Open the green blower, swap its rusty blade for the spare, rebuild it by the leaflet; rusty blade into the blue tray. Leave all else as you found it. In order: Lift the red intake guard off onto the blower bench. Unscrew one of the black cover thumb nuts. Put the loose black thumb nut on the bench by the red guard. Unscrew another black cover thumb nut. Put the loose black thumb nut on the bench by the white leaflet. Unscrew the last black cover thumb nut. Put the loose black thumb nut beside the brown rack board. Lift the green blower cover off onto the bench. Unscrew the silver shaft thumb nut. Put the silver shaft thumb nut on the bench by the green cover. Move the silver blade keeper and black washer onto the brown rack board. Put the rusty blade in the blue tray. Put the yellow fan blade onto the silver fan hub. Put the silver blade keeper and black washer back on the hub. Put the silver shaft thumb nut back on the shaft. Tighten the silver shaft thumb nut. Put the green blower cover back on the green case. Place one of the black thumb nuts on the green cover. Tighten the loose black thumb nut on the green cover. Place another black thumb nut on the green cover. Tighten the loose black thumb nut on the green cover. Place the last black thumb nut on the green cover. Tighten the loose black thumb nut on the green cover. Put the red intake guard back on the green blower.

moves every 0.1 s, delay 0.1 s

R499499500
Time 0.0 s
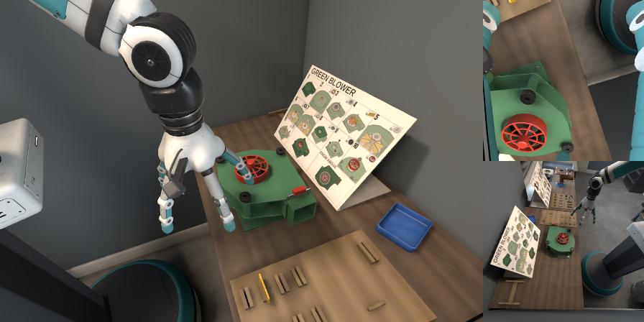C541 R479583317500600500444500583158t500410647i585472647m553573647r447573647l415472647e398458320

B502496500
B507486500
B513473500
R503501497 B519461499
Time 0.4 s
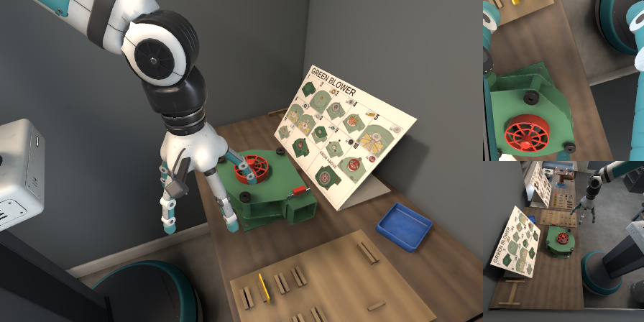C541 R484582314500600500444500583158t500410647i585472647m553573647r447573647l415472647e403458317

B523452499
B526447500
B526447500
B524451499
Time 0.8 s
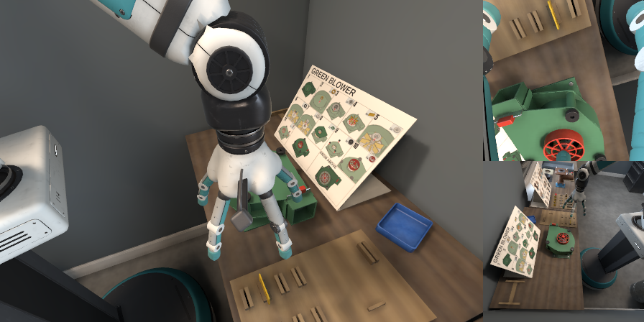C541 R503583303500600500444500583158t500410647i585472647m553573647r447573647l415472647e419458308

B520458499
B515469500
B509481500
hold
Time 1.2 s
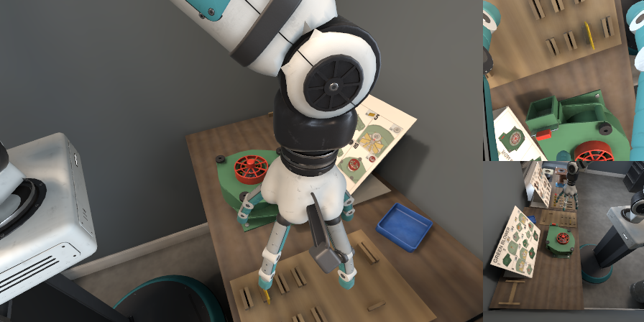C541 R520583293500600500444500583158t500410647i585472647m553573647r447573647l415472647e438458297

hold
hold
hold
hold
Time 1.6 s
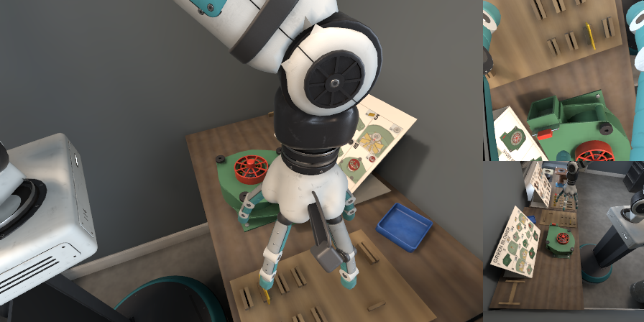C541 R519582294500600500444500583158t500410647i585472647m553573647r447573647l415472647e438458297

hold
hold
hold
R494499515500499500500t500503500i497501500m498498500r502498500l503501500
R488499533500498500500t500506500i494502500m496495500r504495500l506502500
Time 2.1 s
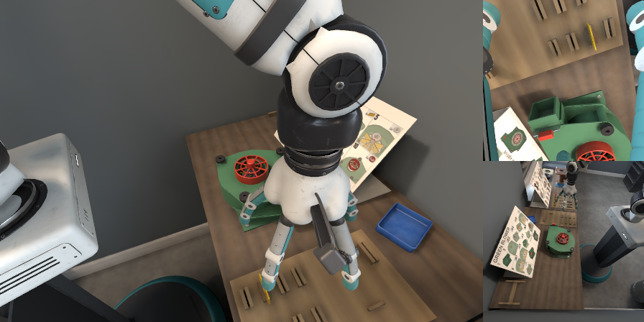C541 R519583294500600500444500583158t500410647i585472647m553573647r447573647l415472647e438458297

R484498547500496500500t500509500i491503500m495493500r505493500l509503500
R482497554500496500500t500510500i491503500m494492500r506492500l509503500
R480498558500496500500t500509500i490503500m494491500r506491500l510503500
R479498560501495500500t500507500i490503500m494491500r506491500l510503500
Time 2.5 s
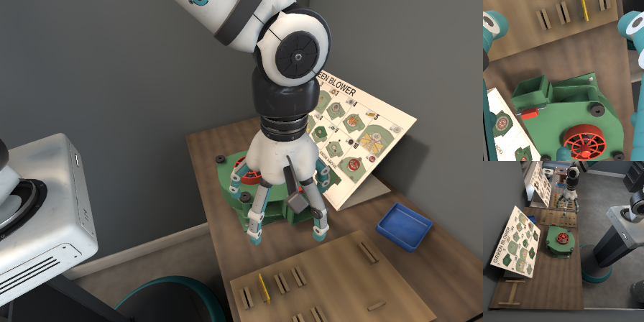C541 R513582312500600499440500580145t500419647i576475647m547565647r453565647l424475647e433457302

R479498560501495500500t500506500i491503500m495492500r505492500l509503500
R480498559501496500500t500505500i496501500m498497500r502497500l504501500
R481498558501496500500t500503500i500500499l500500499
R482497555501496500500t500500501i493503500m495494500r505494500l507503500
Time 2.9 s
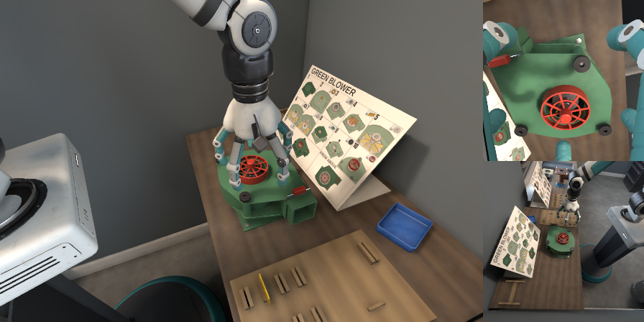C541 R503582337500600499435501576125t500428647i566478647m541556647r459556647l434478647e429456309

R484498545501496501500t500497500i499500500m499500500r500500499l501500500
R488499533501497501500t500501499i499501500m499499499r501499499l501501500
R494499518t500502499i499500500m499499500r501499500l501500500
Rt500510500i488504500m493490500r508490500l512504500
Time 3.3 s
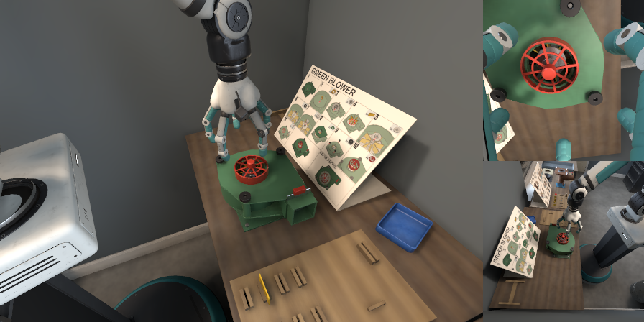C541 R496581359500600499431501572122t500429647i564479647m539555647r460555646l436479647e428456315

Rt500503500i501500500m501501500r500501500l499500500
Rt500501500i503499500r498503500l497499500
hold
hold
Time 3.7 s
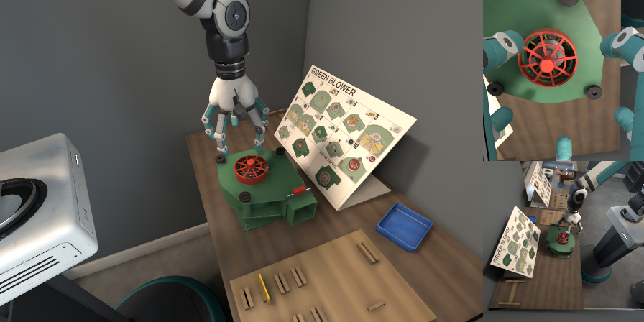C541 R496581359500600500431500572115t500433647i561480647m538553647r462553647l439480647e428456315

hold
R499498498
hold
hold
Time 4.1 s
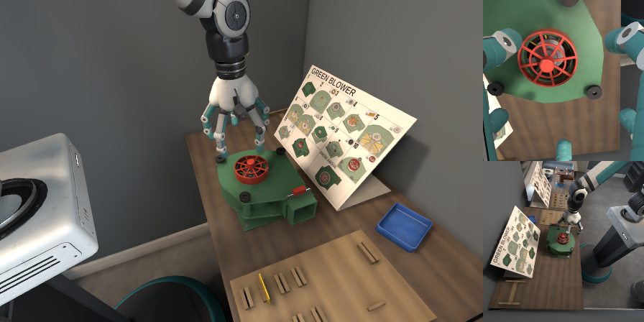C541 R496581359500600500431500572120t500432647i564479647m540555647r460555647l436479647e428456315

hold
R505513500t500505500i497501500m498497500r502497500l503501500
R510527502t500508500i494502500m496494500r504494500l506502500
R513536503t500511500i491503500m494492500r506492500l509503500
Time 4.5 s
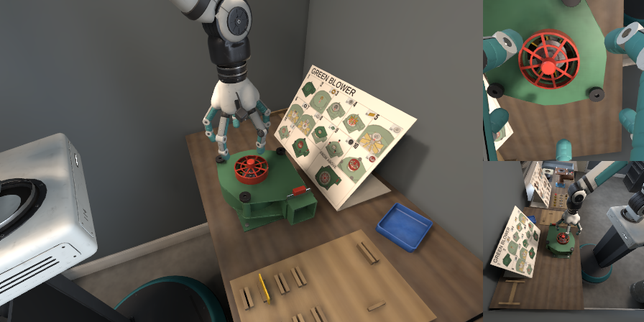C541 R498587360500600500431500572114t500436647i562480647m538553647r462553647l438480647e432458317

R513537503t500509500i489503500m493491500r506491500l511503500
R508534502t500506500i489504500m493490500r507490500l511503500
R504528501t500504500i489504500m493490500r507490500l511504500
R500519499t500505500i489504500m493490500r507490500l511504500
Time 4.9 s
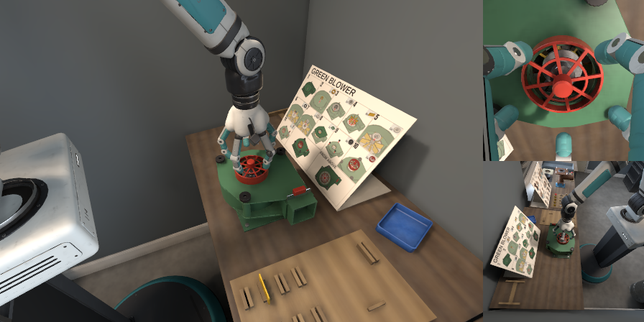C541 R502600361499600500431500572093t500445647i552483647m532544647r468544647l448483647e441464323

R499512498t500507500i489504500m493490500r507490500l511504500
R499505499t500510500i488503500m493490500r507490500l512504500
Rt500511500i488504500m493490500r507490500l512504500
R500499499t500511500i488504500m493490500r507490500l512504500
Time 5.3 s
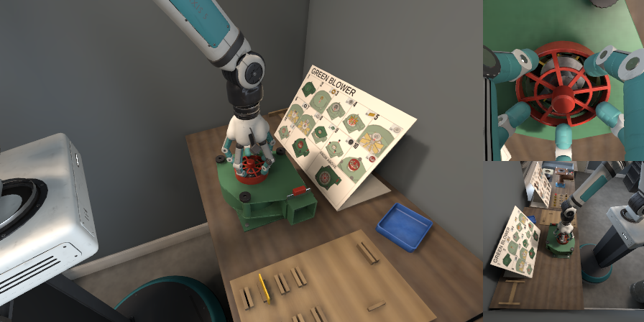C541 R502605361500600500431500572065t500455647i537488647m523531647r477531647l463488647e444466325

Rt500511500i489504500m493491500r507491500l511504500
Rt500511500i494502500m497496500r503496500l506502500
Rt500509500
Rt500505498i492502497m495493497r505493497l508502497
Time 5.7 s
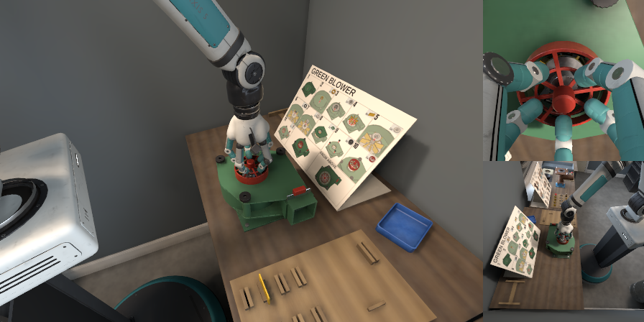C541 R502605361500600500431500572044t500468647i528491647m517524647r483524647l472491647e444466325

Rt500501500i498500500m499498500r501498500l502500500
Rt500503500i497501500m498497500r502497500l503501500
Ri497501501m499498501r501498501l503501501
Rt500504500m498497500r502497500
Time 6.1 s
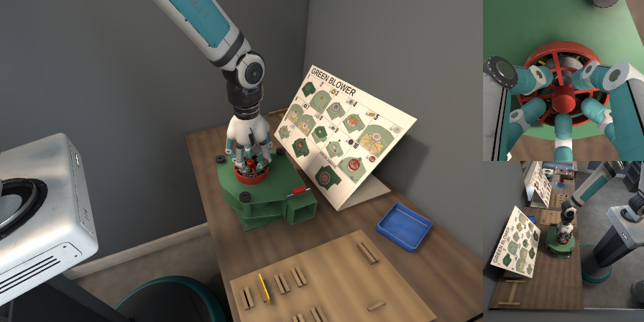C541 R502605361500600500431500572037t500472647i524492647m515521646r485521647l476492647e444466325

Rt500505500i495502500m497496500r503496500l505502500
Rt500505500i495502500m497496500r503496500l505502500
Rt500505500i495502500m497496500r503496500l505502500
Rt500505500i495502500m497496500r503496500l505502500
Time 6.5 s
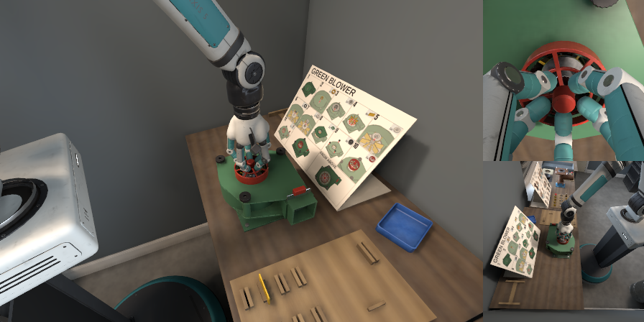C541 R502605361500600500431500572026t500477647i519494647m512516647r488516647l481494647e444466325

Rt500505500i494502500m497496500r503496500l506502500
Rt500505500i494502500m497496500r500500499l506502500
Rt500505500i499500499m500500499r500500499l501500499
Rt500505500m500500499
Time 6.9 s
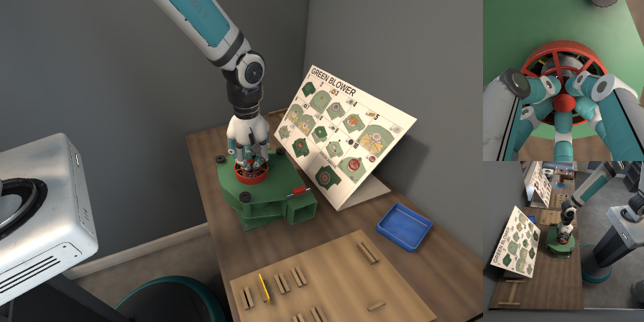C541 R502605361500600500431500572020t500483647i516495648m511514648r489515647l484495648e444466325

Rt500501499i495502497m497497498r502498499l506502497
Rt500507496i484505493m491487493r508489494l517505492
Rt500514491i475508485m485479486r513481487l525508485
Rt500518488i471509480m483476480r516478482l530510479
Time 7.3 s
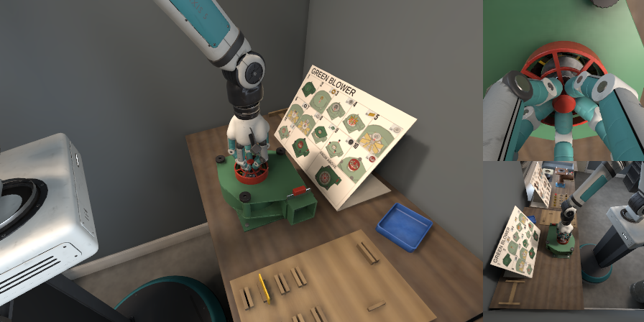C541 R502605361500600500431500572018t500485646i515495647m510514647r489515646l485495648e444466325

Rm483477481
R500497499t500517489i472510480r515479483
R500494499l528510480
R500491499
R499488499i473510480
R498487500
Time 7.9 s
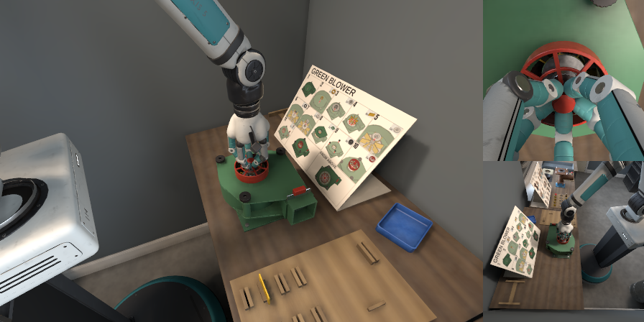C541 R502603361500600500431500572016t500486645i514495647m509513647r490514646l485495647e444465324

R496483504500503500500
R491478511500507500500
R482475526500512500500
R474476541500516500500
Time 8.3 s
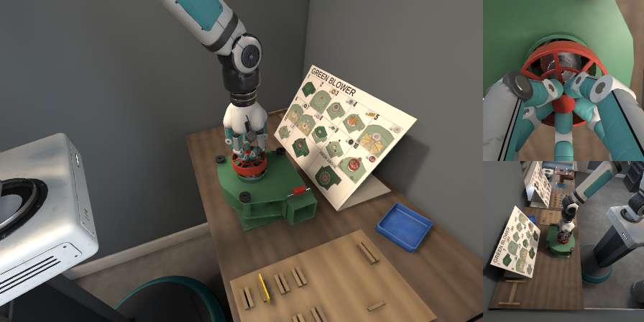C541 R500596364500600500435500576016t500486645i514495647m509513647r490514646l485495647e439463323

R468483550500519500500
R464493553500520500500
R462510549501520500500m485476481l528511480
R462528541501521500500
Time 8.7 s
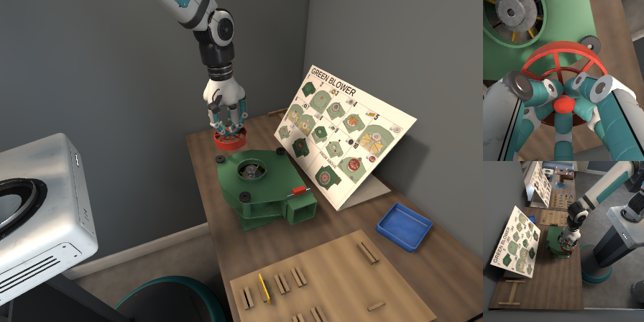C541 R484590387501600499461501592016t500486645i514495647m509513647r490514646l485495647e431462331

R468545528501521500500
R475556516501521501500
R483561507501520501500
R490559501501518500500
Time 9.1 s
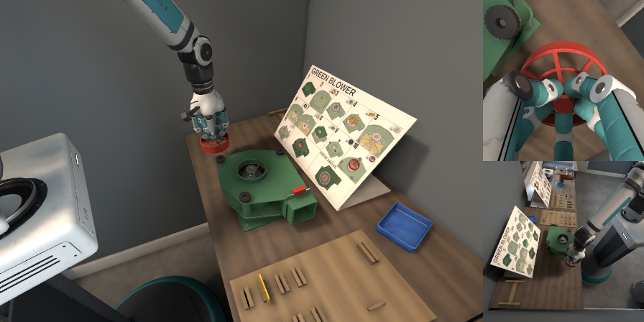C541 R472607397500600499487501599016t500486645i514495647m509513647r490514646l485495647e433468341

R495548499501514500500
R498535498501510500500
R499521498
R500512498i473511481r514478483l528512480
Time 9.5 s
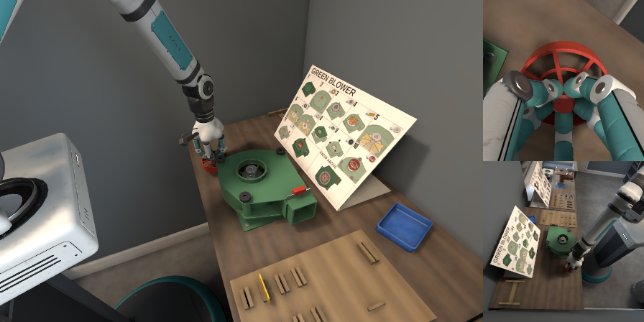C541 R469628398500600499509501600016t500486645i514495647m509513647r490514646l485495647e439479352

R500505498
hold
hold
Rt500513492i479509486m488482487r511483488l522509486
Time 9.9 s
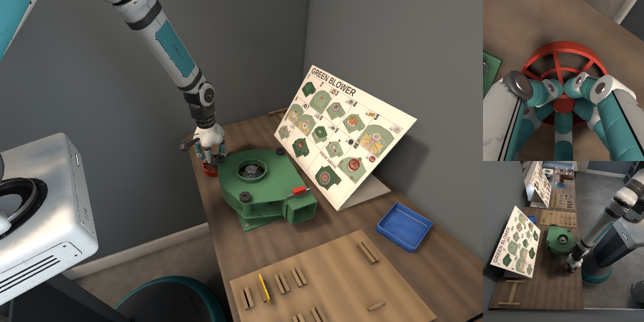C541 R469632398500600500510500600017t500485646i514495647m509514647r490514646l485495648e440482354

Rt500504498i492503496m496493496r504494497l508503496
Rt500499500i501500500m501500500r500501500l499500500
R500500499500501500500
Rt500499500m500500499r500500499
Ri500500499m500500499r499500499l500500499
R500499499t500497499i502499499m501502499r498502499l498499499
R500497499t500492500i508497499m504506500r495506500l492498499
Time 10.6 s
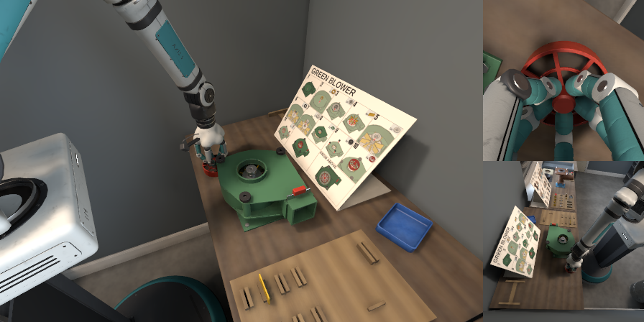C541 R469632398500600500511500599020t500483646i516495648m511515647r489516646l483494648e440482354

R500495499t500488500i513496499m507509500r493509501l487496499
R499492498t500488501i512496500m507509500r493509501
R499485498500506500500t500493501m504506500r496505501l493498500
R500477498500515500500i503499500r499502500
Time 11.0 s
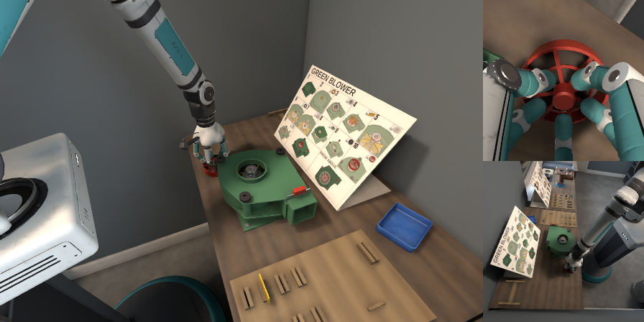C541 R469629398500600500512500599043t500471646i527491646m517523646r482524646l472491646e439479352

R500471498500530500500
R501467497500544500500r501499500
R501465495500550500500
R502466492500551500500
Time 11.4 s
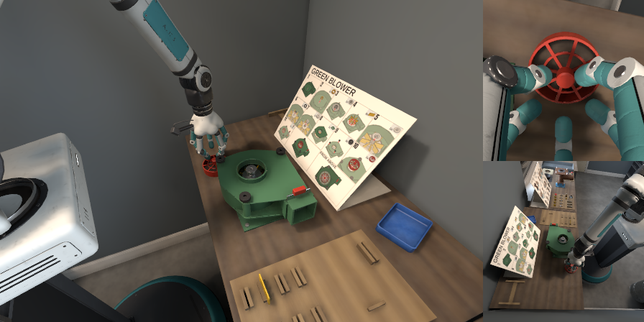C541 R469619397500600500551500586045t500469647i529491646m518525646r482525646l471491646e435473347

R504467489500551500500
R505468487500551500500
R506472482500551500500
R508476477500550500500
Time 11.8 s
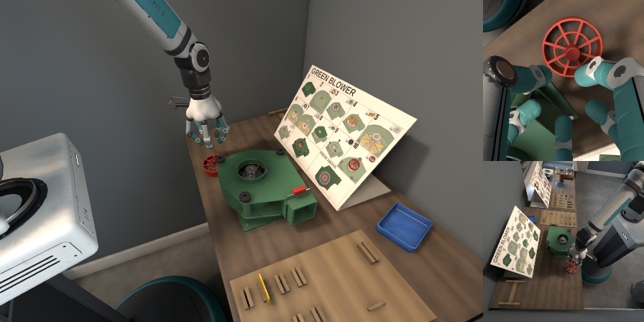C541 R471604393500600500596500527045t500469647i529491646m518525646r483524647l471491646e431466338

R510483472500550500500
R512490470500550500500
R512498470500548500500
R510502473500543500500
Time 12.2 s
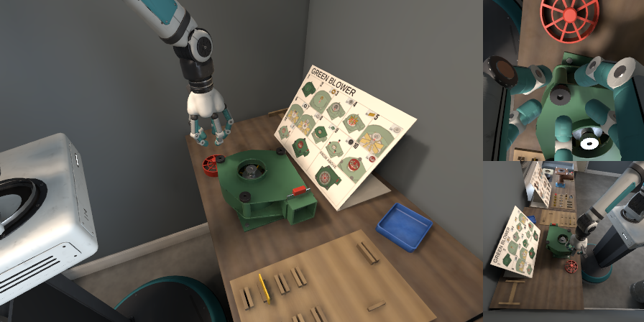C541 R475597383500600500589500453045t500469647i529491646m518525646r483524647l471491646e429461329

R505503483500526500500
R502500494500509499500
hold
hold
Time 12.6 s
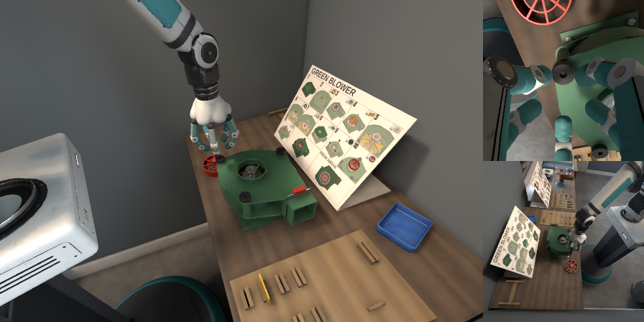C541 R479598376500600500562500422045t500469647i529491646m518525646r483524647l471491646e430460326

R499512499
R499525499
R499528499500500501500
R500523498
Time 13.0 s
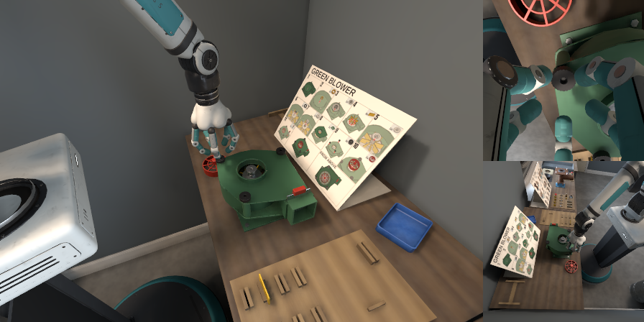C541 R478605376500600500562500422045t500469647i529491646m518525646r483524647l471491646e434463331

R500516498
R499510498
R499505499
hold
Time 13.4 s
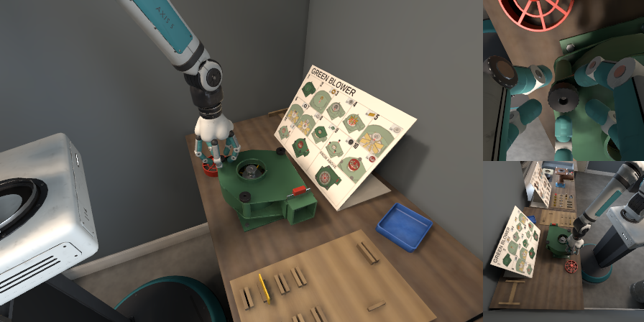C541 R478612376500600500562500422045t500469647i529491646m518525646r483524647l471491646e437466333

hold
hold
Rt500504500i497501500m498497500r502497500l503501500
R500499499500499500500t500506500i496501500m498496500r503496500l505501500
Rm498496500
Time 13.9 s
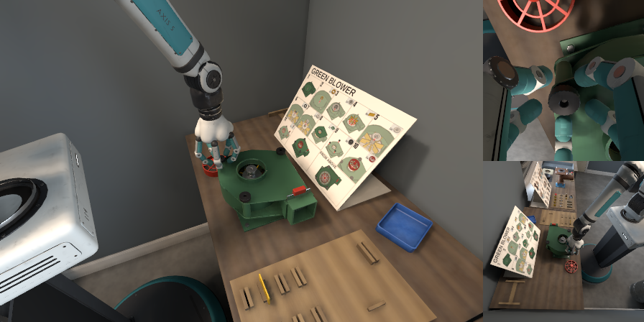C541 R478612376500600500563500422040t500472647i527491646m517523647r484523647l473491647e437466333

R500499499500499500500t500506500i496501500m497496500r503496500l505501500
R500499498500497500500t500506500i496502500m497496500r503496500l505502500
R500499498500492500500t500506500i496502500m497496500r503496500l505502500
R500499499500476500500t500506500i496502500m497496500r503496500l505502500
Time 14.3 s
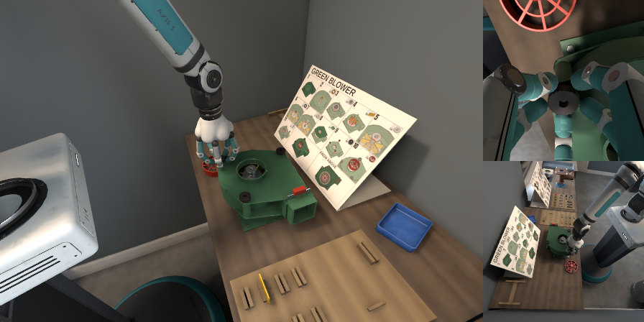C541 R478612376500600500566500425030t500478647i523492646m514519647r487519647l478493647e437466334

R499499499500458500500t500500499i495501500m497496500r503496500l505502500
R500499498500449500500i495501500m498498500r501500500l501500500
R500499498500448500500i498500500m500500499
R500500499500448500500t500508498i494501497m497494497r505495497l506503497
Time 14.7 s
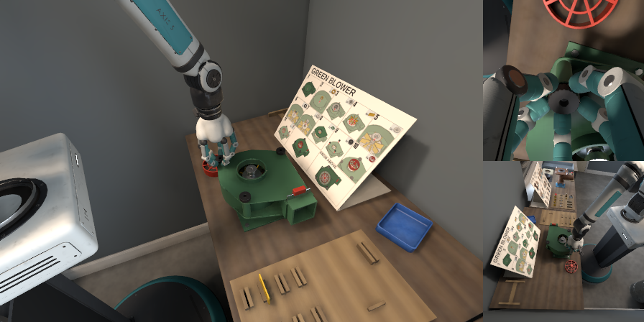C541 R478612376500600500597500477027t500478647i521494647m512518648r487517648l480493648e437466333

R499500499500447500500t500512496i489503494m494490494r508489494l512505494
R499499498500447500500t500515494i484504491m490486491r511485490l517506490
R500499499500447500500
R500499499500448500500
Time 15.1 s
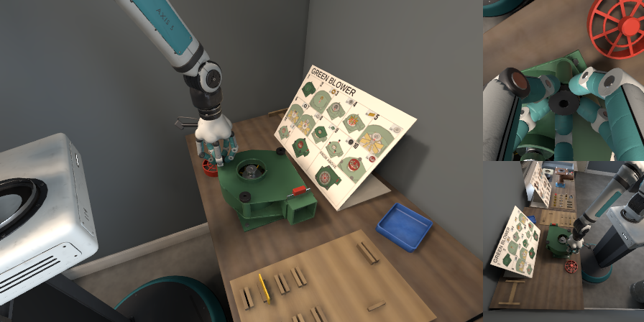C541 R478612376500600500580500561024t500481647i520495646m511517646r488517647l482493646e437466333

R500499499500448500500m491486492l515506492
R500499499500447500500
R500499499500447500500
R500499499500448500500
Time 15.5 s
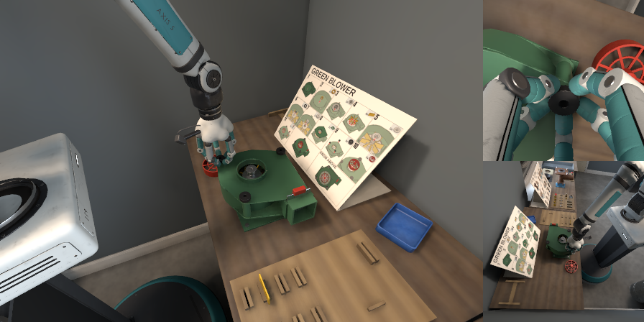C541 R478612376500600500523500597024t500481647i520495646m511517646r488517647l482493647e437466333

R500499499500448500500
R499499499500447500500
R499499499500447500500
R499499499500448500500i485502493m492486492r510486491l515507492
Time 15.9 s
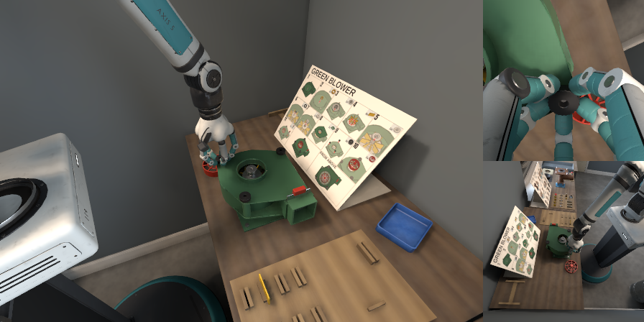C541 R478612376500600500447500585024t500481647i520495646m511517646r488517647l482493647e437466333

R499499499500448500500
R499499499500447500500
R499499498500447500500
R499499498500448500500
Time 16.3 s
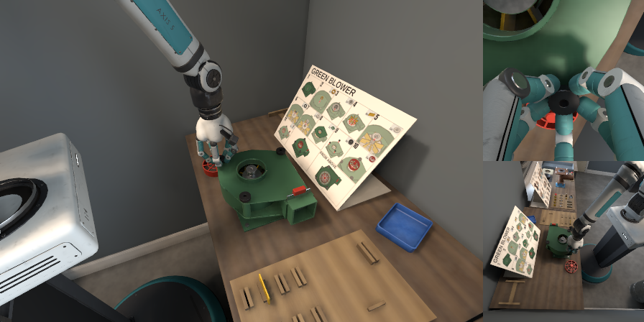C541 R478612376500600500401501513024t500481647i520495647m511516646r489517647l482493647e437466333

R499499498500448500500
R500499498500450500500
R500499498500467501500t500514493m491487492
R499499498500487501500
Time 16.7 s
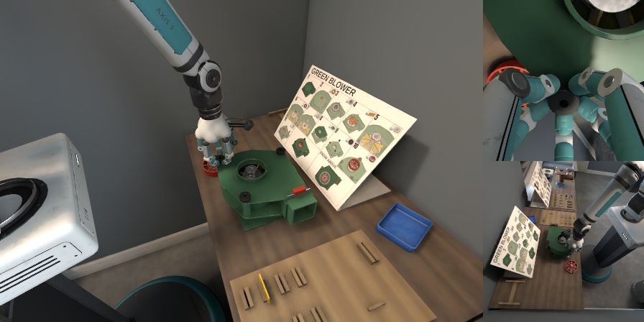C541 R478612376501600500412500452024t500481647i520495647m511517646r489517647l481493647e437466333

hold
hold
R499499498500501500500t500512494i488501494m493490494r507489493l512506493
R499499498500502500500t500504498i495501498m497496498r503496498l505502498
Rt500499500i501500500m500501500r500501500l499500500
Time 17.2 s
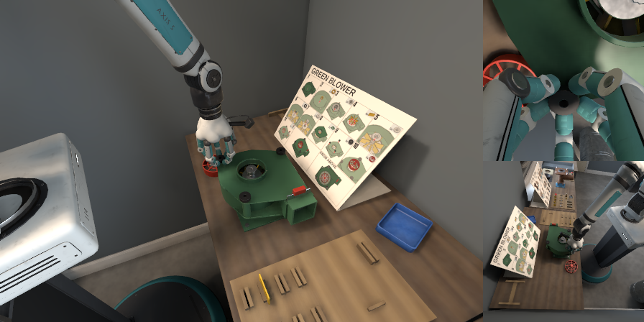C541 R478612376500600500415500447024t500481647i520495647m511517646r489517647l481493647e437466333

R499499498500502500500
R500499499500504500500t500499500i501500500m501501500r500501500
R500500499500509500500r500501500l500500499
R500500499500526500500t500498499i502499499m502502499r498502499l498499499
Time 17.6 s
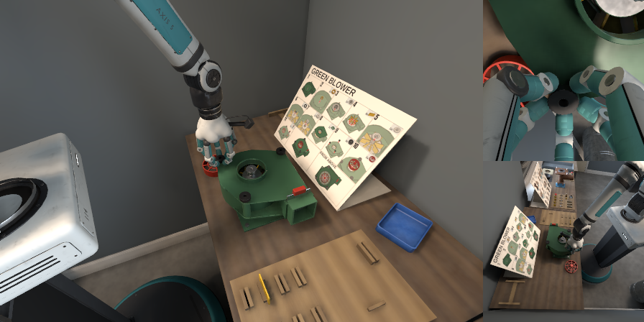C541 R478612376500600500413500450028t500478648i521494647m512518647r488518647l480493647e437466333

R500499498500544500500t500494499i505498499m503504499r496504499l495498499
R500499498500552500500t500494499m503504500r497503500l495498500
R500499499501554500500t500497499i503498500m502502500r498501500l497499500
R499499499501554500500i500499501
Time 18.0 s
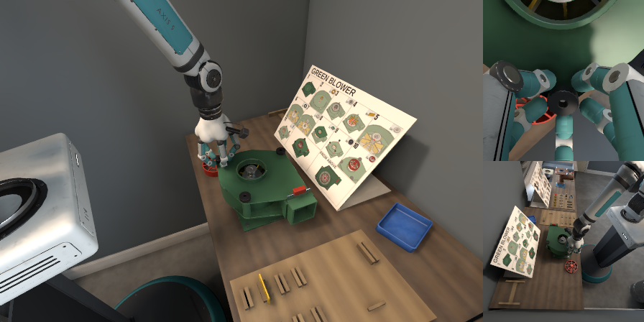C541 R478612376500600500401500514037t500473647i525493646m515521646r485522647l475491646e437466333

R499499499500553500500t500501500l500501500
R500499499500553500500
R500499499500554500500
R500499499500554500500
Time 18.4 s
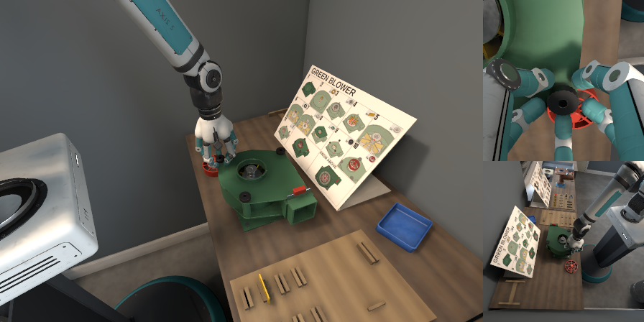C541 R478612376500600500441500581037t500473646i525492647m516521646r484521647l475492646e437466333

R500499499500553500500
R500499499500553500500
R500499498500554500500
R499499498500554500500
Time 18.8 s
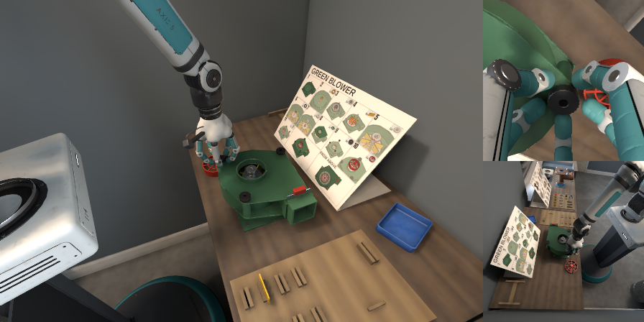C541 R478612376500600500517500598037t500473647i525492647m516521646r484521647l475492646e437466333

R499499499501553500500
R500499499501553500500
R500499499500554500500
R500499499500554500500
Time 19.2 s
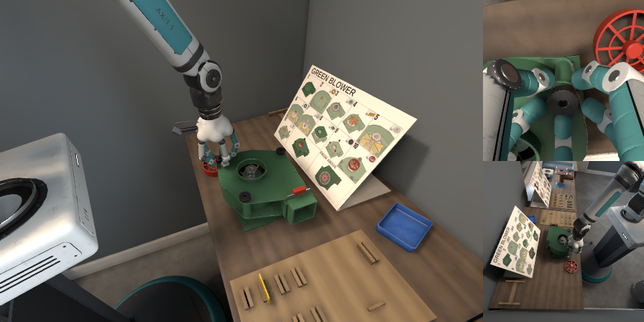C541 R478612376500600500583500556037t500473647i525492647m516521646r484521647l475492646e437466333

R500500499500553500500
R500499498500553500500
R499499498500553500500
R499499499501554500500
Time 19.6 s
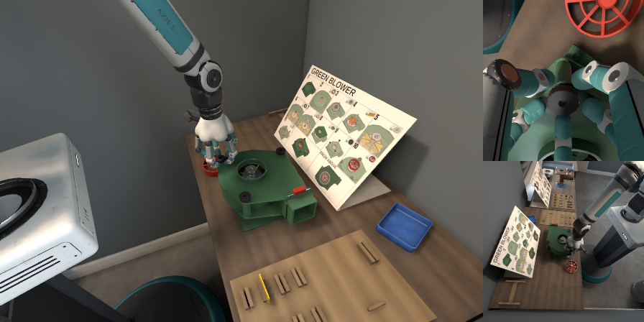C541 R478612376500600500598500479037t500473647i525492647m516521646r484521647l475492646e437466333

R500499499501554499500
R500499498500553500500
R499499499500553500500
R500499499500554500500
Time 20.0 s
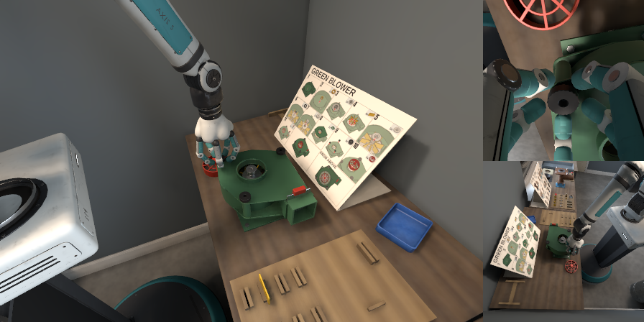C541 R478612376500600500553500415037t500473647i525492647m516521646r484521647l475492646e437466333

R500499499500554500500
R500499498500553500500
R499499498500553499500
R499499499500543499500
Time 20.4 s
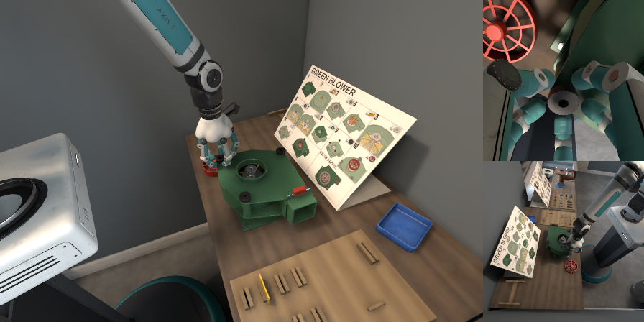C541 R478612376500600500476500403037t500473647i525492647m516521646r484521647l475492646e437466333

R500499499501523500500
R500500499
hold
hold
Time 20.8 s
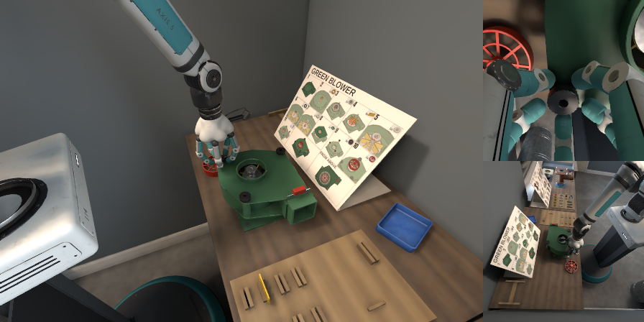C541 R478612376500600500448500415037t500473647i525492647m516521646r484521647l475492646e437466333

R500499499500499500500t500503500i496501500m499499501r502498500l503501500
R500499499500498500500t500505500i495502500m498497501r503496500l504501500
R500499498500496500500t500505500i494502499l505501500
R499499498500492500500t500505500i494502500m497495500r503496500l505501500
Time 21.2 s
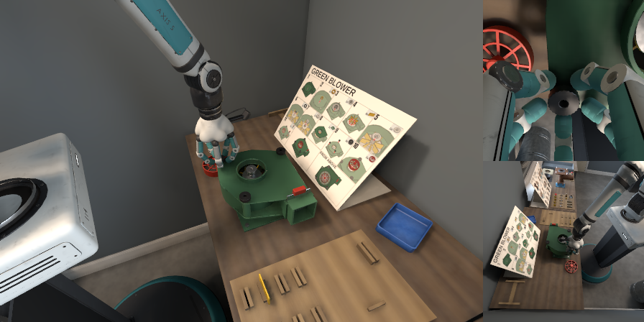C541 R478612376500600500449500414034t500476647i522493647m515521647r486520647l477493647e437466333

R499499499500476500500t500505500i497501500m496495500r503496500l505501500
R499499499500459500500t500500499i499500500m496495500r502498500l500501500
R499499498500450500500t500502499i495501498m498498499r502498499l502501499
R500499498500449500500t500506497i489502495m495493495r505493495l508503496
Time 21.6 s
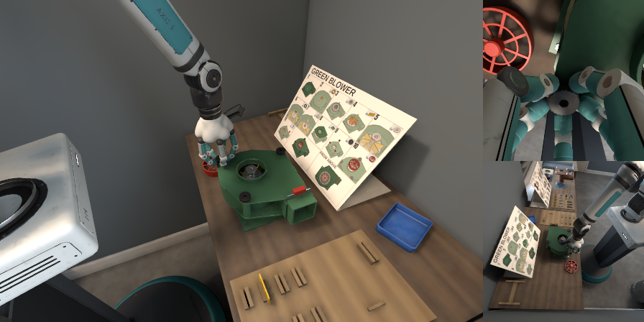C541 R478612376500600500491500400027t500478647i521494648m512517648r487517648l480493647e437466333

R500499499500449500500t500511496i484504492m492489492r508489493l514505493
R499499499500448500500t500512494i482505490m491487491r510487491l516506491
R499499499500448500500
R499499498500449500500m492486491
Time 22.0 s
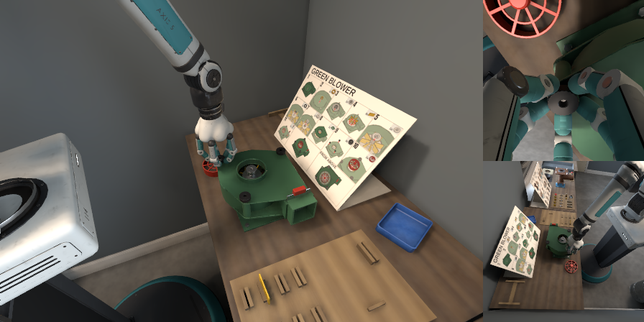C541 R478612376500600500563500423024t500480647i519495647m511517647r488516647l481493647e437466333

R500499498500449500500i483504491
R500499498500448500500
R500498499500448500500
R500498499500449500500
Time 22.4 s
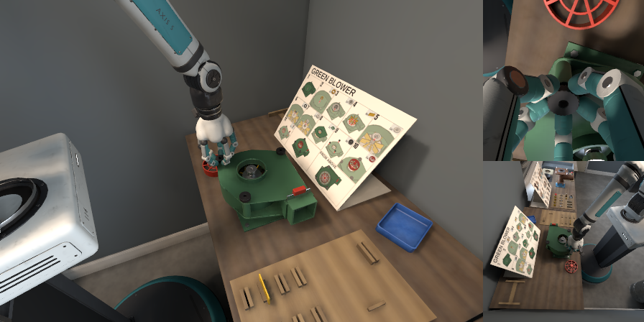C541 R478612376500600500599500489024t500480646i519495647m511516647r488516646l481493646e437466333

R500499499500449500500
R500499499500449500500
R500498499500449500500
R500498499500448500500
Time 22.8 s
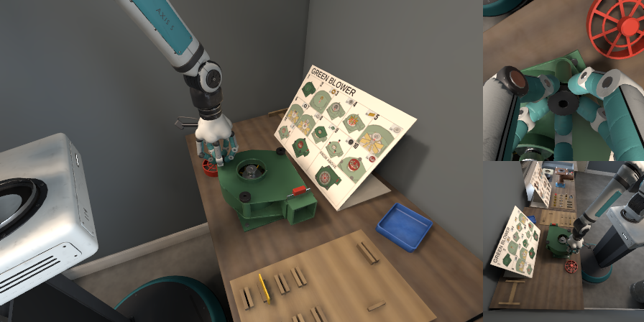C541 R478612376500600500580500560024t500480646i519495647m511516647r488516646l481493646e437466333

R500499499500448500500
R500499498500449500500
R500498498500449500500i483504491m493486492r509487492l514507492
R500498499500448499500
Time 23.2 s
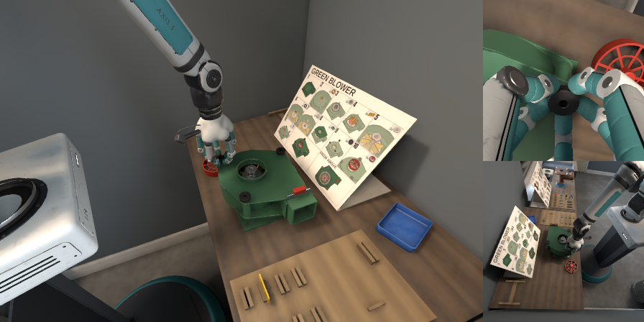C541 R478612376500600500515500599024t500480646i519495647m511516647r488516646l481493646e437466333

R500499499500448499500
R499499499500449500500
R500498499500449500500
R500499499500449500500
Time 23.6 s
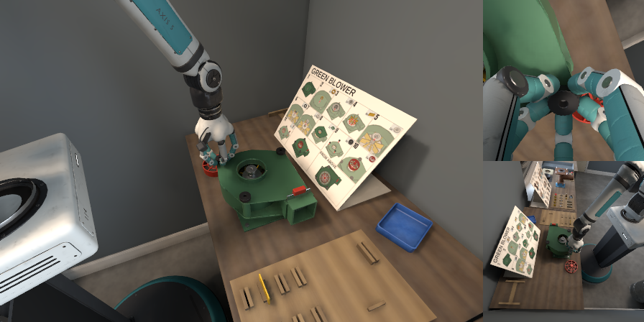C541 R478612376500600500450500586024t500480646i519494647m512516647r488516646l481493646e437466333

R499499499500448500500
R500498499500448500500
R500499499500449500500
R499499499500449500500r508486492l515506492
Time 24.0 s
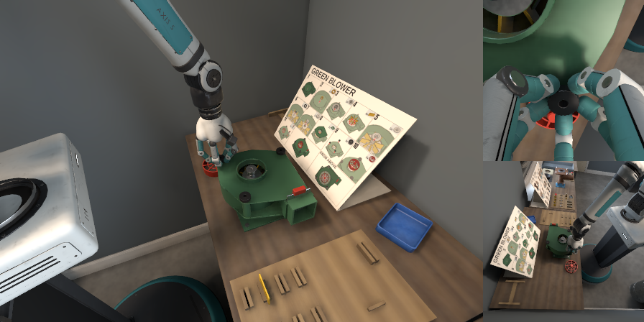C541 R478611376500600500404500527024t500480646i519494647m512516647r488516646l481493646e437466333

R499498499500448500500
R500499498500453500500
R500499498501472500500
hold
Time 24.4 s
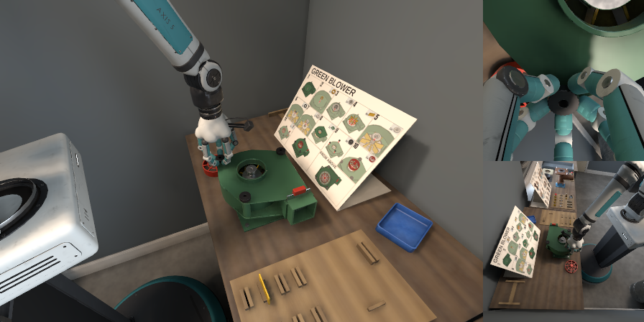C541 R478612376500600499411500454024t500480646i519494647m512516647r488516646l481493646e437466333

R499499499500499500500
hold
hold
Rt500507497i488503494m495490495r505490495l511504495
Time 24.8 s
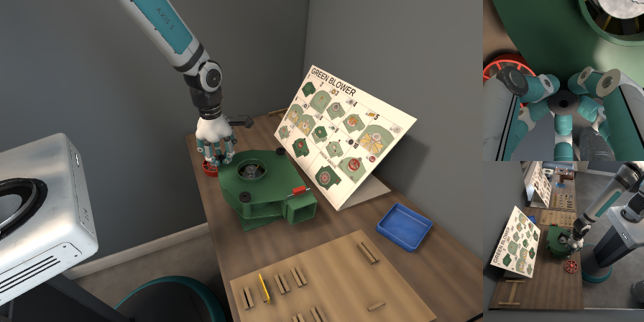C541 R478611376500600500415500447024t500480646i519494647m512516647r488516646l481493646e437466333

R500499499500501500500t500502499i496501499m498497499r502497499l503501499
Rt500499500i501500500m500501500r500501500l499500500
R500499499500502500500
R500499499500504500500m500501499r499500499
R500499498501509500500t500499499i500500499m501500499r499500499l499500499
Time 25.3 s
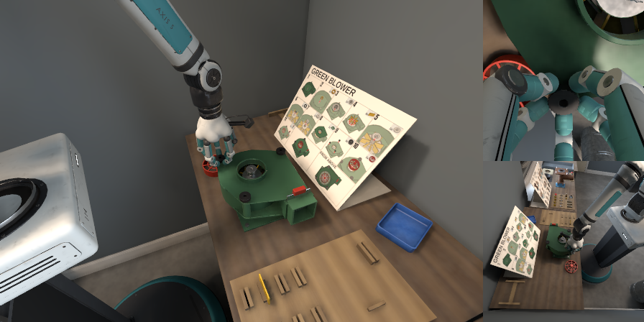C541 R478611376500600499414500450027t500478647i521494648m513518647r488518647l479493647e437466333

R499499498501526500500t500497499i503499499m502502499r497502499l497499499
R499499499500544500500t500495500i504498500m503503500r497503500l495498500
R500499499500552500500i504499500m502503500l496498500
R500499499500553500500t500498500i503499500l498499500
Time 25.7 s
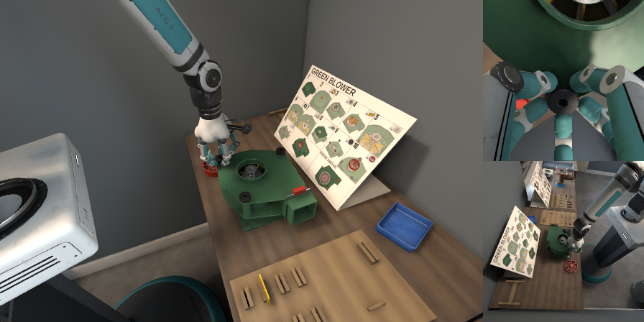C541 R478611376500600500401500484032t500476646i523493647m514519646r486519646l477492646e437466333

R500499498500554500500
R500499499500554500500i500500499l500501500
R499499499500553500500
R499499499500553500500i499500500
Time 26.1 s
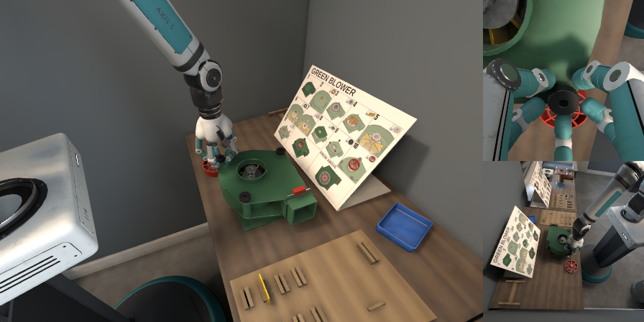C541 R478611376500600500426500568036t500474646i525492646m515521646r484521646l475491646e437466333

R500499498500554500500
R500499498500554500500
R500500499501553500500
R500500499501553500500
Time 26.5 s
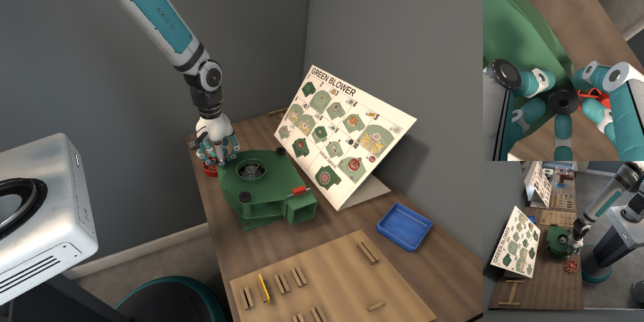C541 R478611376500600500488500599036t500474646i525492647m515521646r484521646l475492646e437466333

R500499499500554500500t500500501
R499499499500554500500
R499499499500553500500
R500499498500553500500
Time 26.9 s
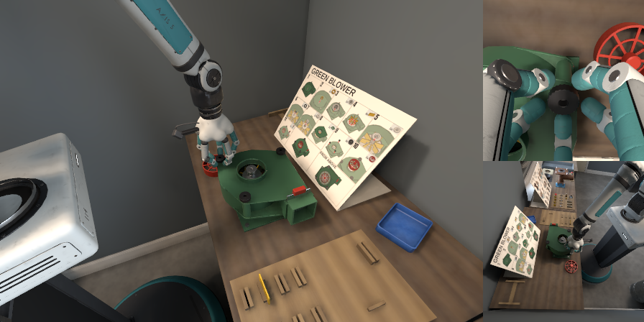C541 R478611376500600500563500578036t500474647i525492647m515521646r484521646l475492646e437466333

R500499498500553500500
R500499499500554500500
R500499499500554500500
R499499499501553500500
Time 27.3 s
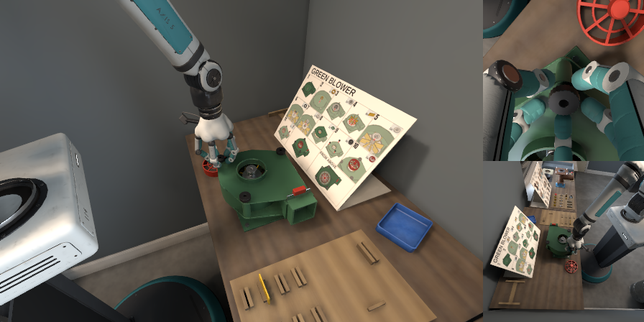C541 R478611376500600500600500499036t500474647i525492647m516521646r484521646l475492646e437466333

R499499498501553499500
R500499498500554499500
R500499499500554500500
R500499499500553500500
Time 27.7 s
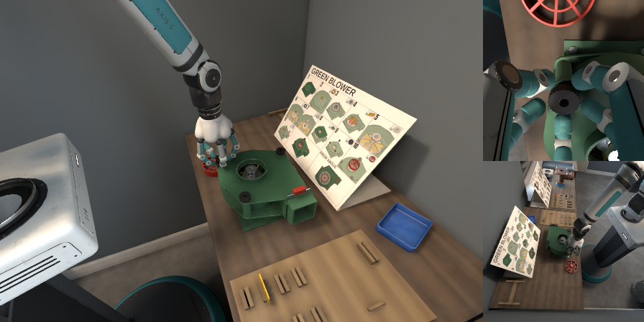C541 R478611376500600500576500434036t500474647i525492647m515521646r484521646l475492646e437466333

R500499499500553500500
R499499499501553500500
R499499498501554500500
R500499498500554500500
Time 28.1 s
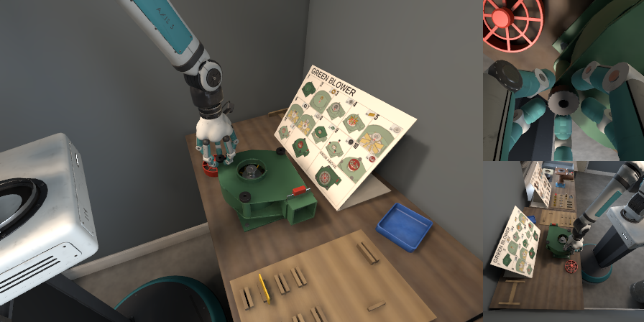C541 R478611376500600500496500400036t500474647i525492647m515521646r484521646l475492646e437466333

R500499499500543500500
R500499499500522500500
hold
hold
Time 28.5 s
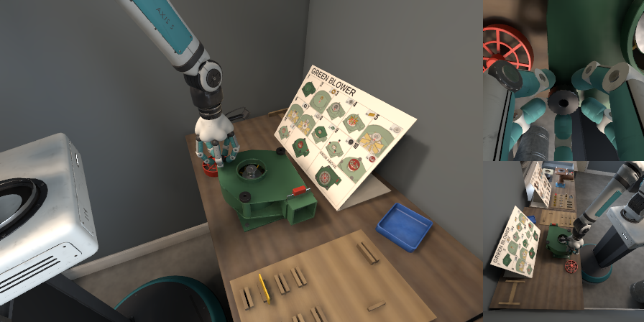C541 R478611376500600500449500414036t500474647i525492647m516521646r484521646l475492646e437466333

R499500499t500502500i498500500m499500500r501499500l501500500
R499500499500498500500t500506500i495501500m497497500r503496500l504501500
R500499499500496500500
R500499499500492500500t500506500i495502500m497496500r503496500l504501500
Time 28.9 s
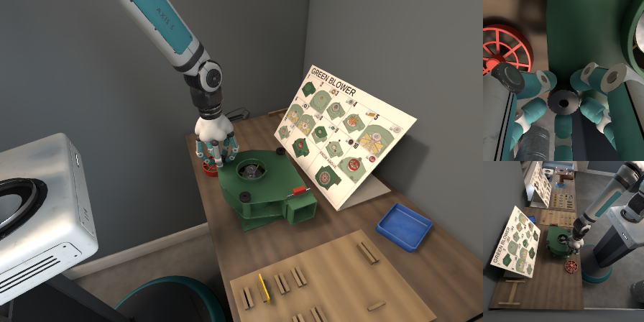C541 R478611376500600500451500413030t500478647i522493647m514519646r486518647l477493646e437466333

R500499499500476500500t500506500i495502500m497496500r503496500l504501500
R499499498500459500500t500501499i499500500m497496500r501500500l504502500
R499499498500450500500t500503499i497501499m500498500r502498499l501501500
R499500498500449500500t500507496i491502496m496494496r506493496l506502497
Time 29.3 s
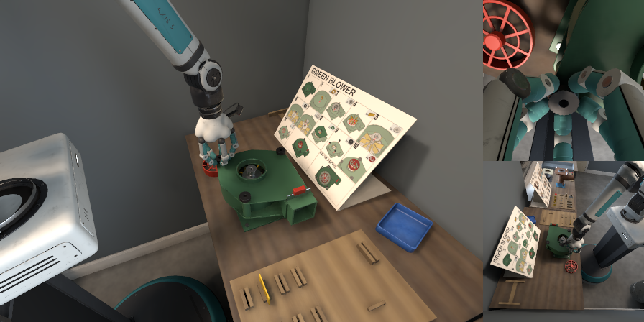C541 R478611376500600500491500400027t500479648i520494648m512518647r487517647l479493647e437466333

R499500499500449500500t500512494i486505492m493489493r509489493l511504493
R499499498500449500500t500514493i483505490m491487491r510487491l515505491
R500499498500448500500l514505492
R500499498500448500500i484505491m492487492l513505493
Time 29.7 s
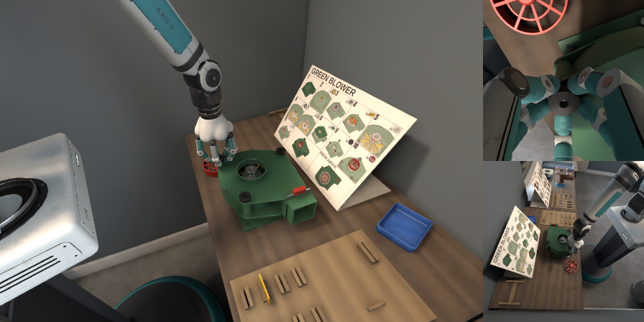C541 R478611376501600500570499429024t500481647i519494647m511517646r488516646l481493646e437466333

R500498498500449500500t500512494r509487492
R500498498500449501500
R500499499500448501500
R500499499500448500500
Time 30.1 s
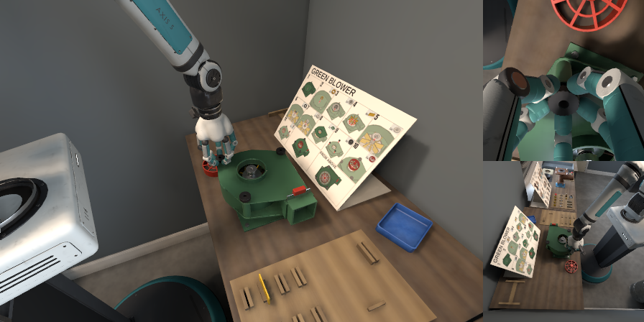C541 R478611376500600500600500498024t500481647i519494647m511517646r488516646l481493646e437466333

R500498499500449500500
R500498499500449500500
R500499499500449500500
R500499499500449500500
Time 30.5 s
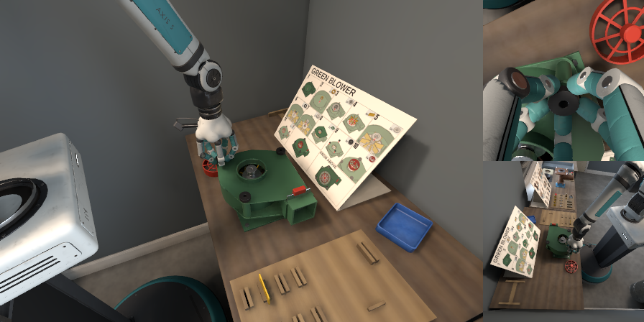C541 R478611376500600500573500568024t500481647i519494647m511517646r488516646l481493646e437466333

R500498499500448500500
R500498499500448500500
R500499499500449500500
R500499499500449500500
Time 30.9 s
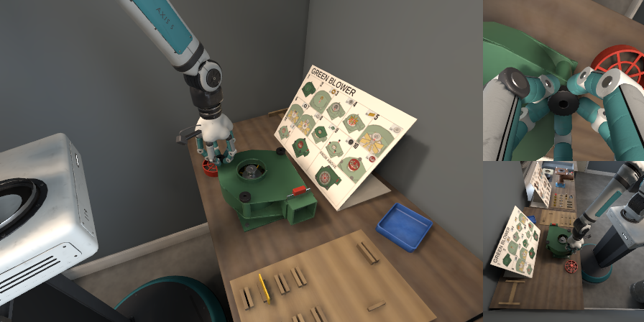C541 R478611376500600500515500599024t500481647i519494647m511517646r488516646l481493646e437466333

R500498499500449500500
R500498499500448500500
R500499499500448500500
R499499499500449500500i485506492m493486492
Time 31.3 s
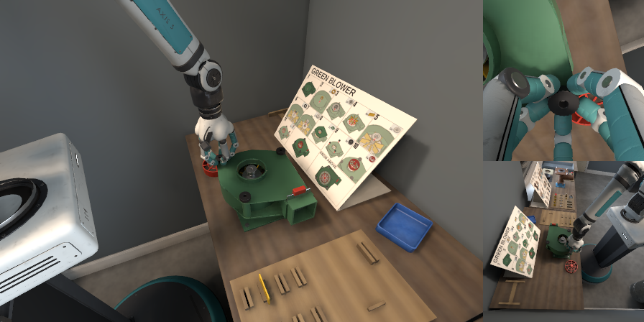C541 R478611376500600500434500575024t500481647i519494647m511517646r488516646l481493646e437466333

R499498499500449500500
R499498499500448500500
R499499499500448500500
R499499499500449500500
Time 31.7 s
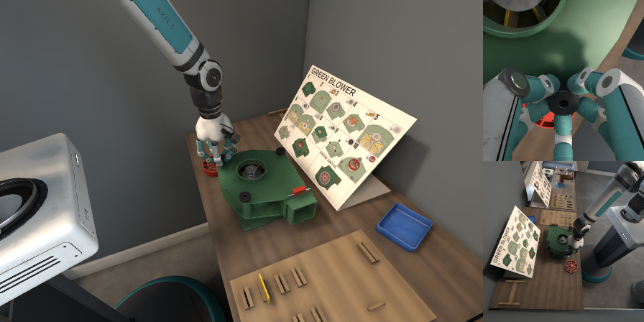C541 R478611376500600500402500517024t500481647i519494647m511517646r488516646l481493646e437466333

R499498499500449500500
R499498499500453500500
R499499499500472500500
hold
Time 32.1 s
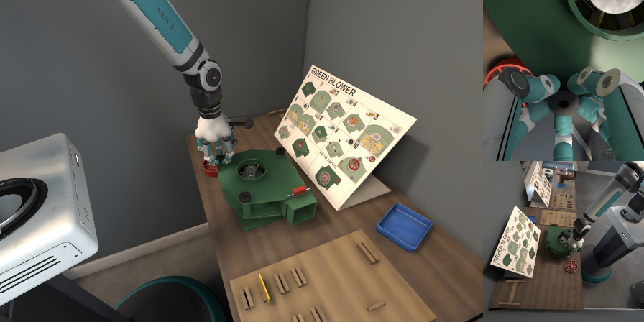C541 R478611376500600499413500450024t500481647i519494647m512517646r488516646l481493646e437466333

R499499498501499500500
hold
hold
Rt500509496i489504494m495490495r506491495l509504495
R499499499500501501500t500503499i497501499m498497499r502497499l503501499
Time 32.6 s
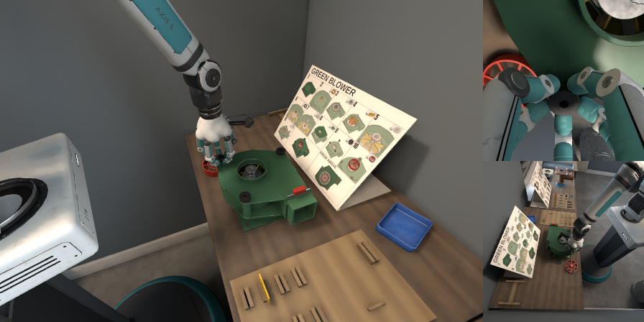C541 R478611376501600500415501447024t500481647i519494647m512517646r488516646l481493646e437466333

R499499499500502501500t500499500i501500500m500501500r500501500l499500500
R499499499500502500500
R499499499500504500500t500499499m500501499r499501499
R500499498500509500500i500500499m500501499l499500499
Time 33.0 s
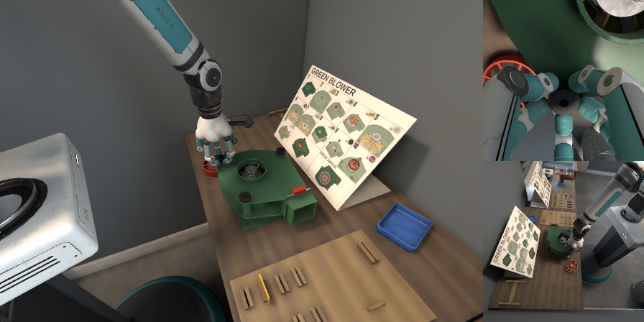C541 R478611376500600500413500450028t500478647i521493647m513518647r487518647l479493646e437466333

R500499498500526500500t500497500i503500500m502503500r498502500l497499500
R499499499500544500500t500494499i505499499m503504500r497504500l494498500
R499499499500552500500m503503500
R500499499500553500500t500498499i502499499m501501500r499502500l497499500
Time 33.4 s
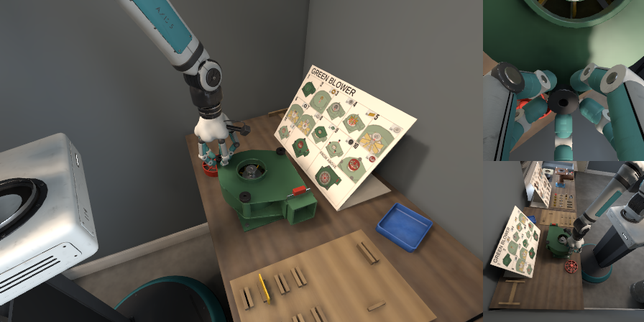C541 R478611376500600500400500504036t500473646i524492646m515521646r485521646l475492646e437466333

R500499499500554500500l500500501
R500499499500554500500
R500499498500553499500
R500499498500553499500
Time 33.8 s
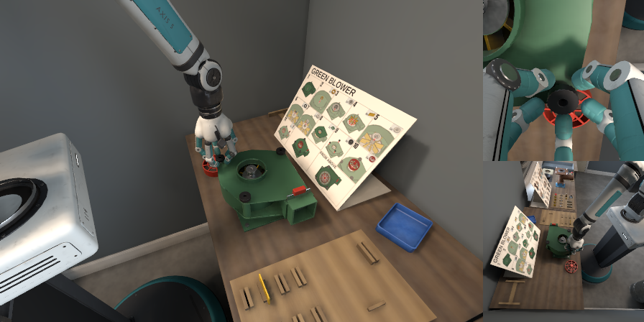C541 R478611376500600500426500568037t500474646i525492646m515521646r485521646l474491647e437466333

R500499499501554500500
R500499499501554500500
R500499499500553500500
R499499499500553500500
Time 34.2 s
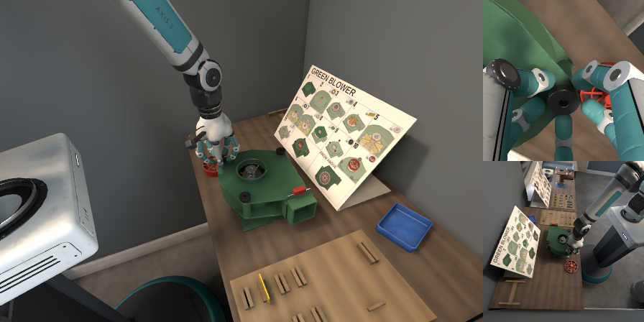C541 R478611376500600500498500600036t500474646i525492646m515521646r485521646l475491647e437466333

R499500499500554500500
R500499498501554500500
R500499498501553500500
R500499498500553500500
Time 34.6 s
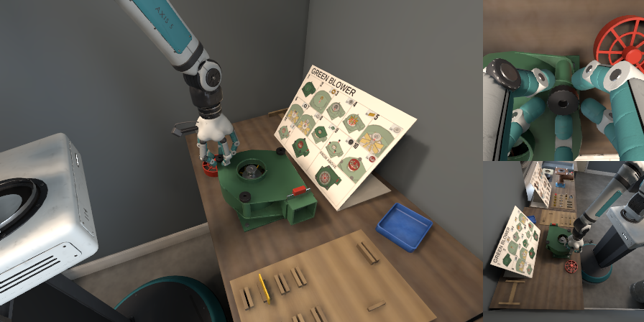C541 R478611376500600500570500571036t500474646i525492646m515521646r485521646l475491647e437466333

R500499499500553500500
R500499499500554500500
R499499499501554500500
R499499499501553500500
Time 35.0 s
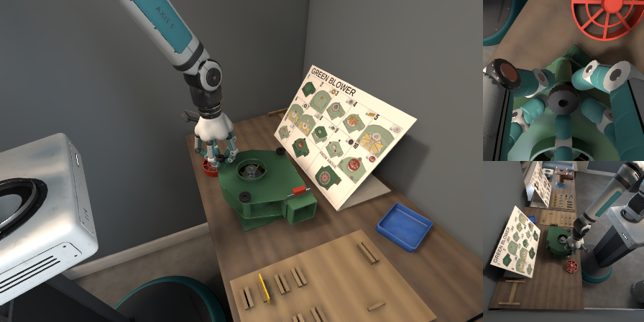C541 R478611376500600500600500499036t500474646i525492646m515521646r485521646l475491647e437466333

R500499498500553500500
R500499499500554500500
R500499499500554500500
R500499499500553500500
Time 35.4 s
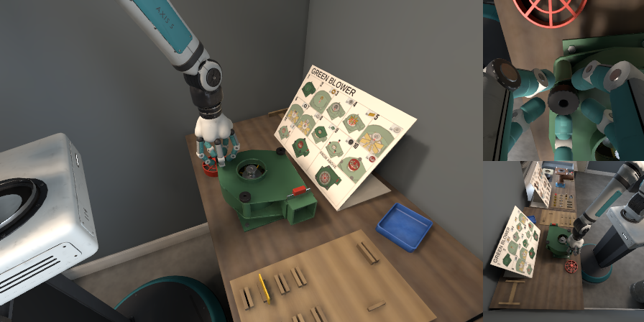C541 R478611376500600500561500421036t500474646i525492646m515521646r485521646l475491647e437466333

R500499498500553500500
R499499498500554499500
R499499499500554499500
R499499499501553500500
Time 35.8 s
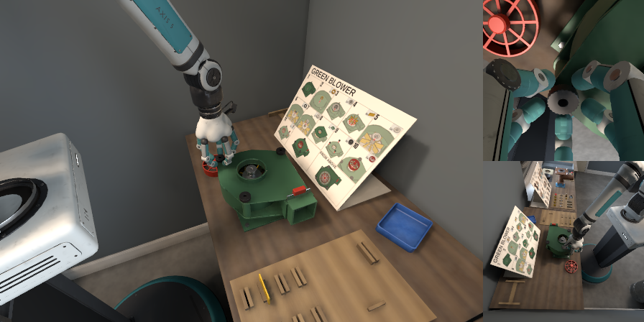C541 R478611376500600499495499400036t500474646i525492646m515521646r485521646l475491647e437466333

R500500499501543500500
R500500499500522500500
R500499499500506500500
hold
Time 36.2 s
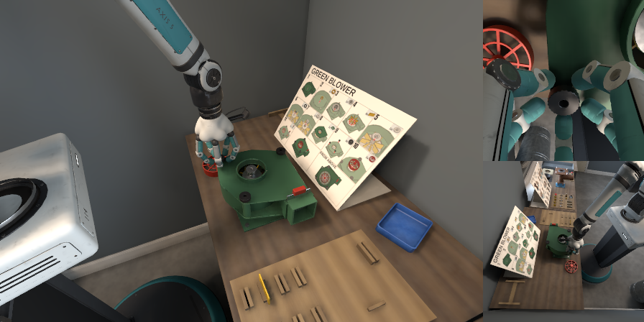C541 R478611376500600500448500415036t500474646i525492646m515521646r485521646l475491647e437466333

hold
R499499498500499500500t500502500i498501500m499498500r501498500l504502499
R499499498500498500500t500504500i496501500m498496500r502496500l506502499
R500499499500497500500
R500499499500492500500t500504500i496501500m498496500r503496500l504501500
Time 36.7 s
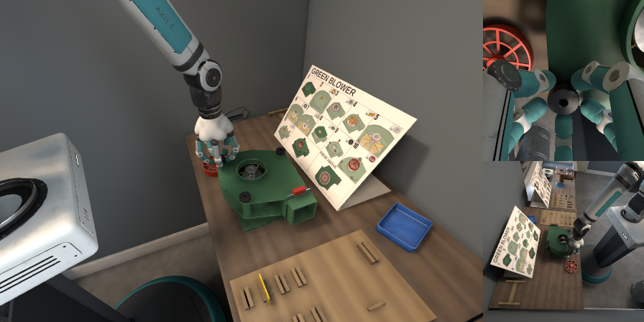C541 R478611376500600500449500414033t500475646i524492646m514520646r485520646l477493646e437466333

R500499499500476500500t500504500i496501500m497496500r503496500l499500500
R500499499500459500500r503496500l499500500
R500499499500450500500t500501500i499500500m499498499r501499499l502501499
R499499499500448500500t500504498i494502497m496493496r505494496l508503497
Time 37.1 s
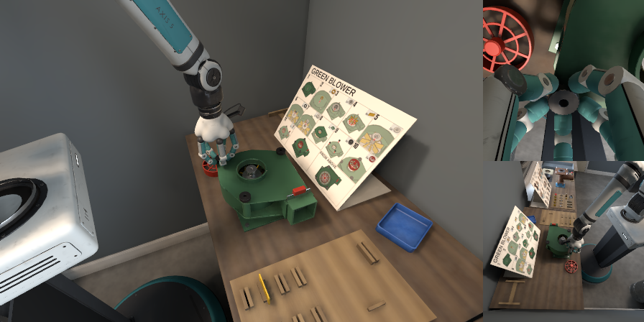C541 R478611376500600500482500402027t500479647i520493647m512518647r487517647l479493647e437466333

R499500499500449500500t500508495i488504493m493489492r509490492l514505493
R500500499500449500500t500510494i486505491m491486491r510488491l515505492
R500499499500448500500i486504493l514504493
R500498499500448500500i487504493m492487492
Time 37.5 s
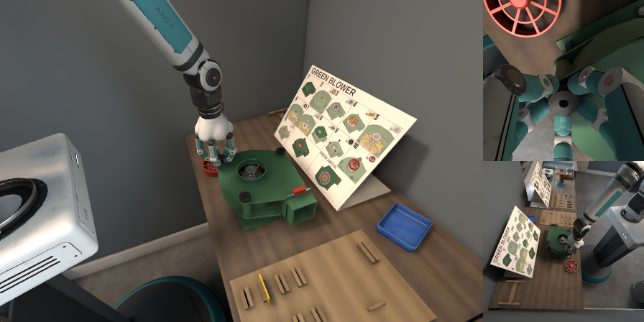C541 R478611376500600499563499422024t500480645i519494645m512517646r488516646l481494646e437466333

R500498499500449500500t500509496r509489493
R500499499500449501500
R499499499500449501500
R499498499500449500500
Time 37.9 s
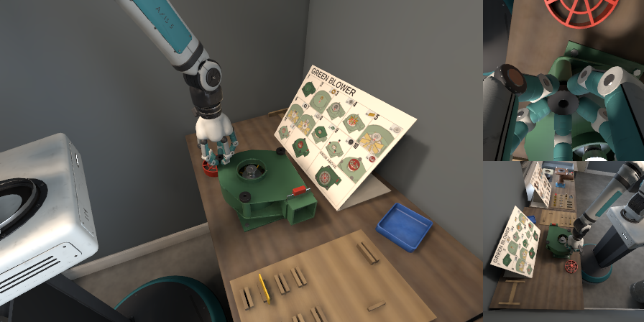C541 R478611376500600499598500479024t500480646i519494646m512517646r488516646l481494646e437466333

R499499499501448500500
R499499499500448500500
R499498498500449500500
R499499499500449500500
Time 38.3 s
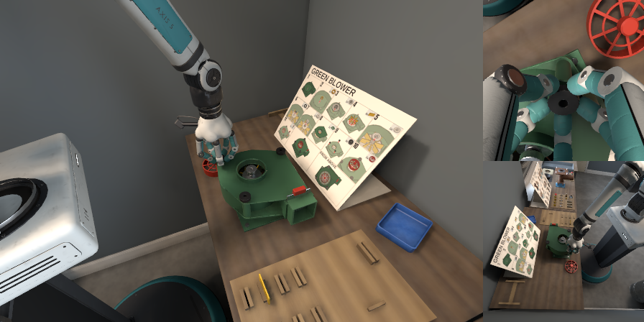C541 R478611376500600500579500561024t500480646i519494646m511517646r488516646l481494646e437465333

R500499499500449500500
R500498498500448500500
R499499498500448500500
R499499499500449500500
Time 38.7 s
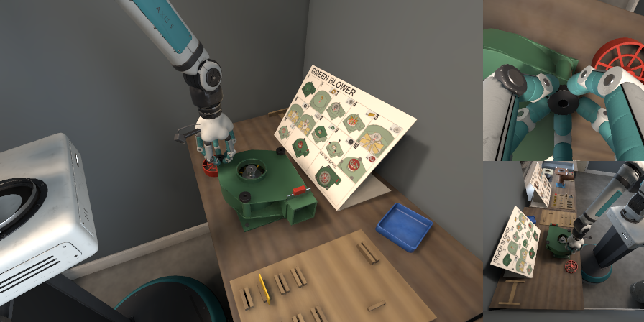C541 R478611376500600500524500597024t500480646i519494646m512517646r488516646l481494646e437465333

R499498499500449500500
R500499498500449500500m493487493r510490493
R500499498500448500500
R499498499500448500500
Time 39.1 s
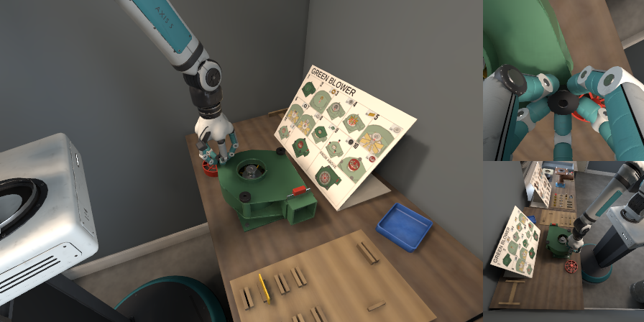C541 R478611376500600500442500581024t500480646i519494646m512517646r488516646l481494646e437465333

R499499499500449500500
R500499498500449500500
R500499498500449500500i488506494l514503493
R500499499500449500500
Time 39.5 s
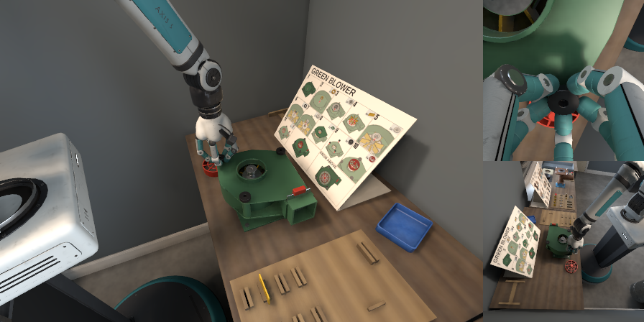C541 R478611376500600500404500527024t500480646i519493646m512516646r488516646l481494646e437465333

R500499499500448500500
R500499498500453500500
R500499498500472500500
hold
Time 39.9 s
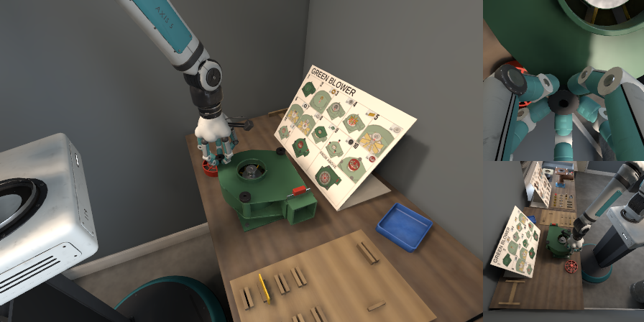C541 R478611376500600500411500455024t500480646i519494646m512516646r488516646l481494646e437466333

hold
Ri488505493l513503493
Rt500504498i494502497m497494497r505495497l506501497
Rt500499500i500500501m500500501r500500501l501500500
R500499499500501500500i501500500m500501500r500501500l499500500
R500499499500502500500t500499500m501501500r500501500
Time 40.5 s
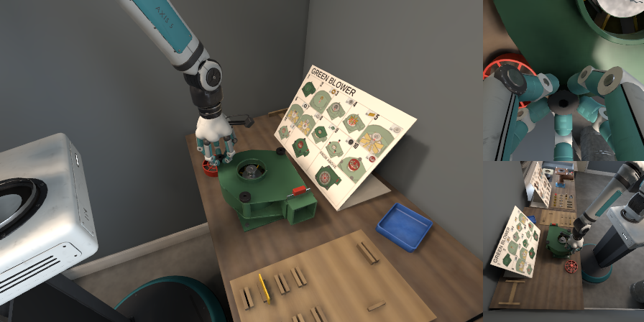C541 R478611376500600500415500448027t500478646i520493647m513517647r487517647l480494646e437465333

R500499499500504500500i501500499r500501499l499500499
R499499499500509500500t500499499i502500499m501501499r499501499l499499499
R499499499500526499500t500497500i503499500m502502499r498502499l498498500
R500499498500544499500
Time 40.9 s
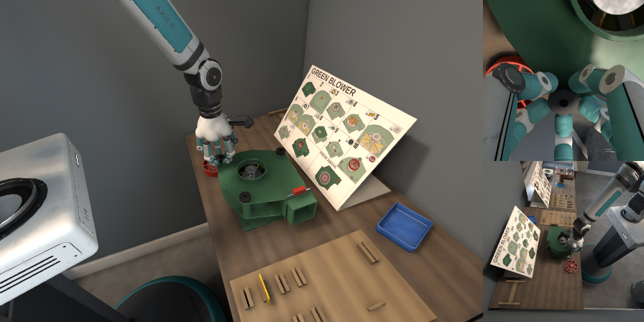C541 R478611376500600500409500459029t500477646i522493646m513518646r487518646l478494646e436465333

R500499498501552500500t500499500l498499500
R500499499501553500500t500499500r499502500l498500500
R500499499500553500500m500501501r499501501
R499499499500553500500t500499501i501500501m500501501l499500501
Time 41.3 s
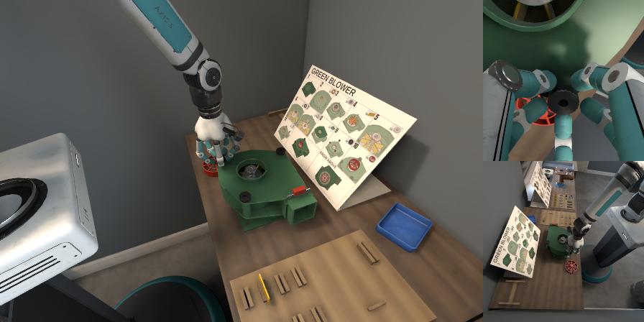C541 R478611376500600500403500524033t500475646i523492646m515520646r485520646l477492646e436465333

R499500499500554500500r500501501
R500499499500554500500i501500500
R500499499500553500500
R500499498501553500500
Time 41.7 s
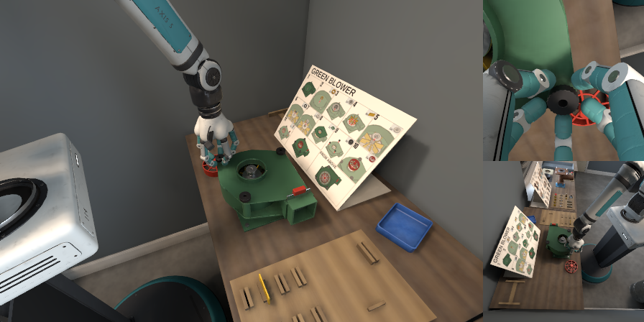C541 R478611376500600500459500591036t500474647i524492647m515521647r485521647l476492647e436465333

R500499498501554500500
R500499499500554500500
R499499499500553500500
R499500499500553500500
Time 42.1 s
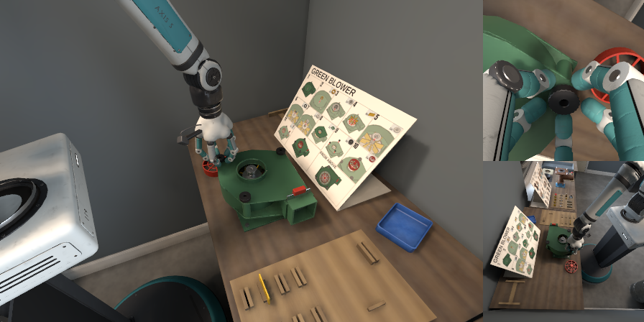C541 R478611376500600500537500593036t500474647i525492646m515521647r485521647l476492647e436465333

R500499498501553500500
R500499498501553500500
R500499499500554500500
R500499499500554500500
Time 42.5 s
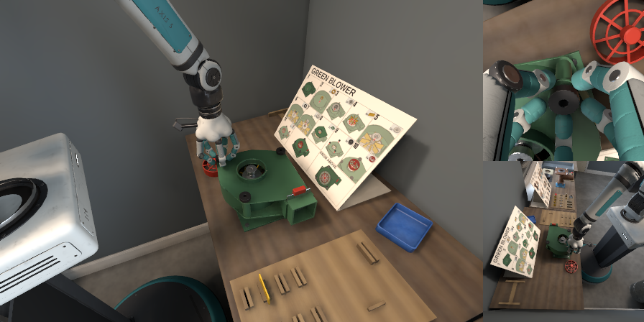C541 R478611376500600500592500539036t500474647i525492646m515521647r485521647l476492647e436465333

R499499499500553500500
R499499498501553500500
R500499499501554500500
R500499499500554500500
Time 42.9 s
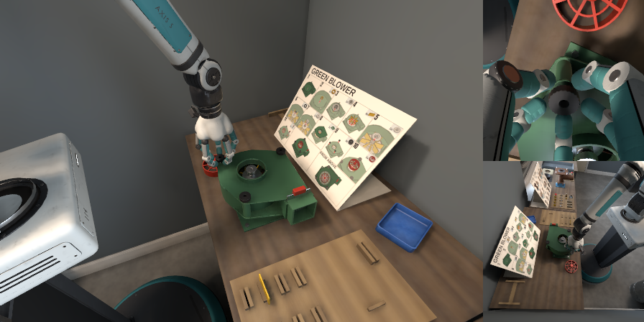C541 R478611376500600500595500470036t500474647i525492646m515521647r485521647l476492647e436465333

R500499499500553500500
R499499499500553500500
R499499498500554500500
R500499498500553500500
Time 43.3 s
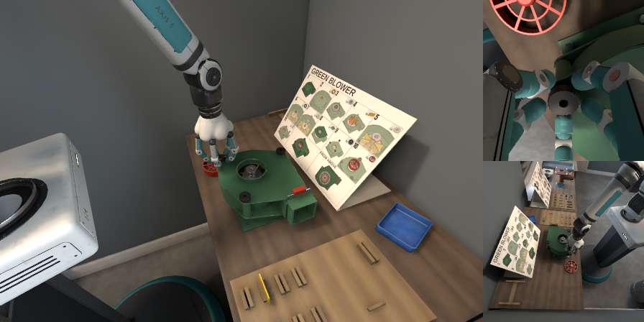C541 R478611376500600500535500406036t500474647i525492646m515521647r485521647l476492647e436465333

R500499499500553499500
R500499499500554499500
R499499499501543500500
R500499498501522500500
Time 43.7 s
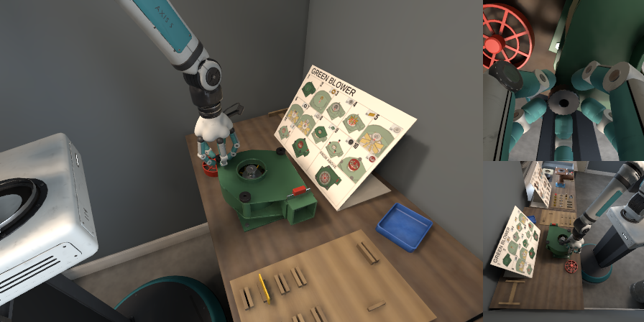C541 R478611376500600500459500409036t500474647i525492646m515521647r485521647l476492647e436465333

hold
hold
R499500499500500500500
hold
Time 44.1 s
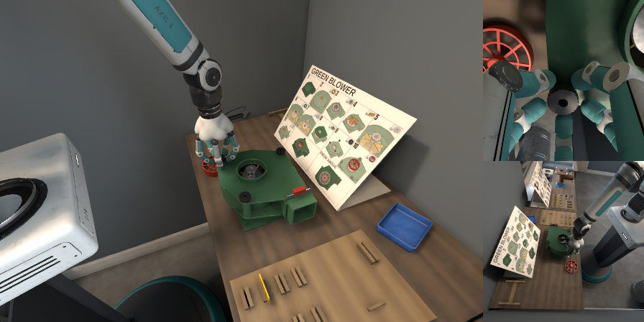C541 R478611376500600500449500414036t500474647i525492646m515521647r485521647l476492647e436465333

R500499499
Rt500504500i498501500m498497500r502497500l504501500
R500499499500499500500t500506500i496501500m497496500r503495500l505502500
R500499499500497500500m497495500l505502500
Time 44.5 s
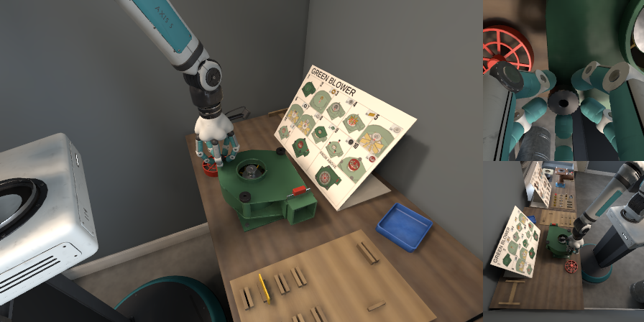C541 R478611376500600500449500414031t500477647i523493646m514519647r486519647l478493647e436465333

R499499499500496500500t500506500i496501501m497495500r503495500l506502500
R499499498500487500500t500500499i496501500m500499499r501499499l501500499
R500499498500468500500t500500499i495502500m500499499
R500500498500454500500t500505498i496501498m496495498r503496498l506502498
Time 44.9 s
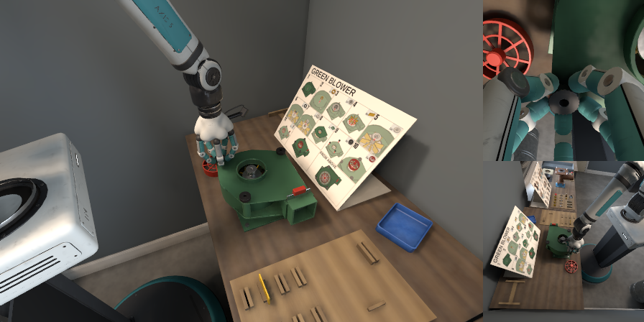C541 R478611376500600500472500404028t500478647i520493647m513518647r487517647l479493647e436465333

R499499499500448500500t500510496i492503495m493490495r507491495l512504495
R499499499500447500500t500514494i487504492m490486492r511486492l518506491
R499499498500447500500i485504491m489486491r511486491l518507490
R500499498500448500500i485503492l517506491
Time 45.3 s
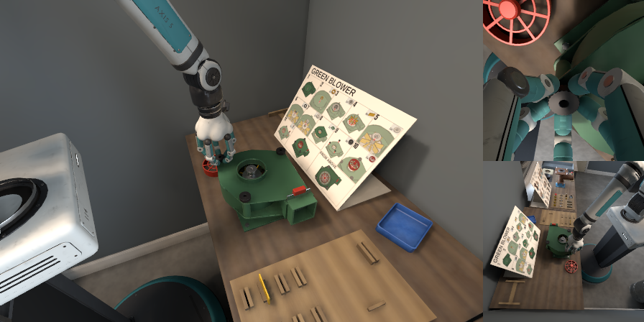C541 R478611376500600500547500412024t500480647i519495646m512517647r488516647l481494647e436465333

R500499498500448500500l516506491
R500499499500447500500
R500499499500447500500
R500499499500448500500
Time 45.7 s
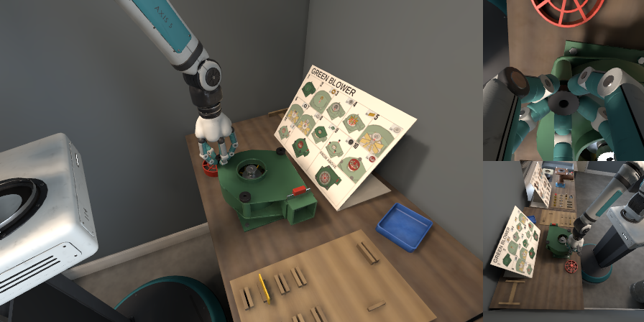C541 R478611376500600500596500471024t500480647i519494646m512516647r488516647l481494647e436465333

R500499499500448500500
R500499499500448500500
R500499499500447500500
R500499499500446500500
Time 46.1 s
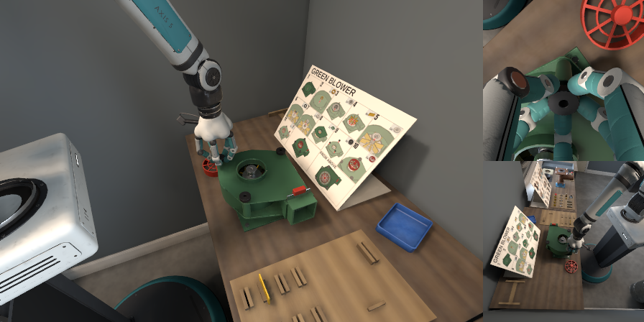C541 R478611376500600500592500538024t500480647i519494646m512516647r488516647l481494647e436465333

R500499499500446500500i486502493
R500499499500446500500
R500499499500446500500
R500499499500447500500
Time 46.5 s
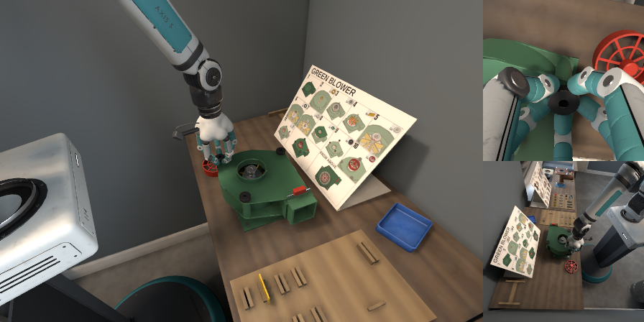C541 R478611376500600500536500593024t500480647i519494646m512516647r488516647l481494647e436465333

R500499499500448500500
R499499499500448500500
R499499499500448500500m488488492r511487492
R499499499500447500500
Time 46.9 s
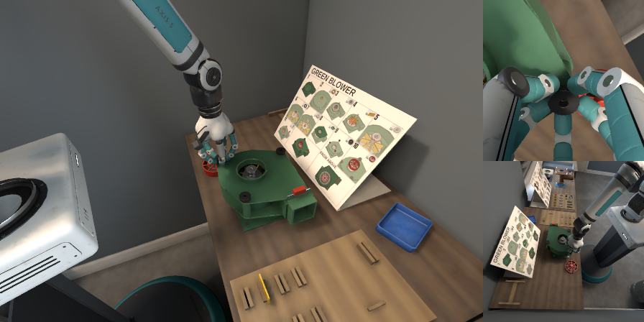C541 R478611376500600500451500587024t500480647i519494646m512516647r488516647l481494647e436465333

R500499499500446500500
R500499499500446500500
R499499499500447500500
R499498498500448500500
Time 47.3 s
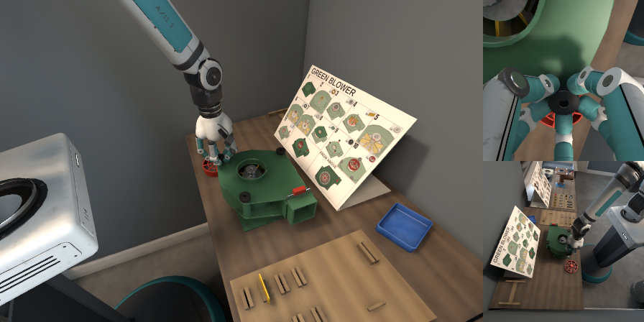C541 R478611376500600500403500525024t500480647i519493646m513516647r488516647l481495647e436465333

R499498498500448500500
R500498499500448500500m487488491r510486491l517505491
R500498499500455500500
R500498499501475500500
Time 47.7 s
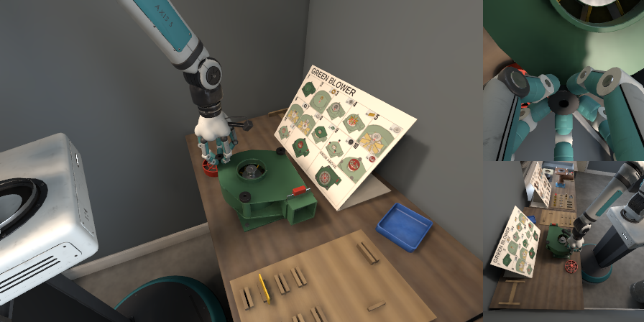C541 R478610376500600499412500453024t500480647i519493646m512516647r488516647l481494647e436465333

hold
hold
R498489501500508500500
R496481507500517500500
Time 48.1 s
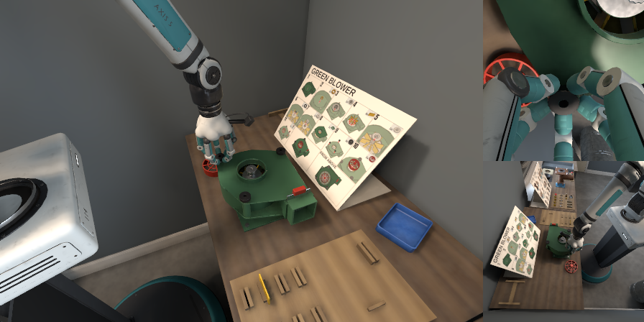C541 R478610376500600500414500449024t500480647i519493646m512516647r488516647l481494647e436465332

R490485520500528500500m486489491l517504491
R486495532500536500500
R484504538500541500500
R484511538500542500500
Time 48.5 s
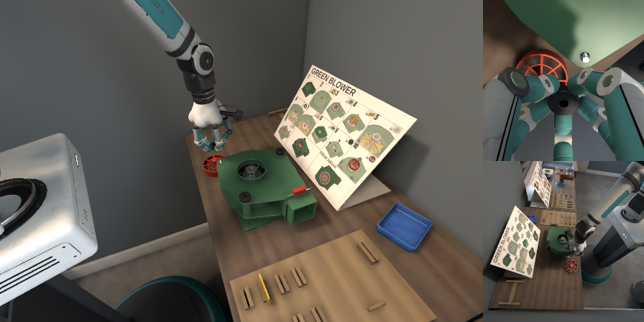C541 R473606389500600500400500499024t500480647i519494646m511517647r488516647l481494647e432465336

R483516537501543500500
R483519536501544500500
R484520536501544500500
R485523535501544500500
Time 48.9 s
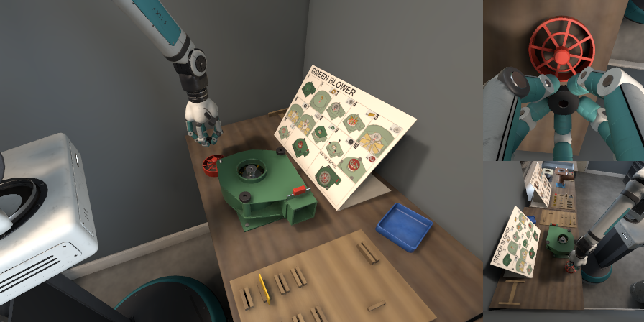C541 R465614405500600499420501560024t500480647i519494646m511517647r487516647l481494647e432473349

R485525534501545500500
R485528532501545500500
R487532530501546500500
R489533525501543500500
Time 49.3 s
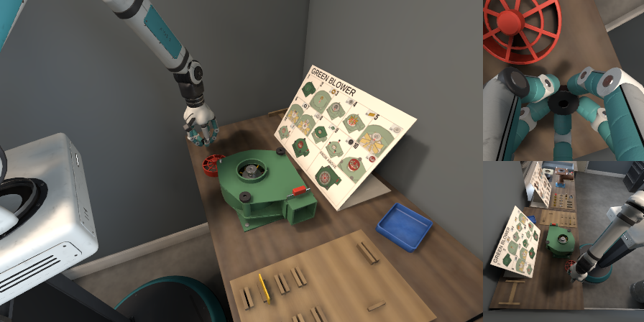C541 R458627419500600499475501597024t500480647i519494646m511517647r487516647l481494647e431484361

R493529515501533500500m488488491l517506490
R496523506501521500500
R499515501501510500500
R500508499501503500500
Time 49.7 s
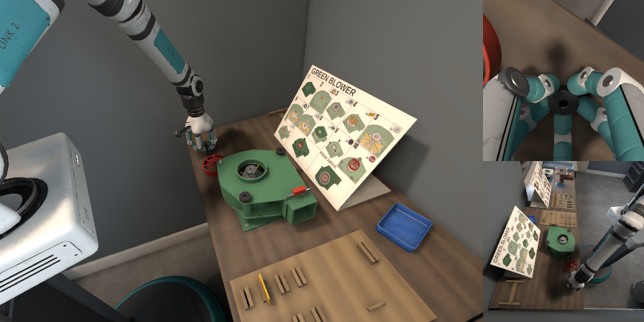C541 R456638424500600499510501600024t500480647i519494646m512517647r488516647l481494647e432493368

R500503499
hold
hold
Rt500508496i491501496m492492495r508491494l512504494
Rt500502499i498500499m498498499r502498499l503501499
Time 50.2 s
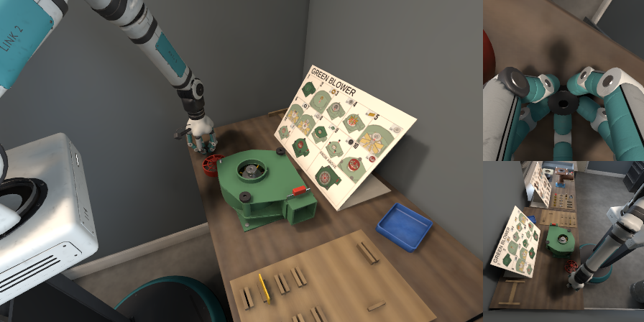C541 R456639424500600500510500599024t500480647i519494646m512517647r488516647l481494647e432494368

Rt500499500i501500500m500501500r500501500l499500500
R500499498500501500500m500501500
Rt500499500i501500500r499500500
R500499499500500500500m500501500r499500500l499500500
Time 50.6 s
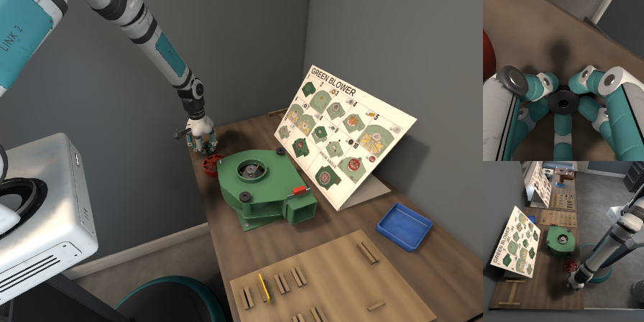C541 R456638424500600500511500599028t500478647i521494647m513518648r487518648l479494648e432494368

Rt500496499i503498499m502503499r498503499l497499499
R499498499t500492499i507497500m504506499r496506499l492497499
R499495499t500491499i509497500m505507499r495508499l491497499
R500491499t500494500i506498501m504505500r497506500l494498500
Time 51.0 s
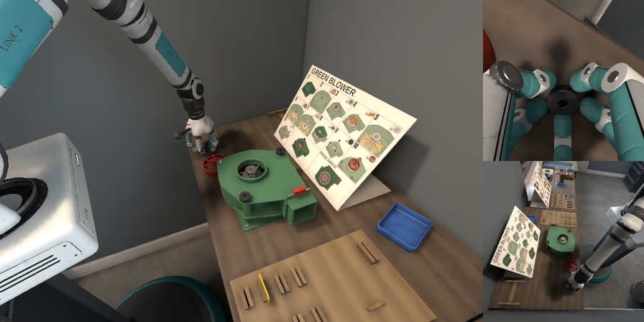C541 R456638424500600500511500599037t500473647i524492646m515521647r484521647l475492647e432494368

R502484497500504500500t500498500r499503500
R507476494500511500500
R518471486500525500500
R531469477500539500500
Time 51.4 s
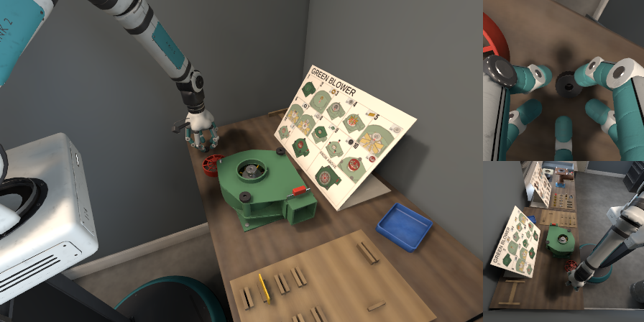C541 R460629421500600500529500596045t500469647i529491647m518525647r482525647l471491647e433487363

R541468471500547500500
R545469468500550500500
R547471466500552500500
R547473465500552500500
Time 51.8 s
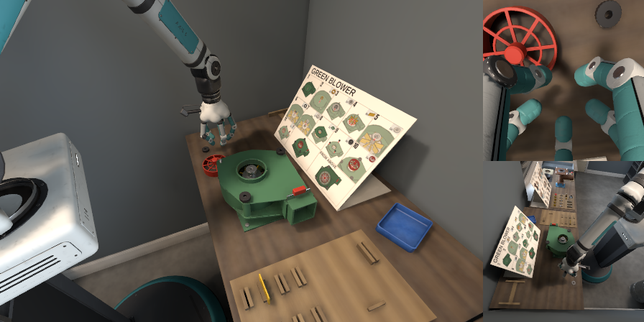C541 R477617411500600500581500559045t500469647i529491647m518525647r482525647l471491647e438481354

R548474466500552500500
R549475466500552500500
R549477465499552500500
R549478465499552499500
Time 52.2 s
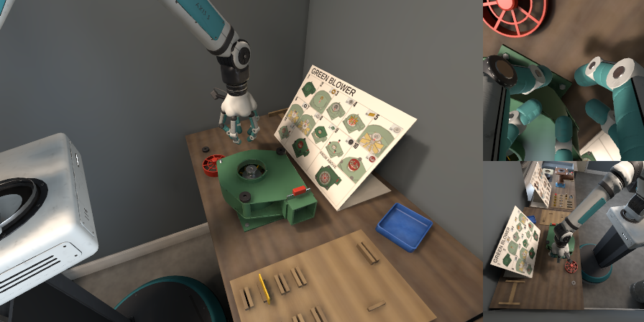C541 R501606395499600500597501475045t500469647i529491647m518525647r482525647l471491647e446476341

R548479466499551499500
R545482467500548500500
R538488472500540500500
R529494479500530499500
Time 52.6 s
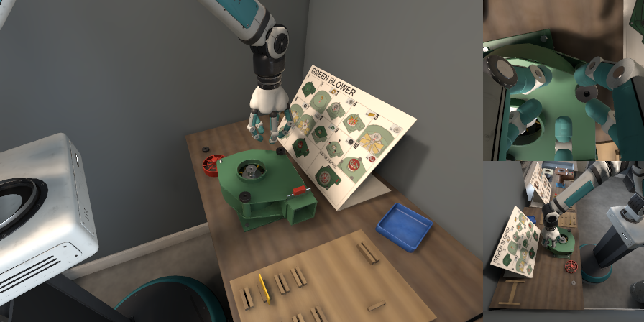C541 R521598383499600500558501418045t500469647i529491647m518525647r482525647l471491647e453477334

R515498488500516499500
R504499495
hold
hold
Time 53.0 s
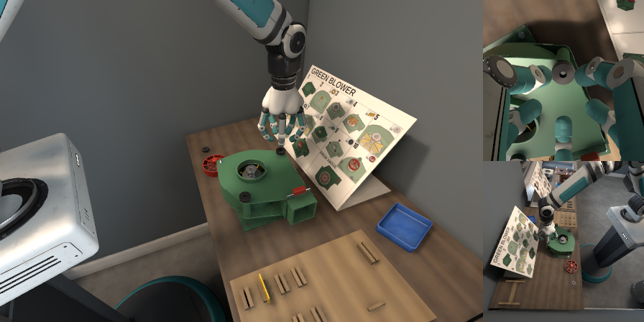C541 R525598380500600500545500411045t500469647i529491647m518525647r482525647l471491647e455477333

R499499499500500500500
R500501499
R500512499
R500524499
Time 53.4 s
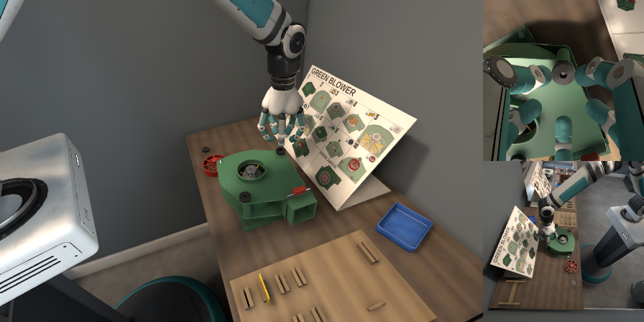C541 R525599380500600500545500411045t500469647i529491647m518525647r482525647l471491647e455478333

R500527499
R499523499
R499516499
R499510499
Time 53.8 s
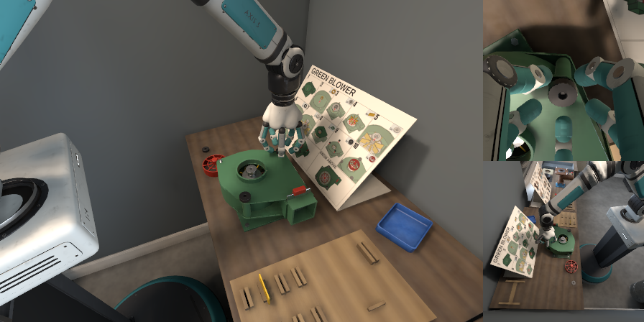C541 R525610380500600500545500411045t500469647i529491647m518525647r482525647l471491647e459483336

R499505499
hold
hold
Rt500502500i498501500m499499500r501499500l502500500
Rt500505500i495502500m497496500r503496500l505501500
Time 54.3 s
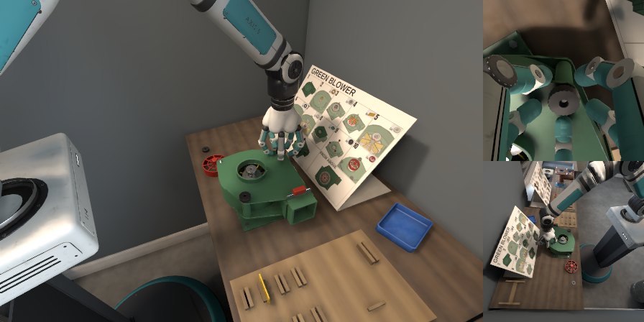C541 R525612380500600500545500411045t500470646i529491647m518525647r482525647l471491647e460484336

R500499499500499500500i495502500
R500499499500498500500t500505500i494502500m497496500r503496500l505502500
R500499499500497500500t500505500i494502500m497496500r503496500l505502500
R500499499500493500500t500505500i494502500m497496500r503496500l505502500
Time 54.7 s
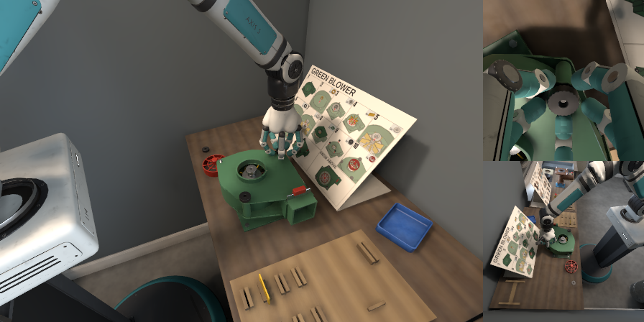C541 R525612380500600500547500412035t500475647i523493647m515521647r485521647l476492647e460484336

R499499499500476500500t500505500i494502500m497496500r503496500l505502500
R499499499500458500500t500505500i494502499m497496500r503496500l505502500
R500499498500449500500t500503500i499500499r500499500l500501500
R500499498500447500500t500504498i492501496m497494497r504495497l506503497
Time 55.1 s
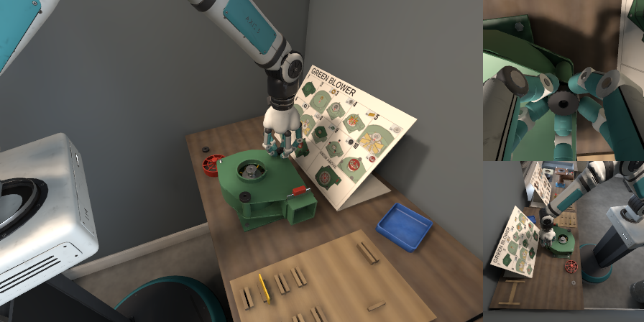C541 R525612380500600500580500440027t500479647i520495648m513518648r487518648l480493648e460484336

R500499498500447500500t500508495i487503493m494490493r509491493l512505493
R500499498500448500500t500511493i482505490m491487490r511487490l516507490
R500499498500448500500m491488492r510488492l515506491
R500498499500448500500
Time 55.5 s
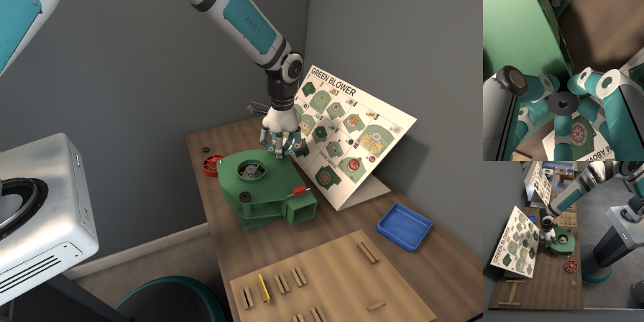C541 R525612380500600500599500514024t500480646i519496647m512516646r487516646l481493646e460484336

R500498498500447500500t500510495i482500491m492489493r511490493
R500498499500447500500
R500498499500447500500
R500498499500448500500
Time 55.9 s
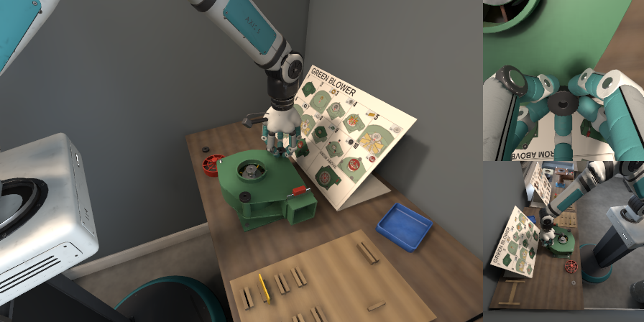C541 R525612380500600500551500586024t500480646i519495647m512516646r488517646l481494646e460484336

R500498499500448500500
R500498499500447500500
R500498499500447500500i483501492m490490493l515505492
R500498499500448500500
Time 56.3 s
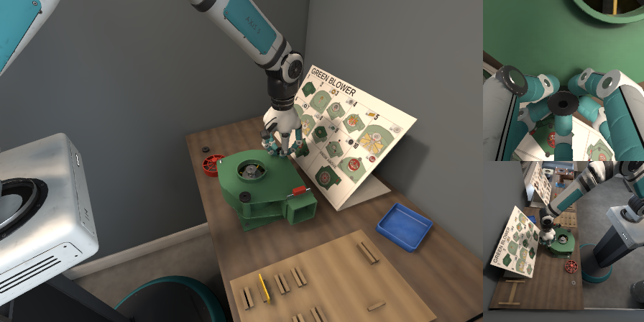C541 R525612380500600500485500599024t500480646i519495647m512516646r488517646l481494646e460484336

R500498499500448500500
R500498499501447500500
R500498499501447500500
R500498499500448500500
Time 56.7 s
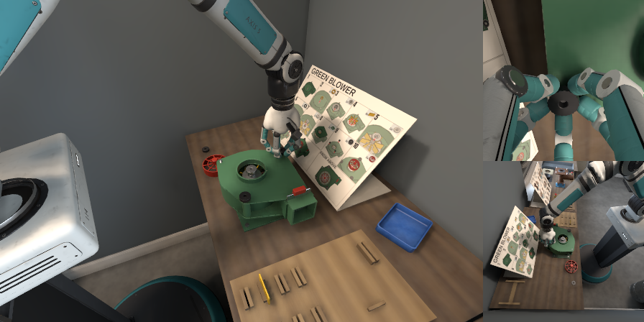C541 R525612380500600500414500551024t500480646i519495647m512516646r488517646l481494646e460484336

R500498499500448500500
R500498499500447500500
R500498499500450500500i483500491l515504492
R499498499500467500500
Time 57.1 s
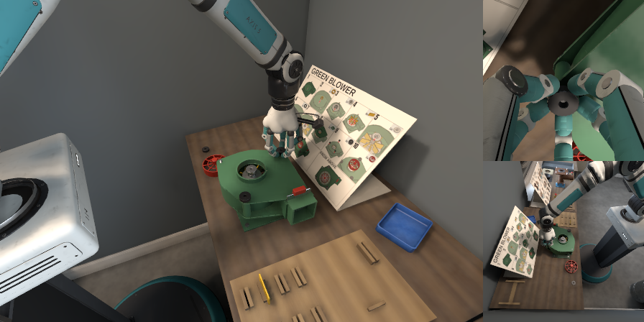C541 R525612380500600499401500485025t500480646i519495647m512516646r488517646l481494646e460484336

hold
R499498499501498500500
hold
hold
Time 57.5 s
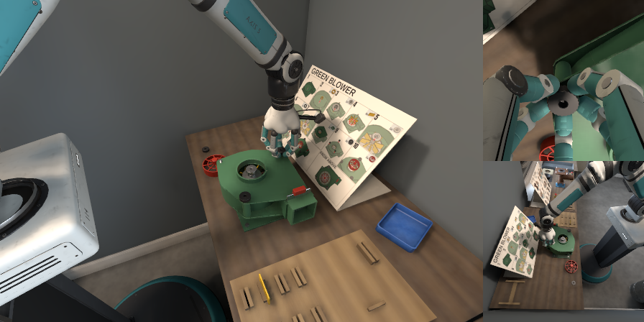C541 R525612380500600500406500466024t500480646i518495647m512516646r488517646l481493646e460484336

Rm489491493l516503492
hold
hold
R499497500
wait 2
Rt500506497i490500495m494495496r506494496l509502495
R499497500500501500500t500501500i499500500m499499500r501499500l501500500
Rt500499500i501500500m500501500r500501500l499500500
R499498499500502499500m500501500r499501500
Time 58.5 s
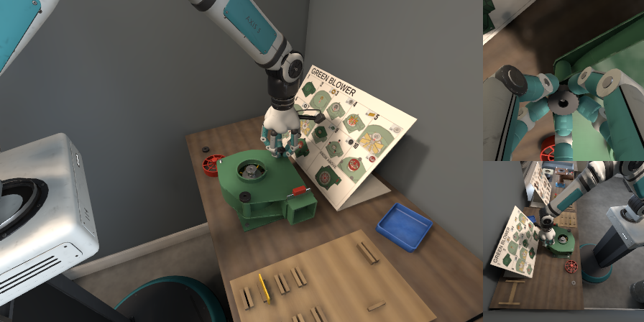C541 R525612380500600500406500467026t500479647i520494648m513517647r488517647l480493647e460484336

R499498499500504499500t500499499i500499499m500501499l499500499
R499499499500509500500i500499499r499501499
R499499499500526500500t500497499i503499499m502503499r498503499l497499499
R500499499500544500500t500497500m502503500r498503500l497499500
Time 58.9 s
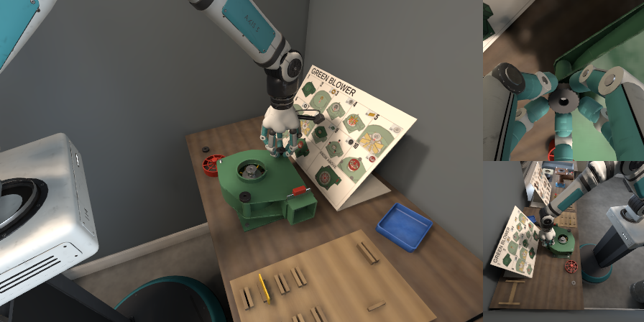C541 R525611380500600500402500478029t500477646i522493647m513518646r487518646l479493646e459483336

R500499499501552500500t500498500m501502500
R499500499501553500500i503499500
R499499498500553500500i501499500
R500499499500553500500t500499501m500501501
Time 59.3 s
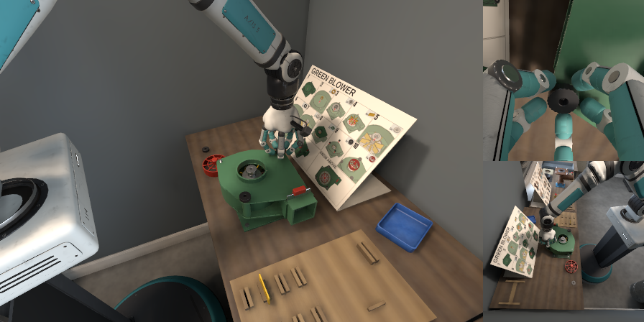C541 R525611380500600500420500560034t500475646i525493647m515520646r485520646l476492646e459483336

R500499499500554500500
R499499499500554500500l499500500
R499499499500553500500
R500499499501553500500
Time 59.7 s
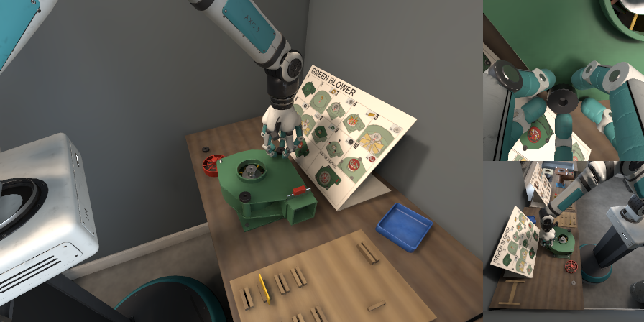C541 R525611380500600500478500598036t500474647i525492647m515521647r485520646l476492646e459484336

R500499498501554500500
R500499498500554500500
R499499499500553500500
R499499499500553500500
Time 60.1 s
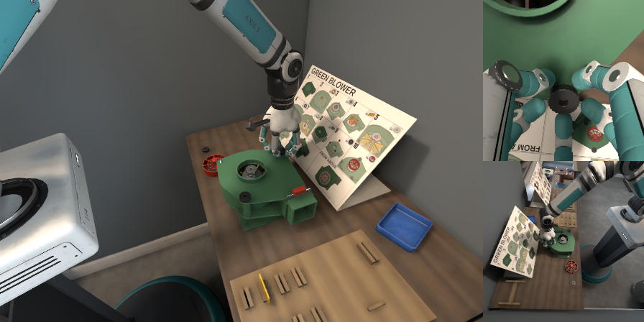C541 R525611380500600500563500578036t500474647i525492647m515521647r485520646l475492646e460484336

R499499499500553500500
R500499499500554500500
R500499499501554500500
R500499499501553500500
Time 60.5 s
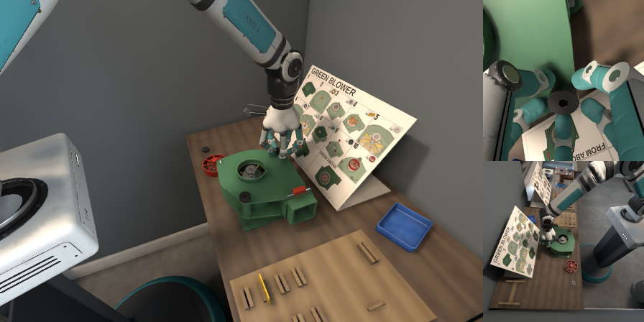C541 R525611380500600500600500508036t500474647i525492647m515521647r485520646l475492646e460484336

R499499499500553500500
R499499499500554500500
R500499499500554499500
R500499498500553499500
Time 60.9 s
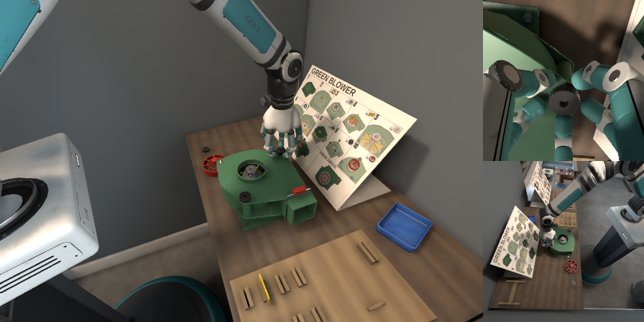C541 R525611380500600500575500434036t500474647i525492647m515521647r485520646l475492646e460484336

R499499499500553500500
R499499499501553500500
R500499499501553500500
R500499498500554500500
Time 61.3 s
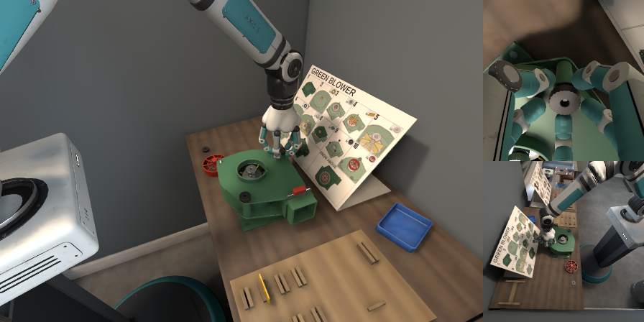C541 R525611380500600500515500401036t500474647i525492647m515521647r485520646l475492646e460484336

R500499498500554500500
R499499499500553500500
R499499499500543500500
R499499499500523500500
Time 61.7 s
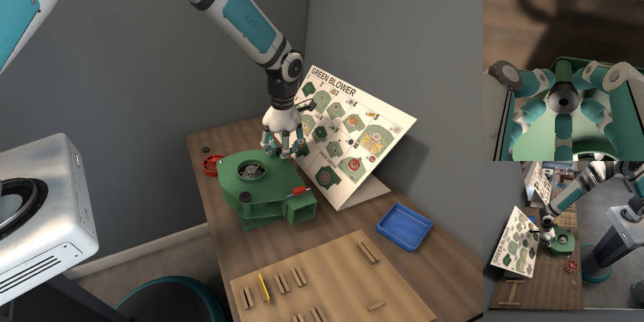C541 R525611380500600500436500423036t500474647i525492647m515521647r485520646l475492646e460484336

R500499499
hold
hold
hold
hold
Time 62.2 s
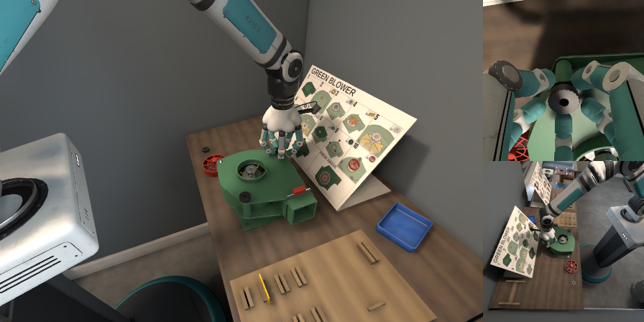C541 R525611380500600500432500427036t500474647i525492647m515521647r485520646l475492646e460484336

hold
R500500499
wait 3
R499499498500499500500t500504500i497501500m498497500r501498501l502501501
R499499498500498500500t500506500i495501500m497495500r502497501l504502501
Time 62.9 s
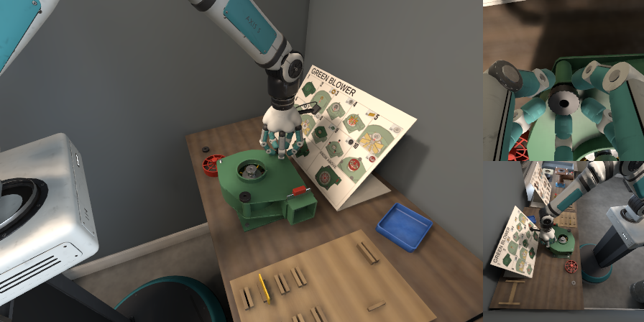C541 R525612380500600500432500427035t500474647i524492647m515521647r485520646l475492646e460484336

R500499499500497500500t500506500r503496500l504502500
R500499499500493500500t500506500i495502500m497495500r504495500l506502500
R499499499500476500500t500500499i495502499m499499499r504495499l506502499
R499499499500458500500t500500499i497501500r501499500l501500500
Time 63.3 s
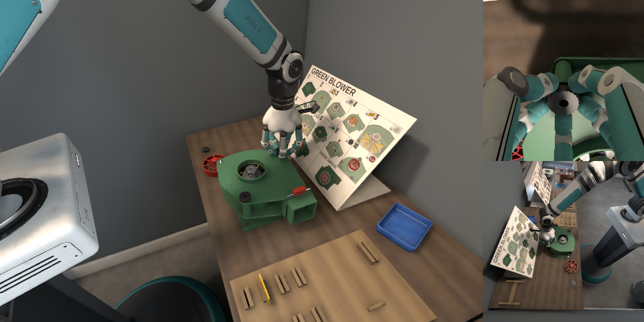C541 R525611380500600500446500416027t500479648i520494647m512518648r487517648l480493648e460484336

R499499499500450500500t500507497i494501497m496493496r504495496l506502497
R500499499500449500500t500512496i489503494m492488494r507491494l510504494
R500499499500449500500t500514493i484504490m490485491r511487490l515506491
R499499498500448500500t500513493r511487491
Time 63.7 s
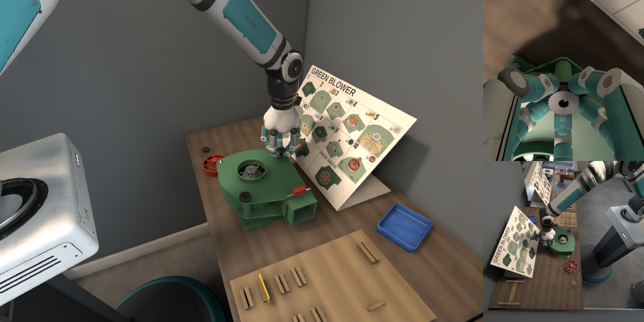C541 R525612380500600499509499400025t500480647i519494647m512517647r487516647l481493647e460484336

R499499498501448500500i485503492
R500498498500449500500t500512494
R500498499500449500500
R500498499500449500500
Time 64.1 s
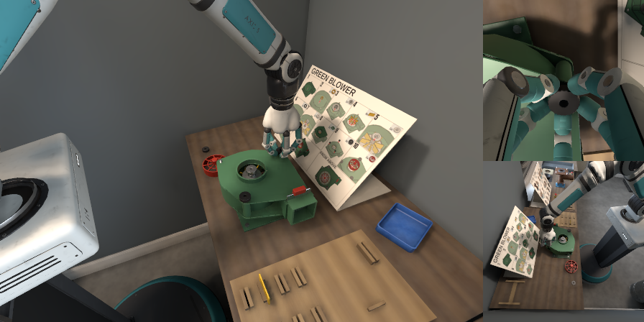C541 R525612380501600500576499435024t500480647i519494646m512517647r488516647l481494646e460484336

R500498499500449500500
R500498499500448500500
R500498499500448500500
R500498499500449500500
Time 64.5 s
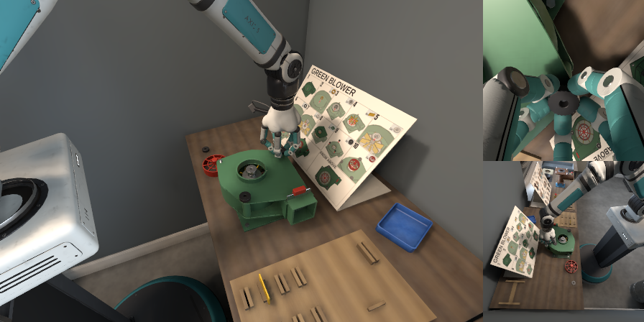C541 R525612380500600500599500516024t500480647i519494646m512517647r488516647l481494646e460483336

R500498499500449500500
R500498499500448500500
R500498499500448500500i485503492r512488491
R500498499500449500500
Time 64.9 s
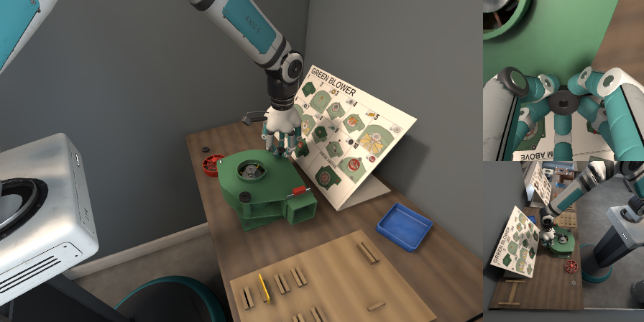C541 R525612380500600500567500574024t500480647i519494646m512517647r488516647l481494646e460484336

R500498499500449500500
R499498499500449500500
R499498499500448500500
R499498499500448500500
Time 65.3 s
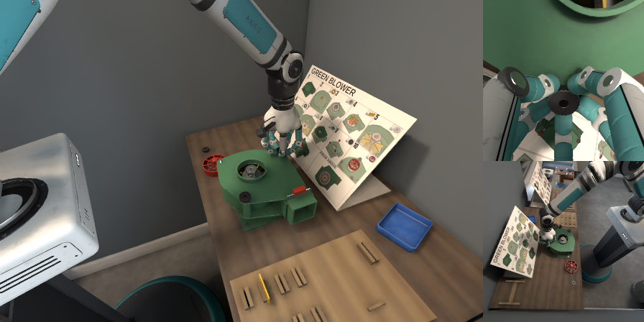C541 R525611380500600500487500599024t500480647i519494646m512516647r488516647l481494646e460484336

R499498499500449499500
R499498499500449499500
R499498499500448500500
R499498499500448500500
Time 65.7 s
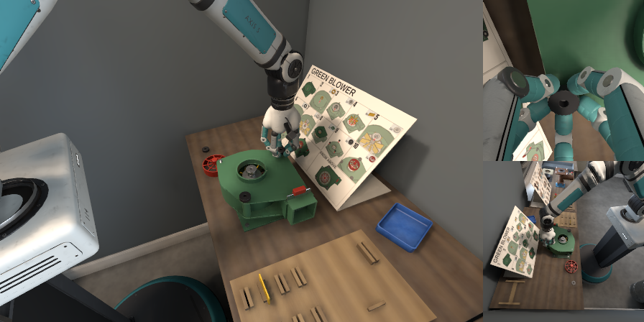C541 R525611380500600500422500562024t500480647i519494646m512516647r488516647l481494646e460484336

R499498499500449500500
R499498499500449500500
R499498499500449500500
R499498499500453500500
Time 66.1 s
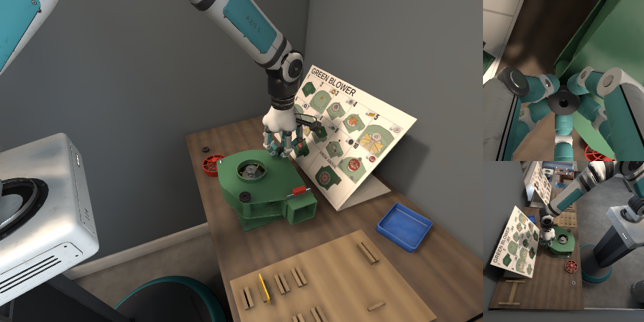C541 R525611380500600500400500490024t500480647i519494646m512516647r488516647l481494646e460484336

R499498499500472500500i485503492m489487492
R499498499500491500500
hold
hold
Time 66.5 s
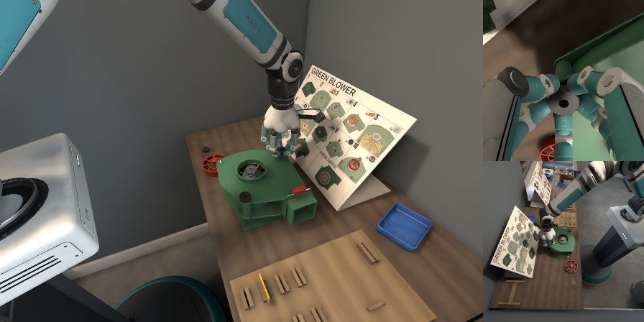C541 R525611380500600500406500466024t500480647i519494646m512516647r488516646l481494646e460484336

Rt500509496i489502495m492491494r508491494l510503495
Rt500503499i497501499m498497499r502497499l503501499
R499499499500501500500t500499500i501500500m500501500r500501500l499500500
R499499499500502500500m500501500r500501500
R500499499500504500500t500499499m500501499r500501499l499500499
R500499498500509500500i500500499m500501499r499501499
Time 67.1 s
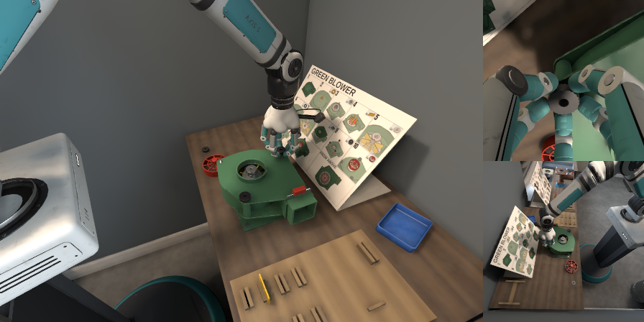C541 R525611380500600500405500469028t500478647i521493647m513518647r488518647l479494647e460484336

R500499498501526500500t500497499i503499499m502503499r498503499l497499499
R499499499501544499500t500496500i505498500m503504500r497504500l495498500
R499499499500552500500m502503500r498503500
R499499499500553500500i502500500l498499500
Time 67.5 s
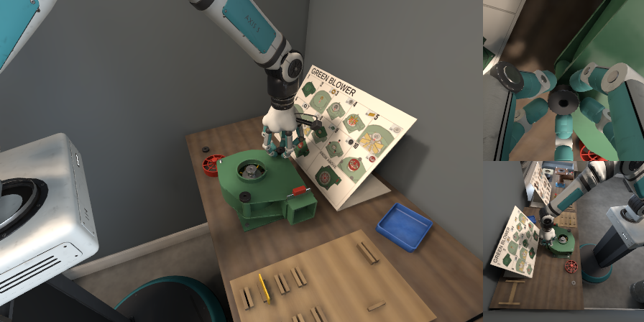C541 R525611380500600500401500515035t500475647i524492646m515521647r486521646l476493646e460483336

R500499499500553500500
R500499499500554500500l501500500
R500499499500554500500
R499499499500553500500
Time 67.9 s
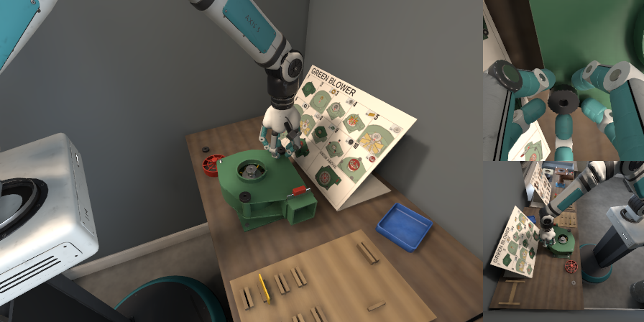C541 R525611380500600500450500587037t500474647i525492646m515521647r485521646l475492646e460484336

R499499499500553500500
R500499499500554500500
R500499499500554500500
R500499498501553500500
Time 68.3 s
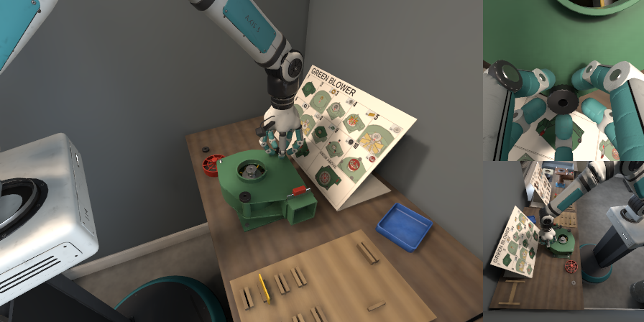C541 R525611380500600499528501596037t500474647i525492646m515521647r485521646l475492646e460484336

R500499498501553499500
R499499499500554500500
R499499499500554500500
R500499499500553500500
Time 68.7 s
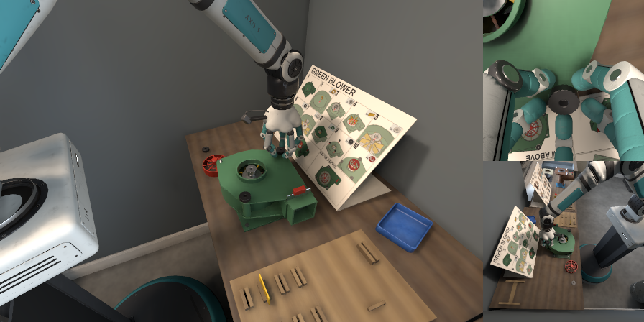C541 R525611380500600500589500546037t500474647i525492646m515521647r485521646l475492646e460484336

R500499499500553500500
R499499499501553500500
R499499499501554500500
R500499498500554500500
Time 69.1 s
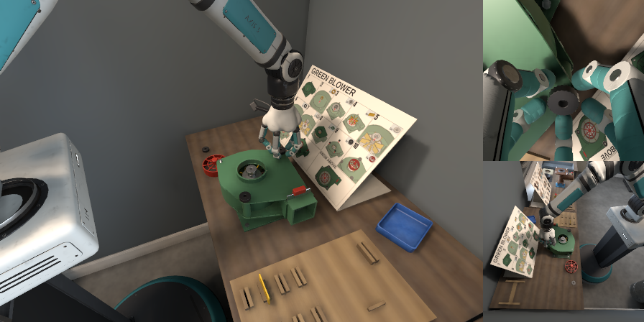C541 R525611380500600500595500469037t500474647i525492646m515521647r485521646l475492646e460483336

R500499499500553500500
R499499499500553500500
R499499499500554500500
R500499499500554499500
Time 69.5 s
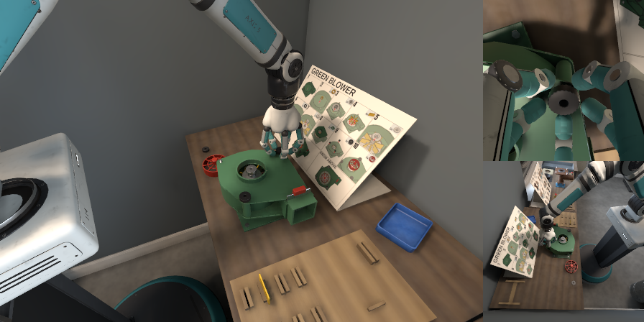C541 R525611380500600500543500410037t500474647i525492646m515521647r485521646l475492646e460484336

R500499499500553499500
R499499499500553500500
R499499499501553500500
R500499499500554500500
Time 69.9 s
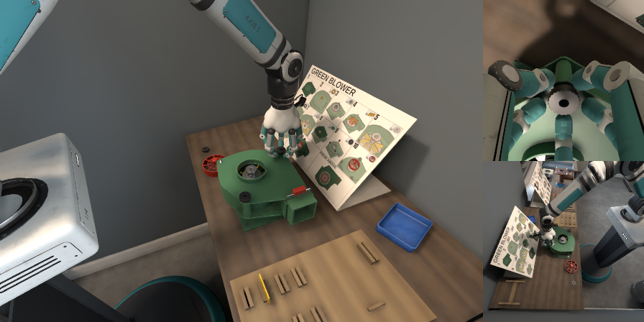C541 R525611380500600500466500406037t500474647i525492646m515521647r485521646l475492646e460484336

R500499498500544500500
R499499499500522500500
hold
hold
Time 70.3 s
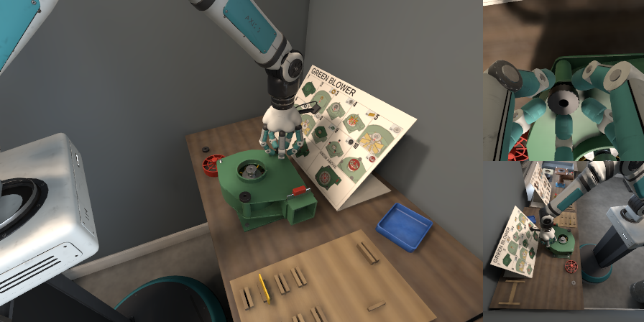C541 R525611380500600500432500427037t500474647i525492646m515521647r485521646l475492646e460484336

hold
R500499498t500504499i498500500m498498500r501498500l502501500
R500499498500498500500t500506499i496501500m497496500r502497500l504501500
R500499499500497500500
R500499499500493500500t500504500i496501500m497496500r502497500l504501500
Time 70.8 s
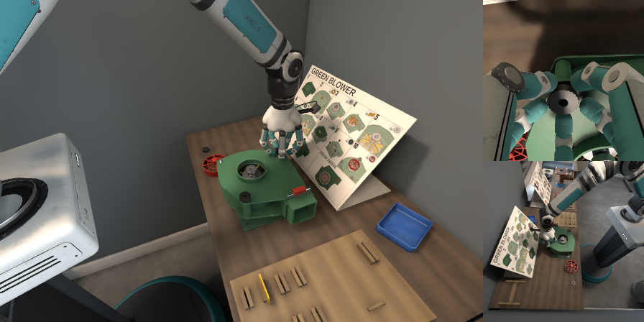C541 R525611380500600500434500425030t500478646i522493646m513519647r486519646l478493646e460484336

R499499499500476500500t500499500i496501500m497496500r502496500l504501500
R499499499500458500500i496501500m500499500l504501500
R499499499500450500500t500501500i500501500m499498499r501500500l500501500
R500499499501449500500t500506498i494502497m496494496r504496497l506503497
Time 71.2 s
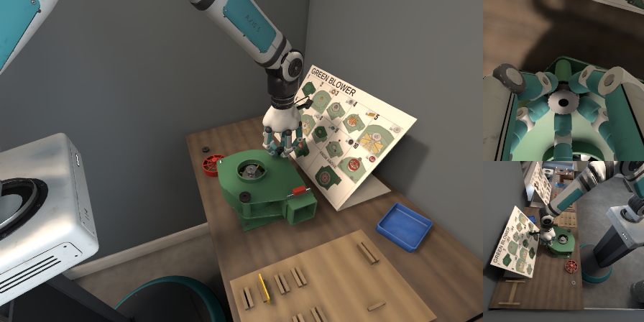C541 R525611380500600499471499404028t500477646i521494647m512518647r487517647l480493647e460484336

R500500499501449500500t500510496i488503494m492489493r507491494l511505494
R500499499500448500500t500511494i485504491m490486491r509488491l515505491
R500499499500448500500t500510495i486503492m491486492r509488492
R499499499500449500500r509489493l514506492
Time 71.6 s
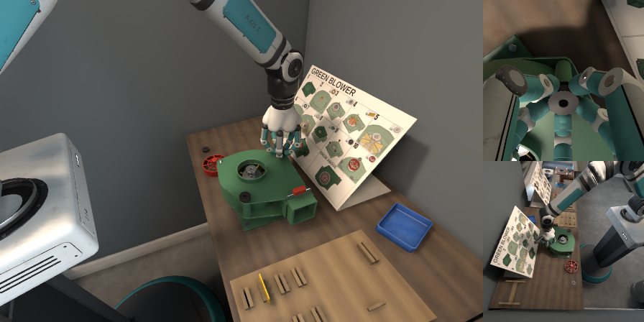C541 R525611380500600500554500416024t500480646i519495646m510517646r487516646l481493646e460484336

R499498498500449500500i487502493m493486492
R500498499500448500500
R500499499500448500500
R500499499500449500500
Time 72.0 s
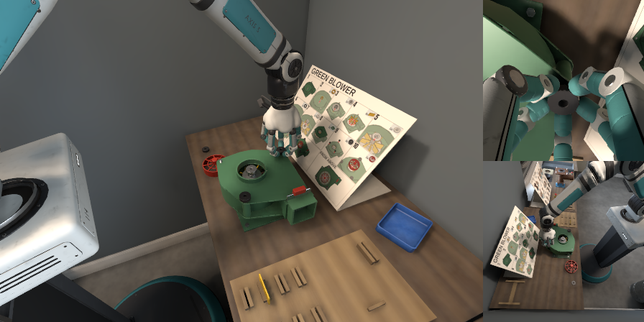C541 R525611380500600500597500478024t500480646i520495646m511516646r488516646l481493646e460484336

R499498499500449500500
R499498499500449500500
R500499499500449500500
R500499499500448500500
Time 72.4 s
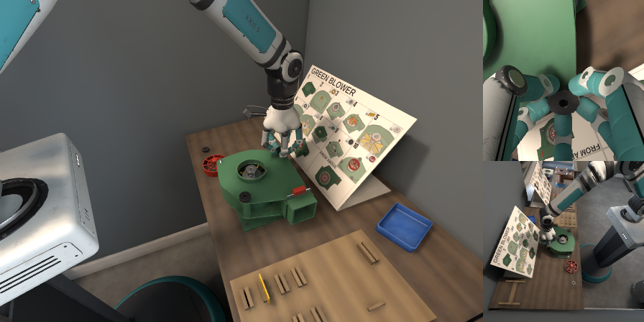C541 R525611380500600500590500543024t500480646i520495646m511516646r488516646l481493646e459483336

R499498499500448500500
R499499499500449500500
R500499499500449500500
R500498499500448500500
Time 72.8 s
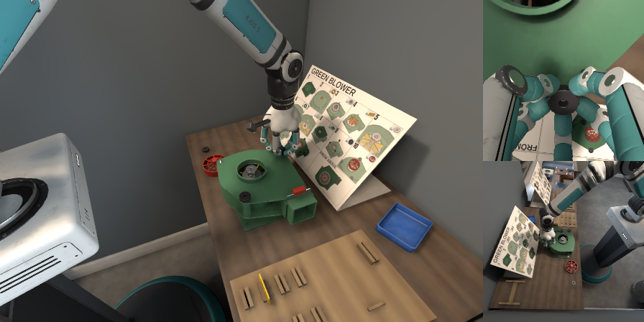C541 R525611380500600500526500597024t500480646i520495646m511516646r488516646l481493646e460483336

R499499499500448500500
R499499499500449500500
R499498499500449500500
R499499499500449500500
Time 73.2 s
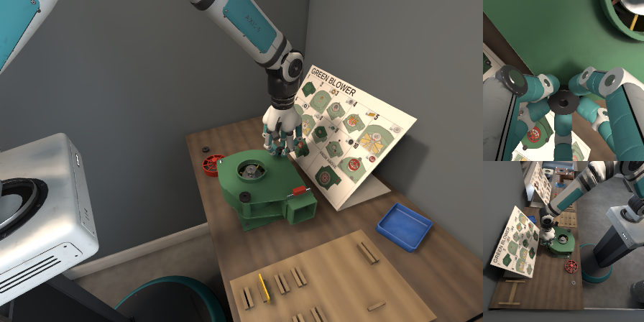C541 R525611380500600500460500592024t500480646i520495646m511516646r488516646l481493646e460484336

R500499499500449499500t500510495i487502494m491487492l513507493
R500498499500448499500
R499498499500448500500
R500499499500449500500
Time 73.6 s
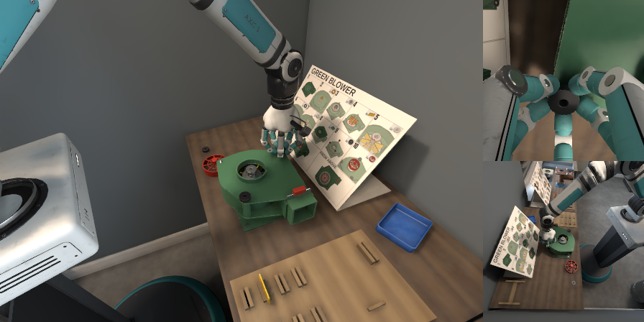C541 R525611380500600500407500537024t500480646i520495646m511516646r488516646l481493646e459483336

R500499499500449500500
R499498498500453500500
R500499499500472500500
R500499499500491500500
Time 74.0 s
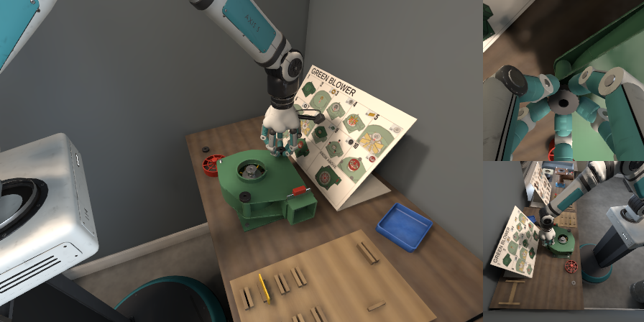C541 R525611380500600500405500469024t500480646i520495646m511516646r488516646l481493646e459483336

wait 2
Rt500507497i490502496m494490495r505492496l509504495
Rt500502499i497501499m498497499r502498499l503501499
R500499499500501500500t500499500i501500500m500501500r500501500l499500500
R499499498500502500500
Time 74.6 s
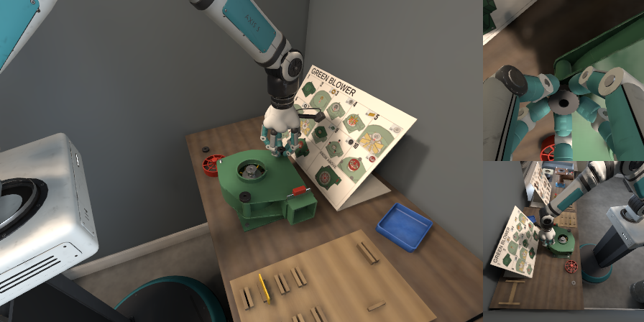C541 R525611380500600500406500467026t500479646i521495646m512517647r487517646l480493647e460484336

R499499498501504500500t500499499m500500499r500500499
R500499499501509500500i501499499m501500499r499500499l499500499
R500499499500526500500t500497500i503499500m502502500r498502500l497499500
R499499499500544500500t500497500i503499500m502503500r498502500
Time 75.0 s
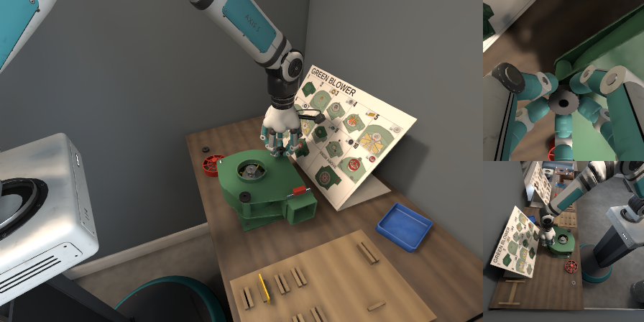C541 R525611380500600500402500478029t500478646i522494646m513518646r487518646l479493646e459483336

R499499499500552500500i502499500l498499500
R499499499500553500500t500499500r500501500l498499500
R500499499500553500500i501499500r500501500
R500499499500554500500t500499500
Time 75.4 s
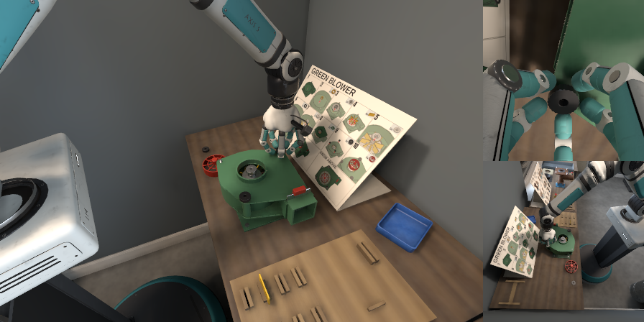C541 R525611380500600500415500552034t500475646i524493646m515521647r485520646l476492646e459483336

R500499498500554500500t500499501m501500500l499500500
R499499498500553500500r499501501
R499499499500553500500
R499499499500554500500
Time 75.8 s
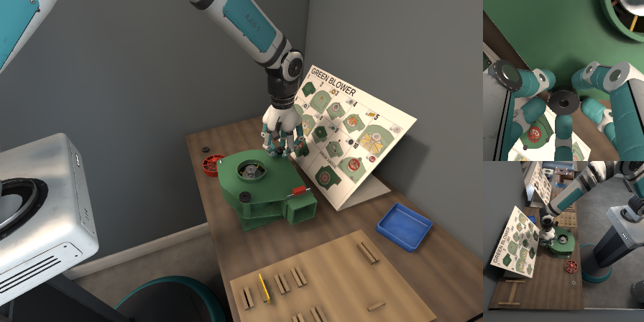C541 R525611380500600500488500599036t500474647i525492646m515521647r485521647l475492646e459483336

R500499499501554500500
R500499499501553499500
R500499499500553500500
R499499499500554500500
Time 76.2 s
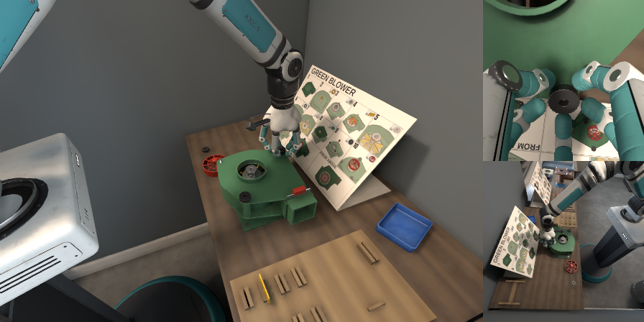C541 R525611380500600500563500578036t500474647i525492646m515521647r484521647l475492646e459483336

R500500499500554500500
R499499499500553500500
R499499498501553500500
R500499499501553500500
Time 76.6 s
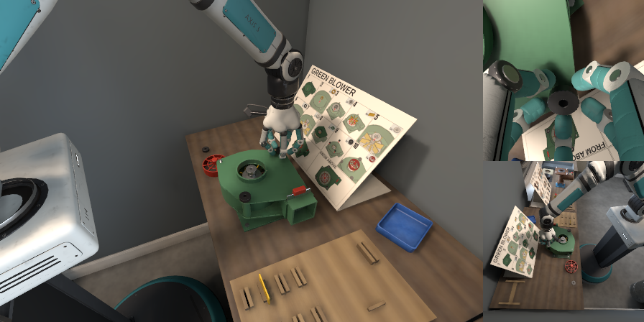C541 R525611380500600500598500518036t500474647i525492646m515521647r484521647l475492646e460484336

R500499499500554500500
R500499499500554500500
R499499499500553500500
R499499498500553500500
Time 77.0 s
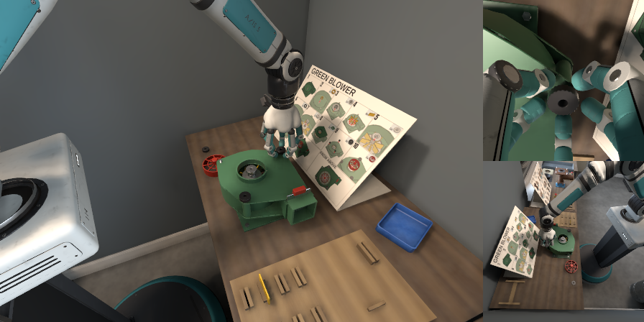C541 R525611380500600500581500442036t500474647i525492646m515521647r484521647l475492646e460484336

R500499499500554499500
R500499499500554499500
R499499499501553500500
R499499499501553500500
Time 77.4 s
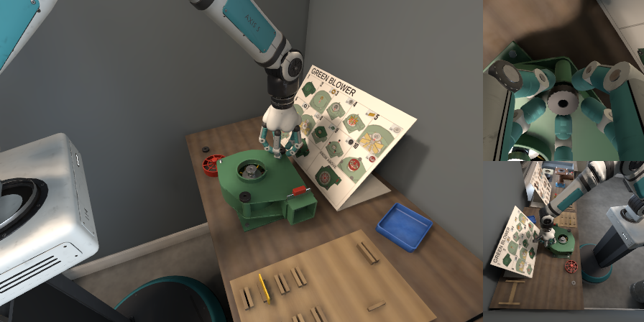C541 R525611380500600500505500400036t500474647i525492646m515521647r484521647l475492646e459483336

R500499499500553500500
R500499499500553500500
R499499499500544500500
R499499498500523500500
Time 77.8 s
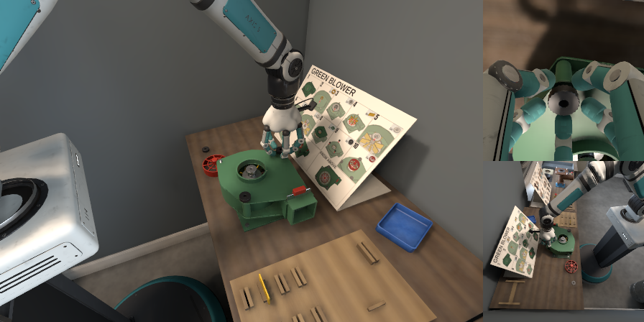C541 R525611380500600500441500419036t500474647i525492646m515521647r484521647l475492646e460484336

hold
R500499499
hold
Rt500504500i498500501m498498500r502497500l502501500
R499499499500499500500t500506500i496501501m497496500r503495500l504502500
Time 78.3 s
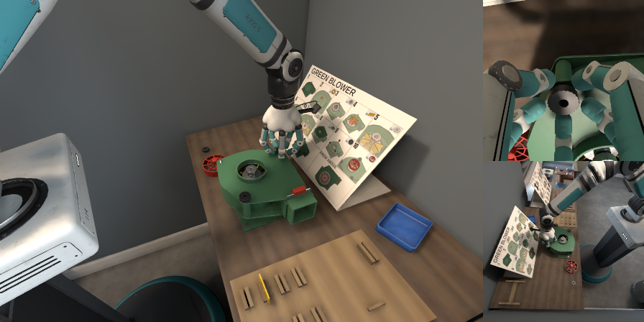C541 R525611380500600500432500427036t500474647i525492646m515521647r484521647l475492646e460484336

R499499499500497500500r503495500
R500499499500496500500t500506500i495502500m497496500r504495500l504501500
R500499499500487500500t500501499i494502499m497496500r504495499l504501500
R500499498500469500500t500500499i496501499m500500499r501499499l504501500
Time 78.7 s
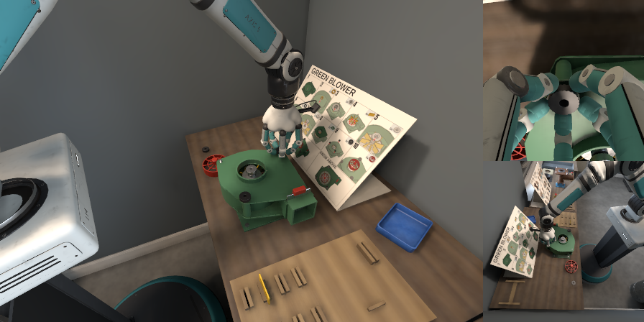C541 R525611380500600500436500423027t500479648i521494647m513518647r487517648l479493647e460484336

R499499498500454500500t500504498m498497498r503497498l502501499
R500499499501449500500t500509497i491502496m495493496r507492495l507503496
R500499499501448500500t500513495i486504492m492488493r510488492l512505493
R499499499500449500500t500513494i483505491m491486492r511485491l515506492
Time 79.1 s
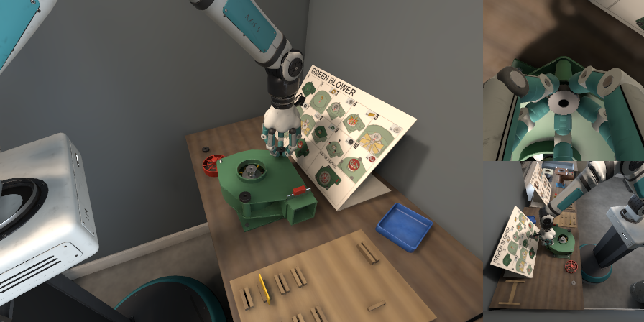C541 R525611380500600500507500400025t500480647i520494647m511517646r487517647l480493646e460483336

R499499499500449500500i484504491
R500499498500448500500l514506492
R500499498500448500500
R500499499500449500500
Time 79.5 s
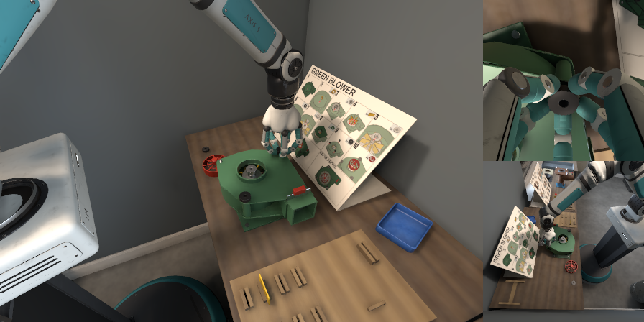C541 R525611380500600500568500427024t500481647i519494647m511517646r488516647l481493646e459483336

R500499499500449500500
R500499499500449500500
R500499499500448500500
R500499499500448500500
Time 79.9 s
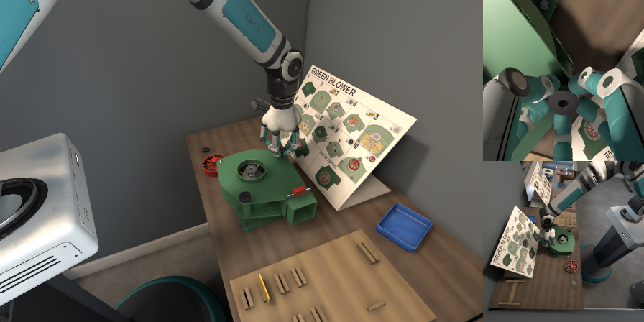C541 R525611380500600500600500504024t500481647i519495647m511517646r488516647l481493646e459483336

R500499499500449500500
R500499499500449500500
R500499499500449500500
R500499499500448500500
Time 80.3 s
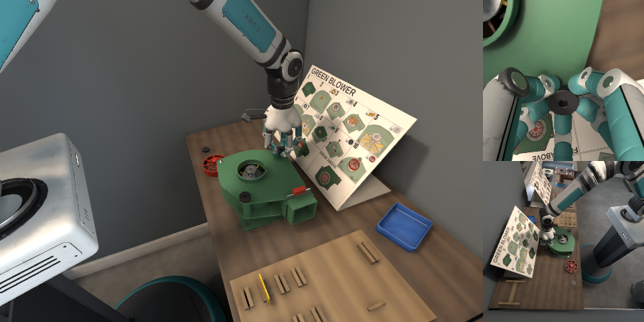C541 R525611380500600500576500566024t500481647i519494647m511517646r488516647l481493646e459483336

R500499499500448500500i484503491m493486492l513507492
R500499499500449500500
R500499499500449500500
R500499499500449500500
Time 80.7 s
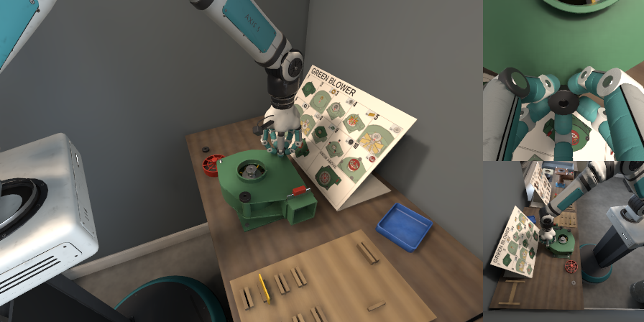C541 R525611380500600500499500600024t500481647i519494647m512516646r488516647l481494646e460483336

R499499499500448500500
R499499499500448500500
R499499499500449500500
R499499499500449500500
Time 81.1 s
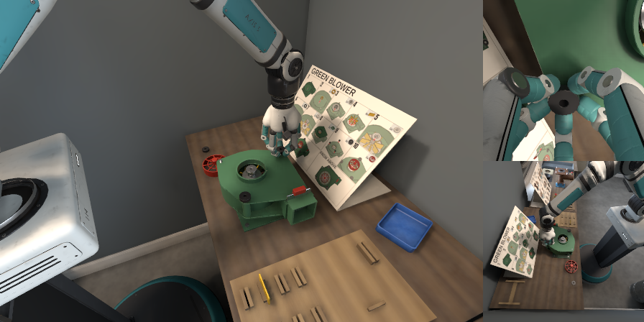C541 R525611380500600500437500577024t500481647i519494647m512516646r488516647l481494646e460483336

R499499499500448500500
R499499499500448500500
R499499499500449500500
R499499499500449500500
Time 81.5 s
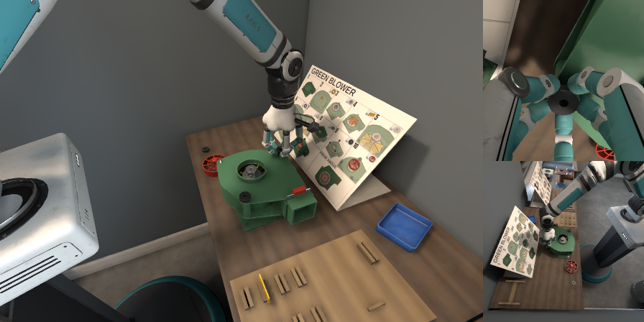C541 R525611380500600500400500502024t500481647i519494647m512516646r488516647l481494646e459483336

R499499499500460500500
R500499499500480500500
hold
hold
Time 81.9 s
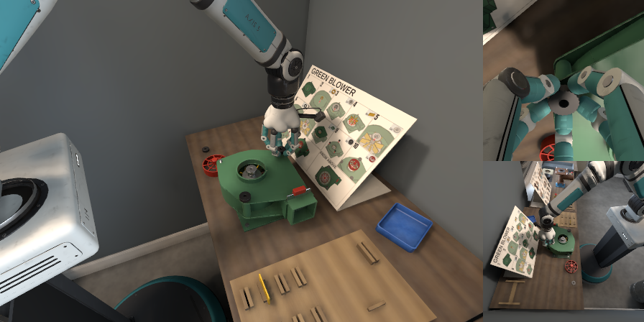C541 R525611380500600499406500465024t500481647i519494647m512516646r488516647l481494646e459483336

R499499499501501500500t500509496i488503494m493490495r507488494l510505495
R499499499501502500500t500503498i496501498m498497498r502496498l504502498
Rt500499500i501500500m500501500r499500500l499500500
R499499499500502500500
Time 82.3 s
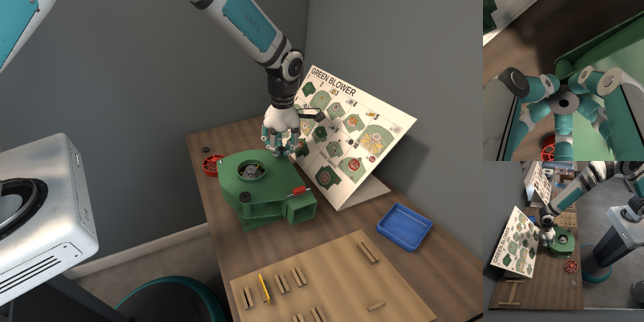C541 R525611380500600500406500467025t500480647i520494647m512517647r488517647l481494646e459483336

R500499498500504500500t500499500m500501500r500501500l499500500
R500499498500509500500i500500499m500501500r499501500
R500499499500526500500t500497499i502499499m502502499r498502499l497499499
R499499499500543500500t500494499i505498500m503504500r496504499l495498500
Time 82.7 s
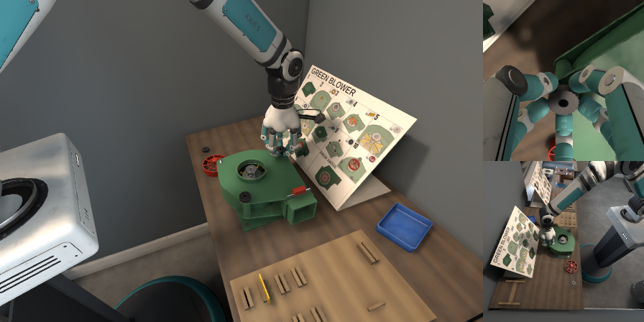C541 R525611380500600500402500478029t500478647i521493647m513518647r487519648l479494647e459483336

R499499499500552500500t500495499i504499500r497503499l495498500
R500499499500553500500t500498500i502499500m501502500r499502500l497499501
R500499499500553500500l500500501
R500499499500554500500l501500500
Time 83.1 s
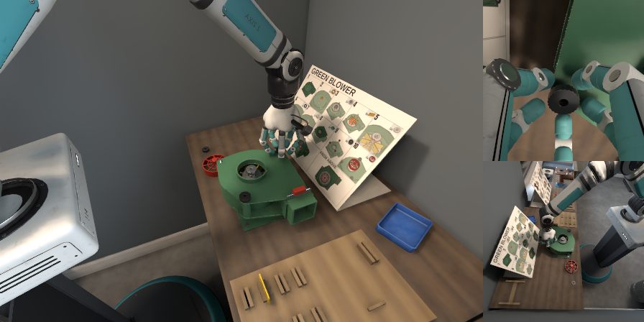C541 R525611380500600500420500560037t500473647i525492646m515521646r485522647l474492647e459483336

R499499499500554500500
R499499499500553500500
R500499499500553500500
R500499499500553500500
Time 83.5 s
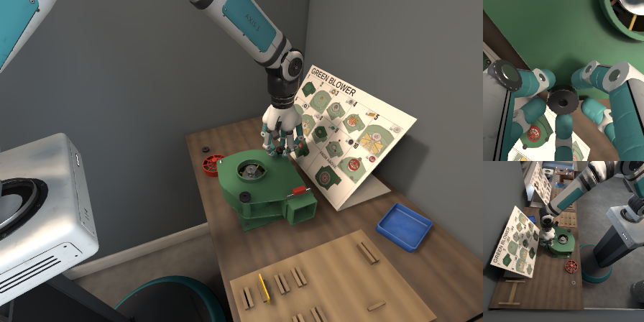C541 R525611380500600500488500599036t500474647i525492646m515521646r485522647l475492646e459483336

R500499498500554500500
R499499498500554499500
R499499499500553499500
R499499499501553500500
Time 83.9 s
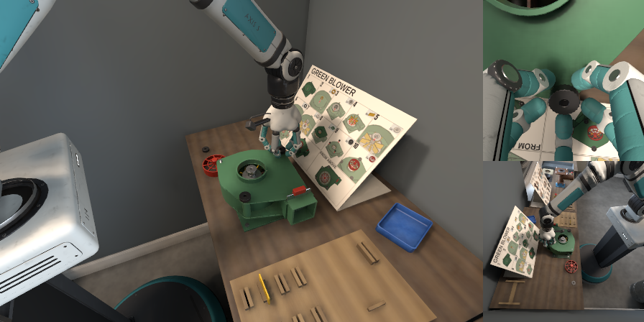C541 R525611380501600500563500578036t500474647i525492646m515521646r485522647l475492646e459483336

R500499499501553500500
R500499499500554500500
R500499499500554500500
R499499499501553500500
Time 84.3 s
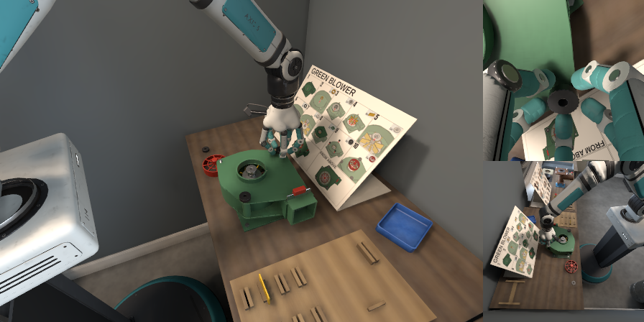C541 R525611380500600500600500508036t500474647i525492646m515521646r485522647l475492646e459483336

R499499499501553500500
R500499498500553500500
R500499498500553500500
R499499499500554500500
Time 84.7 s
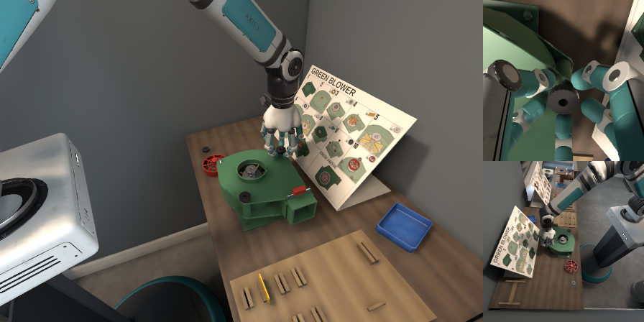C541 R525611380500600500576500435036t500474647i525492646m515521646r485522647l475492646e459483336

R499499499500554500500
R500499499500553500500
R500499499501553499500
R500499499501554499500
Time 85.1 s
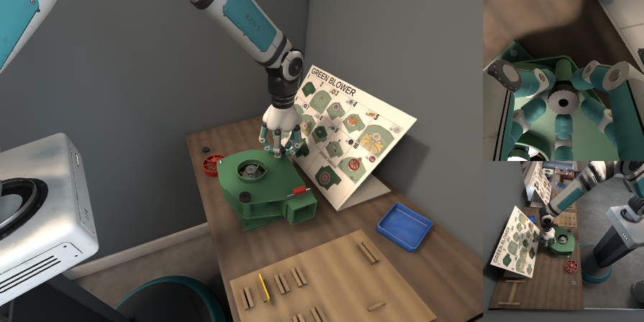C541 R525611380500600500506500400036t500474647i525492646m515521646r485522647l475492646e459483336

R499499499500554500500
R499499499500553500500
R499499499500543500500
R500499499500522500500
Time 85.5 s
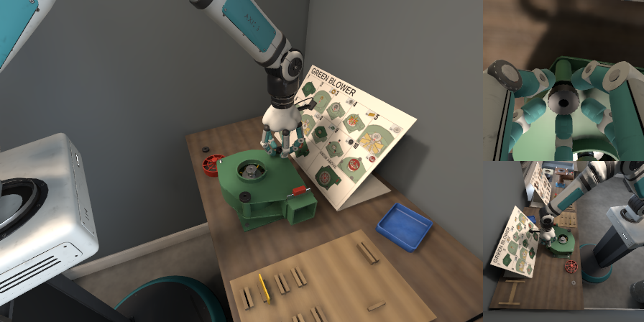C541 R525611380500600500441500419036t500474647i525492646m515521646r485522647l475492646e459483336

R500499499500506500500
hold
hold
R499499498500499500500t500503500i498501500m498498500r502497500l503501500
R499500498500498500500t500505500i496502500m497497500r503495500l504501500
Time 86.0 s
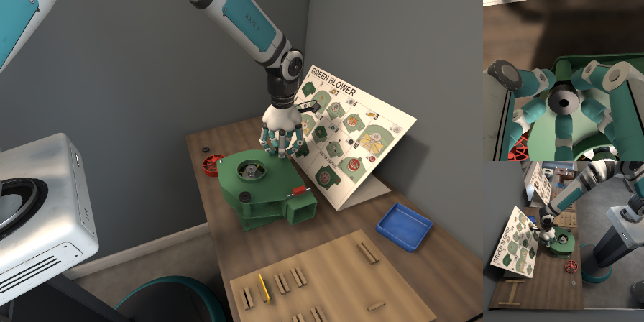C541 R525611380500600500432500426036t500474647i525492646m515521646r485521647l475492646e459483336

R500500499500497500500t500505500m497496500l504501500
R500499499500492500500t500505500i496501500m497496500r503495500l505501500
R500499499500476500500t500505500i495501500m498496500r503495500l505502500
R499499499500459500500t500500499i495501500m499498500r501499499l500501500
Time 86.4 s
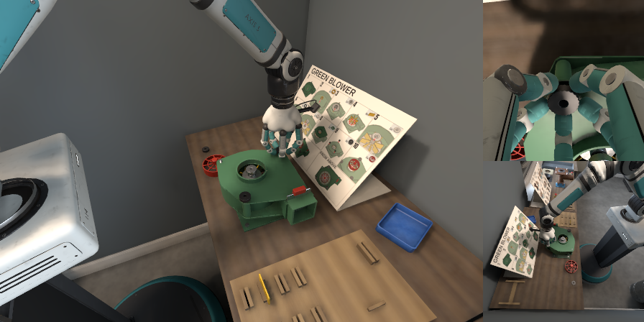C541 R525611380500600500441500420027t500479647i521493647m512518647r487517648l479493647e459483336

R499499499500450500500t500504498i496501498m498496498r504495497l505502498
R499499499500447500500t500508495i490503494m494491494r508490493l510504494
R500499499500446500500t500512494i485505491m491487491r511486491l515506491
R500499499500446500500
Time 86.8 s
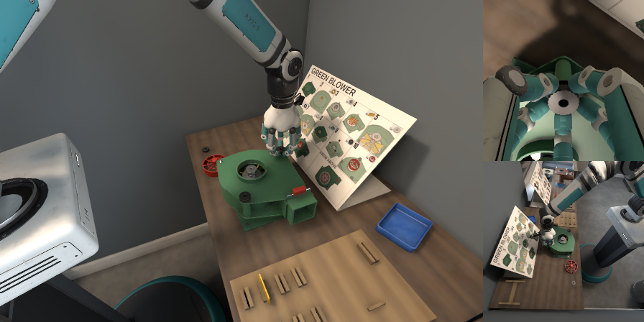C541 R525611380500600500511499401025t500480646i520494647m512517646r488516647l481493647e459483336

R500498498500446500500i486504492m492487492
R500498498500446501500
R500498499500447501500r510487491
R500498499500447500500
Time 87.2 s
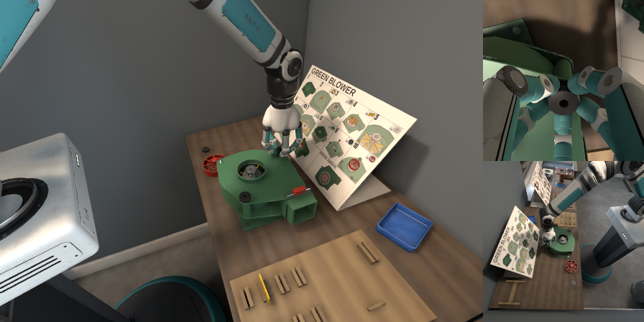C541 R525611380500600499579500439024t500480646i519494646m511517646r488516647l481493646e459483336

R500498499501446500500
R500498499500446500500
R500498499500446500500
R499498499500446500500
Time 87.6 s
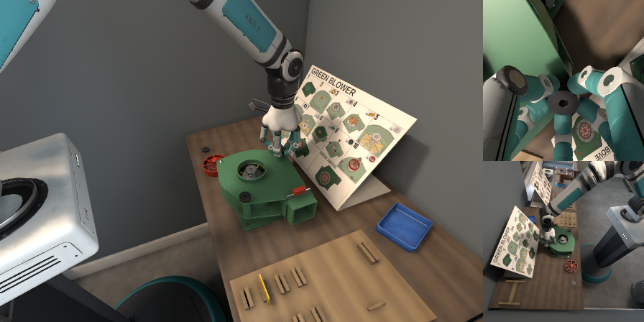C541 R525611380500600500599500515024t500480646i519494646m511517646r488516647l481493646e459483336

R499498499500447500500
R500498499500447500500m493487492l513507492
R500498499500446500500
R500498499500446500500
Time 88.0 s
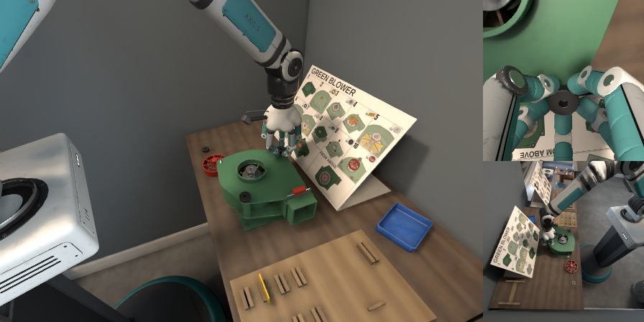C541 R525611380500600500566500575024t500480646i519494646m511516646r488516647l481493646e459483336

R499498499500446500500
R499498499500446500500
R499498499500446500500
R499498499500447500500
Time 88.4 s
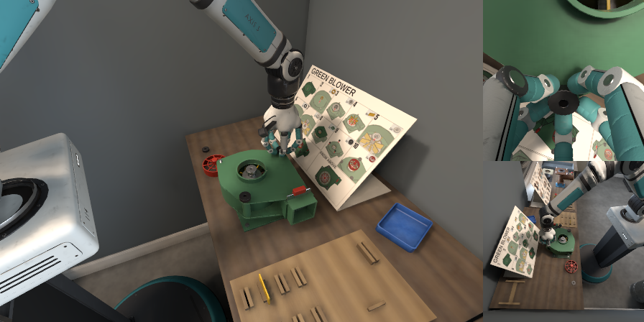C541 R525611380500600500481500598024t500480646i519493646m512516646r489516647l481493646e459483336

R499499499500447500500
R500500498500446500500t500510495i486506492r508486492l513506493
R500499498500446500500
R499498499500447500500
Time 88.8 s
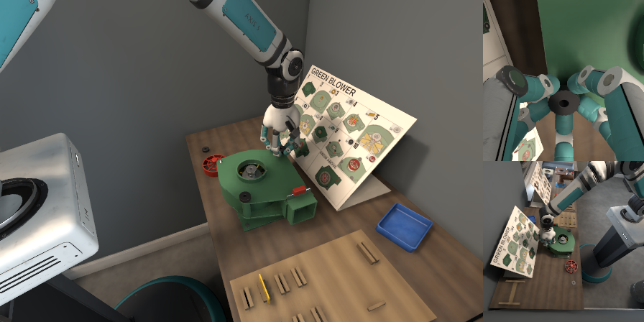C541 R525611380500600500422500563024t500480646i519493646m512516646r489516647l481494646e459483336

R499498499500447499500
R500498499500446499500
R500498499500454500500
R499498499500475500500
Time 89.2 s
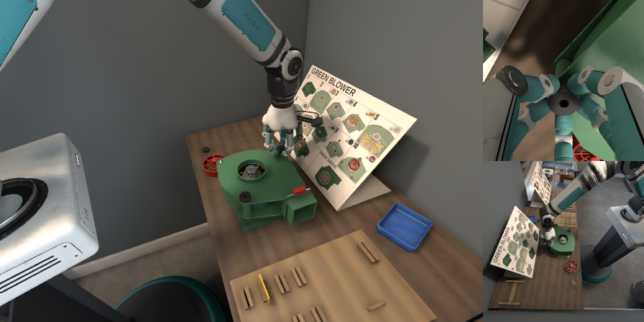C541 R525610380501600500401501488024t500480646i520494646m512516646r488516647l481494646e459483336

hold
Rt500509496i488506493m492489493r507488493l511505494
Rt500507497i490505495m494492495r506490495l509504496
R500496501500505500500
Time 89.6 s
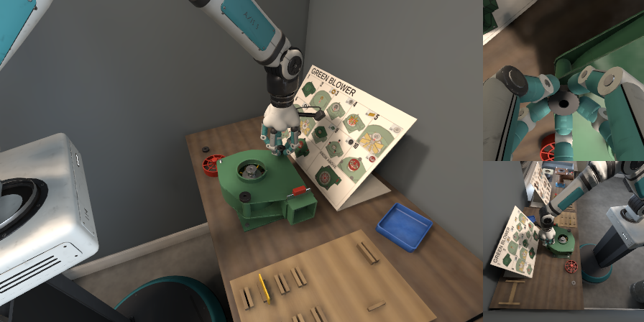C541 R525610380501600500406500466024t500480646i520494646m512516646r488516647l481494646e459483336

R499487506500515500500l509505495
R498483513500527500500i490504495r507490494
R496487522500538500500t500508496i489504494m494490494r508488493l511505494
R496493528501544500500t500509496i487505493m493488493r509487492l512506493
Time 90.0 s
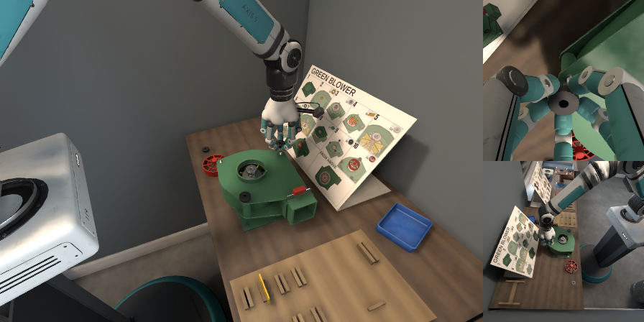C541 R524605384500600500400500495025t500480646i520494646m512517646r488516647l481493646e457482338

R496502531501546500500t500510495i486505492m492487492r509486491l514506492
R496509530500547500500
R496515527500548500500
R496520523501548500500
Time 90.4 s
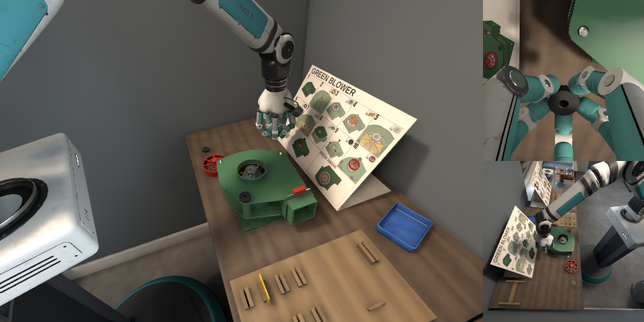C541 R522607398500600499420501560024t500480646i520494646m512517646r488516647l481493646e457488345

R497525518501549500500
R498529514501550500500
R498532511501550500500
R498534508501551500500
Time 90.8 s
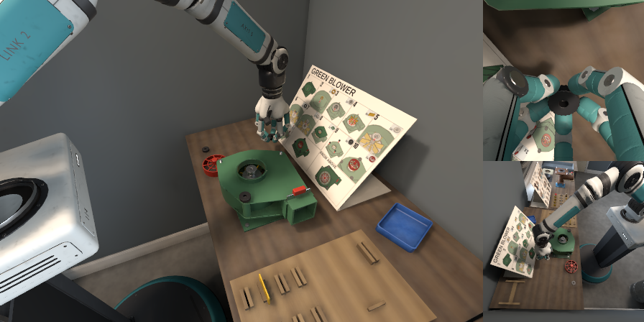C541 R521617405500600500472500596024t500480646i520494646m512517646r488516647l481493646e459495349

R499534505500551500500
R499532502500545500500
R499527500501535499500
R499518499501520499500
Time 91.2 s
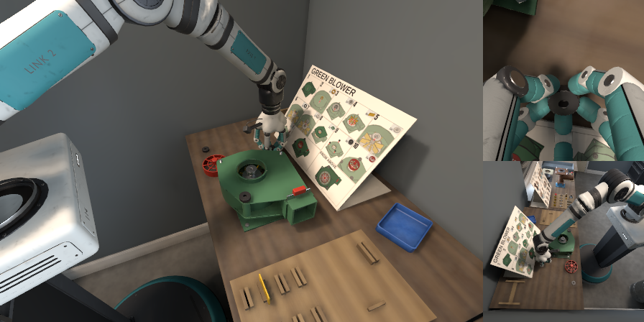C541 R521632408499600499543501590024t500480646i520494646m512517646r488516647l481493646e462506354

R499511499
R500504499500501500500t500508496i488504494m493489494r508488493l511506494
Rt500507497i490504495m495491495r506490494l509505495
hold
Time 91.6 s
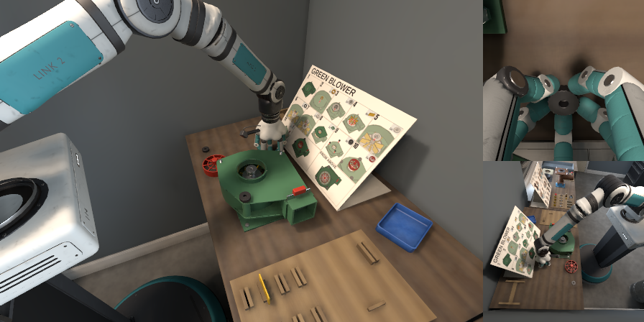C541 R520638408500600500559500581024t500480646i520494646m512517646r488516647l481493646e463510355

hold
Rt500504499i495502498m497495498r503495498l505503498
Rt500500499i499500500m499500500r501500500l501500500
Rt500499500i501500500m500501500r500501500l499500500
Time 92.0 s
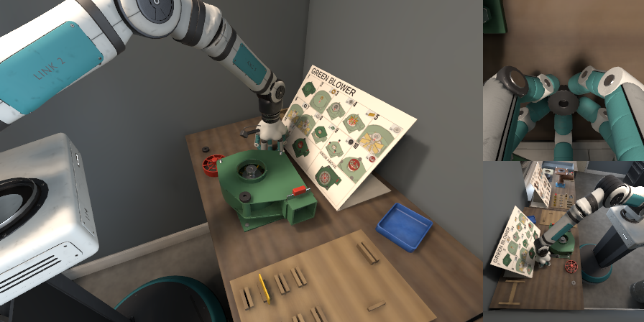C541 R521638408500600500559500581025t500480647i520494646m512517646r488517647l481493647e463510355

hold
Rt500499499i501500499m501500499r499500499l499500499
Rm501501499r499500499
Rt500495500i505498500m503504500r497504500l495499500
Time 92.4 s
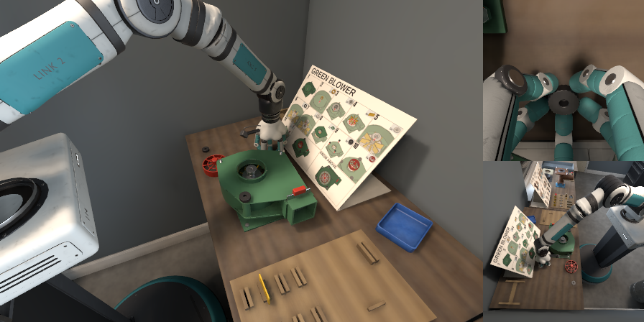C541 R521638408500600500559500581028t500478647i521493647m513518646r487518647l479493647e463510355

R500497499t500492500i508497500m505507500r494508499l492498500
R500495499r495507500
R499492498500501500500i504498500m503503500r497504500
R499483498500505500500
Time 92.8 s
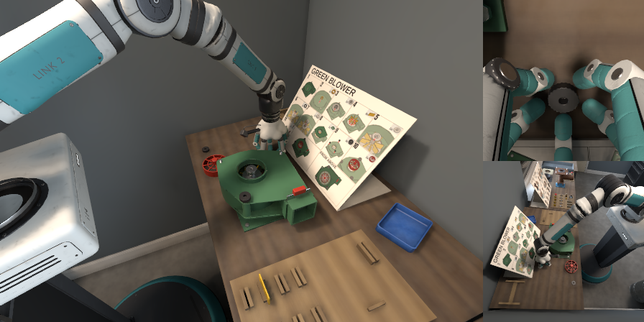C541 R521637408500600500559500581043t500471646i528491646m517524646r482524646l472491646e463508355

R499472497500510500500
R498458493500522500500
R495448487501534500500
R491444475501541500500
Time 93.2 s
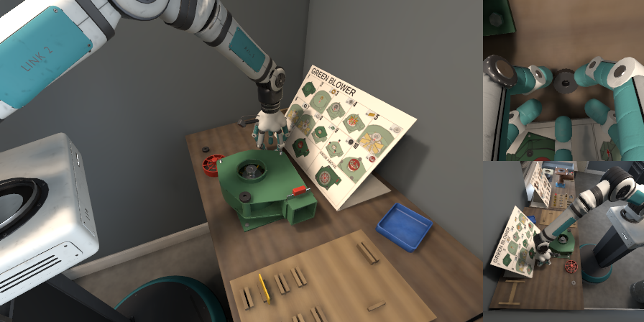C541 R520623407500600500577500564045t500470646i529490646m518524646r482525647l471491646e459496350

R486447464500544501500
R483456454500545501500
R480466447500545501500
R478476441499545501500
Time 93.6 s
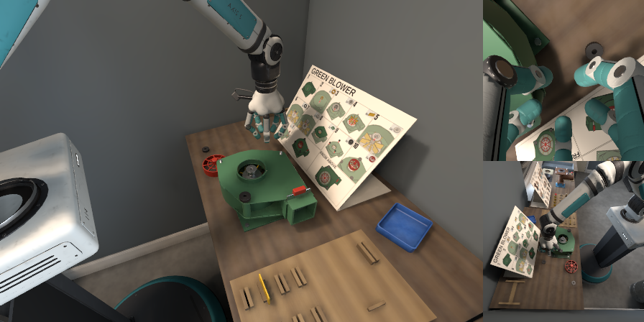C541 R515604393501600501599499512045t500470646i529490646m518524646r482525647l471491646e453480340

R477483438499545501500
R477490437499545501500
R477494437500545500500
R477499438500544500500
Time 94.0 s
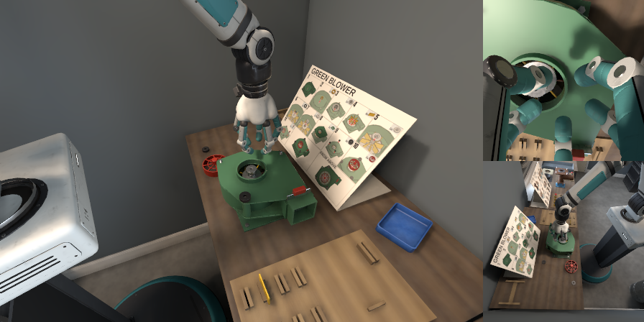C541 R505596364500600501580500440045t500470646i529490646m518524646r482525647l471491646e441463321

R478502441499542501500
R481504451499535501500
R486504463499526500500
R492503479499514500500
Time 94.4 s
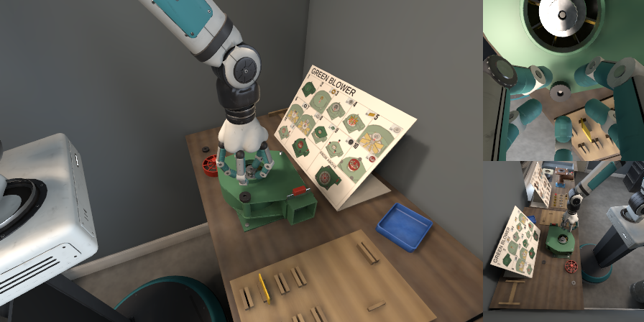C541 R498598341500600501535501406045t500470646i529490646m518524646r482525647l471491646e435458312

R497500493499505500500
hold
hold
R500513499
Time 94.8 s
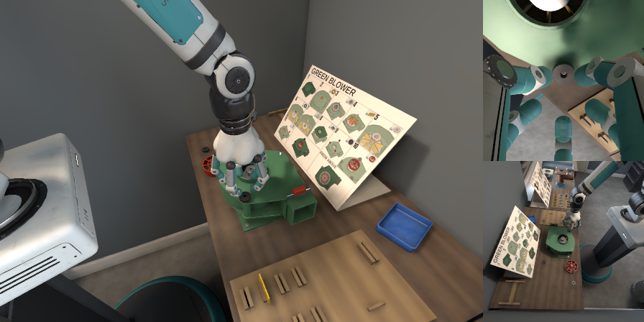C541 R497598337500600500526500404045t500470646i529490646m518524646r482525647l471491646e435458312

R500525499
R500527499
R500523499
R500517499
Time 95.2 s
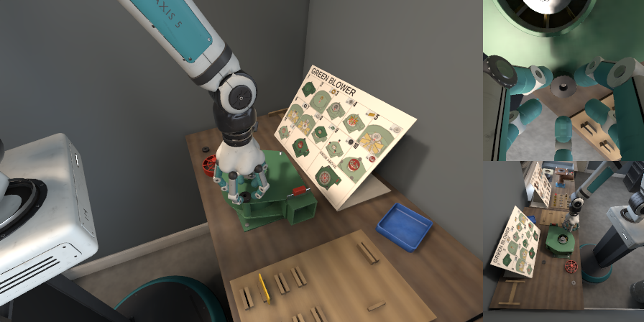C541 R497608337500600499527499404045t500470646i529490646m518524646r482525647l471491646e443462315

R499510499501500500500
R499504499
hold
hold
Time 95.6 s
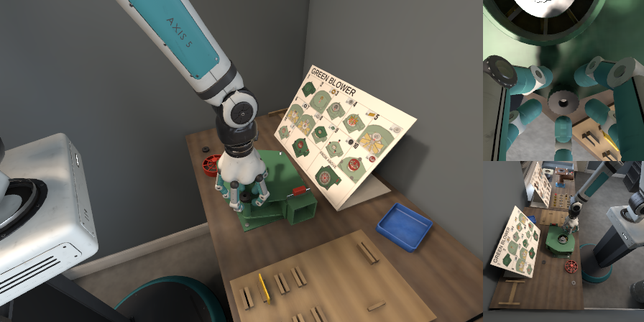C541 R497612337500600500527500404045t500470646i529490646m518524646r482525647l471491646e445464316

Ri499501500r501499500l501500500
R500500499500499500500t500504500i496502500m498497500r503496500l504501500
hold
R499499499500498500500i496501501r503496500l504501501
R499499499500497500500t500504500i496501500m497497500r503496499l504502500
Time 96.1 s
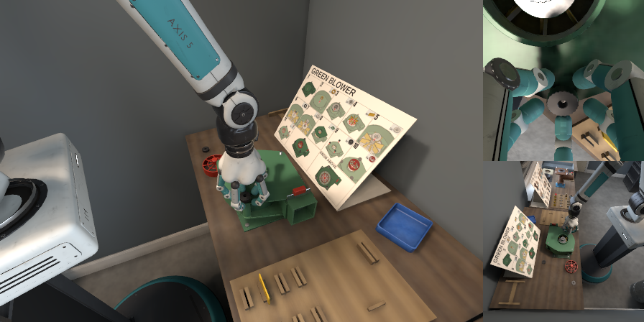C541 R497612337500600500528500404037t500474646i525492646m516522646r484521647l474492647e445464316

R499499499500493500500t500504501i496501500m498497501r503496500l505502500
R500499499500476500500i495502500m498497501r503496500l506502500
R500499499500458500500t500504500i495502500m497496500r503496500
R499499499500449500500t500505500i495502500m496495500r503496500l505502500
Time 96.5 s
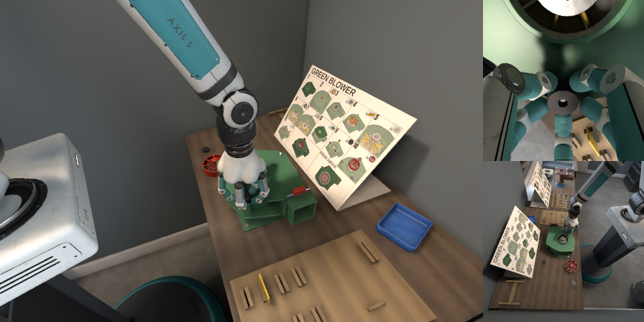C541 R497612337500600500560500420029t500478647i521494647m514519647r487517647l479493647e445464316

R499499499500447500500t500504500i499500500m496495500r501499500l500501499
R500500499500447500500t500502499i497500499m499498499r502498499l503502498
R500500499500448500500t500506496i491501495m496493495r507494495l509503495
R499500499500448500500t500510494i485503492m494489492r510489492l515505493
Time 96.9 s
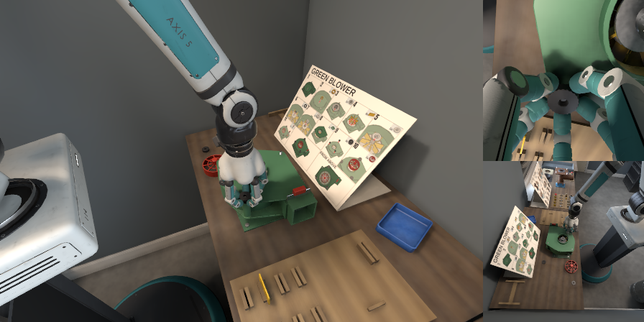C541 R497612337500600500599500486026t500478647i520494647m512517647r487516647l480493647e445464316

R499499499500447500500t500512494i483504491m492486492r512487491l517506492
R499499499500447500500m492487492l515505492
R500499499500448500500
R499499499500448500500
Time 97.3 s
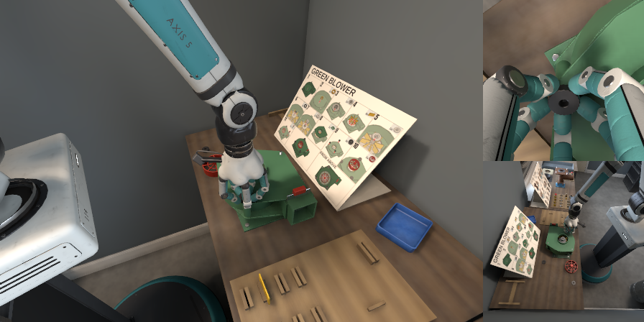C541 R497612337500600500585500552024t500480646i520495647m512516646r488515646l482494647e445464316

R499499499500447500500
R499499499500447500500
R499499499500448500500
R499499499500448500500
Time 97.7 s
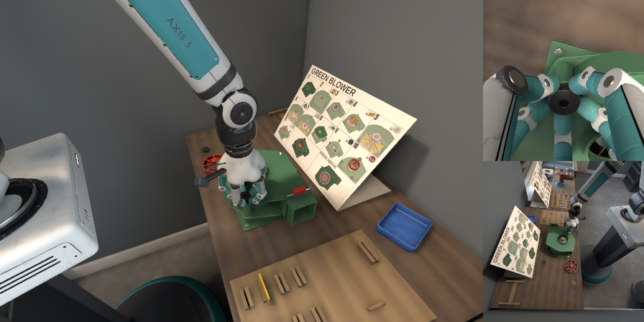C541 R497612337500600500524500597024t500480646i520495647m512516646r488515646l482494647e445464316

R499499499500448500500
R499499499500447500500
R499499499500447500500
R499499499500448500500
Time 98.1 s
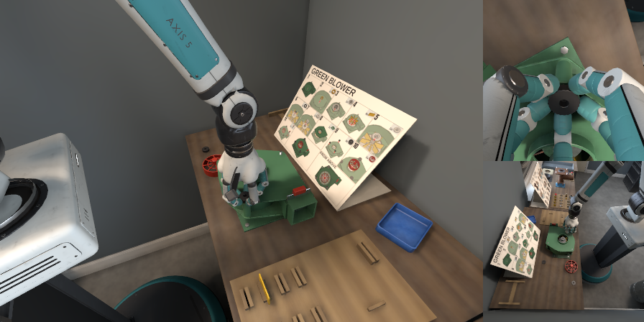C541 R497612337500600500440500580024t500480646i520495647m512516646r488515646l482494647e445464316

R499499499500448500500
R500499498500447500500
R500499498500447500500
R500499499500450499500i483504491m492487492r512489492l514503493
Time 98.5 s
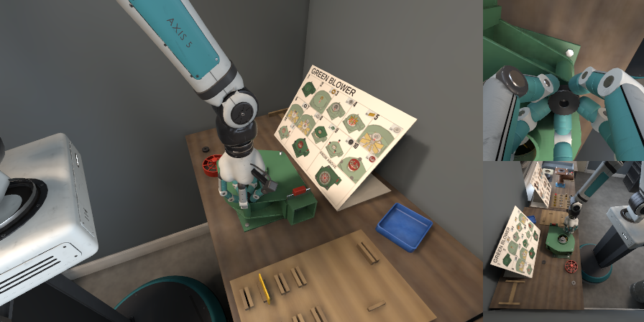C541 R497612337500600500403500523024t500480646i520495647m512517646r488516647l482494647e445464316

R500499499500467499500
hold
R500499498500498500500
hold
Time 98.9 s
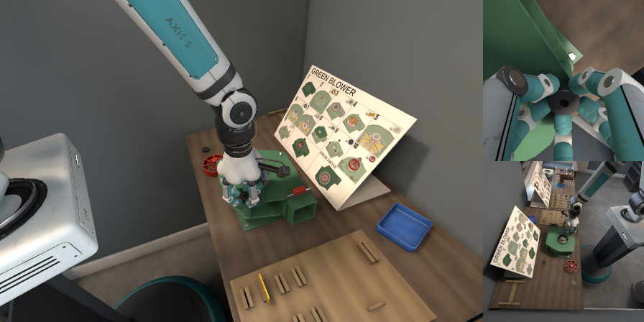C541 R497612337500600500401500484024t500480646i520495647m512516646r488516647l482494647e445464316

hold
R500499499500501500500t500509496i486503493m494489494r510491493l512503494
Rt500503499i495501498m498496498r504496498l505501498
R500499498500502500500t500499500i501500500m500501500r499500500l499500500
Rr500501500
R500499499500504500500m500501500r500501500
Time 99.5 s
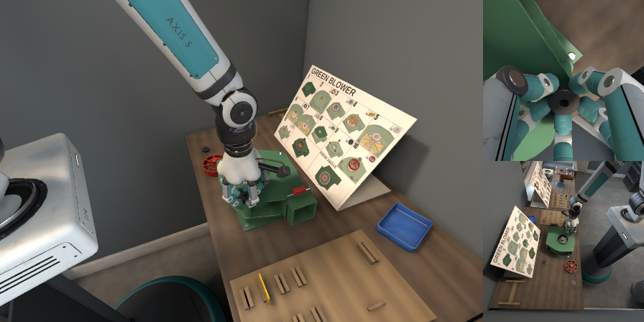C541 R497612337500600500401500486027t500478647i521494647m512518647r487517647l480494647e445464316

R500499499500509500500t500499500i501500500m501500500l500499500
R500500499500526500500t500497499i502499499m502502499r499502499l498499499
R500500499500544500500t500495499i504499499m503503499r497503499l496498499
R499499499500552500500t500497500i503499500l496498499
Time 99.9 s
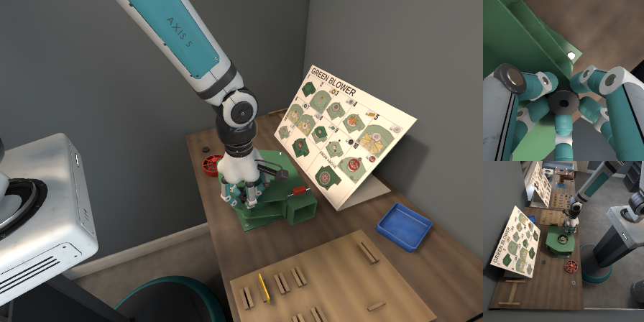C541 R497612337500600500401500514030t500476646i522494646m514519646r487518647l479493647e445464316

R499499499500554500500m501502500r498502500
R499499499500554500500i501499500
R500499499500553500500
R500499499500553500500i500499500
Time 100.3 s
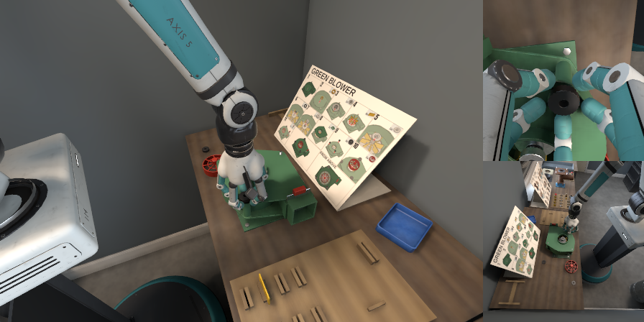C541 R497612337500600500441500581036t500474647i525493646m515521646r484521646l475491646e445464316

R499499499500554500500
R499500499500554500500
R500500499500553500500l500501500
R500499499500553500500
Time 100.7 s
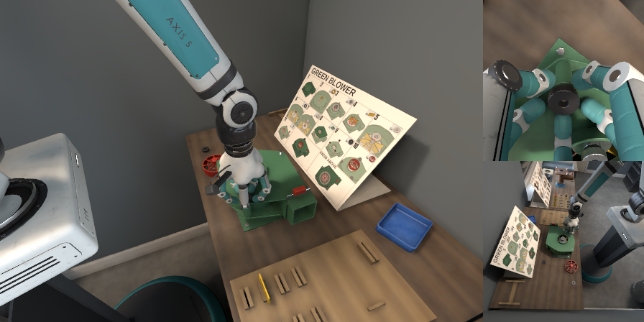C541 R497612337500600500508500600036t500474647i525492647m515521646r484521646l475491646e445464316

R499499499500554500500
R499499499500554500500
R500499499500553500500
R500499499500553500500
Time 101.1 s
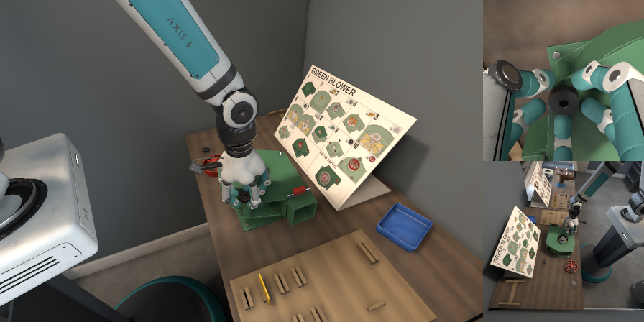C541 R497612337500600500583500556036t500474647i525492647m515521646r484521646l475492646e445464316

R499500499500554499500
R499500499500554499500
R499499500501553500500
R500499500501553500500
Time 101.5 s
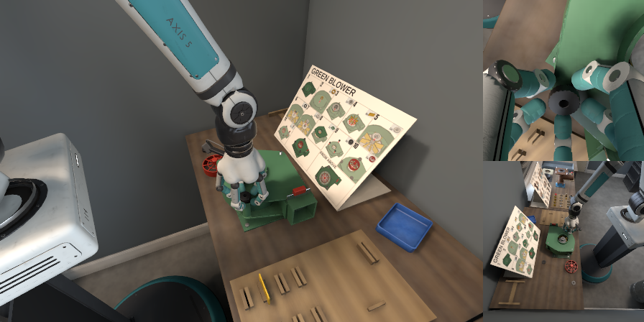C541 R497612337500600500599500489036t500474647i525492647m515521646r484521646l475492646e445464316

R500499499500554500500
R500499499500554500500
R499499499500553500500
R499499499500553500500
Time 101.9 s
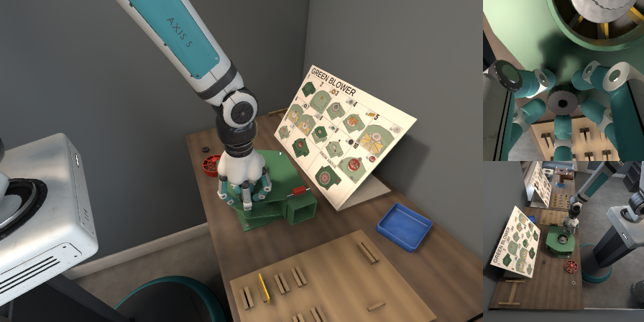C541 R497612337500600500553500415036t500474647i525492647m515521646r484521646l475492646e445464316

R499499499500553500500
R500499499500554500500
R500499499500554499500
R499500499500553499500
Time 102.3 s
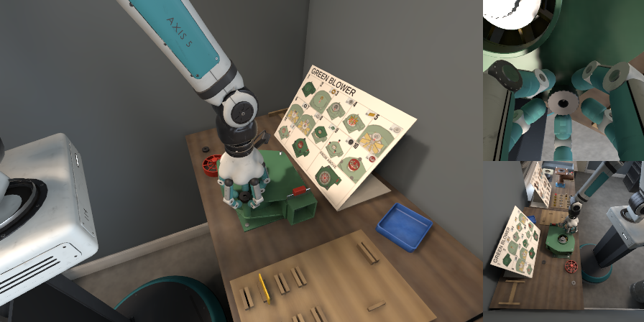C541 R497612337500600500485500401036t500474647i525492647m515521646r484521646l475492646e445464316

R499500499500553500500
R499499499500544500500
R500499499500523500500
hold
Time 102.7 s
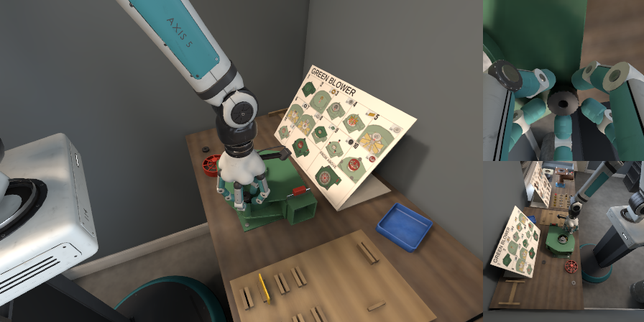C541 R497612337500600500420500441036t500474647i525492647m515521646r484521646l475492646e445464316

hold
hold
R499499499500499500500t500503500i497501500m499499500r502498500l502500500
R499499499500498500500t500505500i495501500m498497500r503497500l504501500
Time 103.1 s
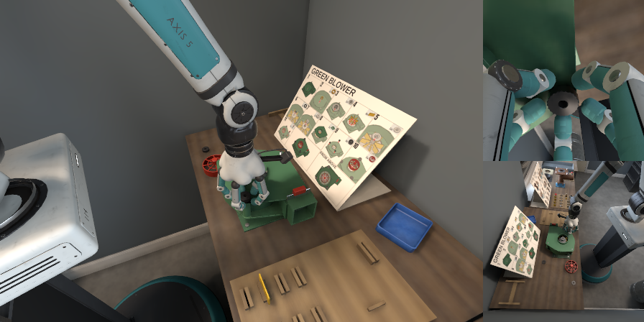C541 R497612337500600500419500441035t500475647i524492647m515521646r485520646l475492646e445464316

R499499500500496500500t500505500
R499499500501492500500t500505500i495501500m498497500r503496500l504501500
R500499499501476500500t500501499i495502500m498497500r503496500l504501500
R500499499500459500500i499500500m498497501r500499500l504501501
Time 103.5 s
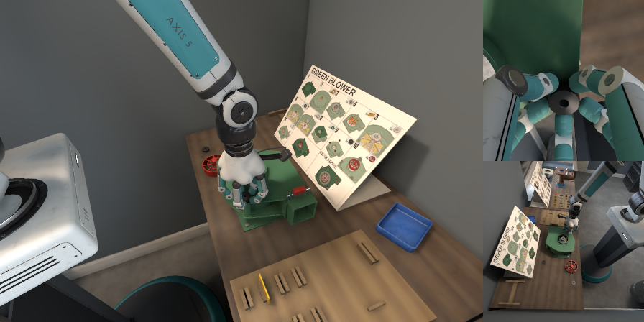C541 R497612337500600500426500433028t500479647i521494647m513518646r487518647l479493646e445464316

R499500499500450499500t500500499m498497500r500501499l499500500
R499500499500449500500t500502499i496500498m500499499r503498498l502501499
R500500499500449500500t500506498i490503495m496494496r507492496l507503496
R500499499500448500500t500510496i484505493m493490494r509488494l514505493
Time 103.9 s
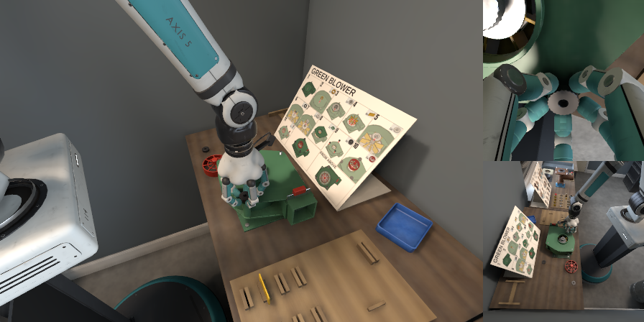C541 R497612337500600500499500400026t500479646i520494647m512517646r487517646l479493647e445464316

R499499499500448500500t500511495i483505491m492488492r510486492l516506491
R499499499500449500500m493488493
R499499499500449500500
R499499499500449500500
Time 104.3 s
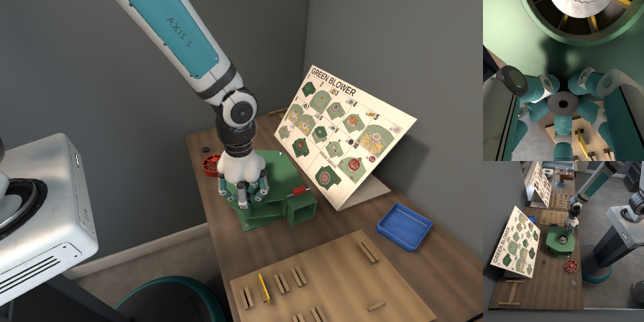C541 R497612337500600500569500428024t500480646i519495647m511517646r488516646l481493646e445464316

R500499499500448500500
R500499499500448500500
R500499499500449500500
R500499499500449500500
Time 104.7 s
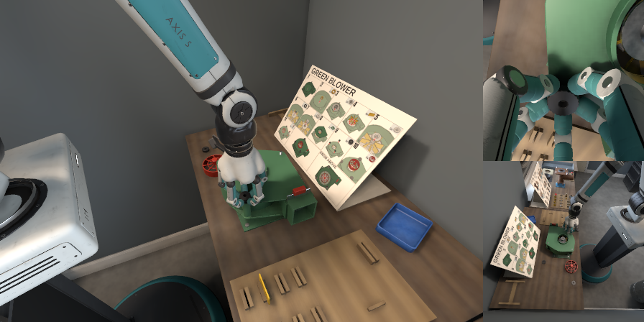C541 R497612337500600500599500487024t500480646i519495647m511517646r488516646l481493646e445464316

R500499499500448500500m494488493r510486491l514507492
R500499499500448500500
R500499499500449500500
R500499499500449500500
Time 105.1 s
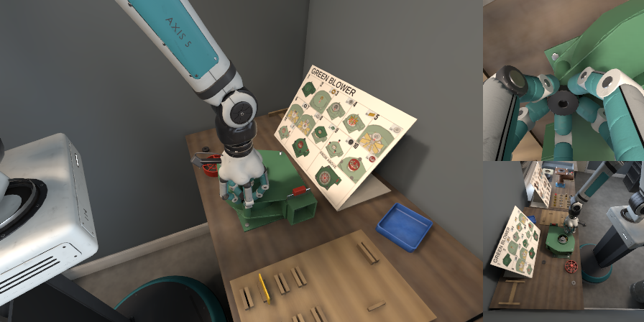C541 R497612337500600500580500560024t500480646i519494647m511516646r488516646l481493646e445464316

R500499499500449500500
R500499499500449500500
R500499499500448500500
R500499499500448500500
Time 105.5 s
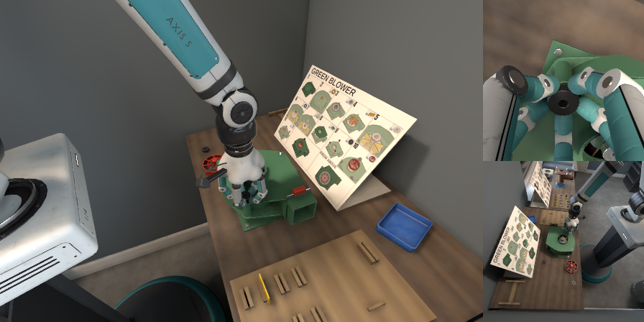C541 R497612337500600500507500600024t500480646i519494647m512516646r488516646l481493646e445464316

R500499499500449499500
R500499499500449499500m494489494r509485491l513507493
R500499499500448500500
R500499499500448500500
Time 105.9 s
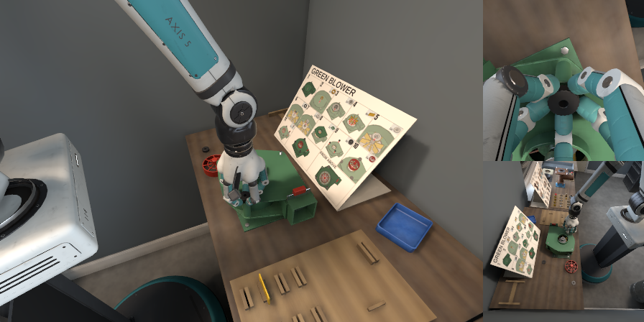C541 R497612337500600500435500576024t500480646i519494647m512516646r488516646l481493646e445464316

R500499499500449500500
R500499499500449500500
R500499499500449500500
R500499499500453500500
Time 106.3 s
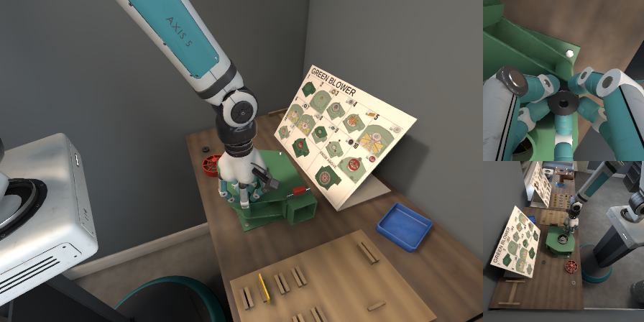C541 R497611337500600500400500510024t500480646i519494647m512516646r488516646l481493646e445464316

R499499499500472500500
R499499499501490500500
Rt500511494i483506491r508484490l513506493
hold
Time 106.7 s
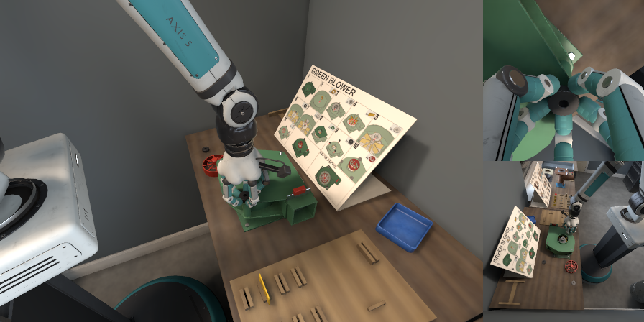C541 R497611337500600500401500484024t500480646i519494647m512516646r488516646l481493646e445464316

Rt500508496i488504494m496492496r506488493l509504495
R500499499500501500500t500502499i496501499m499498499r502497499l503501499
Rt500499500i500499500m500501500r500501500l499500500
R499499499500502500500i501499500
Rt500499500m501500500l499500500
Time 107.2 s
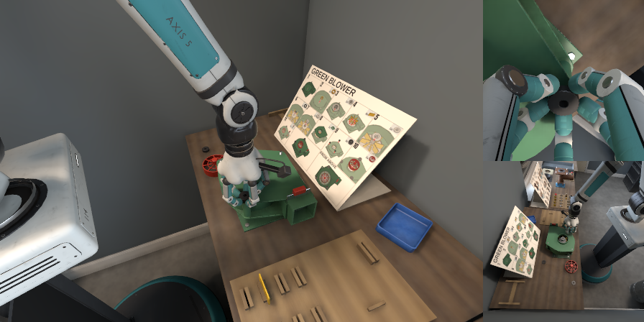C541 R497611337500600500401500485027t500479646i520494648m512518646r487518647l479493647e445464316

R499499499500504499500t500499500i501500500m501500500r499500500
R500499499500511499500t500497500i503499500m502503500r498502500l497499500
R500499499500528500500t500496499i504499499r497503499l497499499
R500500499500545500500t500497499i503499499
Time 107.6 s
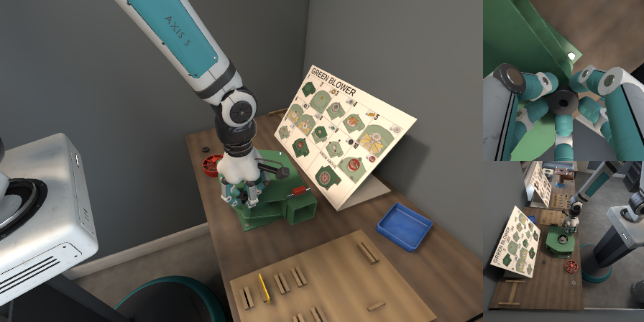C541 R497611337500600500400500494029t500478646i522493648m513518646r487519647l478493647e445463315

R499500499500552500500t500499500i503499500m501501500
R499499499500553500500t500500501i501499500r499501500l499500500
R499499499501554500500t500500501
R499499500501554500500
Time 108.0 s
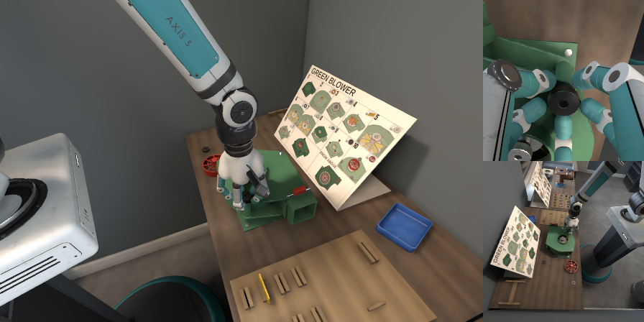C541 R497611337500600500428500569035t500475646i525492647m515521646r485521646l476492646e445464315

R499499499500553500500t500499500
R500499499500553500500
R500500499500554500500
R500500499500554500500
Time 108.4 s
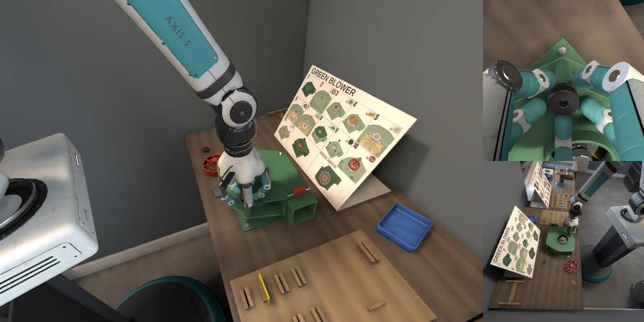C541 R497611337500600500499500600036t500474647i525492647m515521646r484521646l476492646e445464316

R499499500500553500500
R499499500500553500500
R499499499501553500500
R500499499501554500500
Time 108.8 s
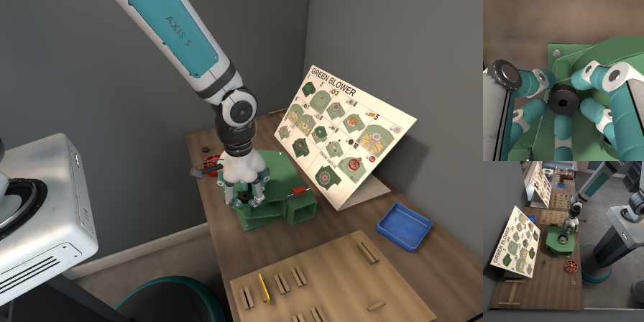C541 R497611337500600500571500570036t500474647i525492647m515521646r484521646l476492646e445464316

R500499499500554500500
R500500499500553500500
R499500499500553500500
R499499499500554500500
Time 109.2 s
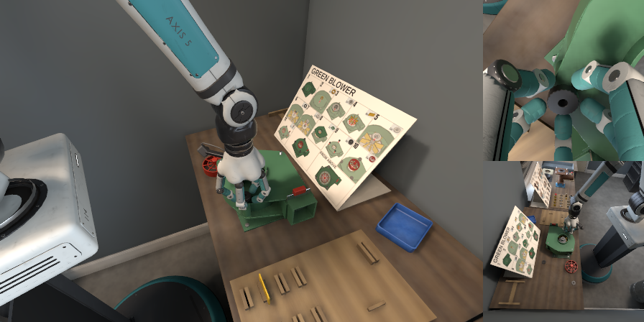C541 R497612337500600500600500497036t500474647i525492647m515521646r484521646l476492646e445464316

R499499499500554500500
R500499499501553500500
R500499499501553500500
R499499499500554500500
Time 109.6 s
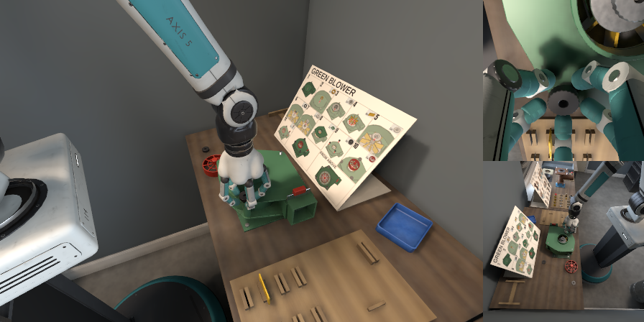C541 R497611337500600500567500426036t500474647i525492647m515521646r484521646l476492646e445464316

R499499499500554500500
R499499499500553500500
R500499499500553500500
R500499499500553500500
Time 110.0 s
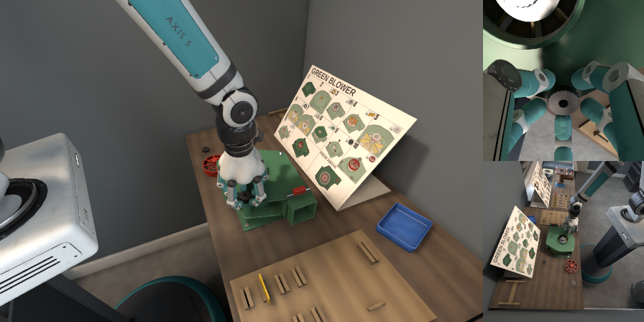C541 R497611337500600500503500400036t500474647i525492647m515521646r484521646l476492646e445464315

R499500499500553500500
R499500499500554500500
R499499499500542500500
R500499499500520500500
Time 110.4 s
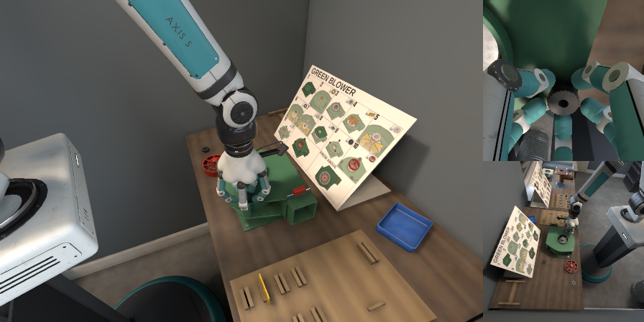C541 R497611337500600500425500434036t500474647i525492647m515521646r484521646l476492646e445464315

hold
hold
hold
R499499499500499499500t500503500i496501500m498497500r501498501l502501501
R499499499500498499500t500505500i495502500m497496500r502497501l504501501
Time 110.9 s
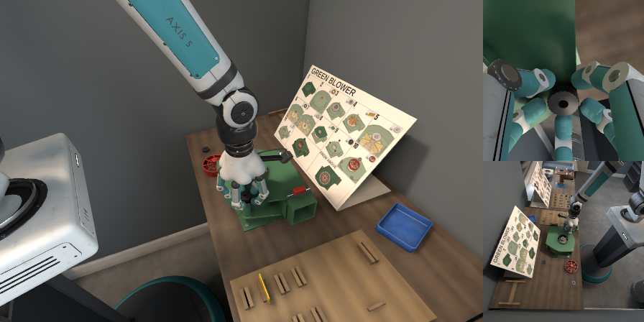C541 R497611337500600500419500441036t500474647i525492647m515521646r484521646l476492646e445464315

R499499499500497500500r503497500l504501500
R500499500500493500500t500505500i495502500m497496500r504496500l506502500
R500499500500476500500t500505500i495502500m497496500r504496500l506502500
R499499499500458500500t500499500i499500500m500499500r503496500l501500500
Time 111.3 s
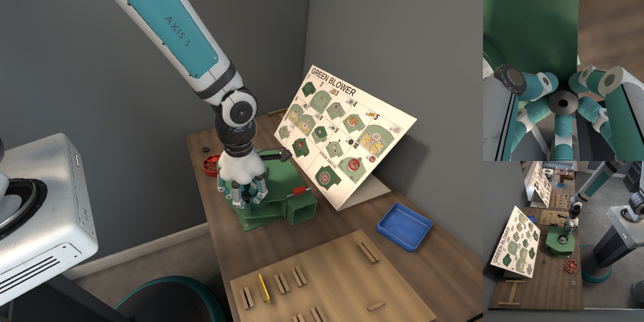C541 R497611337500600500426500433027t500479647i520494647m512518647r487518647l479493647e445464316

R499500499500450500500t500503498i494501497m497494497r503496497l506502497
R499500499500449500500t500508495i488503493m494489493r506491493l511504493
R500500499500449500500t500512494i483505490m491486491r509488491l516507491
R500499499500449500500
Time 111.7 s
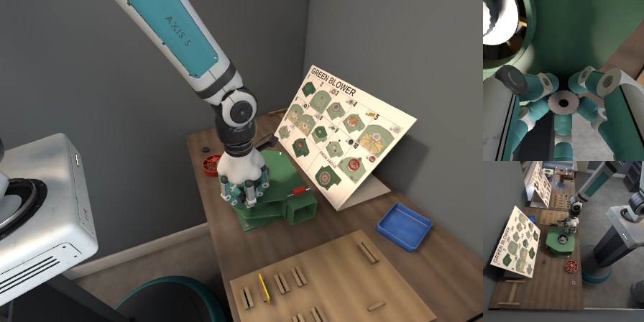C541 R497611337500600500490500401025t500480646i519494647m511517647r488516646l481493647e445464316

R499499499500448500500r509489493
R499499499500448500500i485505492l515506491
R500498499500449500500m493486492
R500499499500449500500
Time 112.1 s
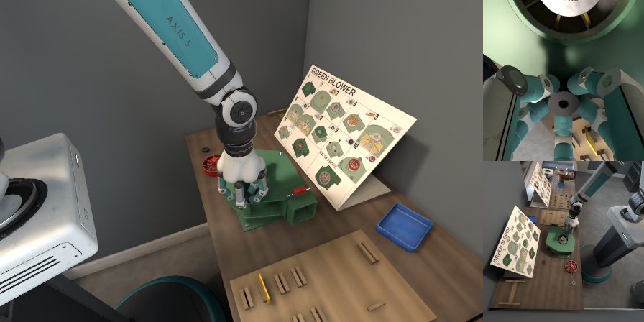C541 R497611337500600500562500422024t500480646i519494647m511517646r488516646l481493647e445464316

R500499499500448500500
R500499499500448500500
R500499499500449500500
R500499499500449500500
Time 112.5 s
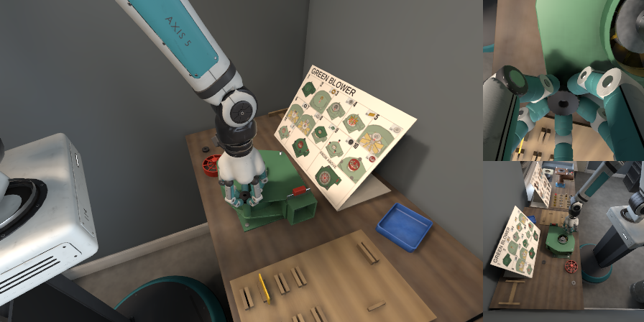C541 R497611337500600500599500487024t500480646i519494647m511517646r488516646l481493646e445464316

R500499499500449500500
R500498499500449500500
R500498499500448500500
R500499499500448500500l514507492
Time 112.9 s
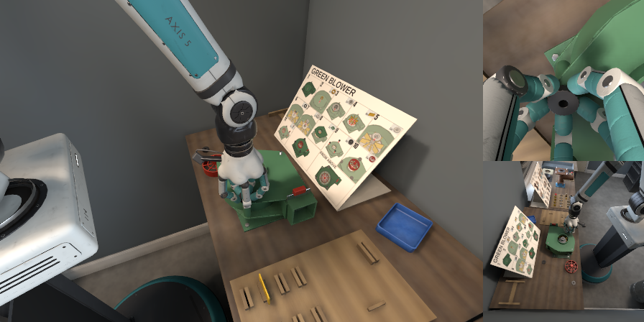C541 R497611337500600500586500551024t500480646i519494647m511517646r488516646l481493646e445464316

R500499499500449500500
R500499499500449500500
R499499499500448500500
R499498499500448499500
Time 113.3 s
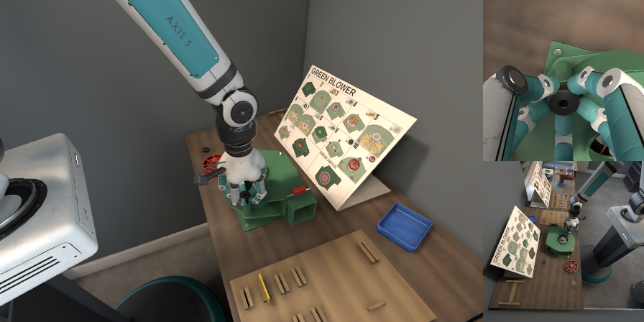C541 R497611337500600500516500599024t500480646i519494647m511516646r489516646l481494646e445464316

R500499499500449499500
R500499499500449500500
R500498499500449500500
R499499499500448500500
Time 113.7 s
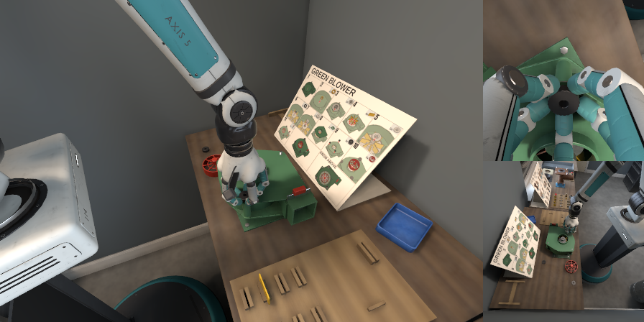C541 R497611337500600500443500582024t500480646i519494647m511517646r489517646l481494646e445464316

R499499499500448500500
R499498499500449500500
R499499499500449500500
R499499499500453500500
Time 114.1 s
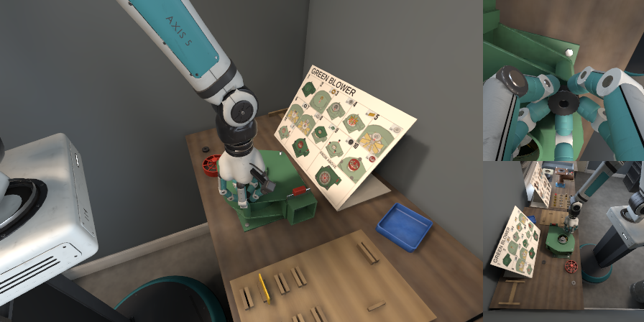C541 R497611337500600500404500529024t500480646i519494647m511517646r489517646l481494646e445464316

R499499499500472500500
hold
R499499499501499500500
Ri485506491m493485491r508489493l515505492
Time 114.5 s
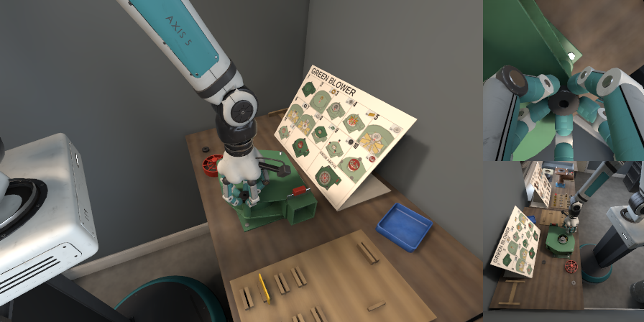C541 R497611337500600500401500485024t500480646i519494647m511517646r489517646l481494646e445464316

R500499499500500500500
hold
hold
Rt500507497i489504495m495490495r505492496l510504495
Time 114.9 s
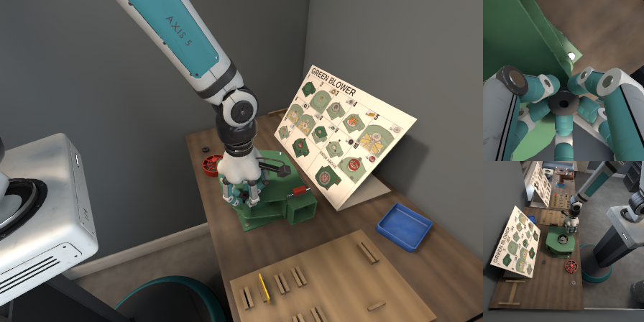C541 R497611337500600500401500485024t500480646i519494646m512516646r488517646l481493646e445464316

R499499499500501500500t500502499i497501499m498497499r502498499l503501499
Rt500499500i501500500m500501500r500501500l499500500
R499499499500502500500
R499499499500504500500t500499499m501500499r499501499
R499499499500509500500i501500499m501500499l499500499
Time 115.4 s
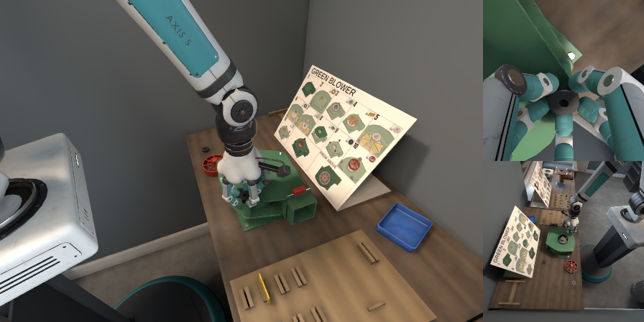C541 R497611337500600500401500487028t500478646i521493647m512518647r488518647l479493647e445464316

R500499499500526500500t500497500i503499500m502503500r498502500l497499500
R500499499500544499500t500496500i504499499m502503500r498502500l496498499
R499499499500552499500t500497500i503499500l497499500
R499499499501553500500t500499500r499501500
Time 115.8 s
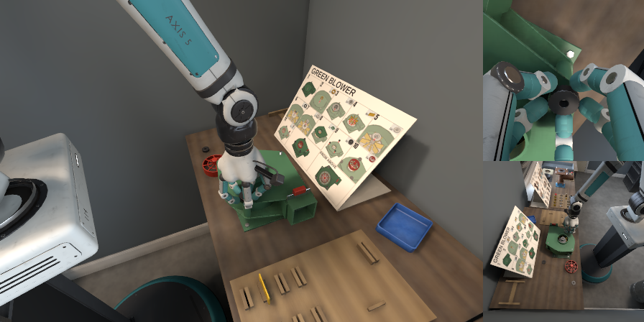C541 R497611337500600500406500534033t500475646i523492646m514520646r486520646l476492646e444463316

R500500499501553500500
R500500499500554500500
R500499500500554500500t500499500
R499499499500553500500
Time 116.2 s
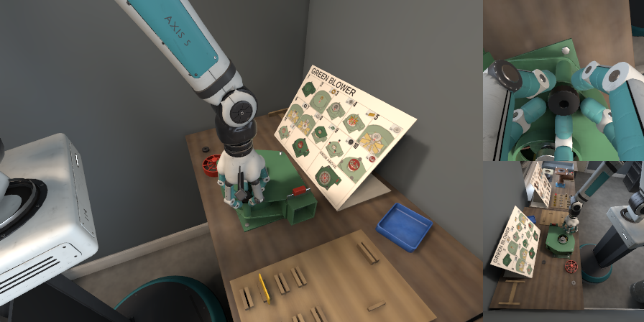C541 R497611337500600500459500591034t500475646i524492646m515521646r486520646l475492646e445463316

R499499499500553500500
R499499499500554500500
R500499499500554500500
R500500499501553500500
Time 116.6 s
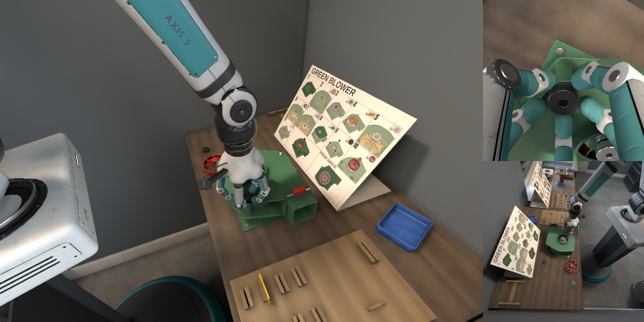C541 R497611337500600500527500596035t500474646i524492646m515521646r486520646l475492646e444463316

R500500499501553500500
R499499499500554500500
R499499499500554500500
R499499499500553500500
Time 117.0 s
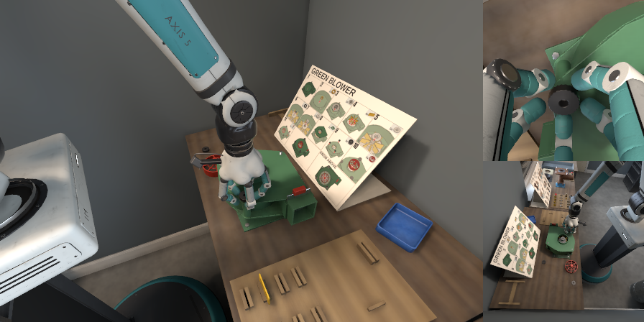C541 R497611337500600500593500538035t500474646i524492646m515521646r486520646l475492646e445463315

R500499499500553500500
R500499499500553500500
R499499499501554500500
R499499499501554500500
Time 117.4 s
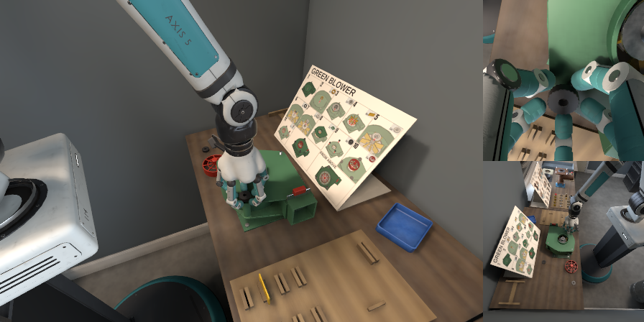C541 R497611337500600500595500470035t500474646i524492646m515521646r486520646l475492646e445464316

R500499499500553500500
R500500499500553500500
R499500500500554500500
R499499499500554500500
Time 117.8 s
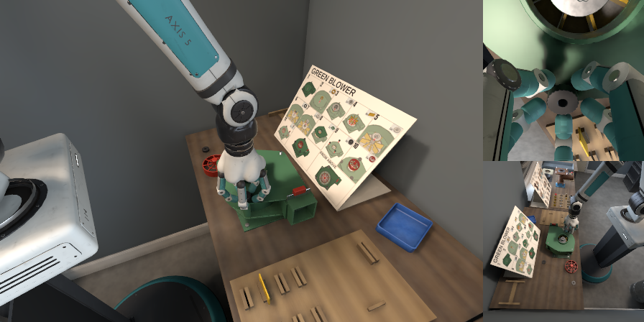C541 R497611337500600500535500406035t500474646i524492646m515521646r486520646l475492646e445464315

R499499499500553500500
R499499499500553500500
R500499499500553500500
R500499499500554500500
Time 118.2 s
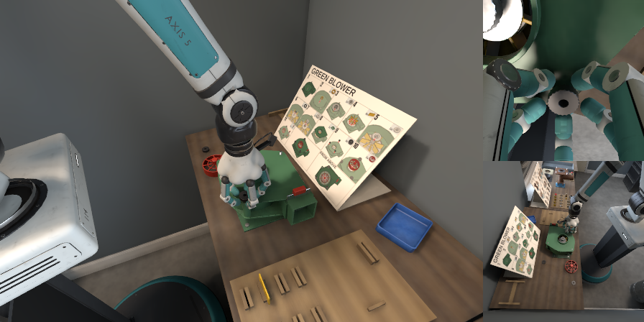C541 R497611337500600500466500406035t500474646i524492646m515521646r486520646l475492646e445464315

R499499499500544500500
R499500499500522499500
hold
R500499499500500500500
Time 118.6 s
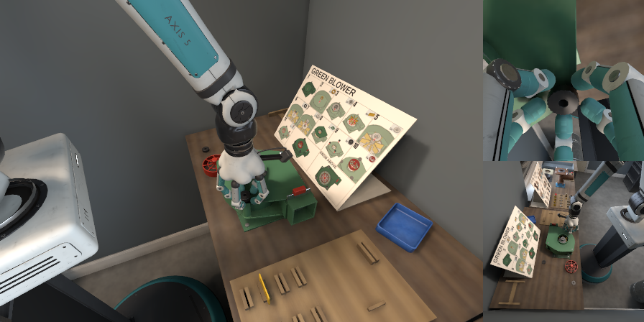C541 R497611337500600500419500442035t500474646i524492646m515521646r486520646l475492646e445463315

hold
hold
R499499500500499500500t500502500i497501500m499498500r501498500l502501500
R499499500500498500500t500504500i496501500m497496500r502497500l504501500
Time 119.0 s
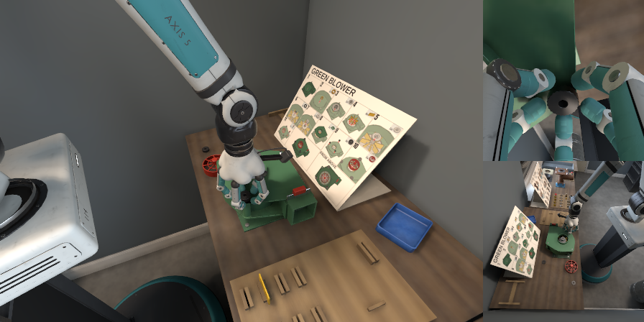C541 R497611337500600500419500441035t500474646i524492646m515521646r486520646l475492646e445463315

R499499499500497500500i495501500
R500500499500493500500t500504500i495501500m497496500r502497500l504501500
R500500499500476500500t500504500i495502500m497496500r502497500l504502500
R499499499500458500500i500501500m500499500r501499501l500501500
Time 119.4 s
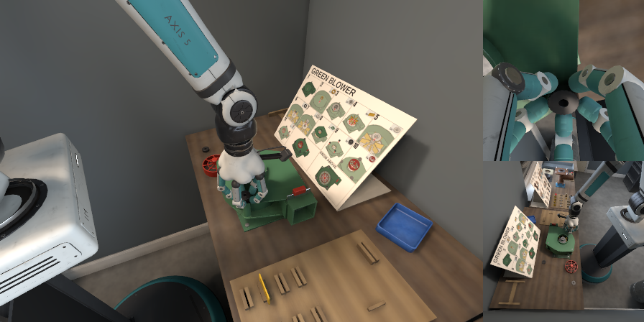C541 R497611337500600500426500433028t500478646i520493647m512518647r487518646l479493647e445464316

R499499499500450500500t500501500i497501498m499496498r502498499l503501499
R499500499500449500500t500504498i491502495m495491495r505493496l509503496
R499500499500449500500t500508495i485504492m492487492r509489492l514505492
R499499499500449500500t500510494i484505491m491486491r509488491l515505491
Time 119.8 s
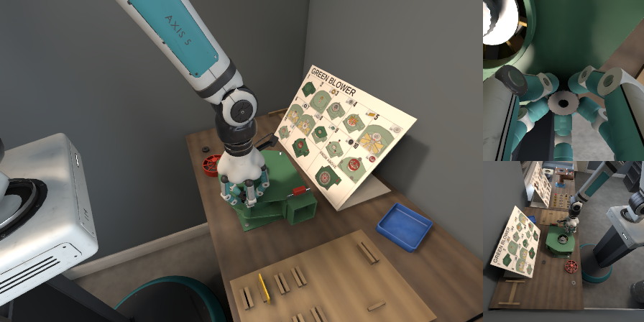C541 R497611337500600500480500402026t500479647i520494647m512517647r487517647l480493647e445463316

R500499499500448500500r509489493l514505492
R500499499500448500500i485505492m492487492
R499498499500449500500
R499498499500449500500
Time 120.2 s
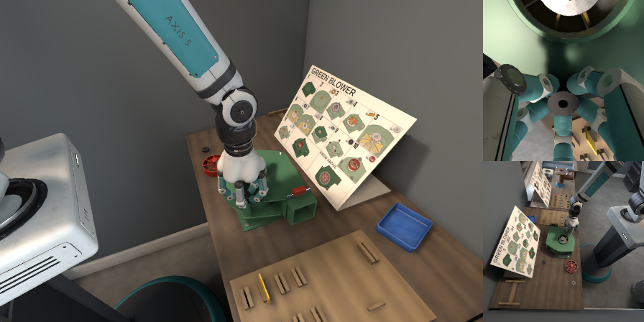C541 R497611337500600500554500416024t500480646i519494646m511517646r488516646l481494646e445464316

R499499499500448500500
R499498499500448500500
R499498499500449500500
R500499499500449501500
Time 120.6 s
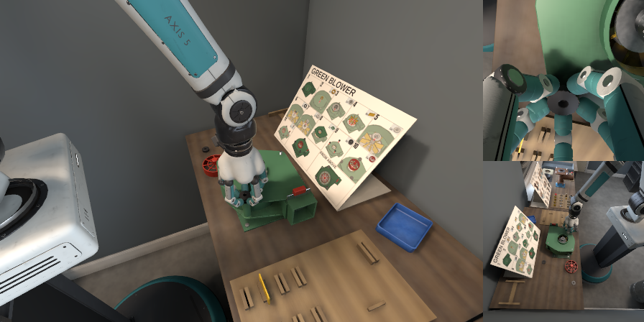C541 R497611337501600500597499478024t500480646i519494646m511517646r488516646l481494646e444463315

R500498499500449501500
R499498499500449500500
R499499499500448499500
R499498499500448500500l514503493
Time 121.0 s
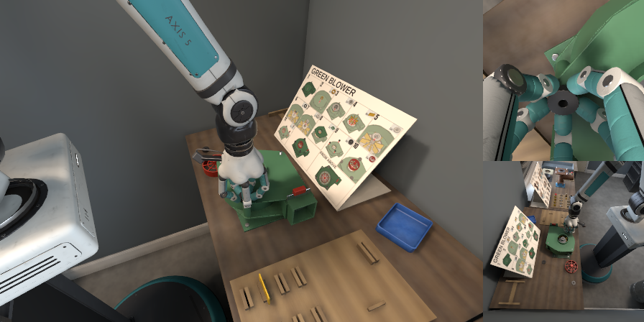C541 R497611337500600500586500551024t500480646i519494646m511517646r488516646l481494646e445463315

R500498499500449500500
R500499499500449500500
R500498499500448500500m493486492
R500498499500448500500
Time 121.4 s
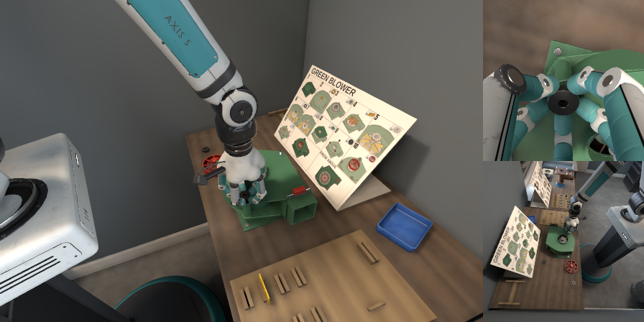C541 R497611337500600500516500599024t500480646i519494646m511517646r488516646l481493646e445463315

R500499499500449500500
R500499499500449499500
R500498499500448499500
R500498499500448500500
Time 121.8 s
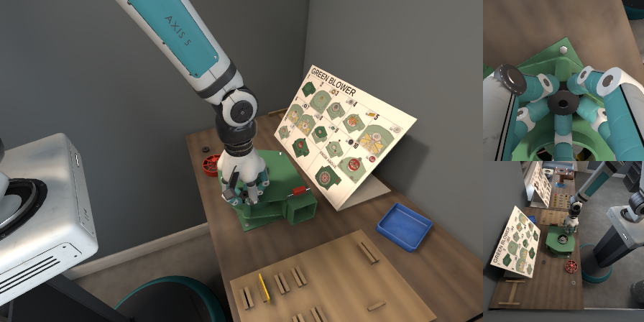C541 R497611337500600500451500587024t500480646i519493646m511516646r488516646l481493646e445463315

R500499499500449500500
R500498499500449500500
R500498499500449499500
R500499499500453499500
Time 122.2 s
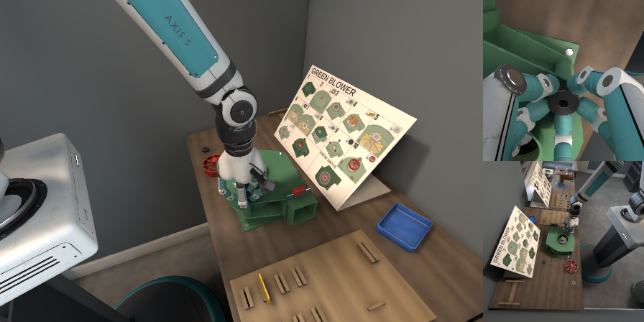C541 R497611337500600500402500519024t500480645i519493646m511517646r488516646l481493646e445463315

R500498499500472500500
R500498499500491500500
hold
hold
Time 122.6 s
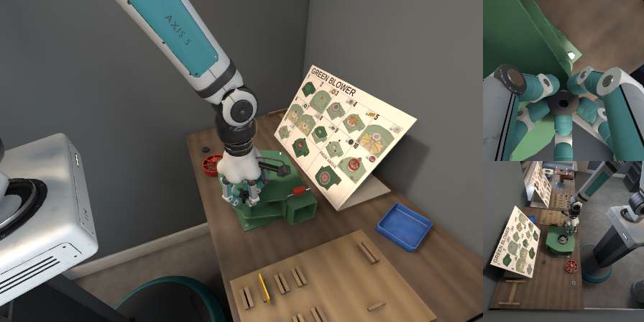C541 R497611337500600500401500485024t500480646i519493646m511517646r488516646l481493646e444463315

Rt500506497i490504495m496490495r506492495l510503495
Rt500502499i497501499m499497499r502498499l503501499
R500499499500502500500t500499500i501500500m500501500r500501500l499500500
hold
R499499499500504500500t500499500m500500499r499500500
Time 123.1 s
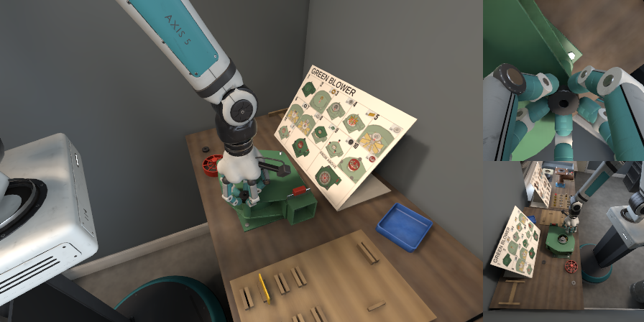C541 R497611337500600500401500486028t500478646i520493647m512518647r487518647l479493647e445463316

R499499499500509500500t500499500i501499500m501500500r499500500l499499500
R499499499500526500500t500497500i502499500m502501500r498501500l498498500
R499499499501544500500i503499499m501502499r498502499
R499499499501552500500t500499500i502500500l498499500
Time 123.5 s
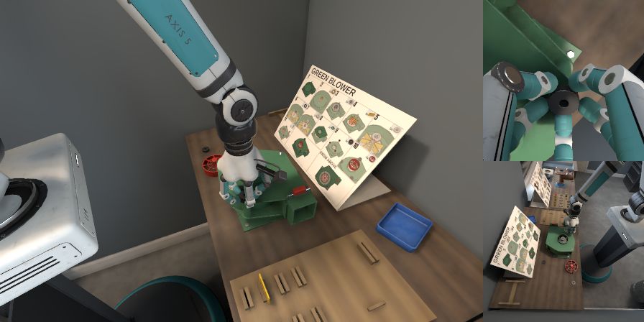C541 R497611337500600500403500524031t500476646i522492647m513519647r486519646l478492647e444463315

R499500499500553500500i502500500m501502500r499502500
R500500499499553500500t500499501m502501501l499500500
R500499499500554500500i501500500l499500500
R499499499500554500500i501500500
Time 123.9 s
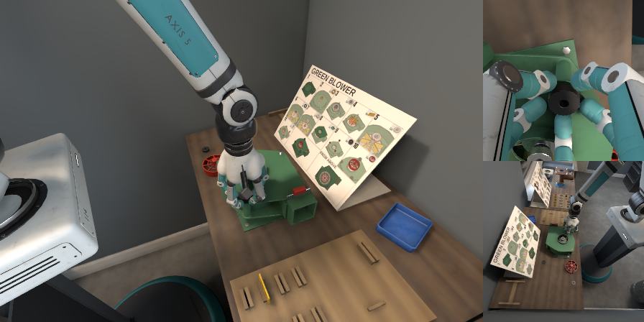C541 R497611337500600500449500586034t500475647i524492647m515521647r485520646l476492647e444463315

R499499499500553500500t500499500
R499499499500553500500
R500499499500554500500
R500500499500554500500
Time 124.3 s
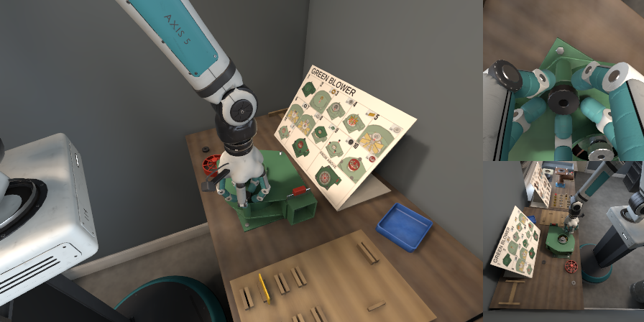C541 R497611337500600500517500599035t500474647i524492647m515521647r485520646l476492647e444463315

R499500499500553500500
R499499499501553500500
R499499499501553500500
R500499499500554500500
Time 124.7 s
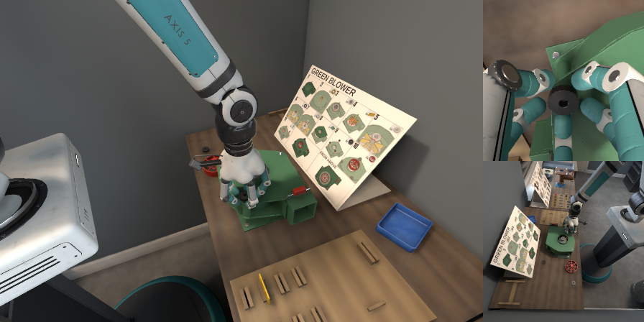C541 R497611337500600500588500548035t500474647i524492647m515521647r485520646l476492647e444463315

R500499499500554500500
R499499500500553500500
R499499499500553500500
R499499499500553500500
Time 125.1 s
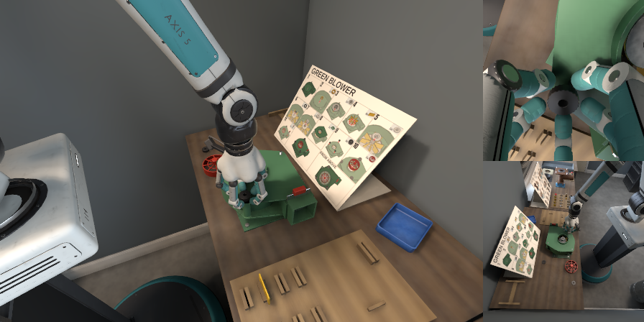C541 R497611337500600500598500480035t500474647i524492647m515521647r485520646l476492647e444463315

R500499499500554500500
R500500499500554500500
R499500499500553500500
R499499499500553499500
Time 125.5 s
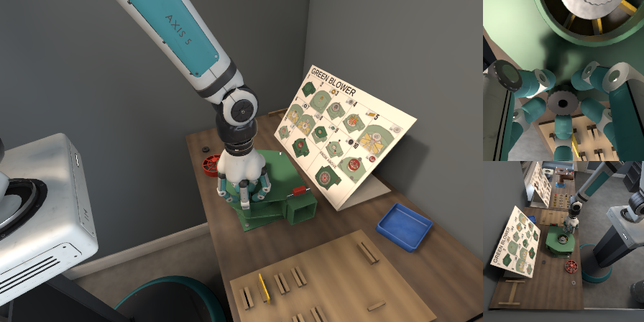C541 R497611337500600500545500411035t500474647i524492647m515521647r485520646l476492647e445464315

R499499499500553499500
R499499499500554500500
R500499499501554500500
R500499499500553500500
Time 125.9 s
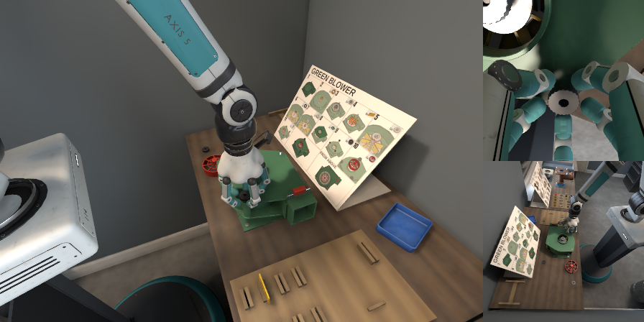C541 R497611337500600500466500406035t500474647i524492647m515521647r485520646l476492647e444463315

R499499499500553500500
R499499500500543500500
R499499499500523500500
R500500499
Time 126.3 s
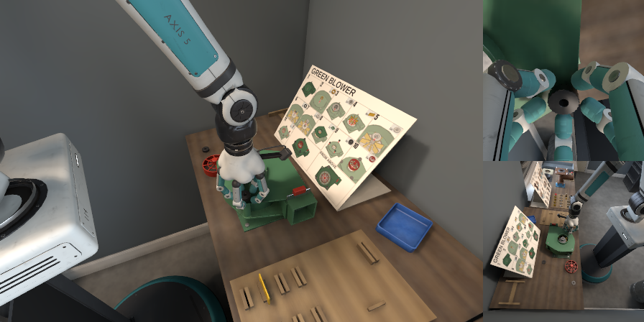C541 R497611337500600500419500441035t500474647i524492647m515521647r485520646l476492647e444463315

hold
hold
R499499499500499499500t500503500i497501500m498497500r502498500l503502500
R499499499500498499500t500505500i495501500m497496500r503497500l505502500
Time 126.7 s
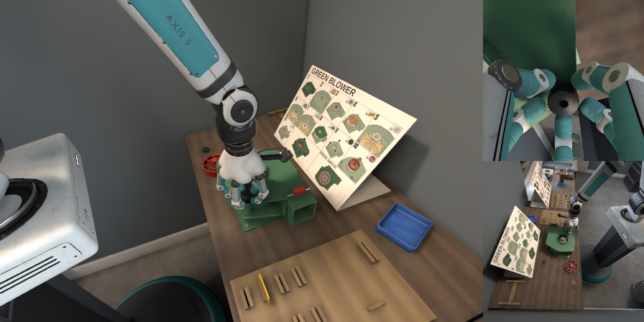C541 R497611337500600500419500441035t500474647i524492647m515521647r485520646l476492647e445463315

R499499499500496500500t500505500m497496500r503496500
R500499499500492500500t500505500i495502500m497495500r503496500l505502500
R500499499500475500500t500501500i495502500m498497500r503496500l501500500
R499499499500457500500t500502499i497501499m498496498r502498499l504501498
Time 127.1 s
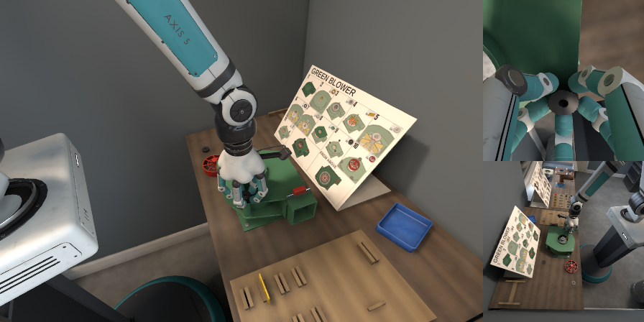C541 R497611337500600500426500432027t500479647i520494647m512518648r487517647l479493647e444463315

R499500499500448500500t500506496i492502495m494491494r506493495l510503494
R500500499500446500500t500511494i486504491m491487491r509489491l515506491
R500499499500446500500t500511494i485504491m491486491r509488491l515506491
R499499499500447500500r509489492l515506492
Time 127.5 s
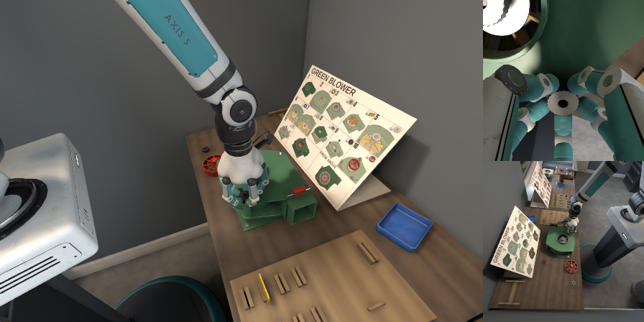C541 R497611337500600500504500400024t500480646i519494646m511516646r488516646l480494646e444463315

R499498499500447500500m492487492
R499498499500446500500t500510495
R499498499500446500500r508489493l515505492
R499498499500446500500
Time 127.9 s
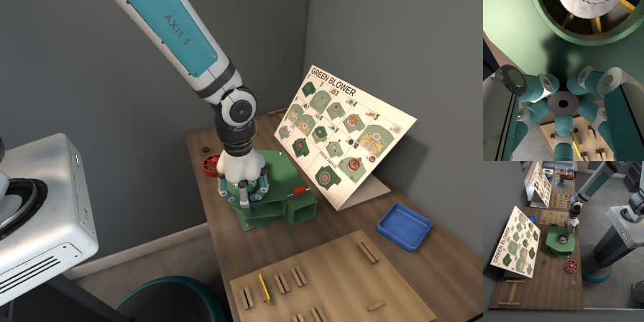C541 R497611337501600500568500426024t500480646i519493646m512516647r489516646l481494646e444463315

R499498499500446500500
R499498499500446500500
R499498499500447500500
R499498499499447500500
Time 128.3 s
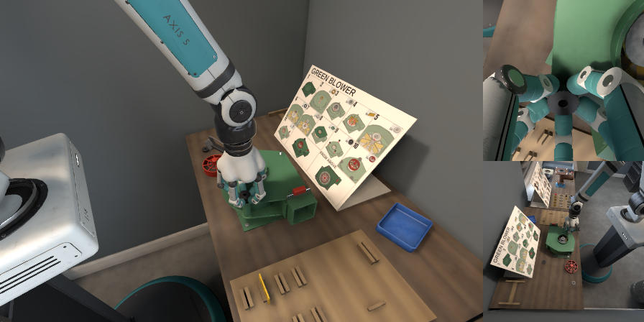C541 R497611337501600500600499508024t500480646i519493646m512516647r488516646l481494646e444463315

R499498499499446500500
R500498499500446500500
R500498499500446500500
R500498499500446500500
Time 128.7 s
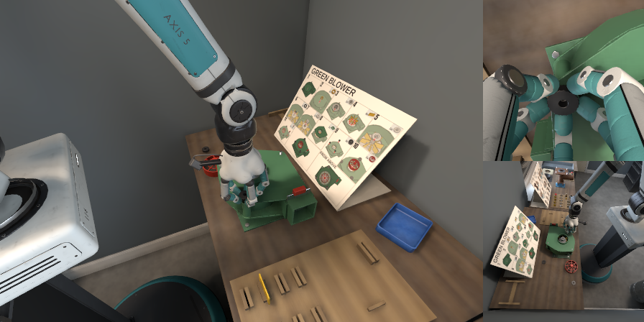C541 R497611337500600500564500577024t500480646i519493646m512516647r488516646l481494646e444463315

R500498499500446500500i486505493l515504493
R500498499500447500500
R500498499500447500500
R500498499500446500500
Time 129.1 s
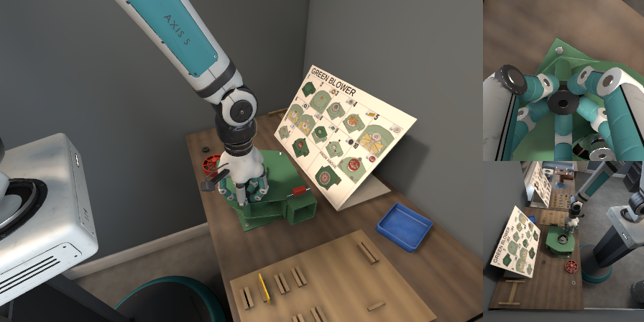C541 R497611337500600500499500600024t500480646i519494646m512516647r488516646l481493647e444463315

R500499499500446499500
R500499499500446499500
R499498499500446500500
R499498499500447500500
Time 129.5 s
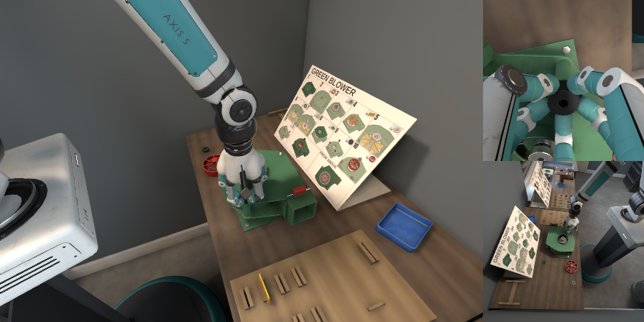C541 R497610337500600500420500560024t500480646i519493646m512516647r489516646l481494647e444463315

R499498499500447500500
R499498499500448500500
R499498499500457500500
R499499499500476500500
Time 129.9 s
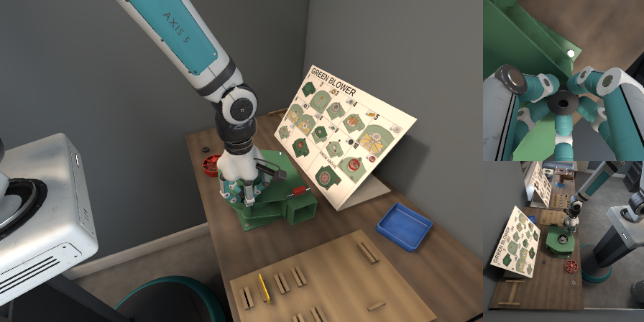C541 R497610337500600500400500491024t500480646i519493646m512516647r489516646l481494647e444463315

hold
hold
R498491495500514500500
R496483490500529500500
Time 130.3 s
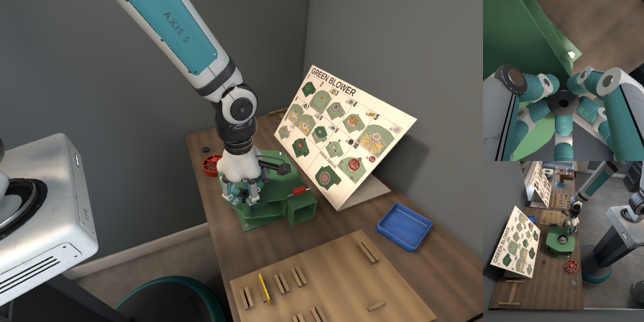C541 R496609337500600500400500492024t500480646i519493646m512516647r489516646l481494647e443462315

R494484483500541499500
R491491478500550500500
R490498475500554500500
R490503475500554500500
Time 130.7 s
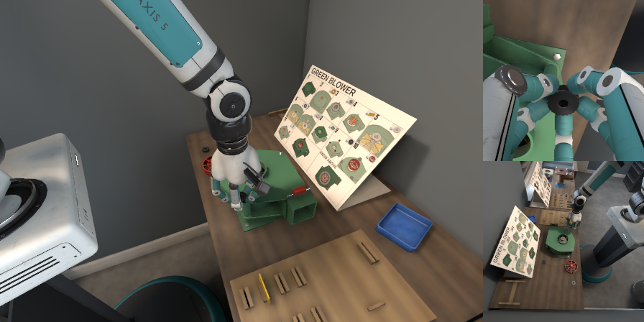C541 R494604330500600500413500550024t500480646i519493646m512516647r489516646l481494647e438459311

R491509476500554500500i486505492m492486492l515503492
R492514479500555500500
R493519482500555500500
R494522485500554500500
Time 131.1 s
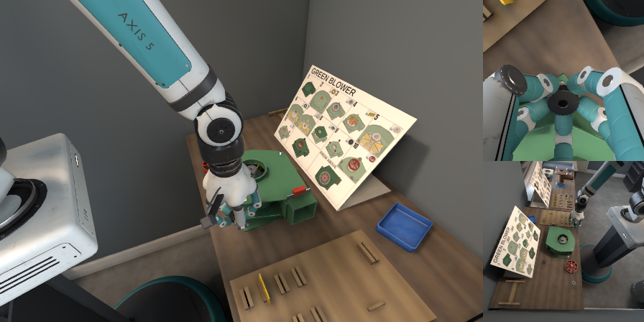C541 R491609320500600500478500597024t500480646i519493646m512516647r488516646l481493647e439459307

R495524488500554500500
R496524490500554500500
R497525492500555500500
R497525494500555500500
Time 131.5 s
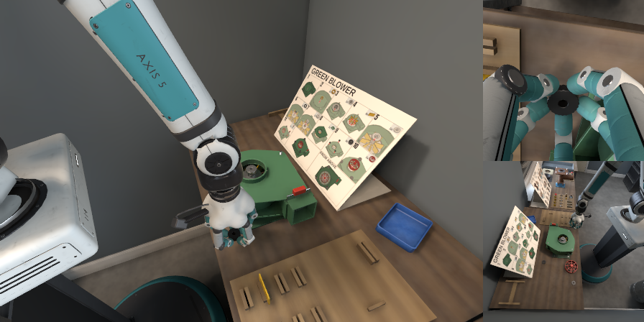C541 R489620315500600500555500583024t500480646i519493646m512516647r488516646l481493647e447464307

R497525496500553500500
R498525497500552500500
R499525498500547500500
R499523498500540500500
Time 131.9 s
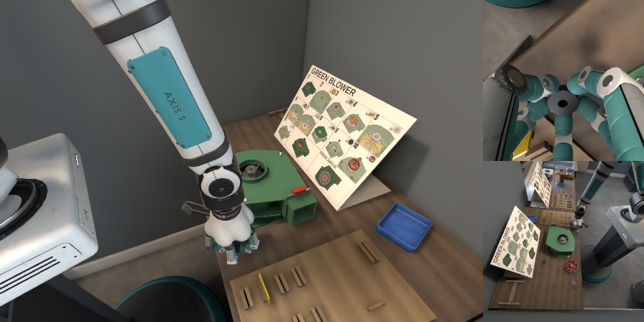C541 R489632314500600500598500519024t500480646i519493646m512516647r488516646l481493647e457471308

R499517499500524499500
R499510499500509499500
R499504500t500508496i488505493m493489493r506491495l513502493
Rt500506497i490504494m494491494r505493496l511502494
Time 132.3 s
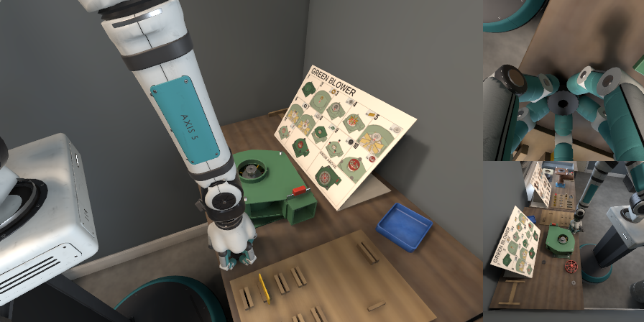C541 R488638313500600500599500489024t500480646i519493646m512516647r488516646l481493647e464477309

hold
R500499499i490504495
Rt500506498i492503496m496492496r504494497l509502496
Rt500502499i497501499m498497499r502498499l504501499
Rt500499500i501500500m500501500r500501500l499500500
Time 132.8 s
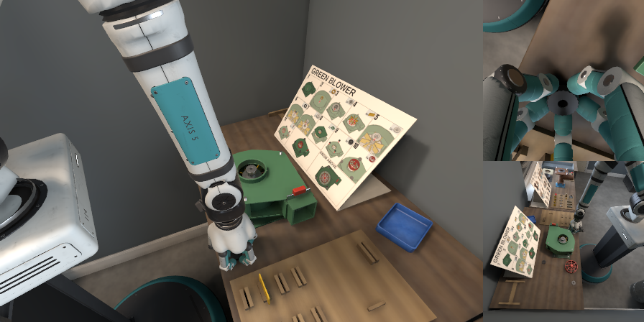C541 R489638313500600500599500490025t500479646i519493646m512516646r488516646l480493646e464477309

hold
Rm500501500r499501500
Rt500499500i501500500m501500500l499500500
Rt500497500i502499500m502502500r498502500l498499500
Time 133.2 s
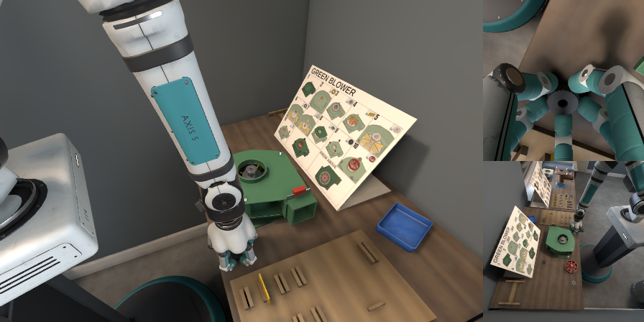C541 R489638313500600500599500490028t500478646i521493646m512518647r487517646l479493647e464477309

Rt500493500i507498500m505506500r496505500l493497500
R499498500t500490500i510497500m506508500r494508500l490497500
R499496500t500489500i512496500m507510500r493510500l489497500
R499493499t500489500i512496500m507510500r493511500l489497500
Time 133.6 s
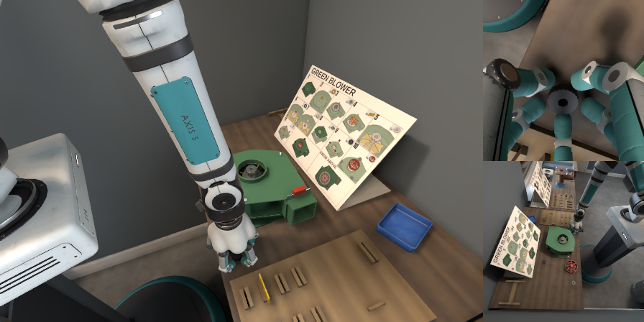C541 R489638313500600500599500490043t500469647i527491646m517523647r483523646l472490647e464476309

R499485499500498500500t500489500i512496500m507510500r493511500l489497500
R500476500500496500500t500488500i512496500m507510500r493510500l488496500
R500464501500491500500t500488500i512496500m507510500r492510500l488496500
R500453502500485500500t500488500i512496500m508510500r492510500l488496500
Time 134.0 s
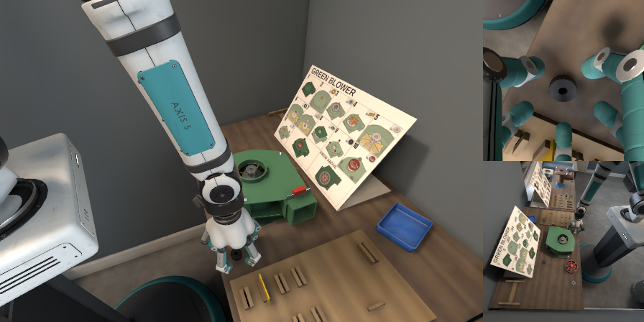C541 R489632313500600500600500493067t500457647i540487646m524533647r476534646l461487647e459472308

R501445505500481500500t500489500i511496500m508510500r492510500l488496500
R502441509500479501500t500491500i510497500m506509500r494509500l490497500
R504441515500479501500m504506500
R507444522500479501500r498503500
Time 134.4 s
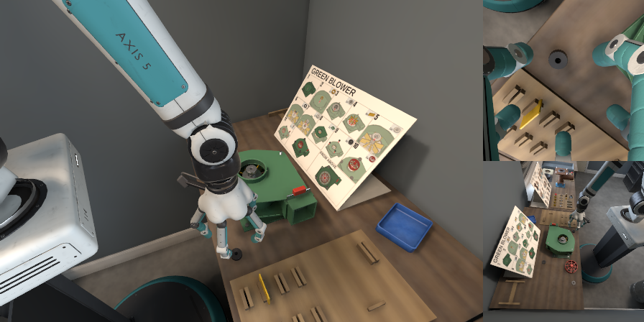C541 R489610316501600500598499519095t500444647i552483647m533545647r467545646l447483647e439459305

R511454533500478501500
R514465544500478500500
R517483552500479500500
R518500556501479501500
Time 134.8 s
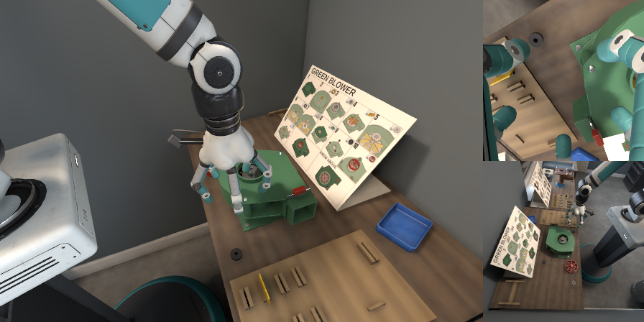C541 R493589330501600500587500549101t500441647i556482646m534548647r466547646l444482647e425454306

R517515554501479501500
R515522549501480500500
R512523539501484500500
R509521528501488500500
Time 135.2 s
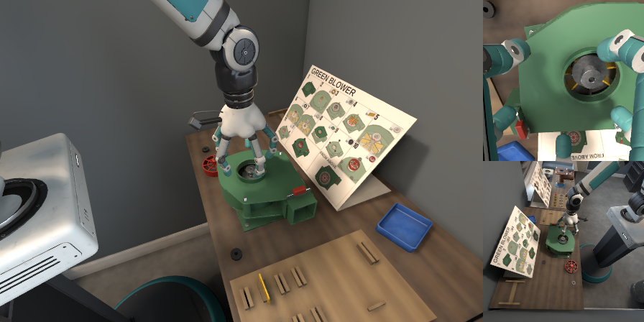C541 R500595356500600499566501576102t500441647i556482646m534548647r465548646l444482647e439462320

R505513514501493499500
R501504504501497499500
hold
hold
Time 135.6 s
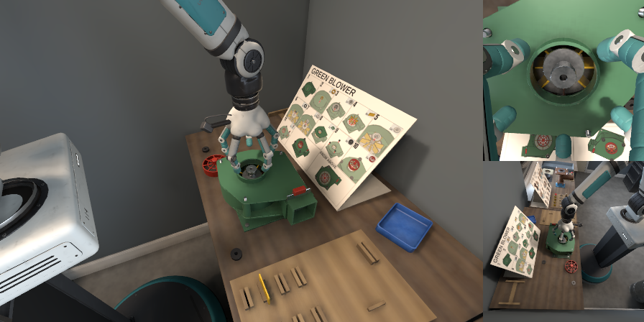C541 R501600362500600500558500581102t500441647i556482646m534548647r465548646l444482647e441464323

R501511499
R501523499
R500525499
R500520499
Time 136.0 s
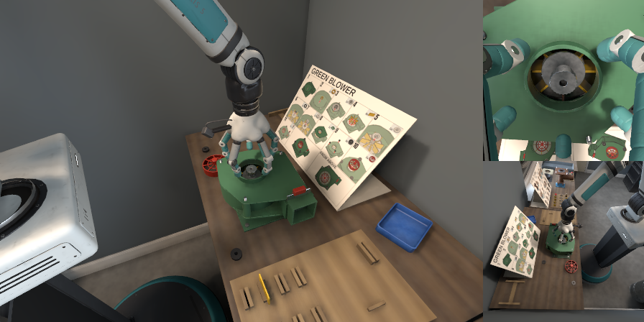C541 R502606362500600500558500581102t500441647i556482646m534548647r465548646l444482647e446467326

R499514498
R499509498
R499504499
hold
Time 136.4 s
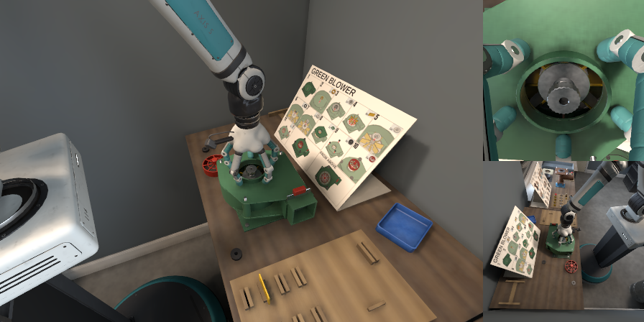C541 R502612361500600500558500581102t500441647i556482646m534548647r465548646l444482647e448469327

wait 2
Rt500504500i497501500m498497500r502497500l503501500
Rt500505500i495502500m497496500r503496500l505501500
Rt500505500r503496500
Rt500505500i495502500m497496500r503496500l505502500
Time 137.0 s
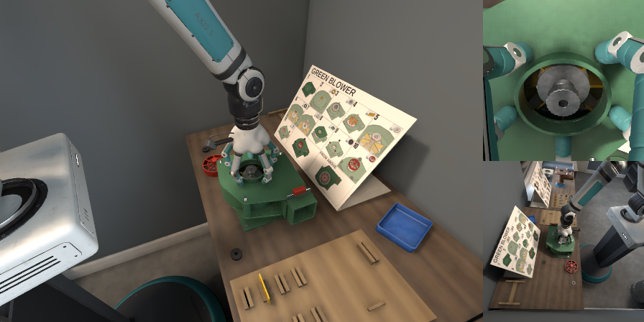C541 R502612362500600500558500581094t500445647i552483646m532545647r468545646l448483647e448469327

Rt500505500i495501500m497496500r503496500l505502500
Rt500505500i495501500m497496500r503496500l505502500
Rt500505500i495501500m497496500r503496500l505502500
Rt500500499i495502500m497496500r503496500l501500500
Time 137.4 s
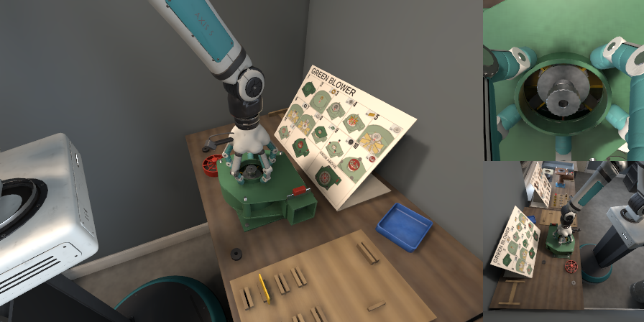C541 R502612361500600500558500581085t500450647i548484647m530541647r470541647l452484647e448469327

Rt500504499i495502499m497496499r503496499l505502499
Rt500513497i484506496m490486496r510486496l517506496
Rt500522494i473509491m483477491r517477491l529509490
Rt500524493i469510489m481474489r519473489l532510488
Rm481474489l531510489
R500498499
R500496499
R500495499500500501500
R500493498501500502500
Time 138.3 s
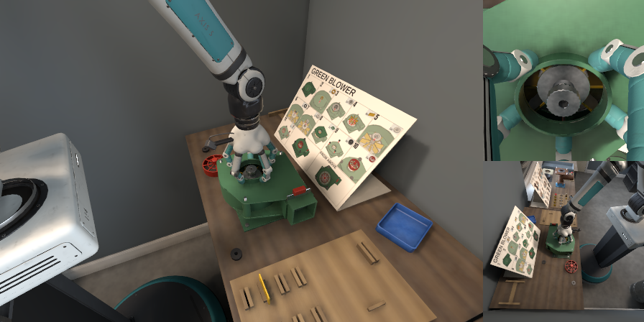C541 R502612362500600500558500581081t500452646i546485646m528539646r472540646l454485646e448469327

R501491498502500502500
R501489498503500503500
R501487498504500505500
R501489499503500504500
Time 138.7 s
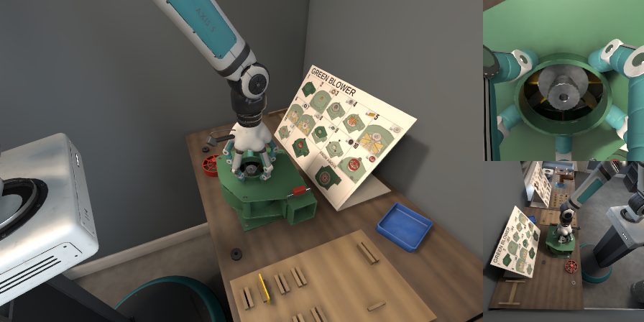C541 R502609361496600502558500581081t500452646i546485646m528539646r472540646l454485646e448469325

R500493502502500502500
R498496505
R497496506
R496493508499500498500
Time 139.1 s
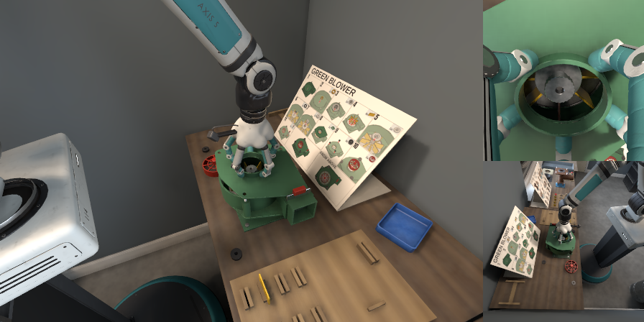C541 R502606363492599506559500581081t500452646i546485646m528539646r472540646l454485646e448468325

R496487511498500497500
R493483519497500496500
R489483530496500494500
R489486540497500494500
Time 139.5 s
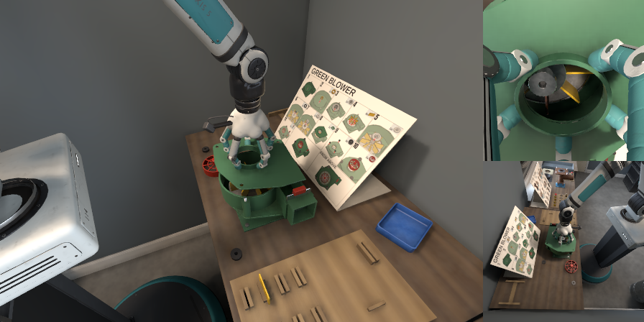C541 R499602370496600502559501581081t500452646i546485646m528539646r471540646l454485646e442466328

R492490545
R495497550
R495505556
R494511559
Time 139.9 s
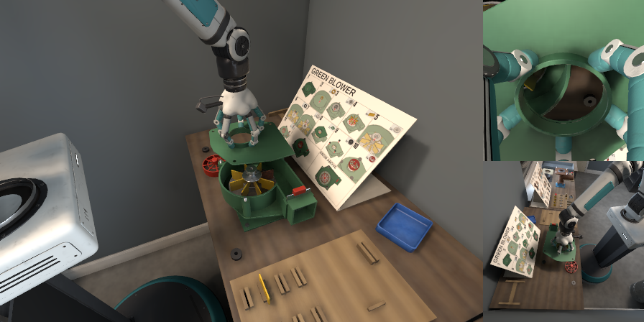C541 R496599388500600500559500581081t500452646i546485646m528539646r471540646l454485646e441468335

R494514559
R494518558
R494522556
R495528553
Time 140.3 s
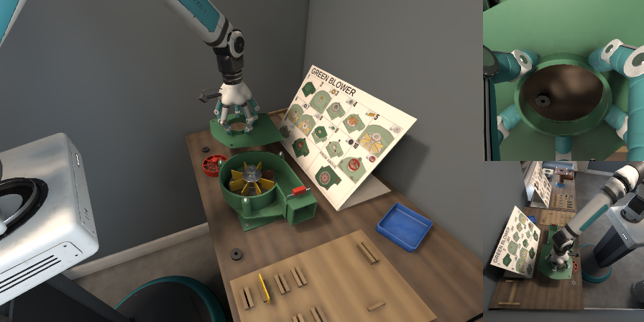C541 R492606414500600499559501581081t500452646i546485646m528539646r472540646l454485646e443480350

R496533550
R496538542
R497542531
R498539519
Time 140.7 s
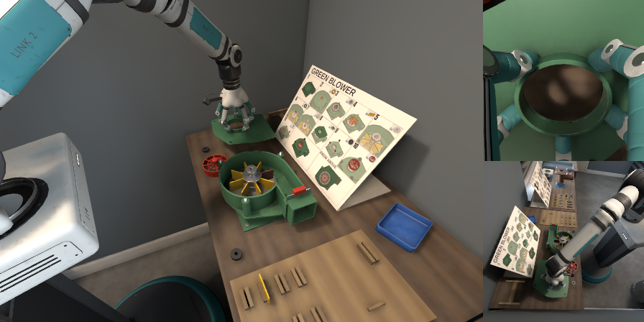C541 R489621436500600499559501581081t500452646i546485646m528539646r471540646l454485646e445500365

R500530508
R500520501
R500512498
R500505498
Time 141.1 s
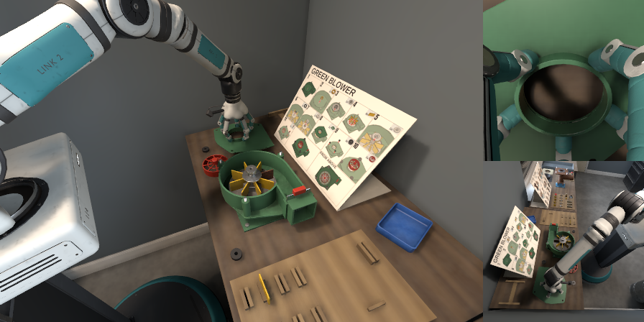C541 R489636441500600500559500581081t500452646i546485646m528539646r471540646l454485646e446512370

R500500499i470508489r517473489l530511489
hold
hold
R500499499t500511497i484504496m490487496r509486496l516506496
Rt500501500i500500501m500500501r501500500l501500500
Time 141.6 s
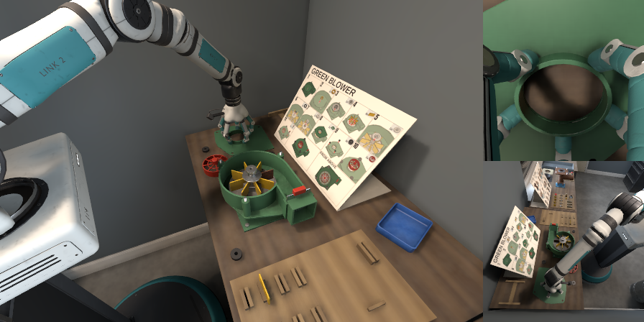C541 R489638441500600500559500581081t500452646i546485646m528539646r471539646l454485646e446514371

Rt500499500i501500500m500501500r500501500l499500500
Rm500501500
Rt500499500i500500499m500500499r500501500
Ri501500500m500501500l499500500
R500498498t500496500i504499500m503504500r497503500l496499500
R500497498t500493500i507498500m504506500r496505500l494498500
R499495498t500495500i505498500m504504500r497504500
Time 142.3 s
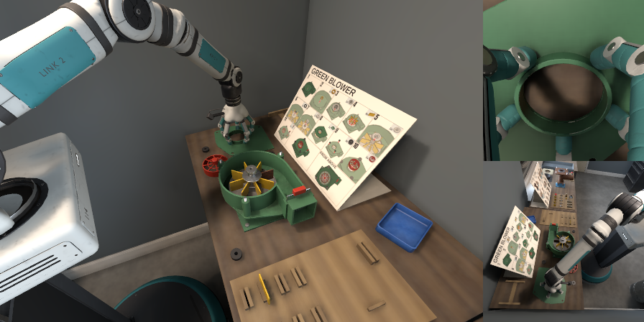C541 R489638441500600500559500581087t500448646i549484646m530542647r470542646l451484647e446514371

R499492498500501500500i503499500m502502500l497499500
R500483497500504500500
R501475493500509500500
R502468480500520500500
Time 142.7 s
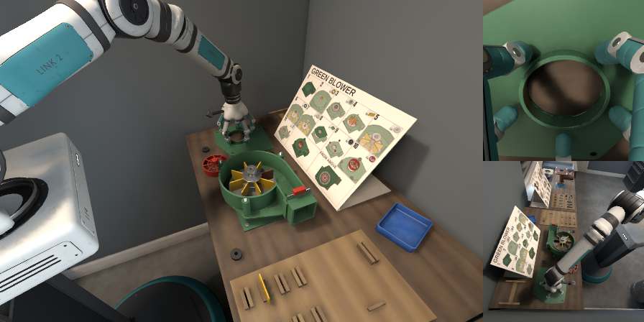C541 R489633441500600500562500578097t500444646i553483646m533546647r467546646l446483647e446508369

R504465464500531500500
R506464452500538501500
R506467446500540501500
R507471442500541500500
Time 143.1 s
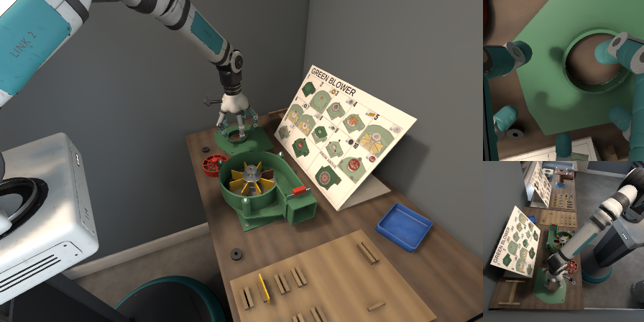C541 R492618425500600501591500541097t500444646i553483646m533546647r467546646l446483647e445489357

R507474440499542500500
R507475440499542501500
R507476440500542501500
R508478439500542500500
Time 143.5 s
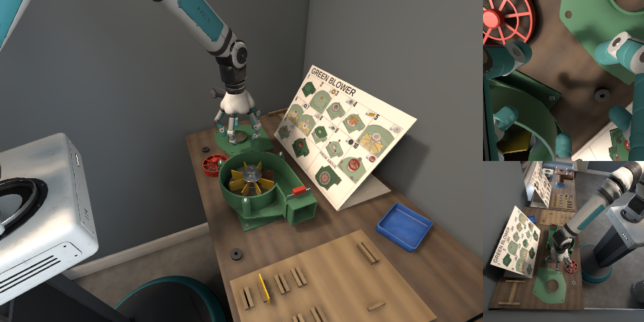C541 R496607400500600501598500480097t500444646i553483646m533546647r467546646l446483647e444474341

R508480438499542500500
R507482440499540500500
R507485443499538500500
R506491452499532501500
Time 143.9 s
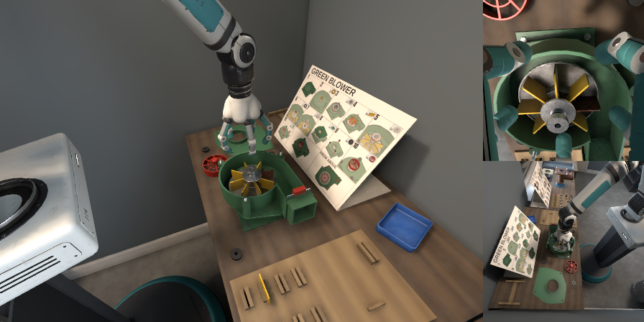C541 R500599374501600501568500427097t500444646i553483646m533546647r467546646l446483647e441465327

R504497464499524501500
R502500480499513500500
R501499493
hold
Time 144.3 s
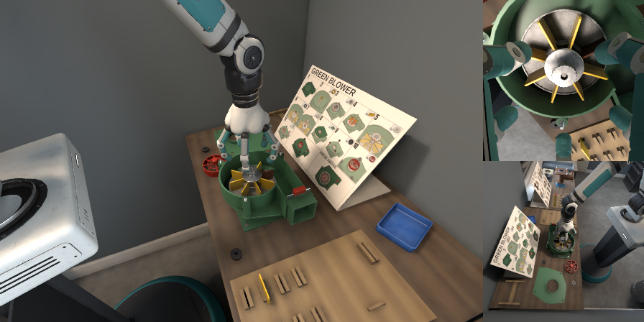C541 R502598362500600500543500410097t500444646i553483646m533546647r467546646l446483647e441463322

R499499499500500500500
hold
R500501499t500502500i498501500m499499500r501498500l502501500
R500512499t500505500i495502500m497496500r503495500l505502500
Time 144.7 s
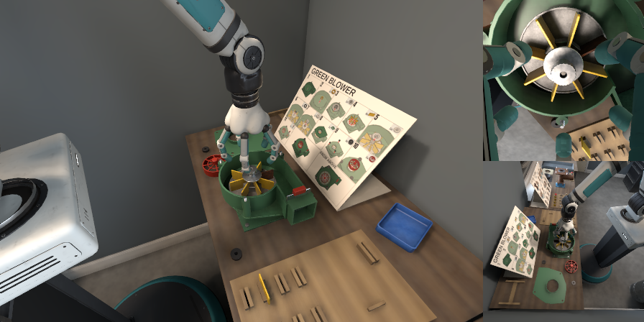C541 R502598361500600500543500410097t500444646i553483646m533546647r467546646l446483647e441463322

R499524499t500509500i492503500m495493500r505493500l508503500
R499527499t500511500i490503500m493491500r506491500l510503500
R500523499t500511500i489503500m493490500r507491500l511503500
R499516498t500511500i489503500m493490500r507491500l511503500
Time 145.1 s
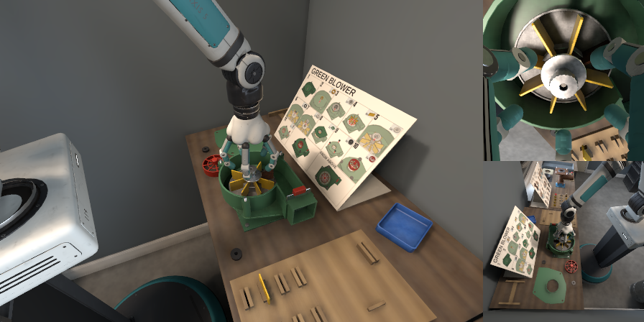C541 R502608361500600500543500410079t500453646i545485646m528539647r472538646l454485647e447468326

R499510498t500511500i489504500m493490500r507491500l511504500
R499504499t500510500i490504500m494491500r506491500l511504500
R500501499t500504499i494502498m496495498r503495498l506502498
Rt500500501i500500501m499499500r500500501l501500500
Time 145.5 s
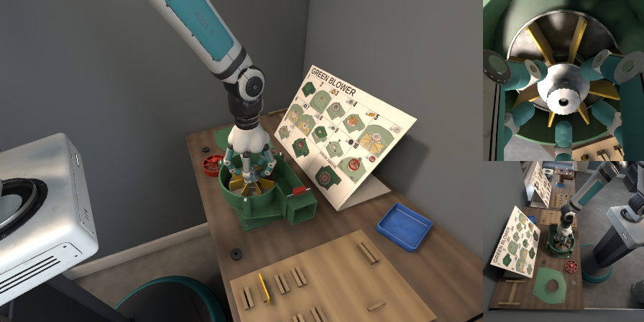C541 R502612361500600500543500410053t500466646i533489646m520528647r480528646l467489647e448469327

Rt500502500i499500500m499499500r501499500l501500500
Rt500503499i497501499m498497499r502497499l504501499
Rt500501500i499500500m500500501r500499500l500500501
Rt500503500i497501500m499498500r501498500l502501500
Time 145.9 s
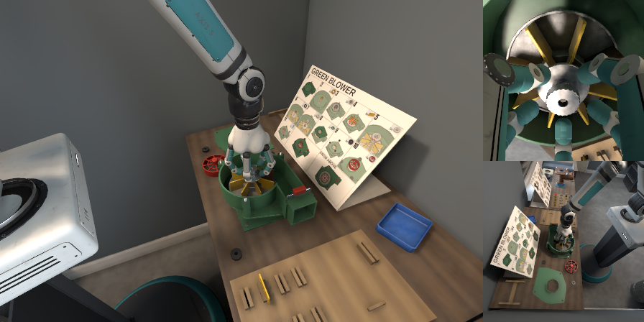C541 R502612361500600500543500410048t500468646i531490646m519525646r481526646l470490646e448469327

Rt500503501i498501501m498498501r502498501l503501501
R500499499500499500500t500504500i496501500m497496500
Rt500505500i496501500m497496500r503497500l504501500
R499499499500497500500t500505500i496501500m497496500r503496500l505502500
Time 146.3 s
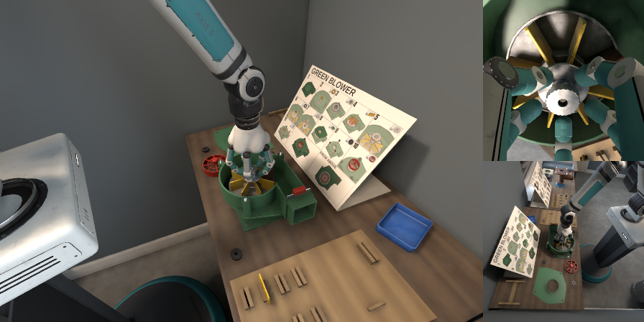C541 R502612361500600500544500410041t500472646i528491646m517523647r483524646l472491647e448469327

R499499499500495500500t500505500i496501500m497496500l505502500
R499499499500479500500t500505500i496501500m497496500r502496500l505501500
R500499499500460500500t500505500i496501500m497496500r503496500l505501500
R500499499500450500500t500505500i496501500m497496500r503496500l505501500
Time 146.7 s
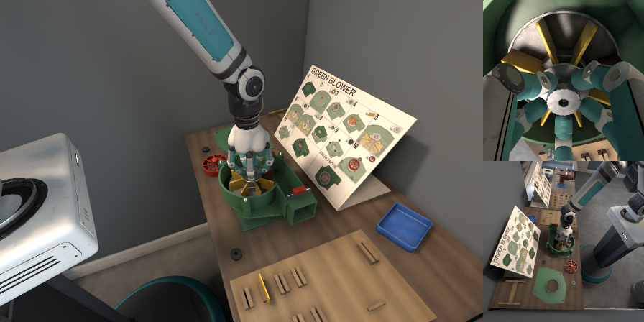C541 R502612361500600500563500423032t500477647i524492646m514519647r485520646l477493647e448469327

R500499499500448500500t500499500i496502500m500499500r503496500l505502500
R500499498500448500500t500499499i496502500r500499500l500501499
R500499498500448500500i498501500m501500499
R500500499500448500500t500507498i494501497m495493497r504495497l507504496
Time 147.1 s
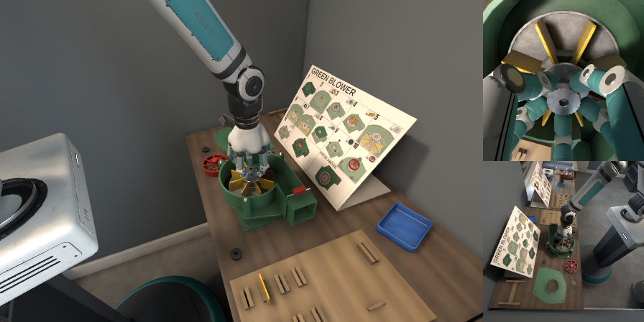C541 R502611361500600500599500489030t500476647i522494647m513519647r486518647l479492647e448469327

R499500499500447500500t500512496i489502494m492488494r508490494l513504494
R499499499500447500500t500514494i484504491m490485491r510487491l518506491
R500499499500448500500i485503492r510487492
R500499499500448500500l516506492
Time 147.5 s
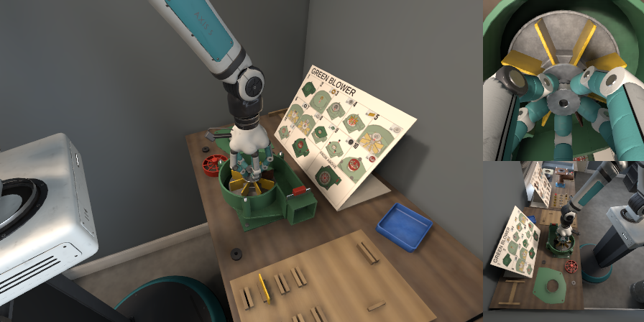C541 R502612361500600500578500563026t500479647i521495646m512517647r488517646l480493646e448469327

R499499499500447500500
R499499499500447500500r508488492
R499499499500448500500
R499499499500448500500
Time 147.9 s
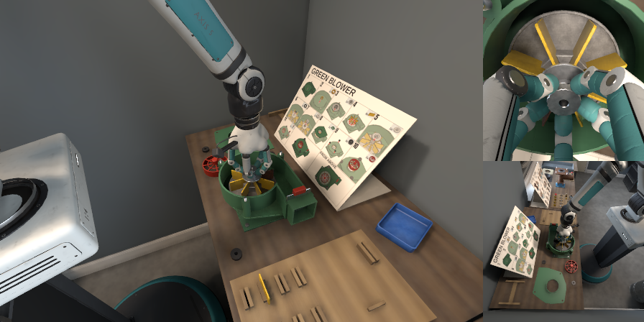C541 R502612361500600500511500599026t500479647i521495646m512517646r488517646l481493646e448469327

R499499498500447500500
R500499498500447500500
R500499499500448500500
R499499499500448500500i485501493l516507492
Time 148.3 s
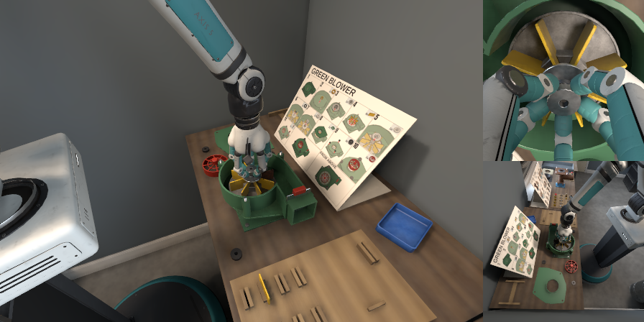C541 R502612362500600500430500571026t500479647i521495646m512517646r488517646l481493646e448469327

R499499498500447500500
R500499498500447500500
R500499498500448500500
R500499498500448500500
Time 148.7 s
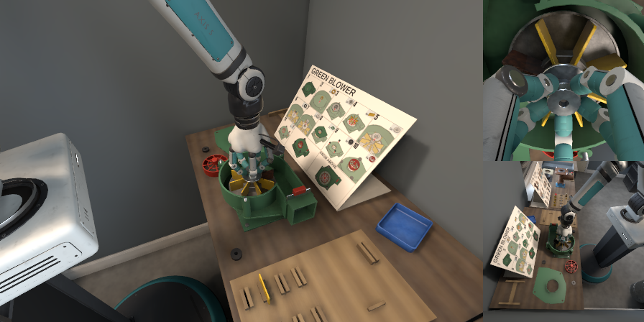C541 R502612361500600500400500501026t500479647i521495646m512517646r488517646l480494647e448469327

R500499498500463500500
R500499498500484500500
hold
hold
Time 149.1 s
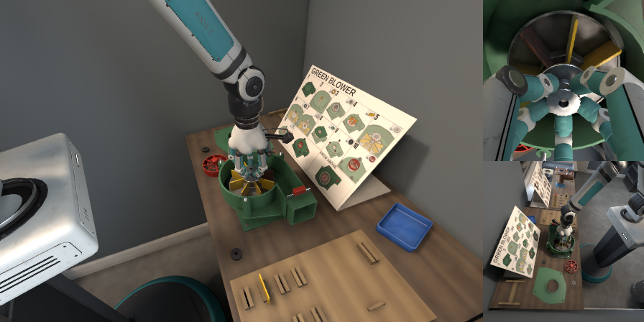C541 R502612361500600500405500467026t500479647i521495646m512517646r488517646l480494647e448469327

R500499498500501500500t500508496i491501496m494490495r505492496l511505494
R500499498500502500500t500502499i498500499m499498499r501498499l503501499
Rt500499500i501500500m500501500r500501500l499500500
R500499499500502500500m500501500
R500499499500504500500t500499500i501500500m500501500r500500499
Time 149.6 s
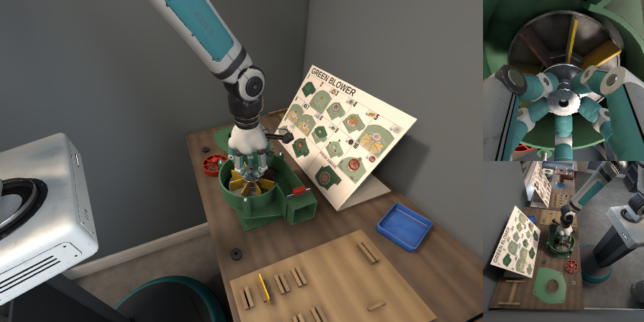C541 R502611361500600500405500469029t500478647i522495647m513518647r487518647l479493647e448469327

R500499498500510500500m501500500r499500500l499500500
R500499498500527500500t500496499i503499499m502503499r498502499l497499499
R500499499500544500500t500495499r497503499l496498499
R499499499500552500500t500496500i502499500
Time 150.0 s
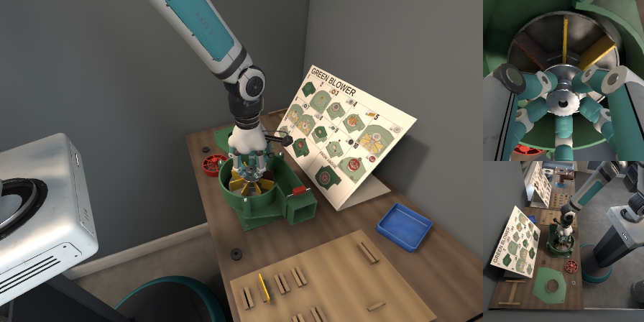C541 R502611361500600500400500497033t500475647i524494646m514520647r486520646l477493647e448469327

R499500499500553500500m501502500r499501500
R499500499500553500500i501498501r500500501
R500499499500553500500t500501500r500500501
R500499499500554500500m501500500
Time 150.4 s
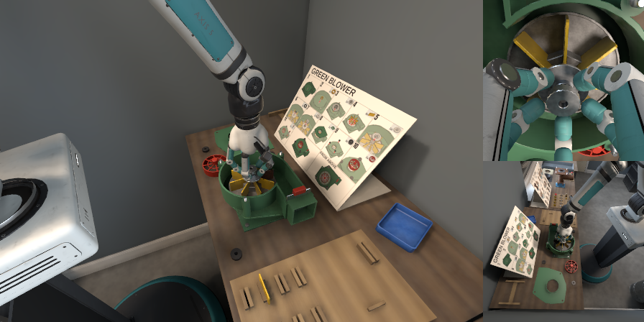C541 R502612361500600500428500569038t500472647i525493646m515522646r484522646l474492646e448469327

R500499499500554500500
R499499499500553500500
R499499499500553500500
R500499499500554500500
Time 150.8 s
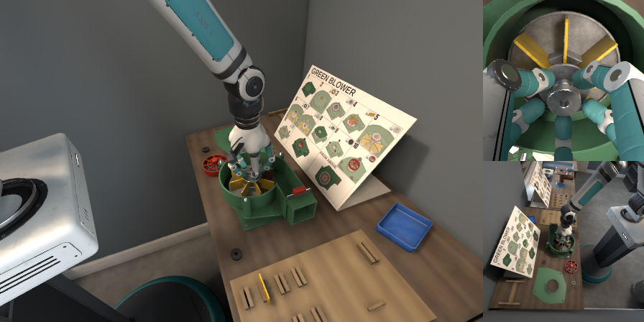C541 R502611361500600500490500600038t500473647i526492647m516522646r484522646l474492646e448469327

R500499499500554500500
R500499499500553500500
R499499499500553500500
R499500499501554500500
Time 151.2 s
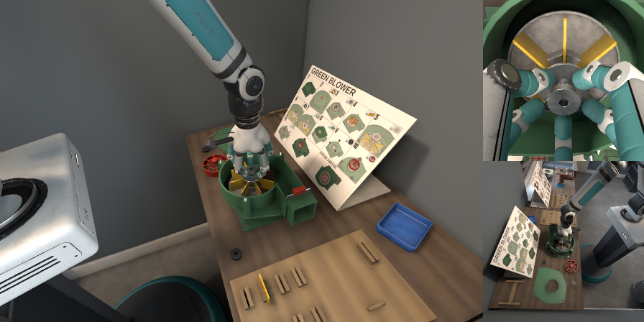C541 R502611361500600500572500569038t500473647i526492647m516522646r484522646l474492646e448469327

R500500499501554500500
R500499498500553500500
R500499498500553500500
R499499499500554500500
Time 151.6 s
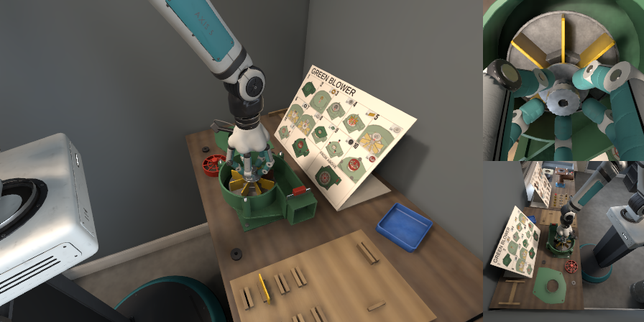C541 R502612361500600500600500506038t500473647i526492647m516522646r484522646l474492646e448469327

R499499499500554500500
R500499499500553500500
R500499499500553500500
R499499499500554500500
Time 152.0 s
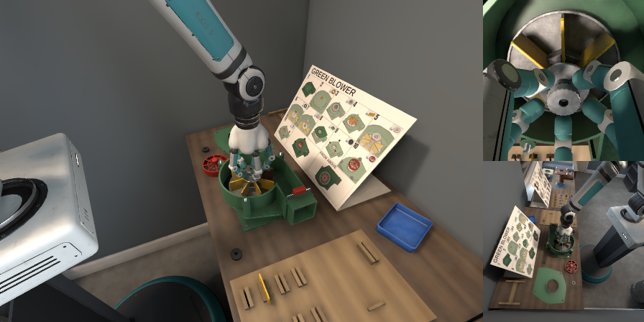C541 R502611361500600500567500426038t500473647i526492647m516522646r484522646l474492646e448469327

R499499499500554499500
R500499499500553499500
R500499499501553500500
R500499499501553500500
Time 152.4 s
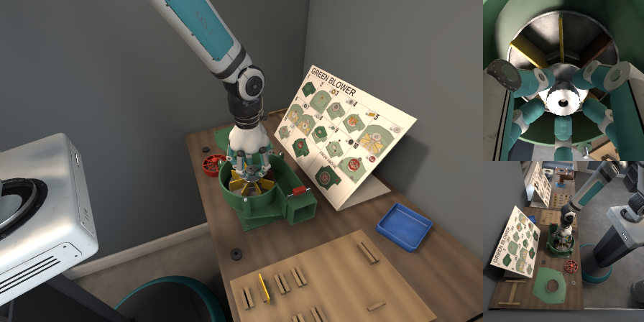C541 R502611361500600500503500400038t500473647i526492647m516522646r484522646l474492646e448469327

R499499499500554500500
R499499499500544500500
R499499499500522500500
R500500499500506500500
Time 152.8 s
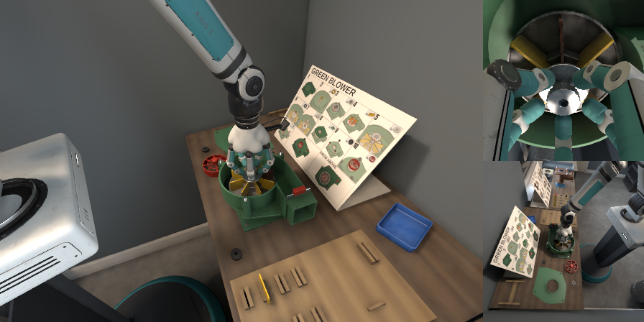C541 R502611361500600500431500428038t500473647i526492647m516522646r484522646l474492646e448469327

R500500499
hold
R499499498500499500500t500503500i497501500m499498500r502498500l502501500
R499499499500498500500t500505500i495501500m498497500r503497500l504501500
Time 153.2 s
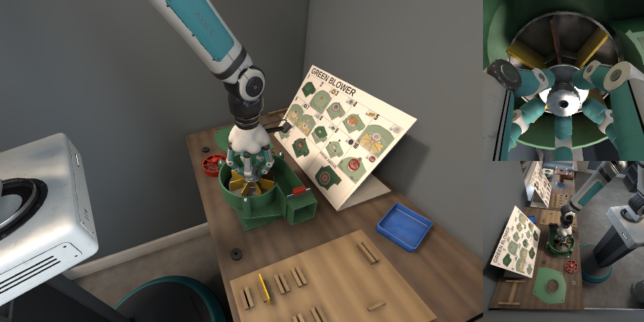C541 R502612361500600500430500429038t500473647i526492647m516522646r484522646l474492646e448469327

R500499499500497500500t500505500r503496500
R500499499500497500500t500505500i495501500m497497500r503496500l504501500
R499499499500487500500t500501500i495501500m497497500r503496500l504501500
R499499499500468500500i499500500m497497500r499500500l504502500
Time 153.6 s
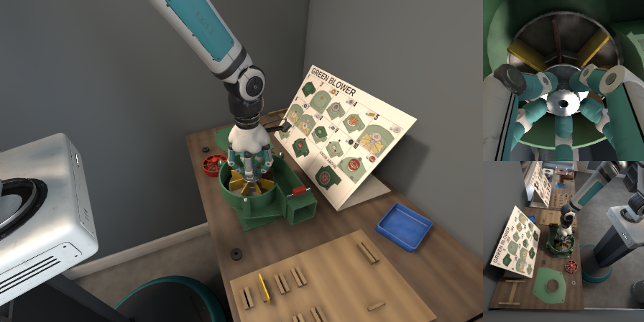C541 R502611361500600500434500425030t500478647i521493647m514519646r486519647l478493647e448469327

R499499498500454500500t500502499i497501499m500499500r501498499l501501500
R500499499500449500500t500507497i491502496m497495497r505494496l506503497
R500500499500449500500t500511495i486504492m494490494r509489493l511505493
R499499498500449500500t500513494i483505490m492487492r511487492l515506491
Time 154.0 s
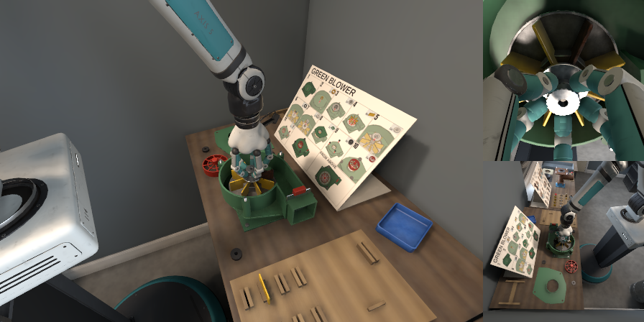C541 R502611361500600500486500401028t500478647i521494648m512518647r486518647l479492647e448469327

R499499498501449500500r510487492
R500499498500448500500l513506493
R500498498500448500500i484505492
R500498498500449500500m493488493
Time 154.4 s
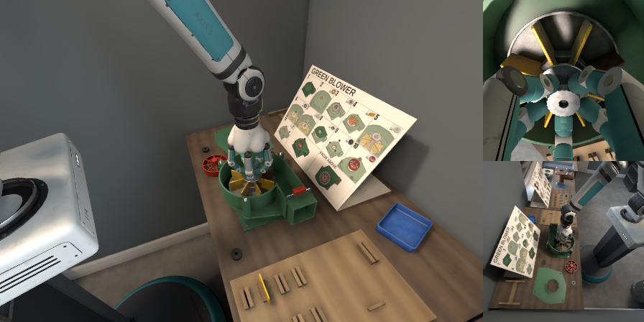C541 R502612362500600500566500425026t500480647i520494647m512518646r488517646l480493646e448469327

R500499498500449500500
R500499498500448500500
R500498499500448500500
R500498499500449500500
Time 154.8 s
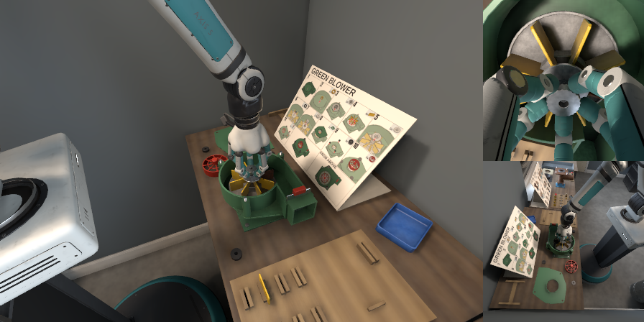C541 R502611361500600500600500493026t500480647i520494647m512517646r488517646l480493646e448469327

R500499499500449500500
R500499498500449500500
R500498498500448500500
R500498499500448500500
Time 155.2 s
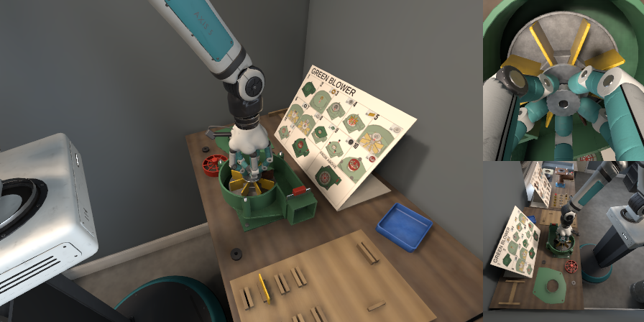C541 R502611361500600500583500556026t500480647i520494647m512517646r488517646l480493646e448469327

R500499499500449500500
R500499499500449499500
R500498499500448499500
R500498499500448500500i484505491m493487493r508487493l513506493
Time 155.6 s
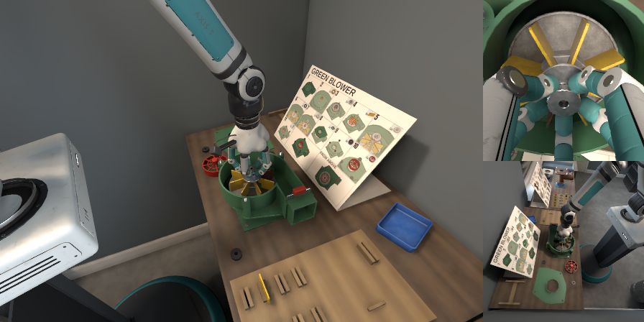C541 R502611361500600500520500598026t500480647i520494647m512518646r488517646l480493646e448469327

R500499499500449500500
R500499499500449500500
R500498499500448500500
R500499499500448500500
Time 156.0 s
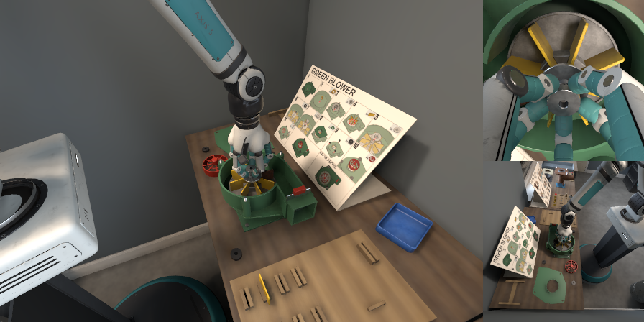C541 R502611361500600500446500584026t500480647i520494647m512518646r487517646l480493646e448469327

R499499499500449499500
R499498499500449499500
R499499499500449500500
R499499499500449500500
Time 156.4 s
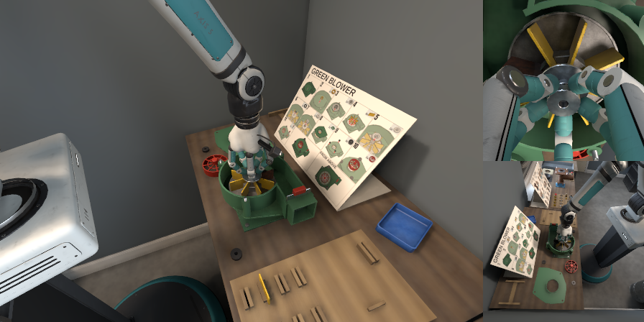C541 R502611361500600500401500514026t500480647i520494647m512517646r487517646l480493646e448469327

R499499499500460500500
R499499499500480500500
Rt500509495i487505493m495488494r507489494l511506494
Rt500508496i489504494m497490495r506491495l508506495
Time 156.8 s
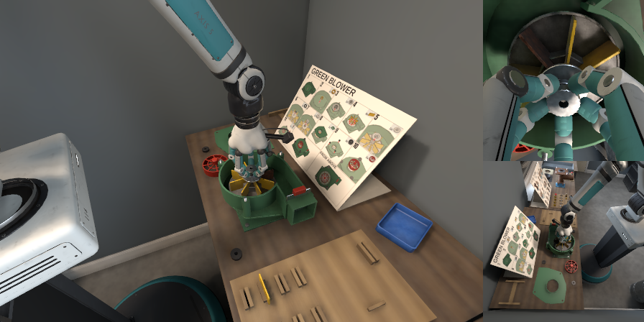C541 R502611361500600500405500468026t500480647i520494647m512517646r487517646l480493646e448469327

hold
Rt500504498i494502497m498495498r503495498l504503498
R499499499500501500500t500501500i499500500m499500500r500499500l501500500
Rt500499500i500500499m500501500r499500500l500499500
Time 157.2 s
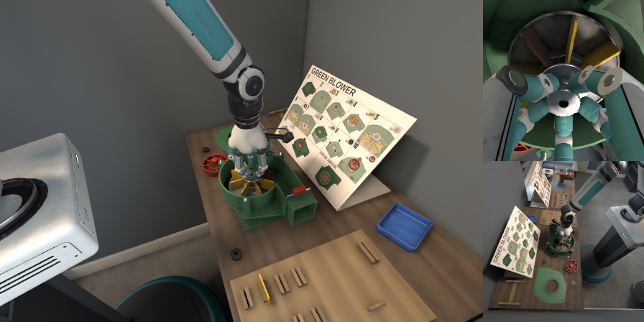C541 R502611361500600500405500468027t500479647i521493647m513517646r487518647l479493646e448469327

R500499499500501500500i500500499r499501500l499500500
R500499499500503500500t500500499i500500499m500501499
R500499499500505500500t500499500i501500500m500501500r499501500l499500500
R499499499501517500500t500496500i504499500m502504500r497504500l496499500
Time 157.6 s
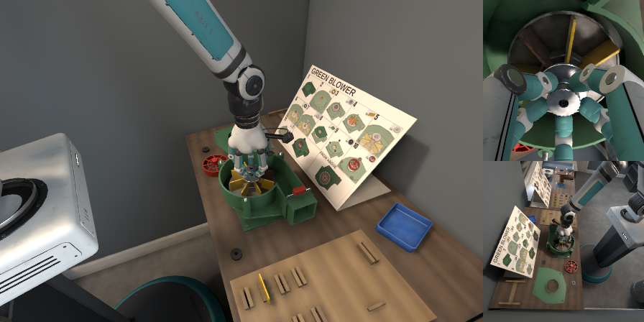C541 R502611361500600500404500472030t500477647i522493647m513519646r486519647l478492647e448469327

R499499498501536500500t500496500i504499500
R500499498500549500500m502502500r498502500l498499500
R500499499500553500500
R500499500500553500500
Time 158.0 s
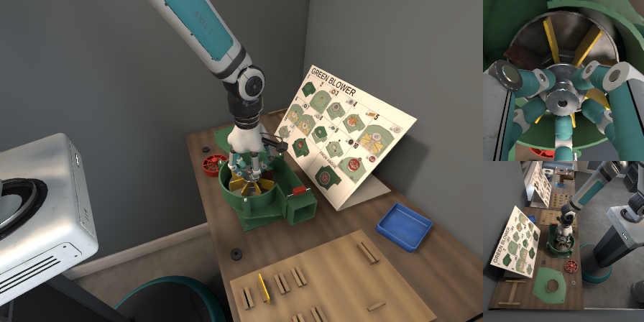C541 R502611361500600500404500527038t500474647i526492647m515522646r484522647l475491647e448469327

R499499499500553500500l499500500
R499499499500553500500
R500499499500554500500
R500499499500554500500
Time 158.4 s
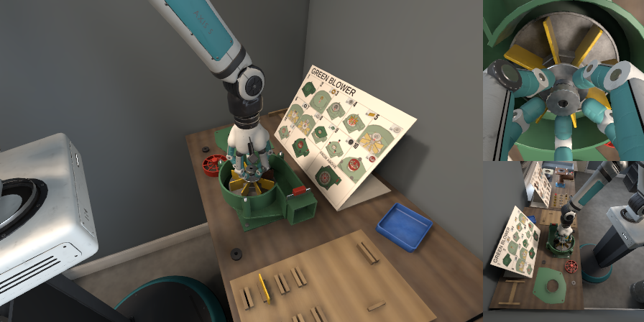C541 R502611361500600500443500582038t500473647i526492647m516522646r484522647l475491647e448469327

R500500499500553500500
R499500499500553500500
R499499499500554500500
R500499499501554500500
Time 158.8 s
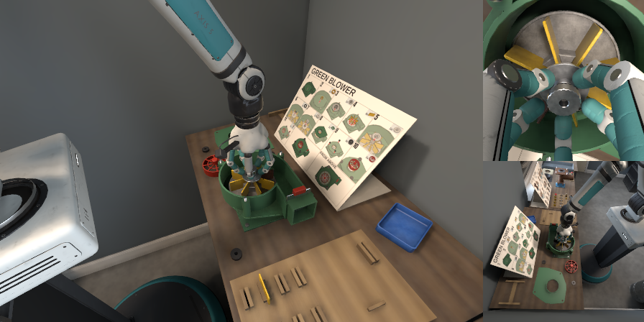C541 R502611361500600500520500598038t500473647i526492647m516522646r484522647l474491647e448469327

R500499498501553500500
R500499498500553500500
R499499499500554500500
R499499500500554500500
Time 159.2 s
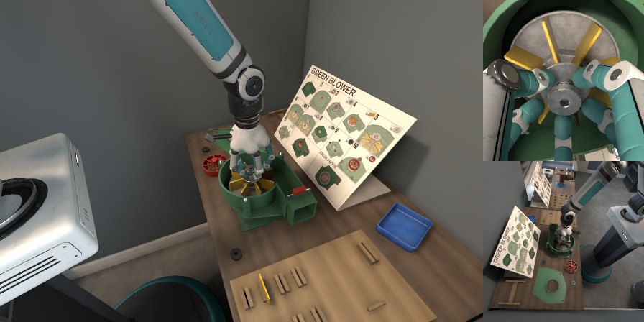C541 R502611361500600500584500554038t500473647i526492647m516522646r484522647l474491647e448469327

R500499499500553500500
R500499499500553500500
R499500498501553500500
R499499499501554500500
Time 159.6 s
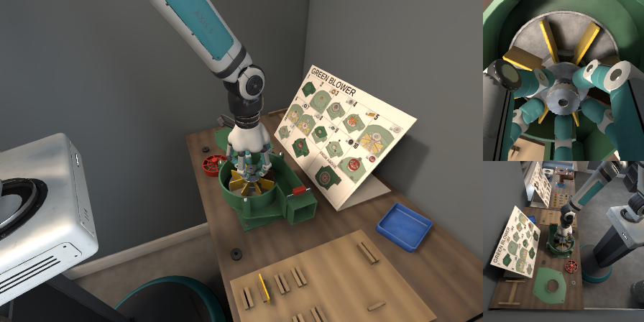C541 R502611361500600500597500476038t500473647i526492647m516522646r484522647l474491647e448469327

R500499499500554500500
R500499499500553500500
R499499499500553500500
R499499499500554500500
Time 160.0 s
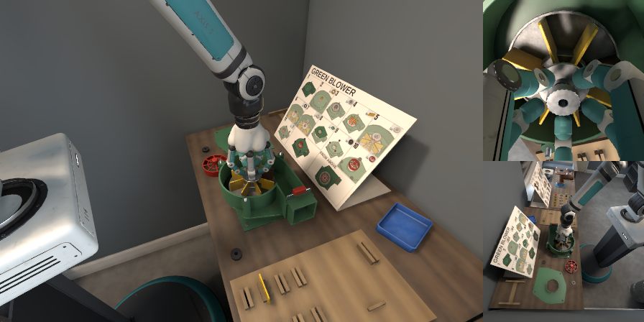C541 R502611361500600500542500409038t500473647i526492647m516522646r484522647l474491647e448469327

R500499499500554500500
R500499499500553500500
R500499498500553500500
R499500499500551500500
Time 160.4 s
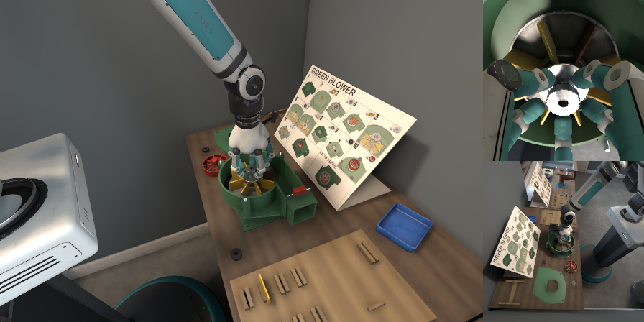C541 R502611361500600500464500407038t500473647i526492647m516522646r484522647l474491647e448469327

R499500499500533500500
R499499499500513500500
hold
hold
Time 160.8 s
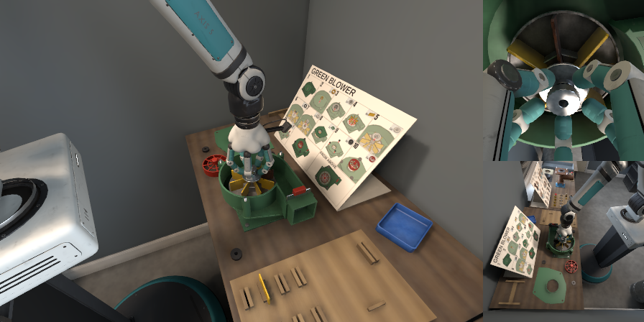C541 R502611361500600500430500429038t500473647i526492647m516522646r484522647l474491647e448469327

R500499499500498499500t500502500i498500500m500499500r501498500l501501500
R500499499500497499500t500505500i495502500m498497500r504496500l505502500
R500499499500497500500t500505500r504495500
R500499499500493500500t500505500i495502500m497497500r504495500l505502500
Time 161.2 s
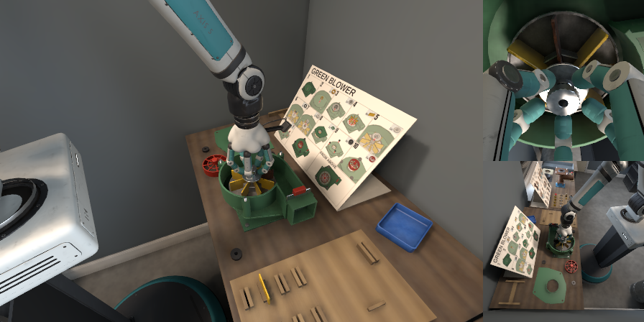C541 R502611361500600500431500427035t500475647i525492647m515521646r485521647l475492647e448469327

R500500499500476500500t500506500i494502500m497496501r504495500l505502500
R499499498500458500500t500501499m497496500r501499499l501500499
R499499498500450500500t500503498i496501498m499498498r504496497l504501498
R499500498500449500500t500507496i491502495m496493495r507491494l509503495
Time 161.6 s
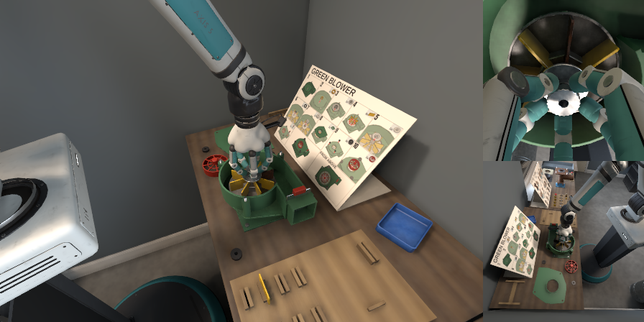C541 R502611361500600500460500408028t500479648i521494648m513519648r486518648l478493648e448469327

R499500499500449500500t500512494i486504491m493489492r510487491l515506492
R499499499500448500500t500513494i484505491m492488493r511486491l516507492
R500499498500448500500l515506492
R500499498500449500500r509486492
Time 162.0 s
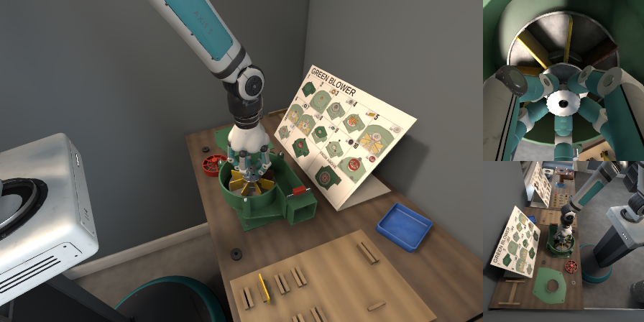C541 R502611361500600500544500410026t500479647i520493647m512518646r488517647l480493646e448469327

R500499498500449500500
R500499498500449500500
R500499498500449500500
R500499498500448500500
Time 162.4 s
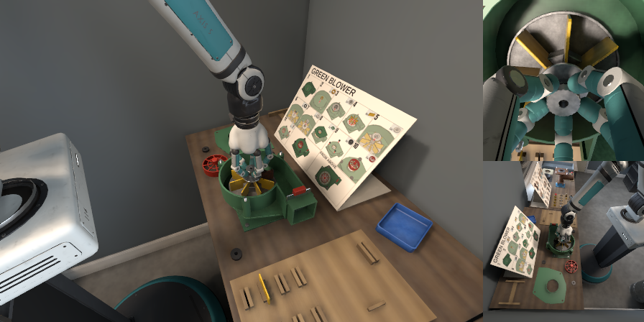C541 R502611361500600500594500466026t500479647i520493647m512518646r488517647l480493646e448469327

R500499499500448500500
R500499499500449500500
R500499498500449500500
R500499498500448500500
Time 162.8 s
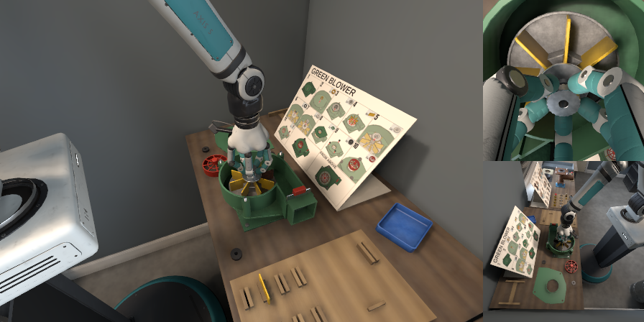C541 R502611361500600500595500532026t500480647i520494647m512518646r488517647l480493646e448469327

R500499499500448500500
R500499499500449500500
R500499499500449500500
R500499499500449499500
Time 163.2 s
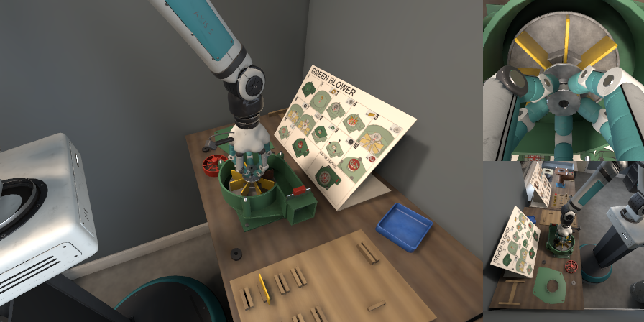C541 R502611361500600500537500593026t500480647i520494647m512518646r488517647l480493646e448469327

R500499499500448499500
R500499499500448500500
R500499499500449500500
R500499499500449500500i485506492m493487493r508485492
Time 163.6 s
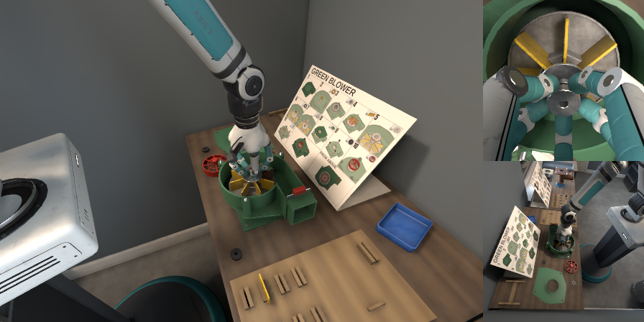C541 R502611361500600500470500595026t500480647i520494647m512518646r488517647l480493646e448469327

R500498499500448500500
R500499499500448500500
R499499499500449500500
R499499499500449500500
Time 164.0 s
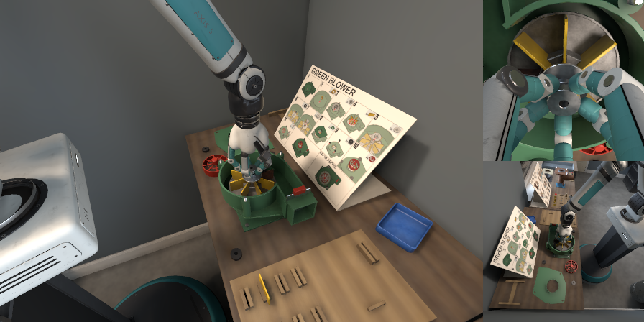C541 R502611361500600500408500539026t500480647i520494647m512518646r487517647l480493646e448469327

R499499499500449500500
R499499499500453500500
R499499499500472500500
hold
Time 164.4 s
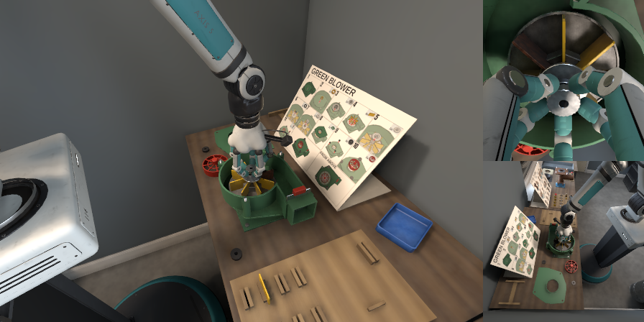C541 R502611361500600500403500476026t500480647i520494647m512518646r487517647l480493646e448469327

R499499498501499500500t500510495i487504493m494489494r508488493l512505494
Rt500508496i489504494m496491495r506490494l510504495
R499499499500500500500
Rt500510495i488504493m495490494r507488493l512505494
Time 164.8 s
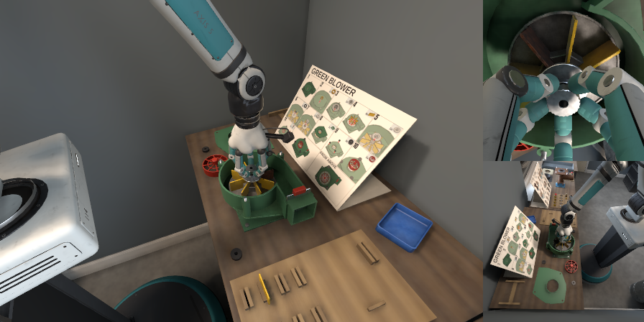C541 R502611361500600500405500468026t500479647i520494647m512518646r487517647l479493647e448469327

Rt500509496i489504494m496491495r506490495l510504495
Rt500506497i492503496m497494497r504493497l507503497
Rt500502499i498501499m499498499r501498499l502501499
R500499499500501500500t500499500i501500500m500501500r500500499l499500500
Rr500501500
R499499499500502500500t500499500i501500500m501501500r499500500l499500500
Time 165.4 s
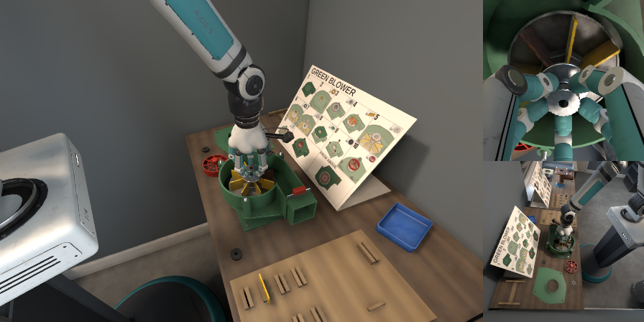C541 R502611361500600500405500469029t500478647i521493647m513519646r486518647l478493647e448469327

R499499499500504500500t500499500r499500500
R500499499500510500500t500497500i503499500m502502500r498502500l497499500
R500499499500528500500t500495500i504499500m502503500r498503500l496499500
R500499498500545500500t500497500m501502500l497499500
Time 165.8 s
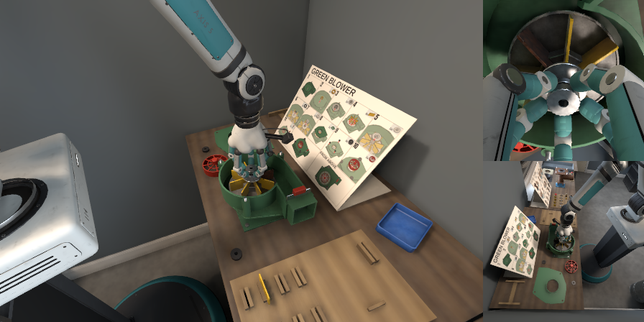C541 R502611361500600500402500481033t500476647i523493647m514520646r485519647l477492647e448469327

R499499498500552500500t500498500
R499499499500554500500m501500501
R500499500500554499500
R500499499500553500500
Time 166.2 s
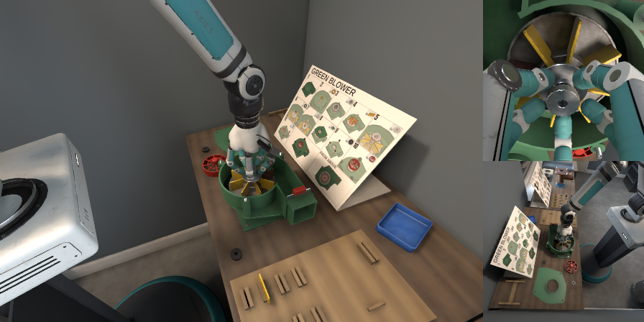C541 R502611361500600500412500547037t500473647i526492647m515522646r484521647l474492647e448469327

R499500499500553500500
R500500499500554500500
R500499499500554500500
R500499498500553500500
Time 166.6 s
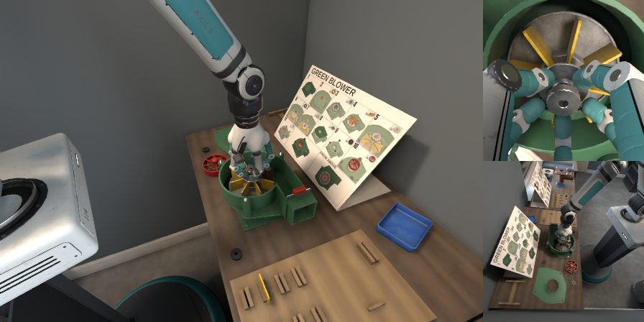C541 R502611361500600500473500596038t500473647i526492647m516522647r484521647l474492647e448469327

R499499499500553500500
R499499499501554500500
R500499499501554500500
R500499499500553500500
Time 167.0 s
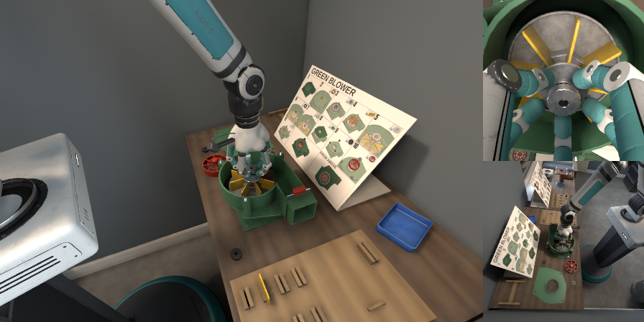C541 R502611361500600500559500581038t500473647i526492647m516522647r484521647l474492647e448469327

R500499499500553500500
R499499499500553500500
R499499498500554500500
R499499499500554500500
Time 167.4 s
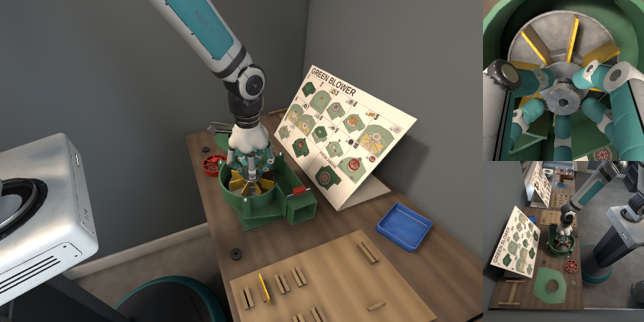C541 R502611361500600500597500524038t500473647i526492647m516522647r484521647l474492647e448469327

R500499499500553500500
R500499499500553500500
R500500499500554500500
R499500499500554500500
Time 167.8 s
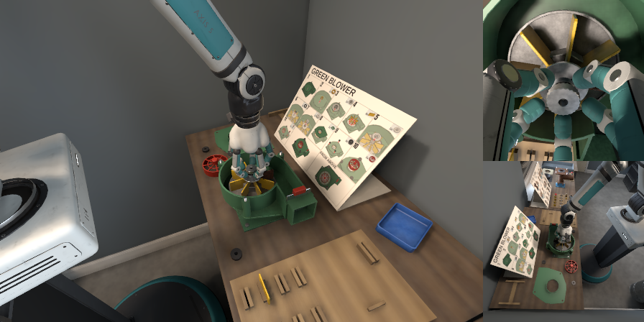C541 R502611361500600500585500447038t500473647i526492647m516522647r484521647l474492647e448469327

R499499499500553499500
R499499499500553499500
R500499499501553500500
R500499498501554500500
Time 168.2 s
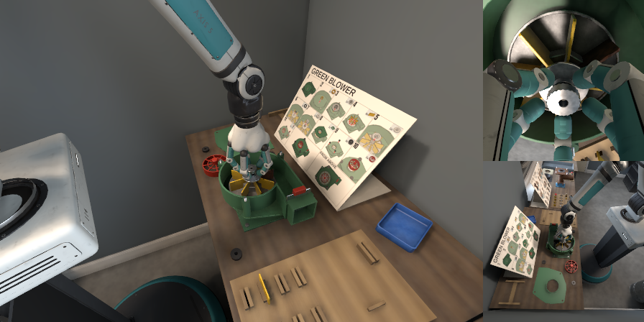C541 R502611361500600500521500402038t500473647i526492647m516522647r484521647l474492647e448469327

R500499498500554500500
R499499499500553500500
R499499500500541500500
R500499499500520500500
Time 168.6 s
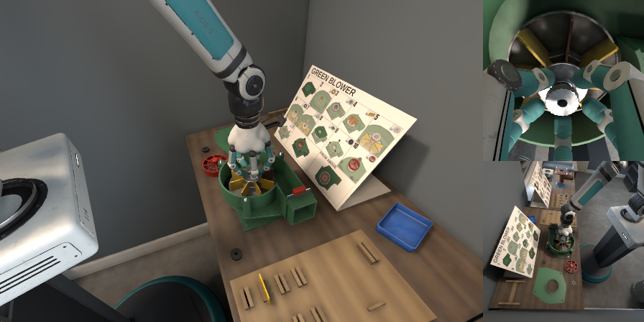C541 R502611361500600500444500417038t500473647i526492647m516522647r484521647l474492647e448469327

hold
hold
hold
R499499499t500505500i496501500m497497500r503496500l504501500
R499499499500498500500t500506500i494501500m496495500r504495500l505502500
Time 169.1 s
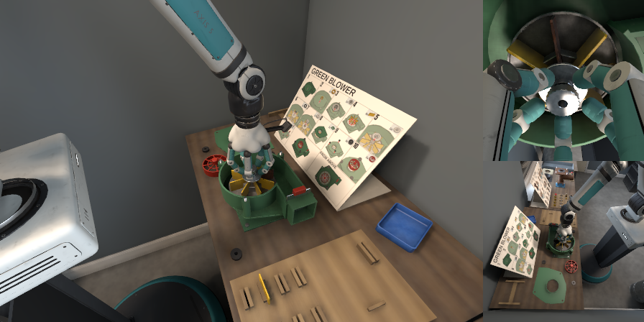C541 R502611361500600500430500428037t500474647i526492647m516521647r484521647l475492647e448469327

R499499499500496500500t500506500l506502500
R499499499500492500500t500506499i494502499m496495499r505495499l506502499
R500499499500476500500t500501499i494502499m499499499r502499499l501500499
R500500499500459500500t500505497i494502497m496494497r505494496l506502497
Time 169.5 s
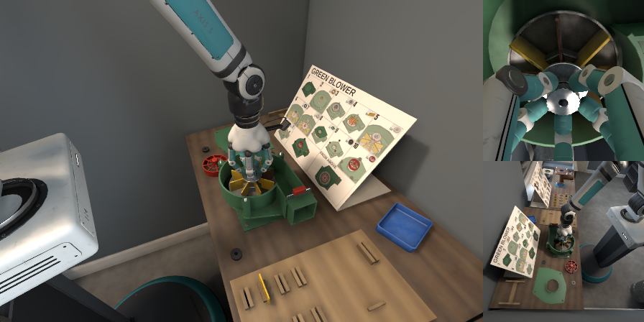C541 R502611361500600500445500417028t500478648i521493647m513518648r487518648l478493648e448469327

R499500499500451500500t500509496i489503494m493489494r508489493l512504494
R499499499500449500500t500513494i485505491m490485491r511485490l517506491
R499499499500448500500
R499499499501448500500m491486491
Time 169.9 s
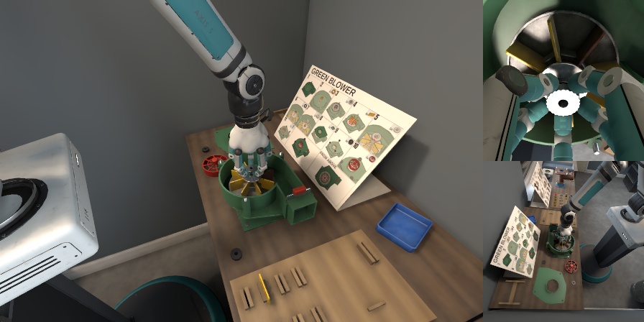C541 R502611361500600500507500400026t500479647i520494647m512517647r487517647l479493647e448469327

R499499498501449500500l515505492
R500499498500449500500i485504492
R500499499500449500500
R499499499500448500500
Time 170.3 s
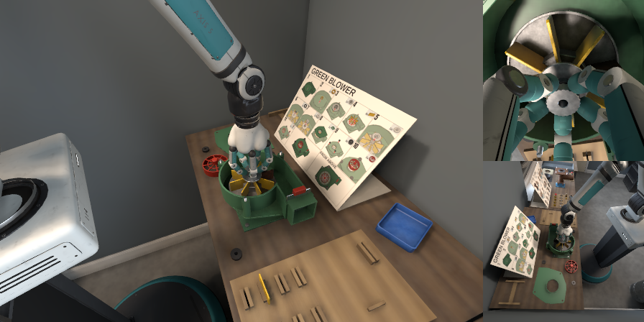C541 R502611361500600500574500433026t500479647i520493647m512517647r487516647l479494647e448469327

R499499498500448500500
R499499498500449500500
R499499498500449500500
R500499498500448500500
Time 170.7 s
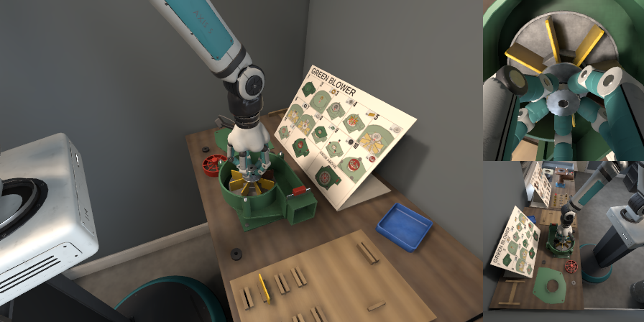C541 R502611361500600500599500513026t500479647i520493647m512517647r488517647l480494646e448469327

R500499499500448500500
R500499499500449500500
R500499498500449500500i485505492m492485492r510487492
R500499498500449500500
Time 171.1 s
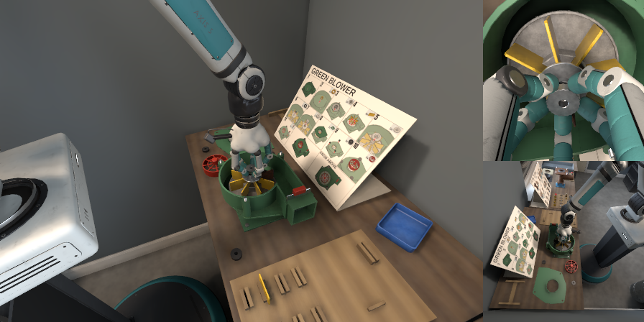C541 R502611361500600500562500579026t500479647i520493647m512517647r488517647l480494646e448469327

R500499498500449499500
R500499499500448499500
R500499499500448500500
R500499499500449500500
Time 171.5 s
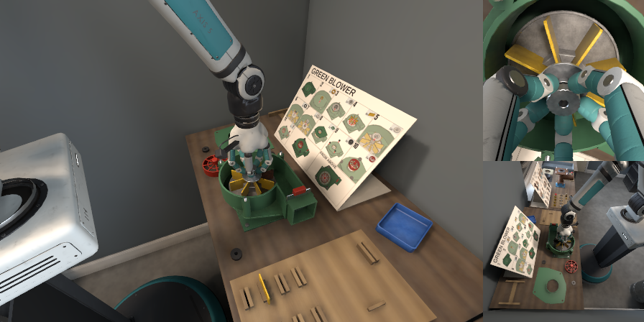C541 R502611361500600500489500599026t500479647i520493647m512517647r488517647l480494646e448469327

R500499498500449500500
R500499498500448500500
R500499499500448500500
R499499499500449499500
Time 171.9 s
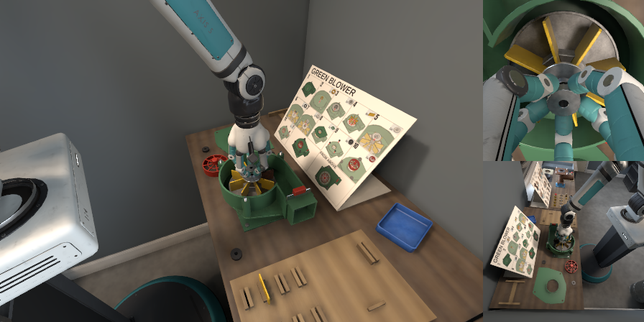C541 R502611361500600500423500564026t500479647i520493647m512517647r488517647l480494646e448469327

R499499499500449499500m491485491r509486491l515503492
R500499499500449500500
R500499498500448500500
R500499498500453500500
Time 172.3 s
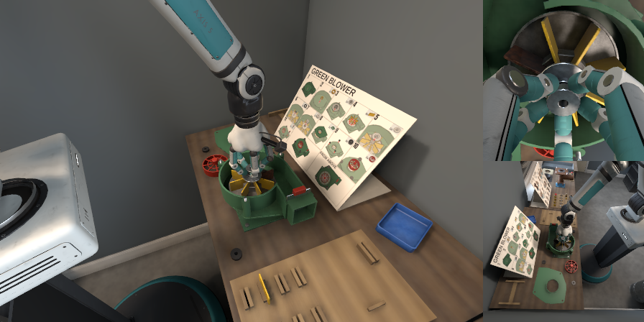C541 R502611361500600500400500502026t500479647i520494647m512517647r487517647l480493646e448469327

R500499499500472500500
hold
hold
Rt500511494i486505492m493485491r510487492
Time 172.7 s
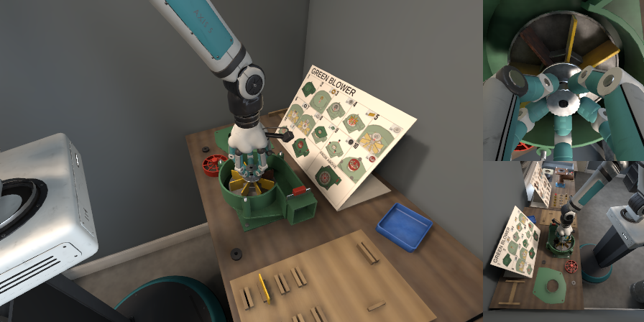C541 R502611361500600500405500468026t500479647i520494647m512517647r487517647l479493647e448469327

Rt500505498i493503497m496493497r505494497l507502497
Rt500499500i499500500m499500500r500499500l500500501
R500499499500501500500i501500500m500501500r499500500l499500500
R500499499500502500500r499500500
R499499499500504500500t500499499i501500499m501500499r500500499l500500499
R499499499500509500500i501499499m501501499r499501499l499499499
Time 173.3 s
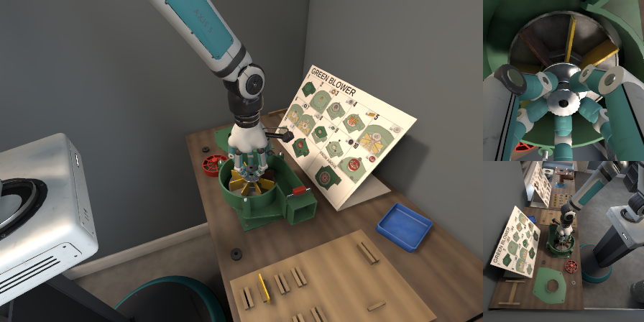C541 R502611361500600500405500470030t500477647i521493647m513519647r486518648l478493647e448469327

R499499499501526500500t500495500i505498500m503504500r497504499l495498500
R500499498501544500500i505498500m503504500l495498500
R500499498500552500500t500497500i504499500m502502500r498503500l497499500
R500499499500553500500i501500500r500501500
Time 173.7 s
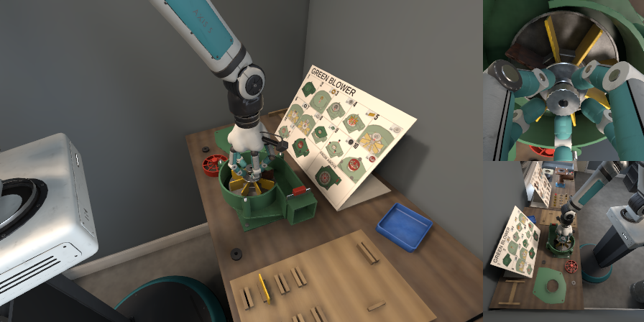C541 R502610361500600500404500527038t500473647i526491647m515522647r484522647l473491647e447469326

R499500499500553500500l501500500
R499500499500553500500
R499499499500553500500
R500499499500554500500
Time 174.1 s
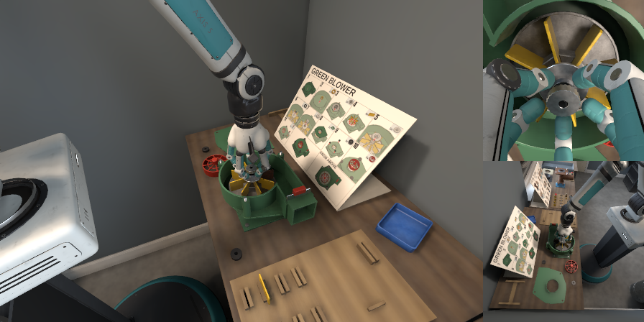C541 R502611361500600500443500582038t500473646i526491647m516522647r484522647l474491647e447469327

R500499499500554500500
R500499499500553500500
R499499499500553500500
R499499499500554500500
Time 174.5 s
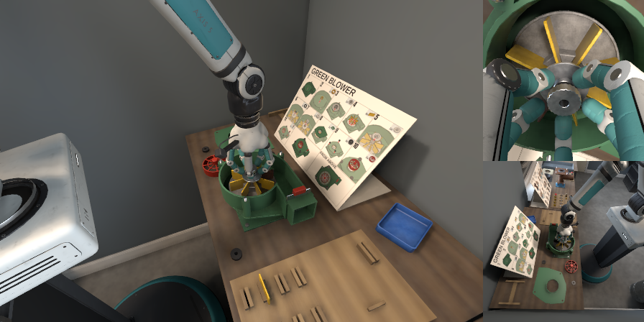C541 R502611361500600500520500598038t500473646i526491647m516522647r484522647l474491647e447469327

R500499499501554500500
R500499499501553500500
R500499498500553500500
R499499499500553500500
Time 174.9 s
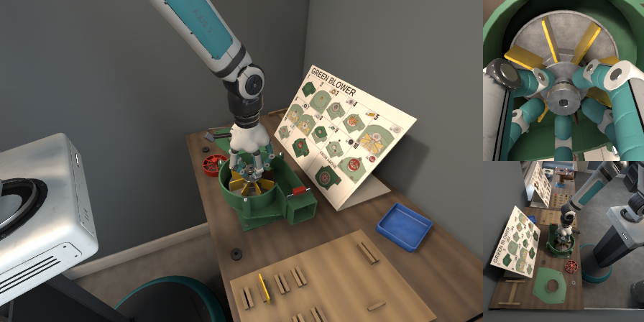C541 R502611361500600500589500545038t500473646i526491647m516522647r484522647l474491647e447469327

R499500499500553500500
R500499499500554500500
R500499499501554500500
R499499499501553500500
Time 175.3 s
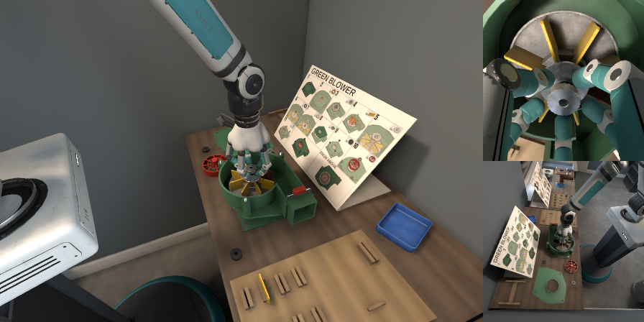C541 R502611361500600500597500477038t500473646i526491647m516522647r484522647l474491647e447469327

R499499498500553500500
R500499499500553500500
R500499499500553500500
R500500499500554500500
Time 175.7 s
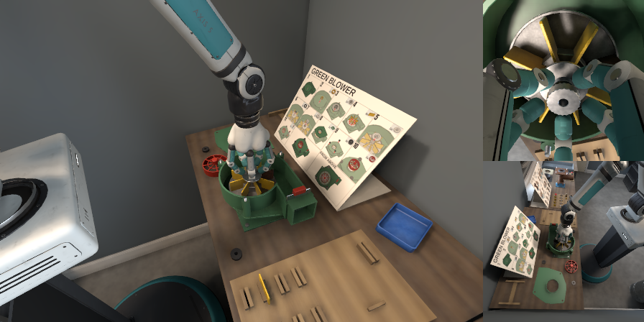C541 R502611361500600500551500414038t500473646i526491647m516522647r484522647l474491647e447469327

R499499499500554500500
R499499499500553500500
R499499499500553500500
R500499499500553500500
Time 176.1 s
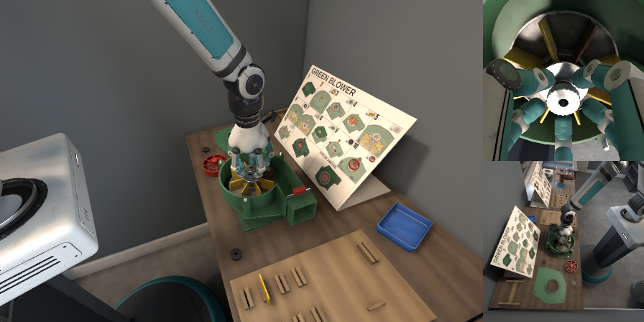C541 R502611361500600500474500403038t500473646i526491647m516522647r484522647l474491647e447469327

R500499499500543499500
R499500499500523499500
R499499499
hold
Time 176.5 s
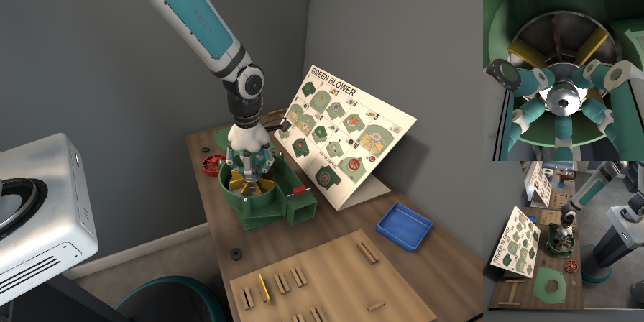C541 R502611361500600500431500428038t500473646i526491647m516522647r484522647l474491647e447469327

hold
R500499499500499500500t500503500i497501500m498497500r502498500l503501500
R500500499500498500500t500505500i495502500m497496500r503496500l505502500
R500500498500496500500m497496500
R499499498500492500500t500505500i495502500m497495500r503496500l505502500
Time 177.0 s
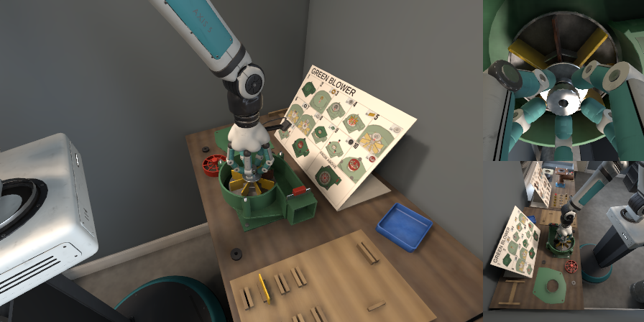C541 R502611361500600500432500427032t500476647i523492647m514520647r486520647l477492647e447469327

R499499499500476500500t500505500i495502500m497495500r503496500l501500500
R499499499500459500500t500500499i495502500m500499500r502498500
R500499499500450500500t500504498i495501497m497495497r503496497l506502497
R499500499500447501500t500508496i489503494m493490494r507491494l513504494
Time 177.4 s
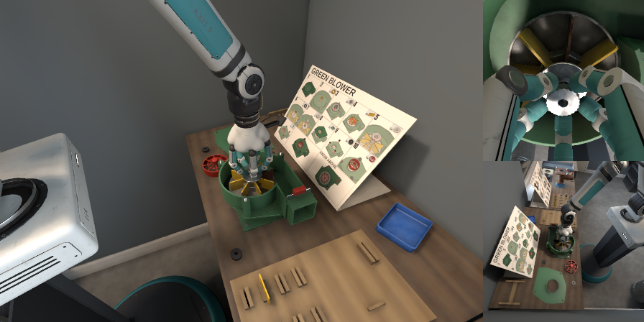C541 R502610361501600500470500405029t500477647i521494648m513518648r487518648l478492647e447469327

R499499499500446501500t500512494i485504491m490486491r510487491l517506491
R499499499500446500500
R499499498501447500500l515505492
R499498498500447500500
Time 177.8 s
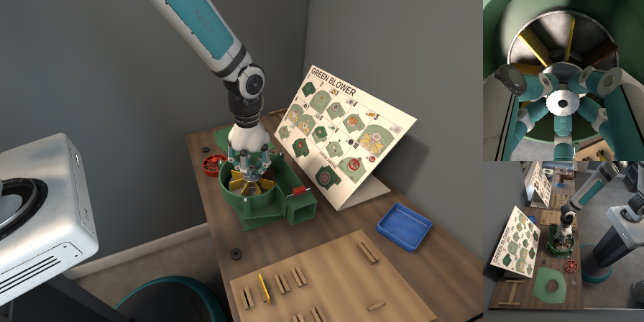C541 R502611361500600500539500408026t500479646i520494646m512517647r487517646l480493647e447469327

R499498498500446500500
R499499499500446500500
R499499498500446500500
R499498498500446500500
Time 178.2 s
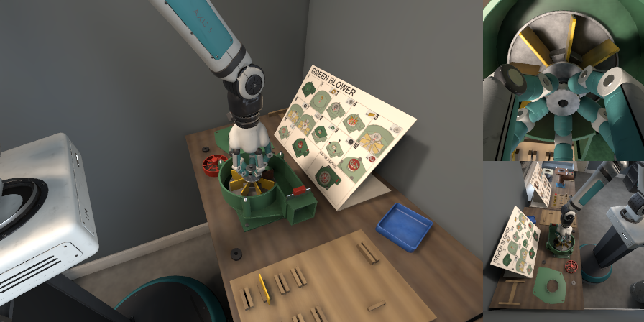C541 R502611361500600500593500464026t500479646i520494646m512517647r488517646l480493646e447469327

R500498498500447500500
R500499498500447500500
R500498498500446500500
R500498498500446500500
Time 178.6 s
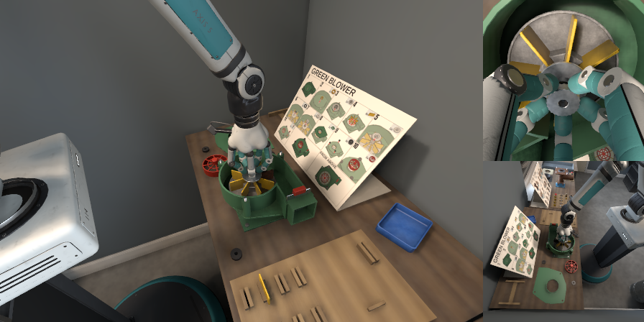C541 R502611361500600500586500551026t500479646i520494646m512517647r488517646l480494646e447469326

R500499498499446500500
R500499498499446500500
R500498498500447500500
R500498498500447500500
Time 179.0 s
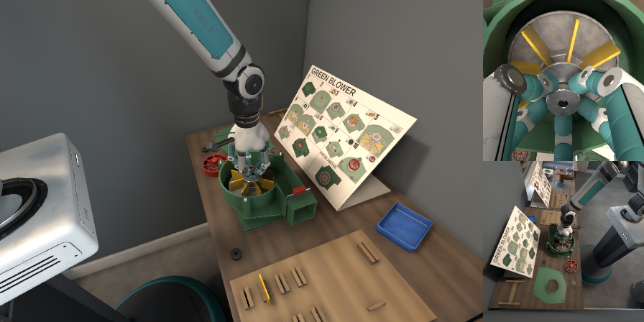C541 R502611361500600500523500597026t500479646i520494646m512517647r488517646l480494646e447469327

R500499498500446500500
R500499498500446500500
R500498498500446500500
R500498498500446500500m491486491r510489493l515503493
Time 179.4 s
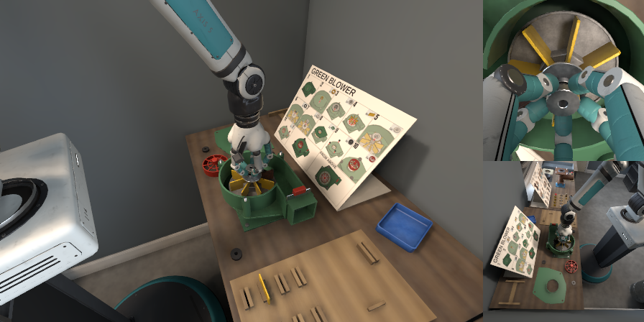C541 R502611361500600500455500589026t500479646i520494646m512517647r487517646l480494646e447469327

R500498499500447500500
R500498499500447500500
R500498499500446500500
R500498499501446500500
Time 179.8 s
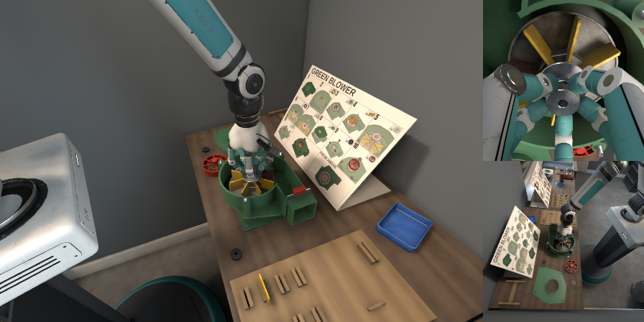C541 R502610361500600500402500520026t500479646i520493646m512517647r488517646l479493647e447469327

R500497499501455500500
R500498498500475499500
hold
R499499499
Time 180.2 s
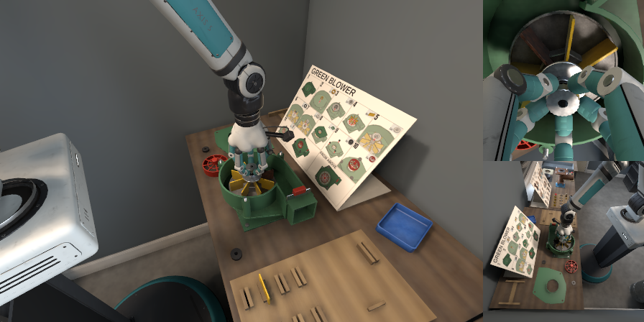C541 R502610361500600500405500468026t500479646i519493646m512517647r488517646l479493647e447468326

hold
R499495500500502500500
R497484503500507500500
R492477511500513500500
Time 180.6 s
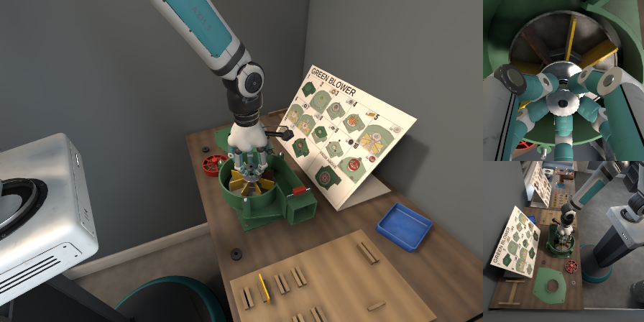C541 R501608362500600500405500470026t500479646i520493646m512517647r488517646l479493647e445467326

R481480528501522500500r508488492
R471489543501530500500
R466500552500534500500
R465509554500535501500
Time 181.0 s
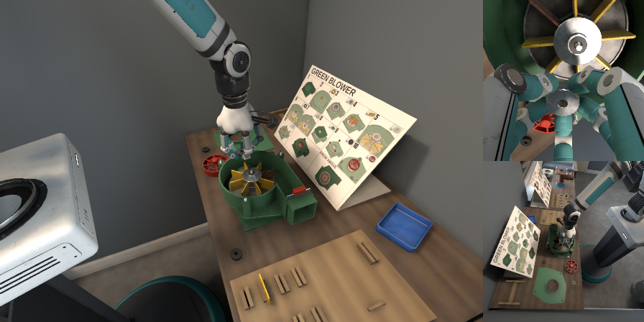C541 R492602375501600500400501506026t500478646i519493646m512517646r487516646l479493647e438465331

R465514553500535501500
R465517553501536500500
R465519552501536500500
R465521551501536500500i485505492r509490493l516503492
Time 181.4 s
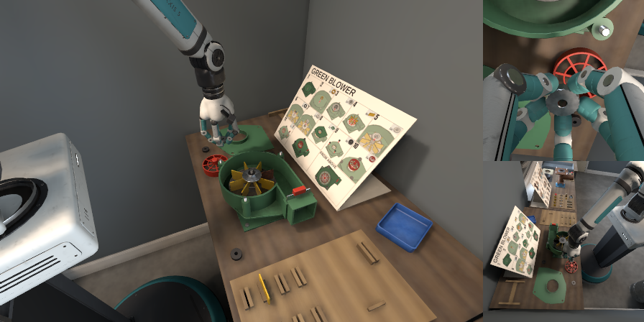C541 R478608396501600499413501550026t500478646i519493646m512517646r487516646l479493647e436470341

R466523551501536500500
R467525551501536500500
R468527550502536500500
R469529548502535500500
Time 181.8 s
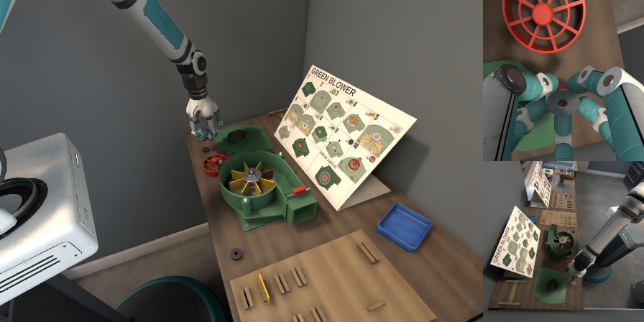C541 R460619421501600499457501590026t500478646i519493646m512517646r488517646l479493647e430483361

R471530544501533501500
R476529536501529501500
R484526524501522500500
R492521512501514500500
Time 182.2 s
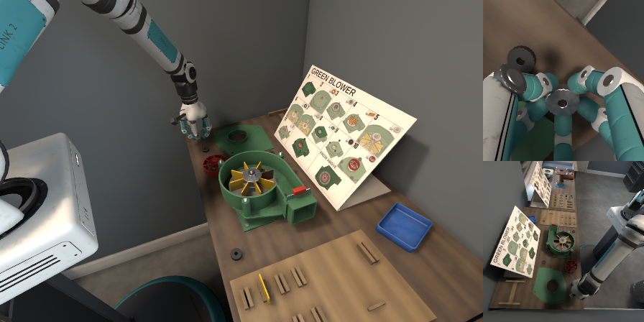C541 R448632438500600499502501600026t500478646i519493646m512517646r488517646l479493647e426497372

R497514504
R500508500
R500503498501500500500
hold
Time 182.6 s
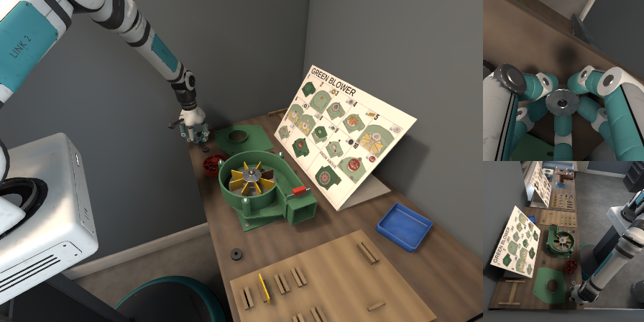C541 R447638441500600499510501600026t500478646i519493646m512517646r488517646l479493647e426501374

hold
Rt500509496i487504493m493489494r507491495l513503494
Rt500504498i494502497m497495497r503496498l506501497
Rt500499500i501500500m500501500r500501500l499500500
R500499499
Rt500499500m500501500r500501500
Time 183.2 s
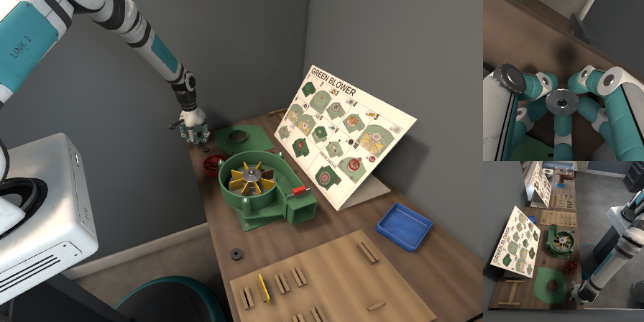C541 R447639440500600500510500599029t500477647i521493647m513518647r487518647l478493647e426501374

Ri501500500m500500499l500499500
R500498499t500498500i502499500m501501500r499502500l498499500
R500497499t500494499i507498499m504506499r496505499l494498499
R500495499t500492500i508497500m506508500r495507500l492498500
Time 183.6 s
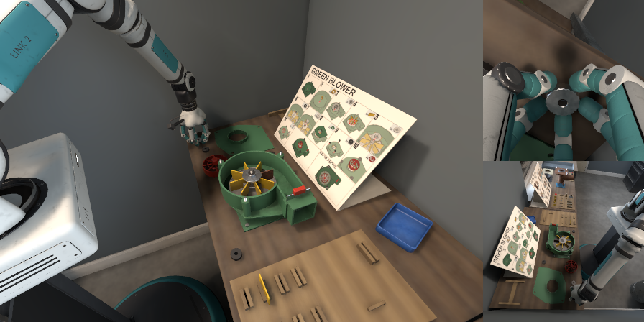C541 R447638441500600500510500600031t500475647i522493647m513519647r486519646l477492647e426500374

R500491499t500494500i507498500m505506500
R500480499l496499500
R499468498
R499454498
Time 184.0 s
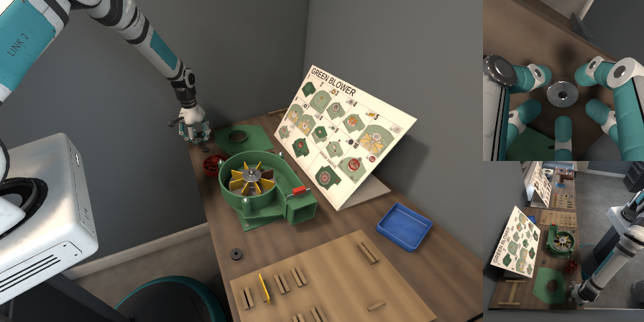C541 R447632441500600500510500600047t500469647i530490647m518525646r482525647l470490647e425495371

R500444498
R500438499
R500437499
R500436499
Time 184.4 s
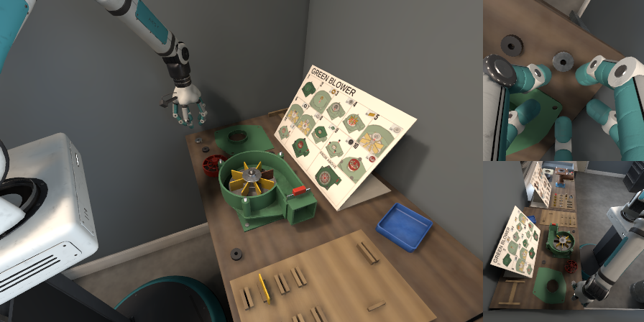C541 R447608440500600500510500600047t500468647i530490647m519525647r481525647l470490647e422481362

R500436499
R500436499
R500438499
R499445499
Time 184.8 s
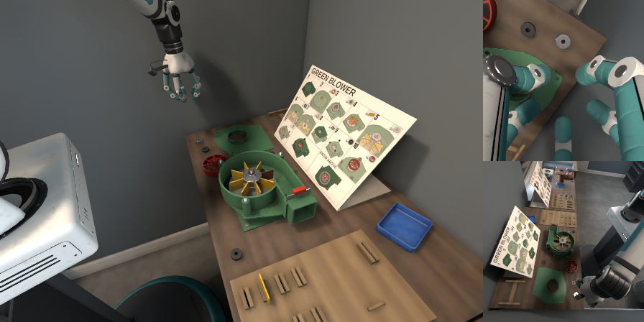C541 R447581441500600500510500600047t500468647i530490647m519525647r481525647l470490647e419471352

R499456499
R500475498
R500491499
hold
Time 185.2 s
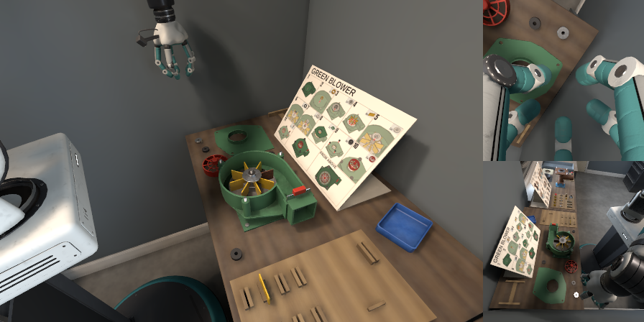C541 R447566440500600500510500600047t500468647i530490647m519525647r481525647l470490647e418468349

hold
hold
Rt500492503i512496503m505507503r495507503l489496503
Rt500473505i537488504m516522505r484522505l463488505
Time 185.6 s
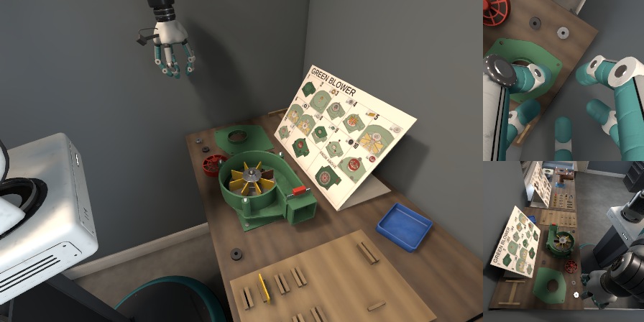C541 R447566441500600500510500600047t500468647i530490647m519526647r481525647l470490647e418468349

R500499498t500456503i563480495m526536503r473538503l437480495
Rt500454498i568478482m528539498r471540497l431478482
Rt500465495i550484479m521529495r479529495l451484479
hold
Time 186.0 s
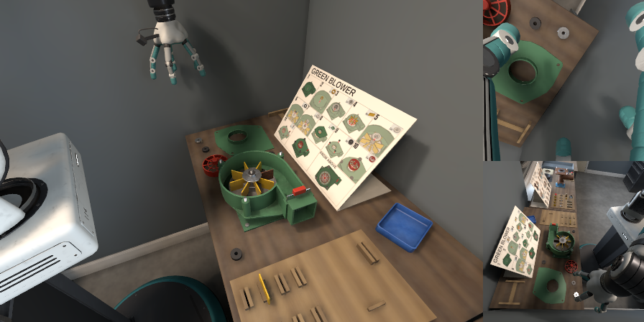C541 R447566441500600500510500600139t500422650i594470642m545562650r454563650l405469642e418468349

Ri512496491l490497491
hold
hold
R509506484t500503500m499499500r501499500
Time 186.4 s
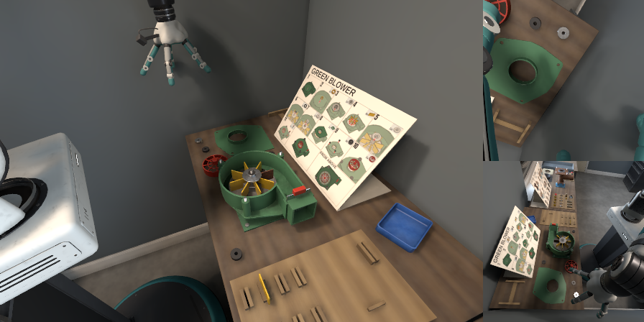C541 R447566441500600500510500600158t500410647i613464629m552572647r447572647l392465634e418468349

R518513469t500507500m497496500r503496500
R527519457501499500500t500510500m495494500r505494500
R531522451500498500500t500511499m494492499r506492499
R533524447500498500500t500509499m494492499r506492499
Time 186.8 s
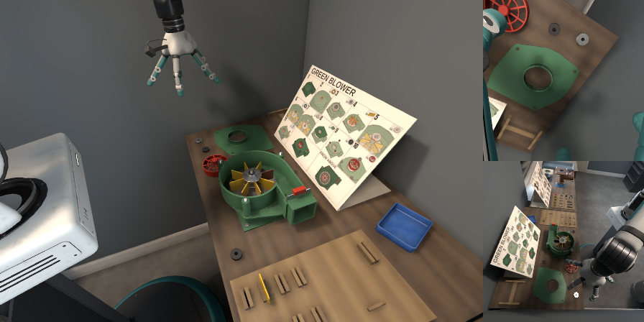C541 R458574424500600500508500600146t500420647i613463629m547566647r452566647l392465634e422464341

R533525446t500507500m494491500r506492500
R533525446500499499500t500505500m494491500r506492500
R533525446499498499500t500505500m494491500r506491500
R533524447t500506500m493491500r506491500
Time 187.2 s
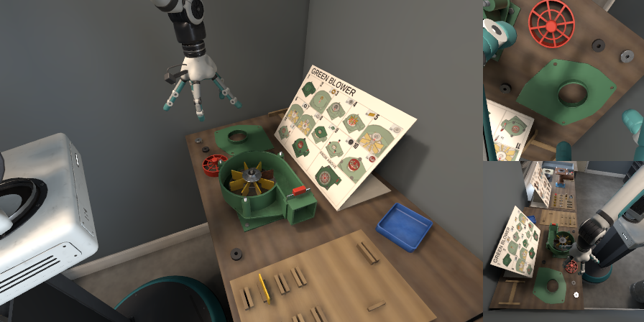C541 R473585402500600500506500600124t500428647i613463629m540555647r460556647l392465634e427462334

R533524447500498500500t500507500m493491500r506491500
R533525446t500508500m493490500r507491500
R533525446499499499500t500508500m493490500r507491500
R532524448499498499500t500508500m493490500r507491500
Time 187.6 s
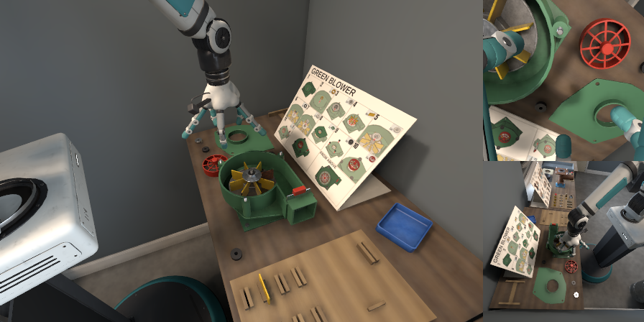C541 R489597380499600501504499600100t500437647i613463629m532544647r467546647l392465634e436463329

R530523450t500508500m493490499r507490500
R525519458t500508500m493490495r507490496
R519514468500499499500t500509500m493490491r507490492
R511507482t500510500m494491488r507491489
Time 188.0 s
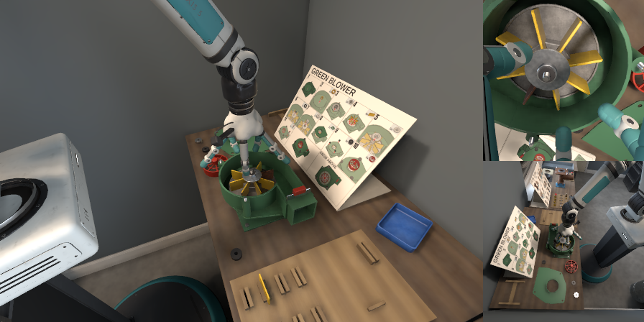C541 R501605363500600501502499600074t500447647i613463629m523532642r476534643l392465634e444466325

Rt500511498m494492490r506491489
R499499499499500500500t500511494m494492494r506492493
R499499500t500511491m497497498r505492497
Rt500511489m498497500r502497499
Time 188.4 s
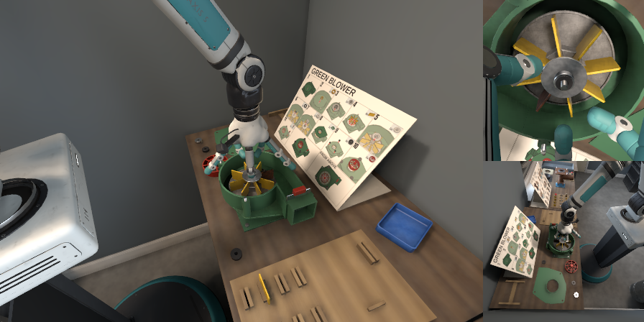C541 R502606361500600500501500600049t500461641i613463629m517523633r483524633l392465634e445467325

Rt500510491m498497500r502497499
Rt500510495
Rt500502501m499499499r502498499
Rt500500501i498501502m497496497r504495497l497499498
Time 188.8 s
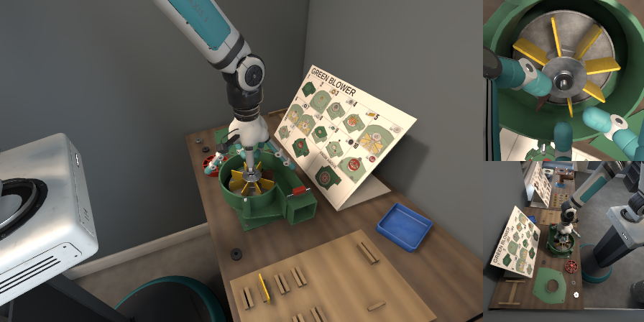C541 R502606361500600500501500600038t500472633i613463629m515521633r484521633l392465634e445467325

Rt500496499i499500500m500499500r501499500l495498495
R500504499t500501498i500499500m500500501
R500516499t500505499i501499499l497499497
R500523500t500507498i499500501m498498499r501498499l501500500
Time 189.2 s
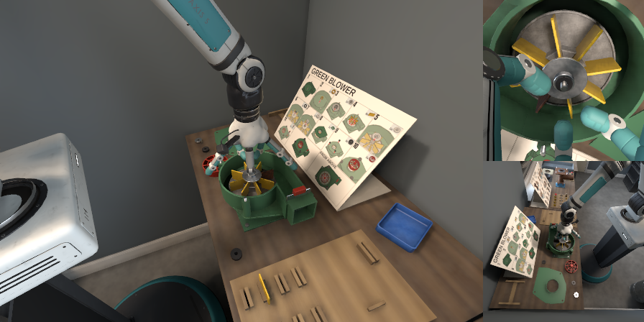C541 R502608361500600500501500600036t500470633i612463629m515520632r486519632l388464630e445467325

R499523500t500502500i500501500m500501500r499501501l499500500
R499518499t500501500
R499512498i501500499
R500507499
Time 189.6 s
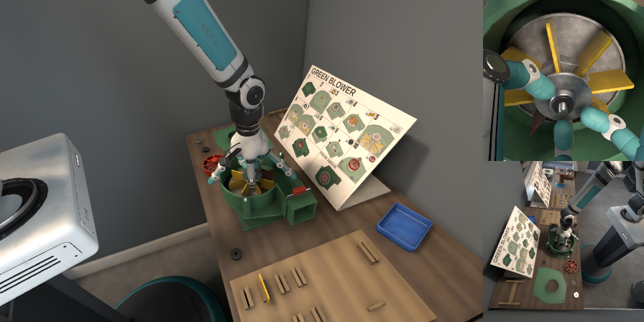C541 R502618361500600500501500600034t500475633i612464629m514520632r485520633l387464629e451472329

R500503499
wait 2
Rt500503500m499498500r502498500
Rt500505500m497496500r503496500
hold
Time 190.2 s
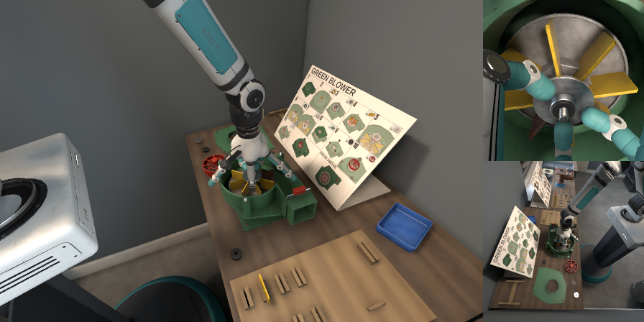C541 R502618361500600500501500600032t500476632i613464629m514520632r486519632l387464629e452473329

Rt500504500m497496500r503496500
Rt500504501m498496501r502496501
Rm498497501r502497501
Rt500499501m498496501r502496501
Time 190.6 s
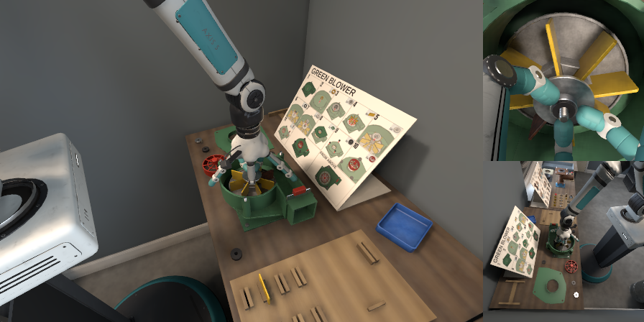C541 R502618362500600500501500600021t500481632i613464629m511515632r489515632l387464629e452473329

Rt500501499m499499499r501499499l501500501
Rt500503497i496501504m498498497r502498497l505501504
Rt500507495i494502505m497497496r503497496l506502505
R499500498t500506496i494502505l506502505
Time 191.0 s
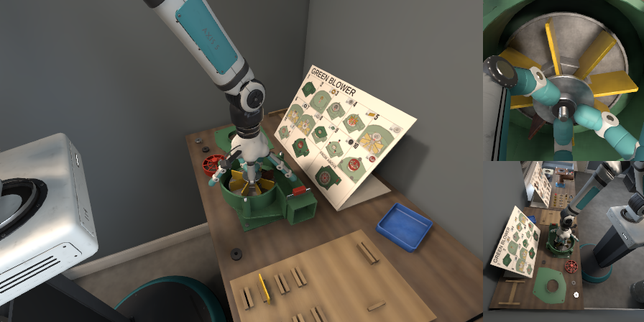C541 R502618362500600500501500600019t500482632i610464632m510514632r490513632l391464632e452473329

R499498499i494502505l506502505
R499497499i494502505l506502505
R499494499i494502505l506502505
R500491498i494502504l506502504
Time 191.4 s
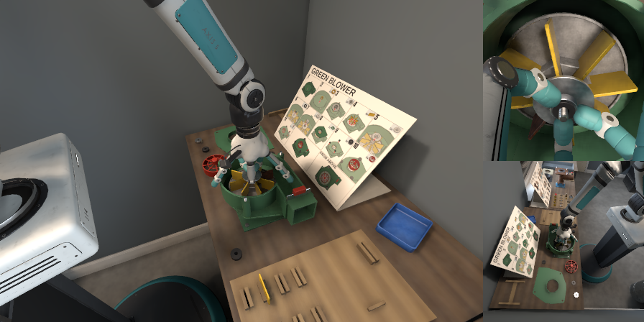C541 R502617362500600500501500600018t500483631i603467638m510514632r490514632l397467638e451472329

R500489499i494502504l506502504
R499487499l506502504
R499485499i495502503l506502504
R500488499
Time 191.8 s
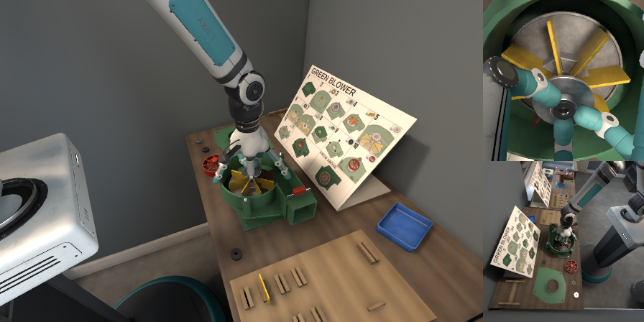C541 R502612361500600500501500600018t500483631i597469641m510514632r490514632l404469642e448470327

R500493499
Ri497501502l501500500
hold
hold
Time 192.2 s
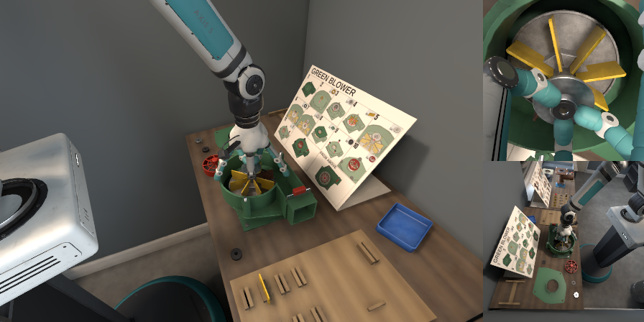C541 R502611361500600500501500600018t500483631i593470644m510514632r490514632l407470644e448469327

Ri502499498l498499498
Ri502499498l496499498
Rl496499497
Ri504499497l495499497
Ri505498497
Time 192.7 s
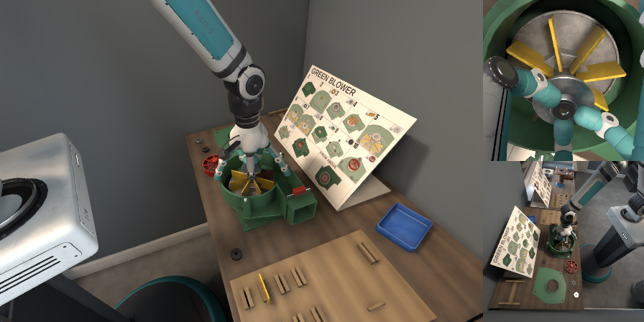C541 R502611361500600500501500600018t500483631i594469643m510514632r490514632l404469642e448469327

Ri505498497l495498497
Ri505498497l496498497
Ri504499497
hold
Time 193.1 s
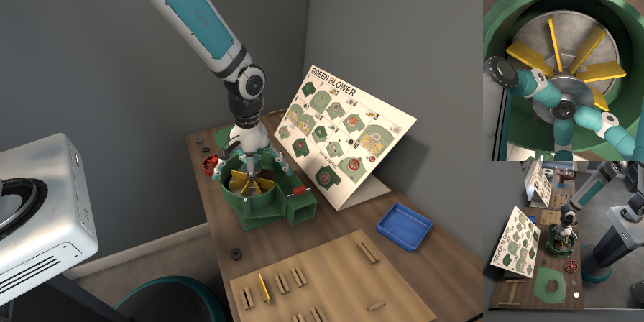C541 R502611361500600500501500600018t500483631i600467639m510514632r490514632l399467638e448469327

hold
R502485495500504500500
R506470489500508500500
R513460478500511500500
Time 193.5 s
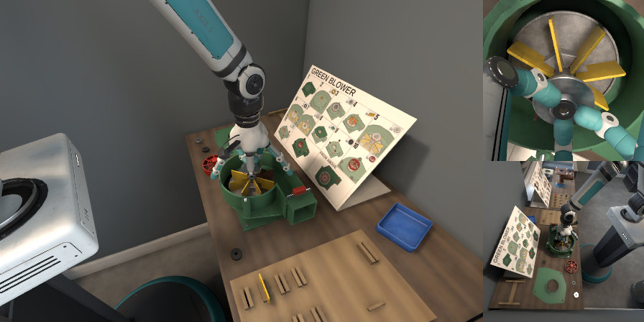C541 R503607360500600500505500600018t500483631i602467637m510514632r490514632l398466637e445466324

R521459467500514500500
R528464458500516500500
R532471452500516500500
R534479448500516500500
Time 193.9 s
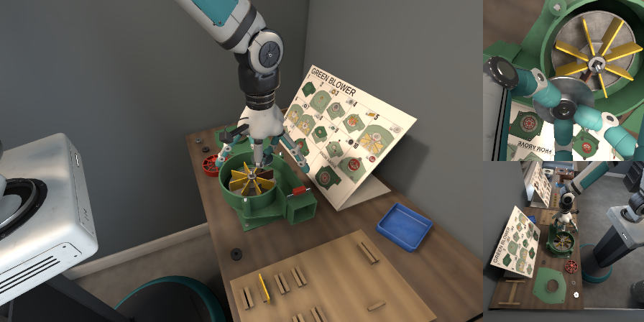C541 R511592349500600500523500597018t500483631i602467637m510514632r490514632l398466637e442462316

R535486447500516500500
R535497446499516500500
R534507447499516500500
R532519450499516500500
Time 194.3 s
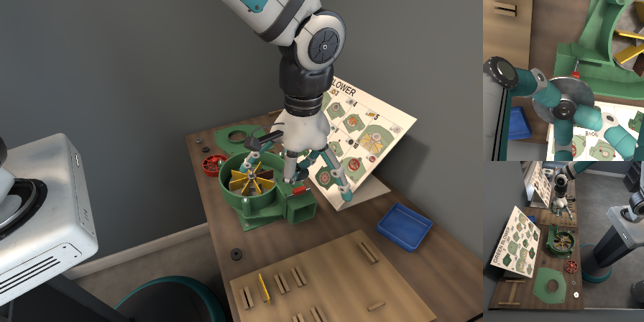C541 R527587327500600501546500589018t500483631i602467637m510514632r490514632l398466637e447464308

R530529454499516499500
R526541460499516499500
R521550467500516499500
R516556476500516499500
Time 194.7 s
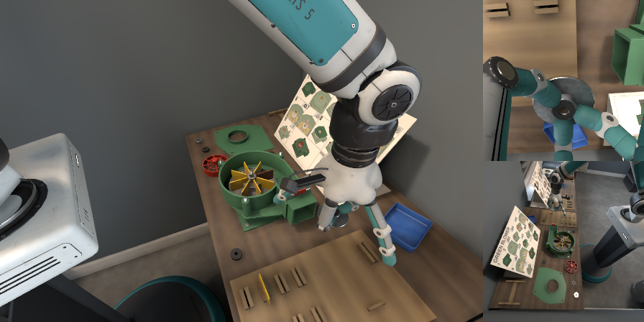C541 R542602305499600500568500573018t500483631i602467637m510514632r490514632l398466637e465477300

R511559483499515499500
R506558490499514499500
R503554495500513499500
R500542498500510499500
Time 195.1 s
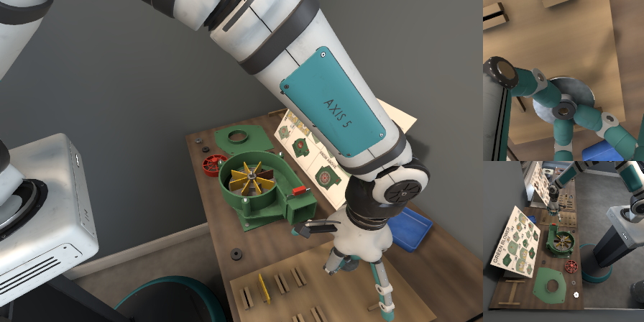C541 R547627299499600500583501556018t500483631i602467637m510514632r490514632l398466637e478493298

R499530500500507499500
R499518501
R499510501
R499504501
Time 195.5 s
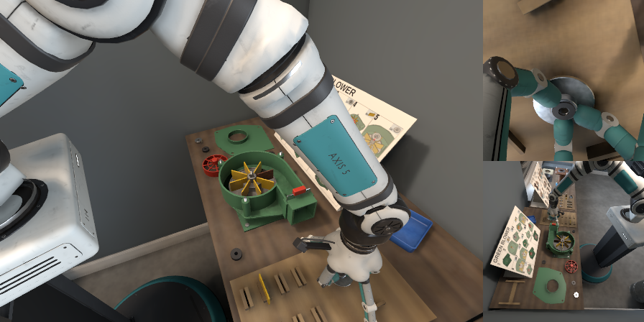C541 R547639298500600500587500549018t500483631i602467637m510514632r490514632l398466637e481499298

hold
Ri504498497l496499497
Rl496500497
Rl496500497
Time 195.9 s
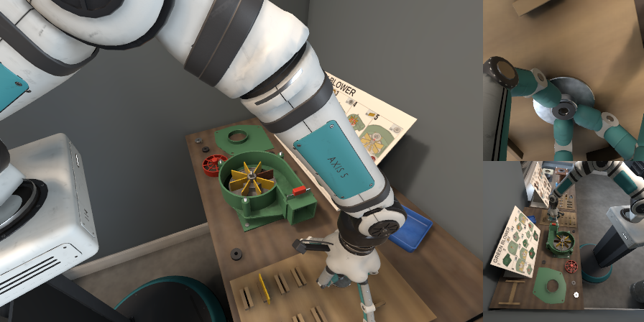C541 R547640298500600500587500549018t500483631i603467637m510514632r490514632l397466636e481499298

Ri503499497l496500497
Rl496499497
R498499501i503499497l497498497
hold
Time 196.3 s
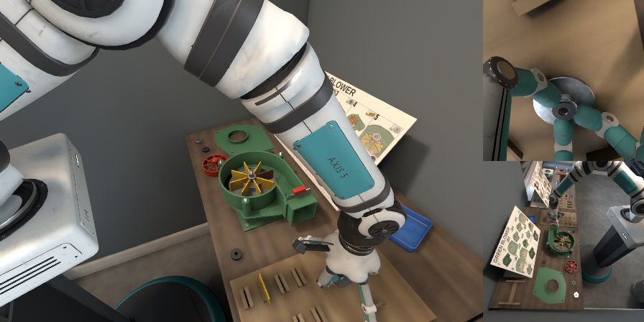C541 R547640298500600500587500549018t500483631i607465633m510514632r490514632l391465632e481499298

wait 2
Rt500502499i501500499m499498499r501498499l499500499
Rt500499500i499500500m500499500r500499500l500500501
Rm500501500r500501500
R499500500500501500500m500501500r499501500
Rt500499500m501501500l501501501
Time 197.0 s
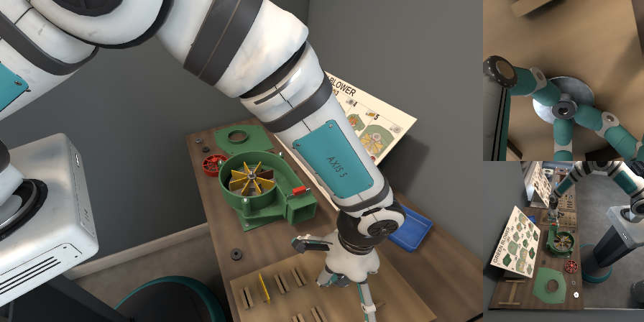C541 R547640299500600500587500549020t500481632i608464632m511514632r490514632l389464631e481499298

Ri501500500m501502500r499502500l500500499
R499499500t500495500m503505500r496505500
R499498500500499500500t500493500m504506500r495507500l498499498
R499495499t500493501i501500500m504505501r496506501
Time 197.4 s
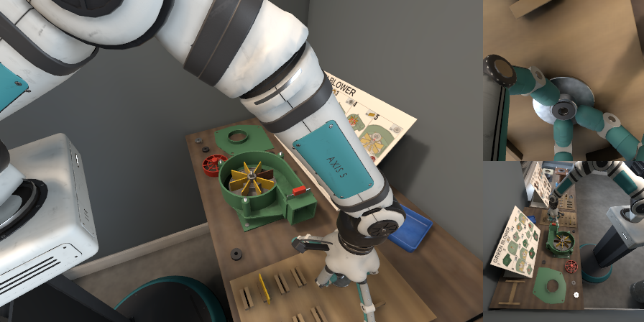C541 R547640299500600500588500548026t500479632i609464631m512517632r488517631l390464631e481499298

R499492499t500497501m502502501r498502501
R499486500t500500501i502500499r500500501l499500499
R499480500i502499499
R500474500i503499498
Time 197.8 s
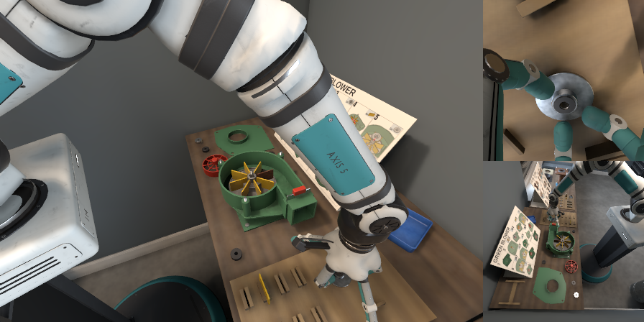C541 R547637299500600500587500549035t500474633i610464631m515520632r485520632l388464630e480497298

R499474500
R499483500
hold
hold
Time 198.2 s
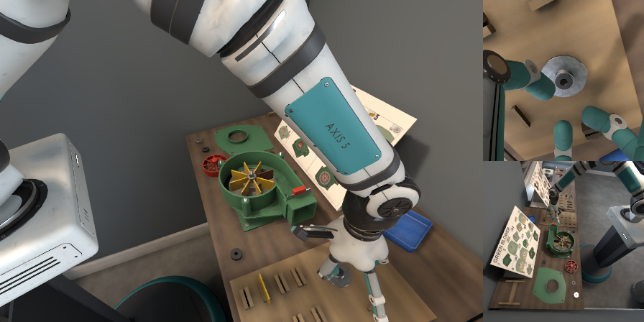C541 R547627299500600500587500549034t500475633i613463629m515520632r485520633l388464629e477491298

hold
hold
Rt500493506m504506506r496506506
Rt500474514m516522515r484522515
Rt500452516m527538516r473538516
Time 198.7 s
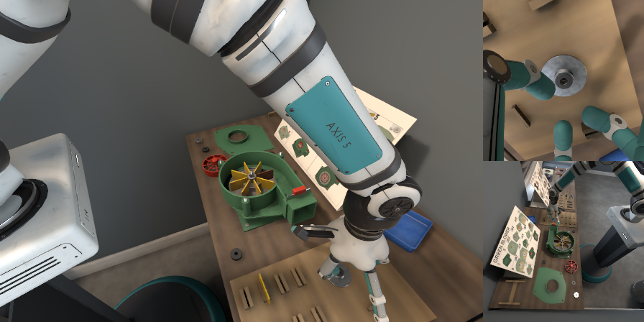C541 R547627299500600500587500549041t500471636i613463629m517523636r483523636l388464629e477491298

Rt500445508m532545508r467545508
Rt500460500m523532501r477532501
Rt500479497m514519497r486519497
hold
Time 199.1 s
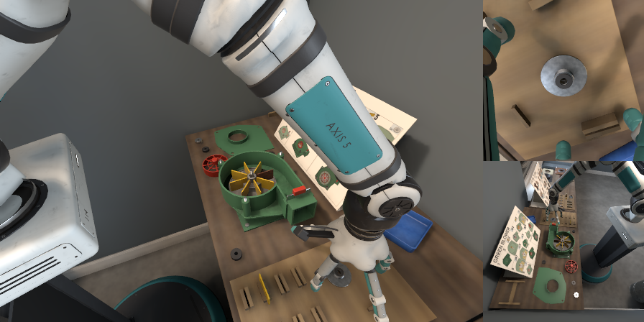C541 R547628299500600500587500549152t500414648i613463629m549568648r451567648l388464629e477491298

hold
R498482502500493500500t500505499m500500499r500500499
R496465506500486500500t500510499m497496499r503496499
R492457514500481499500t500512499m495494499r505494499
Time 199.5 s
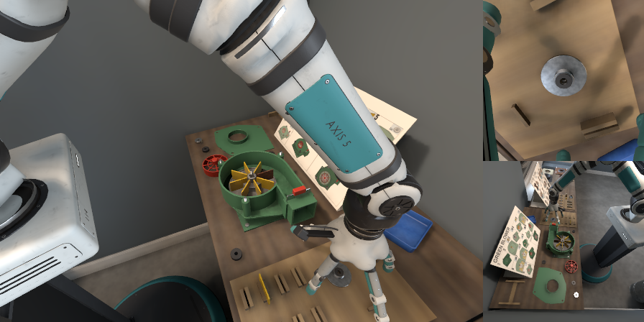C541 R547623299500600500584500555158t500413647i613463629m552572647r448571647l388464629e473486299

R488459521500479500500t500511500m494492500r506492500
R485463529500479500500t500508500m494492500r506492500
R483469535500479500500t500505500m494491500r506491500
R480476540500478501500t500504500m494491500r507491500
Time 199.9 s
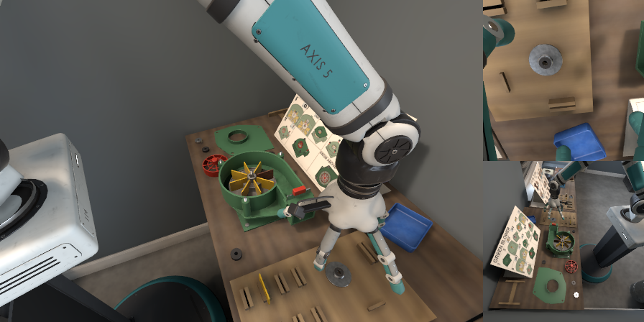C541 R542606309501600500563499578135t500426647i613463629m545562647r455562647l388464629e463475304

R479481542500478501500t500504500m493491500r507491500
R479487543500479500500t500506500m493490500r507491500
R478491544500479500500t500507500m493490500r507490500
R477495544500479500500t500507500m493490500r507490500
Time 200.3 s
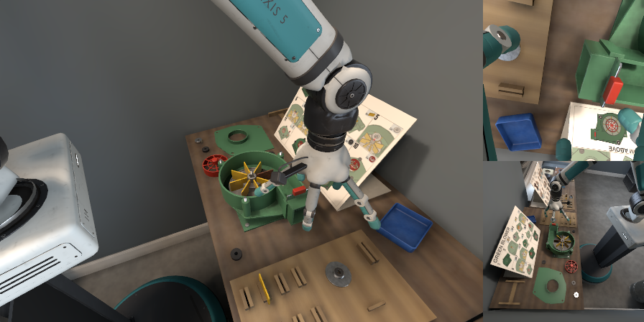C541 R532599327500600500534500594114t500432647i613463629m537551647r463551647l388464629e455470311

R478497544500479500500t500507500m493491500r507490500
R478501544501479501500t500508500m493490500r507490500
R478504544501479501500t500508500m493490500r507490500
R478508543500478500500t500508500m493490500r507490500
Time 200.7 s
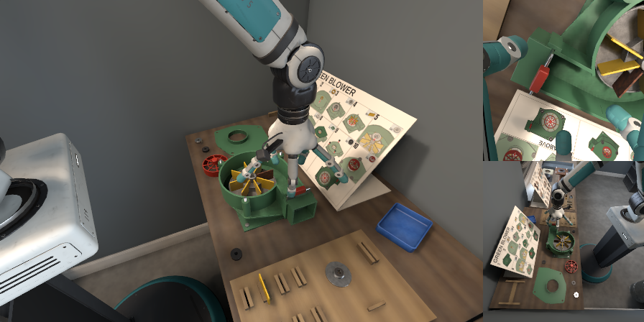C541 R523599344500600500507500600092t500440647i613463629m530542647r470541647l388464629e452468317

R479511542500479500500t500509500m493490500r507490500
R483516534501482500500t500510500m493490500r507490500
R487518524501485500500t500511500m493490500r507490500
R493511512501491500500t500512500m493490500r507490500
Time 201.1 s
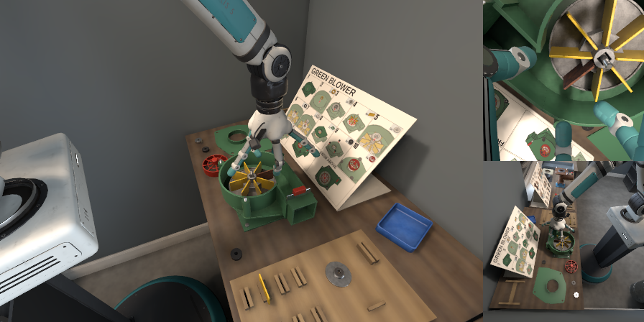C541 R513605363500600499474501596063t500452647i613463629m521529647r479529647l388464629e451471327

R498503503t500512500m493490500r507490500
Rt500511500m493490500r507490500
Rt500511500m493491500
Rt500511500m496495499r504495499
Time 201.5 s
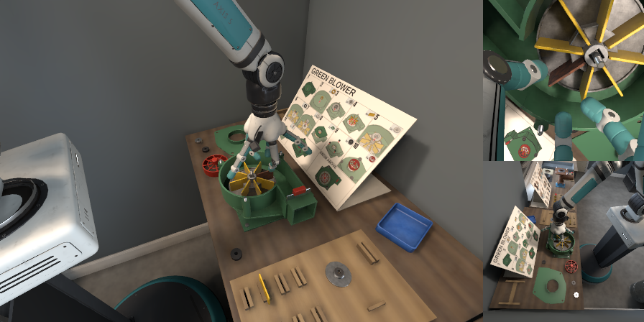C541 R512607365500600500469500595039t500465647i613463629m514519647r486519647l388464629e451472328

Rt500512500m497496499r503496499
Rt500512500
R500499498t500502499m498497499r502497499
Rt500505497i498501502m496494497r504494497l501500501
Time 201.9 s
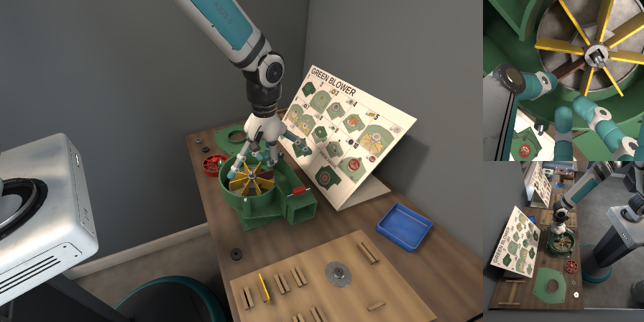C541 R512607365500600500469500595019t500481647i613463629m510513646r490513646l388464629e451472328

Rt500502500i500501500m500500501r500500501l499500500
Rt500504499i499500500m499499499r501499499l500499500
Rt500508497i498501502m497496497r503496497l503501503
R500505499t500500501i501499499m501502501r499502501l501500500
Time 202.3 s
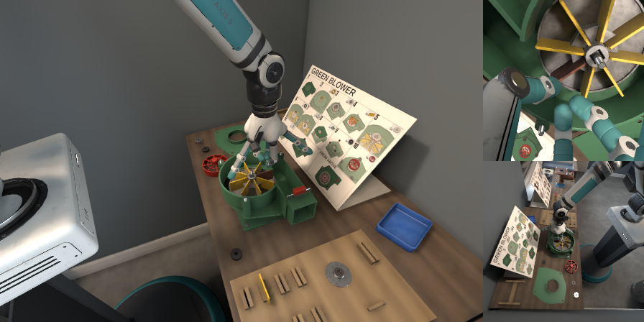C541 R513607365500600500469500595013t500483646i612464630m508511646r492511646l387463629e451472328

R499516499t500499501m501501501r500501501
R499523499t500503499i498501502m498498499r502498499l502501502
R499523498500499500500t500499501i501500499m501502501r499502501l499500499
R500518498l499500500
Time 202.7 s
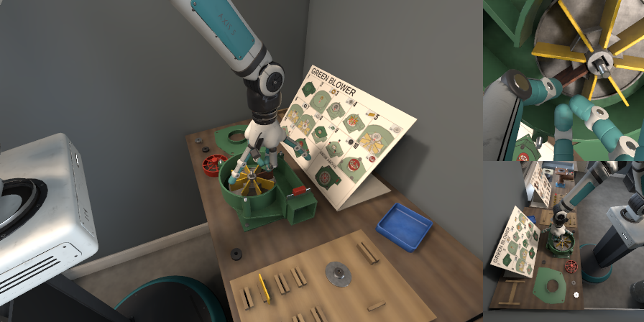C541 R512613365500600500469500595012t500485645i612463630m508511646r492511646l389464630e454475329

R499512499500500500500l498499498
R499507499
hold
hold
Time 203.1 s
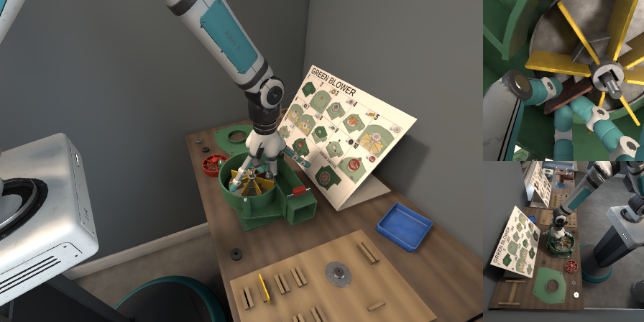C541 R513619365500600500468500595015t500484646i613463629m508512646r491512646l390464631e457478331

Rm501501501l498499498
Rt500502500m500500501r501499500l496499496
Rt500505500m498497500r503496500l496499496
Rm498496500
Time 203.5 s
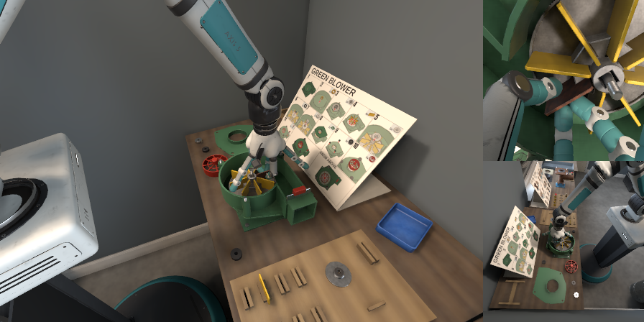C541 R512619365500600500468500595012t500486647i613463629m508511647r492512647l391464633e457478331

Rt500505500m497496500r503496500
Rt500505500m497496500r503495500
Rt500505500m496496500r504495500
Rt500505500m495494502r505494502
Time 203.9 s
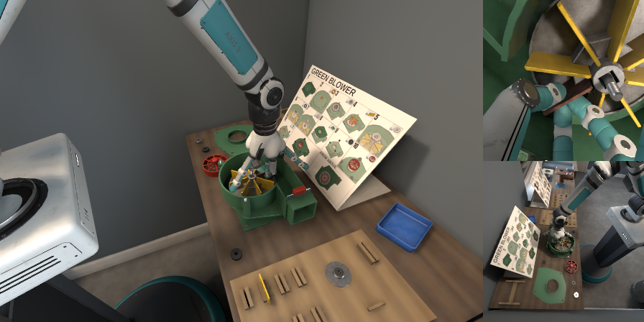C541 R512619365500600500468500595004t500491647i613463629m507508648r493508648l391464633e457478331

Rt500502498i499500501m497497498r504496499
Rt500505496i496501504m495495494r505495494l498500499
Rt500507494i494502505m494493491r506493491l502501502
Ri494502505l505502504
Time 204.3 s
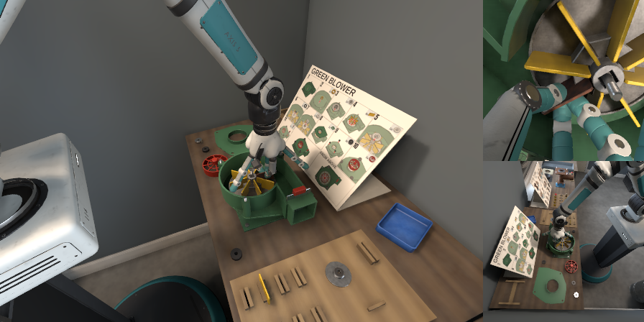C541 R512619365500600500468500595002t500492646i610464632m506507648r494507648l391465632e457478331

R500498499t500508496i494502505m494492494r507493494l507502506
R500496499i494502505m494492495r507492495l507502505
R500494499t500507497i494502505l506502505
R499492499i494502504l505501503
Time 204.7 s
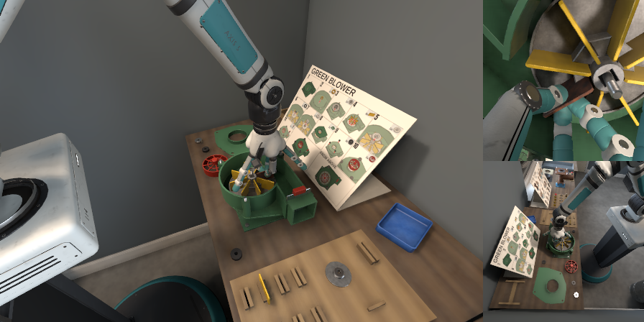C541 R513618365500600500468500595002t500493646i603466637m506508648r494507648l398467639e456477331

R499489499i494502504r507492494l505501503
R499484499
R500475499i495502503l504501502
R503467497501501500500m493493495l504502502
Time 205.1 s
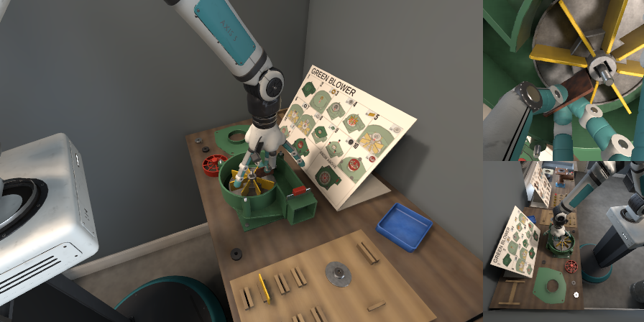C541 R512613365500600500468500595002t500493646i598468641m506507648r494507648l403468641e454475330

R520469490503506500500
R539476482504511500500i497501502l504502502
R551484474506514500500i497501502l504501502
R555488470507516499500
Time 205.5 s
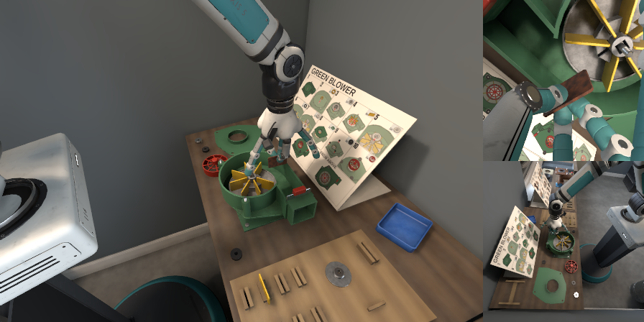C541 R527601359501600506482494598002t500493646i594470644m506507648r494507648l408470644e455473322

R555490467506516498500i499500500l503501501
R554492466506516498500
R553496466506516498500
R554500466506515497500i498500500
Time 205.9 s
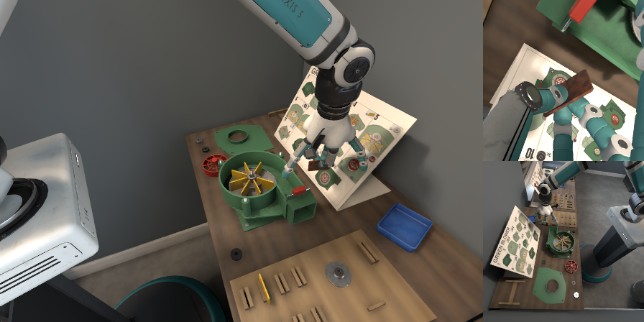C541 R552598346505599515506485599002t500493646i592470644m506507648r494507648l411471645e466480315

R555503468506515496500
R555506470506516496500i497501501
R555511473505516495500
R554516476505516495500
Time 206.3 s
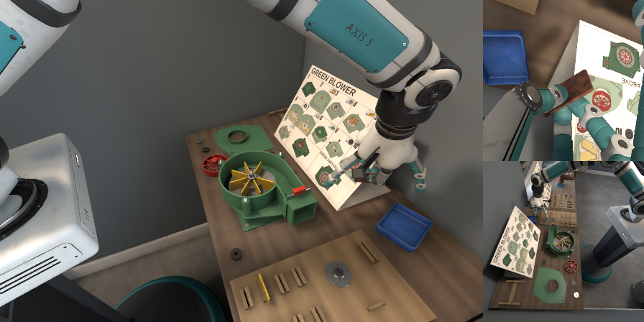C541 R577601334513597521527476593002t500493646i589471645m506507648r494507648l411471645e478494308

R551522480505516495500
R546527484505515495500
R532530490504512495500
R518528496502509496500
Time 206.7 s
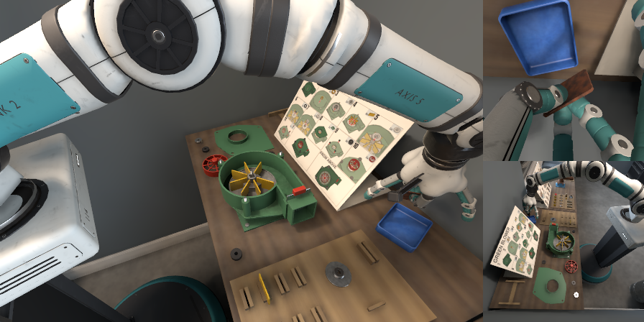C541 R595611328522595524544469584002t500493646i589471645m506507648r494507648l411471645e486511305

R507516499501506497500
hold
hold
hold
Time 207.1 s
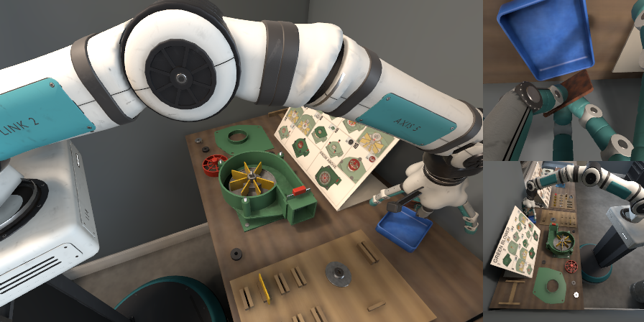C541 R599617327526594524549466581002t500493646i589471645m506507648r494507648l411471645e488519305

R499499501
hold
R498507498504499499500
R496521494511498499500
R495531492514498499500
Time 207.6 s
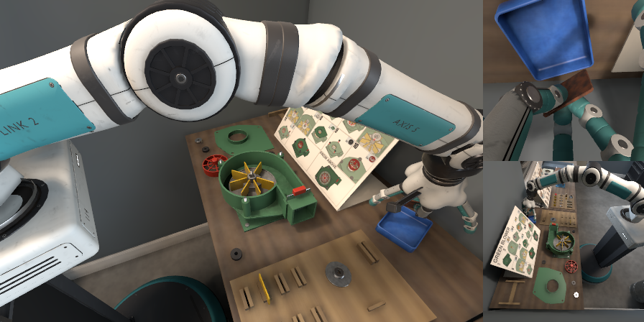C541 R599618327527593526548464580002t500493646i589471645m506507648r494507648l411471645e488519304

R497531494512498499500
R498525497508499499500
R498517499504500499500
R498509500
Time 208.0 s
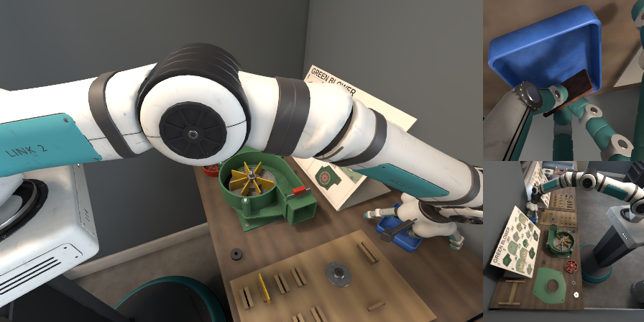C541 R598632325526587542546451574002t500493646i589471645m506507648r494507648l411471645e490531298

hold
hold
hold
Rr508492494
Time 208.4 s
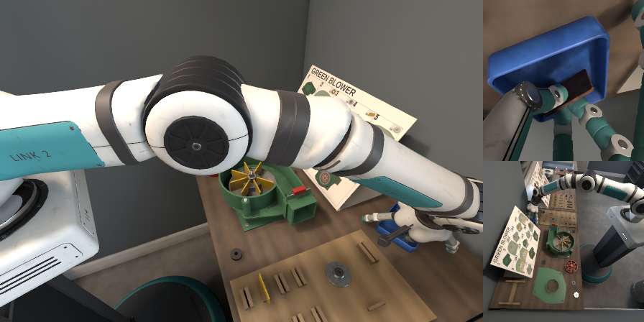C541 R598633325527587542546450574002t500493646i589471645m506507648r494507648l411471645e491532298

hold
R498498501
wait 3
Rt500503498m497496497r504496497
R498499500500499500500t500501500m500499500r500499500
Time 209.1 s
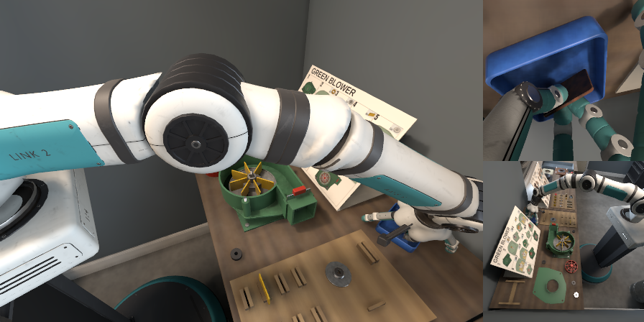C541 R598633325527587542546450574002t500493646i589471645m506507648r494507648l411471645e490531298

R498499500500500500500t500499500m500501500r500501500
Rm500501500r500501500
R499498500t500499499m500501499r500501499
Rt500499499i502500499m501501499r499501499l498499499
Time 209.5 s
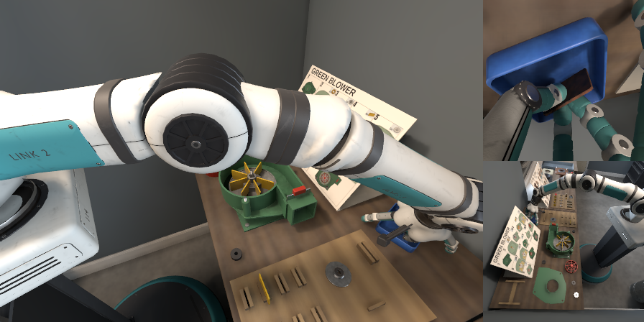C541 R597633325526587542546450574005t500491647i589471645m507509648r493509649l411471645e490531298

R499498500t500495499i503499499m502504499r497504499l497499499
R499497500t500491500i512496494m504506499r496506499l487496493
R499495500t500489500i513496492m505508499r495508499l484495491
R498491500t500490501i513496492m505508500r495508500l485495490
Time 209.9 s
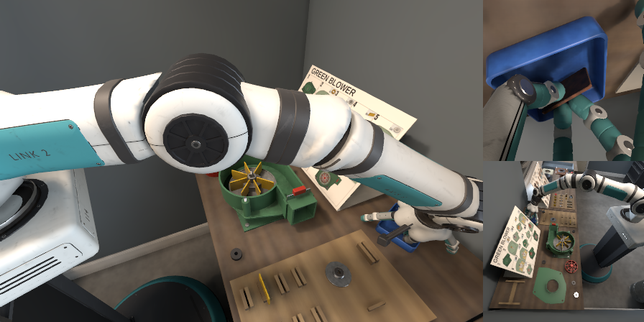C541 R598633325526587542546450574015t500484646i596469642m510512647r490512647l404469642e490531298

R498482500i512496491l489496491
R497471500500501500500i510497492m502503500r498503500l495498495
R489462497497504502500i507498494
R479458494495507504500
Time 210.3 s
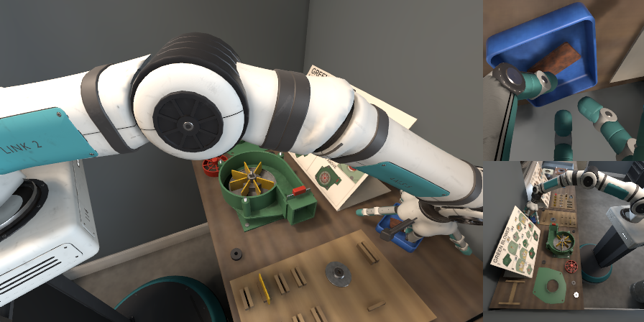C541 R597624325527587542547451573030t500477647i610465632m514519647r486518647l394466635e488519298

R467462491494509505500i502499498
R456471487494510505500
R448478484494510506500
R441483482493511507500
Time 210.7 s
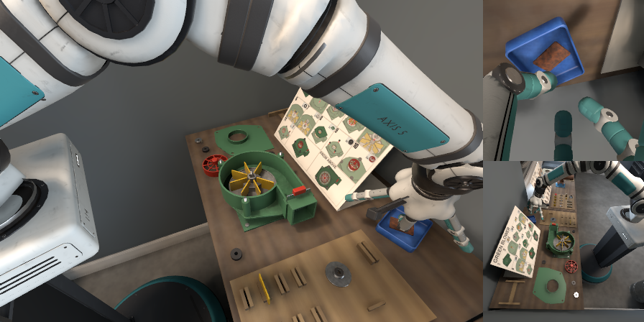C541 R582610319526592530560460569031t500477647i612464630m514519646r486519647l394465635e478494299

R436489480493512508500
R434494479494513508500
R434497479494513508500
R435500479494512509500
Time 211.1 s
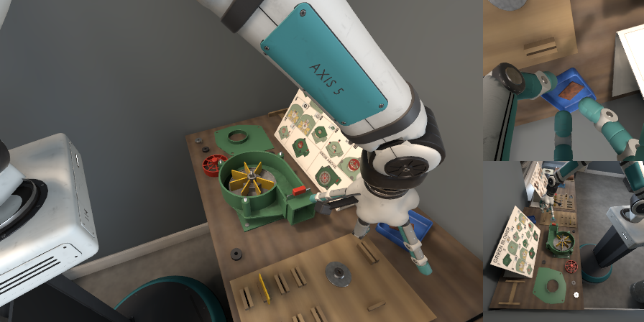C541 R555606310522596517575472560031t500477647i612463629m514519646r486519647l394465635e464476298

R435504479494512509500
R435507479495512509500
R436509479496512510500
R438512479496512510500
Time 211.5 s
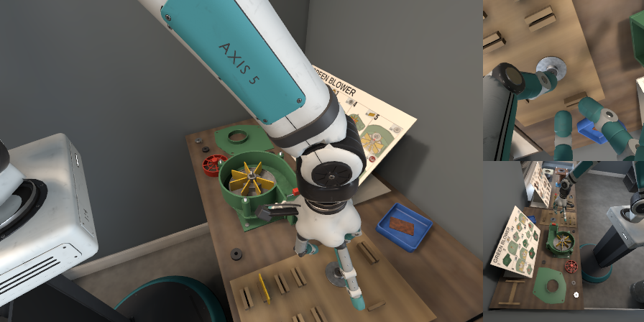C541 R528608300512599507587486547031t500477647i612463629m514519646r486519647l394465635e454467296

R444516481496511509500
R457519486497509507500
R472517491498507505500
R487509496
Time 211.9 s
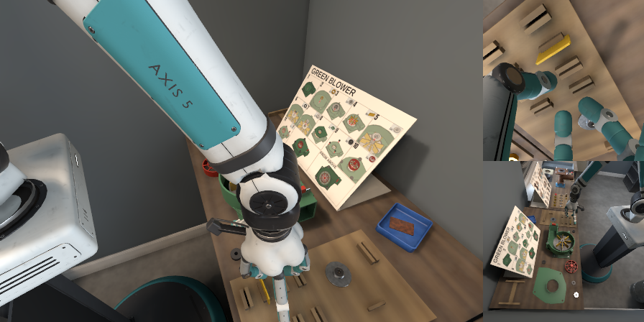C541 R507615292502600501594498534031t500477647i612463629m514519646r486519647l394465635e452466295

hold
R499500500500500501500
hold
R499499499
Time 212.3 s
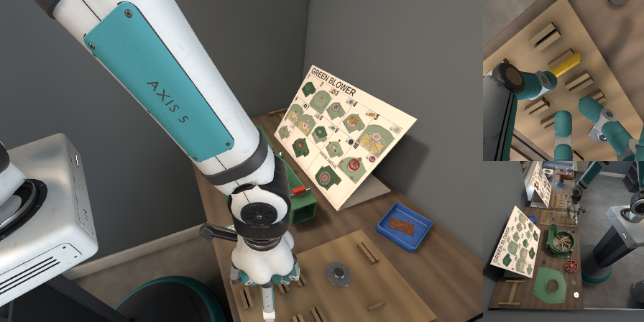C541 R505617291500600500595500532031t500477647i612463629m514519646r486519647l394465635e453466294

R499504499t500503500m499498500r502498500l493498494
R498517498t500506500m497496500r503496500
R498527497r503496500
R498528498t500505500m497496500r503496500
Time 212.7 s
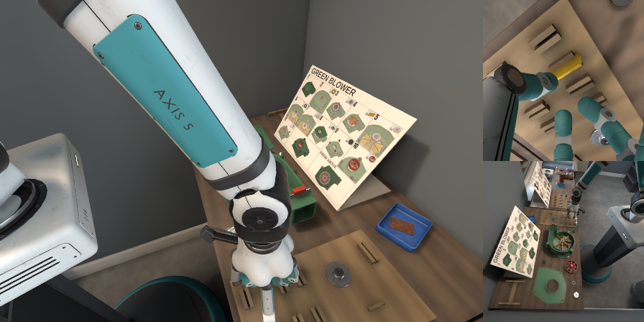C541 R505620291500600500595500532027t500479647i612463629m513517647r487517647l390464632e455468294

R499523499t500502499m499499499r501498499
R499517499t500507496i498501502m496495497r504495497l501500501
R498510500t500501500i501500500m499499500r501499500l500500499
R498504500t500504499i499500501m498497499r502497499l501500500
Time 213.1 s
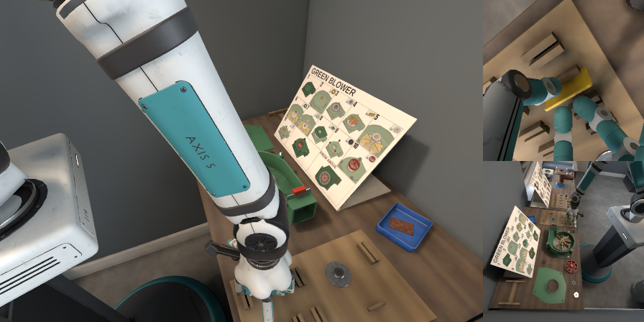C541 R505630290500600500595500532017t500484646i612463629m510514646r490513646l388463630e463475293

R499500500t500508496i496501503m496494496r504494496l503501502
Rt500498501i500500499m500500501r499501501l496499496
Ri503499497l496499496
Ri502499498r498504503l496499496
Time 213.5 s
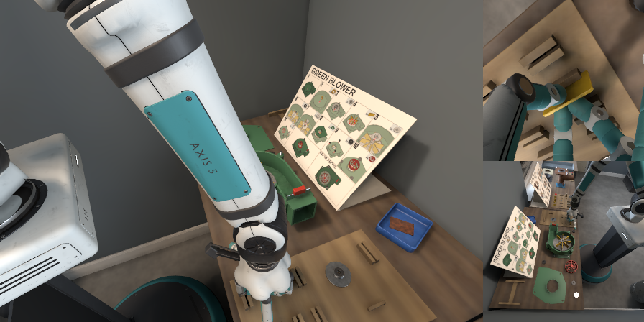C541 R504632290500600500595500532009t500489644i608465634m508510645r492510645l392465634e464476293

Rt500500501i505499496m500501501r500500501l496499496
Rt500504500m498497500r503496500
Rt500505500i504499496m497496500l495498495
Rt500505500r503496500
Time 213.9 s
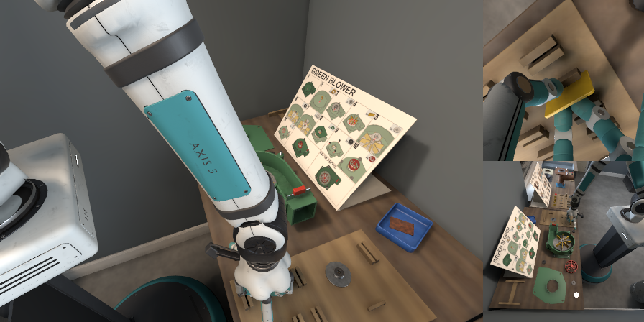C541 R504632290500600500595500532011t500487646i611464631m508511647r492511647l392465634e464476293

Rt500505500m497496500r503496500
Rt500505500m497496500r504496500
Rt500505500m496495501r505494502
Rt500502499m497497500r502498498
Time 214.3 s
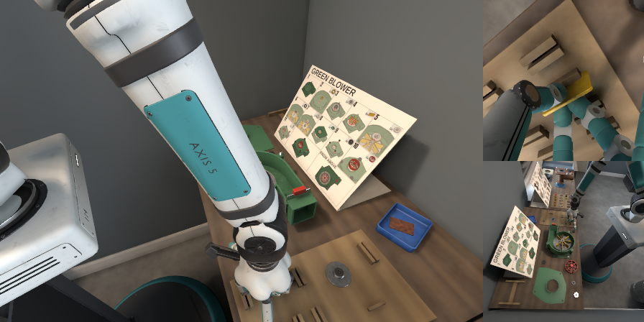C541 R504632290500600500595500532004t500491647i610465632m507508648r493508648l391465633e464476293

Rt500504497i502499498m496496496r504495495l497499498
Rt500508494i499500501m494493493r506492491l501500501
Ri495501504r506493493l505502504
R499498499t500509495i494502505m494493494r507492494l506502505
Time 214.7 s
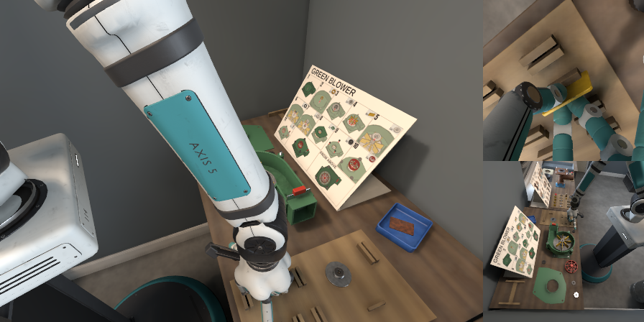C541 R504632290500600500595500532002t500493646i608465633m506507648r494507648l390464632e464476293

R499496499t500508496i494502505m494493495l506502505
R499494500i495502504l506502505
R499491500l506502504
R499488500i497501502l503501502
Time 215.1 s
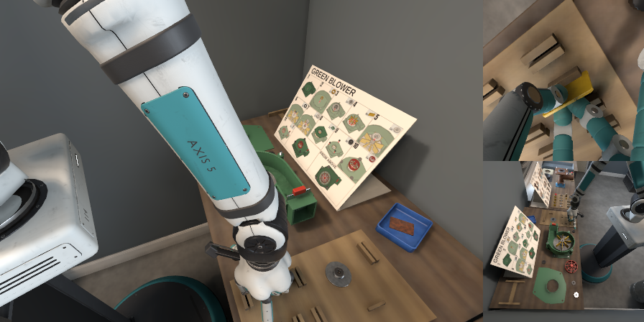C541 R504630290500600500595500532002t500493646i602467639m506508647r494508648l398467638e462474293

R500482503500498500500l502501501
R501475511500492500500l503501502
R502469522500485500500i499500501l504501503
R504463534501478500500i498501501l504501503
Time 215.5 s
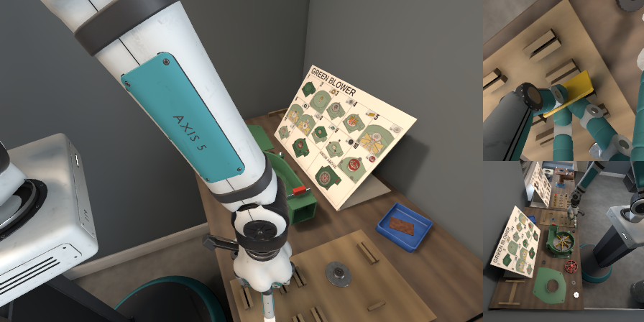C541 R505621294500600500592500540002t500493646i599468640m506508647r494508648l402468641e455468296

R506460543501474500500l502501501
R506461547501473500500l497499498
R506463549501472500500i497501501
R507464550501472500500i496501502
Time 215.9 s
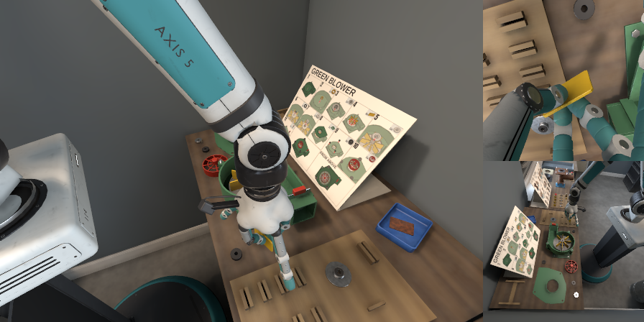C541 R507605312500600501570499571002t500493646i597469641m506508647r494508648l405469643e444461305

R508467551501472501500
R508470553501472501500i495501502
R508474555501472501500
R509480557502473501500
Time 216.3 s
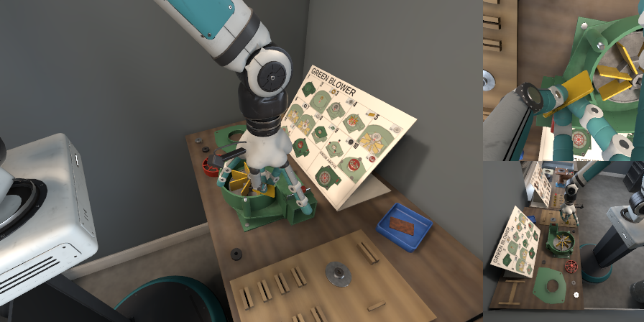C541 R509591336499600501535500594002t500493646i592470644m506508647r494508648l400468640e439460312

R509492556502473501500i498501501
R508510553501472500500
R506528544501473500500
R504543528501474501500
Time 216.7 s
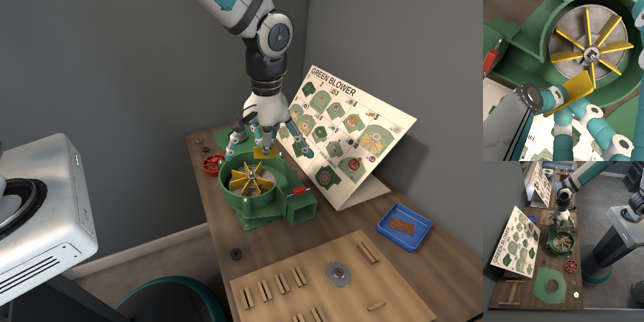C541 R512591360497600501493499600002t500493646i589471645m506508647r494508648l400468640e446466322

R502548513501478500500
R500542503502488500500
R499528499
R499513497
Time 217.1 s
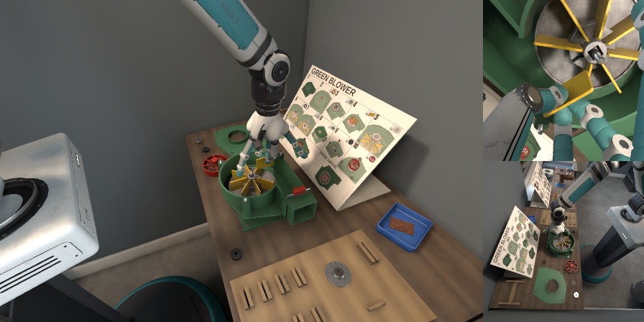C541 R513610366496600501468498595002t500493646i589471645m506508647r494508648l400468640e455475329

hold
hold
hold
hold
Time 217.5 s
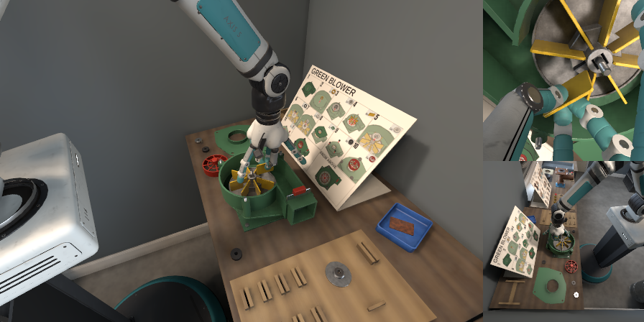C541 R513612365496600501469497595002t500493646i589471645m506508647r494508648l400468640e455475329

hold
R500500498
hold
R500499498
Rt500509495m493494495
R500499499
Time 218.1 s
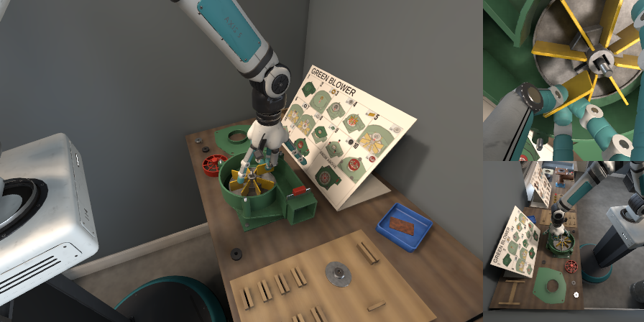C541 R513612365496600501469497595002t500493646i589471645m506508647r494508648l400468640e455475329

hold
R500502499499500497500
R499504499498501495500
R499505499499501496500
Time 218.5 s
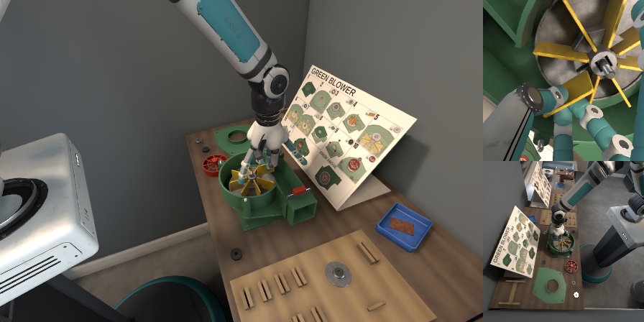C541 R513613365499600500469499595002t500494646i589471645m506508647r494508648l400468640e455475329

R500504499m494494496r507493495
R500504499
R500503499
R499503499m493493495r508492494
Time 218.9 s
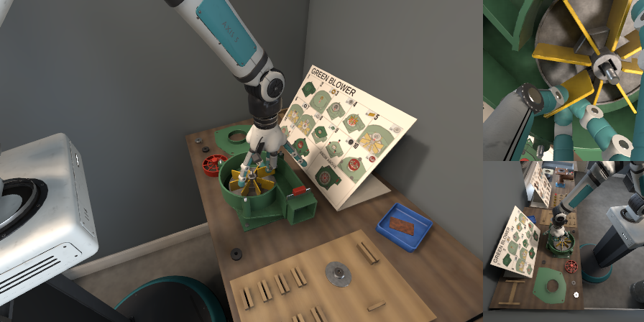C541 R513615365501600500469500595002t500494646i589471645m506509648r494508648l400468640e455476330

R499503499
R500503499
R500503499
R499504498
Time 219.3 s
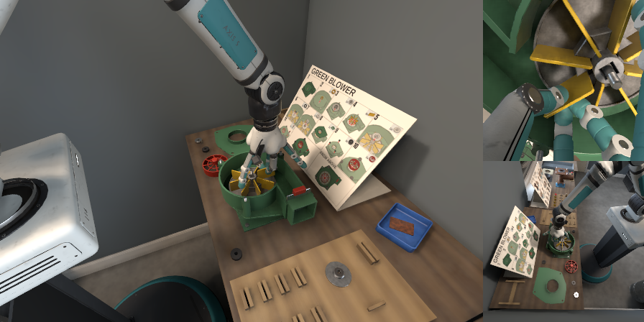C541 R513617365501600500469500595002t500494646i589471645m506509648r494508648l400468640e456477330

R498504498
R498502498
R497501498
R498501499
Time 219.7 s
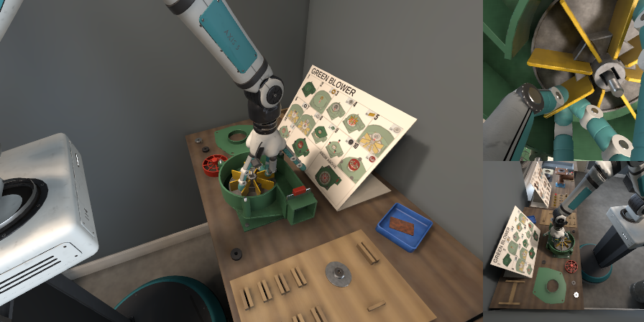C541 R513619365501600500469500595002t500494646i589471645m506509648r494508648l400468640e456477331

R499502499
hold
hold
hold
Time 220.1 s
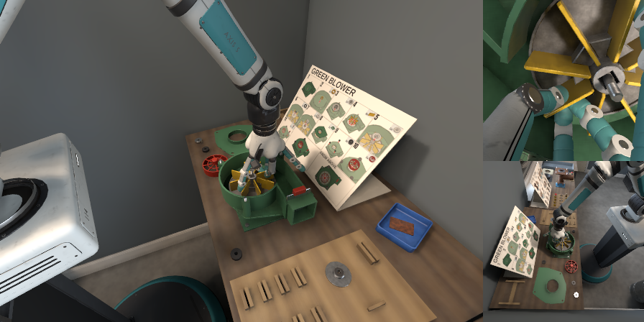C541 R512620365501600500469500595002t500494646i589471645m506508648r494508648l400468640e457478331

Rt500504498m496496498r505495497
Rt500501500m499499500r501499500
Rt500499500m500501500r500501500
Rm500501499r500501499
Rt500499499m501501499r500501499
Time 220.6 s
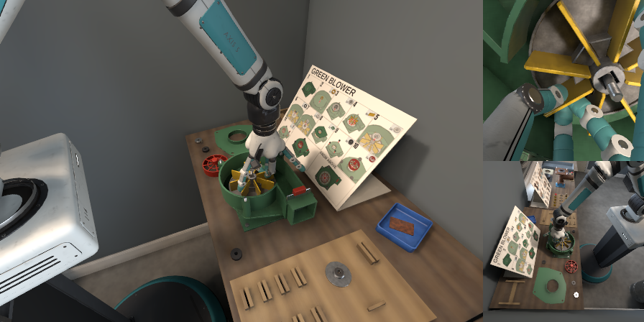C541 R512620365501600500469500595004t500493647i589471645m507509649r493509649l400468640e457478331

Rr499501499
Rt500496500m503504500r498503500
R499498499t500495500i511496494m503504499r498503499l494498496
R499495499i513496492r499502499
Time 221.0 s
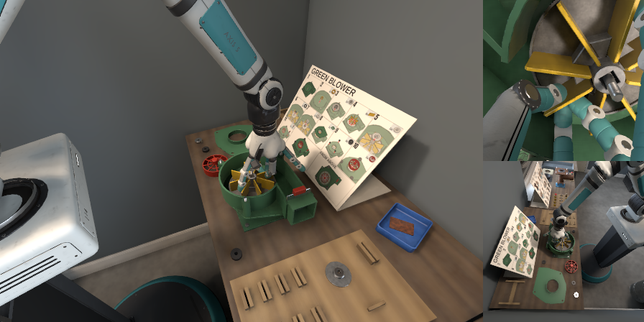C541 R513619365501600500469500595007t500491646i589471645m507510647r492510648l400468640e457478331

R499492499i513496492r500500499l490497492
R500482499t500499500i513496491m500501500
R500472499m499499500l493498494
R500464499500500501500i508497494
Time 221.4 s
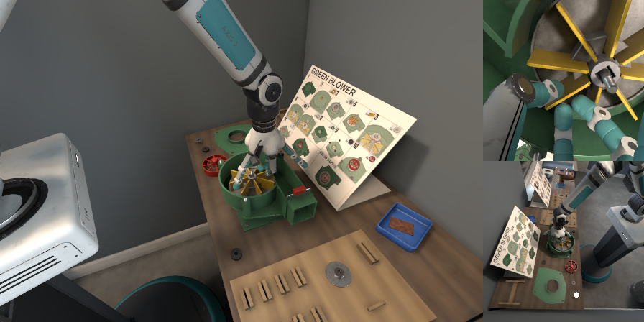C541 R512614365501600500469500595014t500487646i605466635m510513647r491512647l392465633e453474329

R499463499i506498495m499498500l496499496
R500476499
hold
R500499499
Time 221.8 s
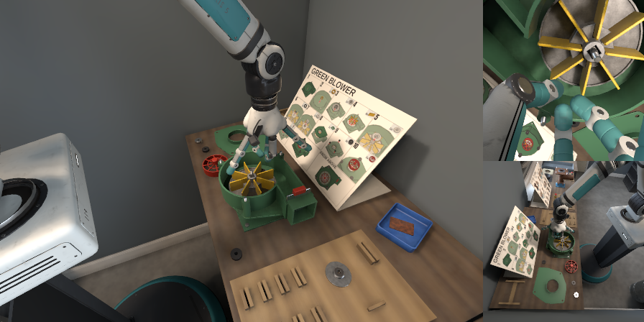C541 R512602365501600500469500595012t500486646i612464630m509512647r491512647l390465632e449469326

Rl498499498
Rt500499500l496499496
Rt500489504m506509504r494509504
Rt500464508m521529507r479528507
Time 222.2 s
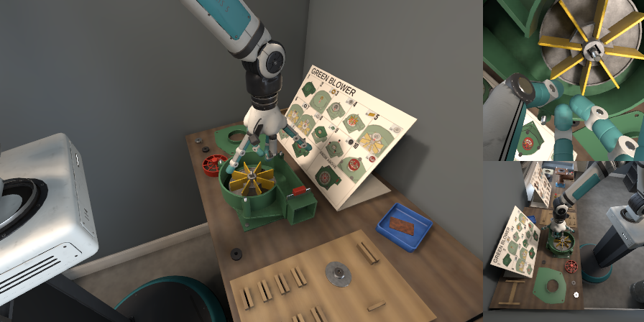C541 R512602365500600500469500595013t500486646i613464629m508511647r491512647l390465632e449469326

Rt500442505m534547505r466547505
Rt500440498m536549499r463551498l496498496
Rt500455492m528539493r472539492
Rr485521492
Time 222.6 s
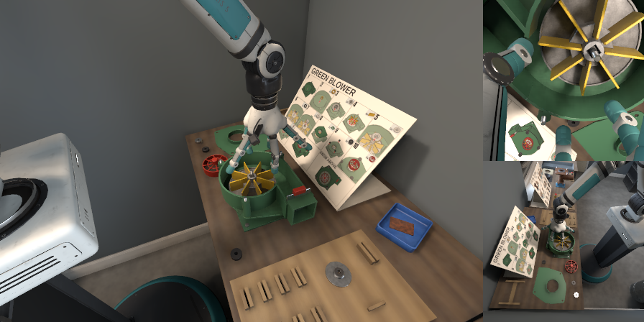C541 R512602365500600500469500595130t500425652i613464629m542558653r457559653l389464631e449469326

Rl499500499
hold
hold
hold
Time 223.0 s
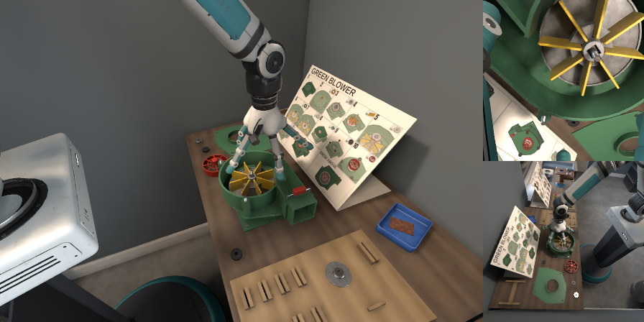C541 R512602365500600500469500595158t500410646i613464629m552572647r448572647l388464630e449469326

R507496483500508500500t500506500m499499499r501498500
R516493466500517500500t500511500m497496499r503495500
R523492451500523500500t500513500m495493500r505493500
R526493444500527500500t500510500m495492500r506492500
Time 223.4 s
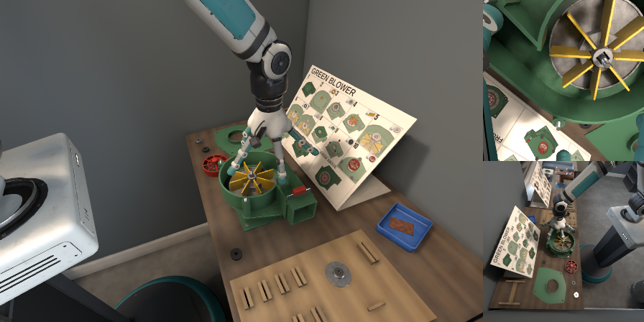C541 R517600356500600500486500599153t500418647i613464629m550570647r450569647l389464631e451469321

R528496440500529500500t500507500m494492500r506492500
R529499439500529500500t500505500m494491500r507491500
R529503439500529500500t500504500m493491500r507491500
R528508439499530500500t500505500m493491500r507491500
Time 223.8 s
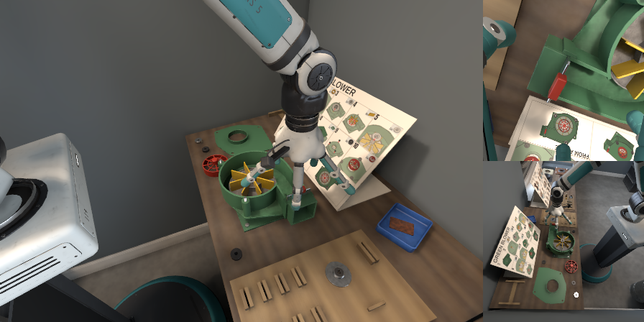C541 R529599334500600500523500597133t500426647i613464629m544561647r456560647l389464631e455470313

R527516441499530499500t500506500m493491500r507491500
R525525445499529499500t500507500m493490500r507490500
R521536454500528499500t500507500m493490500r507490500
R516544465500527499500t500508500m493490500r507490500
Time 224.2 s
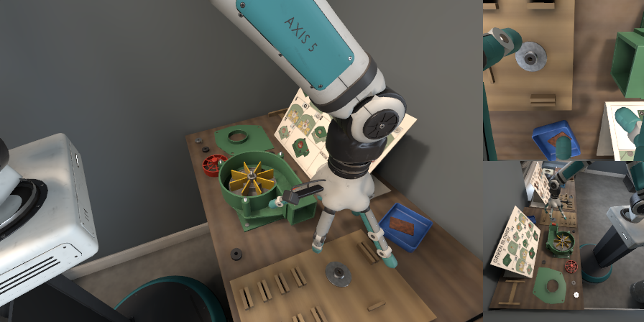C541 R543608306500600500567500574107t500434647i613464629m535549647r465548647l389464631e468480301

R509544479499523500500t500508500m493490500r507491500
R504537491499517500500t500508500m493490499r507490498
R500520498499510499500t500508500m493490495r507490494
R499505500t500509500m493490491r507491491
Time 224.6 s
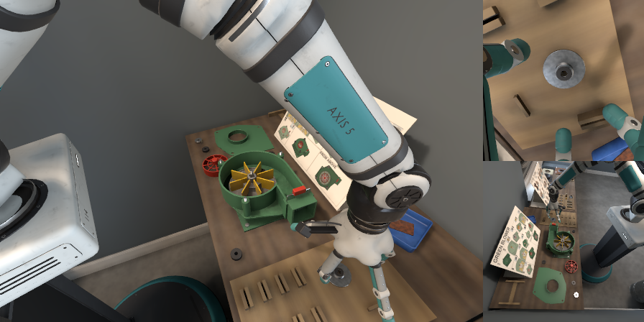C541 R548626298499600500587501550082t500444647i613464629m527537646r473537646l389464631e476491298

R498499501500500499500t500510500m494491488r506491488
Rt500511496m494492490r506492491
Rt500512492m494492494r506492494
Rt500511490m497497498r502497498
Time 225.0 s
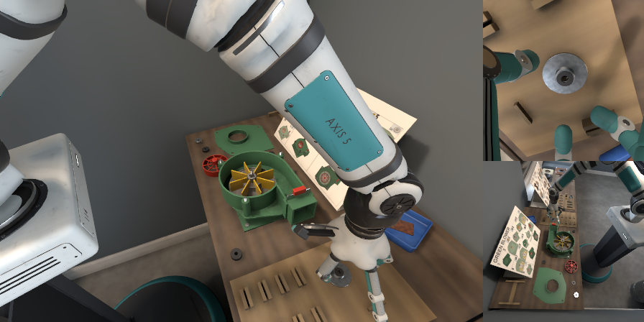C541 R547626298500600500587500549055t500456645i613464629m519526634r481525634l389464631e476490298

Rt500510489m498497499r502497499
R499498501t500510493m498497500r502497500
Rt500510496
R499499501t500499503m498498499r501498499l499499499
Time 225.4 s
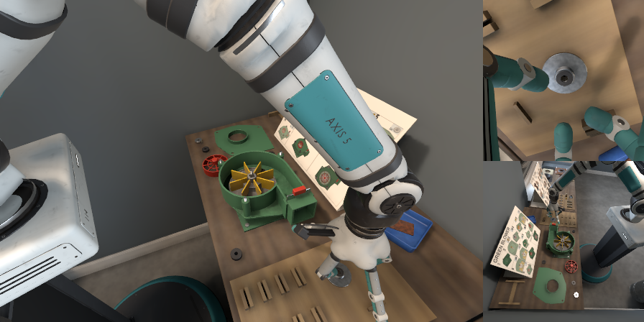C541 R547626299500600500587500549042t500468634i613464629m516522633r484522632l389464631e476490298

Rt500495502m499499500r501499500l498499498
Rt500498499
Rt500504497
R499506500t500507497m499499499r501499499
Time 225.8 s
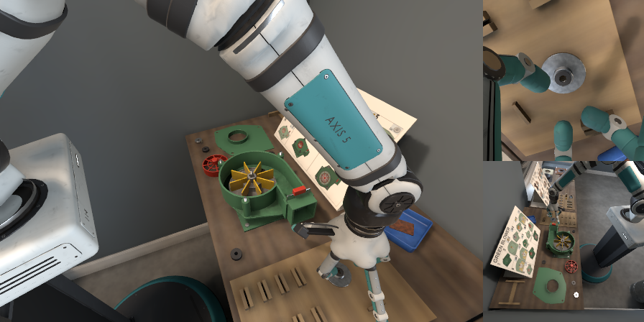C541 R547626299500600500587500549038t500469634i613464629m514520633r485520632l387463629e476490298

R498518500t500508496i498501502m497496497r503496497l502501502
R498525500t500503500i500500499m501500500r500501500l501500500
R498525500i500500499m501501501r499501501l500500499
R499520500i501499499l499499499
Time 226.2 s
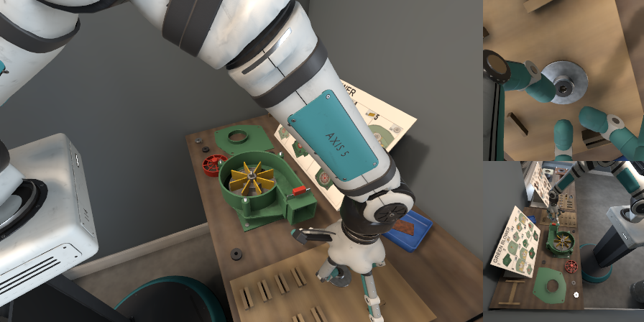C541 R547634299500600500587500549030t500476631i611464630m513518631r487519631l389464631e480496298

R499514500
R499507500
R499502500
hold
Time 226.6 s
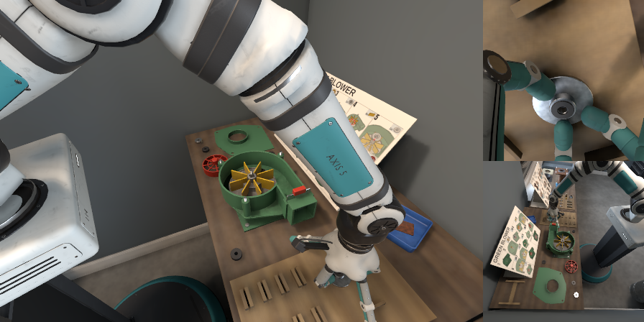C541 R547640299500600500587500549033t500475632i613463629m515520632r486520632l387463629e481499298

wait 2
Rt500502500m499499500r501499500
Rt500505500m497496500r503496500
hold
Rt500504500m497496500r503496500
Rt500504500m497496500r503496500
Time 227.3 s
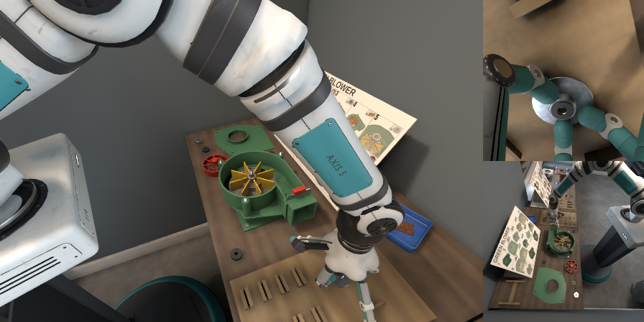C541 R547640299500600500587500549024t500480632i613463629m512516632r488516632l387463629e481499298

Rt500504500m497496500r503496500
Rt500499500m497496500r503496500
Rt500500499m500499500r500499500
Rt500503498i499501501m499499498r501498498l501501501
Rt500506496i496502503m498498497r502498497l504502503
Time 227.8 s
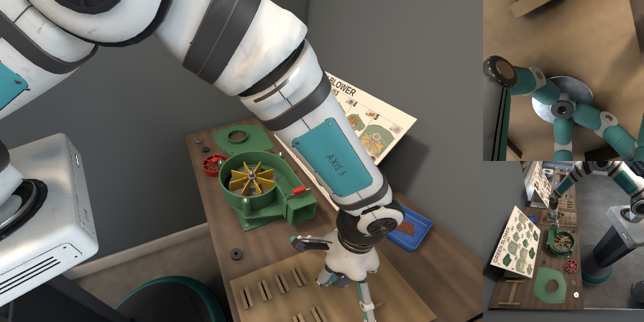C541 R547640299500600500587500549019t500481633i613463629m510513633r490514633l387463629e481499298

Rt500507496i493502506m497497497r503496497l507503506
R499499499i494502505r503496497
R499497500i494502505l506502505
R499494500i494502505m497496497l506502505
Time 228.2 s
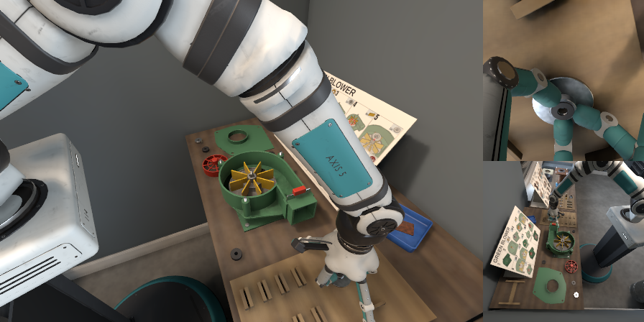C541 R547640299500600500587500549018t500483632i606466635m510513632r490514632l394466635e481499298

R499490500i494502504l506502504
R499481500500497500500i494502504l506502504
R498470502500493500500i494502504l507502504
R495458507500488500500i493502504l507502504
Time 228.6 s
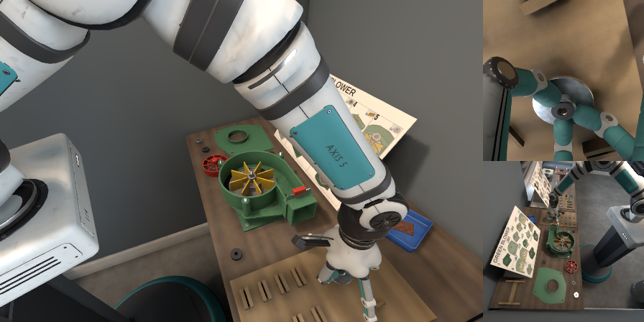C541 R547632299500600500585500553018t500483632i599468640m510513632r490514632l402468640e478494298

R490450513500485500500t500505497l507502504
R484448522500482500500l506502503
R479452531500481500500i496501502
R473460539500481501500
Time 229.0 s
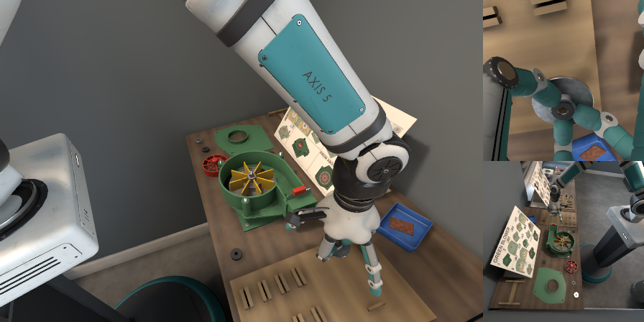C541 R542614306501600500571500570018t500483632i593469643m510513632r490514632l408470644e470482301

R470468544500482501500i497501502l502501501
R467477548500482501500
R465484550500481500500
R465490551500481500500
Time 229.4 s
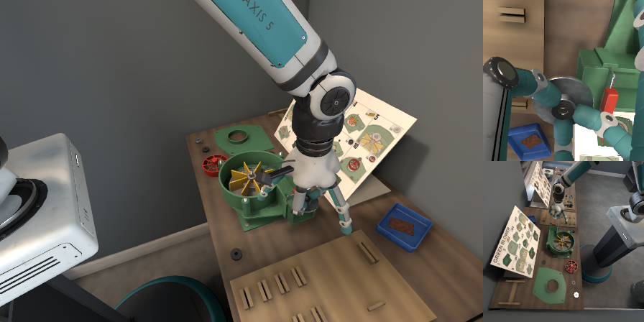C541 R528601325500600499549500587018t500483632i591470645m510513632r490514632l410471645e456470308

R465495551501481501500i501500499
R465502551501481501500
R465507550501482501500
R468512546500483500500i499501500
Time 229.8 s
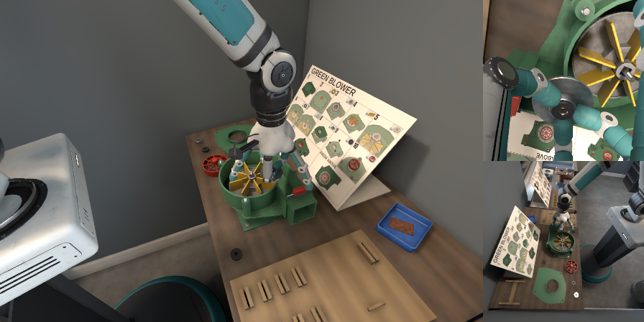C541 R510601350500600500519500598018t500483632i591470644m510513632r490514632l411471645e446465319

R473517539501484500500
R482522525501489501500
R491522510501494501500
R498513502
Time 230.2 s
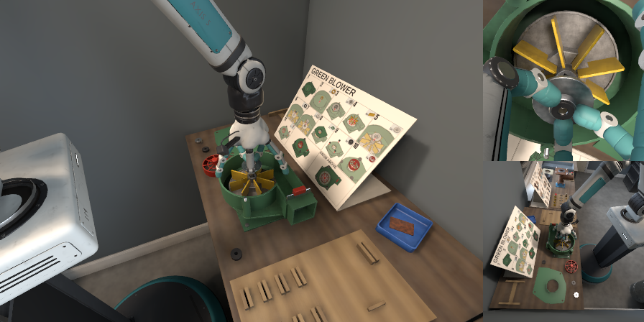C541 R502609361500600499503501600018t500483632i589471645m510513632r490514632l411471645e446467326

hold
hold
R499499498
hold
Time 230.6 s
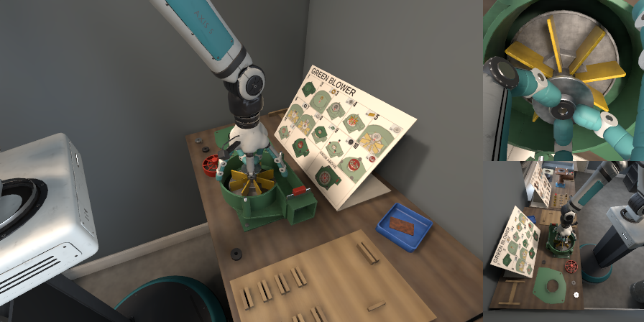C541 R502611362500600500501500600018t500483632i589471645m510513632r490514632l411471645e448469327

hold
Ri504498497r503496497l496499498
Ri506498497l495498497
Rl494498497
Ri506498497l494498497
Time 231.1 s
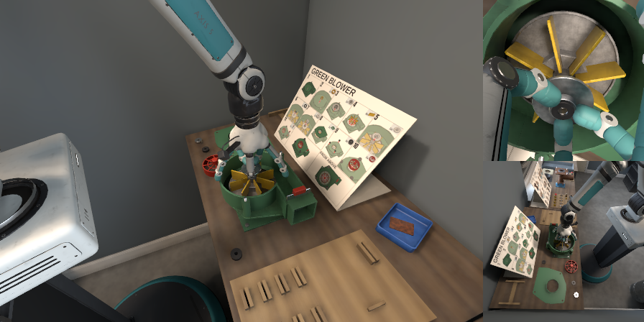C541 R502611361500600500502500600018t500483632i594470642m510513632r490514632l407470643e448469327

Ri506498496l494498497
Rl496498497
Ri505498496
Ri506498496l498499498
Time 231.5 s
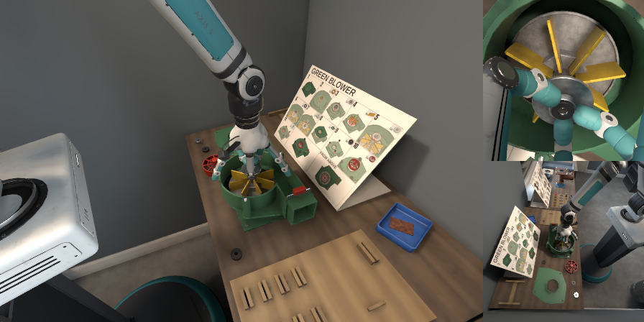C541 R502611361500600500502500600018t500483632i600468639m510513632r490514632l401468640e448469327

hold
hold
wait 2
R500499498
hold
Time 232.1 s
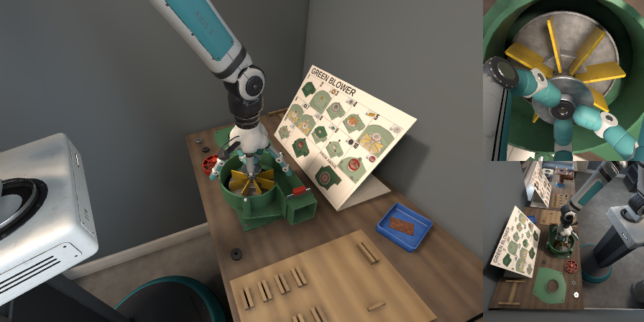C541 R502611361500600500502500600018t500483632i604466636m510513632r490514632l400467639e448469327

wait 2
R500500499
R500502499
R500502499
R499502499
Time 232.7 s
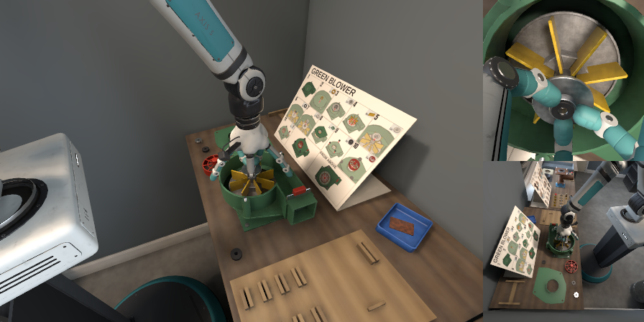C541 R502612361500600500502500600018t500483632i605466636m510513632r490514632l400467639e448470327

R499502499
R499502499
R500502499
R500501499
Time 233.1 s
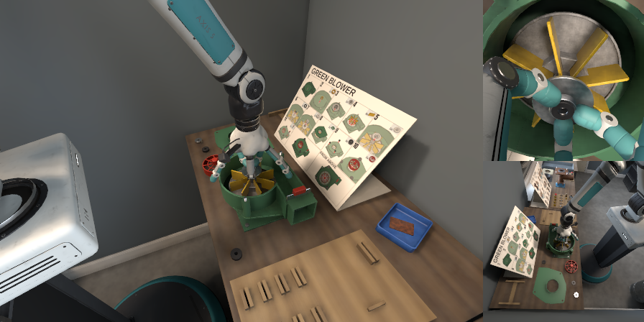C541 R502613361500600500502500600018t500483632i605466636m510513632r490514632l400467639e449470328

R500502499
R500503498
R500504498
R500504498
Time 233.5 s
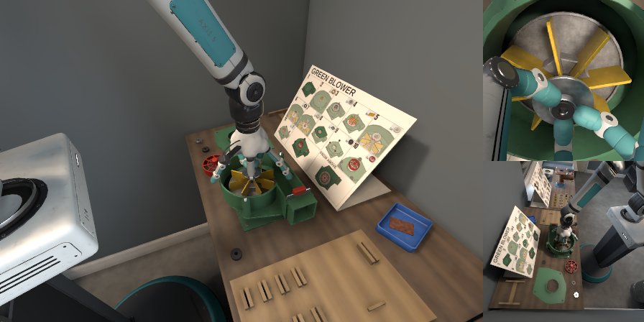C541 R502615361500600500502500600018t500483632i605466636m510514632r490514632l400467639e450471328

R500504499
R500504499
R499504499i503499497l495499497
R499506498r502497498
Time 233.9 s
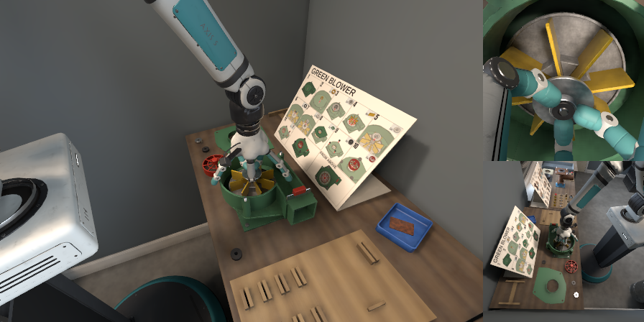C541 R502616361500600500502500600018t500483632i605466636m510513631r490514632l400467638e451472329

R500499499t500504498i503499497l496499497
Ri505498496l498499498
Ri505498496l498499498
Rl497499497
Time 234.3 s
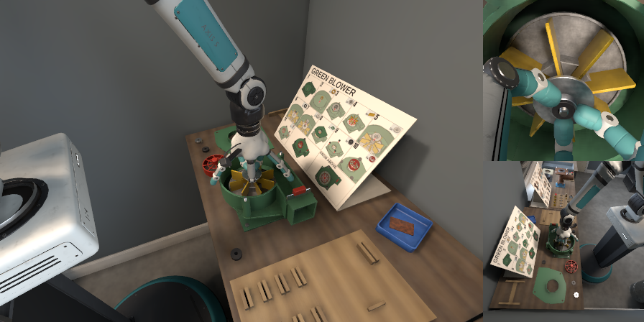C541 R502617361499600500502500600018t500483632i608465632m510514632r490514632l395466636e451472329

hold
hold
hold
R499500498
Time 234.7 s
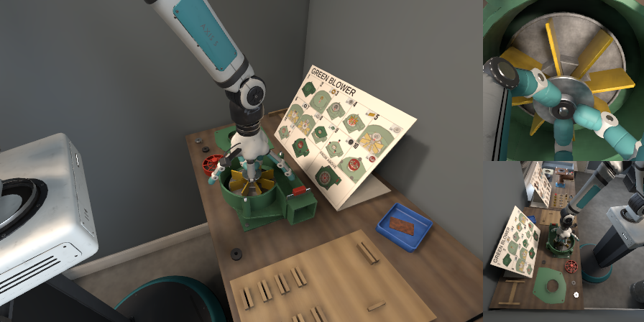C541 R502616361500600500502500600018t500483632i612464629m510514632r490514632l393465633e451472329

R499502498500500499500
R499504498
R499504499
hold
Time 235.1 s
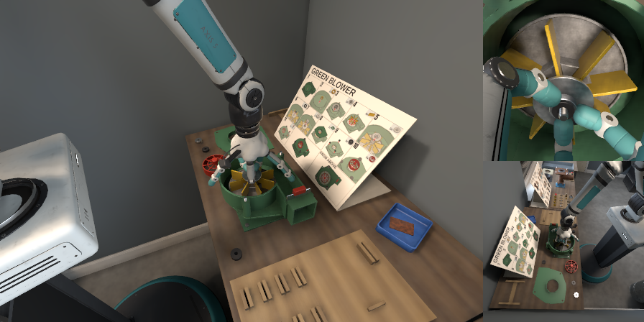C541 R502618361500600500501500600018t500483632i612464629m510514632r490514632l393465633e451472329

hold
R500499498500499500500t500503498m498497498l497499497
Rt500501499m499499499r501499499l499500499
R500500499500500500500t500499500m500500499r500501500l501500500
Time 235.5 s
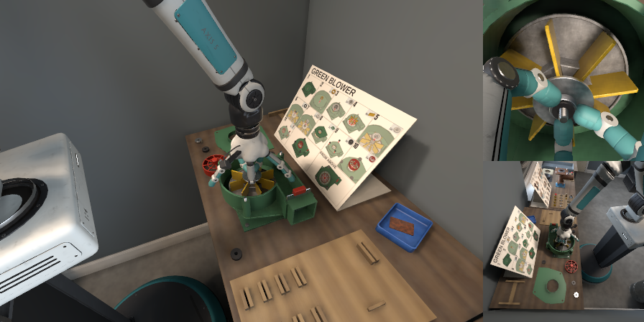C541 R502618361500600500501500600018t500483632i612464629m510514632r490514632l391465632e451472329

R500500499500501500500m500501500l501500501
Rt500499500m500501500r499501500l501500501
Rt500499500m501501500r499501500
R499499499t500497500m502502500r498502500
R499498499t500493500m504506500r496505500l499500500
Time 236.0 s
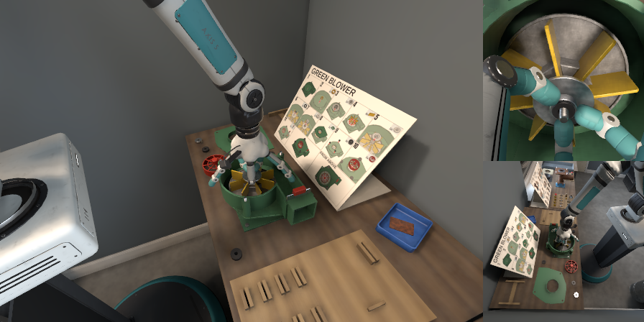C541 R502618361500600500502500600022t500481632i612464629m511515632r489516632l392465632e451473329

R500495499i501500500l498499499
R500491498l496499498
R499482498r499501501
R499472499m500500501l498499498
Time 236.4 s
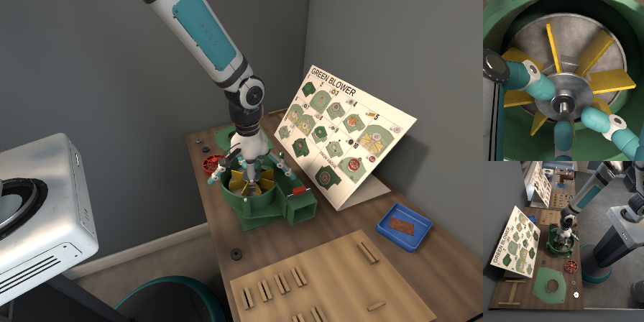C541 R502614361500600500502500600034t500475632i613463629m515520632r485520632l388464630e449470328

R500464499t500500501
R500463499l499500499
R500476499l496499496
Rl496499496
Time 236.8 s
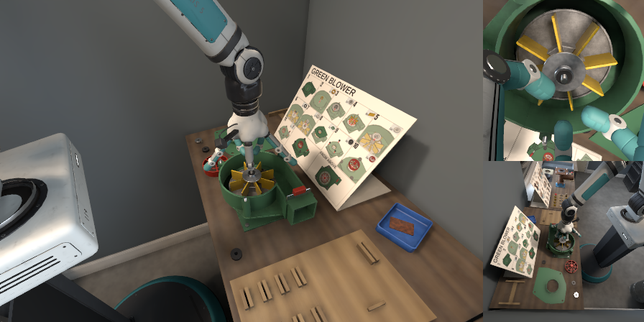C541 R502601361501600500502500600034t500475633i613463629m514520633r485520633l390464632e442464323

hold
Rl497499497
R499499499
Rt500493506i496501503m505506506r495506506l501500500
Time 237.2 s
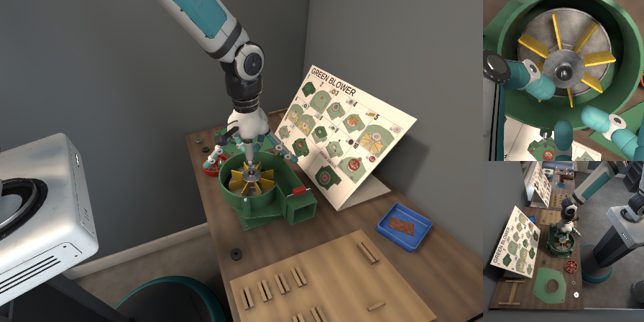C541 R502601361500600500501500600034t500475633i613463629m514520633r485520633l389464631e442464323

Rt500474514i488504509m516523515r484523515l509503507
Rt500453516i479507514m528538516r472538516l519506513
Rt500446508i478507514m533545508r468545508l521507512
Rt500460500i483505509m525534500r475534500
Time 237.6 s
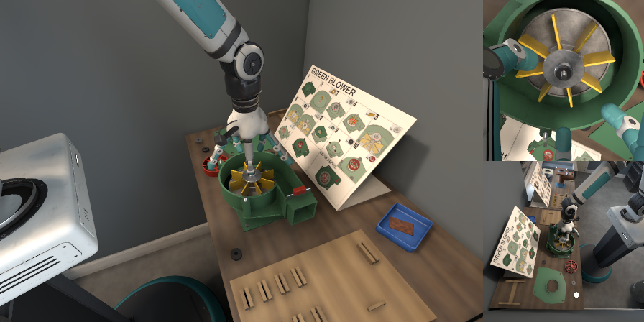C541 R502601361500600500501500600100t500441649i599468640m534546649r466546649l404469643e442464323

Rt500478496
Rt500492498
hold
hold
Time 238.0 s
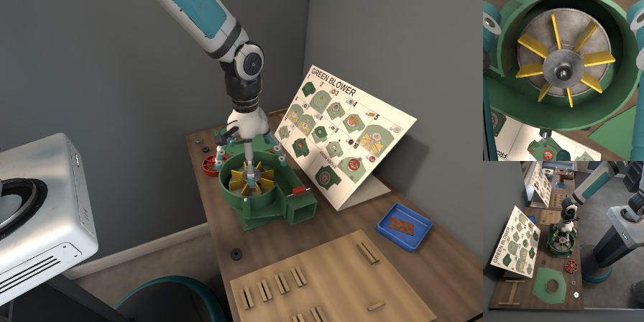C541 R502601361500600500501500600158t500410647i585472646m553572647r447572647l414472647e442464323

R493487509t500506500i498501500m499499499r501499499l502501500
R485478521t500510500i495502500m497496499r503496499l505502500
R475485536500501500500t500512500i492503500m495494500r505494500l508503500
R467499548t500509500i490503500m494492500r506492500l509503500
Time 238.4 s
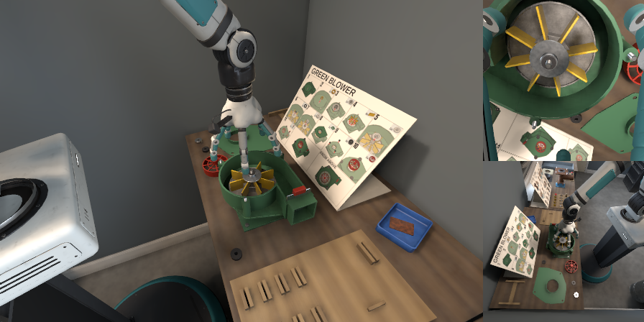C541 R495595370501600500502500600151t500419647i580474647m550568647r450568647l419474647e437462325

R464509555500502500500t500507500i490504500m494492500r506492500l510503500
R464515555t500505500i489504500m494491500r506491500l510503500
R465519553501501501500t500504500i489504500m494491500r506491500l510503500
R465521552501502501500t500504500i489503500m493491500r507491500l511503500
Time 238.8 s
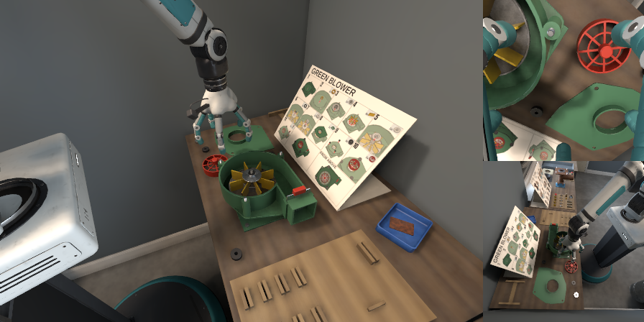C541 R479601394500600499504501600129t500427647i567478647m542558647r458558647l431478647e434467338

R465522552t500505500i489503500m493491500r507491500l511503500
R465523552501501500500t500507500i489503500m493491500r507491500l511503500
R465525552501502500500t500508500i489504500m493491500r506491500l510504500
R466526551t500508500i489504500m493491500r507491500l511504500
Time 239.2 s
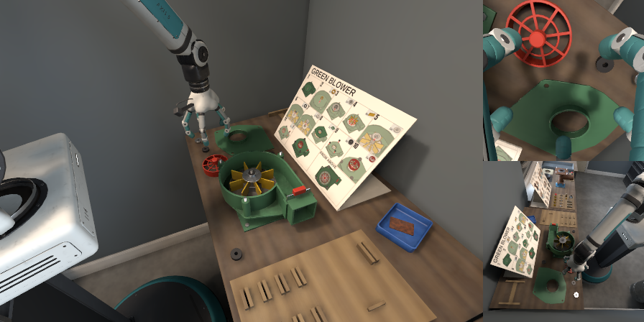C541 R465610413500600499507501600109t500433647i556481647m535549647r465549647l442481647e432473349

R467525550502501501500t500508500i489504500m493490500r507490500l511504500
R468524548502501501500t500508500i489504500m493490500r507490500l511504500
R473521540501501500500t500509500i488504500m493490500r507490500l511504500
R480517529501501500500t500510500i488504500m493490500r507490500l512504500
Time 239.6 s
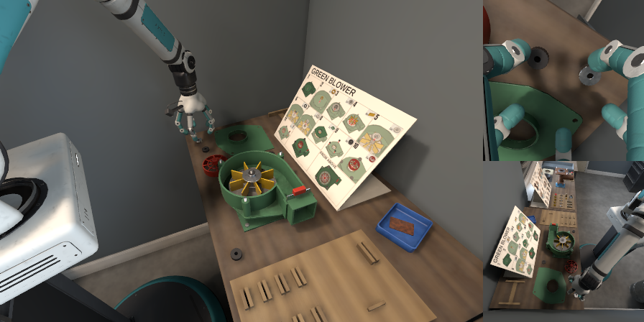C541 R449622436500600499509501600081t500444647i542487647m526537647r473537647l456486647e426489367

R490509515t500510500i488503500m493490500r507490500l512504500
Rt500511500i495501500m497495500r503495500l511503500
R500498499t500511500i495501500m497495500r504495500l505501500
Rt500512500i497501500m498497500l504501500
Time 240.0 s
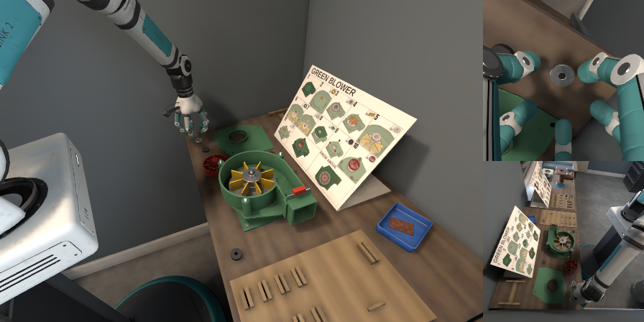C541 R446625440500600499509501600061t500456647i533489647m521529647r479529647l468490647e424492369

Rt500507500
Rt500506500
R500501499t500504498i496502498m497496498r503496498l504502498
R501511498t500504500i500501500m499499500r500499500l500500499
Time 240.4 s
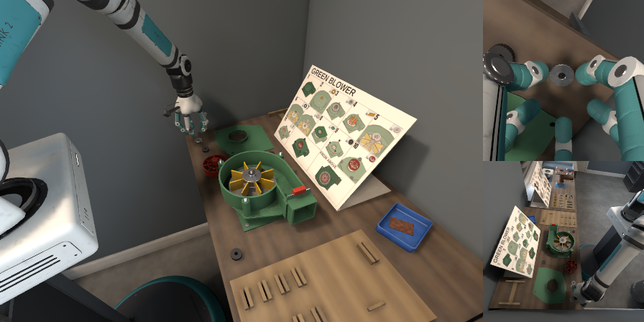C541 R446625440500600500509500600049t500466647i530490647m519526647r481526647l470490647e425492370

R501522498500501500500t500502500
R501525499i501499501l498499501
R500523499i501499500
R500517498
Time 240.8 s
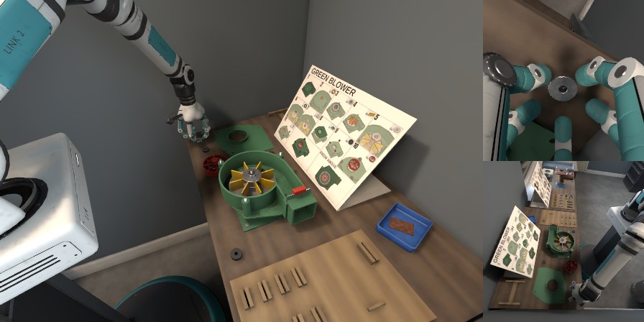C541 R447634440500600499510501599047t500468647i530491647m518525647r481525647l470490646e426497372

R500510499
R500504499
hold
hold
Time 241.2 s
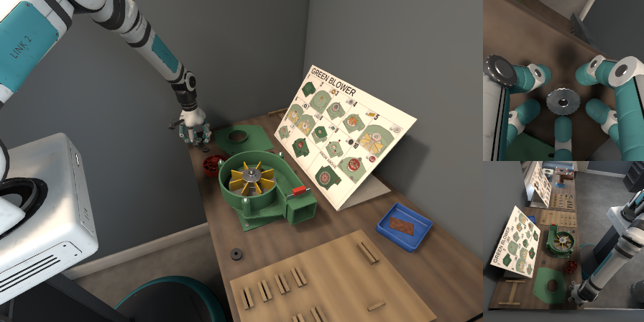C541 R447638440500600500510500599047t500468647i530490646m518525647r481525647l470490647e426501374

Rt500502500i499500501m499498500r502498500l502501500
Rt500506500i496501501m497495500r504496500l505502500
Ri496502500r504495500l505502500
Rt500506500i494502500m496495500r504495500l506502500
Rt500506500i494502500m496495500r503495500l506502500
Rt500506500i494502500m496495500r503495500l506502500
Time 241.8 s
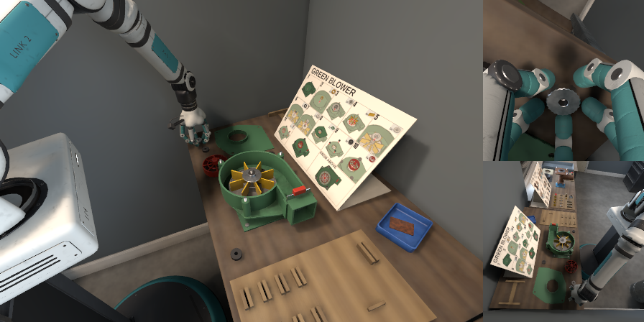C541 R447638440500600500510500599034t500475647i526492647m515520647r486520647l475492647e426501374

Rt500506500i494502500m496495500r504495500l506502500
Rt500501499i494502499m499499499r501499499l506502499
Ri496501499l501500499
R499500499t500507497i493502497m494492496r505493496l507502496
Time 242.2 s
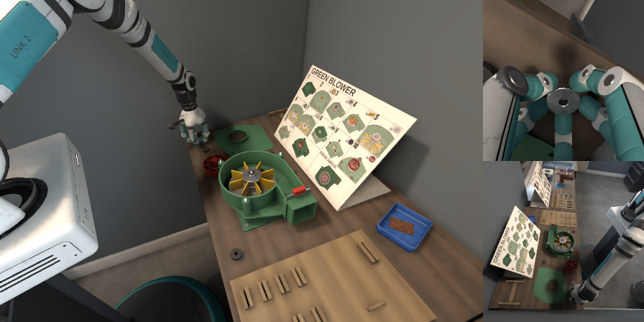C541 R447638440500600500510500599028t500478648i521493648m513518648r487518648l479493648e426500374

Rt500511495i488504493m491487493r509488493l513504493
Rt500514494i484505491m489484491r511484491l518505491
Rr511485491
R500498498l517505491
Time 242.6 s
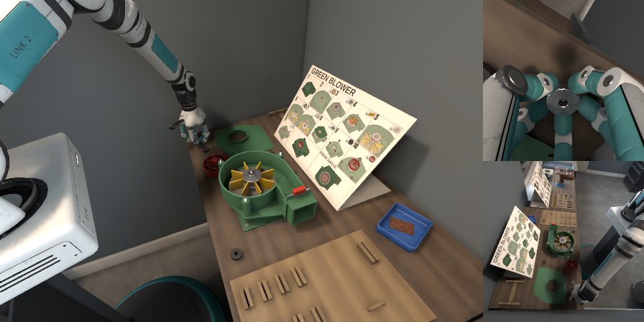C541 R447638440500600500510500599026t500479647i519493647m513517647r487517647l479494647e426501374

R500497498m489486491
R500494499
R500491499500499500500
R503484493500494500500
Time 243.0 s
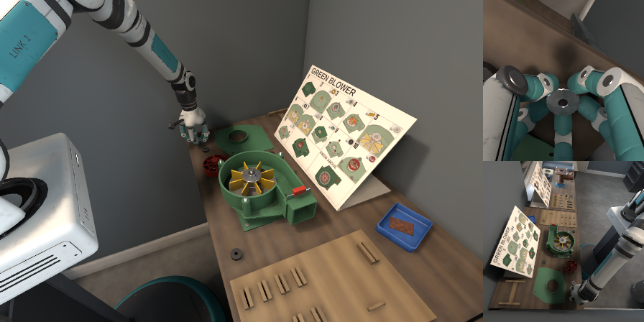C541 R447637440500600500510500599026t500479647i519493647m512517647r488517647l479494647e426499373

R508477486500487500500
R517471473501479500500
R524470461500472500500
R529470453500467500500
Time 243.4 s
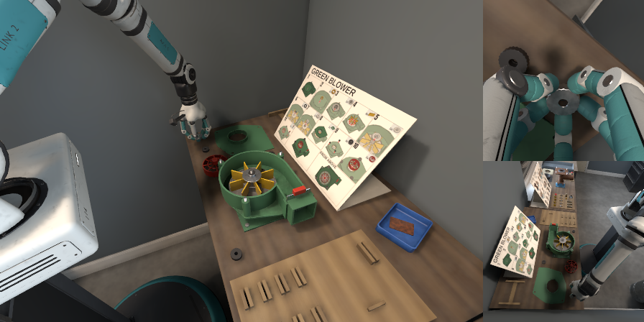C541 R452627432500600500486500599026t500479647i519493647m512517647r488517647l479494647e429488365

R532471451500465500500
R533473449499464500500
R533474448499464500500
R533476447499464499500
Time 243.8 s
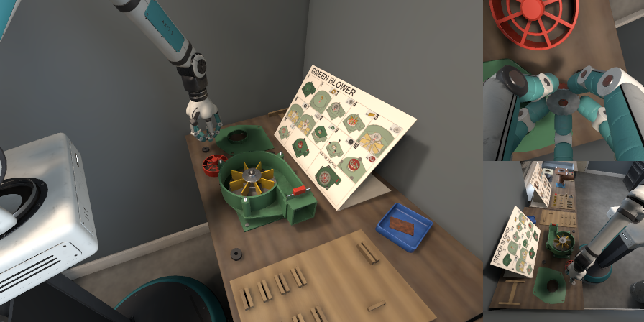C541 R467616412499600500438499579026t500479647i519493647m512517647r488517647l480494647e434475350

R533477447500464499500
R533479446499464500500
R534480446499465500500
R535483446499465500500
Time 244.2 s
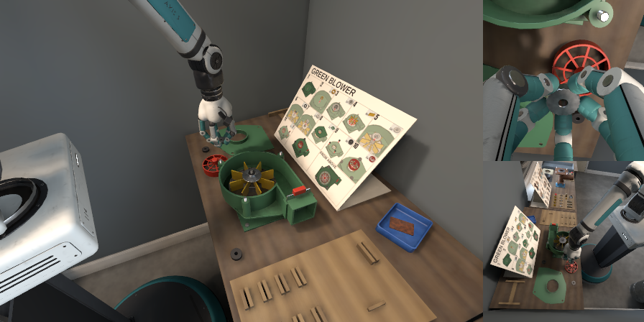C541 R482606389500600500407499536026t500479647i519493647m512517647r488517647l480494647e437467336

R535485445499464499500
R533492447499465499500i486506492m488486491r510486491l517504491
R530499452500469500500
R520510467500478500500
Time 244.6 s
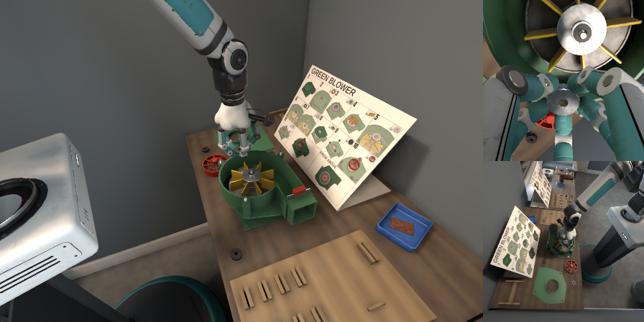C541 R497602368500600500401500485026t500479647i520494647m512517647r487517647l480494647e442465325

R510519484499487500500
R502515495499494499500
R500505499
R499499499
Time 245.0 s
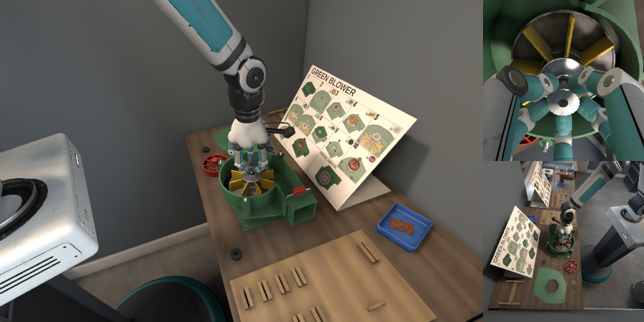C541 R502608361500600500405500469026t500479647i520494647m512517647r487517647l480494647e446467326

R499499499500500500500
hold
hold
R499501499
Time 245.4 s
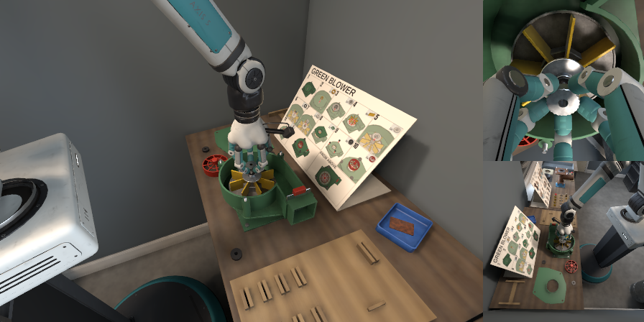C541 R502608361500600500405500468026t500479647i520494647m512517647r487517647l480494647e446467326

R499503499
R499504499
R500503499
R500502499
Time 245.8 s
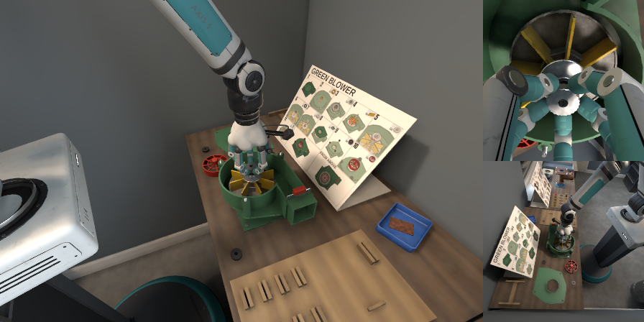C541 R502609361500600500405500468026t500479647i520494647m512517647r487517647l480494647e447468326

R499501499
R499501499500501500500
R500501499500502500500i485504492m490485490r511486491l517505491
R500501499500503500500
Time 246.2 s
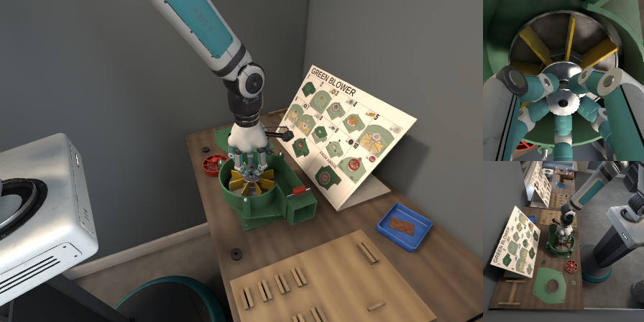C541 R502610361500600500405500470026t500479647i520494647m512517647r487517647l480494647e447469327

R499500499500506500500
R500500499500522500500
R500500499500540500500
R500500499500549500500
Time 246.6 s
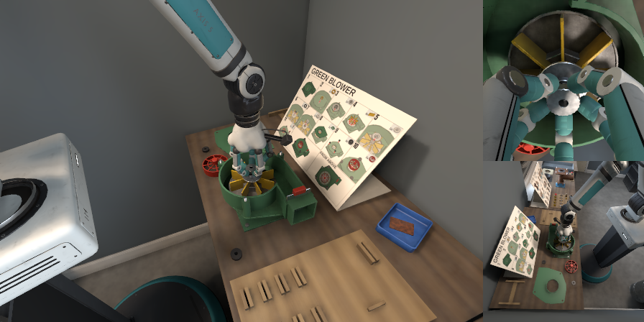C541 R502610361500600500400500493026t500479647i519493647m513517647r488517647l480494647e447469327

R500500499500552499500
R500500499500552499500
R500500499501551500500i486506492m488486491l517503491
R500500499501551500500
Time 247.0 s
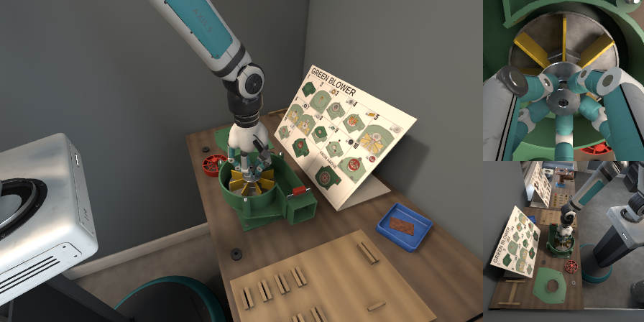C541 R502610361500600500430500571026t500479647i520493647m513517647r488517647l480495647e447469327

R500500499500551500500
R500500499500551500500
R500500499500552500500
R500500499500552500500
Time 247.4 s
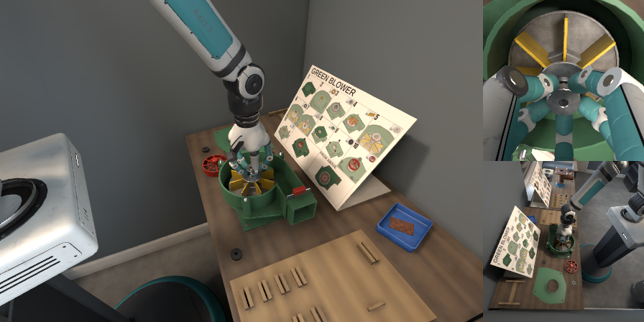C541 R502610361500600500489500599026t500479647i520493647m513517647r488517647l480494647e447469327

R500500499500551500500
R500500499500551500500i485507492r509485492l517503492
R500500499500551500500
R500500499500552500500
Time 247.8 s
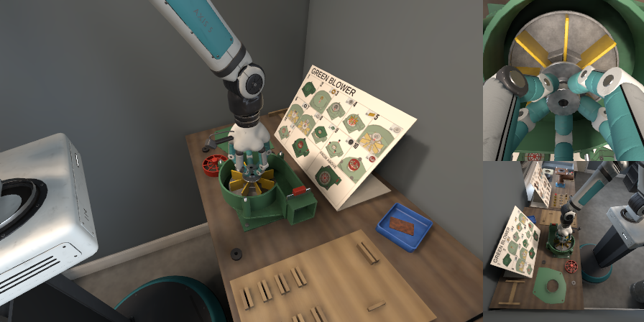C541 R502610361500600500569500573026t500479647i520494647m513517647r488517647l480494647e447469327

R500500498501552500500
R500500498501551499500
R500500499500551500500
R499500499500551500500
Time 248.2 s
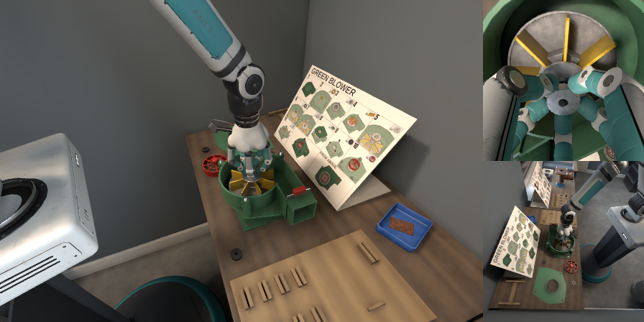C541 R502610361500600500599500514026t500479647i520494647m512517647r488517647l480494647e447469327

R500500498500552500500
R500500498500552500500
R499500499500551500500
R499500499500551500500
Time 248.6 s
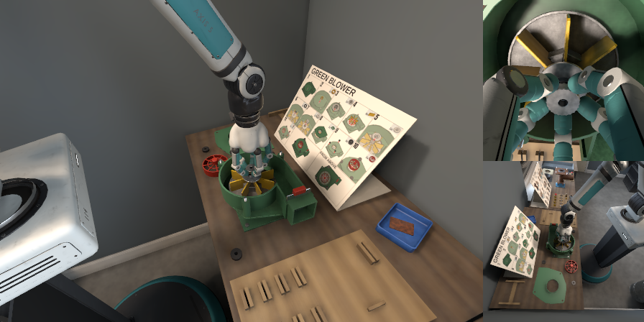C541 R502610361500600500575500434026t500479647i520494647m512517647r487517647l480494647e447469327

R499500498500552500500
R499500498500553499500
R499500499500553499500
R499500499501552500500
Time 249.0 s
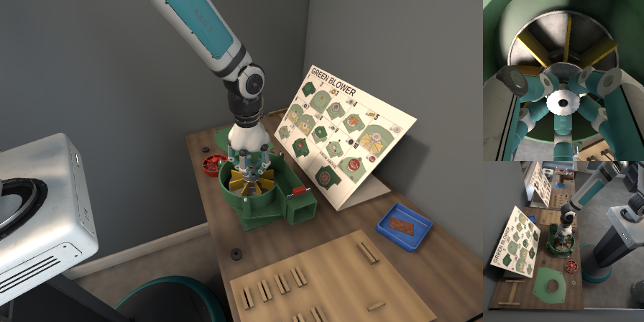C541 R502610361500600500516499401026t500479647i520494647m512517647r487517647l480494647e447469327

R500500499501552500500
R500500499500552500500
R499500499500546500500
R499500499500528500500
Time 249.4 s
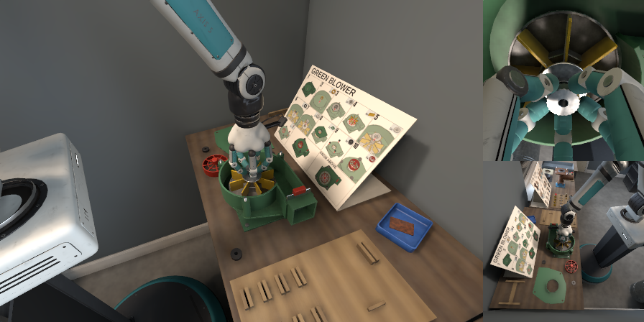C541 R502611361500600500437500423026t500479647i520494647m512517647r487517647l480494647e448469327

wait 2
Rt499512494i486505492m489486491r510486491l516504491
Rt500506497i493502496m495493496r505493496l508502496
R500500499500499500500t500499500i500500501m500500501r500500501l500500501
Ri501500500m500501500r500501500l499500500
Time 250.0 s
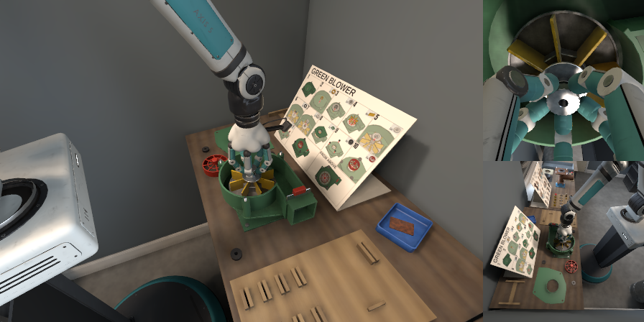C541 R502611361500600500430500428027t500479647i520494647m512517647r487517647l479493647e448469327

R500500499500498500500m500501500r500501500
R500500499500496499500t500499499i501500499m500501499r500500499l500500499
R499500499500491499500m501501499r499501499l499499499
R499500499500474500500t500495499i505498499m504504499r497504499l495498499
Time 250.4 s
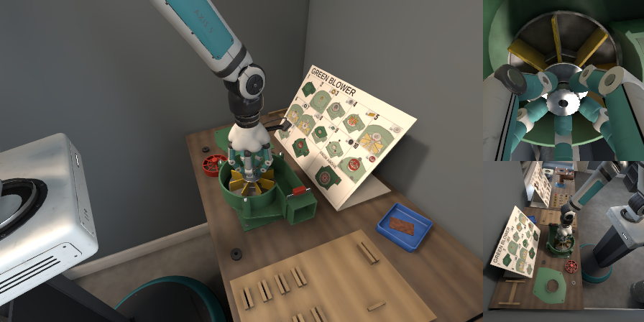C541 R502611361500600500432500426030t500477647i521494647m513519648r486518648l478493647e448469327

R500499499500456500500t500494500i506498500r497505499
R500499499500448500500t500496500i505498500m502503500r498503500l497499500
R500499499500446500500t500499500i501499500
R500499499500446500500t500501500i499500500m500499500
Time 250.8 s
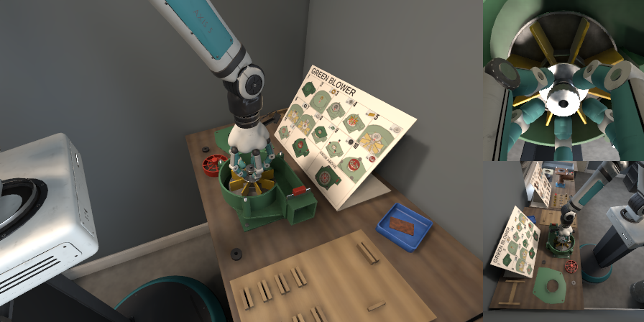C541 R502611361500600500492500400040t500472647i527492647m516522647r484522647l474491647e447469327

R500499499500447500500m500499500
R500499499500447500500t500501500
R500499499500446501500
R499499499500446501500
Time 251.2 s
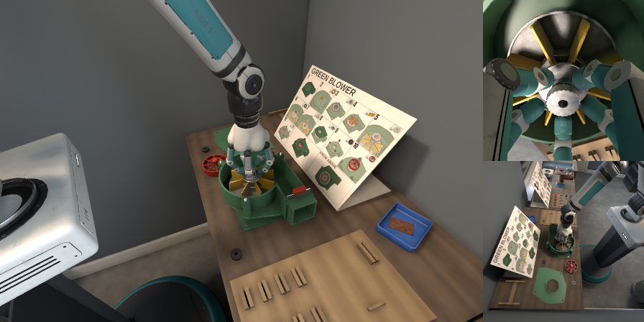C541 R502611362500600500566499425039t500473647i526492646m516522647r484522647l474492647e448469327

R499499498500447500500
R499499498500447500500
R500499499500446500500
R500500499500446500500
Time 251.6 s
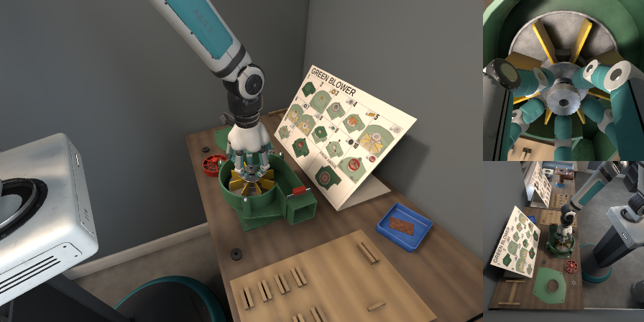C541 R502611361500600500600500496039t500473646i526492646m516522647r484522647l474492647e447469327

R500500499500447500500
R500499499500447500500
R500499499500446500500
R499499499500446500500
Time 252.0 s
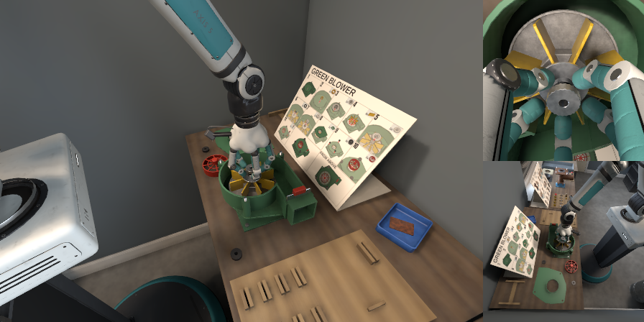C541 R502611361500600500573500569039t500473646i526492646m516522647r484522647l474492647e447469327

R499499499500447500500
R500499499500447500500
R500499499500446500500
R499499499500446500500
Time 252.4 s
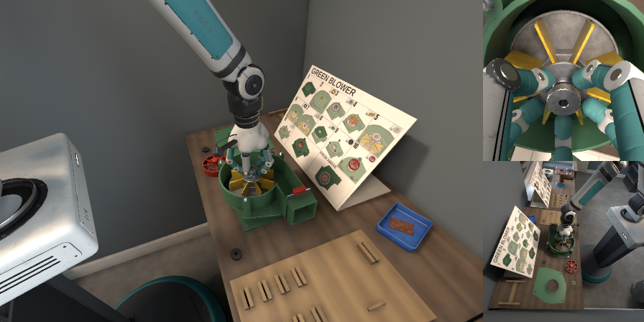C541 R502611361500600500501500600039t500473646i526492646m516522647r484522647l474492647e448469327

R499499499500447500500
R499499499500447500500
R500499499500447500500
R500500499500446500500
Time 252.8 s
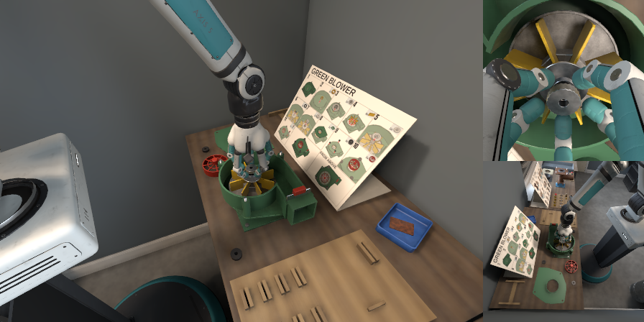C541 R502611361500600500429500570039t500473646i526492646m516522647r484522647l474492647e447469327

R500500499500446500500
R499499499500447500500
R499499499500447500500
R499499498500456500500
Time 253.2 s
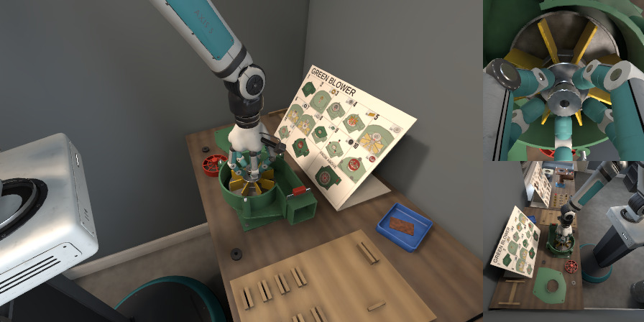C541 R502611362500600500400500497039t500473646i526492646m516522647r484522647l474492647e448469327

R500499498500477500500
hold
hold
hold
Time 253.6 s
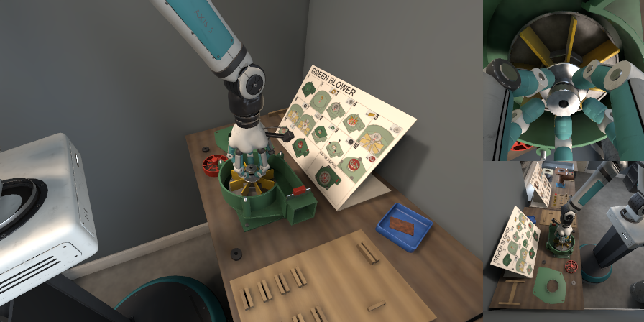C541 R502611361500600500405500468039t500473646i526492646m516522647r484522647l474492647e448469327

R499499499500501500500t500503500i497501500m498497500r503497499l503501500
R499499499500502500500t500505500i496501500m496496500r504495499l505502500
R499499499501504500500i496501500m496496500
R500499499501508500500t500505500i495501500m496495500r503496500l505502500
R500499499500524500500t500501500i495502500m498497500r503496500l505502500
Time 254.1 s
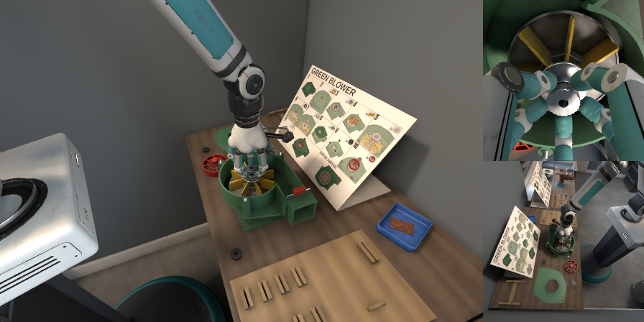C541 R502611361500600500404500471030t500477647i523493647m514519647r487519646l478493647e448469327

R500500499500541500500t500499500i495502500m500499499r499500500l501500500
R500500499500550500500t500504498i496502498m496495497r502496498l506501497
R500500499500551500500t500508496i491503494m492490494r506491494l511502494
R500500499500551500500t500512495i486505491m489486491r509486492l517504491
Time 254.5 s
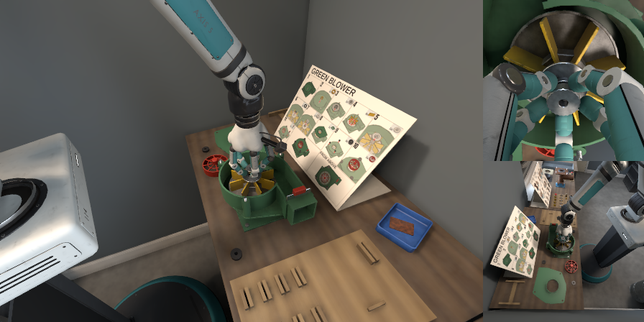C541 R502611361500600500403500523029t500477647i520493648m514518647r487518647l478494647e448469327

R500499499500552500500t500511495i485505492m489485491r509486492
R500499499500552500500
R500499499500551500500r508487492
R500499499500551500500i486506492m489486491
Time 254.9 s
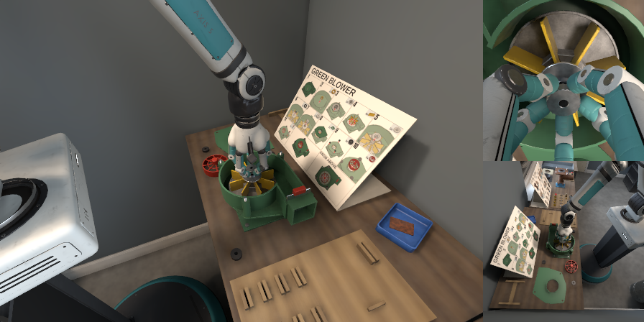C541 R502611361500600500446500584026t500479646i520492646m513517647r488517646l480495646e448469327

R500499499500552500500
R500499499500552500500
R500499499500551500500
R500499499500551500500
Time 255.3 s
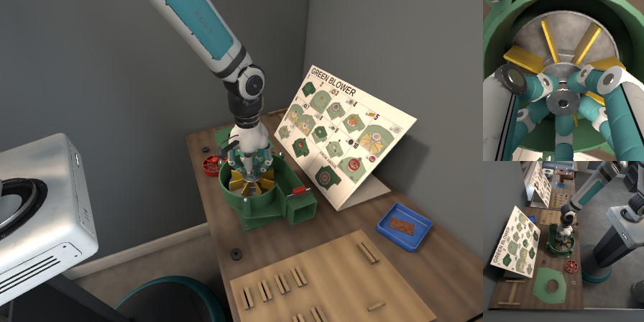C541 R502611361500600500520500598026t500479646i520492646m513517647r488517646l480495646e448469327

R500499499500551500500
R500499499500551500500i487507493r508488493l516503492
R499499499500552500500
R499499499500552500500
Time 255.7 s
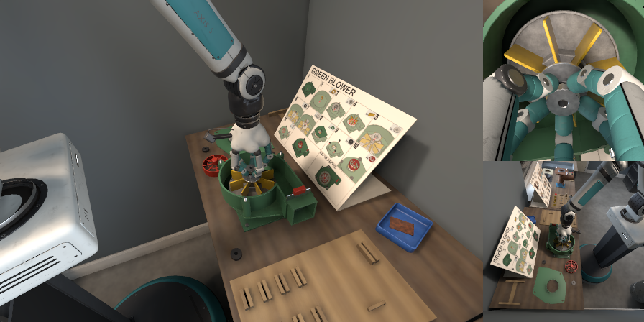C541 R502611362500600500582500557026t500479646i520492646m513516647r488517646l479495647e448469327

R500499499500551499500
R500499499500551499500
R499499499501552500500
R500499499501552500500
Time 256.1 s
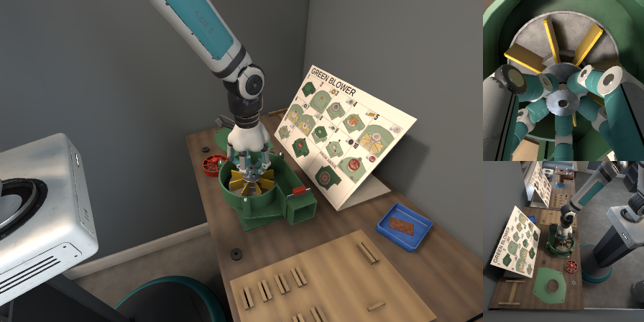C541 R502611361500600499599500484026t500479646i520493646m513517647r488517646l479494647e448469327

R500499499500551500500
R499499499500551500500
R499499499500551500500
R500499499500552500500
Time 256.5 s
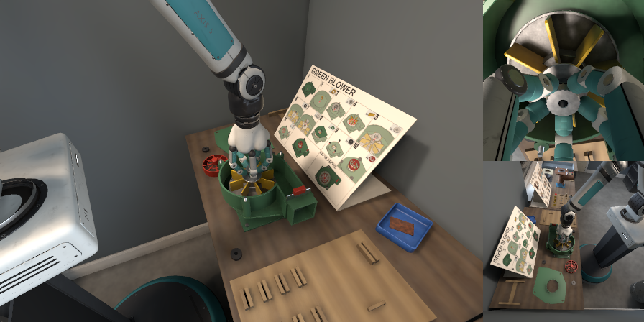C541 R502611361500600500551500414026t500479646i520493646m513517647r488517646l479495647e448469327

R500499499500552500500
R499499499500551499500
R499499499500551499500
R500499499500551500500t500511494i488507493m490485491l516502492
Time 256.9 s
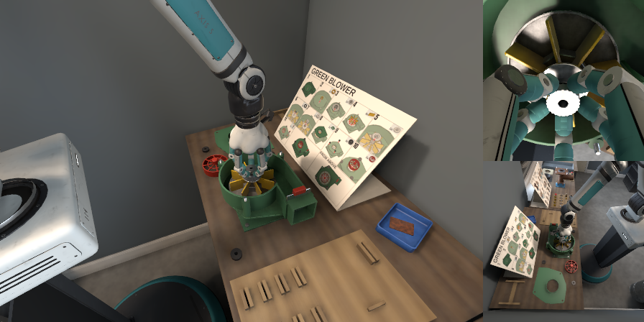C541 R502611361500600500477500403026t500479646i520493646m513517647r488517646l479495647e448469327

R500499499500547500500
R500499499500528500500
hold
R500499499500501500500
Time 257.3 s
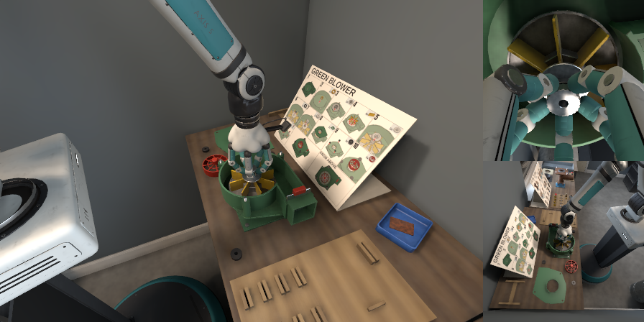C541 R502611361500600500431500428026t500479646i520493646m513517647r488517646l479494647e448469327

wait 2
Rt500508497i491504496m493489494r506491495l511502495
Rt500502499i497501499m498497499r502497499l503501499
R500499499501499500500t500499500i501500500m500501500r500501500l499500500
R500499499501498500500
R499500499500496500500t500499499m500500499r500500499
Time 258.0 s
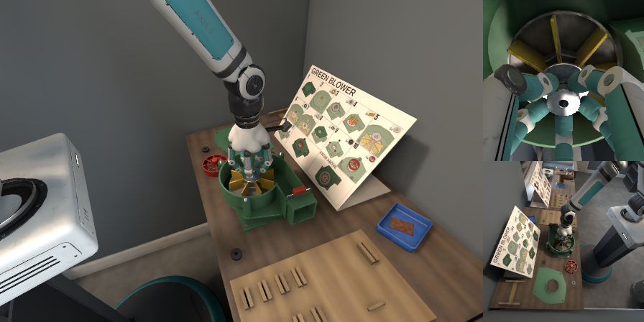C541 R502611361500600500431500428028t500478646i521493647m513518648r487518647l478494647e448469327

R499500499500491499500i501500499m501500499r500500499l500499499
R499499499500474499500t500497500i503499500m502502500r498502500l497499500
R500499499500457500500t500496500i504498500m503503500r498503500l496498500
R500499499500448500500r498503500l497499500
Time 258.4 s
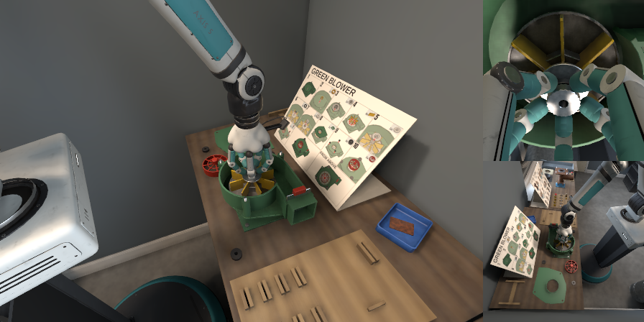C541 R502611361500600500454500411032t500476646i523493646m515519647r486520647l477493647e448469327

R500499498500446500500i502499500l498499500
R499499498500446500500i501500500
R499499499500447500500t500500501
R500499499500447500500m499500500
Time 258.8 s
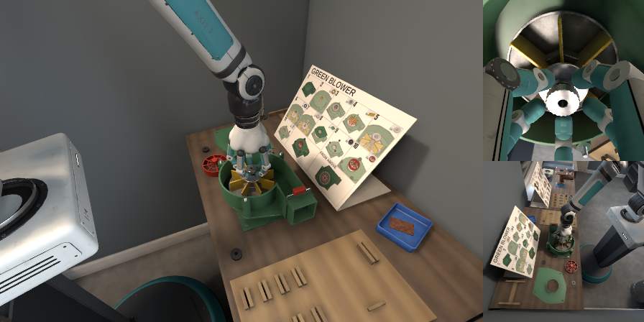C541 R502611361500600500522500403038t500473646i525491646m517522647r484522646l474492647e448469327

R500499499500447500500
R500500499500446500500
R499500499500446500500
R499499499500447500500
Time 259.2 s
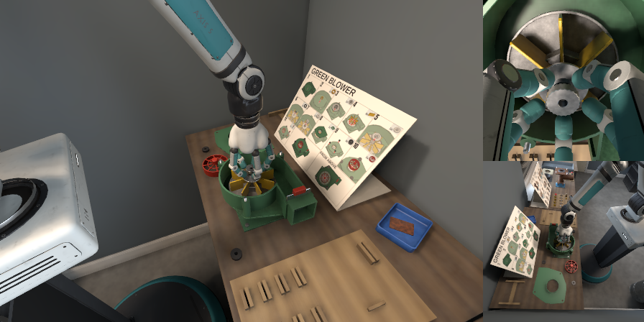C541 R502611361500600500586500448038t500473647i525492646m516522647r484522647l474492647e448469327

R499499499500447500500l500499500
R500499499500446500500
R500499499500446500500
R500499499500447500500
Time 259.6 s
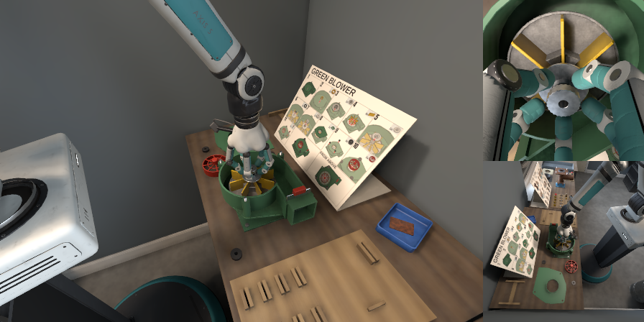C541 R502611361500600500597500526038t500473647i525492646m516522647r484522647l474492647e448469327

R500499499500447500500
R500499499500446500500
R499499499500446500500
R499499498500447500500
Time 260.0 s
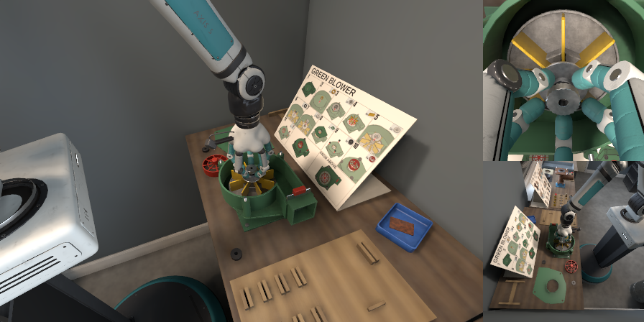C541 R502611362500600500540500592038t500473647i525492646m516522647r484522647l474491647e448469327

R499499498500447500500
R500500499500446500500
R500500499500446499500
R499499499500447499500
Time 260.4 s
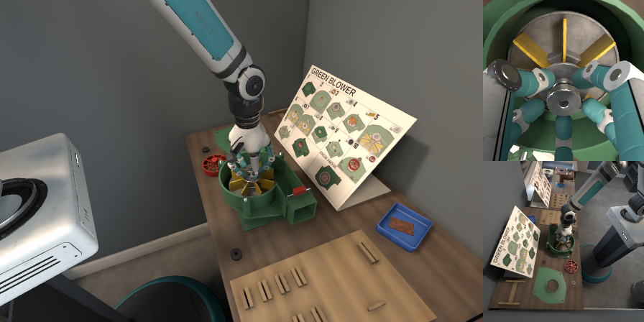C541 R502611361500600500471500596038t500473647i525492646m516522647r484522647l474491647e448469327

R499499499500447500500
R500499499500446500500
R500499499500446500500
R499499499500447500500
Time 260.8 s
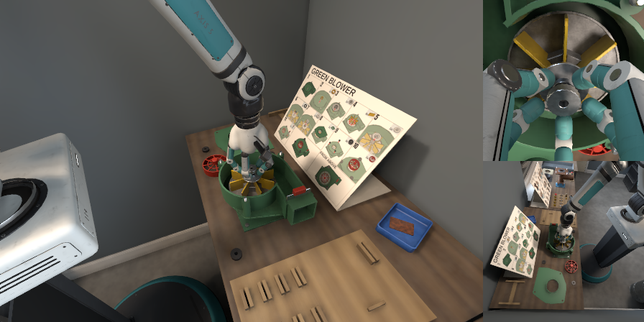C541 R502611361500600500407500536038t500473647i525492646m516522647r484522647l474491647e448469327

R499499499500447500500
R500499499500457500500
R500499499500478500500
R499499499500494500500
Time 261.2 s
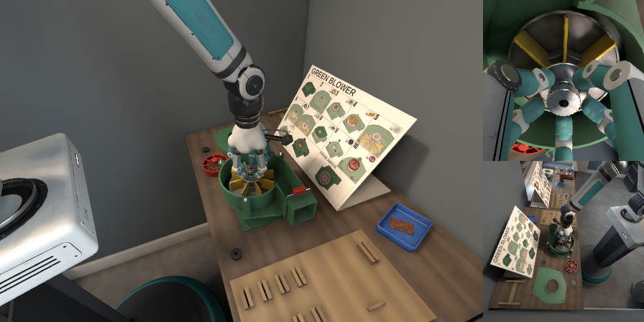C541 R502611362500600500405500470038t500473647i525492646m516522647r484522647l474491647e448469327

hold
hold
Rt500504500i497501500m497496500r502497500l503501500
R500500498500502500500t500506500i496502500m496495500r503496500l505502500
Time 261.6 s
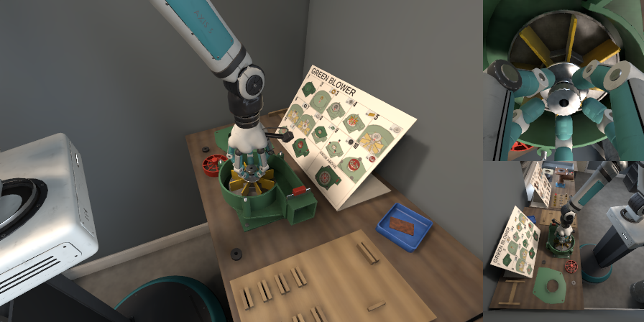C541 R502611362500600500405500468037t500474647i525492646m515521647r485522647l474491647e448469327

R500500498500504500500i496502500m496495499l505502500
R500499499501508500500t500506500i495502500m496494499r503496500l505502500
R500499499501524499500t500500499i495501500m499498499r503496500
R500499499500541499500t500502499i499500500m498498499r500499500l502500499
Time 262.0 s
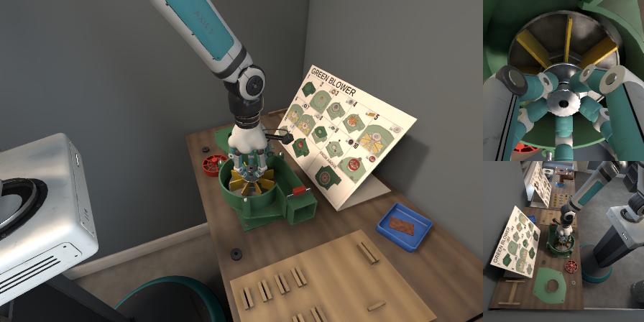C541 R502611361500600500402500479029t500478648i521493647m513518648r487519647l478493647e448469327

R499499499500550500500t500506497i494502497m494493496r504494497l508502496
R500500499500551500500t500511495i489505493m491489493r507489493l514503493
R500500499500551500500t500513494i485506491m489486490r509486491l517504491
R500499499500552500500i486506492
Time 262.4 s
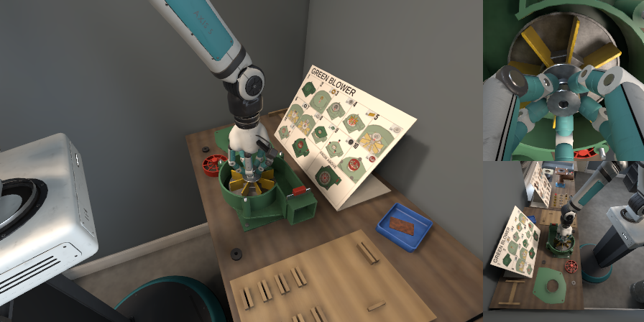C541 R502611361500600500418500557026t500479647i520493646m513517647r488518647l479494647e448469327

R500499499500552500500
R500499499501551500500r507487492
R500499499501551500500m490487492r507486492
R500499499500552500500
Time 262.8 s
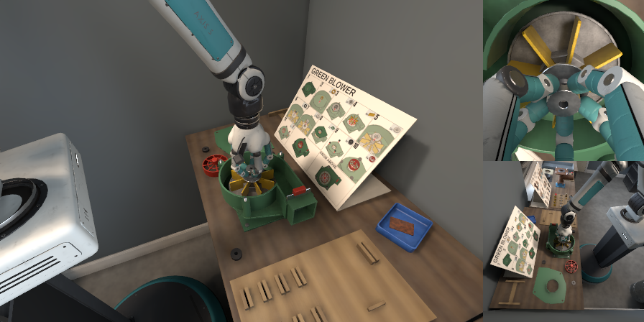C541 R502611361500600500472500596026t500480647i520493646m513517647r488518646l480494647e448469327

R500499499500552500500
R500499499500551500500
R500499499500551500500i487507492
R500499499500551500500
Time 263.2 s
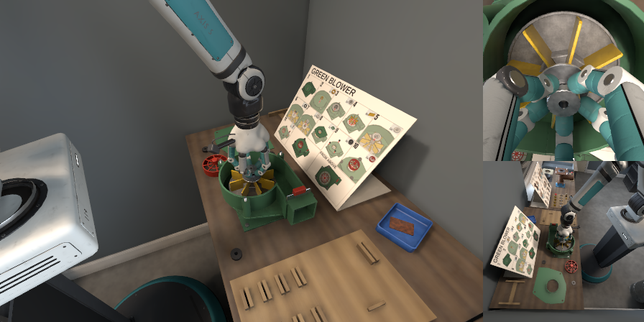C541 R502611361500600500547500588026t500480647i520493646m513517647r488518646l480494647e448469327

R500499499501551500500
R500499499501552500500
R500499499500552500500
R500499499500551500500
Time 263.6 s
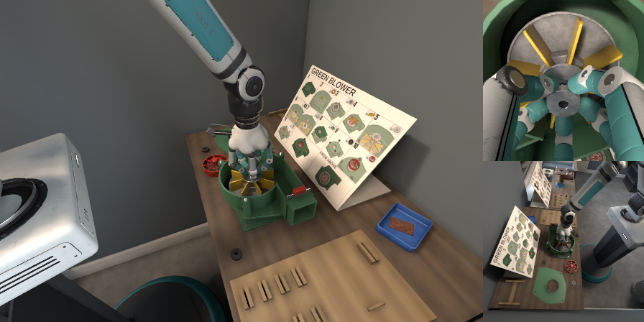C541 R502611361500600500598500521026t500480647i520493646m512517647r488517646l480493647e448469327

R500498499500551499500
R500498498500552499500
R500499498500552500500
R500499498501551500500
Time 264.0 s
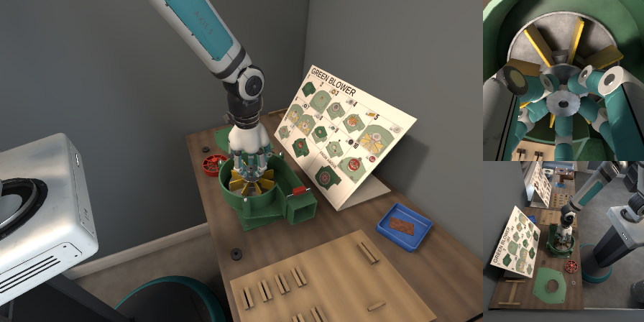C541 R502611362500600500585500447026t500480647i520493646m512517647r488517646l480493647e448469327

R500499498501551500500
R500499498500551500500i488508493m490486492
R500499499500551500500
R500499499500552500500
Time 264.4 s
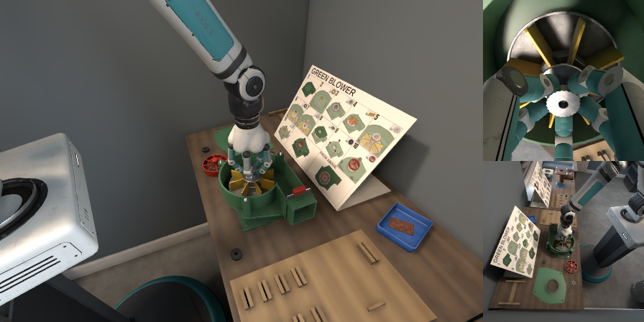C541 R502611362500600500534500406026t500480647i520494646m512517647r488517646l480493647e448469327

R500499498500552500500
R499499498500551500500
R499499499500551500500
R499499499500547500500
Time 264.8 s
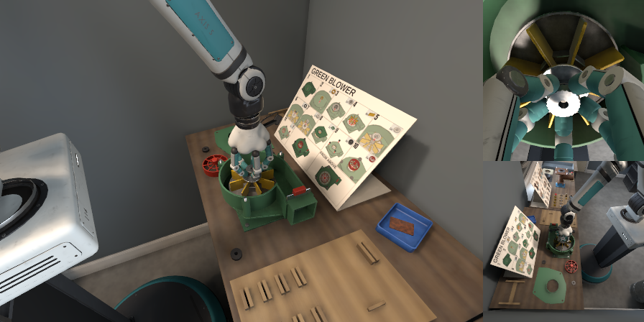C541 R502612361500600500450500413026t500480647i520494646m512517647r488517646l480493647e448469327

R499499499500528500500
hold
R499499499500501500500t500509495i490506494m492487492r507488493l513505493
Rt500508497i492505496m494489494r505490495l510504495
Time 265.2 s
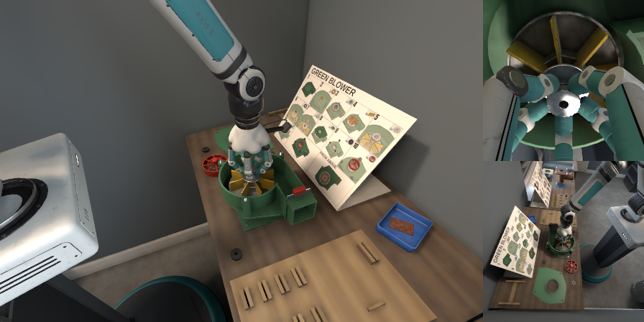C541 R502611361500600500430500428026t500479647i520494646m512517647r488517646l479494647e448469327

Rt500505497i494504497m496492496r504493496l507503496
Rt500502499i498501499m498498499r501498499l502501499
R500499499500499500500t500500499i500500499m500501500r500501500l500499500
hold
R499499499500498500500t500499500i501500500r499500500l500499500
R499499499500496500500t500499500i501500500m501500500r499500500l499500500
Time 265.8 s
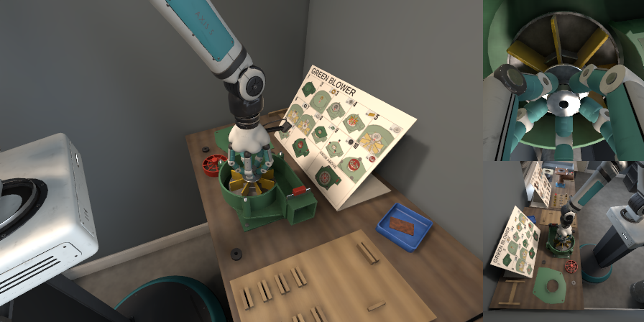C541 R502611361500600500432500427030t500478647i522493646m513519648r487519647l478493647e448469327

R499499499500490500500t500497500i503499500m502502499r498502499l497499499
R500499499500472500500t500495500i505499500m504504499r497504499l495499499
R500499499500455500500m503504499r498503500l497499500
R500499499500448500500i502499500m502502500
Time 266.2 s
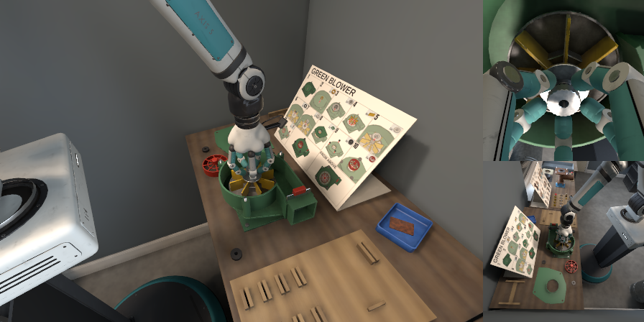C541 R502611362500600500465500406037t500473647i526492646m516522647r484521646l475492646e448469327

R499499498500447500500
R499499498501446500500
R500499499501446500500t500501500
R500499499500447500500
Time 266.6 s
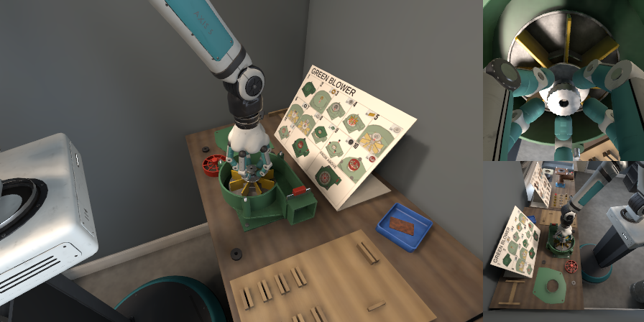C541 R502611361500600500534500406039t500472647i526492646m516523647r484522647l474492647e448469327

R500499499500447500500
R500500499500446500500
R500500499500446500500
R499499499500447500500
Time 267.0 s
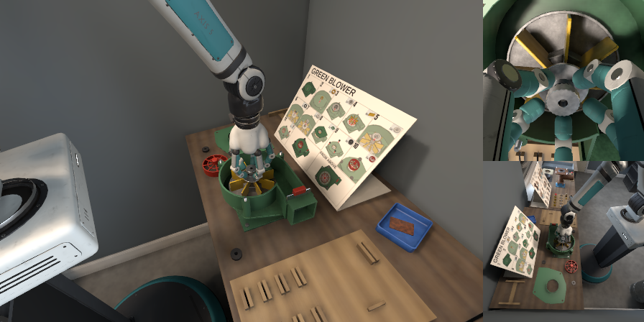C541 R502611361500600500591500459039t500473647i526492646m516522647r484522647l474492647e448469327

R499499499500447500500
R500499499500446500500
R500499499500446500500
R500499499500447500500
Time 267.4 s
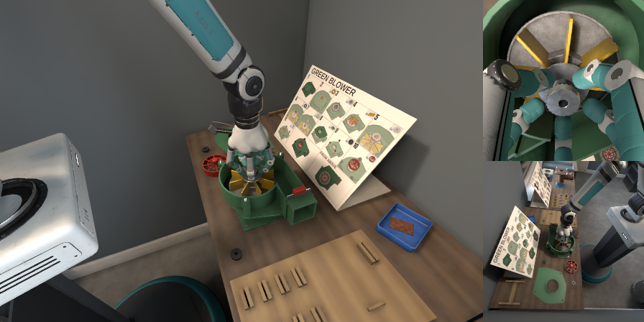C541 R502611361500600500589500546039t500473647i526492646m516522647r484522647l474492647e448469327

R499499499500447500500
R499499499500446500500
R500499499500446500500
R500499499500447500500
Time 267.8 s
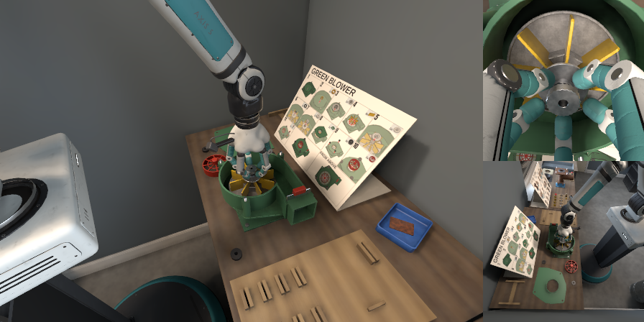C541 R502611362500600500528500596039t500473647i526492646m516522647r484522647l474492647e448469327

R499499498500447500500
R499499498500446500500
R500499499500446500500
R500500499500447500500
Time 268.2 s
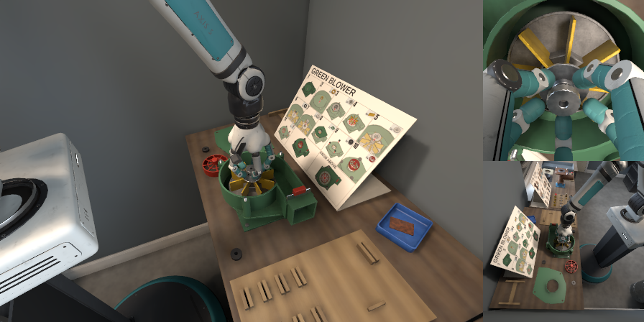C541 R502611361500600500459500591039t500473647i526492646m516522647r484522647l474492647e448469327

R499500499500447500500
R499499499500447500500
R500499499500446500500
R500499499500446499500
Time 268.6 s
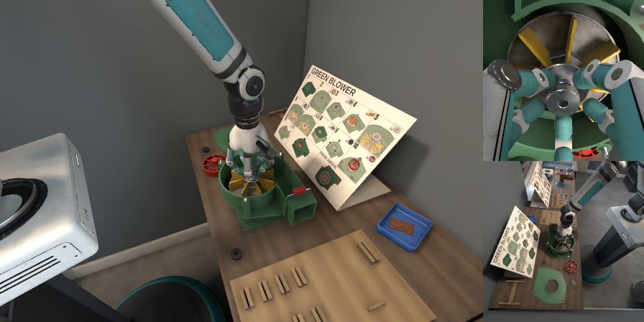C541 R502611361500600500403500525039t500473647i526492646m516522647r484522647l474492647e448469327

R499499499500447500500
R499499499500459500500
R500499499501480500500
hold
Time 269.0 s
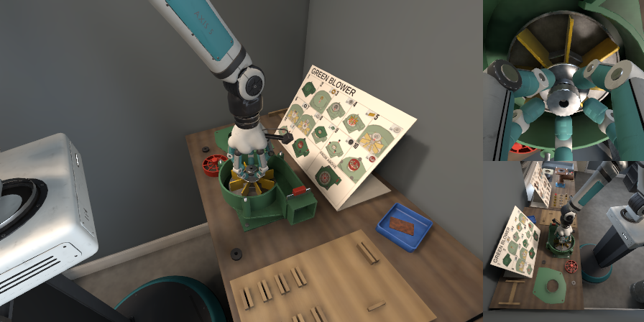C541 R502611362500600500405500468039t500473647i526492646m516522647r484522647l474492647e448469327

R500499498500500500500
hold
hold
R499499499500501500500t500504500i498501501m498497500r502497500l504501500
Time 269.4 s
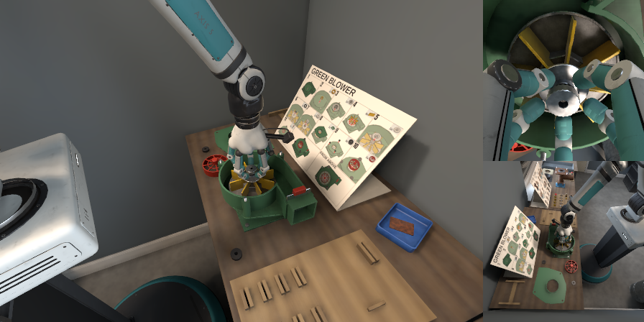C541 R502611361500600500405500468039t500473647i526492646m516522647r484522647l474492647e448469327

R499499499500502500500t500505500i496501501m497496500r503496500l505502500
R499499499500503500500t500505500i496501500m497496500r503496500l505502500
R500499499500507500500t500505500i494502500m497496500r503496500l506502500
R500500499500524500500t500501500i494502500m497496500r503496500l501500500
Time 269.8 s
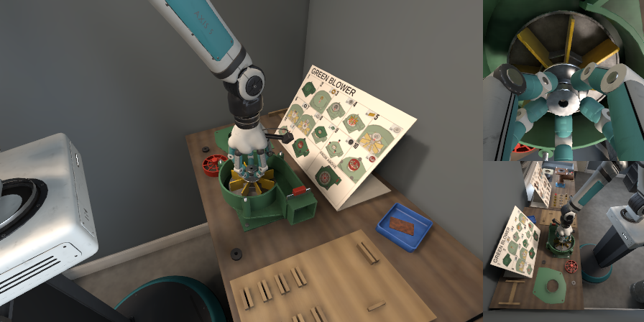C541 R502611361500600500404500472030t500478647i523493647m514519647r486519647l478493647e448469327

R499500499500542500500m499499500r500499500
R499500499500550500500t500504498i496502497m497496497r503495497l506502497
R500500499500551500500t500509496i491504494m494492495r506491495l513504494
R500500499500551500500t500513494i486506491m490488492r509486492l518506491
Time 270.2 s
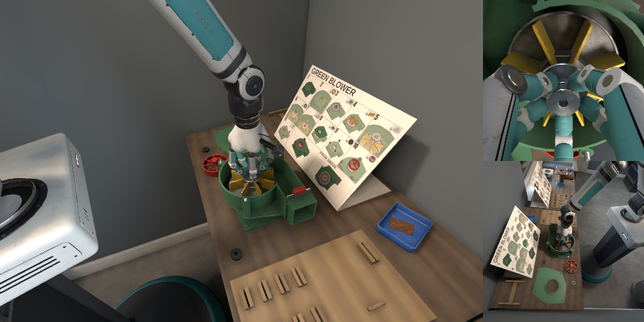C541 R502611361500600500409500541027t500479647i521493647m513517647r488518647l479494647e448469327

R499499499500552499500i485506491m490487492r509486491
R499499499500552499500i485506492
R499499499501551500500r508486492
R499499499501551500500
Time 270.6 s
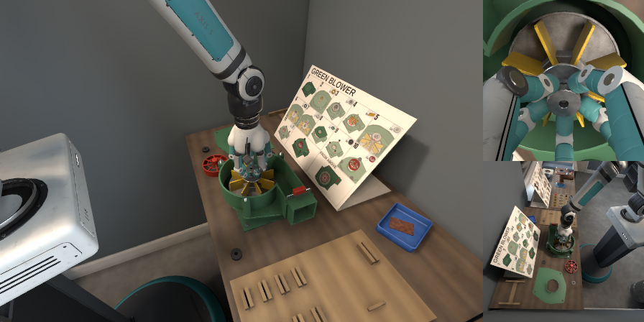C541 R502612361500600500463500593026t500480647i520493646m513517646r488518646l480494647e448469327

R500499499500552500500r507486492
R500499499500552500500
R500499499500551500500
R500499499501551500500
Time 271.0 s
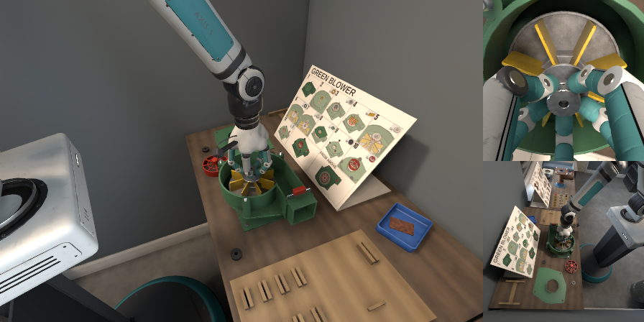C541 R502612361500600500538500592026t500480647i520493646m513517646r488518646l480494647e448469327

R500499499501551500500
R500499499500552500500
R500499499500552500500i486507492
R500499499500551500500
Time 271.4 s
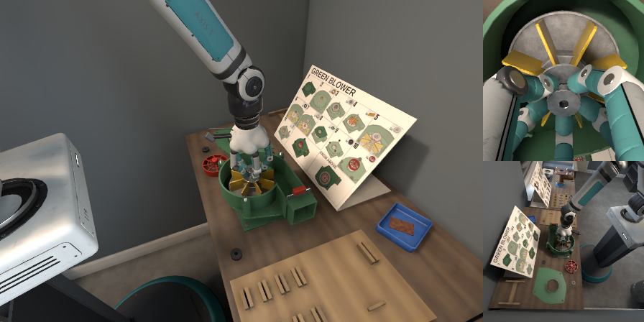C541 R502612361500600500592500540026t500480647i520493646m513517646r488518646l480494647e448469327

R500499499501551500500
R500499499501551500500
R500499499500552500500
R500499499500552500500
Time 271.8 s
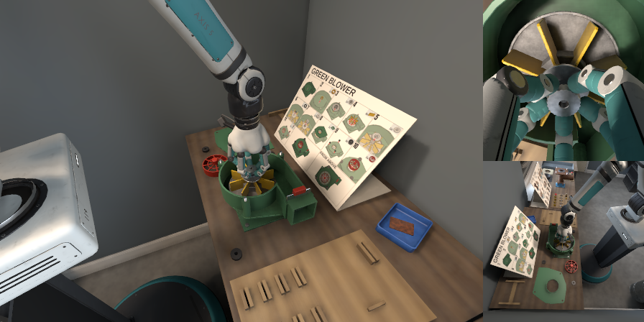C541 R502612361500600500594500465026t500480647i520493646m513517646r488517646l480494647e448469327

R500499499500551500500
R500499499500551500500
R500499499500551499500
R500499499500552499500i486507492m491487492r507485492
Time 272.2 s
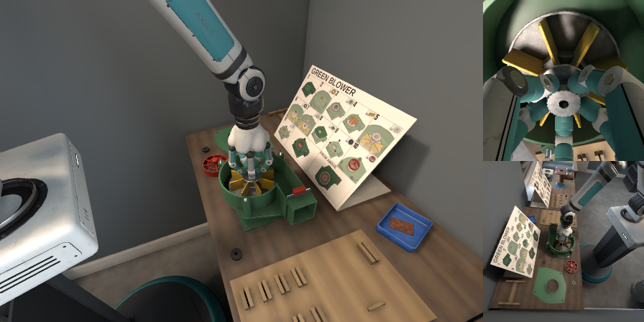C541 R502612362500600500551500414026t500480647i520493646m512517646r488517646l480494647e448469327

R500499498500552500500
R500499498501551500500
R500499499500551500500
R500499499500552500500
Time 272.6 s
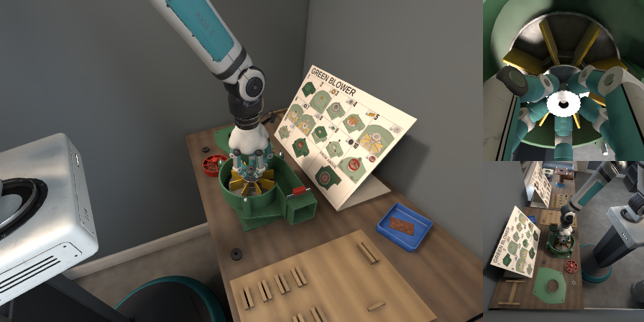C541 R502612362500600500477500403026t500480647i520493646m512517646r488517647l480493647e448469327

R499499499500547500500
R499499498500528499500
hold
R499499499500501500500
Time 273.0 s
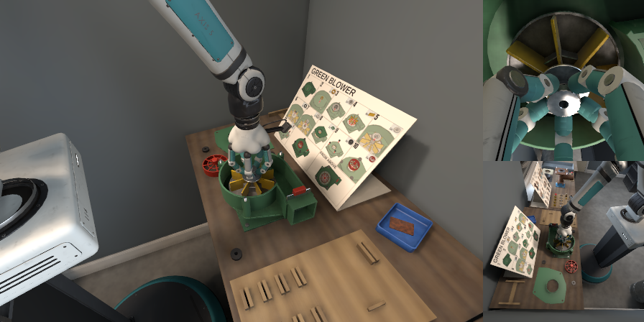C541 R502612361500600500430500428026t500480647i520493646m512517646r487517647l480493647e448469327

Rm492487492l515507491
hold
Rt500508496i490505495m494491495r505489495l511505495
Rt500502499i497501499m498497499r502497499l503501499
R500499498500499500500t500499500i501500500m500501500r500501500l500499500
Rl499500500
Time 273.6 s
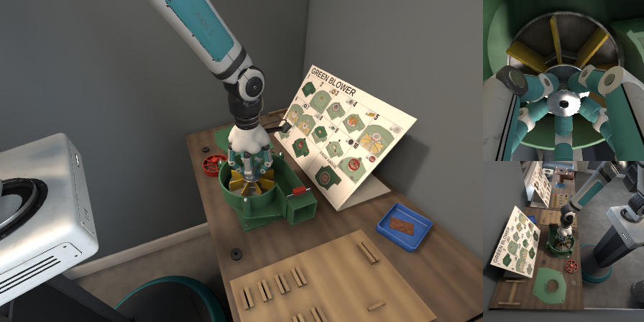C541 R502612361500600500430500428027t500479647i521493647m513518647r487518647l479493647e448469327

R499499499500498500500t500499500m501501500r499501500
R499499499500496500500i501500499l499500499
R500499499500490500500t500497499i503499499m502502499r498502499l497499499
R500499499500472500500t500495499i505498499m503503499r497503499l495499499
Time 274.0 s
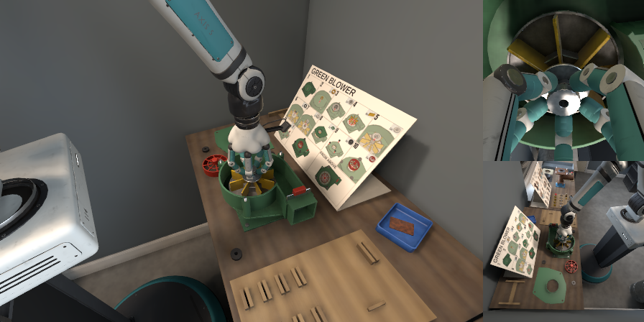C541 R502612361500600500436500423031t500477647i522493646m514519647r486519647l478492647e448469327

R500499499500455500500i504499501r498503500
R499499499500449500500t500498500i502500501m501502500l498500500
R499500499500448500500
R500499499500447500500
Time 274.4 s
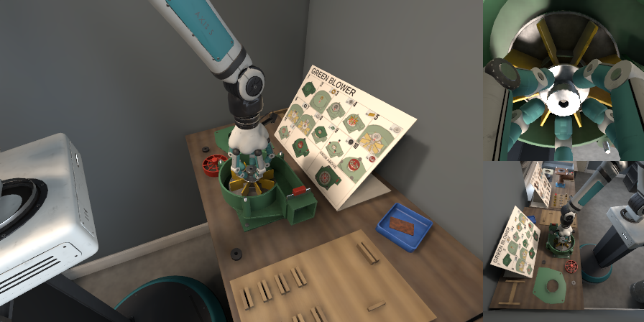C541 R502612361500600500493500400038t500473646i526492647m516522646r484522647l474492646e448469327

R500499499500447500500
R500499499501447500500
R499499498500447500500
R500499498500447500500
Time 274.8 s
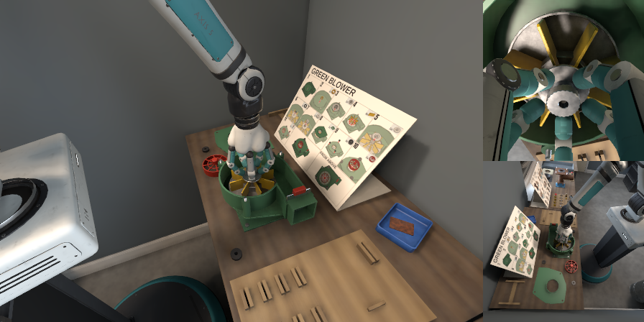C541 R502612361500600500573500432038t500473646i526492647m516522646r484522647l474492647e448469327

R500499499500447500500
R500500499500448500500
R499499499500448500500
R499499499500447500500
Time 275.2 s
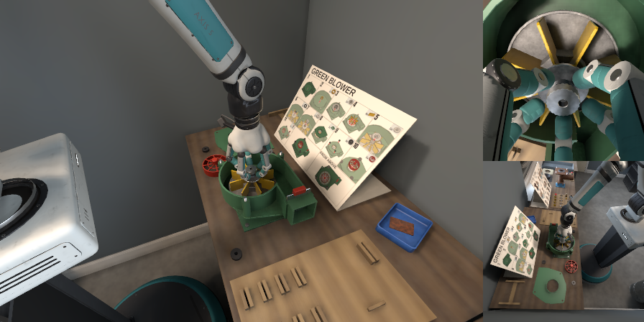C541 R502612361500600500600500504038t500473646i526492647m516522646r484522647l474492647e448469327

R500499499500447500500
R500499499500447500500
R500499499500447500500
R499499499500447500500
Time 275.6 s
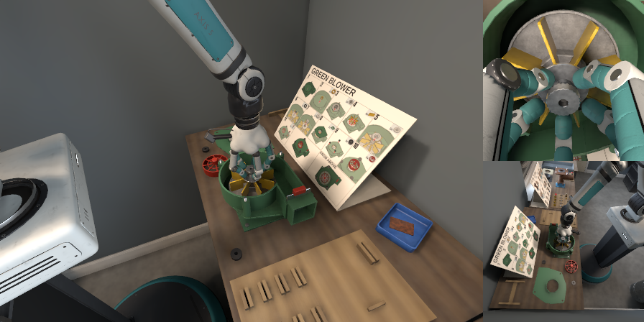C541 R502612361500600500567500574038t500473646i526492647m516522646r484522647l474492647e448469327

R499500499500448500500
R499500499500448500500
R500499499500447500500
R500499499500447500500
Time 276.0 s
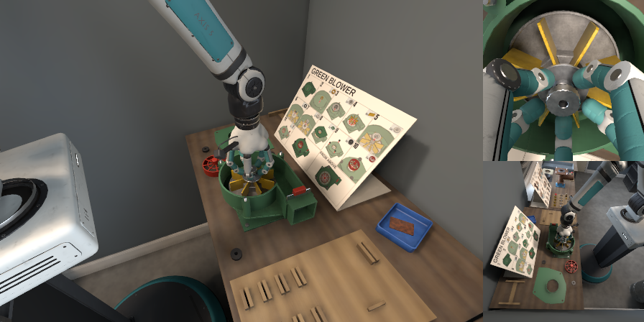C541 R502612362500600500494500600038t500473646i526492647m516522646r484522647l474492647e448469327

R500499499500447500500
R499499499500447499500
R499499499500447499500
R499499498500447500500
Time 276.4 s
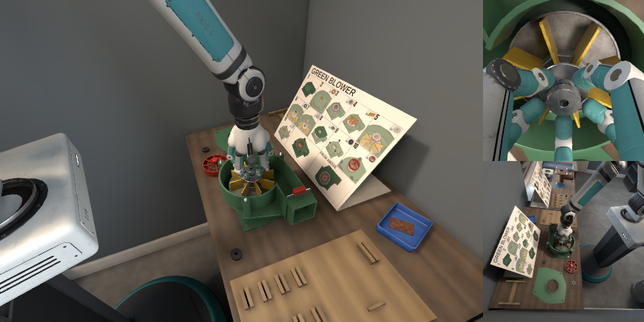C541 R502612362500600500432500573038t500473646i526492647m516522646r484522647l474492647e448469327

R500499499500448500500
R500499499500448500500
R500499499500447500500
R499499499500459500500
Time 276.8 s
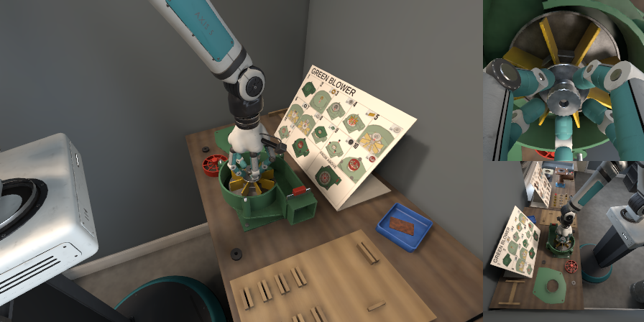C541 R502612361500600500400500503038t500473646i526492647m516522646r484522647l474492647e448469327

R499499499500480500500
hold
hold
R500500498t500501500i498500500m500499501r501498500l502500500
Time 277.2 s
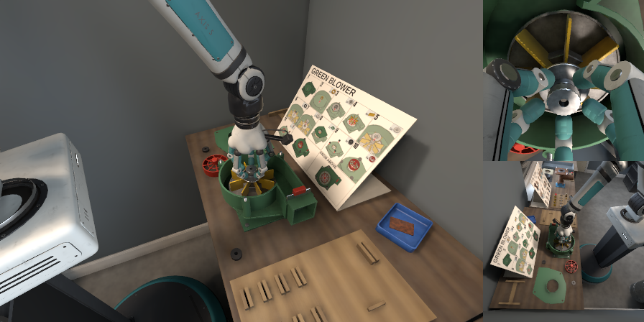C541 R502612362500600500403500475038t500473646i526492647m516522646r484522647l474492647e448469327

R500500498500503500500t500505500i495501500m498497501r503495500l505501500
R500499499500504500500m498496500
R500499499500508500500t500505500i495502500m497495500r504495500l505502500
R499499499500525499500t500505500i495502500m497495500l505502500
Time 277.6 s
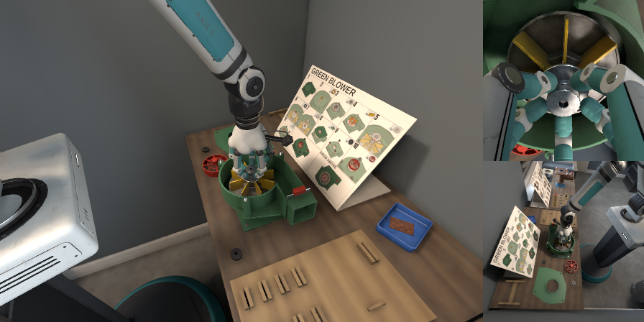C541 R502612361500600500402500482030t500477647i522493647m514519647r487519647l478493647e448469327

R499499499500543499500t500499500i499500500m497496500r501499499l502501500
R500499499501551500500t500502499i496501498m497497498r503495497l504501498
R500500499501552500500t500507497i490504495m494493495r506490495l509503495
R500500499500553500500t500512495i485506492m491489492r509486492l514504492
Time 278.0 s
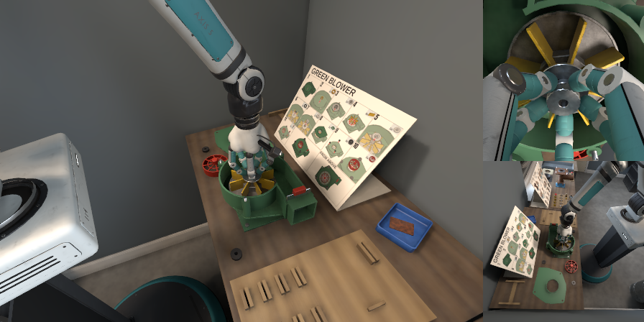C541 R502612361500600500413500550028t500478647i521493647m513517647r488518647l479494647e448469327

R500499499500553500500t500512494i484506491m490488491r509485491l515504491
R500499499500553500500t500511494r509485491l515504492
R500499499500553500500m490489492
R500499499500553500500l514504493
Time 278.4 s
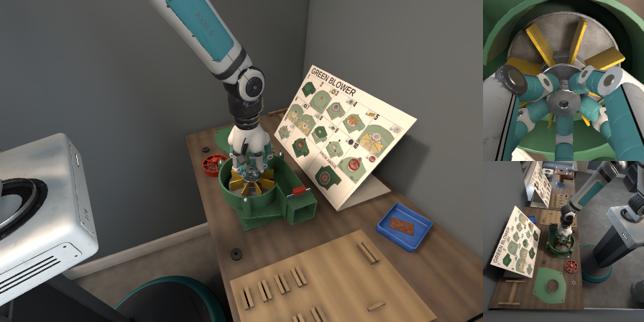C541 R502612361500600500475500597026t500479646i520494647m513517646r488518647l480494646e448469327

R500499499501553500500
R500499499501553500500
R500499499500553500500
R500499499500553500500
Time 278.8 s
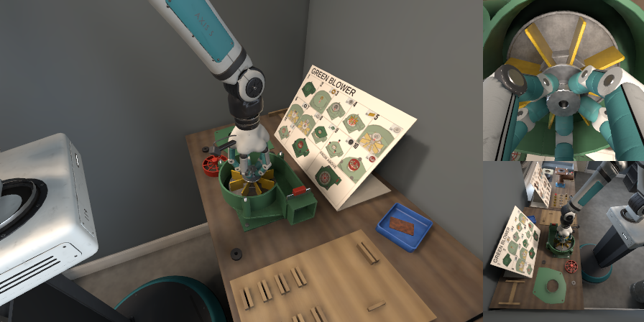C541 R502612361500600500542500591026t500479646i520494647m513517646r488518647l480493646e448469327

R500499499500553500500
R500499499500553500500
R500499499500553500500
R500499499501554500500
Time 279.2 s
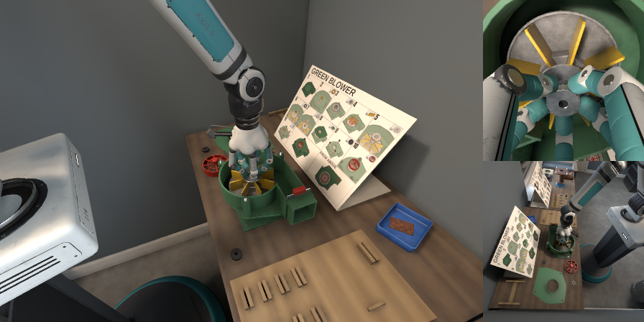C541 R502612361500600500594500533026t500479646i520493647m513516646r488518647l480494646e448469327

R500499499501554499500
R500499499500553500500i486506492m489490493r507485492l515502493
R500499499500553500500
R500498498500553500500i488510493m486493493r504483492l516498493
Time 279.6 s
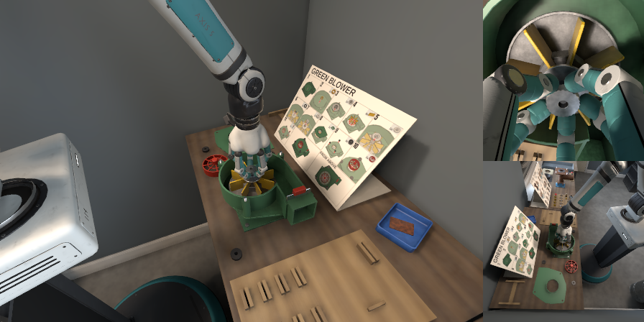C541 R502612361500600500590500456026t500479646i518490646m515514646r490519647l479497646e448470327

R499498498500551500500i489512493m485494493l517496492
R499499499500539500500i489514493m483496493r502482492l518494492
R499499499500526499500i490514493l518492492
R500499499500494500500i490516492r501482492l518490492
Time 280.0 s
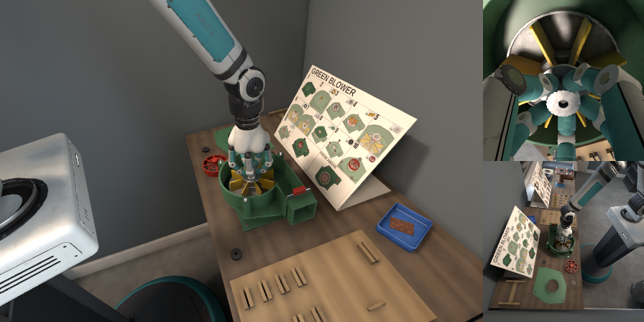C541 R502612361500600500543500410026t500479646i518489646m512516646r491518647l479498646e448469327

R500499499i490517492m488492493
Rm489490493l515500493
Rm491489493l513507493
hold
Rt500508496i491507495m494492495r504488494l509506495
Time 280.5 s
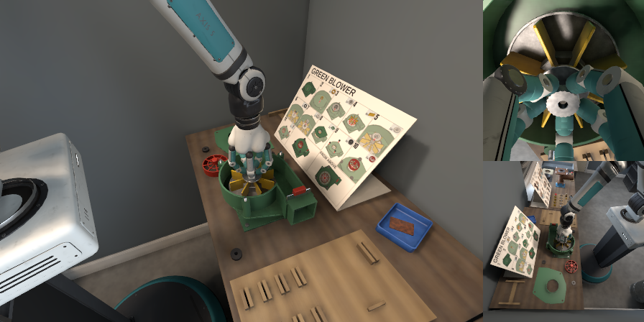C541 R502612362500600499555500416026t500479646i519492646m510518646r488518647l482489646e448470327

Rt500502499i498503499m498498499r501496499l503501499
Rt500499500i501500500m500501500r499500500l500499500
Rr499500500
R499500498500502500500t500499500i501501500m500501500l500499500
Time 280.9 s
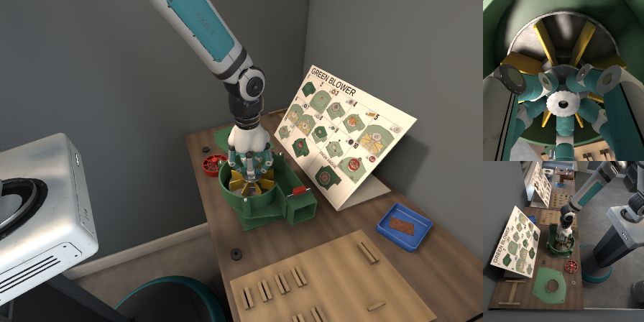C541 R502612361500600499555500416029t500478646i520491647m512519646r488519647l481488647e448470327

R499500498500501500500t500499500i501501500r499500500l499499500
R500499499t500497499i503500499m502503499r498503499l497498499
R500498499t500492499i508499499m505506499r494507499l492499499
R500497499t500490500i512498499m507508500r493508499l489501500
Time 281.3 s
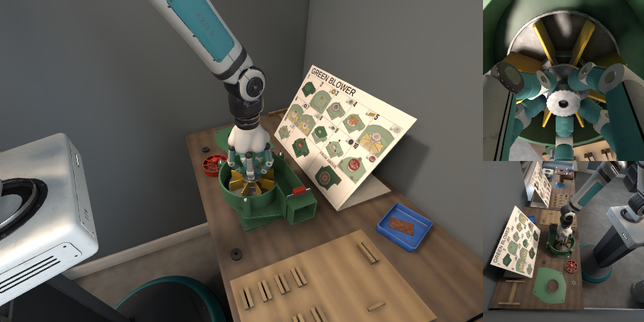C541 R502612361500600499554500416032t500476646i522491646m512520646r487520647l480487646e448470327

R499495499t500488501i512497501m508509501r492509500l487501501
R499492499500499500500t500489501i512497501m508509501r493509500l487500501
R499484501500496500500t500489500i511497500m508509500r493509500l487498500
R499478507501491500500t500489500i511497500m508509500r493510500l488497500
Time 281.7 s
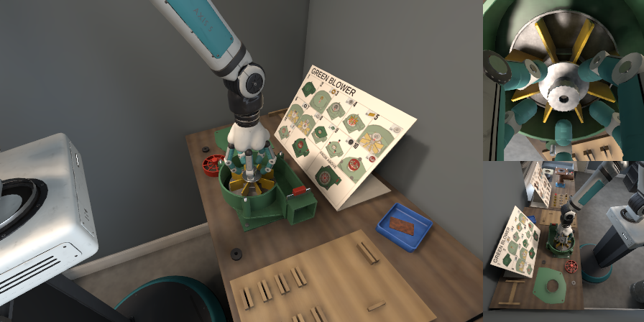C541 R502608362500600499556500417062t500460647i537488647m522532647r477532646l464487647e446468326

R497480524501481500500t500488500i512497500m508510500r493510500l488497500
R495486542500471500500t500488500i512496500m508510500r493510500l488497500
R494495555500464500500t500488500i512496500m507510500r493510500l488497500
R493502559500462500500i509497500m506508500r494508500l490497500
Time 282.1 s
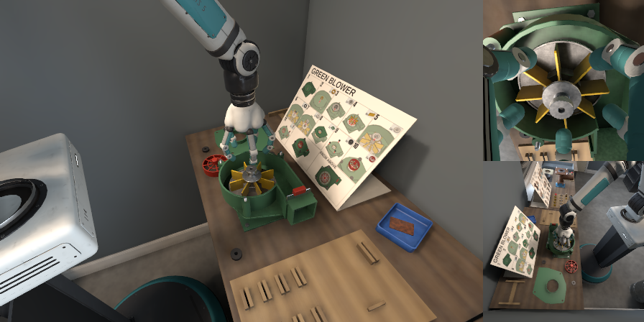C541 R499602378500600500584500445091t500446647i550484646m531543647r469543646l450484647e443468332

R492508560500461500500l494498500
R492510559501461500500
R493512558501461500500
R493514558501461500500
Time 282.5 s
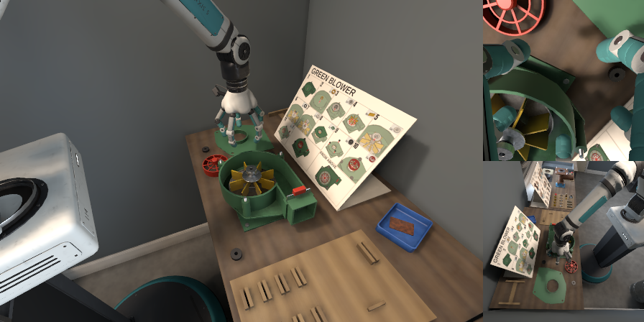C541 R495607404500600499600500501101t500442647i556482646m535548647r466548646l444482647e444478346

R493516558501461500500
R493518557501461500500
R494520554501462500500
R494522548501465500500
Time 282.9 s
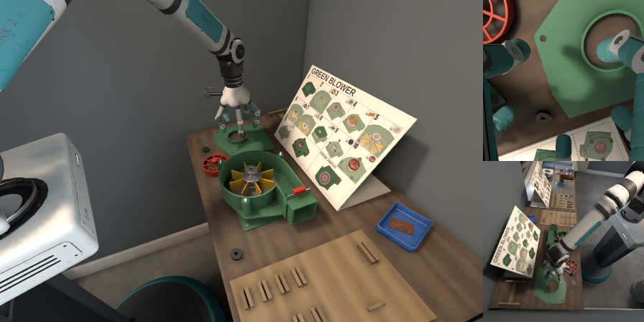C541 R492615429500600499583500556102t500442647i556482646m535548647r466548646l444482647e445493361

R495523536502471500500
R497520523502478500500
R499511510501489500500
R500502502
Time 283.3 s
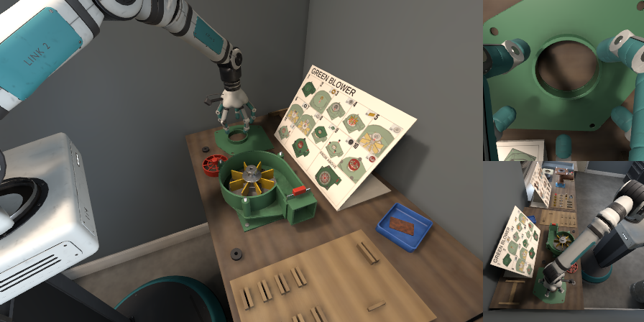C541 R490624441500600500560500580102t500442647i556482646m535548647r466548646l444482647e445505368

R500498499501500500500
hold
hold
R499512498
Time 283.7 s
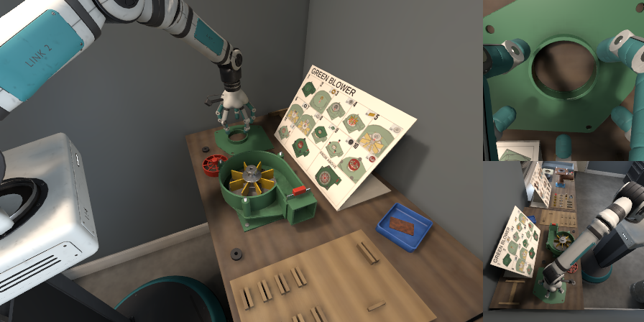C541 R490624441500600500560500580102t500442647i556482646m535548647r466548646l444482647e445505368

R498524498
R497528499
R498523499
R499516499
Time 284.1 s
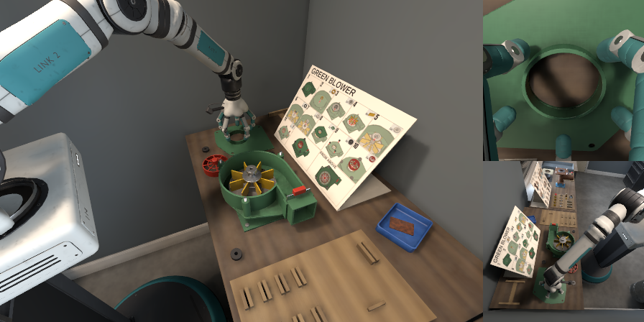C541 R489633441499600500560500580102t500441647i556482646m535548647r466548646l444482647e446510369

R500510499
hold
hold
R499499498
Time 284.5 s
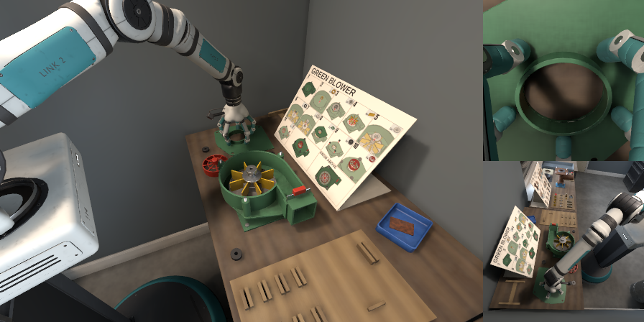C541 R489637441500600500560500580102t500441647i556482646m535548647r466548646l444482647e446514371

hold
R500499499t500502500i498501500m499499500r501498500l502501500
Rt500505500i495502500m497496500r503496500l505502500
hold
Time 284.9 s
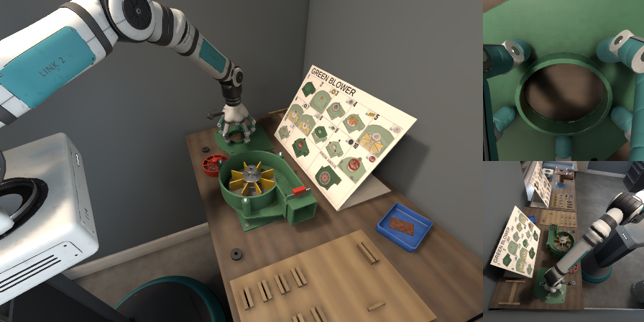C541 R489638441500600500560500580101t500442647i555482646m535547647r466547646l445482647e446514371

Rt500505500i495501500m497496500r503496500l505501500
Rt500505500i495501500m497496500r503496500l505501500
Rt500505500i495501500m497496500r503496500l505501500
Rt500505500i495502500m497496500r503496500l505502500
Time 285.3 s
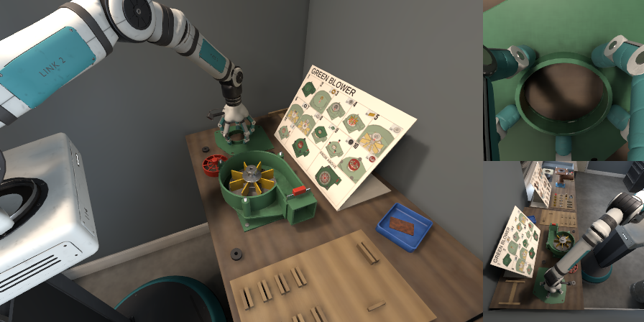C541 R489638441500600500560500580087t500449647i549484647m531542647r470542646l451484647e447514371

Rt500501500i495502500m497496500r503496500l505502500
Rt500501500i499501500m499499500r500499500l501501500
Rt500509498i488504498m492490498r507490498l512504498
Rt500518495i476508493m485480493r514480493l523508493
Rt500524493i468510489m480473489r520473489l532510489
Rm481474489
R500497499l530510489
R500496499
R500493499
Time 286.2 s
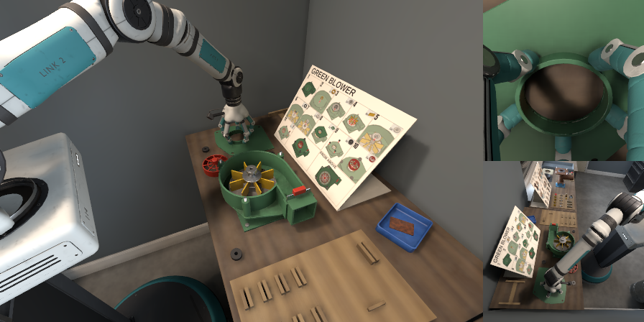C541 R489638441500600500560500580081t500452646i546485646m529539646r471539646l455485646e447514370

R500489498
R500479497
R500468493
R501455482
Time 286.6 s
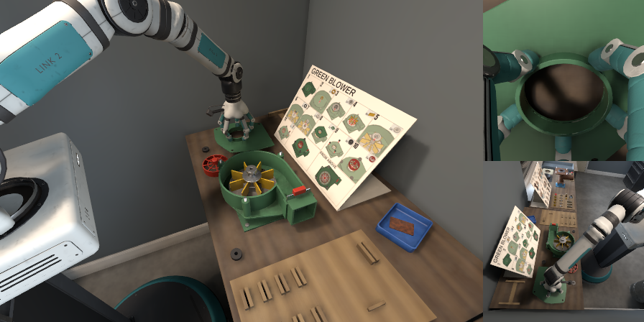C541 R489630440500600501560500580081t500452646i546485646m529539646r471539646l455485646e446508368

R502449469
R504452457
R504459448499499500500
R505465441
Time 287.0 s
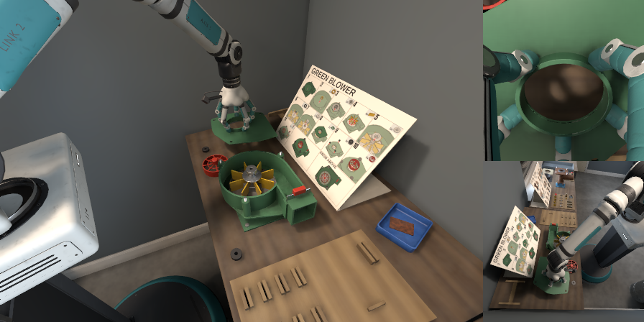C541 R491611423500600501559500580081t500452646i546485646m529539646r471539646l455485646e444487356

R505470438
R505476436
R505480436
R505485437
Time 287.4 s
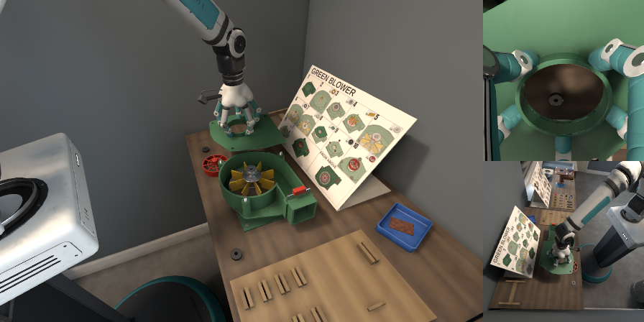C541 R494601397500600501559500581081t500452646i546485646m529539646r471539646l455485646e441471339

R505490441
R503496453
R502501467
R501502483
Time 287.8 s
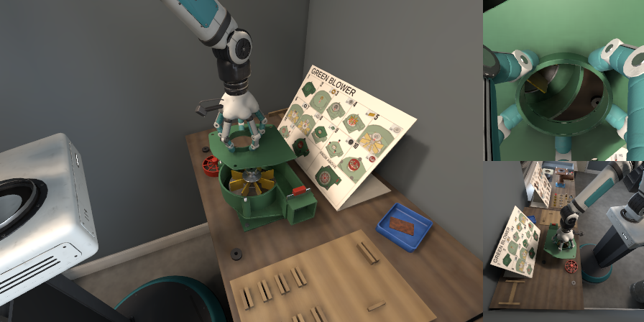C541 R497599377500600501559500581081t500452646i546485646m529539646r471539646l455485646e440466329

Rr520475489l530509489
R500498499
hold
R501498496
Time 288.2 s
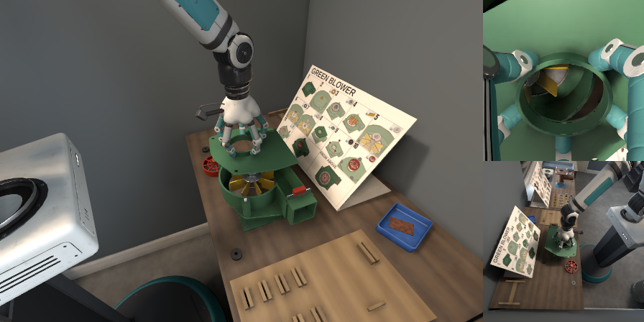C541 R497600376499600500559500581081t500452646i546485646m529539646r472539646l455485646e440466329

R505501483502500501500
R509504470503500502500
R510508469504500503500
R507510478503500504500
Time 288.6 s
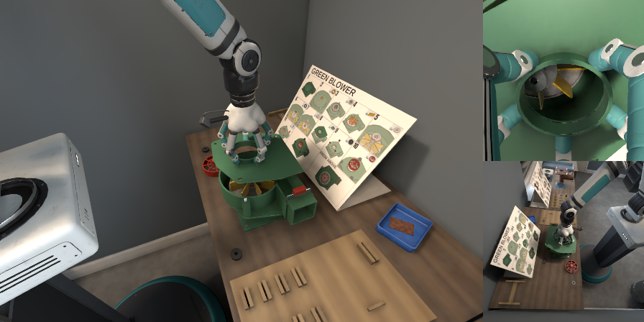C541 R500602366496600504559499581081t500452646i546485646m529539646r472539646l455485646e444466325

R503511487502500503500
R501509493
R501504494
R501500493
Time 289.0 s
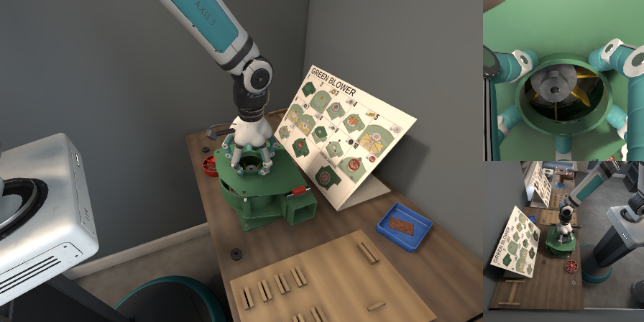C541 R502607363493600506559500581081t500452646i546485646m529539646r472539646l455485646e447468325

R501499493
R501498494
hold
hold
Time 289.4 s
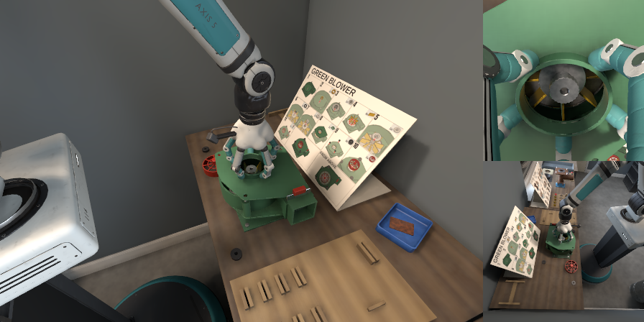C541 R502607361493600506559500581081t500452646i546485646m529539646r472539646l455485646e448468324

R500500499m480475489l530508489
R499501499
R499503500499500498500
R499504500498500496500
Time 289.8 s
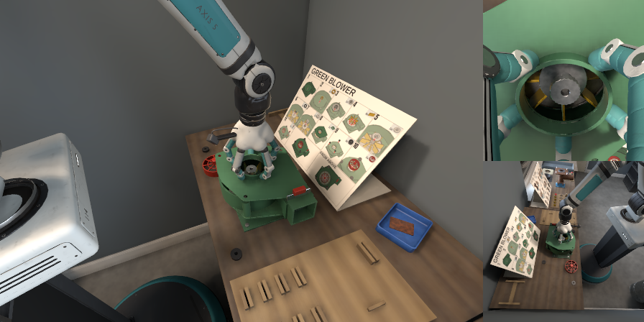C541 R502608361493600505559500581081t500452646i546485646m529539646r471539646l455485646e448468324

R498504500497500496500
R498505500497500496500
R499505499498500496500
R499504499499500497500
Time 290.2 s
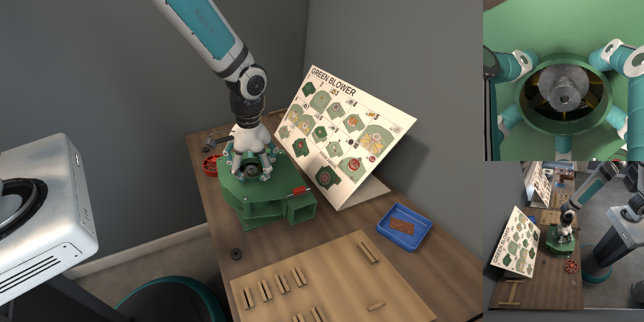C541 R502611361499600501559500581081t500452646i546485646m529540646r471539646l455485646e448469326

R499502499
hold
Rr521476489
hold
R500500499t500517496i476507493m485481493r516482493l523506493
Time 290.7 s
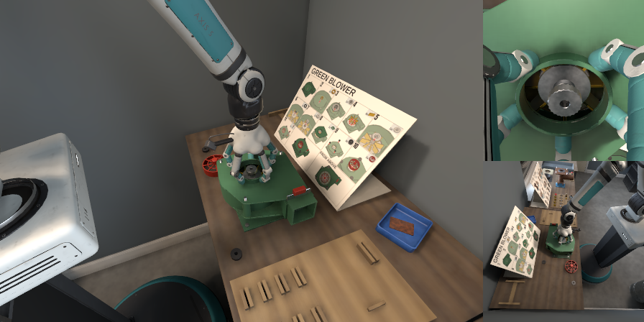C541 R502612361500600501559499581081t500452646i546485646m529540646r471539646l455485646e448469327

Rt500506499i492503499m495493499r505493499l508502499
Rt500499500i500500501m500500501r499500500l499500500
Ri501500500m500501500
Rt500499500m500501500r500501500
Ri501500500r500501500l500500499
Rt500498500i502499500m501502500r499502500l498499500
R499499499t500493500i506498500m504505500r496506500l493498500
R499498499t500492500i507498500m504506500r497505500
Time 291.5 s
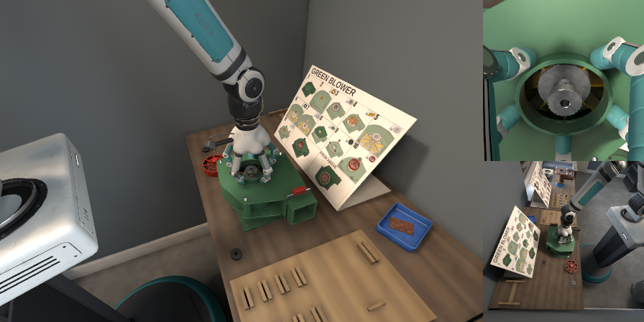C541 R502612361501600501559499581086t500449646i548484646m530542647r470541646l452484646e448469327

R499496498t500495500m502503500r498503500
R499492498500501500500t500499500i502500500l498500500
R498485495500503500500
R496478488500507500500t500501500i499500500
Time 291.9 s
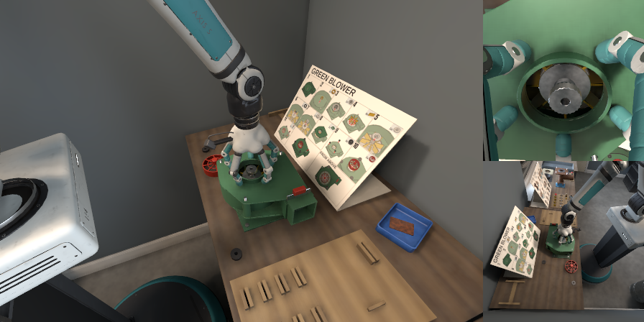C541 R502610361501600500560499580098t500443646i555482646m533546647r467545646l446482646e446467325

R491476471500515500500i499500500
R486478453500522500500
R482485442500527500500
R480493438500529501500
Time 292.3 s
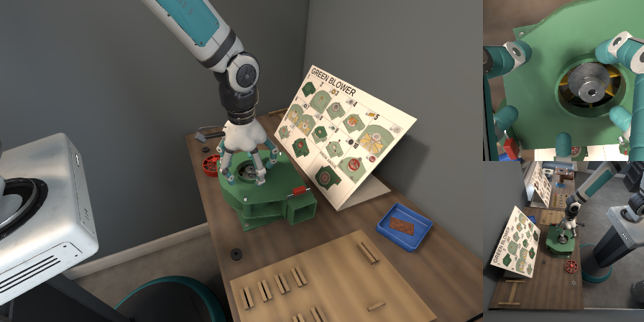C541 R499601349501600500575499566097t500443646i554482646m533546647r467545646l446483646e439461318

R480507438500530501500
R482521441499530501500
R486537453499529501500
R490548466499528500500
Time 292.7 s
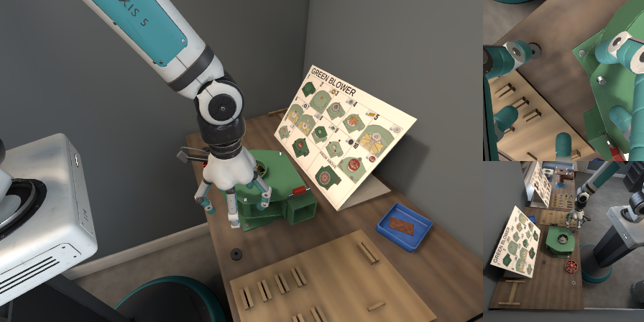C541 R491606321500600501598500522097t500443646i554482646m533546647r467545646l446483646e438459306

R494547480499523500500
R497538491500517500500
R498522497500510500500
hold
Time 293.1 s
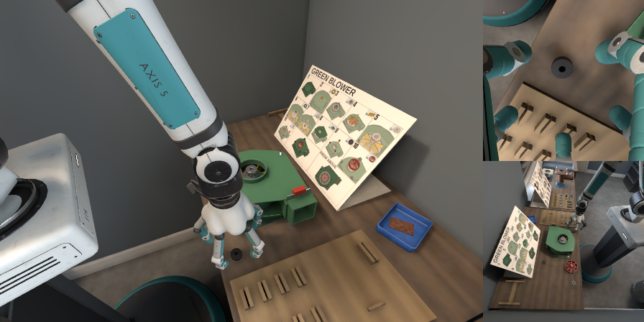C541 R489624313500600500600500491097t500443646i554482646m533546647r467545646l446483646e452467307

hold
hold
R500503500t500502500i498501500m499499500r501499500l502500500
R500508500t500505500i495502500m497496500r503496500l505501500
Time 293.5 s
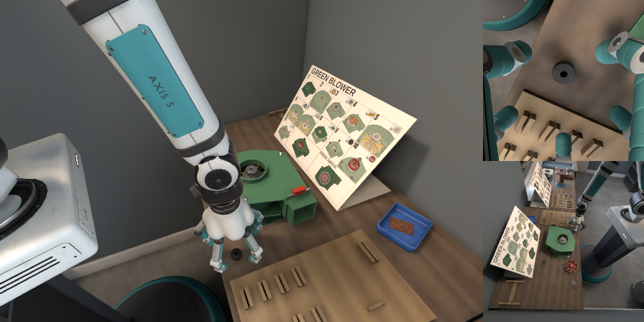C541 R488624313500600500599500490097t500443646i554482646m533546647r467545646l446483646e452467307

R499510500t500508500i492503500m495493500r505493500l508503500
R499509499t500511500i490503500m494491500r507491500l510504500
R499508499t500511500i489503500m493490500r507490500l511504500
R499509499t500512500i489504500m493490500r507490500l511503500
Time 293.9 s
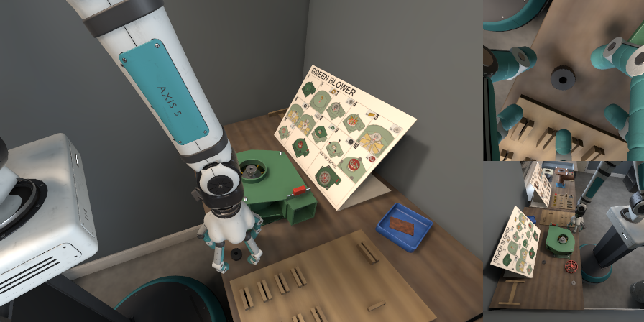C541 R489629313500600500599500490079t500453647i546485647m528539647r472538647l454486646e457470307

R500509500t500511500i489504500m493490500r507490500l511503500
R500509500t500512500i489504500m493490500r507491500l511503500
R499511499t500503499i496501499m497496499r502497499l504501499
R499513499t500508497i489503496m493490496r507491496l511504496
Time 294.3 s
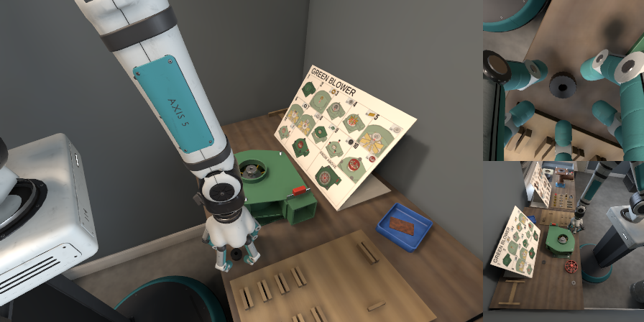C541 R489633313500600500599500490055t500465647i535489647m521529647r479529647l465489647e460472308

R499512499t500502500i498500500m499498500r501498500l501501500
R499509500t500499501i501500501m500500501r500500501l499500501
R499505500t500503499i494502499m496495498r503495499l505502499
Rt500500501i501500501m500500501r500501501l499499501
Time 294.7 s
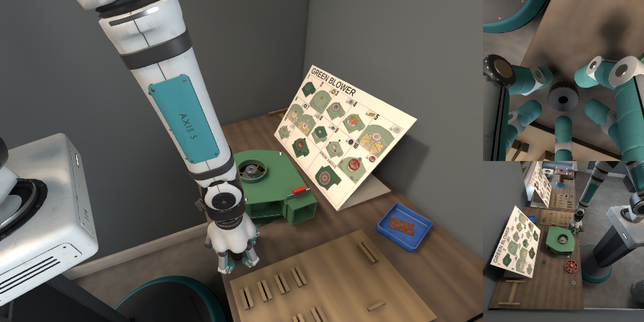C541 R489638313500600500599500490045t500469646i530490646m518524646r482524646l470491646e464476309

Rt500501500i499500500m499499500r501499500l501500500
Rt500505498i493502497m495494497r505494497l507502497
Rt500500501i500500501m500500501r500500501l500500501
Rt500503501i498501501m498498501r501498501l502501501
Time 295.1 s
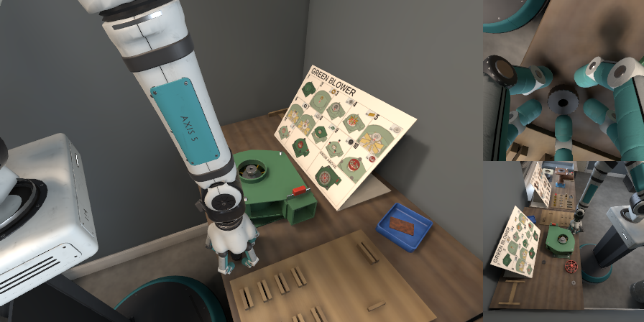C541 R488638313500600500599500490036t500472645i525492645m515520645r485521645l474492644e464477309

Ri500500502m500500502r500500502l500500502
Rt500504501i497501501m498497501r502497501l503501501
Rt500505500i496501500m497496500r503496500l504501500
Rt500505500i495501500m497496500r503496500l504501500
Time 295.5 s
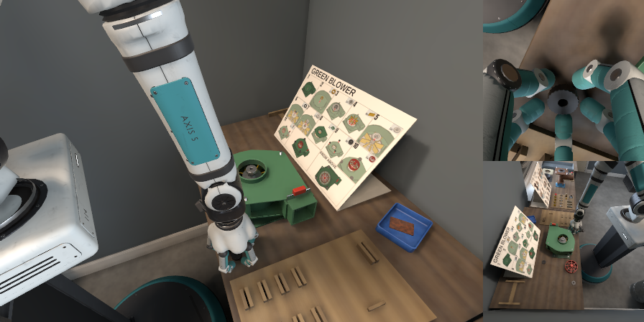C541 R488638313500600500599500490033t500474647i525492647m514519647r486520647l475492647e464477309

Rt500506500i495502500m497495500r503496500l505501500
Rt500505500i495502500m497496500r503496500l504501500
Rt500500499i495502500m500499500r500499500l504502500
Rt500503498i499501499m498497498r501498498l501501499
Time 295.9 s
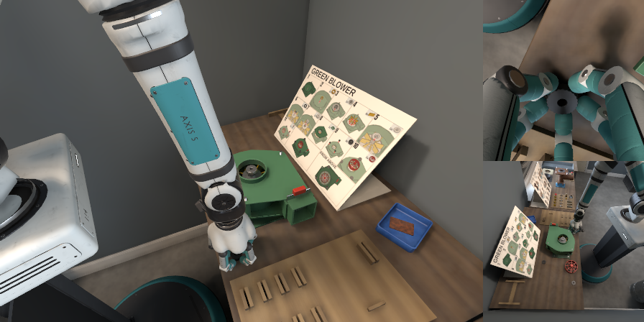C541 R488638313500600500599500490026t500478648i520493647m512517648r488517648l479493647e464477309

Rt500507496i493502496m495492495r505493495l507502496
Rt500512495i488504493m491488492r509488493l512504493
Rt500513494i485505492m489485491r510486492l516505492
R500498499
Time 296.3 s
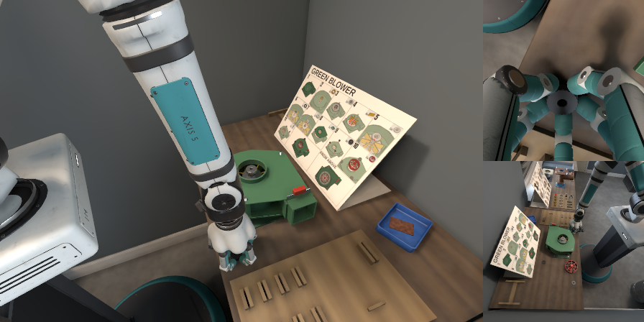C541 R489638313500600500599500490024t500479647i519494646m511516647r488516647l480494646e464477309

R500497499m490486491
R499495499l515504492
R499492500500497500500
R499484500500482500500
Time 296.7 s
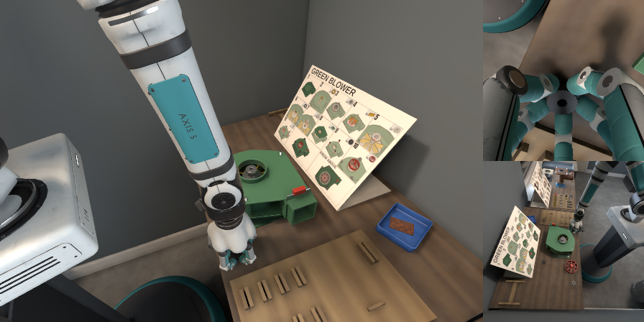C541 R489636313500600500600500492024t500479647i518494646m511516647r488516647l480494646e463475309

R500476500500466500500
R500473500500455500500
R500473502500450500500
R501473503500448500500
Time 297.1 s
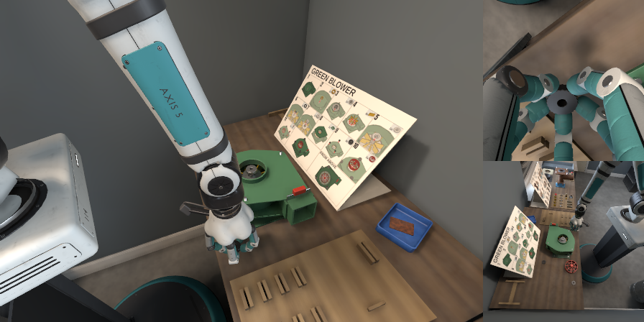C541 R489626314500600500586500551024t500479647i518494646m511516647r488516647l480494646e454468307

R501473504500447500500
R502473506500446500500
R503473508500445500500r510487491l515503492
R504474510500445500500
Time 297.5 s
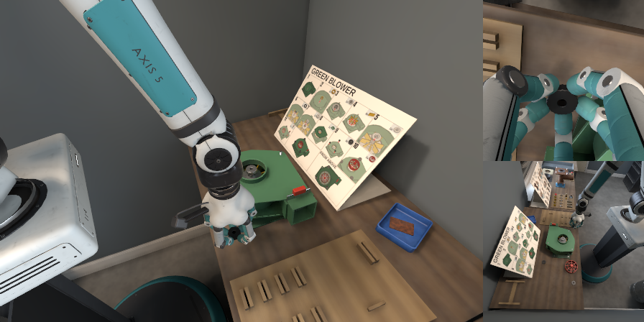C541 R490614317500600500523500597024t500479647i518494646m511516647r488516647l480494646e443461307

R504475512500445500500
R505478515500445500500
R507480518500445500500
R508484521500444500500
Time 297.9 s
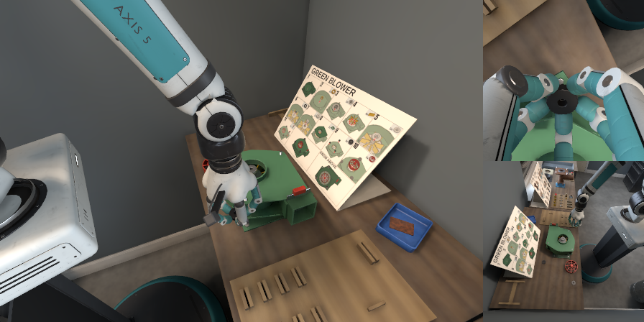C541 R492604323500600500444500583024t500479647i519494646m511516647r489516646l480493646e436458308

R509489523500444500500
R510496524500445500500
R509502524500446500500
R507510518500456500500
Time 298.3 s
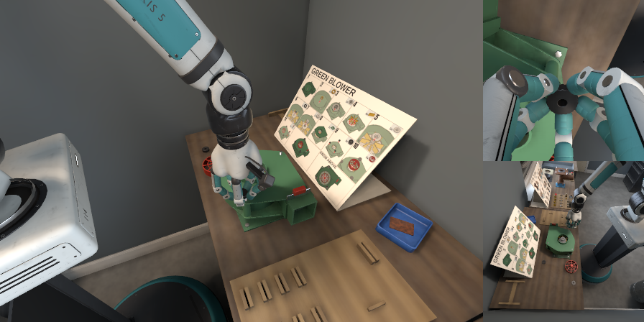C541 R496602334500600500401500514024t500479647i519494646m511515647r489516646l480493646e438459312

R504517510500469500500
R501514504501484500500
R500505500501495500500
hold
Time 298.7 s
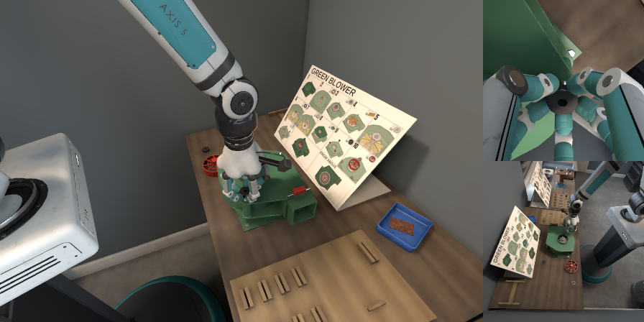C541 R497608337500600500401500485024t500479647i519494646m511515647r489516646l480493646e442462315

hold
R499501499500499499500
R499503499
R499504499500499500500
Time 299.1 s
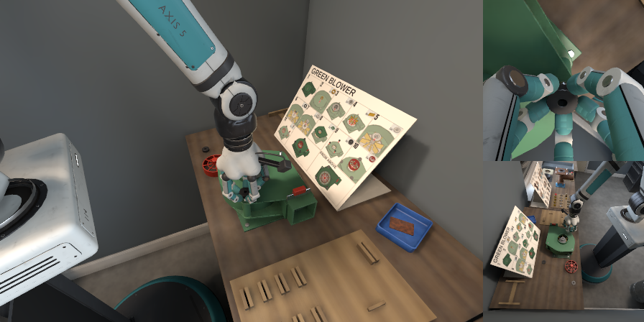C541 R497608337500600500401500484024t500479647i519494646m511515647r489516646l480493646e442462315

R499503499
R499502499
R499502499
R499502499500501500500
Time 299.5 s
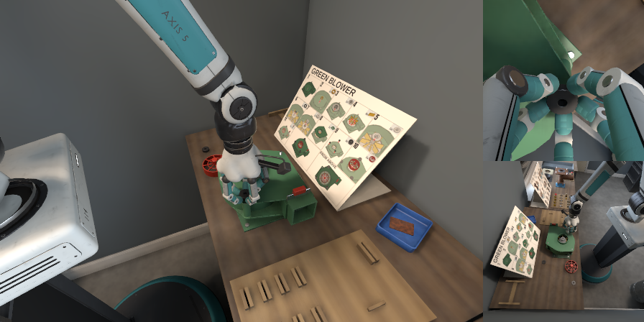C541 R497610337500600500401500483023t500479647i519494646m511515647r489516646l480493646e444463315

R500501499500502500500
R500500499500503500500
R500499499501507499500i486506492r509487492l515502493
R500499499501524499500
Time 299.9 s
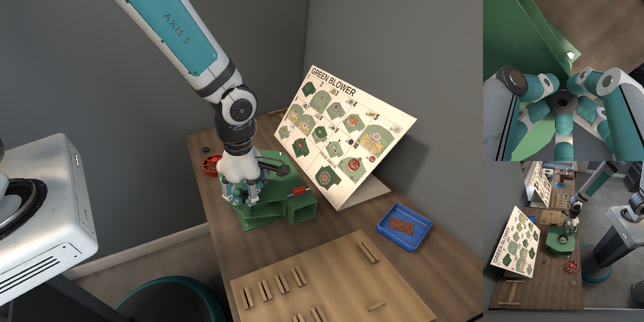C541 R496610337500600500401500489024t500479647i519493646m511516647r489516646l480494646e444463315

R500499499500542500500
R500499499500550500500
R500499499500552500500
R500499499500552500500
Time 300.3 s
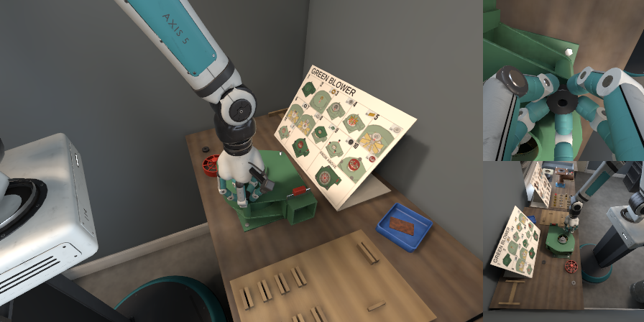C541 R496610337500600500411500546024t500479647i519494646m511516647r489516647l480493646e444463315

R500499499500552500500
R500499499501552500500
R500499498501552500500
R500499498500552500500
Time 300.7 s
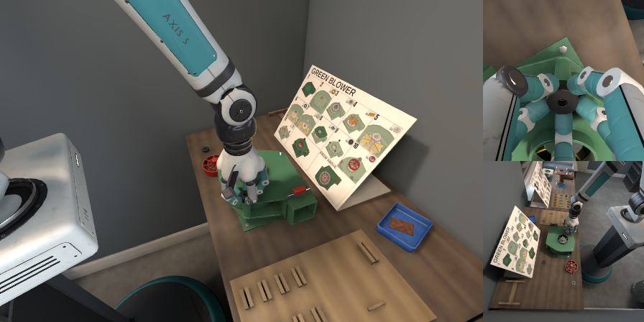C541 R496611337500600500469500595024t500479647i519494646m511516647r489516647l480493646e444463315

R500499498500552500500
R500499498500551500500
R500499498500551500500
R499499498500552500500
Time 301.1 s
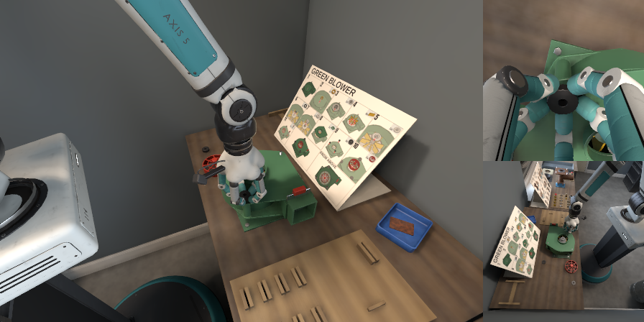C541 R497611337500600500544500590024t500480647i519494646m511516647r489516647l480493646e444463315

R499499498500552500500
R499499498500552500500
R499499498500552500500
R499499498500551500500
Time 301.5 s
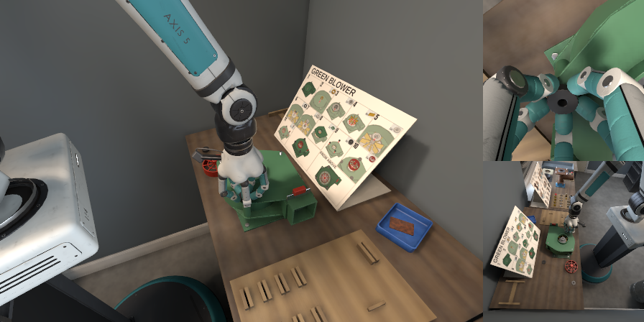C541 R497611337500600500597500524024t500480647i519494646m511516647r489516647l480493646e444463315

R499500498501551500500
R499499498501552500500
R499499498500552500500
R499500498500551500500
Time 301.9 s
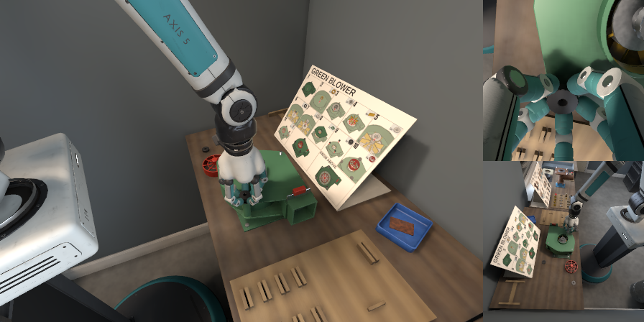C541 R497611337500600500586500449024t500479647i519494646m511516647r489516647l480493646e444463315

R498499499500551500500
R498499499500552500500
R499499499500552500500
R499499499501551500500
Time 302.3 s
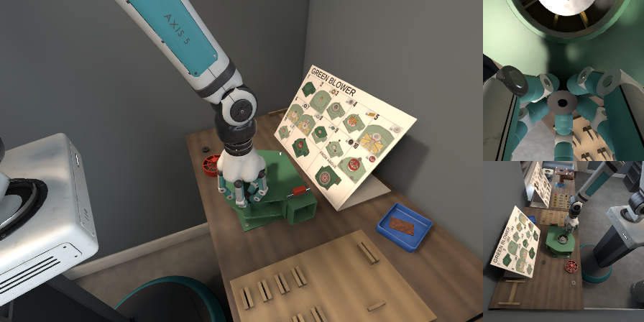C541 R497611337500600500535500406024t500479647i519494646m511516647r489516647l480493646e444463315

R499499499501551500500
R499499499500552500500t500511495i486507492m491485491r508486492l515502492
R499499499500552500500
R499499500500551500500
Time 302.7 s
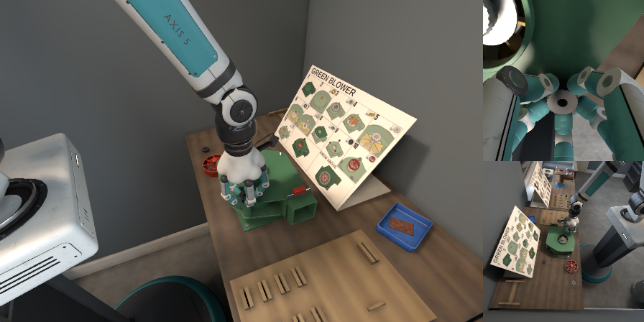C541 R497611337500600500452500413024t500479647i519494646m512515647r488516647l480493646e444463315

R499499500500546500500
R499499500500528500500
R499499500500510500500
hold
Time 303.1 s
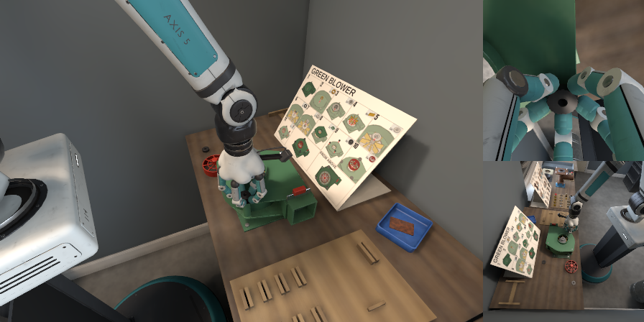C541 R497611337500600500419500442024t500479647i519494646m512515647r488516646l480493646e444463315

hold
R500499500500498500500t500508497i490504495m493490494r507491495l511502495
R500499500500497500500t500502499i497501499m498497499r502497499l503501499
R500499500500497500500t500499500i501500500m501500500r500501500l499500500
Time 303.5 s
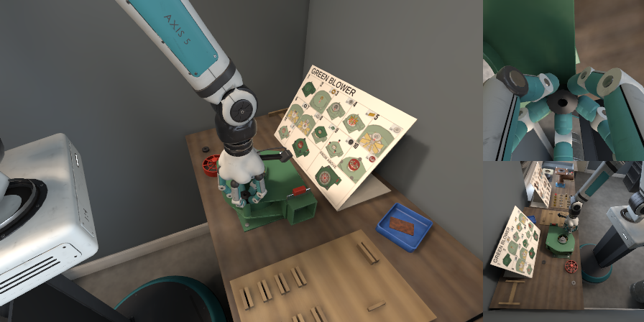C541 R497611337500600500419500441024t500479647i519494646m512516647r488516647l480493646e444463315

R500500500500497499500m501500500
R500500500500496499500t500499499m501500499r500500499
R500500500501491500500i501499499m500500499r499500499l499499499
R500499499501474500500t500496500i503498500m502502500r498502500l497498500
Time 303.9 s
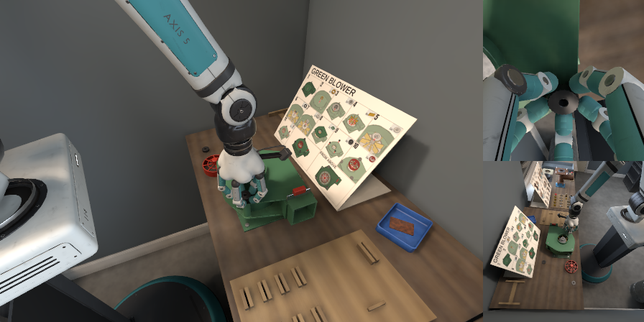C541 R497611337500600500424500435028t500477647i521494647m513518647r487518647l479493646e444463315

R500499499500456500500t500496500i505497499m503504499r497504499l495498500
R499499499500448500500i504498500r497505499l497499500
R499500499500447500500t500499500i502499500r499503500l499500500
R499499499500447500500m500501500r500501501
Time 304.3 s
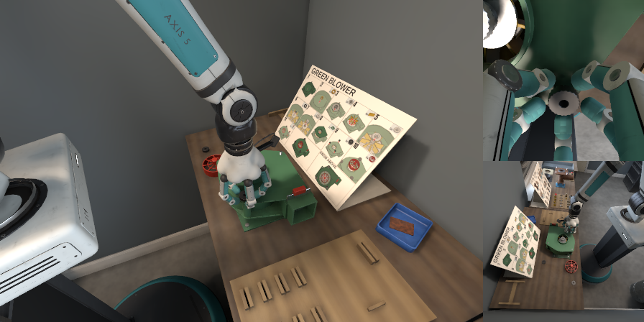C541 R497611337500600500476500403036t500474647i525492646m516521646r484521646l475491646e444463315

R499499499500446500500
R500499499500446500500
R500500499500447500500
R499499499500447500500
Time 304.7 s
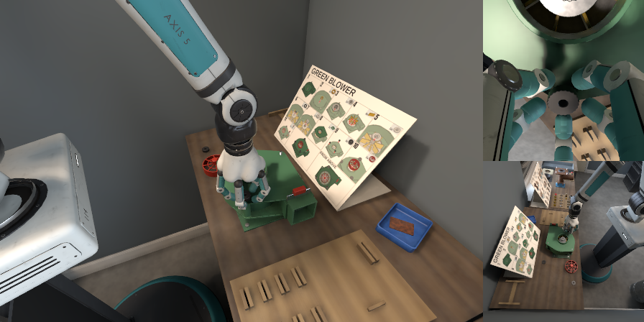C541 R497611337500600500561500421037t500474647i525492646m515521647r485521647l476491646e444463315

R499499499500447500500
R499499499500447500500
R500500499500446500500
R500499499500446500500
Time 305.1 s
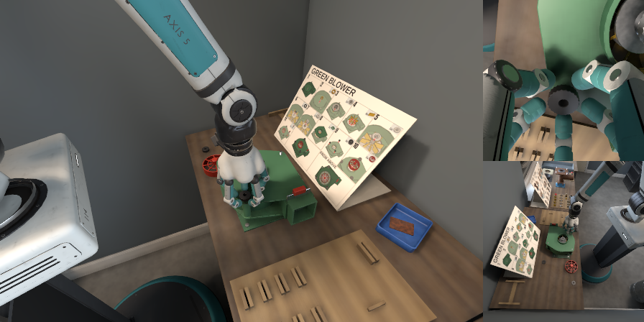C541 R497611337500600500599500489037t500474647i525492646m515521647r485521647l476491646e444463315

R500499499500447500500
R499499499500447500500
R499500499500447500500
R499499499500447500500
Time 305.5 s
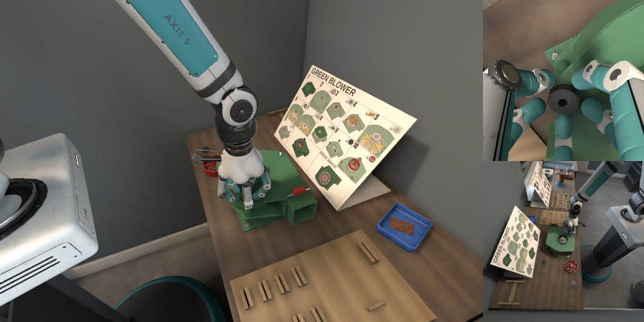C541 R497611337500600500583500556037t500474647i525492646m515521647r485521647l476492646e444463315

R500499499500446500500
R500499499500446499500
R499500499500447499500
R499499499499447500500
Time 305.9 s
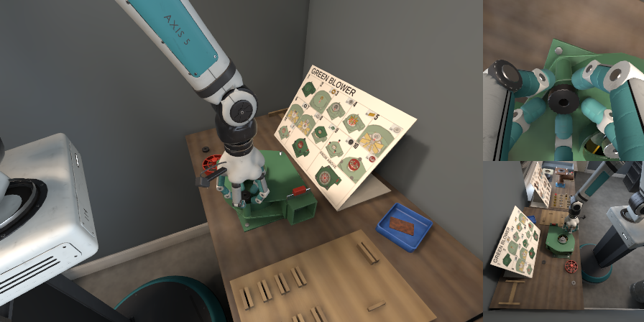C541 R497611337500600500517500598037t500474647i525492646m515521647r485521647l476492646e444463315

R500499500499447500500
R500499500500447500500
R499499499500446500500
R499499498500446500500
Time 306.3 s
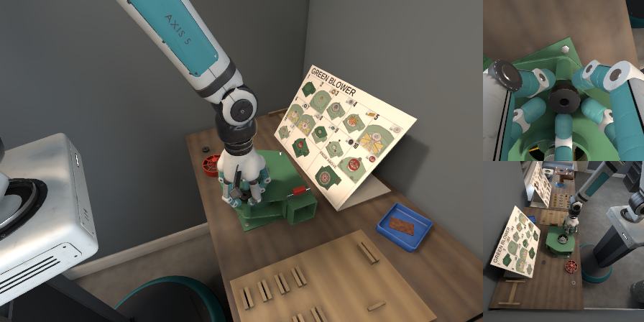C541 R497611337500600500442500581037t500474647i525492646m515521647r485521647l476492646e444463316

R499500499500447500500
R499500499500447500500
R500499499500447500500
R500499499500457500500
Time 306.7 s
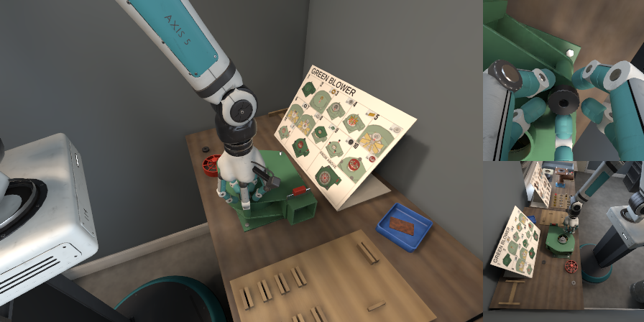C541 R497611337500600500400500505037t500474647i525492646m515521647r485521647l476492646e444463315

R499499499500477500500
R499499499
hold
hold
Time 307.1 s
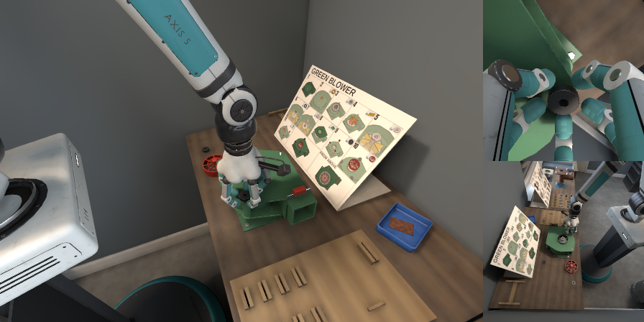C541 R497611337500600500401500484037t500474647i525492646m515521647r485521647l476492646e444463315

Rt500504499i498501500m498498500r502497499l502501500
Rt500506499i496501500m497496500r503495499l504502500
R499500499500502500500t500505500r503495500
R499500499500508500500t500504500i496501500m497496500r503496500l504502500
R500499499500524500500t500499500i496502500m497496500r501499500l504501500
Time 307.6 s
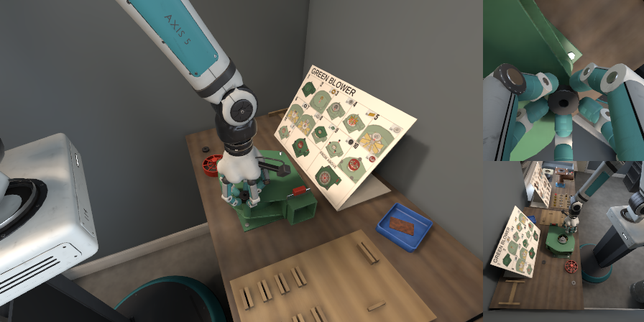C541 R497611337500600500401500490028t500479647i522493646m513518647r487517647l479493646e444463316

R500499499501541500500i496502500m500499500r500501500l499500500
R500499499501550499500t500501500i500501500m499498499r500498499l501500500
R500500499500552500500t500506498i494502497m495494496r504493497l507501497
R499500500500552500500t500510496i489504494m491489493r508488493l513503494
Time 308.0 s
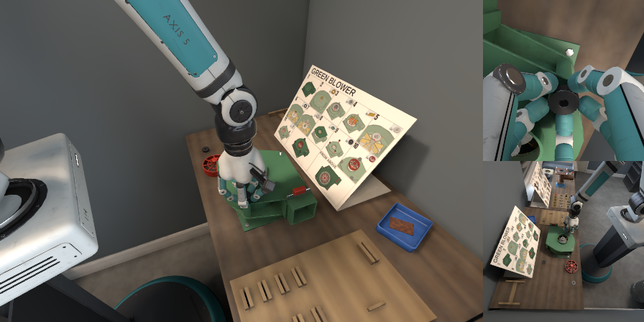C541 R497611337500600500416500555027t500479647i520493647m513517647r488518647l479494647e444463315

R500499500500552500500t500511495i485505492m489487491r510485491l516505492
R500499499500551500500l514505493
R500499499500551500500t500511495m490488492
R500499499500552500500r508486492l513505493
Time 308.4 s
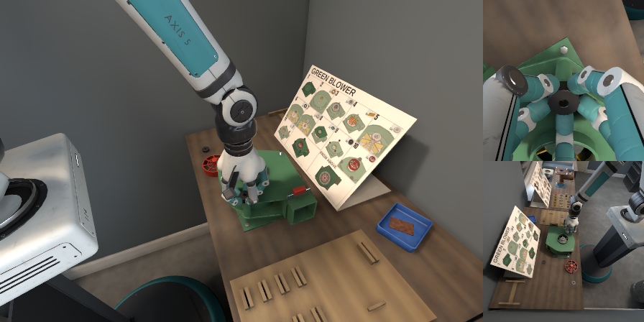C541 R497611337500600500478500598024t500480646i519494646m513516646r489517646l481494646e444463316

R500499499500552500500
R499499499501551500500
R499499499501551499500
R500499499500552500500
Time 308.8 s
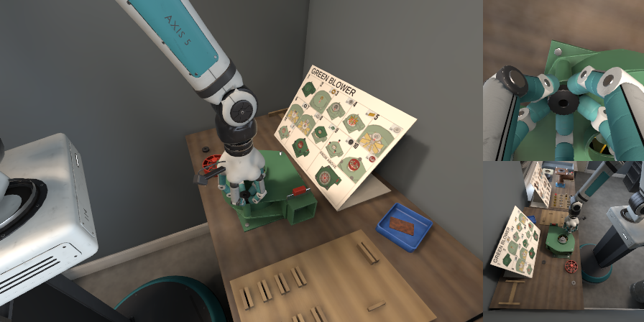C541 R497611337500600500544500590024t500480646i519494646m513515646r489517646l481494646e445463315

R500499500500552500500
R500499499500552500500
R500499499501551500500
R500499499501551500500
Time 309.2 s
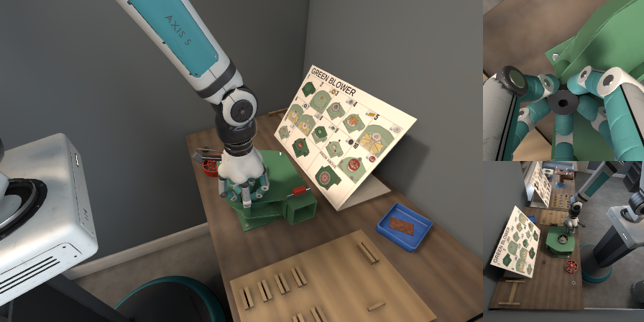C541 R497611337500600500594500533024t500480647i519493646m513515646r489517646l481494646e445464316

R499499499500552499500
R499499499500552499500
R500499499500551500500
R500499499501551500500
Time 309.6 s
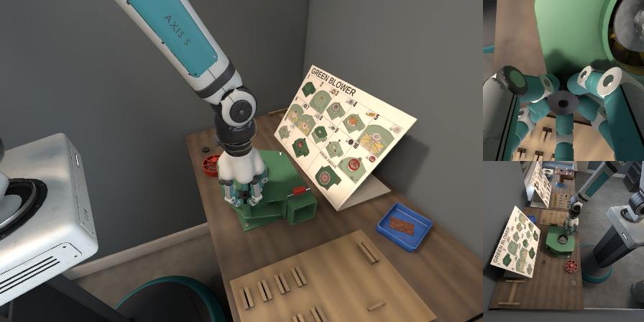C541 R497611337500600500586500450024t500480647i519494646m513515646r489517646l481494646e445464316

R500499499501552500500
R500499499500552500500
R500499499500552500500
R499499499500551499500
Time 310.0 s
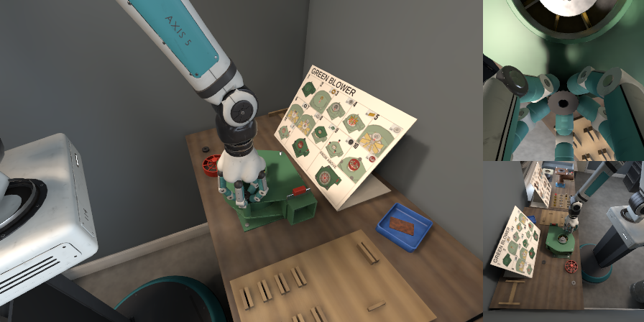C541 R497611337500600500526500404024t500480647i519494646m512515646r489517647l481494646e445464316

R499499499500551499500
R500499499500552500500
R500499499500552500500
R500499499500551500500t500511494i487503493
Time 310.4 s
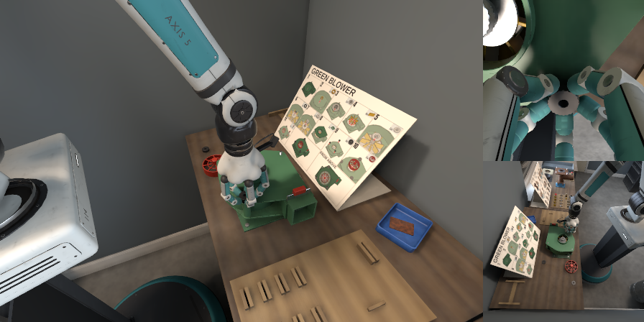C541 R497611337500600500460500408024t500480646i519494646m512515646r489517647l481494646e445464316

R499499499500546500500
R499499499500528499500
R500499499500510499500
Rt500509495i489503494m492491494r506488493l511505494
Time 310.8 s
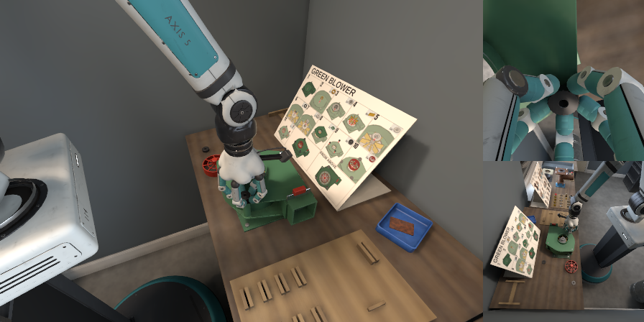C541 R497611337501600500419500442024t500480646i519493646m512516646r489517647l481494646e444463316

Rt500508496i491502495m493492495r505490494l509504495
Rt500506497i493502496m495494496r504492496l507503496
R499499499500498500500t500502499i498500499m498498499r502497499l502501499
R499499499500497500500t500499500i500500501m500499500r501500500l500499500
Ri500499500m501500500r500501500
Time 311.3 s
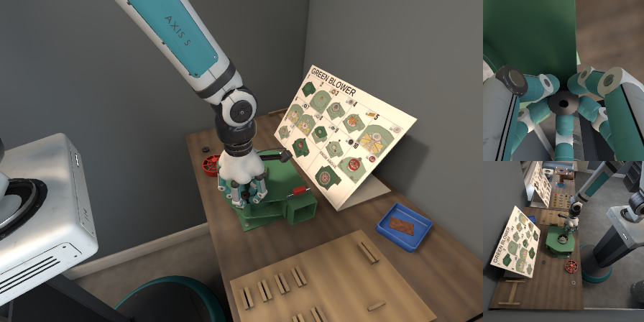C541 R497611337500600500420500440026t500479646i520493646m513516647r488518647l480494646e444463316

R500499499500498500500t500499500i501500500l499500500
R500499499500496500500m501501499r499501499
R499499499500490500500t500497499i503499499m502503499r498502499l497500499
R499499499500472500500m502503499r498503499l496499499
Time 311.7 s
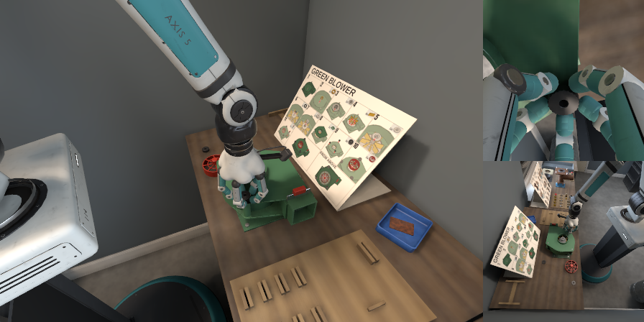C541 R497611337500600500422500438029t500478647i521493647m514517647r488519647l479493647e445463316

R499500499500455500500t500497500l497499500
R499500499500448500500
R499499499500447500500i501499501m500501501r499500501
R500499499500446500500
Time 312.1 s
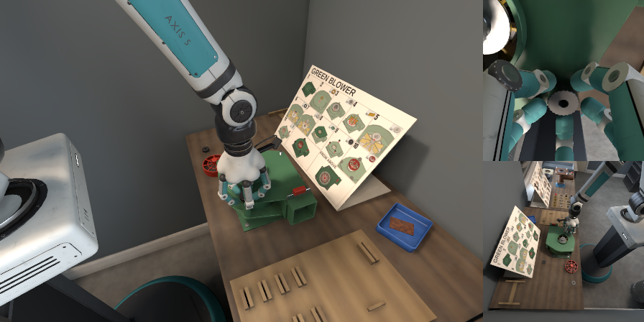C541 R497611337500600500468500405035t500475646i523492646m516520646r486522646l476492646e445463316

R500499499500446500500t500499500
R500499499500447500500i501500500
R499499499500447500500
R499500499500447500500
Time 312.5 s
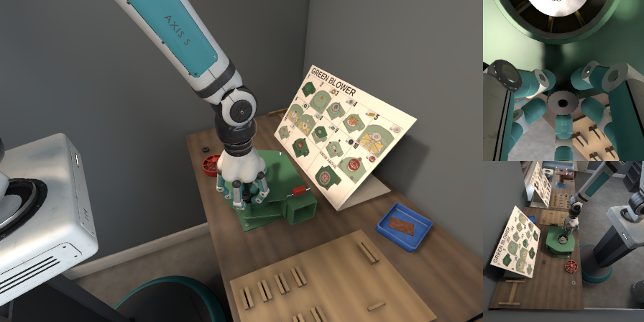C541 R497611337501600500555500416036t500474646i524492647m515521647r485521647l475492646e444463315

R500500499500447500500
R500499499500447500500
R499499499500446500500
R499499499500446500500
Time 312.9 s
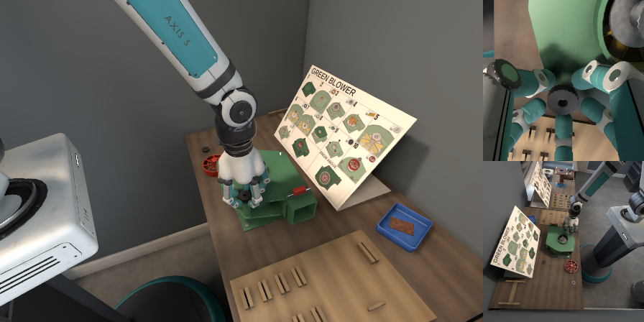C541 R497611337501600500598499481036t500474646i525492647m515521647r485521647l475492646e444463315

R500499499499447500500
R500499500499447500500
R499500500500447500500
R499500499500447500500
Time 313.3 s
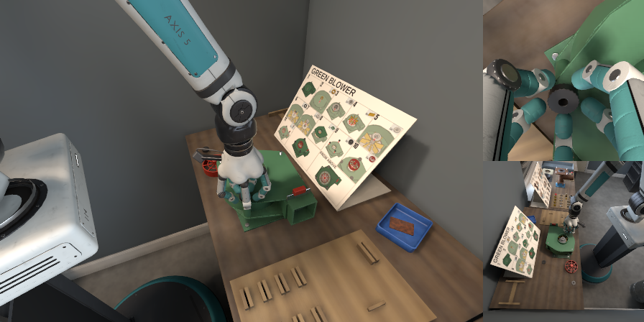C541 R497611337500600500582500557036t500474646i525492647m515521647r485521647l475492646e445463316

R499499499500447500500
R500499499500446500500
R500499499500446500500
R499499499500447500500
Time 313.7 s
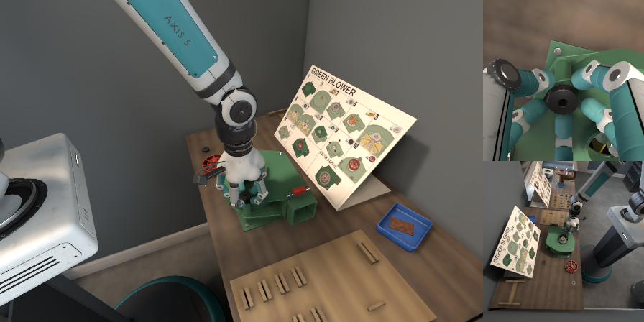C541 R497611337500600500516500599036t500474646i525492647m515521647r485521647l475492646e445464315

R499499499500447500500
R499499499500447500500
R500499499500447499500
R500499499500446499500
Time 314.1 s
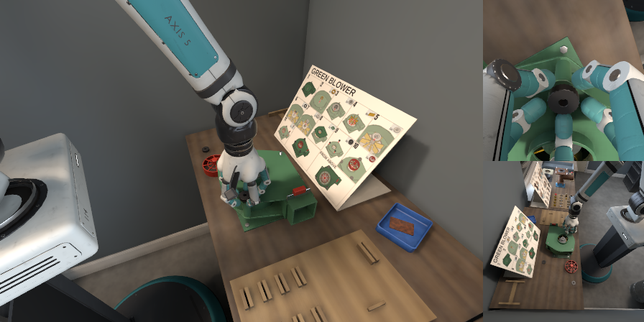C541 R497611337500600500449500586036t500474646i525492647m515521647r485521647l475492646e445463315

R499500499499446500500
R499500499499447500500
R500499499500447500500
R500499499500459500500
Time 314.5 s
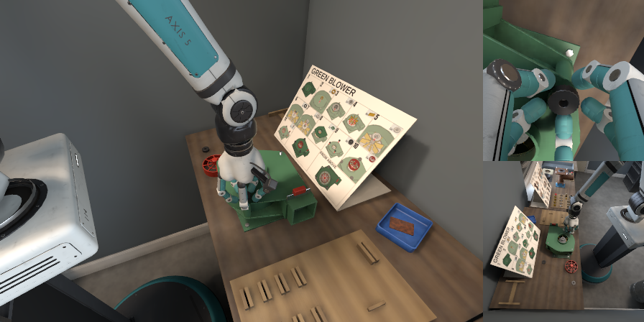C541 R497611337500600500401500513036t500474646i525492647m515521647r485521647l475492646e445464316

R499499499500480500500
hold
hold
hold
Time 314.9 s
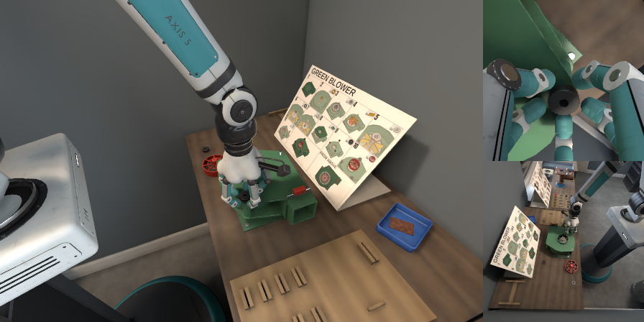C541 R497611337500600500401500485036t500474646i525492647m515521647r485521647l475492646e445463316

Rt500503500i497501500m497497500r502496500l503501500
Rt500504500i495502500m497496500r503495500l504501500
R500499499501502500500m496496499l505501500
R500499499501507500500t500504500i495502500m497495499r504495499l505501500
R500499499500524500500t500504500i495502500m498497500r501499499l505501500
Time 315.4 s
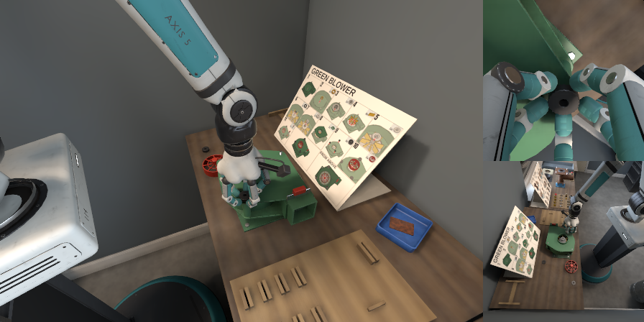C541 R497611337500600500401500486029t500477646i522493647m513518647r487518647l478493647e445463315

R500500499500542500500t500504500i499500500m500499500l501500500
R499500499500550500500t500502499i495502497m496496497r504494497l505501497
R499500499500551500500t500506496i489504493m492490493r507488493l511503494
R499500500500551500500t500509494i484506491m488486490r510484491l516505491
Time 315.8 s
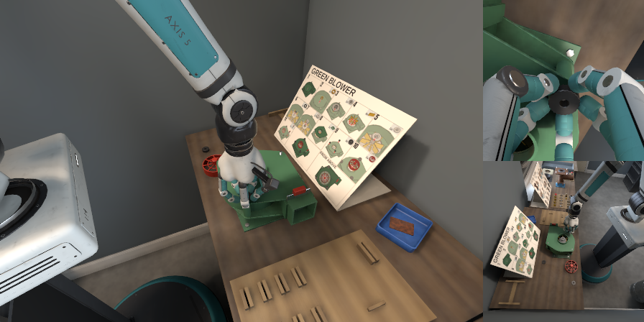C541 R497611337500600500408500538027t500479647i520493647m513517647r488518647l480494647e445463315

R499499499500552500500i485505492m489488492l515505492
R500499499500552500500r510487492
R500499499500552500500
R500499499500551500500
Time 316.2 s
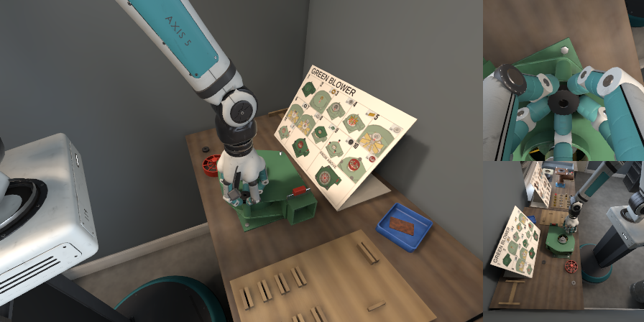C541 R497611337500600500469500595024t500480646i519494646m512516646r488516646l481494646e445464316

R499499499500551500500m489489492
R499499499500552500500
R500499499500552500500
R500499499501551500500
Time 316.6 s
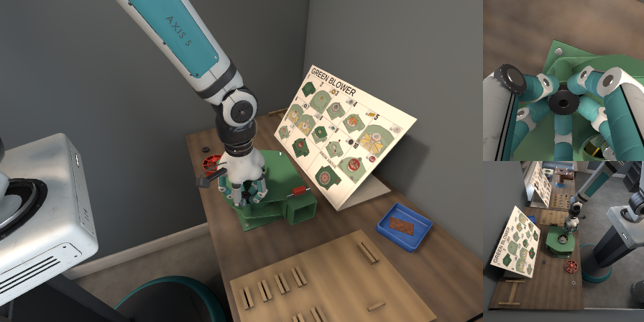C541 R497611337500600500545500590024t500480646i519494646m512516646r488516646l481494646e445464316

R499499499501551499500
R499499499500552500500
R500499500500552500500
R500499500500552500500
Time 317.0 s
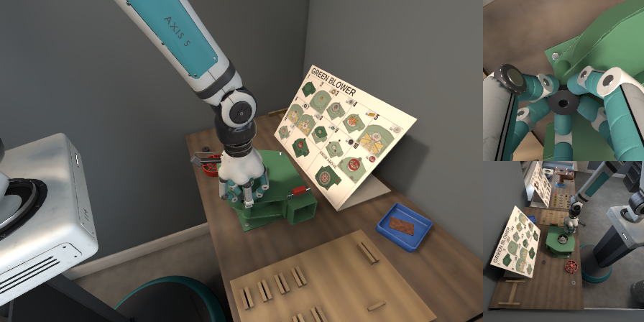C541 R497611337500600500594500533024t500479646i519493646m512516646r488516646l481494646e445464316

R500499499500551500500
R500499499500551500500
R500499499501552500500
R500499500501552500500
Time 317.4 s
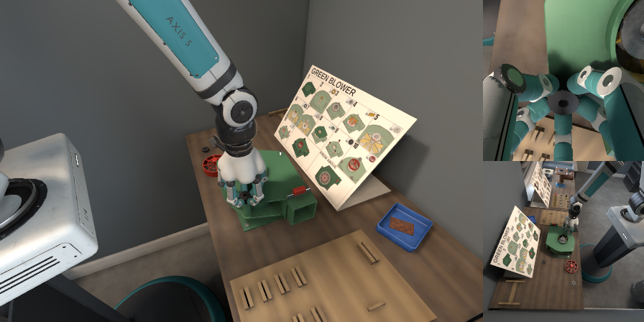C541 R497611337500600500594500467024t500479646i519493646m512516646r488516646l481494646e445464316

R500499500500551500500
R500499499500551499500
R500499499500552499500i486506492m488490492r510488492l515504492
R500499500500552500500
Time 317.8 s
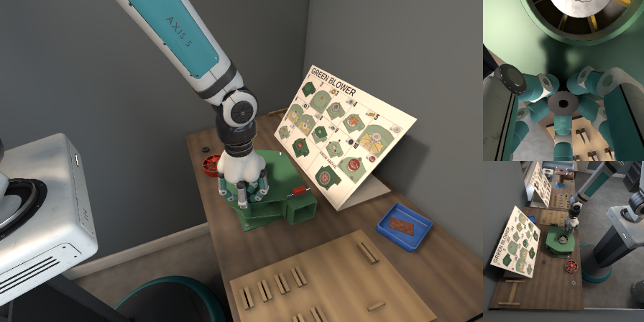C541 R497611337500600500536500407024t500479646i519493646m512516646r488516647l481494646e445464316

R500499500501551500500
R500499499501551500500
R500499499500552500500
R500499499500552500500
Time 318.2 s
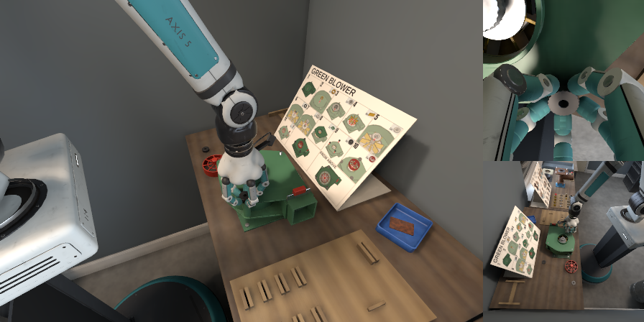C541 R497612337500600500460500408024t500480645i519494646m511516646r488516647l481493646e445464316

R499499499500547499500i486504492m489489492r512489492
R499499499500528499500
R500499499500509500500
hold
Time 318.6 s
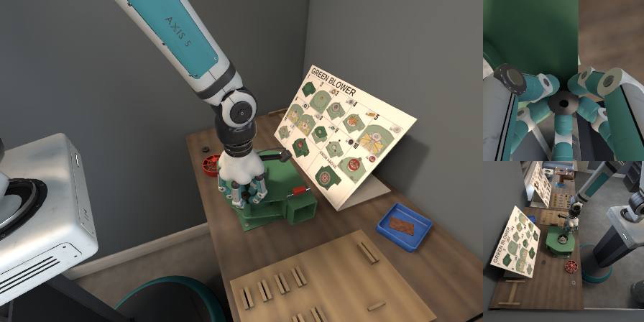C541 R497612337500600500419500441024t500480645i519494646m512516646r488516647l481493646e445464316

hold
R500499499500499500500t500506497i490503495m492492495r508492495l510504495
R500499499500498500500t500502500i497501499m498498499r502497499l503501499
R500499499500497499500t500499500i501500500m500501500r500501500l499500500
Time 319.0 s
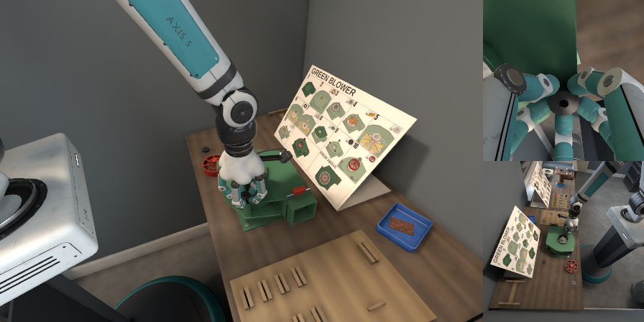C541 R497612337500600500419500441025t500480645i519494646m512516646r488517647l481494646e445464316

R499499499
R499499499500496500500t500499499m500500499r500501499
R499499499500491500500t500499499i501499499m501500499l499500499
R499499499500474500500t500497500i502499500m502502500r499502500l498499500
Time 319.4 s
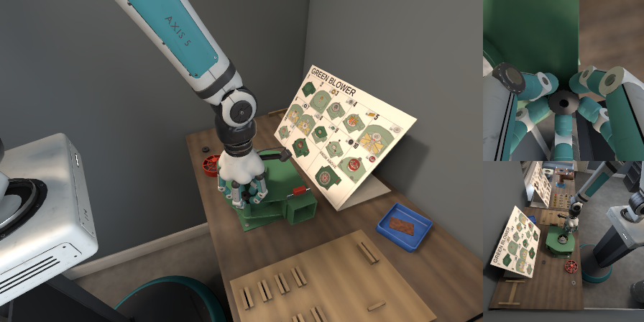C541 R497611337500600500423500436029t500478645i521494647m513518647r487518647l480493647e445464316

R499499499500456500500i502498500m502502500r499502500l497499500
R500499499500448500500t500499500
R500500499500447500500i502499500r499502500l498499500
R499500499500447500500t500499501m501501500l498500500
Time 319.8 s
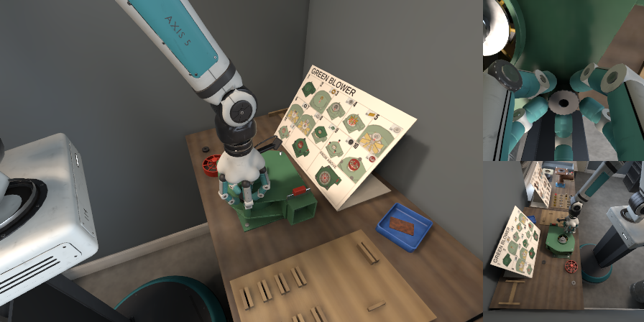C541 R497611337500600500467500406033t500476645i523493646m514520646r486520647l477492647e445464316

R499499499500447500500r499501500
R500499499500447500500
R500499499500446500500
R499499499500446500500
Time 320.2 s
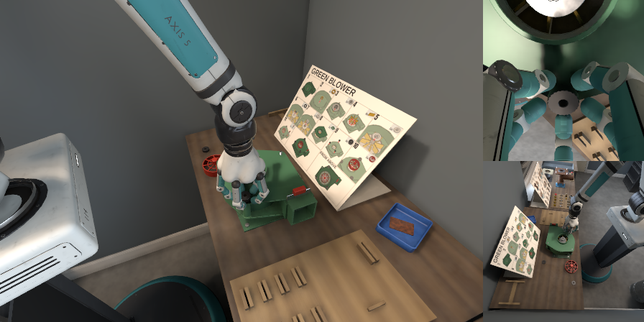C541 R497611337501600500553500415035t500475646i524492646m515521646r485521647l475492647e445464316

R499499499500447500500
R499500499500447500500t500499500
R500500499500447500500
R500499499500447500500
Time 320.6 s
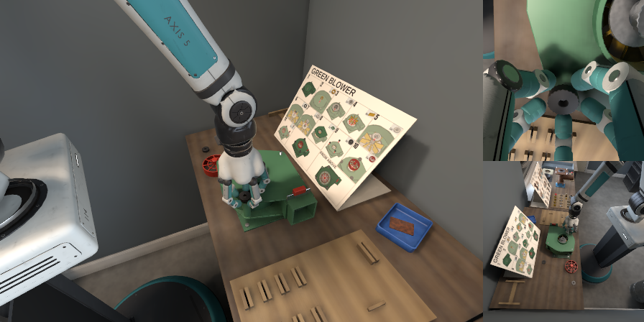C541 R497611337501600500598499479036t500474646i524492646m515521646r485521647l475492647e445464315

R500499499499446500500
R499499499499446500500
R499499500500447500500
R499499500500447500500
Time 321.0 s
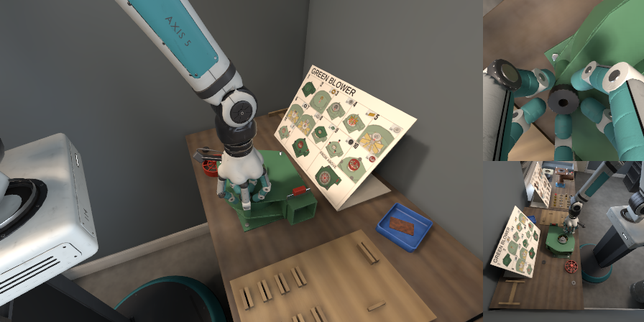C541 R497611337500600500588500548036t500474646i524492646m515521646r485521647l475492647e445464316

R500500499500447500500
R500500499500447500500
R500499499500447500500
R499499499500446500500
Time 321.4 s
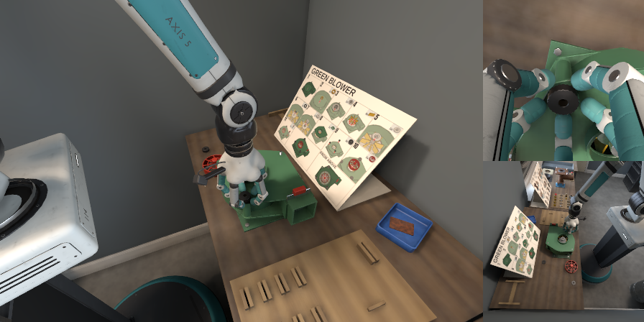C541 R497612337500600500518500598036t500474646i524492646m515521646r485521647l475492647e445464316

R499499499500446500500
R499499499500447500500
R500499499500447499500
R500499499500447499500
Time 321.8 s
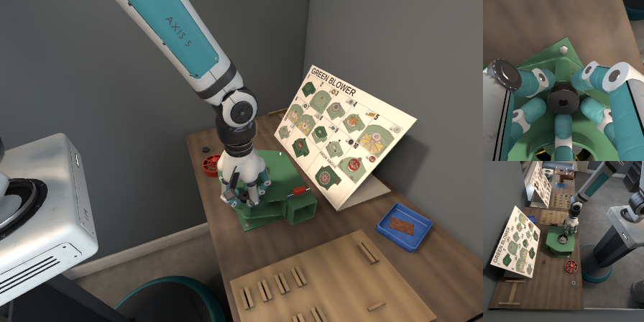C541 R497611337500600500442500581036t500474646i524492646m515521646r485521647l475492647e445464316

R499499499500447500500
R499499499500446500500
R500500499500446500500
R500500499500457500500
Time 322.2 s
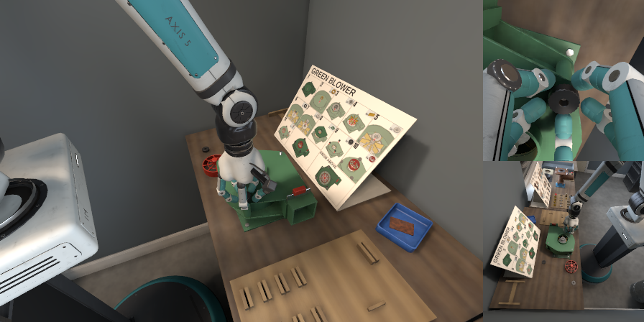C541 R497611337500600500401500514036t500474646i524492646m515521646r485521647l475492647e445464316

R499499499500478500500
hold
hold
hold
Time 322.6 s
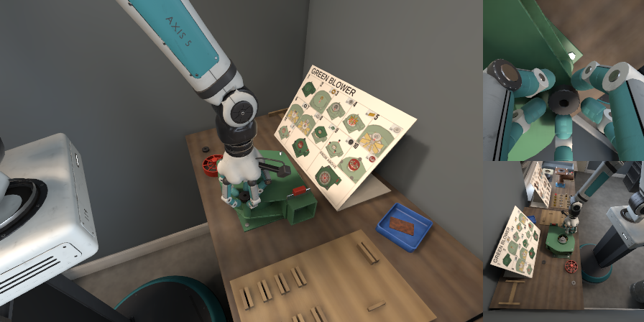C541 R497611337500600500401500485036t500474646i524492646m515521646r485521647l475492647e445464316

Rt500503500i498501500m498498500r502497500l503501500
Rt500505500i496501500m497496500r503495500l505501500
R500500499500502499500
R500500499500507499500t500505500i496501500m497496500r504495500l505502500
R500499499500524500500t500505500i496501500m497496500r501499499l505502500
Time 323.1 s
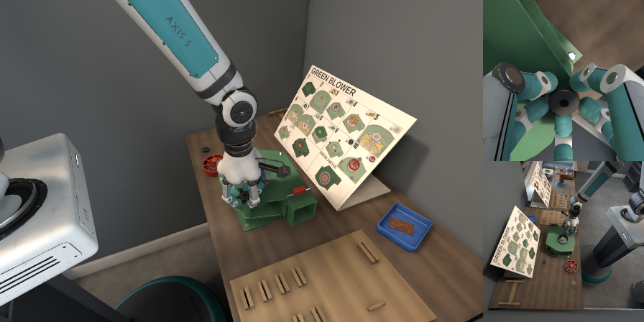C541 R497612337501600500401501488028t500478647i521493646m513518647r487518647l479493647e445464316

R500499499500542500500t500499500i495502500m500500499l501500500
R499500499500550500500t500503498i495502497m496495497r504493496l505501497
R499500499500551500500t500507495i490504494m492490493r508488493l511502493
R499499500501551500500t500512494i486505491m489487491r510485491l516504491
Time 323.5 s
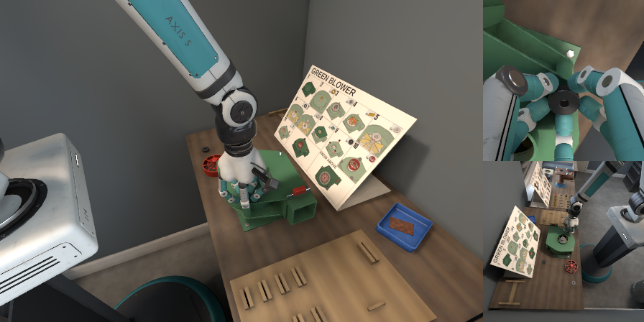C541 R497611337500600500412500547027t500479647i519493647m513517647r488517647l480494647e445464316

R500499500501552500500t500511495
R500499499500552500500i487506492m489489492r509487492
R500498499500552500500
R500499499500551500500
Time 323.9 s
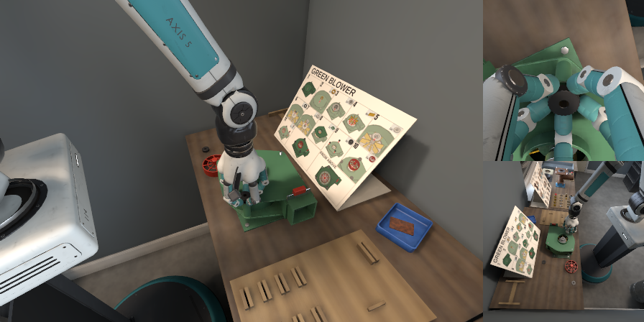C541 R497612337500600500469500595024t500480646i519493646m513516646r488516646l481494646e445464316

R500499499500551500500
R500498500500552500500
R500498500501552500500
R500499499501551499500
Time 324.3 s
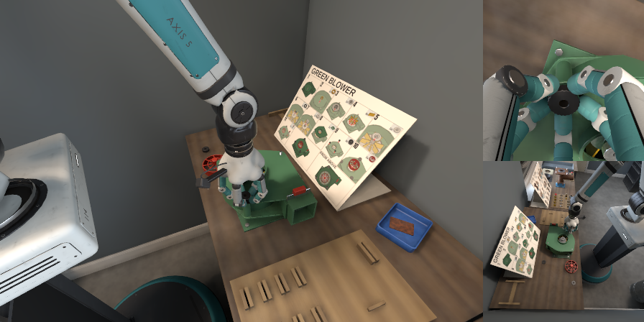C541 R497612337500600500536500593024t500480646i519493646m513516646r488516646l481494646e445464316

R500499499500551499500
R500498500500552500500
R500498500501552500500
R500499499501552500500
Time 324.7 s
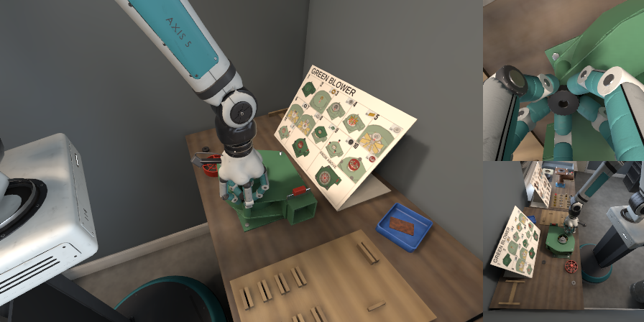C541 R497612337500600500594500533024t500480646i519493646m512516646r488516646l481494646e445464316

R500499499500552500500
R500498500500551500500m489490493r510488493l515503493
R500498500500551499500
R500499499501552499500
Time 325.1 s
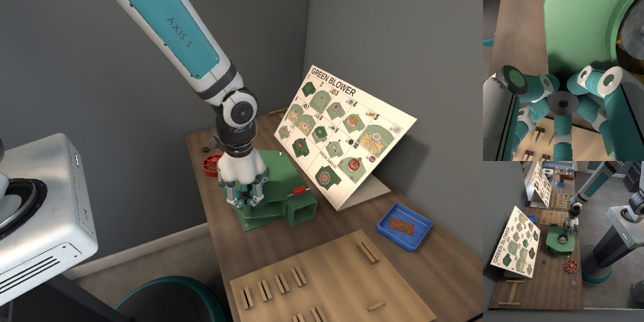C541 R497612337500600500594500467024t500480646i519493646m512516646r488516647l481494646e445464316

R500499499501552500500
R500499499500551500500
R500499499500551500500
R500499499500552499500
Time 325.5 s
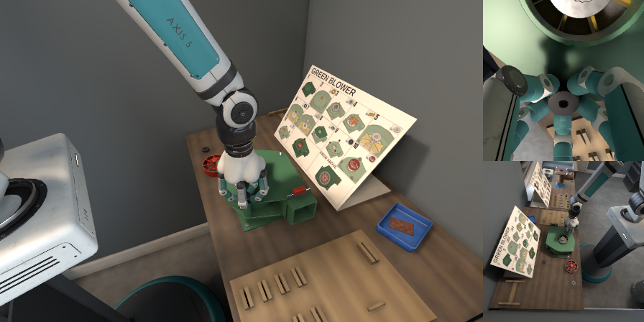C541 R497612337500600500536500407024t500480646i519494646m512516646r487516647l481493647e445464316

R500499499500552499500
R500499499501551499500
R500499499501551500500
R500499499500552500500i487504493r511488491l515504491
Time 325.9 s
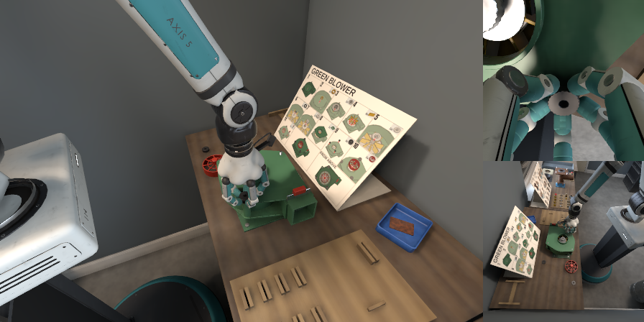C541 R497612337500600500461500408024t500480646i519494646m512516646r487516647l481493647e445464316

R500499499500547500500
R499499499500528499500
hold
R500498499500501500500
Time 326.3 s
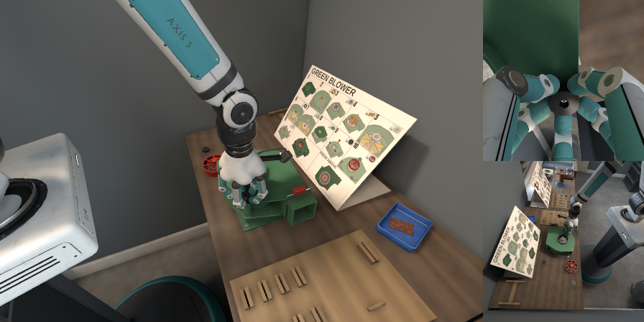C541 R497612337500600500419500442024t500480646i519494646m512516646r488516647l481494646e445464316

hold
hold
R499499499500499499500t500507496i490503495m492492494r508492495l510503495
R499499499500497499500t500502499i497501499m498498499r502498499l503501499
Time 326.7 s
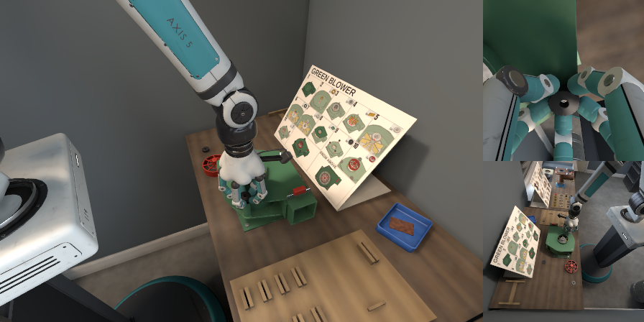C541 R497612337500600500419500442024t500480646i519494646m512516646r488516647l481494646e445464316

Rt500499500i501500500m500501500r500501500l499500500
R500499499500498500500
R500499499500496500500t500499500m500501500r500501500
R499499499500491500500i501499500m501500500l499500500
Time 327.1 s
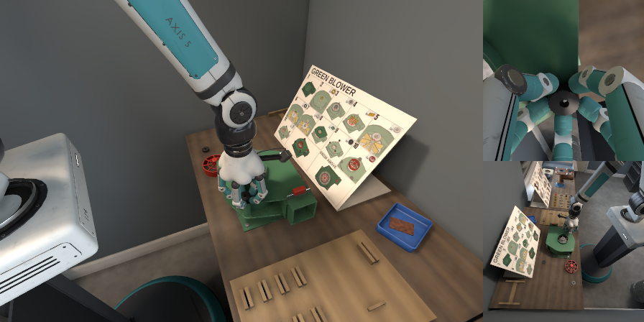C541 R497612337501600500421500439028t500479647i521494646m513518647r487518647l480493647e445464316

R499499499500475500500t500497500i503498500m502502500r499502500l497499500
R499499499500457500500i504498499m503502499r498503499l496499499
R500499499500449500500i503499499m502502499l497499499
R500500499500448500500t500498500i501500500m501502500l498499500
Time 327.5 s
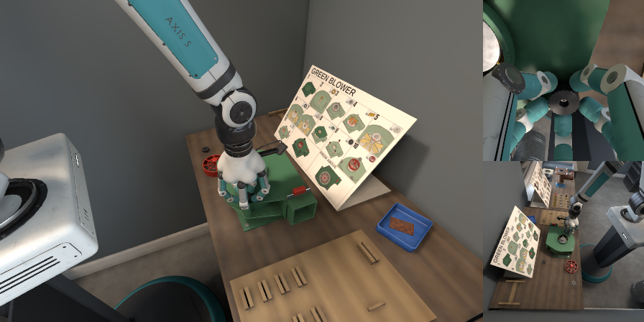C541 R497612337501600500457500410033t500476647i523492646m515520646r485520647l477493646e445464316

R499500499500448500500
R499499499500448500500i500500501
R500499499500448500500
R500499499500448500500
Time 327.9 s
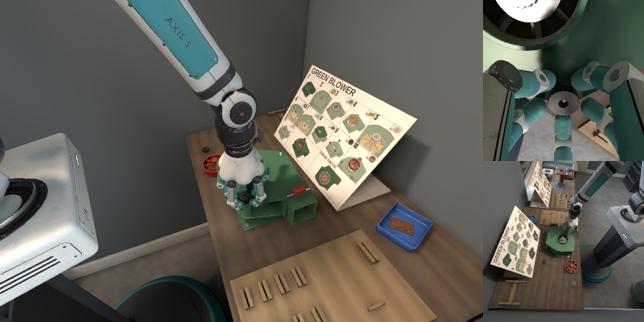C541 R497612337501600500533500406036t500474647i524492646m515521647r484521646l476492646e445464316

R499499499500448500500
R499499499500448500500
R500499499500448500500
R500500499500448500500
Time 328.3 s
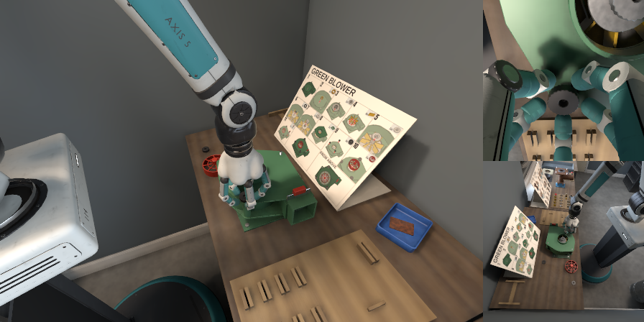C541 R497612337500600500590500456036t500474647i524492646m515521647r484521646l476492646e445464316

R499500499499448500500
R499499499499448500500
R499499499500448500500
R500499499500448500500
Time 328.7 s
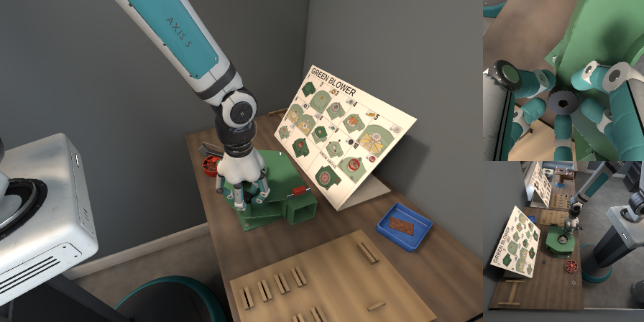C541 R497612337500600500597500523036t500474647i524492646m515521647r484521646l476492646e445464316

R500499499500448500500
R500499500500448500500
R499499499500448500500
R499500499500448500500
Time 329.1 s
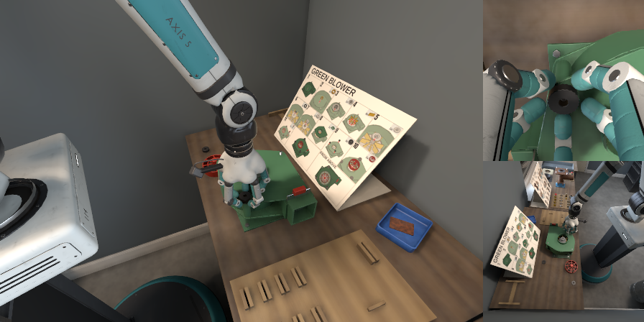C541 R497612337500600500553500585036t500474647i524492646m515521647r484521646l476492646e445464316

R500500499500448500500
R500499499500448500500
R499499499500448500500
R499499499500448500500
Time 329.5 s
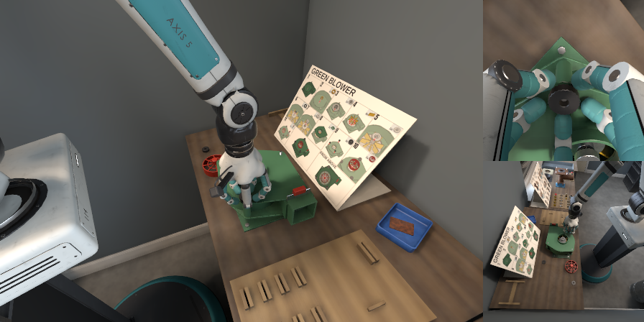C541 R497612337500600500469500595036t500474647i524492646m515521647r484521646l476492646e445464316

R499499499500448499500
R500499499500448499500
R500499499500448500500
R499499500500448500500
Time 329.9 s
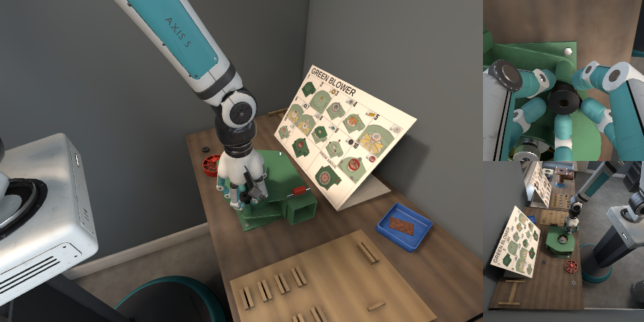C541 R497612337500600500416500554036t500474647i524492646m515521647r484521646l476492646e445464316

R499500499500458500500
R499499499500478500500
R500499499
hold
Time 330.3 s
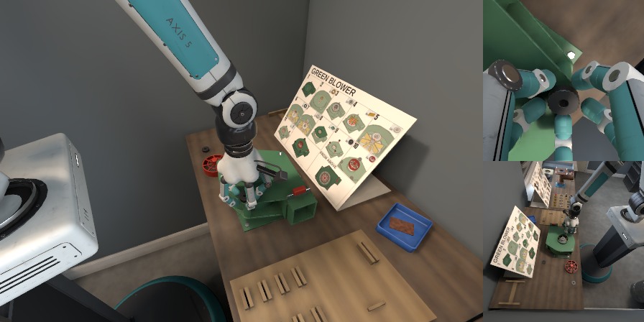C541 R497612337500600500400500499036t500474647i524492646m515521647r484521646l476492646e445464316

hold
Rt500503500i497501500m498497500r502498500l502501500
Rt500505500i496501500m497496500r503497500l504502500
R499499499500502500500i496501500m497496500r503497500
R499499499500507500500t500505500i495502500m497496500r503496500l504501500
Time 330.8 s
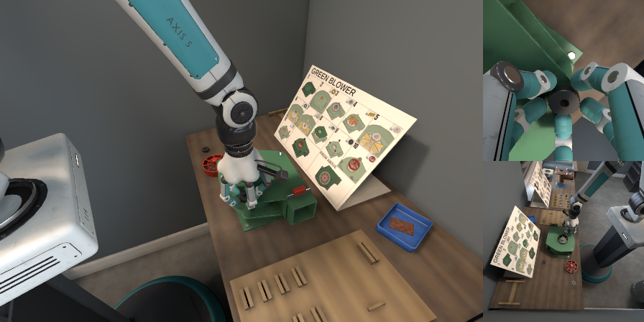C541 R497612337500600500400500499032t500477647i523493647m514519647r486520646l477492646e445464316

R499500499500524500500t500501500i496502500m500499500r503496500l505501500
R500500499500542500500i500501500r503496500
R500500499500551500500t500504498i496502498m496495497r502497498l504501498
R499500499500553500500t500508496i490503495m492490494r505492495l509502495
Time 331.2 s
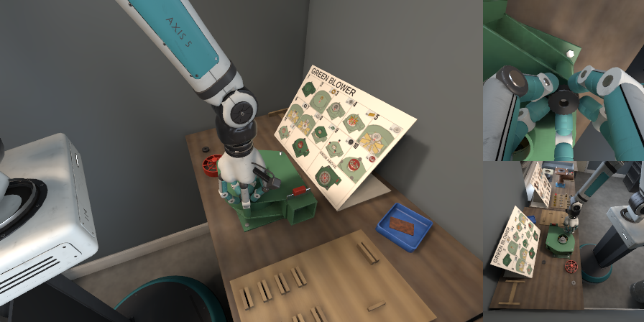C541 R497612337500600500409500542028t500479647i521493647m514518647r488517647l480494647e445464316

R499500499500552500500t500512494i484505491m488486491r508487491l514504491
R499500499500552500500
R500499499500553500500i486506492
R500499499500553500500m490487492l514503493
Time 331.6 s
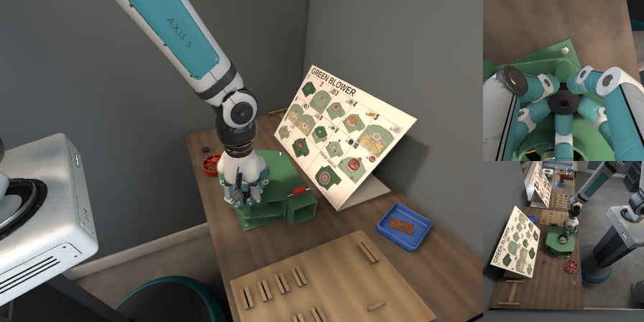C541 R497612337500600500456500590024t500480646i519493646m512516646r489516646l481495646e445464316

R500499499500552499500
R500499499500552499500
R500499499501552500500
R500499499501552500500
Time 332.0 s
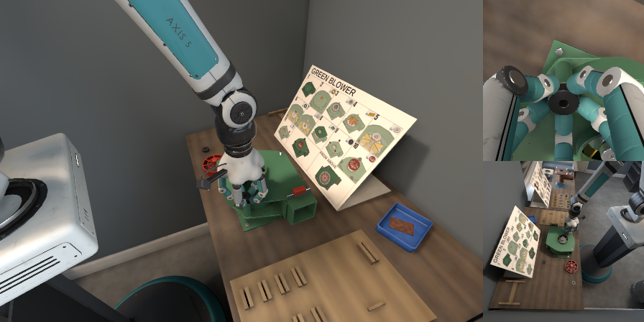C541 R497612337501600500533500594024t500480646i519493646m512516646r489516646l481494646e445464316

R500499499500553500500
R500499499500553500500
R500499499500552500500
R500499499501552500500i486507492m491488492l515502493
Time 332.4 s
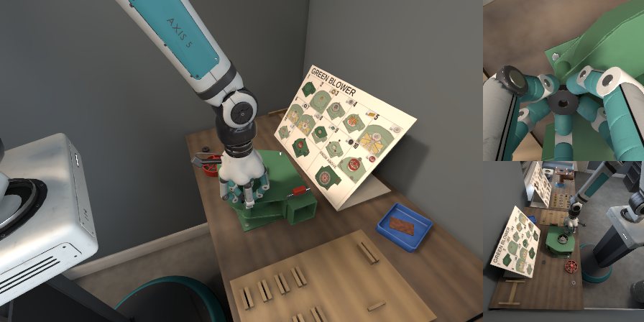C541 R497612337500600500590500543024t500480646i519493646m512516646r489516646l481494646e445464316

R500499499501552499500
R500499499500553499500
R500499499500553500500
R500499500500552500500
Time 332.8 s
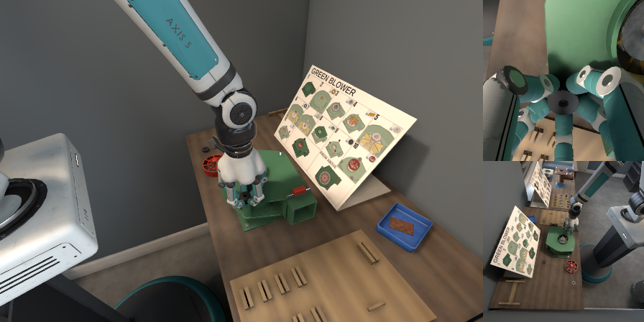C541 R497612337500600500591500458024t500480646i518492646m513516646r489517646l481494646e445464316

R500499500500552500500i487509492r506488493l515501492
R500499499501553500500i488511492m488490493r503486493
R500499499501553499500i489512492m487491493r502485493l516499492
R500499499500552499500i489514493m486492493r501484493l515498493
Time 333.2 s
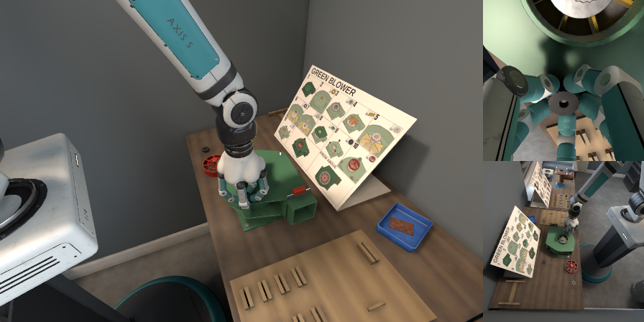C541 R497612337500600500535500406024t500480646i517490646m515514646r492518646l481496646e445464316

R500499499500541500500
R499499499500528500500i490511493m485495493r499482492l517496491
R498499499500521500500r498481492l518494491
R499499499500496500500i491511493m484497494r498480492l519493491
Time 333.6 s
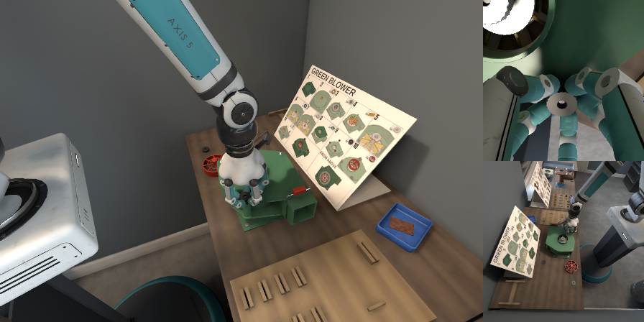C541 R497612337500600500483500401024t500480646i517493646m514512646r492519646l479497646e445464316

hold
hold
hold
Ri491508495m486496494
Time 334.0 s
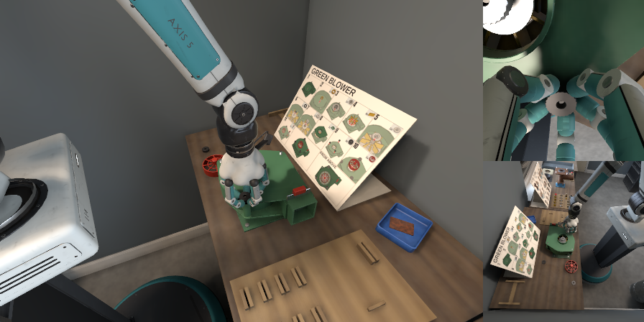C541 R497612337500600500491500400023t500480646i517495645m512514646r490518646l479494646e445464316

Rt500508496i494505496m492496496r502487494l513500494
R498499500500500500500t500502499i498501499m497499499r500496499l504500499
Rt500499500i501500500m501500500r500501500l499500500
Rm500501500r499500500
R498500499500501500500t500499500i501500500m500501500r499500500
Rt500499500r498500500l499499500
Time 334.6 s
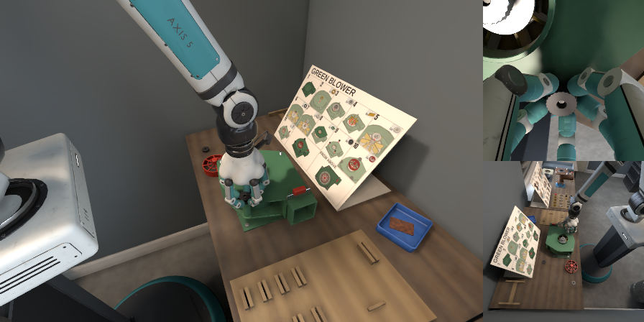C541 R497612337500600500491500400027t500479647i519495646m514515647r490521647l477494647e445464316

R499499499t500497499i503499499m501503499r497502499l497498499
Rt500492500i508497500m504508500r494505500l494497500
R499497499t500492500i511496500m505511499r494505500l494497500
R500495499i508497501m504508500r495503500
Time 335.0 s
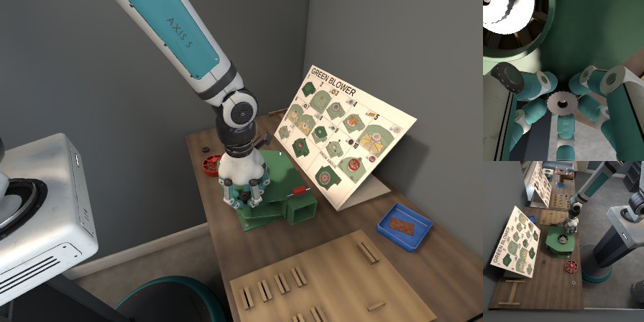C541 R497612337500600500490500401032t500475646i522494645m515517646r487522646l475492646e445464316

R500492500500499500500i504498501m501504500r497501500l498499500
R501485502500495500500m500501501
R503479509500487500500
R509479525501473500500
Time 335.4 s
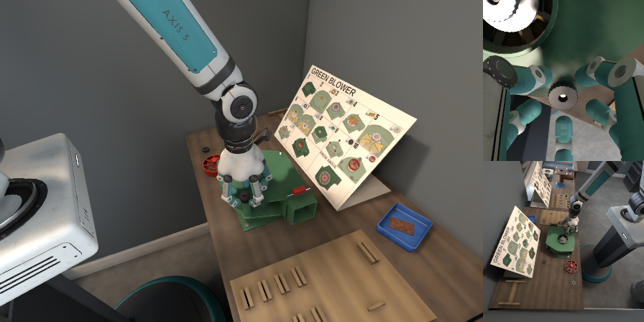C541 R497607338500600500496500400045t500470647i529491646m518525646r482525646l471490646e441461315

R514483540500460500500
R519488551500452500500
R520494555500448501500
R521499556500447500500
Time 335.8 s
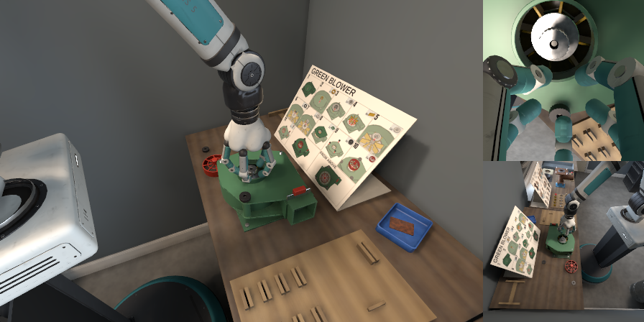C541 R504601357500600500554500416045t500470647i529490646m518525647r482525646l471490646e444465323

R521502556501447500500
R521505556501447500500
R520510555501448500500
R520516554501448500500
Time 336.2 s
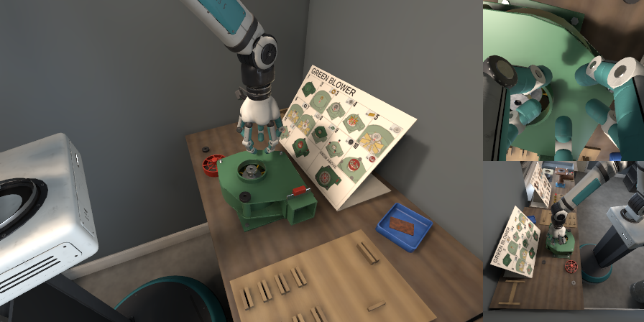C541 R511602379500600500596500471045t500470647i529490646m518525647r482525646l471490646e449473333

R519522551501447500500
R516530544501448500500
R513536535501452499500
R508536522501460499500
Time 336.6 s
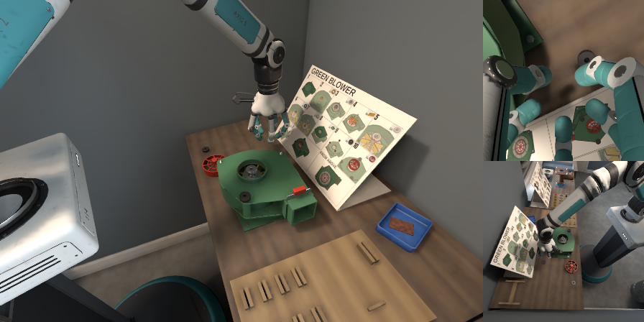C541 R519614404499600499584501555045t500470647i529490646m518525647r482525646l471490646e458494349

R504530509501470499500
R501517502501484499500
hold
R500498498501500500500
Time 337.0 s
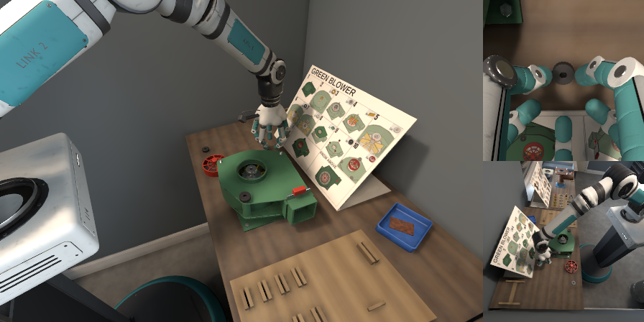C541 R520625408500600500559501581045t500470647i529490646m518525647r482525646l471490646e461501352

R500498498
hold
R500502499
R500514499
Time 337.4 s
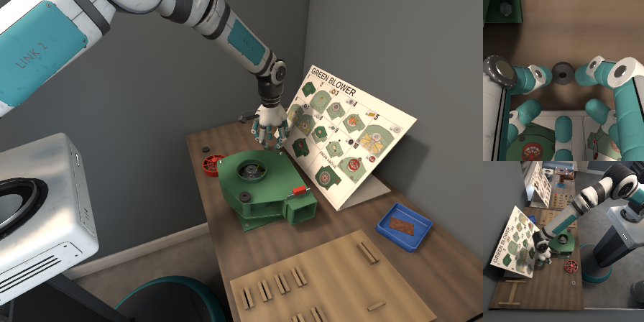C541 R520624408500600500559500581045t500470647i529490646m518525647r482525646l471490646e461501352

R500524499
R500527498
R500522498
R500516499
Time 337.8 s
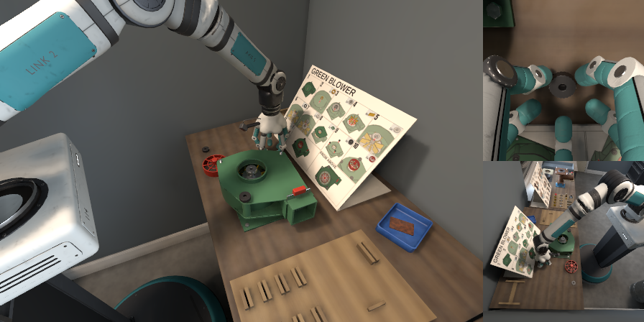C541 R521633408499600500559500581045t500470647i529490646m518525647r482525646l471490646e463506354

R500510499
hold
R499500498
hold
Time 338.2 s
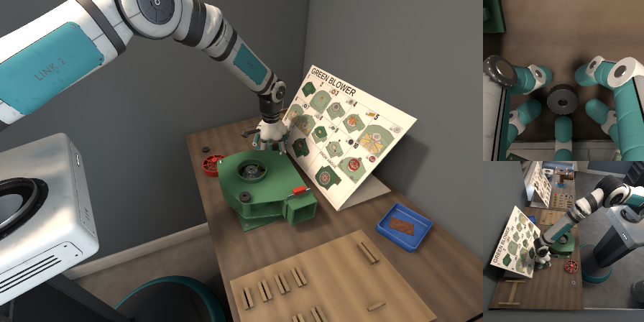C541 R521639408500600500559500581045t500470647i529490646m518525647r482525646l471490646e464510355

hold
Rt500502500i498501500m499498500r501499500l501501500
R500499499t500505500i496501500m497496500r502497500l504501500
Ri496501500m497496500
Rt500505500i495501500m497496500r502497500l504501500
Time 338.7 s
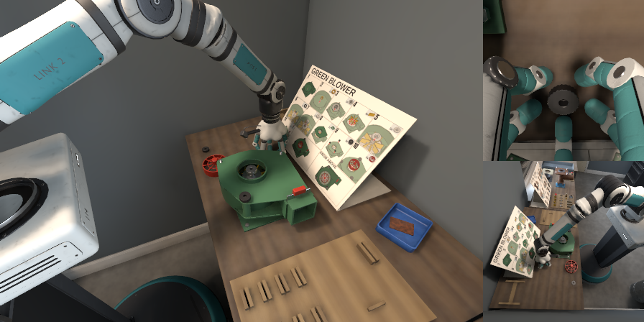C541 R521638408500600500559500581040t500472647i527491647m517523647r483523646l472491646e464510355

Rt500505500i495502500m497496500r502497500l504502500
Rt500505500m497496500r502497500l504502500
Rt500505500i495502500m497496500r502497500l504502500
Rt500505500i495502500m497495500r502497500l504501500
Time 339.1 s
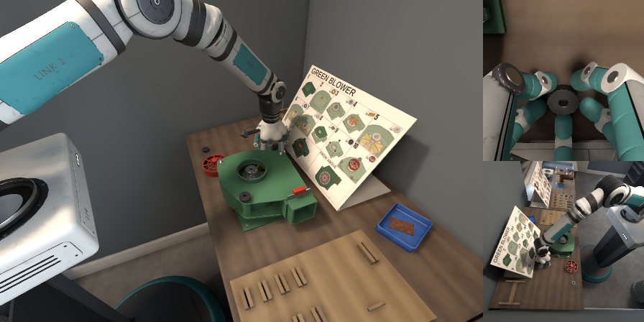C541 R521639408500600500559500581031t500478647i523493647m514519647r485520646l476492646e464510355

Rt500501500i495501500m499499499r502497500l504501500
Rt500499500i497501500r503496500l505501500
Rt500503499i497501499m498497499r501499500l502500500
Rt500507497i492503496m494491496r504495497l507502496
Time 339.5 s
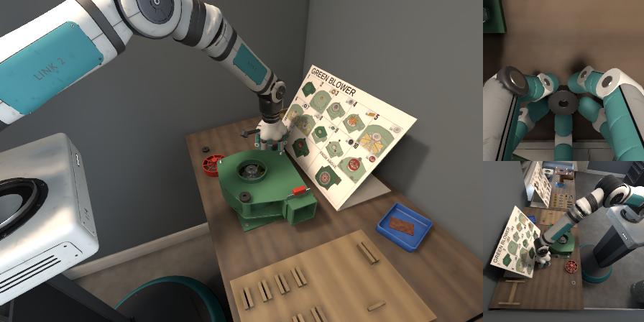C541 R521638408500600500559500581028t500479647i520493648m513518647r487518647l480493647e464510355

Rt500511495i488504493m492488494r506492494l510504494
hold
Rt500509496
R500498499t500508496
R500496499
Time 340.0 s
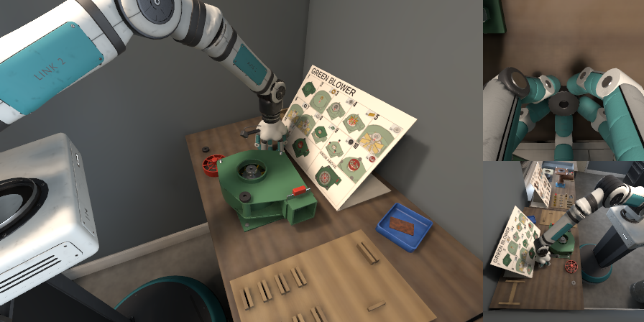C541 R521639408500600500559500581025t500481647i518494646m512517647r487518646l480494646e464510355

R500494499
R499490499500496500500
R499480498500483500500
R500470497500468500500
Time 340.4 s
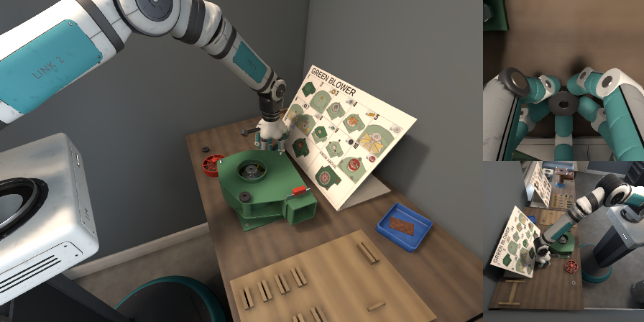C541 R521636408500600500557500582025t500481647i518494646m512517647r487518646l480494646e463508354

R500465495500457500500i489504494m493488493r506491495l510504494
R501464494500452500500t500510495i487505493m492486492r507489494l513504493
R501464491500450500500t500511495i485506492m491484491r508488493l514505493
R501464488500449500500l514505493
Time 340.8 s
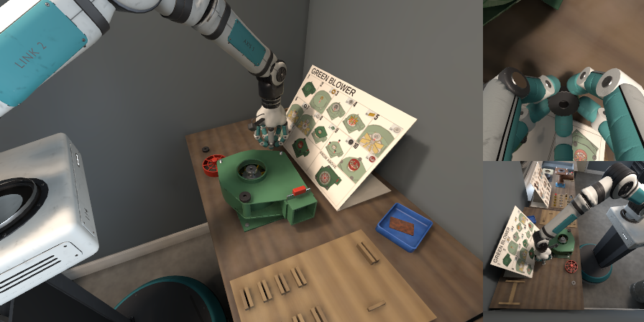C541 R521621407500600500493500600025t500481646i518494646m512517647r488518646l481494646e460496350

R501467483499450500500
R502470479499451500500t500511494m491485491
R503474476500451500500
R504479473500452500500
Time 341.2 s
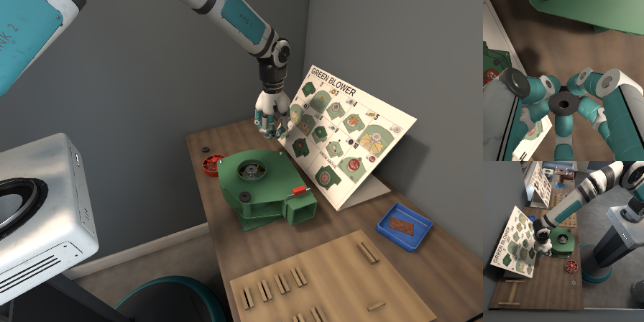C541 R522607399500600500427500568024t500481647i518494647m512517647r488518646l481494646e457486343

R504484470500453500500
R503492468500454500500
R504498466499454500500
R503506472499460500500
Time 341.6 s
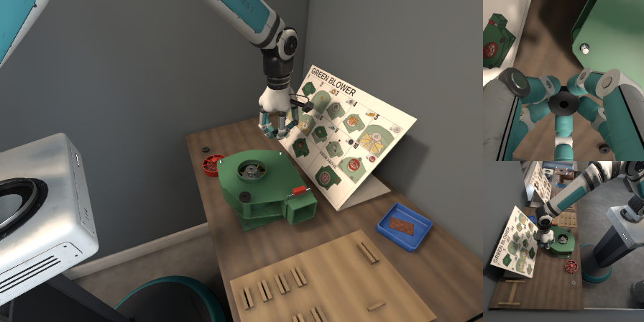C541 R524602389500600501401500513024t500482646i518494647m512517647r488518646l481494646e456481338

R502516482500470501500
R501516490500482500500
R500507496
R499500498t500509496i488505493m493486493r507490494l511505494
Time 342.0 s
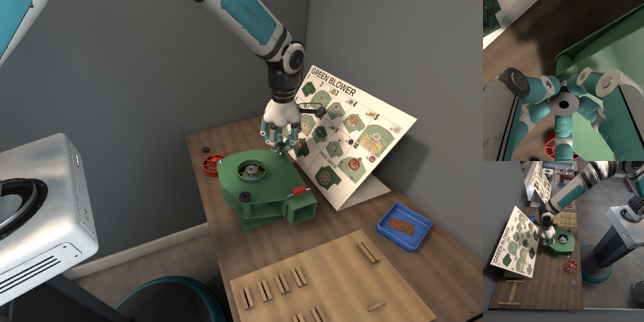C541 R526608380500600500406500467024t500482646i518494647m512517647r488518646l481494646e458482335

R499499499500500500500t500507496i490504494m494488494r505492495l509504495
hold
hold
R500500499i490505495
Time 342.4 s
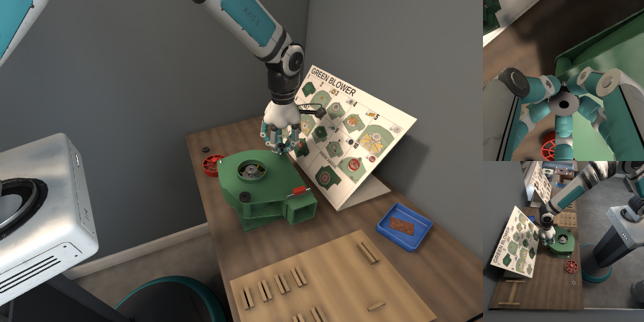C541 R525608380500600500406500466025t500481646i519494646m512517647r488518646l480494646e459482335

R500502498
R500503498
R500503499
R500502499
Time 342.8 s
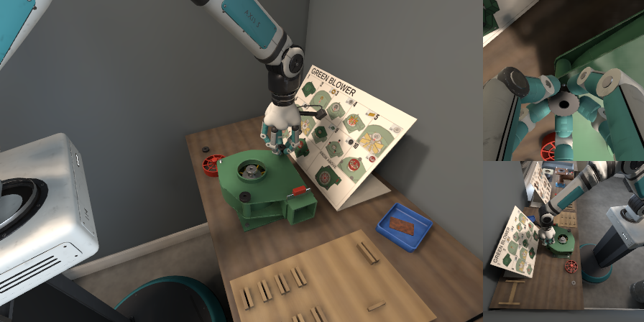C541 R526609380500600500406500466025t500481646i519494647m512517647r488518646l481494646e459483336

R499502499
R499502499
R499501499500501500500
R500500499500503500500
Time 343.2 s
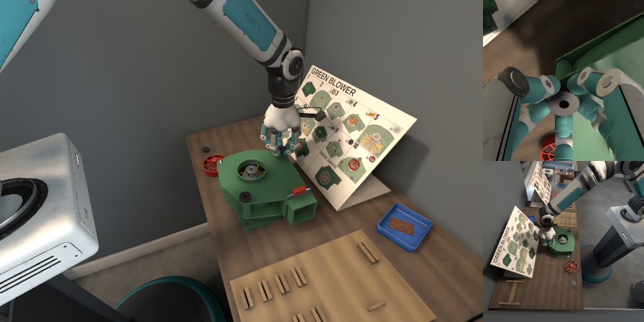C541 R526610380500600500406500467025t500481646i519494647m512517647r488518646l481494646e459483336

R500500499500504500500
R500499499500516500500
R500499499500535500500
R500499499501548500500
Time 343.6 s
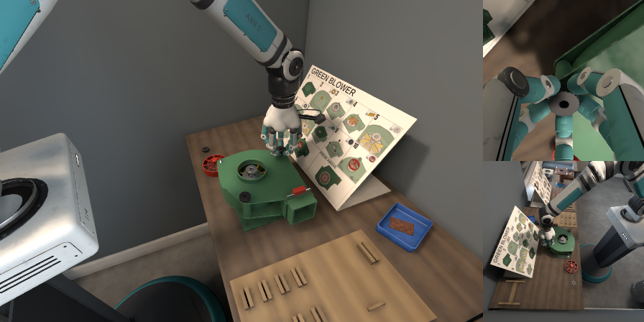C541 R526611380500600499401500485025t500481646i519494647m512517647r488518646l480494646e460484336

R500499499501551499500t500508496i488506493m492486492r505490495l511504494
R500499499500552499500t500509495i486506492m491485491r506488494l512504493
R500499500500552500500t500510495i485507491m490484490r507487493l514504492
R500499500500551500500
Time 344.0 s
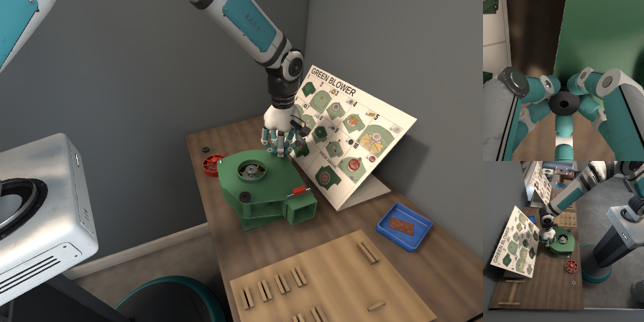C541 R525611380500600500418500558025t500481646i519494647m512517647r488518646l481494646e460483336

R500498499500551500500l513505493
R501498500501551499500
R501499500501552499500
R501498500500552499500
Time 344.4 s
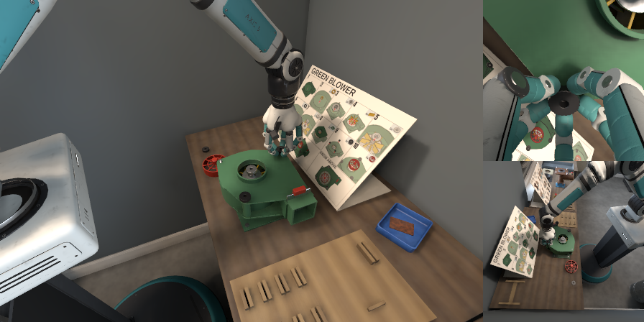C541 R525611380500600500491500600024t500481646i519494647m513516647r488517645l481494646e460483336

R501499500500551500500
R501499499500551500500
R501498499501552499500
R501499499500552499500
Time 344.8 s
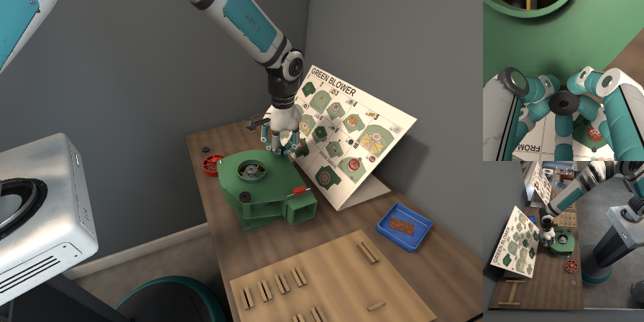C541 R525611380500600500563500578024t500481646i519493647m512516647r488517645l481494646e460483336

R501499499500551499500
R502499499500551500500
R502498499501551500500i485508491m490486491r506489494l513505493
R501498499500551499500
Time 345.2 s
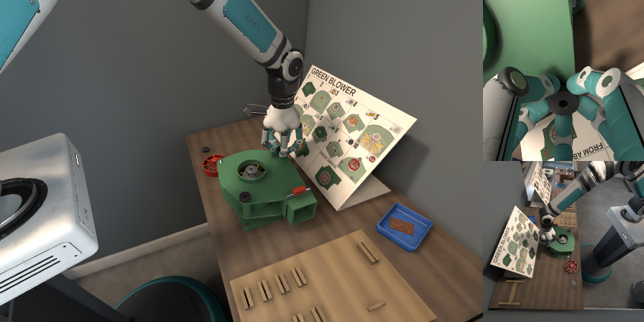C541 R525611380499600500598501522024t500481647i519493646m512516647r488517645l481493646e460484336

R501499498500552499500
R501499498500552499500
R501498498500551500500
R501499498500551500500
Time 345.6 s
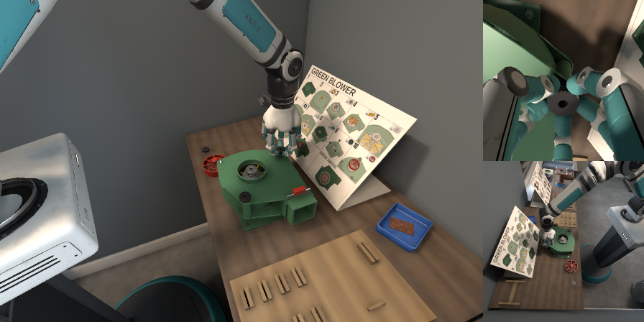C541 R525611380500600500580500440024t500481647i518494646m512516647r487517646l481493646e460484336

R501499498500552499500
R501498498500552499500
R501499498500551500500
R500499498500551500500t501511495m492485492
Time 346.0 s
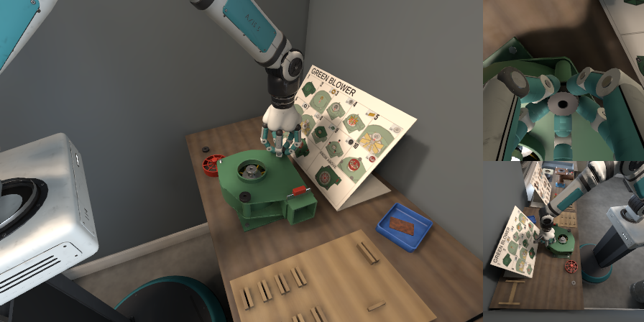C541 R525611380500600500524500403024t500481646i518494646m511516647r487517646l480493646e460484336

R500498498500551500500
R500499498500551499500
R500499498500551499500
R500499498500536500500
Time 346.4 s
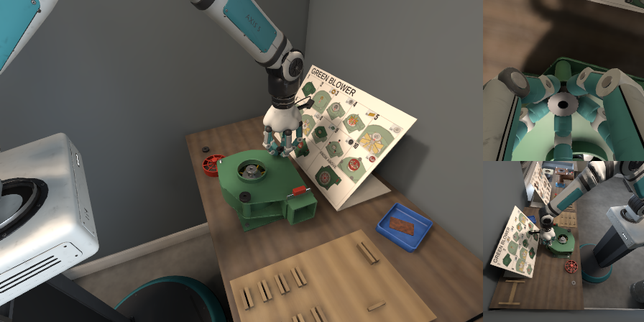C541 R526611380500600500442500418024t500481647i518494646m512516647r487517646l480493646e460483336

R500499499500516500500
Rt500510495i488506493m493486492r507490494l512506493
hold
Rt500507497i491505495m495489495r505493496l508504496
Rt500503499i496502498m498495498r502497498l504502498
R499499498500499500500t500499500i499500500m500499500r500499500l500499500
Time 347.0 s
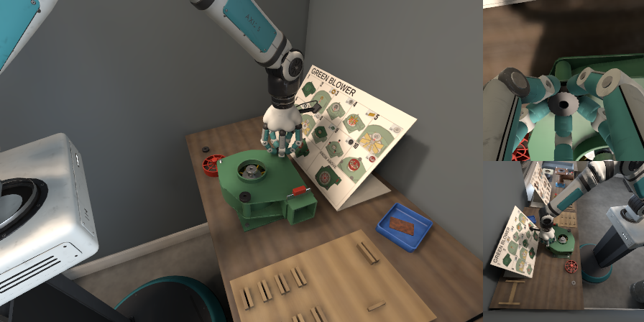C541 R526611380500600500431500427025t500481647i518494646m512517647r487518646l480494646e460484336

R498499498500498500500i501500500m500500499r499500500
Rl499500500
R499499499501497500500t500500499i501500499m501501499r500501499
R499499499501494500500t500499500i501500500m501502500r499502500l498500500
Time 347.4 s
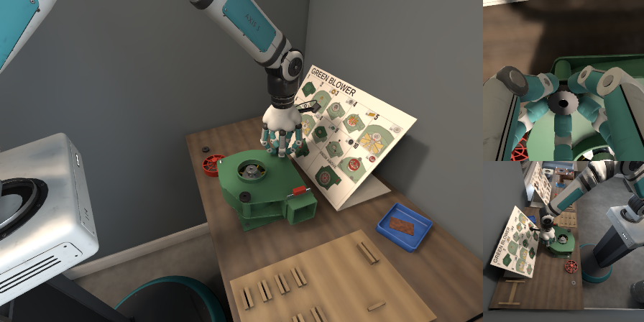C541 R525611380500600500433500426028t500479647i520493647m513518647r486518646l479492647e459483336

R499499499500479500500t500494499i504499499m504505500r497504500l495499499
R499499499500461500500t500494500i504499500m503503500l495499500
R499499499500450500500r499502501l497499500
R500499499500447500500t500499500
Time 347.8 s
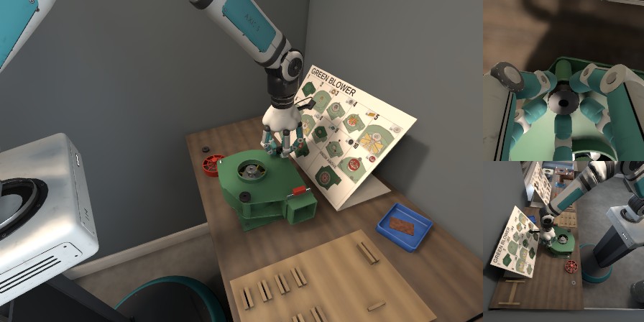C541 R525611380500600500468500405037t500474647i523493646m515521647r484521646l475492646e459483336

R500499499500446500500r501499500l501500500
R500499498500446500500r501499500
R499499498500447500500m499500500
R499499499500447500500
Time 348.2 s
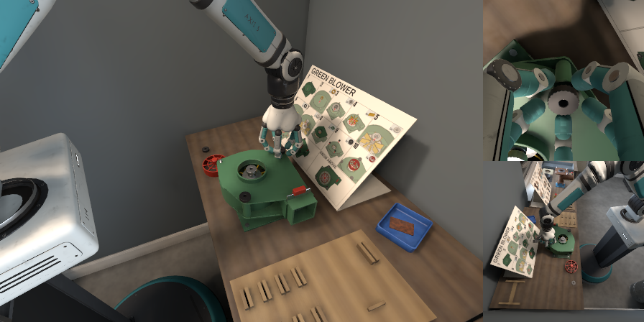C541 R525611380500600500538500407037t500473646i524492646m516522647r484521647l475492646e459483336

R500499499500446500500
R500499499500446500500
R500500499500447500500
R499499499500447500500
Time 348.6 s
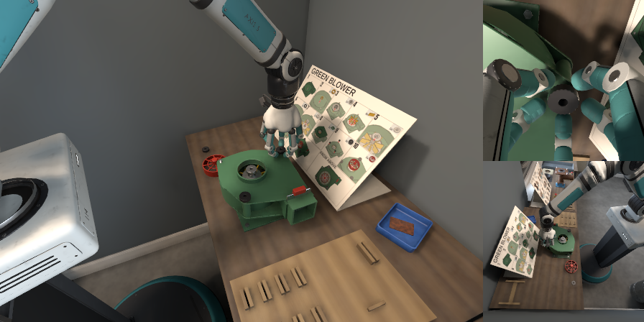C541 R525611380500600500593500463037t500474646i524492646m515522647r485521647l475492646e459483336

R499499499500447500500
R500499499500446500500
R500499499500446500500
R500499499500447500500
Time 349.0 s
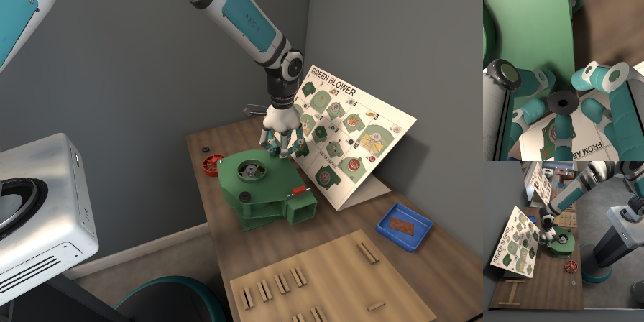C541 R525611380500600500587500550037t500474646i524492646m515522647r485521647l475492646e459483336

R499499498500447500500
R499499498500446500500
R500499499500446500500
R500499499500447500500
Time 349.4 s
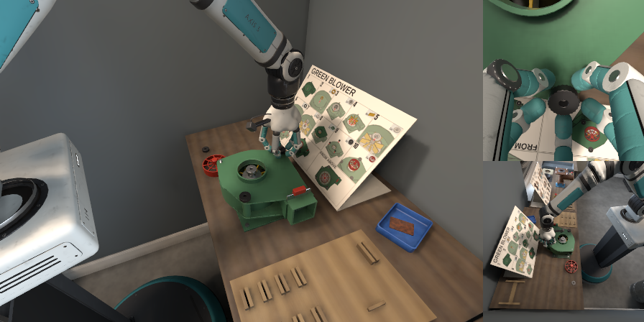C541 R525611380500600500524500597037t500474646i524492646m515522647r485521647l475492646e460483336

R499499499500447500500
R499499499500446499500
R500499499500446499500
R500499499500447500500
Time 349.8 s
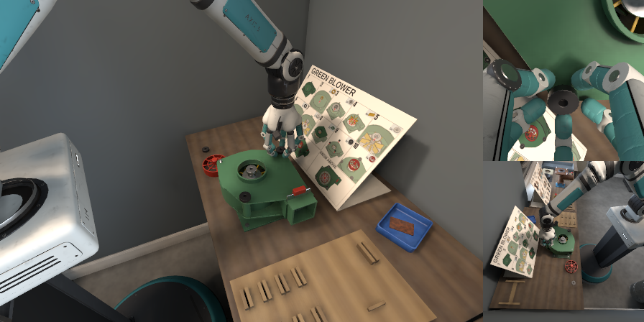C541 R525611380500600500456500590037t500474646i524492646m515522647r485521647l475492646e459483336

R500499499500447500500
R499499499500447500500
R499499499500446500500
R499499499500446500500
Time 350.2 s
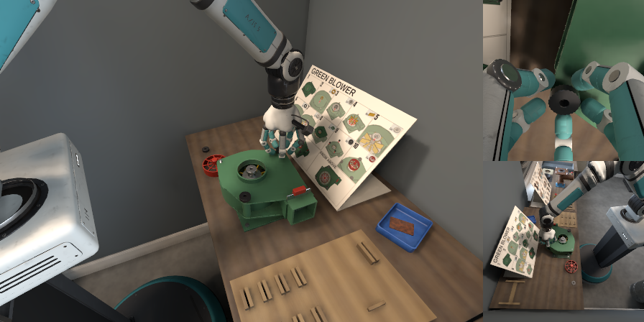C541 R525611380500600500405500531037t500474646i524492646m515522647r485521647l475492646e459483336

R500499499500452500500
R500499499500471500500
hold
hold
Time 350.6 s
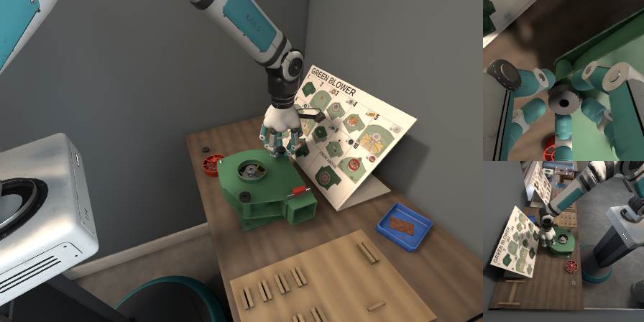C541 R525611380500600500406500466037t500474646i524492646m515522647r485521647l475492646e460484336

Rm500499500l499500501
Rt500504500i497501500m498496500r502497500l503501501
R499499498500502500500t500505500i496501500m497495500r503496500l504501500
R499499498500504500500i495501500m497495500r503496500l505502500
R500499499501507500500t500505500i495501500m496495500r503495500l506502500
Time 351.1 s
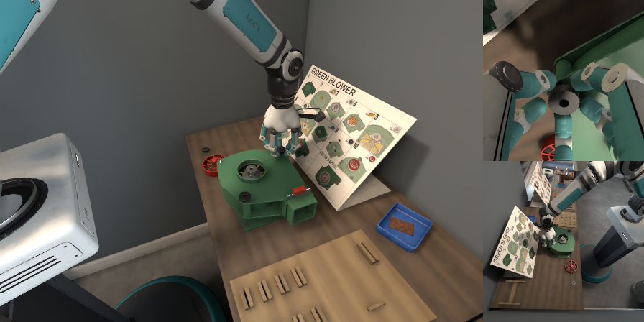C541 R525611380500600500406500467031t500476646i523493647m514519647r486519647l477492647e459483336

R500499499501524500500t500505500i495501500m496495500r503495500l505502500
R500499499500542500500t500501500i498501499m498497499r501498499l502500499
R499500499500550500500t500504498i493503496m494493495r505493496l507502496
R499500499500551500500t500508495i487505492m491488491r508488492l513504492
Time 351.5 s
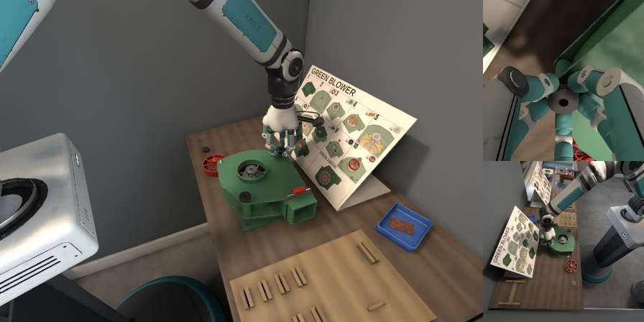C541 R525611380500600500401500511026t500479647i520493647m512517648r488517648l479494648e459483336

R500499499500551500500t500511494i484506491m489486490r509486491l516505491
R500499499500551500500i485506492
R500499499500552500500m490487491
R500499499500552500500l514505492
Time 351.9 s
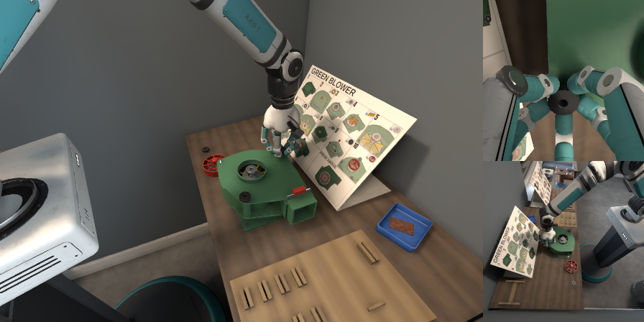C541 R525611380500600500429500570024t500480646i519493646m512516647r489516647l481494646e460483336

R500499499500551500500
R500499499500551500500
R500499499500551500500
R500499498500552500500
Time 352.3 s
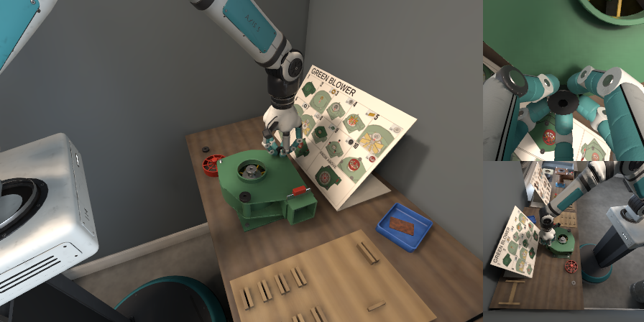C541 R525611380500600500498500600024t500480646i519493646m512516647r489516647l481494646e460484336

R500499498500552500500
R500499499500551500500
R499499499500551500500
R499498498500552499500
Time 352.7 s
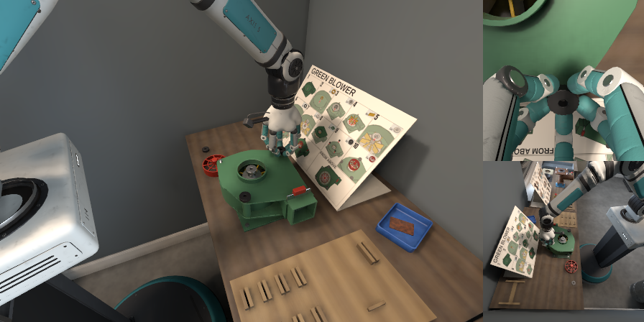C541 R525611380500600500568500573024t500480646i519493646m512516647r489516647l481494646e460484336

R500499498500552499500
R500499499500551500500
R499498499501551500500
R499499499501551500500
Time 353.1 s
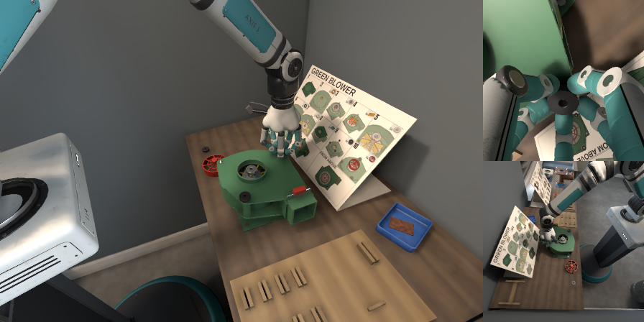C541 R525611380500600500600500504024t500480646i519493646m512516647r489516647l481494646e460484336

R499499499500552500500
R499499499500552500500
R499499499500551500500
R500498499500551500500i486506492r507486491
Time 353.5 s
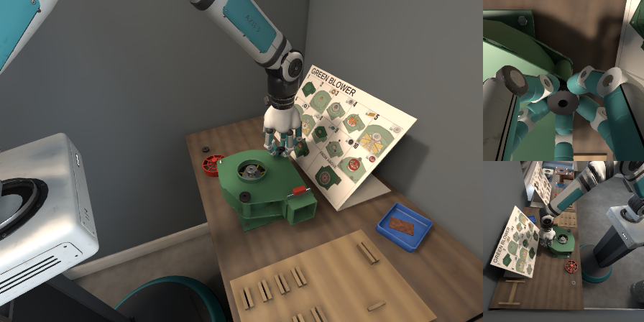C541 R525611380500600500568500427024t500480646i519493646m512516647r489516647l481494646e460483336

R500499499500551500500
R499499499500552500500
R499498499500552500500
R499499499500551500500
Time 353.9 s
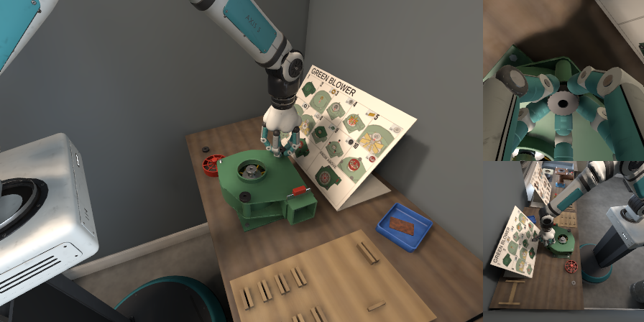C541 R525611380500600500507500400024t500480646i519494646m512516647r488516646l481494646e460484336

R499499499500551499500
R499498499500547499500
R500498499500528500500
hold
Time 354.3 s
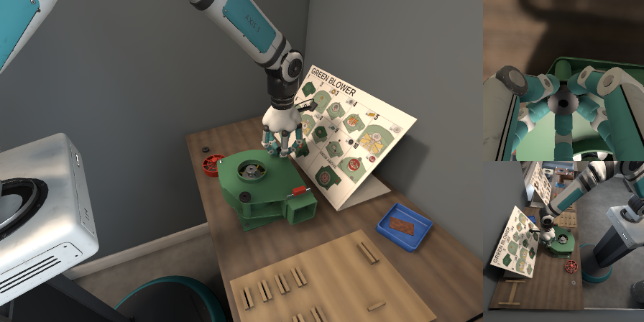C541 R525611380500600500438500422024t500480646i519494646m512516647r488516646l481494646e459483336

R500498499500501500500t500508496i488505494m492489493r506488494l512504494
Rt500507496i491504495m493491494r505490495l509504495
hold
hold
Rl510504495
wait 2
Rt500505498i493503497m495493496r504493496l507503497
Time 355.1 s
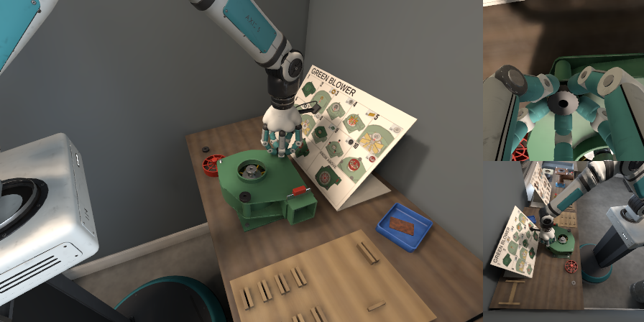C541 R525611380500600500432500427024t500480646i519494646m511516647r488516647l480494646e460484336

R500498499501499500500t500501499i498501499m499498499r501498499l502501499
Rt500499500i501500500m500501500r500501500l499500500
R499498499500498500500
R499498499500496500500t500499500i501500500m501500500r499500500l499500500
R499499499500491500500t500499500i501500500m501500500r499500500
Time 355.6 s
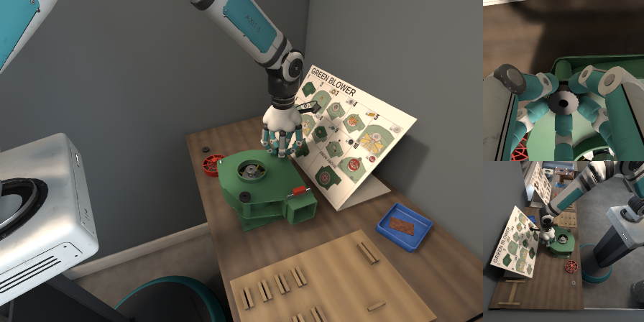C541 R525611380500600500433500426028t500478646i521494647m512518647r487518647l479493647e460483336

R500499499500474500500t500497499i503499499m502502499r498502499l497499499
R500499499500457500500t500497500
R499499499500448500500t500498500i502499500m502502499r499502500l498499500
R499499498500446500500r499502500
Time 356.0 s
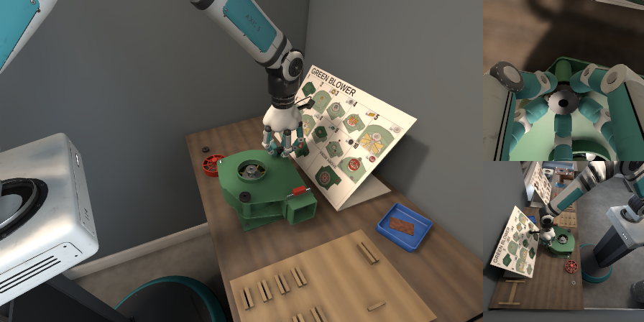C541 R525611380500600500474500403032t500476646i523493646m514519647r485519646l476493646e460483336

R500499498500447500500t500499500m501502500
R500499499500447500500i501499500m501501500
R499499499500446500500
R499499499500446500500t500499501l499500500
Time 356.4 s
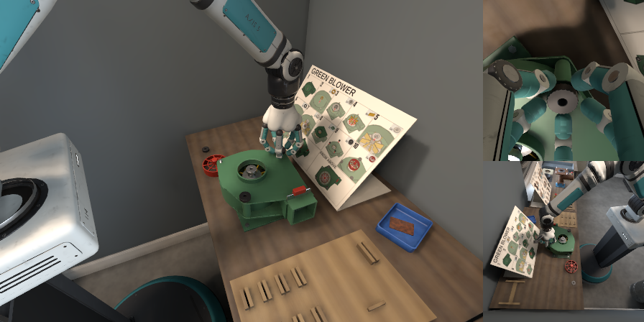C541 R525611380500600500552500414035t500475646i524492646m515521646r485521646l476492647e459483336

R500499499500447500500
R500500499500447501500
R499500498500447501500
R499499498500446500500
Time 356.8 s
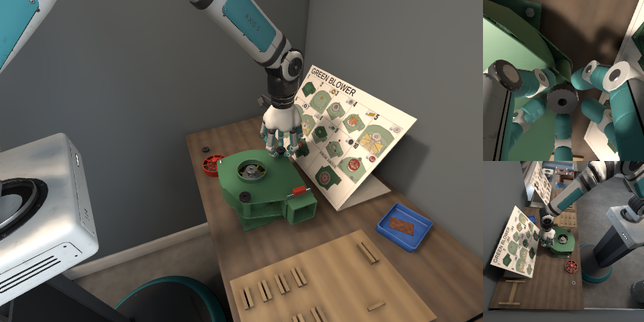C541 R525611380500600500597500478036t500474647i525492646m515521646r485521646l475492647e460484336

R500498499501446500500
R500499499500447500500
R500499499500447500500
R499499499500446500500
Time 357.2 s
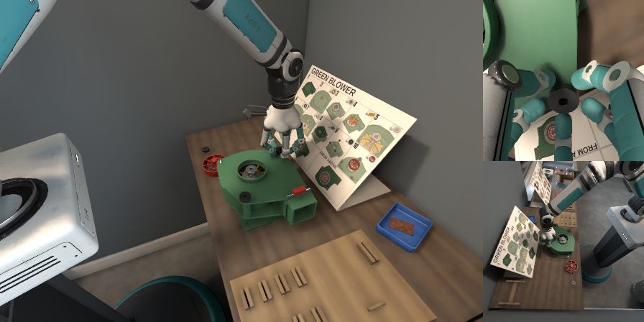C541 R525611380500600500589500546036t500474647i525492646m515521646r485521646l475492647e460483336

R499499499500446500500
R499499499500447500500
R500499499500447500500
R500499499500447500500
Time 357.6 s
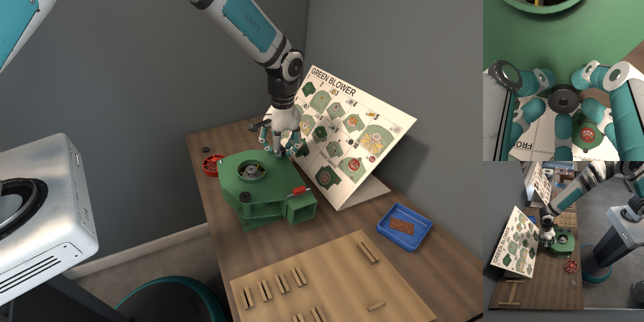C541 R525611380500600500529500596036t500474647i525492646m515521646r485521646l475492647e459483336

R500499499500446500500
R499499499500446500500
R499499499500447500500
R500499499500447500500
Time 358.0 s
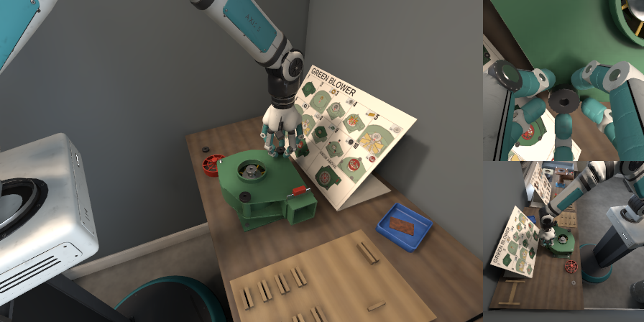C541 R525611380500600500442500582036t500474647i525492646m515521646r485521646l475492647e460483336

R500499499500446500500
R499499498500446500500
R499499499500447500500
R500499499501447500500
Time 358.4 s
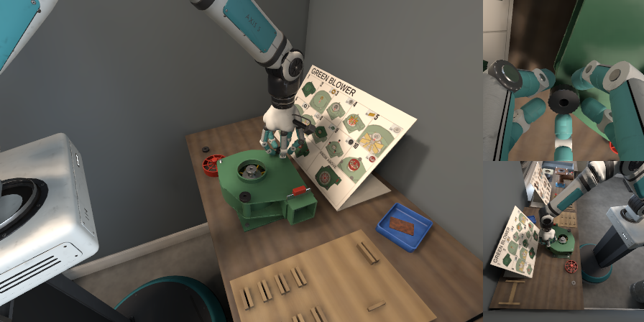C541 R525611380500600500401500515036t500474647i525492646m515521646r485521646l475492647e460483336

R500499499501457500500
R500499498500478500500
R499499499500494500500
R499499499
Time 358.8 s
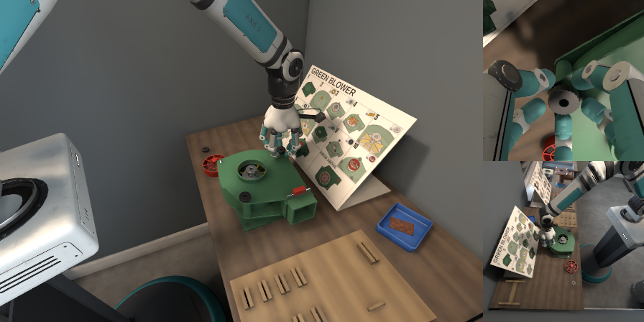C541 R525611380500600500406500466036t500474647i525492646m515521646r485521646l475492647e460484336

hold
Rt500504500i498501500m498498500r502498500l503501500
R500499499500501500500t500506500i496502500m497496500r503496500l505501500
R500499499500502500500
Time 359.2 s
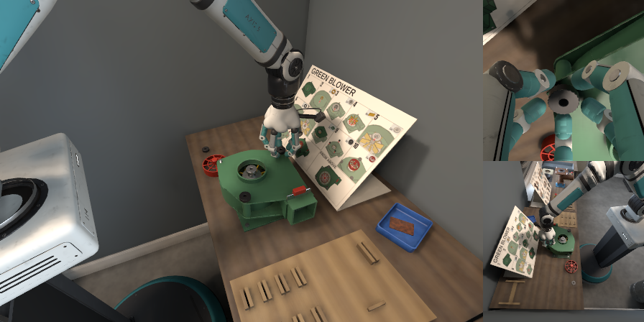C541 R525611380500600500406500467032t500477647i523492646m514520647r486520646l477493647e460483336

R499499499500504500500t500506500i496501500m497496500r503496500l505502500
R499499499500513500500t500506500i496501500m497496500r503496500l505502500
R500499499500532500500t500501499i495501500m500499500r499500500l501500500
R500500498500546500500t500505497i495502497m496495497r503495497l506501497
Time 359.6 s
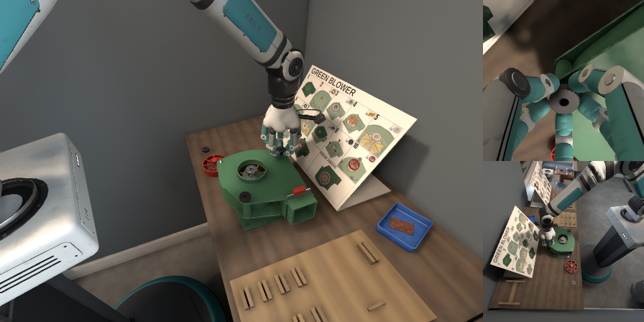C541 R525611380500600500400500491027t500480648i521493647m513517648r488518648l480494648e460483336

R499500498500551500500t500509494i490504494m492491493r506490493l511503493
R499500499500551499500t500513493i486505491m490487491r509485491l516504491
R499499499500551499500t500512494r509486492
R499499499500551500500i487505493
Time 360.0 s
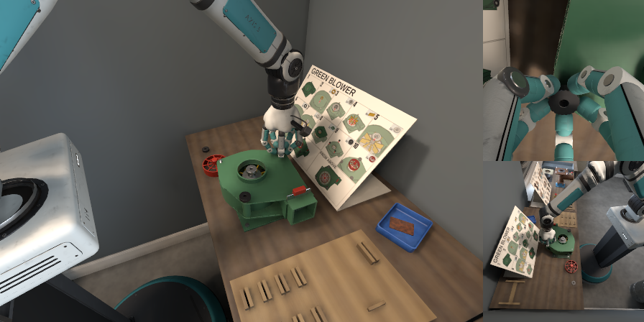C541 R525611380500600500421500562024t500481647i519493646m512517646r488517646l481493646e459483336

R500499499500552500500l514505492
R500499499500552500500r508487492
R500499499501551500500
R500499499501551500500
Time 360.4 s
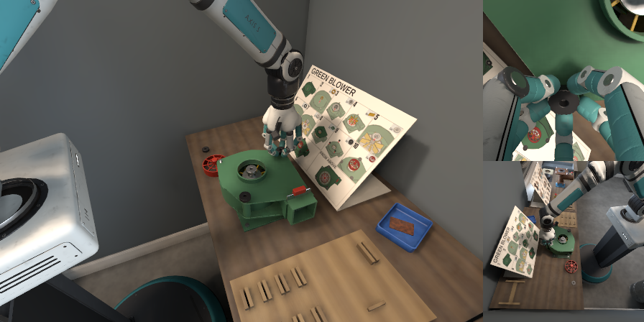C541 R525611380500600500487500599024t500481647i519493646m512516646r488517646l481494646e460483336

R500499499500552500500
R500499499500552500500
R500499499500551500500
R500499499500551500500
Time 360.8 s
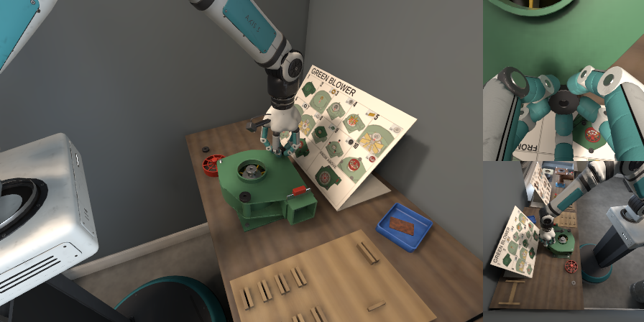C541 R525611380500600500560500580024t500481647i519493646m512516646r489517646l481494646e460484336

R500499499500551500500i488506493
R500499499501551500500
R500499499501552499500
R500499499500552500500
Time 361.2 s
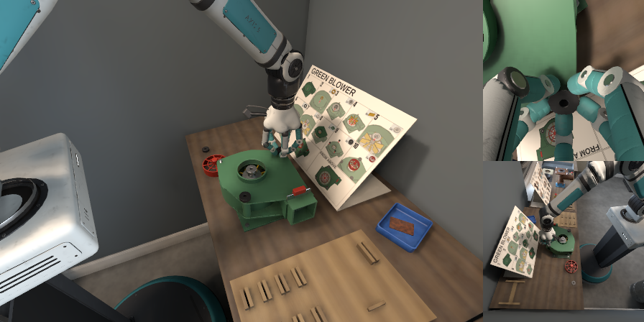C541 R525611380500600500597500526024t500481647i519494646m512516646r489517646l481494646e460484336

R500499499500551500500
R500499499500551500500
R500499499500552500500
R500499499500552500500
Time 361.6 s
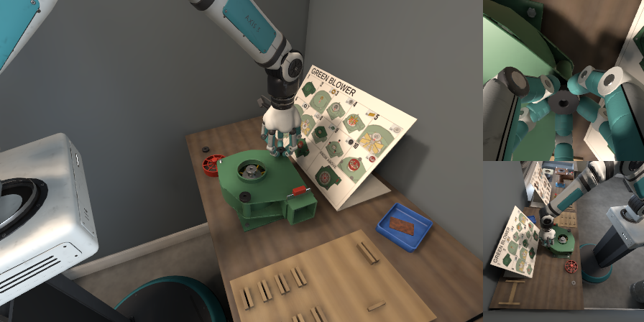C541 R525611380500600500587500451024t500481647i519494646m512516646r488517646l481493646e460484336

R500499499500551499500r507486493
R500499498500551499500
R500498498500551500500
R500499498501552500500
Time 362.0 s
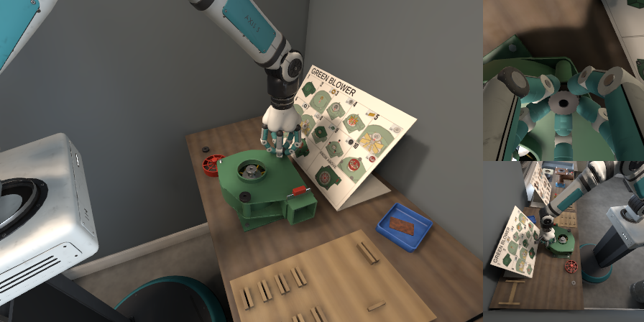C541 R525611380500600500519500402024t500481647i519494646m512517646r488517646l481493646e460484336

R500499498500552500500
R500499498500551500500
R500499499500551500500i488506493l513506492
R499499499500540500500
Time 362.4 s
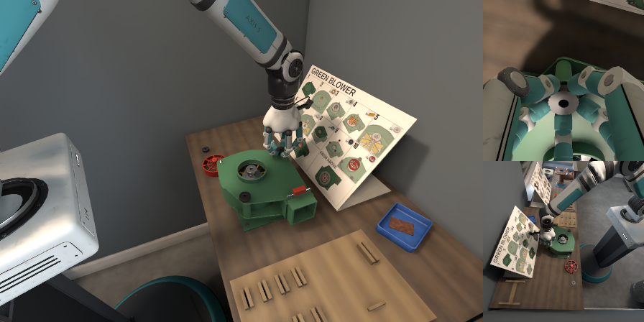C541 R525611380500600500445500416024t500481647i519494646m512517646r488517647l481493646e460484336

R499499499500520500500
hold
hold
hold
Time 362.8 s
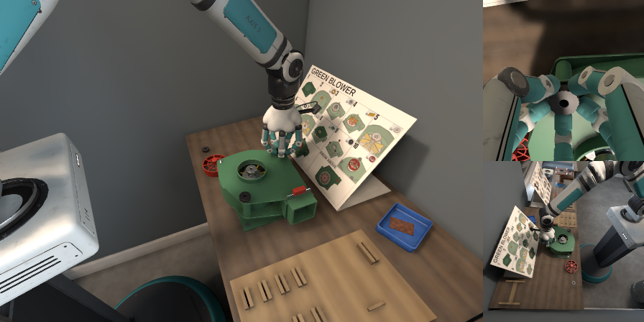C541 R525611380500600500431500427024t500481647i519494646m512517646r488516646l481493646e460484336

hold
R499499498m492487492r508486491l513506493
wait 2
R499499498500499500500t500506498i493503497m496494497r504493497l507503497
Rt500501500i499500500m499500500r500500501l501500500
R499499499500499500500t500499500i501500500m500501500r500501500l499500500
R499500499500498500500m501501500r500501500
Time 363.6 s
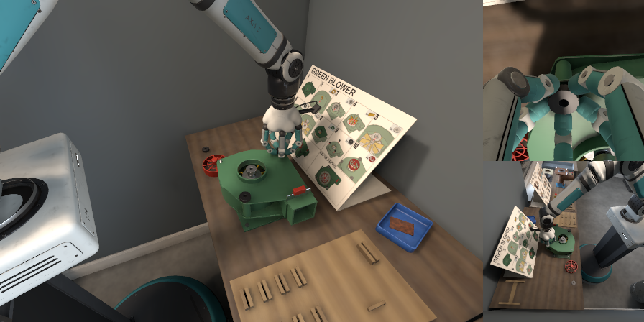C541 R525611380500600500432500427026t500480647i520494646m512517647r487517647l480493647e460484336

R499500499500496500500t500499499i501500499r500501499l499500499
R499500499500491500500m501501499r499501499
R499499499500474500500t500496499i504499499m503503499r497503499l496499499
R499499499500456500500i504499500m502503500r498503500
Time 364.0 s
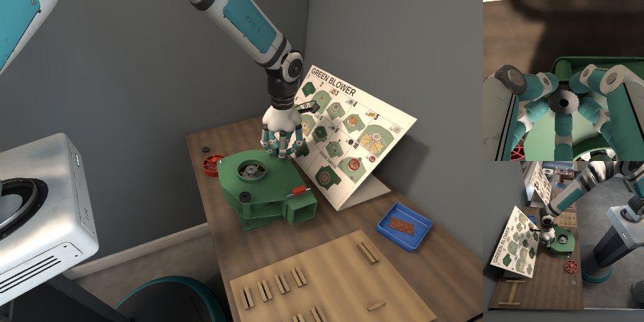C541 R525611380500600500442500419029t500478647i522493646m513518646r487518646l479492646e460484336

R500499499500448500500t500496499i503499500
R500499499501447500500t500498500m500501501l499500501
R500499499501447500500i500500501
R500499498500447500500m500500501
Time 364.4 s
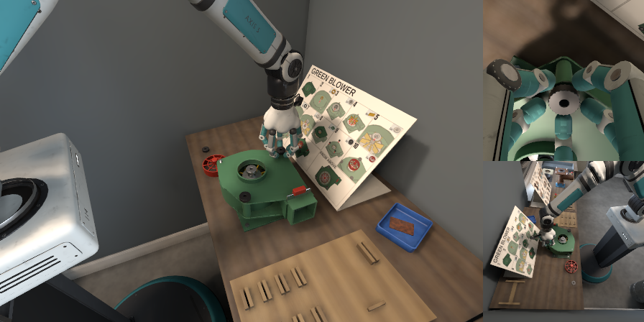C541 R525611380500600500504500400036t500474646i525492646m515521646r485521646l476491646e460484336

R500499498500446500500m501500500
R499499499500446500500
R499499499500447500500l499500500
R500499499500447500500
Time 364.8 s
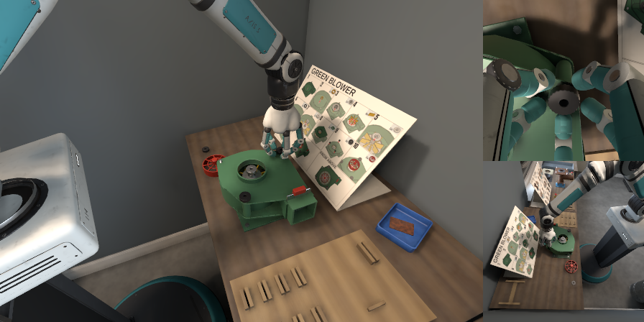C541 R525611380500600500581500442036t500474646i525492646m515521647r485521646l476492647e460484336

R500499499500446500500
R500499499500446500500
R499499499500447500500
R499499499500447500500
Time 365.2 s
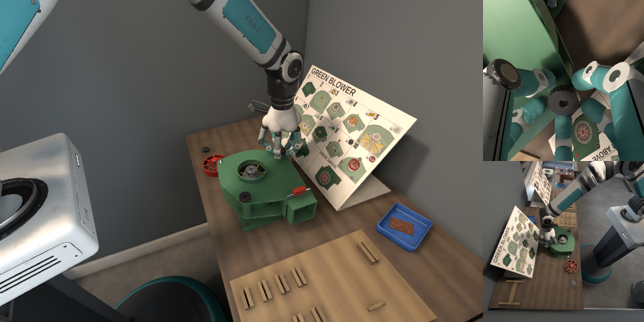C541 R525611380500600500598500518036t500474646i525492646m515521647r485521646l475492647e460484336

R500499499500446500500
R500499499500446500500
R500499498500447500500
R499499498500447500500
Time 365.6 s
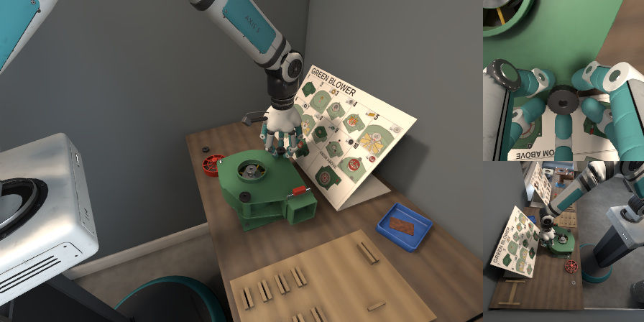C541 R525611380500600500563500577036t500474646i525492646m515521647r485521646l475492647e460484336

R499499499500447500500
R499499499500446500500
R500499499500446500500
R500499499500447500500
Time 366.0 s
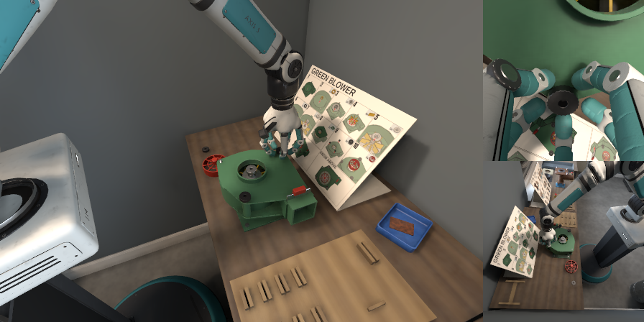C541 R525611380500600500489500599036t500474646i525492646m515521647r485521646l475492647e460483336

R500499499500447500500
R499499499500446500500
R499499499500446500500
R499499499500447500500
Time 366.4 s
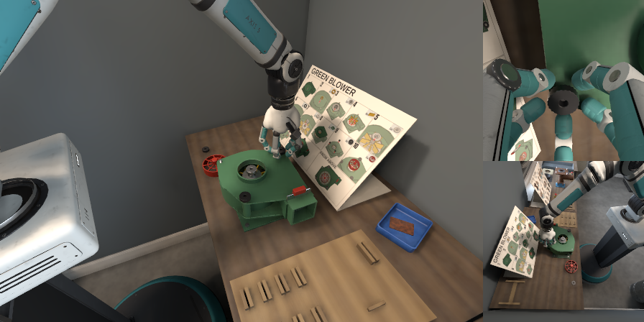C541 R525611380500600500415500552036t500474646i525492646m515521647r485521646l475492647e460484336

R500499499500447499500
R500499499500446499500
R499499499500456500500
R499499498500478500500
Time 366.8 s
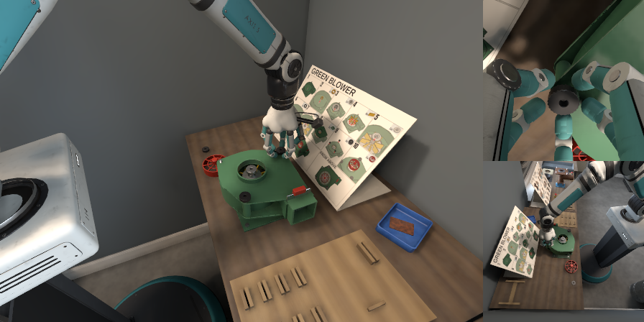C541 R525611380500600500403500477036t500474646i525492646m516521647r485521646l475492647e459484336

hold
hold
R500499499
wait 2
R500499499
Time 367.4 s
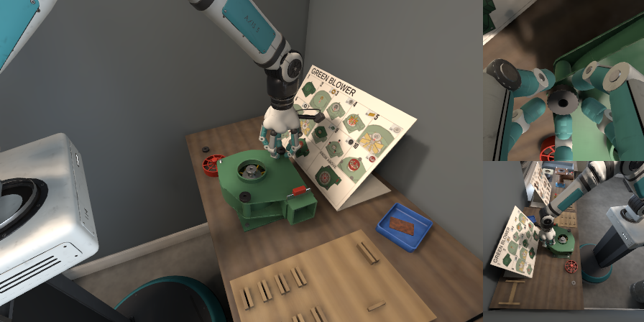C541 R525611380500600500406500466036t500474646i525492646m515521647r485521646l475492647e459483336

hold
R500499499
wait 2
Rt500501500i499500500m499499500r500500501l501501500
R499499499500501500500t500504500i495501500m497496500r502497500l504502500
R499499499500503500500l505502500
R500499499501508500500t500504500i495501500m497496500r503496500l505501500
R500499499501524500500t500504500i495502500m497496500r503496500l505501500
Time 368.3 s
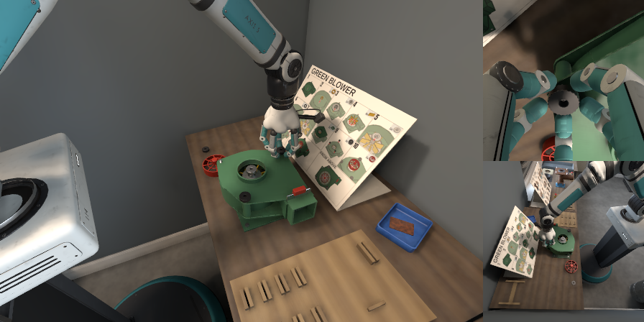C541 R525611380500600500405500468031t500476646i522493647m514519647r486519646l478493647e460484336

R500499499500541500500t500504500i500500499m499500500r503496500l505501500
R499499499500550500500t500502500i500500499r499500499l501500499
R499500499500551500500t500503498i493503496m495495496r503494496l506502496
R500500498500551500500t500507496i487505494m492489494r506489494l511503494
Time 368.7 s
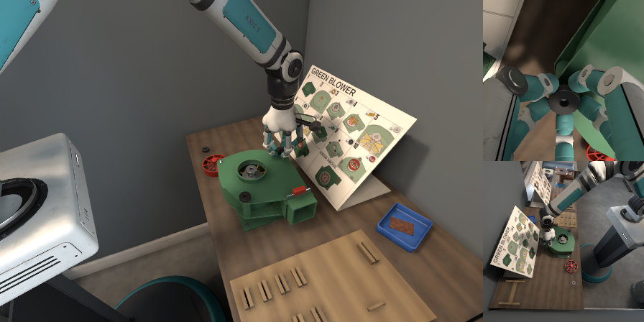C541 R525611380500600500402500520027t500479647i521493647m513518647r488518647l480494648e460484336

R500499499500552500500t500510494i483506492m490485491r509486492l516505492
R500499499501552500500m491486492
R500499499501551500500
R499499499500551500500m490488492l514504492
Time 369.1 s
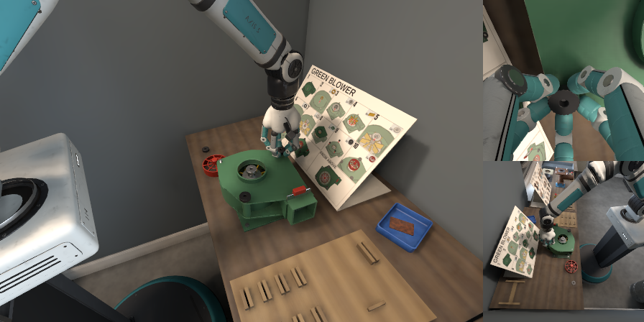C541 R525612380500600500452500588024t500480646i519493646m512516646r488516646l481494646e460484336

R499499499500552500500
R499499499500552500500r509488493
R500499499500551500500
R500499499500551500500
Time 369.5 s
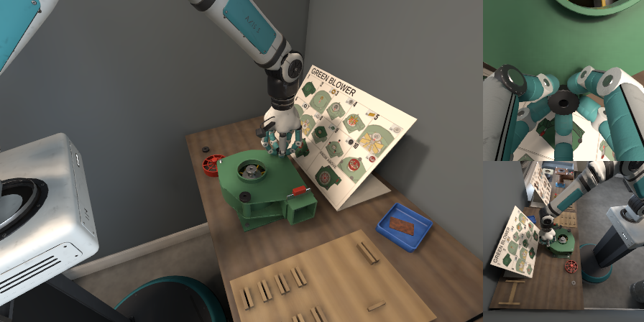C541 R525612380500600500527500596024t500480646i519494646m512516646r488517646l481494646e460484336

R500499499501551500500
R500499499501552500500
R499499499500552500500
R499499499500551500500
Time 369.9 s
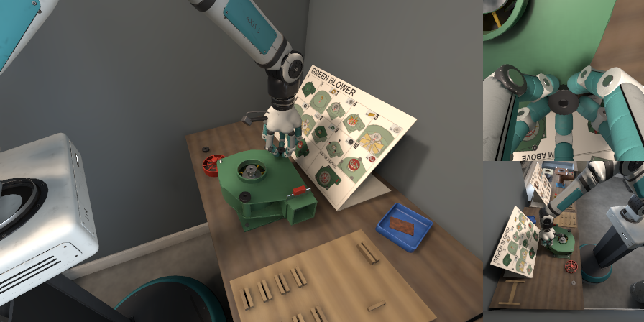C541 R525612380500600500587500550024t500480646i519493646m512516646r489517646l481494646e460484336

R500499499500551500500
R500499499500552500500
R500499499500552500500
R500499499500551499500
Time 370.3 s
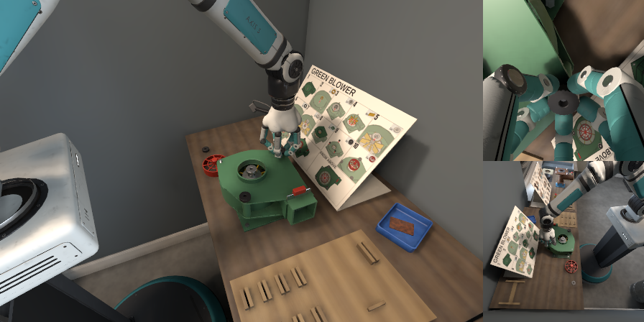C541 R525612380500600500597500476024t500480646i519493646m512516646r489517646l481494646e460484336

R500499499500551499500
R500499499501551500500
R500499499501552500500
R500499499500552500500i485504492m492487492
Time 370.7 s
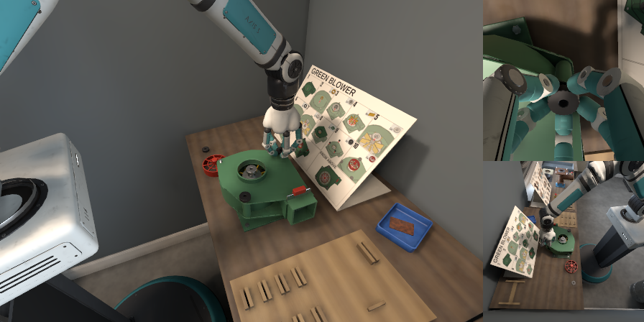C541 R525612380500600500561500421024t500480646i519494646m512516646r488517646l481494646e460484336

R500499499500551500500
R500499499500551500500
R500499499500551500500
R500499499500552500500
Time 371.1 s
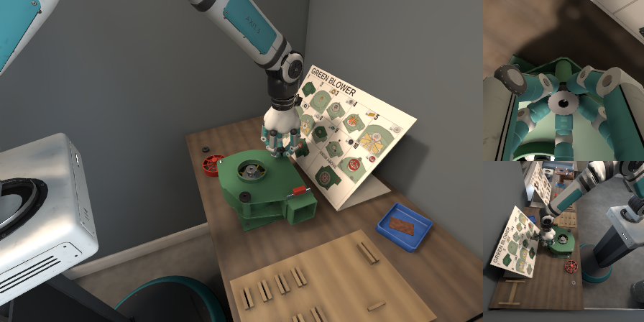C541 R525612380500600500479500402024t500480646i519493646m512516646r489517646l481494646e460484336

R500499499500547499500
R500499499500528499500
hold
hold
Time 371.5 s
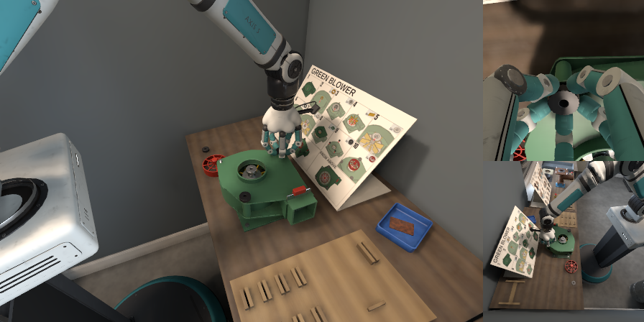C541 R525612380500600500432500426024t500480646i519493646m513516646r489517646l481494646e460484336

Rm491489493r509489493l514503493
Rt500504498i493503497m496494497r504494497l507501497
R500499499500499500500t500499500i500500501m500499500r500499500l500501500
R500499499500498500500i501500500m501500500r499500500l499500500
R500499499500497500500t500499500m500500499r500501500
R500499498501496500500t500499500i501499499m501500499r500501499l499499499
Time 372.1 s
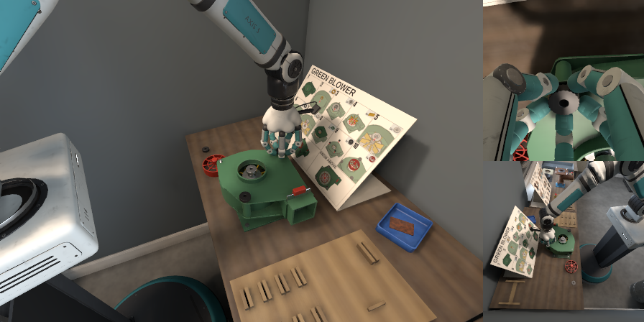C541 R525612380500600500433500426028t500478646i520493647m513517647r488518647l479494647e460484336

R500499498501491500500t500498499i501499499m501501499r499501499
R499499499500474500500t500497500i503498500m502502500r498502500l497499500
R499499499500457500500t500498500r498502500l497499500
R499499499500449500500r499501500l498500500
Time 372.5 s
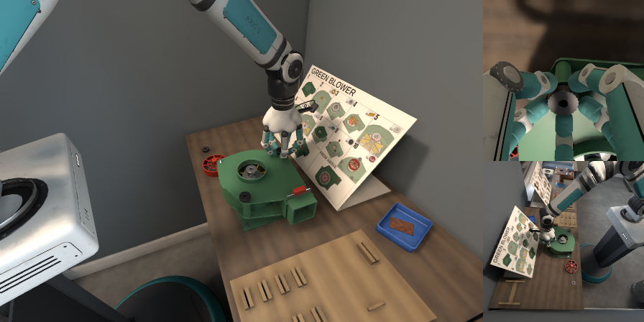C541 R525612380500600500456500410032t500476646i522492646m515518646r486520647l478493646e460484336

R500499498500447500500i502500500m501502500r499501500l498499500
R500499499500447500500t500499501m500502500
R499499499500448500500
R499499499500448500500
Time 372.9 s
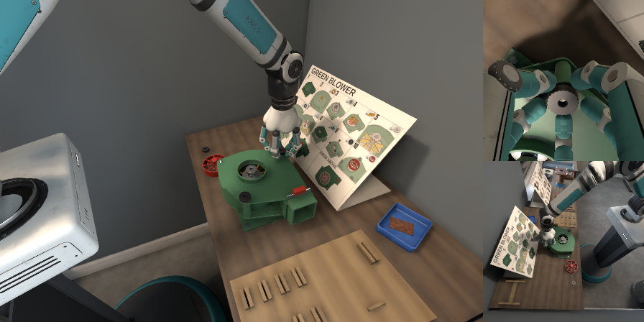C541 R525612380500600500532500405035t500475646i524491647m515520646r485521647l475492646e460484336

R500499499500447500500
R500499499500447500500
R499500498500447500500
R499499498500448500500
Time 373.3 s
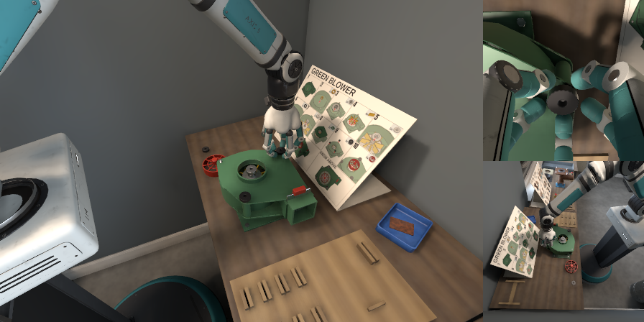C541 R525612380500600500585500448035t500474647i525491647m515521647r485521647l475492646e460484336

R500499499500448500500
R500499499500447500500
R499499499500447500500
R499499499500448500500
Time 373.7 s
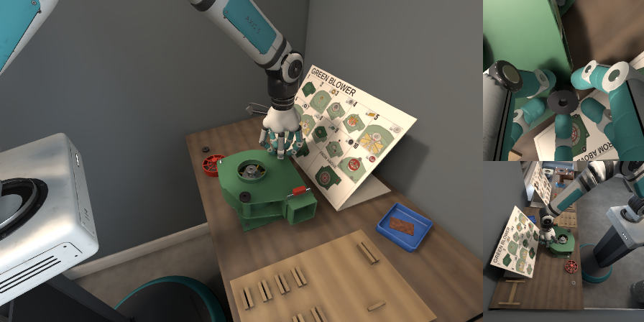C541 R525612380500600500597500524035t500474647i525491647m515521647r485521647l475492646e460484336

R500499499500448500500
R500499499500447500500
R500499499500447500500
R499499499500447500500
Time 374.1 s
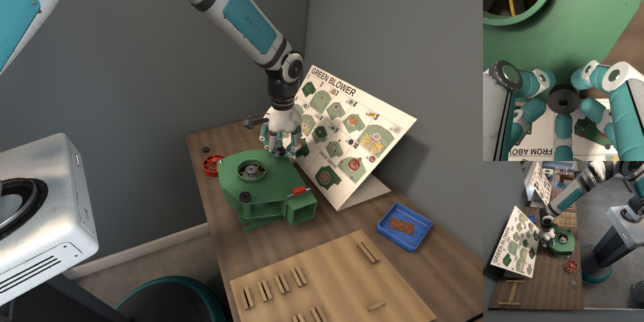C541 R525612380500600500543500590035t500474647i525491647m515521647r485521647l475492646e460484336

R499499499500448500500
R499499499500448500500
R500499499500447500500
R500499499500447500500
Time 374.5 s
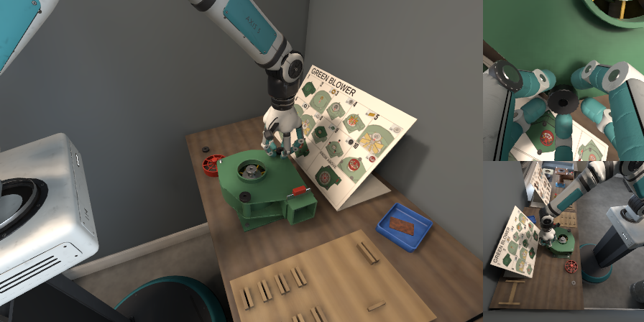C541 R525612380500600500476500597035t500474647i525491647m515521647r485521647l475492646e460484336

R500499498500447499500
R499499498500448499500
R499499499500448500500
R500499499500447500500
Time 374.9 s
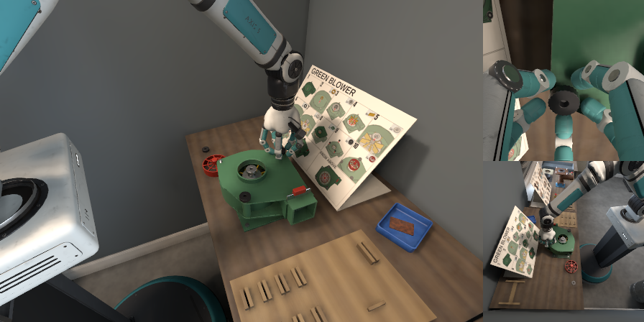C541 R525612380500600500414500551035t500474647i525491647m515521647r485521647l475492646e460484336

R500499499500447500500
R499499499500457500500
R499499499500478500500
hold
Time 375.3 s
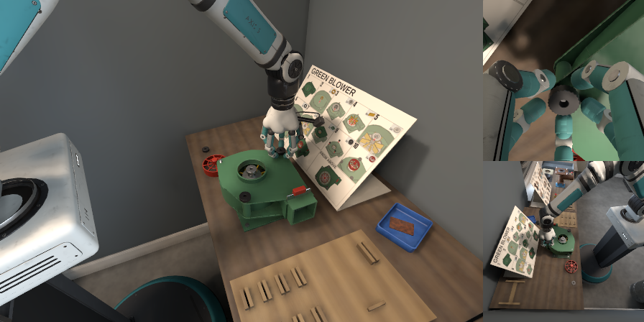C541 R525612380500600500402500480035t500474647i525491647m515521647r485521647l475492646e460484336

hold
Rt500502500i499501500m499499500r501498500l501500500
R500499499500502500500t500505500i495502500m497496500r503496500l504501500
R500499499500504500500t500505500r503496500
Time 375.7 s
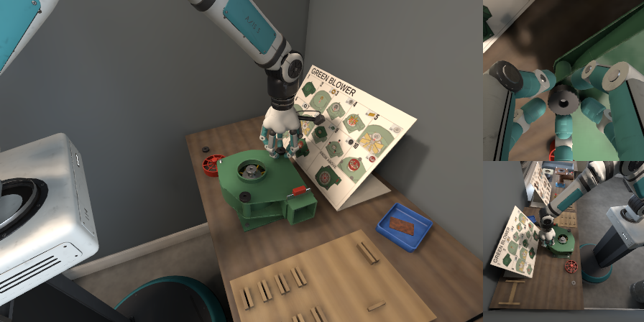C541 R525612380500600500403500476033t500476647i524492647m514520647r486520647l476492647e460484336

R500499499501508500500t500505500i495502500m497496500r503495500l505502500
R499499498501524500500i495502500m497496500r503495500l505502500
R499499498500542500500t500500499i499500499m500500499r500499499l505502500
R499500499500551500500t500503498i497501498m497497498r503496497l503501498
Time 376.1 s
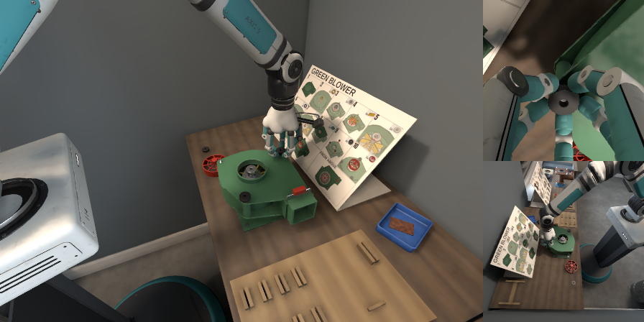C541 R525612380500600500401500511027t500479647i520493647m513517647r488518648l479494648e460484336

R500500499500553500500t500508496i492503495m494493495r506491494l509502495
R500499499500553500500t500512495i486506493m490488493r509487492l513503492
R500499499500553500500t500512495i485506492m489487492r509485492l515504492
R499499499500553500500
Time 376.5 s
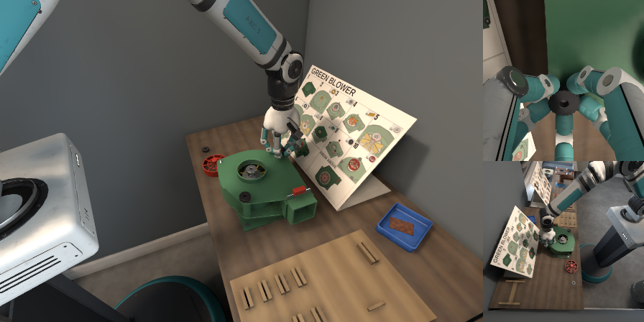C541 R525612380500600500431500572025t500480646i519493646m513516646r489517647l481494646e460484336

R500499499500553500500
R500499499500553500500t500511494i486506492
R500499499501553500500l515503492
R500499499501553500500
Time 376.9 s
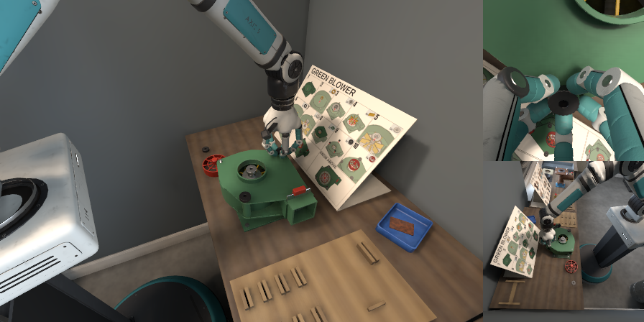C541 R525612380500600500503500600024t500480647i518493646m513516646r488516647l481494646e460484336

R500499499500553500500
R500499499500553500500
R500499499500553500500
R500499499500553500500
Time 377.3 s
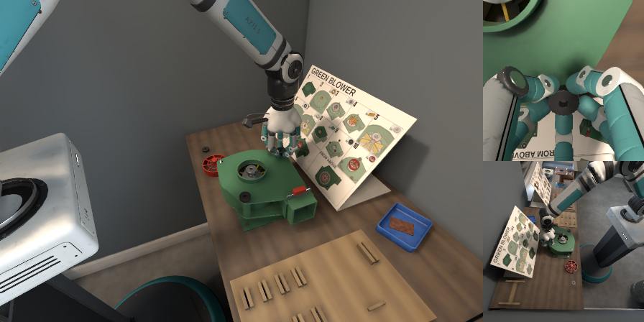C541 R525612380500600500580500561024t500480647i518493646m513516646r489516647l481494646e460484336

R500499499500553500500
R500499499501553500500i487508492m489489492l515502492
R500499499501553500500
R500499499500553500500i488513492m486492492r504483491l516499492
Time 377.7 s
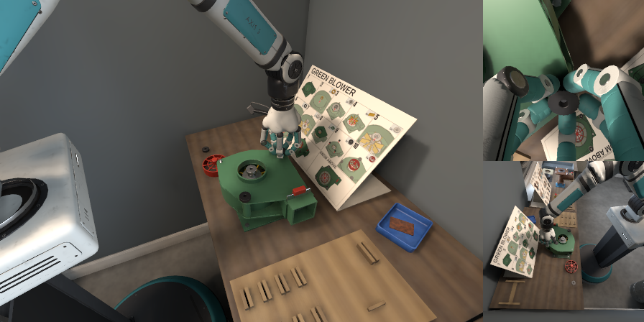C541 R525612380500600500600500496024t500480647i517489646m515514646r492518647l481496646e460484336

R500499499500549500500i489514492m485493492r502482492l515497493
R500499499500536500500i490516493m483494493r499480492l516496493
R499499498500525500500i491514493m484496494r497479492l518492492
R499499498500494500500m484497494r496478492l519491492
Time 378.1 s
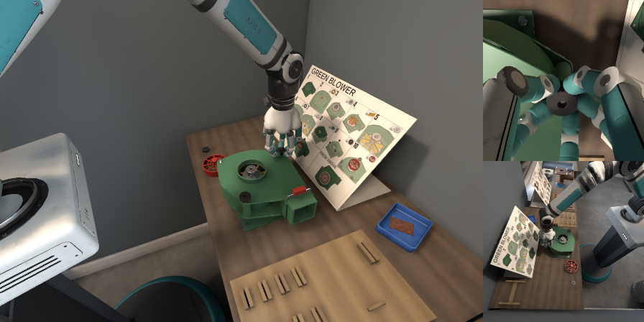C541 R525612380500600500580500440023t500480646i517491646m515512645r495520646l479499646e460484336

hold
R499499498
hold
Ri490508494m487496494r500480491
R499499499
R499499499500500500500
Ri490506495l519499491
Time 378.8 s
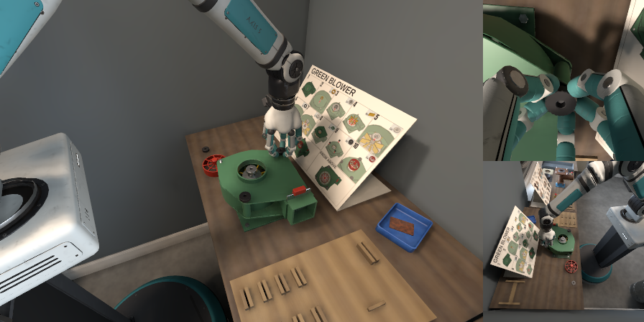C541 R526612380500600500585500447023t500480647i518496645m511515646r491518647l479492647e460484336

R499499498
R500499499
Rm489496495
hold
Rt500513494i491505495m491495496l520501490
Rt500511495i492504496m493496496r502483492l517502492
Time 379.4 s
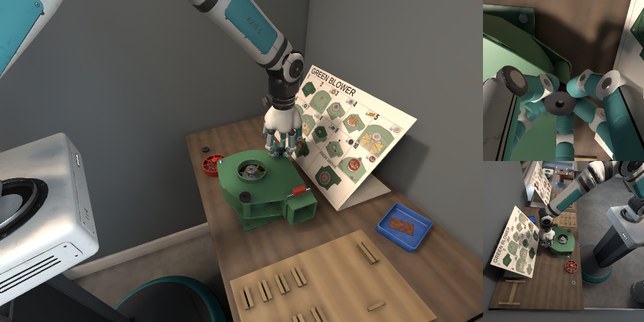C541 R526612381500600500585500448023t500479647i517496646m510515646r490517647l479492647e460484337

R498499498t500505498i497502498m497498498r501493497l507500497
Rt500500499i501500500m500500499r500501500l500499500
Rt500499500m500501500l499499500
R498500497r499500500
Rt500499500i501500500m500501500r498500500l499499500
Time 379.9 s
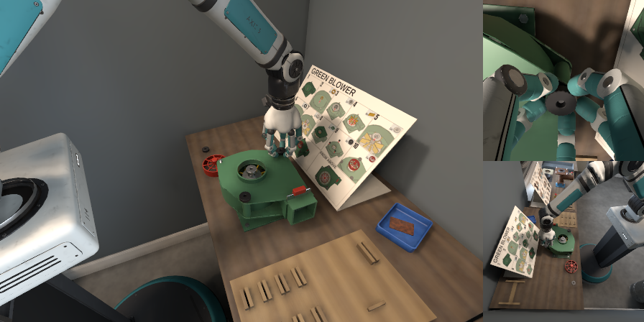C541 R526612380500600500585500448026t500478647i519495646m511516646r490520647l477492647e460484336

Rt500498500i502500500m500502500r497501500l498499500
R499499498t500494500i507498500m503506500r493505500l495498500
R499498499t500490499i511496499m506509499r491507499l491498499
R499496499t500492500i510496500m506508500l493499500
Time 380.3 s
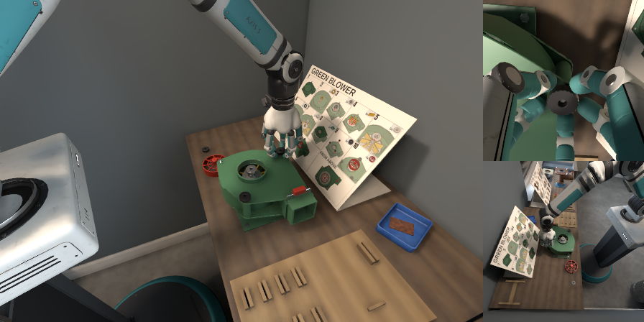C541 R525612380500600500585500447034t500474647i522494646m513519646r486522647l475490647e460484336

R499493499t500497500i505497501m504504501r497502500l497500500
R498486500501497500500l500501500
R496479502500493500500
R483480510500483500500i499500500
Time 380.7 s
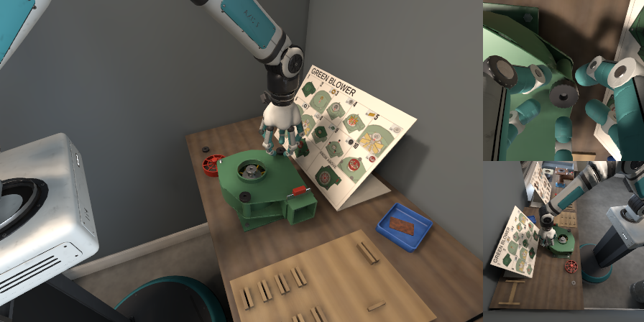C541 R525606381500600500587500452046t500469647i530491647m518525647r482525647l470490647e458481335

R467487521500472500500
R456496529500464500500
R451503533500461500500
R449509533500459500500
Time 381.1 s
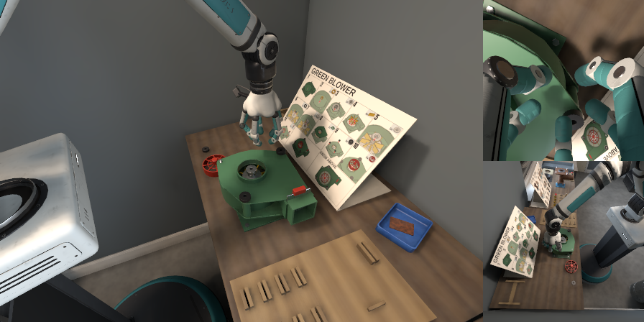C541 R507604392500600500600500499045t500469647i529491647m518525647r482525647l470491647e448476339

R449512533500459500500
R450514532501459501500
R451515532501459501500
R451517532500459500500
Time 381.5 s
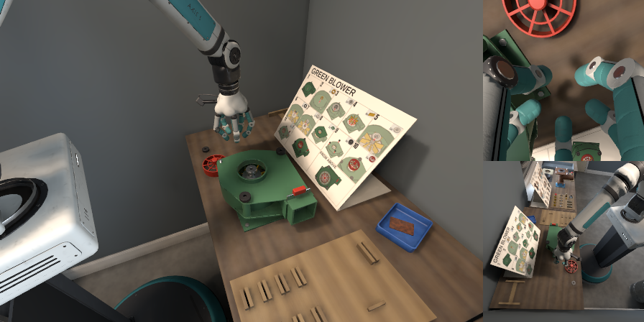C541 R487610404500600500586500551045t500469647i529491647m518525647r482525647l470491647e442476345

R451519532500459500500
R452520530500460501500
R455519529501462501500
R463519523501468500500
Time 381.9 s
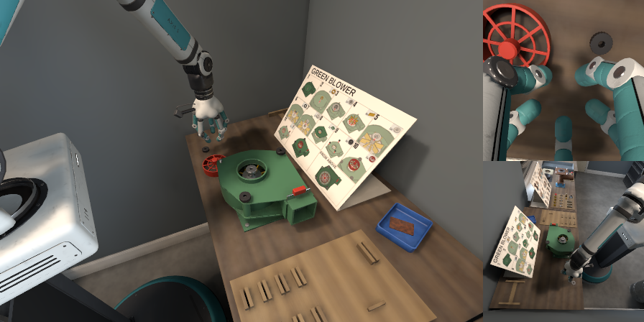C541 R464619419500600500534500594045t500469647i529491647m518525647r482525647l470491647e432481358

R473517517501475500500
R485511509501485500500
hold
R499499499
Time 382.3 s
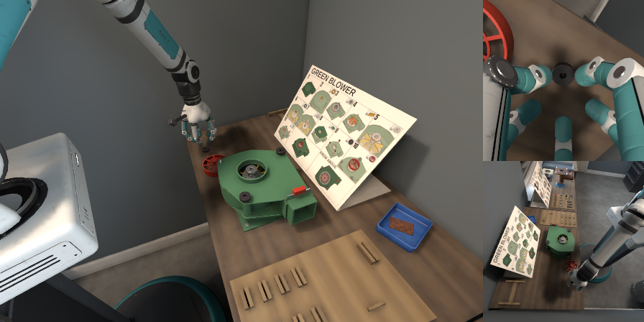C541 R456625424501600500510500599045t500469647i529491647m518525647r482525647l470491647e430484362

R500498499500500501500
hold
hold
R501512499
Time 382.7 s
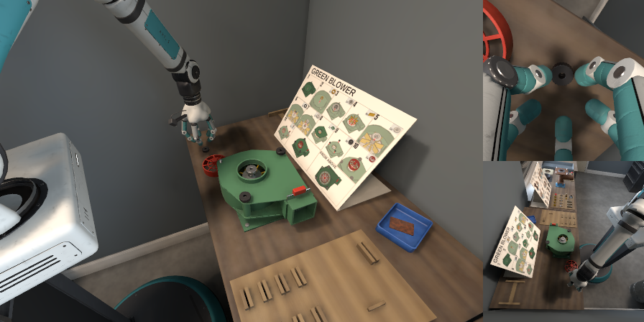C541 R456625424500600500510500599045t500469647i529491647m518525647r482525647l470491647e430485362

R502525499
R501528499
R500522498
R500516498
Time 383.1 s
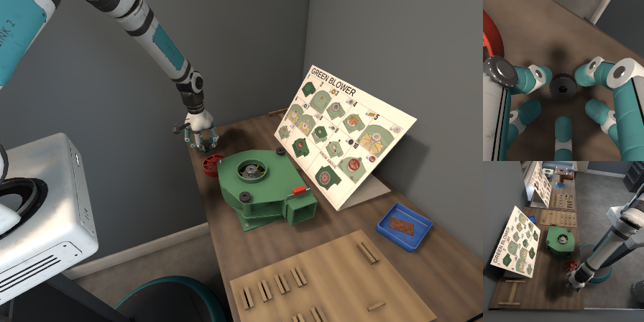C541 R456635424500600500510500599045t500469647i529491647m518525647r482525647l470491647e432492367

R500510499
R500504499
hold
hold
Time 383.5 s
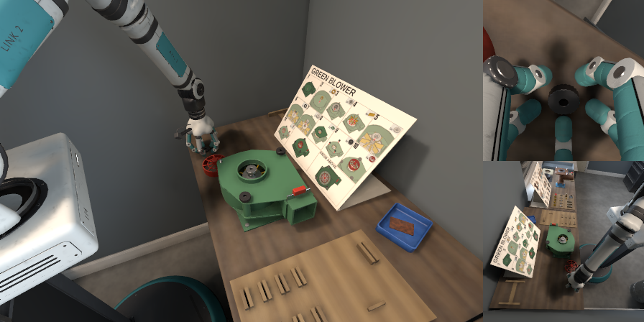C541 R456638424500600500510500599045t500469647i529491647m518525647r482525647l470491647e433494368

R499499499t500504500i496501500m498497500r502497500l503501500
Rt500506500i495502500m497496500r503496500l505501500
Ri495502500m497495500r503495500
Rt500506500i494502500m497495500r503495500l505501500
Rt500506500i494502500m497495500r503495500l505502500
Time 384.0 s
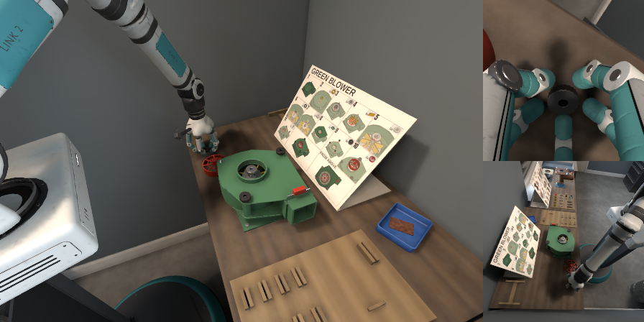C541 R456638424500600500510500599036t500475647i525492647m515521647r485521647l474492647e432494368

Rt500506500i494502500m497495500r504495500l505502500
Rt500506500i494502500m496495500r504495500l505502500
Rt500501499i494502499m499499499r501499499l505502499
Ri499500499l505502500
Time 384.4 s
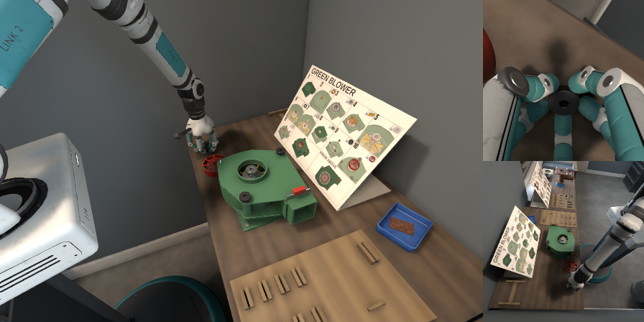C541 R456638424500600500510500599027t500480648i520494648m513517648r487518648l479493647e432494368

Rt500506497i493502496m495493496r505493496l506502497
Rt500511495i488504493m491488493r509488493l511503494
Rt500512495i485505492m490486492r510486492l513504492
Rt500510496i488504494m492490494r509489494l511503494
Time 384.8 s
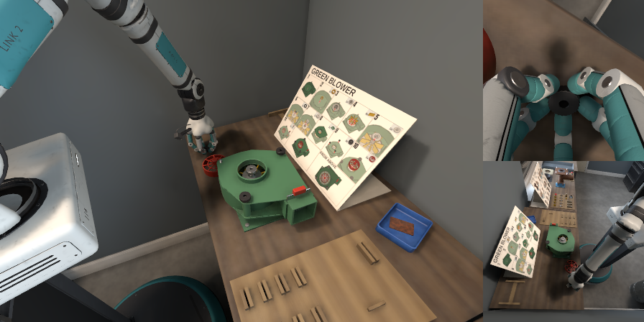C541 R456638424500600500510500599025t500480647i519494647m513517647r487517647l480494647e432494368

R500497499t500509496
R500495499
R500493499
R501488496500495499500
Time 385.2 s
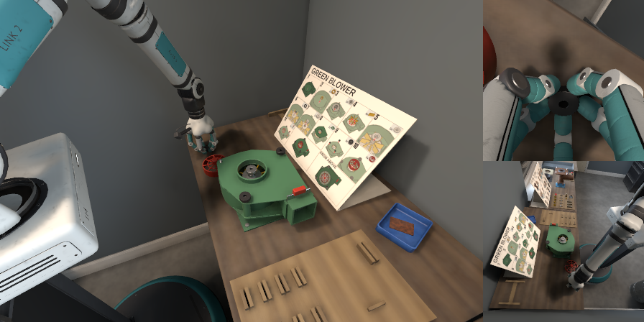C541 R456637424500600500510500599025t500481647i518494647m513516647r487517647l480494647e432493367

R503479492500485499500
R506472484500472500500
R510469474500462500500
R512469467500456500500t500511494i486505492m490488492r511486491l514503492
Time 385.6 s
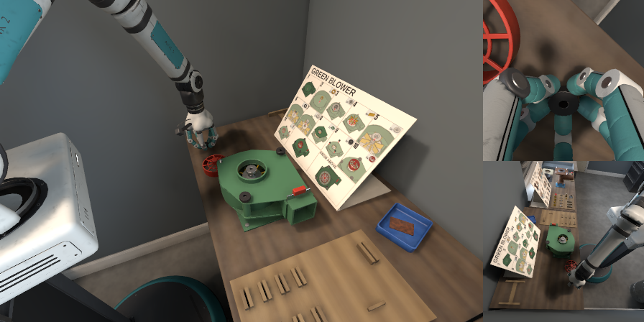C541 R459628420500600500480500598025t500481647i518494647m513516647r487517647l480494647e432484360

R513470465499454500500t500513493i484505491m489487491r512485490l516504491
R514472464499454500500t500512494m489487492
R514475464499455500500r511486491
R514476464499456500500
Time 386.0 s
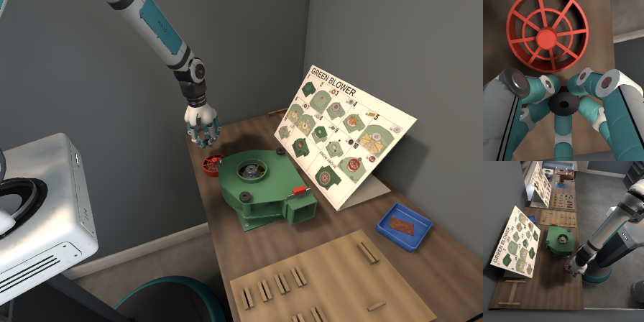C541 R465616405500600501423500564024t500481647i518494647m512516647r487517647l481494646e433473348

R515477464500456500500
R515479463500456500500
R515481461499456500500
R515485461499457499500
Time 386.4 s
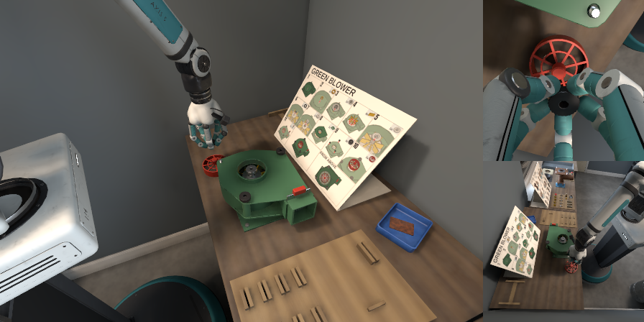C541 R472607390500600501400500503024t500481647i518494647m512516647r487517647l481494646e432465336

R515489462500458499500
R511501472500468500500
R505513485499480500500
R502513494499491500500
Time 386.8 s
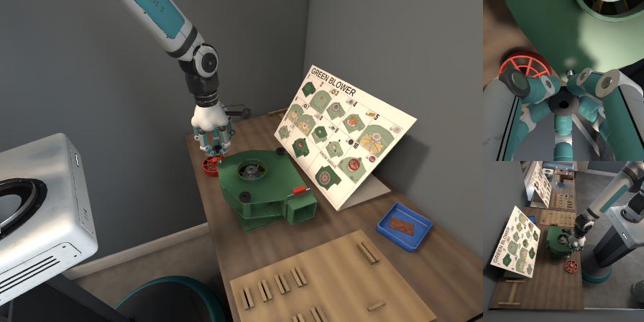C541 R478605376500600501412500452024t500481647i518494647m512516647r487517647l481494646e434463331

R500505497i485506492m488487491r512486491l516503492
hold
hold
R501501500
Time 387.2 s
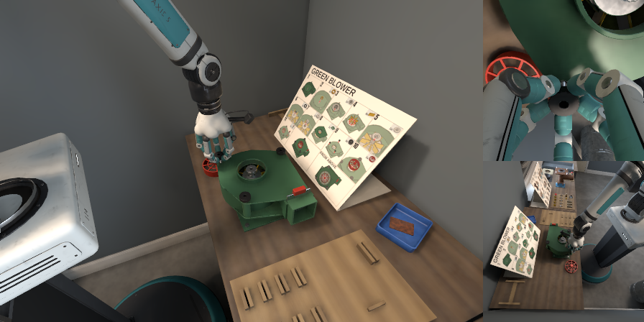C541 R478608376500600500414500448024t500481647i518495647m512517647r487517647l481494646e435464331

R502503500
R501504499500499500500
R500503499
R500502499
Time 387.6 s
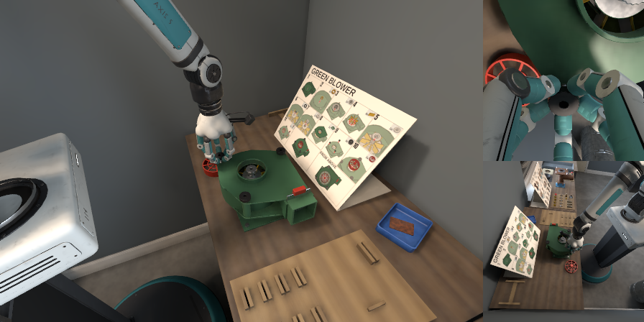C541 R479609376500600500415500448024t500481647i518495647m512517647r487517647l481494646e436465332

R500501499
R500501499500501499500
R500501499500503500500
R500500499500504500500
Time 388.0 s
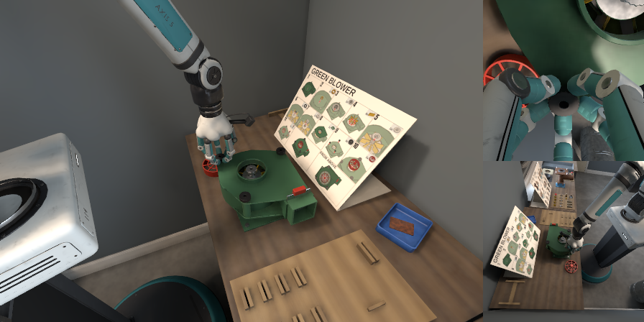C541 R479610376500600500415500448024t500481647i518495647m512517647r487517647l481494646e436465333

R500499499501507500500
R500499499501524500500
R500499499500542500500
R500499499500549500500
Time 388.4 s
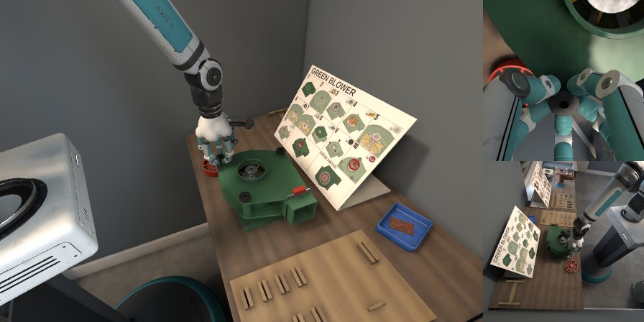C541 R479611376500600500407500464024t500481647i518495647m512517647r487517647l481494646e437465333

R500499499500551499500
R500499499500552499500r512485490l515504491
R500499500501552500500
R500499500501551500500
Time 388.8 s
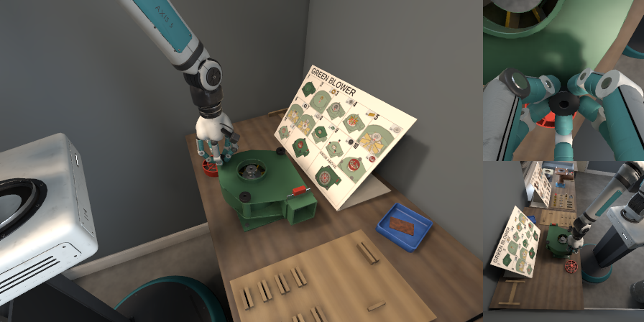C541 R479611376500600500412500547024t500481647i518495647m513516647r488517647l481494646e437465333

R500499500500551500500
R501499500500552500500
R501499500501552500500
R501499500501552499500
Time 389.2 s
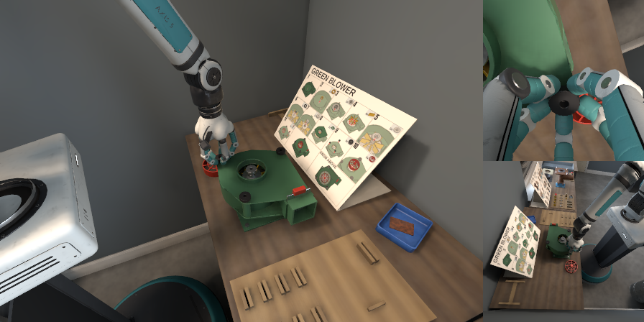C541 R479611376500600500469500595024t500481647i519494647m513516647r488517647l481494646e437465333

R501499500500551499500
R501499500500551500500
R502499500501552500500
R502499500501552499500
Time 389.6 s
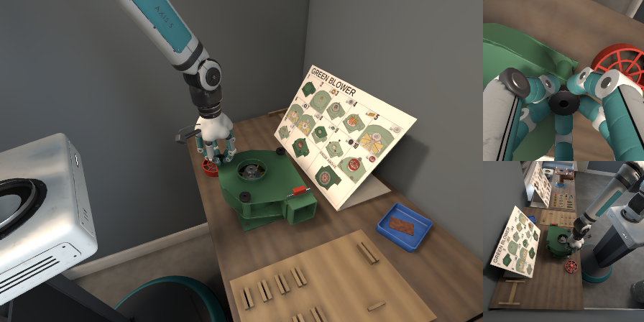C541 R478611376500600500535500594024t500481647i518494647m513516647r488517647l481494646e437466333

R502499500501551499500
R502499500501551500500i484507491m487488491r510486491l515503492
R502499499500552500500
R502499499500552500500
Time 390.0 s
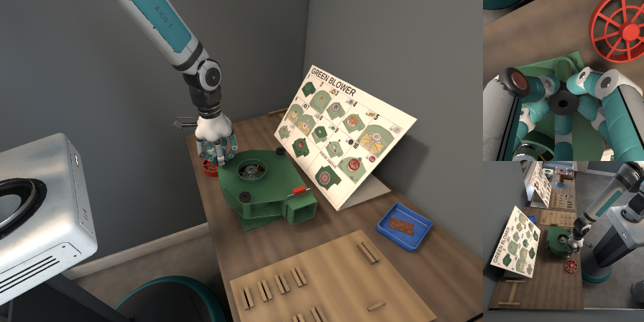C541 R478611376500600500594500534024t500480647i518494647m513516647r488516647l481494646e437466333

R502499499500552499500
R502499499501552499500
R501499499501551500500
R501499498500551500500
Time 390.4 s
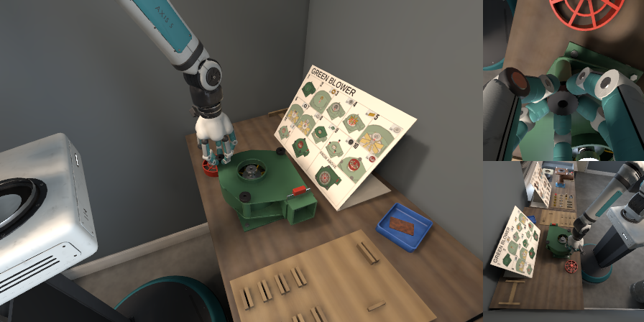C541 R478611376500600500595500467024t500480647i518494647m512516647r487516647l480493646e437466333

R501499498500552500500
R501499498500552499500
R501499498500551499500
R501499499500551500500i486507492m489489492r513487491l516504491
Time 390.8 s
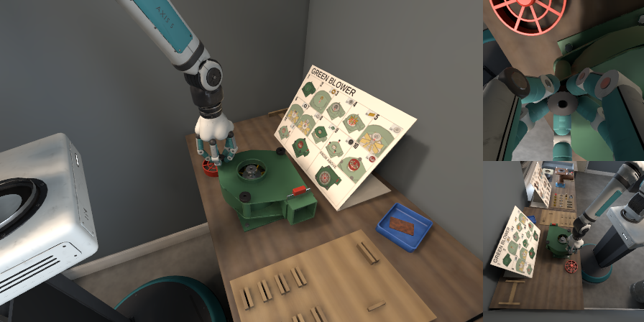C541 R479611376500600500537500407024t500480647i518494647m511516647r487516647l480493646e437466333

R500499498501552500500
R500499498500552500500
R500499499500547500500
R500499499500528500500
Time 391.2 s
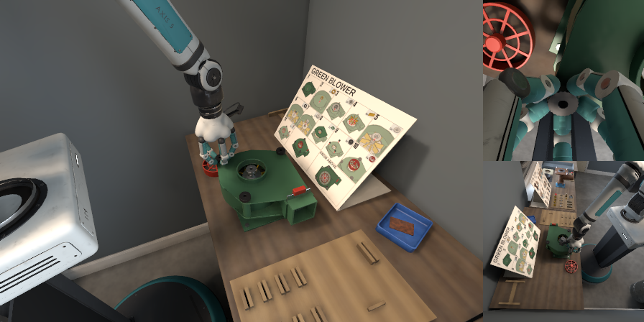C541 R479611376500600500462500408024t500481647i518495647m511516647r487516647l480493646e437466333

Ri485505491m489487491r513486490
hold
hold
R499499499t500508496i489504494m492491494r510490493l511503494
R498499499500499499500t500502499i497501499m498497499r503497499l503501499
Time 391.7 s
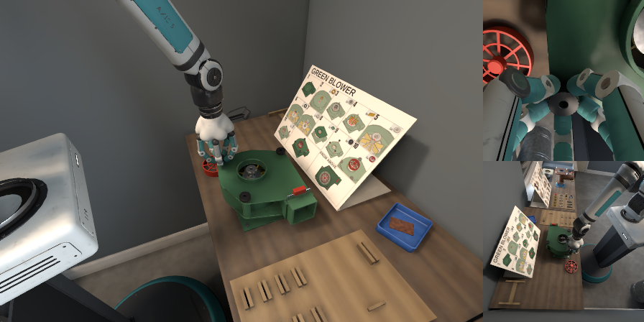C541 R479611376500600500448500415024t500481647i518495647m512517647r487517647l480494646e437466333

Rt500499500i501500500m500501500r499500500l499500500
R499499498500498500500r499501500
R499500498500496500500t500499500m500501500l499500500
R499500498500491500500i500500499m500501499
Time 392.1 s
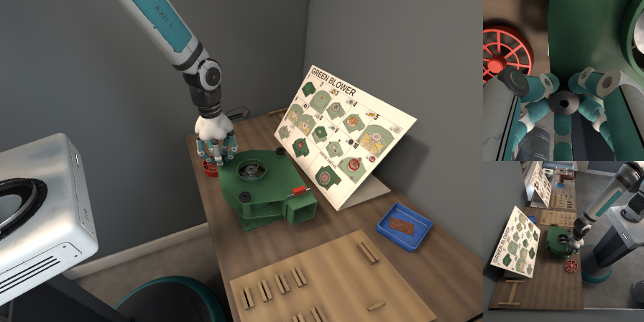C541 R479611376501600500449500414028t500479648i520494648m513518648r486518648l479493647e436465333

R499499498500474500500t500497499i503499499m502503499r498503499l497499499
R499499499500456500500t500494499i506497499m503504499r498504499l494498500
R500499499500448500500i506497499m502503500
R500499499500447500500t500497500i503498500r500502500l497499501
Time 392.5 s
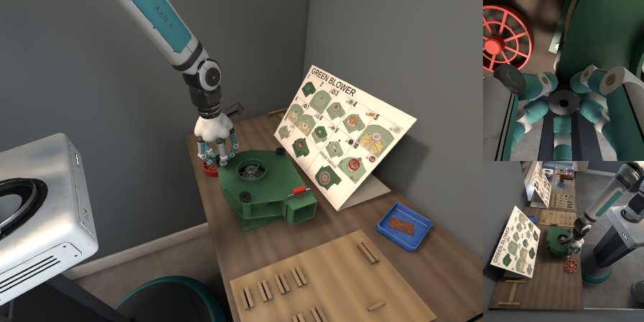C541 R478611376501600500485500401033t500476647i522494647m514520646r485519647l477492646e436465333

R500499499500446500500
R500499498500446500500t500501500l502501500
R500499498500447500500i499500500m500499500
R500499499500447500500
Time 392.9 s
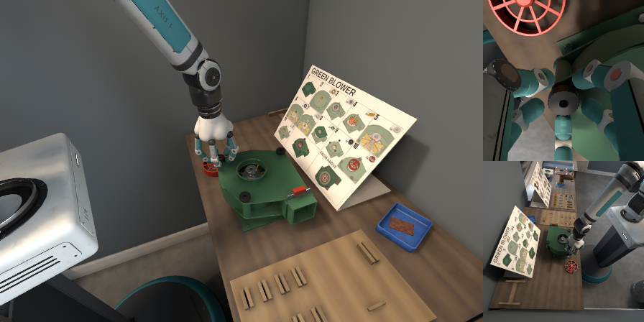C541 R478611376501600500568500427037t500473647i526492646m515522647r484522647l474492647e436465333

R500499499500446500500
R500499499499446500500
R499499499499447500500
R499499499500447500500
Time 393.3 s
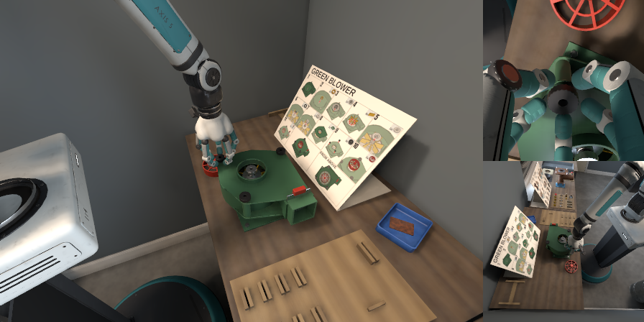C541 R478611376501600500600499498036t500474647i525492646m515521647r485521647l476492646e436465333

R500499498500447500500
R500499498500446500500
R500500499500446500500
R500500499500447500500
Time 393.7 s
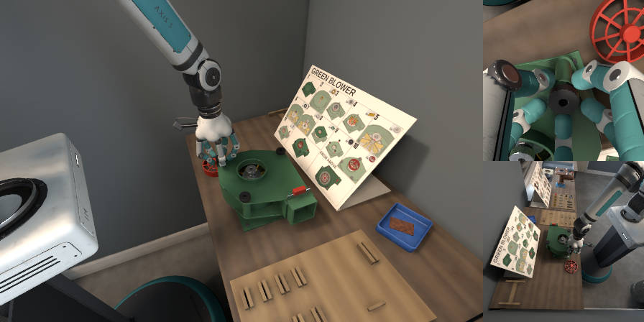C541 R478611376501600500571499571036t500474647i525492646m515521647r485521647l476492646e436465333

R500499499499447500500
R499499499499446500500
R499499499500446500500
R500499498500447500500
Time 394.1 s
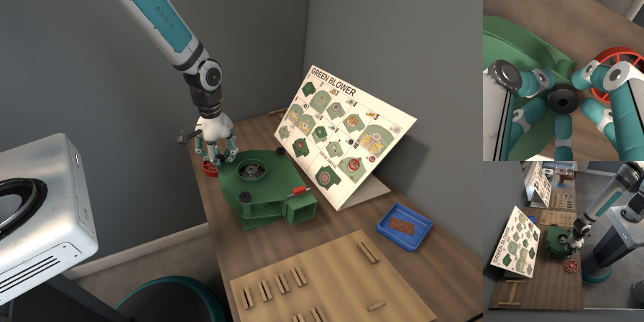C541 R478611376500600500498500600036t500474647i525492646m515521647r485521647l476492646e436465333

R500499498500447500500
R500499499500447500500
R500499499500446500500
R499499499500446500500
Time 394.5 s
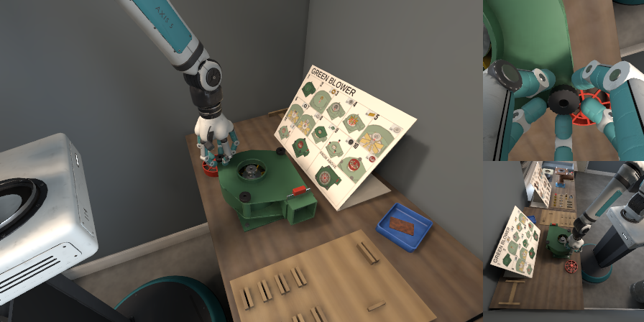C541 R478611376500600500434500575036t500474647i525492646m515521647r485521647l476492646e437465333

R499499498500447500500
R500499498500447500500
R500499499500446500500
R500499499500446500500
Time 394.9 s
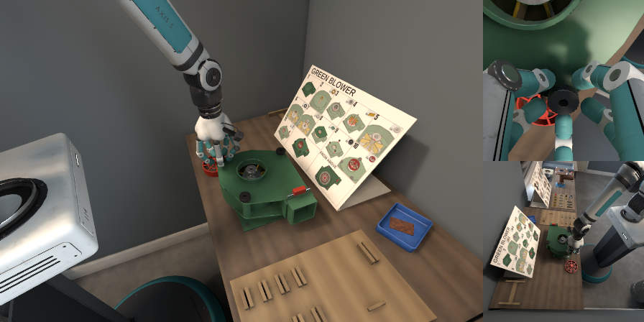C541 R478611376500600500400500495036t500474647i525492646m515521647r485521647l476492646e437466333

R499499499500457500500
R499499499500478500500
hold
hold
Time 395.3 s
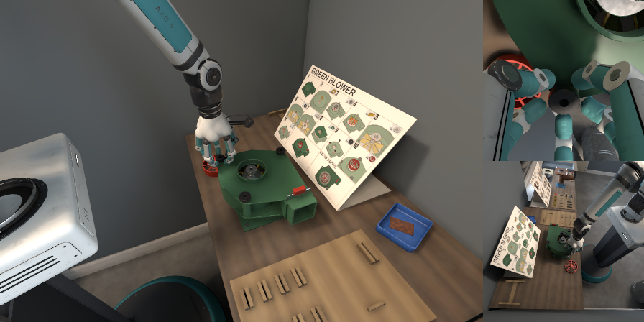C541 R478611376500600500415500448036t500474647i525492646m515521647r485521647l476492646e437466333

R500499498t500502500i499500500m499499500r501499500l501500500
R500499498501502500500t500505500i496501500m497496500r503496500l504501500
R500499498501504500500t500505500l505501500
R500499499500508500500t500505500i496502500m497496500r503495500
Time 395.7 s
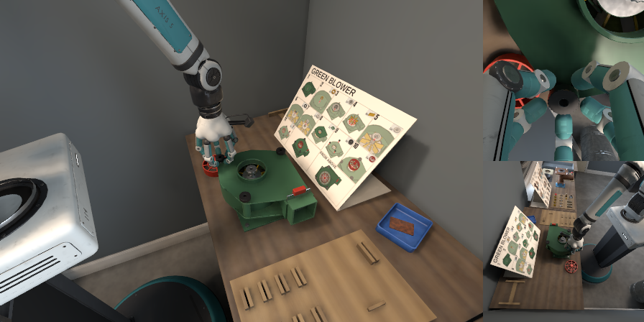C541 R478611376500600500414500448034t500476647i524492646m514520647r485521647l476492647e437465333

R500500499500524500500i496502500m497495500r503495500l505502500
R500500499500541500500t500500499i496502500m499499500r503495500l501500500
R500499498500550500500t500502499i499500500m498498499r501498499l501500499
R500500499500551500500t500506498i494502497m494494496r504494496l507502497
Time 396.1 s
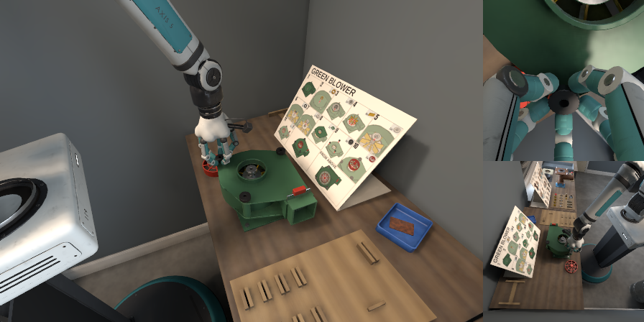C541 R478611376500600500402500481027t500479647i520493647m513517648r488517648l480494647e437465333

R500500499500551500500t500510495i489504493m491489492r508489492l513504493
R500499499500552500500t500512494i486506491m489486490r510486490l517504491
R499499499500552500500r509486491
R499499499500551499500i487506493
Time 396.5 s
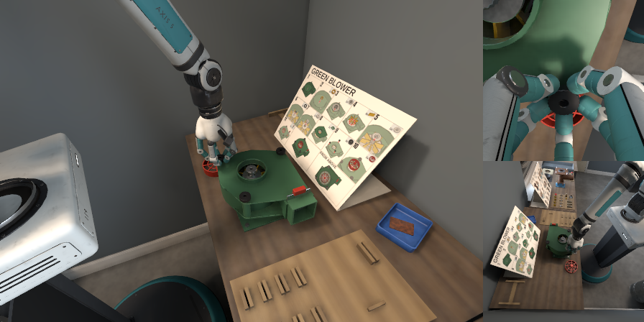C541 R478611376500600500416500555024t500480646i519493646m513516647r489516647l481495646e437466333

R500499499500551499500m489487492
R500499499501552500500
R500499499501552500500
R500499499501551500500
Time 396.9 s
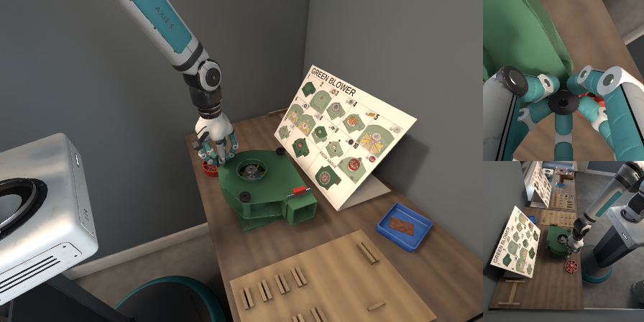C541 R478611376500600500488500599024t500480646i519493646m512516647r489516646l481494646e437466333

R500499499500551500500
R500499499500551500500
R500499499501551500500
R500499499501552500500
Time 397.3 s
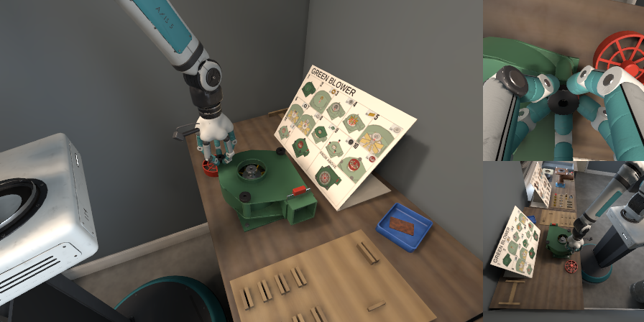C541 R478611376501600500552500585024t500480646i519493646m512516647r489516646l481494646e437466333

R500499499501552500500l516502492
R500499499500551500500
R500499499500551500500
R500499499501552500500
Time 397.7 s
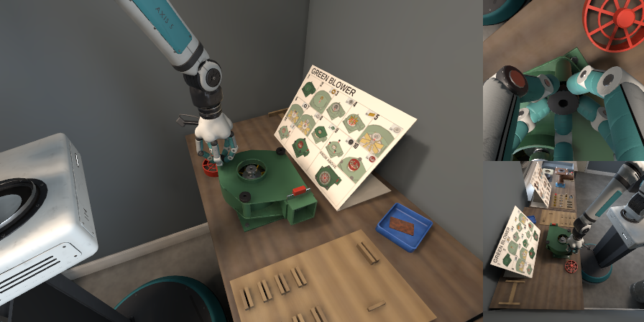C541 R478611376500600500597500525024t500480646i519493646m512516647r488516646l481494646e437466333

R499499499501552500500
R499499499500551500500
R500499499500551500500
R500499499501551500500
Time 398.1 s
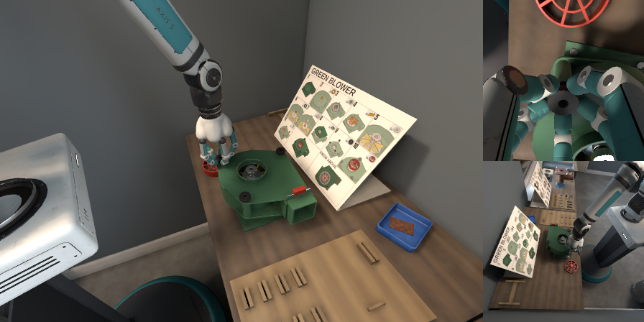C541 R478611376500600500582500442024t500480646i519493646m512516647r488516646l481494646e437466333

R500499499501552500500
R500499499500552500500
R500499499500551500500
R499499499500551499500
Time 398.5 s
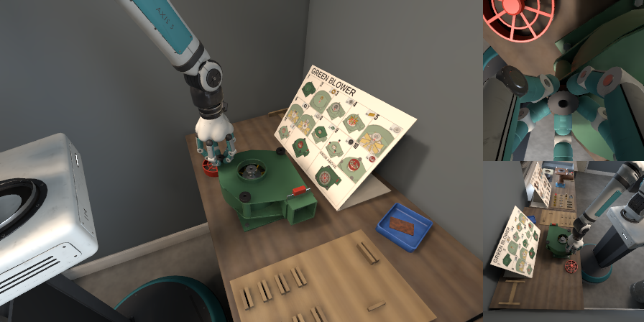C541 R478611376500600500518500402024t500480646i519493646m512516647r488516646l481494646e437466333

R500499499500552499500
R500499499500547500500
R500499499501528500500
hold
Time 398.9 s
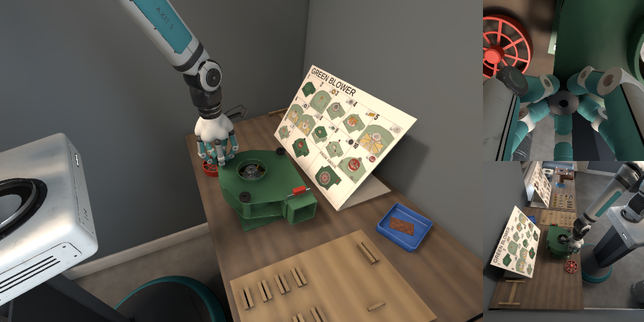C541 R478611376500600500455500411024t500480646i519493646m512516647r488516646l481494646e437466333

R500499499500501500500
hold
hold
Rt500508496i491504495m493490494r506491494l512502494
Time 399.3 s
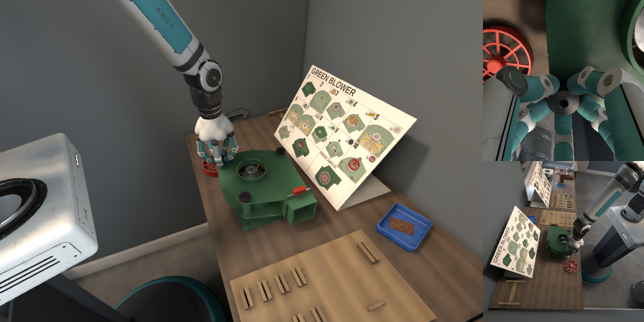C541 R478611376500600500448500415024t500480646i519493646m512516647r488516646l481494646e437466333

R500499499500498500500t500502499i497501499m498497499r502497499l504501499
Rt500499500i501500500m500501500r500501500l499500500
R500499499500498500500
R499499499501496500500t500499500m500500499r500500499
R499499498501491500500t500499500i501499500m501500500r500500499l499499500
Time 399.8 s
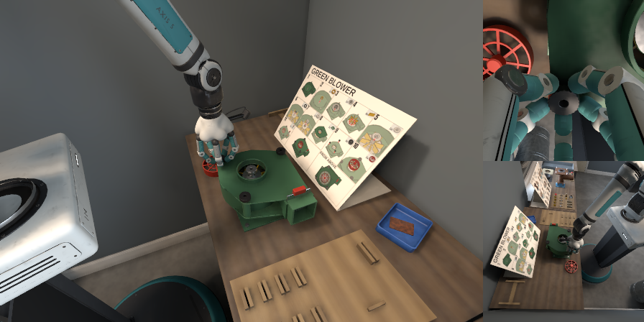C541 R479611376500600500449500414028t500479647i520493646m513518648r487518647l479494647e437466333

R500499498500474500500t500496500i503498500m502502500r498502500l497498500
R500499499500456500500t500495500i504498500m503503500r498503500
R499499499500448500500t500497500i503499500m502502500r498503500l497499500
R499499498500447500500i501500500m501502500
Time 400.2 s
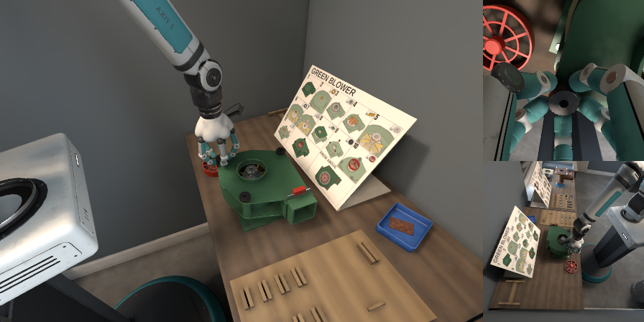C541 R478611376500600500495500400034t500474647i523492646m515520647r485520647l477492647e437466333

R500499498500447500500m500501499
R500500498500447500500i501500500
R500500499500446500500
R499499499500446500500
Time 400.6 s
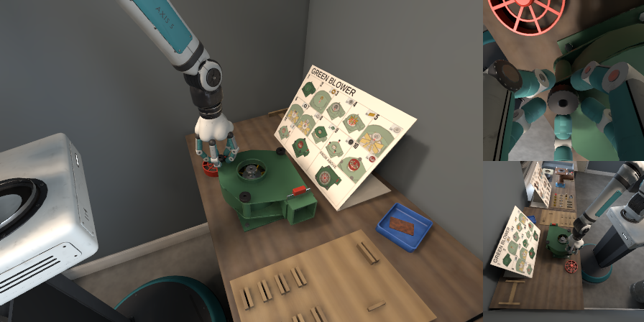C541 R478611376500600500560500420036t500474647i524492646m515521647r484521647l476492647e437466333

R500499499500447500500
R500499498500447500500
R500499499500446500500
R499499499500446500500
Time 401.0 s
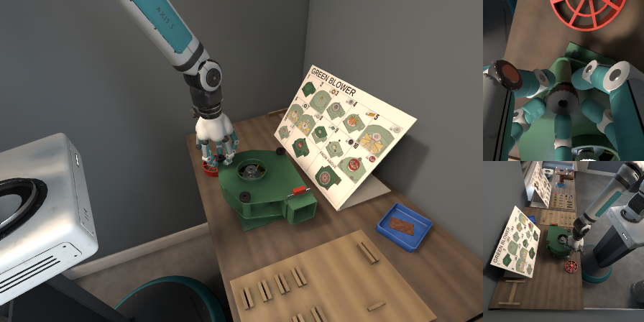C541 R478611376500600500599500488036t500474647i525492646m515521646r484521647l475492647e437466333

R499499499500447500500
R500499498500447500500
R500499498500446500500
R500499499500446500500
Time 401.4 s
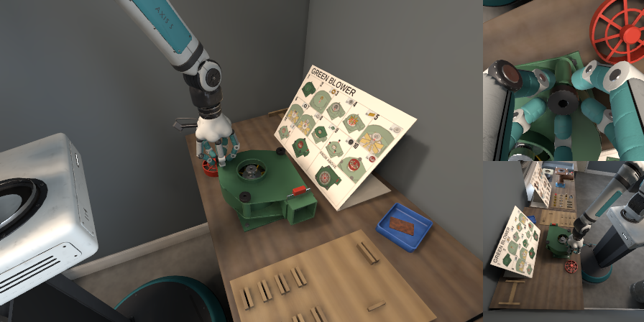C541 R478611376500600500571500571036t500474647i525492646m515521646r484521647l475492647e437466333

R500499499500447500500
R500499499500447500500
R500499499500447500500
R499499499500446500500
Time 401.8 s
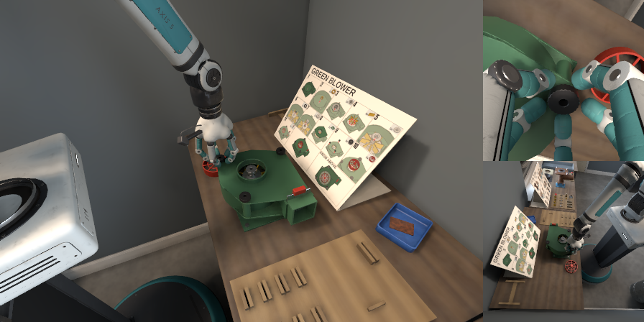C541 R479611376500600500498500600036t500474647i525492646m515521646r484521647l475492647e437466333

R499499498500446500500
R500499498500447499500
R500499499500447499500
R499499499500446500500
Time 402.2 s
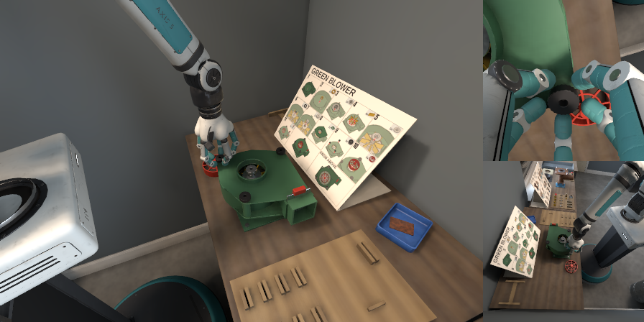C541 R479611376500600500434500575036t500474647i525492646m515521646r484521647l475492647e437466333

R500500499500446500500
R500500499500447500500
R500499499500447500500
R499499498500447500500
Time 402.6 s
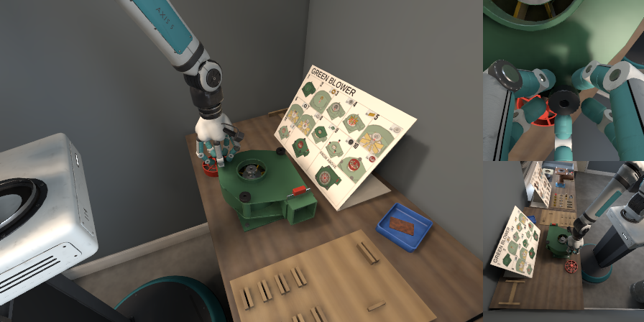C541 R478611376500600500400500505036t500474647i525492646m515521646r484521647l475492647e437466333

R500499498500457500500
R500499499500477500500
hold
hold
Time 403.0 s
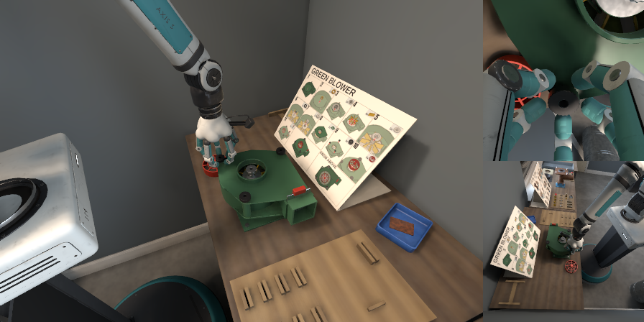C541 R478611376500600500415500447036t500474647i525492646m515521646r484521647l475492647e437466333

hold
R499499498500501500500t500503500i498501500m499498500r502497500l503501500
R499499498500502500500t500505500i496502500m497496500r503496500l505502500
R500499499500503500500t500505500r503496500l505502500
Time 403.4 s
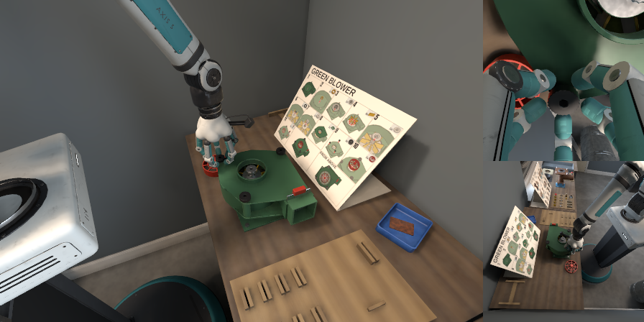C541 R478611376500600500415500448034t500475647i524492646m515521646r485520647l476492647e437466333

R500499499501508499500t500505500i496501500m497496500r504496500l506502500
R500499499501524500500t500505500i495501500m497496500r504496500l506502500
R500499498500541500500t500500499m500500499r500499500l501500499
R500500498500550500500t500504498i496502498m497496498r502495498l506501497
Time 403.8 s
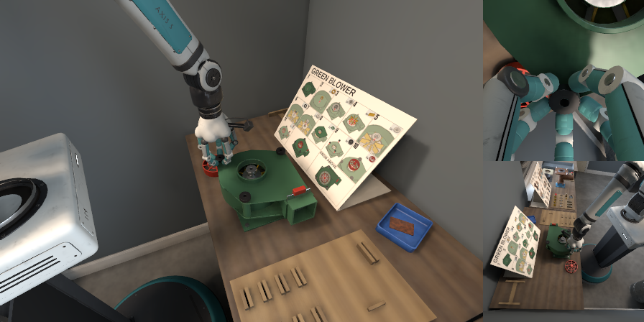C541 R478611376500600500402500481027t500479648i520493647m513518647r488518648l480495648e437466333

R499500498500552500500t500508496i491504495m493491495r506490494l512502494
R499500499500552500500t500512494i487506492m490487492r509486491l517504491
R499499499500551500500i486506492r509486491l518504491
R500499498500551500500
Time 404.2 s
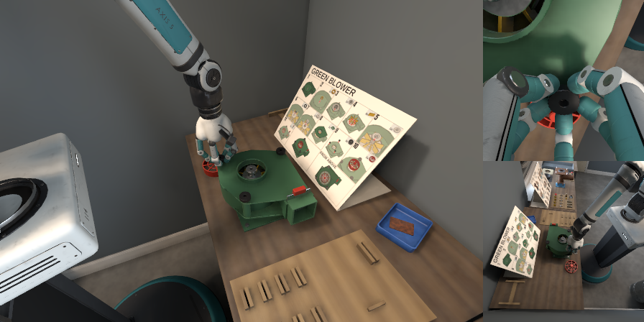C541 R478611376500600500416500555024t500480647i519493646m512517646r489516647l481495647e437466333

R500499498501551500500
R499499499501551500500l517503491
R499499499500552500500
R500499499500552500500
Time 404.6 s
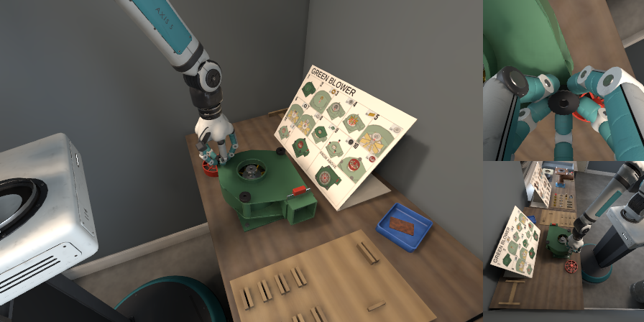C541 R478611376501600500478500598024t500480646i519493646m512517646r488516647l481495647e437466333

R500499499500551500500
R499499499501551500500
R499499499501552500500
R500499499501552500500
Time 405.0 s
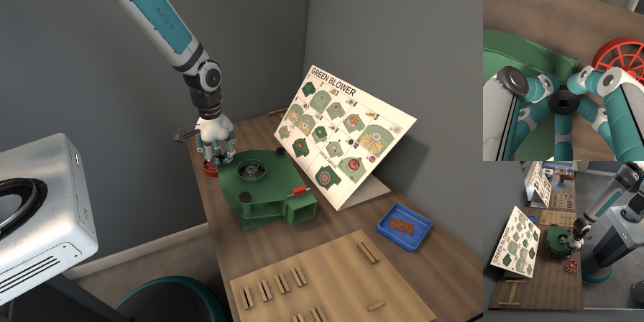C541 R478611376501600500552500585024t500480646i519493646m512517646r488516647l481495647e437466333

R500499499500551500500
R500499499500551500500
R500499499501551500500
R500499499501552500500
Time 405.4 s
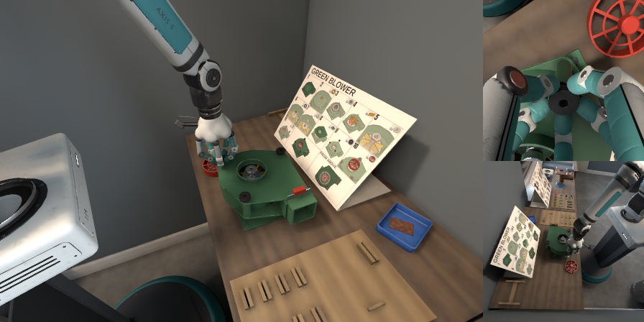C541 R478611376500600500597500525024t500480646i519493646m512517646r488516647l481495647e437466333

R500499499501552500500
R500499499501551500500
R500499499500551500500m493488493l517502491
R500499499500552500500
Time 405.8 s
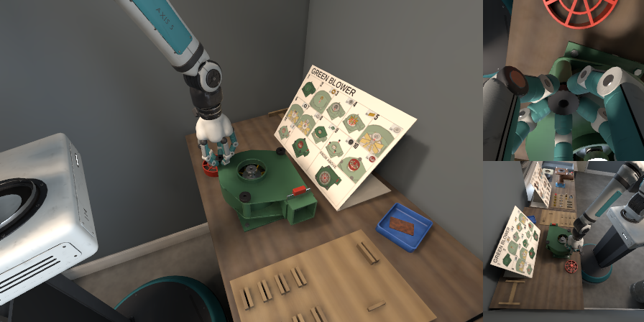C541 R478611376500600500587500450024t500480647i519493646m512517646r488516647l481495647e437466333

R500499499501552500500
R500499499501551500500
R500499499500551500500
R500499499500551499500
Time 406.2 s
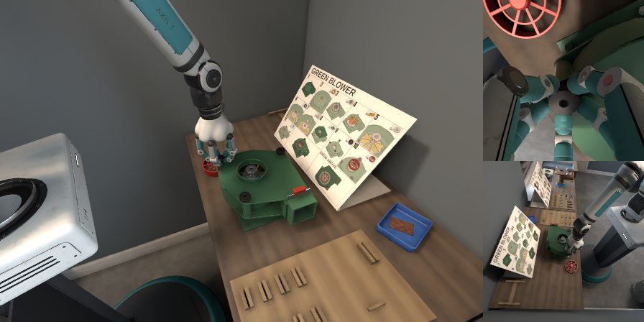C541 R478611376500600500528500404024t500480646i519493646m512516646r488516647l481494647e437466333

R500499499500552499500
R500499499501552500500
R500499499501546500500
R500499499500528500500
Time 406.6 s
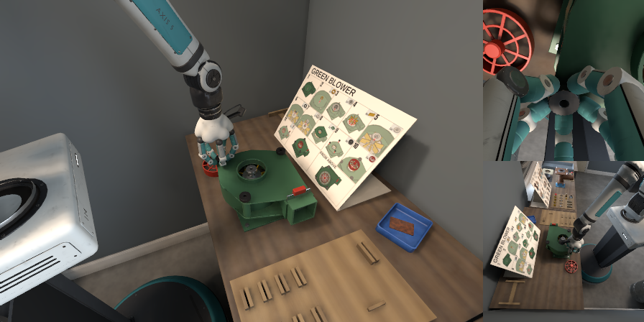C541 R478612376500600500462500407024t500480646i519493646m512517646r489516647l481495647e437466333

hold
hold
Rt500510495i488507492r507487492
Rt500505498i494503497m496494497r503493497l508501497
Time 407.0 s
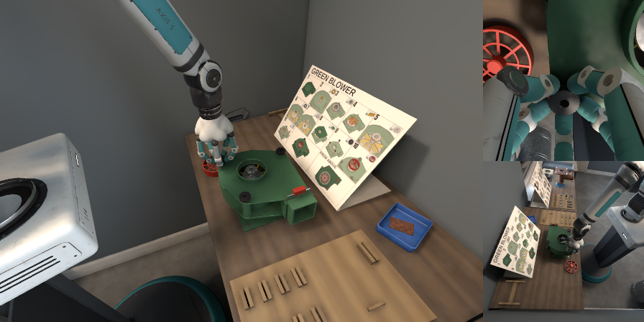C541 R478612376500600500448500415024t500480646i519493646m512517646r489516647l481495647e437466333

R500499498500499500500t500499500i500499500m500499500r501500500l500500501
Ri500499500m501500500r500501500l499500500
R500499498500498500500i501500500m501501500
R500499499500496500500t500500499i501500500r500501500l500500499
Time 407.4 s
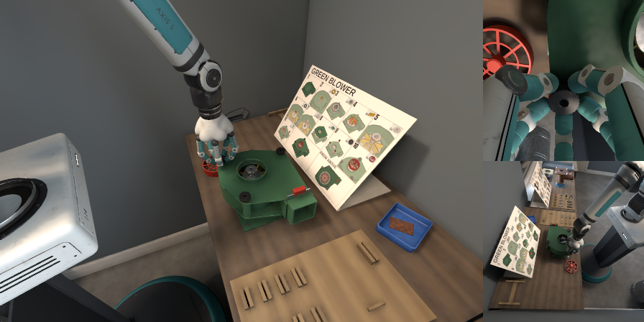C541 R478611376500600500449500414027t500479647i521493647m513518647r488517647l479494648e437466333

R500499499500491500500t500499499m501501499r499501499l499499499
R499499498500474500500t500495499i504499499m503503499r498503499l496498499
R499499498500456500500t500496500i503499500m503503499r498504499
R500499499500448500500m502502500r498503500
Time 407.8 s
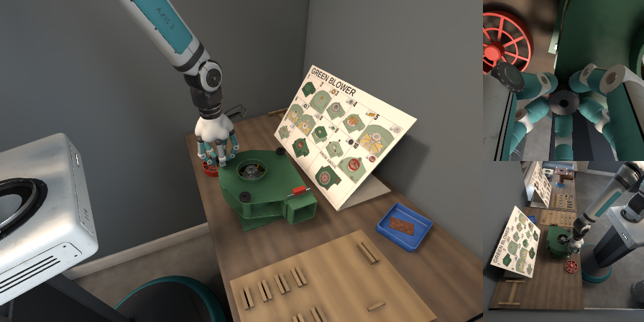C541 R478611376500600500475500403032t500476646i522493646m514520646r486519646l477493647e437466333

R500499499500447500500
R500500498500447500500r499500500
R499499498500446500500
R499499499500446500500
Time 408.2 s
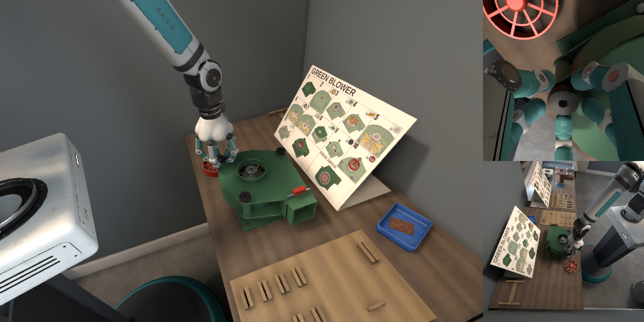C541 R478611376500600500560499420036t500474646i524492646m516521646r485521646l475492647e437466333

R500499499500447500500i501500500
R500499499500447500500
R500499499500446500500
R500499498500446500500
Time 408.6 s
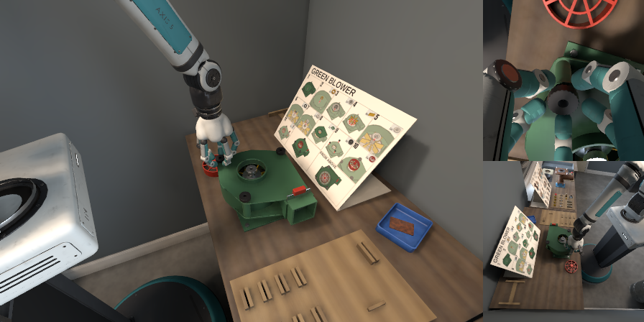C541 R478611376501600500599499488036t500474646i525492646m516521646r485521646l475492647e437466333

R500499498500447500500
R500499499500447500500
R499499499500447500500
R499500499500446500500
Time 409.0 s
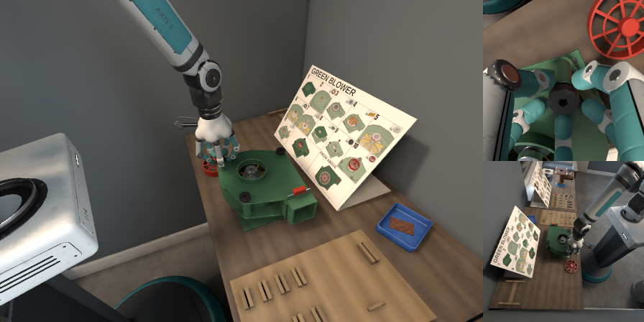C541 R478611376501600500578499563036t500474646i525492646m516521646r485521646l475492647e437466333

R500499499500446500500
R500499499499447500500
R500499499499447500500
R499499499500446500500
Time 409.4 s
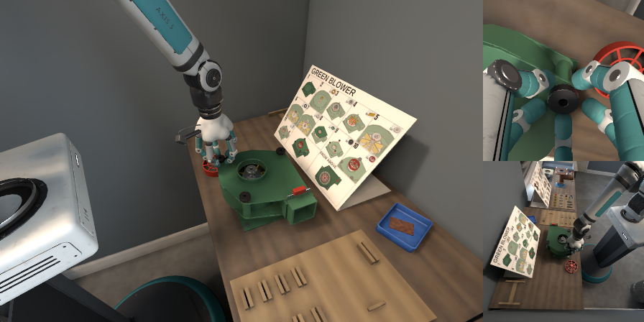C541 R478611376500600500509500600036t500474646i525492646m516521646r485521646l475492647e437466333

R500499498500446500500
R500499498500447500500
R500499499500447500500
R499499499500447500500
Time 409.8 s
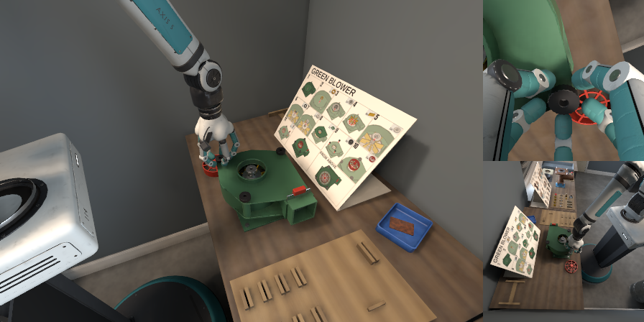C541 R478611376500600500442500582036t500474646i525492646m516521646r485521646l475492647e437466333

R499500499500446500500
R500499498500446500500
R500499498500447500500
R500499499500447500500
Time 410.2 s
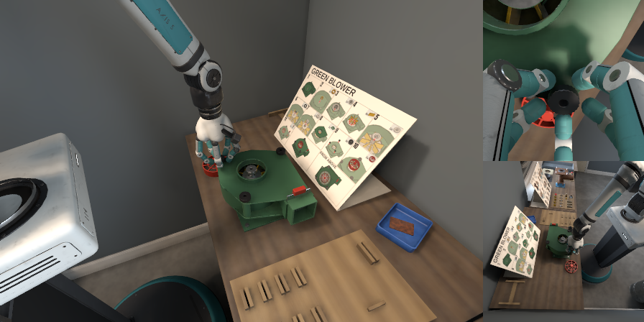C541 R478611376500600500401500515036t500474646i525492646m516521646r485521646l475492647e437466333

R499499499500446500500
R499499499500456500500
R500499498500478500500
hold
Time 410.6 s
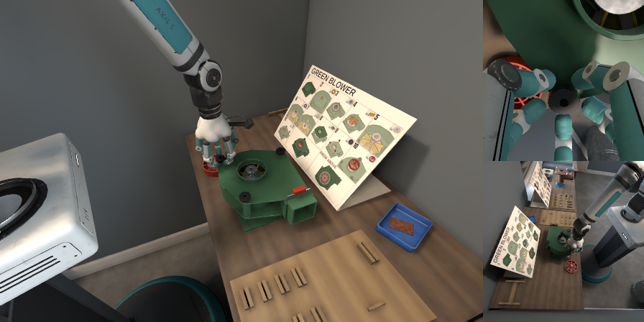C541 R478611376500600500415500448036t500474646i525492646m516521646r485521646l475492647e437466333

hold
hold
Rt500502500i497501500m499498500r502498500l503501500
R499499499501502500500t500504500i496501500m497497500r503497500l505501500
R499499499501503500500i495501500r503497500
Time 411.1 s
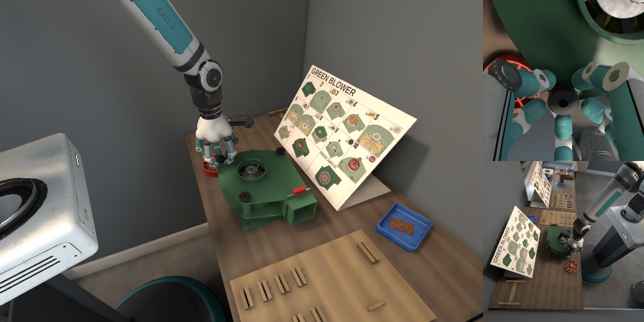C541 R478611376500600500414500449033t500476646i523492647m515520646r486520646l477493647e437466333

R500499499500507500500t500504500i495502500m497497500r503496500l505501500
R500500499500524500500t500504500i495502500m498497500r502496500l505501500
R500500499500542500500t500504500i499500500m498496500r502496500l501500500
R499499498500550500500t500501499i497502498m499498499r501497498l503501498
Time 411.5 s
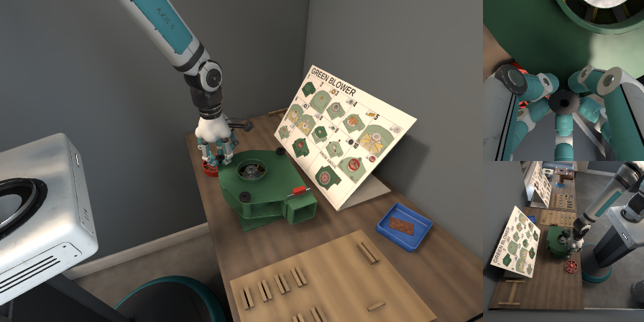C541 R479611376500600500402500481027t500479647i520493648m513518647r488518647l480494648e437466333

R499500498500551500500t500505497i491504495m495494496r505493495l509503495
R499500499500551500500t500509495i485506492m492490493r508488492l515505492
R500499499500552500500t500510494i484507491m491489492r509487492l516505491
R500499499500552500500t500510495m492489493l515505492
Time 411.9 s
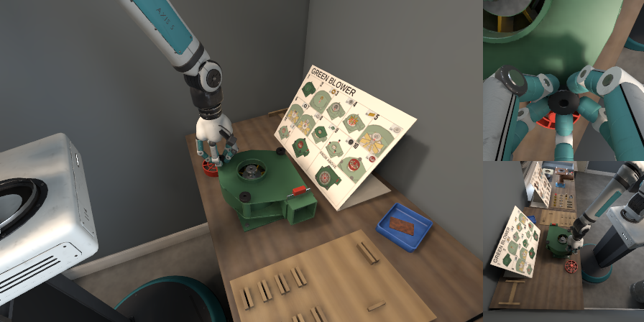C541 R478612376500600500416500555024t500480646i519493646m512516646r489517646l481494646e437466333

R499499499501551500500r508488493
R499499499501551500500
R499499499500552500500
R500499499500552500500
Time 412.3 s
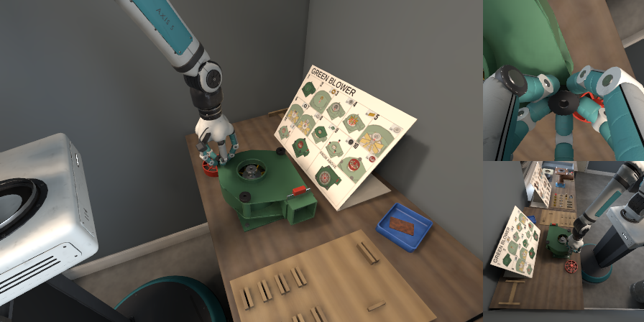C541 R478612376500600500478500598024t500480646i519493646m512516646r489517646l481494646e437466333

R500499499500551500500
R499499499500551500500
R500499499501552500500
R500499499501552500500
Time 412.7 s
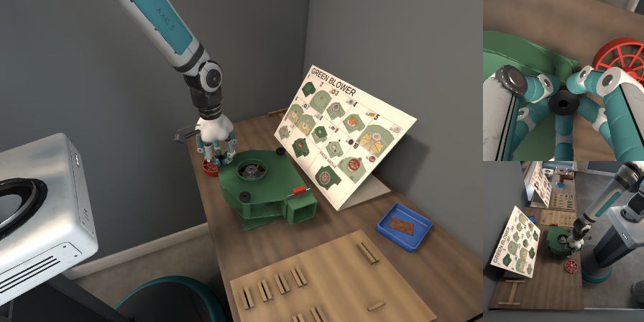C541 R478612376500600500544500590024t500480646i519493646m512516646r489517646l481494646e437466333

R500499499500551500500
R500499499500551500500i486507492r507487492
R500499499501551500500
R500499499501552500500
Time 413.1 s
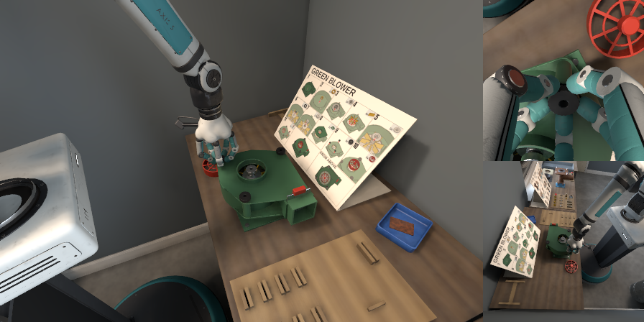C541 R478612376500600500597500525024t500480646i519493646m512516646r489516646l481494646e437466333

R500499499500552500500
R500499499500551500500
R500499499500551500500
R500499499501552500500
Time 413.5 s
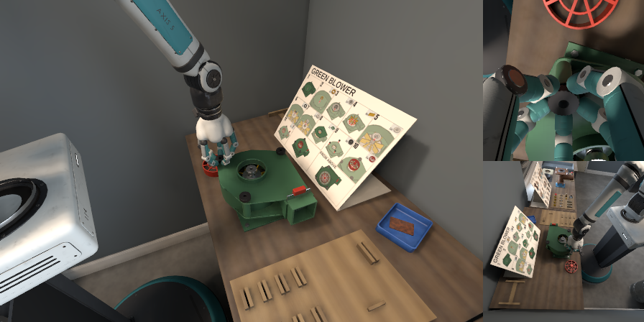C541 R478612376500600500591500459024t500480646i519493646m512517646r488516646l481494646e437466333

R500499499501552500500
R500499499500551500500
R500499499500551500500
R500499499500551499500
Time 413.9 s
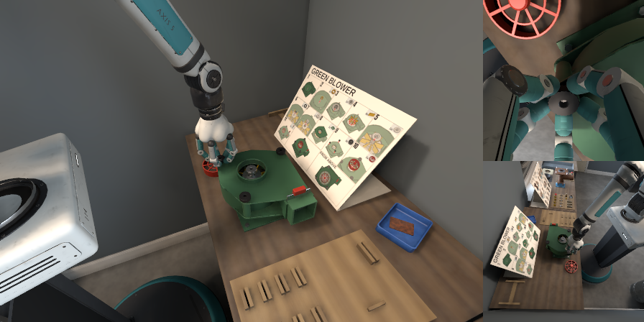C541 R478612376500600500528500404024t500480646i519493646m512517646r488517646l481494646e437466333

R500499498500551499500
R500499499500552500500
R500499499501547500500
R500499498501528500500
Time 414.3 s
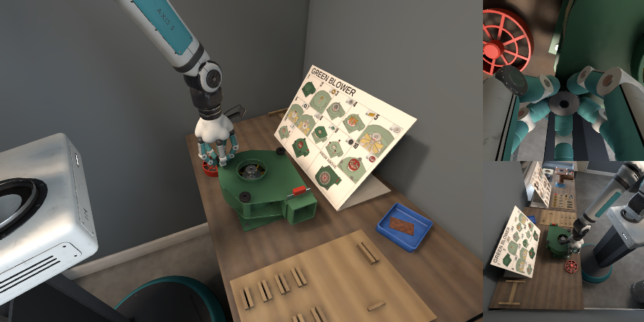C541 R478612376500600500455500411024t500481646i519493646m512517646r488517646l481494646e437466333

hold
R499499499500501500500t500507497i488507494m494490495r506489494l512505494
Rt500506497i490507494m495492495r505490495l511505494
Ri490506495m496492496r505491495l510505495
Rt500504498i493504497m497494497r504493497l507503497
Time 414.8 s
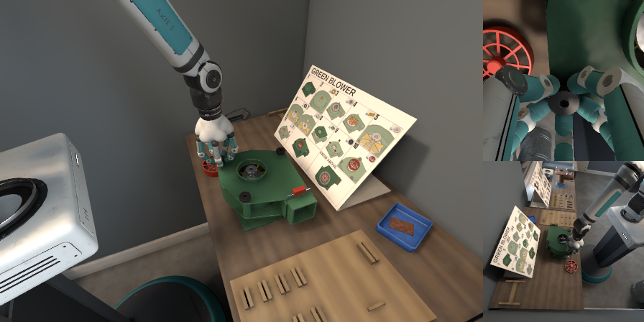C541 R478612376500600500448500415025t500480646i520493647m512517646r488517646l481494647e437466333

Rt500501499i498501499m499498499r501498499l502501499
R500499498500499500500t500499500i500499500m499500500r499500500l500499500
Rm500501500l499500500
R500499499500498500500t500499500i501500500r500501500
R500499499500496500500m501501500r500501500l499500500
R499499499500490500500t500497499i503500499m502502499r498503499l497499499
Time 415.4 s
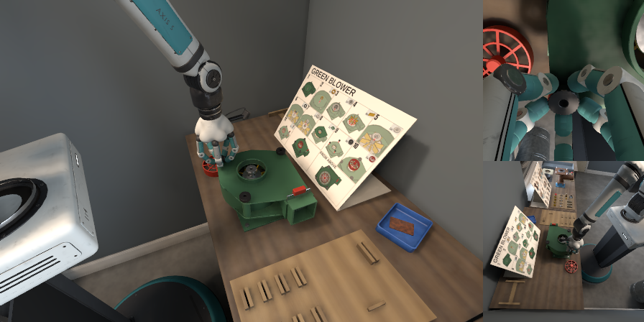C541 R478612376500600500450500413028t500478646i521493647m513519646r487518647l479493647e437466333

R499499499500472500500m503502499
R500499498500455500500t500498500m502502500r499502500
R500499498500449500500i502499500l498499500
R500499499500448500500t500499501r499500501
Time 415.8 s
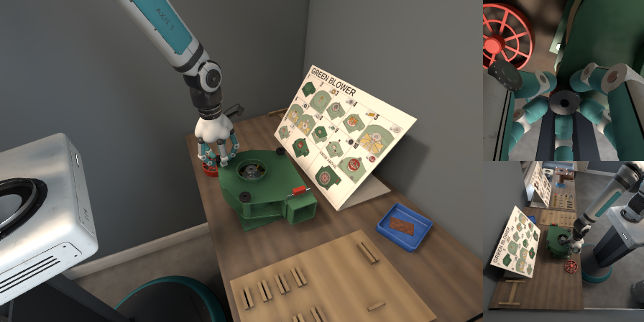C541 R478612376500600500496500400034t500476646i523492646m515520646r486521646l477492646e437466333

R500499499500447500500
R500500499500447500500r499500500
R500500498500448500500t500499500
R500499499500448500500
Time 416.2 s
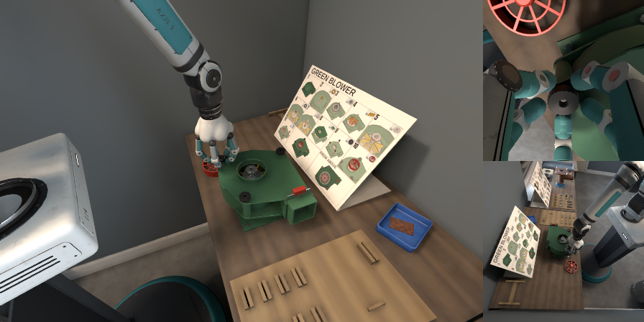C541 R478612376500600500561500421035t500475646i524492646m515521646r485520647l476492646e437466333

R499499499500447500500
R499499499500447500500
R500499498500447500500
R500499498500447500500
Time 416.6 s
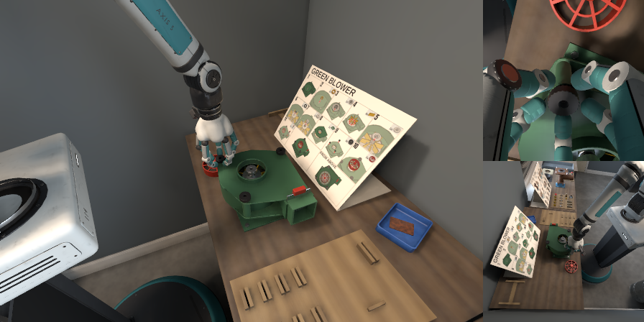C541 R478612376500600500600500497036t500474646i524492646m515521646r485521646l476492646e437466333

R500499499500448500500
R500499499500448500500
R500499499500447500500
R499499499500447500500
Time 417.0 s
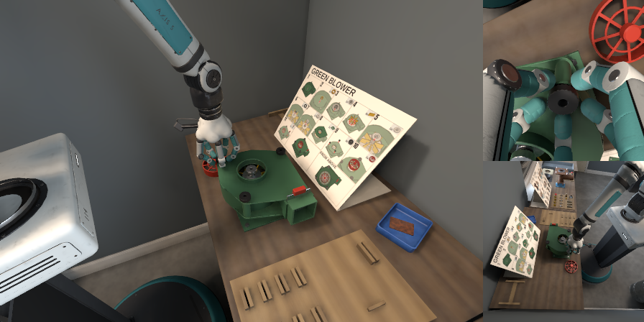C541 R478612376500600500573500569036t500474646i524492646m515521646r485521646l476492646e437466333

R499499499500447500500
R500499498500448500500
R500499498500448500500
R500499499500447499500
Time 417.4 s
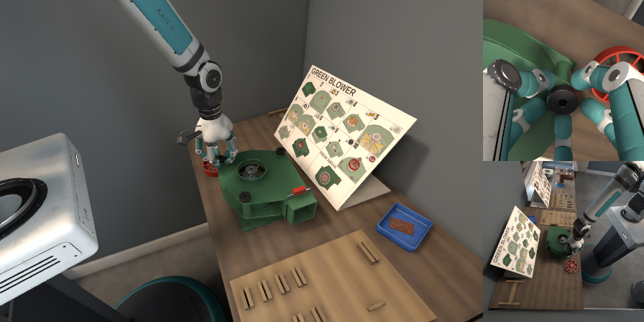C541 R478612376500600500512500599036t500474646i524492646m515521646r485521646l476492646e437466333

R499499499500447499500
R499499499500447500500
R500499499500448500500
R500500499500448500500
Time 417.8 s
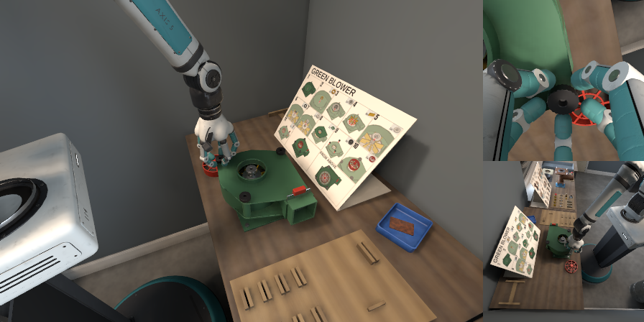C541 R478612376500600500438500578036t500474646i524492646m515521646r485521646l476492646e437466333

R500499498500447500500
R500499498500447500500
R500499499500447499500
R499499499500448499500
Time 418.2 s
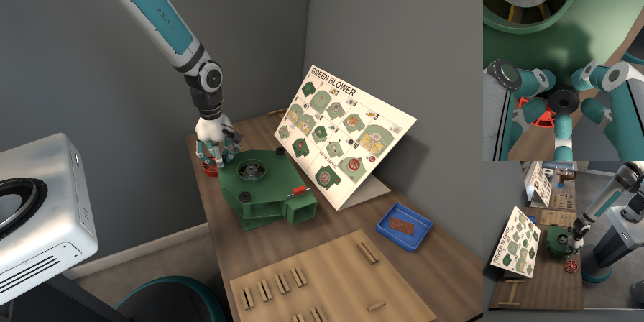C541 R478612376500600500400500501036t500474646i524492646m515521646r485521646l476492646e437466333

R499499499500460500500
R500499498500480500500
hold
hold
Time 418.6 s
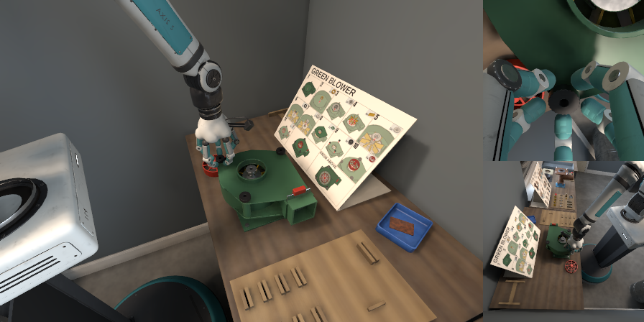C541 R478612376500600500410500456036t500474646i524492646m515521646r485521646l476492646e437466333

hold
R499499499500501500500t500503500i497501500m499498500r502498500l502501500
R499499499500502500500t500504500i496502500m498497500r503496500l504502500
R500499499500503500500
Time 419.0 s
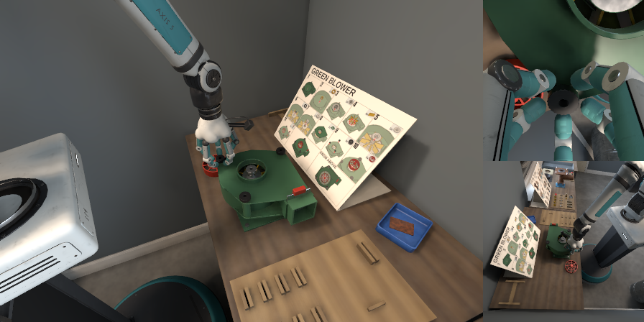C541 R478612376500600500410500457032t500476646i522492646m514520646r486519647l477492646e437466333

R500500499500507500500t500504500i496502500m498497500r503496500l504502500
R500500499500525500500t500504500i495501500m498497500r503496500l504501500
R500499499501543500500t500502500i501500500m498497500r500500499l504501500
R500499498501551500500i498501499m499499500r501497499l502500500
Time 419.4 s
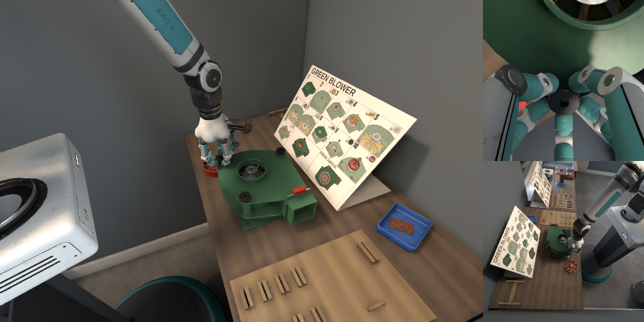C541 R478612376500600500402500481027t500479647i521493647m513518647r488518647l480494647e437466334

R499500498500553500500t500505497i492503495m495495496r505492495l507502496
R499500499500553500500t500509495i485505493m492490493r509487493l512504493
R499499499500553500500t500511494i484505491m491488492r510486491l515504491
R500499498500553500500i485505492r509487492l514504492
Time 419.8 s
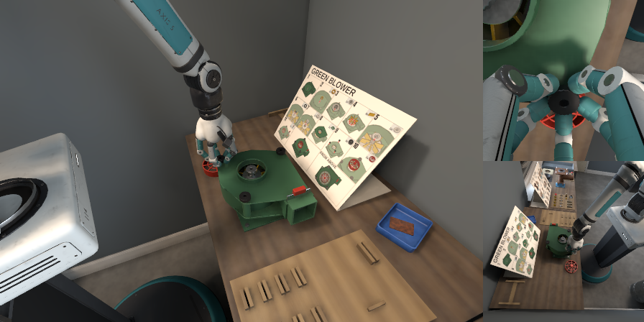C541 R478612376500600500424500564025t500480646i520493646m512516646r488516646l481494646e437466333

R500499498501553500500
R499499499501553500500
R499499499500553500500
R499499499500553500500
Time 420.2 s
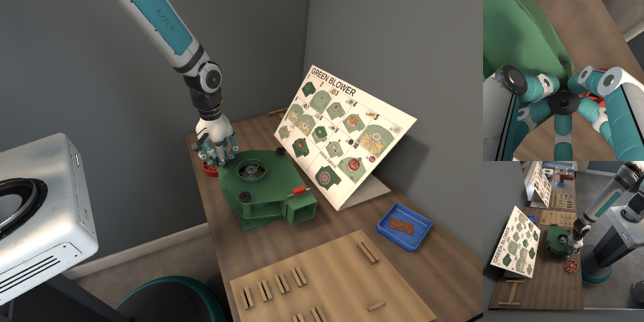C541 R479612376501600500492500600024t500480646i519494646m512516646r488516646l481494646e437466334

R499499499501553500500
R499499499501553500500
R500499499500553500500
R500499499500553501500
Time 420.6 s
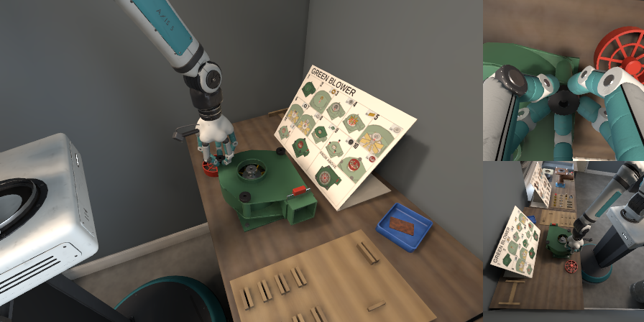C541 R478612376501600500558500581024t500480646i519494646m512516646r488516646l481494646e437466333

R499499499501553500500m491490493r510488492
R499499499501553500500
R500499499500552500500
R500499499500553500500
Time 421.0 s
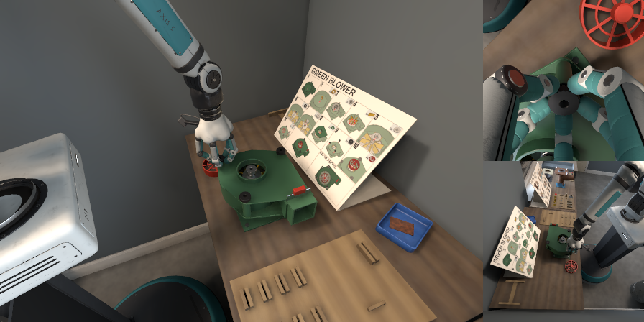C541 R478612376500600500600500507024t500480646i519493646m513516646r489517646l481495646e437466334

R500498500501553500500
R500498499501553500500i487508493m488492493r507486492l515499493
R500499499500553500500i489510493m486493493r505484492l516496492
R500499499500554500500i490513493m485494493r503484492l516493492
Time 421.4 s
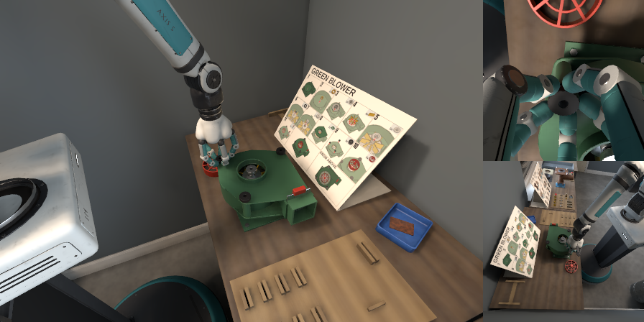C541 R478612376500600500581500442024t500480646i517489646m515514645r493519646l480499646e437466334

R500498499500553500500i490515493m485494493r500483493l517491493
R500498499501542499500i491517493m484494493r498482493l517489493
R499499498500528500500i492517493m484495493r496479492l517495492
R499499499500499500500
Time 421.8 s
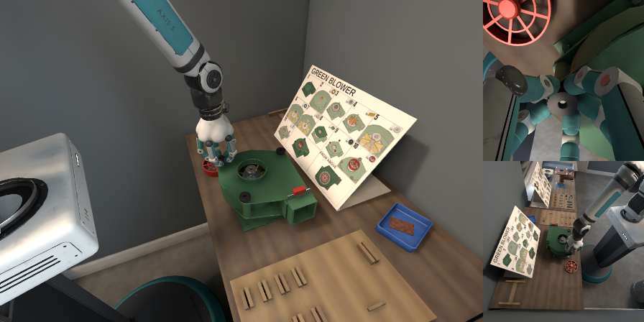C541 R479612376500600500528500404024t500480646i517492646m514513645r496520646l479496646e437466334

R499499498i492513494m484497494r495478492l519497491
Ri493511495l517503491
Ri492509495m486496494l517506491
Rt501509495i491504495l515507492
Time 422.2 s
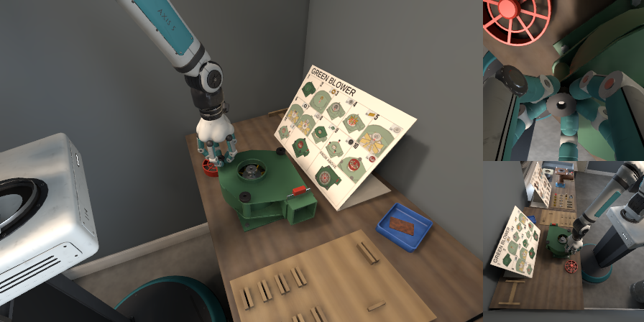C541 R479612376500600500534500406023t500481646i518500645m512514645r493520646l481489646e437466334

R500499499500500500500t501509495i491500496m487497494l515508492
hold
Rt501509495i492499496l515509491
hold
Rt501510496i492498497l515511491
R500499499500500500500
Rt501509495i492497497m487498495l515512490
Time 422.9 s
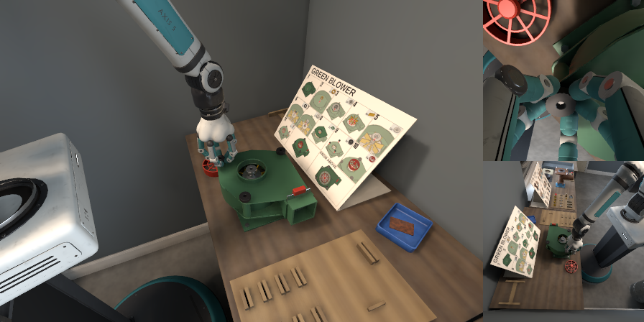C541 R479612376500600500534500406023t500480646i517499645m512514645r493520646l480490647e437466334

hold
Rt501509495i492496497l515513490
R499499498t501506497i495498498m494497497r503489495l510507495
R498499498t500501500i499500500m499500500r500498500l502501500
R497499498500501500500t500499500i501500500m501500500r499500500l500499500
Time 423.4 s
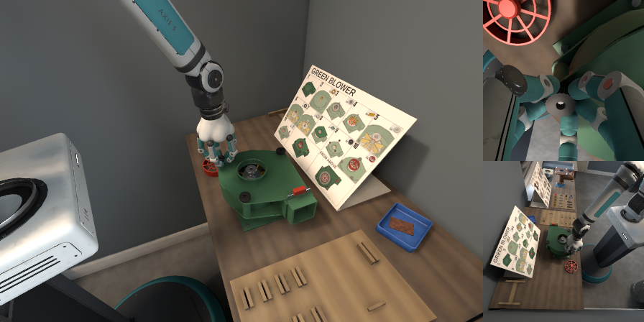C541 R479612376500600500534500406024t500480646i518498645m512514645r494520646l479490647e437466334

R498499498500502500500m500501500r498500500l499500500
Rt500499500i500499500r498500500l499500500
Rt500499500i500499500m499502500r498500500l498500500
Rt500496500i503498500m501504500r496503500l496499500
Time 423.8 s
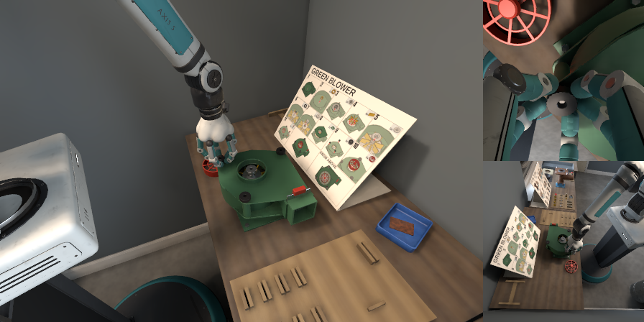C541 R479612376500600500533500406028t500478646i520498646m514515646r493522647l479490647e437466334

R499499498t500495500i504498499m501505499
R499497499t500497500i504498499
R500494499m500501500r499501500
R500490499500496500500i502497501m500501501r498500500l499501500
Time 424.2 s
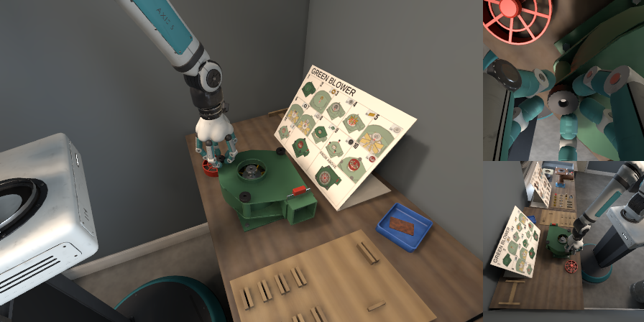C541 R478611376500600500533500406035t500474646i523497645m515520645r489524646l475489647e437466333

R499484499500487500500t500499500i502497501m501501501r496498500l500502500
R498479503501475500500i501497501
R495481510500460500500i501497501m501501501r497498500l500502500
R492487516500449500500i501498501m501501501r498499500
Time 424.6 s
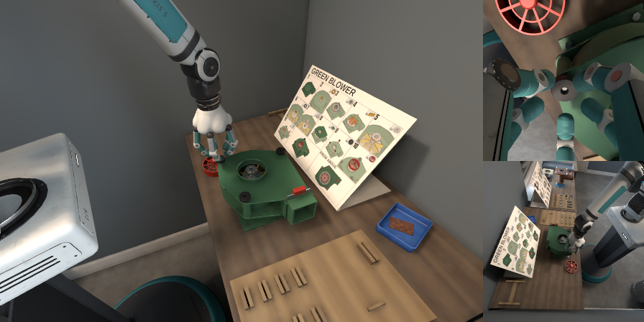C541 R478604377500600501557500418037t500474646i525494646m515520646r486523647l475490647e434463330

R491495521500445500500
R491500522500444500500m500501500
R490505521500443501500
R490508519500444501500
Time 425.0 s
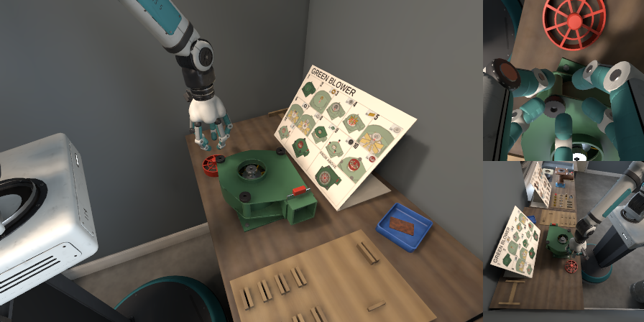C541 R474603387500600500599500487038t500473646i525492646m516522647r484522647l474491647e431463333

R491512518500444500500
R492515517501444500500
R493517514501444500500
R495519511501444500500
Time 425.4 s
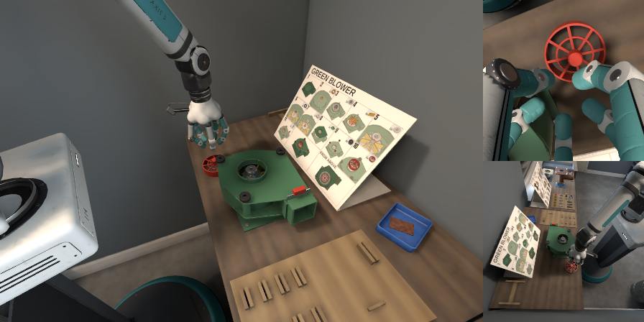C541 R470609395500600500576500565038t500473646i525492647m516522646r484522647l474491647e432467340

R496521506500445500500
R498519504500453500500
R499510501500474500500
R499502499501492500500
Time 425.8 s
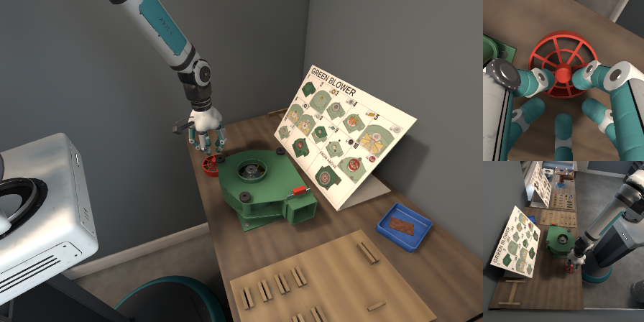C541 R468618398500600499511501599038t500473646i525492647m516522646r484522647l474491647e435473347

hold
hold
R501512499
R502525500
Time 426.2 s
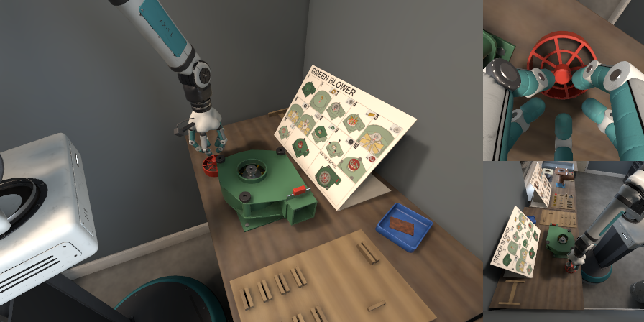C541 R468620398500600500511500599038t500473646i525492647m516522646r484522647l474491647e436474348

R502527499
R501522499500500499500
R499516499
R499511499
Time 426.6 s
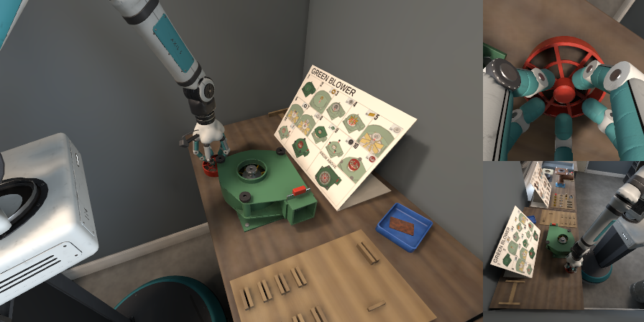C541 R469630398500600500511500599038t500473646i525492647m516522646r484522647l474491647e439480352

hold
hold
hold
hold
Rt500501501i498500500m499499500r501499500l502501500
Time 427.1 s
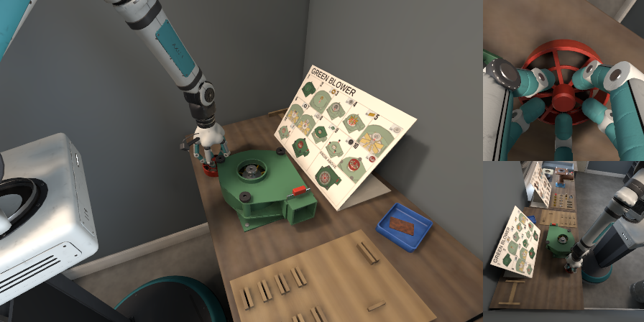C541 R469631398500600500511500599038t500473646i525492647m516522646r484522647l475491647e440481354

Rt500504501i495501500m497496500r503496500l505502500
Rt500504500l505502500
Rt500506500i495502500m497496500r503496500l506502500
Rt500506500i495502500m497496500r503496500l506502500
Rt500505500i495502500m497496500r503496500l506502500
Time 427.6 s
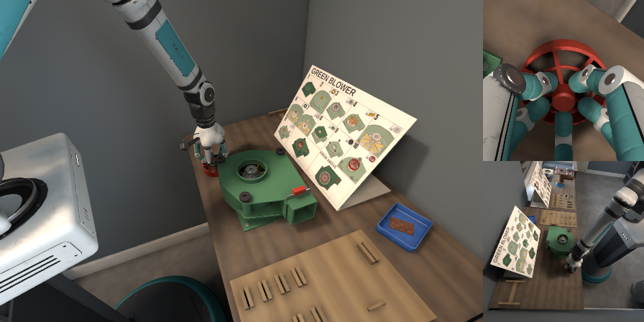C541 R469631398500600500511500599026t500480647i520494647m513518647r488517647l481494647e440481354

Rt500506500i495502500m497496500r503496500l506502500
Rt500506500i495502500m497496500r503495500l506502500
Rt500502500i499500500m497496500r503495500l501500499
Rt500504497i494502497m497495497r503495497l507502496
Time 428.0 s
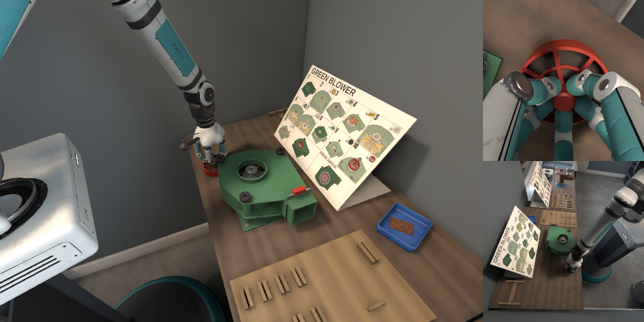C541 R469631398500600500511500599019t500484648i517495648m511515647r490515648l484495648e440481354

Rt500512493i484505490m491487491r509487490l517506489
Rt500519489i475508483m486480484r515480483l526509483
Rt500520487i473508481m485479482r516478481l528509480
Rt500519488r515478482l527509481
R500497499
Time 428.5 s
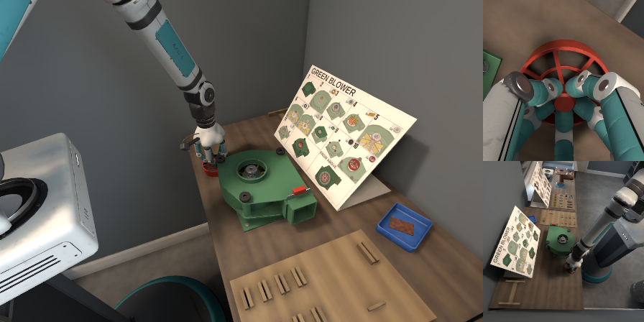C541 R469632398500600500511500599016t500485646i516495646m510513646r491513646l486495647e440482354

R500494499
R500490499500499500500m485479483
R500480498500496500500
R501468498500492500500
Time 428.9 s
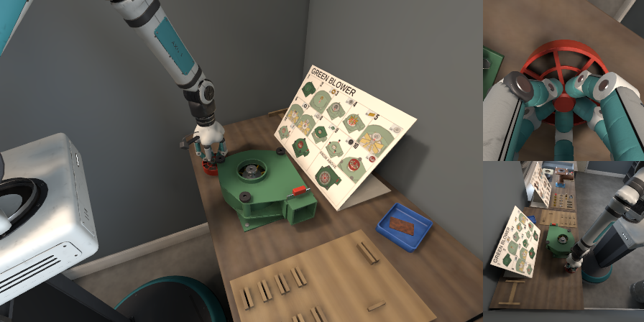C541 R469629398500600500509500600015t500485646i515495646m509513646r491513646l486495647e438479352

R505452497500487500500
R509441495500483500500
R516437491500480500500
R522439486500479501500
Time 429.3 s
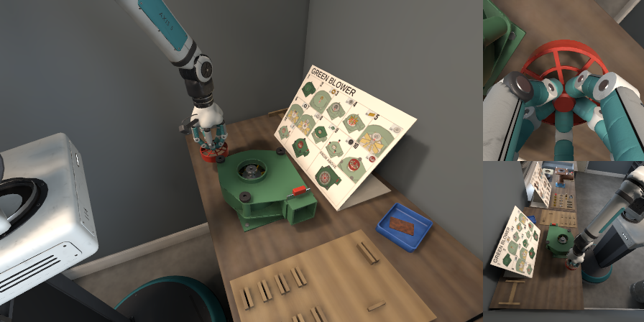C541 R472607397501600500488500599015t500485646i515495646m509513646r491513646l486495647e432467339

R530448475499479501500
R536460463499479500500
R537480452500479500500
R535499445500480500500
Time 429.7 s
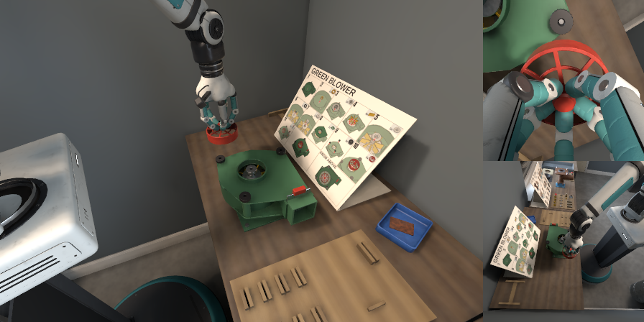C541 R484589388500600500461500592015t500485646i515495646m509513646r491513646l486495647e431461329

R532512445500481500500
R528519450499482499500
R519523465499487499500
R510522481499492499500
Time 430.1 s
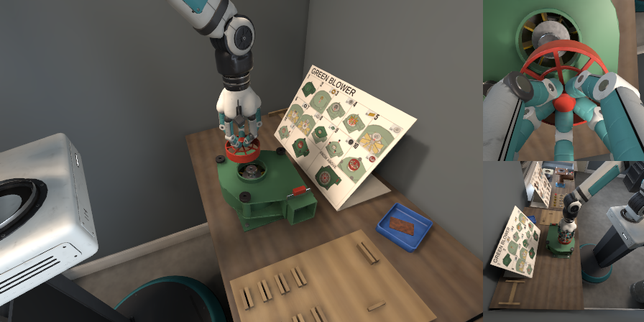C541 R499592366500600500437499577015t500485646i515495646m509513646r491513646l486495647e437461322

R503514492
R500504497500499500500
hold
hold
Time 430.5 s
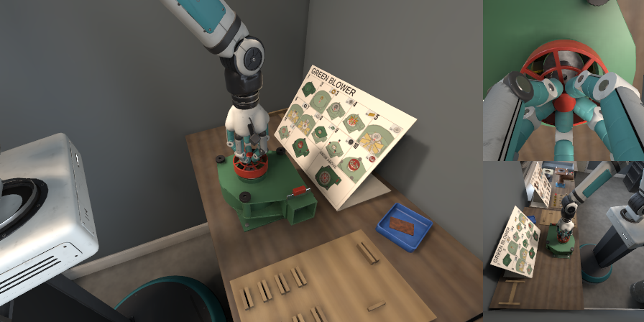C541 R502598361500600500431500572015t500485646i515495646m509513646r491513646l486495647e441463322

R500502500
R501506500
R500506500
R500505499500500499500
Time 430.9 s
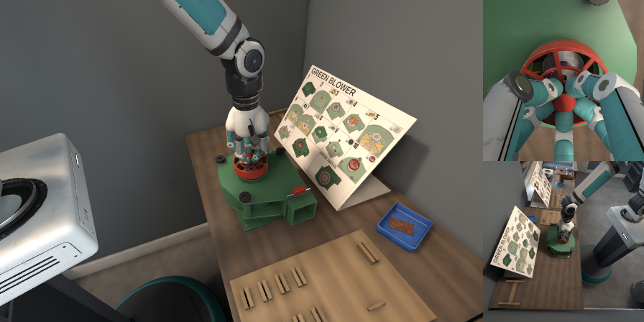C541 R502600361500600500431500572015t500485646i515495646m509513646r491513646l486495647e442464323

R499506499
R499507499
R500507499i474507482r514477482l526509482
R500506499
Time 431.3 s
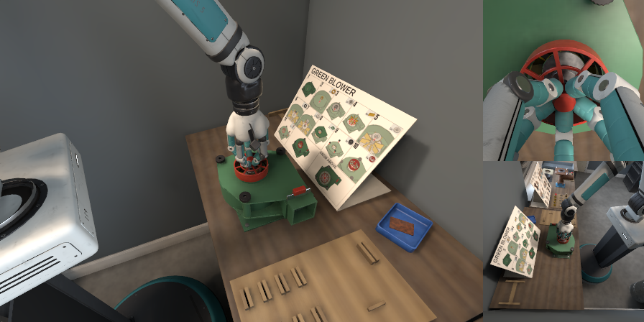C541 R502603361500600500431500572015t500485646i515495646m509513646r491513646l486495647e443465324

R500506499
R499506499
R499507499
R499509499
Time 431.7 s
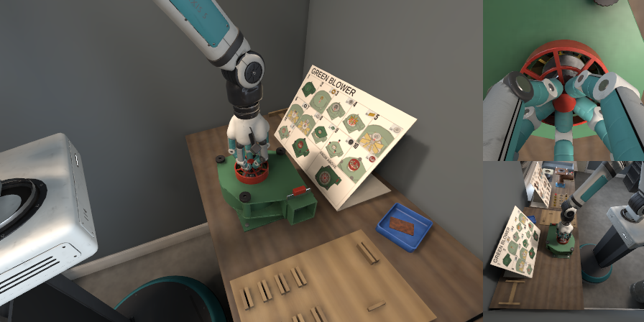C541 R502605361501600500431501572015t500485646i515495646m509513646r491513646l486495647e445466325

R499510499i474508482r515479482l527509481
R499511499
R499508499
R499504499
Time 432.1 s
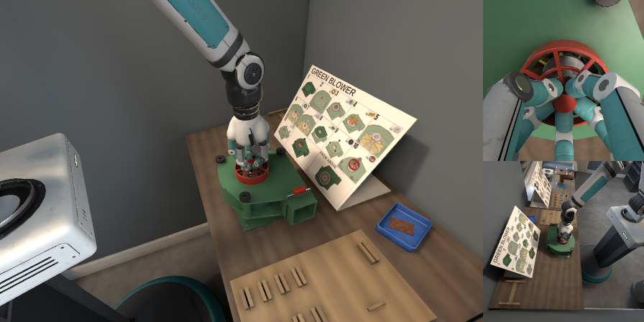C541 R502605361501600500431501572015t500485646i515495646m509513646r491513646l486495646e445466325

R499502499
R499500499
R499498499
hold
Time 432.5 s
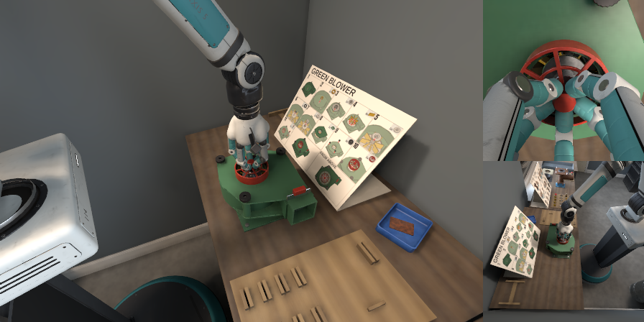C541 R502605361501600500431501572015t500485646i515495646m509513646r491513646l486495647e444466325

R499498499
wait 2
Rt500510495i486504493m492489493r508489493l514505492
R499498499500499500500t500501500i499500500m500499500r500499500l501500500
Rt500499500i501500500m500501500r500501500l499500500
R499499499500501501500r500500499
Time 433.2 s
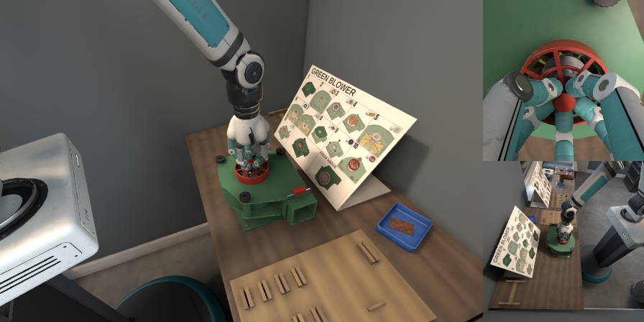C541 R502605361501600500431501572017t500484647i516495647m510514647r491514646l485495647e444466325

Rt500500499i500500499m500500499r500500499l500500499
R500499499500500500500t500500499i500500499m501500499r500501499l500500499
Rt500496499i504499499m503504499r497504499l496499499
R499497499t500491499i509497499m506508500r494508500l490497499
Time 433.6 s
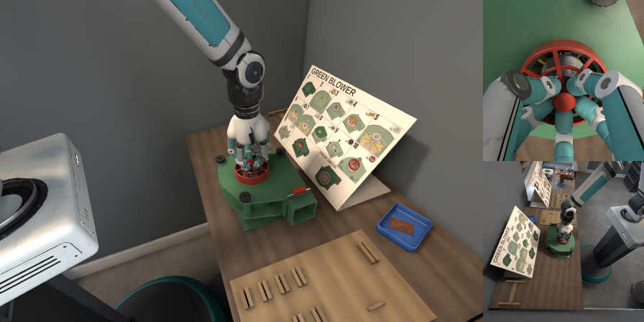C541 R502605361500600499431500572021t500482647i518495647m511515646r490515646l483494647e444466325

R499495499t500487500i512496500m507510501r493509501l488496500
R500492499t500488500i512496501m507510501r492510501l488496500
R500485499501502500500t500489501i511496501m507509501r493509501l489497501
R499476499501507500500t500490500i511496500m507509500r492510500l489497500
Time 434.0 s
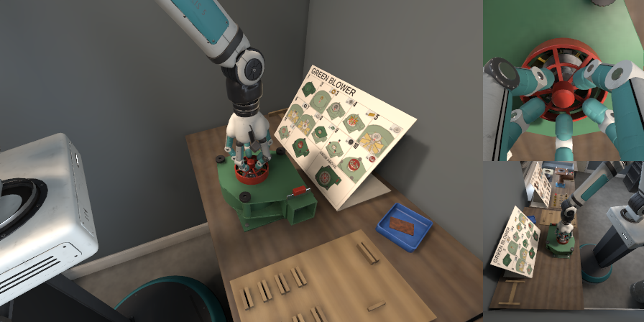C541 R502603361500600499431500572043t500470646i528491646m517524647r483524646l473491646e443465324

R495467498500522500500t500489500i511496500m507510500r493510500l489497500
R492462497500539500500t500489500i511496500m507510500r492510500l488496500
R487462495500547500500t500488500i511496500m507510500r493510500l488496500
R482464494500548500500t500488500i511496500m507510500r493510500l488496500
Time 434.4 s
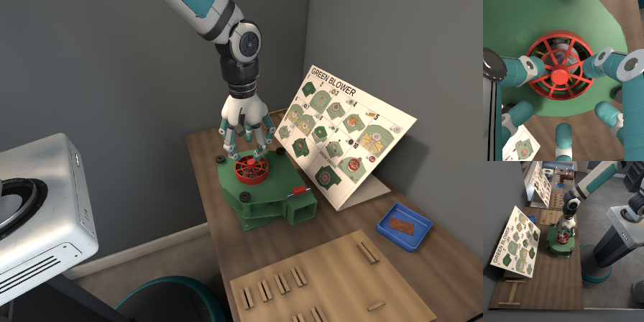C541 R500588361501600500466500594073t500456646i542486647m526536647r474536647l459487647e432458317

R477467492500548501500t500488500i512496500m507510500r493510500l488496500
R474470492500547501500r495507500
R475475492500543500500
R478480493500536500500r499501500
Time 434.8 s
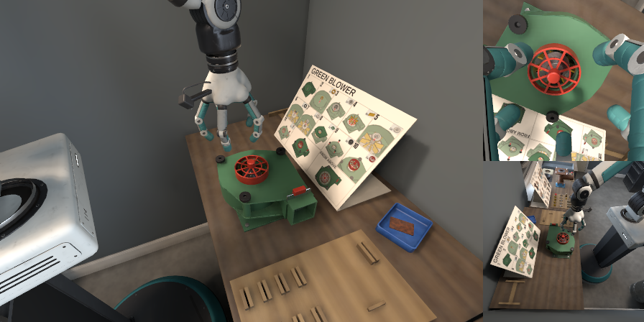C541 R491576358500600500528500596096t500444647i553483647m533545647r467546647l447483647e422454311

R487489495500521501500
R496496497500507501500
hold
hold
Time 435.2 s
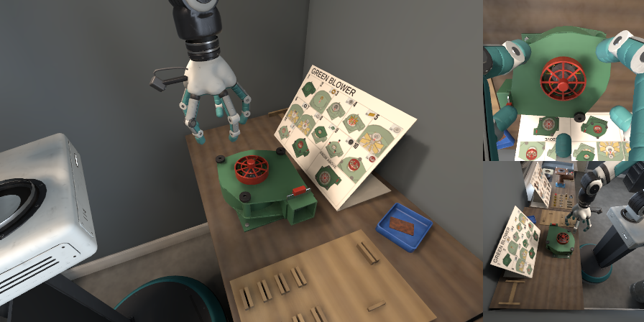C541 R485570356500600500559500581099t500442647i555482647m534547647r466547647l445482647e415452307

hold
hold
hold
hold
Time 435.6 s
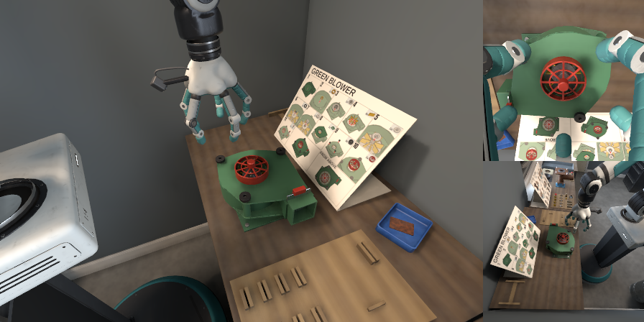C541 R485570356500600500558500581099t500442647i555482647m534547647r466547647l445482647e415452307

hold
hold
hold
hold
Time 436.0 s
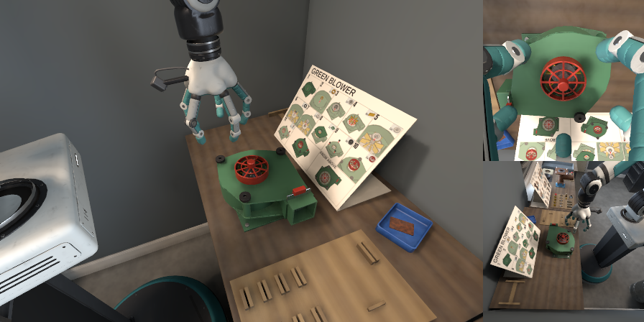C541 R485570356500600500558500581099t500442647i555482647m534547647r466547647l445482647e415452307

done
